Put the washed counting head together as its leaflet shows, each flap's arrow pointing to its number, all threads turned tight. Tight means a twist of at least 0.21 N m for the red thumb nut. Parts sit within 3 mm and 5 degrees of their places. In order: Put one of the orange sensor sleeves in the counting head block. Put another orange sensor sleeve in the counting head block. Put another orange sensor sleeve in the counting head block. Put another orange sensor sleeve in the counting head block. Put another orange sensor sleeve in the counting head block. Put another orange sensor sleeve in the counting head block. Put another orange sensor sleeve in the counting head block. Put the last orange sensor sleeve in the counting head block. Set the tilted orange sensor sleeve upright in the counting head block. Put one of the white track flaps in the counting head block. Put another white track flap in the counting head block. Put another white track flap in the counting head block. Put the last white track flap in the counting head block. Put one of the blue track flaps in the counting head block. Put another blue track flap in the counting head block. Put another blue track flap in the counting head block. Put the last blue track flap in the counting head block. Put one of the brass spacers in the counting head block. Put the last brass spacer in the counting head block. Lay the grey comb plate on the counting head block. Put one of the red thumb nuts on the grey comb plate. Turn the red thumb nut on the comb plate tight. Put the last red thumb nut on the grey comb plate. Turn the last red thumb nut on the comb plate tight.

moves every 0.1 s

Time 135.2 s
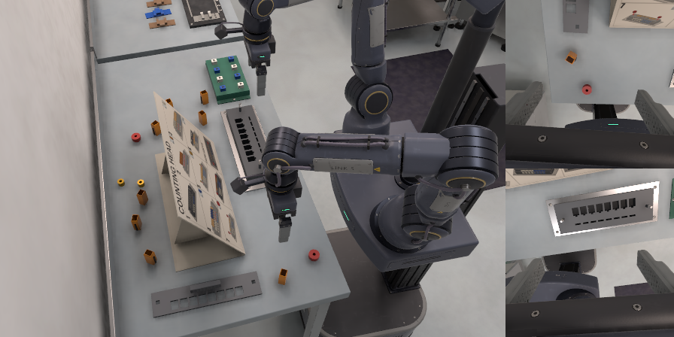C552 R503699487500600500481500598110e572644525 L514717392500600500481500598110e589643375

R501499500 L501499500
R501497500 L501497500
R501490500e500491500 L501490500e500491500
R501481500e500482500 L501481500e500482500
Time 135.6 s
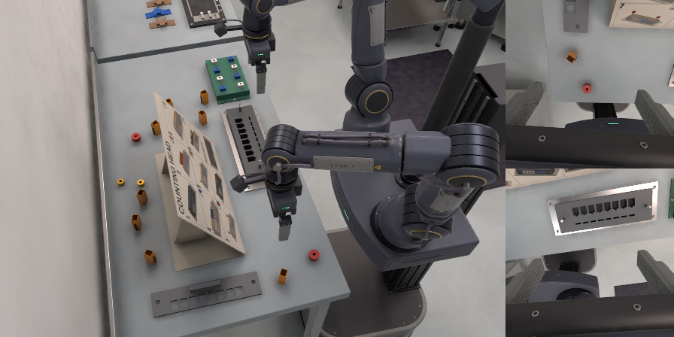C552 R503696487500600500481500598110e571642525 L514714392500600500481500598110e589642375

R502476500e500477500 L501476500e500477500
R502477500e500479500 L502477500e500479500
R501480500e499479500 L501480500e499479500
R501487500e499483500 L501487500e499483500
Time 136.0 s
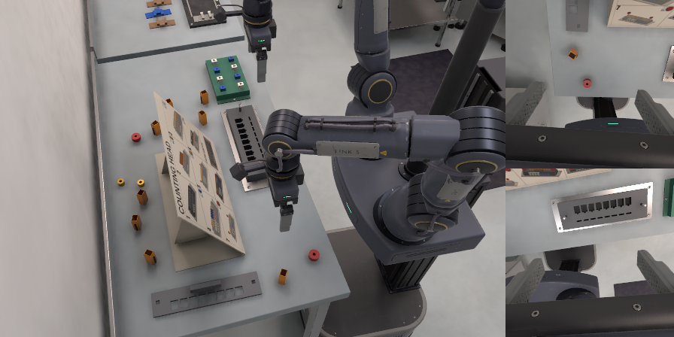C552 R503687487500600500481500598110e571633525 L514705392500600500481500598110e589632374

hold
hold
hold
hold
hold
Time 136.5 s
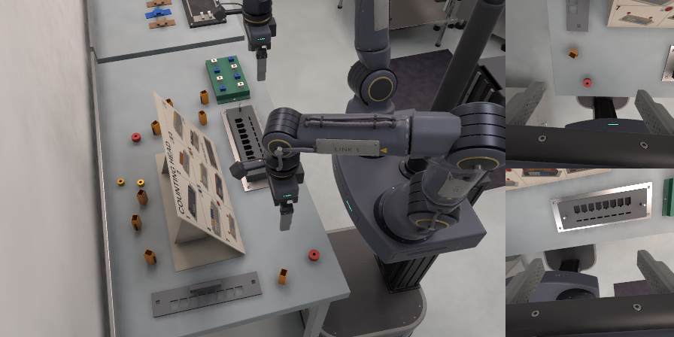C552 R503686487500600500481500598110e571631525 L514705392500600500481500598110e589630374

B501498499
B505491497
B511480494
B518468491
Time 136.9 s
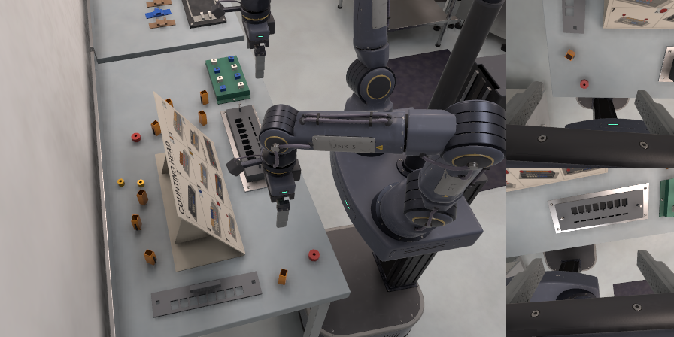C552 R501686491500600500482500598110e569631528 L511705395500600500482500598110e585630378

B524458487
B527452485
B529447484
B530445483
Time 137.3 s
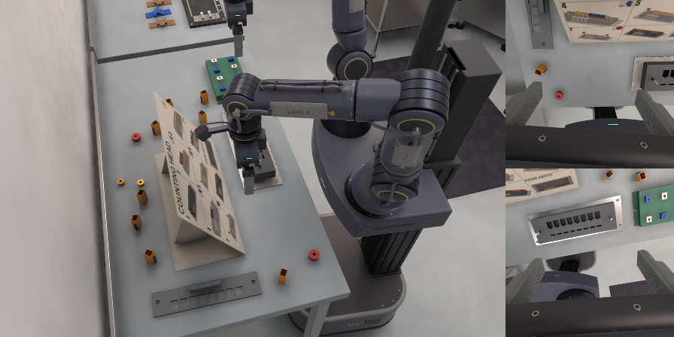C552 R487686514500600500487500599110e558631548 L493705418500600500486500599110e567630397

B529447484
B527451485
B524458487
B518468489
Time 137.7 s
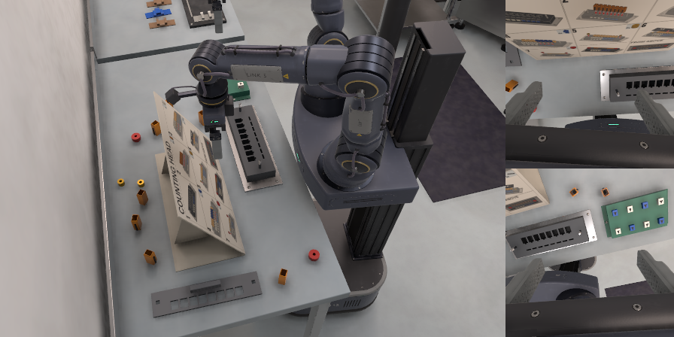C552 R475687539500600500491500600110e547631568 L476705442500600500491500600110e550630417

B512478493
B505491497
hold
hold
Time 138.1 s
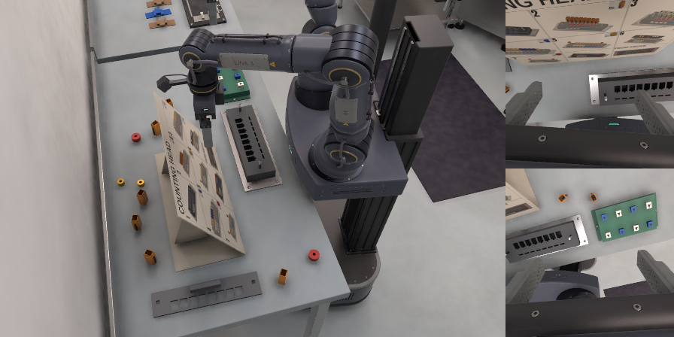C552 R472686545500600500492500600110e545631574 L473705448500600500492500600110e545630423

hold
hold
hold
hold
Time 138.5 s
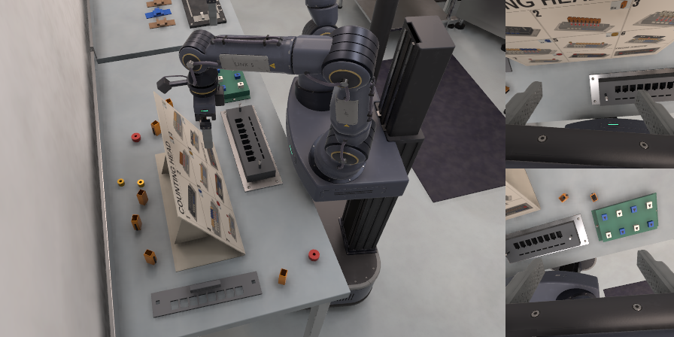C552 R472686545500600500492500600110e544631574 L472705448500600500492500600110e545630423

hold
L493498497500501500460
L482497494501501499460
L470497489501501499460
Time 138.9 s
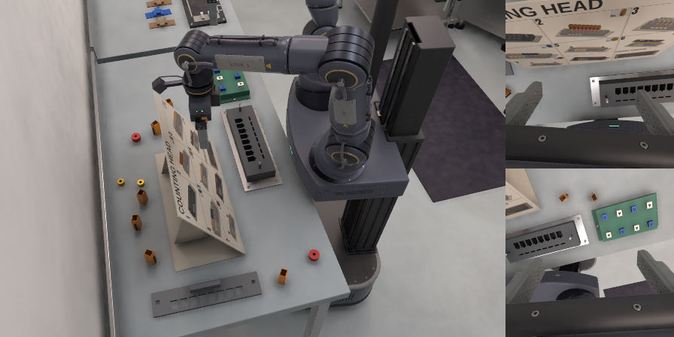C552 R472686545500600500492500600110e544631574 L469704447501600501493500600110e542631424

L462497486501502499500
L456500483501502499460
L455505482501501499460
L457512481500501499469
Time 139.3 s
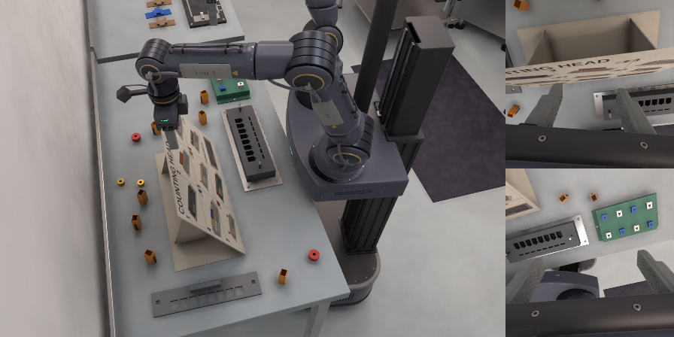C552 R472686545500600500492500600110e545631574 L450705440503600502495498600055e525636427

L458519480499501499500
L462526480499501499500
L467531481499501499500
L471537482499502498500
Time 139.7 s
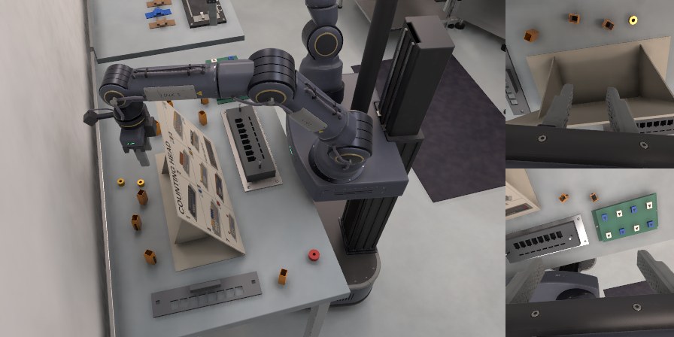C552 R472686544500600500492500600110e545631574 L433715432506600501497499600039e508648428

L475540483499502498500
L478543485499502498500
L481545487500502498500
L485547489500502498500
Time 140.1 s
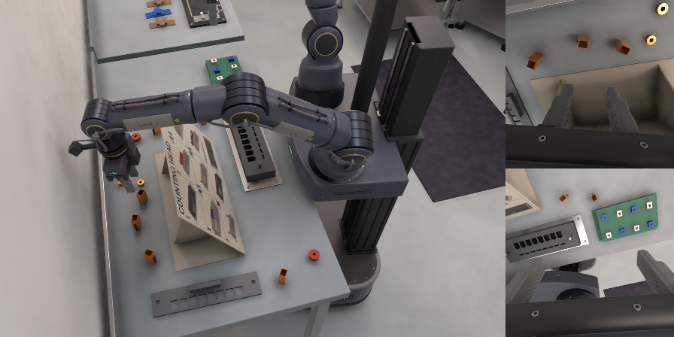C552 R472686544500600500492500600110e545631574 L423734425510599500500500600039e494663427

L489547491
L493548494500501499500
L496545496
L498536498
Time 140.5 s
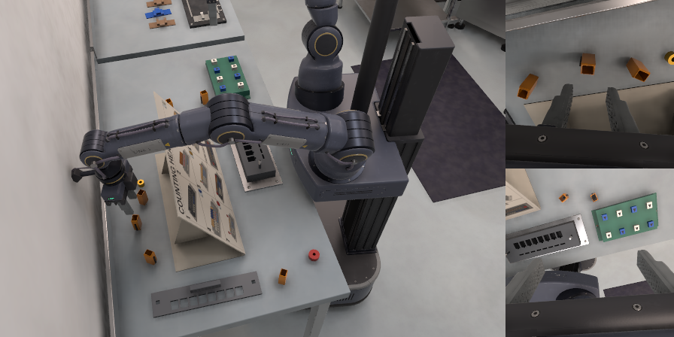C552 R472686544500600500492500600110e545631574 L419755422513599500502500600039e487675427

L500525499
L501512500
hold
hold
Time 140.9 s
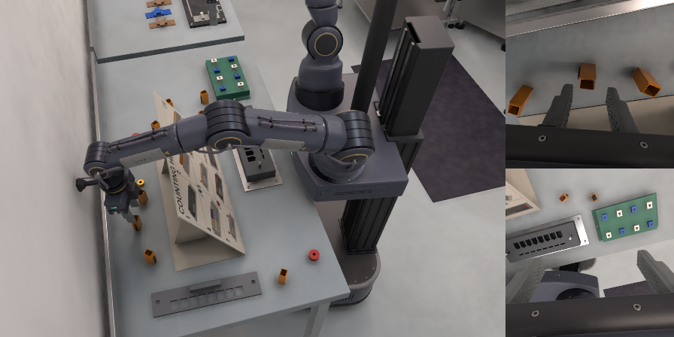C552 R472686544500600500492500600110e545631574 L419762422512599500502500600039e486678426

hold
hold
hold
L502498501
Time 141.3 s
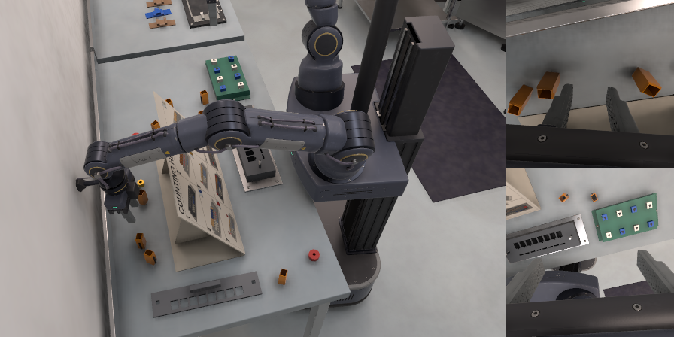C552 R472686544500600500492500600110e545631574 L418761422512599500502500600039e486678426

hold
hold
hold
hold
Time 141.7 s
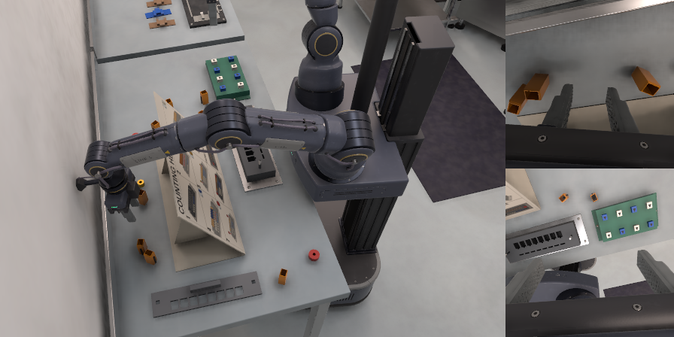C552 R472686544500600500492500600110e545631574 L419761422512599500502500600039e486678426

L503498493
L506497485500499500500
L509495474
L511494466500499500500
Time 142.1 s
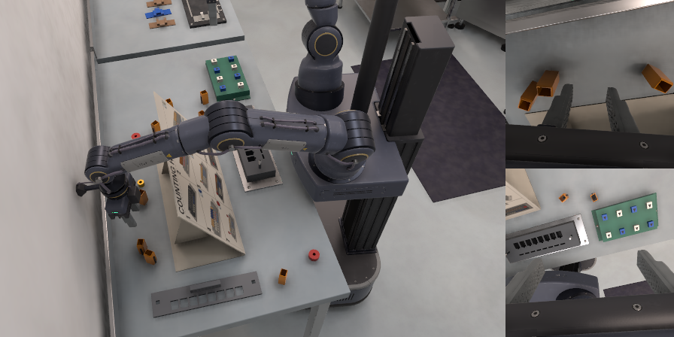C552 R472686545500600500492500600110e545631574 L420760416512599500501500600039e488676423

L513493465
L513494469
L509502480
L505510490
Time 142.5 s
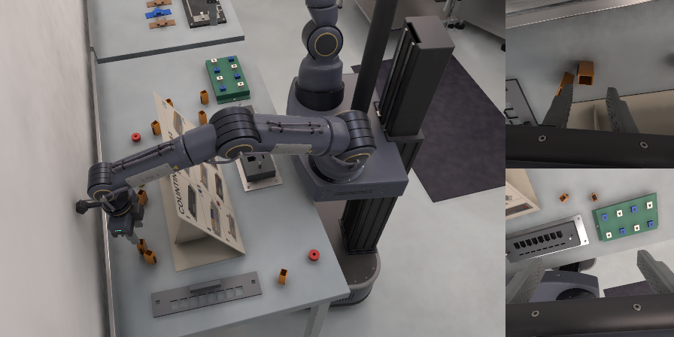C552 R472686544500600500492500600110e545631574 L425759403512599500500500600039e491674417

L503509498
hold
hold
hold
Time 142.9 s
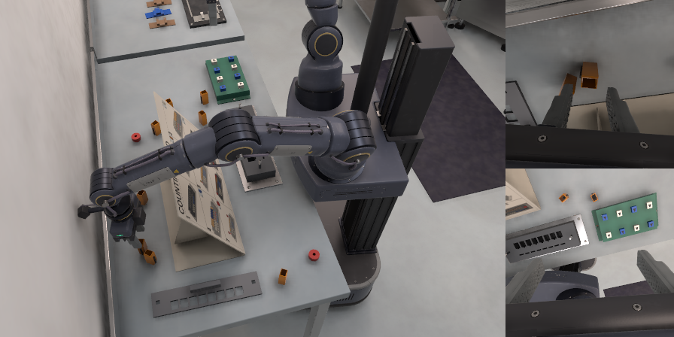C552 R472686544500600500492500600110e545631574 L425761403512599500500500600039e491675416

L500507500
L500515500
L501518500
L502515500
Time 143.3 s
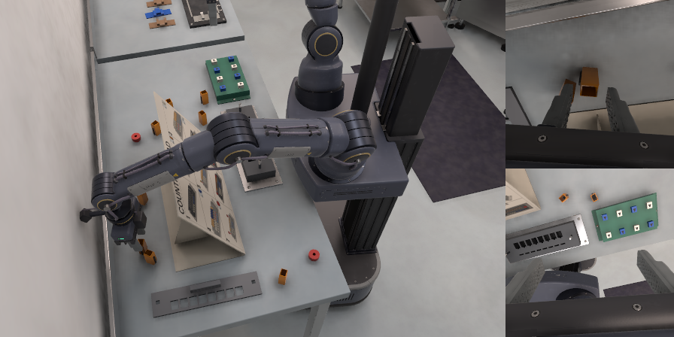C552 R472686544500600500492500600110e545631574 L425767403512599500500500600039e489678416

L501509500
hold
hold
L502499500499501500461
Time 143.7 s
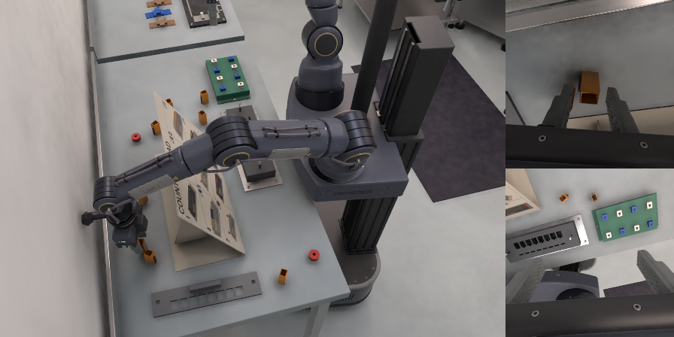C552 R472686544500600500492500600110e545631574 L425769403512599500500500600039e489679416

hold
L501499500500500500500
hold
hold
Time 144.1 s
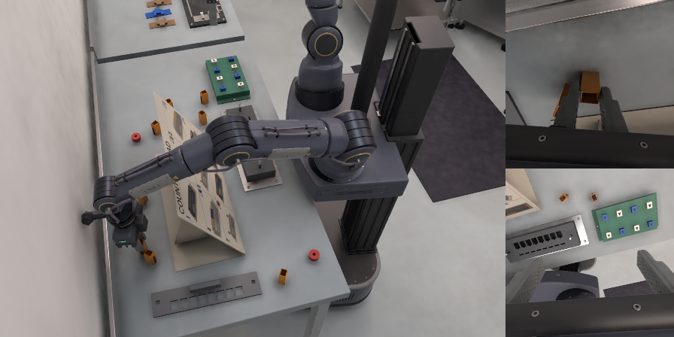C552 R472686544500600500492500600110e545631574 L425769403512599500501500600021e489679416

hold
hold
hold
L501490501
L501478501
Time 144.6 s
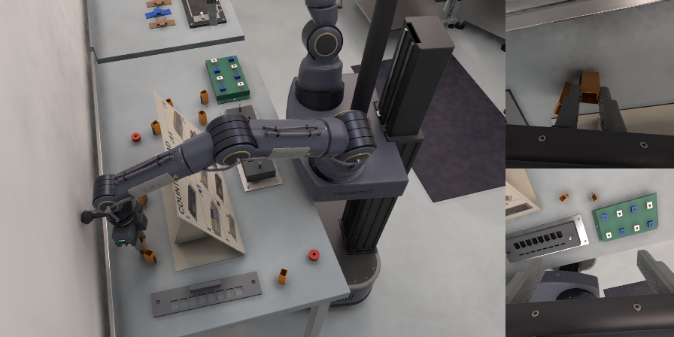C552 R472686544500600500492500600110e545631574 L425767403512599500501500600021e489678416

L501464502500499501500
L502454504499497501500
L503449508499495501500
L504446510499493501500
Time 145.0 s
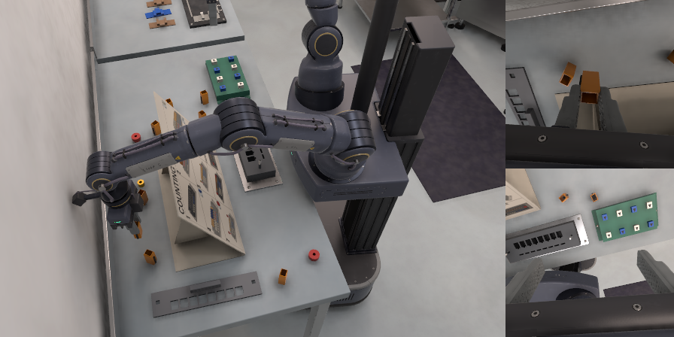C552 R472686544500600500492500600110e545631574 L426747405511599499495501600021e493669418

L506447513499491501500
L507447516499489501500
L508448520499487502500
L509451522498485502500
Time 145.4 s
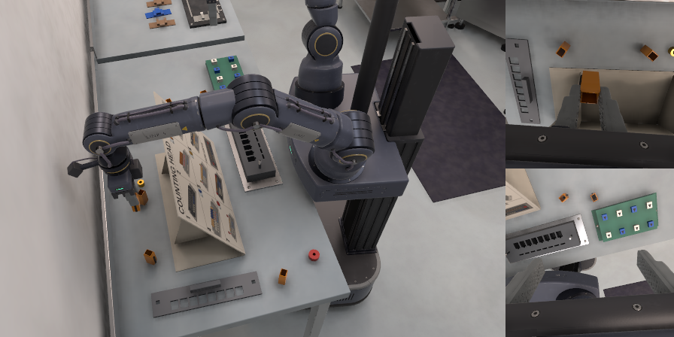C552 R472686544500600500492500600110e545631574 L428725412508600499478503597021e500657422

L512453525498483502500
L514456528499482502500
L517458532499480503500
L521463534499480503500
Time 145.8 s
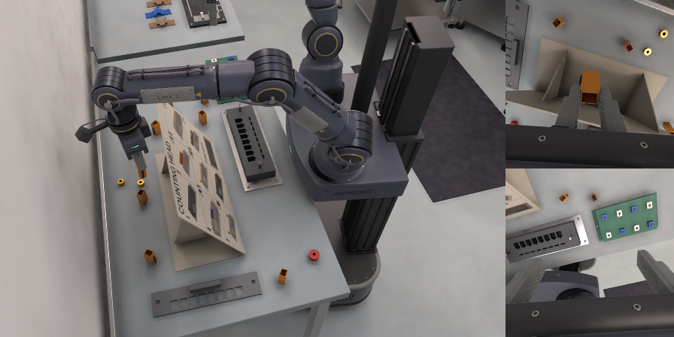C552 R472686544500600500492500600110e545631574 L434706425504600499451503587021e509646428

L525469537499479503500
L530477539500479502500
L534489540501481501500
L537498540501482501500
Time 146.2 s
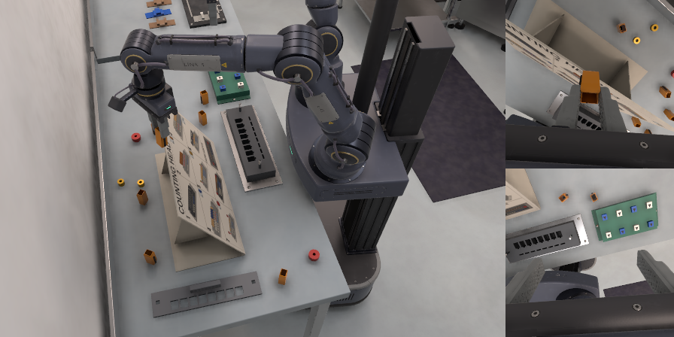C552 R472686545500600500492500600110e545631574 L447699442502600499428502569021e522636433

L539508538501482500500
L539515536502483500500
L538520536502483500500
L536523535502483500500
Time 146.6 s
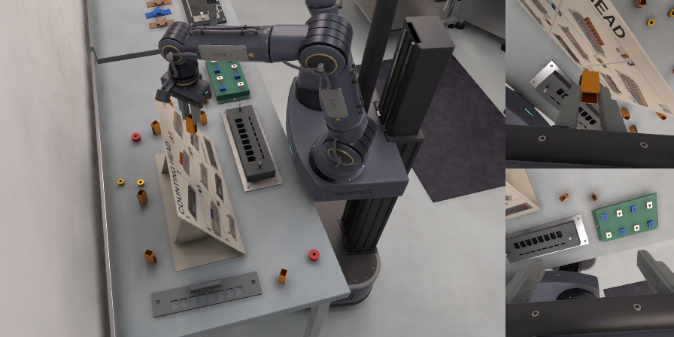C552 R472686545500600500492500600110e545631574 L464706458501600501413500549021e535631433

L534526535503483500500
L533528534503482500500
L531529533503481500500
L530530534503480500500
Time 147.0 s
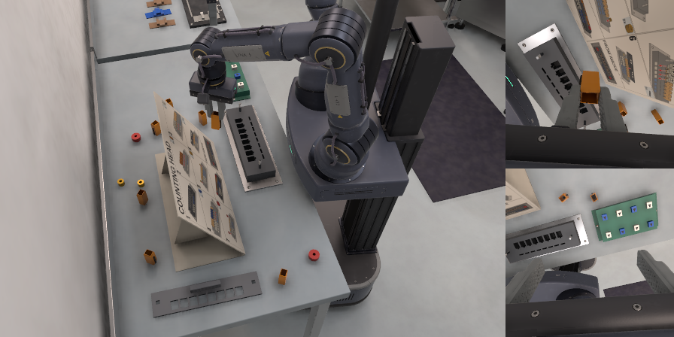C552 R472686545500600500492500600110e544631574 L477719473500600505403499523021e540629435

L529532533503480500500
L528534532503480500500
L526536532503480500500
L524537530503480499500
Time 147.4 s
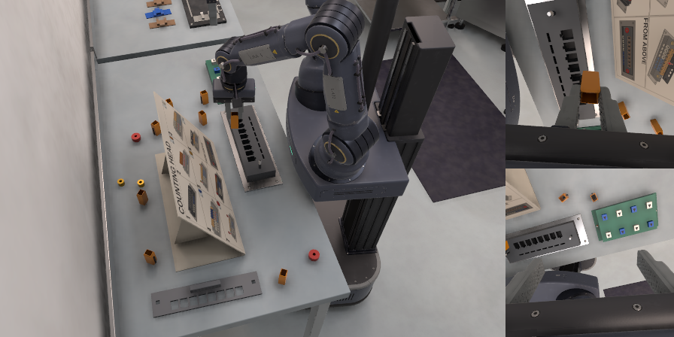C552 R472686545500600500492500600110e544631574 L488734487498600509400499494021e540629441

L521541526503482499500
L518543521503485500500
L511537513502491500500
L506529506
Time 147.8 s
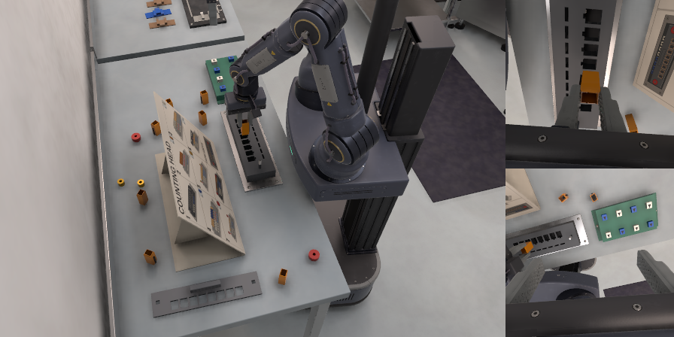C552 R472686545500600500492500600110e544631574 L494751494497599511403500475021e534631454

L503523502501499500500
L501517500
L500509499
hold
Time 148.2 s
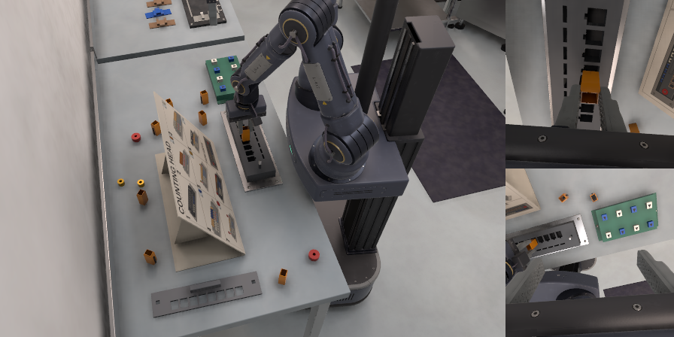C552 R472686545500600500492500600110e544631574 L495757495497599512403500475021e528634459

hold
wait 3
L501500498
hold
hold
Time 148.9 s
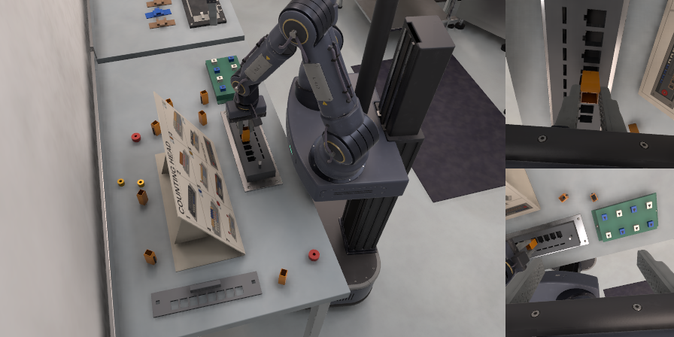C552 R472686545500600500492500600110e544631574 L495757494497599512403500475021e528634458

hold
L501500499
L501503498
L501505498
L501505499
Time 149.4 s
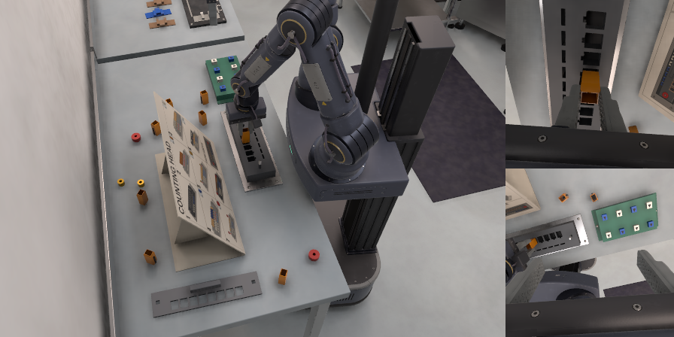C552 R472686545500600500492500600110e544631574 L494759494497599512403500475021e527634459

L501505499
L501505499
L501505499
L501504500
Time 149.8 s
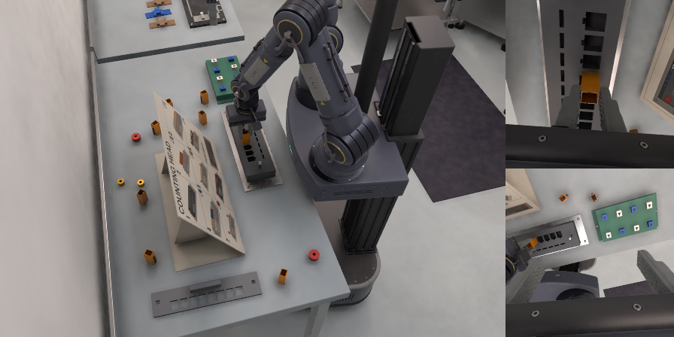C552 R472686545500600500492500600110e544631574 L494761494497599512403500475021e526635460

L501504500
L501505500
L501505499
L501505499
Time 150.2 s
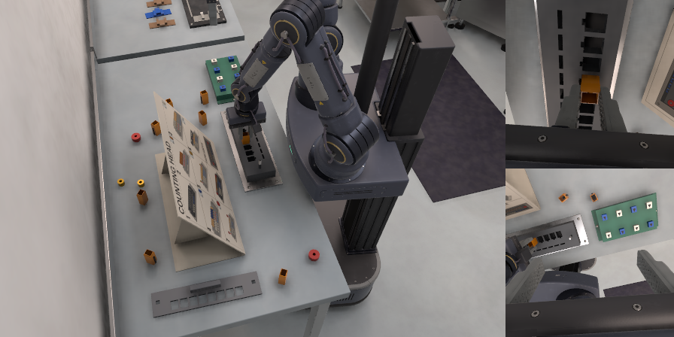C552 R472686545500600500492500600110e544631574 L494763494497599512403500475021e524636461

L501505500
L501505500
L501504499
L501502499
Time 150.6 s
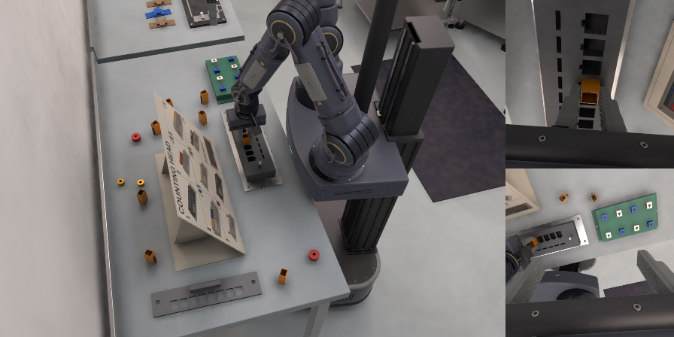C552 R472686545500600500492500600110e544631574 L494765494497599512403500475021e522637463

L501501500
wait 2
L501500499500500500510
L501498499500500500509
L501490499
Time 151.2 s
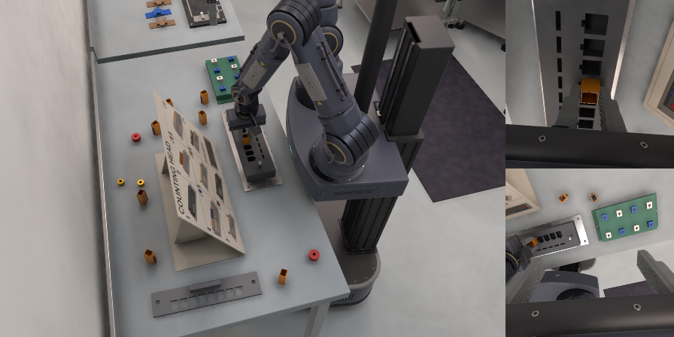C552 R472686545500600500492500600110e544631574 L495765494497599512403500475028e522637463

L501479499e513490487
L498467497500499501500e521486479
L495459494500497500500
L489454488500494500500
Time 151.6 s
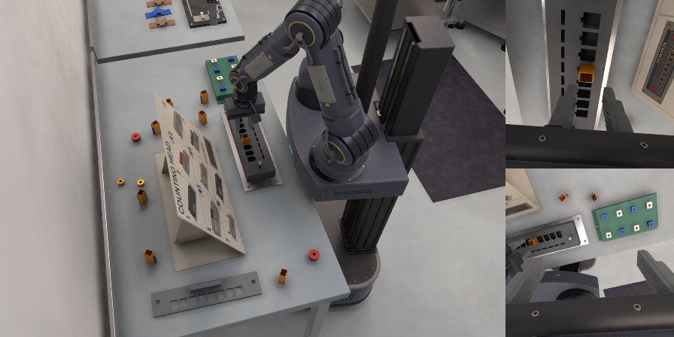C552 R472686545500600500492500600110e545631574 L493750492497599512404500472030e531632454

L482453483500492500500
L476456479499490499500
L473460476499488499500
L469462473500487499500
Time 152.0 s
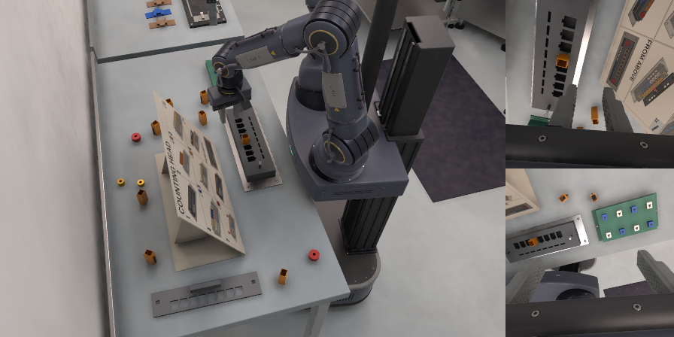C552 R472686545500600500492500600110e544631574 L482732483496599511410501457030e539629444

L468465472500487499509
L466467472499488498500
L465469473499488498500
L463472474499489498500
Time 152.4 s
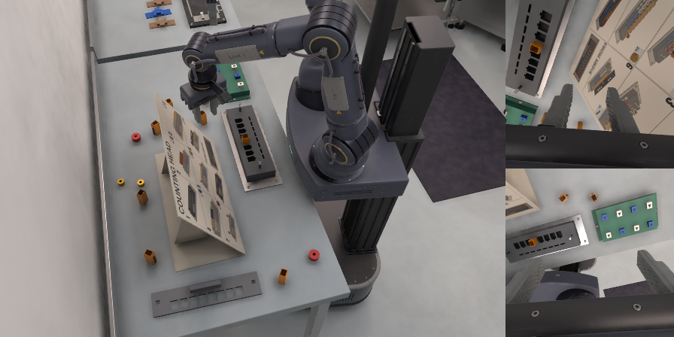C552 R472686545500600500492500600110e544631574 L466718471497599510419503441039e538629441

L462473474499489498500
L459475474499489497500
L458479473498488497500
L457487474498488498500
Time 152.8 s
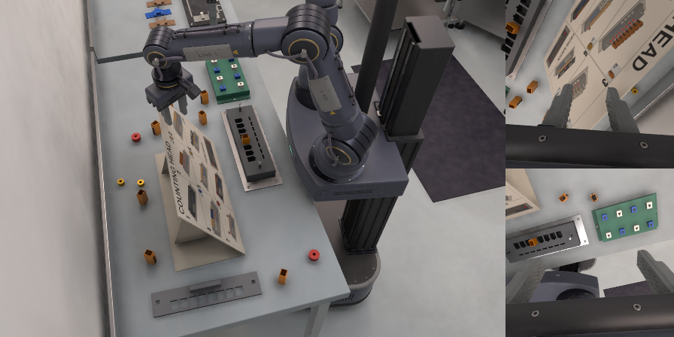C552 R472686545500600500492500600110e545631574 L448708460500600507430505428039e527633444

L455495473497487498500
L456509474497486498500
L460521476497485499500
L467533480498486501500
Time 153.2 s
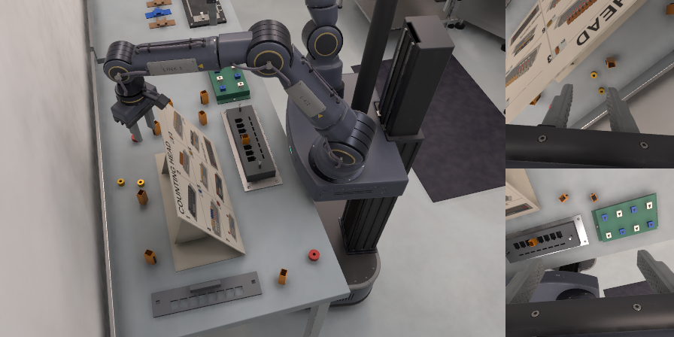C552 R472686545500600500492500600110e545631574 L430713449502600503447504415039e509644448

L473542483498488501500
L479548488498491501500
L485551491498493501500
L490551494499495502500
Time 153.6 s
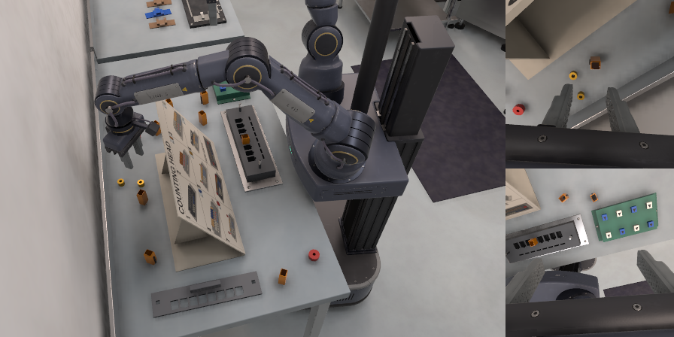C552 R472686545500600500492500600110e545631574 L421735445501600501459501409039e498655449

L493552495499496501500
L496552497499497501500
L498550498
L500539499500499501500
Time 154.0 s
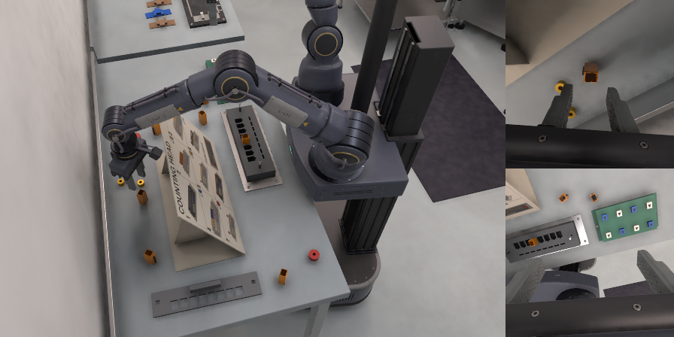C552 R472686545500600500492500600110e545631574 L419757443500600500462500408039e491664450

L501526499
L501513500
hold
hold
hold
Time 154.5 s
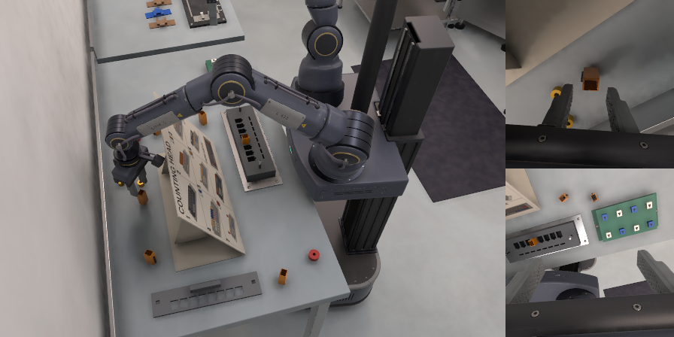C552 R472686545500600500492500600110e545631574 L419762443500600500462500407039e489667450

L501504499500499500500
L501510499500497500500
L501513498500497500500
L502512499500498500500
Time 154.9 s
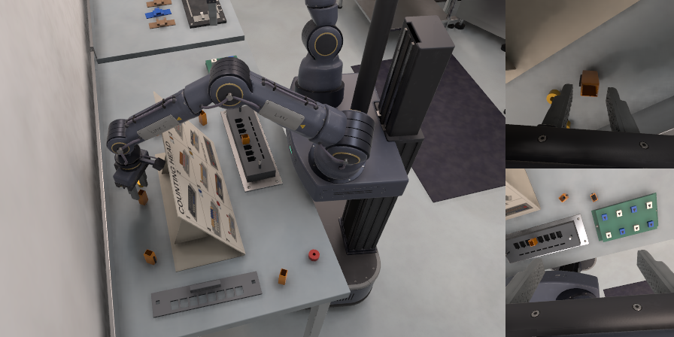C552 R472686545500600500492500600110e545631574 L419766443500600500465500406039e488669450

L502511499
L501510500
L501506500
L501501500
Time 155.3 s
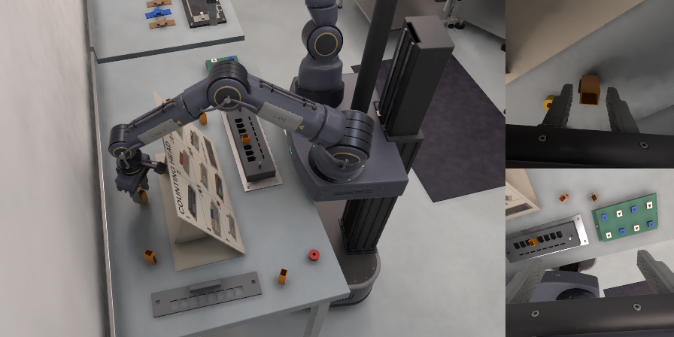C552 R472686545500600500492500600110e545631574 L419770443500600500466500406039e487671450

hold
L501499500500500500461
hold
hold
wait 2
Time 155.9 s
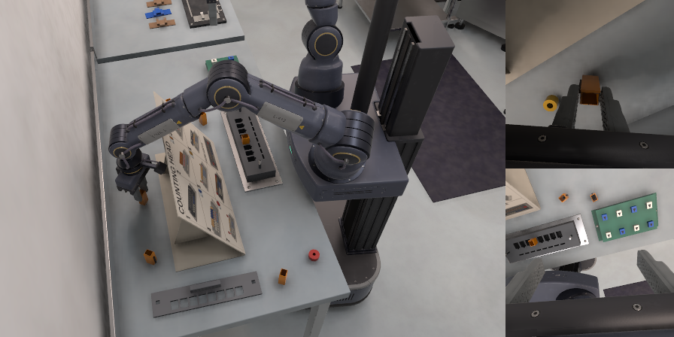C552 R472686545500600500492500600110e545631574 L419770443500600500466500406021e487671450

hold
hold
hold
L501490500
L501479500
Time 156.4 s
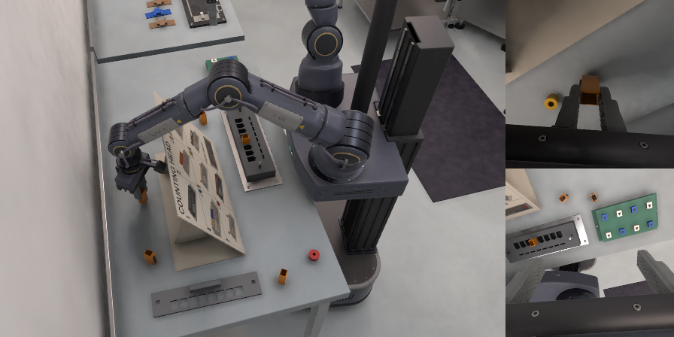C552 R472686545500600500492500600110e545631574 L419767443500600500466500406021e487671450

L501465501
L502456502
L503449502500501500500
L505447503500502500500
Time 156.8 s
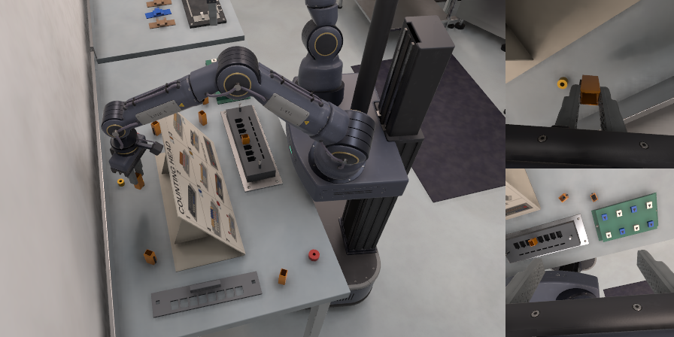C552 R472686545500600500492500600110e545631574 L420748444500600500465500406021e492662450

L506447505500503500500
L507447507500503500500
L510448508500504499500
L512448510500505499500
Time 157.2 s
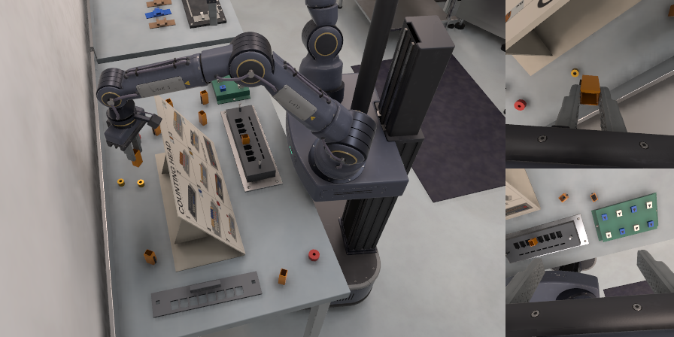C552 R472686545500600500492500600110e545631574 L423725447500600500460500408021e499653450

L515448512500506500500
L518451514500506500500
L523454517500508500500
L528458520500510500500
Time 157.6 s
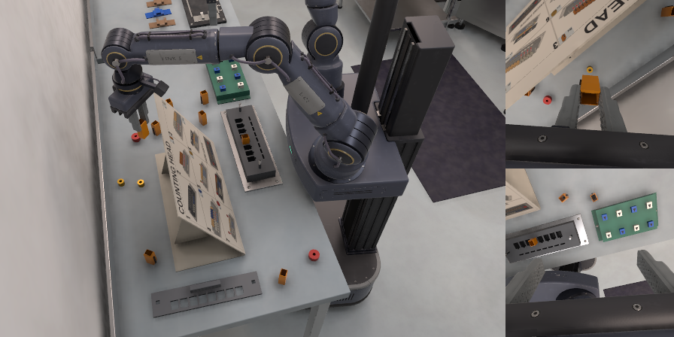C552 R472686545500600500492500600110e545631574 L431705454500600500450499413021e509644451

L535469522500511500500
L542479523500513499500e535477495
L545494524500514499500
L546507523500514499500
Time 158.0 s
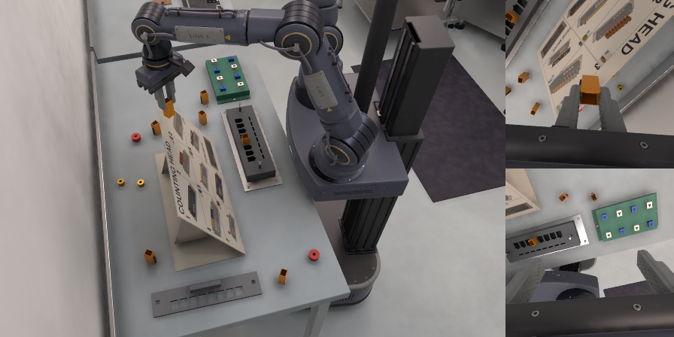C552 R472686545500600500492500600110e545631574 L449699464500600499434500425021e524634450

L545517522500513500500
L544522520500513500500
L542527520500514500500
L541531520501514499500
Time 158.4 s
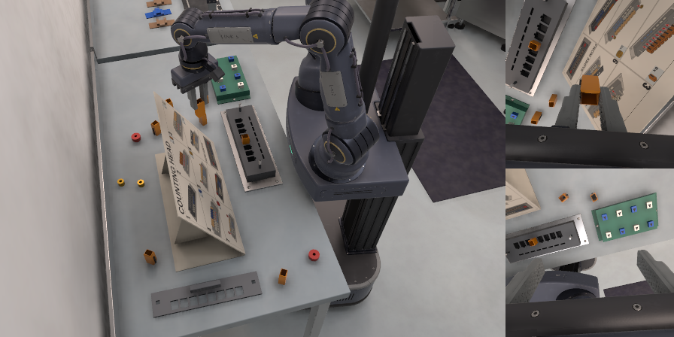C552 R472686545500600500492500600110e545631574 L467709473500600499420499440021e537629446

L539533519501513499500
L537534518500513500500
L535536517500514500500
L533537516500513500500
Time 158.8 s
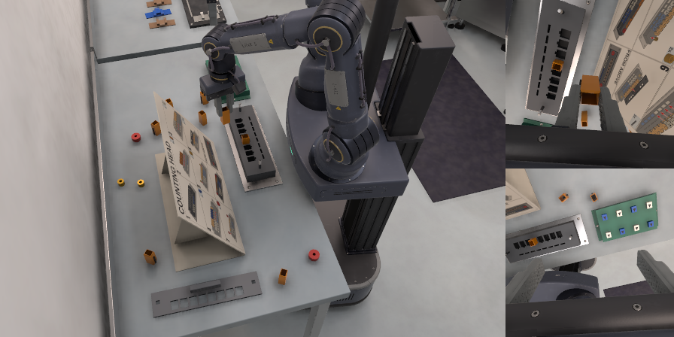C552 R472686545500600500492500600110e544631574 L482725481500600499410500457021e541628446

L531539516500512500500
L530542515501512500500
L525544512501510500500
L519543509500507500500
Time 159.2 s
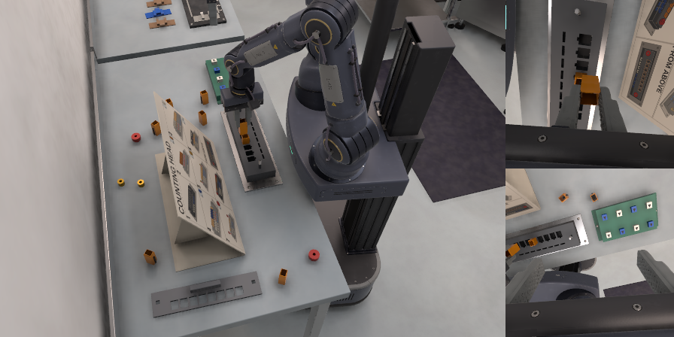C552 R472686545500600500492500600110e544631574 L494743487500600499404500472021e538629452

L512537506500505500500
L507530502
L503523500
L501517499
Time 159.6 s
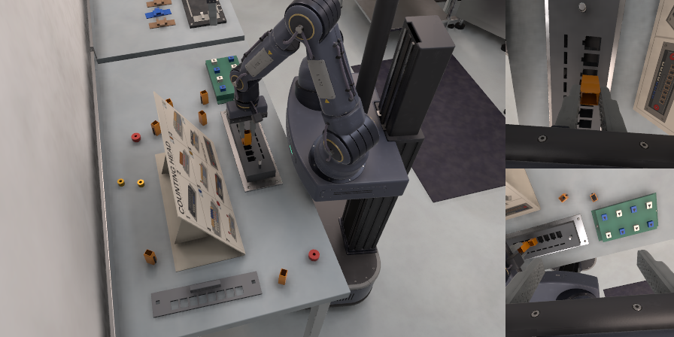C552 R472686545500600500492500600110e544631574 L496756488500600499403500475021e531632460

L501508499
L501502499
hold
hold
L500501500
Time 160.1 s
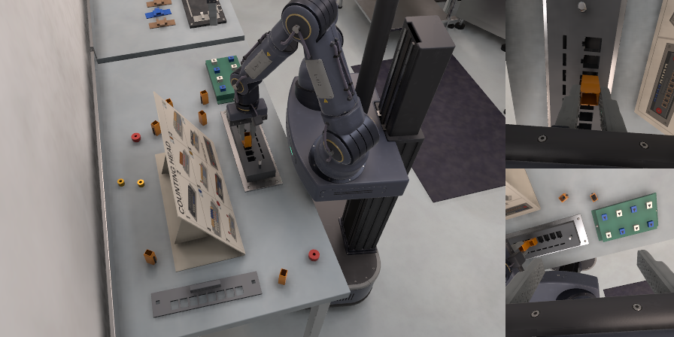C552 R472686545500600500492500600110e545631574 L496757488500600500403500475021e530633461

L500503500
L501504499
L501505499
L501505499
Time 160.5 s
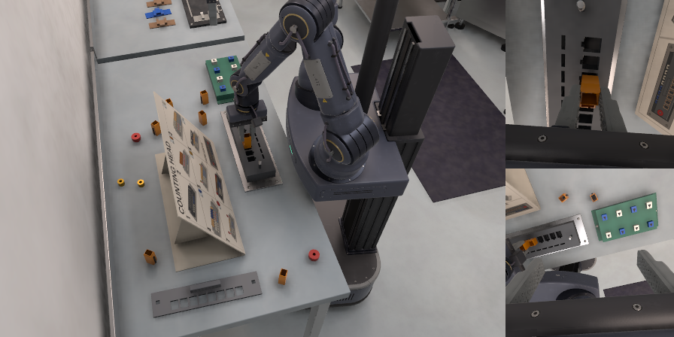C552 R472686545500600500492500600110e544631574 L496759488500600500403500475021e528634463

L501505499
L501505499
L501505500
L501505500
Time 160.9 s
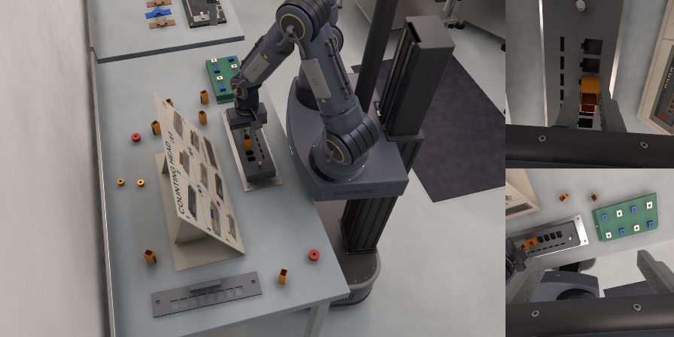C552 R472686545500600500492500600110e544631574 L496762488500600499403500475021e527635464

L501505500
L501505500
L501505500
L501504500
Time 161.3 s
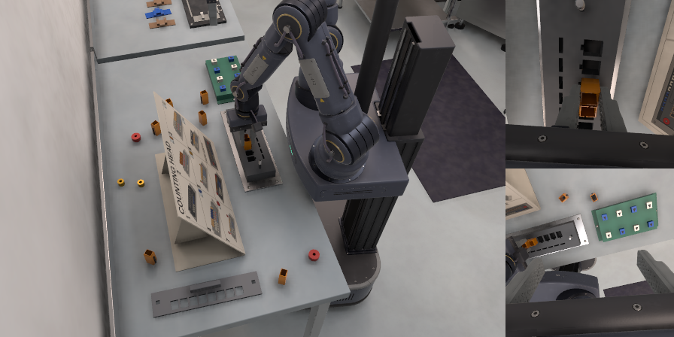C552 R472686545500600500492500600110e544631574 L496764488500600499403500475021e525636466

L501504500
L500504500
L500503500
L501502500
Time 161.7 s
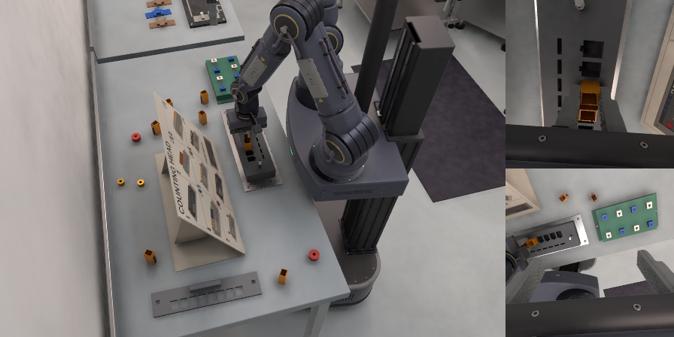C552 R472686545500600500492500600110e544631574 L496766488500600499403500475021e524637467

hold
L501500500
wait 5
L501500500500500500510
L501498500500500500509
L501491500
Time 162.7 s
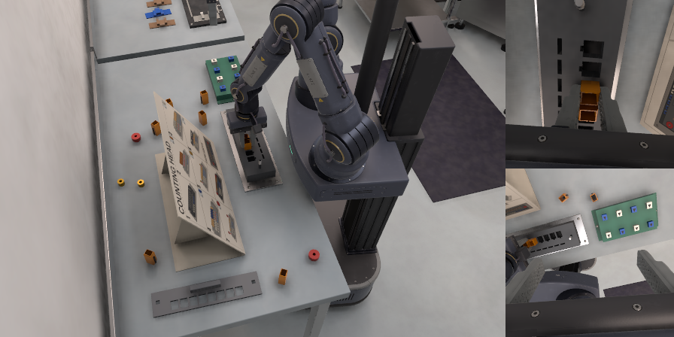C552 R472686545500600500492500600110e544631574 L496765488500600499403500475021e524637467

L501483498
L502481488500497500500
L505484476500494500500
L507489463500490500500
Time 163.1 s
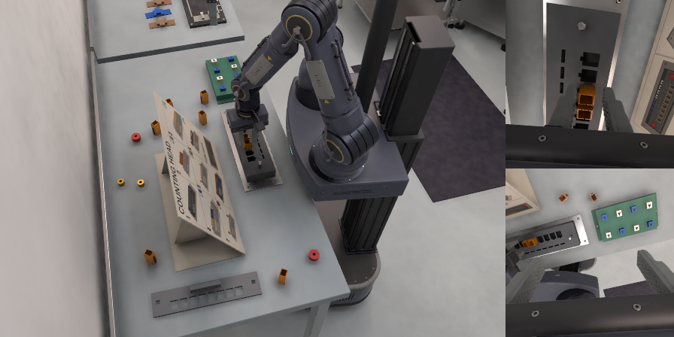C552 R472686545500600500492500600110e545631574 L497758481500600499405500469030e530633460

L508493452500488500500
L509496448500487500500
L511498447500486500509
L511499447500486501500
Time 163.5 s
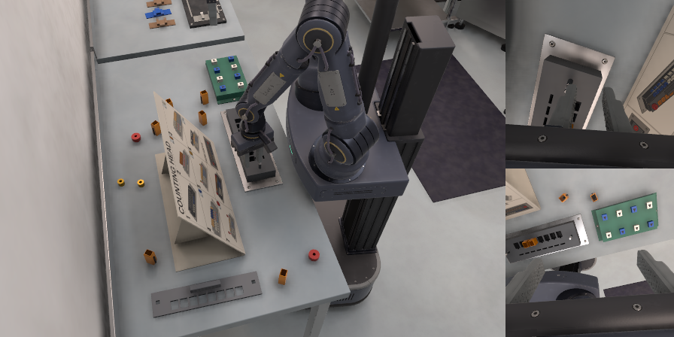C552 R472686545500600500492500600110e544631574 L501757459500600500413500451030e535630447

L511499448500487501500
L511500448499488500500
L511500448499487500500
L511500449499487500500
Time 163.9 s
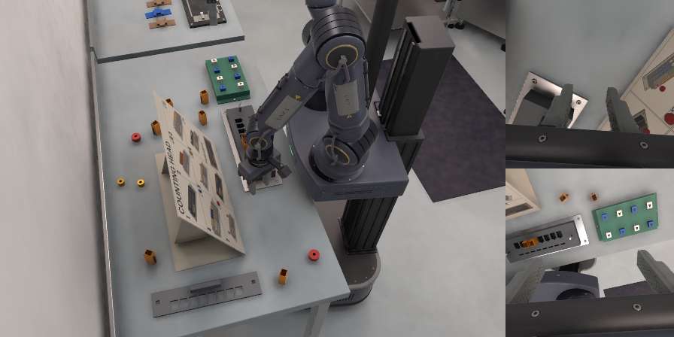C552 R472686545500600500492500600110e544631574 L505757437500600500424500435039e540629435

L512500448500487500500e513501473
L513500447500486500500e513502475
L513499447499486500500e512502480
L512499449499486500500e510503485
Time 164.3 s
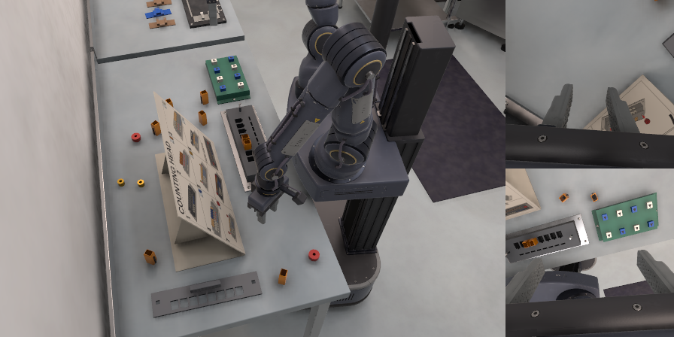C552 R472686544500600500492500600110e544631574 L510757415500600501439500421039e547629424

L513499449499486500500e506503487
L514499448499485500500
L514500450499485500500
L513503452499485500500
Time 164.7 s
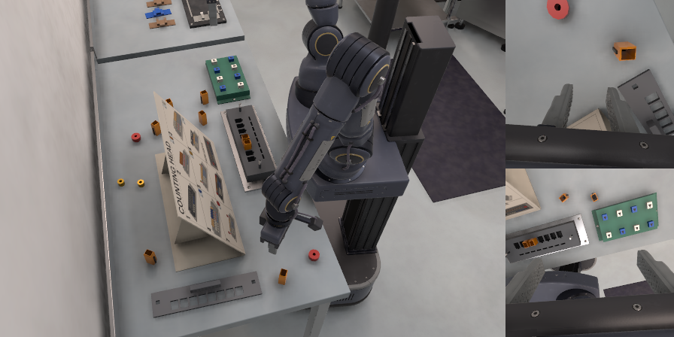C552 R472686544500600500492500600110e544631574 L516757393500600500458500409039e548631419

L513506455500486500500
L510510467500490500500
L506513482499495500500
L503509493499498500500
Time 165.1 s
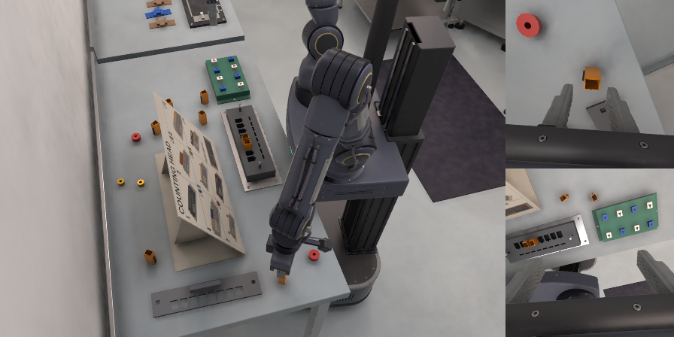C552 R472686544500600500492500600110e544631574 L519762381500600500470500405039e540634414

hold
L501499500
hold
L500501500
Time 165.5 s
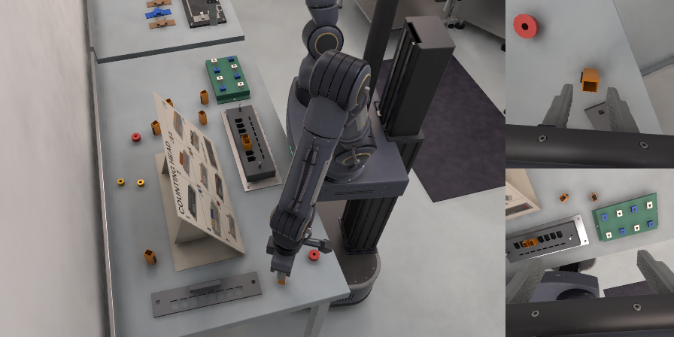C552 R472686544500600500492500600110e544631574 L519762381500600500470500405039e540635413

L500507501
L501514501
L501517500
L501515500
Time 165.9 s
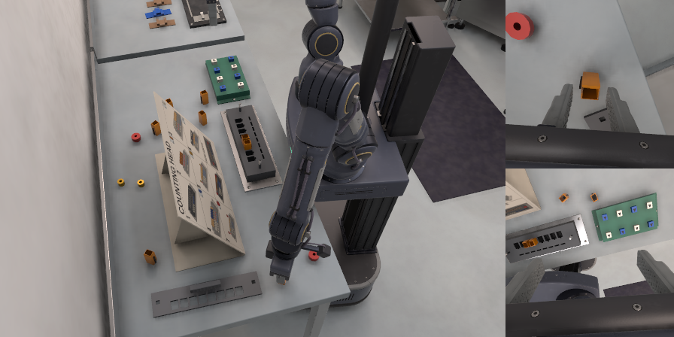C552 R472686544500600500492500600110e544631574 L519768381500600500470500405039e535638410

L501509500
hold
hold
L501499501500500500461
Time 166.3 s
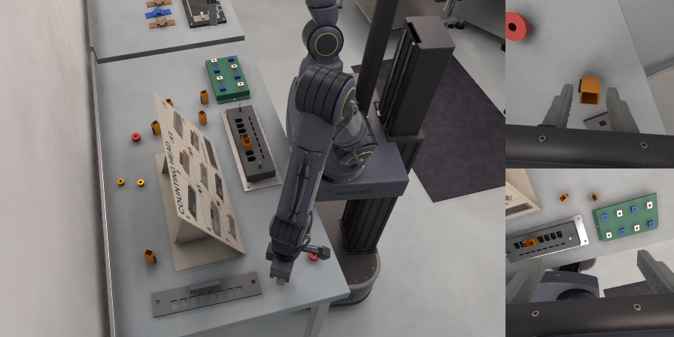C552 R472686544500600500492500600110e544631574 L519770381500600500470500405039e533639409

hold
hold
hold
hold
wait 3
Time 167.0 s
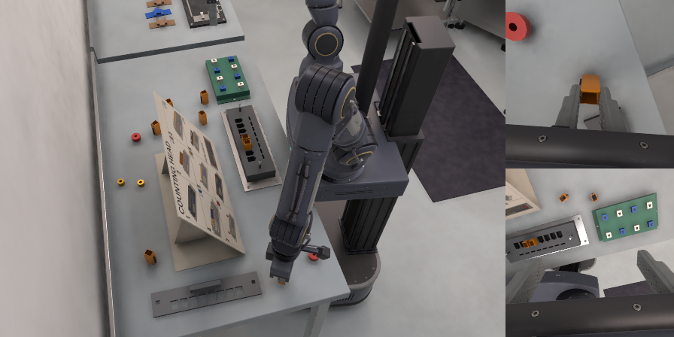C552 R472686544500600500492500600110e544631574 L519770381500600500470500405021e533639409

L499491503500501500500
L498484509500502500500
L493482523500506500500
L489486537500511500500
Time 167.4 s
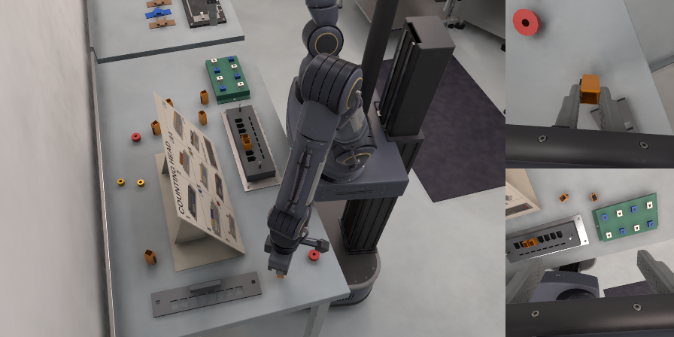C552 R472686544500600500492500600110e544631574 L518765385500600500466500406021e537636414

L486490546500514500500
L486493550500515500500
L486495552500515500500
L485496552501515500500
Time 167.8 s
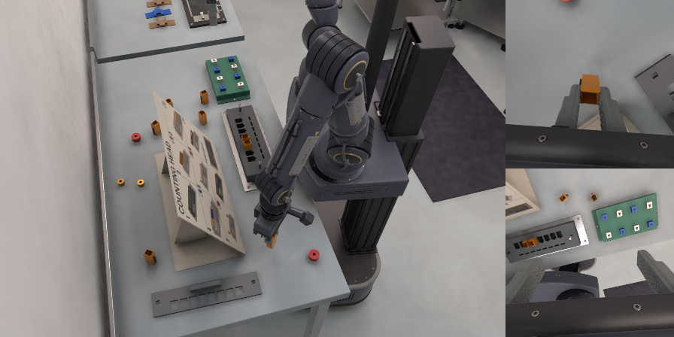C552 R472686544500600500492500600110e544631574 L511761406500600499447500415021e539632424

L485496552501516500500
L486495552501516501500
L487494553501516501500e500496521
L488492551500515500500e501497520
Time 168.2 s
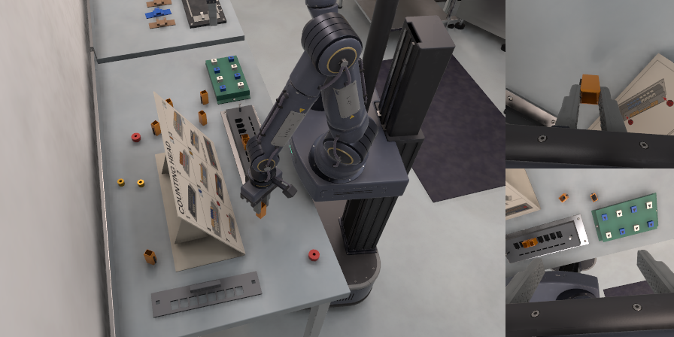C552 R472686544500600500492500600110e544631574 L505760428500600500428500430021e537630434

L489491552500515500500
L490490552501515500500
L491488553501514500500
L492487553501514500500
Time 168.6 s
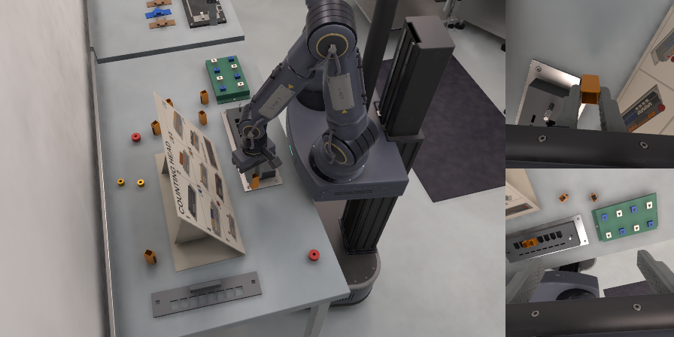C552 R472686544500600500492500600110e544631574 L500755450500600499415500448021e538629443

L494487553501514500500
L495488551501514500500
L496491549501513500500
L497495546501513500500
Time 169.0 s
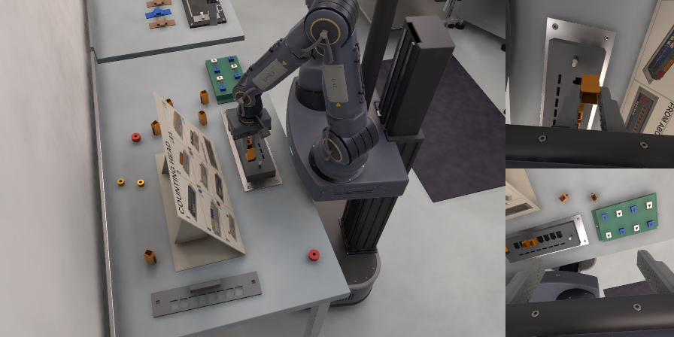C552 R472686545500600500492500600110e544631574 L498751473500600500406500466021e539629453

L499504532501509500500
L500512518501505500500
L500516507
L501515501
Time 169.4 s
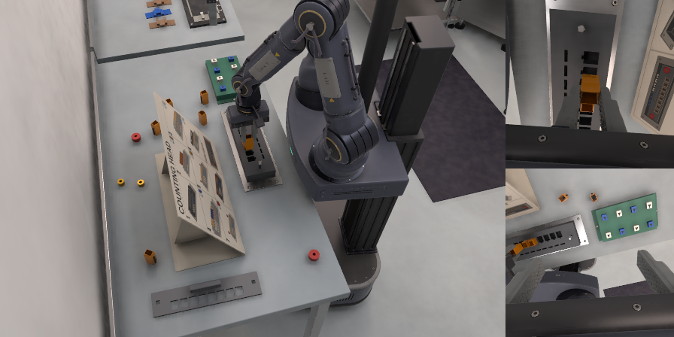C552 R472686545500600500492500600110e544631574 L497755483500600500403501475021e535631460

L502509499
L501503498
hold
hold
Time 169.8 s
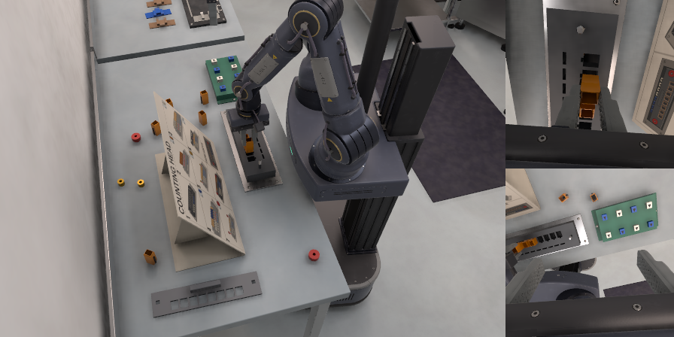C552 R472686545500600500492500600110e545631574 L497757482500600501403501475021e533632462

L501500500
L501502499
L501504499
L501505499
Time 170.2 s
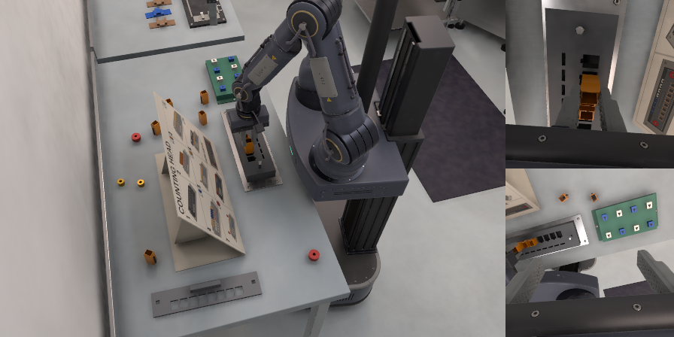C552 R472686545500600500492500600110e544631574 L497759482500600501403501475021e532633462

L501505499
L502505499
L501505499
L501504499
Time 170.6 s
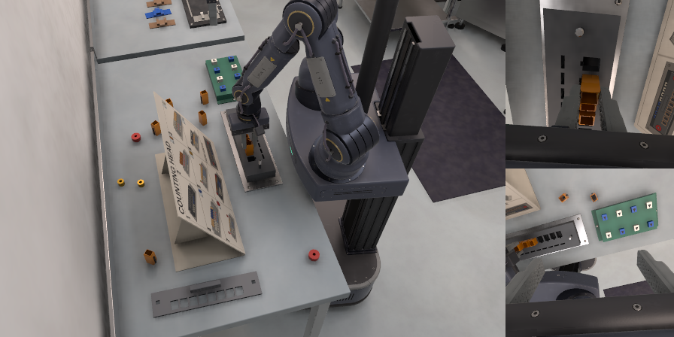C552 R472686545500600500492500600110e544631574 L497761482501600501403501475021e530634464

L501504500
L501505500
L501505500
L501505500
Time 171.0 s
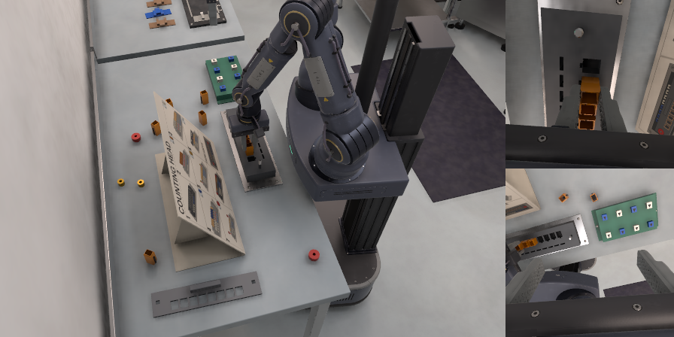C552 R472686545500600500492500600110e544631574 L497763482500600500403501475021e529635465

L501505500
L501505500
L501505500
hold
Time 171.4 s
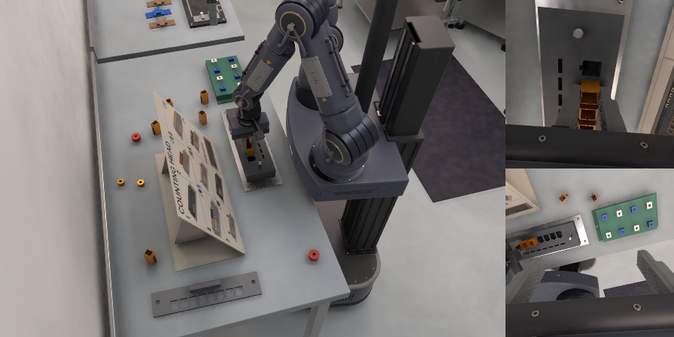C552 R472686545500600500492500600110e544631574 L498766482500600500403501475021e527636466

L500502500
hold
hold
L501500500
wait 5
L501500500500500500510
L501498500500500500509
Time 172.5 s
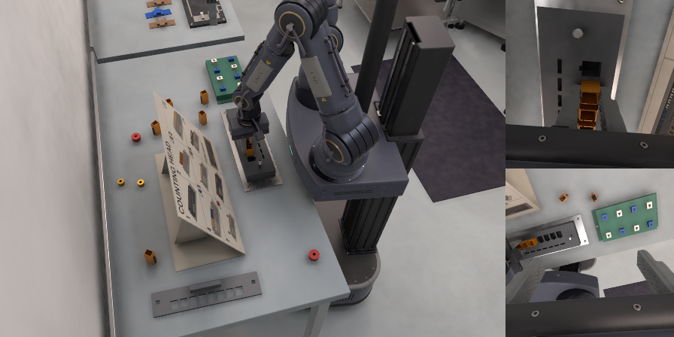C552 R472686545500600500492500600110e544631574 L497766482501600500403501475021e526636467

L501490500
L500479499
L498466494501501501500
L494458488500503500500
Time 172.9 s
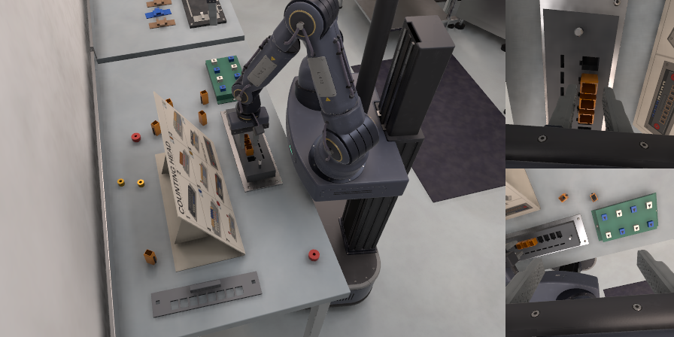C552 R472686545500600500492500600110e545631574 L497758482500600501403500475030e533632461

L488455479500505500500
L483456472500506500500
L480461466500508500500
L479464464499509500500
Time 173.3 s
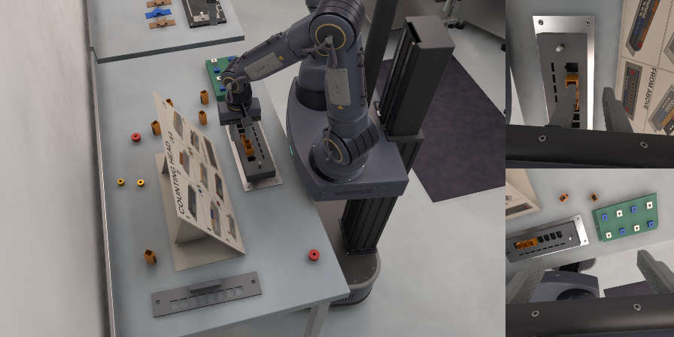C552 R472686545500600500492500600110e544631574 L490739471500600501401500484030e542628445

L477466463499508500500
L475467462500508500509
L475470461500509500500
L474471460499509500500
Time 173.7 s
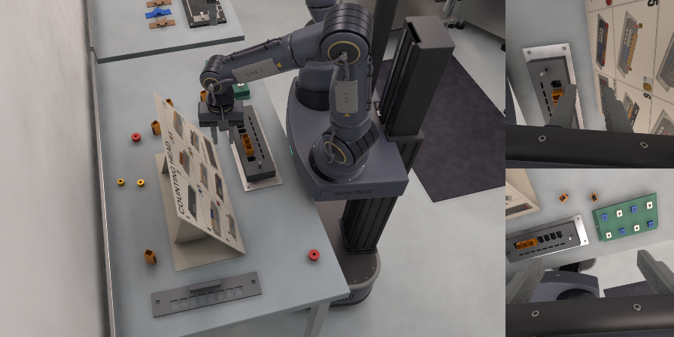C552 R472686545500600500492500600110e544631574 L479725455500600501400500497037e545628436

L472472460499509500500
L472473462500508500500
L470474460500508501500
L469477460499508501500
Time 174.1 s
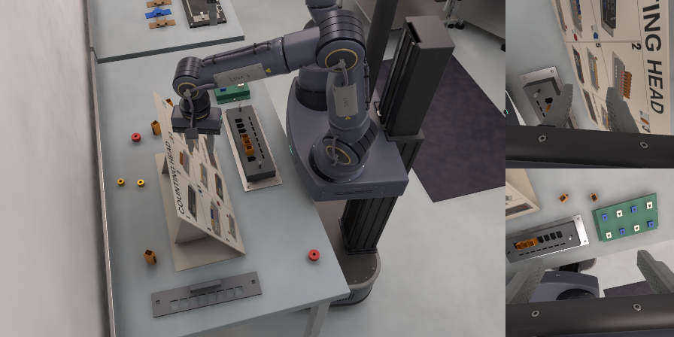C552 R472686545500600500492500600110e545631574 L466713437500600501400500510039e540629433

L469481461499508500500
L467484459500508500500
L467491459500508500500
L465497457499508501500
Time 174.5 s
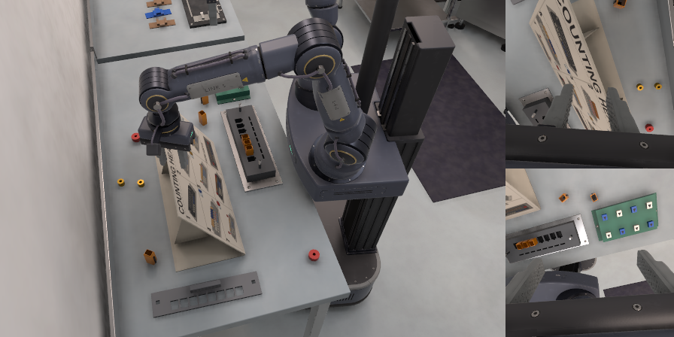C552 R472686545500600500492500600110e545631574 L452707420501600501402501522039e527634432

L467509460500508501500
L469520461500508501500
L474532467499507501500
L479541474499505501500
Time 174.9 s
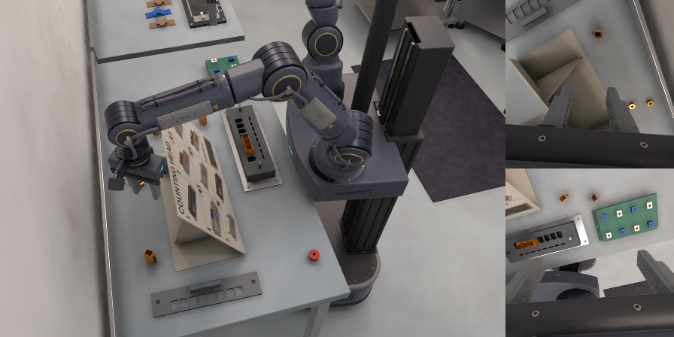C552 R472686544500600500492500600110e545631574 L438715403500600500406500533039e512644428

L485548481500504501500
L489552486500503501500
L493554490500502500500
L496553494500502500500
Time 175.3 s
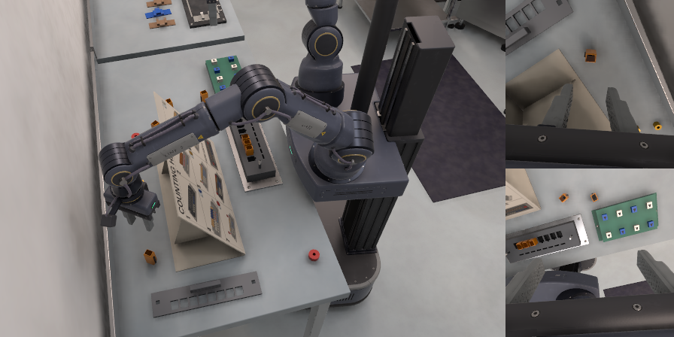C552 R472686544500600500492500600110e545631574 L432737397501600500407500537039e502654424

L498552496
L499550497
L500539499
L500528500
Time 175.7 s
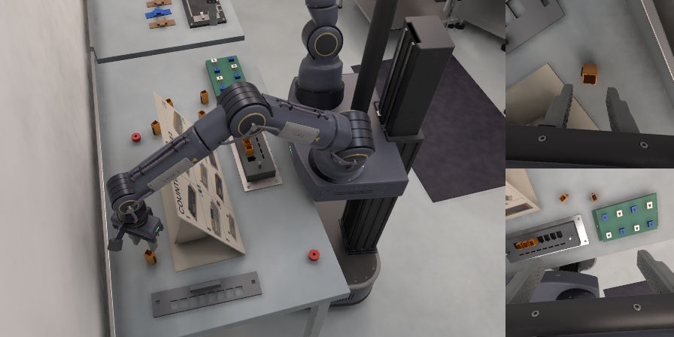C552 R472686544500600500492500600110e545631574 L431758395501600500408500538039e496663422

L501514501
L501504500
hold
hold
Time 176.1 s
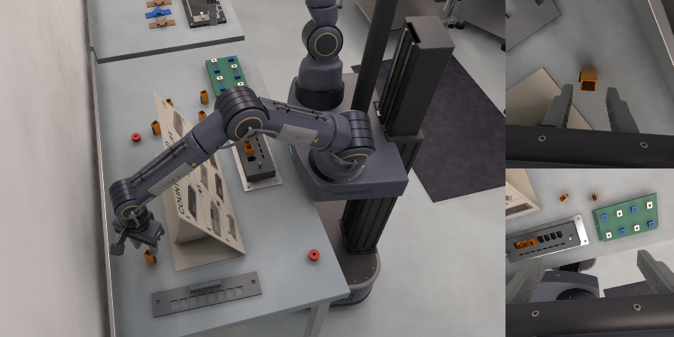C552 R472686544500600500492500600110e545631574 L431762395500600500408500538039e494665422

hold
hold
hold
L501499501
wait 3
L502504500
L502509500500499500500
L502513499
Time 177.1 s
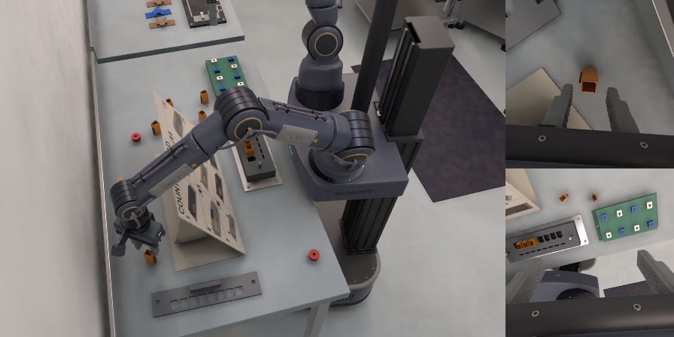C552 R472686544500600500492500600110e545631574 L432764395500600500407500538039e494665422

L501513499500499501500
L501511500
L501509501
L501506500
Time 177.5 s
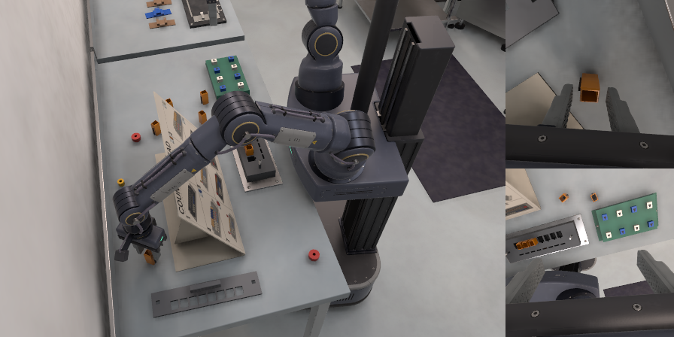C552 R472686544500600500492500600110e545631574 L432769395500600500407499537039e493668421

L501502500
hold
L501498500499500500461
hold
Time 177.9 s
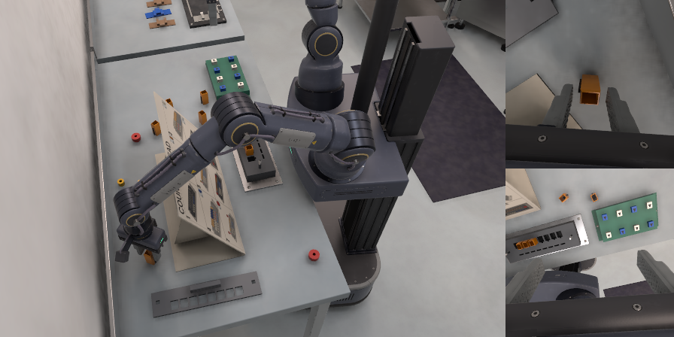C552 R472686544500600500492500600110e545631574 L432770395500600500407500537039e492668421

L501499500500500500500
hold
hold
hold
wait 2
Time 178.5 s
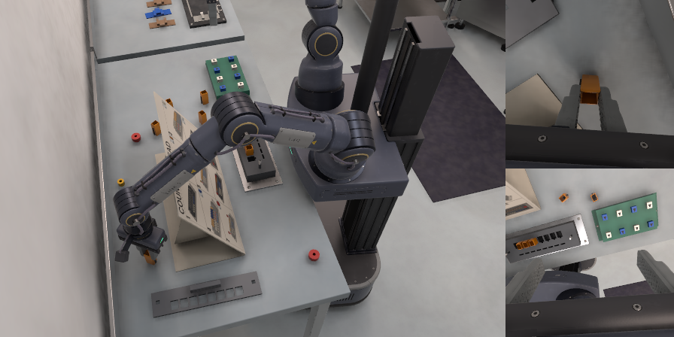C552 R472686544500600500492500600110e545631574 L432770395500600500407500537021e492668421

L501490501
L501479502
L501466502
L502456503500499500500
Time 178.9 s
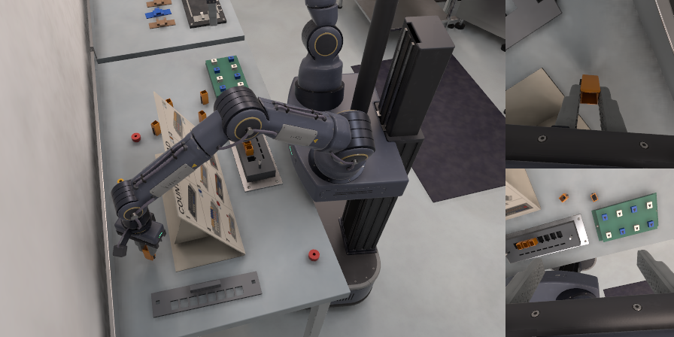C552 R472686544500600500492500600110e545631574 L432762395500600500407500537021e495664422

L503450506
L503447509500499500500
L504447511500498500500
L505446513500497500500
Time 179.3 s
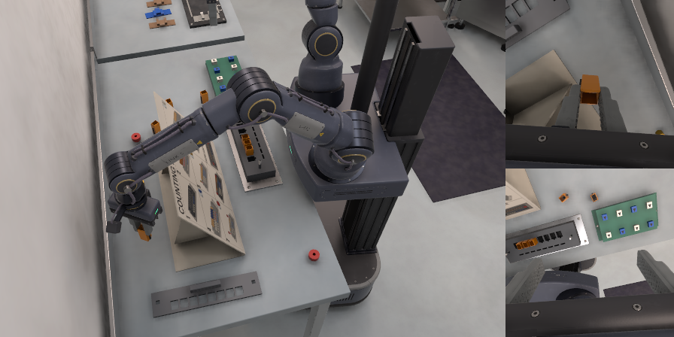C552 R472686544500600500492500600110e545631574 L433740399499600500406499535021e502654425

L506449516500496500500
L507450519500496500500
L509452522500496499500
L511453525500495499500
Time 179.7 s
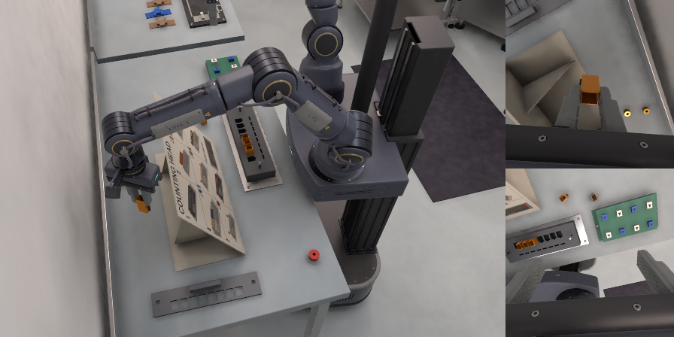C552 R472686544500600500492500600110e545631574 L435718406499600500404499529021e510645429

L513456528500494500500
L516458531500494500500
L520465535500493500500
L524472539500493500500
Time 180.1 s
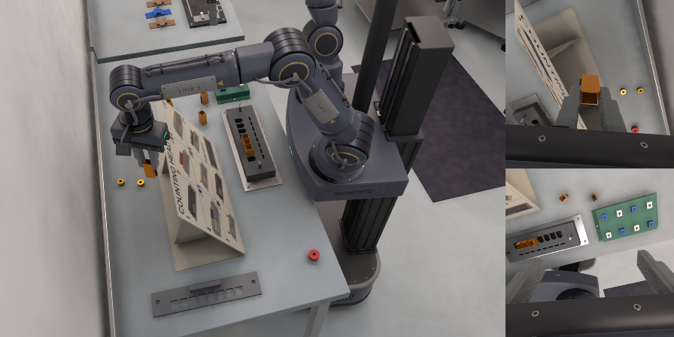C552 R472686544500600500492500600110e545631574 L442701420499600499402499520021e519638434

L530485540501493499500
L534498540501493499500
L536511536500494500500
L536520534500494500500
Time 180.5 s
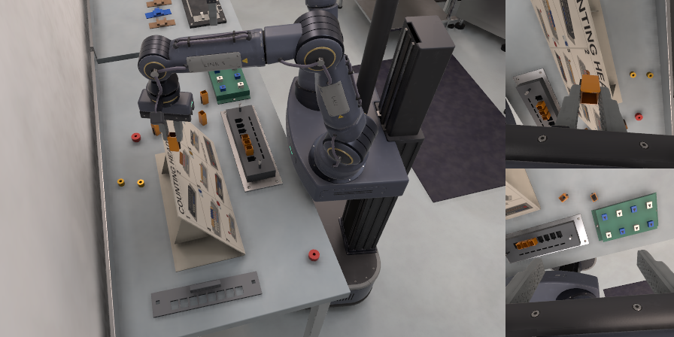C552 R472686545500600500492500600110e545631574 L455699436500600500401500510021e533631437

L535526531500494500500
L534529529501494500500
L534531528501494500500
L533532529500493500500
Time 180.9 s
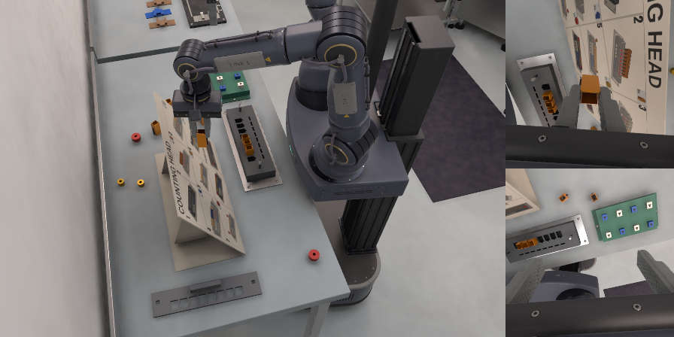C552 R472686545500600500492500600110e544631574 L470712449499600500400499501021e543628435

L532532528500493500500
L532533528500493500500e506498509
L532533528501492500500
L531534528501492500500
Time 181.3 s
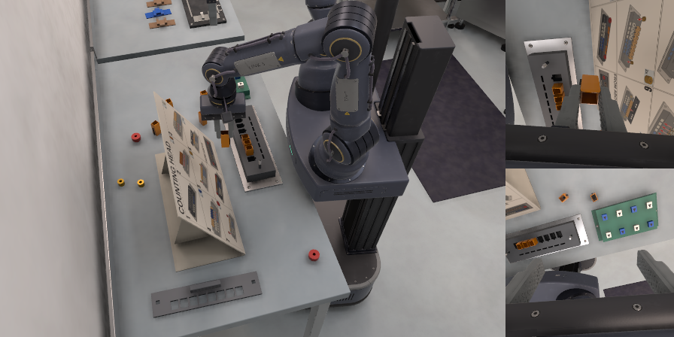C552 R472686545500600500492500600110e544631574 L483726462499600500401499490021e546627438

L529535526500493499500
L529536526500493499500
L527538524500493500500
L523538521501493501500
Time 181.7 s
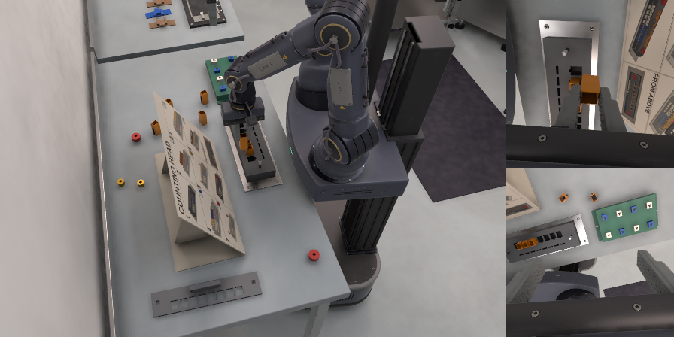C552 R472686545500600500492500600110e544631574 L495742473500600499402500479021e543627448

L516534513
L509528507501498500500
L503522502
L501516500
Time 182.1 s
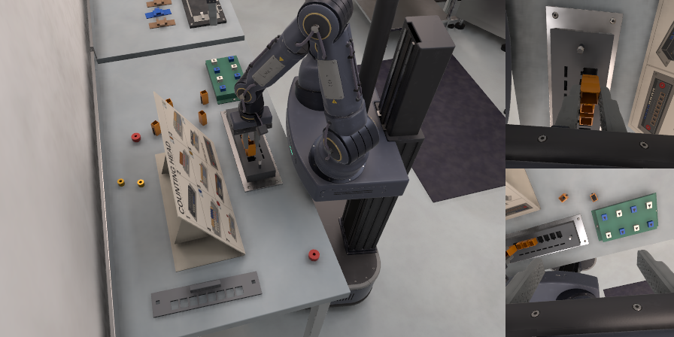C552 R472686545500600500492500600110e544631574 L499755477500600500403500475021e536630457

L501509499
hold
hold
hold
L501500499
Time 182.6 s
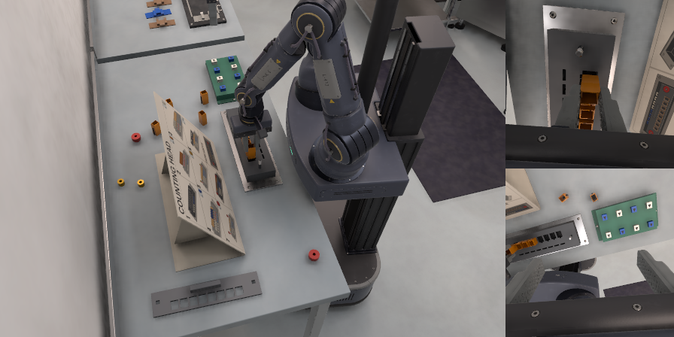C552 R472686545500600500492500600110e545631574 L499758477500600500403500475021e534631459

L501503499
L502505499
L501505499
L501505499
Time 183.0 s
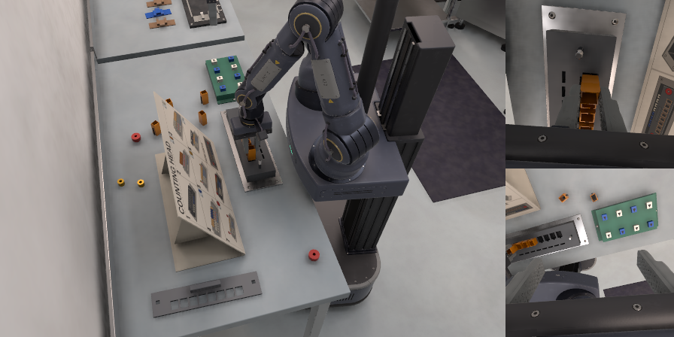C552 R472686545500600500492500600110e544631574 L499759476500600500403500475021e533632460

L501505500
L501505500
L501504500
L501504500
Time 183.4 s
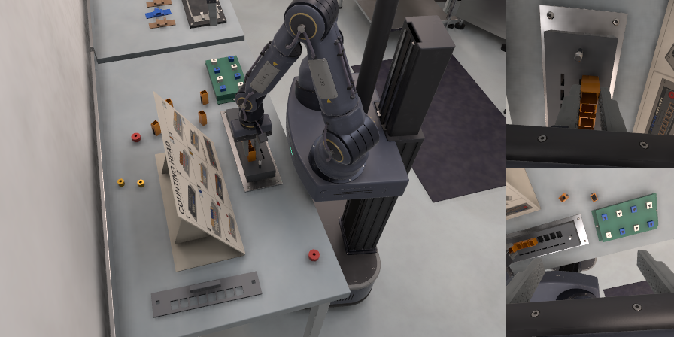C552 R472686545500600500492500600110e544631574 L499762476500600500403500475021e531633461

L501505500
L501505500
L501505500
L501505500
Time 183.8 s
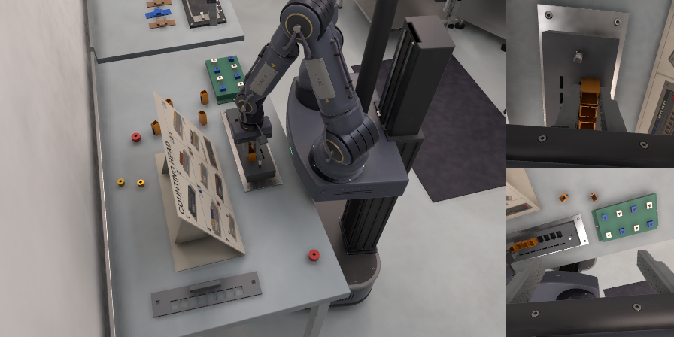C552 R472686545500600500492500600110e544631574 L499764476500600500403500475021e529634463

L501505500
L501504500
L501502500500500500500
L501501500
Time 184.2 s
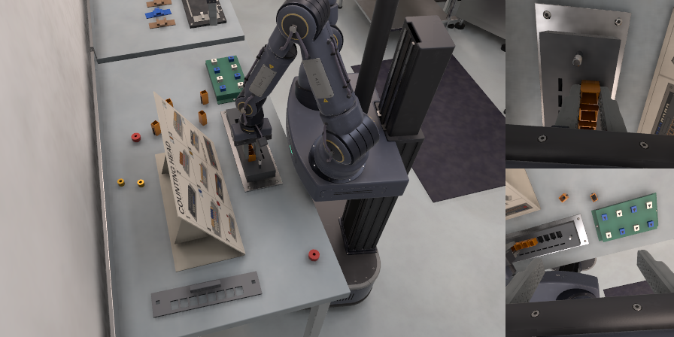C552 R472686545500600500492500600110e544631574 L499766476500600500403500475021e527635464

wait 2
L501500500500500500510
R501501499500500500460 L501498500500500500509
R499508496500498500460 L501490500
R497518493500495500460 L502481497
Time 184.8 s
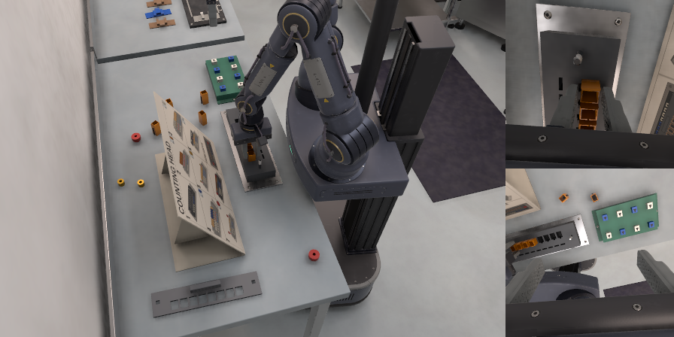C552 R472688544500600500491500600110e544631574 L499764477500600499403500475031e529634463

R494532489500492500500 L504478484500503500500
R491542486500490501460 L507481469500506500500
R490547484500489501460 L509486457500507500500
R490549483500488500460 L511490449500509500510
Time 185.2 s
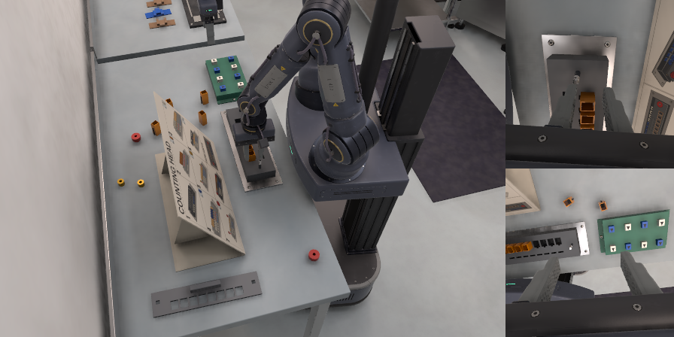C552 R468705539500600500477500597064e537632573 L501756465500600500402500482030e537629450

R491550483500488500500 L512492446500510500500
R491551483500489501500 L512492445500510500500
R491550483500488501500 L512490446499510500500
R491550483500487500500 L512489446499510500500
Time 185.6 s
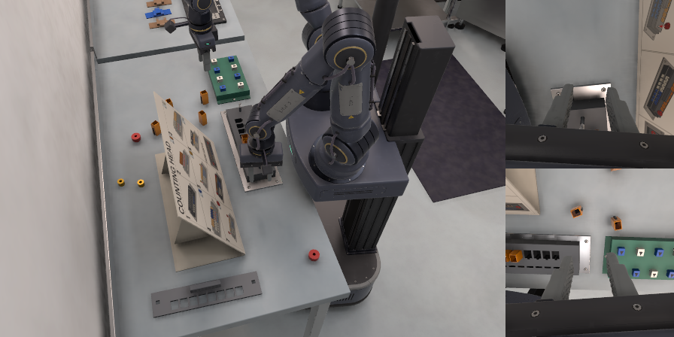C552 R463727532500600500461500592039e523635571 L506753442500600501400500496040e547628431

R491551484500486500500 L512487446499510500500
R492551485500487501500 L512486447499510500500
R494549488500489501500 L511488449499510500500
R496547491499491501500 L511491452499509500500
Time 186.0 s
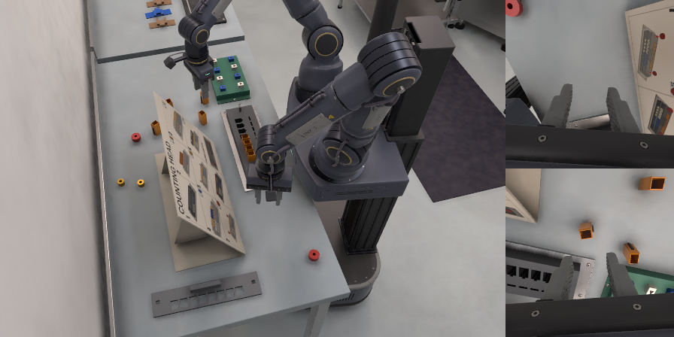C552 R459749525500600501444500583039e506643566 L511747419500600501401499512040e563630417

R497537495499495500500 L509500465499506500500
R499527498500497500500 L506508478499504500500
R500514500 L502508490
hold
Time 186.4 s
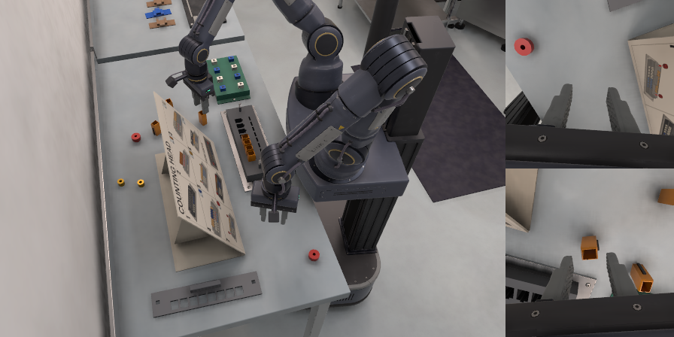C552 R458762523500600500439500579039e498649563 L513749409500600500402500518040e563630417

hold
L501499500
hold
hold
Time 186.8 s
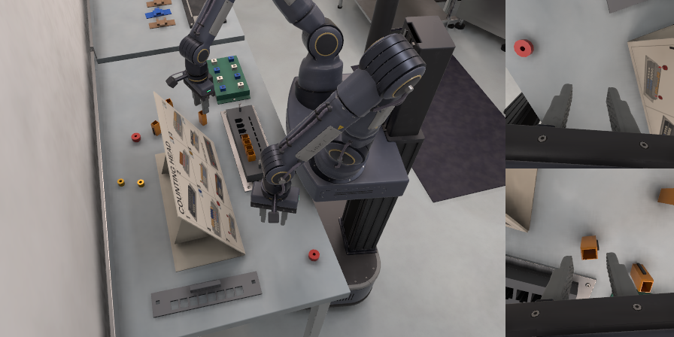C552 R459762524500600500439500579039e498649563 L513749409500600500402500518040e563630417

hold
hold
R501498501
hold
hold
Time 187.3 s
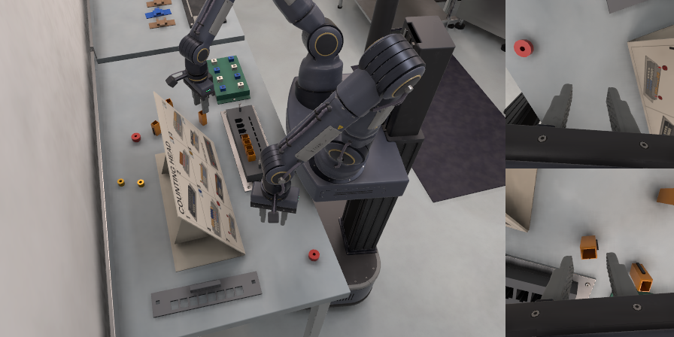C552 R458761524500600500439500579039e499648564 L513749409500600500402500518040e563630417

hold
R501504500
R502509500
R502513500500501500500e492507500
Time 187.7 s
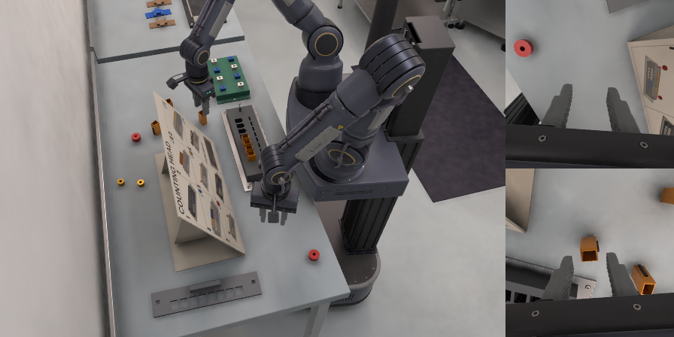C552 R459764524500600500439500579039e497649563 L513749409500600500402500518040e563630417

R501513499
R501513500
R501511500
R501506500
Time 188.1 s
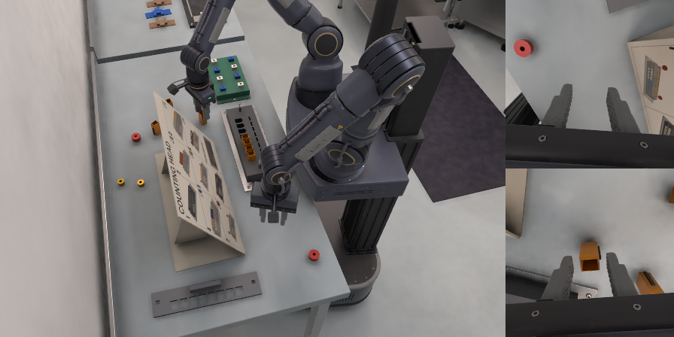C552 R459769523500600500440500580039e494652562 L513749409500600500402500518040e563630417

hold
hold
R501499501500500501461
hold
R501500500
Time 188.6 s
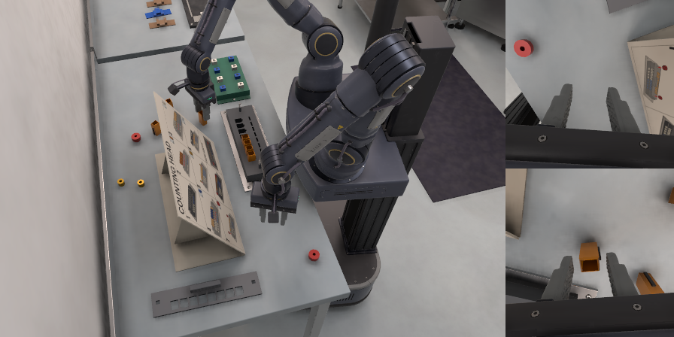C552 R459769524500600500440500580039e494652562 L513749409500600500402500518040e563630417

hold
hold
hold
hold
hold
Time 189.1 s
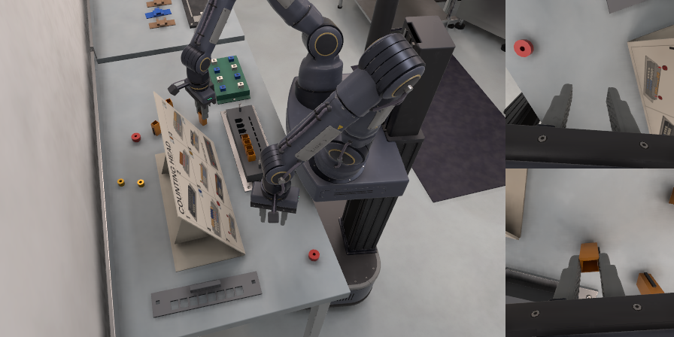C552 R459770523500600500440500580021e494652562 L513749409500600500402500518040e563630417

R502490500500502500500
R505481499500507500500
R511479495500517500500
R516483491500526500500
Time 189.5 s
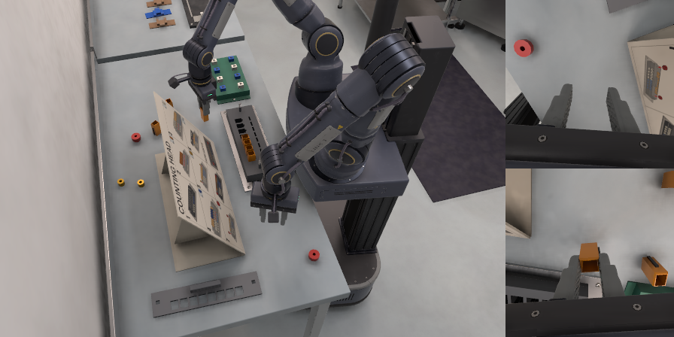C552 R462763522500600500455499589021e498648562 L513749409500600500402500518040e563630417

R519488487500532500500
R520492485500535500500
R522494485499536500500
R524493484499537500500
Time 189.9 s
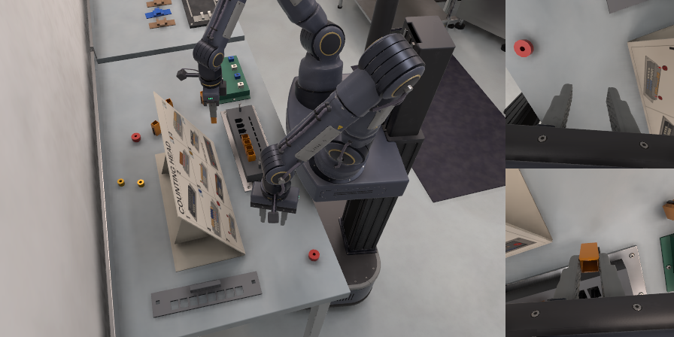C552 R470760515499600500505500600021e504642555 L513749408500600500402500518040e563630417

R526492483500537500500
R526490482500537500500
R526488482499537500500
R526486483499536499500e519489490
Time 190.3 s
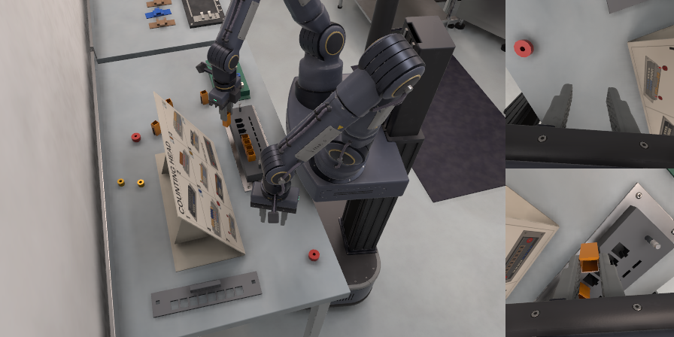C552 R481755508499600500556500583021e512637547 L513749408500600500402500518040e563630417

R524486484500537499500e519490491
R523487485500537500500e520491490
R521490487500535500500
R519494489500531500500
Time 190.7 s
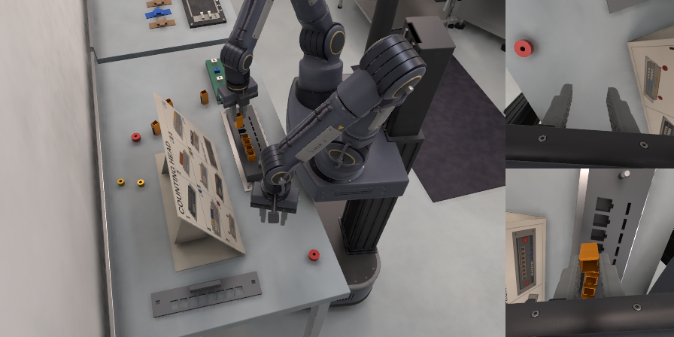C552 R490750501500600500590500543021e520633543 L513749408500600500402500518040e563630417

R513504492500522500500
R508513495500514500500
R504517499500507500500
R502516500
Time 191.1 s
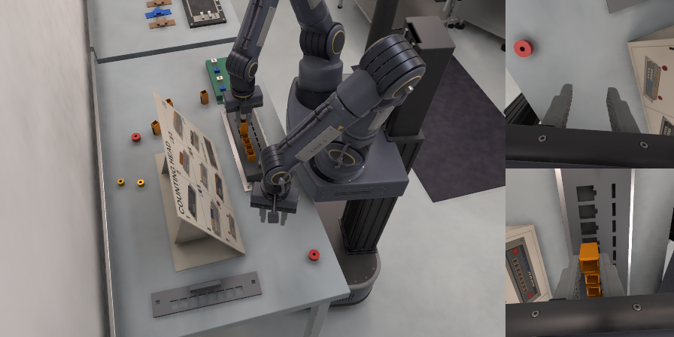C552 R493756499500600500597500525021e520633536 L513749408500600500402500518040e563630417

R501509501
hold
R501500501
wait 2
R501501501
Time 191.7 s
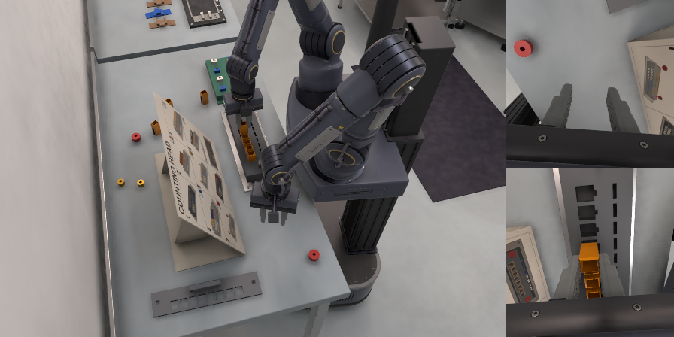C552 R493758499500600500597500525021e519634535 L513749408500600500402500518040e563630417

R501504501
R501505501
R501505501
R501505501
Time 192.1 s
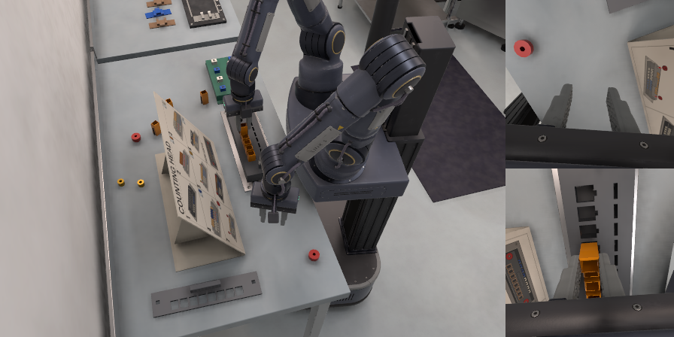C552 R493760499500600500597500525021e518635533 L513749408500600500402500518040e563630417

R501505501
R501505501
R501505501
R501505501
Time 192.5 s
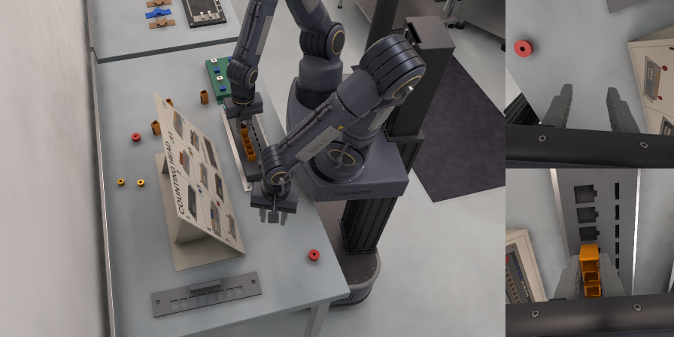C552 R493762499500600500597500525021e516636532 L513749408500600500402500518040e563630417

R501504501
R501504501
R501505501
R501505501
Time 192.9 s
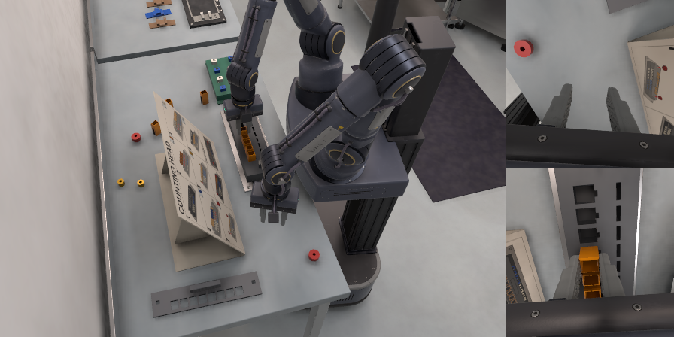C552 R493764499500600500597500525021e515637530 L513749408500600500402500518040e563630417

R501505501
R501503501
R501502501
hold
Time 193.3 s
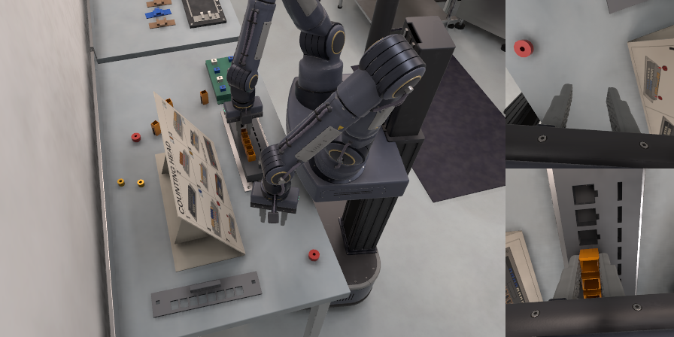C552 R493766499500600500597500525021e514638529 L513749408500600500402500518040e563630417

hold
R501500501500500500510
R501498501500500500509
R501491501
R500484502
R494482510500498500500
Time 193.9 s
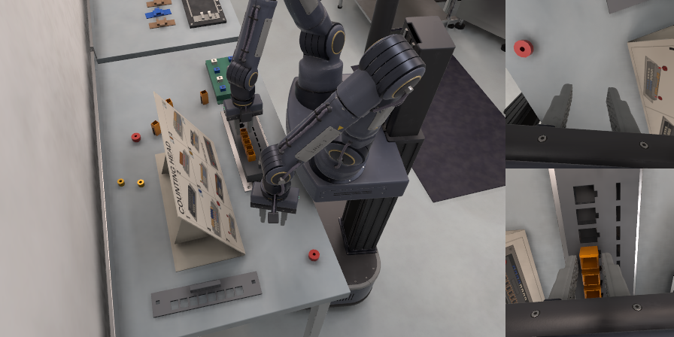C552 R493762499500600500597500525030e516636531 L513749408500600500402500518040e563630417

R487485519500497500500
R479492530500496500500
R475499537500494500509
R472502542500494500500
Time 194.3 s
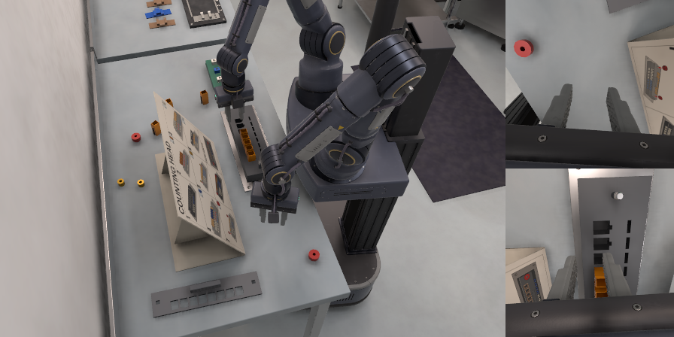C552 R485759511500600500595500532030e515635542 L513749408500600500402500518040e563630417

R472502542500495500500
R472500541500495500500e491506529
R472498540500495501500e493506528
R472496542500494501500
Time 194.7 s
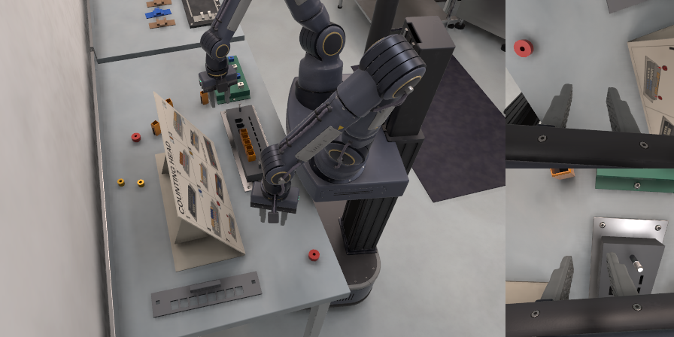C552 R472759529500600500592500539039e511638554 L513749408500600500402500518040e563630417

R473495540500494500500
R474497538500494500500
R476501535500494501500
R484507524
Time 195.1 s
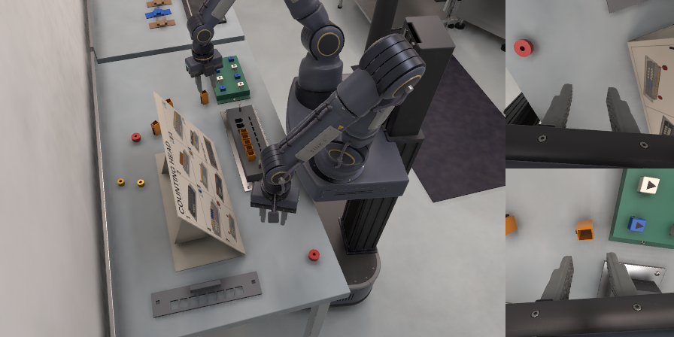C552 R461758545500600499588500547039e509640563 L513749409500600500402500518040e563630417

R491512514501498500500
R497509506
hold
hold
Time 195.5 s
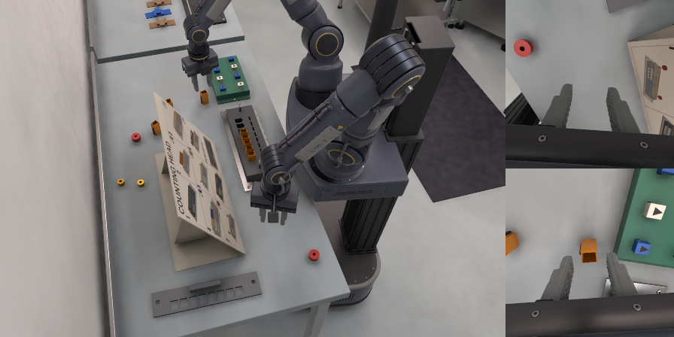C552 R458762549500600500587500549039e506643564 L513749409500600500402500518040e563630417

hold
hold
hold
R501504499500501500500
R502509499
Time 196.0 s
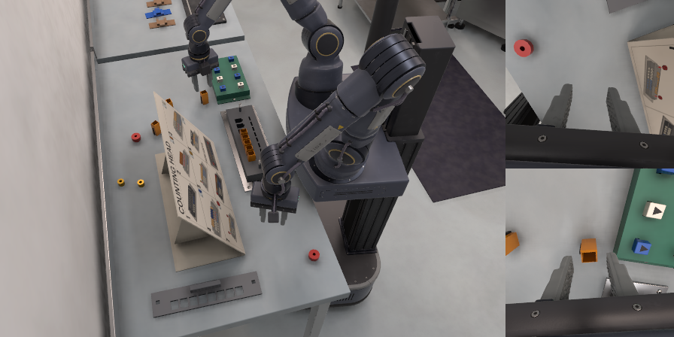C552 R458762549500600500588500548039e505643564 L513749409500600500402500518040e563630417

R502512499500501500500
R501512499500501501500
R501512499
R501510500
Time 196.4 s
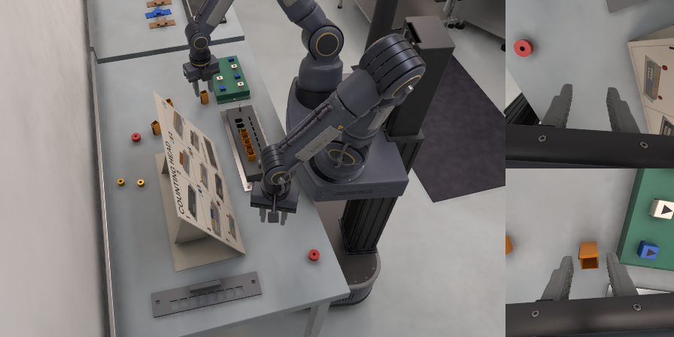C552 R458768548500600500588500547039e502645562 L513749409500600500402500518040e563630417

R501506501
hold
hold
R501499500500501500461
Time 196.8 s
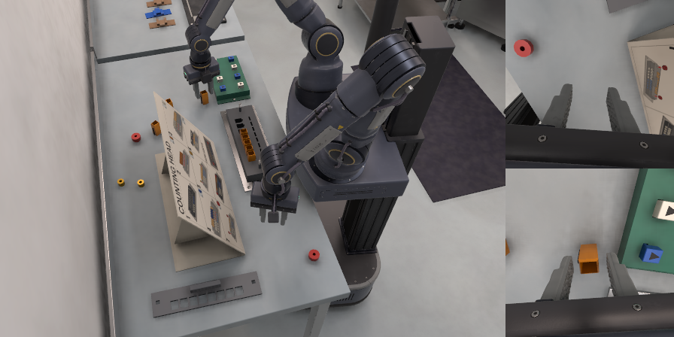C552 R459770548500600500588500547039e501646562 L513749409500600500402500518040e563630417

hold
hold
hold
hold
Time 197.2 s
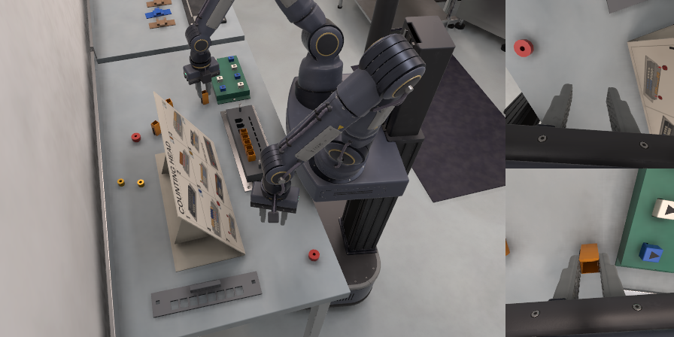C552 R459770548500600500589500546021e501646562 L513749409500600500402500518040e563630417

hold
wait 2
R502491500500497500500
R503483498500494500500
R506482494500485500500
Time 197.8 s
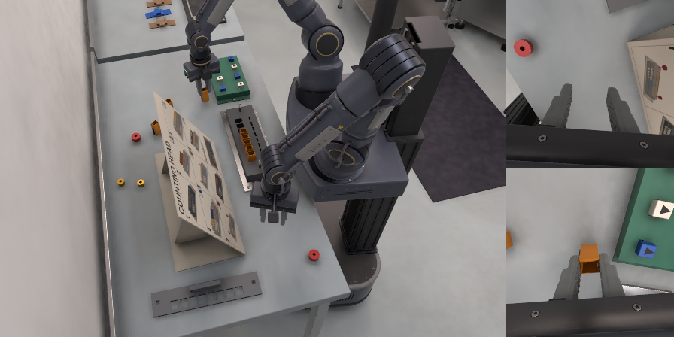C552 R459765547500600500585500552021e503644563 L513749409500600500402500518040e563630417

R509485490500476500500
R511489486500470500500
R512492484500466500500
R512494484500465500500
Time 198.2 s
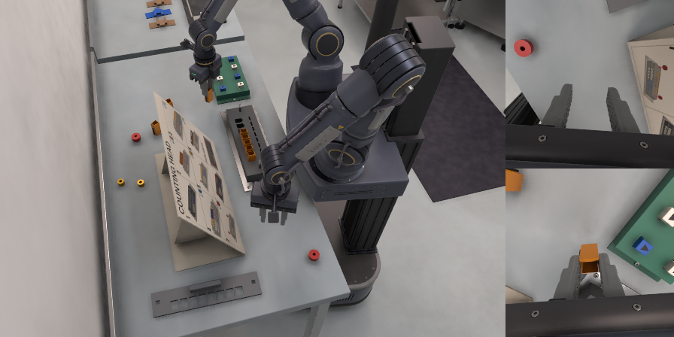C552 R464761541500600500553500585021e507642564 L513749409500600500402500518040e563630417

R513495484500465500500
R514496483500465500500
R514496483500465499500
R515495482500465499500
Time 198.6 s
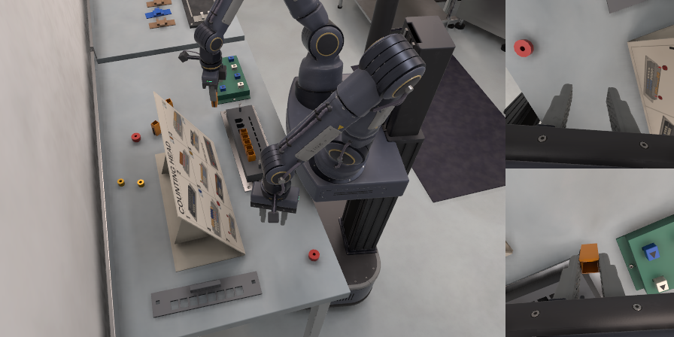C552 R469759534500600500503500600021e509641565 L513749409500600500402500518040e563630417

R516495481499465500500e501500504
R516494479499465500500e502500503
R516493479500466500500e502499501
R518492478500465500500
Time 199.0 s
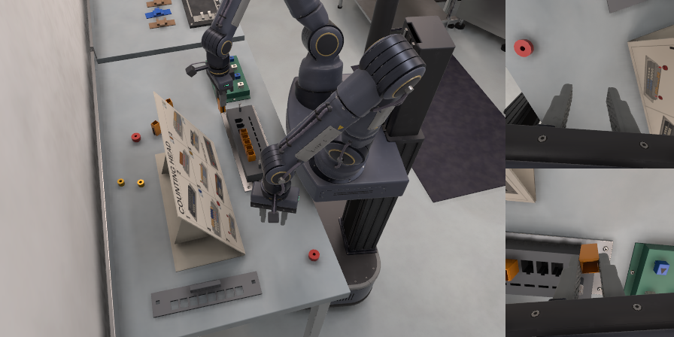C552 R476757525500600500452500588021e510641566 L513749409500600500402500518040e563631417

R518491479500465500500
R517491480500465500500
R516491481500465500500
R516491483500465500500
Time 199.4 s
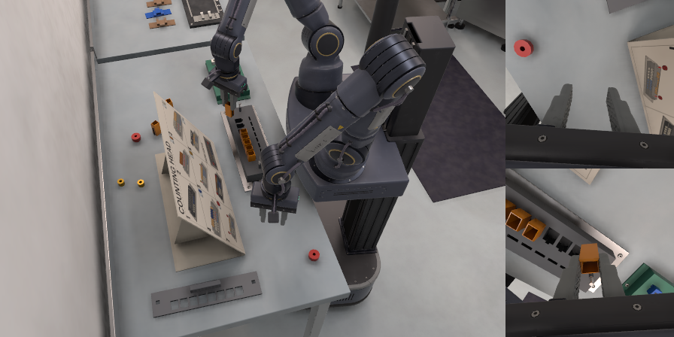C552 R483753516500600500414500552021e511640565 L513749409500600500402500518040e563630417

R516491483499465500500
R516492483499465500500
R515493485500466500500
R513496486500468500500
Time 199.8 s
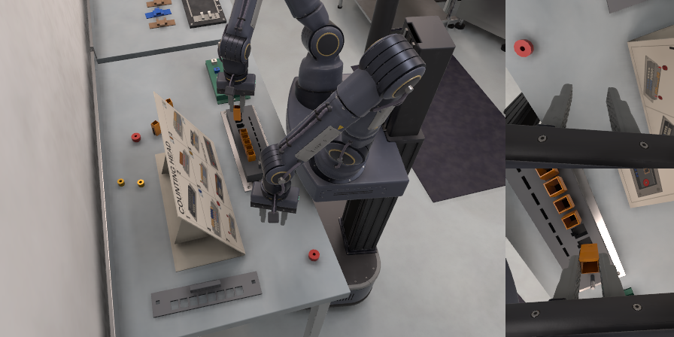C552 R489750509500600500400500502021e511640565 L513749409500600500402500518040e563630417

R512500488500471500500
R509507491500479500500
R506513495500488500500
R503516498500495500500
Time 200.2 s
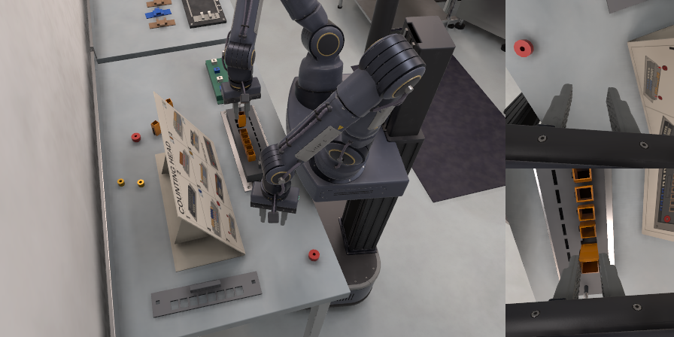C552 R492754506500600500403500475021e506642562 L513749408500600500402500518040e563630417

R501515500
R501509501
hold
hold
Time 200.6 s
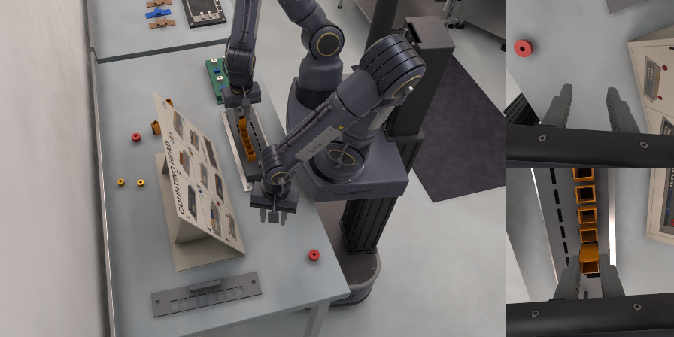C552 R492757506500600500403500475021e504644560 L513749408500600500402500518040e563630417

hold
R501500500
R500502500
R500504500
R500505500
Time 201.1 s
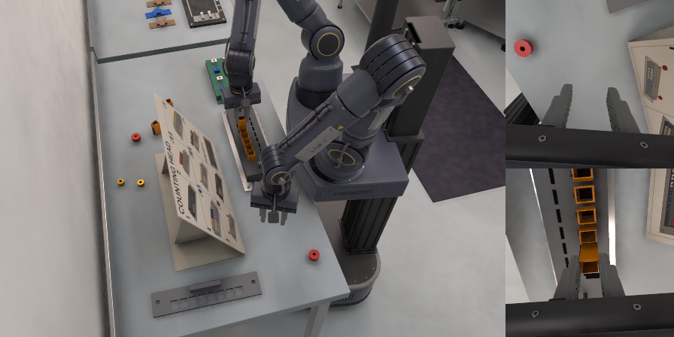C552 R492758505500600500403500475021e503644560 L513749408500600500402500518040e563630417

R501505500
R501505500e494504500
R501505500
R501505501
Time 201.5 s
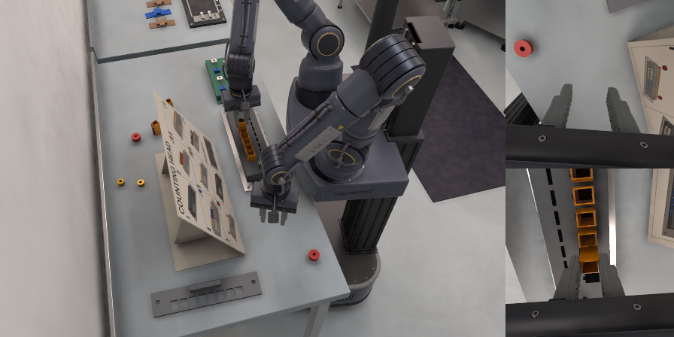C552 R492760505500600500403500475021e500646559 L513749408500600500402500518040e563630417

R501505501
R501505501
R501505501
R501504500
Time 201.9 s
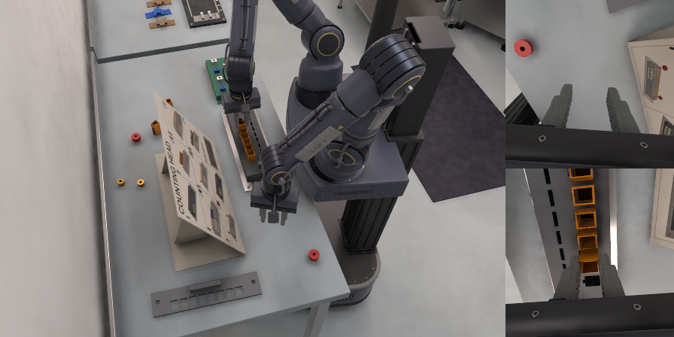C552 R492763505500600500403500475021e499647558 L513749408500600500402500518040e563630417

R501504500
R501505500
R501505501
R501504501
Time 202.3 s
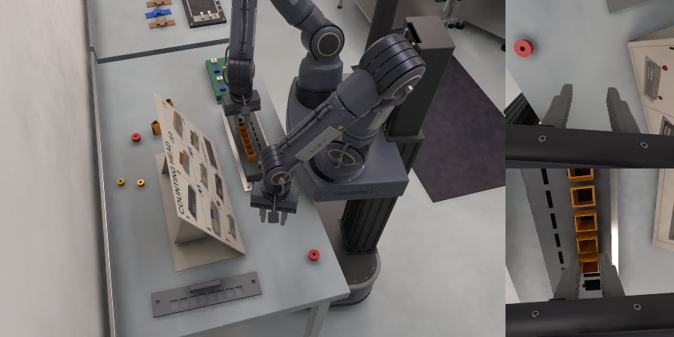C552 R492765505500600500403500475021e498648557 L513749408500600500402500518040e563630417

hold
R501501500
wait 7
R501499500500500500510
R501498500500500500509
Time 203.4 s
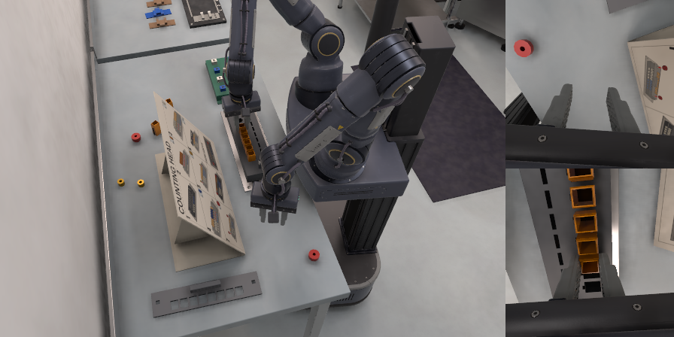C552 R492766505500600500403500475021e497648556 L513749408500600500402500518040e563630417

R501491500
R499483500499501500500
R493481502499508500500
R485485504499517499500
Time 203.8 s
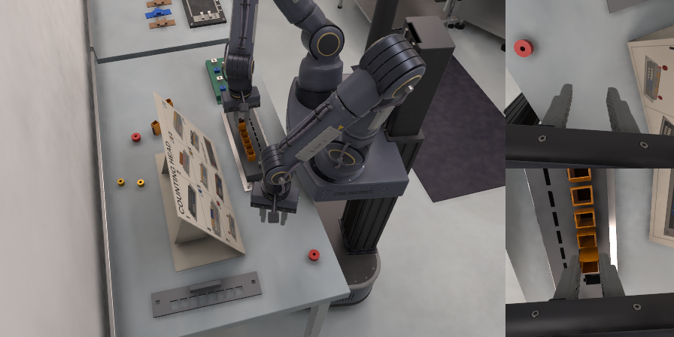C552 R491761505501600499402501479021e500646559 L513749409500600500402500518040e563630417

R473489506499527500500
R463489508500534501500
R465496509500535499500
R466499508500535498509
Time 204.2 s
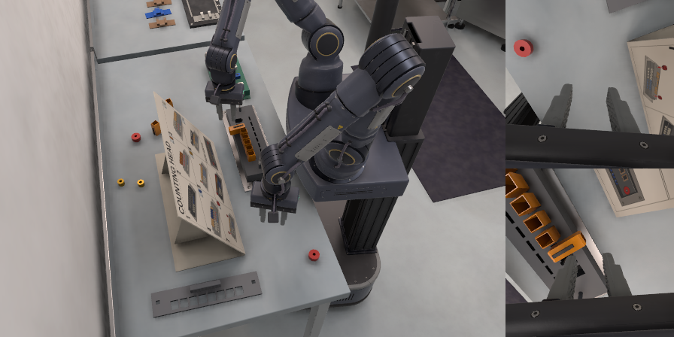C552 R478757508503600498403504522030e501646562 L513749409500600500402500518040e563630417

R467499508500534498500
R466499508500534497500
R466500508500534497500
R465500508500534497500
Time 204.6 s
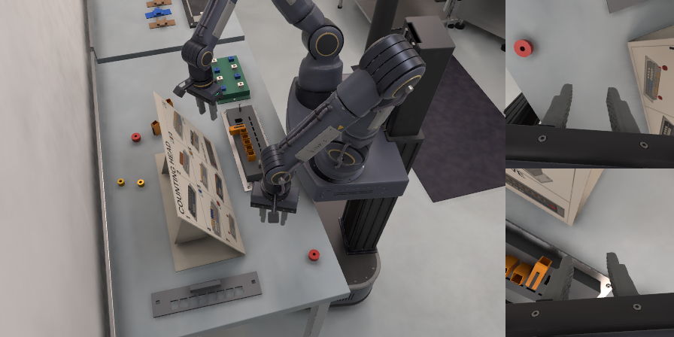C552 R463757511506600495427508568039e497649561 L513749409500600500402500518040e563630417

R465499507500534496500
R464498506500534495500
R466498503500533495500e485515495
R467498502501532495500e485515494
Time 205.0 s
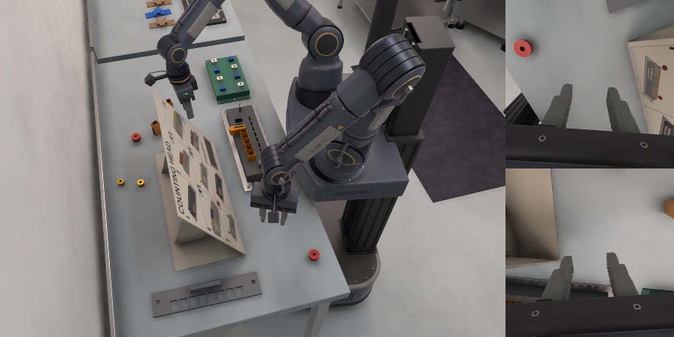C552 R448757514510599491470511595039e492654559 L513749409500600500402500518040e563630417

R468498501502533495500
R469498499502533494500
R469498498502534494500
R470499497502533493500
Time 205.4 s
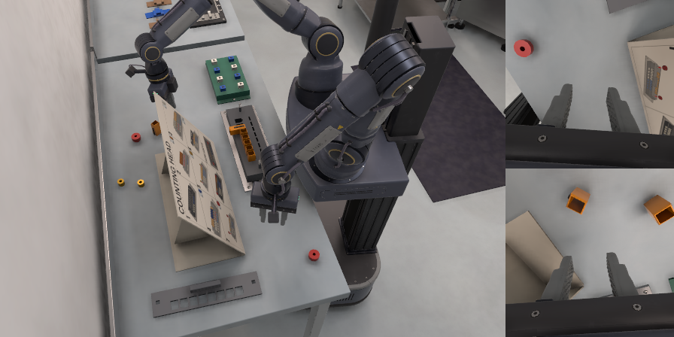C552 R434756513515598488520509598039e485661554 L513749408500600500402500518040e563630417

R472502496502531493500
R475506497503529494500
R481510498503522495500
R489512498501514497500
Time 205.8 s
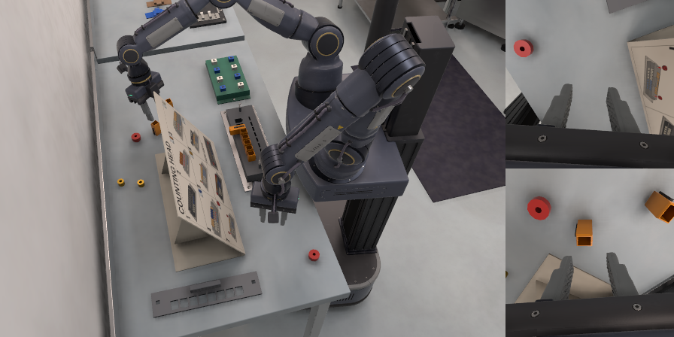C552 R423759512519597485558501581039e479671547 L513749408500600500402500518040e563630417

R496509499500506499500
R499503501
hold
hold
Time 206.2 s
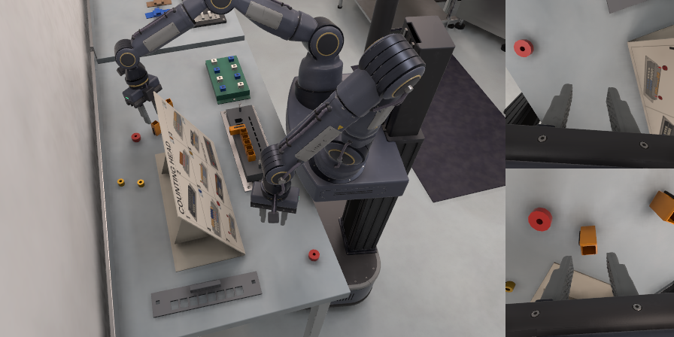C552 R421761512519597484563500578039e478673547 L513749409500600500402500518040e563630417

R502506500500501500500
R502514499
R502518500
R501516501
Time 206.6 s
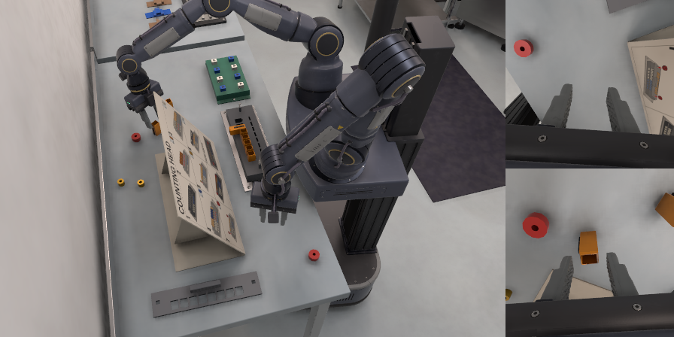C552 R421767511519597484563500577039e477676546 L513749408500600500402500518040e563630417

R501509501
R501502500
hold
R501499500500500501461
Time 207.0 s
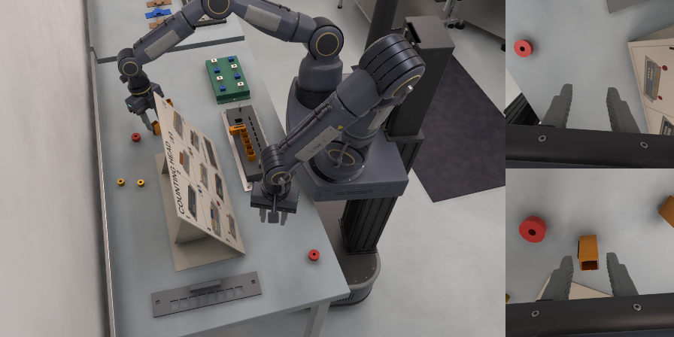C552 R422769511519597484563500577039e476677546 L513749408500600500402500518040e563630417

hold
hold
hold
hold
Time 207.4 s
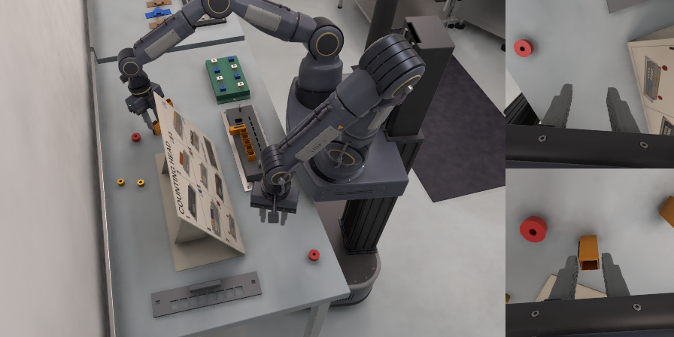C552 R421769511518597484563501577022e476677546 L513749408500600500402500518040e563630417

hold
hold
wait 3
R504490501500498501500
R507482502499493502500
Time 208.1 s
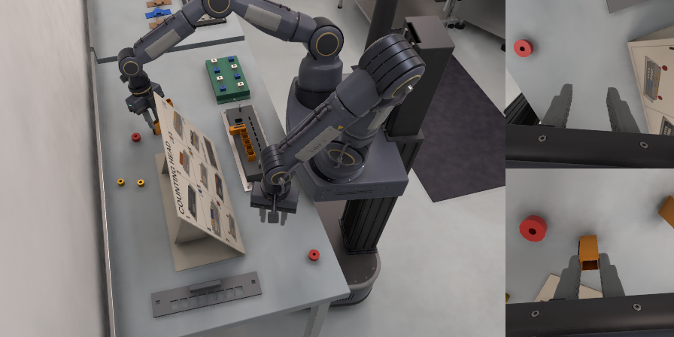C552 R422768511518597485563501578021e477675546 L513749408500600500402500518040e563630417

R514480503498483504500
R521485505498474505500
R526489507498468506500
R529492506497466506500e514480518
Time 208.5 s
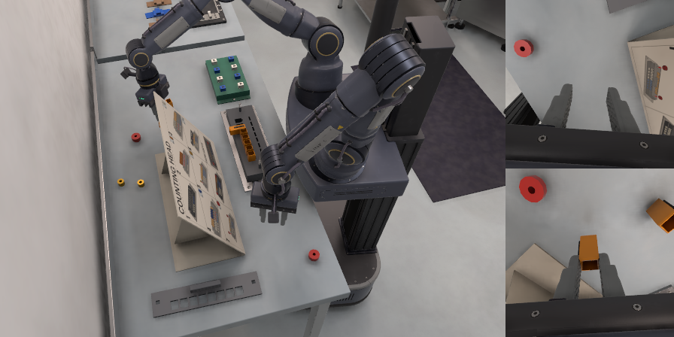C552 R430761513516598488532507595021e482665551 L513749408500600500402500518040e563630417

R531494506498465506500e515481518
R531494506499464506500e515482514
R533494505501463506500e516481511
R534494504502464506500
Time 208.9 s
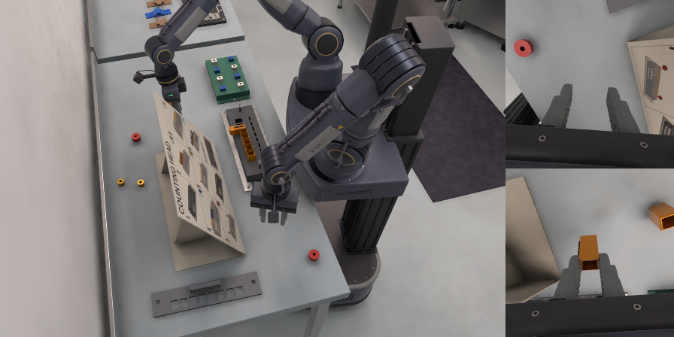C552 R443759515511599494478509597021e489657558 L513749409500600500402500518040e563630417

R535493503503465505500
R537492501505464504500
R539490500506464503500
R540489498507465502500
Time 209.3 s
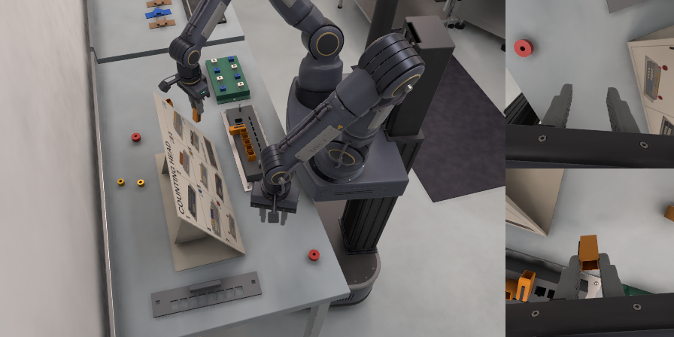C552 R459755516505600505430500572021e497648559 L513749408500600500402500518040e563630417

R540489498508465501500
R540489496507464500500
R538489496506465498500
R538490496507465497500
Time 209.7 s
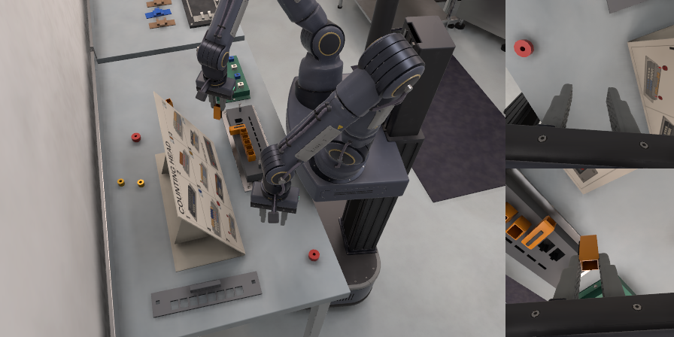C552 R475751514499599516404495526021e504642557 L513749408500600500402500518040e562630417

R536493496507465497500
R533498495506468496500
R524506497504477497500
R515513498502487498500
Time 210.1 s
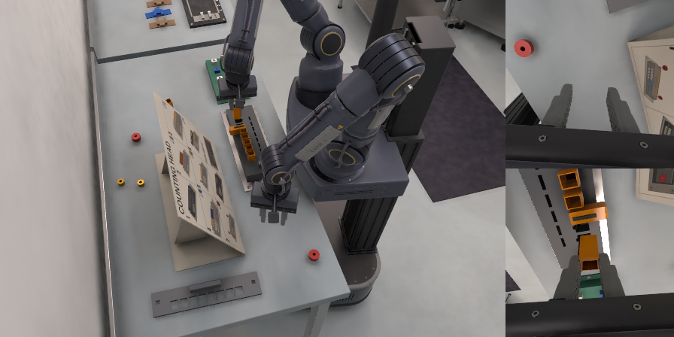C552 R488750512494597523402499481021e506640554 L513749408500600500402500518040e562630417

R508517499501494499500
R503516501500498499500
R501510501e492507499
hold
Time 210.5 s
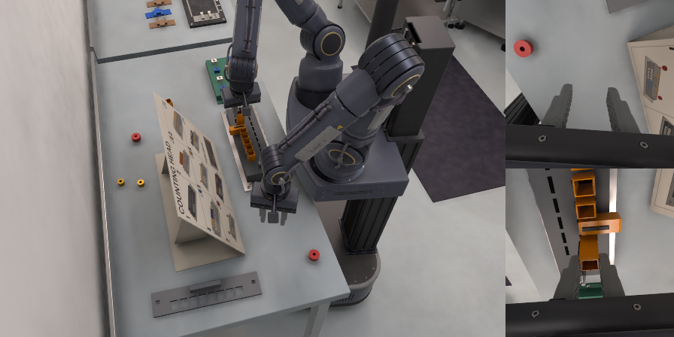C552 R490757512494597524403501475021e502643552 L513749408500600500402500518040e563630417

hold
hold
hold
R500502500
R500505500
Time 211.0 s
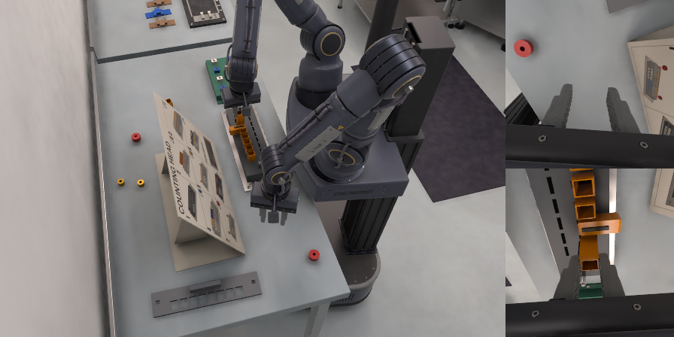C552 R490757512494597524403500475021e502644552 L513749408500600500402500518040e563630417

R501506501
R501505501
R501505501
R501505500
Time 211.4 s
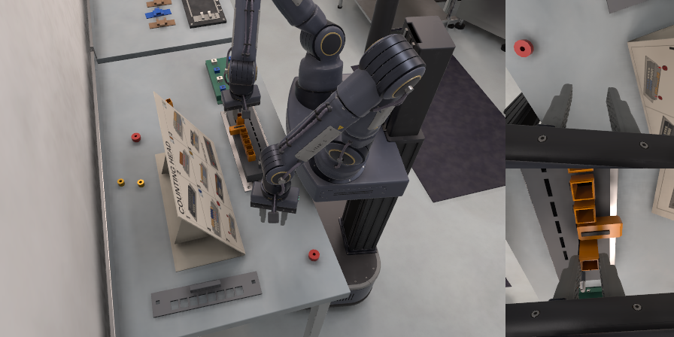C552 R490760512494597524403500475021e500645550 L513749408500600500402500518040e563630417

R501505500
R501504501
R501504501
R501505501
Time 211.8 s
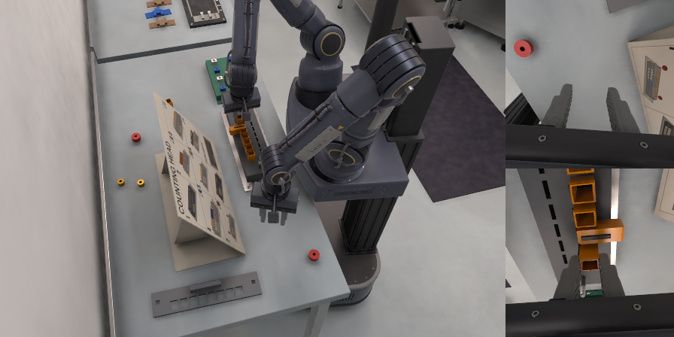C552 R490762512494597524403500475021e499646549 L513749408500600500402500518040e563630417

R501505500
R501505500
R501505501
R501505501
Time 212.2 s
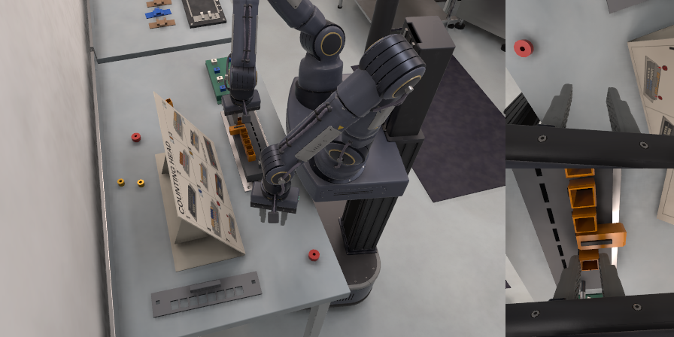C552 R490764512494597524403500475021e498647548 L513749408500600500402500518040e563630417

R501504501
hold
R501501500
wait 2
R501500500500500500510
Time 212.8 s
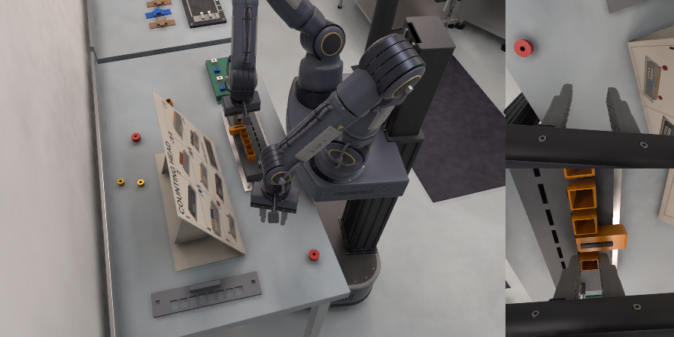C552 R490765512494597524403500475021e497647547 L513749409500600500402500518040e563630417

R501499500500500500509
R501491501
R499482502499501501500
R488481506498508502500
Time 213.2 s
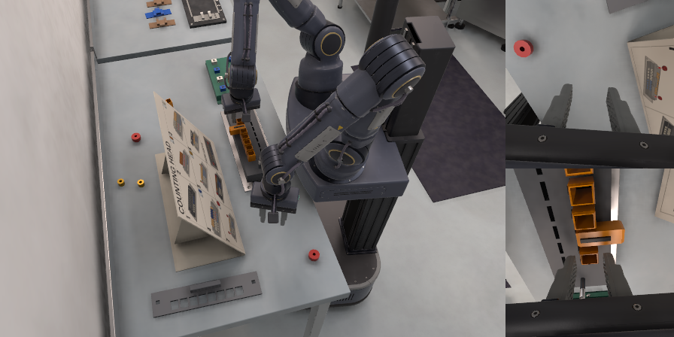C552 R490761512494597523403500476031e499645549 L513749408500600500402500518040e563630417

R475487511497517503500
R462495517495525503500
R455500520494529504509
R453502521494530504500
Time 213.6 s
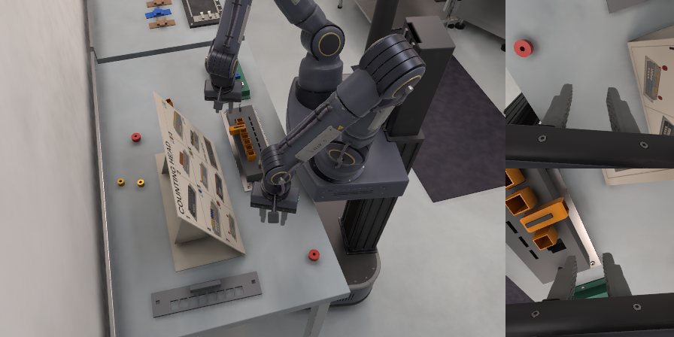C552 R475758518497598519401495509030e501645557 L513749408500600500402500518040e563630417

R453502520494530504500
R452501521494530504500
R451499521494530503500
R452496521494530503500e489514513
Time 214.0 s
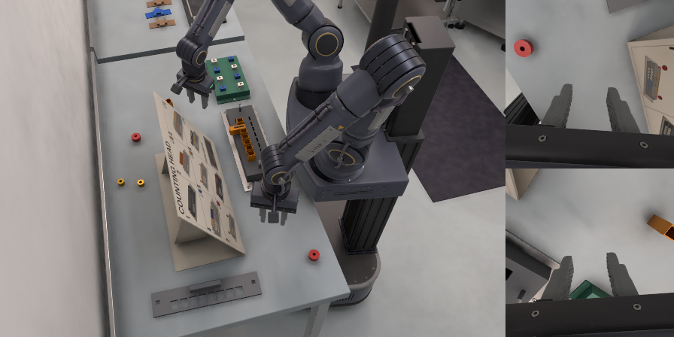C552 R453759527499599511415493553039e497650562 L513749409500600500402500518040e563630417

R453495521494530502500
R455497521494531502500
R459501519494529501500
R470507515496521501500
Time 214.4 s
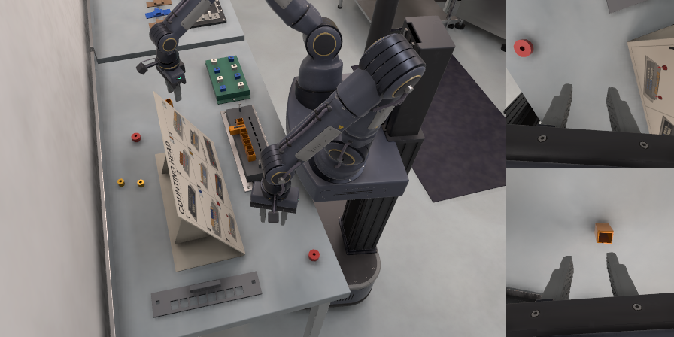C552 R434758536500600502447498585039e491657566 L513749409500600500402500518040e563630417

R484512509498512500500
R494509503
R499503501
hold
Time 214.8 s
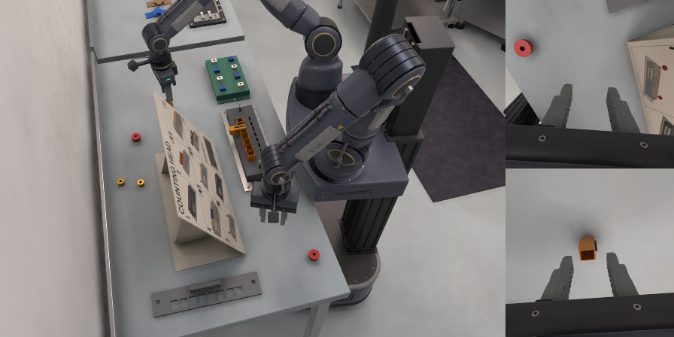C552 R429762538500600500457500590039e488660566 L513749409500600500402500518040e563630417

hold
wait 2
R502504499
R502508499
R502512499
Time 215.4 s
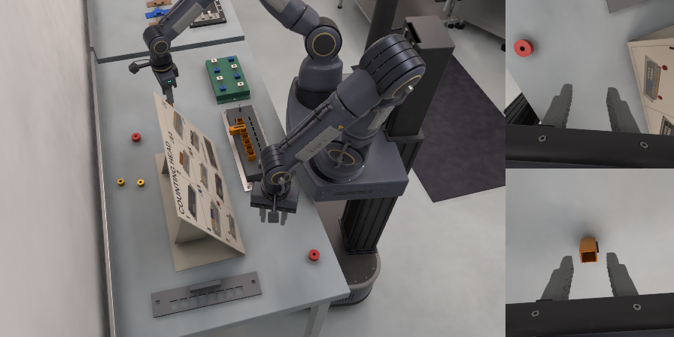C552 R429764538500600500456500590039e488661566 L513749409500600500402500518040e563630417

R501512499
R501511500
R501510500
R501506500
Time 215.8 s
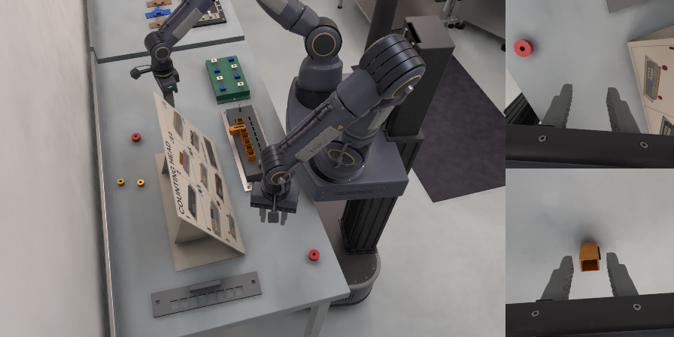C552 R429769538500600500456500590039e486664566 L513749409500600500402500518040e563630417

hold
hold
R501499500500500500461
hold
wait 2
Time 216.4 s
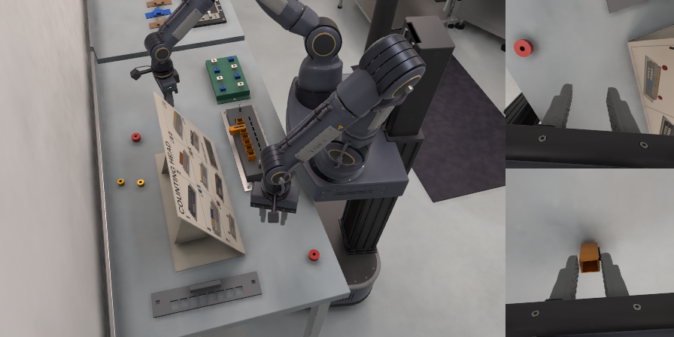C552 R429769537500600500456500590022e486664565 L513749409500600500402500518040e563630417

hold
hold
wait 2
R503491500500501501500
R506482499500505501500
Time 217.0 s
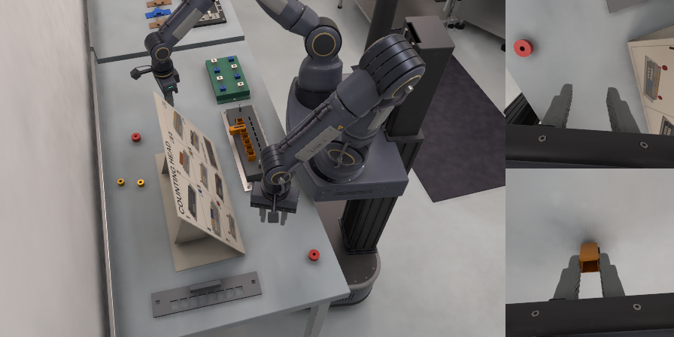C552 R430768537500600500457500590021e486663566 L513749409500600500402500518040e563630417

R516480496500514500500
R527483491500523499500
R534487488500530500500
R538491487500533500500
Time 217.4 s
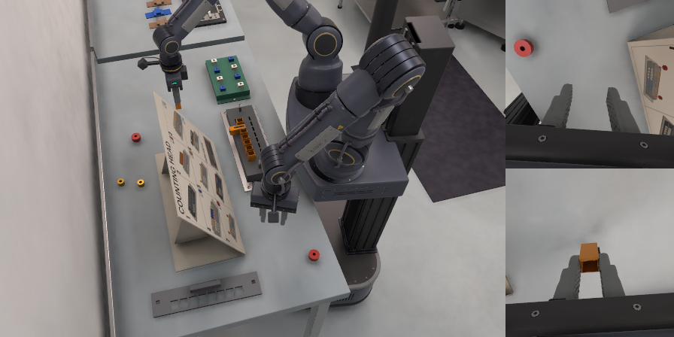C552 R439761534500600501486499599021e493653563 L513749409500600500402500518040e563630417

R541493486499534500500
R540493486499534500500
R541492486500534500500
R542490486500534499500e523481491
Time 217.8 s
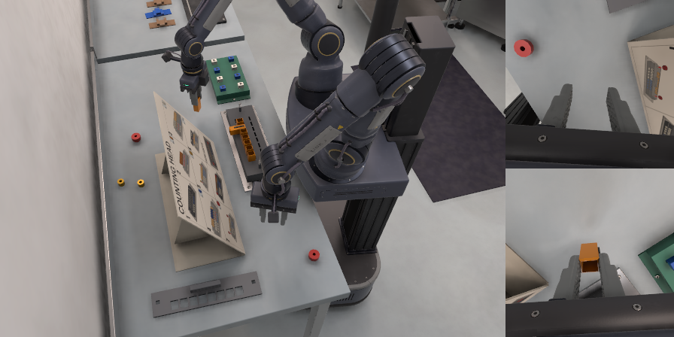C552 R457758528499600500537500593021e503643557 L513749409500600500402500518040e563630417

R543488486499534499500
R542487487499534500500
R542486487500534500500
R540487487500534499500
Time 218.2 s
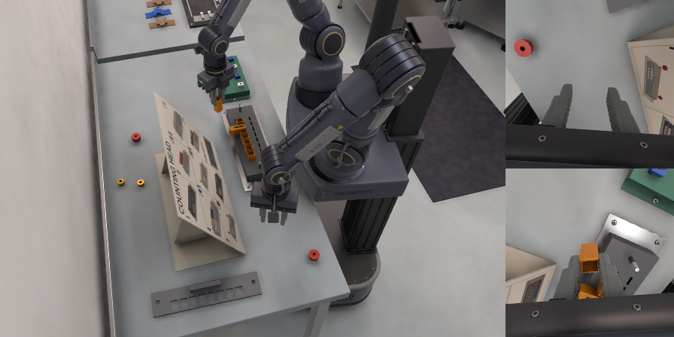C552 R475753522499600500577501564021e515635554 L513749409500600500402500518040e563630417

R537490488500532499500
R532495490500528500500
R523504493499520500500
R513513496499511500500
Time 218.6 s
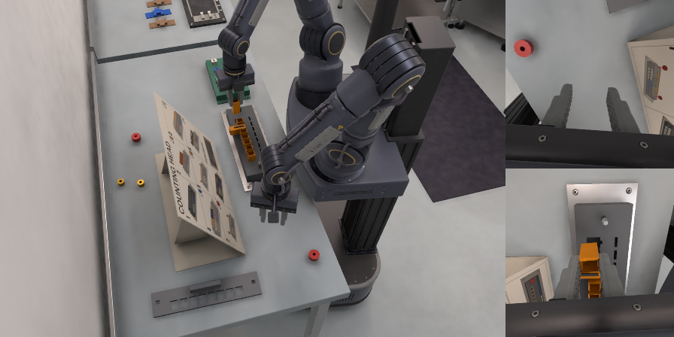C552 R488751517500600500596501529021e523631551 L513749408500600500402500518040e563630417

R505517499
R501515500500501500500
R501509501
R501503501
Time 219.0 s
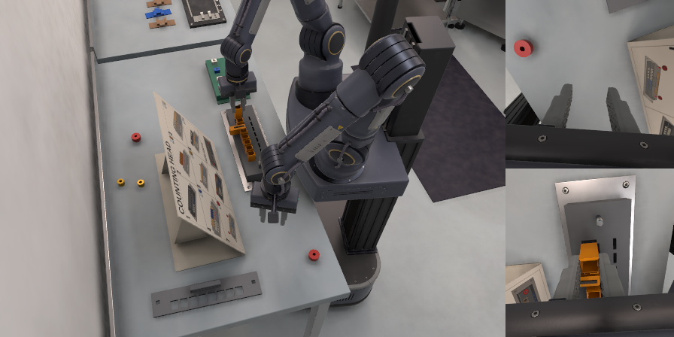C552 R489757517500600499597500525021e519633547 L513749408500600500402500518040e563630417

hold
hold
R501501501
R501503501
R501505501
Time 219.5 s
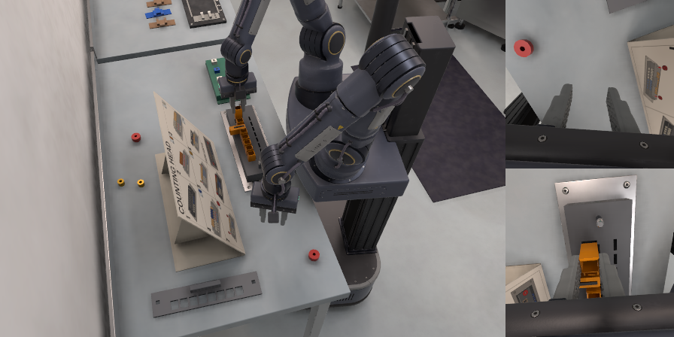C552 R489758517500600499597500525021e519633547 L513749408500600500402500518040e563630417

R501505500
R501505500
R501505501
R501505501
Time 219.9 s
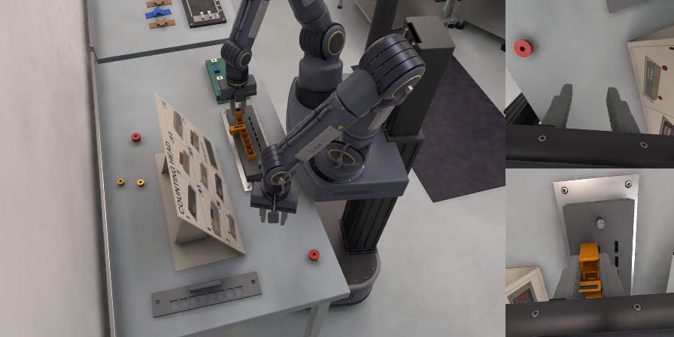C552 R489760517500600499597500525021e517634545 L513749408500600500402500518040e563630417

R501505501
R501505501
R501504501
R501504501
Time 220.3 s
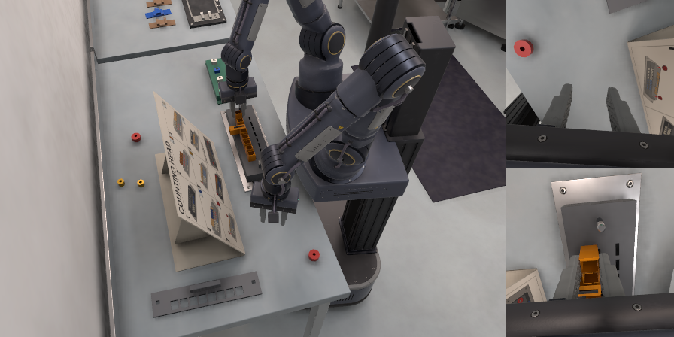C552 R489763517500600499597500525021e515635544 L513749408500600500402500518040e563630417

R501505501
R501505501
R501505501
R501504501
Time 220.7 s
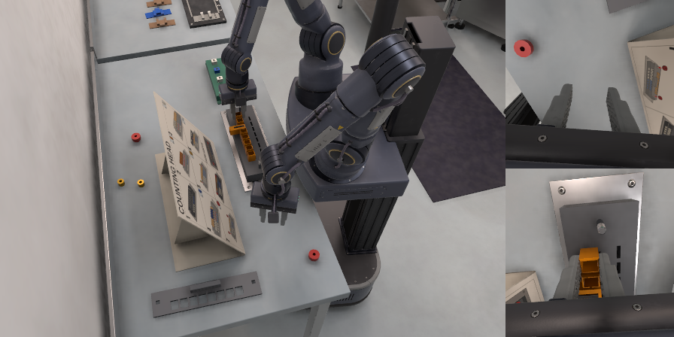C552 R489765517500600499597500525021e513636542 L513749408500600500402500518040e563630417

R501503501
hold
R501501501
hold
hold
R501500501
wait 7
R501499501500500500510
R501499501500500500509
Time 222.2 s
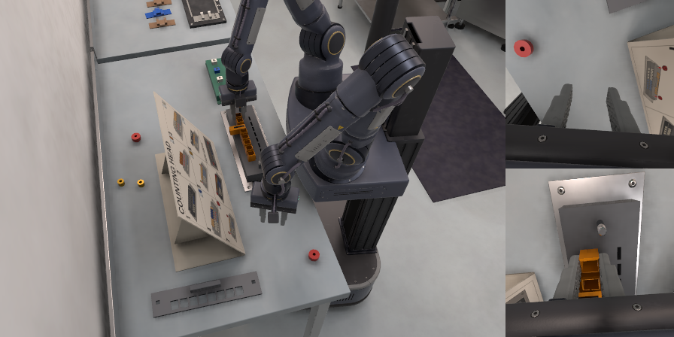C552 R489766517500600499597500525021e513636541 L513749408500600500402500518040e563630417

hold
hold
hold
hold
hold
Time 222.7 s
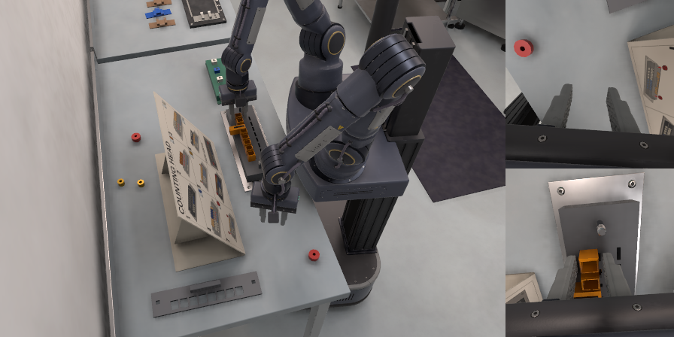C552 R489766517500600499597500525030e513636541 L513749409500600500402500518040e563630417

R501492500
R501483500
R501481499500494498500
R501485498501487495500
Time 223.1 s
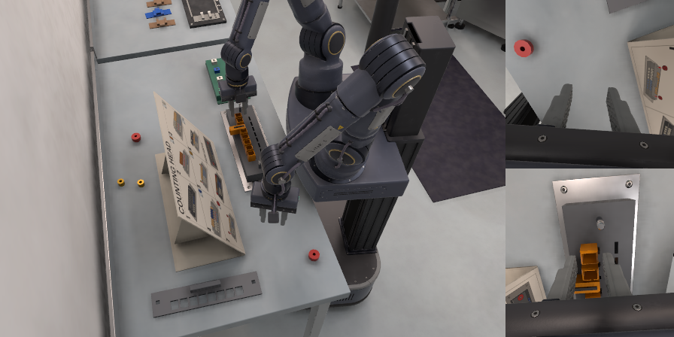C552 R489760517501600499596499528030e516634545 L513749408500600500402500518040e563630417

R500490496501479492500
R500495494501473490505
R499498493500470488500
R498499491498469488500
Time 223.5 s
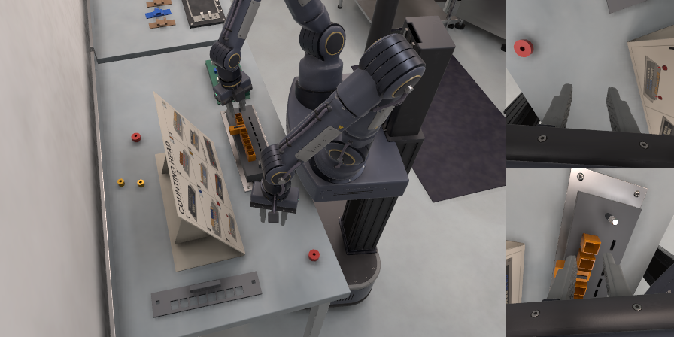C552 R488757514515599504578486561030e511637548 L513749408500600500402500518040e563630417

R496499489496469488500
R496498487495468488500
R496496488494469488500
R498494490493470487500
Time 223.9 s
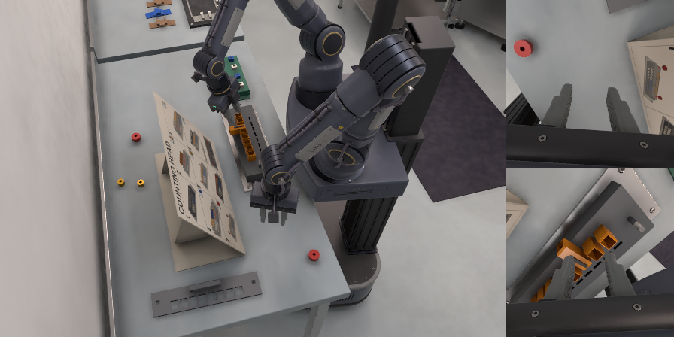C552 R486757509530595507539481590035e501644547 L513749408500600500402500518040e563630417

R499494491492471486500
R500495492491471486500
R501498494490473486500
R501501495490475486500
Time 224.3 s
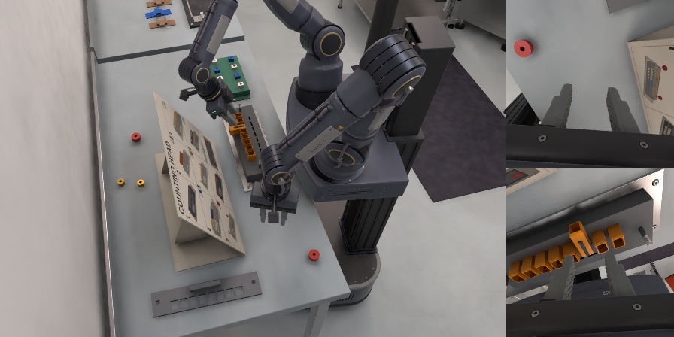C552 R486755505545588511495490599035e493651547 L513749408500600500402500518040e563630417

R501507496492482490500
R501511497495489494500e485518500
R502509499497495497500e490512501
hold
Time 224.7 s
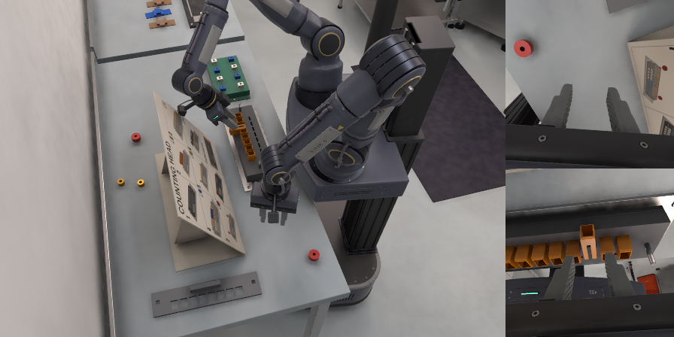C552 R486758504553584513476500597035e487658547 L513749408500600500402500518040e563630417

R501500501500500500500
hold
hold
R501504501
R501510501
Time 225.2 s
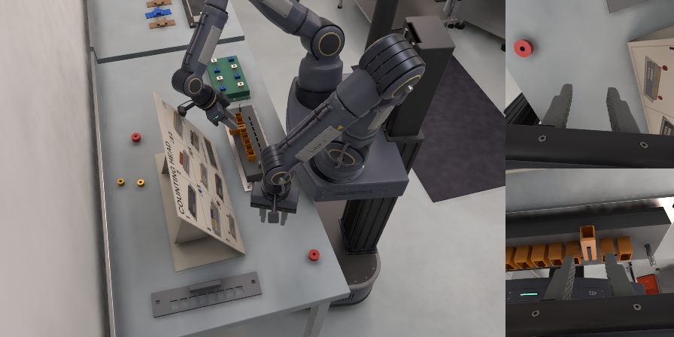C552 R486759504553584513475500597035e486659547 L513749408500600500402500518040e563630417

R501513501
R501514501500499500500
R501514501
R501512501
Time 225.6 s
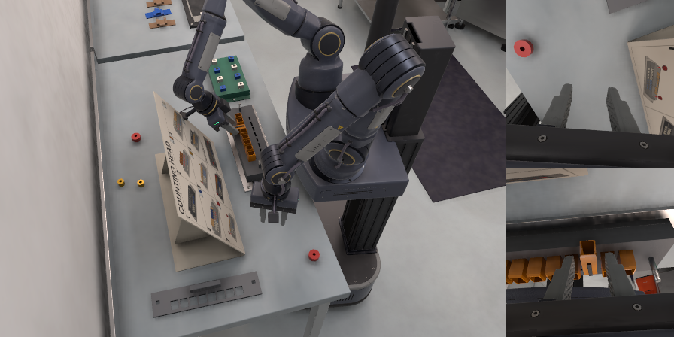C552 R486765504553584514475500597035e484662545 L513749408500600500402500518040e563630417

R501507500
hold
hold
R501500501500500500465
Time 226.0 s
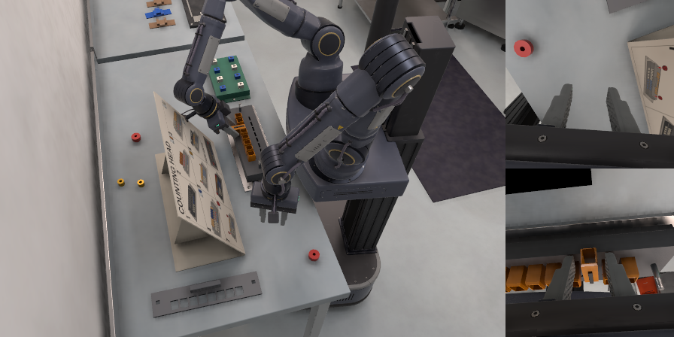C552 R486767504553584514475500597035e483663544 L513749408500600500402500518040e563630417

hold
hold
hold
hold
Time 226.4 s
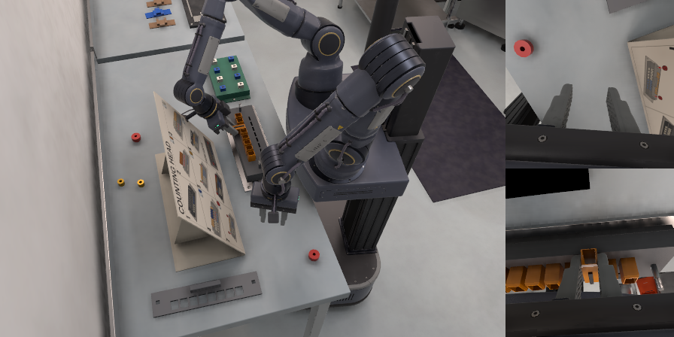C552 R486767504553584514475500597017e483664544 L513749408500600500402500518040e563630417

hold
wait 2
R501491501
R501484501
R501480501
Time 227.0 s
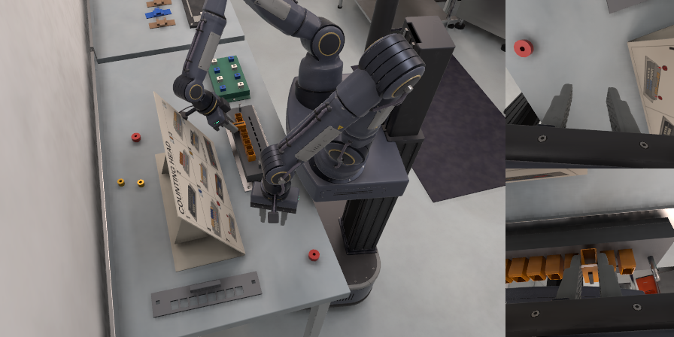C552 R486763504553584514475500597017e485661545 L513749408500600500402500518040e563630417

R500480501499500501500
R492483502495498506500
R482488505490497512500
R470497508484495519500
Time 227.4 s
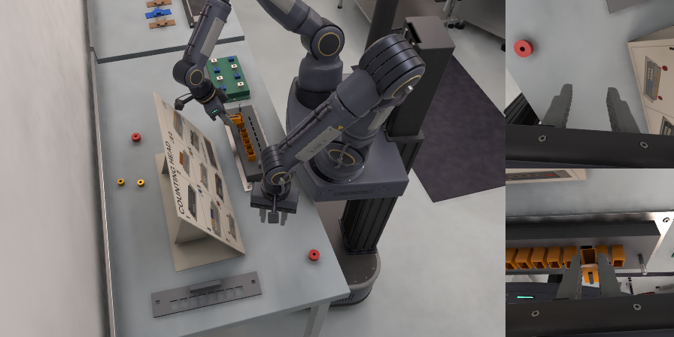C552 R481757505541591506471506596017e490655550 L513749408500600500402500518040e563630417

R461506508480493524500
R455510509479492527500
R452510509479492529500
R451508508480492530500
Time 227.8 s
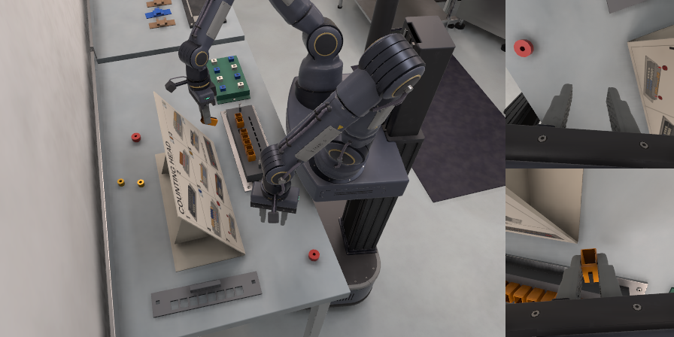C552 R461761509503598480454520587017e496651564 L513749409500600500402500518040e563630417

R451505508481493531500
R452501508482493532500
R454498508484493532500
R455497508485494533500
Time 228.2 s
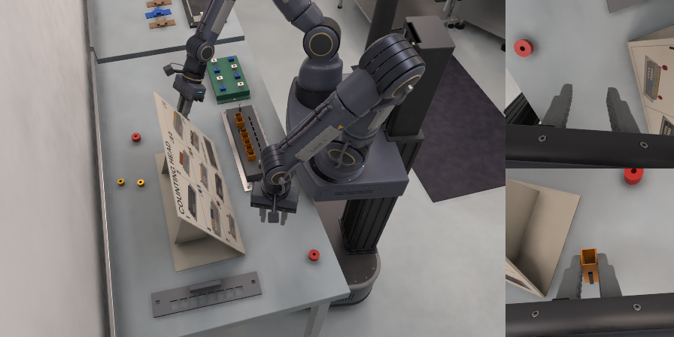C552 R440762512464582455437515576017e497656577 L513749409500600500402500518040e563630417

R458497508486495532500
R465504508488496528500e486531517
R474512506491498522500e482532509
R487517502495499513500
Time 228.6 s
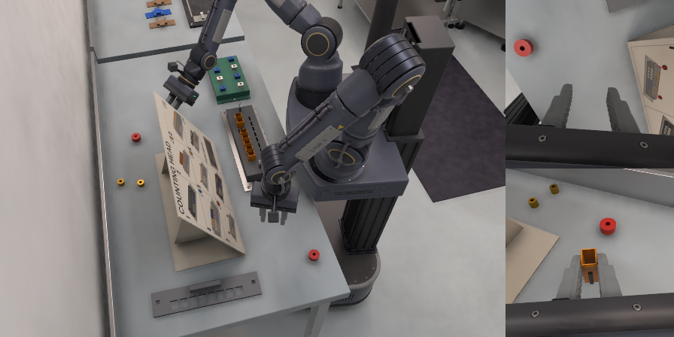C552 R426765515441556442430501572017e492668585 L513749409500600500402500518040e563630417

R495517502
R500511500
hold
hold
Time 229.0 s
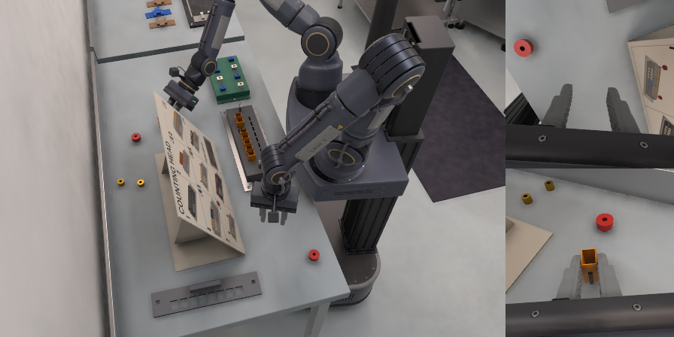C552 R426769515440554441430500572017e489673585 L513749409500600500402500518040e563630417

hold
R501500500
R501501500
R501503500
R501503500
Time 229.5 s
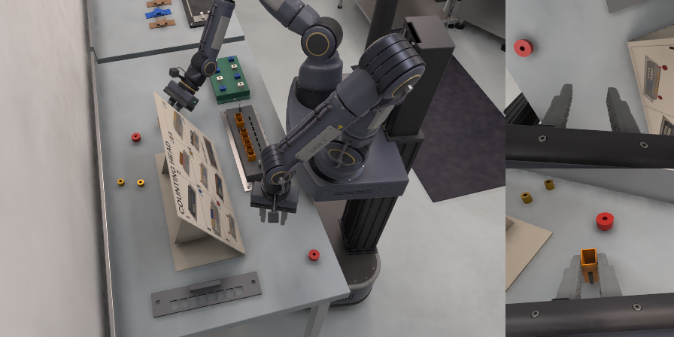C552 R426769515440554441430500572017e488673585 L513749409500600500402500518040e563630417

R501502500
R501501500
R501501500
hold
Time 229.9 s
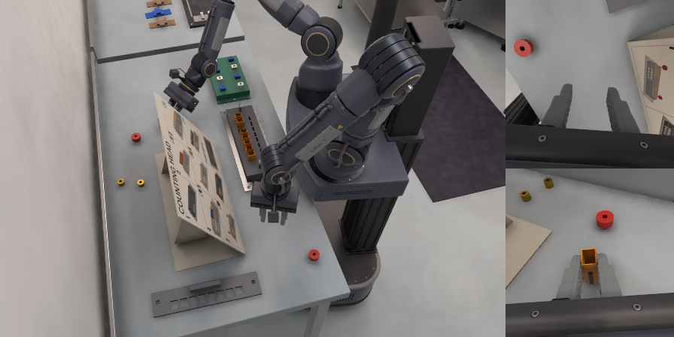C552 R426770515440554441430500572017e488674585 L513749409500600500402500518040e563630417

hold
hold
R501500500
R501501500
hold
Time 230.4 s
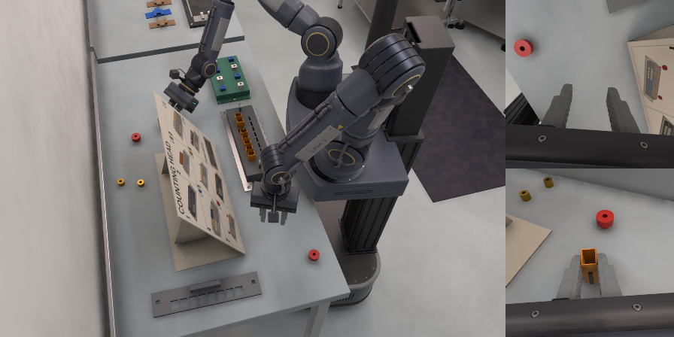C552 R426771515440554441430500572017e488674585 L513749409500600500402500518040e563630417

hold
R501500501500500500513
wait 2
R501500500
hold
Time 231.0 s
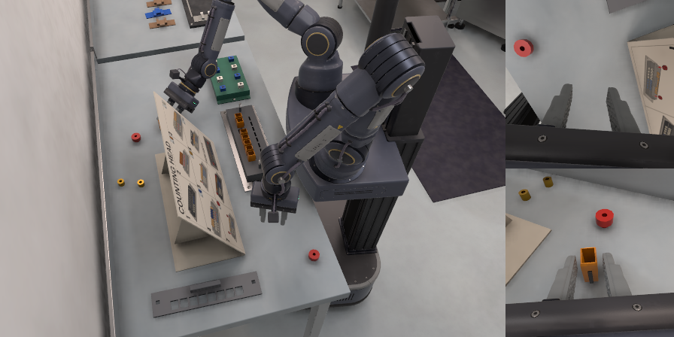C552 R426771515440554441430500572030e488675585 L513749409500600500402500518040e563630417

hold
R501494500
R501485500
R501478500502499501500
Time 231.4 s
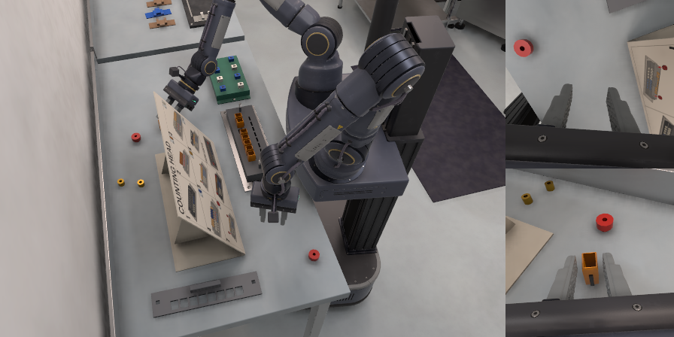C552 R426767515440554441430500571030e489673585 L513749409500600500402500518040e563630417

R500476500505498501500
R501481499510494501500
R501488499518489502500
R501494499524484503500
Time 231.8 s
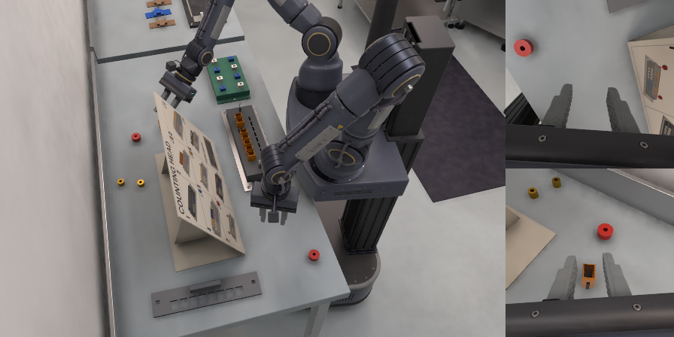C552 R426760515445564446422484561030e493663582 L513749409500600500402500518040e563630417

R501498499527481503500
R501500500528480502509
R500500500527478500500
R500500500526477498500
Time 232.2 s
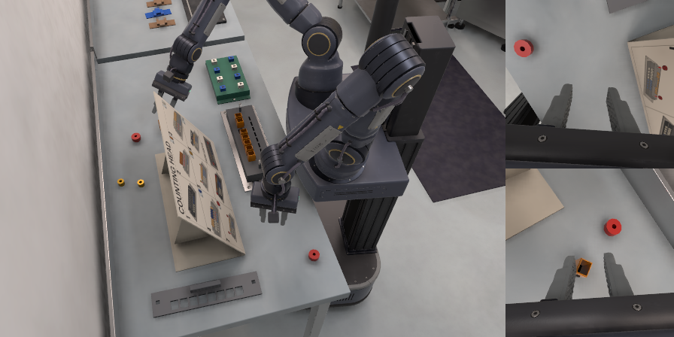C552 R425760514459582461409466523039e493664583 L513749409500600500402500518040e563630417

R499499502525477497500
R500497501523476496500
R501496501522474494500
R502495501520473493500
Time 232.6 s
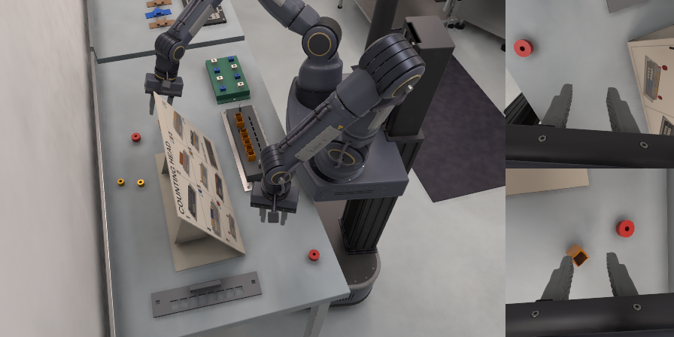C552 R425759515476595479407472478039e488669580 L513749409500600500402500518040e563630417

R503495501519472492500
R504497502517472491500
R504500502514474490500
R503505502510478491500
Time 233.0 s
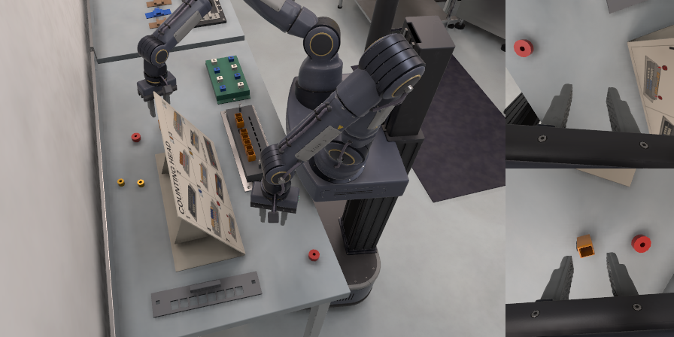C552 R426758515495600495421493438039e482674572 L513749409500600500402500518040e563630417

R502510501507484494500
R502510502504492497500
R502505501
hold
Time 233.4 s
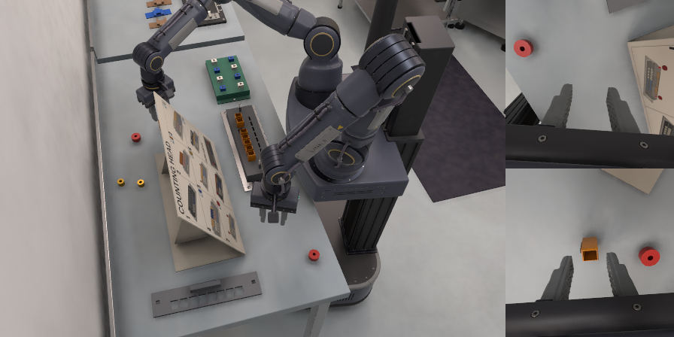C552 R426762515500600500428500430039e479677568 L513749409500600500402500518040e563630417

hold
hold
R501507501
R501514502
R501518502
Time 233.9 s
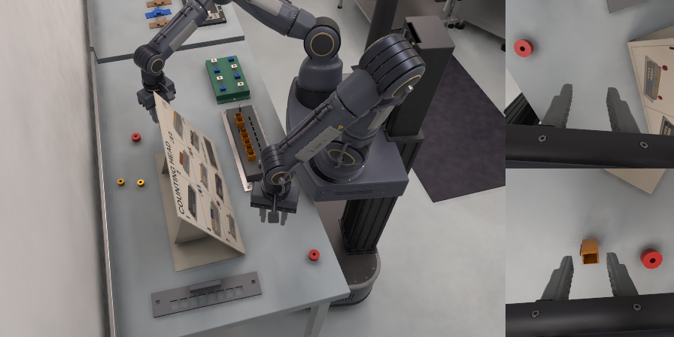C552 R426765516500600500428500430039e478679568 L513749409500600500402500518040e563630417

R500515501
R501509500
R501503500
hold
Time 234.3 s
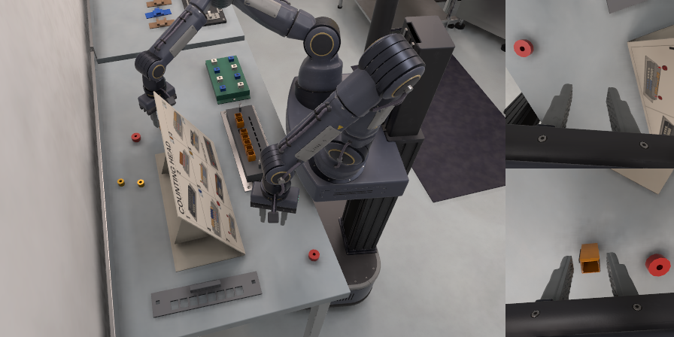C552 R426770516500600500428500430039e477681567 L513749409500600500402500518040e563630417

R501499501500499500461
hold
R501499500500500500500
hold
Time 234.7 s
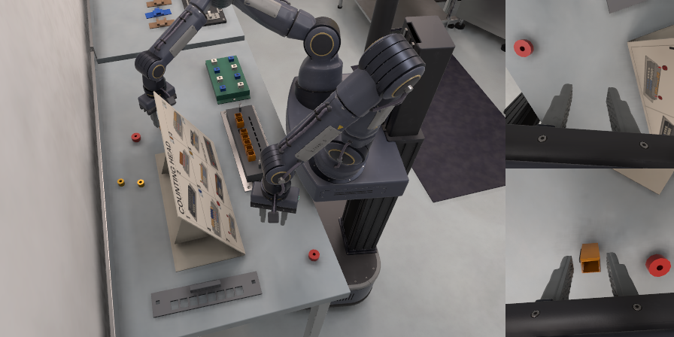C552 R426769516500600500429500430039e477681567 L513749409500600500402500518040e563630417

hold
hold
hold
hold
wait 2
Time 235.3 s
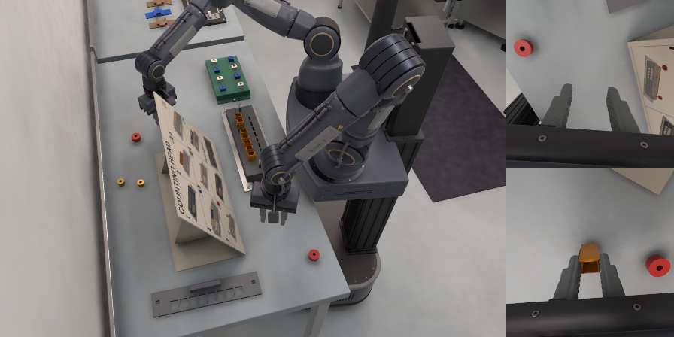C552 R426770516500600500429500430021e477681567 L513749409500600500402500518040e563630417

R503490501
R507482501500502500500
R521478499500506500500
R536481497500509500500e515477511
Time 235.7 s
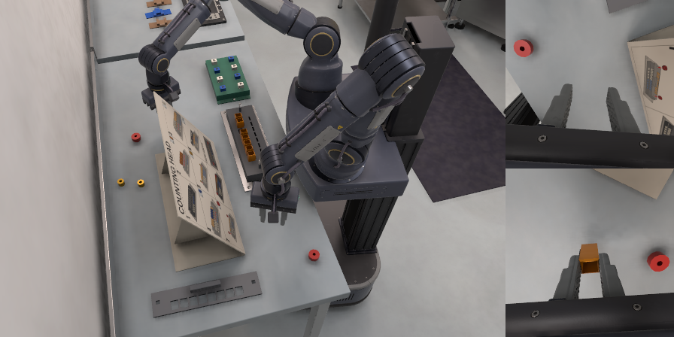C552 R432763515500600500425500434021e480676569 L513749409500600500402500518040e563630417

R547484496500511500500
R551489495500512500500
R552491494500512499500
R553491492500512499500
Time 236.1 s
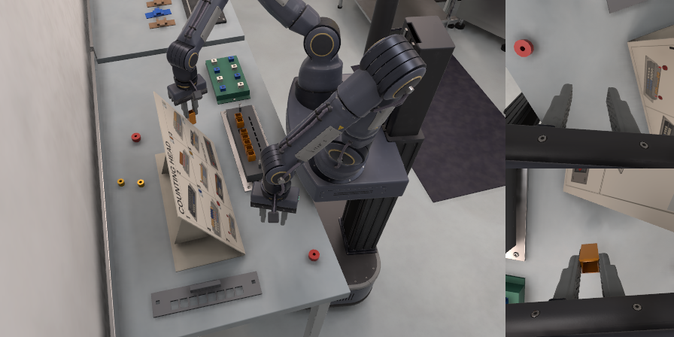C552 R454758513499600500414500448021e488664572 L513749409500600500402500518040e563631417

R552489492500512499500
R552488491500511500500e518478499
R551486490500511500500
R551486490500510499500
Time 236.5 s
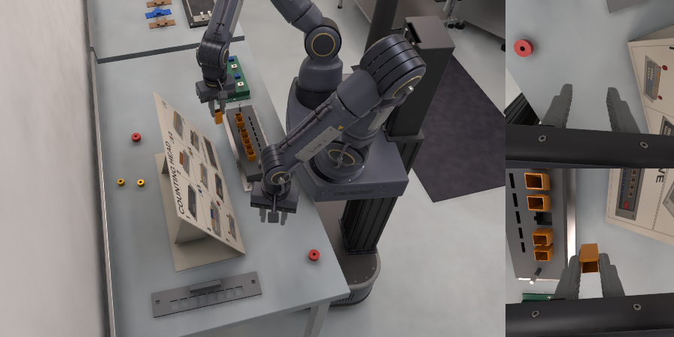C552 R476753509499600501407499464021e497653571 L513749409500600500402500518040e563631417

R548488491500510499500
R543492492500509500500
R531502495499506500500
R517513498499504499500
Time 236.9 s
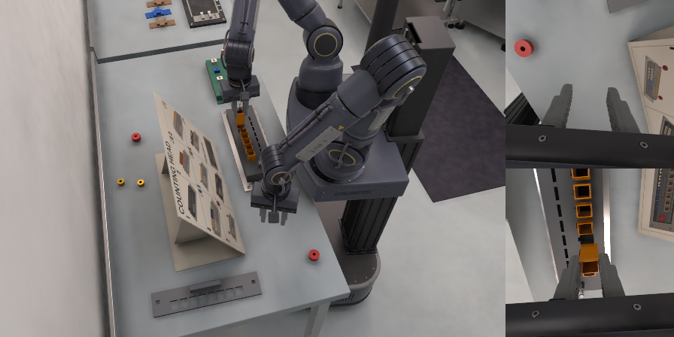C552 R491752506499600500403499474021e503646568 L513749408500600500402500518040e563631417

R506517499500502499500
R502515499
R501509500
R501503501
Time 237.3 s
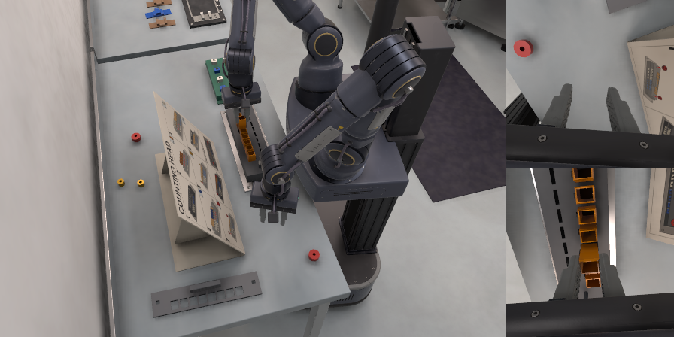C552 R492757505500600501403500475021e499649565 L513749408500600500402500518040e563631417

hold
hold
hold
R500502500
R500504500
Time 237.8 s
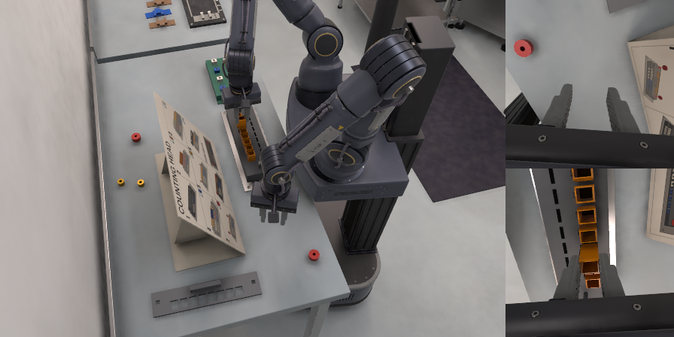C552 R492758505500600501403500475021e499649565 L513749409500600500402500518040e563631417

R500505500
R501505500
R501505500
R501504500
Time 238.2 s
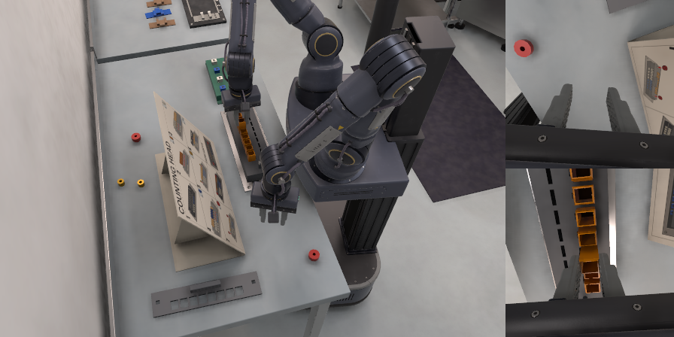C552 R492760505500600500403500475021e497650564 L513749408500600500402500518040e563631417

R501505501
R501505501
R501505501
R501505501
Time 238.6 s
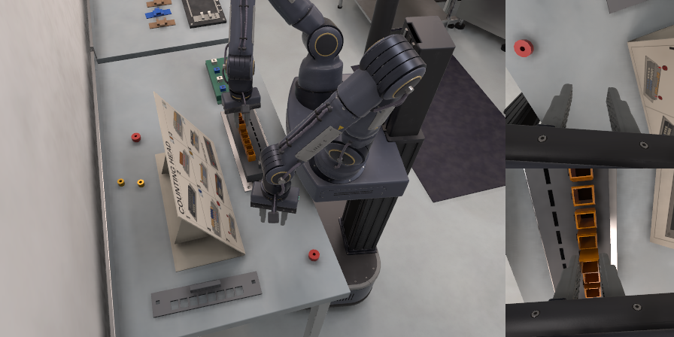C552 R492763505500600500403500475021e496651563 L513749408500600500402500518040e563631417

R501505501
R501505501e495505500
R501505501
R501504501
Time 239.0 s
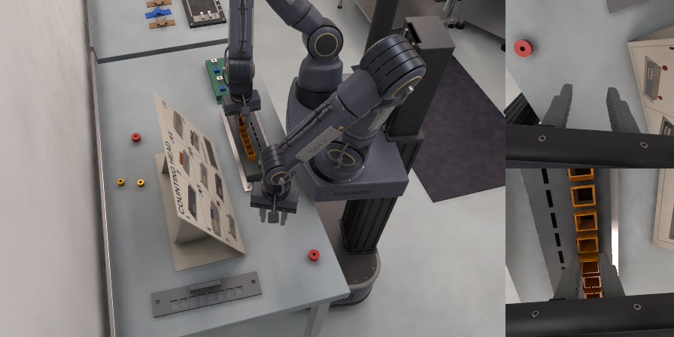C552 R492765505500600500403500475021e494653563 L513749408500600500402500518040e563631417

R501503501
R501502501
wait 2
R501500501500500500510
R501500501500500500509
hold
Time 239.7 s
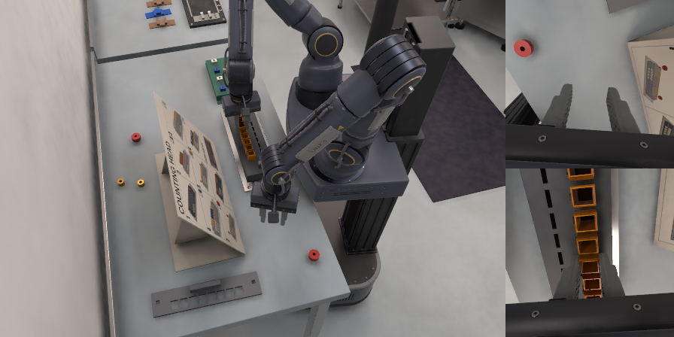C552 R492766505500600500403500475021e493653562 L513749408500600500402500518040e563631417

hold
hold
hold
R500499500
R501492500
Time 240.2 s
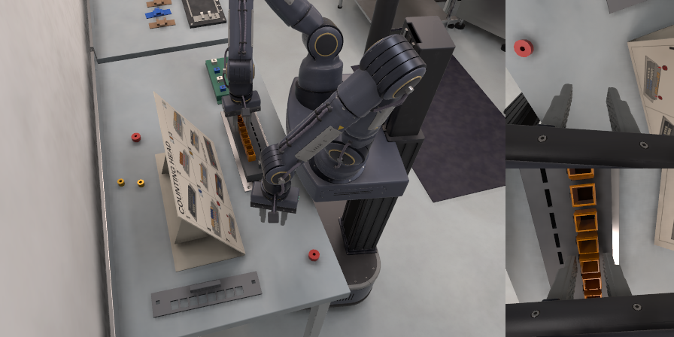C552 R492766505500600500403500475030e493653562 L513749409500600500402500518040e563631417

R501482501
R500481513
R499486528
R498494542
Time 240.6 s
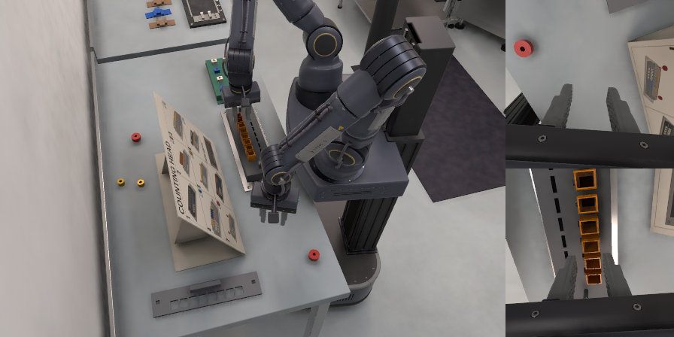C552 R491759511500600500403500475030e500649569 L513749408500600500402500518040e563631417

R497500550500500500507
R498503554
R498502555
R498500556
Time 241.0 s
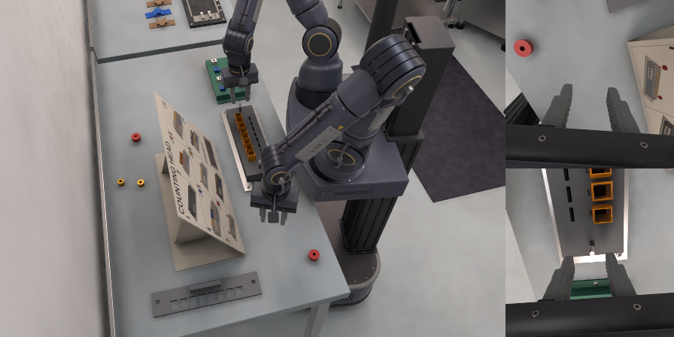C552 R490760533500600500403500475037e514645582 L513749409500600500402500518040e563631417

R499499555e537492522
R501500552500499500500
R501502551
R501507538
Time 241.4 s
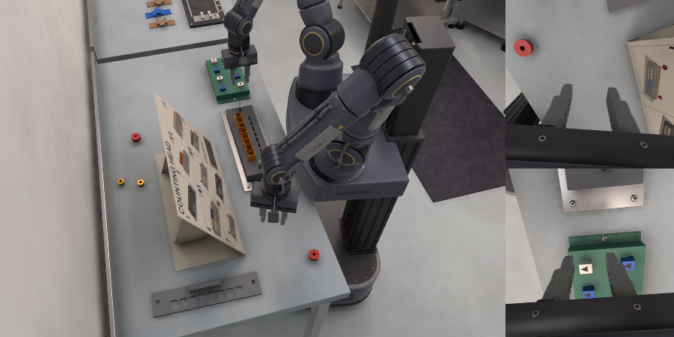C552 R490760556500600500403500474037e528642589 L513749409500600500402500518040e563631417

R501513522
R501512510
hold
hold
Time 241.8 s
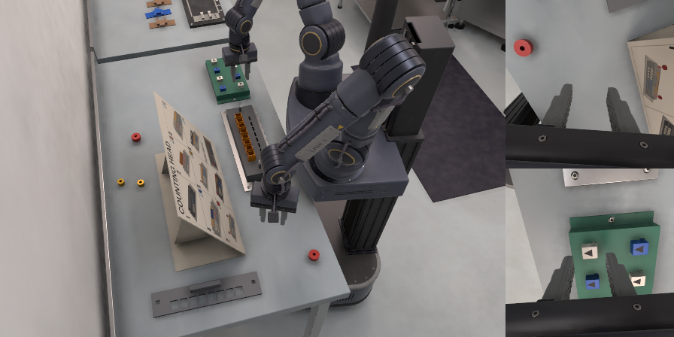C552 R490765562500600500403500474037e528644592 L513749409500600500402500518040e563631417

hold
R501506499500501501500
R501513498
R501516498
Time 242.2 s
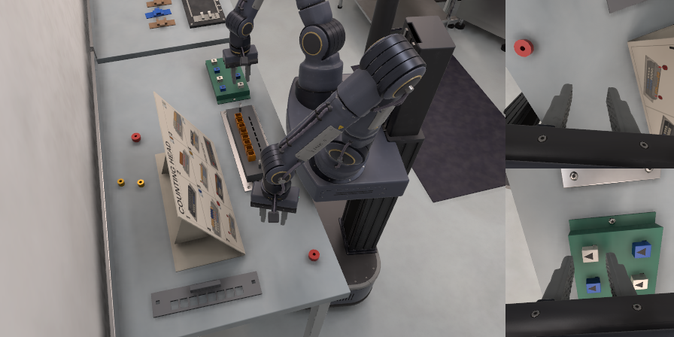C552 R490767562499600500403499475037e525645592 L513749409500600500402500518040e563631417

R501515499
R501509500
hold
hold
R501499500500500500463
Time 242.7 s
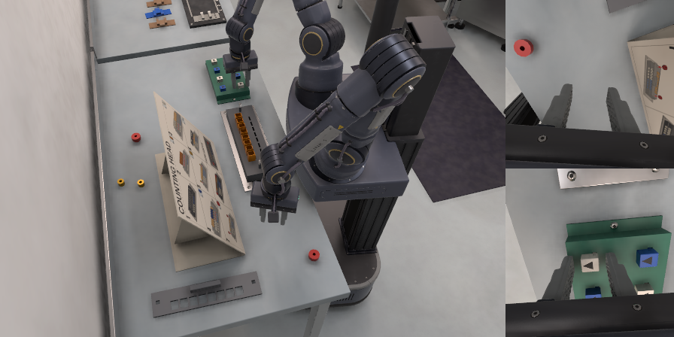C552 R490771561500600500403499475037e521648593 L513749409500600500402500518040e563631417

hold
hold
hold
hold
hold
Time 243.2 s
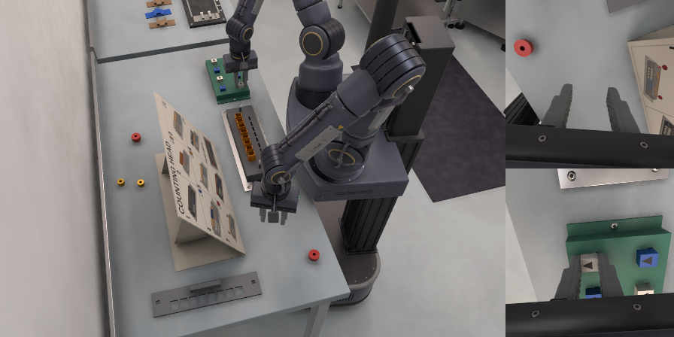C552 R490771561500600500403500475019e521648593 L513749409500600500402500518040e563631417

hold
hold
R501492500
R501484501
R501479500
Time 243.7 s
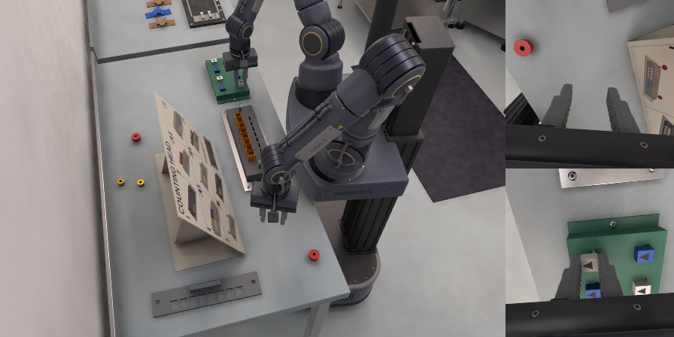C552 R490768562500600500403499475019e524646592 L513749409500600500402500518040e563631417

R502479496
R505481484
R509484470
R512489458
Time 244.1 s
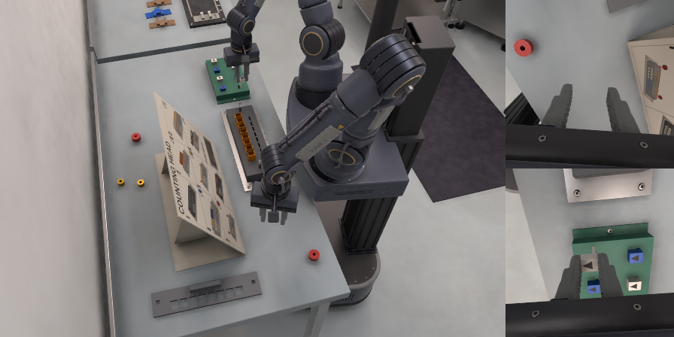C552 R492760555499600500403499475019e529641588 L513749409500600500402500518040e563631417

R513495451
R514498448e470506489
R514499447
R513499448
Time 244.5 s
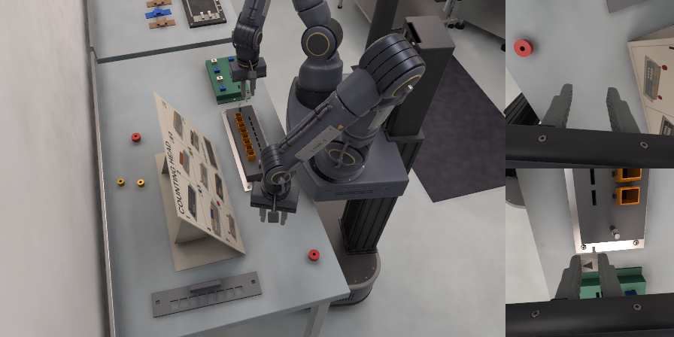C552 R497759534499600500403500475019e518642582 L513749409500600500402500518040e563630417

R513498448
R513497449
R513496448
R513495448
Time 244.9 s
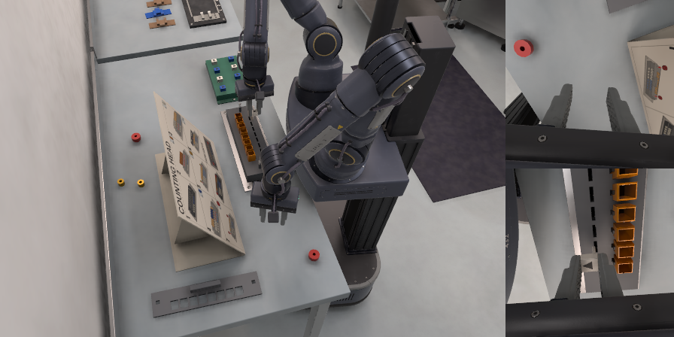C552 R502758511499600500403499475019e504645568 L513749409500600500402500518040e563630417

R513494449
R513494449e481509458
R513495450
R512501457
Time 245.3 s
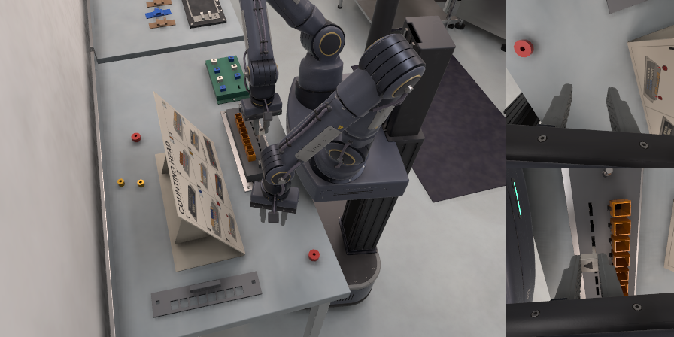C552 R507756489500600500403500475019e496648549 L513749408500600500402500518040e563630417

R510507465500500500500
R506512480
R502514494
R501509501
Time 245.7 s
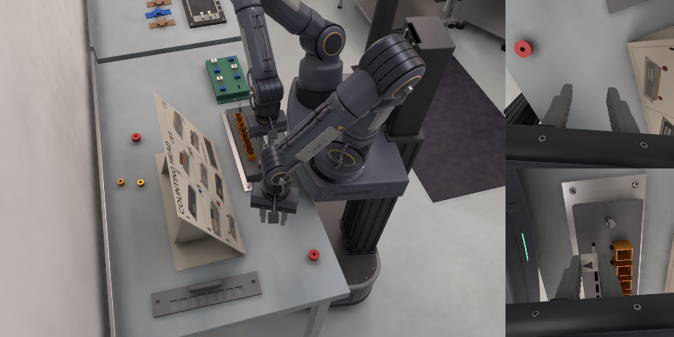C552 R510760479500600501403500475019e493652537 L513749408500600500402500518040e563630417

R501503502
R501500501
hold
hold
R501501501
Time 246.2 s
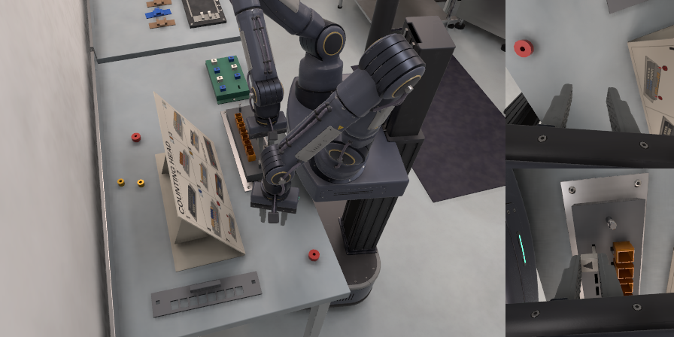C552 R510761479500600500403500475019e492653536 L513749408500600500402500518040e563630417

R501503501
R501505501
R501505501
R501505501
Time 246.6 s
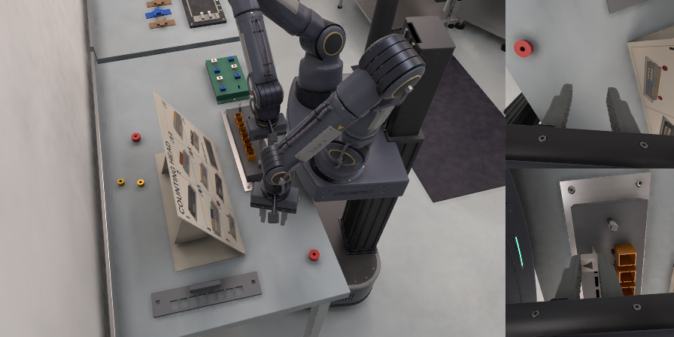C552 R510763479500600500403500475019e492653535 L513749408500600500402500518040e563630417

R501505501
R501505501
R501505501
R501505501
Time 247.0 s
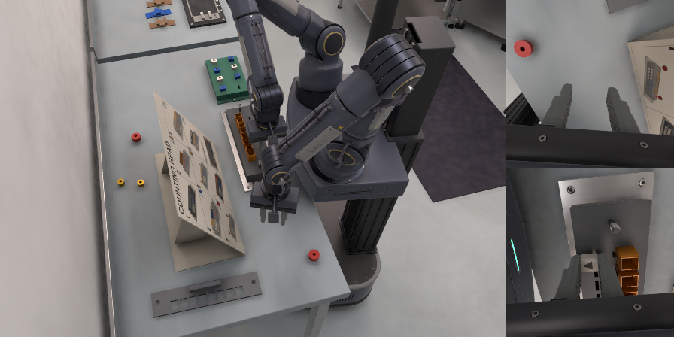C552 R510766479500600500403500475019e491654534 L513749408500600500402500518040e563630417

R501505501
R501505501
R501505501
R501504501
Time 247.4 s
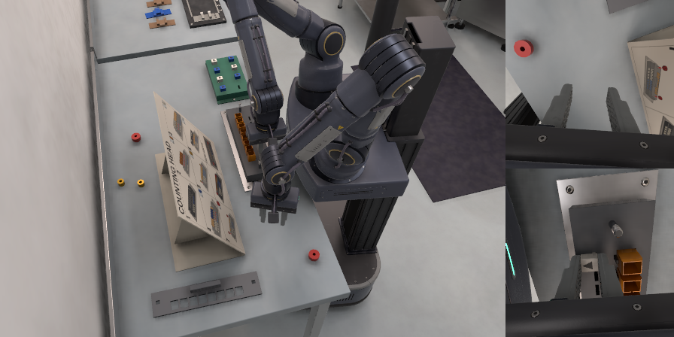C552 R510768479500600500403500475019e491655532 L513749408500600500402500518040e563630417

R501502501
hold
hold
R501499501
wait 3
R501500501500500500510
R501500501500500500508
hold
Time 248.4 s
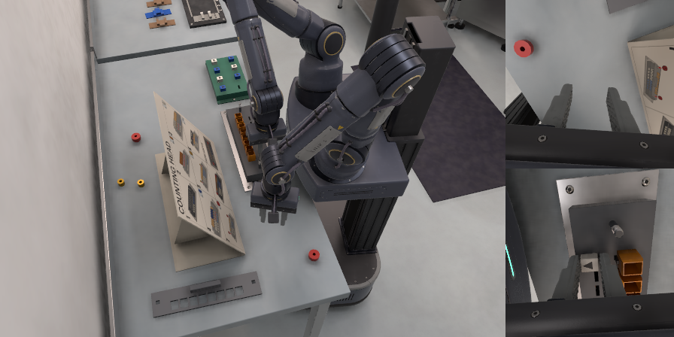C552 R510768479500600500403500475029e490656532 L513749408500600500402500518040e563630417

hold
R501496501
R500488500
R499481505
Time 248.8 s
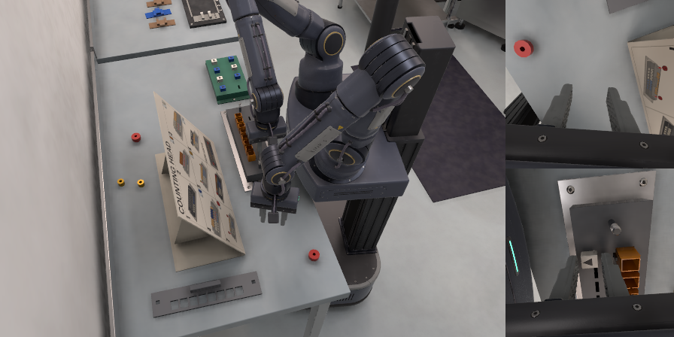C552 R510765479500600500403500475027e491655533 L513749408500600500402500518040e563630417

R495480516
R491483529
R487488541
R485493547
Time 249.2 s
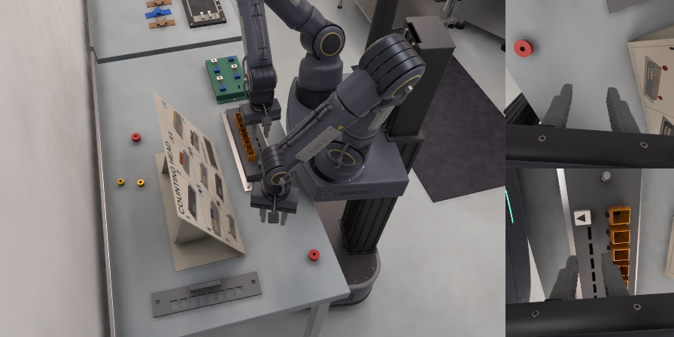C552 R505759493500600500403500475027e495649548 L513749408500600500402500518040e563630417

R483496550
R482498549500500500510e516495547
R480500550e519497545
R480501548e521497538
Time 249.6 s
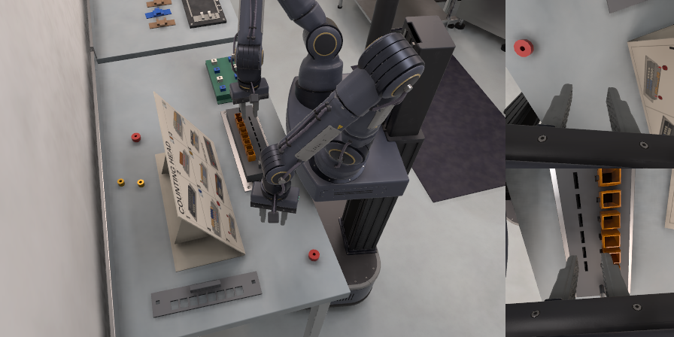C552 R497759514500600500403500475027e503646568 L513749409500600500402500518040e562630417

R479501548e523497534
R479501547e523498530
R478501547
R478501547
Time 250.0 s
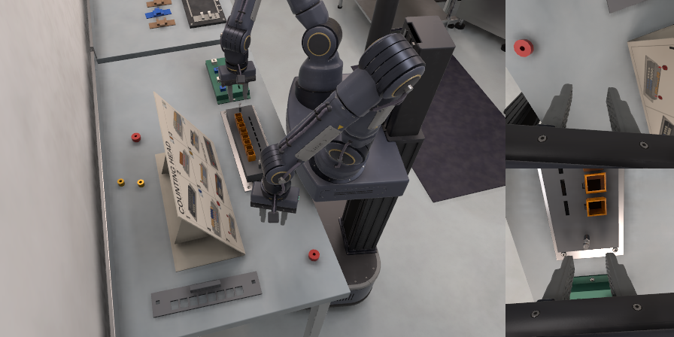C552 R487759534500600500403500475037e513645582 L513749409500600500402500518040e563630417

R478500547
R479499547
R479499548
R480500547
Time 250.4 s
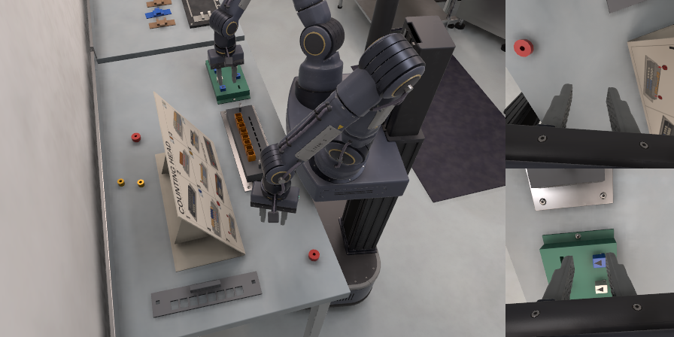C552 R478759555500600500403500475037e521646590 L513749409500600500402500518040e563630417

R480503546
R484507538
R490512526
R495512514
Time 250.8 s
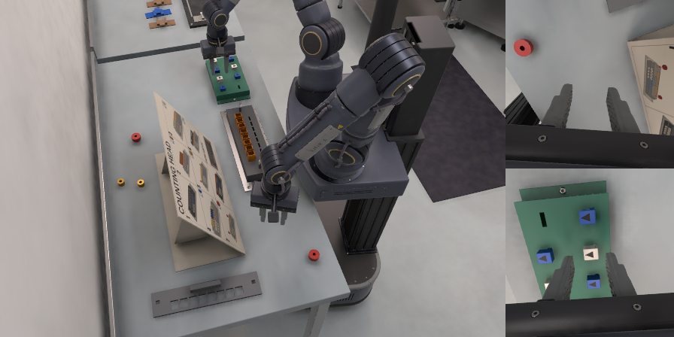C552 R471763569500600500403500475037e521649595 L513749409500600500402500518040e563630417

R499507505
hold
hold
hold
hold
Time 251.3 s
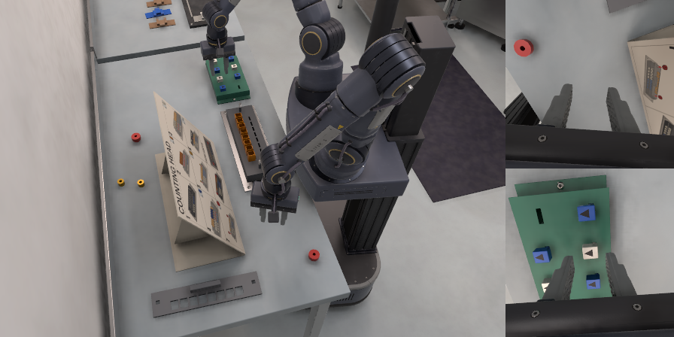C552 R471764570500600500403500475037e520650596 L513749409500600500402500518040e563630417

hold
R500499499
hold
hold
hold
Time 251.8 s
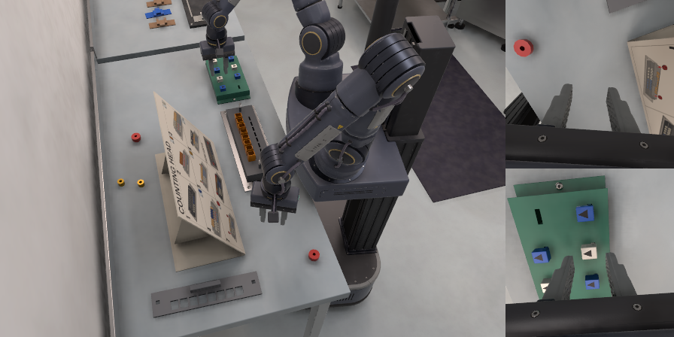C552 R471764570500600500403500475037e520650595 L513749409500600500402500518040e563630417

R502506499e496506504
R502513499
R502517499
R502515499
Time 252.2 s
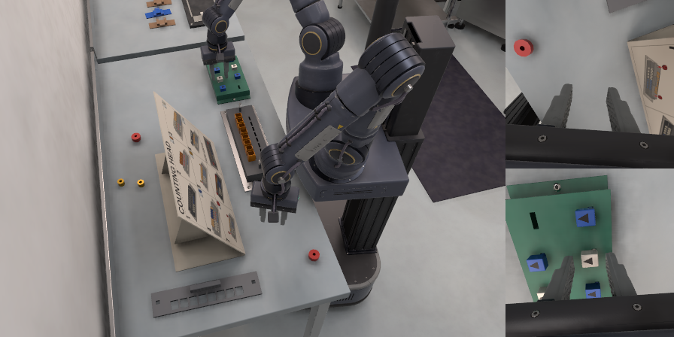C552 R471770569500600500403500475037e517653597 L513749409500600500402500518040e563630417

R502509499
hold
hold
R500499500500500500463
hold
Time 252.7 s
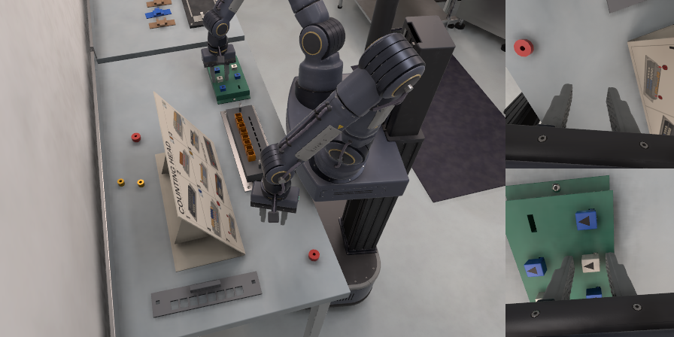C552 R471771569500600500403500475037e516655597 L513749409500600500402500518040e563630417

hold
hold
hold
hold
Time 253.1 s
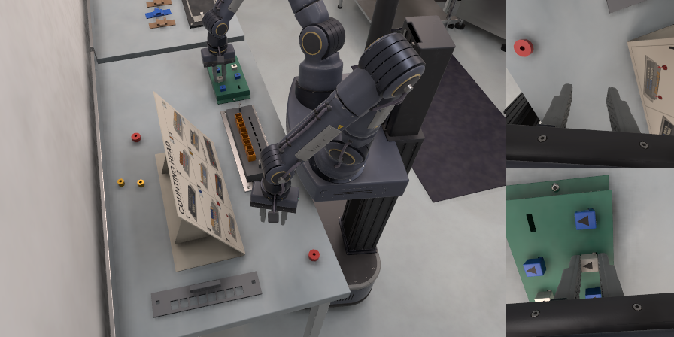C552 R471771569500600500403500475019e516655597 L513749409500600500402500518040e563630417

hold
hold
R501491500
R502483500
R502478499
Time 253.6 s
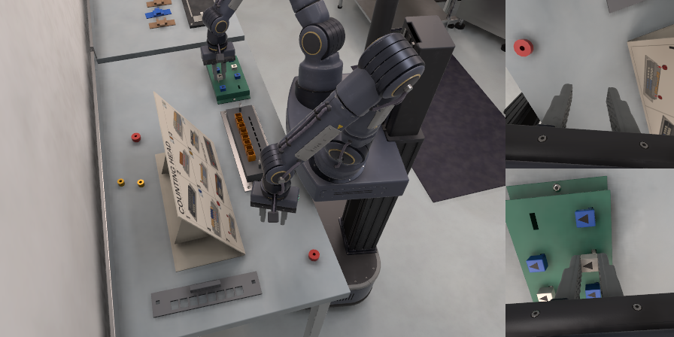C552 R471768569500600500403500475019e518653597 L513749409500600500402500518040e563630417

R503477494
R507477480
R512479465500501500500
R516483453
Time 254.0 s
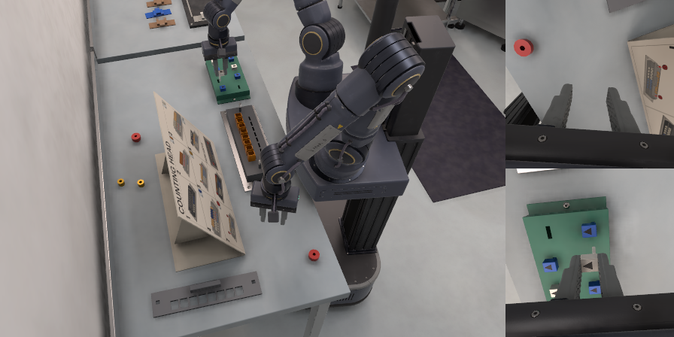C552 R474759561500600500403500476019e522647592 L513749409500600500402500518040e563630417

R519488448
R520491448
R521493449e485499486
R522494449e482501484
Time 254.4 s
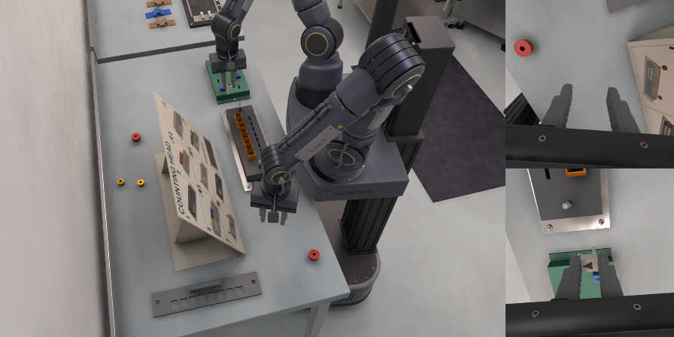C552 R482754539500600501403500476019e518644585 L513749409500600500402500518040e562630417

R523495449
R524496448
R525497449499499500500
R526498450
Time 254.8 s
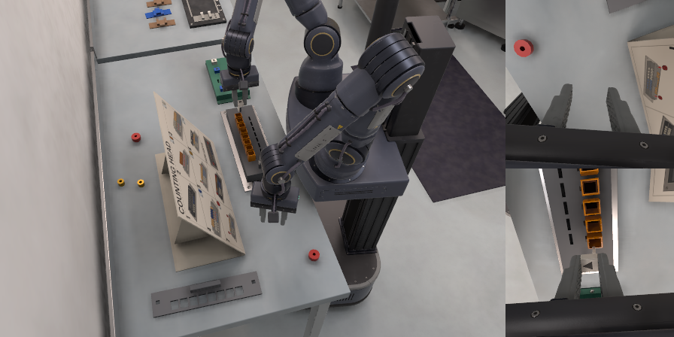C552 R492753517500600500403500475019e509644574 L513749409500600500402500518040e562630417

R527499451
R527501450
R527504452
R525509457e480511455
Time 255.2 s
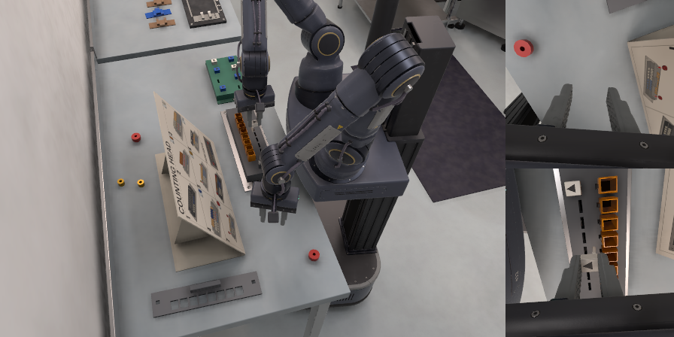C552 R503754495500600500403500475019e500646556 L513749408500600500402500518040e562630417

R521513464
R513516479
R506516492500499500500
R502510500
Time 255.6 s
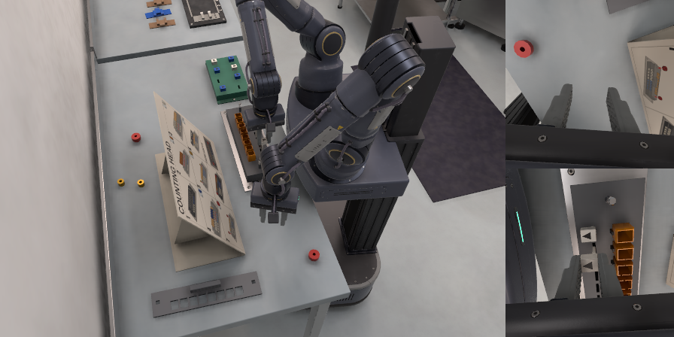C552 R509760485500600500403500475019e494650542 L513749408500600500402500518040e562630417

hold
hold
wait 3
R500500502
hold
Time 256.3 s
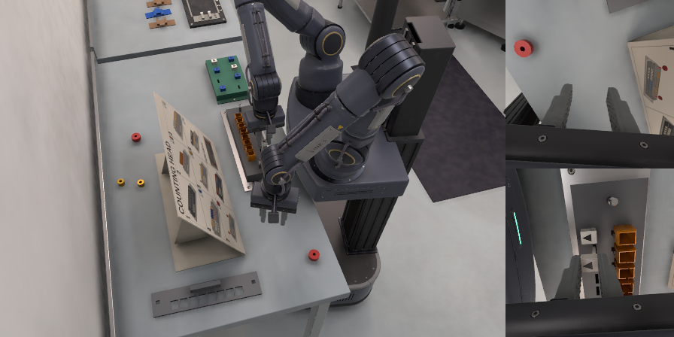C552 R509761485500600500403500474019e494651541 L513749408500600500402500518040e563630417

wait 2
R501500501
R500502501
R500504501
R501505501
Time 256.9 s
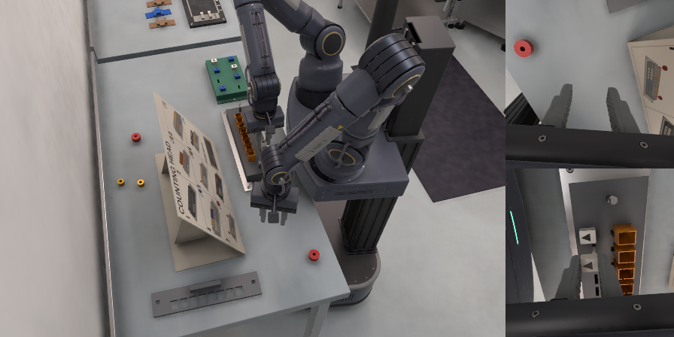C552 R508762485500600500403500474019e493651541 L513749408500600500402500518040e562630417

R501505501
R501505501
R501505501
R501505501
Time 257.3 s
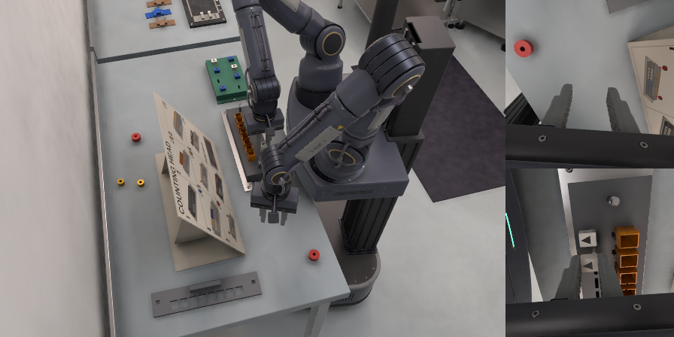C552 R508765485500600500403500474019e492652539 L513749408500600500402500518040e562630417

R501505501
R501506501
R501506501
R501505501
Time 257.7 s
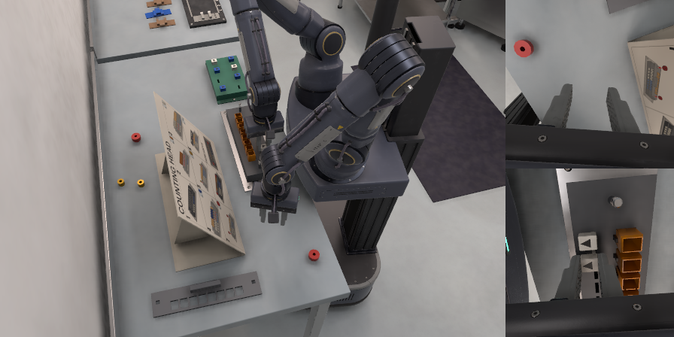C552 R508767485500600500403500474019e492653538 L513749408500600500402500518040e562630417

R501504501
hold
R501501501
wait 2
R501500501500500500510
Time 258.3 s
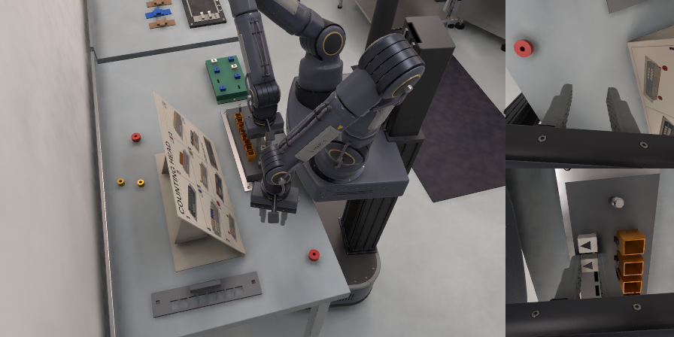C552 R508768485500600500403500475019e491654537 L513749408500600500402500518040e562630417

R501500501500500500508
hold
hold
R501495501
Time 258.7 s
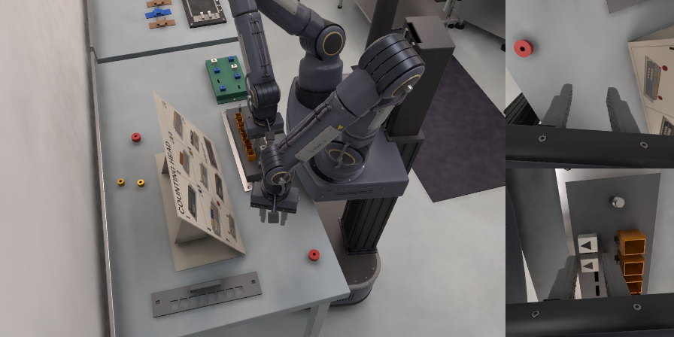C552 R508768485500600500403500475027e491654537 L513749408500600500402500518040e562630417

R501485501
R500480509
R498482523
R495486538
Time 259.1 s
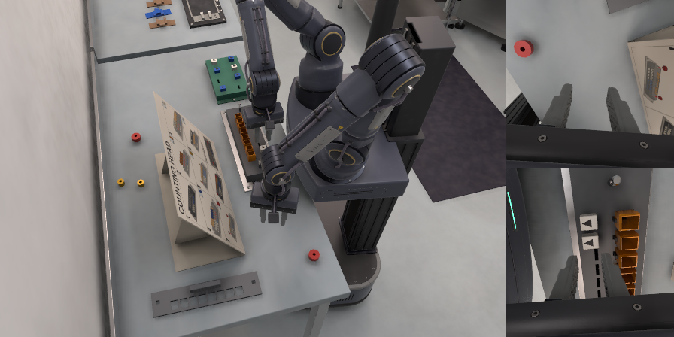C552 R508761491500600500403500475027e495649545 L513749408500600500402500518040e563630417

R493490548
R492493553500500500510
R492496554e525491549
R490498555e530493547
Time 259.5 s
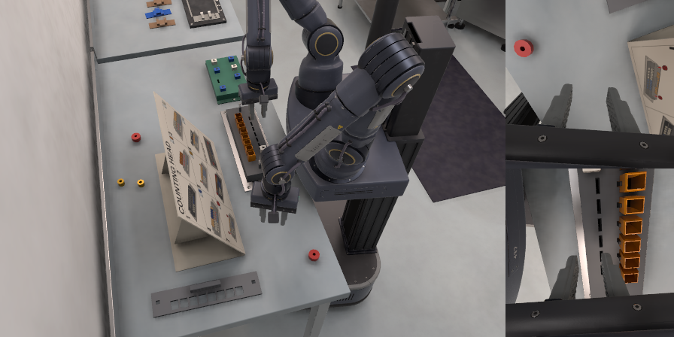C552 R504759514500600500403500474031e504644566 L513749408500600500402500518040e562630417

R489499554e534493541
R488499554
R487499554
R487500553
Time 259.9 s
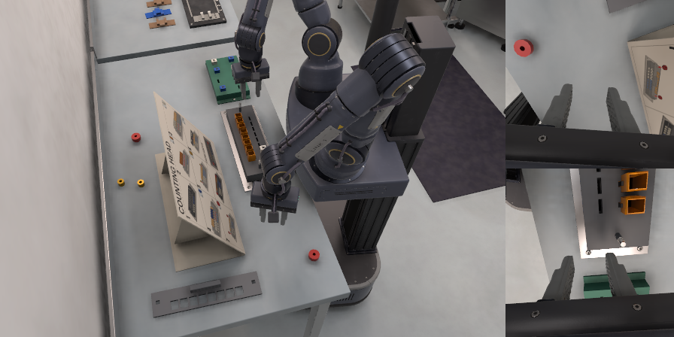C552 R498759537500600500403500475037e520641581 L513749409500600500402500518040e563630417

R486500552
R485500551
R485499553
R485499554
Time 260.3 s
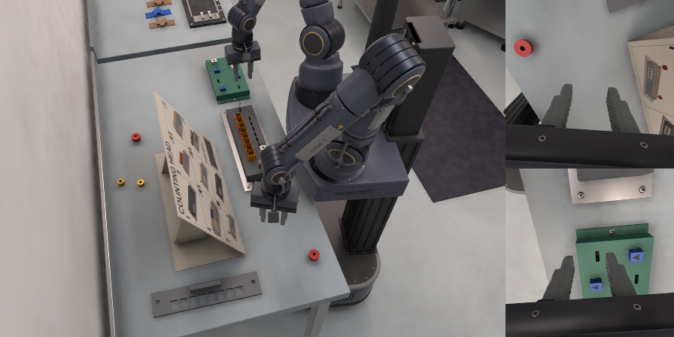C552 R492759560500600500403500475037e532639587 L513749409500600500402500518040e563630417

R485500553
R485502551501500500500
R486505549
R489509541500501500500
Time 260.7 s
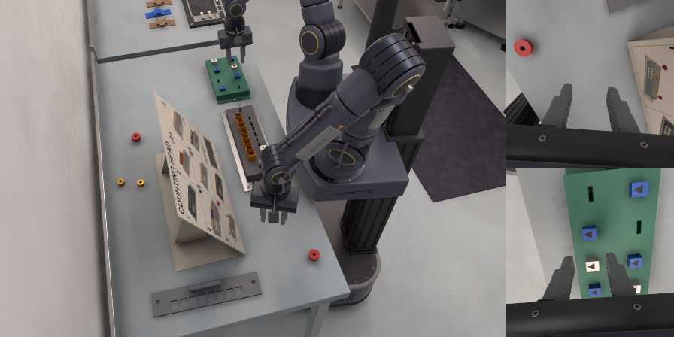C552 R485760581500600500403500475037e534641591 L513749409500600500402500518040e563630417

R493513527e494512516
R497512513
hold
R501500500
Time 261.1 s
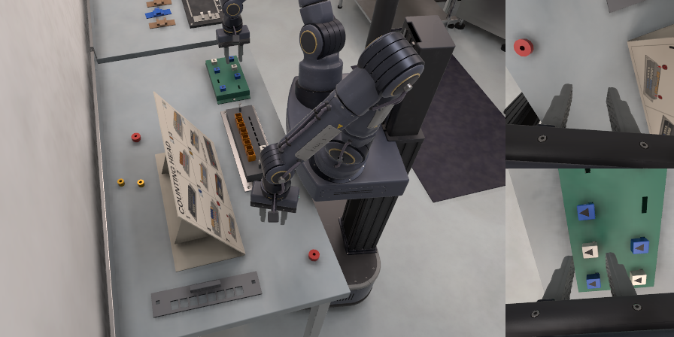C552 R484764586500600500403500476037e532645596 L513749409500600500402500518040e562630417

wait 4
R501499499
hold
hold
R501500499
hold
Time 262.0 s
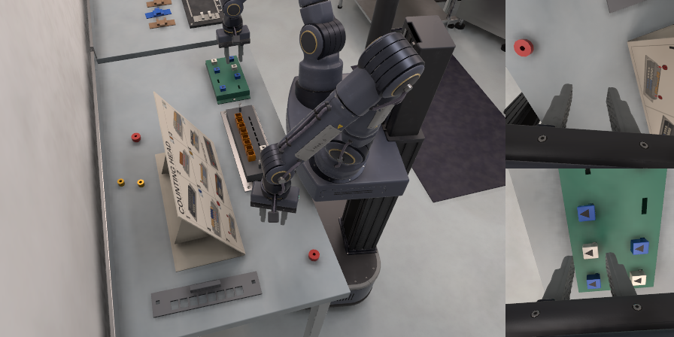C552 R484764586500600500403500476037e532645596 L513749409500600500402500518040e562630417

hold
R501506499
R501513498
R500516498
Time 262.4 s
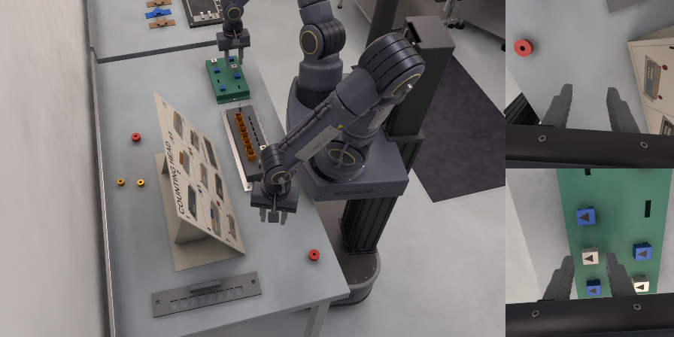C552 R484768586500600500403500476037e530647597 L513749409500600500402500518040e562630417

R500515499
R501509499
hold
hold
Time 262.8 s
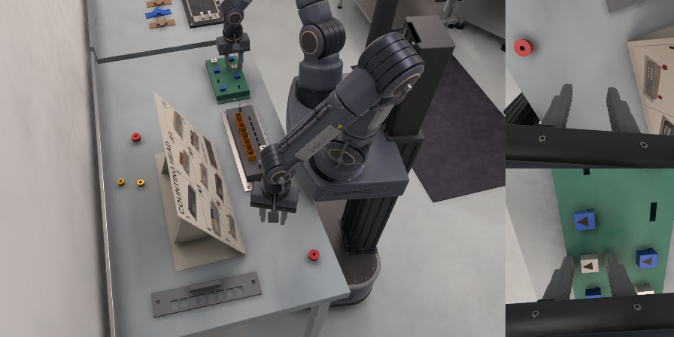C552 R484771585500600500403500476037e527649598 L513749409500600500402500518040e562630417

R501499500500499500463
hold
hold
hold
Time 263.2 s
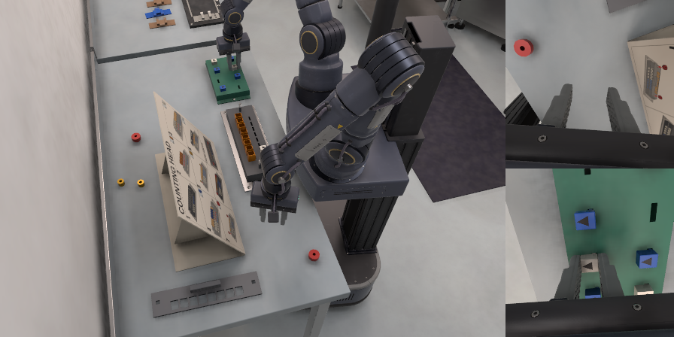C552 R484771585500600500403500475019e527649598 L513749409500600500402500518040e562630417

hold
hold
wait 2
R501492500
R501484500
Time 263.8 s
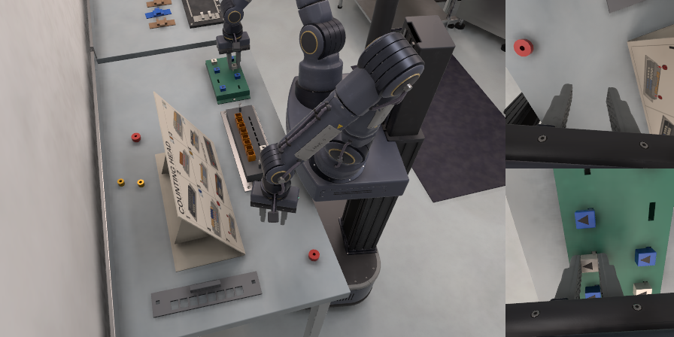C552 R484769586500600500403500475019e528648598 L513749409500600500402500518040e562630417

R502479499
R502479495
R505480483
R509482469
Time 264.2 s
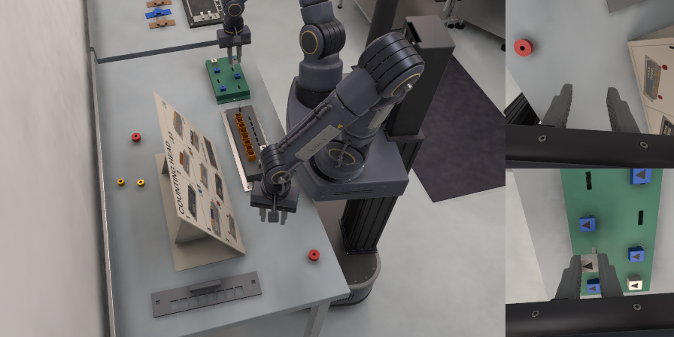C552 R485761581500600500403500475019e533643593 L513749409500600500402500518040e562630417

R512488457
R513493451
R514497448
R514498447
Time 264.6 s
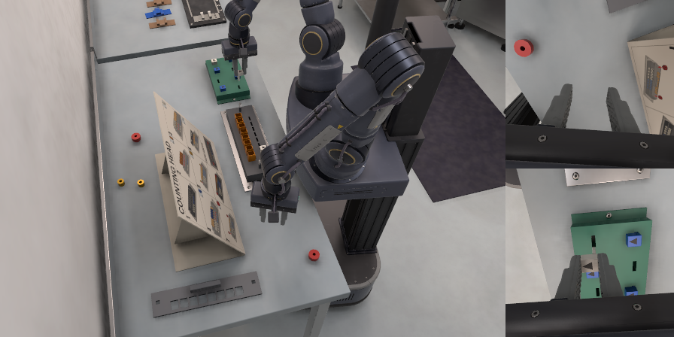C552 R490758560500600500403500475019e533639587 L513749409500600500402500518040e562630417

R514499448
R514499448e478504493
R513498448e474506490
R513497448e470506485
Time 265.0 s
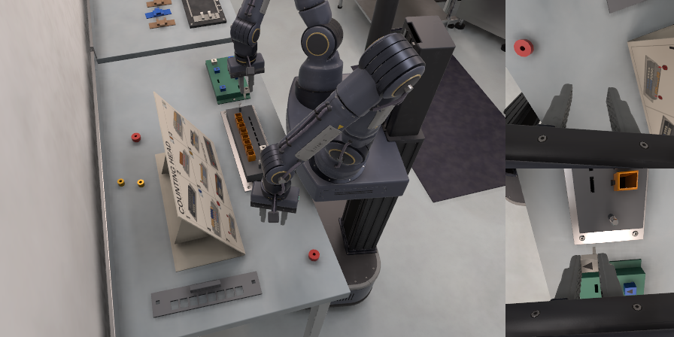C552 R496758537500600500403500475019e523640583 L513749409500600500402500518040e563630417

R514497448
R514497447
R514496447
R514495449
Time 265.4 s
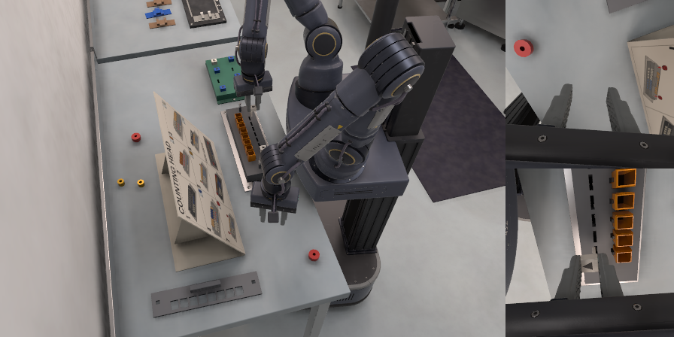C552 R501756515500600500403500475019e510643572 L513749409500600500402500518040e562630417

R513496449
R513497449
R512502455
R509508465e482511464
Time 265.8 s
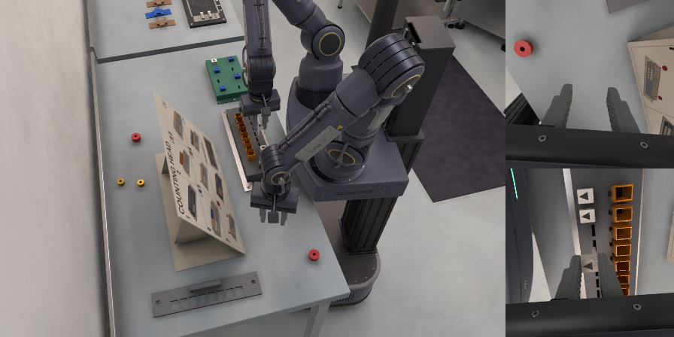C552 R506756494500600500403500475019e500645554 L513749408500600500402500518040e562630417

R506513479e485512474
R503514492e490509485
R501509500e495505493
Re499501498
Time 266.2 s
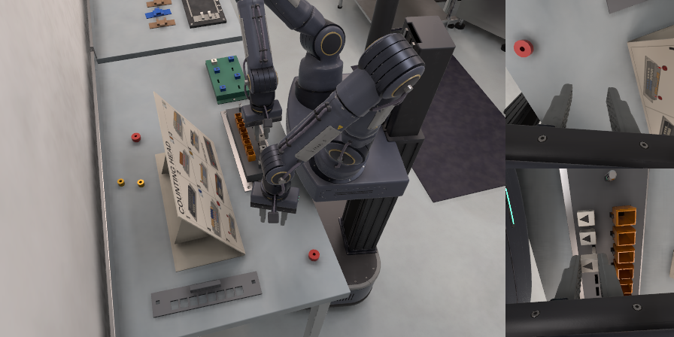C552 R507761490500600500403500475019e495649546 L513749408500600500402500518040e562630417

hold
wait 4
R501500502
hold
hold
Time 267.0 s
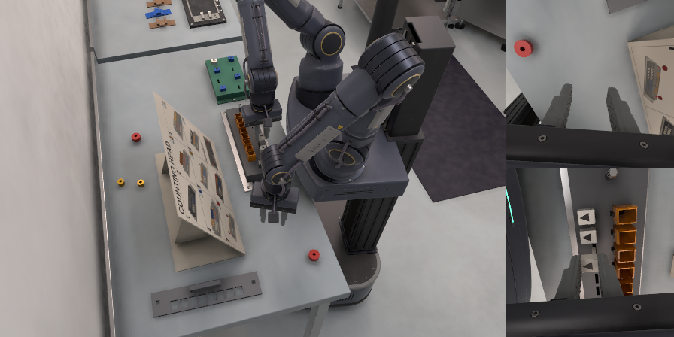C552 R507761491500600500403500475019e495649547 L513749408500600500402500518040e562630417

hold
R501500500
R501502500
R500504500
R500505500500500501500
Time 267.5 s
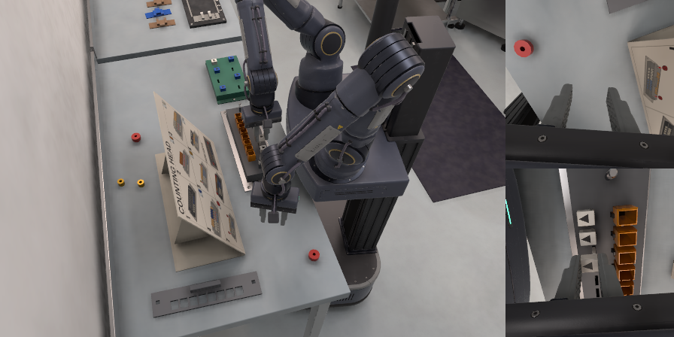C552 R507763491500600500403500475019e495649546 L513749408500600500402500518040e562630417

R501505501
R502505501
R501505501500500500500
R501505501
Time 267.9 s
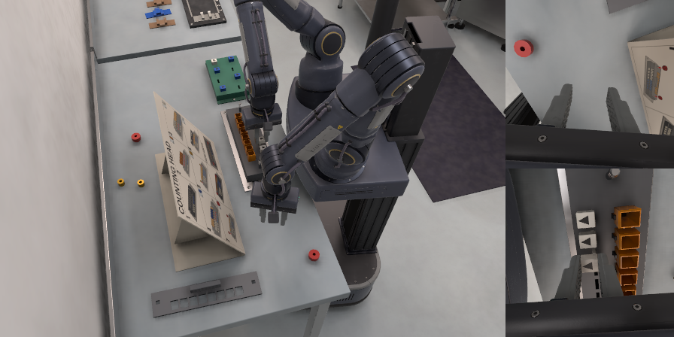C552 R507765491500600500403500475019e494650544 L513749408500600500402500518040e562630417

R501505501
R501505501
R501505500
R501505500
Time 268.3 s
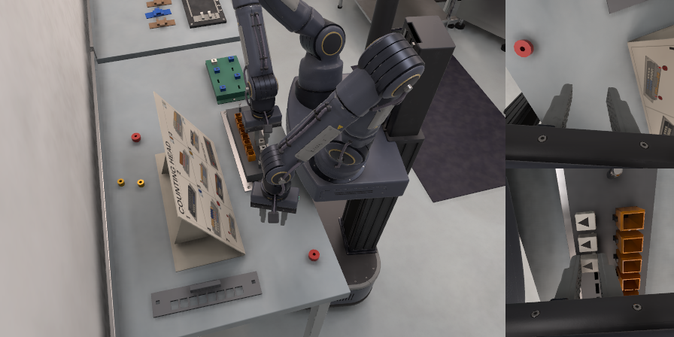C552 R507767491500600500403500475019e493651542 L513749408500600500402500518040e562630417

R500505501
R500503501
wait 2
R501500500500500500510
R501500500500500500508
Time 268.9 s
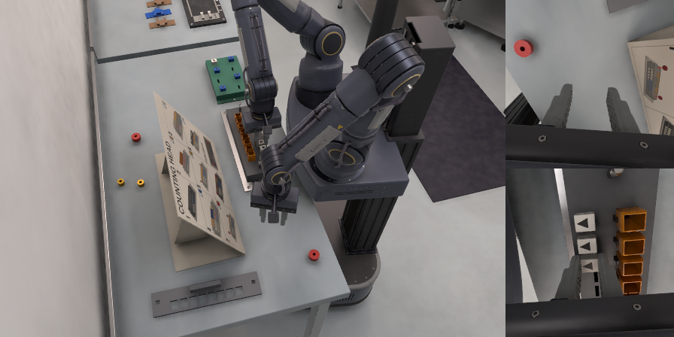C552 R507768491500600500403500475019e492652541 L513749408500600500402500518040e562630417

hold
R501500501
R501495501
R501485501
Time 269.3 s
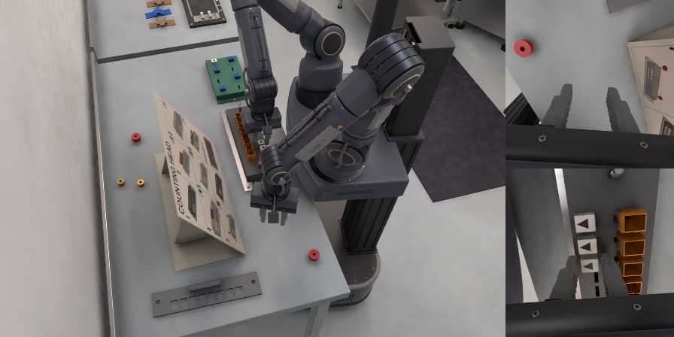C552 R507768490500600500403500475027e492652542 L513749408500600500402500518040e562630417

R498479507
R494479518
R489484531
R485489542e517492547
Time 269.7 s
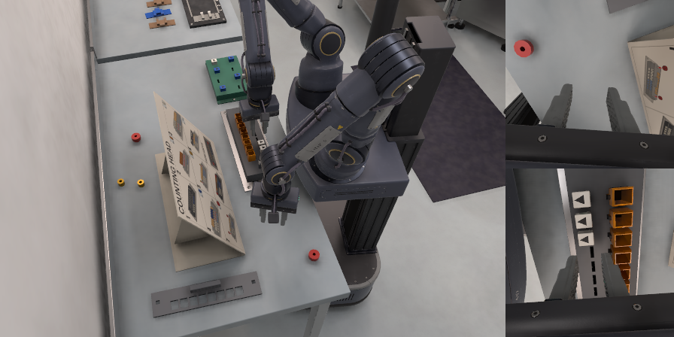C552 R504760497500600500403500475027e498647553 L513749408500600500402500518040e562630417

R482494549500501500500e519495548
R481498551
R480500550500500500510
R480501549
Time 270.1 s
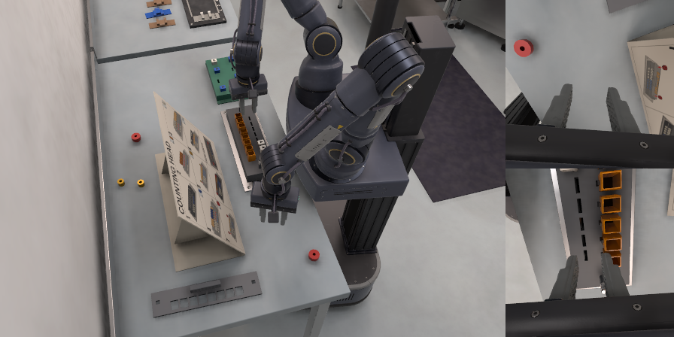C552 R496758518500600500403500476027e507645573 L513749409500600500402500518040e562630417

R480501550
R480501550
R480501548
R479501550
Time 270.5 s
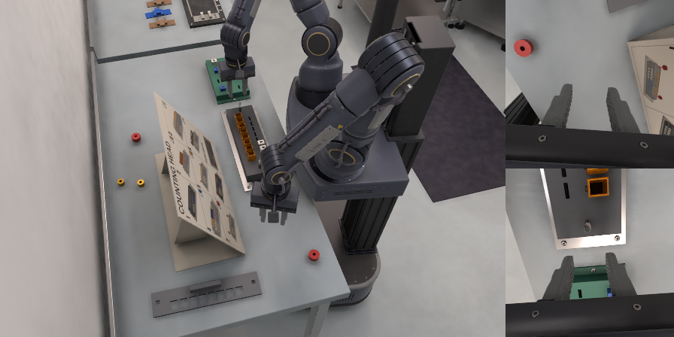C552 R487759540500600499403500476037e517644584 L513749409500600500402500518040e562630417

R480501549
R481500548
R480500549
R481499549e509507515
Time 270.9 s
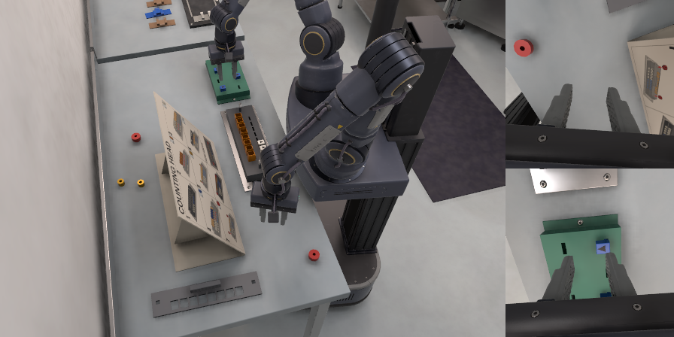C552 R478760561500600500403500476037e524645591 L513749409500600500402500518040e562630417

R481499549e508508515
R481499550e505509514
R482500548e501510514
R483503547e499512515
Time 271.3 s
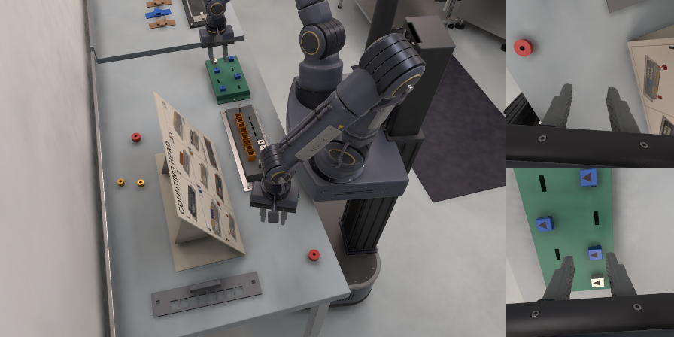C552 R469759582500600499403500476037e526649597 L513749409500600500402500518040e563630417

R487508538
R491512524
R496510512
R499505504
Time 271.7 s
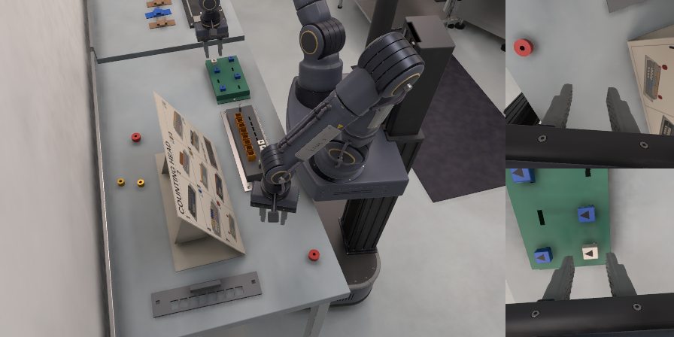C552 R465764594500600499403500476037e524654602 L513749409500600500402500518040e562630417

hold
hold
hold
hold
R501499499
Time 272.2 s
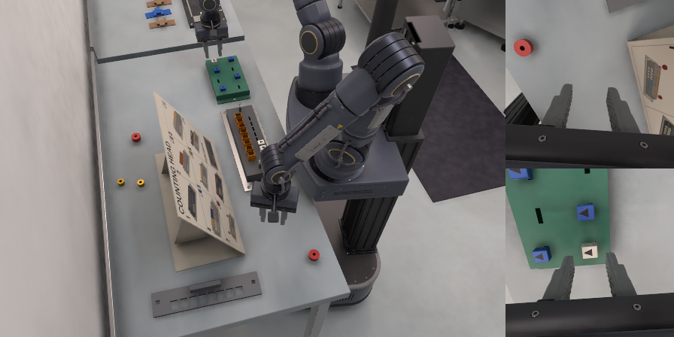C552 R465764594500600500403500476037e523654602 L513749409500600500402500518040e562630417

R501499498
hold
hold
hold
R502506499
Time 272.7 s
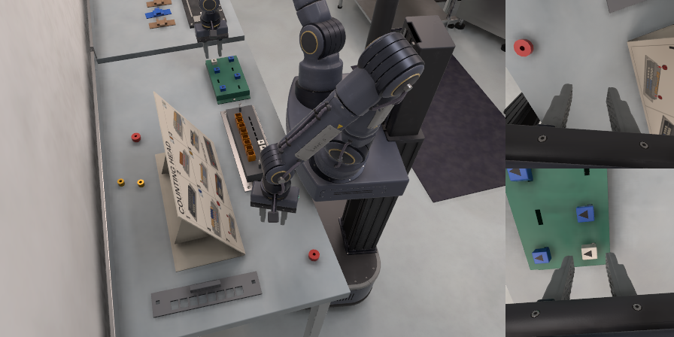C552 R465764594500600500403500475037e523654602 L513749409500600500402500518040e562630417

R502513499
R502516499
R501515500
R501509499
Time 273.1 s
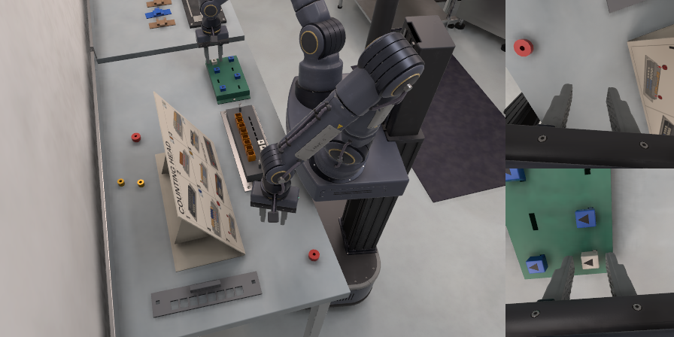C552 R465771594500600500403500475037e520657603 L513749409500600500402500518040e562630417

hold
hold
R501499500500500500463
hold
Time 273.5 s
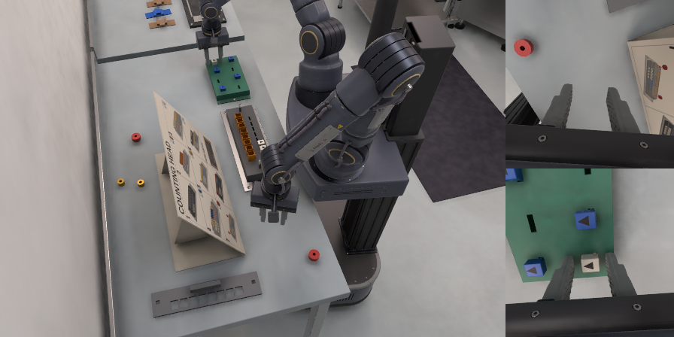C552 R465771594500600500403500475037e520658603 L513749409500600500402500518040e562630417

hold
hold
hold
hold
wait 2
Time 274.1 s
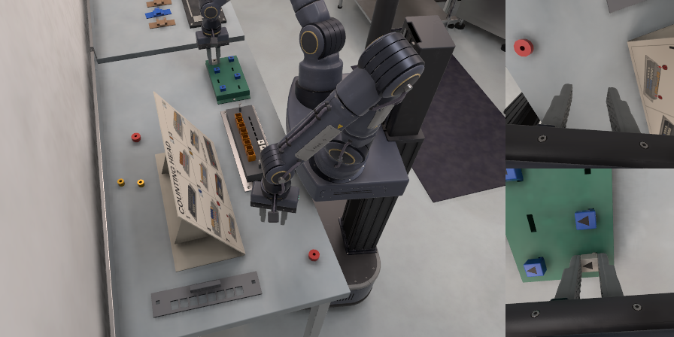C552 R465771594500600500403500475019e520658603 L513749409500600500402500518040e562630417

R501491500
R501484500
R502480499
R503479496
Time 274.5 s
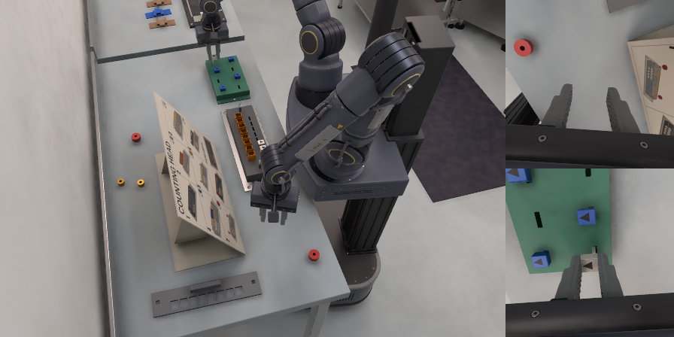C552 R465765593500600500403500475019e522655602 L513749409500600500402500518040e562630417

R506479485
R510481472
R513484459
R515488453
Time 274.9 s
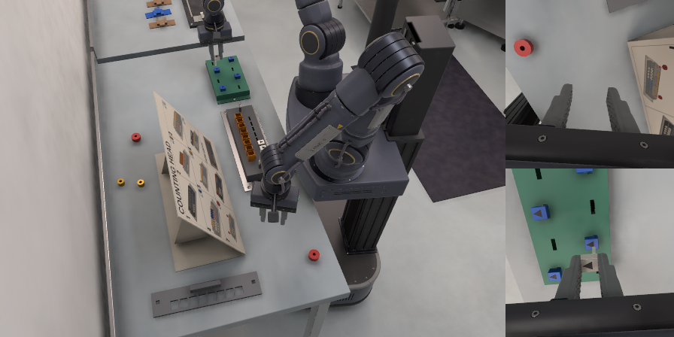C552 R469758580500600500403500476019e526648596 L513749409500600500402500518040e562630417

R517491450
R517492451
R518493449e498493488
R518493450e496495489
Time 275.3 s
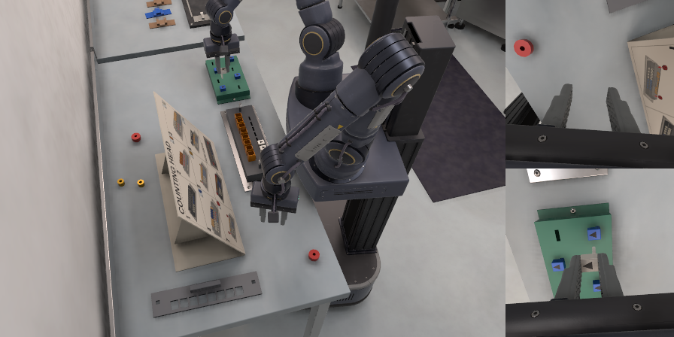C552 R476755559500600500403500476019e526643590 L513749409500600500402500518040e562630417

R519494451e493496488
R520494451e490496487
R521494451e488497486
R521495453e486499485
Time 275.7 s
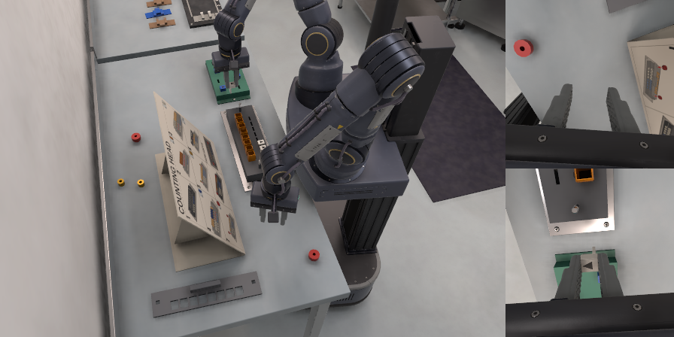C552 R484752538500600500403500476019e522642584 L513749409500600500402500518040e562630417

R522496452e482500483
R524497452e479501480
R524499452e476502477
R525501453e475504472
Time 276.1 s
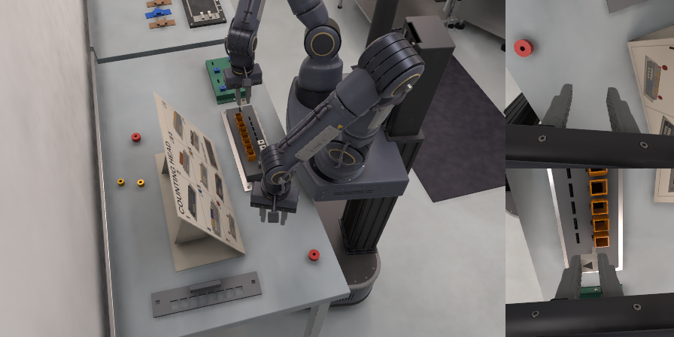C552 R494752517500600500403500475019e513642575 L513749409500600500402500518040e562630417

R526504455e474505467
R526507456e474506462
R523512462e476508461
R518515470e480510463
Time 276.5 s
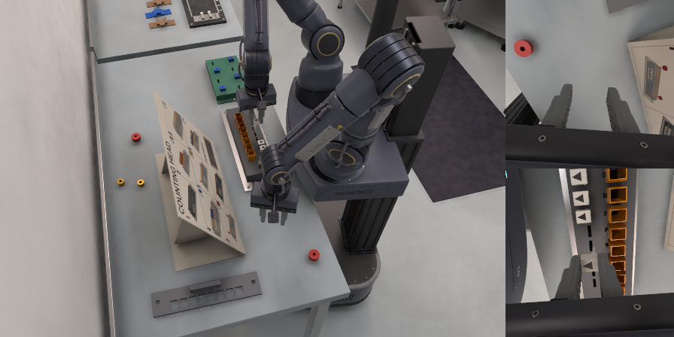C552 R504756500500600500403500475019e502644560 L513749408500600500402500518040e562630417

R511517483e484509474
R505516494500499500500e489508484
R502509500e494505493
R501502501
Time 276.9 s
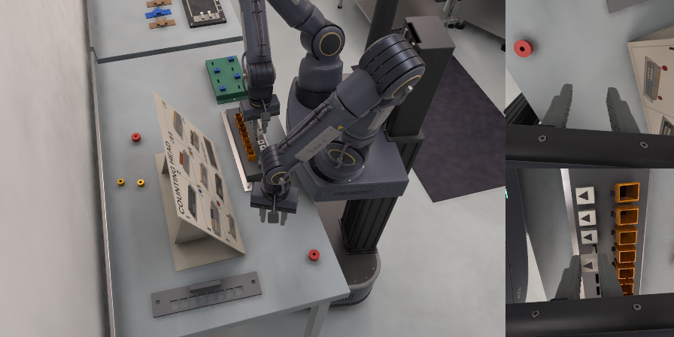C552 R506761496500600500403500475019e497648551 L513749408500600500402500518040e563630417

hold
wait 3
R500500502
hold
hold
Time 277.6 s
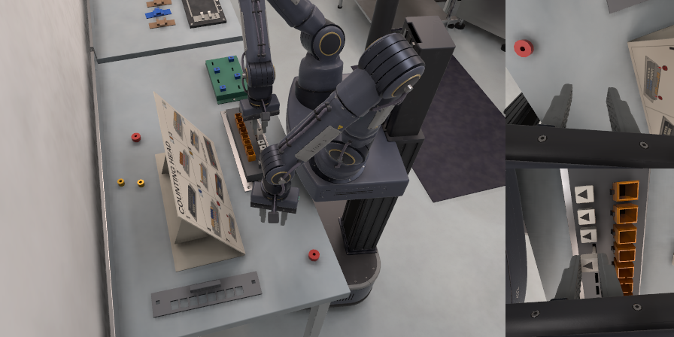C552 R505761497500600500403500475019e497648552 L513749408500600500402500518040e562630417

hold
R501501501
R501502501
R501504500
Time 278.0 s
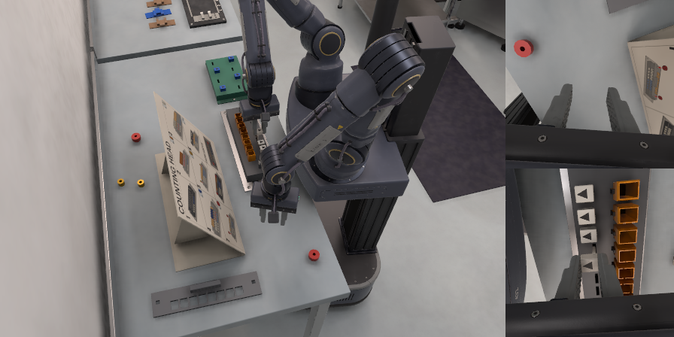C552 R505762497500600500403500475019e496648552 L513749408500600500402500518040e562630417

R501505500
R501505500
R501505501
R501505501
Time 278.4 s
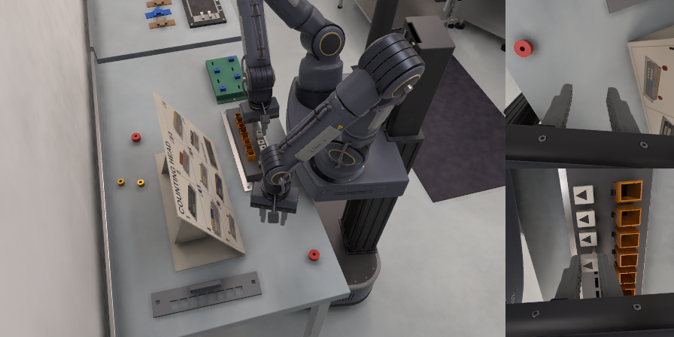C552 R505764497500600500403500475019e495649550 L513749408500600500402500518040e562630417

R501505501
R501505501
R501506501
R501506501
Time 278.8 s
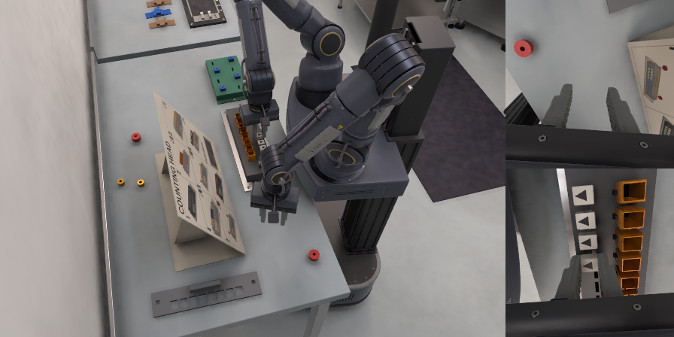C552 R505767497500600500403500475019e494650548 L513749408500600500402500518040e562630417

R501505501
R501504501
R501503501
hold
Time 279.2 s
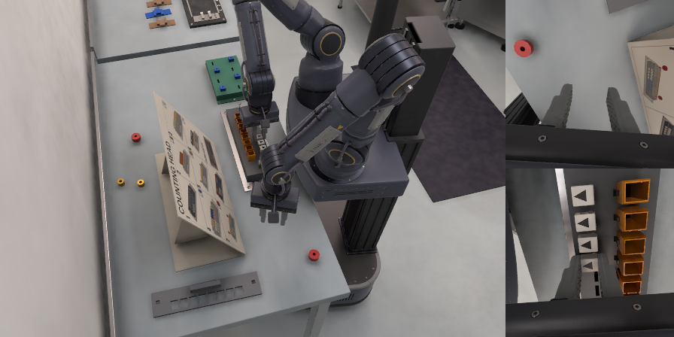C552 R505768497500600500403500475019e493651547 L513749408500600500402500518040e562630417

hold
R501500501500501501510
R501500501500501501508
R501500501500500500500
hold
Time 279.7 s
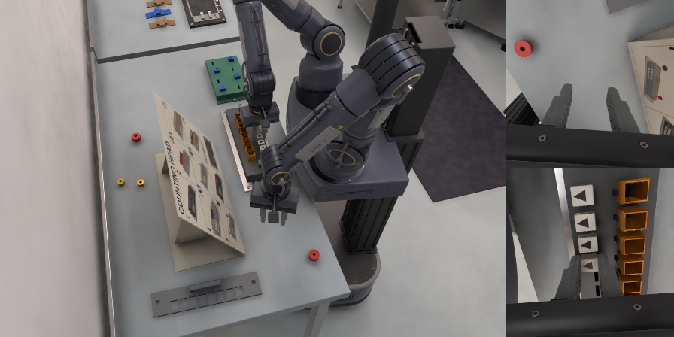C552 R505768497500600500403500475019e493651547 L513749408500600500402500518040e562630417

hold
hold
R501494501
R501485501
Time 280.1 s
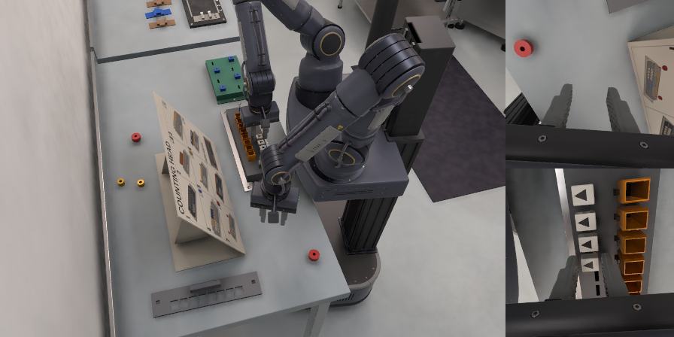C552 R505768497500600500403500475027e493651547 L513749408500600500402500518040e563630417

R498479508500499500500
R492478521
R486482535
R482490545
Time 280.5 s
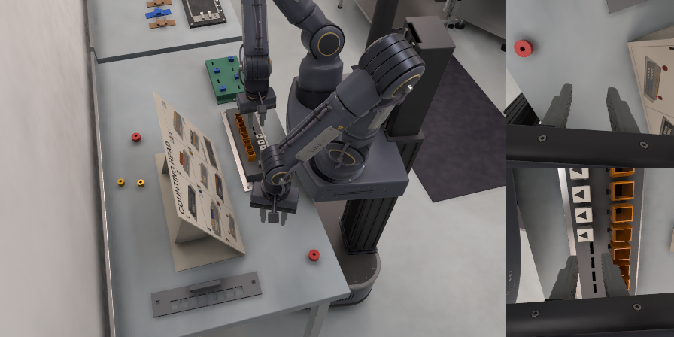C552 R502759505500600500403500474027e501645560 L513749408500600500402500518040e562630417

R479497550500500500510
R477500550
R476501548e520501534
R474502549
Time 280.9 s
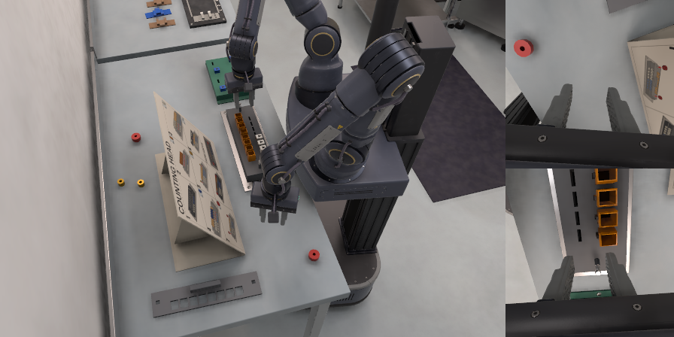C552 R492759526500600500403500474037e511644577 L513749409500600500402500518040e562630417

R474502548
R474500548
R474500548
R476502546
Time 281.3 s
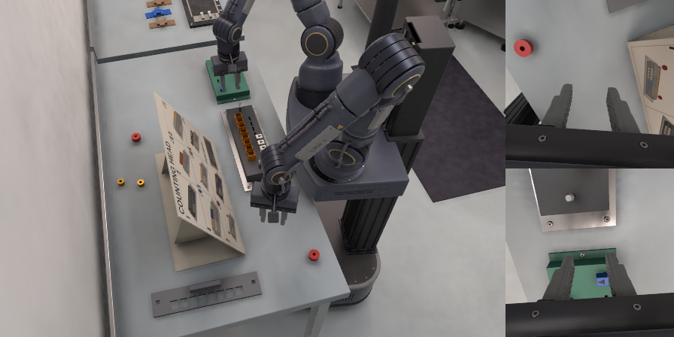C552 R480759547500600500403500474037e518645587 L513749409500600500402500518040e562630417

R481507536
R488513523
R495512512
R499506504
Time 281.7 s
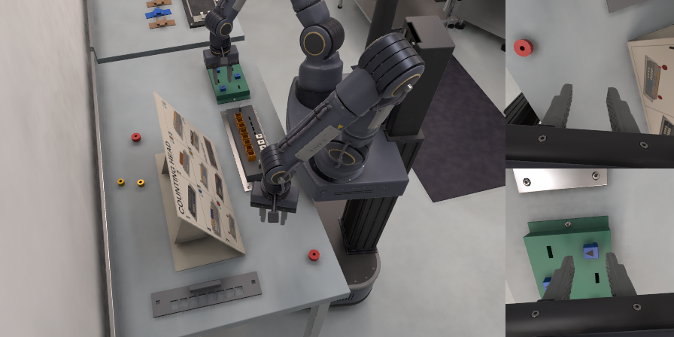C552 R474764558500600500403500474037e517648591 L513749409500600500402500518040e563630417

hold
hold
hold
hold
hold
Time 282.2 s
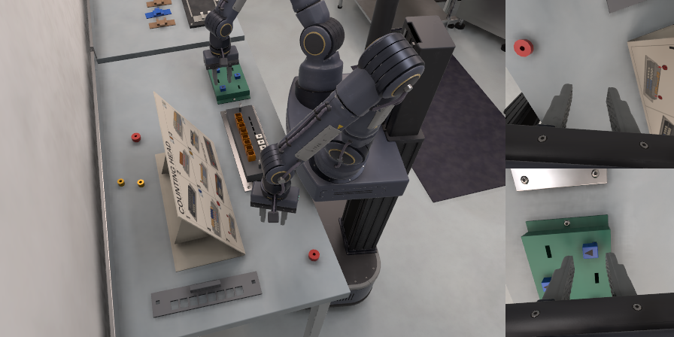C552 R474764558500600500403500474037e517649591 L513749409500600500402500518040e562630417

hold
R501499499
hold
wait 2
R502506500500501500500
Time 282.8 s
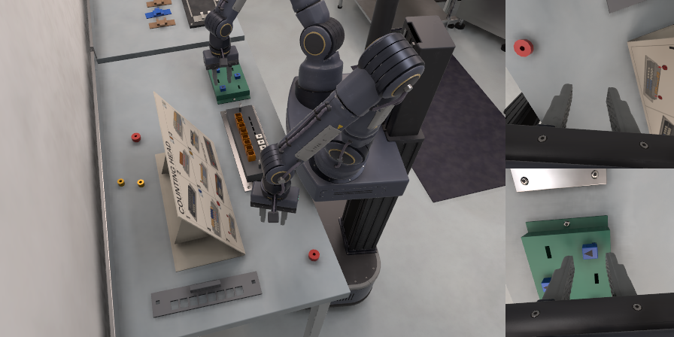C552 R474764558500600500403500474037e517649591 L513749409500600500402500518040e562630417

R502513499
R501517499500501500500
R500515499
R501509500
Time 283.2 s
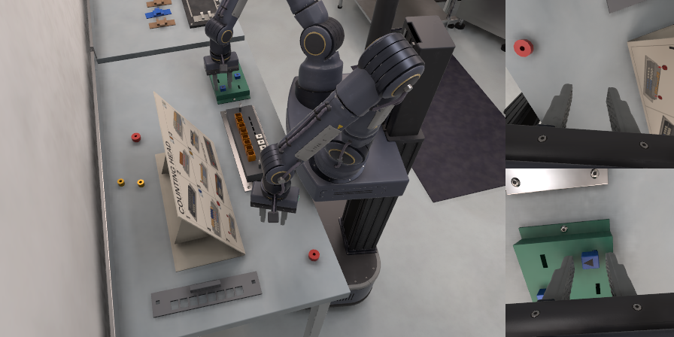C552 R474771557500600500403500476037e512652591 L513749409500600500402500518040e562630417

hold
hold
R501500500500500500463
hold
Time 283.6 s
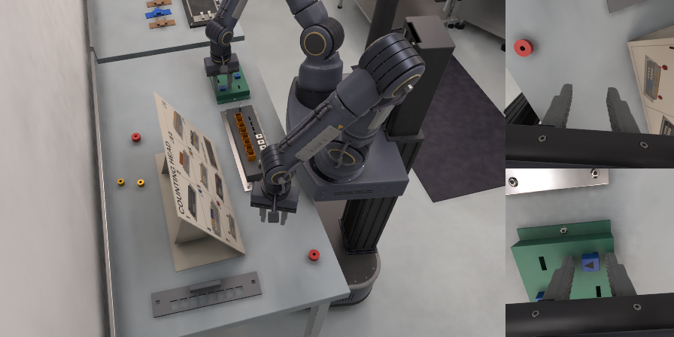C552 R474771557500600500403500476037e511652591 L513749409500600500402500518040e563630417

hold
R501499500
hold
hold
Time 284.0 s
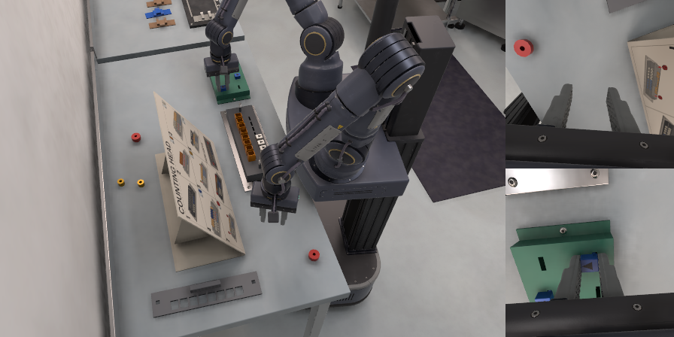C552 R474772557500600500403500476019e511652591 L513749409500600500402500518040e563630417

hold
hold
R501492500
R502484501
R502479500
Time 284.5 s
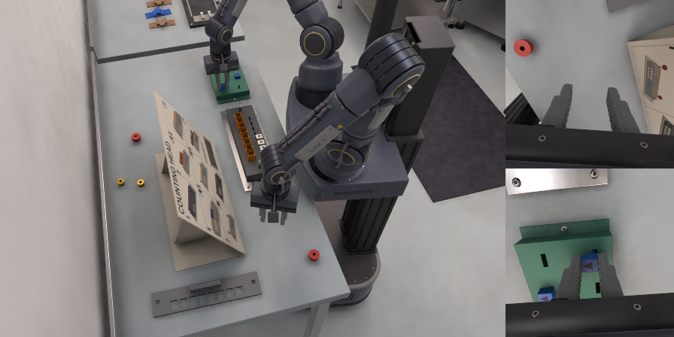C552 R474768558500600500403500476019e514651591 L513749409500600500402500518040e563630417

R503478497
R506477484
R510477470500501500500e507489490
R514482458e499492487
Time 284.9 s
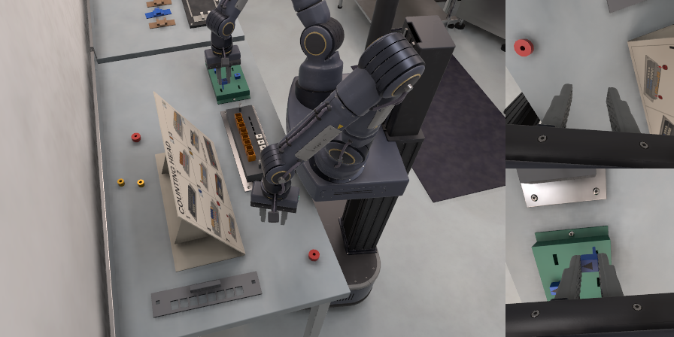C552 R477759551500600500403500476019e519645588 L513749409500600500402500518040e563630417

R518487452500501500500e493495484
R522490450e489496482
R524491451
R526492452499499500500
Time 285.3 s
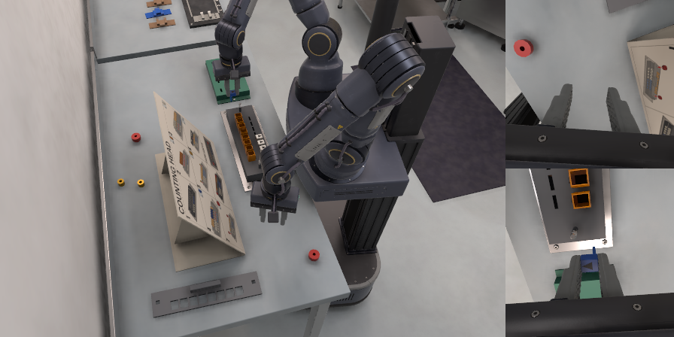C552 R485754530500600501403500477019e515643580 L513749409500600500402500518040e563630417

R528495455
R531498456499499500500
R532501457
R530508462500499499500
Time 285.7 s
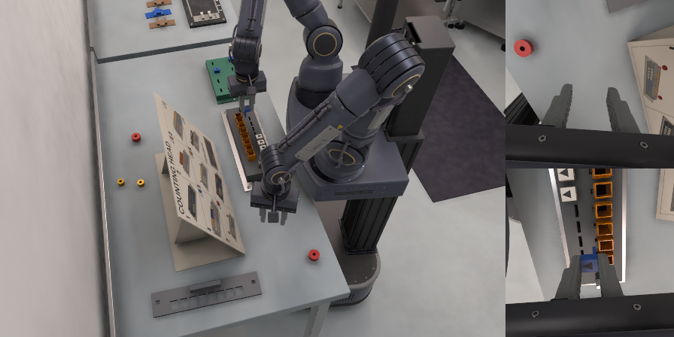C552 R497753511499600500403499476019e508642568 L513749409500600500402500518040e562630417

R524515470
R514518483
R506517494
R502510500
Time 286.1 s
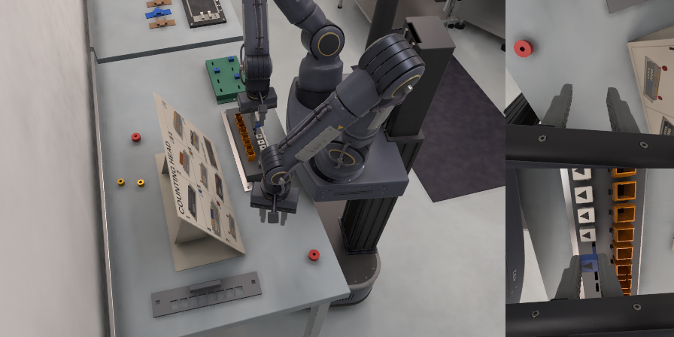C552 R504760502500600501403501475019e500646557 L513749408500600500402500518040e562630417

hold
hold
hold
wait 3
R501500502
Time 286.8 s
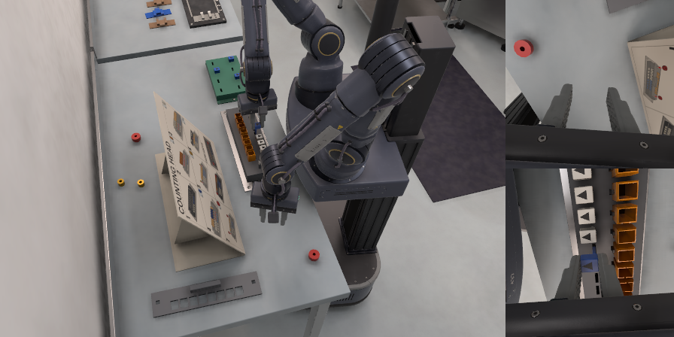C552 R504761502500600500403500475019e499646556 L513749408500600500402500518040e563630417

hold
hold
hold
R500500500
R500502499
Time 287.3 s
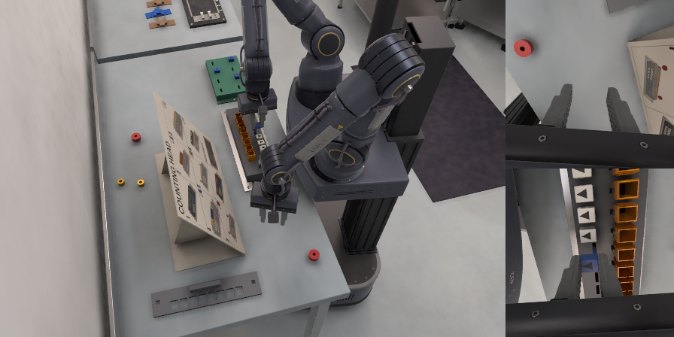C552 R504761503500600500403500475019e499646557 L513749408500600500402500518040e562630417

R501504499
R501505500
R501505501
R501505501
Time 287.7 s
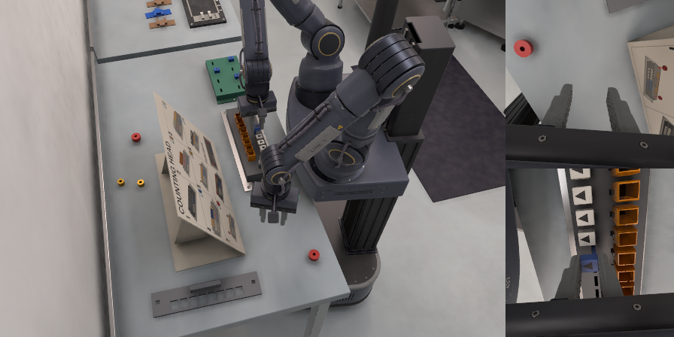C552 R504763502500600500403500475019e498647555 L513749408500600500402500518040e563630417

R501505501
R501505501
R501506501
R501506501
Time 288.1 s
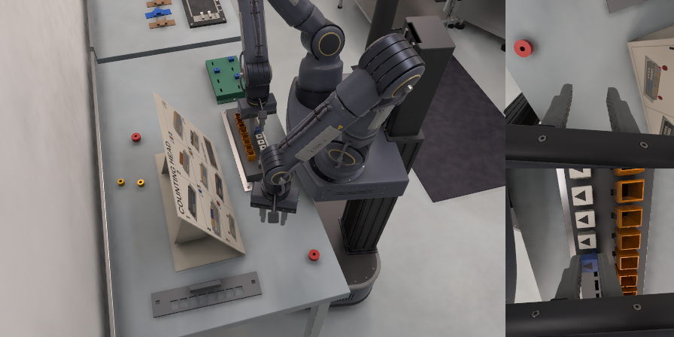C552 R504766502500600500403500475019e496649553 L513749408500600500402500518040e563630417

R501505501500500501500
R501505501e495504498
R501504501
R501503501
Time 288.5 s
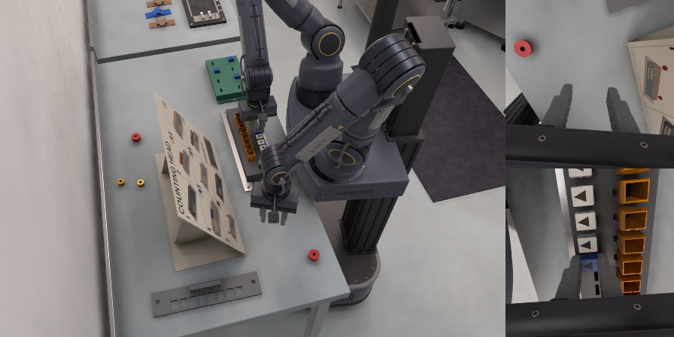C552 R504768502500600500403500475019e494650552 L513749408500600500402500518040e562630417

hold
hold
hold
R500500501500500500510
R500500501500500500508
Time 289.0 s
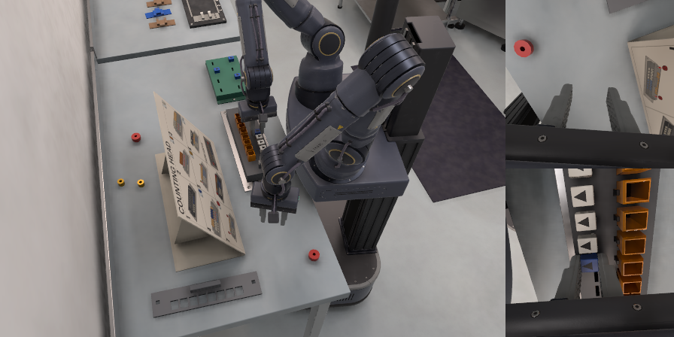C552 R504769502500600500403500475019e494650552 L513749408500600500402500518040e563630417

hold
hold
hold
hold
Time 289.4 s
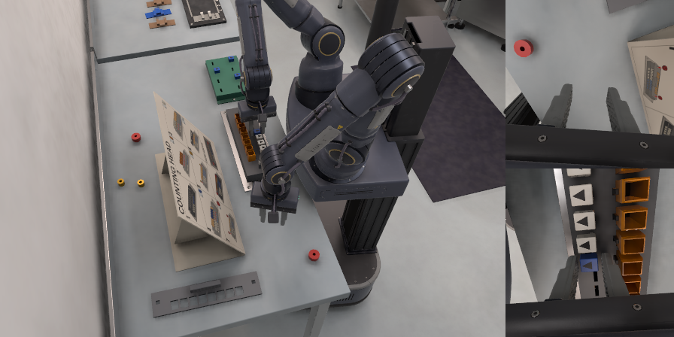C552 R504769503500600500403500475027e494650552 L513749408500600500402500518040e562630417

R502494500
R502486500
R501482508
R500483520
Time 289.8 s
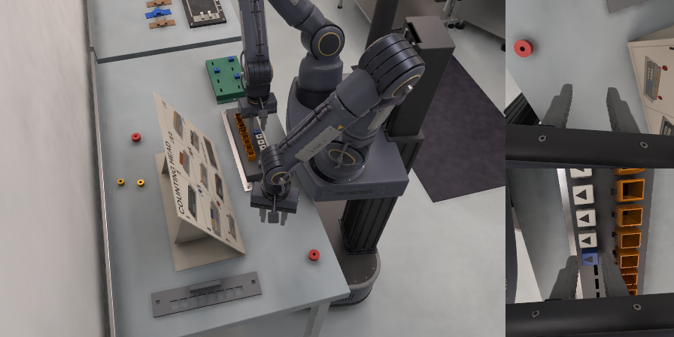C552 R504764504500600500403500475027e498648556 L513749408500600500402500518040e563630417

R499487533
R498493544
R496497550500500500510
R493498551
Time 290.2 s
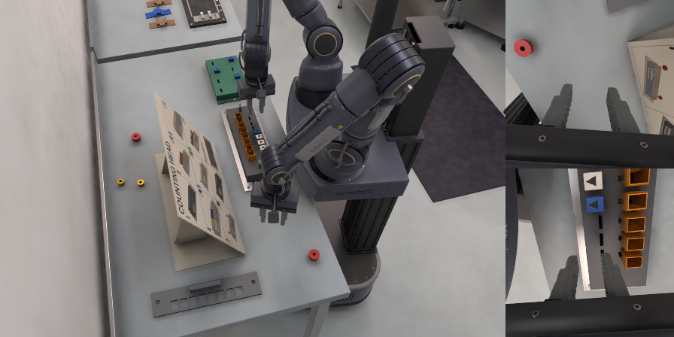C552 R502760521500600500403500475027e510642571 L513749409500600500402500518040e562630417

R491499551
R488499550
R487499549
R485498550
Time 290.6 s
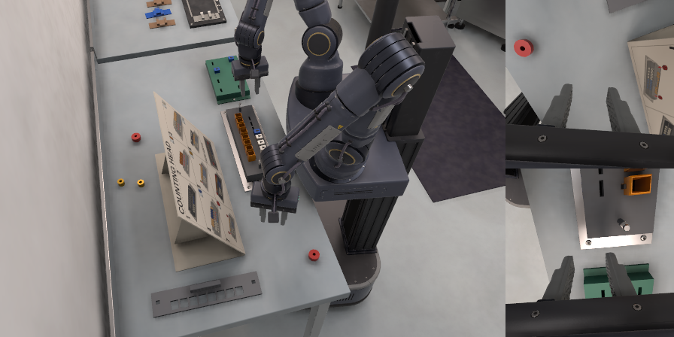C552 R497760542500600500403500475037e524640582 L513749409500600500402500518040e562630417

R484498550
R484497548
R485499547501499500500
R486502546
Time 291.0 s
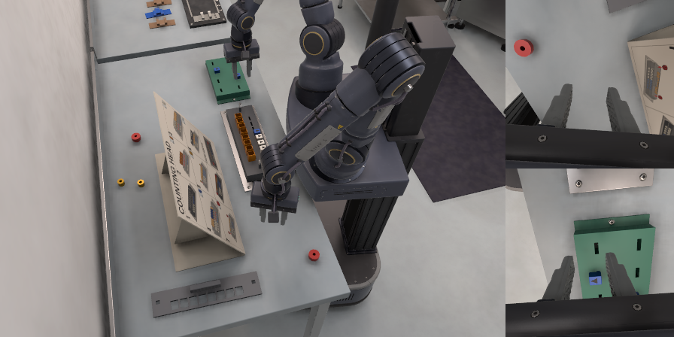C552 R491760563500600500403500475037e532639587 L513749409500600500402500518040e562630417

R488507537500499500500
R493512523500499500500
R497512511
Re497505506
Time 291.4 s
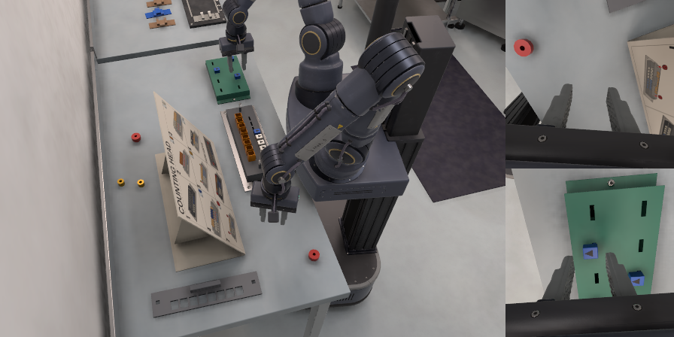C552 R487764574500600500404500474037e530642591 L513749409500600500402500518040e562630417

hold
hold
hold
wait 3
R501499499
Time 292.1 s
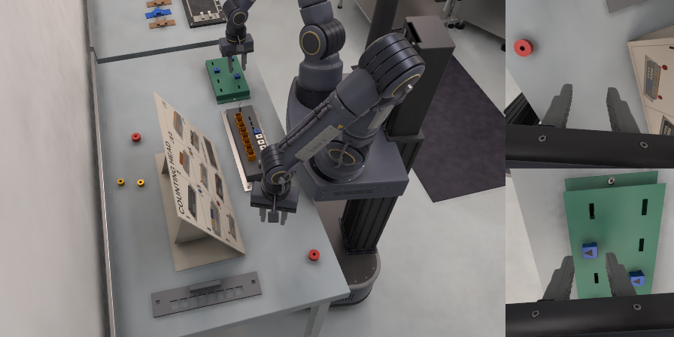C552 R487764574500600500404500474037e530643592 L513749409500600500402500518040e563630417

hold
hold
R501500500
R501501500
R501507499500501500500
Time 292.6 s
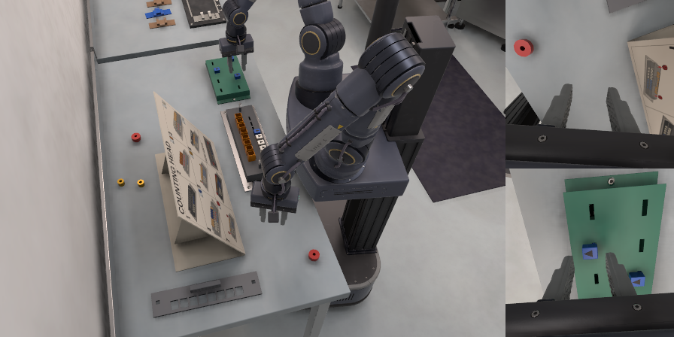C552 R487765574500600500403500474037e530643592 L513749409500600500402500518040e563630417

R501513499500502500500
R501516499
R501515499
R501510499
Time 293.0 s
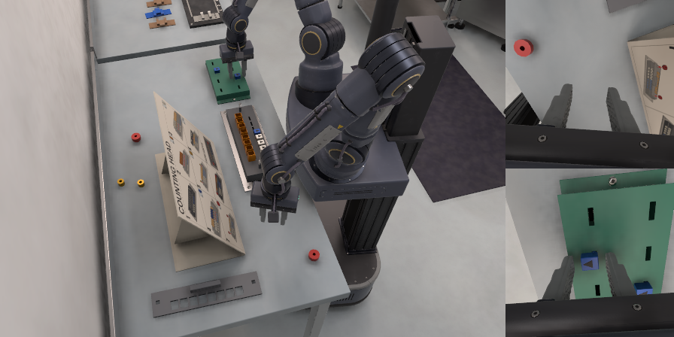C552 R487771573500600500403500476037e525647594 L513749409500600500402500518040e563630417

hold
hold
R501499500500500500463
hold
hold
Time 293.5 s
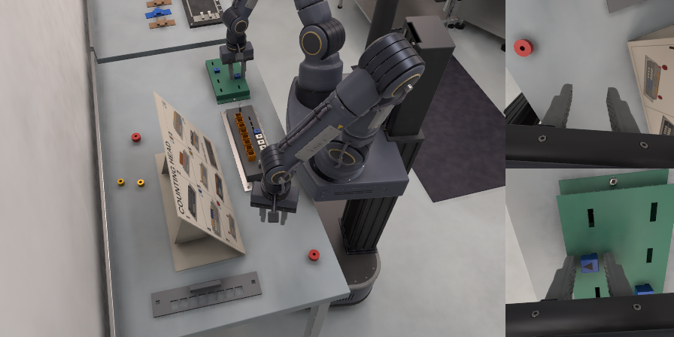C552 R487772573500600500403500475026e524647594 L513749409500600500402500518040e563630417

hold
hold
hold
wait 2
R501491501
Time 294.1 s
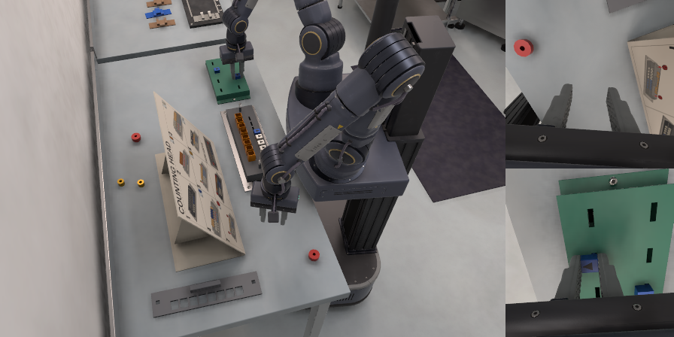C552 R487771573500600500403500475019e524647594 L513749409500600500402500518040e562630417

R502483501
R502478499
R503478495
R506481480
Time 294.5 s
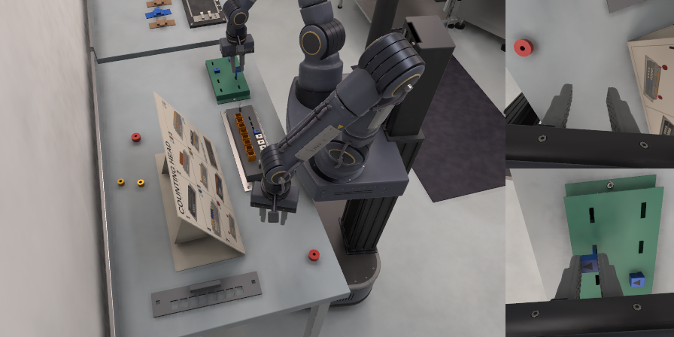C552 R487762572500600500403500476019e530642591 L513749409500600500402500518040e562630417

R510485464
R513492453
R514497448
R515498446
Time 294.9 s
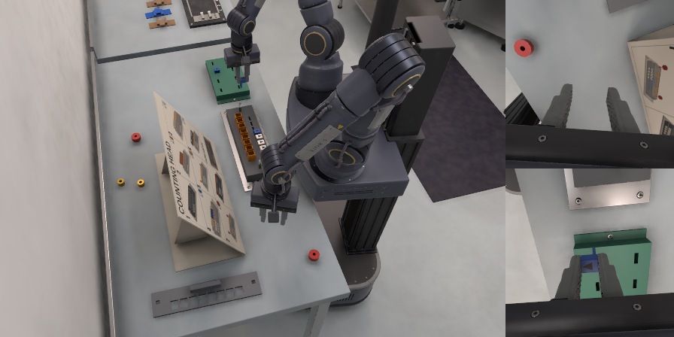C552 R493759551500600500403500475019e529639585 L513749409500600500402500518040e562630417

R515497445
R514496446
R514494446e473504482
R513492446e472505478
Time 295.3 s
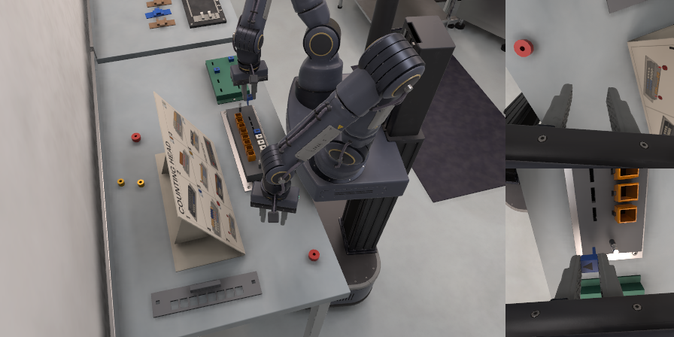C552 R498757528500600501403500475019e518640578 L513749409500600500402500518040e563630417

R513492447e472505473
R512497452e472506470
R509504460
R506511476
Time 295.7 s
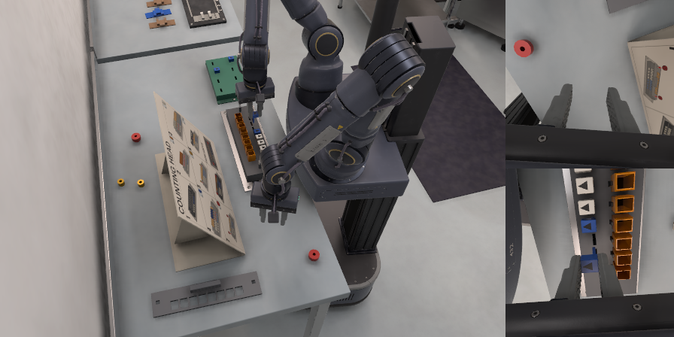C552 R502758509500600501403500475019e506643565 L513749408500600500402500518040e563630417

R502514492
R501510500
hold
hold
hold
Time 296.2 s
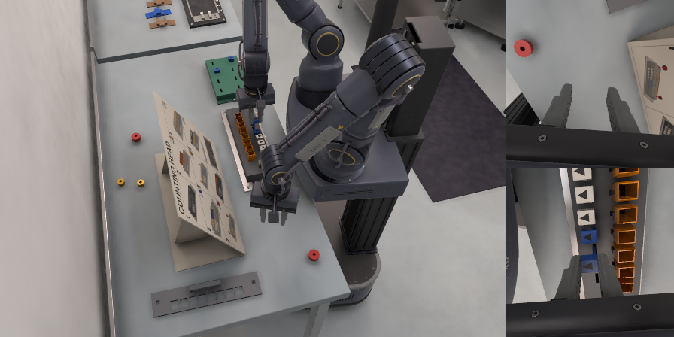C552 R503761508500600500403500475019e502645562 L513749409500600500402500518040e563630417

hold
hold
R501500501
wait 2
R501499501
hold
R501500501
R501502501500499501500
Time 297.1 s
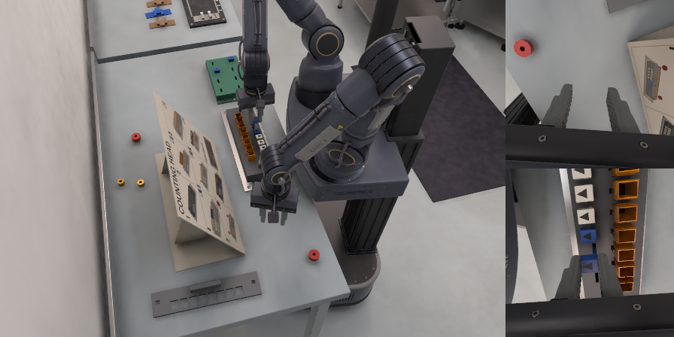C552 R502761508500600500403500475019e502645562 L513749409500600500402500518040e563630417

R501504500
R501505500
R500504500
R501505500
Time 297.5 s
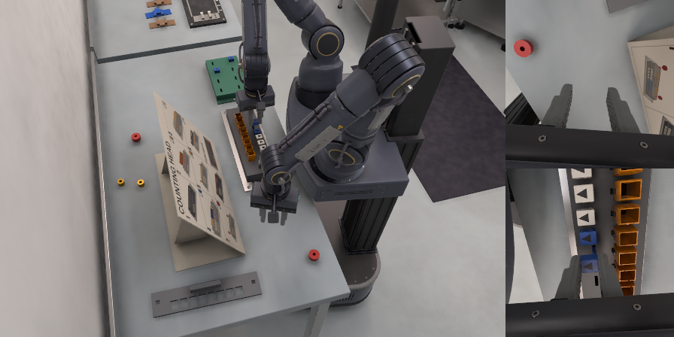C552 R502763508500600500403500475019e500646560 L513749409500600500402500518040e563630417

R501505500
R501499501
R501498501
hold
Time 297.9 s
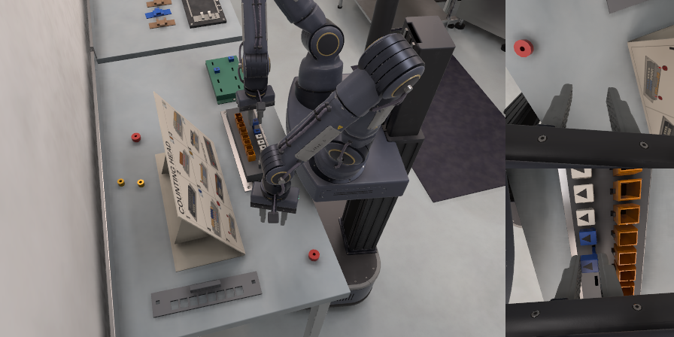C552 R502763508500600500403500475019e500646560 L513749409500600500402500518040e563630417

hold
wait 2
R501497500
R501495500
R500496501
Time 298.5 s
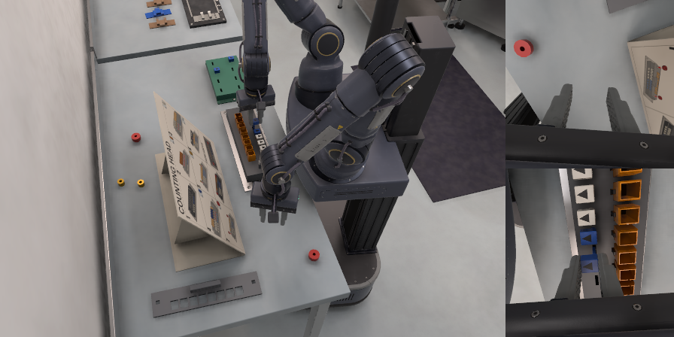C552 R502762508500600500403500475019e501645561 L513749408500600500402500518040e563630417

R500498501
hold
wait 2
R502500500
R502501499
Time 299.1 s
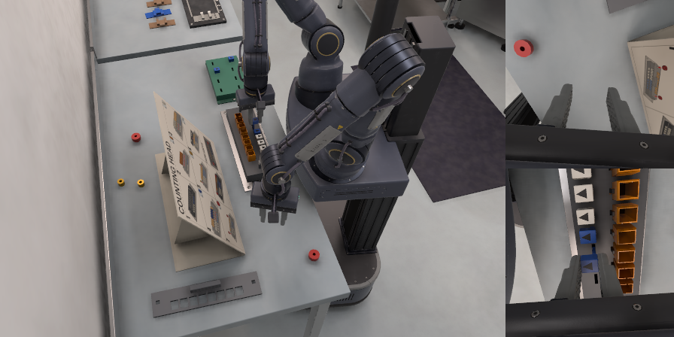C552 R502762508500600500403500475019e501645561 L513749409500600500402500518040e563630417

R501503500
R501505500
R501505500
R501505501
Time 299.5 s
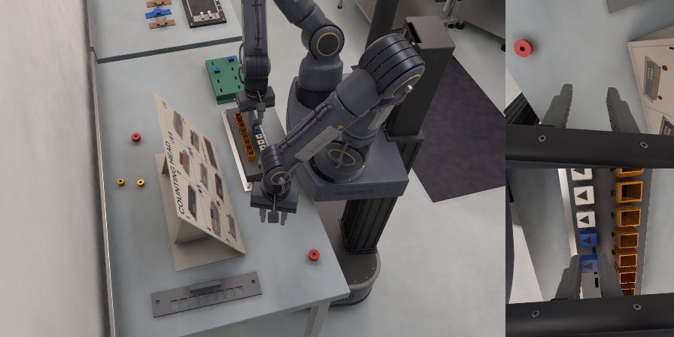C552 R502764508500600500403500475019e500646559 L513749408500600500402500518040e563630417

R501505501
R501505501
R501505500
R501506500
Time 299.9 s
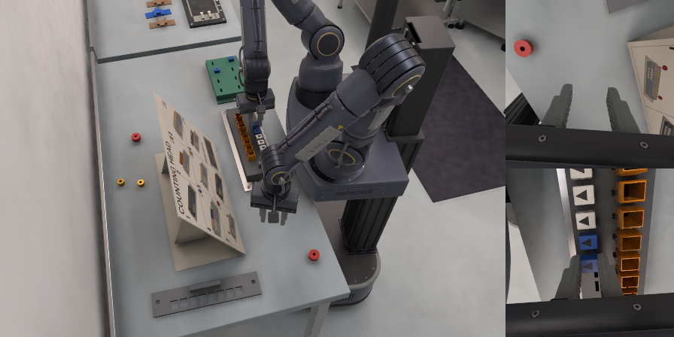C552 R502766508499600500403499475019e498647558 L513749408500600500402500518040e563630417

R501506501
R501504501
R501502501
hold
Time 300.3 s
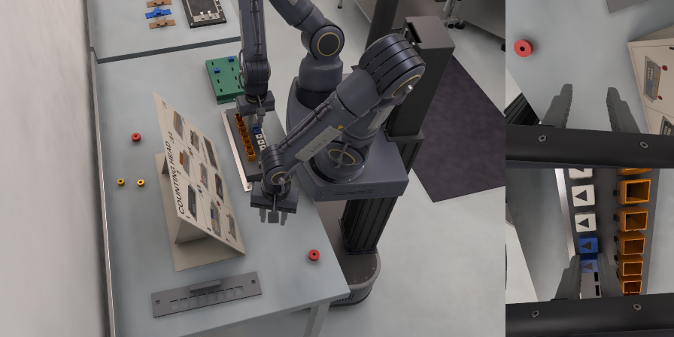C552 R502768508499600500403499475019e497648557 L513749408500600500402500518040e563630417

hold
R501500500
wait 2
R501500501500500500510
R501500501500500500508
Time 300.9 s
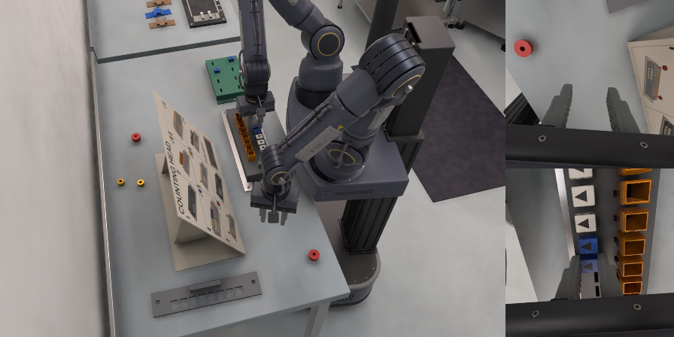C552 R502769508500600500403500475019e496649556 L513749408500600500402500518040e563630417

hold
hold
R501494500
R501484500
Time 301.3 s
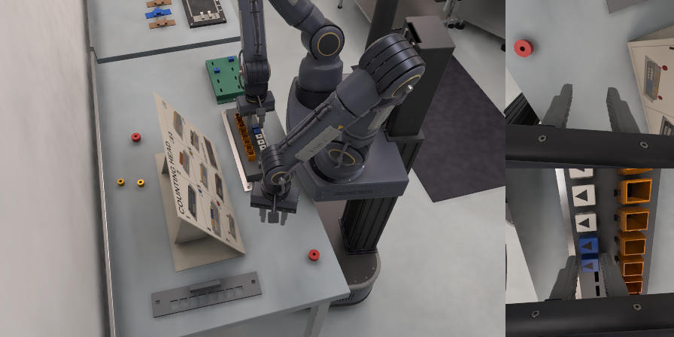C552 R503768508500600500403500475027e497648557 L513749408500600500402500518040e563630417

R497478508
R491477521
R485482534
R480489544
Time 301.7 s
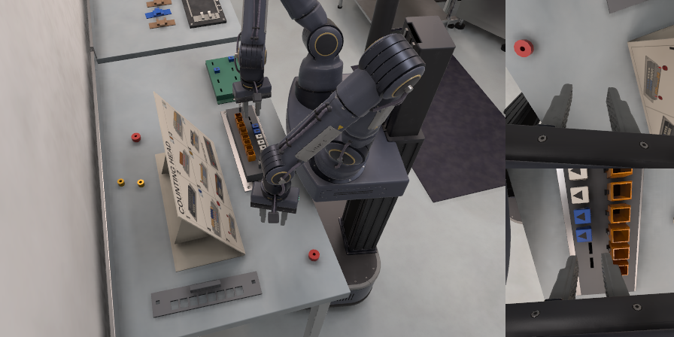C552 R499759516499600500403499475027e507643569 L513749408500600500402500518040e563630417

R478495549500500500510
R476498551
R476500551
R477502550
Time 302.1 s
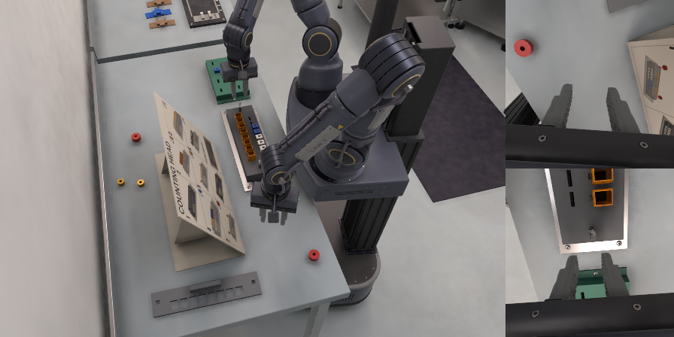C552 R488758537500600500403500475027e519642581 L513749409500600500402500518040e563630417

R477502549
R476501551
R477500550e509506517
R478500551
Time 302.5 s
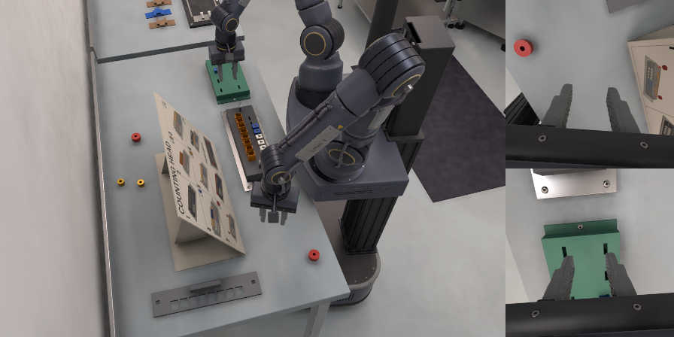C552 R478759559500600500403500475037e524644589 L513749409500600500402500518040e563630417

R479501549
R480503548
R484508539
R490513525
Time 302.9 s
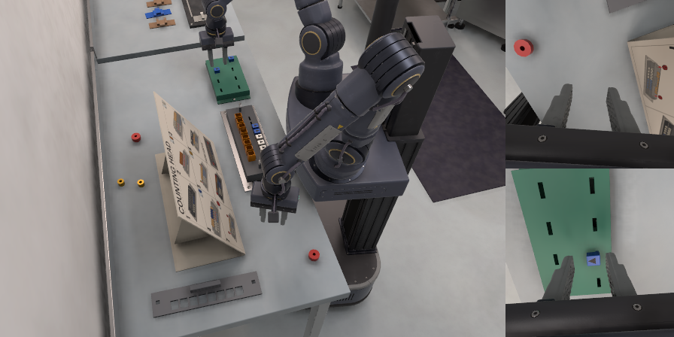C552 R469761579500600499403500475037e524648595 L513749409500600500402500518040e562630417

R496512512
R499506504
hold
hold
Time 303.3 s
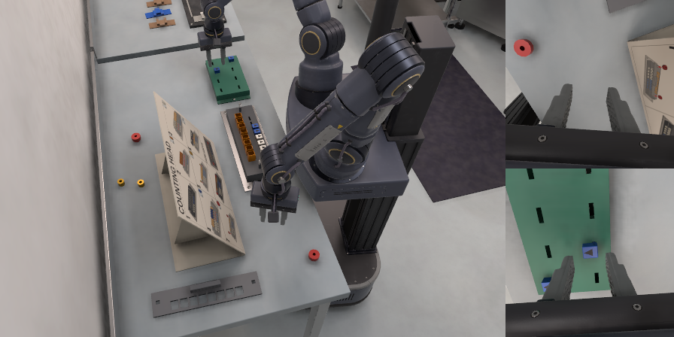C552 R468764582500600500403500475037e522650597 L513749409500600500402500518040e563630417

hold
hold
R501499499
hold
R501498499
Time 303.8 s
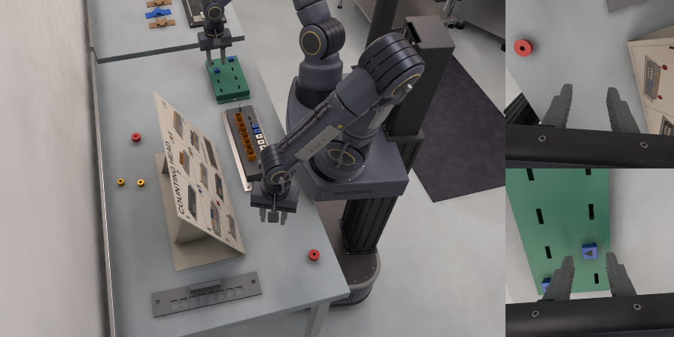C552 R468764582500600500403500475037e522650597 L513749409500600500402500518040e562630417

hold
hold
hold
R502504499
R502509499
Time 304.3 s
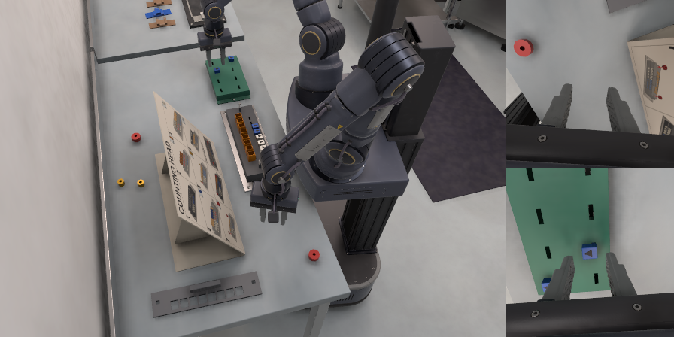C552 R468764582499600500403499475037e522650597 L513749409500600500402500518040e562630417

R501512499500501500500
R501512499
R501511499
R501510500
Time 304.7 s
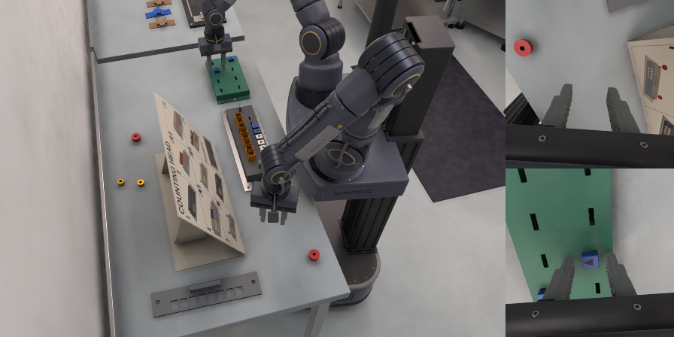C552 R468770581500600500403500475037e518653598 L513749409500600500402500518040e562630417

R501506500
hold
hold
R501499500500500500463
hold
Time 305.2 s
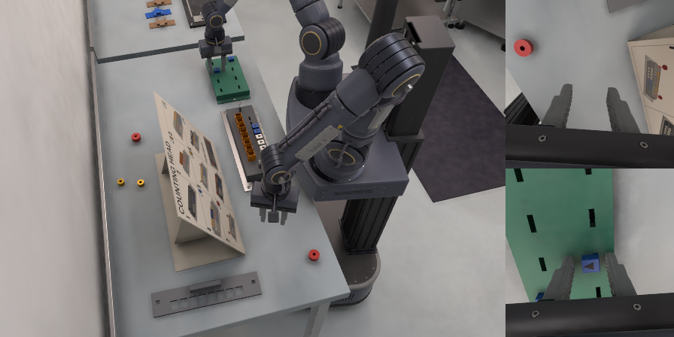C552 R468772581500600500403500475037e517654598 L513749409500600500402500518040e563630417

hold
hold
hold
hold
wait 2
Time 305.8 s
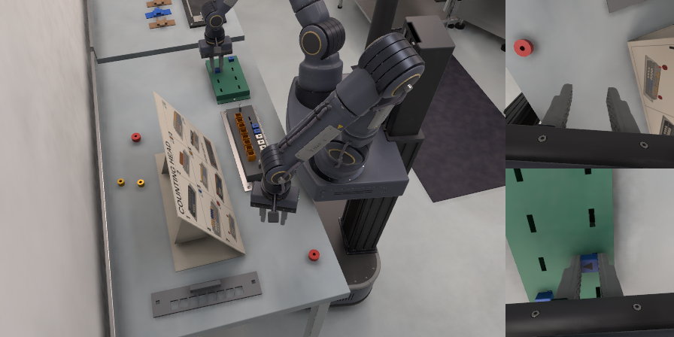C552 R468772581500600500403500475019e517654598 L513749409500600500402500518040e563630417

R501491500
R501483500
R502479499
R504478496
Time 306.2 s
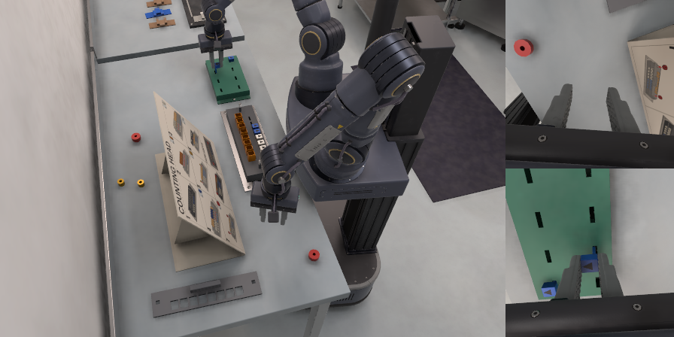C552 R469765581500600500403500475019e521651597 L513749409500600500402500518040e563630417

R510479485
R517480472
R523485461500499500500
R527489455
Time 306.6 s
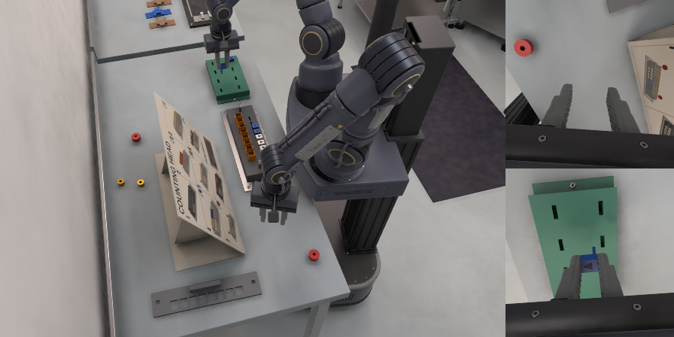C552 R476758568499600500403499475019e526644591 L513749409500600500402500518040e562630417

R529493453e506490487
R529494453e503492489
R529494453
R527494454
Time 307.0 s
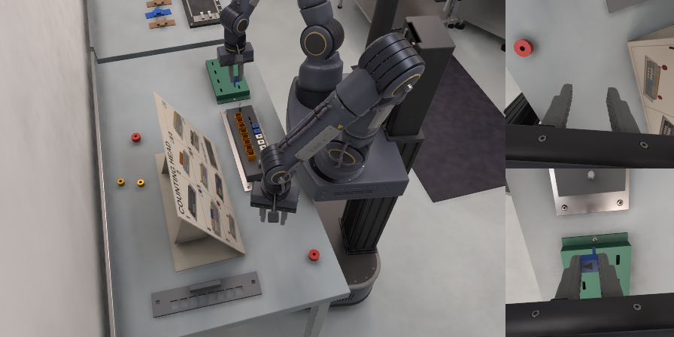C552 R488755548499600500403499475019e528640585 L513749409500600500402500518040e562630417

R526495452
R524496450
R521498449
R518501450
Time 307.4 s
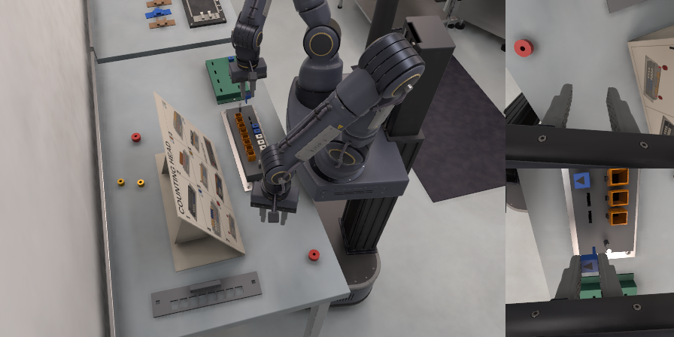C552 R497754527499600500403499474019e521639578 L513749409500600500402500518040e562630417

R515507456
R512513463
R507516478
R502515492
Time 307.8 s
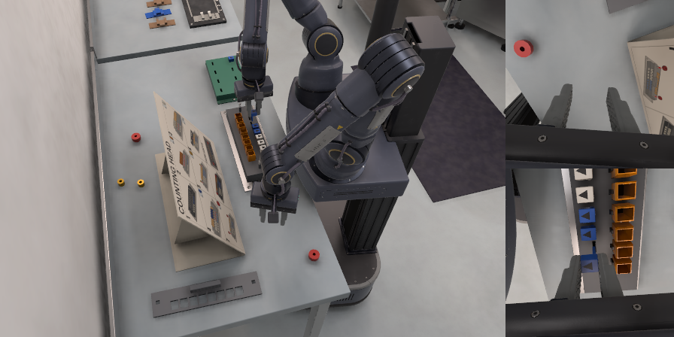C552 R501759514500600500403500475019e507643567 L513749408500600500402500518040e562630417

R501509500
R501504501
hold
hold
hold
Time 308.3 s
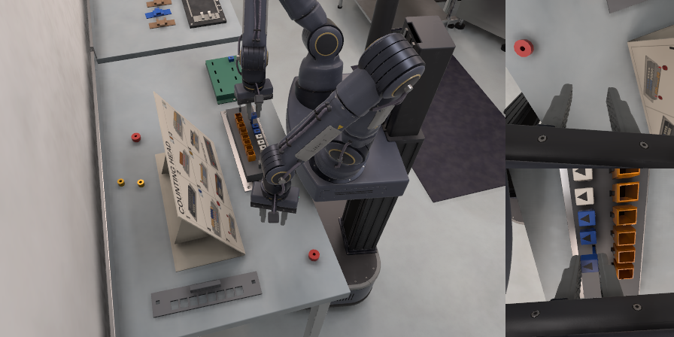C552 R501761514500600500403500475019e504644566 L513749409500600500402500518040e562630417

R501499501
hold
R501499502
hold
hold
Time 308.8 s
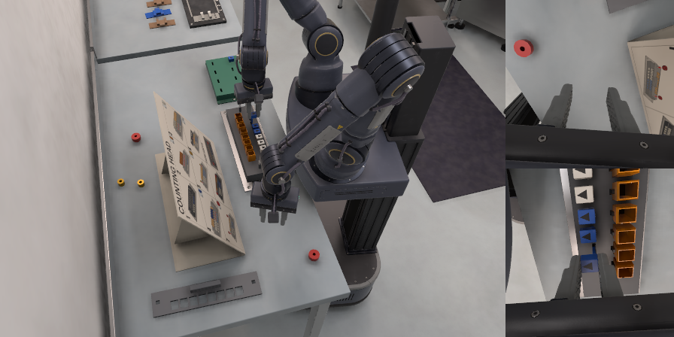C552 R501761514500600500403500475019e505644566 L513749409500600500402500518040e562630417

hold
R501501500
R501503500
R501504500
R501505500e493505499
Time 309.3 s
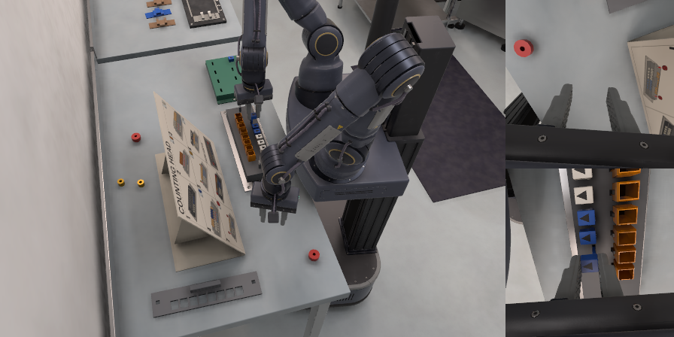C552 R501762514500600500403500475019e504645565 L513749409500600500402500518040e562630417

R501505501
R501505501
R501505500
R501505500
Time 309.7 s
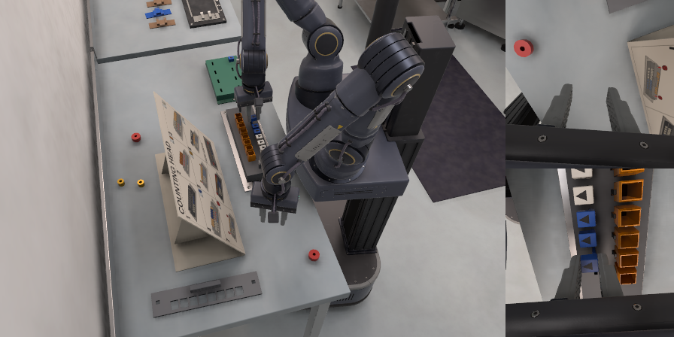C552 R501765514500600500403500475019e501646565 L513749409500600500402500518040e562630417

R501505500
R501505501
R501505501
R501505501
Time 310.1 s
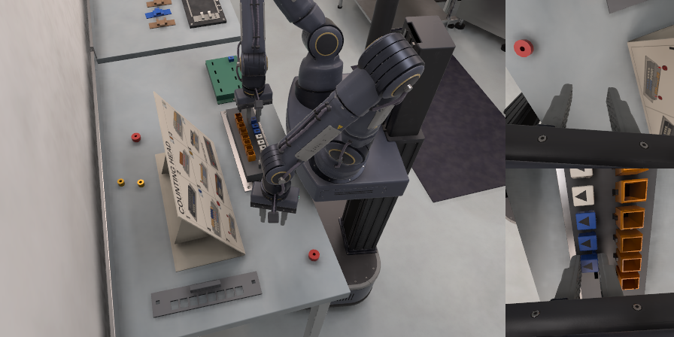C552 R501767514500600500403500475019e499648563 L513749408500600500402500518040e562630417

R501505500
R501503500
hold
R501500501
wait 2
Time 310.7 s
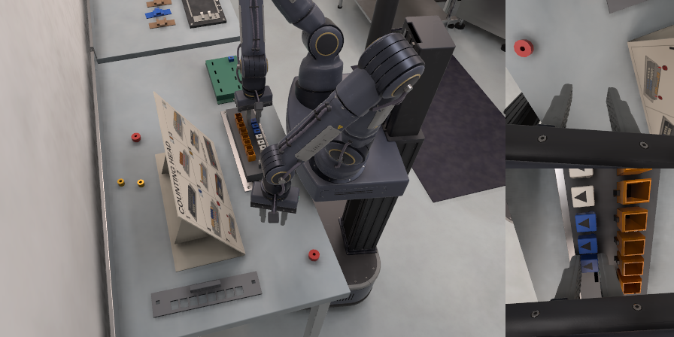C552 R501769514500600500403500475019e498648562 L513749408500600500402500518040e562630417

R501500501500501500510
R501500501500501500508
hold
hold
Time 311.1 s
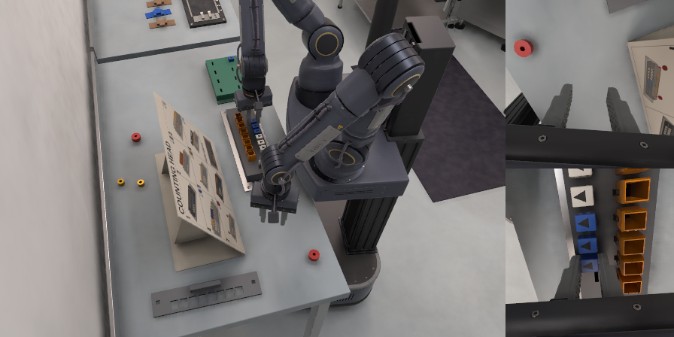C552 R501769514500600500403500475026e498648562 L513749408500600500402500518040e562630417

hold
hold
R501495500
R501486500500499500500
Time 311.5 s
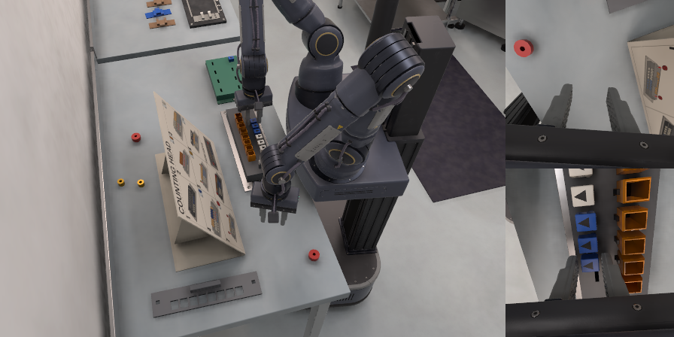C552 R501768514500600500403500476027e499648563 L513749409500600500402500518040e562630417

R501481507
R501481520
R500485535
R499490545
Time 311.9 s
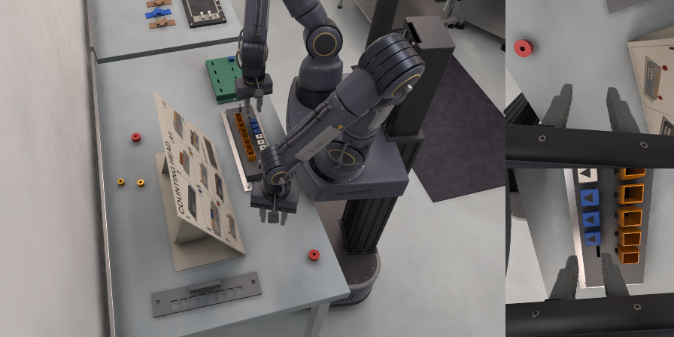C552 R501761522500600500403500475027e510642572 L513749408500600500402500518040e562630417

R496493551500500500510
R494496552
R492498553
R489500551
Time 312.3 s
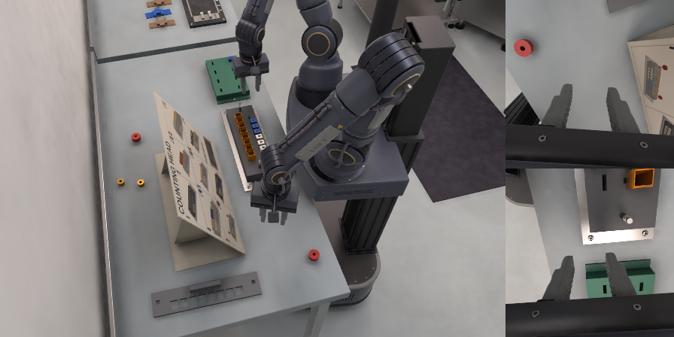C552 R498759544500600499403500475037e527638582 L513749409500600500402500518040e562630417

R486501550
R484501549
R483501550
R483500550
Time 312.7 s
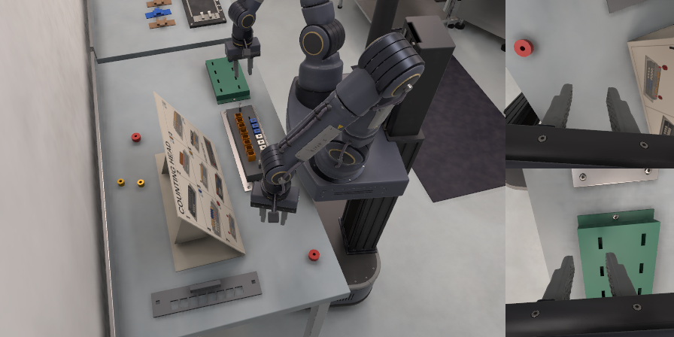C552 R491759565500600499403500475037e534638587 L513749409500600500402500518040e562630417

R484499550
R485499549
R485500548
R486503546e498512517
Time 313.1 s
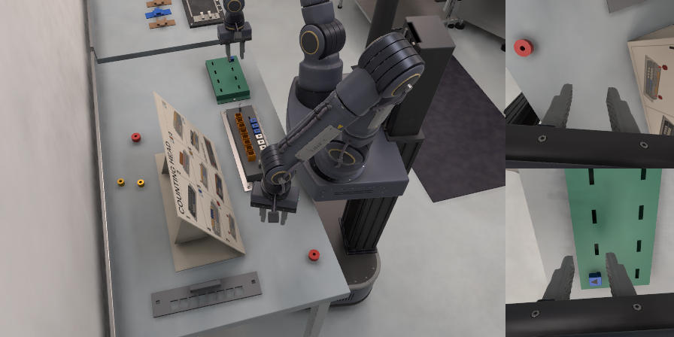C552 R484759586500600499403500475037e535641591 L513749409500600500402500518040e562630417

R489507538
R493512526
R497511511
R499506503
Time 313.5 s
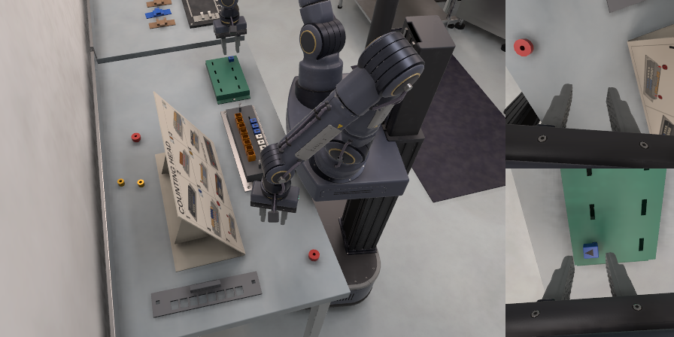C552 R481764598500600499403500475037e532646597 L513749409500600500402500518040e562630417

hold
hold
hold
hold
R501499499
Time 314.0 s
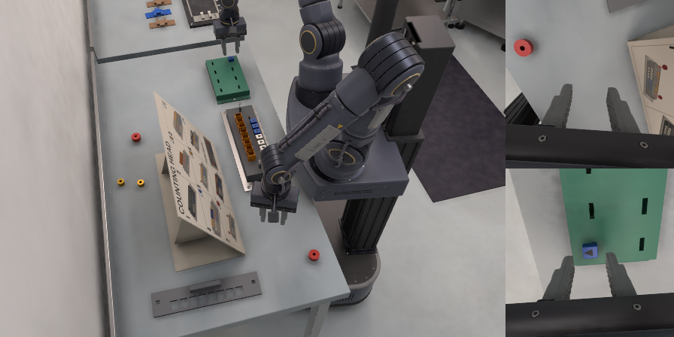C552 R481764598500600500403500475037e532646598 L513749409500600500402500518040e562630417

R501499498
hold
hold
hold
R501506499500501500500
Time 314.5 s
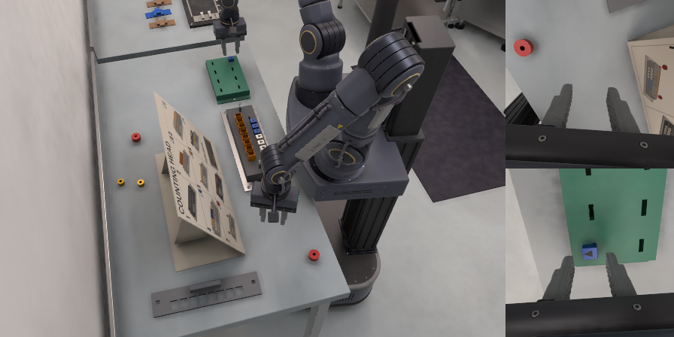C552 R481764598500600500403500475037e532646597 L513749409500600500402500518040e562630417

R501513499
R501517499
R501516499
R501509499
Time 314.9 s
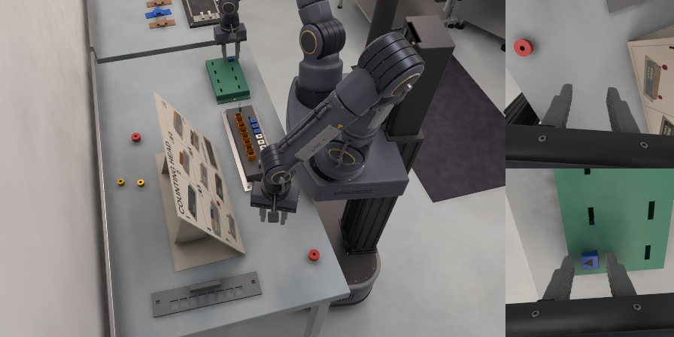C552 R481771598500600500403500475037e528650600 L513749409500600500402500518040e562630417

R501502500
hold
R501499500500500500463
hold
hold
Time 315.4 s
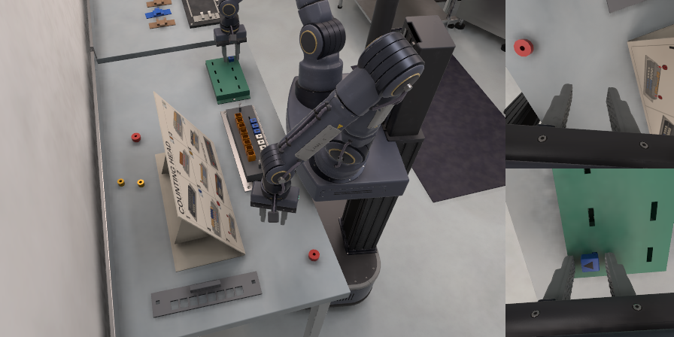C552 R481771598500600500403500475029e528650600 L513749409500600500402500518040e562630417

hold
hold
hold
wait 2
R501491500
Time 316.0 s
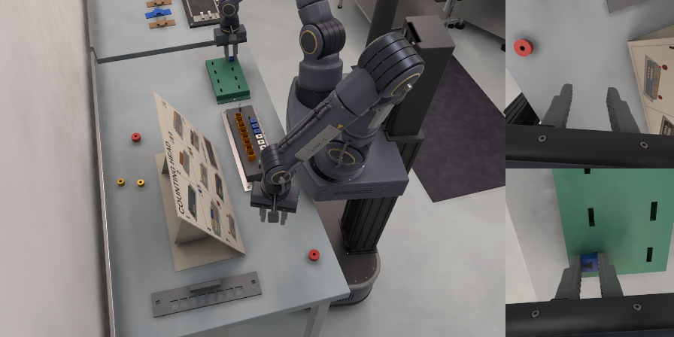C552 R481771598500600500403500475019e528650600 L513749409500600500402500518040e562630417

R502483500
R502478498
R503478494
R506481480
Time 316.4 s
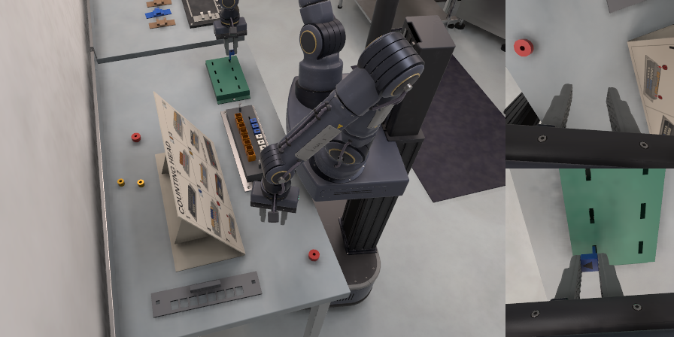C552 R481762596500600500403500476019e532645596 L513749409500600500402500518040e562630417

R510485463
R513492452
R515497447
R516500445
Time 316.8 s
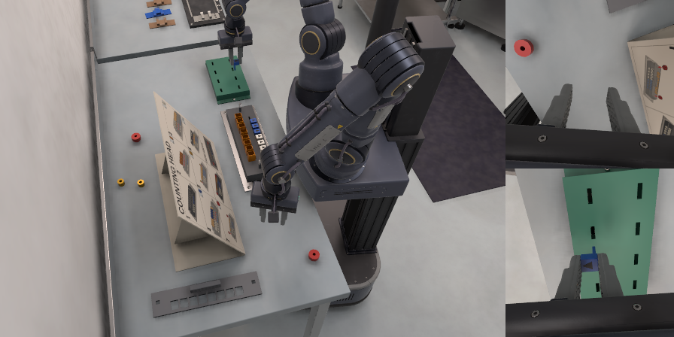C552 R487760575500600500403500475019e534640590 L513749409500600500402500518040e562630417

R516499445
R515497445
R515496446
R514495445e485501491
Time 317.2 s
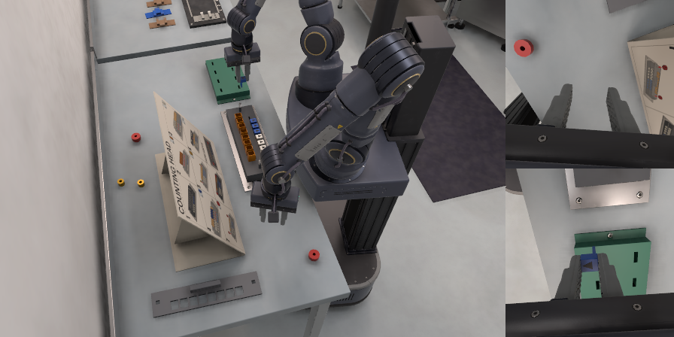C552 R493758552500600501403500475019e530638584 L513749409500600500402500518040e562630417

R513493446e481502490
R513492446e477502486
R513494446e472504482
R511499451500500500500
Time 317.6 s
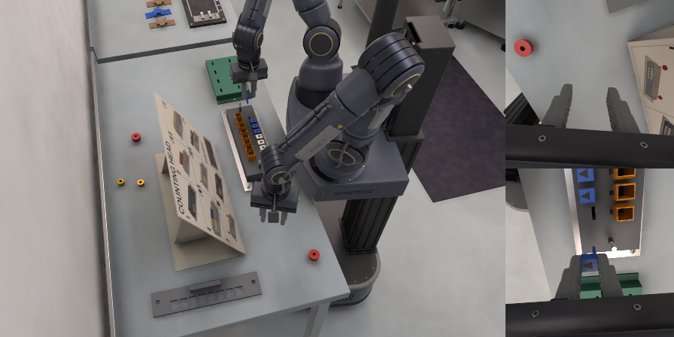C552 R498756529500600501403500475019e520639578 L513749409500600500402500518040e562630417

R508505459
R506512475
R503515490
R501510499
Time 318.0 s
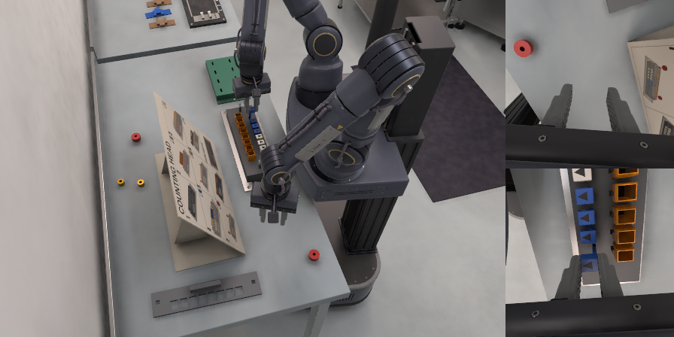C552 R499761519500600501403500475019e508643570 L513749408500600500402500518040e562630417

hold
R501500501
hold
hold
R501501501
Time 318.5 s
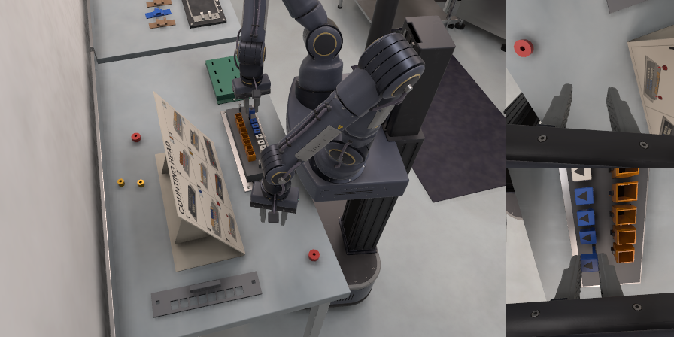C552 R499761520500600500403500475019e507643570 L513749409500600500402500518040e562630417

R501504501
R500505501
R500505501
R501505500
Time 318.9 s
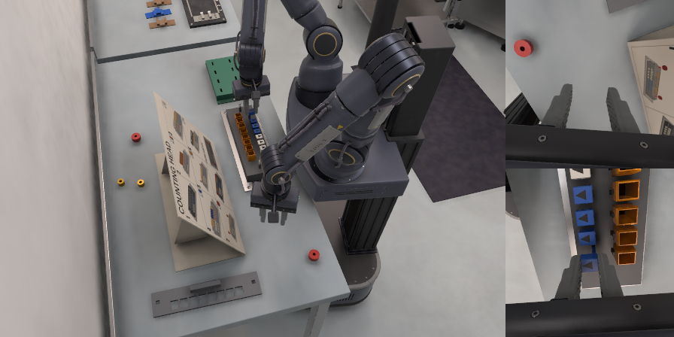C552 R499763520500600500403500475019e506644569 L513749409500600500402500518040e562630417

R502505500
R501505501
R501505501
R501505501
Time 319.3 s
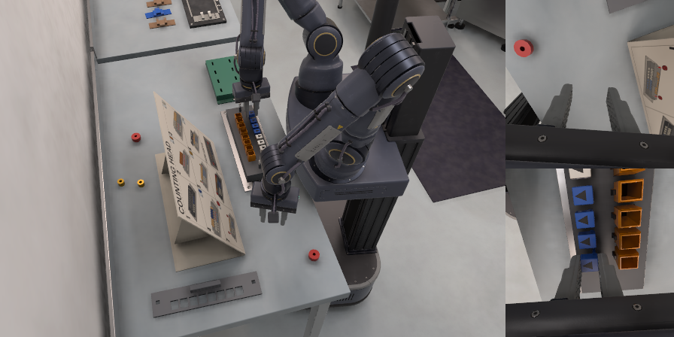C552 R499766520500600500403500475019e503646568 L513749409500600500402500518040e562630417

R501505501
R501505501
R501505501
R501504501
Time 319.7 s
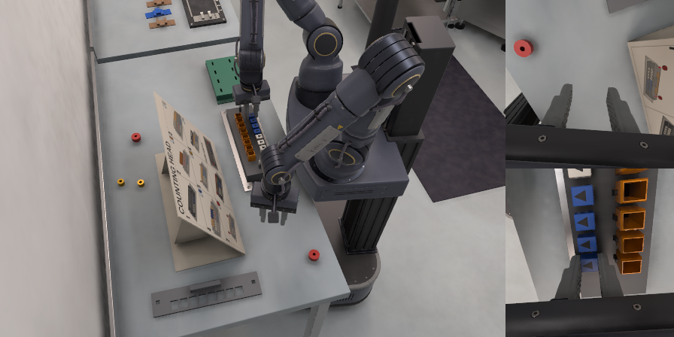C552 R499768520500600500403500475019e501647567 L513749408500600500402500518040e562630417

hold
hold
R501501501500500500510
R501501501500500500508
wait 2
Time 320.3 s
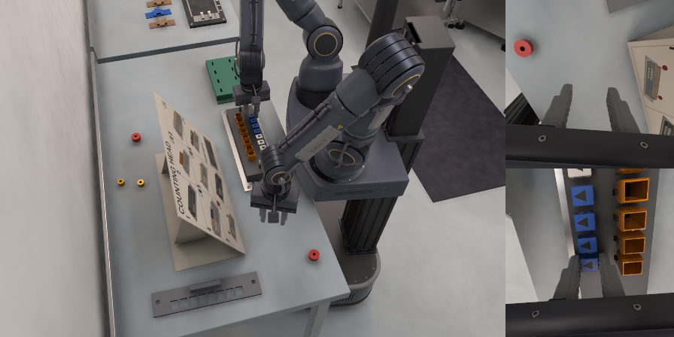C552 R499769520500600500403500475028e501647567 L513749409500600500402500518040e562630417

hold
hold
R501497500 L502499499
R501489500 L504498492
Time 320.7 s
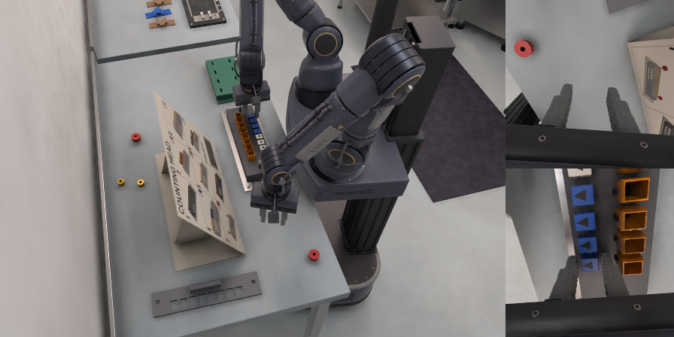C552 R499768520500600500403500475027e501647567 L513749408500600500402500518040e563630417

R499480499 L506497484
R493470498499502501500 L510496473
R485464496498503501500 L513495464
R473465492496505501500 L514494458
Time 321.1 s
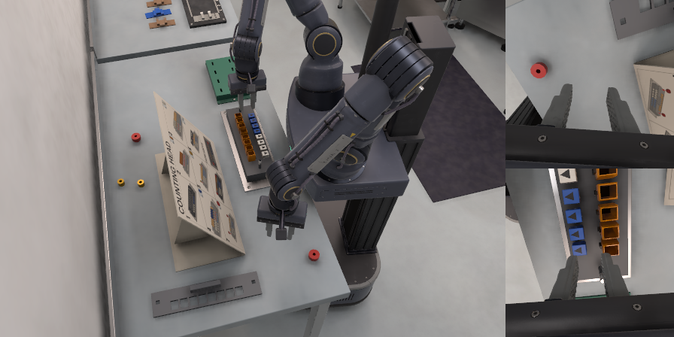C552 R495755519499600498402498478027e511642572 L518747395499600500402499518040e566631416

R462471489494508501500 L513494455
R455477488493509501500 L512493454
R451482487492509501500e488511507 L512493454
R450488487492509501500 L511497456
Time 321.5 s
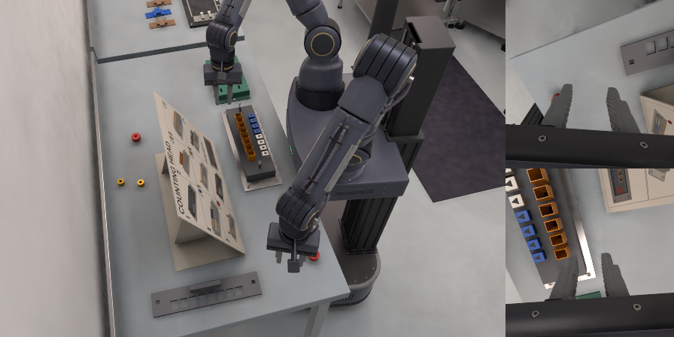C552 R475746513497599488400496492027e511643575 L523745375499600500402499518040e559630418

R449493488492509500510 L510502460
R448496488492509500500 L507509473
R449499489492509501500 L504513486
R450503490492508501500 L502509495
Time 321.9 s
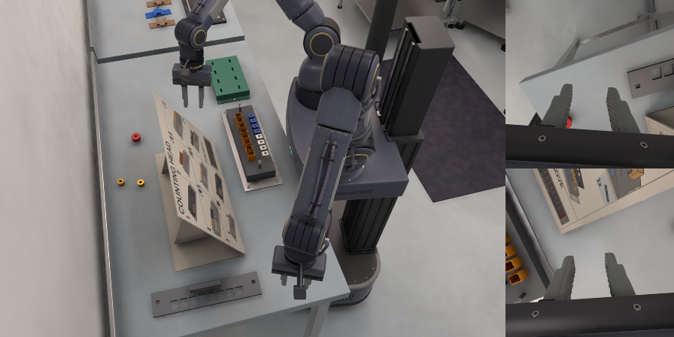C552 R452745508495597477400496505037e501651576 L525749365500600500402500518040e544633415

R449507490491507500500
R451510490492506500500
R451513488492505501500
R453515483491505501500
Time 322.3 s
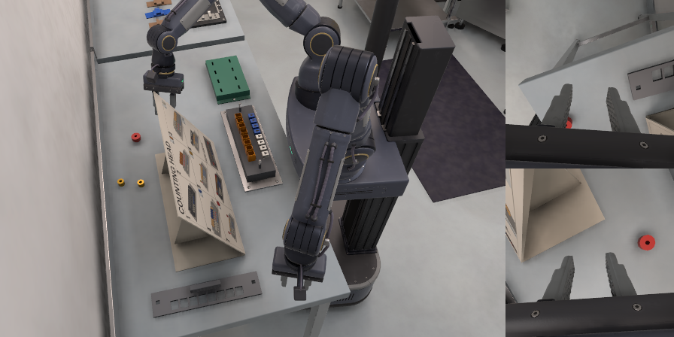C552 R430750503493594466401497514037e489663573 L525749365500600500402500518040e543633415

R456516478491504501500
R460515470491504502500
R465513463491504502500e477537478
R469511457490503502500
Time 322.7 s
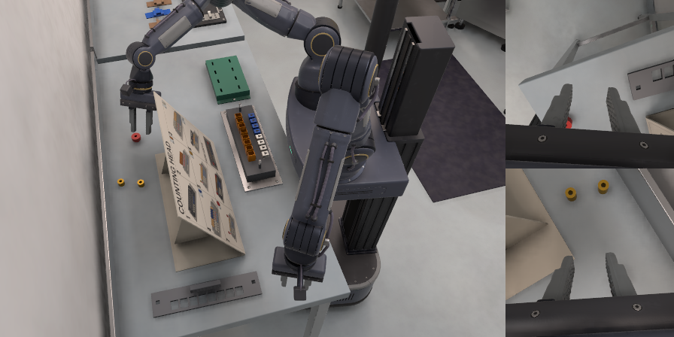C552 R413756489489588454402499520037e478679566 L525749365500600500402500518040e544633415

R473509454490503502500
R476508451490503502500
R479510450491503502500
R484515455492503502500
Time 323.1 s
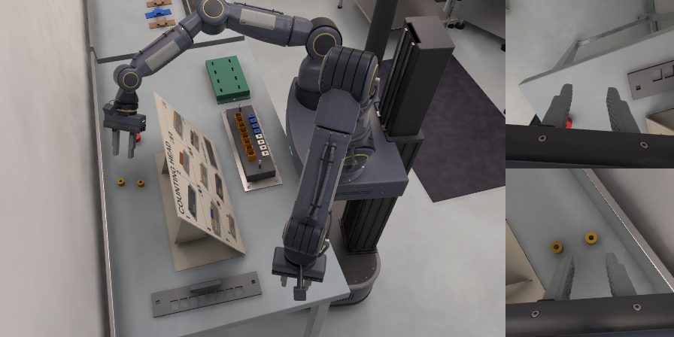C552 R402761469486581443403500525037e471693552 L525749365500600500402500518040e544633415

R487519460493503502500
R492521473495502502500
R497519486497501502500
R500511495498500501500
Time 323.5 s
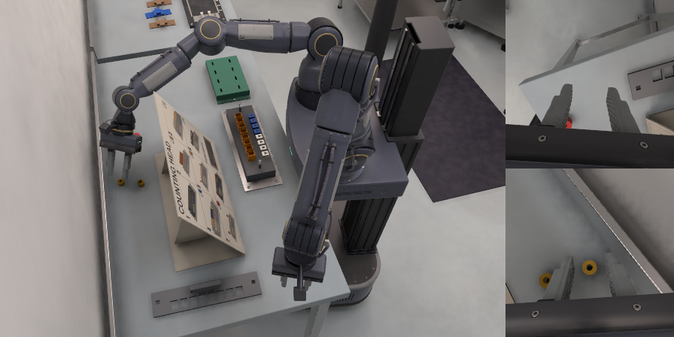C552 R399770459483577439404500527037e470704542 L525749365500600500402500518040e544633415

hold
hold
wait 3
R502498502 L501498502
hold
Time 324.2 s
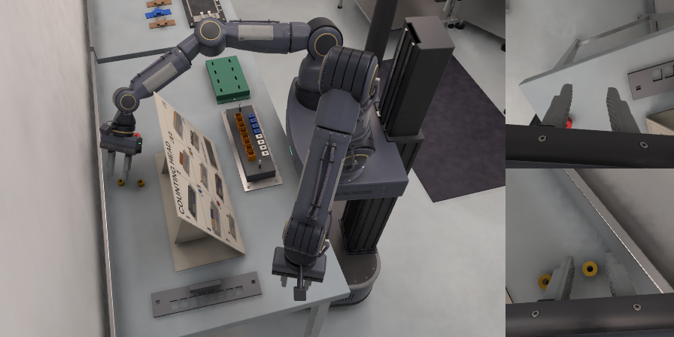C552 R399770459483577438404500527037e470705542 L525749365500600500402500518040e544633415

L501499502
hold
hold
R501506500
R502513499
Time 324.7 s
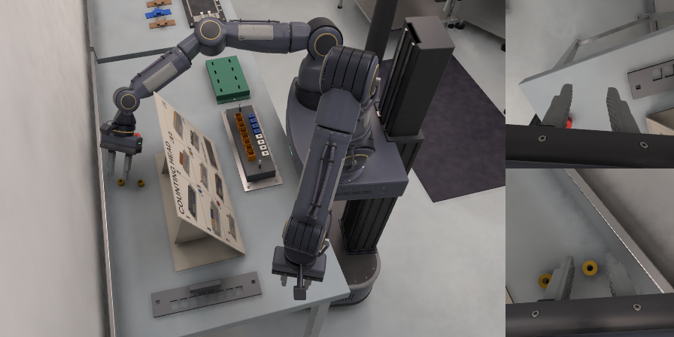C552 R399771459483577438404500527037e470705541 L525749365500600500402500518040e544633415

R502517500
R501515501
R501509501
hold
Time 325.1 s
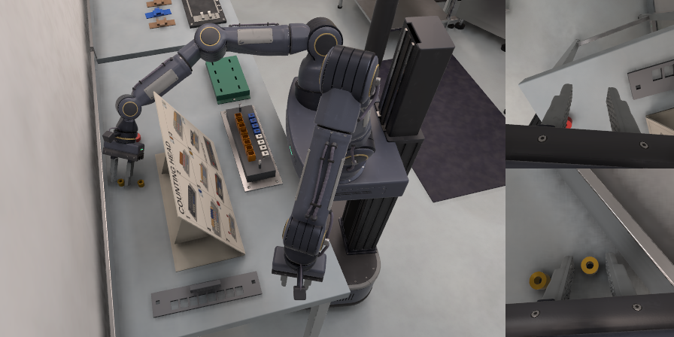C552 R399777459483577438404500527037e470709540 L525749365500600500402500518040e544633415

hold
R501499501500500500463
hold
hold
hold
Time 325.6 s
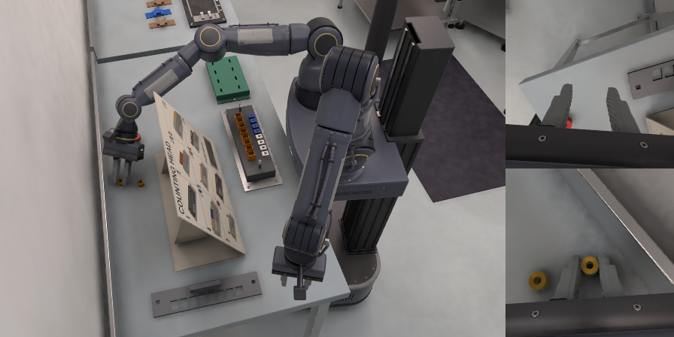C552 R399777459483577438404500527019e470709540 L525749365500600500402500518040e544633415

hold
hold
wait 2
R503491505500501499500
R506482510500504497500
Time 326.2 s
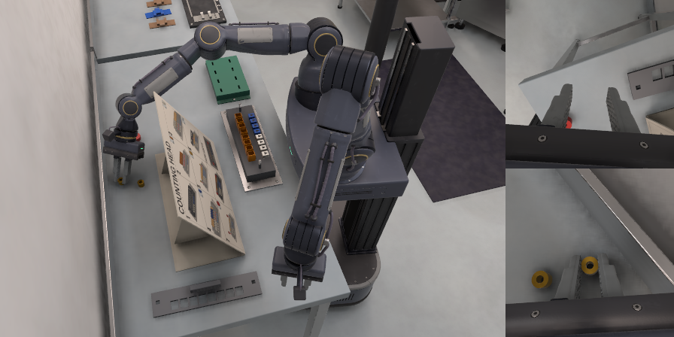C552 R400775460483577438404501528019e469708541 L525749365500600500402500518040e544633415

R513479524500509491500
R521480537500514486500
R526483545501518483500
R530486548502521481500e512463539
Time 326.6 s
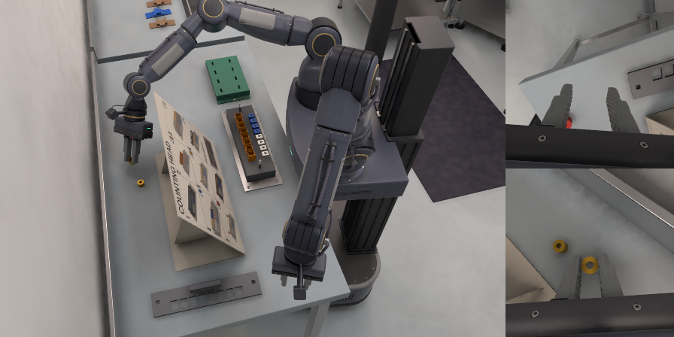C552 R409767475486581443415519549019e471693555 L525749365500600500402500518040e544633415

R533488549503522480500
R534489548503522481500
R536490546505523482500
R539490545507524482500
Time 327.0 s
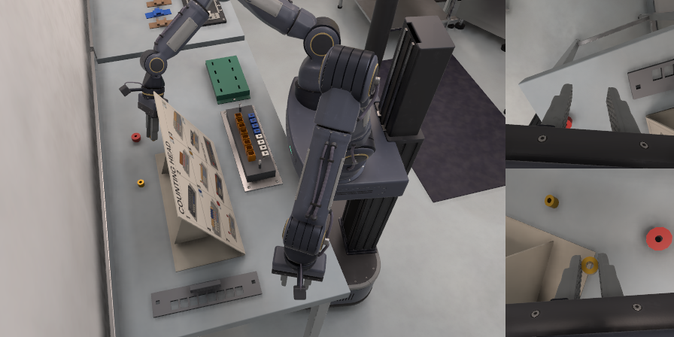C552 R423763495490587452444535575019e479676568 L525749365500600500402500518040e544633415

R543489539509525484500
R547489535511526485500
R551489525514526487500
R553489516517526489500
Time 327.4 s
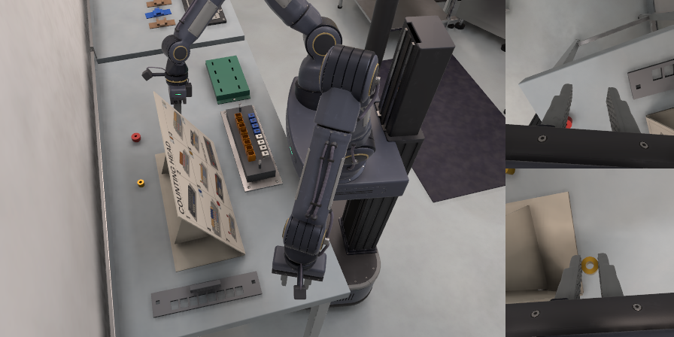C552 R444759508494595471484528595019e492656567 L525749365500600500402500518040e544633415

R555489504519527492500
R554490494519528495500
R552492485520529498500
R549493479519529501500e526482441
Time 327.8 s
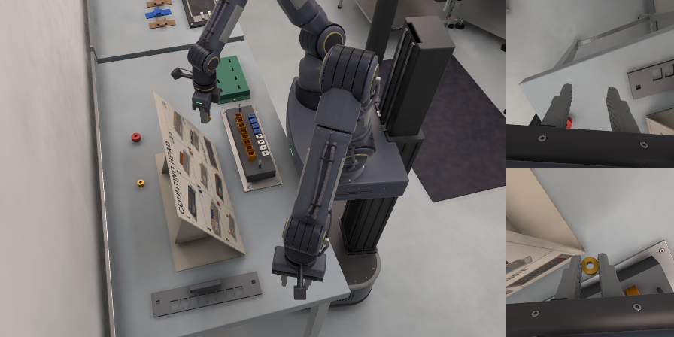C552 R466755504494600501526500597019e505641546 L525749365500600500402500518040e544633415

R547494473519530505500e527489438
R544494470518530508500
R541495468516530510500
R541496466515530512500
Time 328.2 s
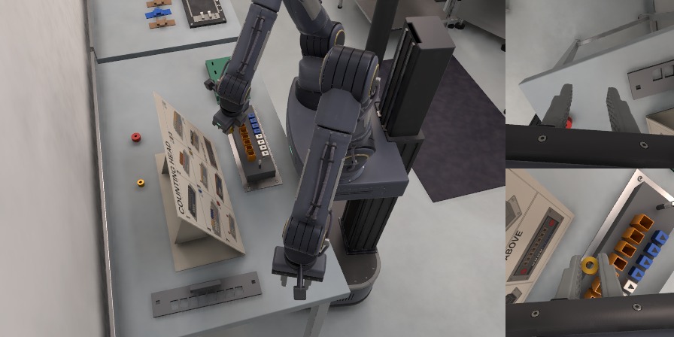C552 R484753491489595531566484574019e518638519 L525749365500600500402500518040e544633415

R540498466515529514500
R539499464514528516500
R537501463513526517500
R533504467511523517500
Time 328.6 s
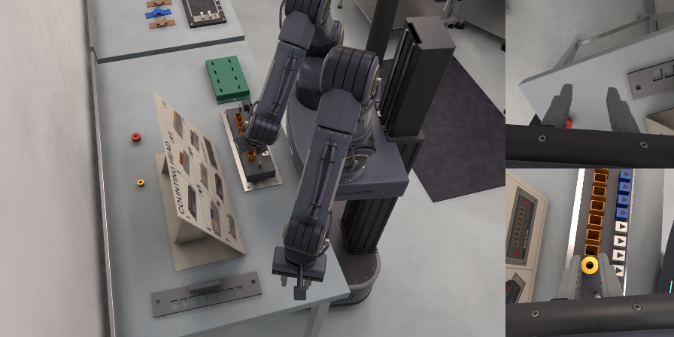C552 R500753475485582555592491539019e533647494 L525749365500600500402500518040e544633415

R525508475508518514500
R516509485505511509500
R507506494502505504500
hold
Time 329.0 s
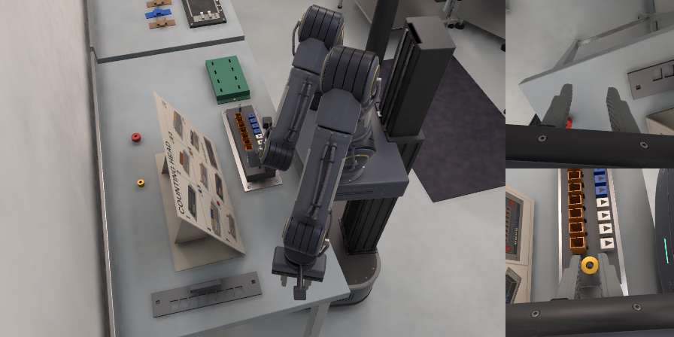C552 R506756469484576563597500525019e540656482 L525749365500600500402500518040e544633415

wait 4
R500500501
hold
hold
hold
R501500501
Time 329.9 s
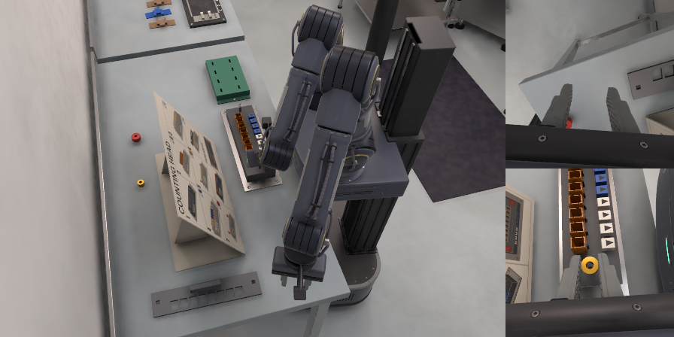C552 R505756469484577562597500525019e540656482 L525749365500600500402500518040e544633415

R501501501
R501503501
R501504501
R501505501
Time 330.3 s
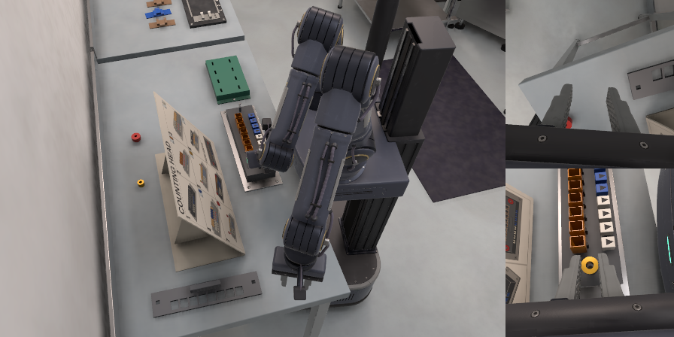C552 R505758469484577562597500525019e540657482 L525749365500600500402500518040e544633415

R501505501
R501505501
R501505501
R501505501
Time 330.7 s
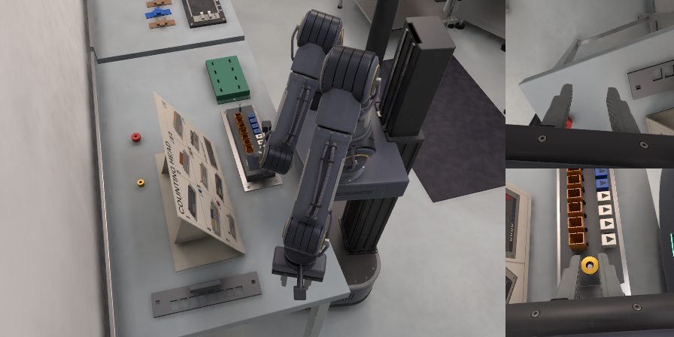C552 R505760469484577562597500525019e539658480 L525749365500600500402500518040e544633415

R501505501
R501505501
R500505501
R500505501
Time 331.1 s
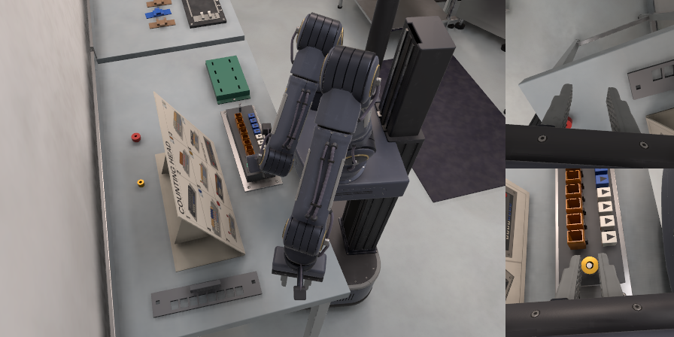C552 R505762469484576563597500525019e539660480 L525749365500600500402500518040e544633415

R501499501
hold
hold
hold
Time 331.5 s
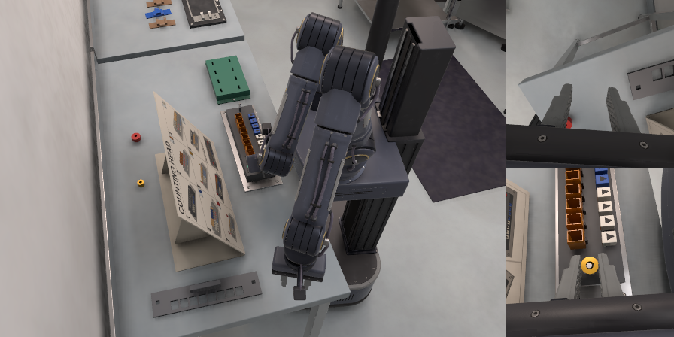C552 R505762469484577562597500525019e539659480 L525749365500600500402500518040e544633415

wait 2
R500500501
R500501501
R501502501
hold
R501503501
hold
R501502502
hold
R501502501
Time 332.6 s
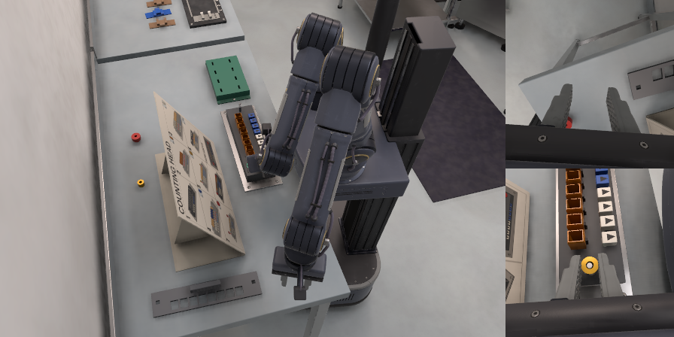C552 R505762469484576563597500525019e539660480 L525749365500600500402500518040e544633415

R502502501
hold
R501502500
R500502500
R501500502
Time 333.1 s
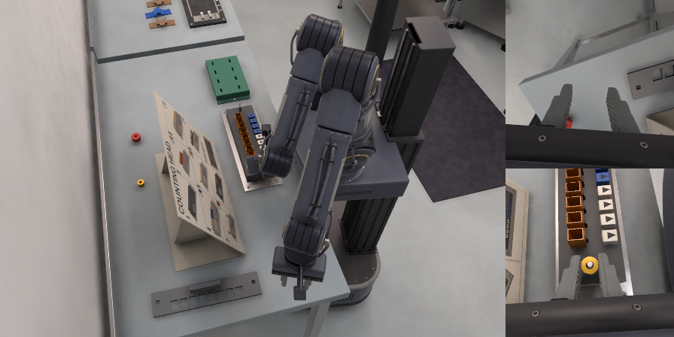C552 R505763469484577562597500525019e539660479 L525749365500600500402500518040e544633415

R502500502
R502501502
R501502501
R501502502
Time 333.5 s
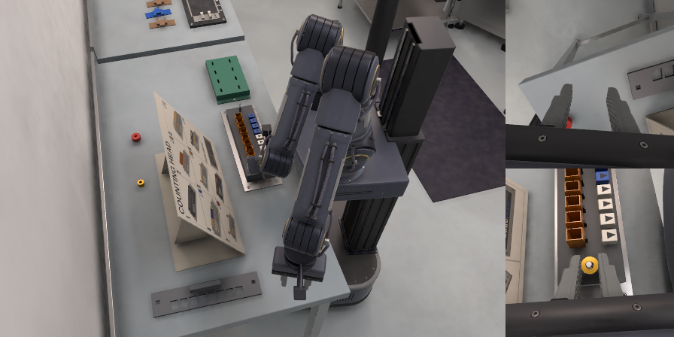C552 R505764469484577562597500525019e539660479 L525749365500600500402500518040e544633415

R501502501
R501502501
R501502501
R501502501500500501500
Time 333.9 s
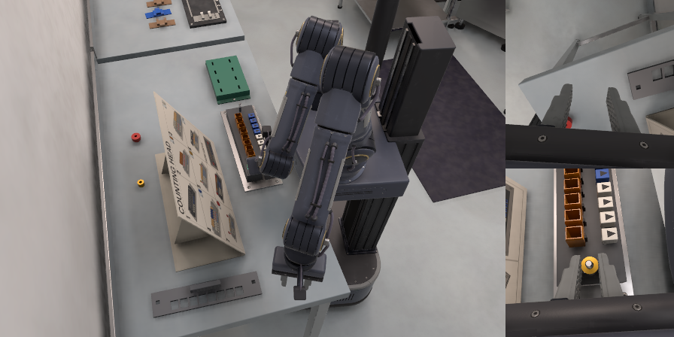C552 R505765469484577562597500525019e539661479 L525749365500600500402500518040e544633415

R501502501
R501502501
R501502501
R501502501
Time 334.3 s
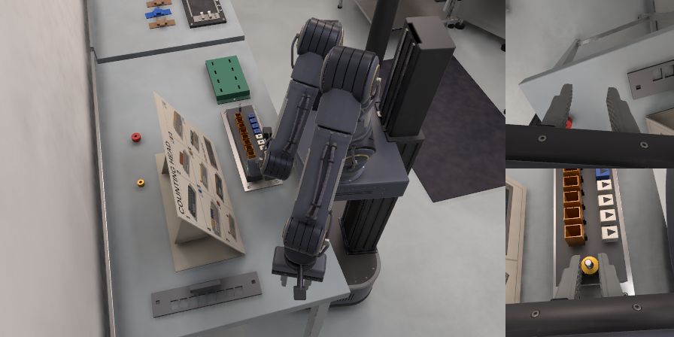C552 R505766469483576562597501525019e540662478 L525749365500600500402500518040e544633415

R501503501
R501503501
R501502501
R501502501
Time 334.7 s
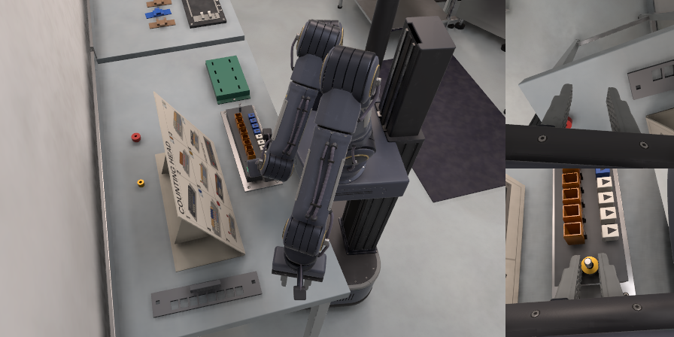C552 R505767469483576562597501525019e539663477 L525749365500600500402500518040e544633415

R501502501
R500502501
hold
R500503501
hold
R501502501500500500500
hold
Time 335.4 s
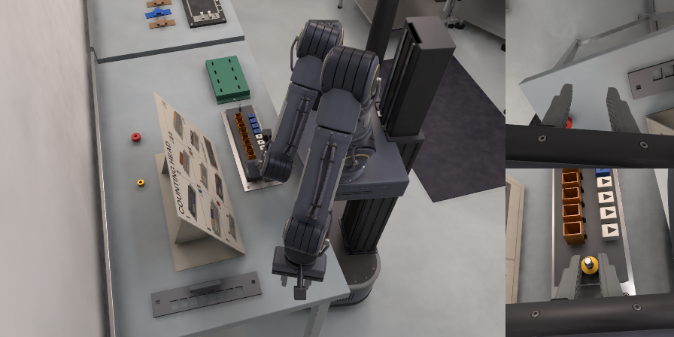C552 R505767469484576563597500525019e539663477 L525749365500600500402500518040e544633415

hold
R501502502500500499500
R501499501500500500500
hold
hold
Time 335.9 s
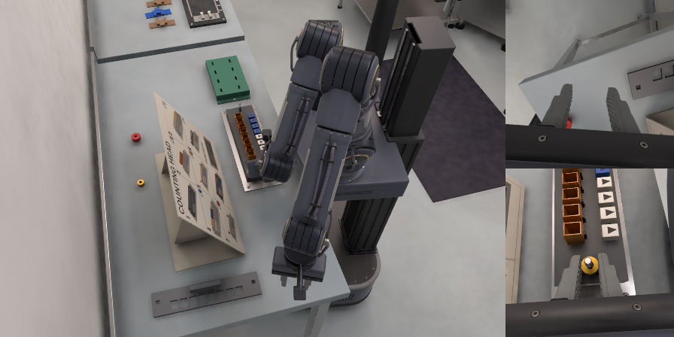C552 R505767469484576563597500525019e539663477 L525749365500600500402500518040e544633415

hold
hold
R501500501500500500510
hold
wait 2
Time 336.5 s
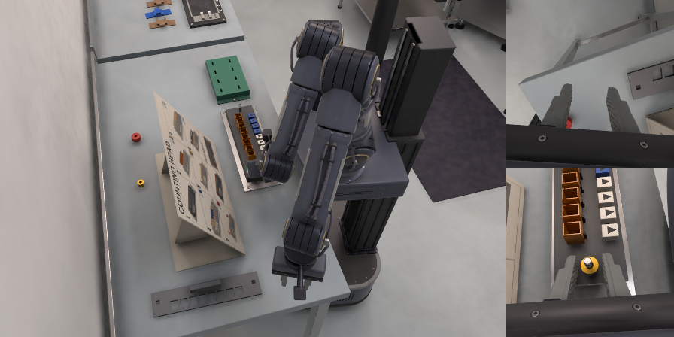C552 R505767469484576563597500525029e539663477 L525749365500600500402500518040e544633415

R500495501
R500487501
R498481505498501500500
R492481514494502498500
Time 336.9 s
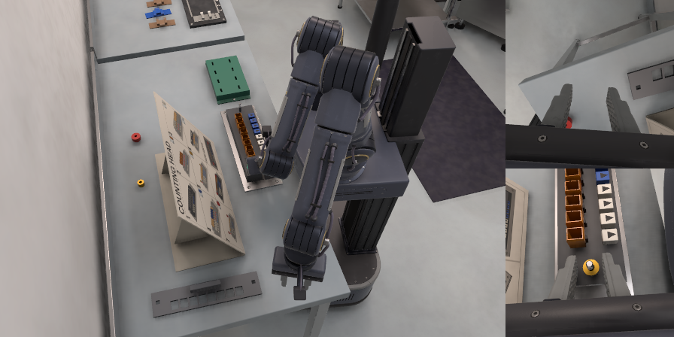C552 R505763469484577562597500524029e539660479 L525749365500600500402500518040e544633415

R484485523489502497500
R477490532484503495500
R472492537481505494500
R469495538479506494500
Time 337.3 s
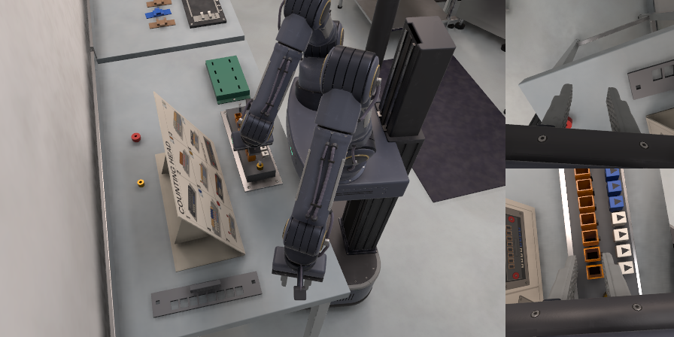C552 R495758481493589545598498520029e530646496 L525749365500600500402500518040e544633415

R468497536479506494500
R467498535479506493500
R465499533478506493508
R462500532477506494500
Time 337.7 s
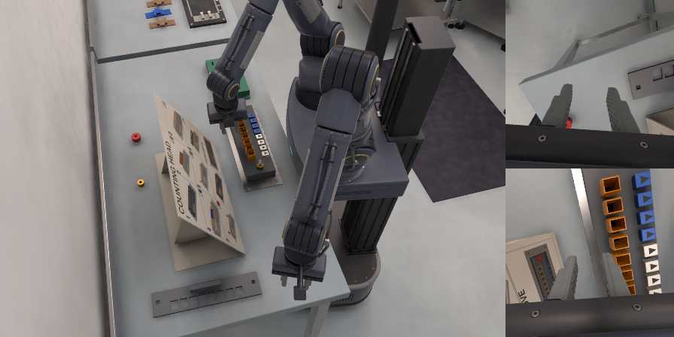C552 R481757496505599514599493512029e515639521 L525749365500600500402500518040e544633415

R460501527477507494500
R457502522476507493500
R454502516475507494500
R451503508474508495500
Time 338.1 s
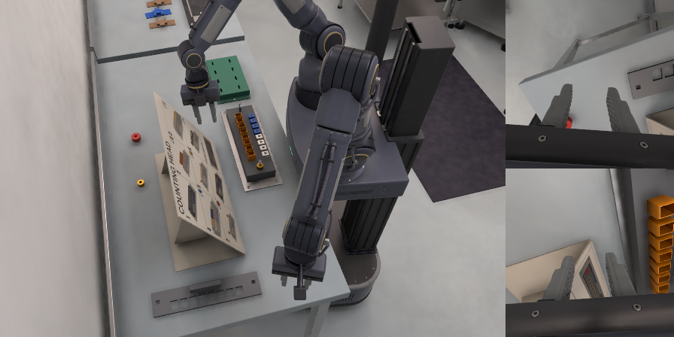C552 R462758505514597478599487505037e500644546 L525749365500600500402500518040e544633415

R449505498474508496500e464538544
R451506487475506498500
R453505477478505500500
R459504467482504501500
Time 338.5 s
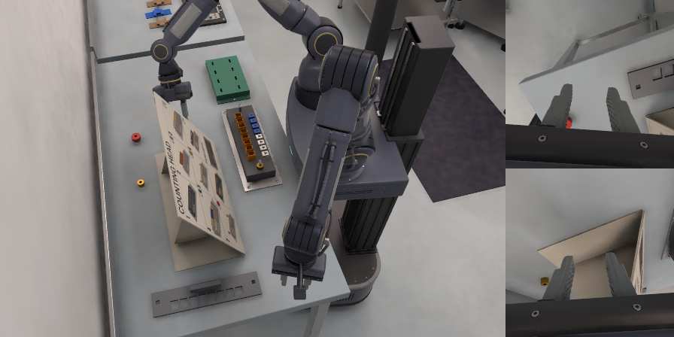C552 R440760501513582444599484501037e486661560 L525749365500600500402500518040e544633415

R464504459485503503500
R468505454488502504500
R472505451490502505500
R475505449492501506500
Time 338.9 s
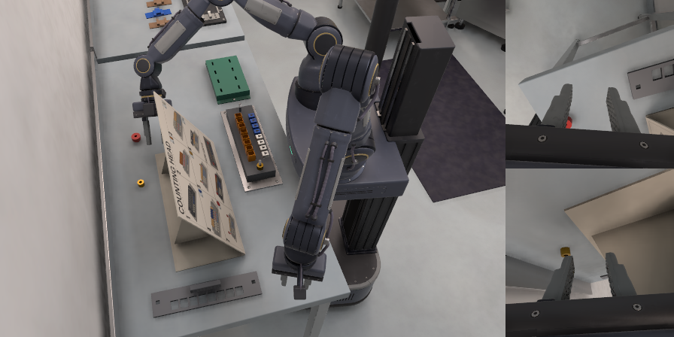C552 R425762482507570429599489500037e477676556 L525749365500600500402500518040e544633415

R479507450494501506500
R482510450495501506500
R486512459496501506500
R492514472498500505500
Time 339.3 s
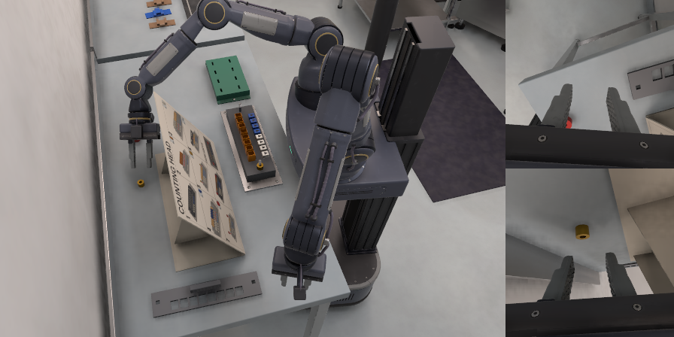C552 R416766463501564424600498499037e472688544 L525749365500600500402500518040e544633415

R497512483
R500506493
hold
hold
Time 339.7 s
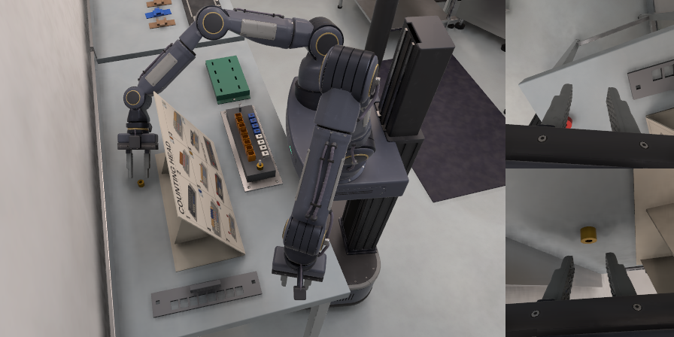C552 R415769458500564423600500499037e471692541 L525749365500600500402500518040e544633415

hold
R501499501
R501502501
R501508500
R502514500
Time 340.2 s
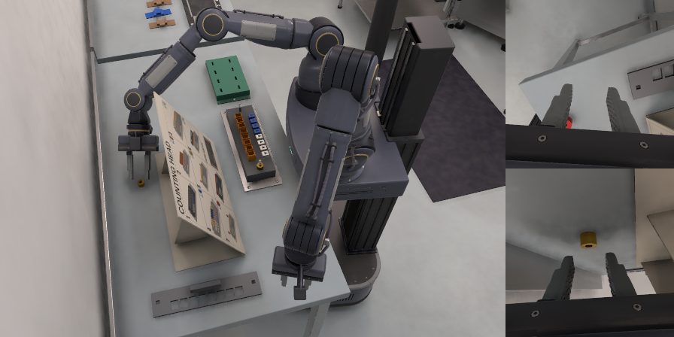C552 R415772458500564423600500499037e471693540 L525749365500600500402500518040e544633415

R502516500
R501513501
R501506501
hold
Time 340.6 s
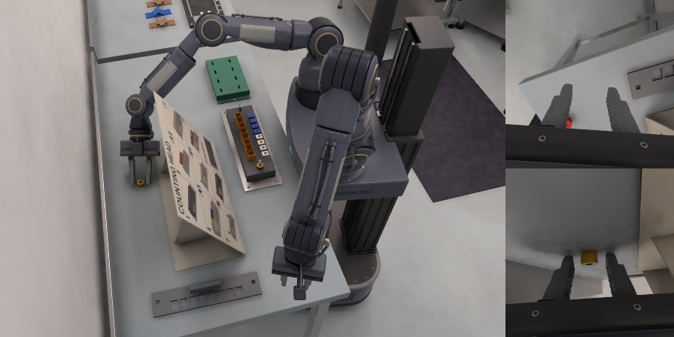C552 R415777458500564423600500499037e471697540 L525749365500600500402500518040e544633415

R501499501500500500463
hold
hold
hold
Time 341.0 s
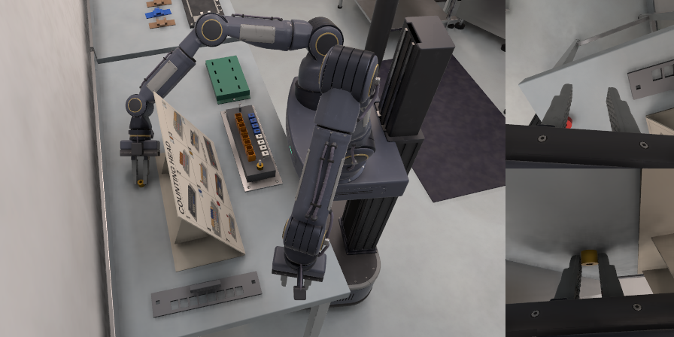C552 R415777458500564423600500499019e471697540 L525749365500600500402500518040e544633415

hold
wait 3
R502490504
R504482509
R510480522499501499500
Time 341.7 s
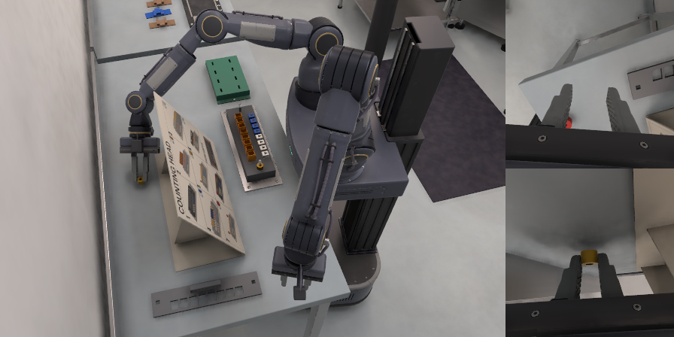C552 R416773459499564423600500499019e471693542 L525749365500600500402500518040e544633415

R517484535499501498500
R522489544498501498500
R526492548498501498500
R528494548499501498500
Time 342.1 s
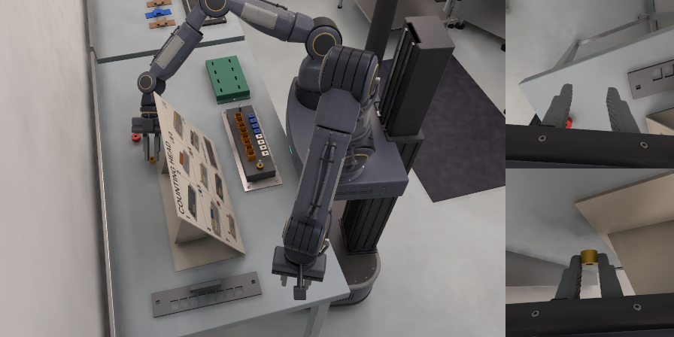C552 R424768477499563422600497497019e475683559 L525749365500600500402500518040e544633415

R530493545
R533492543
R536491541e522483539
R539490538500499500500
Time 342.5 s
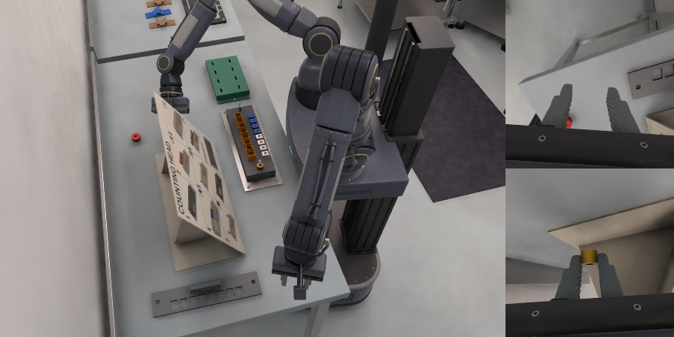C552 R438765495499563422600496496019e483675576 L525749365500600500402500518040e544633415

R541489537
R543487533500499501500
R543487530500498501500
R544488528501498501500
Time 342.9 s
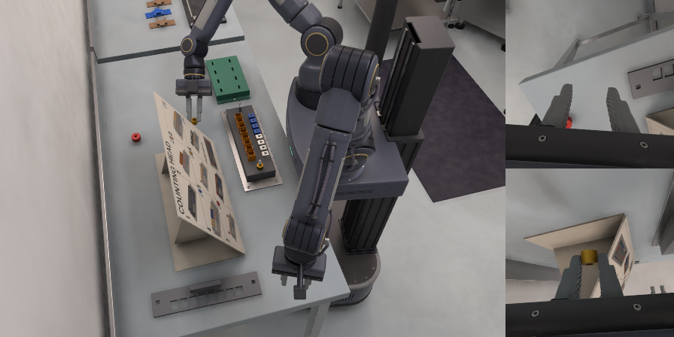C552 R456760509499563422600498497019e496665589 L525749365500600500402500518040e544633415

R546487526
R547487525500499501500
R547489524
R546492522
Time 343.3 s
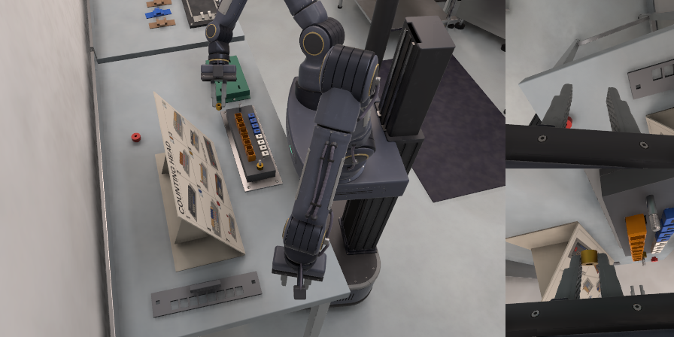C552 R476755520499564423600500499019e513655596 L525749365500600500402500518040e544633415

R543495520501500500500
R532501515
R520507509500499500500
R509506504
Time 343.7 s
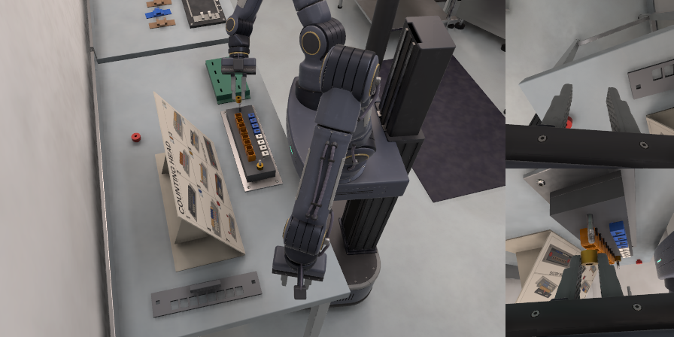C552 R490755527499564423600500499019e522651598 L525749365500600500402500518040e544633415

hold
hold
hold
R501500500
R501501500
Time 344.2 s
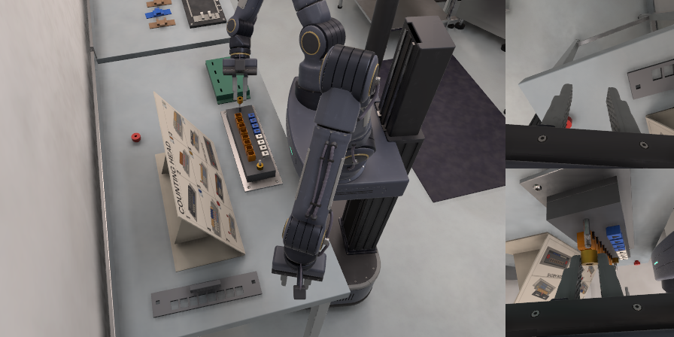C552 R490756527499564423600500499019e522652598 L525749365500600500402500518040e544633415

R501502500
R500504500
R500505500
R501505500
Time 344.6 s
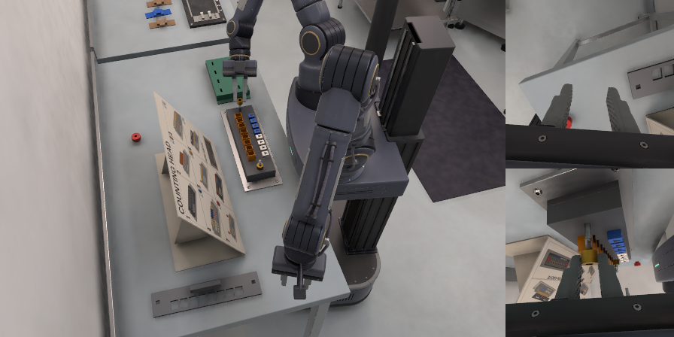C552 R490758527500564423600500499019e520654599 L525749365500600500402500518040e544633415

R501505501
R501505501
R501505500
R501505500
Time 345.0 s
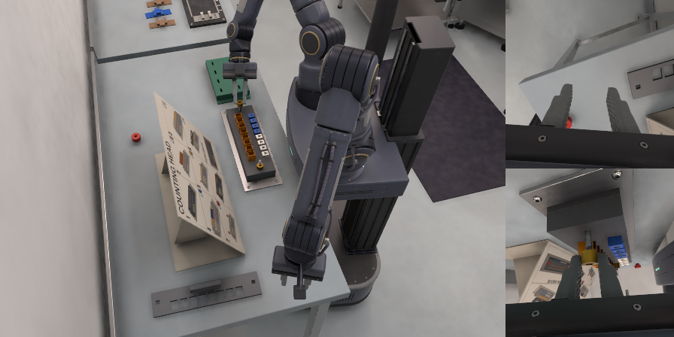C552 R490760527499564423600500499019e519656600 L525749365500600500402500518040e544633415

R501505500
R501505501
R501505501
R501505500
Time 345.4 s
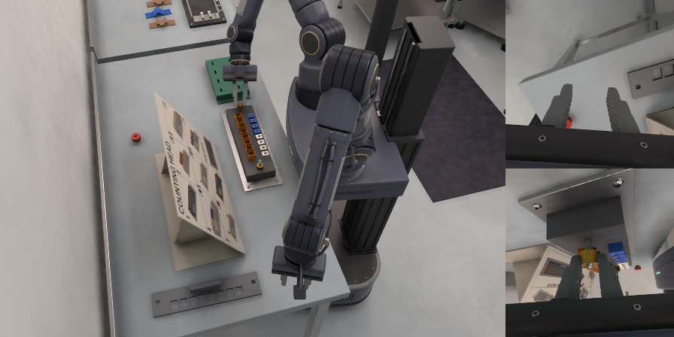C552 R490763527500564423600500499019e517658602 L525749365500600500402500518040e544633415

R501505500
R501505500
R501505500
R501505500
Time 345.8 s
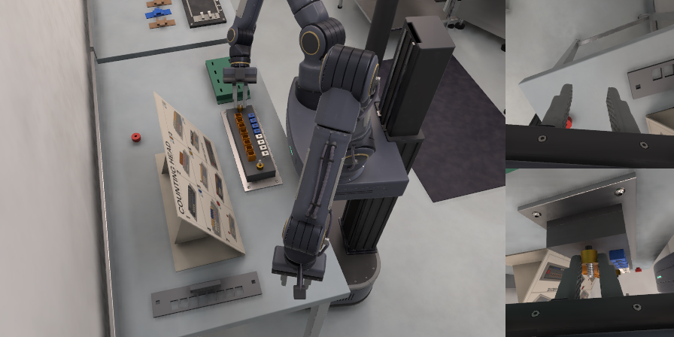C552 R490765527500564423600500499019e516660603 L525749365500600500402500518040e544633415

R501504501
R501503501
R501502500
hold
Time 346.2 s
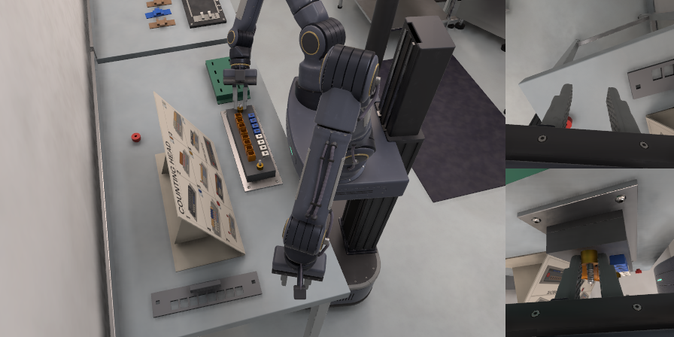C552 R490767527499564423600500499019e515662603 L525749365500600500402500518040e544633415

hold
R501499500
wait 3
R501499500500500500510
hold
R501500500
hold
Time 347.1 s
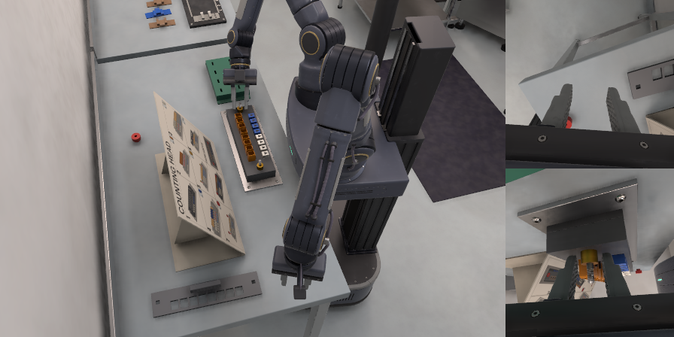C552 R490767527499564423600500499029e515662603 L525749365500600500402500518040e544633415

R501496501 L497501500500502500492
R501487501 L489504500500506500500
R499480506502499502500 L478507499500512501500
R495480521509497504500 L465511497500519501500
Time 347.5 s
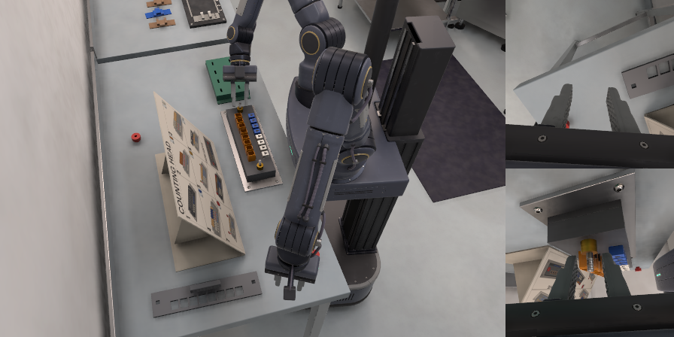C552 R490762528499565424600501500029e518657601 L519751365499600500404499527036e540635414

R490483537516494505500 L456515496500525500500
R485487547521493506500 L452517495499527500500
R482489553523492506511 L449517495499528500500
R481489554523492505500 L450516497500529500500
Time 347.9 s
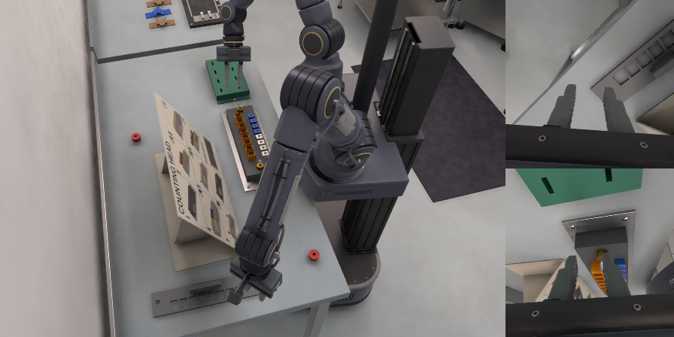C552 R484756546499583445599508511029e527642589 L499758363500600500421500562032e525642410

R479487554523492504500 L449514502500529501500
R478484553524492503500 L449510509500530501500
R478483552524492502500 L451506517500529500500
R479484550524492502500 L456505525500527500500
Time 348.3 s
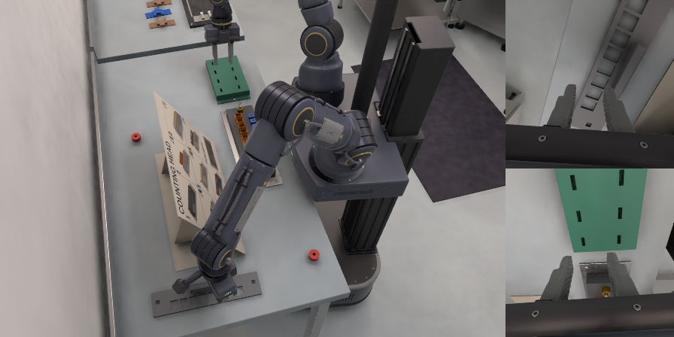C552 R474749569500597476597506525040e530638583 L477763367500600500455500590032e515650409

R482489544521493501500 L465507526499522501500
R488500531515495501500 L477511519499514501500
R494508517509497501500 L489513511500507500500
R498507507 L497507504500503500500
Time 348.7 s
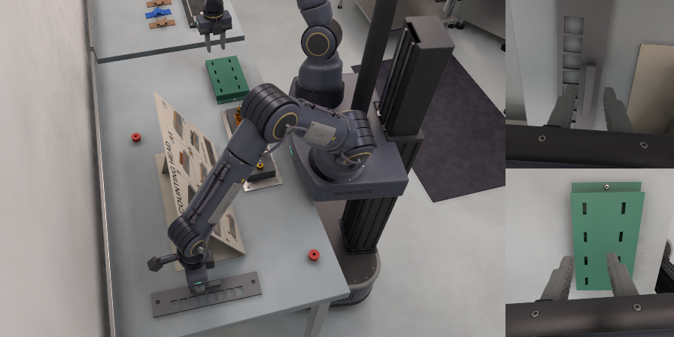C552 R468748583499600499594501533040e528638581 L466768375500600500477500597032e509654411

R501502501 L500501500
R502499500500500500500
hold
hold
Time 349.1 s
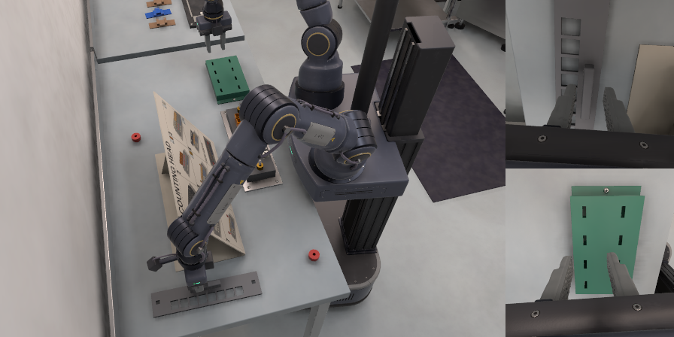C552 R468749583500600500594500533040e527638581 L465768375500600500478500598032e508654411

hold
R501500500
R501500499
L502500499
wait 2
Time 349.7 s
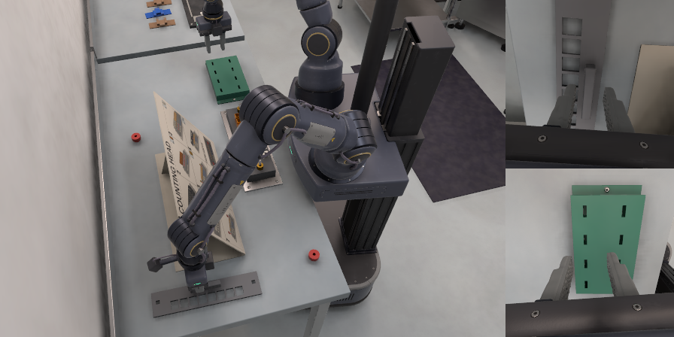C552 R468749583500600500594500533040e527638581 L466768375500600500478500598032e508654411

hold
L501506500
L501513500
R501500500 L501517500
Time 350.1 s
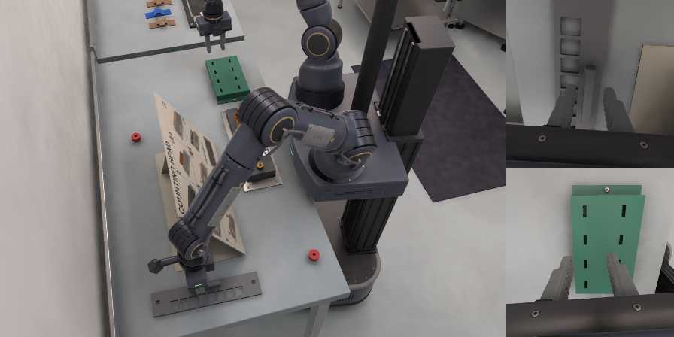C552 R468749583500600500594500533040e527638581 L466771375500600500478500598032e507656410

L500515499
L501509500
L501502500
hold
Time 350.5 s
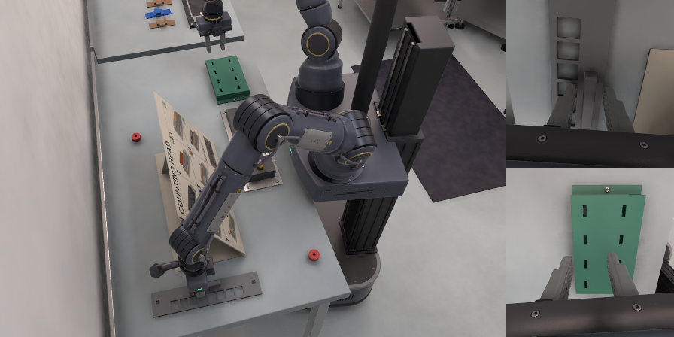C552 R468749583500600500594500533040e527638581 L466776375500600500478500598032e505659409

L501499500500500501468
hold
hold
hold
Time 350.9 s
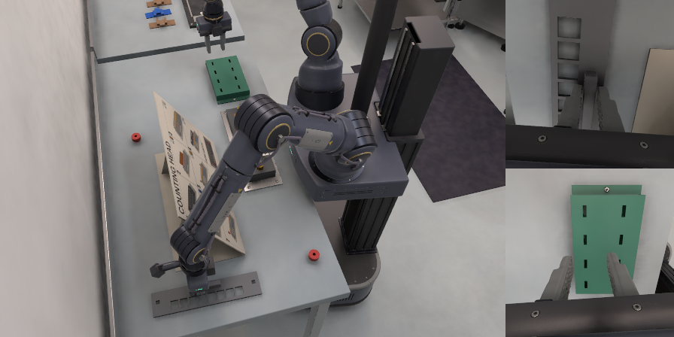C552 R468749583500600500594500533040e527638581 L466776375499600500478500598014e506658409

hold
hold
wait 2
L501491500
L504482500e506490506
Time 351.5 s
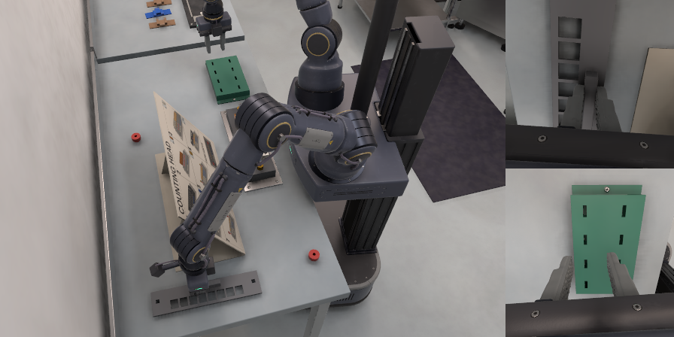C552 R468749583500600500594500533040e527638581 L466773374499600500478500598013e506658409

L516475497501498501500e515482505
L529472495501497500500e524478501
L540469494502497500500e532474499
L546470495e536474499
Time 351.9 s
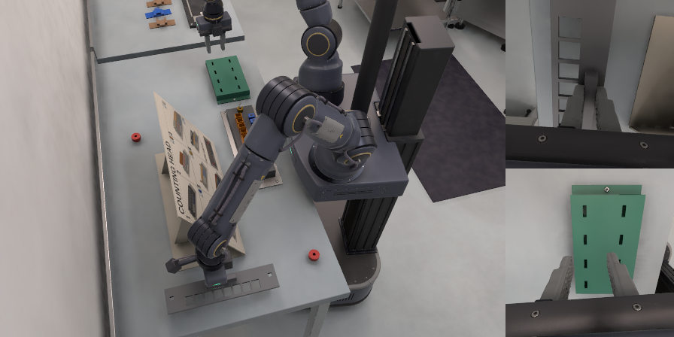C552 R468749583500600500594500533040e527638581 L479761372498600502475498597013e516648410

Re500502504 L547473499502500500500
L549473503502501499500
L548473510501504499500
L545474518500508499500
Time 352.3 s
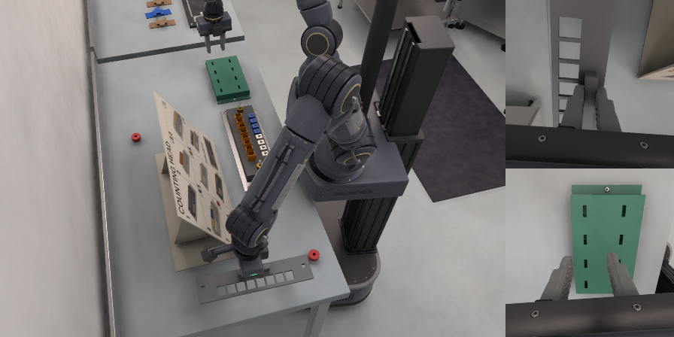C552 R468749583500600500594500533040e527638582 L499750375499600503479496598013e535637412

L539476528500512499500
L533478537500516499500
L526481545499519499500
L519485550499520499500
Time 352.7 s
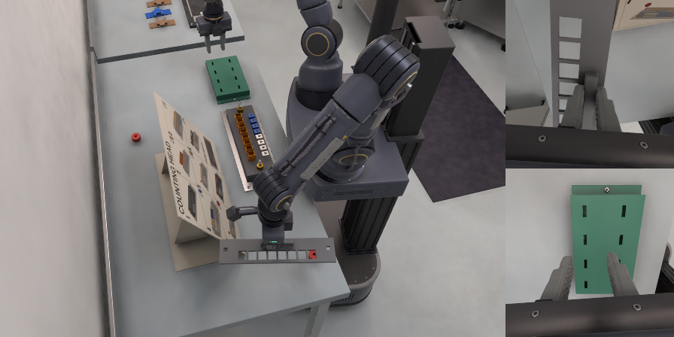C552 R468749583500600500594500533040e527638582 L512742391500600502503498600013e560631416

L512488552499521499500
L507491554499521499500
L504493555500521499500
L502495555500521499500
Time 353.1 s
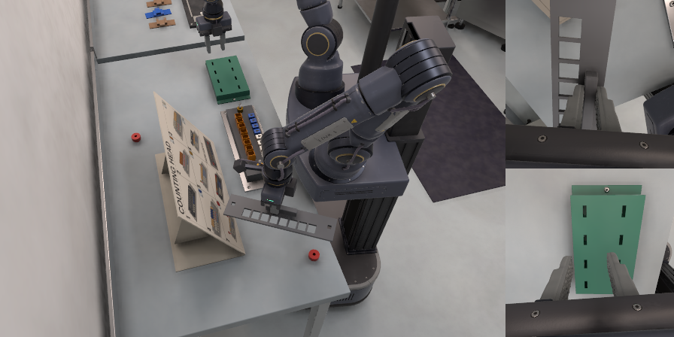C552 R468749583500600500594500533040e527638582 L515738414502600500533499594013e575632416

L499498556500520500500
L496500556500520500500
L494502555501519500500
L493503555501518500500
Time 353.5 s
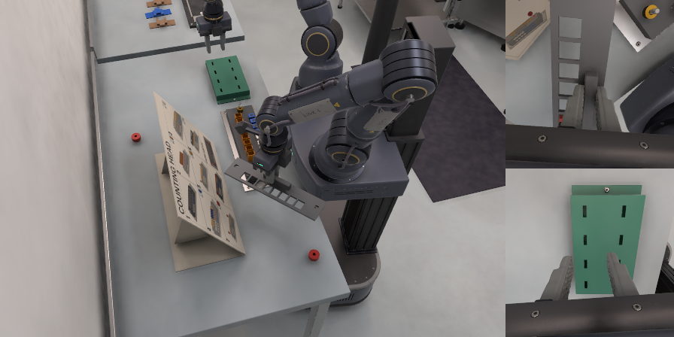C552 R468749583500600500594500533040e527638582 L513739438502600499559499581013e570632415

L493504556501518500500
L492505555501517500500
L490507554501517501500
L490508555501517501500
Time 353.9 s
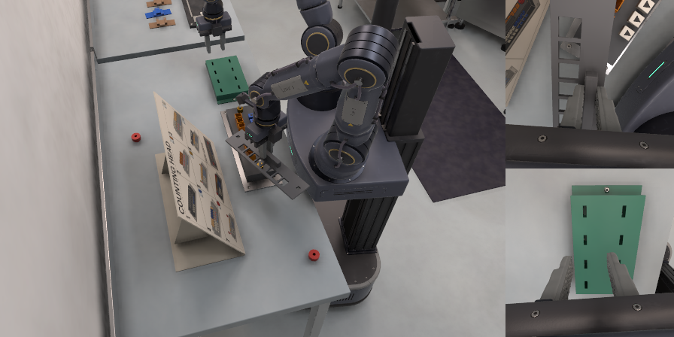C552 R468749583500600500594500533040e527638582 L509742461501600498578500563013e553629422

L489509555501516500500
L489510555501516500500
L488511555502516501500
L488512553502515501500e466508541
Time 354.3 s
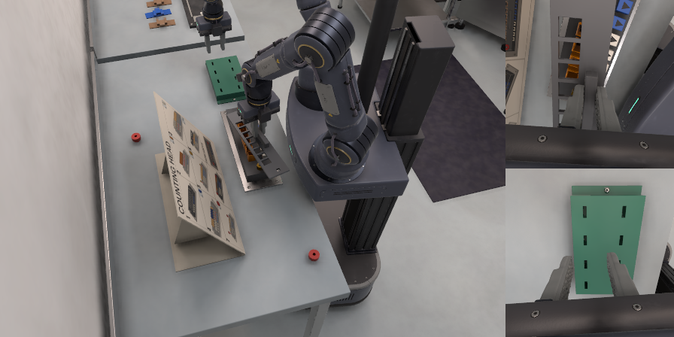C552 R468749583500600500594500533040e527638582 L504746484501600499590500543013e535630437

L488514549501514501500
L489515545501513501500
L492515534501510501500
L495513521501506500500
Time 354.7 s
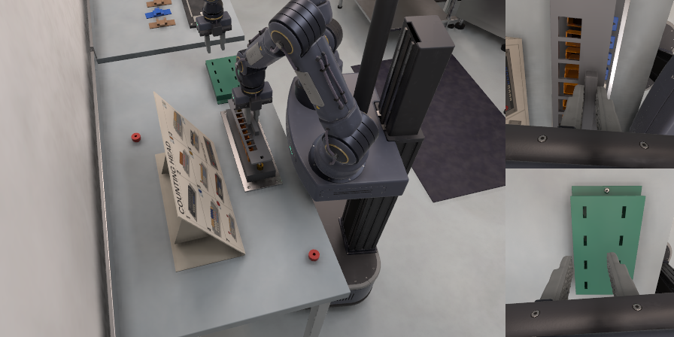C552 R468749583500600500594501533040e527638582 L500753501500600500596500527013e523635453

L499507509501503500500
hold
hold
hold
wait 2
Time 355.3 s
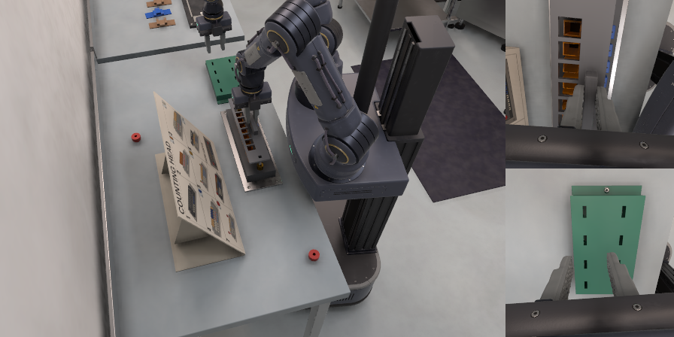C552 R468749583500600500594501533040e527638582 L499754502500600500597500525013e521636455

hold
L500500498
hold
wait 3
L502501499
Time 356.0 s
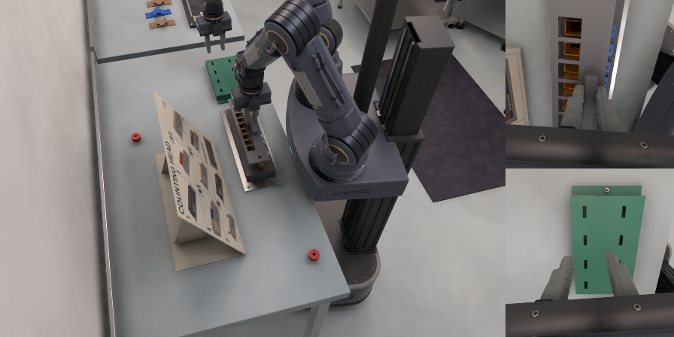C552 R468749583500600500594501533040e527638582 L499755502500600500597500525013e521637455

L502503499
L502504499
L502504499
L502505499
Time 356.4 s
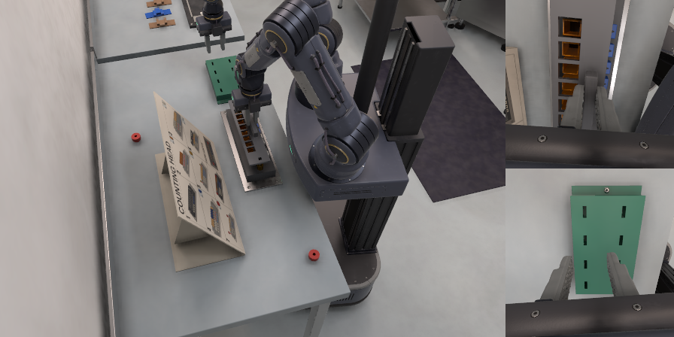C552 R468749583500600500594501533040e527638582 L499756502500600500597500525013e520637456

L501505499
L501505499
L501504499
L501504499
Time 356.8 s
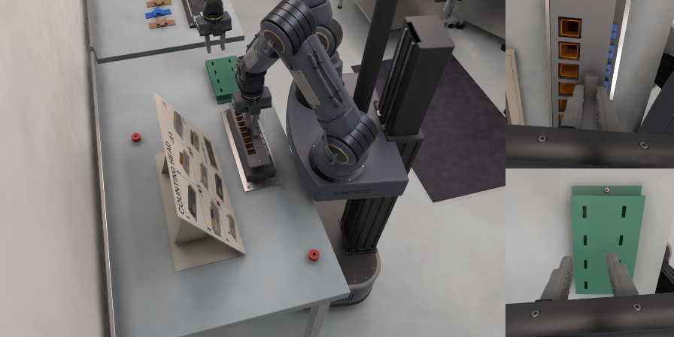C552 R468749583500600500594501533040e527638582 L500759502500600500597500525013e519638458

L501505499
L501505499
L501504499
L501503499500500501500
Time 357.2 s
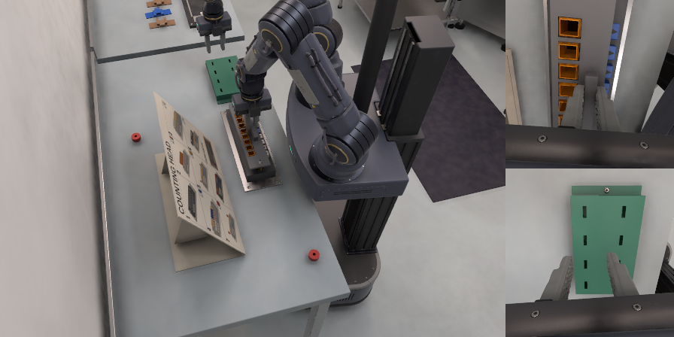C552 R468749583500600500594501533040e527638582 L500761502500600499597500526013e518639460

L501503499
L501499499500500500500
L501499499501500500500
hold
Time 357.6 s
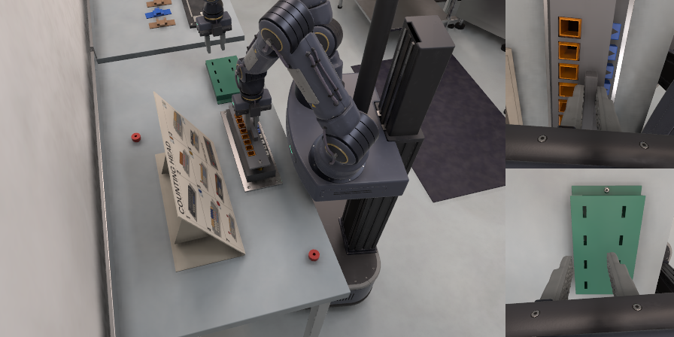C552 R468749583500600500594500533040e527638582 L499761502500600499597501526013e518639460

hold
hold
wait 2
L500499500
L500499500501500500500
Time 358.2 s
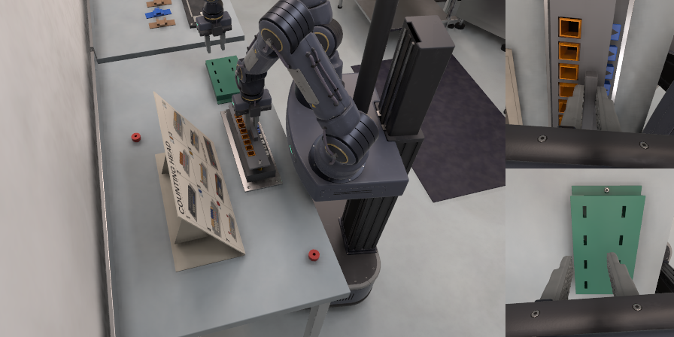C552 R468749583500600500594501533040e527638582 L499761502500600499597501526013e518639460

hold
L501500499
L501501499
L501502499
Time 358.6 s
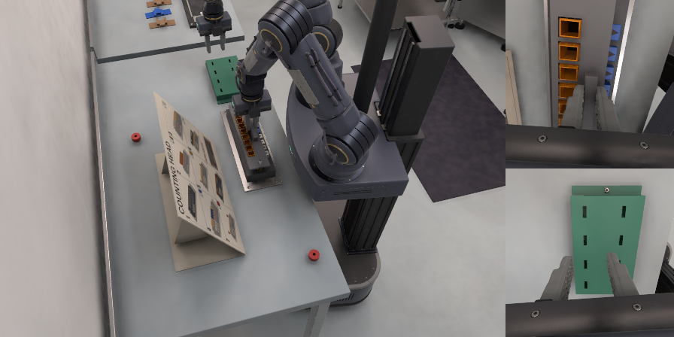C552 R468749583500600500594501533040e527638582 L499762502500600500597500526013e518639460

hold
hold
L501500499499500500510
L501500499499500500509
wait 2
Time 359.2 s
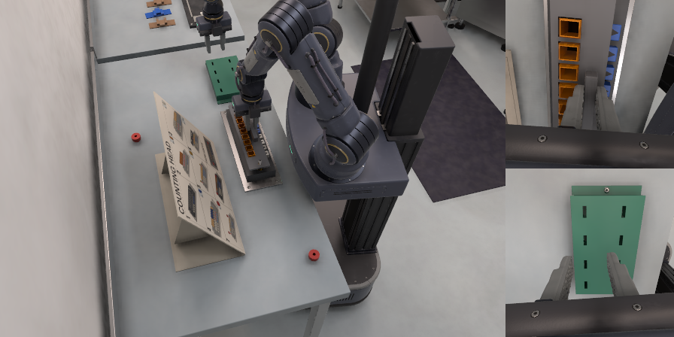C552 R468749583500600500594501533040e527638582 L499762502499600501597500525017e518639460

hold
hold
L501499499
L501491499
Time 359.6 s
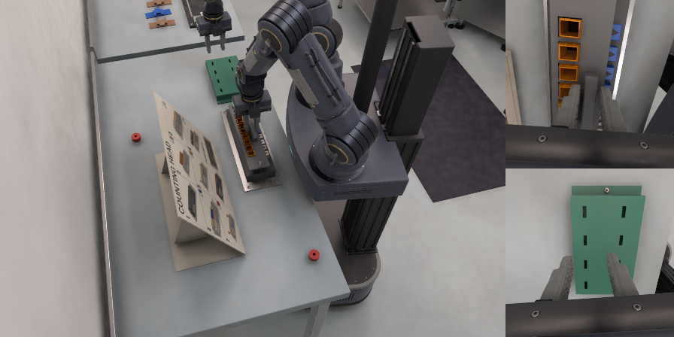C552 R468749583500600500594501533040e527638582 L499762502500600500597500526022e518639460

L501481499501499500500
L502476492501492500500
L504475482501482500500
L506479474500473500500
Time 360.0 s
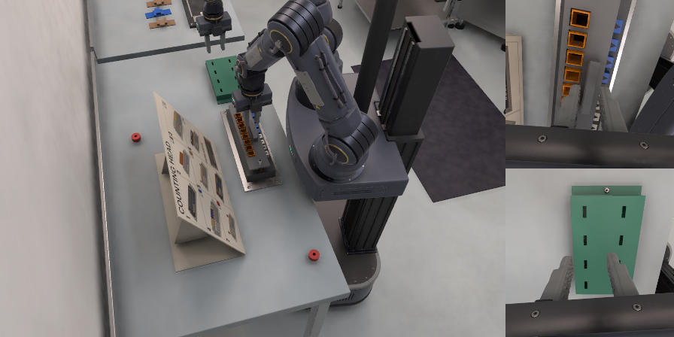C552 R468749583500600500594500533040e527638582 L500753499499600501593500538022e524635453

L507483468500467500500
L507486466500463500500
L508490466500463500500
L508492465500463499500
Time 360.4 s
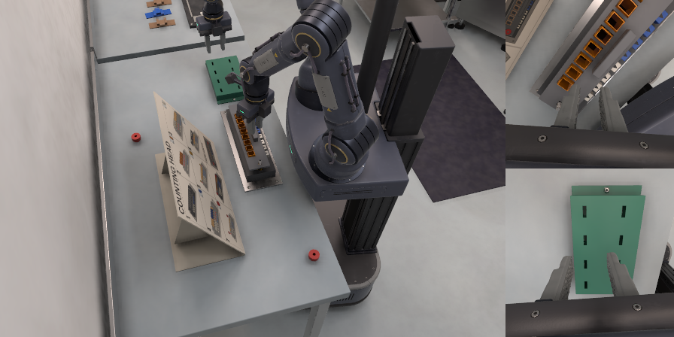C552 R468749583500600500594500533040e527638582 L502747485499600501561500579022e535630443

L508493465500464499524
L508494464500464500500
L509496464500464500500
L509497464500463500500
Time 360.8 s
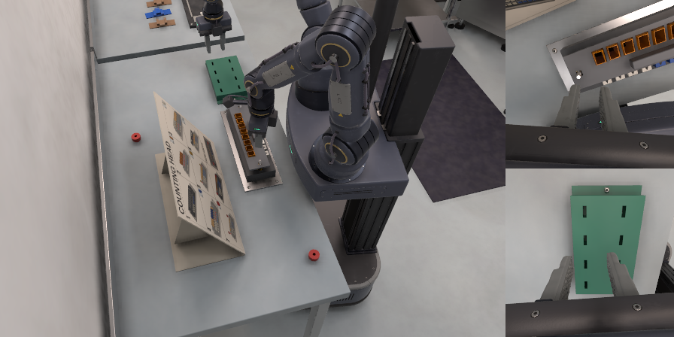C552 R468749583500600500594500533040e527638582 L506745470499600501511499599022e545628434

L509497462499462500500
L509498462499463499500
L510499462500463499500
L510500462500464500500
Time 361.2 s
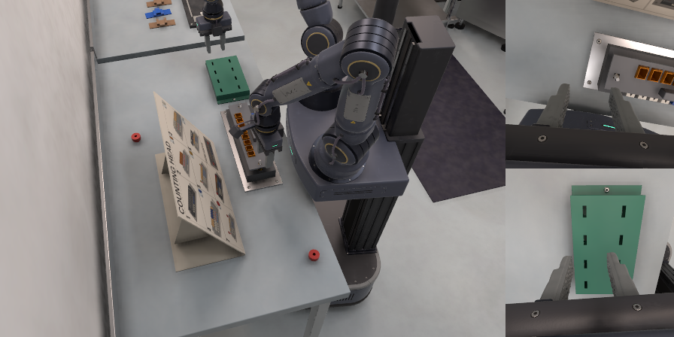C552 R468749583500600500594500533040e527638582 L509744454500600501457499590046e555628424

L510502461500463500500
L511503462500463500500
L511503463499463500500
L512504464499464500500
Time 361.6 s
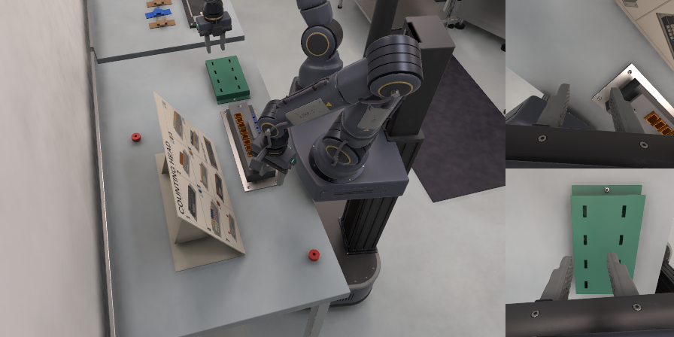C552 R468749583500600500594500533040e527638582 L513745437499600501416499554046e565631416

L512506465499463500500
L512507468500464500500
L513507469500463500500
L514507471499464500500
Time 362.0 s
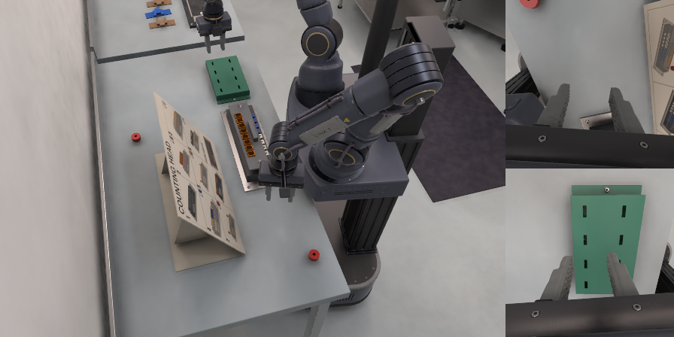C552 R468749583500600500594500533040e527638582 L518748423499600501400499501046e572632414

L514508473499463500500
L514509476500463500500
L515509478500463500500
L514508481500464500500
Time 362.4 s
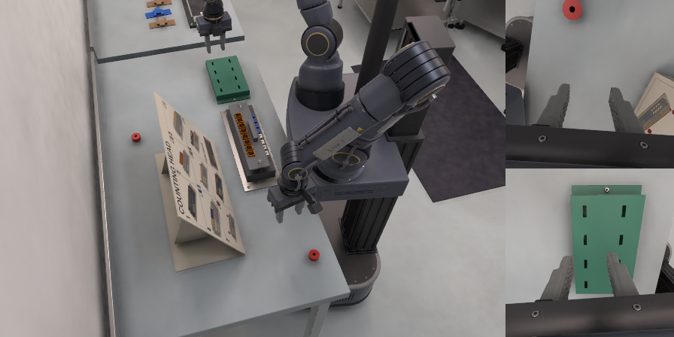C552 R468749583500600500594500533040e527638582 L524752412499600501414500449046e574632415

L515509482500463500500
L515509483500463499500
L515510485500463499500
L515510487499463500500
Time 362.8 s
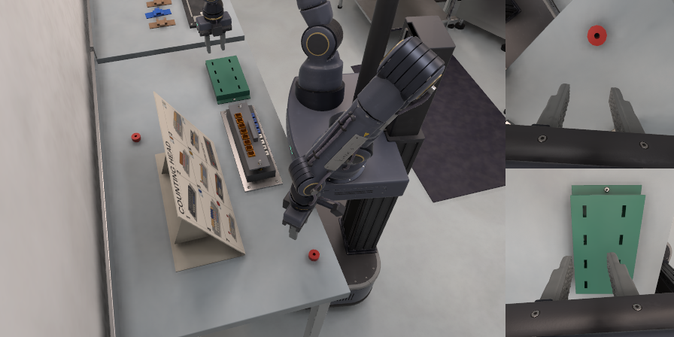C552 R468749583500600500594501533040e527638582 L530756405500600501454501411046e570631416

L515510488499464500500
L515511489500464500500
L514513490500464500500
L515515491500464500500e466500499
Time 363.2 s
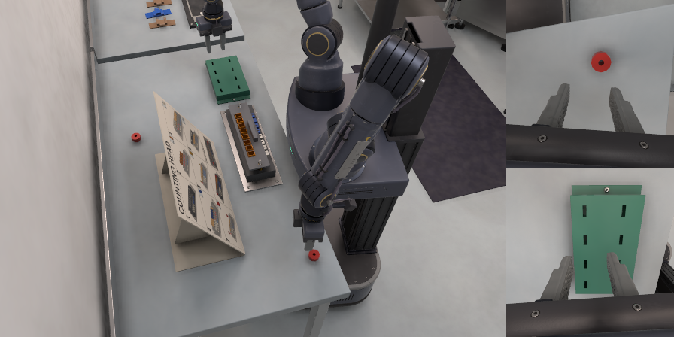C552 R468749583500600500594501533040e527638582 L536761400500600500508500400046e563631417

L514516492500466500500
L511516493500473500500
L508517495500481500500
L505512498500490500500
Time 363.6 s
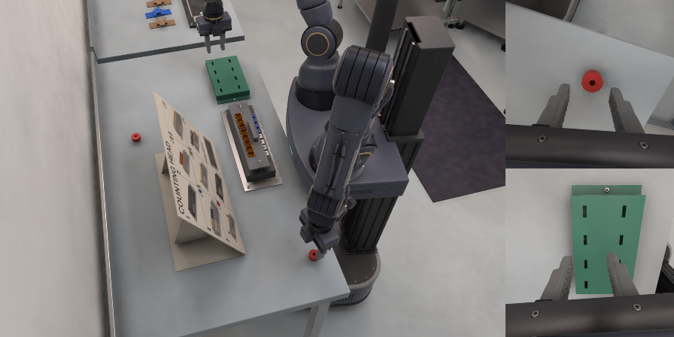C552 R468749583500600500594501533040e527638582 L541768398500600500547500412046e549633412

hold
hold
hold
L501500500
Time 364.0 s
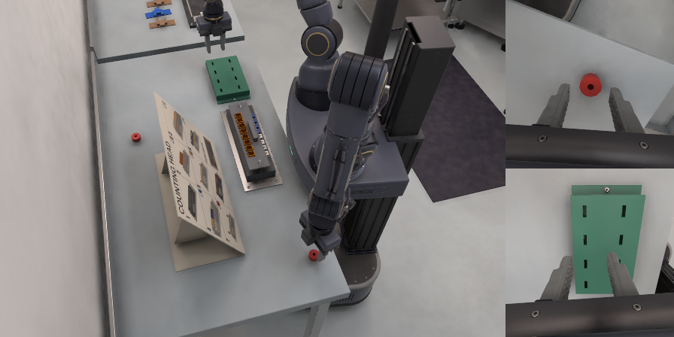C552 R468749583500600500594501533040e527638582 L541769398500600500549500413046e547634411

hold
L501502500
L500506500
L501510500
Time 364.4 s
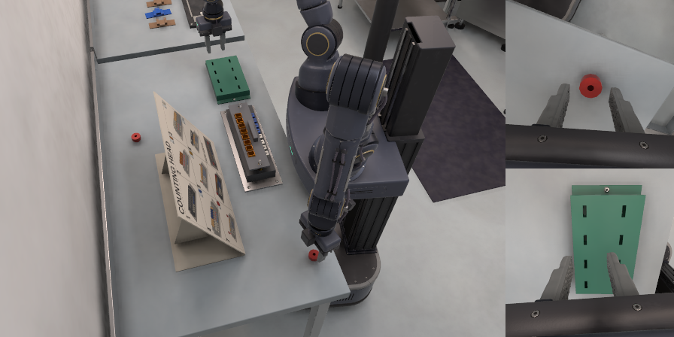C552 R468749583500600500594501533040e527638582 L541771398500600500549500413046e546635410

L501512499
L501513499
L501512500
L501509500
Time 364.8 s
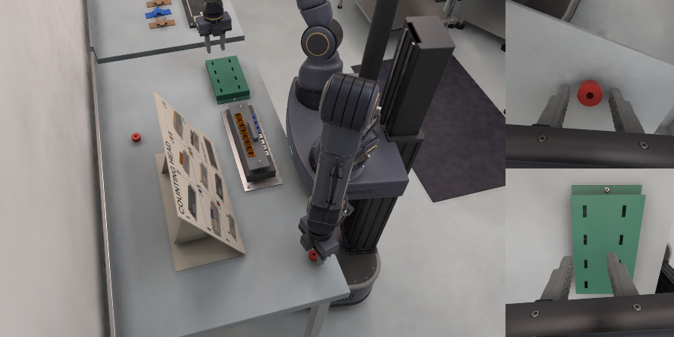C552 R468749583500600500594500533040e527638582 L541776397500600500549500413046e543640402

L501504500
hold
hold
L501500500499500500460
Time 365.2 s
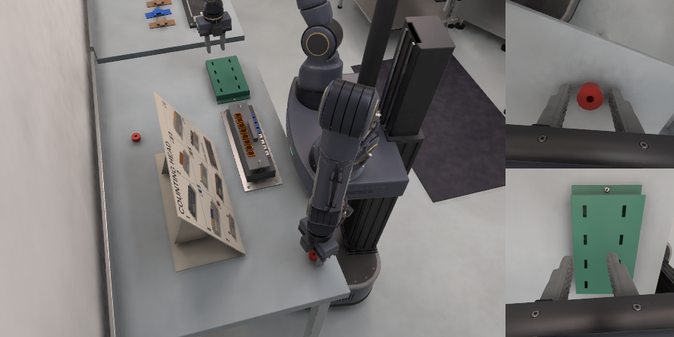C552 R468749583500600500594500533040e527638582 L541778397500600500549500413046e543641401

L501500500500500500460
L501499500500500500460
L501499500
L501500501500500500465
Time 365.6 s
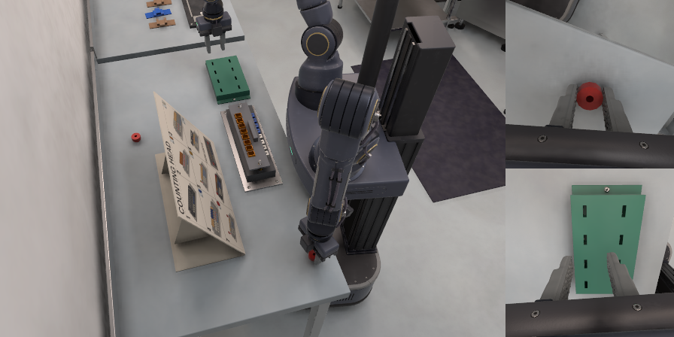C552 R468749583500600500594500533040e527638582 L541778397500600500549500413029e543641401

hold
L501500500
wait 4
L499492502500501500500
L496484505501505500500
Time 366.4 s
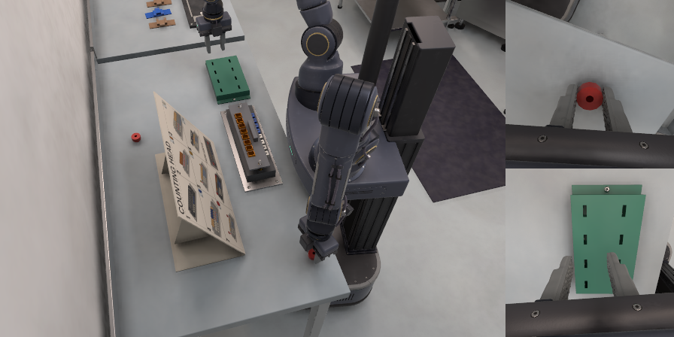C552 R468749583500600500594500533040e527638582 L541775398500600500548500412028e543640403

L487482513502514499500
L479485522503524499500
L473490527503531499500e491492522
L472493530503533499500e490495518
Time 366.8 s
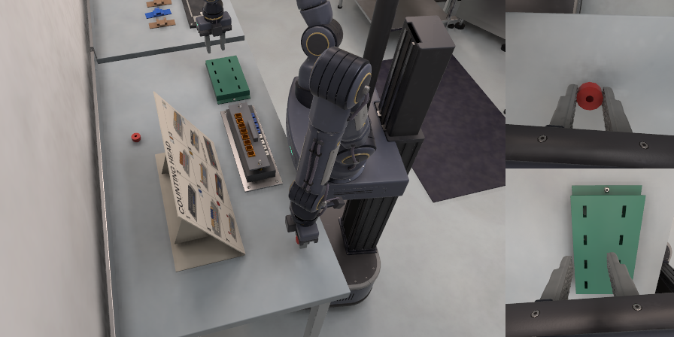C552 R468749583500600500594500533040e527638582 L531770407503600504513503401028e540635414

L472494533503534500500
L473494536503535501500
L476493537503534501500
L477492540502534502500
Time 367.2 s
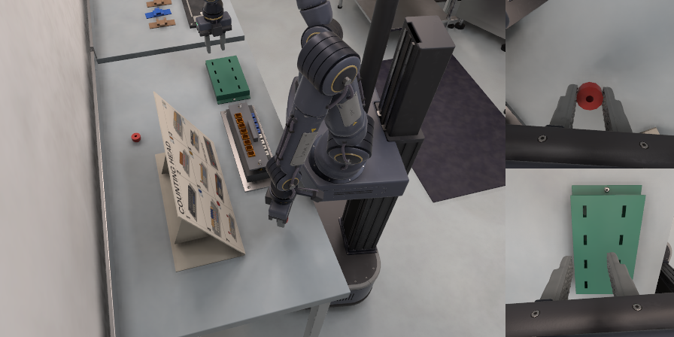C552 R468749583500600500594500533040e527638582 L520767423505600505462507408028e536633422

L479490541501533502500
L482488542501534503500
L484486544500534503500
L486484546500534503500
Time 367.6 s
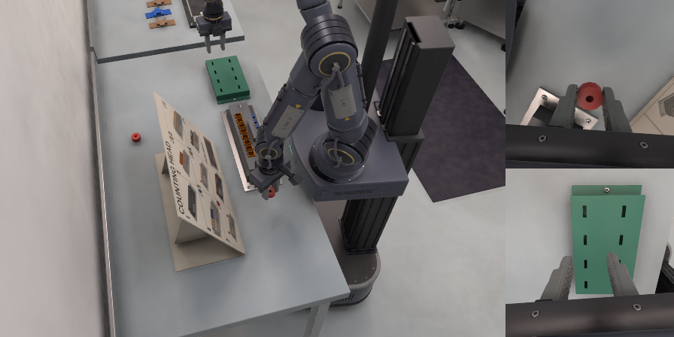C552 R468749583500600500594500533040e527638582 L512762442503600502421504438028e536630432

L487483545500534502500
L489483544500533502500e506497508
L490486543500532502500
L492489540500530502500
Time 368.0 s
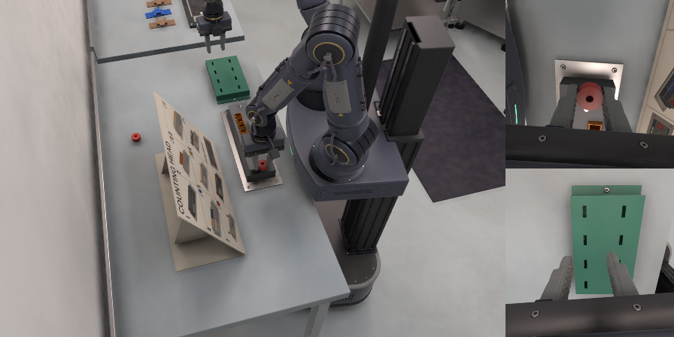C552 R468749583500600500594500533040e527638582 L507756461501600500401501483028e539629438

L495498529500522502500
L498505518500513501500
L499505508500506500500
hold
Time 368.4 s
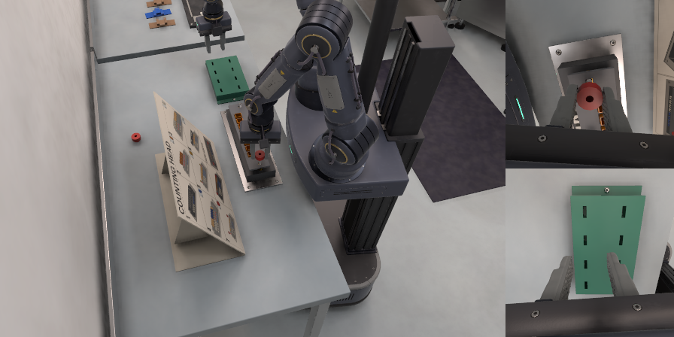C552 R468749583500600500594500533040e527638582 L505757468500600499400500501028e535630443

hold
hold
hold
L502502499
L502503499
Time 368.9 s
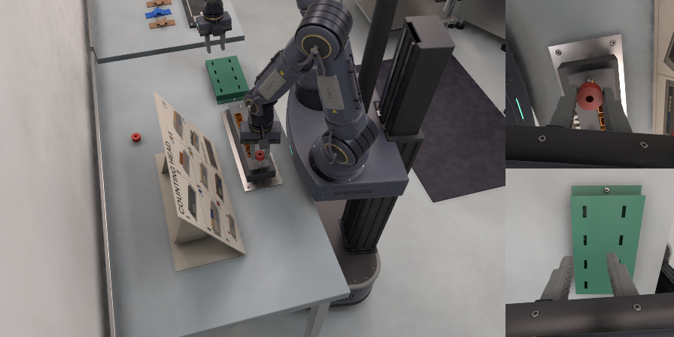C552 R468749583500600500594501533040e527638582 L505757468500600500400500500028e535630443

L501504499
L501504499
L501504499
L501503499
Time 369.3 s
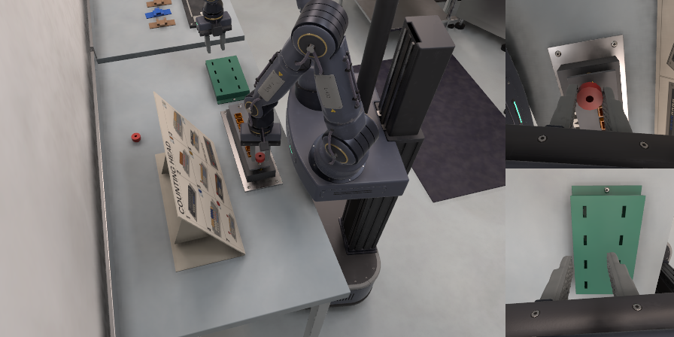C552 R468749583500600500594501533040e527638582 L506759467500600500400500500028e533630445

L501503499
L501503499
L501504500
L501503500
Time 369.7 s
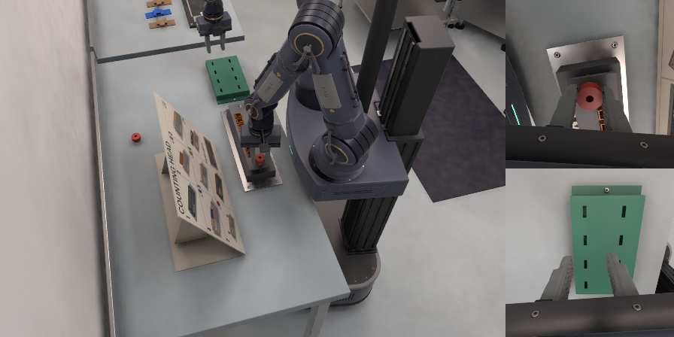C552 R468749583500600500594501533040e527638582 L506760467500600500400500500028e531631446

hold
L501500499
hold
hold
L501500500500504500500
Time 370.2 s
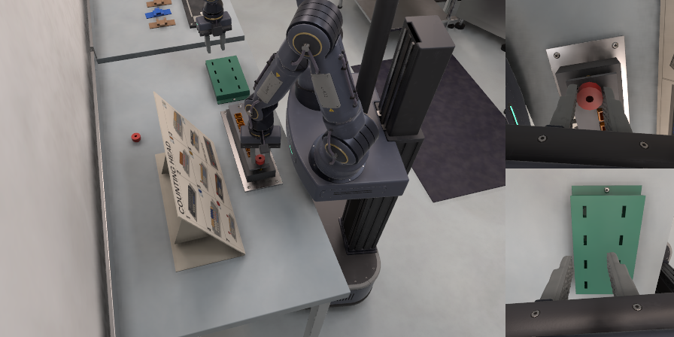C552 R468749583500600500594501533040e527638582 L506761467500600500400500501028e531631446

L501500500500520500500
L501500500500537500500
L501500500500546500500
L501500500500547500500
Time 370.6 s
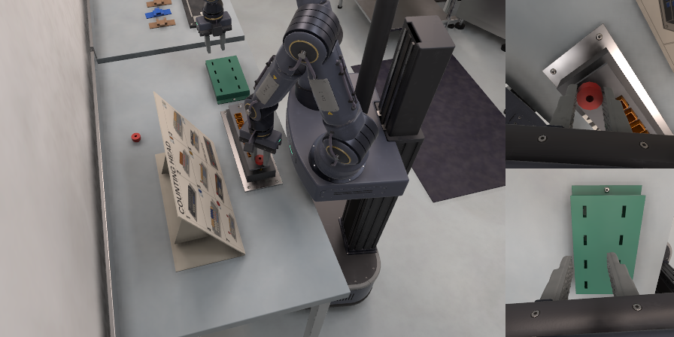C552 R468749583500600500594501533040e527638582 L506761467500600500415500553028e529632443

L501501500500547500500
L501501500500547500500
L501500500500548500500
L501500500500547500500
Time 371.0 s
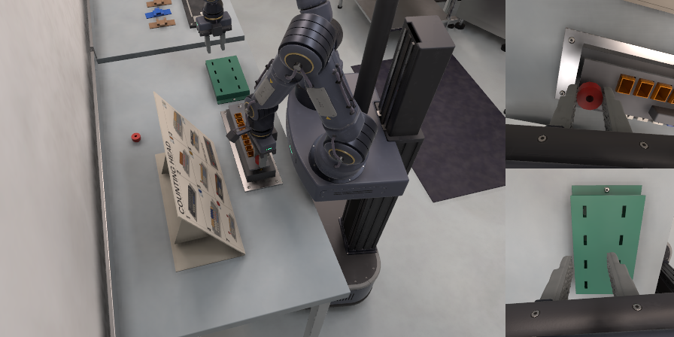C552 R468749583500600500594501533040e527638582 L506761467500600500469500595028e527633437

L501500500500547500500
L501500499500548500500
L501500499500547500500
L501501499500547500500
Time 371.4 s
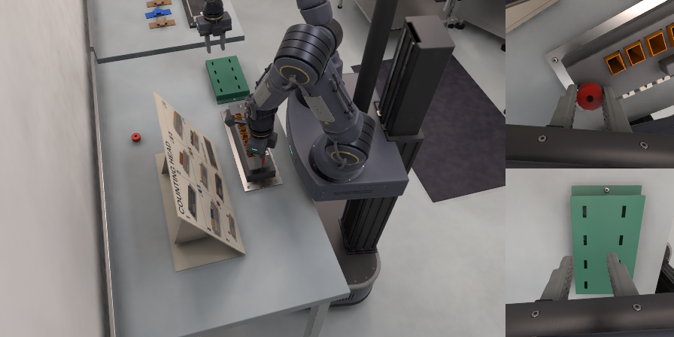C552 R468749583500600500594501533040e527638582 L506761467500600500538500592028e525635432

L501500499500547500500
L501500499500547500500
L501501499500547500500
L501501499500547500500
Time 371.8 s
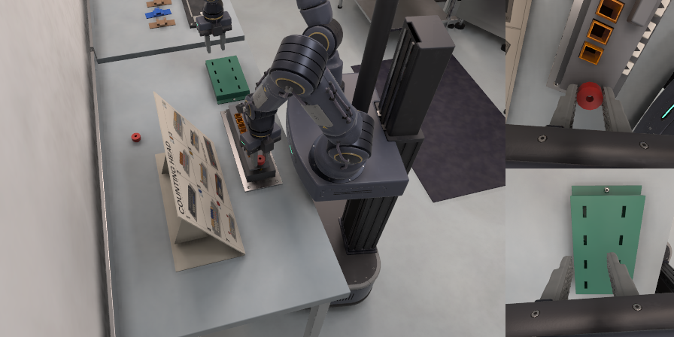C552 R468749583500600500594501533040e527638582 L506761467500600500589500546028e522638427

L501501499500548500500
L501500499500548500500
L501500499500548500500
L501500499500547500500
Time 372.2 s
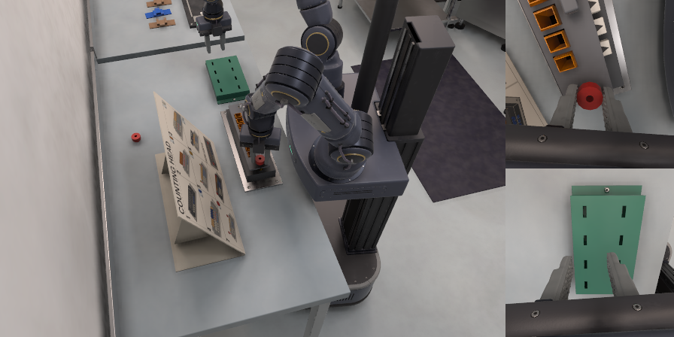C552 R468749583500600500594501533040e527638582 L506761467500600500597500476028e520640422

L501501499500547501500
L501501499500547501500
L501500499500548500500
L501500500500547500500
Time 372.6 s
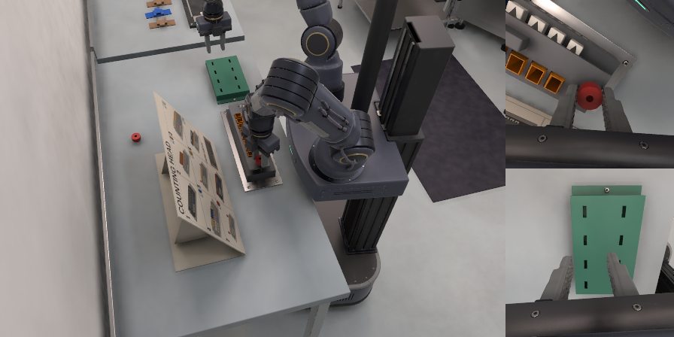C552 R468749583500600500594501533040e527638582 L506761467500600500560500420028e518643418

L501500500500547501500
L501500500500534501500
L501500500500515500500
hold
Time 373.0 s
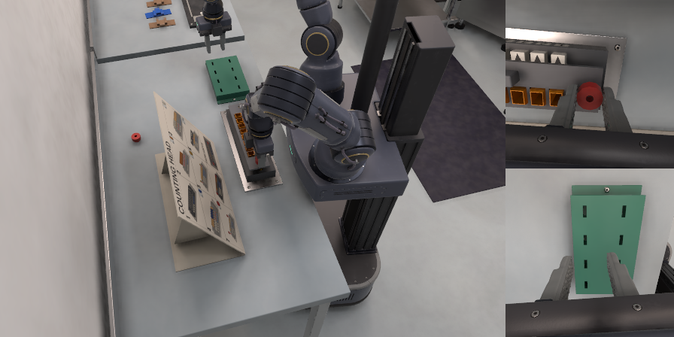C552 R468749583500600500594501533040e527638582 L506761467500600500524500403028e517645415

hold
L501500499500500500510
hold
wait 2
L501500500500499500500
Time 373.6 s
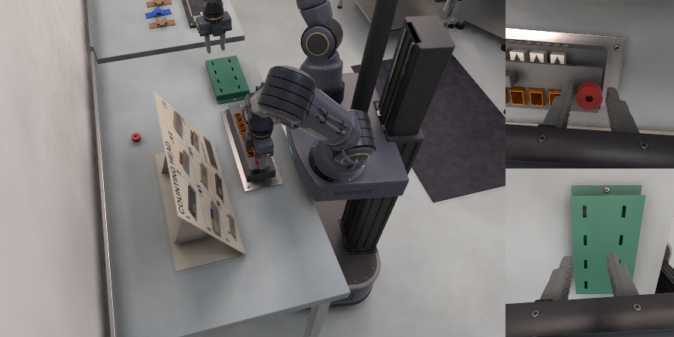C552 R468749583500600500594500533040e527638582 L506761467500600500524500403038e517645415

L501500500500483500500
L500499500500461501500
L500499500500448501500
L502500500500444500500
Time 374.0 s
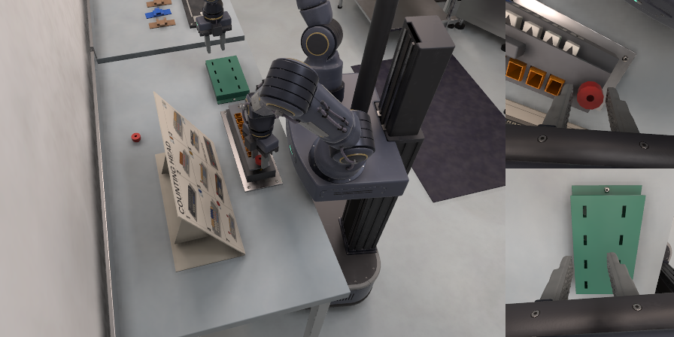C552 R468749583500600500594500533040e527638582 L505761467499600500567500425038e518643419

L501500500500444500500
L501499499500444500500
L501499499501444500500
L501500500501443500500
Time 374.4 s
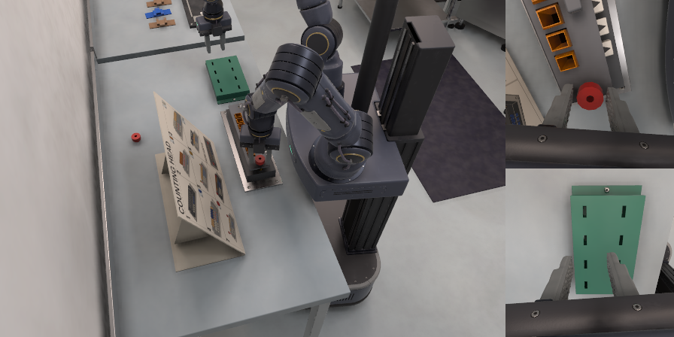C552 R468749583500600500594500533040e527638582 L505761467500600500600500499038e521639424

L501500500500444500500
L501499500500443500500
L501499499500444500500
L501500499500444500500e504496511
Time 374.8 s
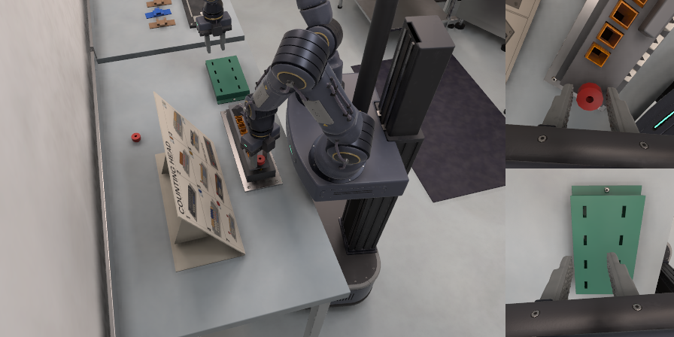C552 R468749583500600500594500533040e527638582 L505761467500600500567500574038e524636430

L501500500500445500500
L501500499500443500500
L501499499500443500500
L501499500501444500500
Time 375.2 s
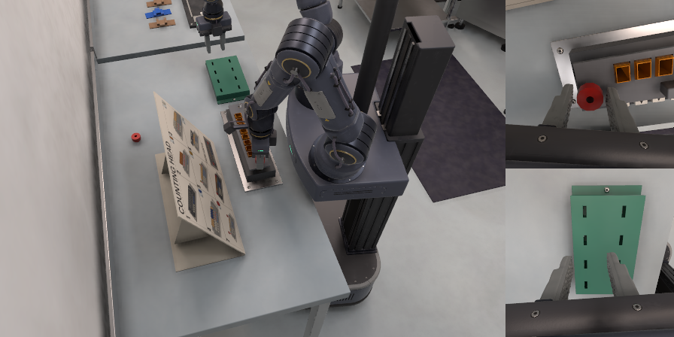C552 R468749583500600500594500533040e527638582 L505761467500600500490500600038e526634436

L501500500501444500500
L501500499500443500500
L501499499500444500500
L501499500500444500500
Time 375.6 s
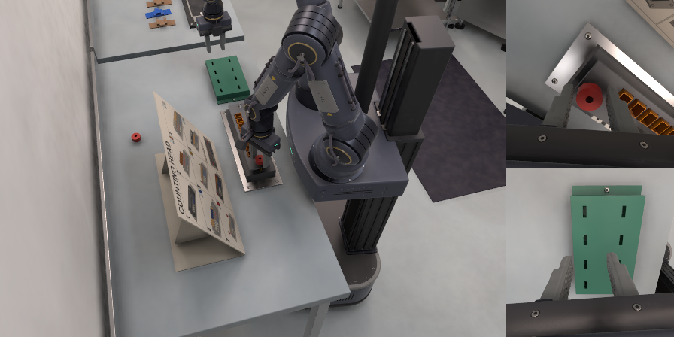C552 R468749583500600500594500533040e527638582 L505761467500600500419500559038e529632443

L502500499500444500500
L501500499500445500500
L501500500500461501500
L501499500500484501500
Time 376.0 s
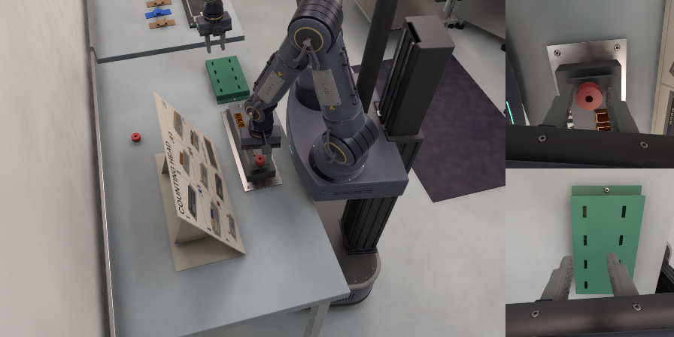C552 R468749583500600500594500533040e527638582 L505761467500600500401500489038e532631450

hold
L501500499500500500487
hold
hold
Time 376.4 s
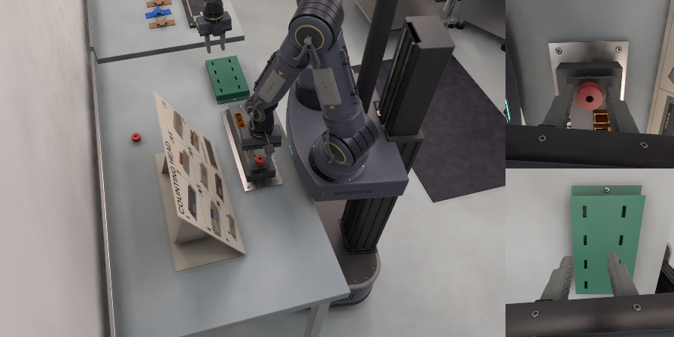C552 R468749583500600500594500533040e527638582 L505762467499600500401499486038e532631451

hold
hold
hold
L501499499500501500500
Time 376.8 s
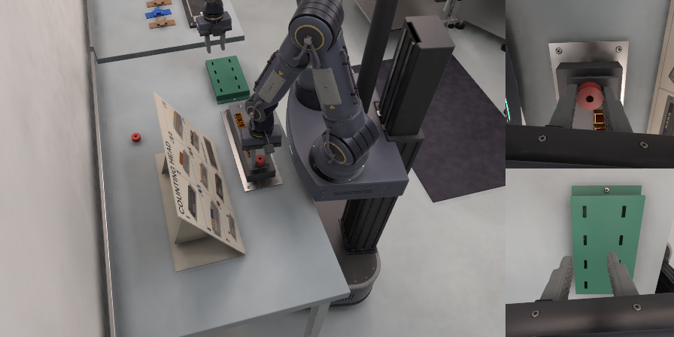C552 R468749583500600500594501533040e527638582 L506762467500600500401500486029e532631451

L501499499500517500495e496501490
L501499499500539500500
L501499499500552500500
L501499499500556500500
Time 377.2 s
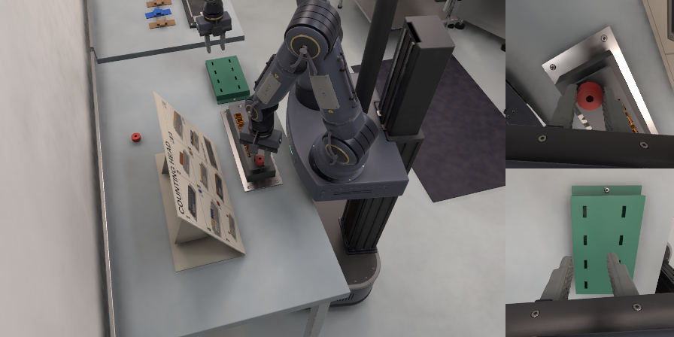C552 R468749583500600500594501533040e527638582 L506762467499600500409500542029e530632445

L501499499500556500500
L500499499500556500500
L500499499499556500500
L500499499499556500500
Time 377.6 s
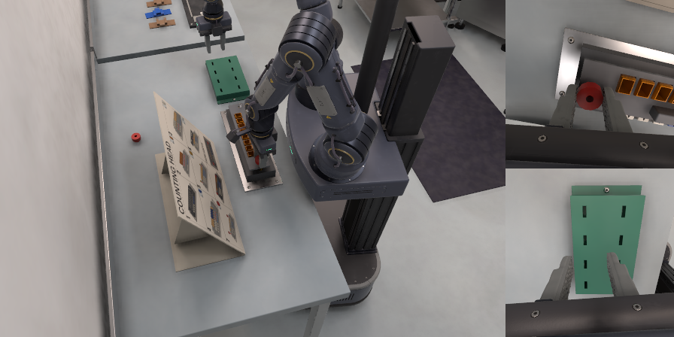C552 R468749583500600500594501533040e527638582 L506762467500600500472500596029e527633438

L500499499500556500500
L500500499500555500500
L500500500500556500500
L500500500500556500500
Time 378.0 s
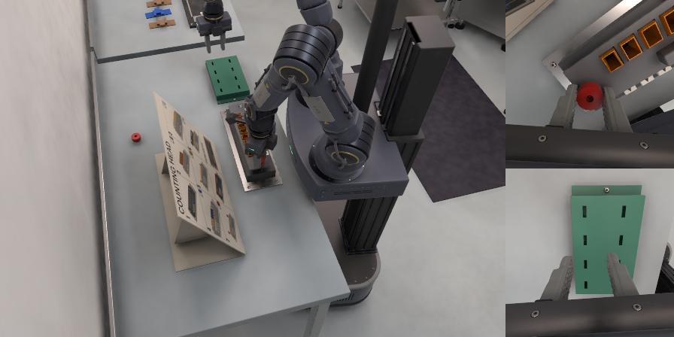C552 R468749583500600500594501533040e527638582 L506762467500600500552500585029e524636432

L500500500500557501500
L500500500500556501500e493508484
L500500500500556500500
L500500500500557501500
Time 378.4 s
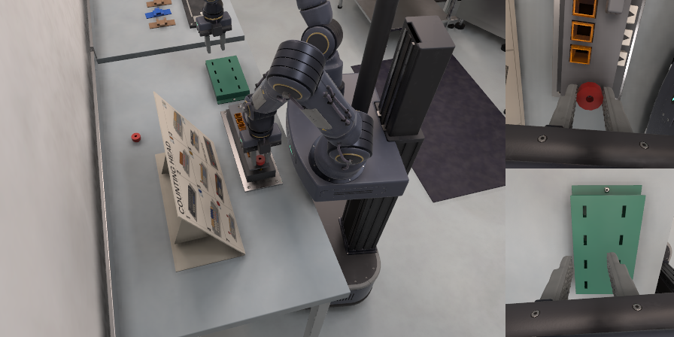C552 R468749583500600500594501533040e527638582 L506762467500600500598500518029e521639425

L500500500500557501500
L501500500500555501500
L501500500500555501500
L501500500500556500500
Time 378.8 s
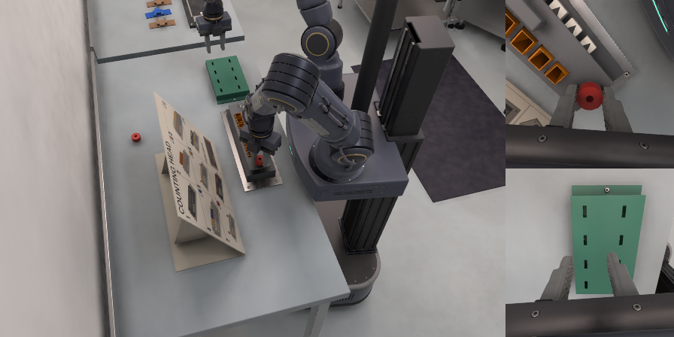C552 R468749583500600500594501533040e527638582 L506762467500600500580500440029e519642420

L501500500500557500500
L501500500500556501500
L501500500500541501500
L501499500500517500500
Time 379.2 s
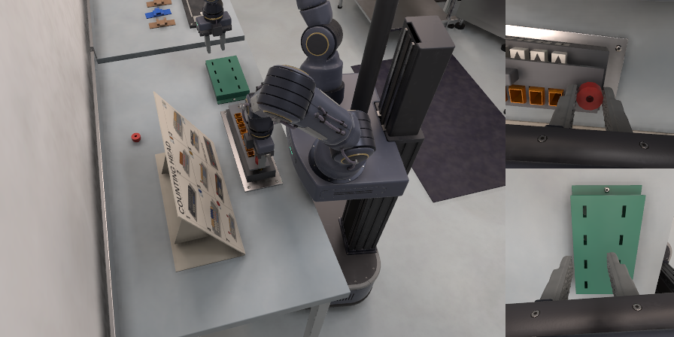C552 R468749583500600500594500533040e527638582 L505762467500600500525500403029e516645416

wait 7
L501499500500500500510
L501499500500500500509
hold
hold
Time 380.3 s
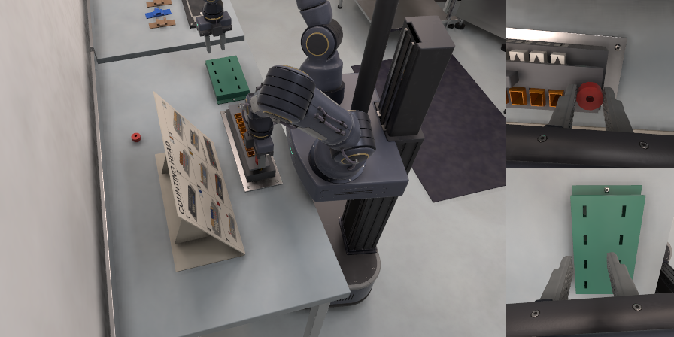C552 R468749583500600500594500533040e527638582 L505762467500600500524500403037e516645415

hold
hold
L501500500500493500500
L501500500500472500500
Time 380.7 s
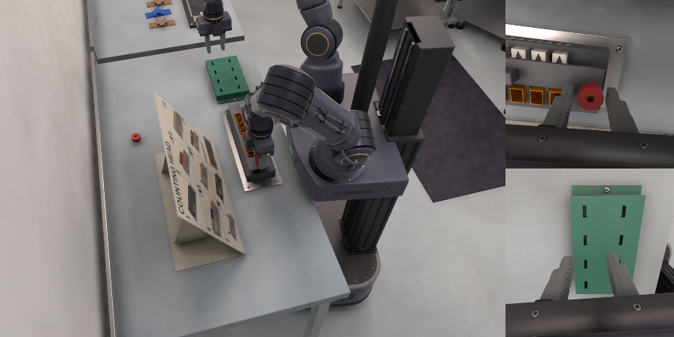C552 R468749583500600500594500533040e527638582 L506762467500600500534500406038e516645416

L501499500500453500500
L501499500500446501500
L501500499500445501500e504493510
L501500499500445500500
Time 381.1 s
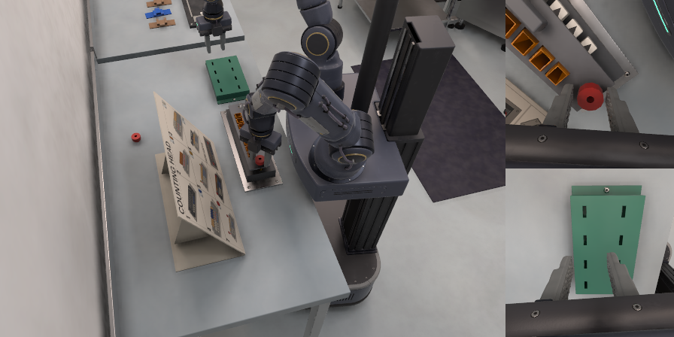C552 R468749583500600500594501533040e527638582 L506762467499600500591500458038e519642420

L501500499501443500500
L501499500501443500500
L502499500500443500500
L501499500500444500500
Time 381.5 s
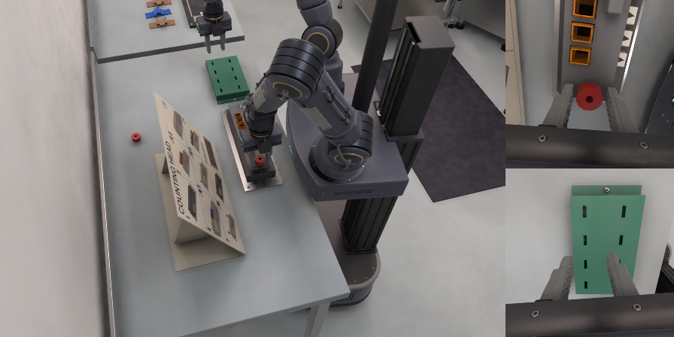C552 R468749583500600500594500533040e527638582 L506762467500600500592500540038e521639426

L501500500500443500500
L501500499500444500500
L501500499500443500500
L501499500501443500500
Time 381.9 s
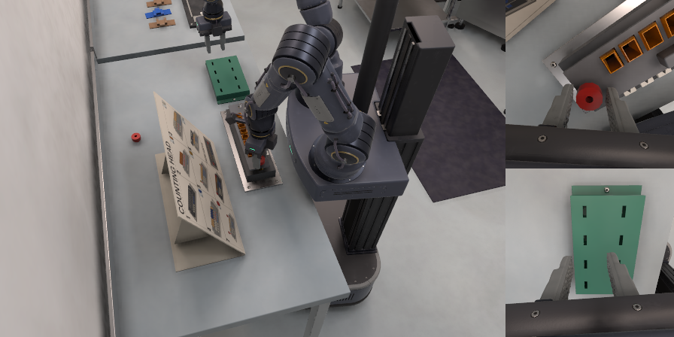C552 R468749583500600500594500533040e527638582 L506762467500600500531500595038e524636432

L501499500501444500500
L501500499500445500500
L501500499500445500500
L501500500500443500500
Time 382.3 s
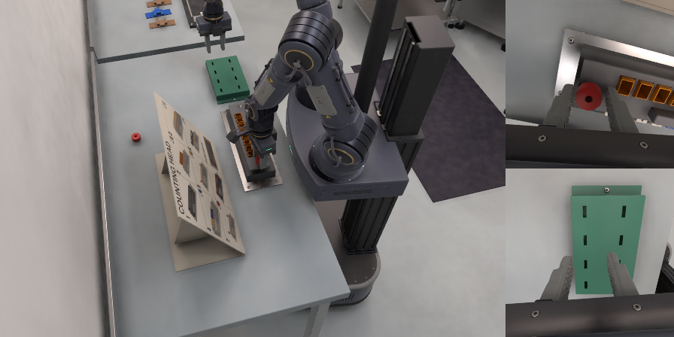C552 R468749583500600500594500533040e527638582 L505762467500600500450500587038e527633439

L502499499500444500500e506497514
L501499499500445500500
L501500499500443500500
L501500500500444500500
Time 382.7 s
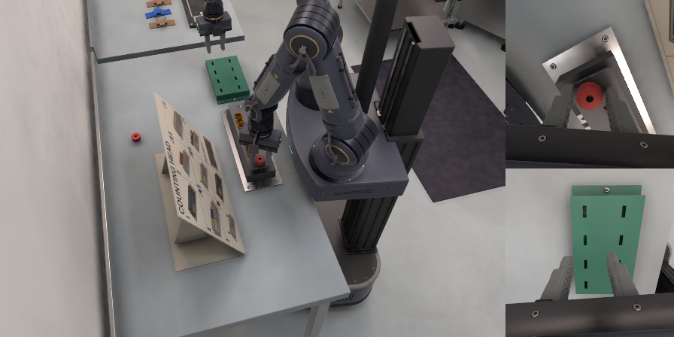C552 R468749583500600500594500533040e527638582 L506762467500600500402500520038e530632446

L501499500500452501500
L501499499500473501500
L501500499500490500500
hold
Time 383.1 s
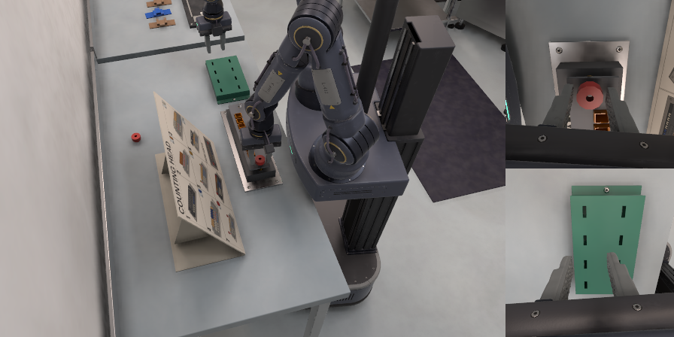C552 R468749583500600500594501533040e527638582 L505762467500600500401500485038e532631450

L501500499500501500487
hold
hold
hold
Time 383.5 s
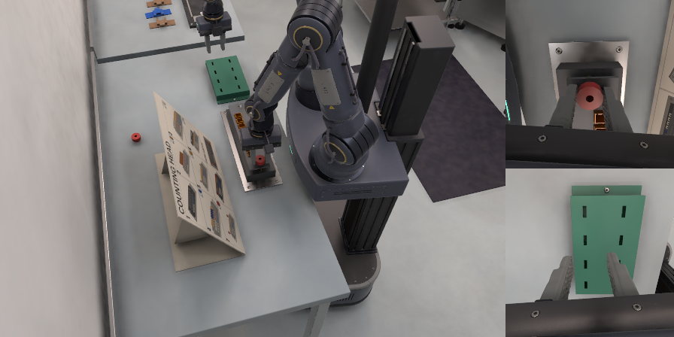C552 R468749583500600500594501533040e527638582 L506762467500600500401500486029e531631450

hold
hold
L501499500500507500495
L501499500500528500500
L501499500500547500500
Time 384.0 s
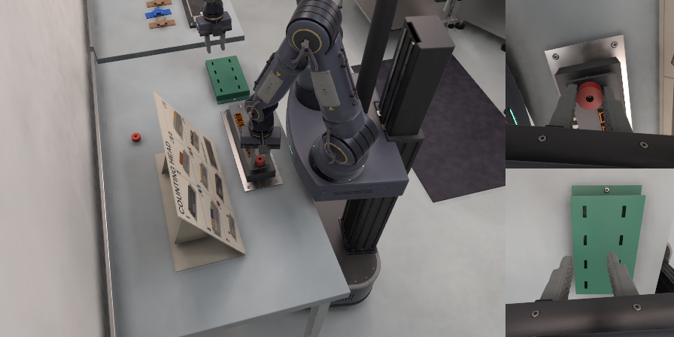C552 R468749583500600500594500533040e527638582 L506762467500600500401500513029e531631449

L501499500500555500500
L501499500500557500500e491504478
L501499500500557500500
L501499500500557500500
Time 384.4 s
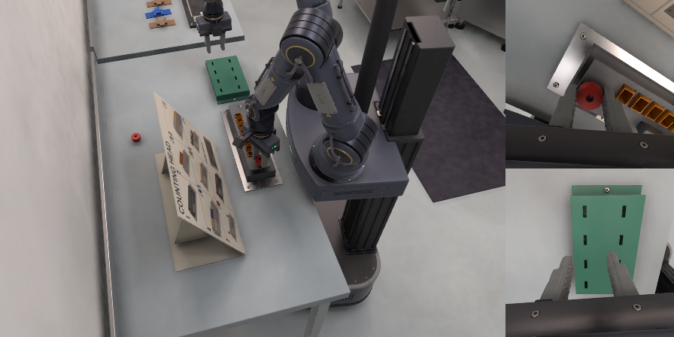C552 R468749583500600500594501533040e527638582 L506762467499600500443500582029e528633441

L501499500500556500500
L501499500500556500500
L501499500500557500500
L500499500500557500500
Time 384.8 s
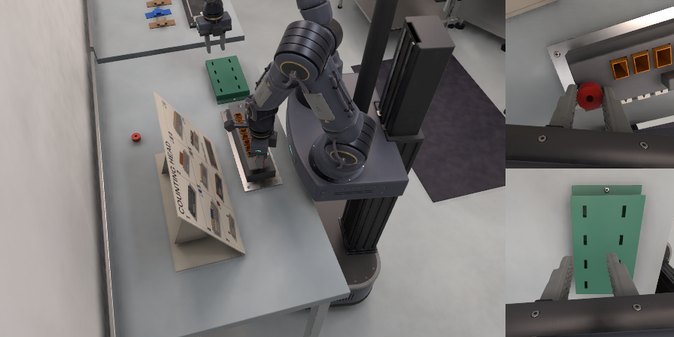C552 R468749583500600500594501533040e527638582 L506762467500600500523500597029e525635434

L500499500500557500500
L500499500499556500500
L501499501499557500500
L501500501500556500500
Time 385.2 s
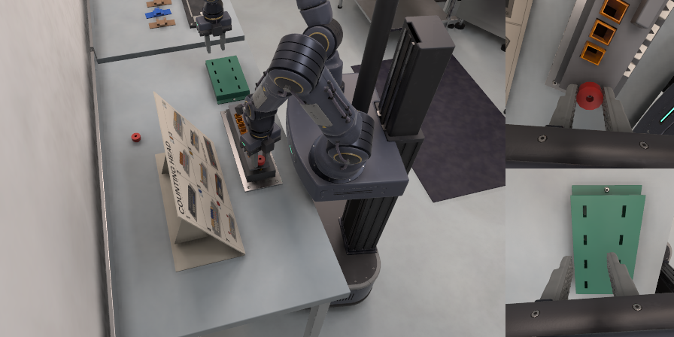C552 R468749583500600500594500533040e527638582 L506762467500600500587500549029e522638428

L501500501500557500500
L501500501500557500500
L501500501500557500500
L501500501501556500500
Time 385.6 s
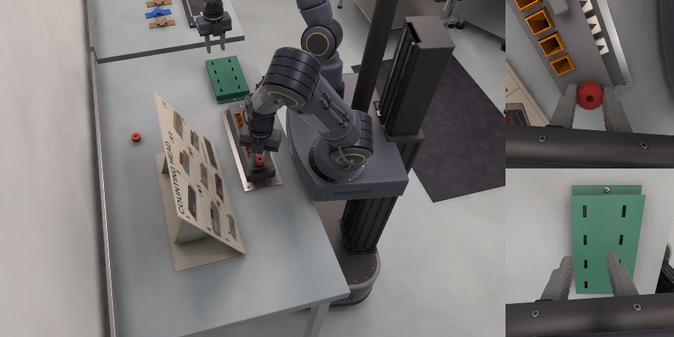C552 R468749583500600500594500533040e527638582 L506762467500600499594500467029e519641422

L501500501501556500500e493510484
L501500501500556500500
L501500501500556500500
L501500501500549500500
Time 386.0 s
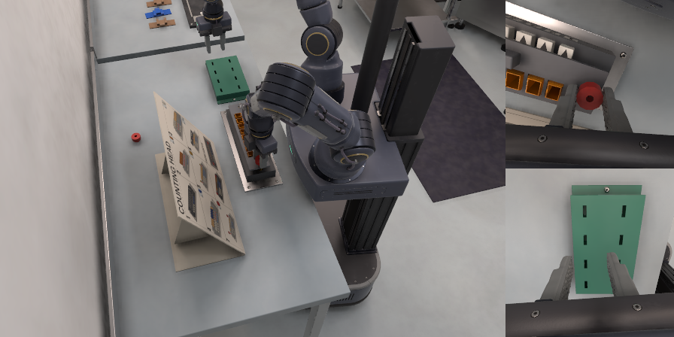C552 R468749583500600500594501533040e527638582 L505762467500600500539500408029e516645417

L501499501500528500500
L501499501500509500500
hold
hold
L501499500500500500510
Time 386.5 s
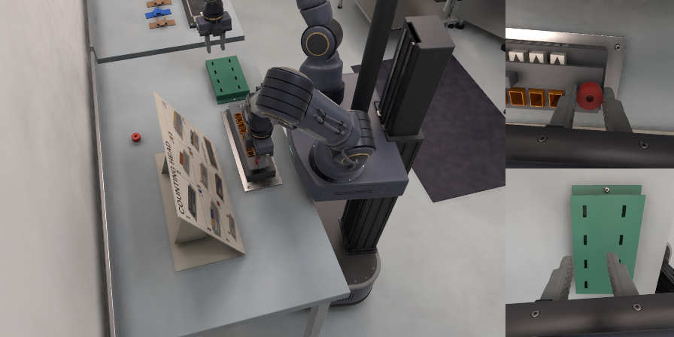C552 R468749583500600500594500533040e527638582 L505762467500600500524500403029e516646415

L501499500500500500509
hold
L502500500500499500500
L502500500500492500500
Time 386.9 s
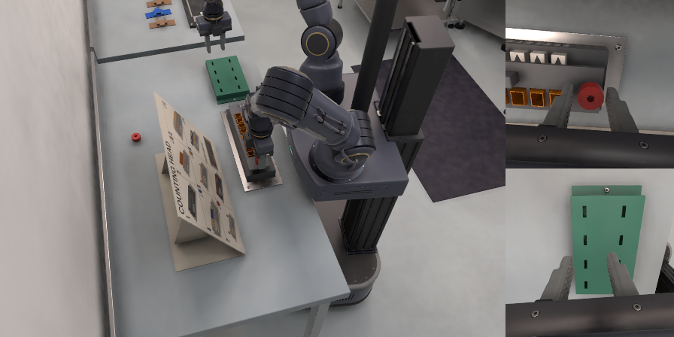C552 R468749583500600500594501533040e527638582 L506762467500600500525500403038e516646415

L502500500500472500500
L501500499501453500500
L501499500501444500500
L501499500500444500500
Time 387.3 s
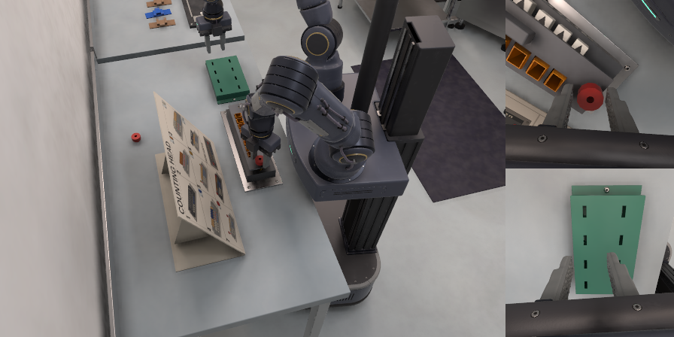C552 R468749583500600500594500533040e527638582 L506762467500600500581500441038e518643419

L501500499500444500500
L501500499500444500500
L501499499500444500500e504494510
L501499500500444500500
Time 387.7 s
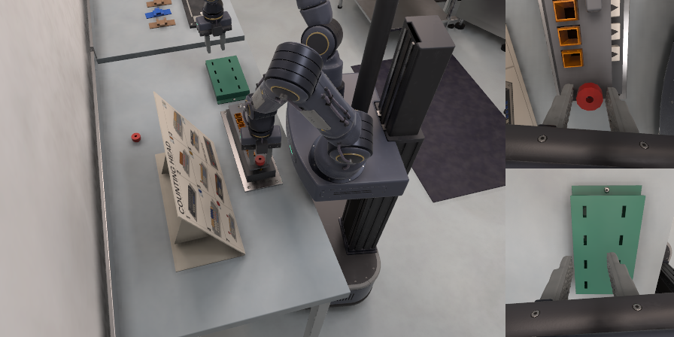C552 R468749583500600500594501533040e527638582 L506762467500600500598500520038e520639424

L501500500500443500500
L501500500500443500500
L501499499500443500500
L501499499501443500500
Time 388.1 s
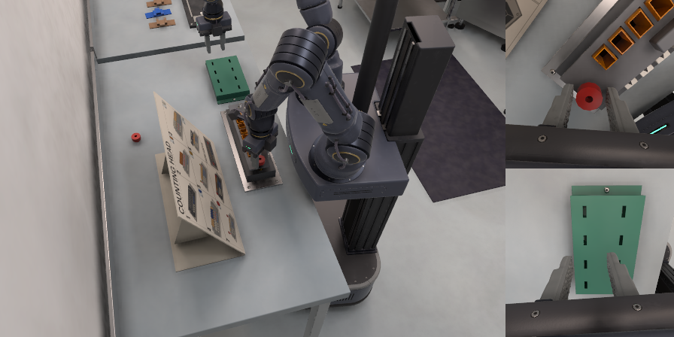C552 R468749583500600500594500533040e527638582 L506762467500600500550500586038e522637430

L501500500501444500500
L501500499500444500500
L501500500500445500500
L501499500500443500500
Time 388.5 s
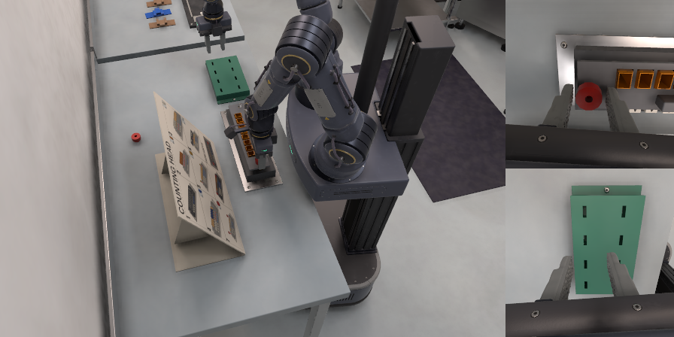C552 R468749583500600500594500533040e527638582 L506762468500600500470500595038e525634437

L501499499500443500500e507496514
L501500499500443500500
L501500499500443500500
L501499500500444500500
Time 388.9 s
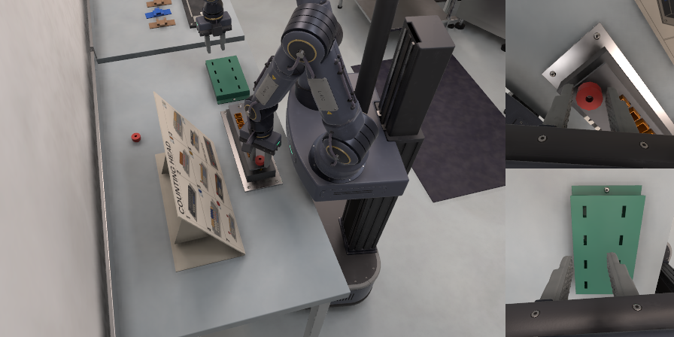C552 R468749583500600500594500533040e527638582 L506762467500600500409500541038e528632444

L501499500500444500500
L501500500500450501500
L501500499500473501500
L501500499500491500500
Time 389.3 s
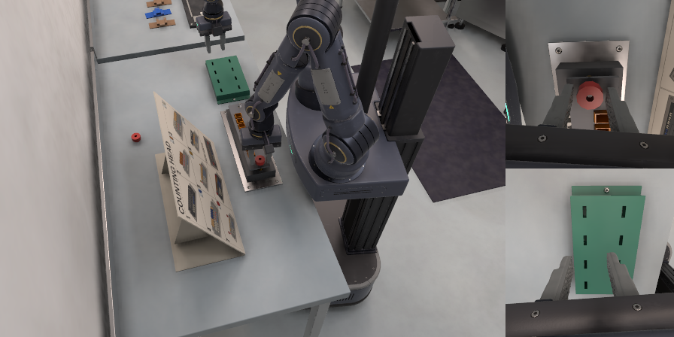C552 R468749583500600500594501533040e527638582 L506762467500600500401500486038e531631450

hold
L501499499500501500487
hold
hold
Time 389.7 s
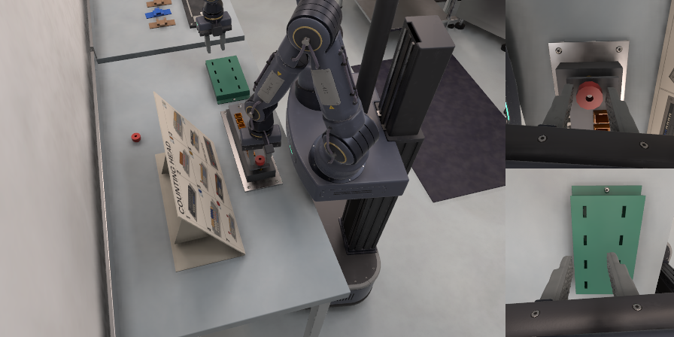C552 R468749583500600500594501533040e527638582 L505762467500600500401500486031e531631450

hold
hold
hold
L501500500500507500495
L501500500500528500500e495502488
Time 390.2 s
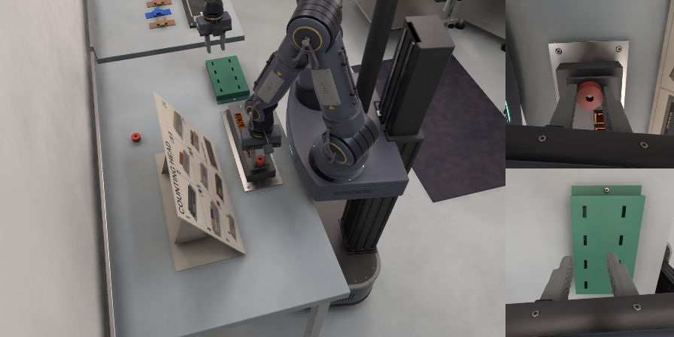C552 R468749583500600500594501533040e527638582 L506762467500600500401500490029e531631450

L501500500500547500500
L501500500500556500500
L501500500500556500500
L501500500500557500500
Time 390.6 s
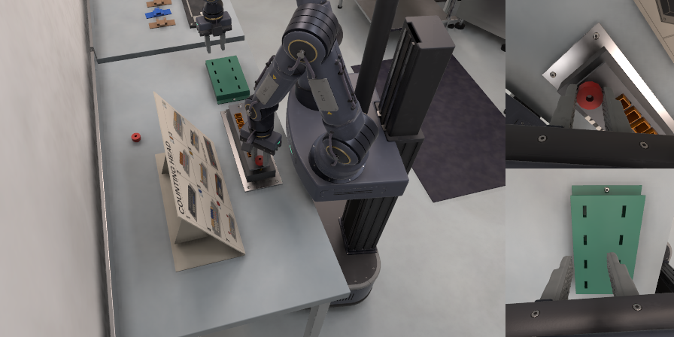C552 R468749583500600500594501533040e527638582 L506762467500600500420500561029e528632443

L501500500500556500500
L500500500500556500500
L500500500500557500500
L500500500500556500500
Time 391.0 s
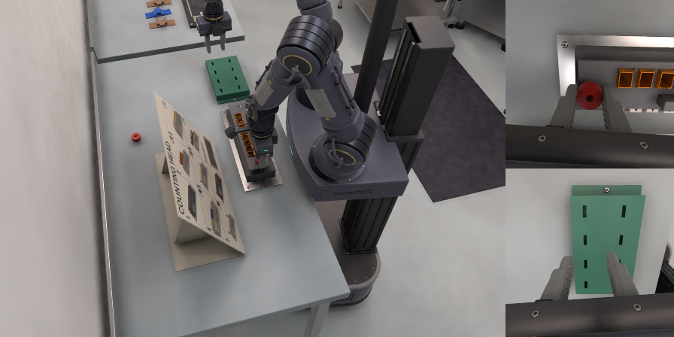C552 R468749583500600500594501533040e527638582 L506762467499600500491500600029e526634436

L500500500500557500500
L500500500500555500500e490508483
L500500501500556500500
L500500501500557500500
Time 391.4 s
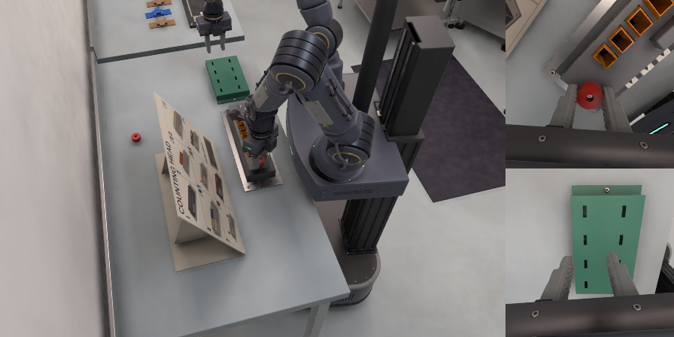C552 R468749583500600500594501533040e527638582 L506762467500600500569500573029e522637428

L500500501500556500500
L501500501500556500500
L501500501500556500500
L501500501500557500500
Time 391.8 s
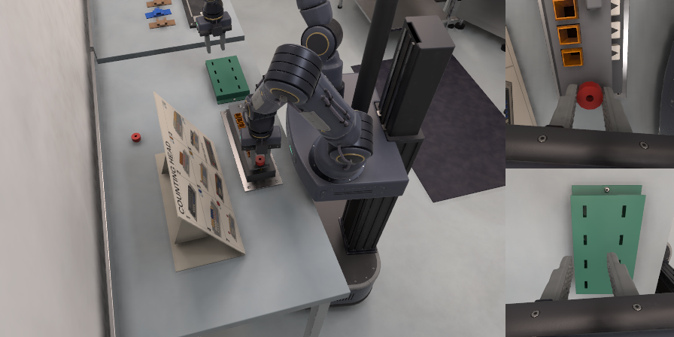C552 R468749583500600500594500533040e527638582 L506762467500600500600500498029e519640423

L501500501500557500500
L501500501500556500500
L501500501500555500500
L501500501500557500500
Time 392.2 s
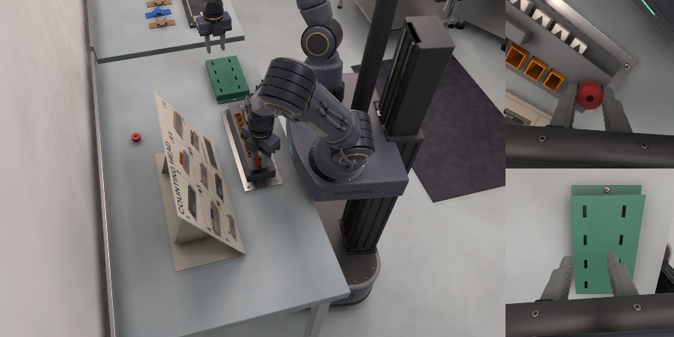C552 R468749583500600500594500533040e527638582 L505762467500600500565500424029e517644418

L501500501500549500500
L502500501500530500500
hold
hold
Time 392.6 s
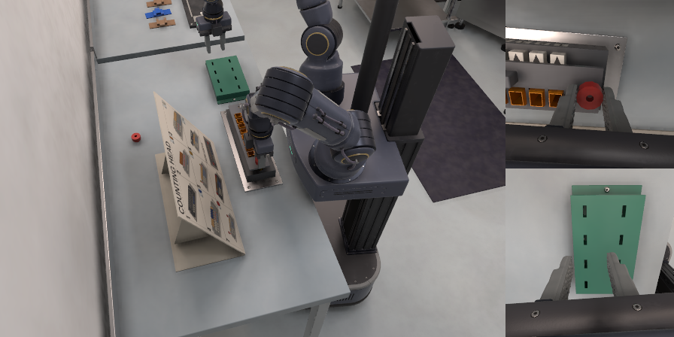C552 R468749583500600500594500533040e527638582 L505762467500600500524500403029e515646415

L501499500500500500500
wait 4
L501499500500500500510
hold
hold
hold
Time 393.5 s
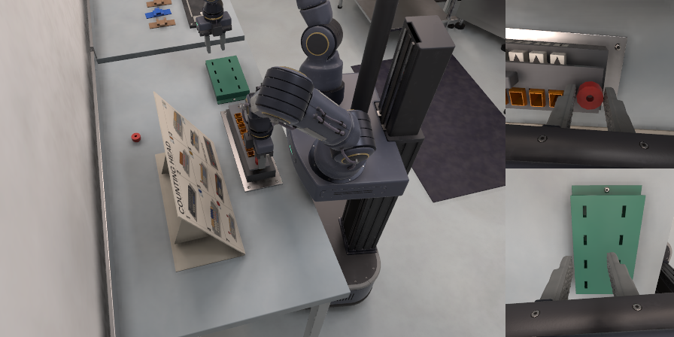C552 R468749583500600500594501533040e527638582 L505762467500600500524500403038e516646415

hold
hold
L501500500500487500500
L502501500501465500500
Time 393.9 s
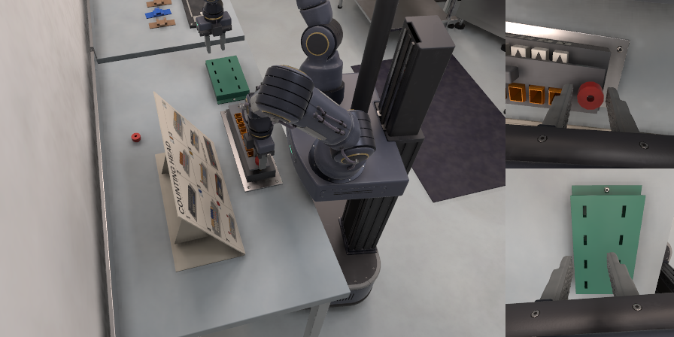C552 R468749583500600500594500533040e527638582 L505762467500600500537500407039e516646416

L502500500501449500500
L501500500500444500500
L501500500500444500500
L501499499500444500500
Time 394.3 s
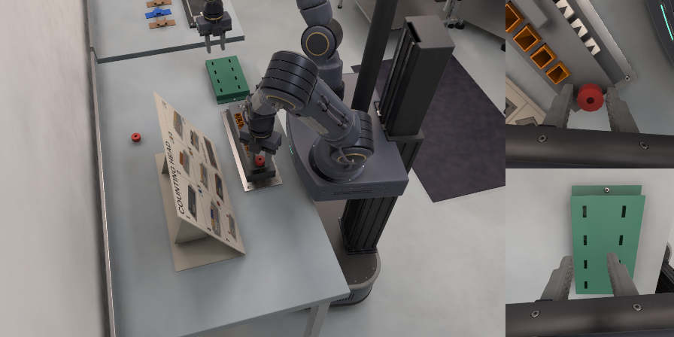C552 R468749583500600500594500533040e527638582 L506762468500600500593500464039e518642421

L501499499500444500500
L501500500500443500500
L501500500500444500500
L501499499500444500500
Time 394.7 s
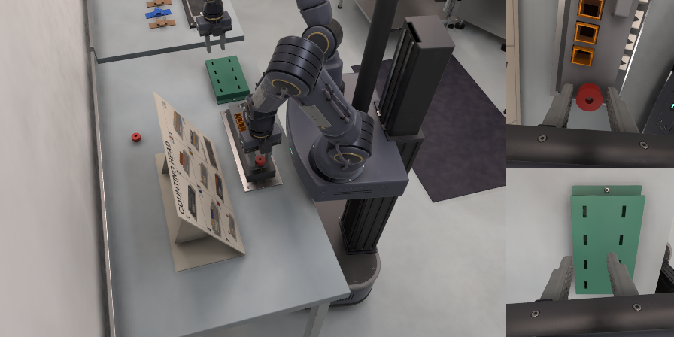C552 R468749583500600500594500533040e527638582 L506762467500600500589500546039e521638427

L501499499500443500500
L501500499500444500500
L501500500500444500500e505495511
L501499500500443500500
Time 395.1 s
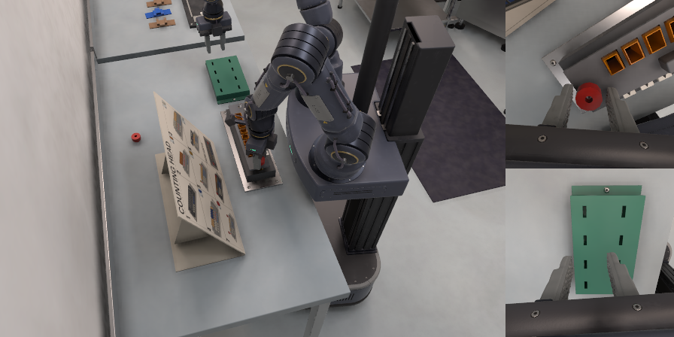C552 R468749583500600500594500533040e527638582 L506762467500600500526500597039e523636433

L501499499500443501500
L501500499500444501500
L501500500501445500500
L501500500501445500500
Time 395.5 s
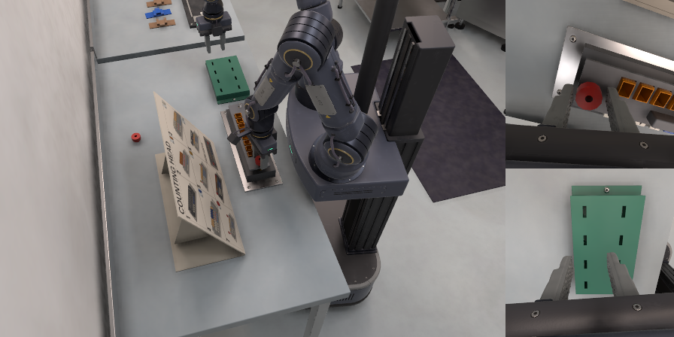C552 R468749583500600500594501533040e527638582 L505762468500600500446500584039e526633439

L501499499500443500500
L502499499500443500500
L501500500500444500500
L501500500500443500500
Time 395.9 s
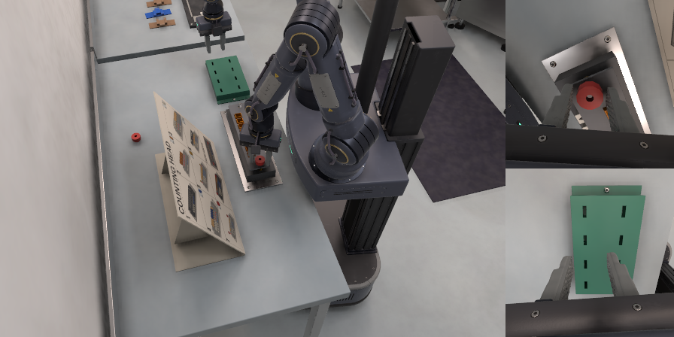C552 R468749583500600500594500533040e527638582 L506762468500600500401500516039e530632447

L501500499500456500500e504498512
L501499499500478501500
hold
hold
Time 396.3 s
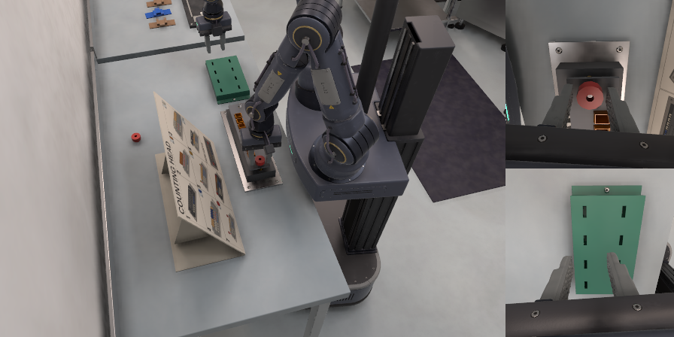C552 R468749583500600500594500533040e527638582 L506762467499600500401499485039e531631451

L501500499500501500487
hold
hold
hold
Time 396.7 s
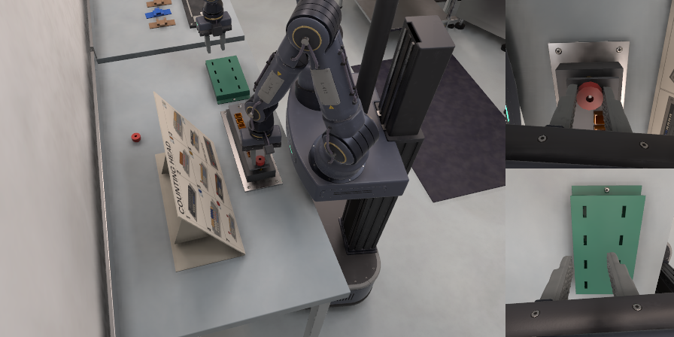C552 R468749583500600500594500533040e527638582 L506762467500600500401500486028e531631451

L501499500500512500500
L501500500500535500500
L501500500500551500496
L501500500500557500500
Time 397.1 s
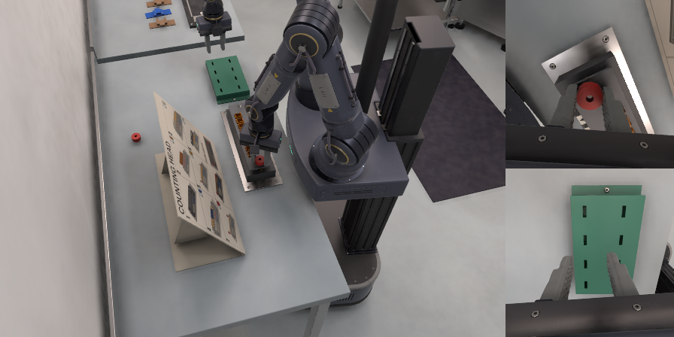C552 R468749583500600500594501533040e527638582 L506762467499600500408500539028e529632447

L501500500500556500500
L501500500500556500500
L501500500500557499500
L501500500500557499500e490506479
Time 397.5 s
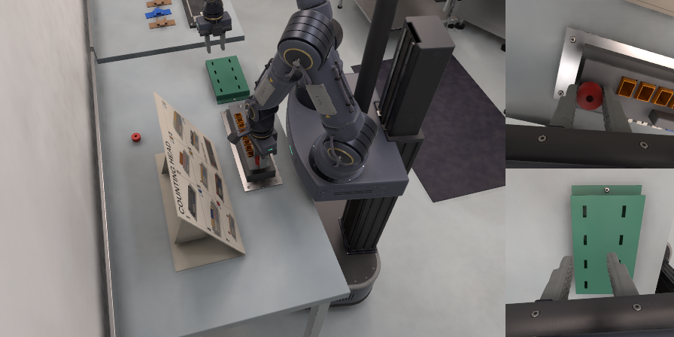C552 R468749583500600500594501533040e527638582 L506762467500600500467500594028e526633440

L501500500500557500500
L500500500500557500500
L500500500500557500500
L500500500500557500500
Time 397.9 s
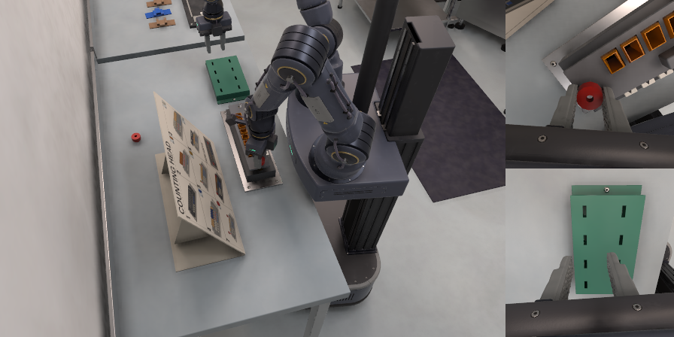C552 R468749583500600500594501533040e527638582 L506762467500600500549500587028e523636432

L500500501500556500500
L501500501500555500500
L501500501500557500500
L501500501500556500500
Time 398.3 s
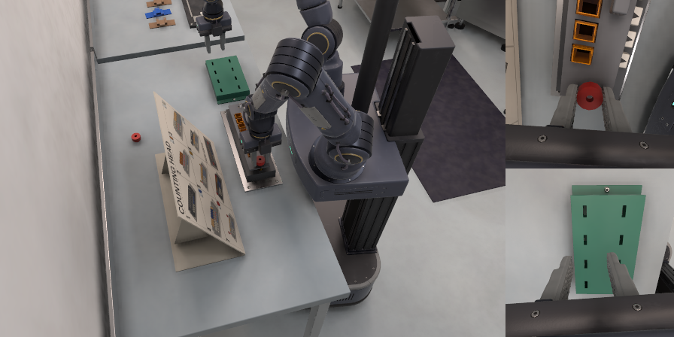C552 R468749583500600500594500533040e527638582 L506762467500600499597500523028e521639426

L501500501500557500500
L501500501501556500500
L501500501501556500500
L501500501500557500500e491511485
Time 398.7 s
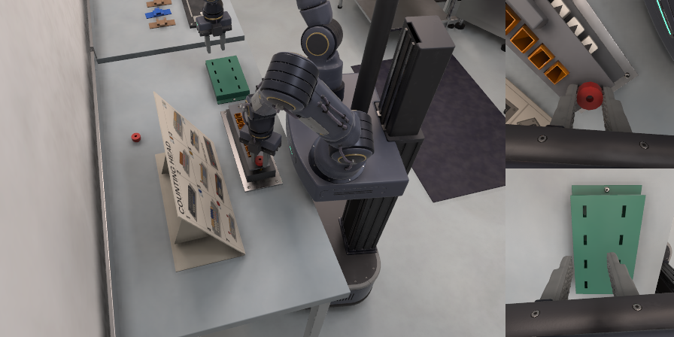C552 R468749583500600500594501533040e527638582 L505762467500600500582500443028e518642421

L501500501500556500500
L501500501500557500500
L501500501500543500500
L501500501500521500500
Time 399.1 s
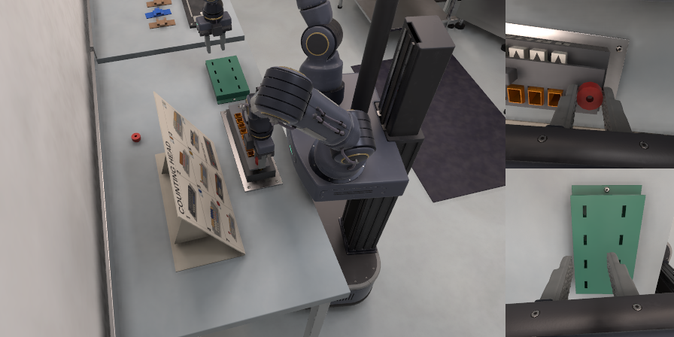C552 R468749583500600500594500533040e527638582 L505762467499600500526500403028e515646415

hold
hold
L502500501500500500510
hold
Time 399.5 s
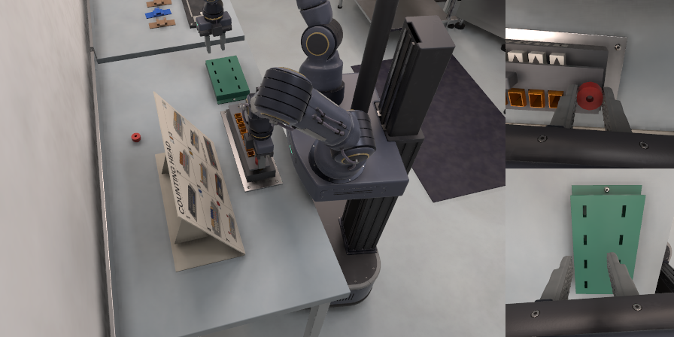C552 R468749583500600500594500533040e527638582 L505762467499600500524500403028e515646415

hold
L502500500
L501500499500495500500
L501499499501476500500
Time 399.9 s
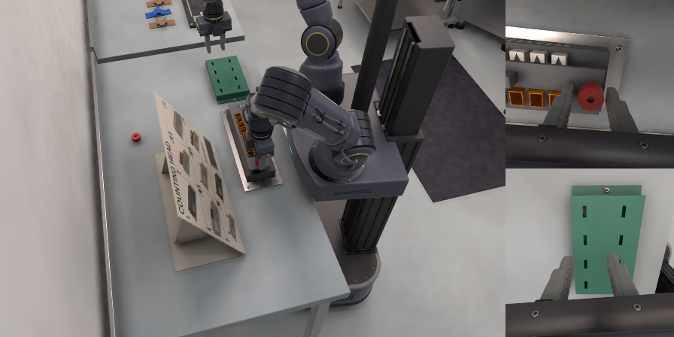C552 R468749583500600500594500533040e527638582 L505763467499600500530500405038e515646416

L501499499501456500500
L501500500500446500500
L501500500500443500500
L501499499500444500500
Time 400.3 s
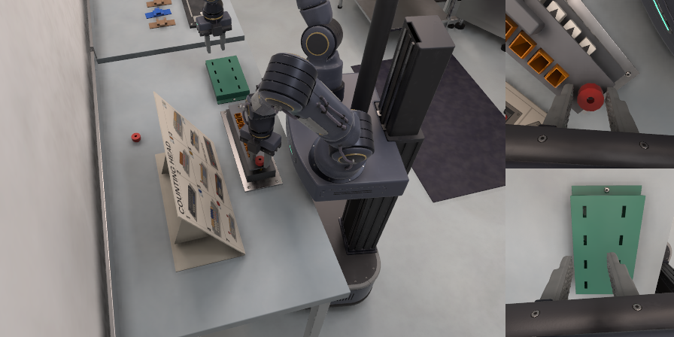C552 R468749583500600500594500533040e527638582 L505763468499600500589501455038e517642420

L501499499500444500500
L501500500500443500500
L501500500501443500500
L501499499501444500500
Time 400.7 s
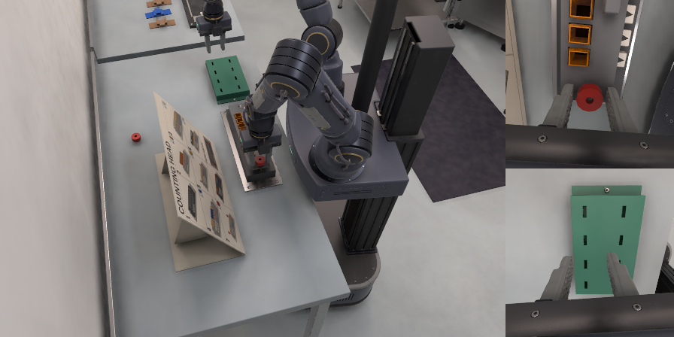C552 R468749583500600500594500533040e527638582 L505763467500600500593500536038e520639426

L501499499500443500500
L501500500500443500500e504495512
L501500500500443500500
L501500499500443500500
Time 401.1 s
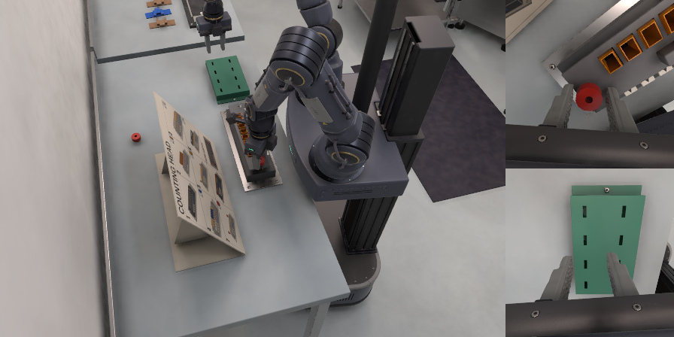C552 R468749583500600500594500533040e527638582 L506763467500600500536500593038e523636431

L501499499500444500500
L501499500501443500500
L501499500501445500500
L501500500500443500500
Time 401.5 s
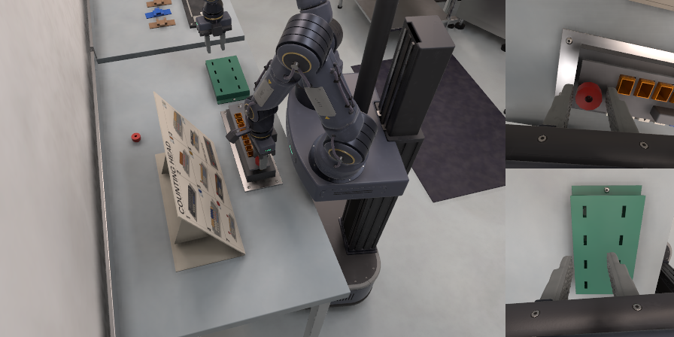C552 R468749583500600500594500533040e527638582 L506762467500600500455500589038e526634438

L501500499500444500500
L501500499500443500500
L502500499500444500500
L501499500500445500500
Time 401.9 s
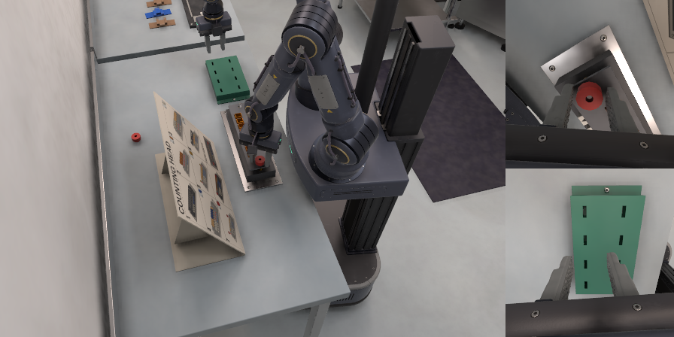C552 R468749583500600500594500533040e527638582 L506763467500600500403500525038e529632446

L501499500500448500500e505498514
L501500499500468501500
L501500499500488501500
L501500499500498500500
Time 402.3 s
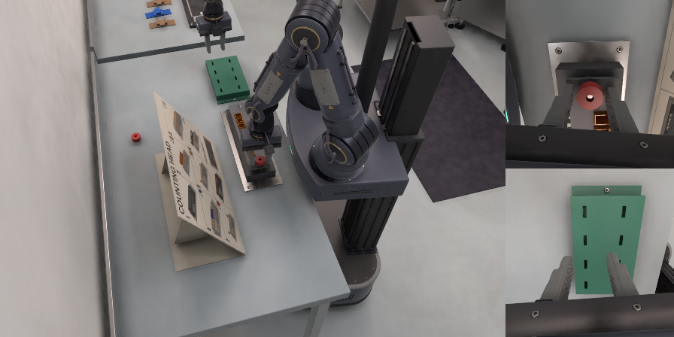C552 R468749583500600500594500533040e527638582 L506762468499600500401499485038e530631450

L501499499500500500488
hold
hold
hold
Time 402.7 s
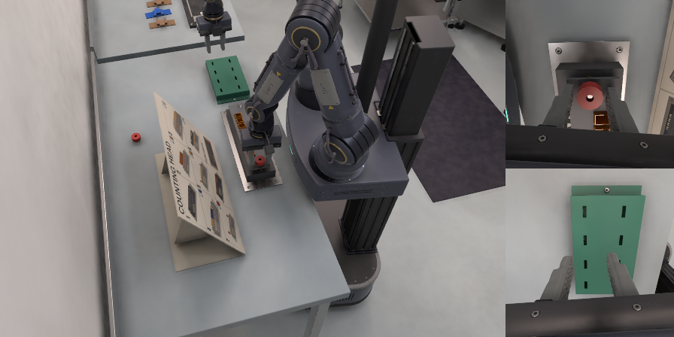C552 R468749583500600500594500533040e527638582 L506762467499600500401499486031e531631450

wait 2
L501500500500500500497
hold
L501500500500504500500
L501500500500524500500
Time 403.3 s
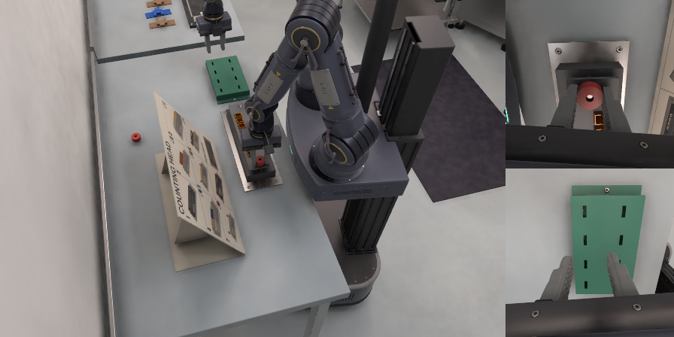C552 R468749583500600500594501533040e527638582 L506762467500600500401500488027e530631450

L501500499500544500500
L501500499500554500500
L501500500500557500500
L501500500500557500500
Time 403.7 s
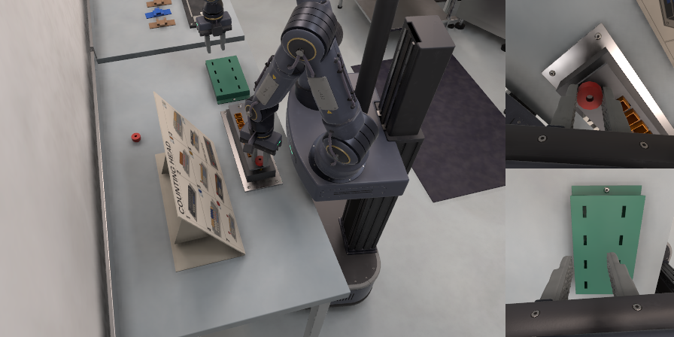C552 R468749583500600500594501533040e527638582 L506762467500600500418500557027e528632444

L501500500500557500500
L500500500500556500500
L500500500500556500500
L500500500500557500500e490507481
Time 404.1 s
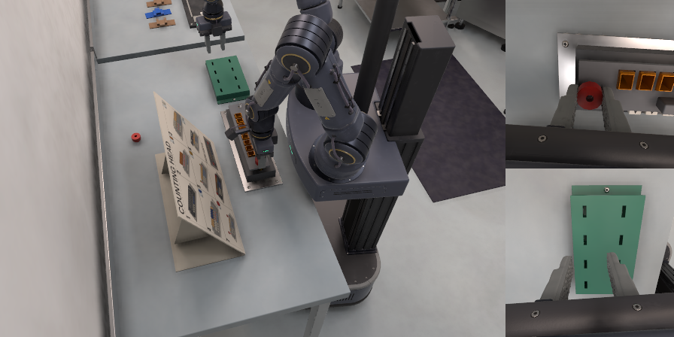C552 R468749583500600500594501533040e527638582 L506762467500600500488500599027e525634436

L500500500500556500500
L500500500500555500500
L500500501500555500500
L501500500500491500500
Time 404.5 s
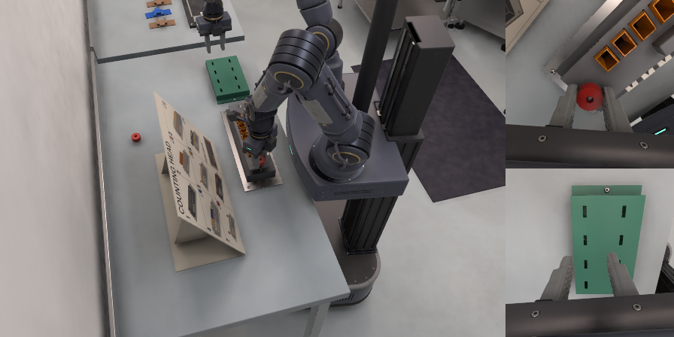C552 R468749583500600500594500533040e527638582 L505762467500600500564500577030e521637429

L502500499
hold
hold
hold
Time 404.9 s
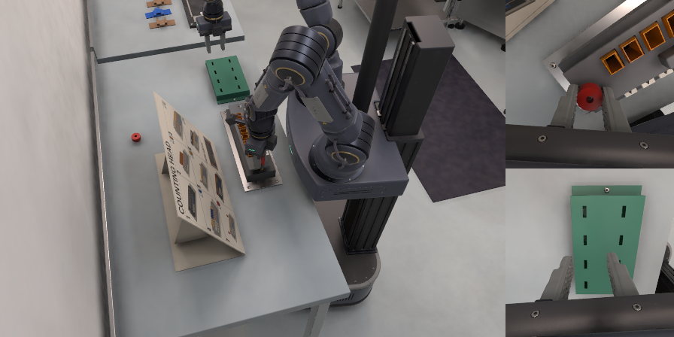C552 R468749583500600500594500533040e527638582 L505762467500600500541500591027e522636432

L502499499500505500495
L502499499500511500500
L501499499500514500500
L501499500500514500500
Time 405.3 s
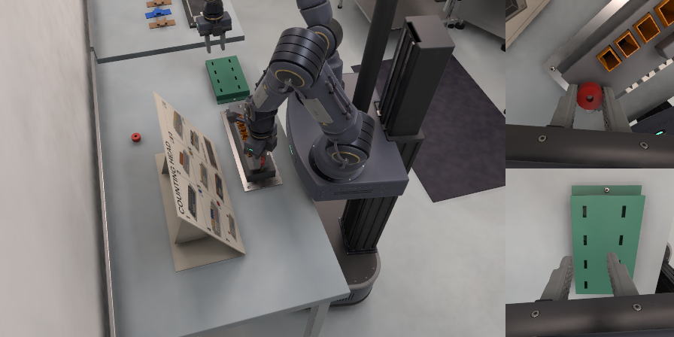C552 R468749583500600500594501533040e527638582 L506762467500600500553500585028e522636431

L501499500500512500500
L501500499500496500500
hold
hold
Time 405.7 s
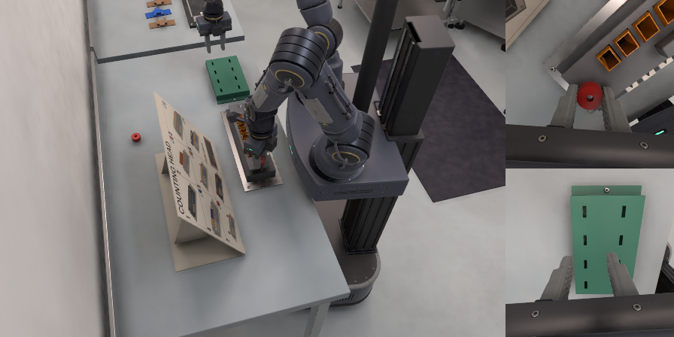C552 R468749583500600500594501533040e527638582 L506762467500600500552500585027e522636431

hold
hold
L501500500500502500500
L501500500500505500500
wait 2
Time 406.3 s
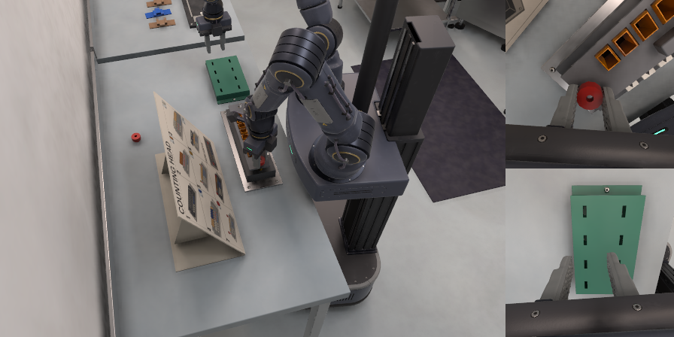C552 R468749583500600500594500533040e527638582 L506762467500600500555500584028e522637431

hold
hold
L501500500500502500511
hold
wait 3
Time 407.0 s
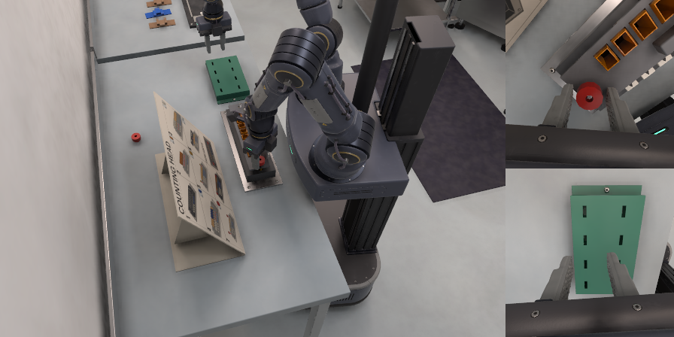C552 R468749583500600500594500533040e527638582 L506763467500600500556500583039e522637431

hold
R498500495500496500507 L501494499
R492502488500490500500 L501484499500499500500
R483504478500482500500 L501479491500494500500
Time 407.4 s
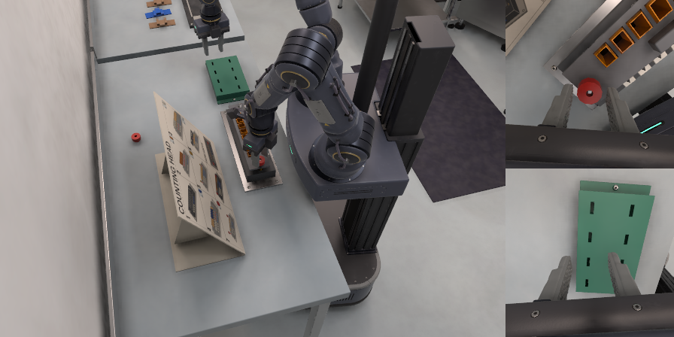C552 R466750580500600500591500542047e525639582 L506758467500600500555500584039e525636429

R475506468500473501500 L503481475500487500500
R469507461500467501500 L505486459501481500500
R467508458500466500500 L507492449500478500500
R466508457500466500500 L507494445500476500500
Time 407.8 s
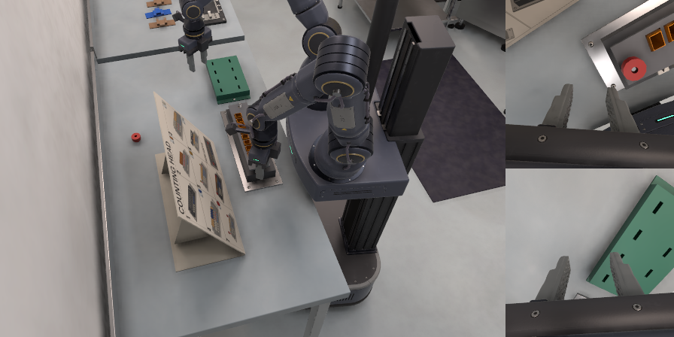C552 R452754563500600499560501580047e513645581 L508753449500600500529500596039e541632419

R466509457500465501500 L508493444500475500500
R467508457500466501500 L508490445499476500500
R467508457500466501500 L509487445499476500500
R467508457500466501500e466528485 L508487446499476500500
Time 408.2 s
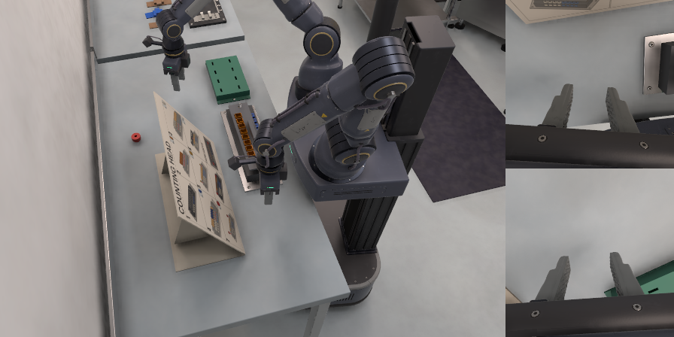C552 R437758545500600499513501599047e497654575 L511749425500600501493499600039e559631416

R467508457500466501500e467530483 L509488447499476500500
R466507458500466501500e468531478 L507495456499480500500
R467506458501465500500e470531474 L505506470500487500500
R467506458501464500500 L503510484500493500500
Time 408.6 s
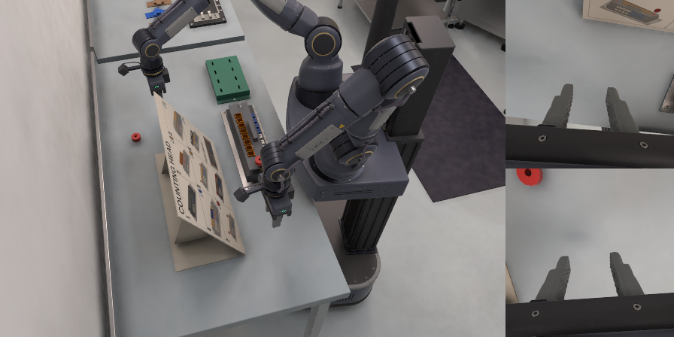C552 R422761526500600500462500592047e484667566 L513749409500600501468499595039e564630417

R466506457500464501500
R468508459500465501500
R469510460500465501500 L501499501499500500500
R475513468500471501500
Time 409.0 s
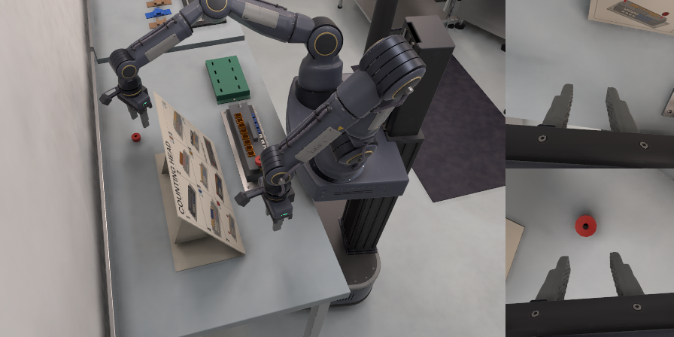C552 R408765509500600500421500562047e474683550 L513749408500600500466500594039e563630416

R483516479500481501500
R491513490500490501500
R497506497
hold
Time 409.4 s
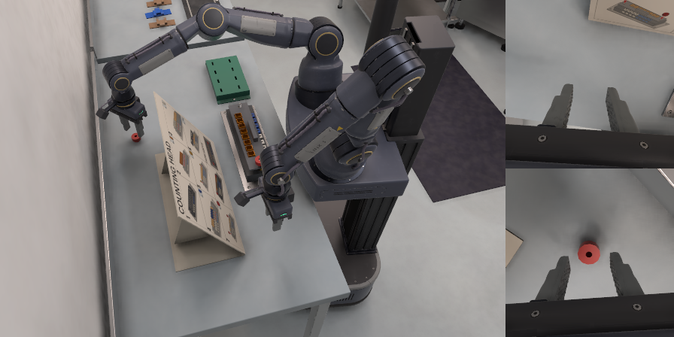C552 R405769505500600500414500551047e471692542 L513749408500600500467500594039e563630416

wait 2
R501499501
hold
R501498501 L500500501
hold
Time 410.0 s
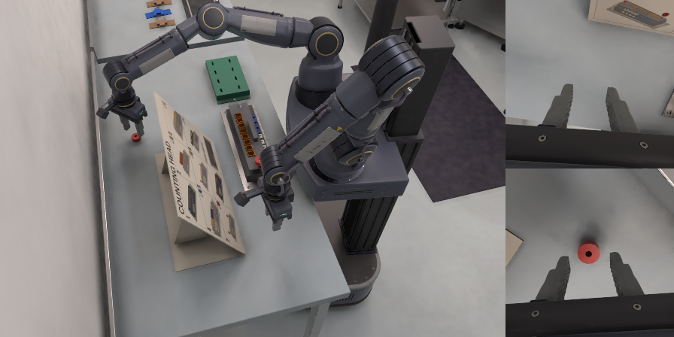C552 R405769505500600500414499551047e471692542 L513750408500600500466500594039e563630416

hold
R501499501 L501499501
hold
R501500501
R501504501
R501508500
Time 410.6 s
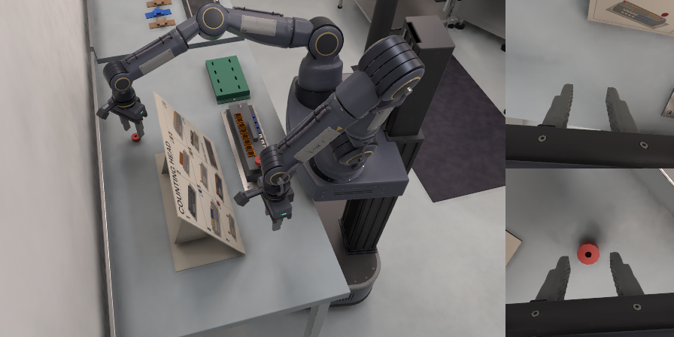C552 R405770505500600500414499551047e471692542 L513750409500600500466500594039e562630416

R501512500
R502513500
R502513501
R501510500
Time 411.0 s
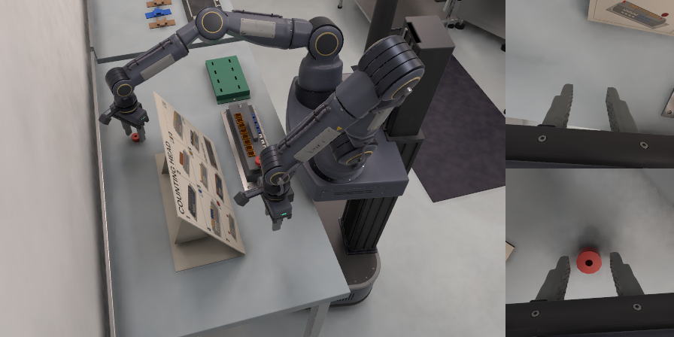C552 R405776505500600500414500551047e471695542 L513750409500600500466500594039e562630416

R501506500
hold
hold
R501498501499500500460
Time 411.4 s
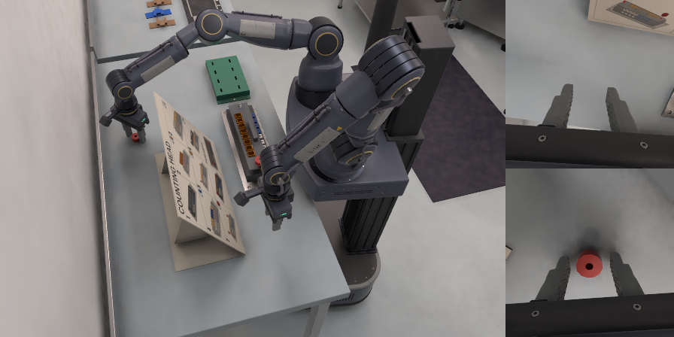C552 R405777505500600500414500551047e471696542 L513750409500600500466500594039e562630416

R501499501499500500460
R501499501500500500460
R501499500500500500460
hold
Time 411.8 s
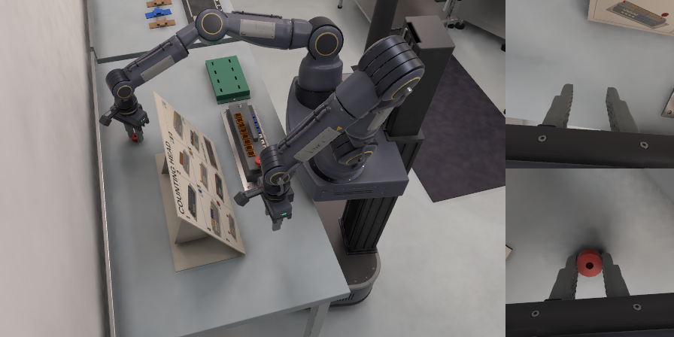C552 R405777505500600500414500551027e471696542 L513750409500600500466500594039e562630416

hold
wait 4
R503491502500499500500
R508482504500497500500
R520479507500489500500e506475524
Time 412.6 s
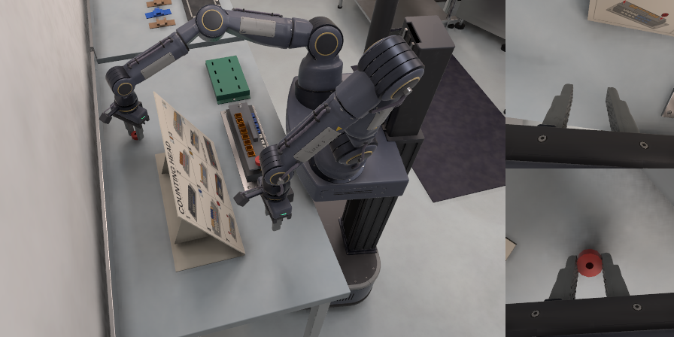C552 R406774505500600500413500549027e471693544 L513750409500600500466500594039e562630416

R534481511500481500500
R544486514500475500500
R549489515500473500500
R551492515500472499500
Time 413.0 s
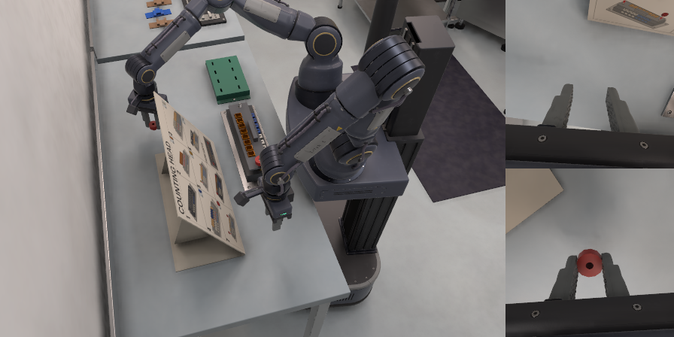C552 R423767510499600500402499518027e477677559 L513750409500600500466500594039e563630416

R551492514500473499500
R551492514500473499500
R551491515500474499500e520480527
R550491514500475499500e521482525
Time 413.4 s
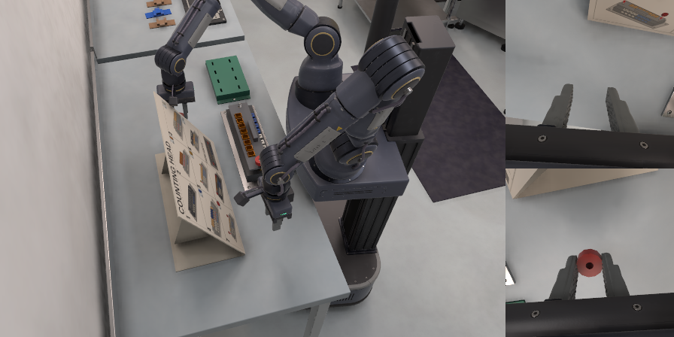C552 R444764516500600500402499478027e485667571 L513750409500600500466500594039e562630416

R550490514500474500500e523480522
R550488513500475500500e525480519
R550486513500475500500e527480518
R550486513500475499500
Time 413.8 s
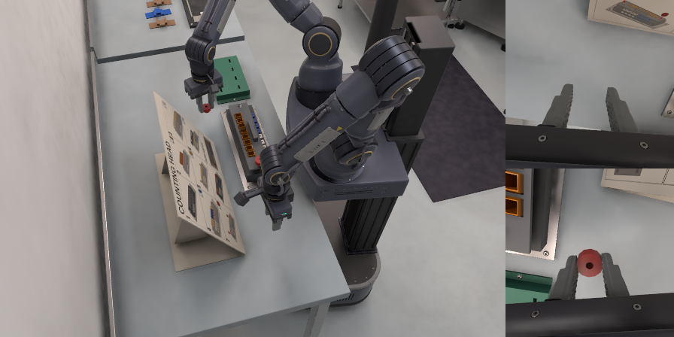C552 R465759522499600499417499444027e497657580 L513750409500600500466500594039e563631416

R549486513501476499500
R547489513501477499500
R543492512500478499500
R531500508500484499500
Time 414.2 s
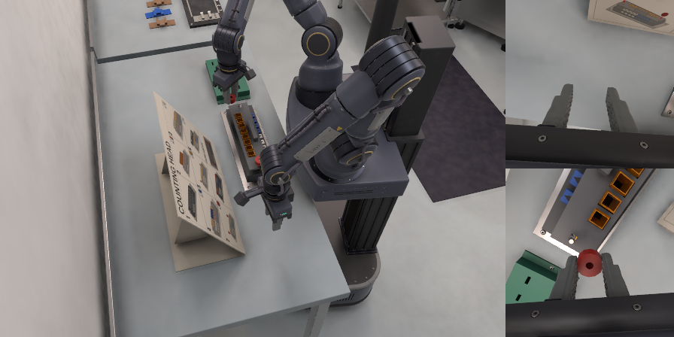C552 R485755527500600500442500419027e510649585 L513750409500600500466500594039e562631416

R519506505500490500500
R509505502
hold
R501500500
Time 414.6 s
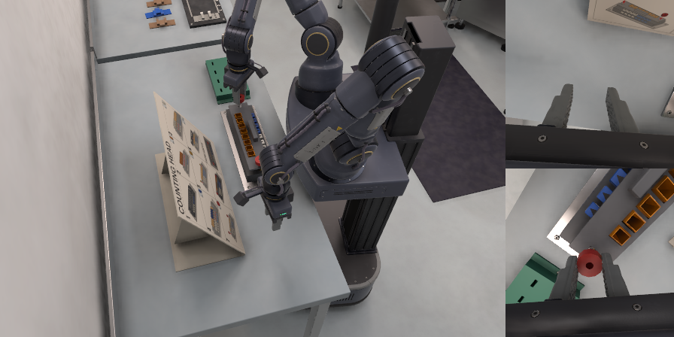C552 R490756528500600500449500414027e511648585 L513750409500600500466500594039e562631416

hold
hold
R501501499
R501503499
R500504500
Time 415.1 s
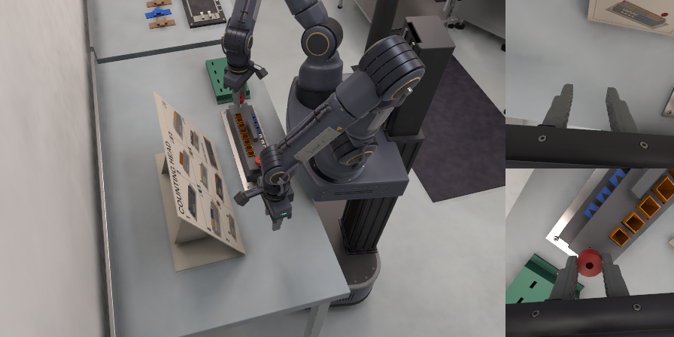C552 R490757528500600500449500414027e510649585 L513750409500600500466500594039e562631416

R501503500
R501503500
R501503500
R501503500
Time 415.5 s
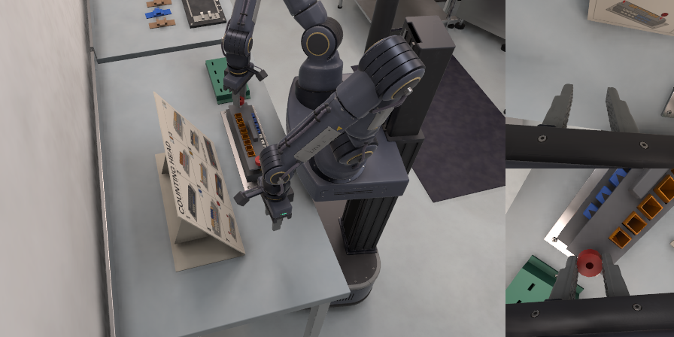C552 R490759528500600500449500414027e509650585 L513750409500600500466500594039e562631416

R501503500
R501504501
R501503501
hold
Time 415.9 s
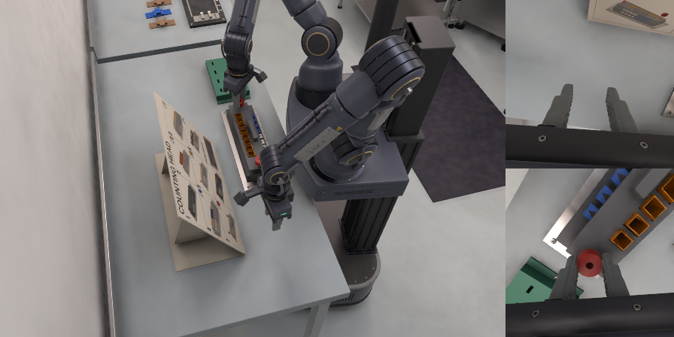C552 R490761528500600500449500414027e507651585 L513750409500600500466500594039e562631416

R501500500
hold
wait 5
R501500501500507500500
R501500501500525500500
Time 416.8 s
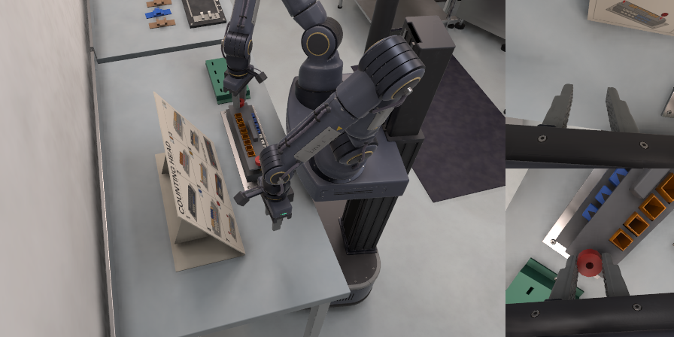C552 R490761528500600500446500416027e507651585 L513750409500600500466500594039e562631416

R501500501500540500500
R501500501500546500500
R501501501500547500500
R501501501500546500500
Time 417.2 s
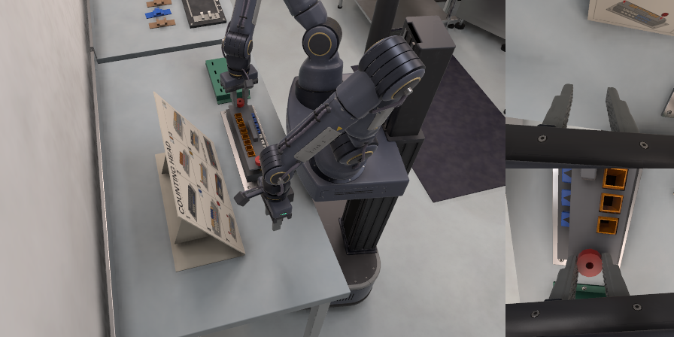C552 R490761528500600500407500464027e509647581 L513750409500600500466500594039e562631416

R501500500500547500500
R501500500500547500500
R501500500500547500500
R501500500500548500500
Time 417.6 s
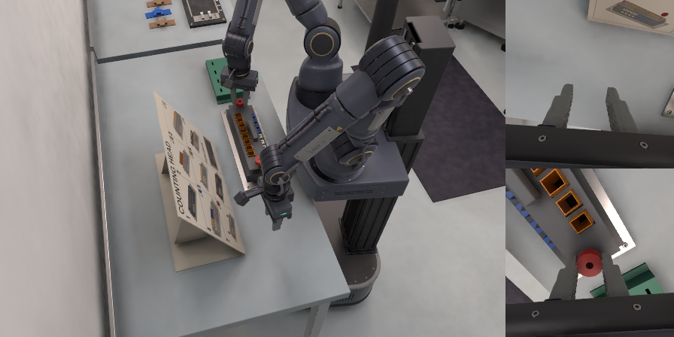C552 R490761528500600500406500533027e511644576 L513750409500600500466500594039e562631416

R501501500500547500500
R501501500500547500500
R501500500500547500500
R501500500500547500500
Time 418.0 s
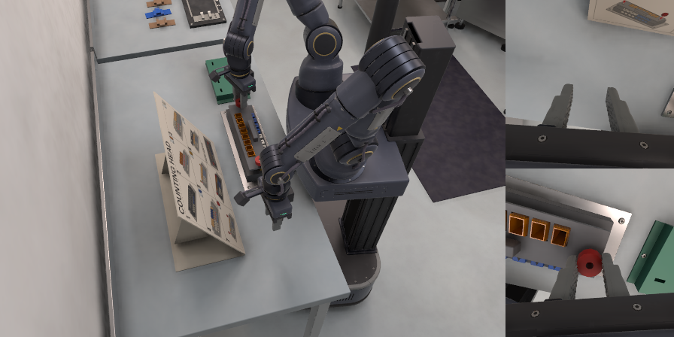C552 R490761528500600500449500586027e512641571 L513750409500600500466500594039e562631416

R501500500500547500500
R500500500500547500500
R500500500500547500500
R500501500500547500500
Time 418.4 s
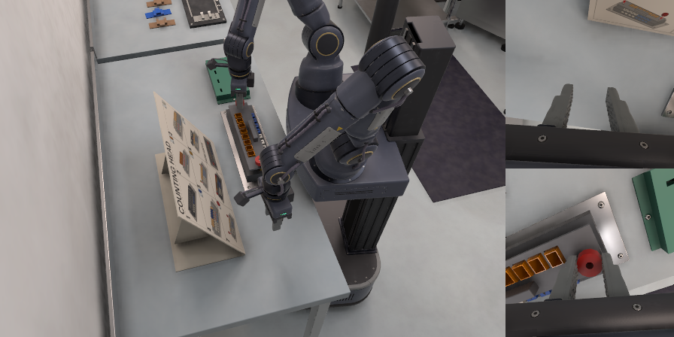C552 R490761528500600500516500599027e513638566 L513750409500600500466500594039e562631416

R500500500500548500500
R500500500499547500500
R500500500499547500500
R500501501500547500500
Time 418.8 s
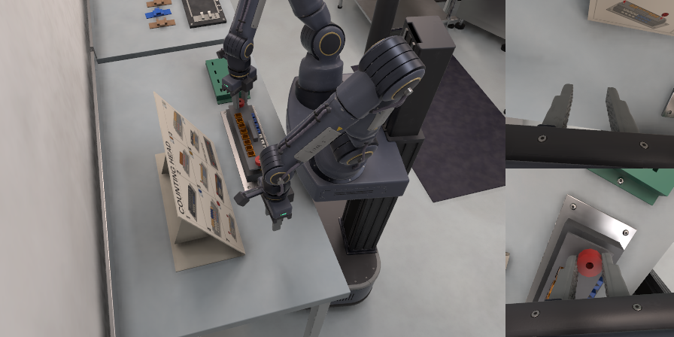C552 R490761527500600500576500565027e515636561 L513750409500600500466500594039e562631416

R500501501500546501500
R500500501500547501500
R500500501500547501500
R500500501500544501500
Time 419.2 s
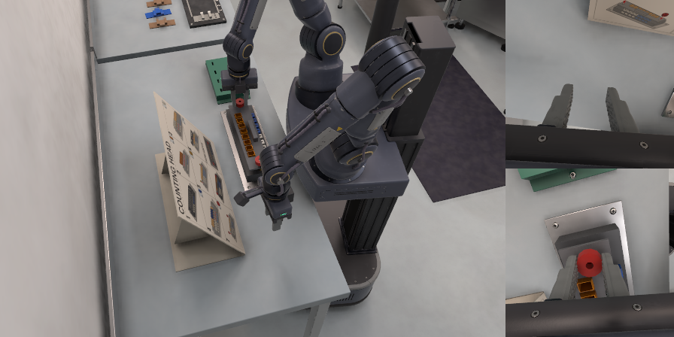C552 R490761527500600500600500502027e517634555 L513750409500600500466500594039e562631416

R500500501500528501500
R501500501500510501500
hold
hold
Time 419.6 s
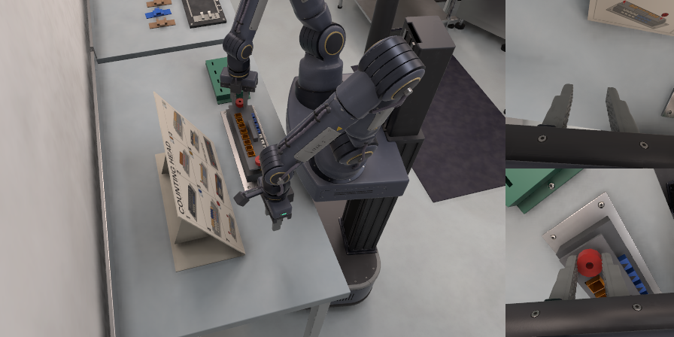C552 R490761527500600500597500477027e517634553 L513750409500600500466500594039e562631416

R501500501499500500511
hold
hold
hold
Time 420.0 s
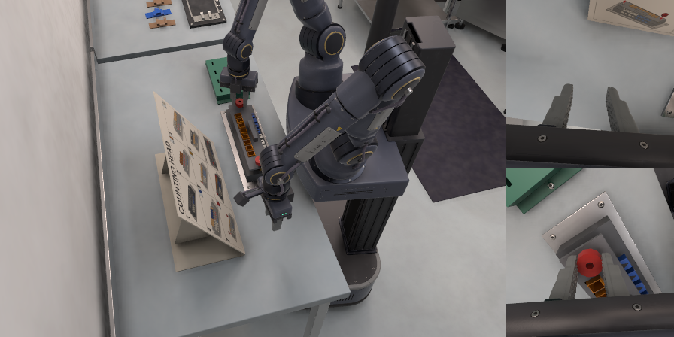C552 R490761527500600500597499476028e517634554 L513750409500600500466500594039e562631416

hold
hold
R501500500500496501500
R501500500500476501500
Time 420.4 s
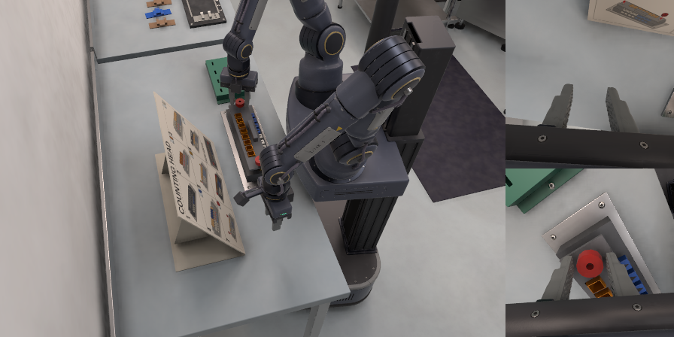C552 R490761528500600500598500479038e517634554 L513750409500600500466500594039e562631416

R501499501500456500500
R501499501500446500500
R501500501500444500500
R501500500500444500500e494506516
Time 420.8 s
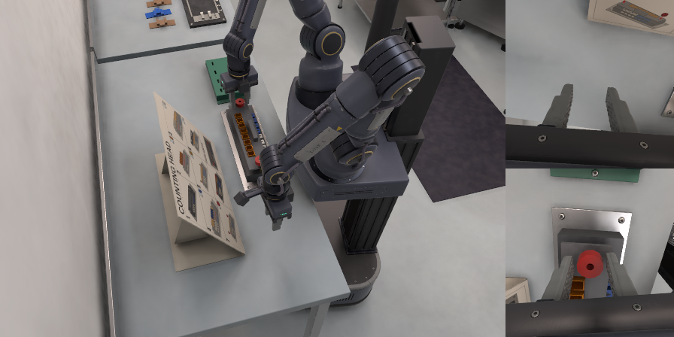C552 R490761528500600500587500549038e516636559 L513750409500600500466500594039e562631416

R501499500500443500500
R501499501500443501500
R501499501500444501500
R501500500500444500500
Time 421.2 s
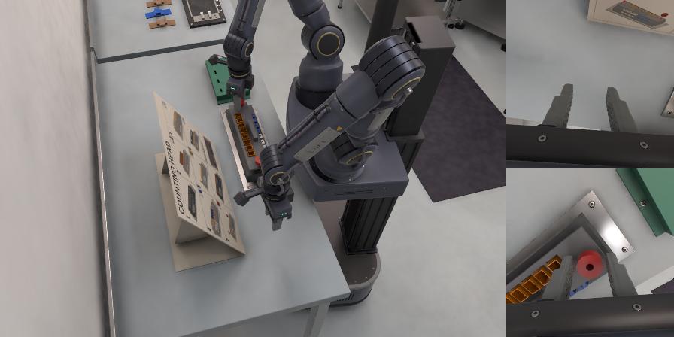C552 R490761528500600500521500598038e514638565 L513750409500600500466500594039e562631416

R501500500500444500500
R501500501500443500500
R501500501500443500500e495508515
R501499500500443500500
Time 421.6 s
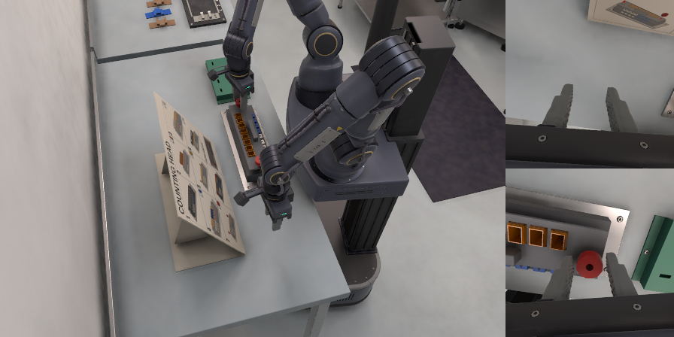C552 R490761528500600500441500581038e512641571 L513750409500600500466500594039e562631416

R501499500500444500500
R501500500500444501500
R501500501500444501500
R502500501500443500500
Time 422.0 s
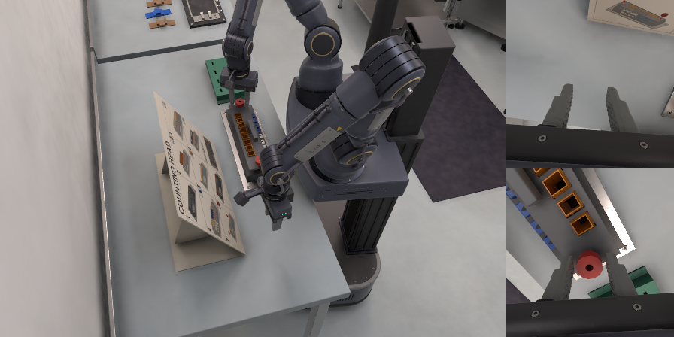C552 R490761528500600500401500511038e510644575 L513750409500600500466500594039e563631416

R501499501500444500500e494510513
R501499500500443500500
R501500500500444501500
R501500500500444501500
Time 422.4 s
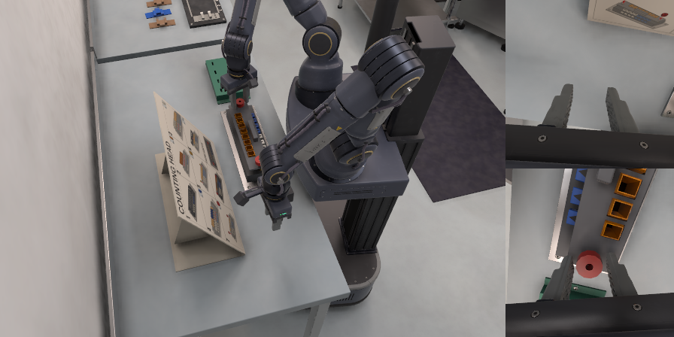C552 R490761528500600500425500434038e508648580 L513750409500600500466500594039e562630416

R501499501500447500500
R501499501500467500500
R501500501500488500500
hold
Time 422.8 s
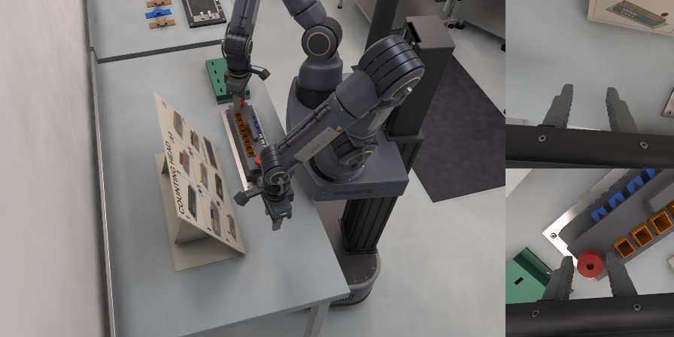C552 R490761528500600500467500406038e507650583 L513750409500600500466500594039e562630416

R501500500500500500487
hold
R501499500
hold
hold
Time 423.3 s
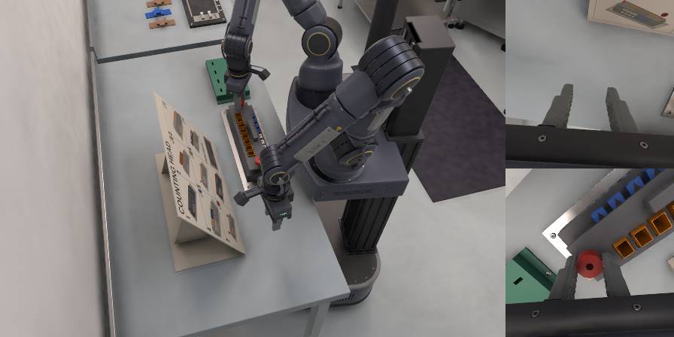C552 R490761528500600500467500406028e507650583 L513750409500600500466500594039e562630416

hold
R501499500500504500500
R501500500500523500500e501498497
R501500500500544500500
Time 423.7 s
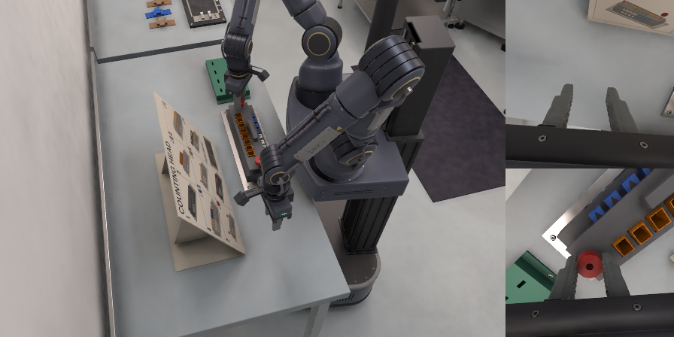C552 R490761528500600500455500411028e507649583 L513750409500600500466500594039e562630416

R501500500500555500500
R501500500500556500500
R501500500500557500500
R501500500500557500500e503493490
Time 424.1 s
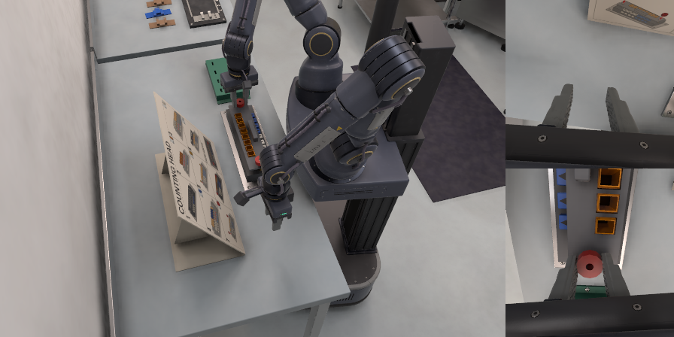C552 R490761528500600500404500472028e509645577 L513749409500600500466500594039e562631416

R501500500500557500500
R501500500500556500500
R501500500500556500500
R501500500500557500500
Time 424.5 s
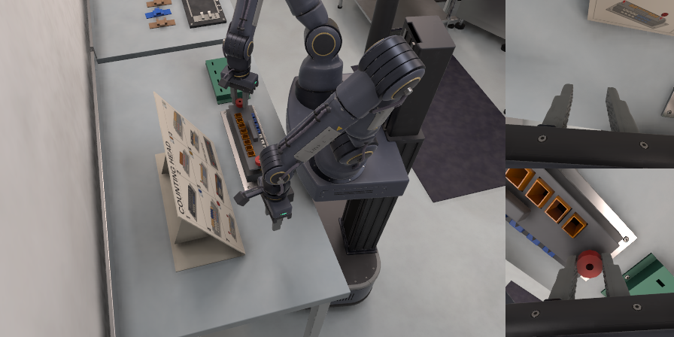C552 R490761528500600500415500553028e511642573 L513750409500600500466500594039e562631416

R501500500500558500500
R501500500499556500500
R501500500499556500500e503496492
R501500500500556500500
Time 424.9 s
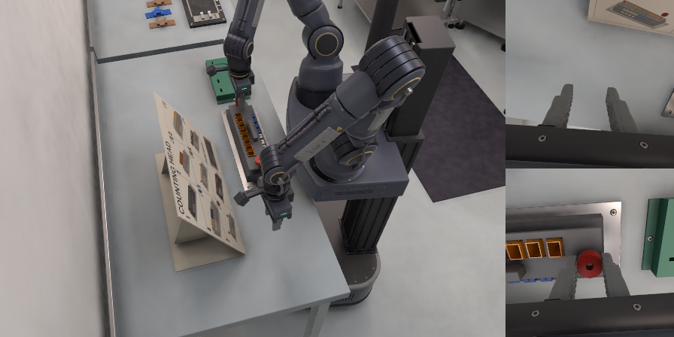C552 R490761528500600500483500598028e513639568 L513750409500600500466500594039e562631416

R501500500500557500500
R501500501499556500500
R501500501499556500500
R501500501500556500500
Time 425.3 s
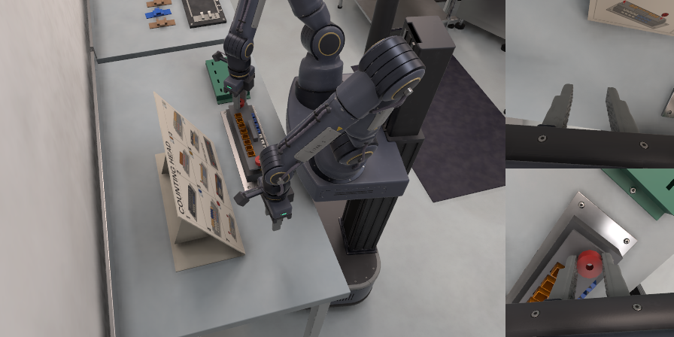C552 R490761528500600500562500578028e515637562 L513750409500600500466500594039e562631416

R501500501500556500500
R501500501500557500500
R501500501500557500500e503496488
R501500501500553500500
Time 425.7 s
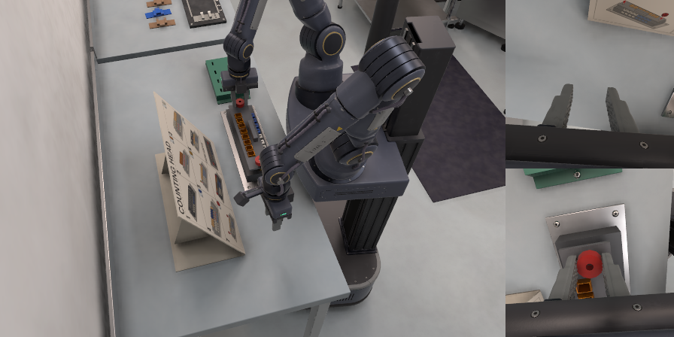C552 R490762528500600500600500506028e516635556 L513750408500600500466500594039e562631416

R501500501500533500500
R501500501500512500500
hold
hold
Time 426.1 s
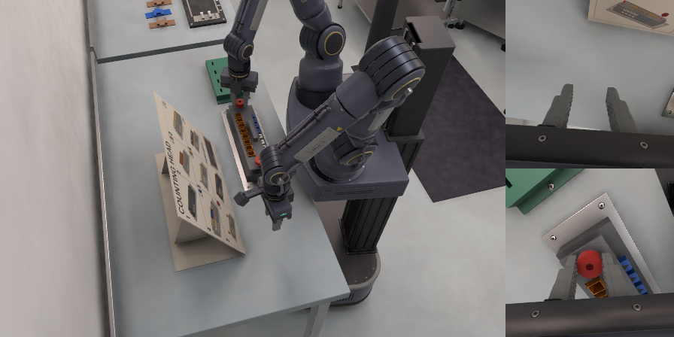C552 R490762528500600500597500476028e517634554 L513750409500600500466500594039e562631416

R501499501500499500510
hold
hold
hold
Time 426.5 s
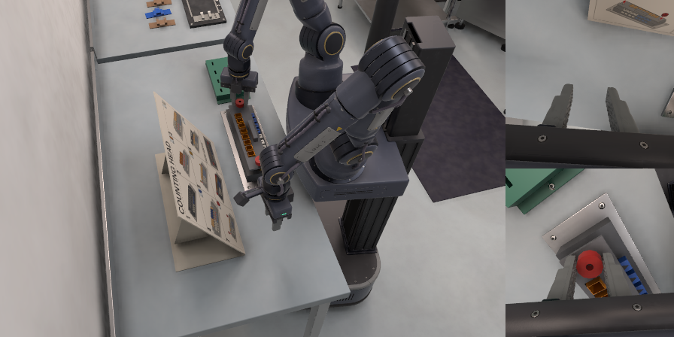C552 R490762528500600500597500477037e517634554 L513750409500600500466500594039e562631416

hold
R501500500
R501500500500488500500
R501500500500466500500
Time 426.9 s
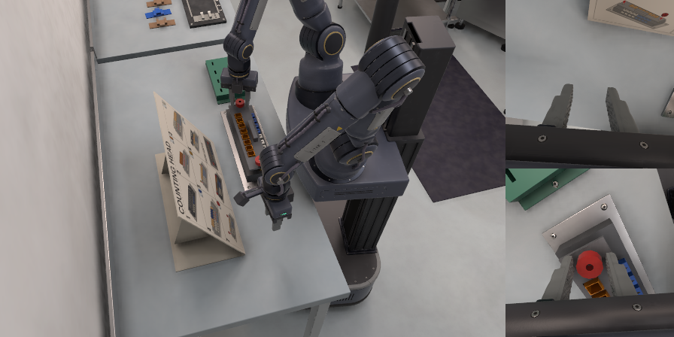C552 R490762528500600500600500490038e517634554 L513750409500600500466500594039e562631416

R501499501500449500500
R501499501500444500500
R501500501500443500500
R501500500500443500500
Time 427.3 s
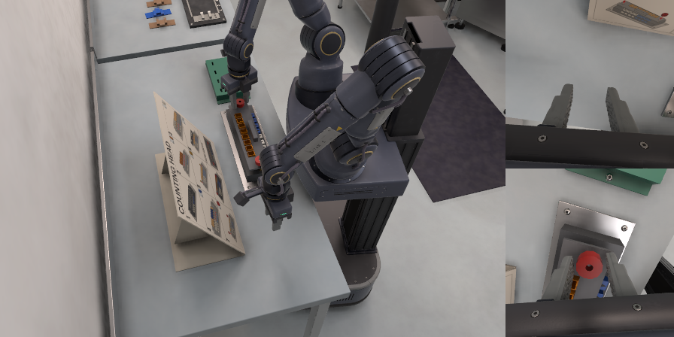C552 R490762528500600500575500566038e515636560 L513750409500600500466500594039e562631416

R501500500500443500500
R501499500500443500500e495507517
R501499501500445500500
R501500501500444500500
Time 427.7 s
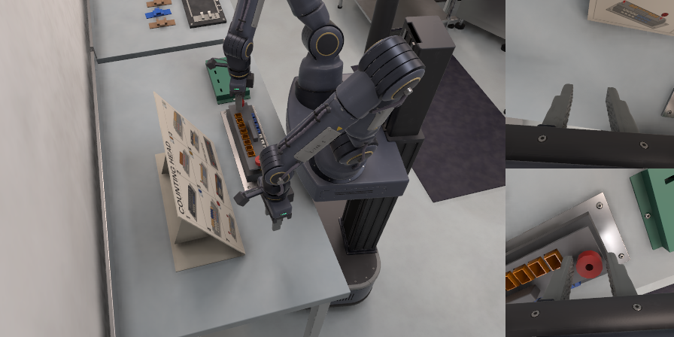C552 R490761528500600500501500600038e513639566 L513750409500600500466500594039e562631416

R501500500500444500500
R501500500500443500500
R501499501500444500500
R501499501500444500500
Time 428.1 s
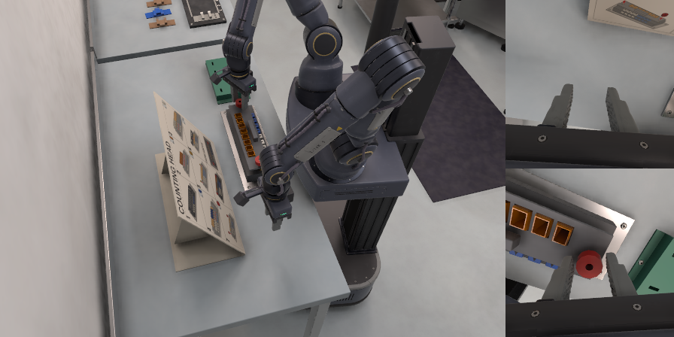C552 R490761528500600500426500567038e511641571 L513750409500600500466500594039e562631416

R501500501500445500500
R501500500500444500500e495509514
R501499500500444501500
R501499501500443501500
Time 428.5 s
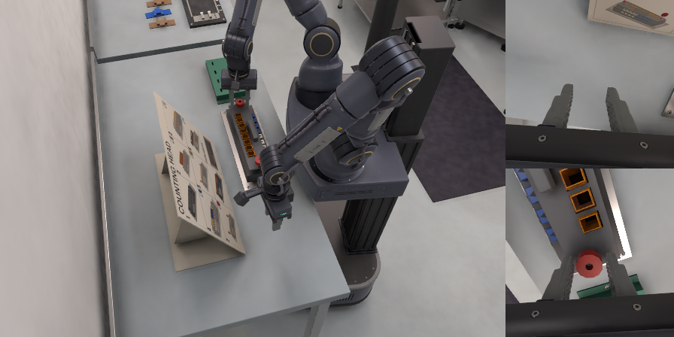C552 R490761528500600500401500489038e510645577 L513750409500600500466500594039e563631416

R501500501500443500500
R501500500500444500500
R501499500500444500500
R502499500500444500500e495511513
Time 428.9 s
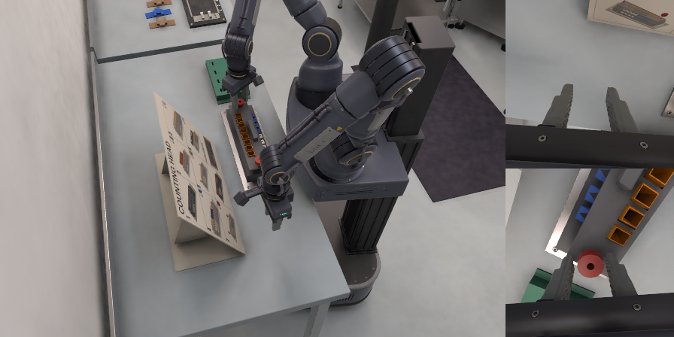C552 R490761528500600500440500420038e508648581 L513750409500600500466500594039e563631416

R501500500500456500500
R501500501500478500500
hold
R501499500
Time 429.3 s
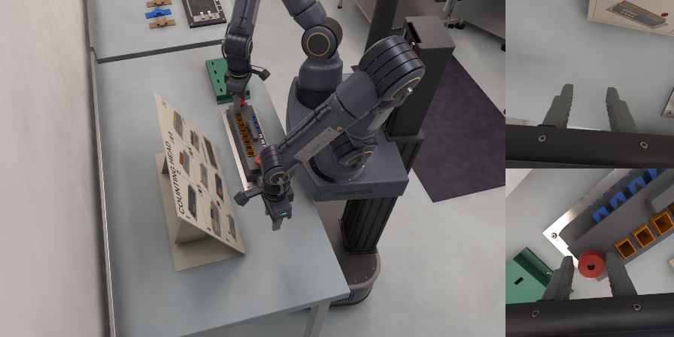C552 R490762528500600500467500406038e507651584 L513750409500600500466500594039e563631416

R501500500500500500488
hold
hold
R501499500
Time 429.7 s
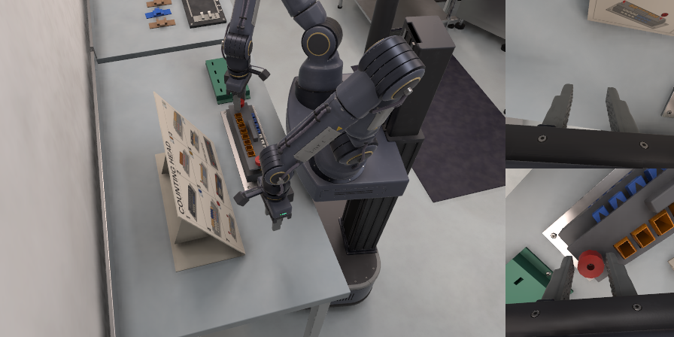C552 R490762528500600500467500406032e507651584 L513750409500600500466500594039e562631416

hold
hold
R501499501500513500500
R501499501500535500496
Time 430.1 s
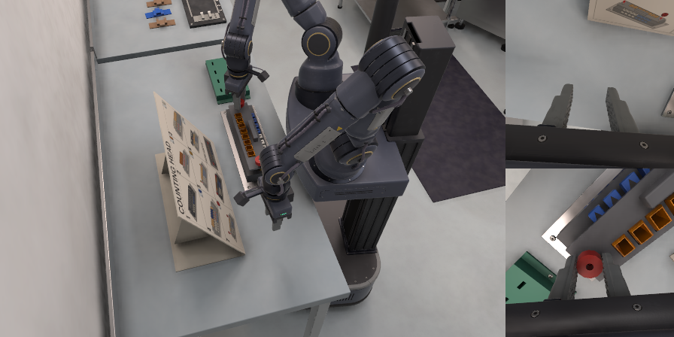C552 R490762528500600500454500411028e507650583 L513750409500600500466500594039e563631416

R501499501500551500500
R501499501500556500500
R501499501500556500500
R501499501500556500500e504492490
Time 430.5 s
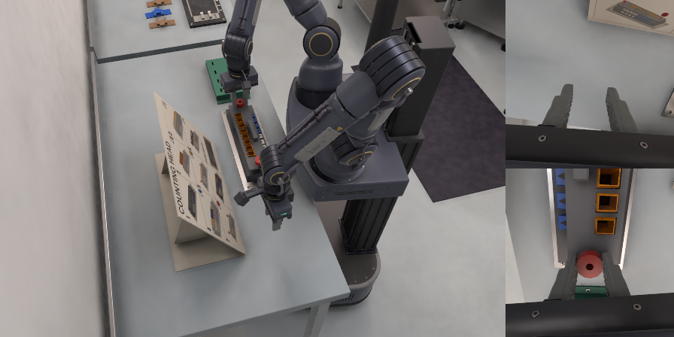C552 R490762528500600500404500473028e509646578 L513750409500600500466500594039e563631416

R501499501500556500500
R501499501500557500500
R501499501500557500500
R501499501500557500500
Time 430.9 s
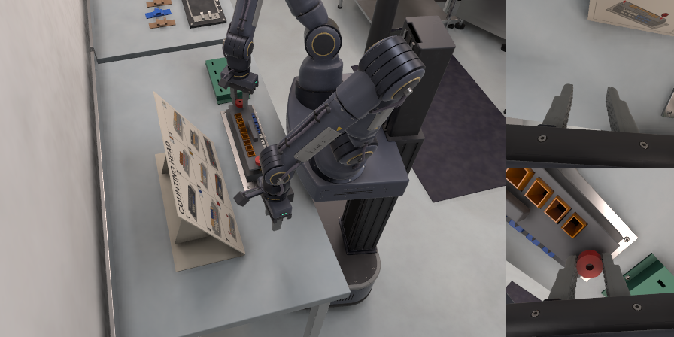C552 R490762528500600500415500553028e511643574 L513750409500600500466500594039e562631416

R501499501500558500500
R500499501500557500500e503495491
R500499501500556500500
R500499501500557500500
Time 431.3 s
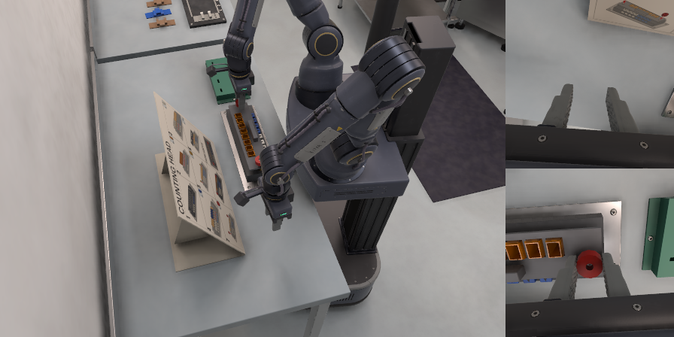C552 R490762528500600500483500599028e512640569 L513750409500600500466500594039e562631416

R500499501500557500500
R500499501500557500500
R500499502500556500500
R500499502500556500500
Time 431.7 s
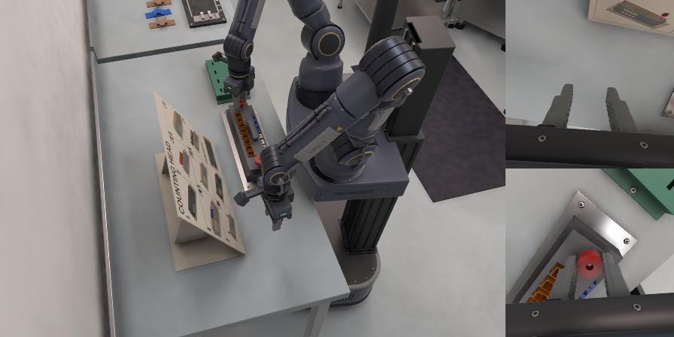C552 R490762528500600500562500578028e514637563 L513750408500600500466500594039e562631416

R500499502500556500500
R500499502500557500500e504496489
R500499502500557500500
R501499502500557500500
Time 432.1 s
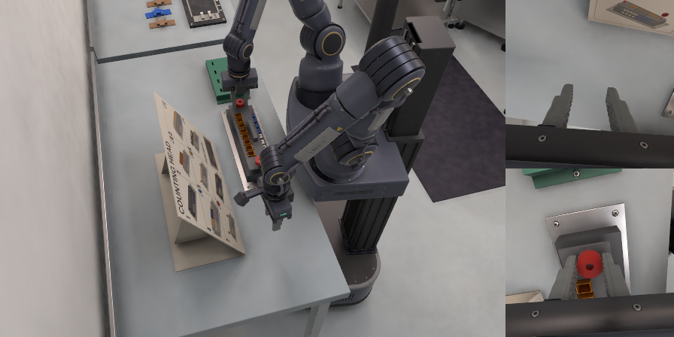C552 R490762528500600499600500506028e516635557 L513750408500600500466500594039e562631416

R501499502500543500500
R501499502501521500500
hold
hold
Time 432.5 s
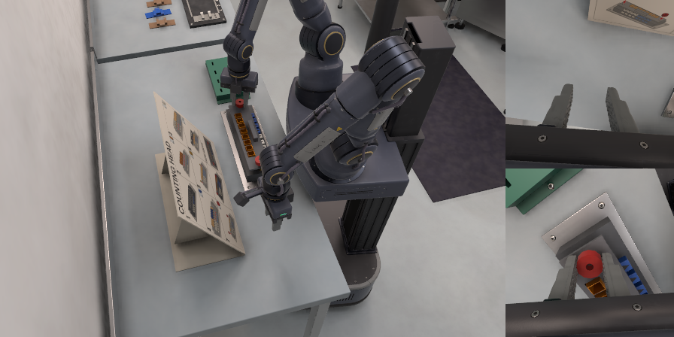C552 R490762528500600500597500476028e517634554 L513750408500600500466500594039e562631416

R501500501500500500500
hold
hold
hold
R501500501500500500500
hold
hold
hold
R501500501500500500510
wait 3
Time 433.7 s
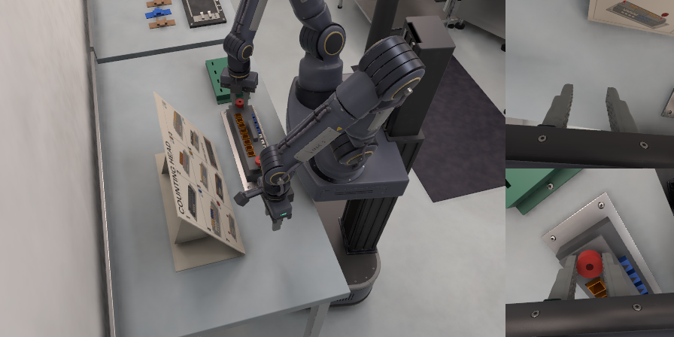C552 R490762528500600500597500476028e517634554 L513750409500600500466500594039e562631416

hold
hold
R501499500
R501499500500484500500
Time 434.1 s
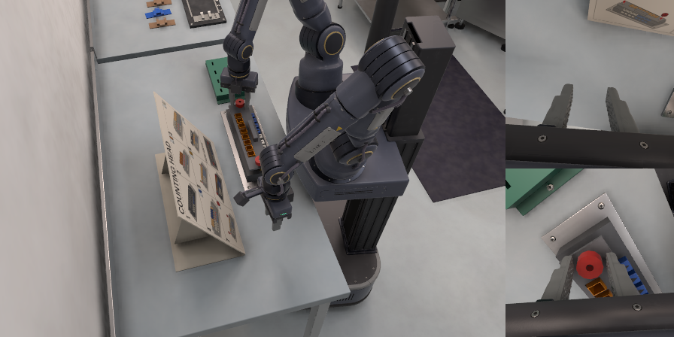C552 R490762528500600500598500478038e517634554 L513750409500600500466500594039e562631416

R501499501500462500500
R501499502500448500500
R501499501500443500500
R501500501500444500500
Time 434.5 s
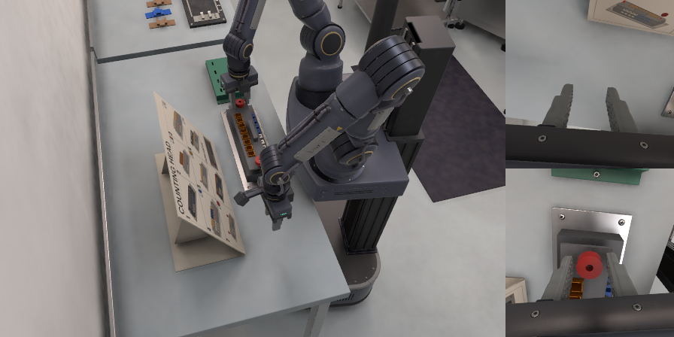C552 R490762528500600500585500552038e515636559 L513750409500600500466500594039e562631416

R501500501500444500500
R501499500500445500500e495506516
R501499500500444500500
R501500500500443500500
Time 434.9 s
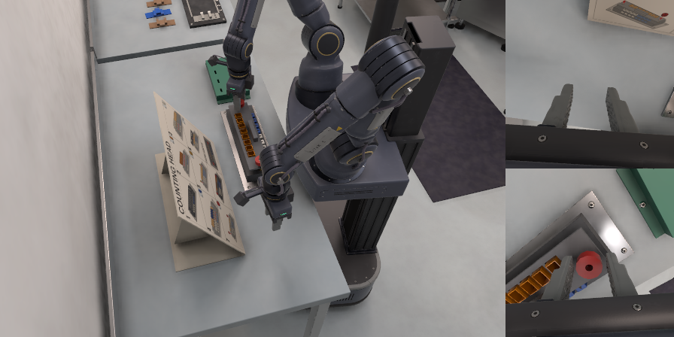C552 R490762528500600500520500598038e513638565 L513750409500600500466500594039e562630416

R501500500500443500500
R501500500499443500500
R501499501500444500500
R501499501500443501500
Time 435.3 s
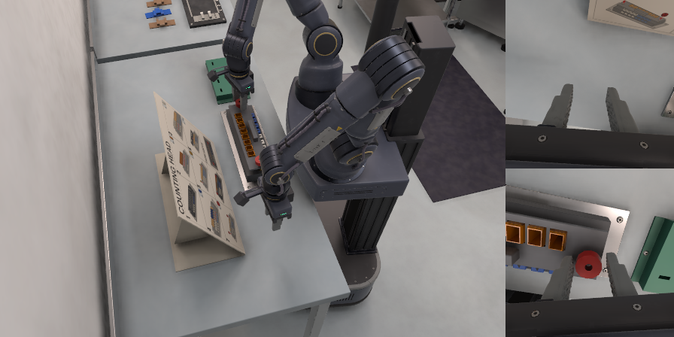C552 R490762528500600500440500580038e511641570 L513750409500600500466500594039e562630416

R501499500500444500500
R501500501500444500500e495509514
R501500500500444500500
R502500500500443500500
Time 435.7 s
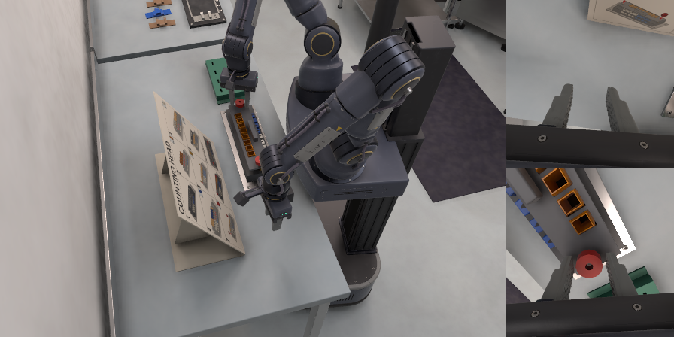C552 R490762528500600500400500509038e510644575 L513750409500600500466500594039e562631416

R501499500500443500500
R501499501500443501500
R501500501500444501500e496510513
R501500500500445500500
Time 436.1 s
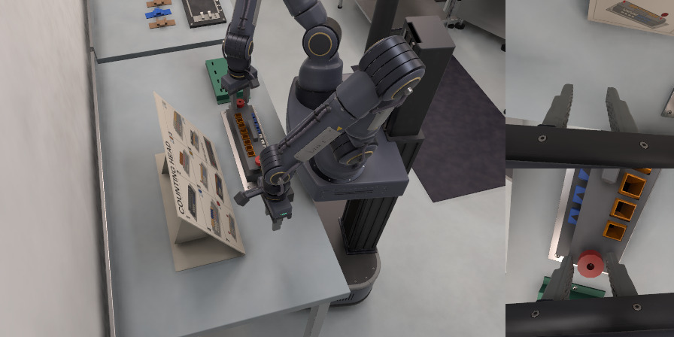C552 R490762528500600500427500432038e508648580 L513750409500600500466500594039e562631416

R501500500500444500500
R501499500500459500500
R501499501500480500500
hold
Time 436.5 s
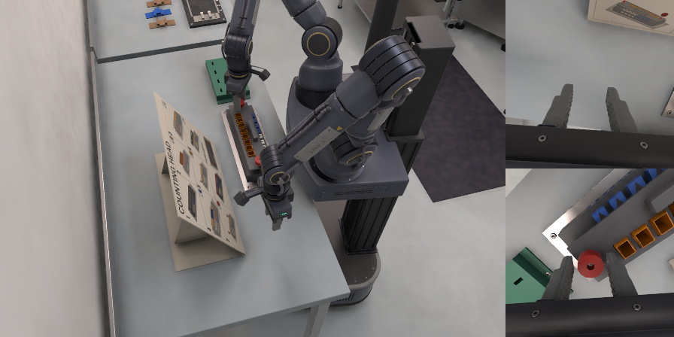C552 R490762528500600500468500405038e507651584 L513750409500600500466500594039e562631416

R501500500500500500487
hold
hold
hold
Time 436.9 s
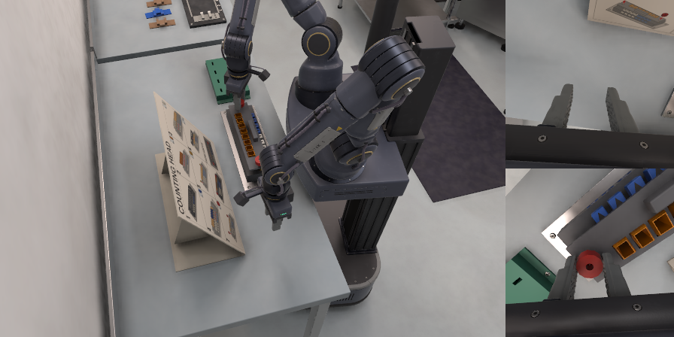C552 R490762528500600500467500406029e507651583 L513750409500600500466500594039e562631416

hold
R501499501500515500500
R501499501500538500495
R501499501500553500500
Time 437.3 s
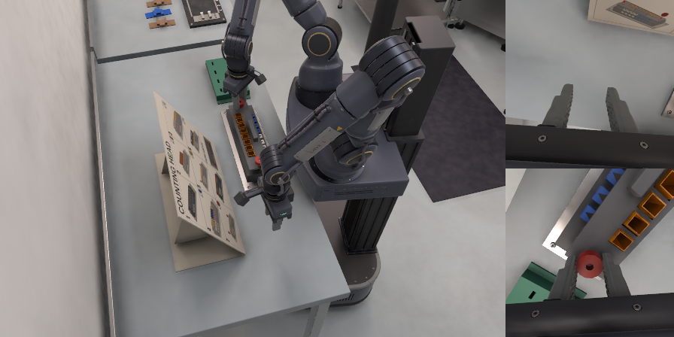C552 R490762528500600500437500423029e507649582 L513750409500600500466500594039e563631416

R501499501500555500500e504492491
R501499501500557500500
R501499501500556500500
R501499501500557500500
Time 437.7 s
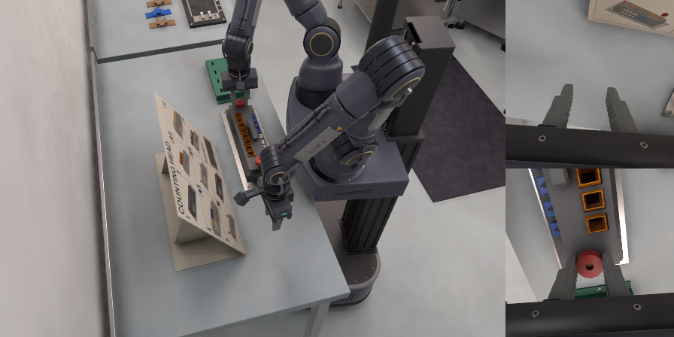C552 R490762528500600500400500495029e509645577 L513750409500600500466500594039e562631416

R501499501500557500500
R501499501500557500500
R501499501500556500500
R501499501500556500500e503495491
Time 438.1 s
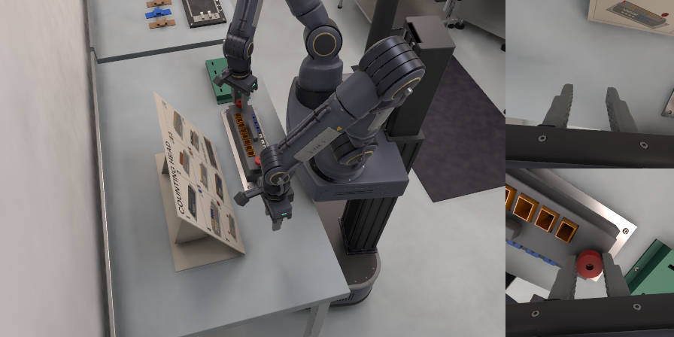C552 R490762528500600500430500571029e511642572 L513750409500600500466500594039e562631416

R500499501500556500500
R500499501500557500500
R500499501500558500500
R500499501500558500500
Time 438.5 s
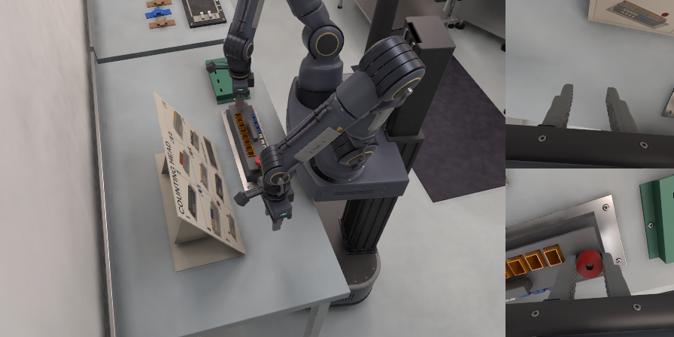C552 R490762528500600500506500600029e512639567 L513750408500600500466500594039e562630416

R500499501500557500500
R500499501499557500500
R500499502500556500500
R500499502500557500500
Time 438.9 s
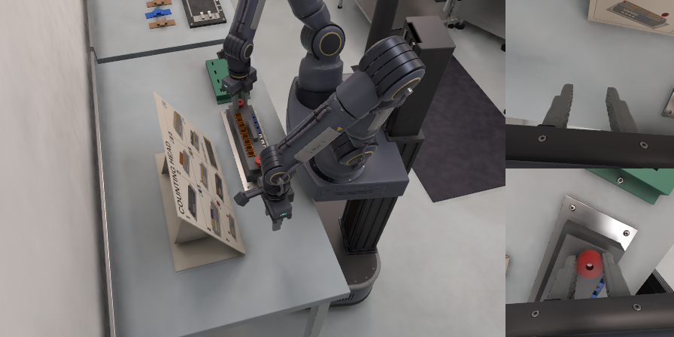C552 R490762528500600500578500562029e514637561 L513750408500600500466500594039e562631416

R500499502500556500500e504496489
R500499502500557500500
R501499502500556500500
R501499502500543500500
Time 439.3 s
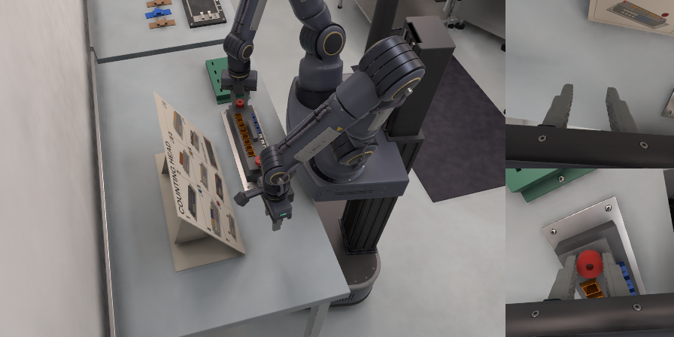C552 R490762528500600499599500486029e516635555 L513750408500600500466500594039e562630416

R501499502501520500500
hold
hold
R501499501500500500500
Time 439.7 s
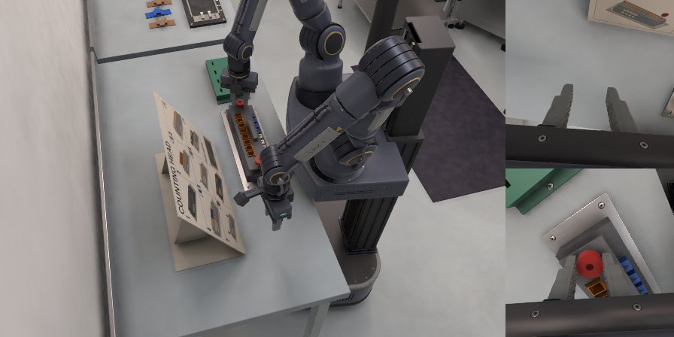C552 R490762528500600500597500476029e516634553 L513750408500600500466500594039e562630416

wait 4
R501499501500500500500
hold
hold
hold
R501499501500500500510
hold
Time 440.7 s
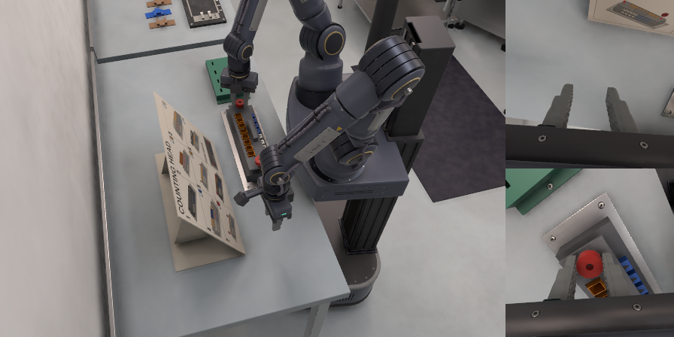C552 R490762528500600500597500476029e516634553 L513750409500600500466500594039e562630416

hold
hold
R501500500500492500500
R501500501500471500500
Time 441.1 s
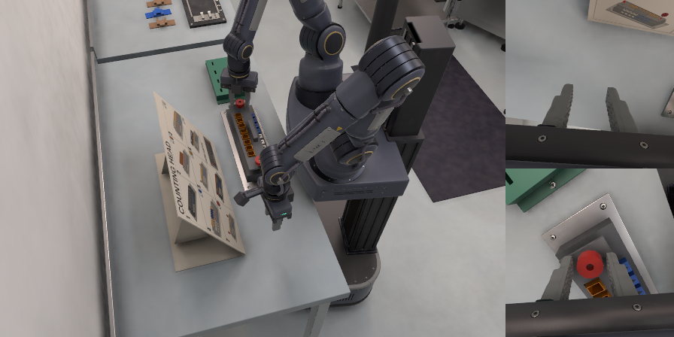C552 R490762528500600500599500485039e516634554 L513750409500600500466500594039e562630416

R501500502500452500500
R501499502500444500500
R501499500500445500500
R501500500500444500500
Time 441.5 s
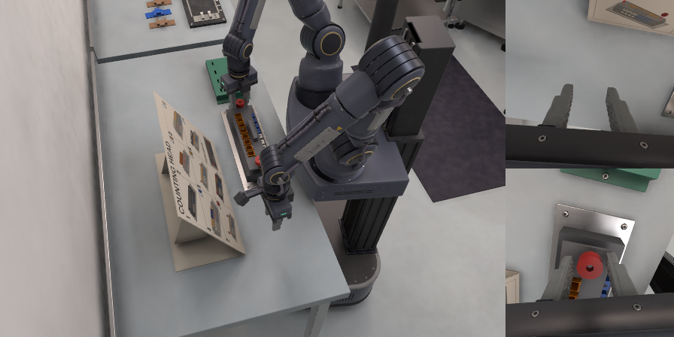C552 R490762528500600500579500561039e515636559 L513750409500600500466500594039e562630416

R502500500500443500500
R501500500500443500500e495506516
R501499501500445500500
R501499501500444500500
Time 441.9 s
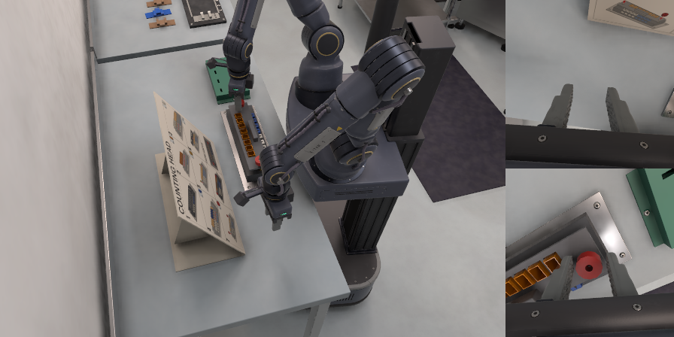C552 R490762528500600500508500600039e513639566 L513750409500600500466500594039e562631416

R501499500500444501500
R501500500500443500500
R501500501500444500500
R501500500500444500500e495508515
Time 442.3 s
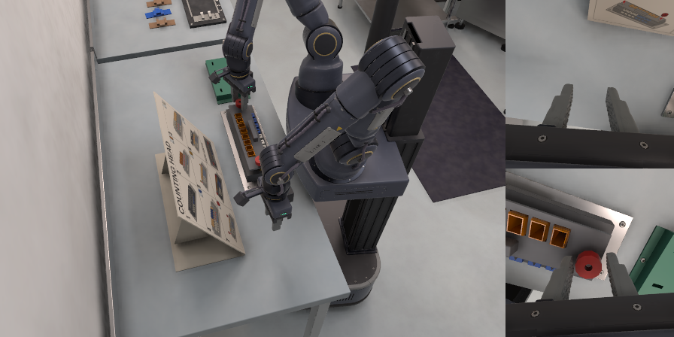C552 R490762528500600500431500572039e511641570 L513750409500600500466500594039e562631416

R502499500500444500500
R501499501500443500500
R501500501500443500500
R501500500500444500500
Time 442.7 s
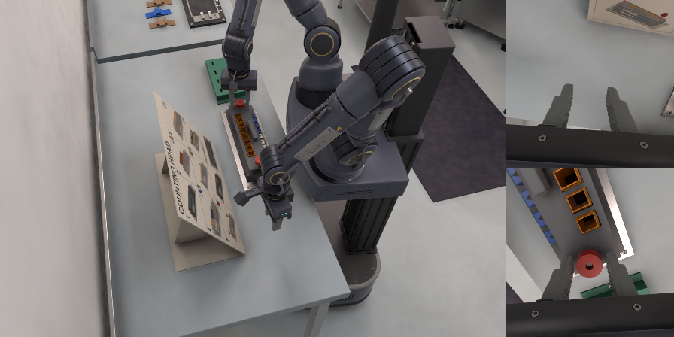C552 R490762528500600500400500496039e509645576 L513750409500600500466500594039e562631416

R501499500500443500500
R501499500500444501500
R501500500500444501500e495510513
R501500500500444500500
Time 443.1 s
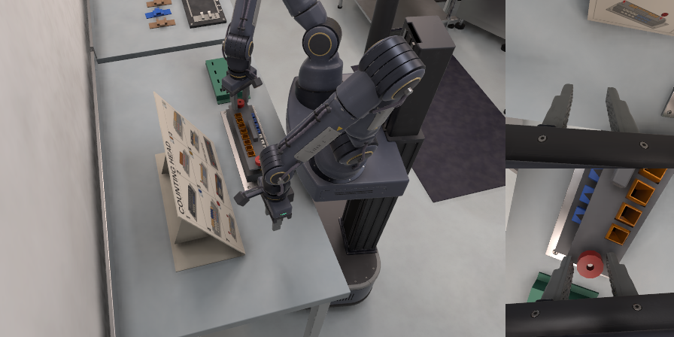C552 R490762528500600500435500424039e508648581 L513750409500600500466500594039e563631416

R501500501500450500500
R501499500500471500500
R501499500500491500500
hold
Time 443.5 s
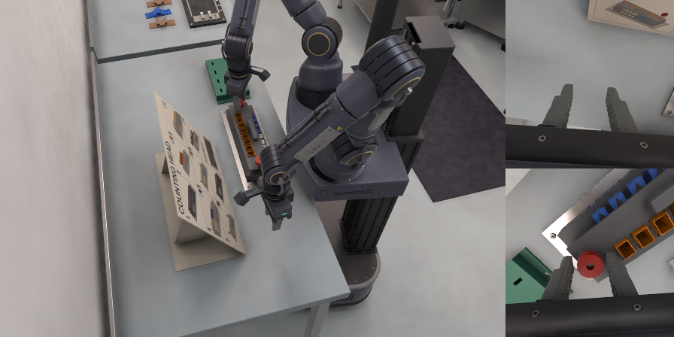C552 R490762528500600500467500406039e507651583 L513750409500600500466500594039e562631416

R501500501500500500487
hold
hold
hold
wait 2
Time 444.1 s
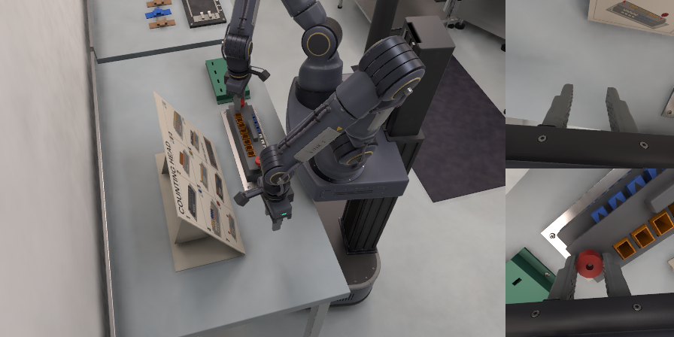C552 R490762528500600500467500406029e506651583 L513750409500600500466500594039e563631416

R502499501500507500495
R502499501500528500500
R502499501500548500500
R502499501500555500500
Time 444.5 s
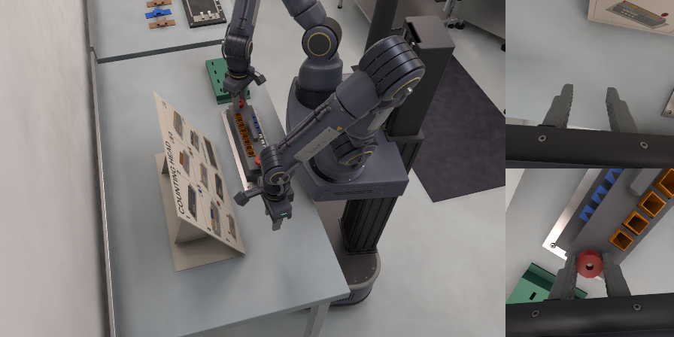C552 R490762528500600500434500424029e507649581 L513750409500600500466500594039e563631416

R502499501500556500500
R501499501500557500500e503493491
R501499500500557500500
R501499500500556500500
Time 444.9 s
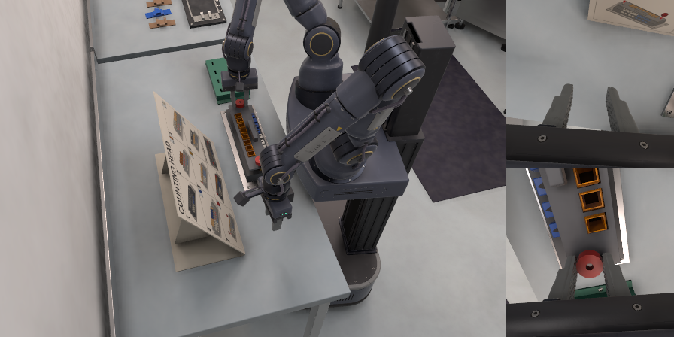C552 R490762528500600500400500497029e509645577 L513749409500600500466500594039e562630416

R501499500500557500500
R501499500500556500500
R501499501500556500500
R500499501499557500500
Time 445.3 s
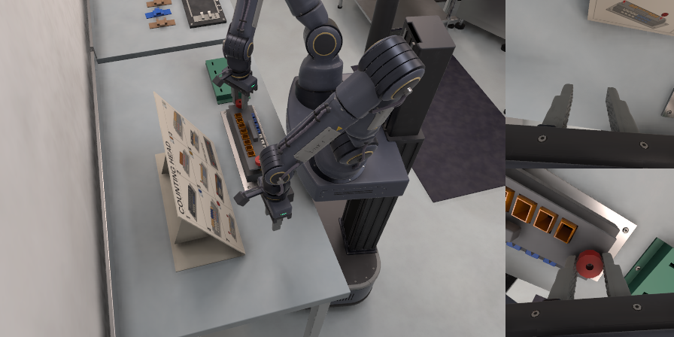C552 R490762528500600500432500573029e511641571 L513750409500600500466500594039e562630416

R500499501499556500500
R500499501500556500500e503495491
R500499501500557500500
R500499501500557500500
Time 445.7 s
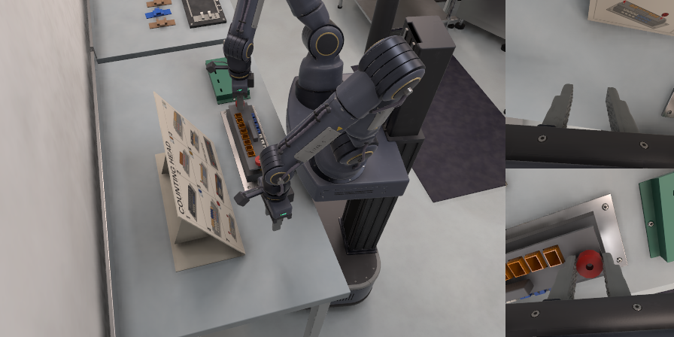C552 R490762528500600500508500600029e512639566 L513749409500600500466500594039e562630416

R500499501500557500500
R500499502500556500500
R500499502500557500500
R500499502500556500500
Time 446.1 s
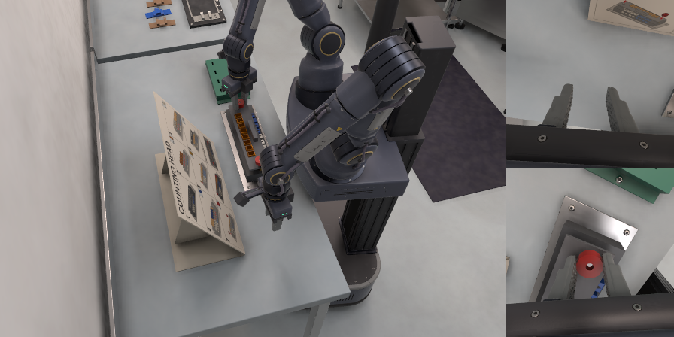C552 R490762528500600500579500561029e514636560 L513750408500600500466500594039e562630416

R500499502500557500500
R500499502500557500500e505496487
R501499502500550500500
R501499502500529500500
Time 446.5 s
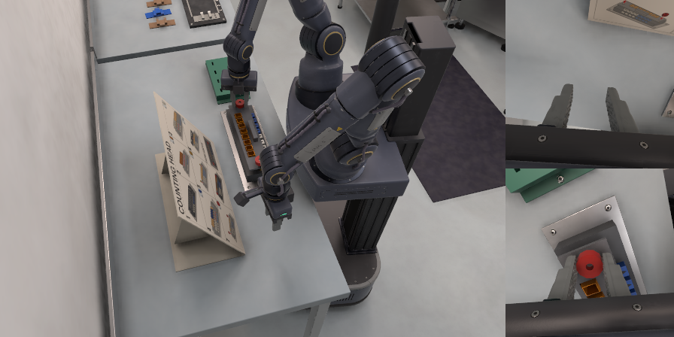C552 R490762528500600499599500485029e516635554 L513750408500600500466500594039e562630416

R501499502501510500500
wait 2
R501499502500499500510
R501499502500499500509
hold
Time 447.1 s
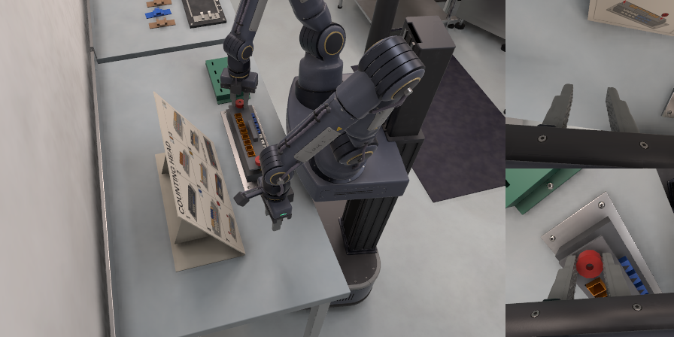C552 R490762528500600499597500476029e516634553 L513750408500600500466500594039e562630416

hold
hold
hold
R501500501500493500500
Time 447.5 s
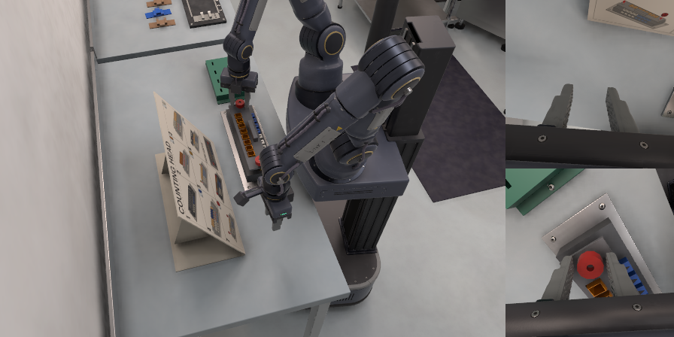C552 R490762528500600500597500477038e516634553 L513750409500600500466500594039e562630416

R501500501500472500500
R501500500500453500500
R501500500500445500500
R501499501500443500500e495506517
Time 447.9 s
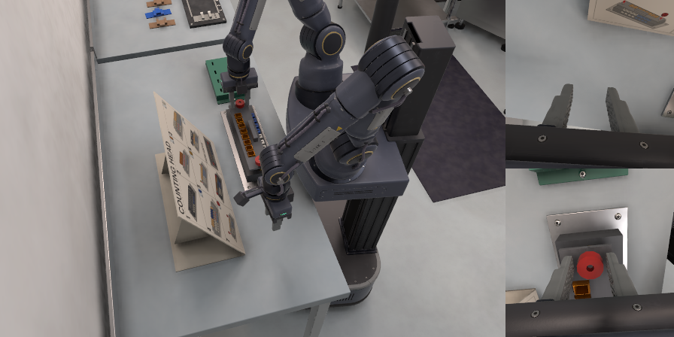C552 R490762528500600500594500534038e515636558 L513750409500600500466500594039e562630416

R501499501500443501500
R501500501500444501500
R502500500500443500500
R501499500500445500500
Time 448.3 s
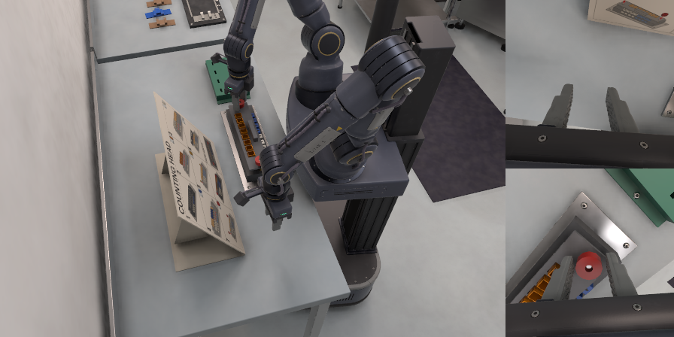C552 R490762528500600500538500593038e513638564 L513750409500600500466500594039e562631416

R501499500500443500500e495507516
R501500500500443500500
R501500501500444500500
R501499501500445500500
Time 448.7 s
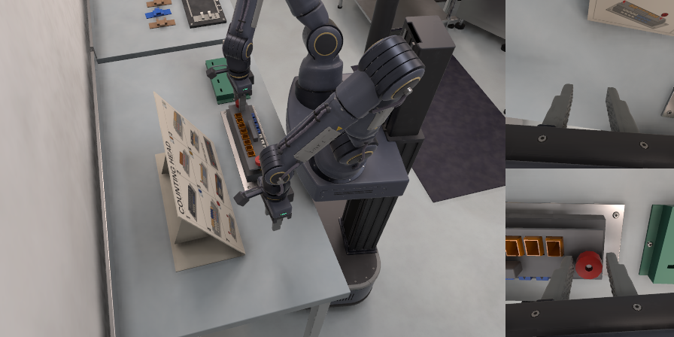C552 R490762528500600500456500590038e511641570 L513750409500600500466500594039e562630416

R501499500500444501500
R501500500500444501500
R502500500500444500500
R501500500500443500500e495510514
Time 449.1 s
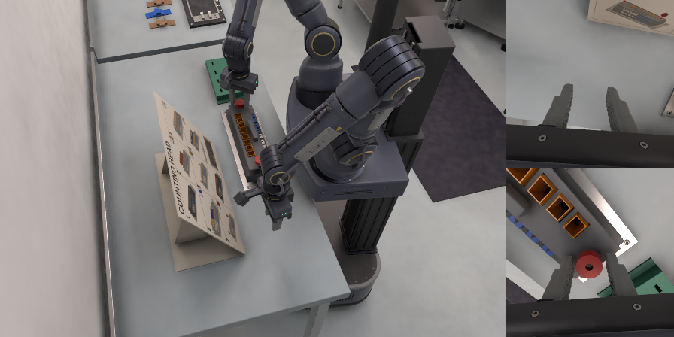C552 R490762528500600500404500528038e509644574 L513750409500600500466500594039e562630416

R501499501500443500500
R501499501500443501500
R501499500500444501500
R501500500500443500500
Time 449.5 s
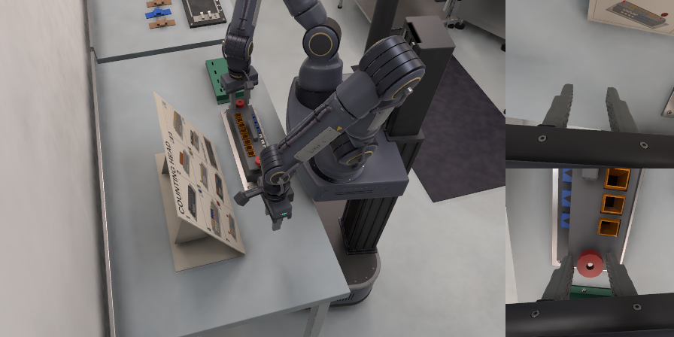C552 R490762528500600500416500447038e508647580 L513749409500600500466500594039e563631416

R501500500500444500500e494511512
R501500501500451500500
R501500501500472501500
R501499500
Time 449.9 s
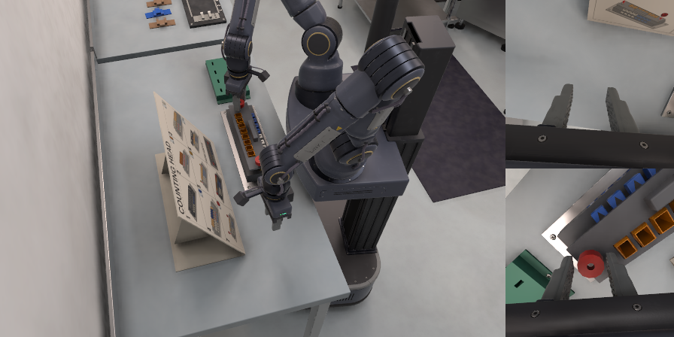C552 R490762528500600500466500406038e506651584 L513750409500600500466500594039e562630416

R501499500500499500500
R501499500500500500487
hold
hold
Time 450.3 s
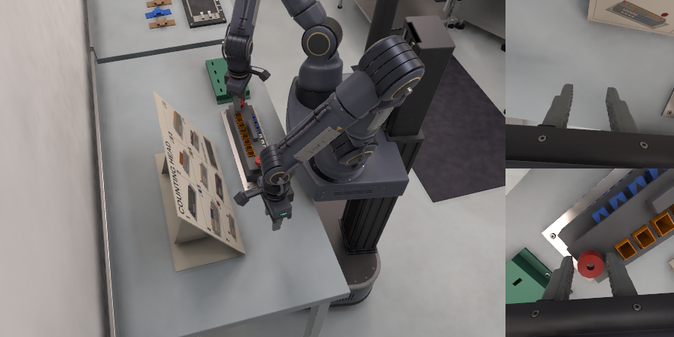C552 R490762528500600500467500405033e506651584 L513750409500600500466500594039e562630416

hold
hold
hold
R501500501500508500495
R501500501500528500500
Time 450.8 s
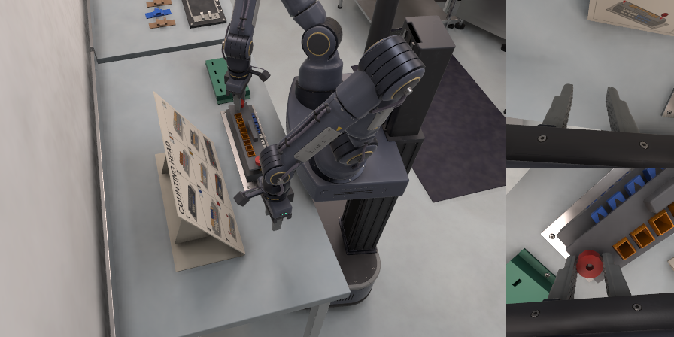C552 R490762528500600499464499407029e506651583 L513750409500600500466500594039e562630416

R501500501500547500500
R501500501500555499500
R501500501500557499500e503493491
R501500501500556500500
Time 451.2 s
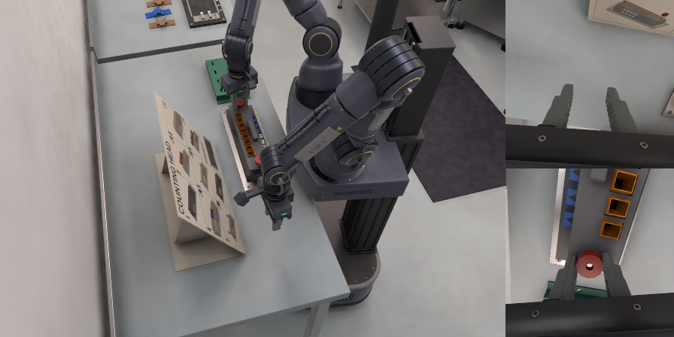C552 R490762528500600499409500458029e508647579 L513750409500600500466500594039e562631416

R501500501500556500500
R501500501500558500500
R501500501500557500500
R501500501500555499500
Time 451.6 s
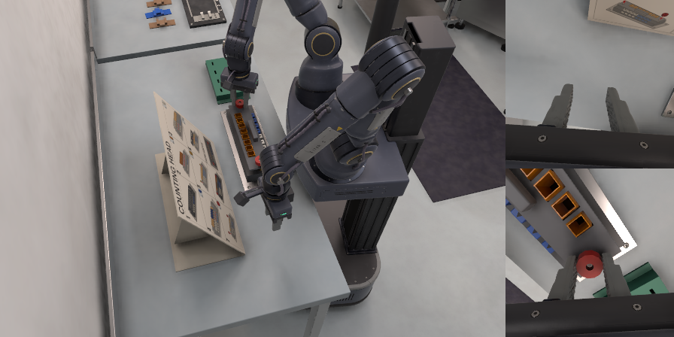C552 R490762528500600500408500539029e510643574 L513750409500600500466500594039e562631416

R501500501500556499500e502495491
R501500501500557500500
R500500501500552500500
R500499500500481500500
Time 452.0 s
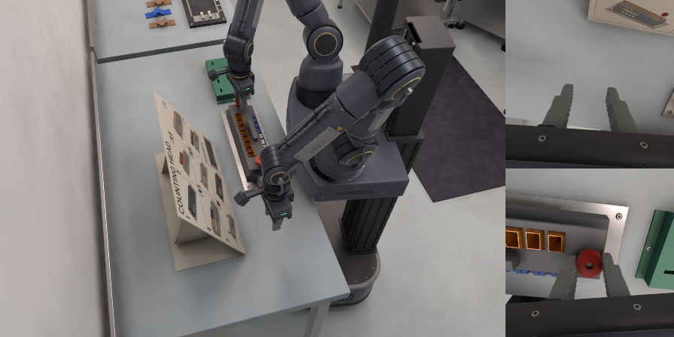C552 R490763528500600500464500593028e511641569 L513750409500600500466500594039e562631416

R500499501
hold
hold
hold
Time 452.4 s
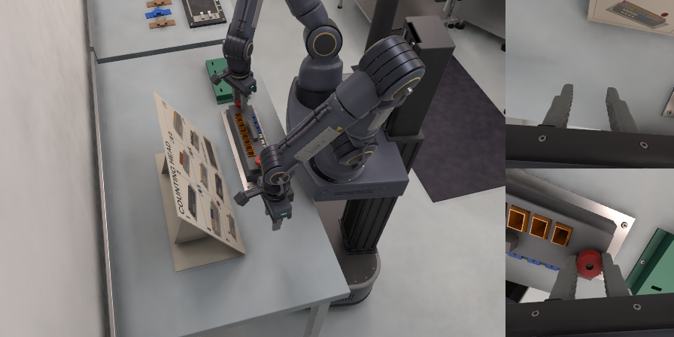C552 R490763528500600500434500575027e510642571 L513750409500600500466500594039e562631416

R501499501500506500505
R501499501500512500500
R501499501500514500500
R500499501500514500500
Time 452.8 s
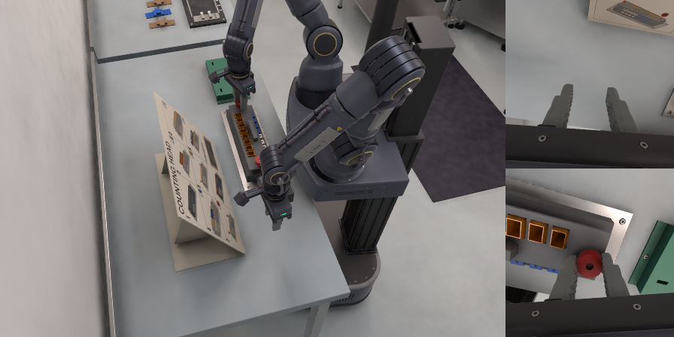C552 R490763528500600500445500583027e511641570 L513750409500600500466500594039e562631416

R500499501500515500500
R500499501500515500500
R500499501500515500500
R500499501500515500500
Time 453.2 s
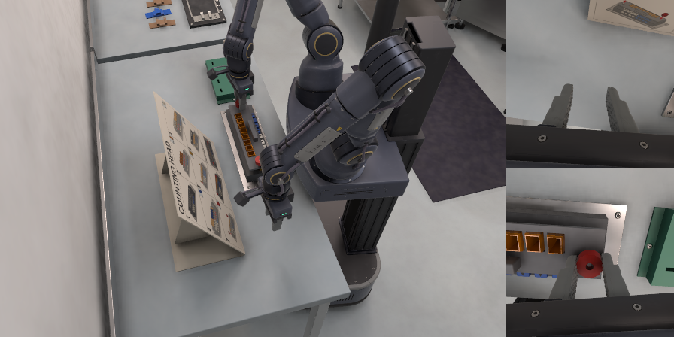C552 R490763528500600500462500593027e511640569 L513750409500600500466500594039e562631416

R501500501500499500500
hold
hold
hold
hold
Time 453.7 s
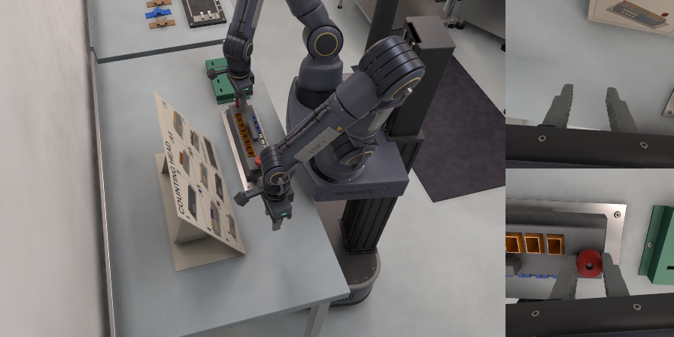C552 R490763528501600500462500593027e511640569 L513750409500600500466500594039e562631416

R501500501500501500500
R501500501500504500500
hold
hold
R501499501500500500511
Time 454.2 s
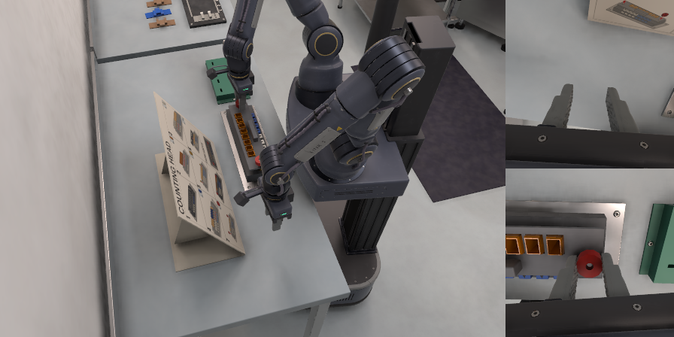C552 R490763528501600500464500593027e511640569 L513750409500600500466500594039e562631416

R501498501500499500500 L502498500
R501491501 L505494496
R502482502 L509489491
R503474507 L514482485
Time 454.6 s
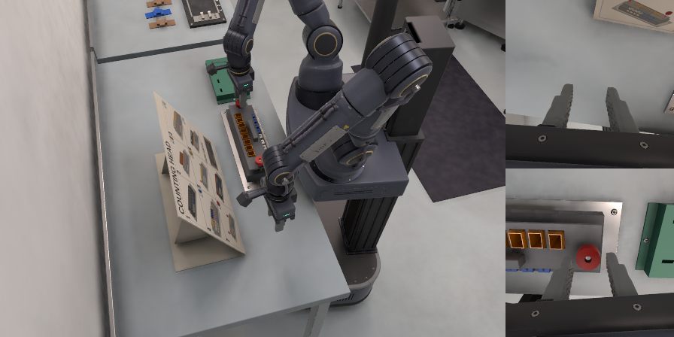C552 R491758529501600500464500593038e515639570 L515746406500600500467500594039e566630417

R504470514 L518476480
R505467523 L521470477
R506466530 L521468478
R506463531500500501503 L519470480
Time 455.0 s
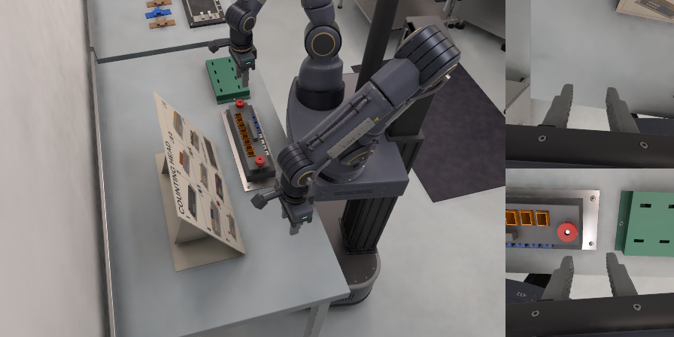C552 R492743539500600500464500593038e534633576 L523734396499600500466500594039e580630424

R506462529 L517476483
R506466524 L512491488
R505473519 L506505494
R503489514 L502507497
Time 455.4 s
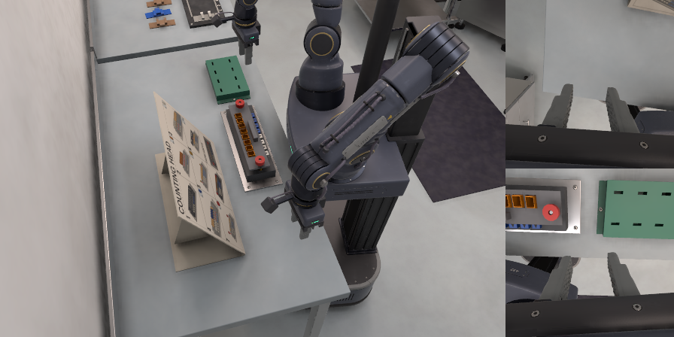C552 R495730549499600499464500593041e556630574 L528731392500600500466500594039e584631426

R502502509
R501505505
R501502502
hold
hold
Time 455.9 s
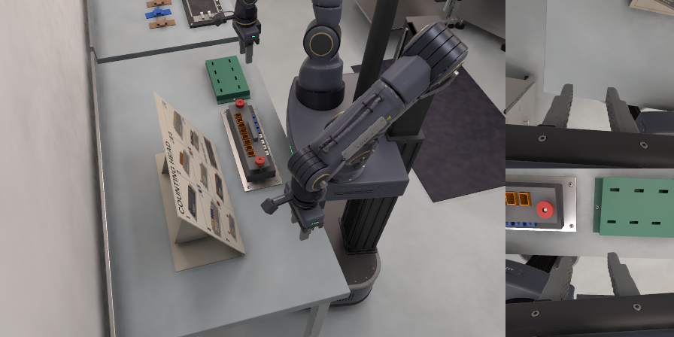C552 R495731550500600500464500593041e557630574 L528731392500600500466500594039e584631426

hold
hold
R500501499
hold
hold
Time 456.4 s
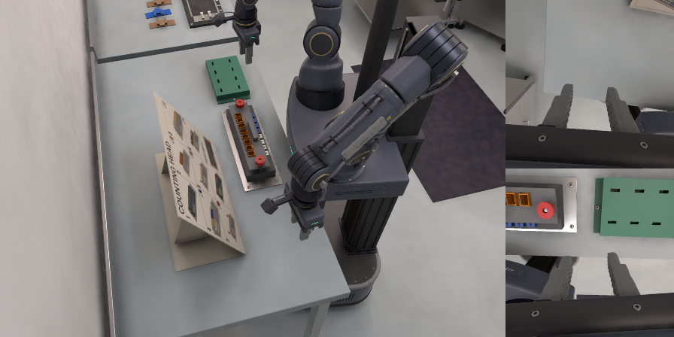C552 R495732550500600500464500593041e556630574 L528731392500600500466500594039e584631426

hold
hold
hold
hold
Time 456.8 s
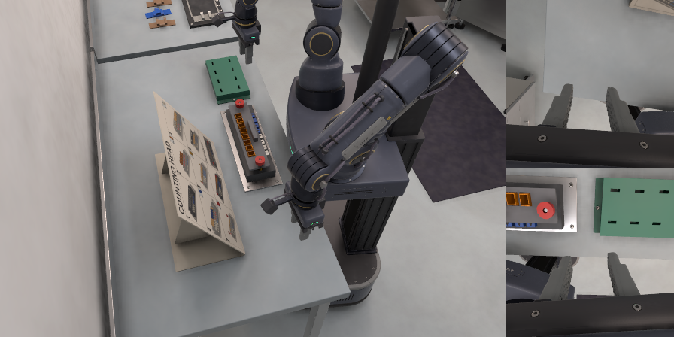C552 R495732550500600500464500593041e556630574 L528731392500600500466500594039e584631426

hold
hold
hold
hold
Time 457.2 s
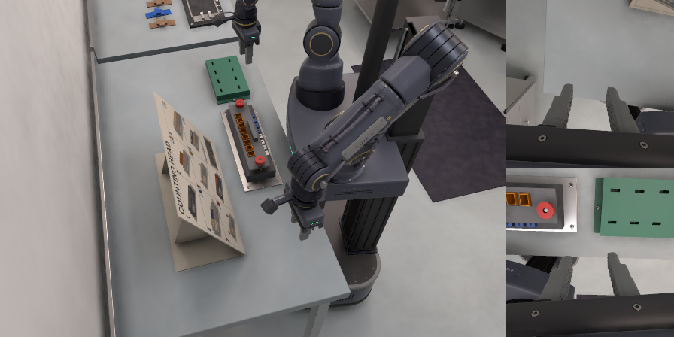C552 R495732550500600500464500593041e556630574 L528731392500600500466500594039e584631426

done
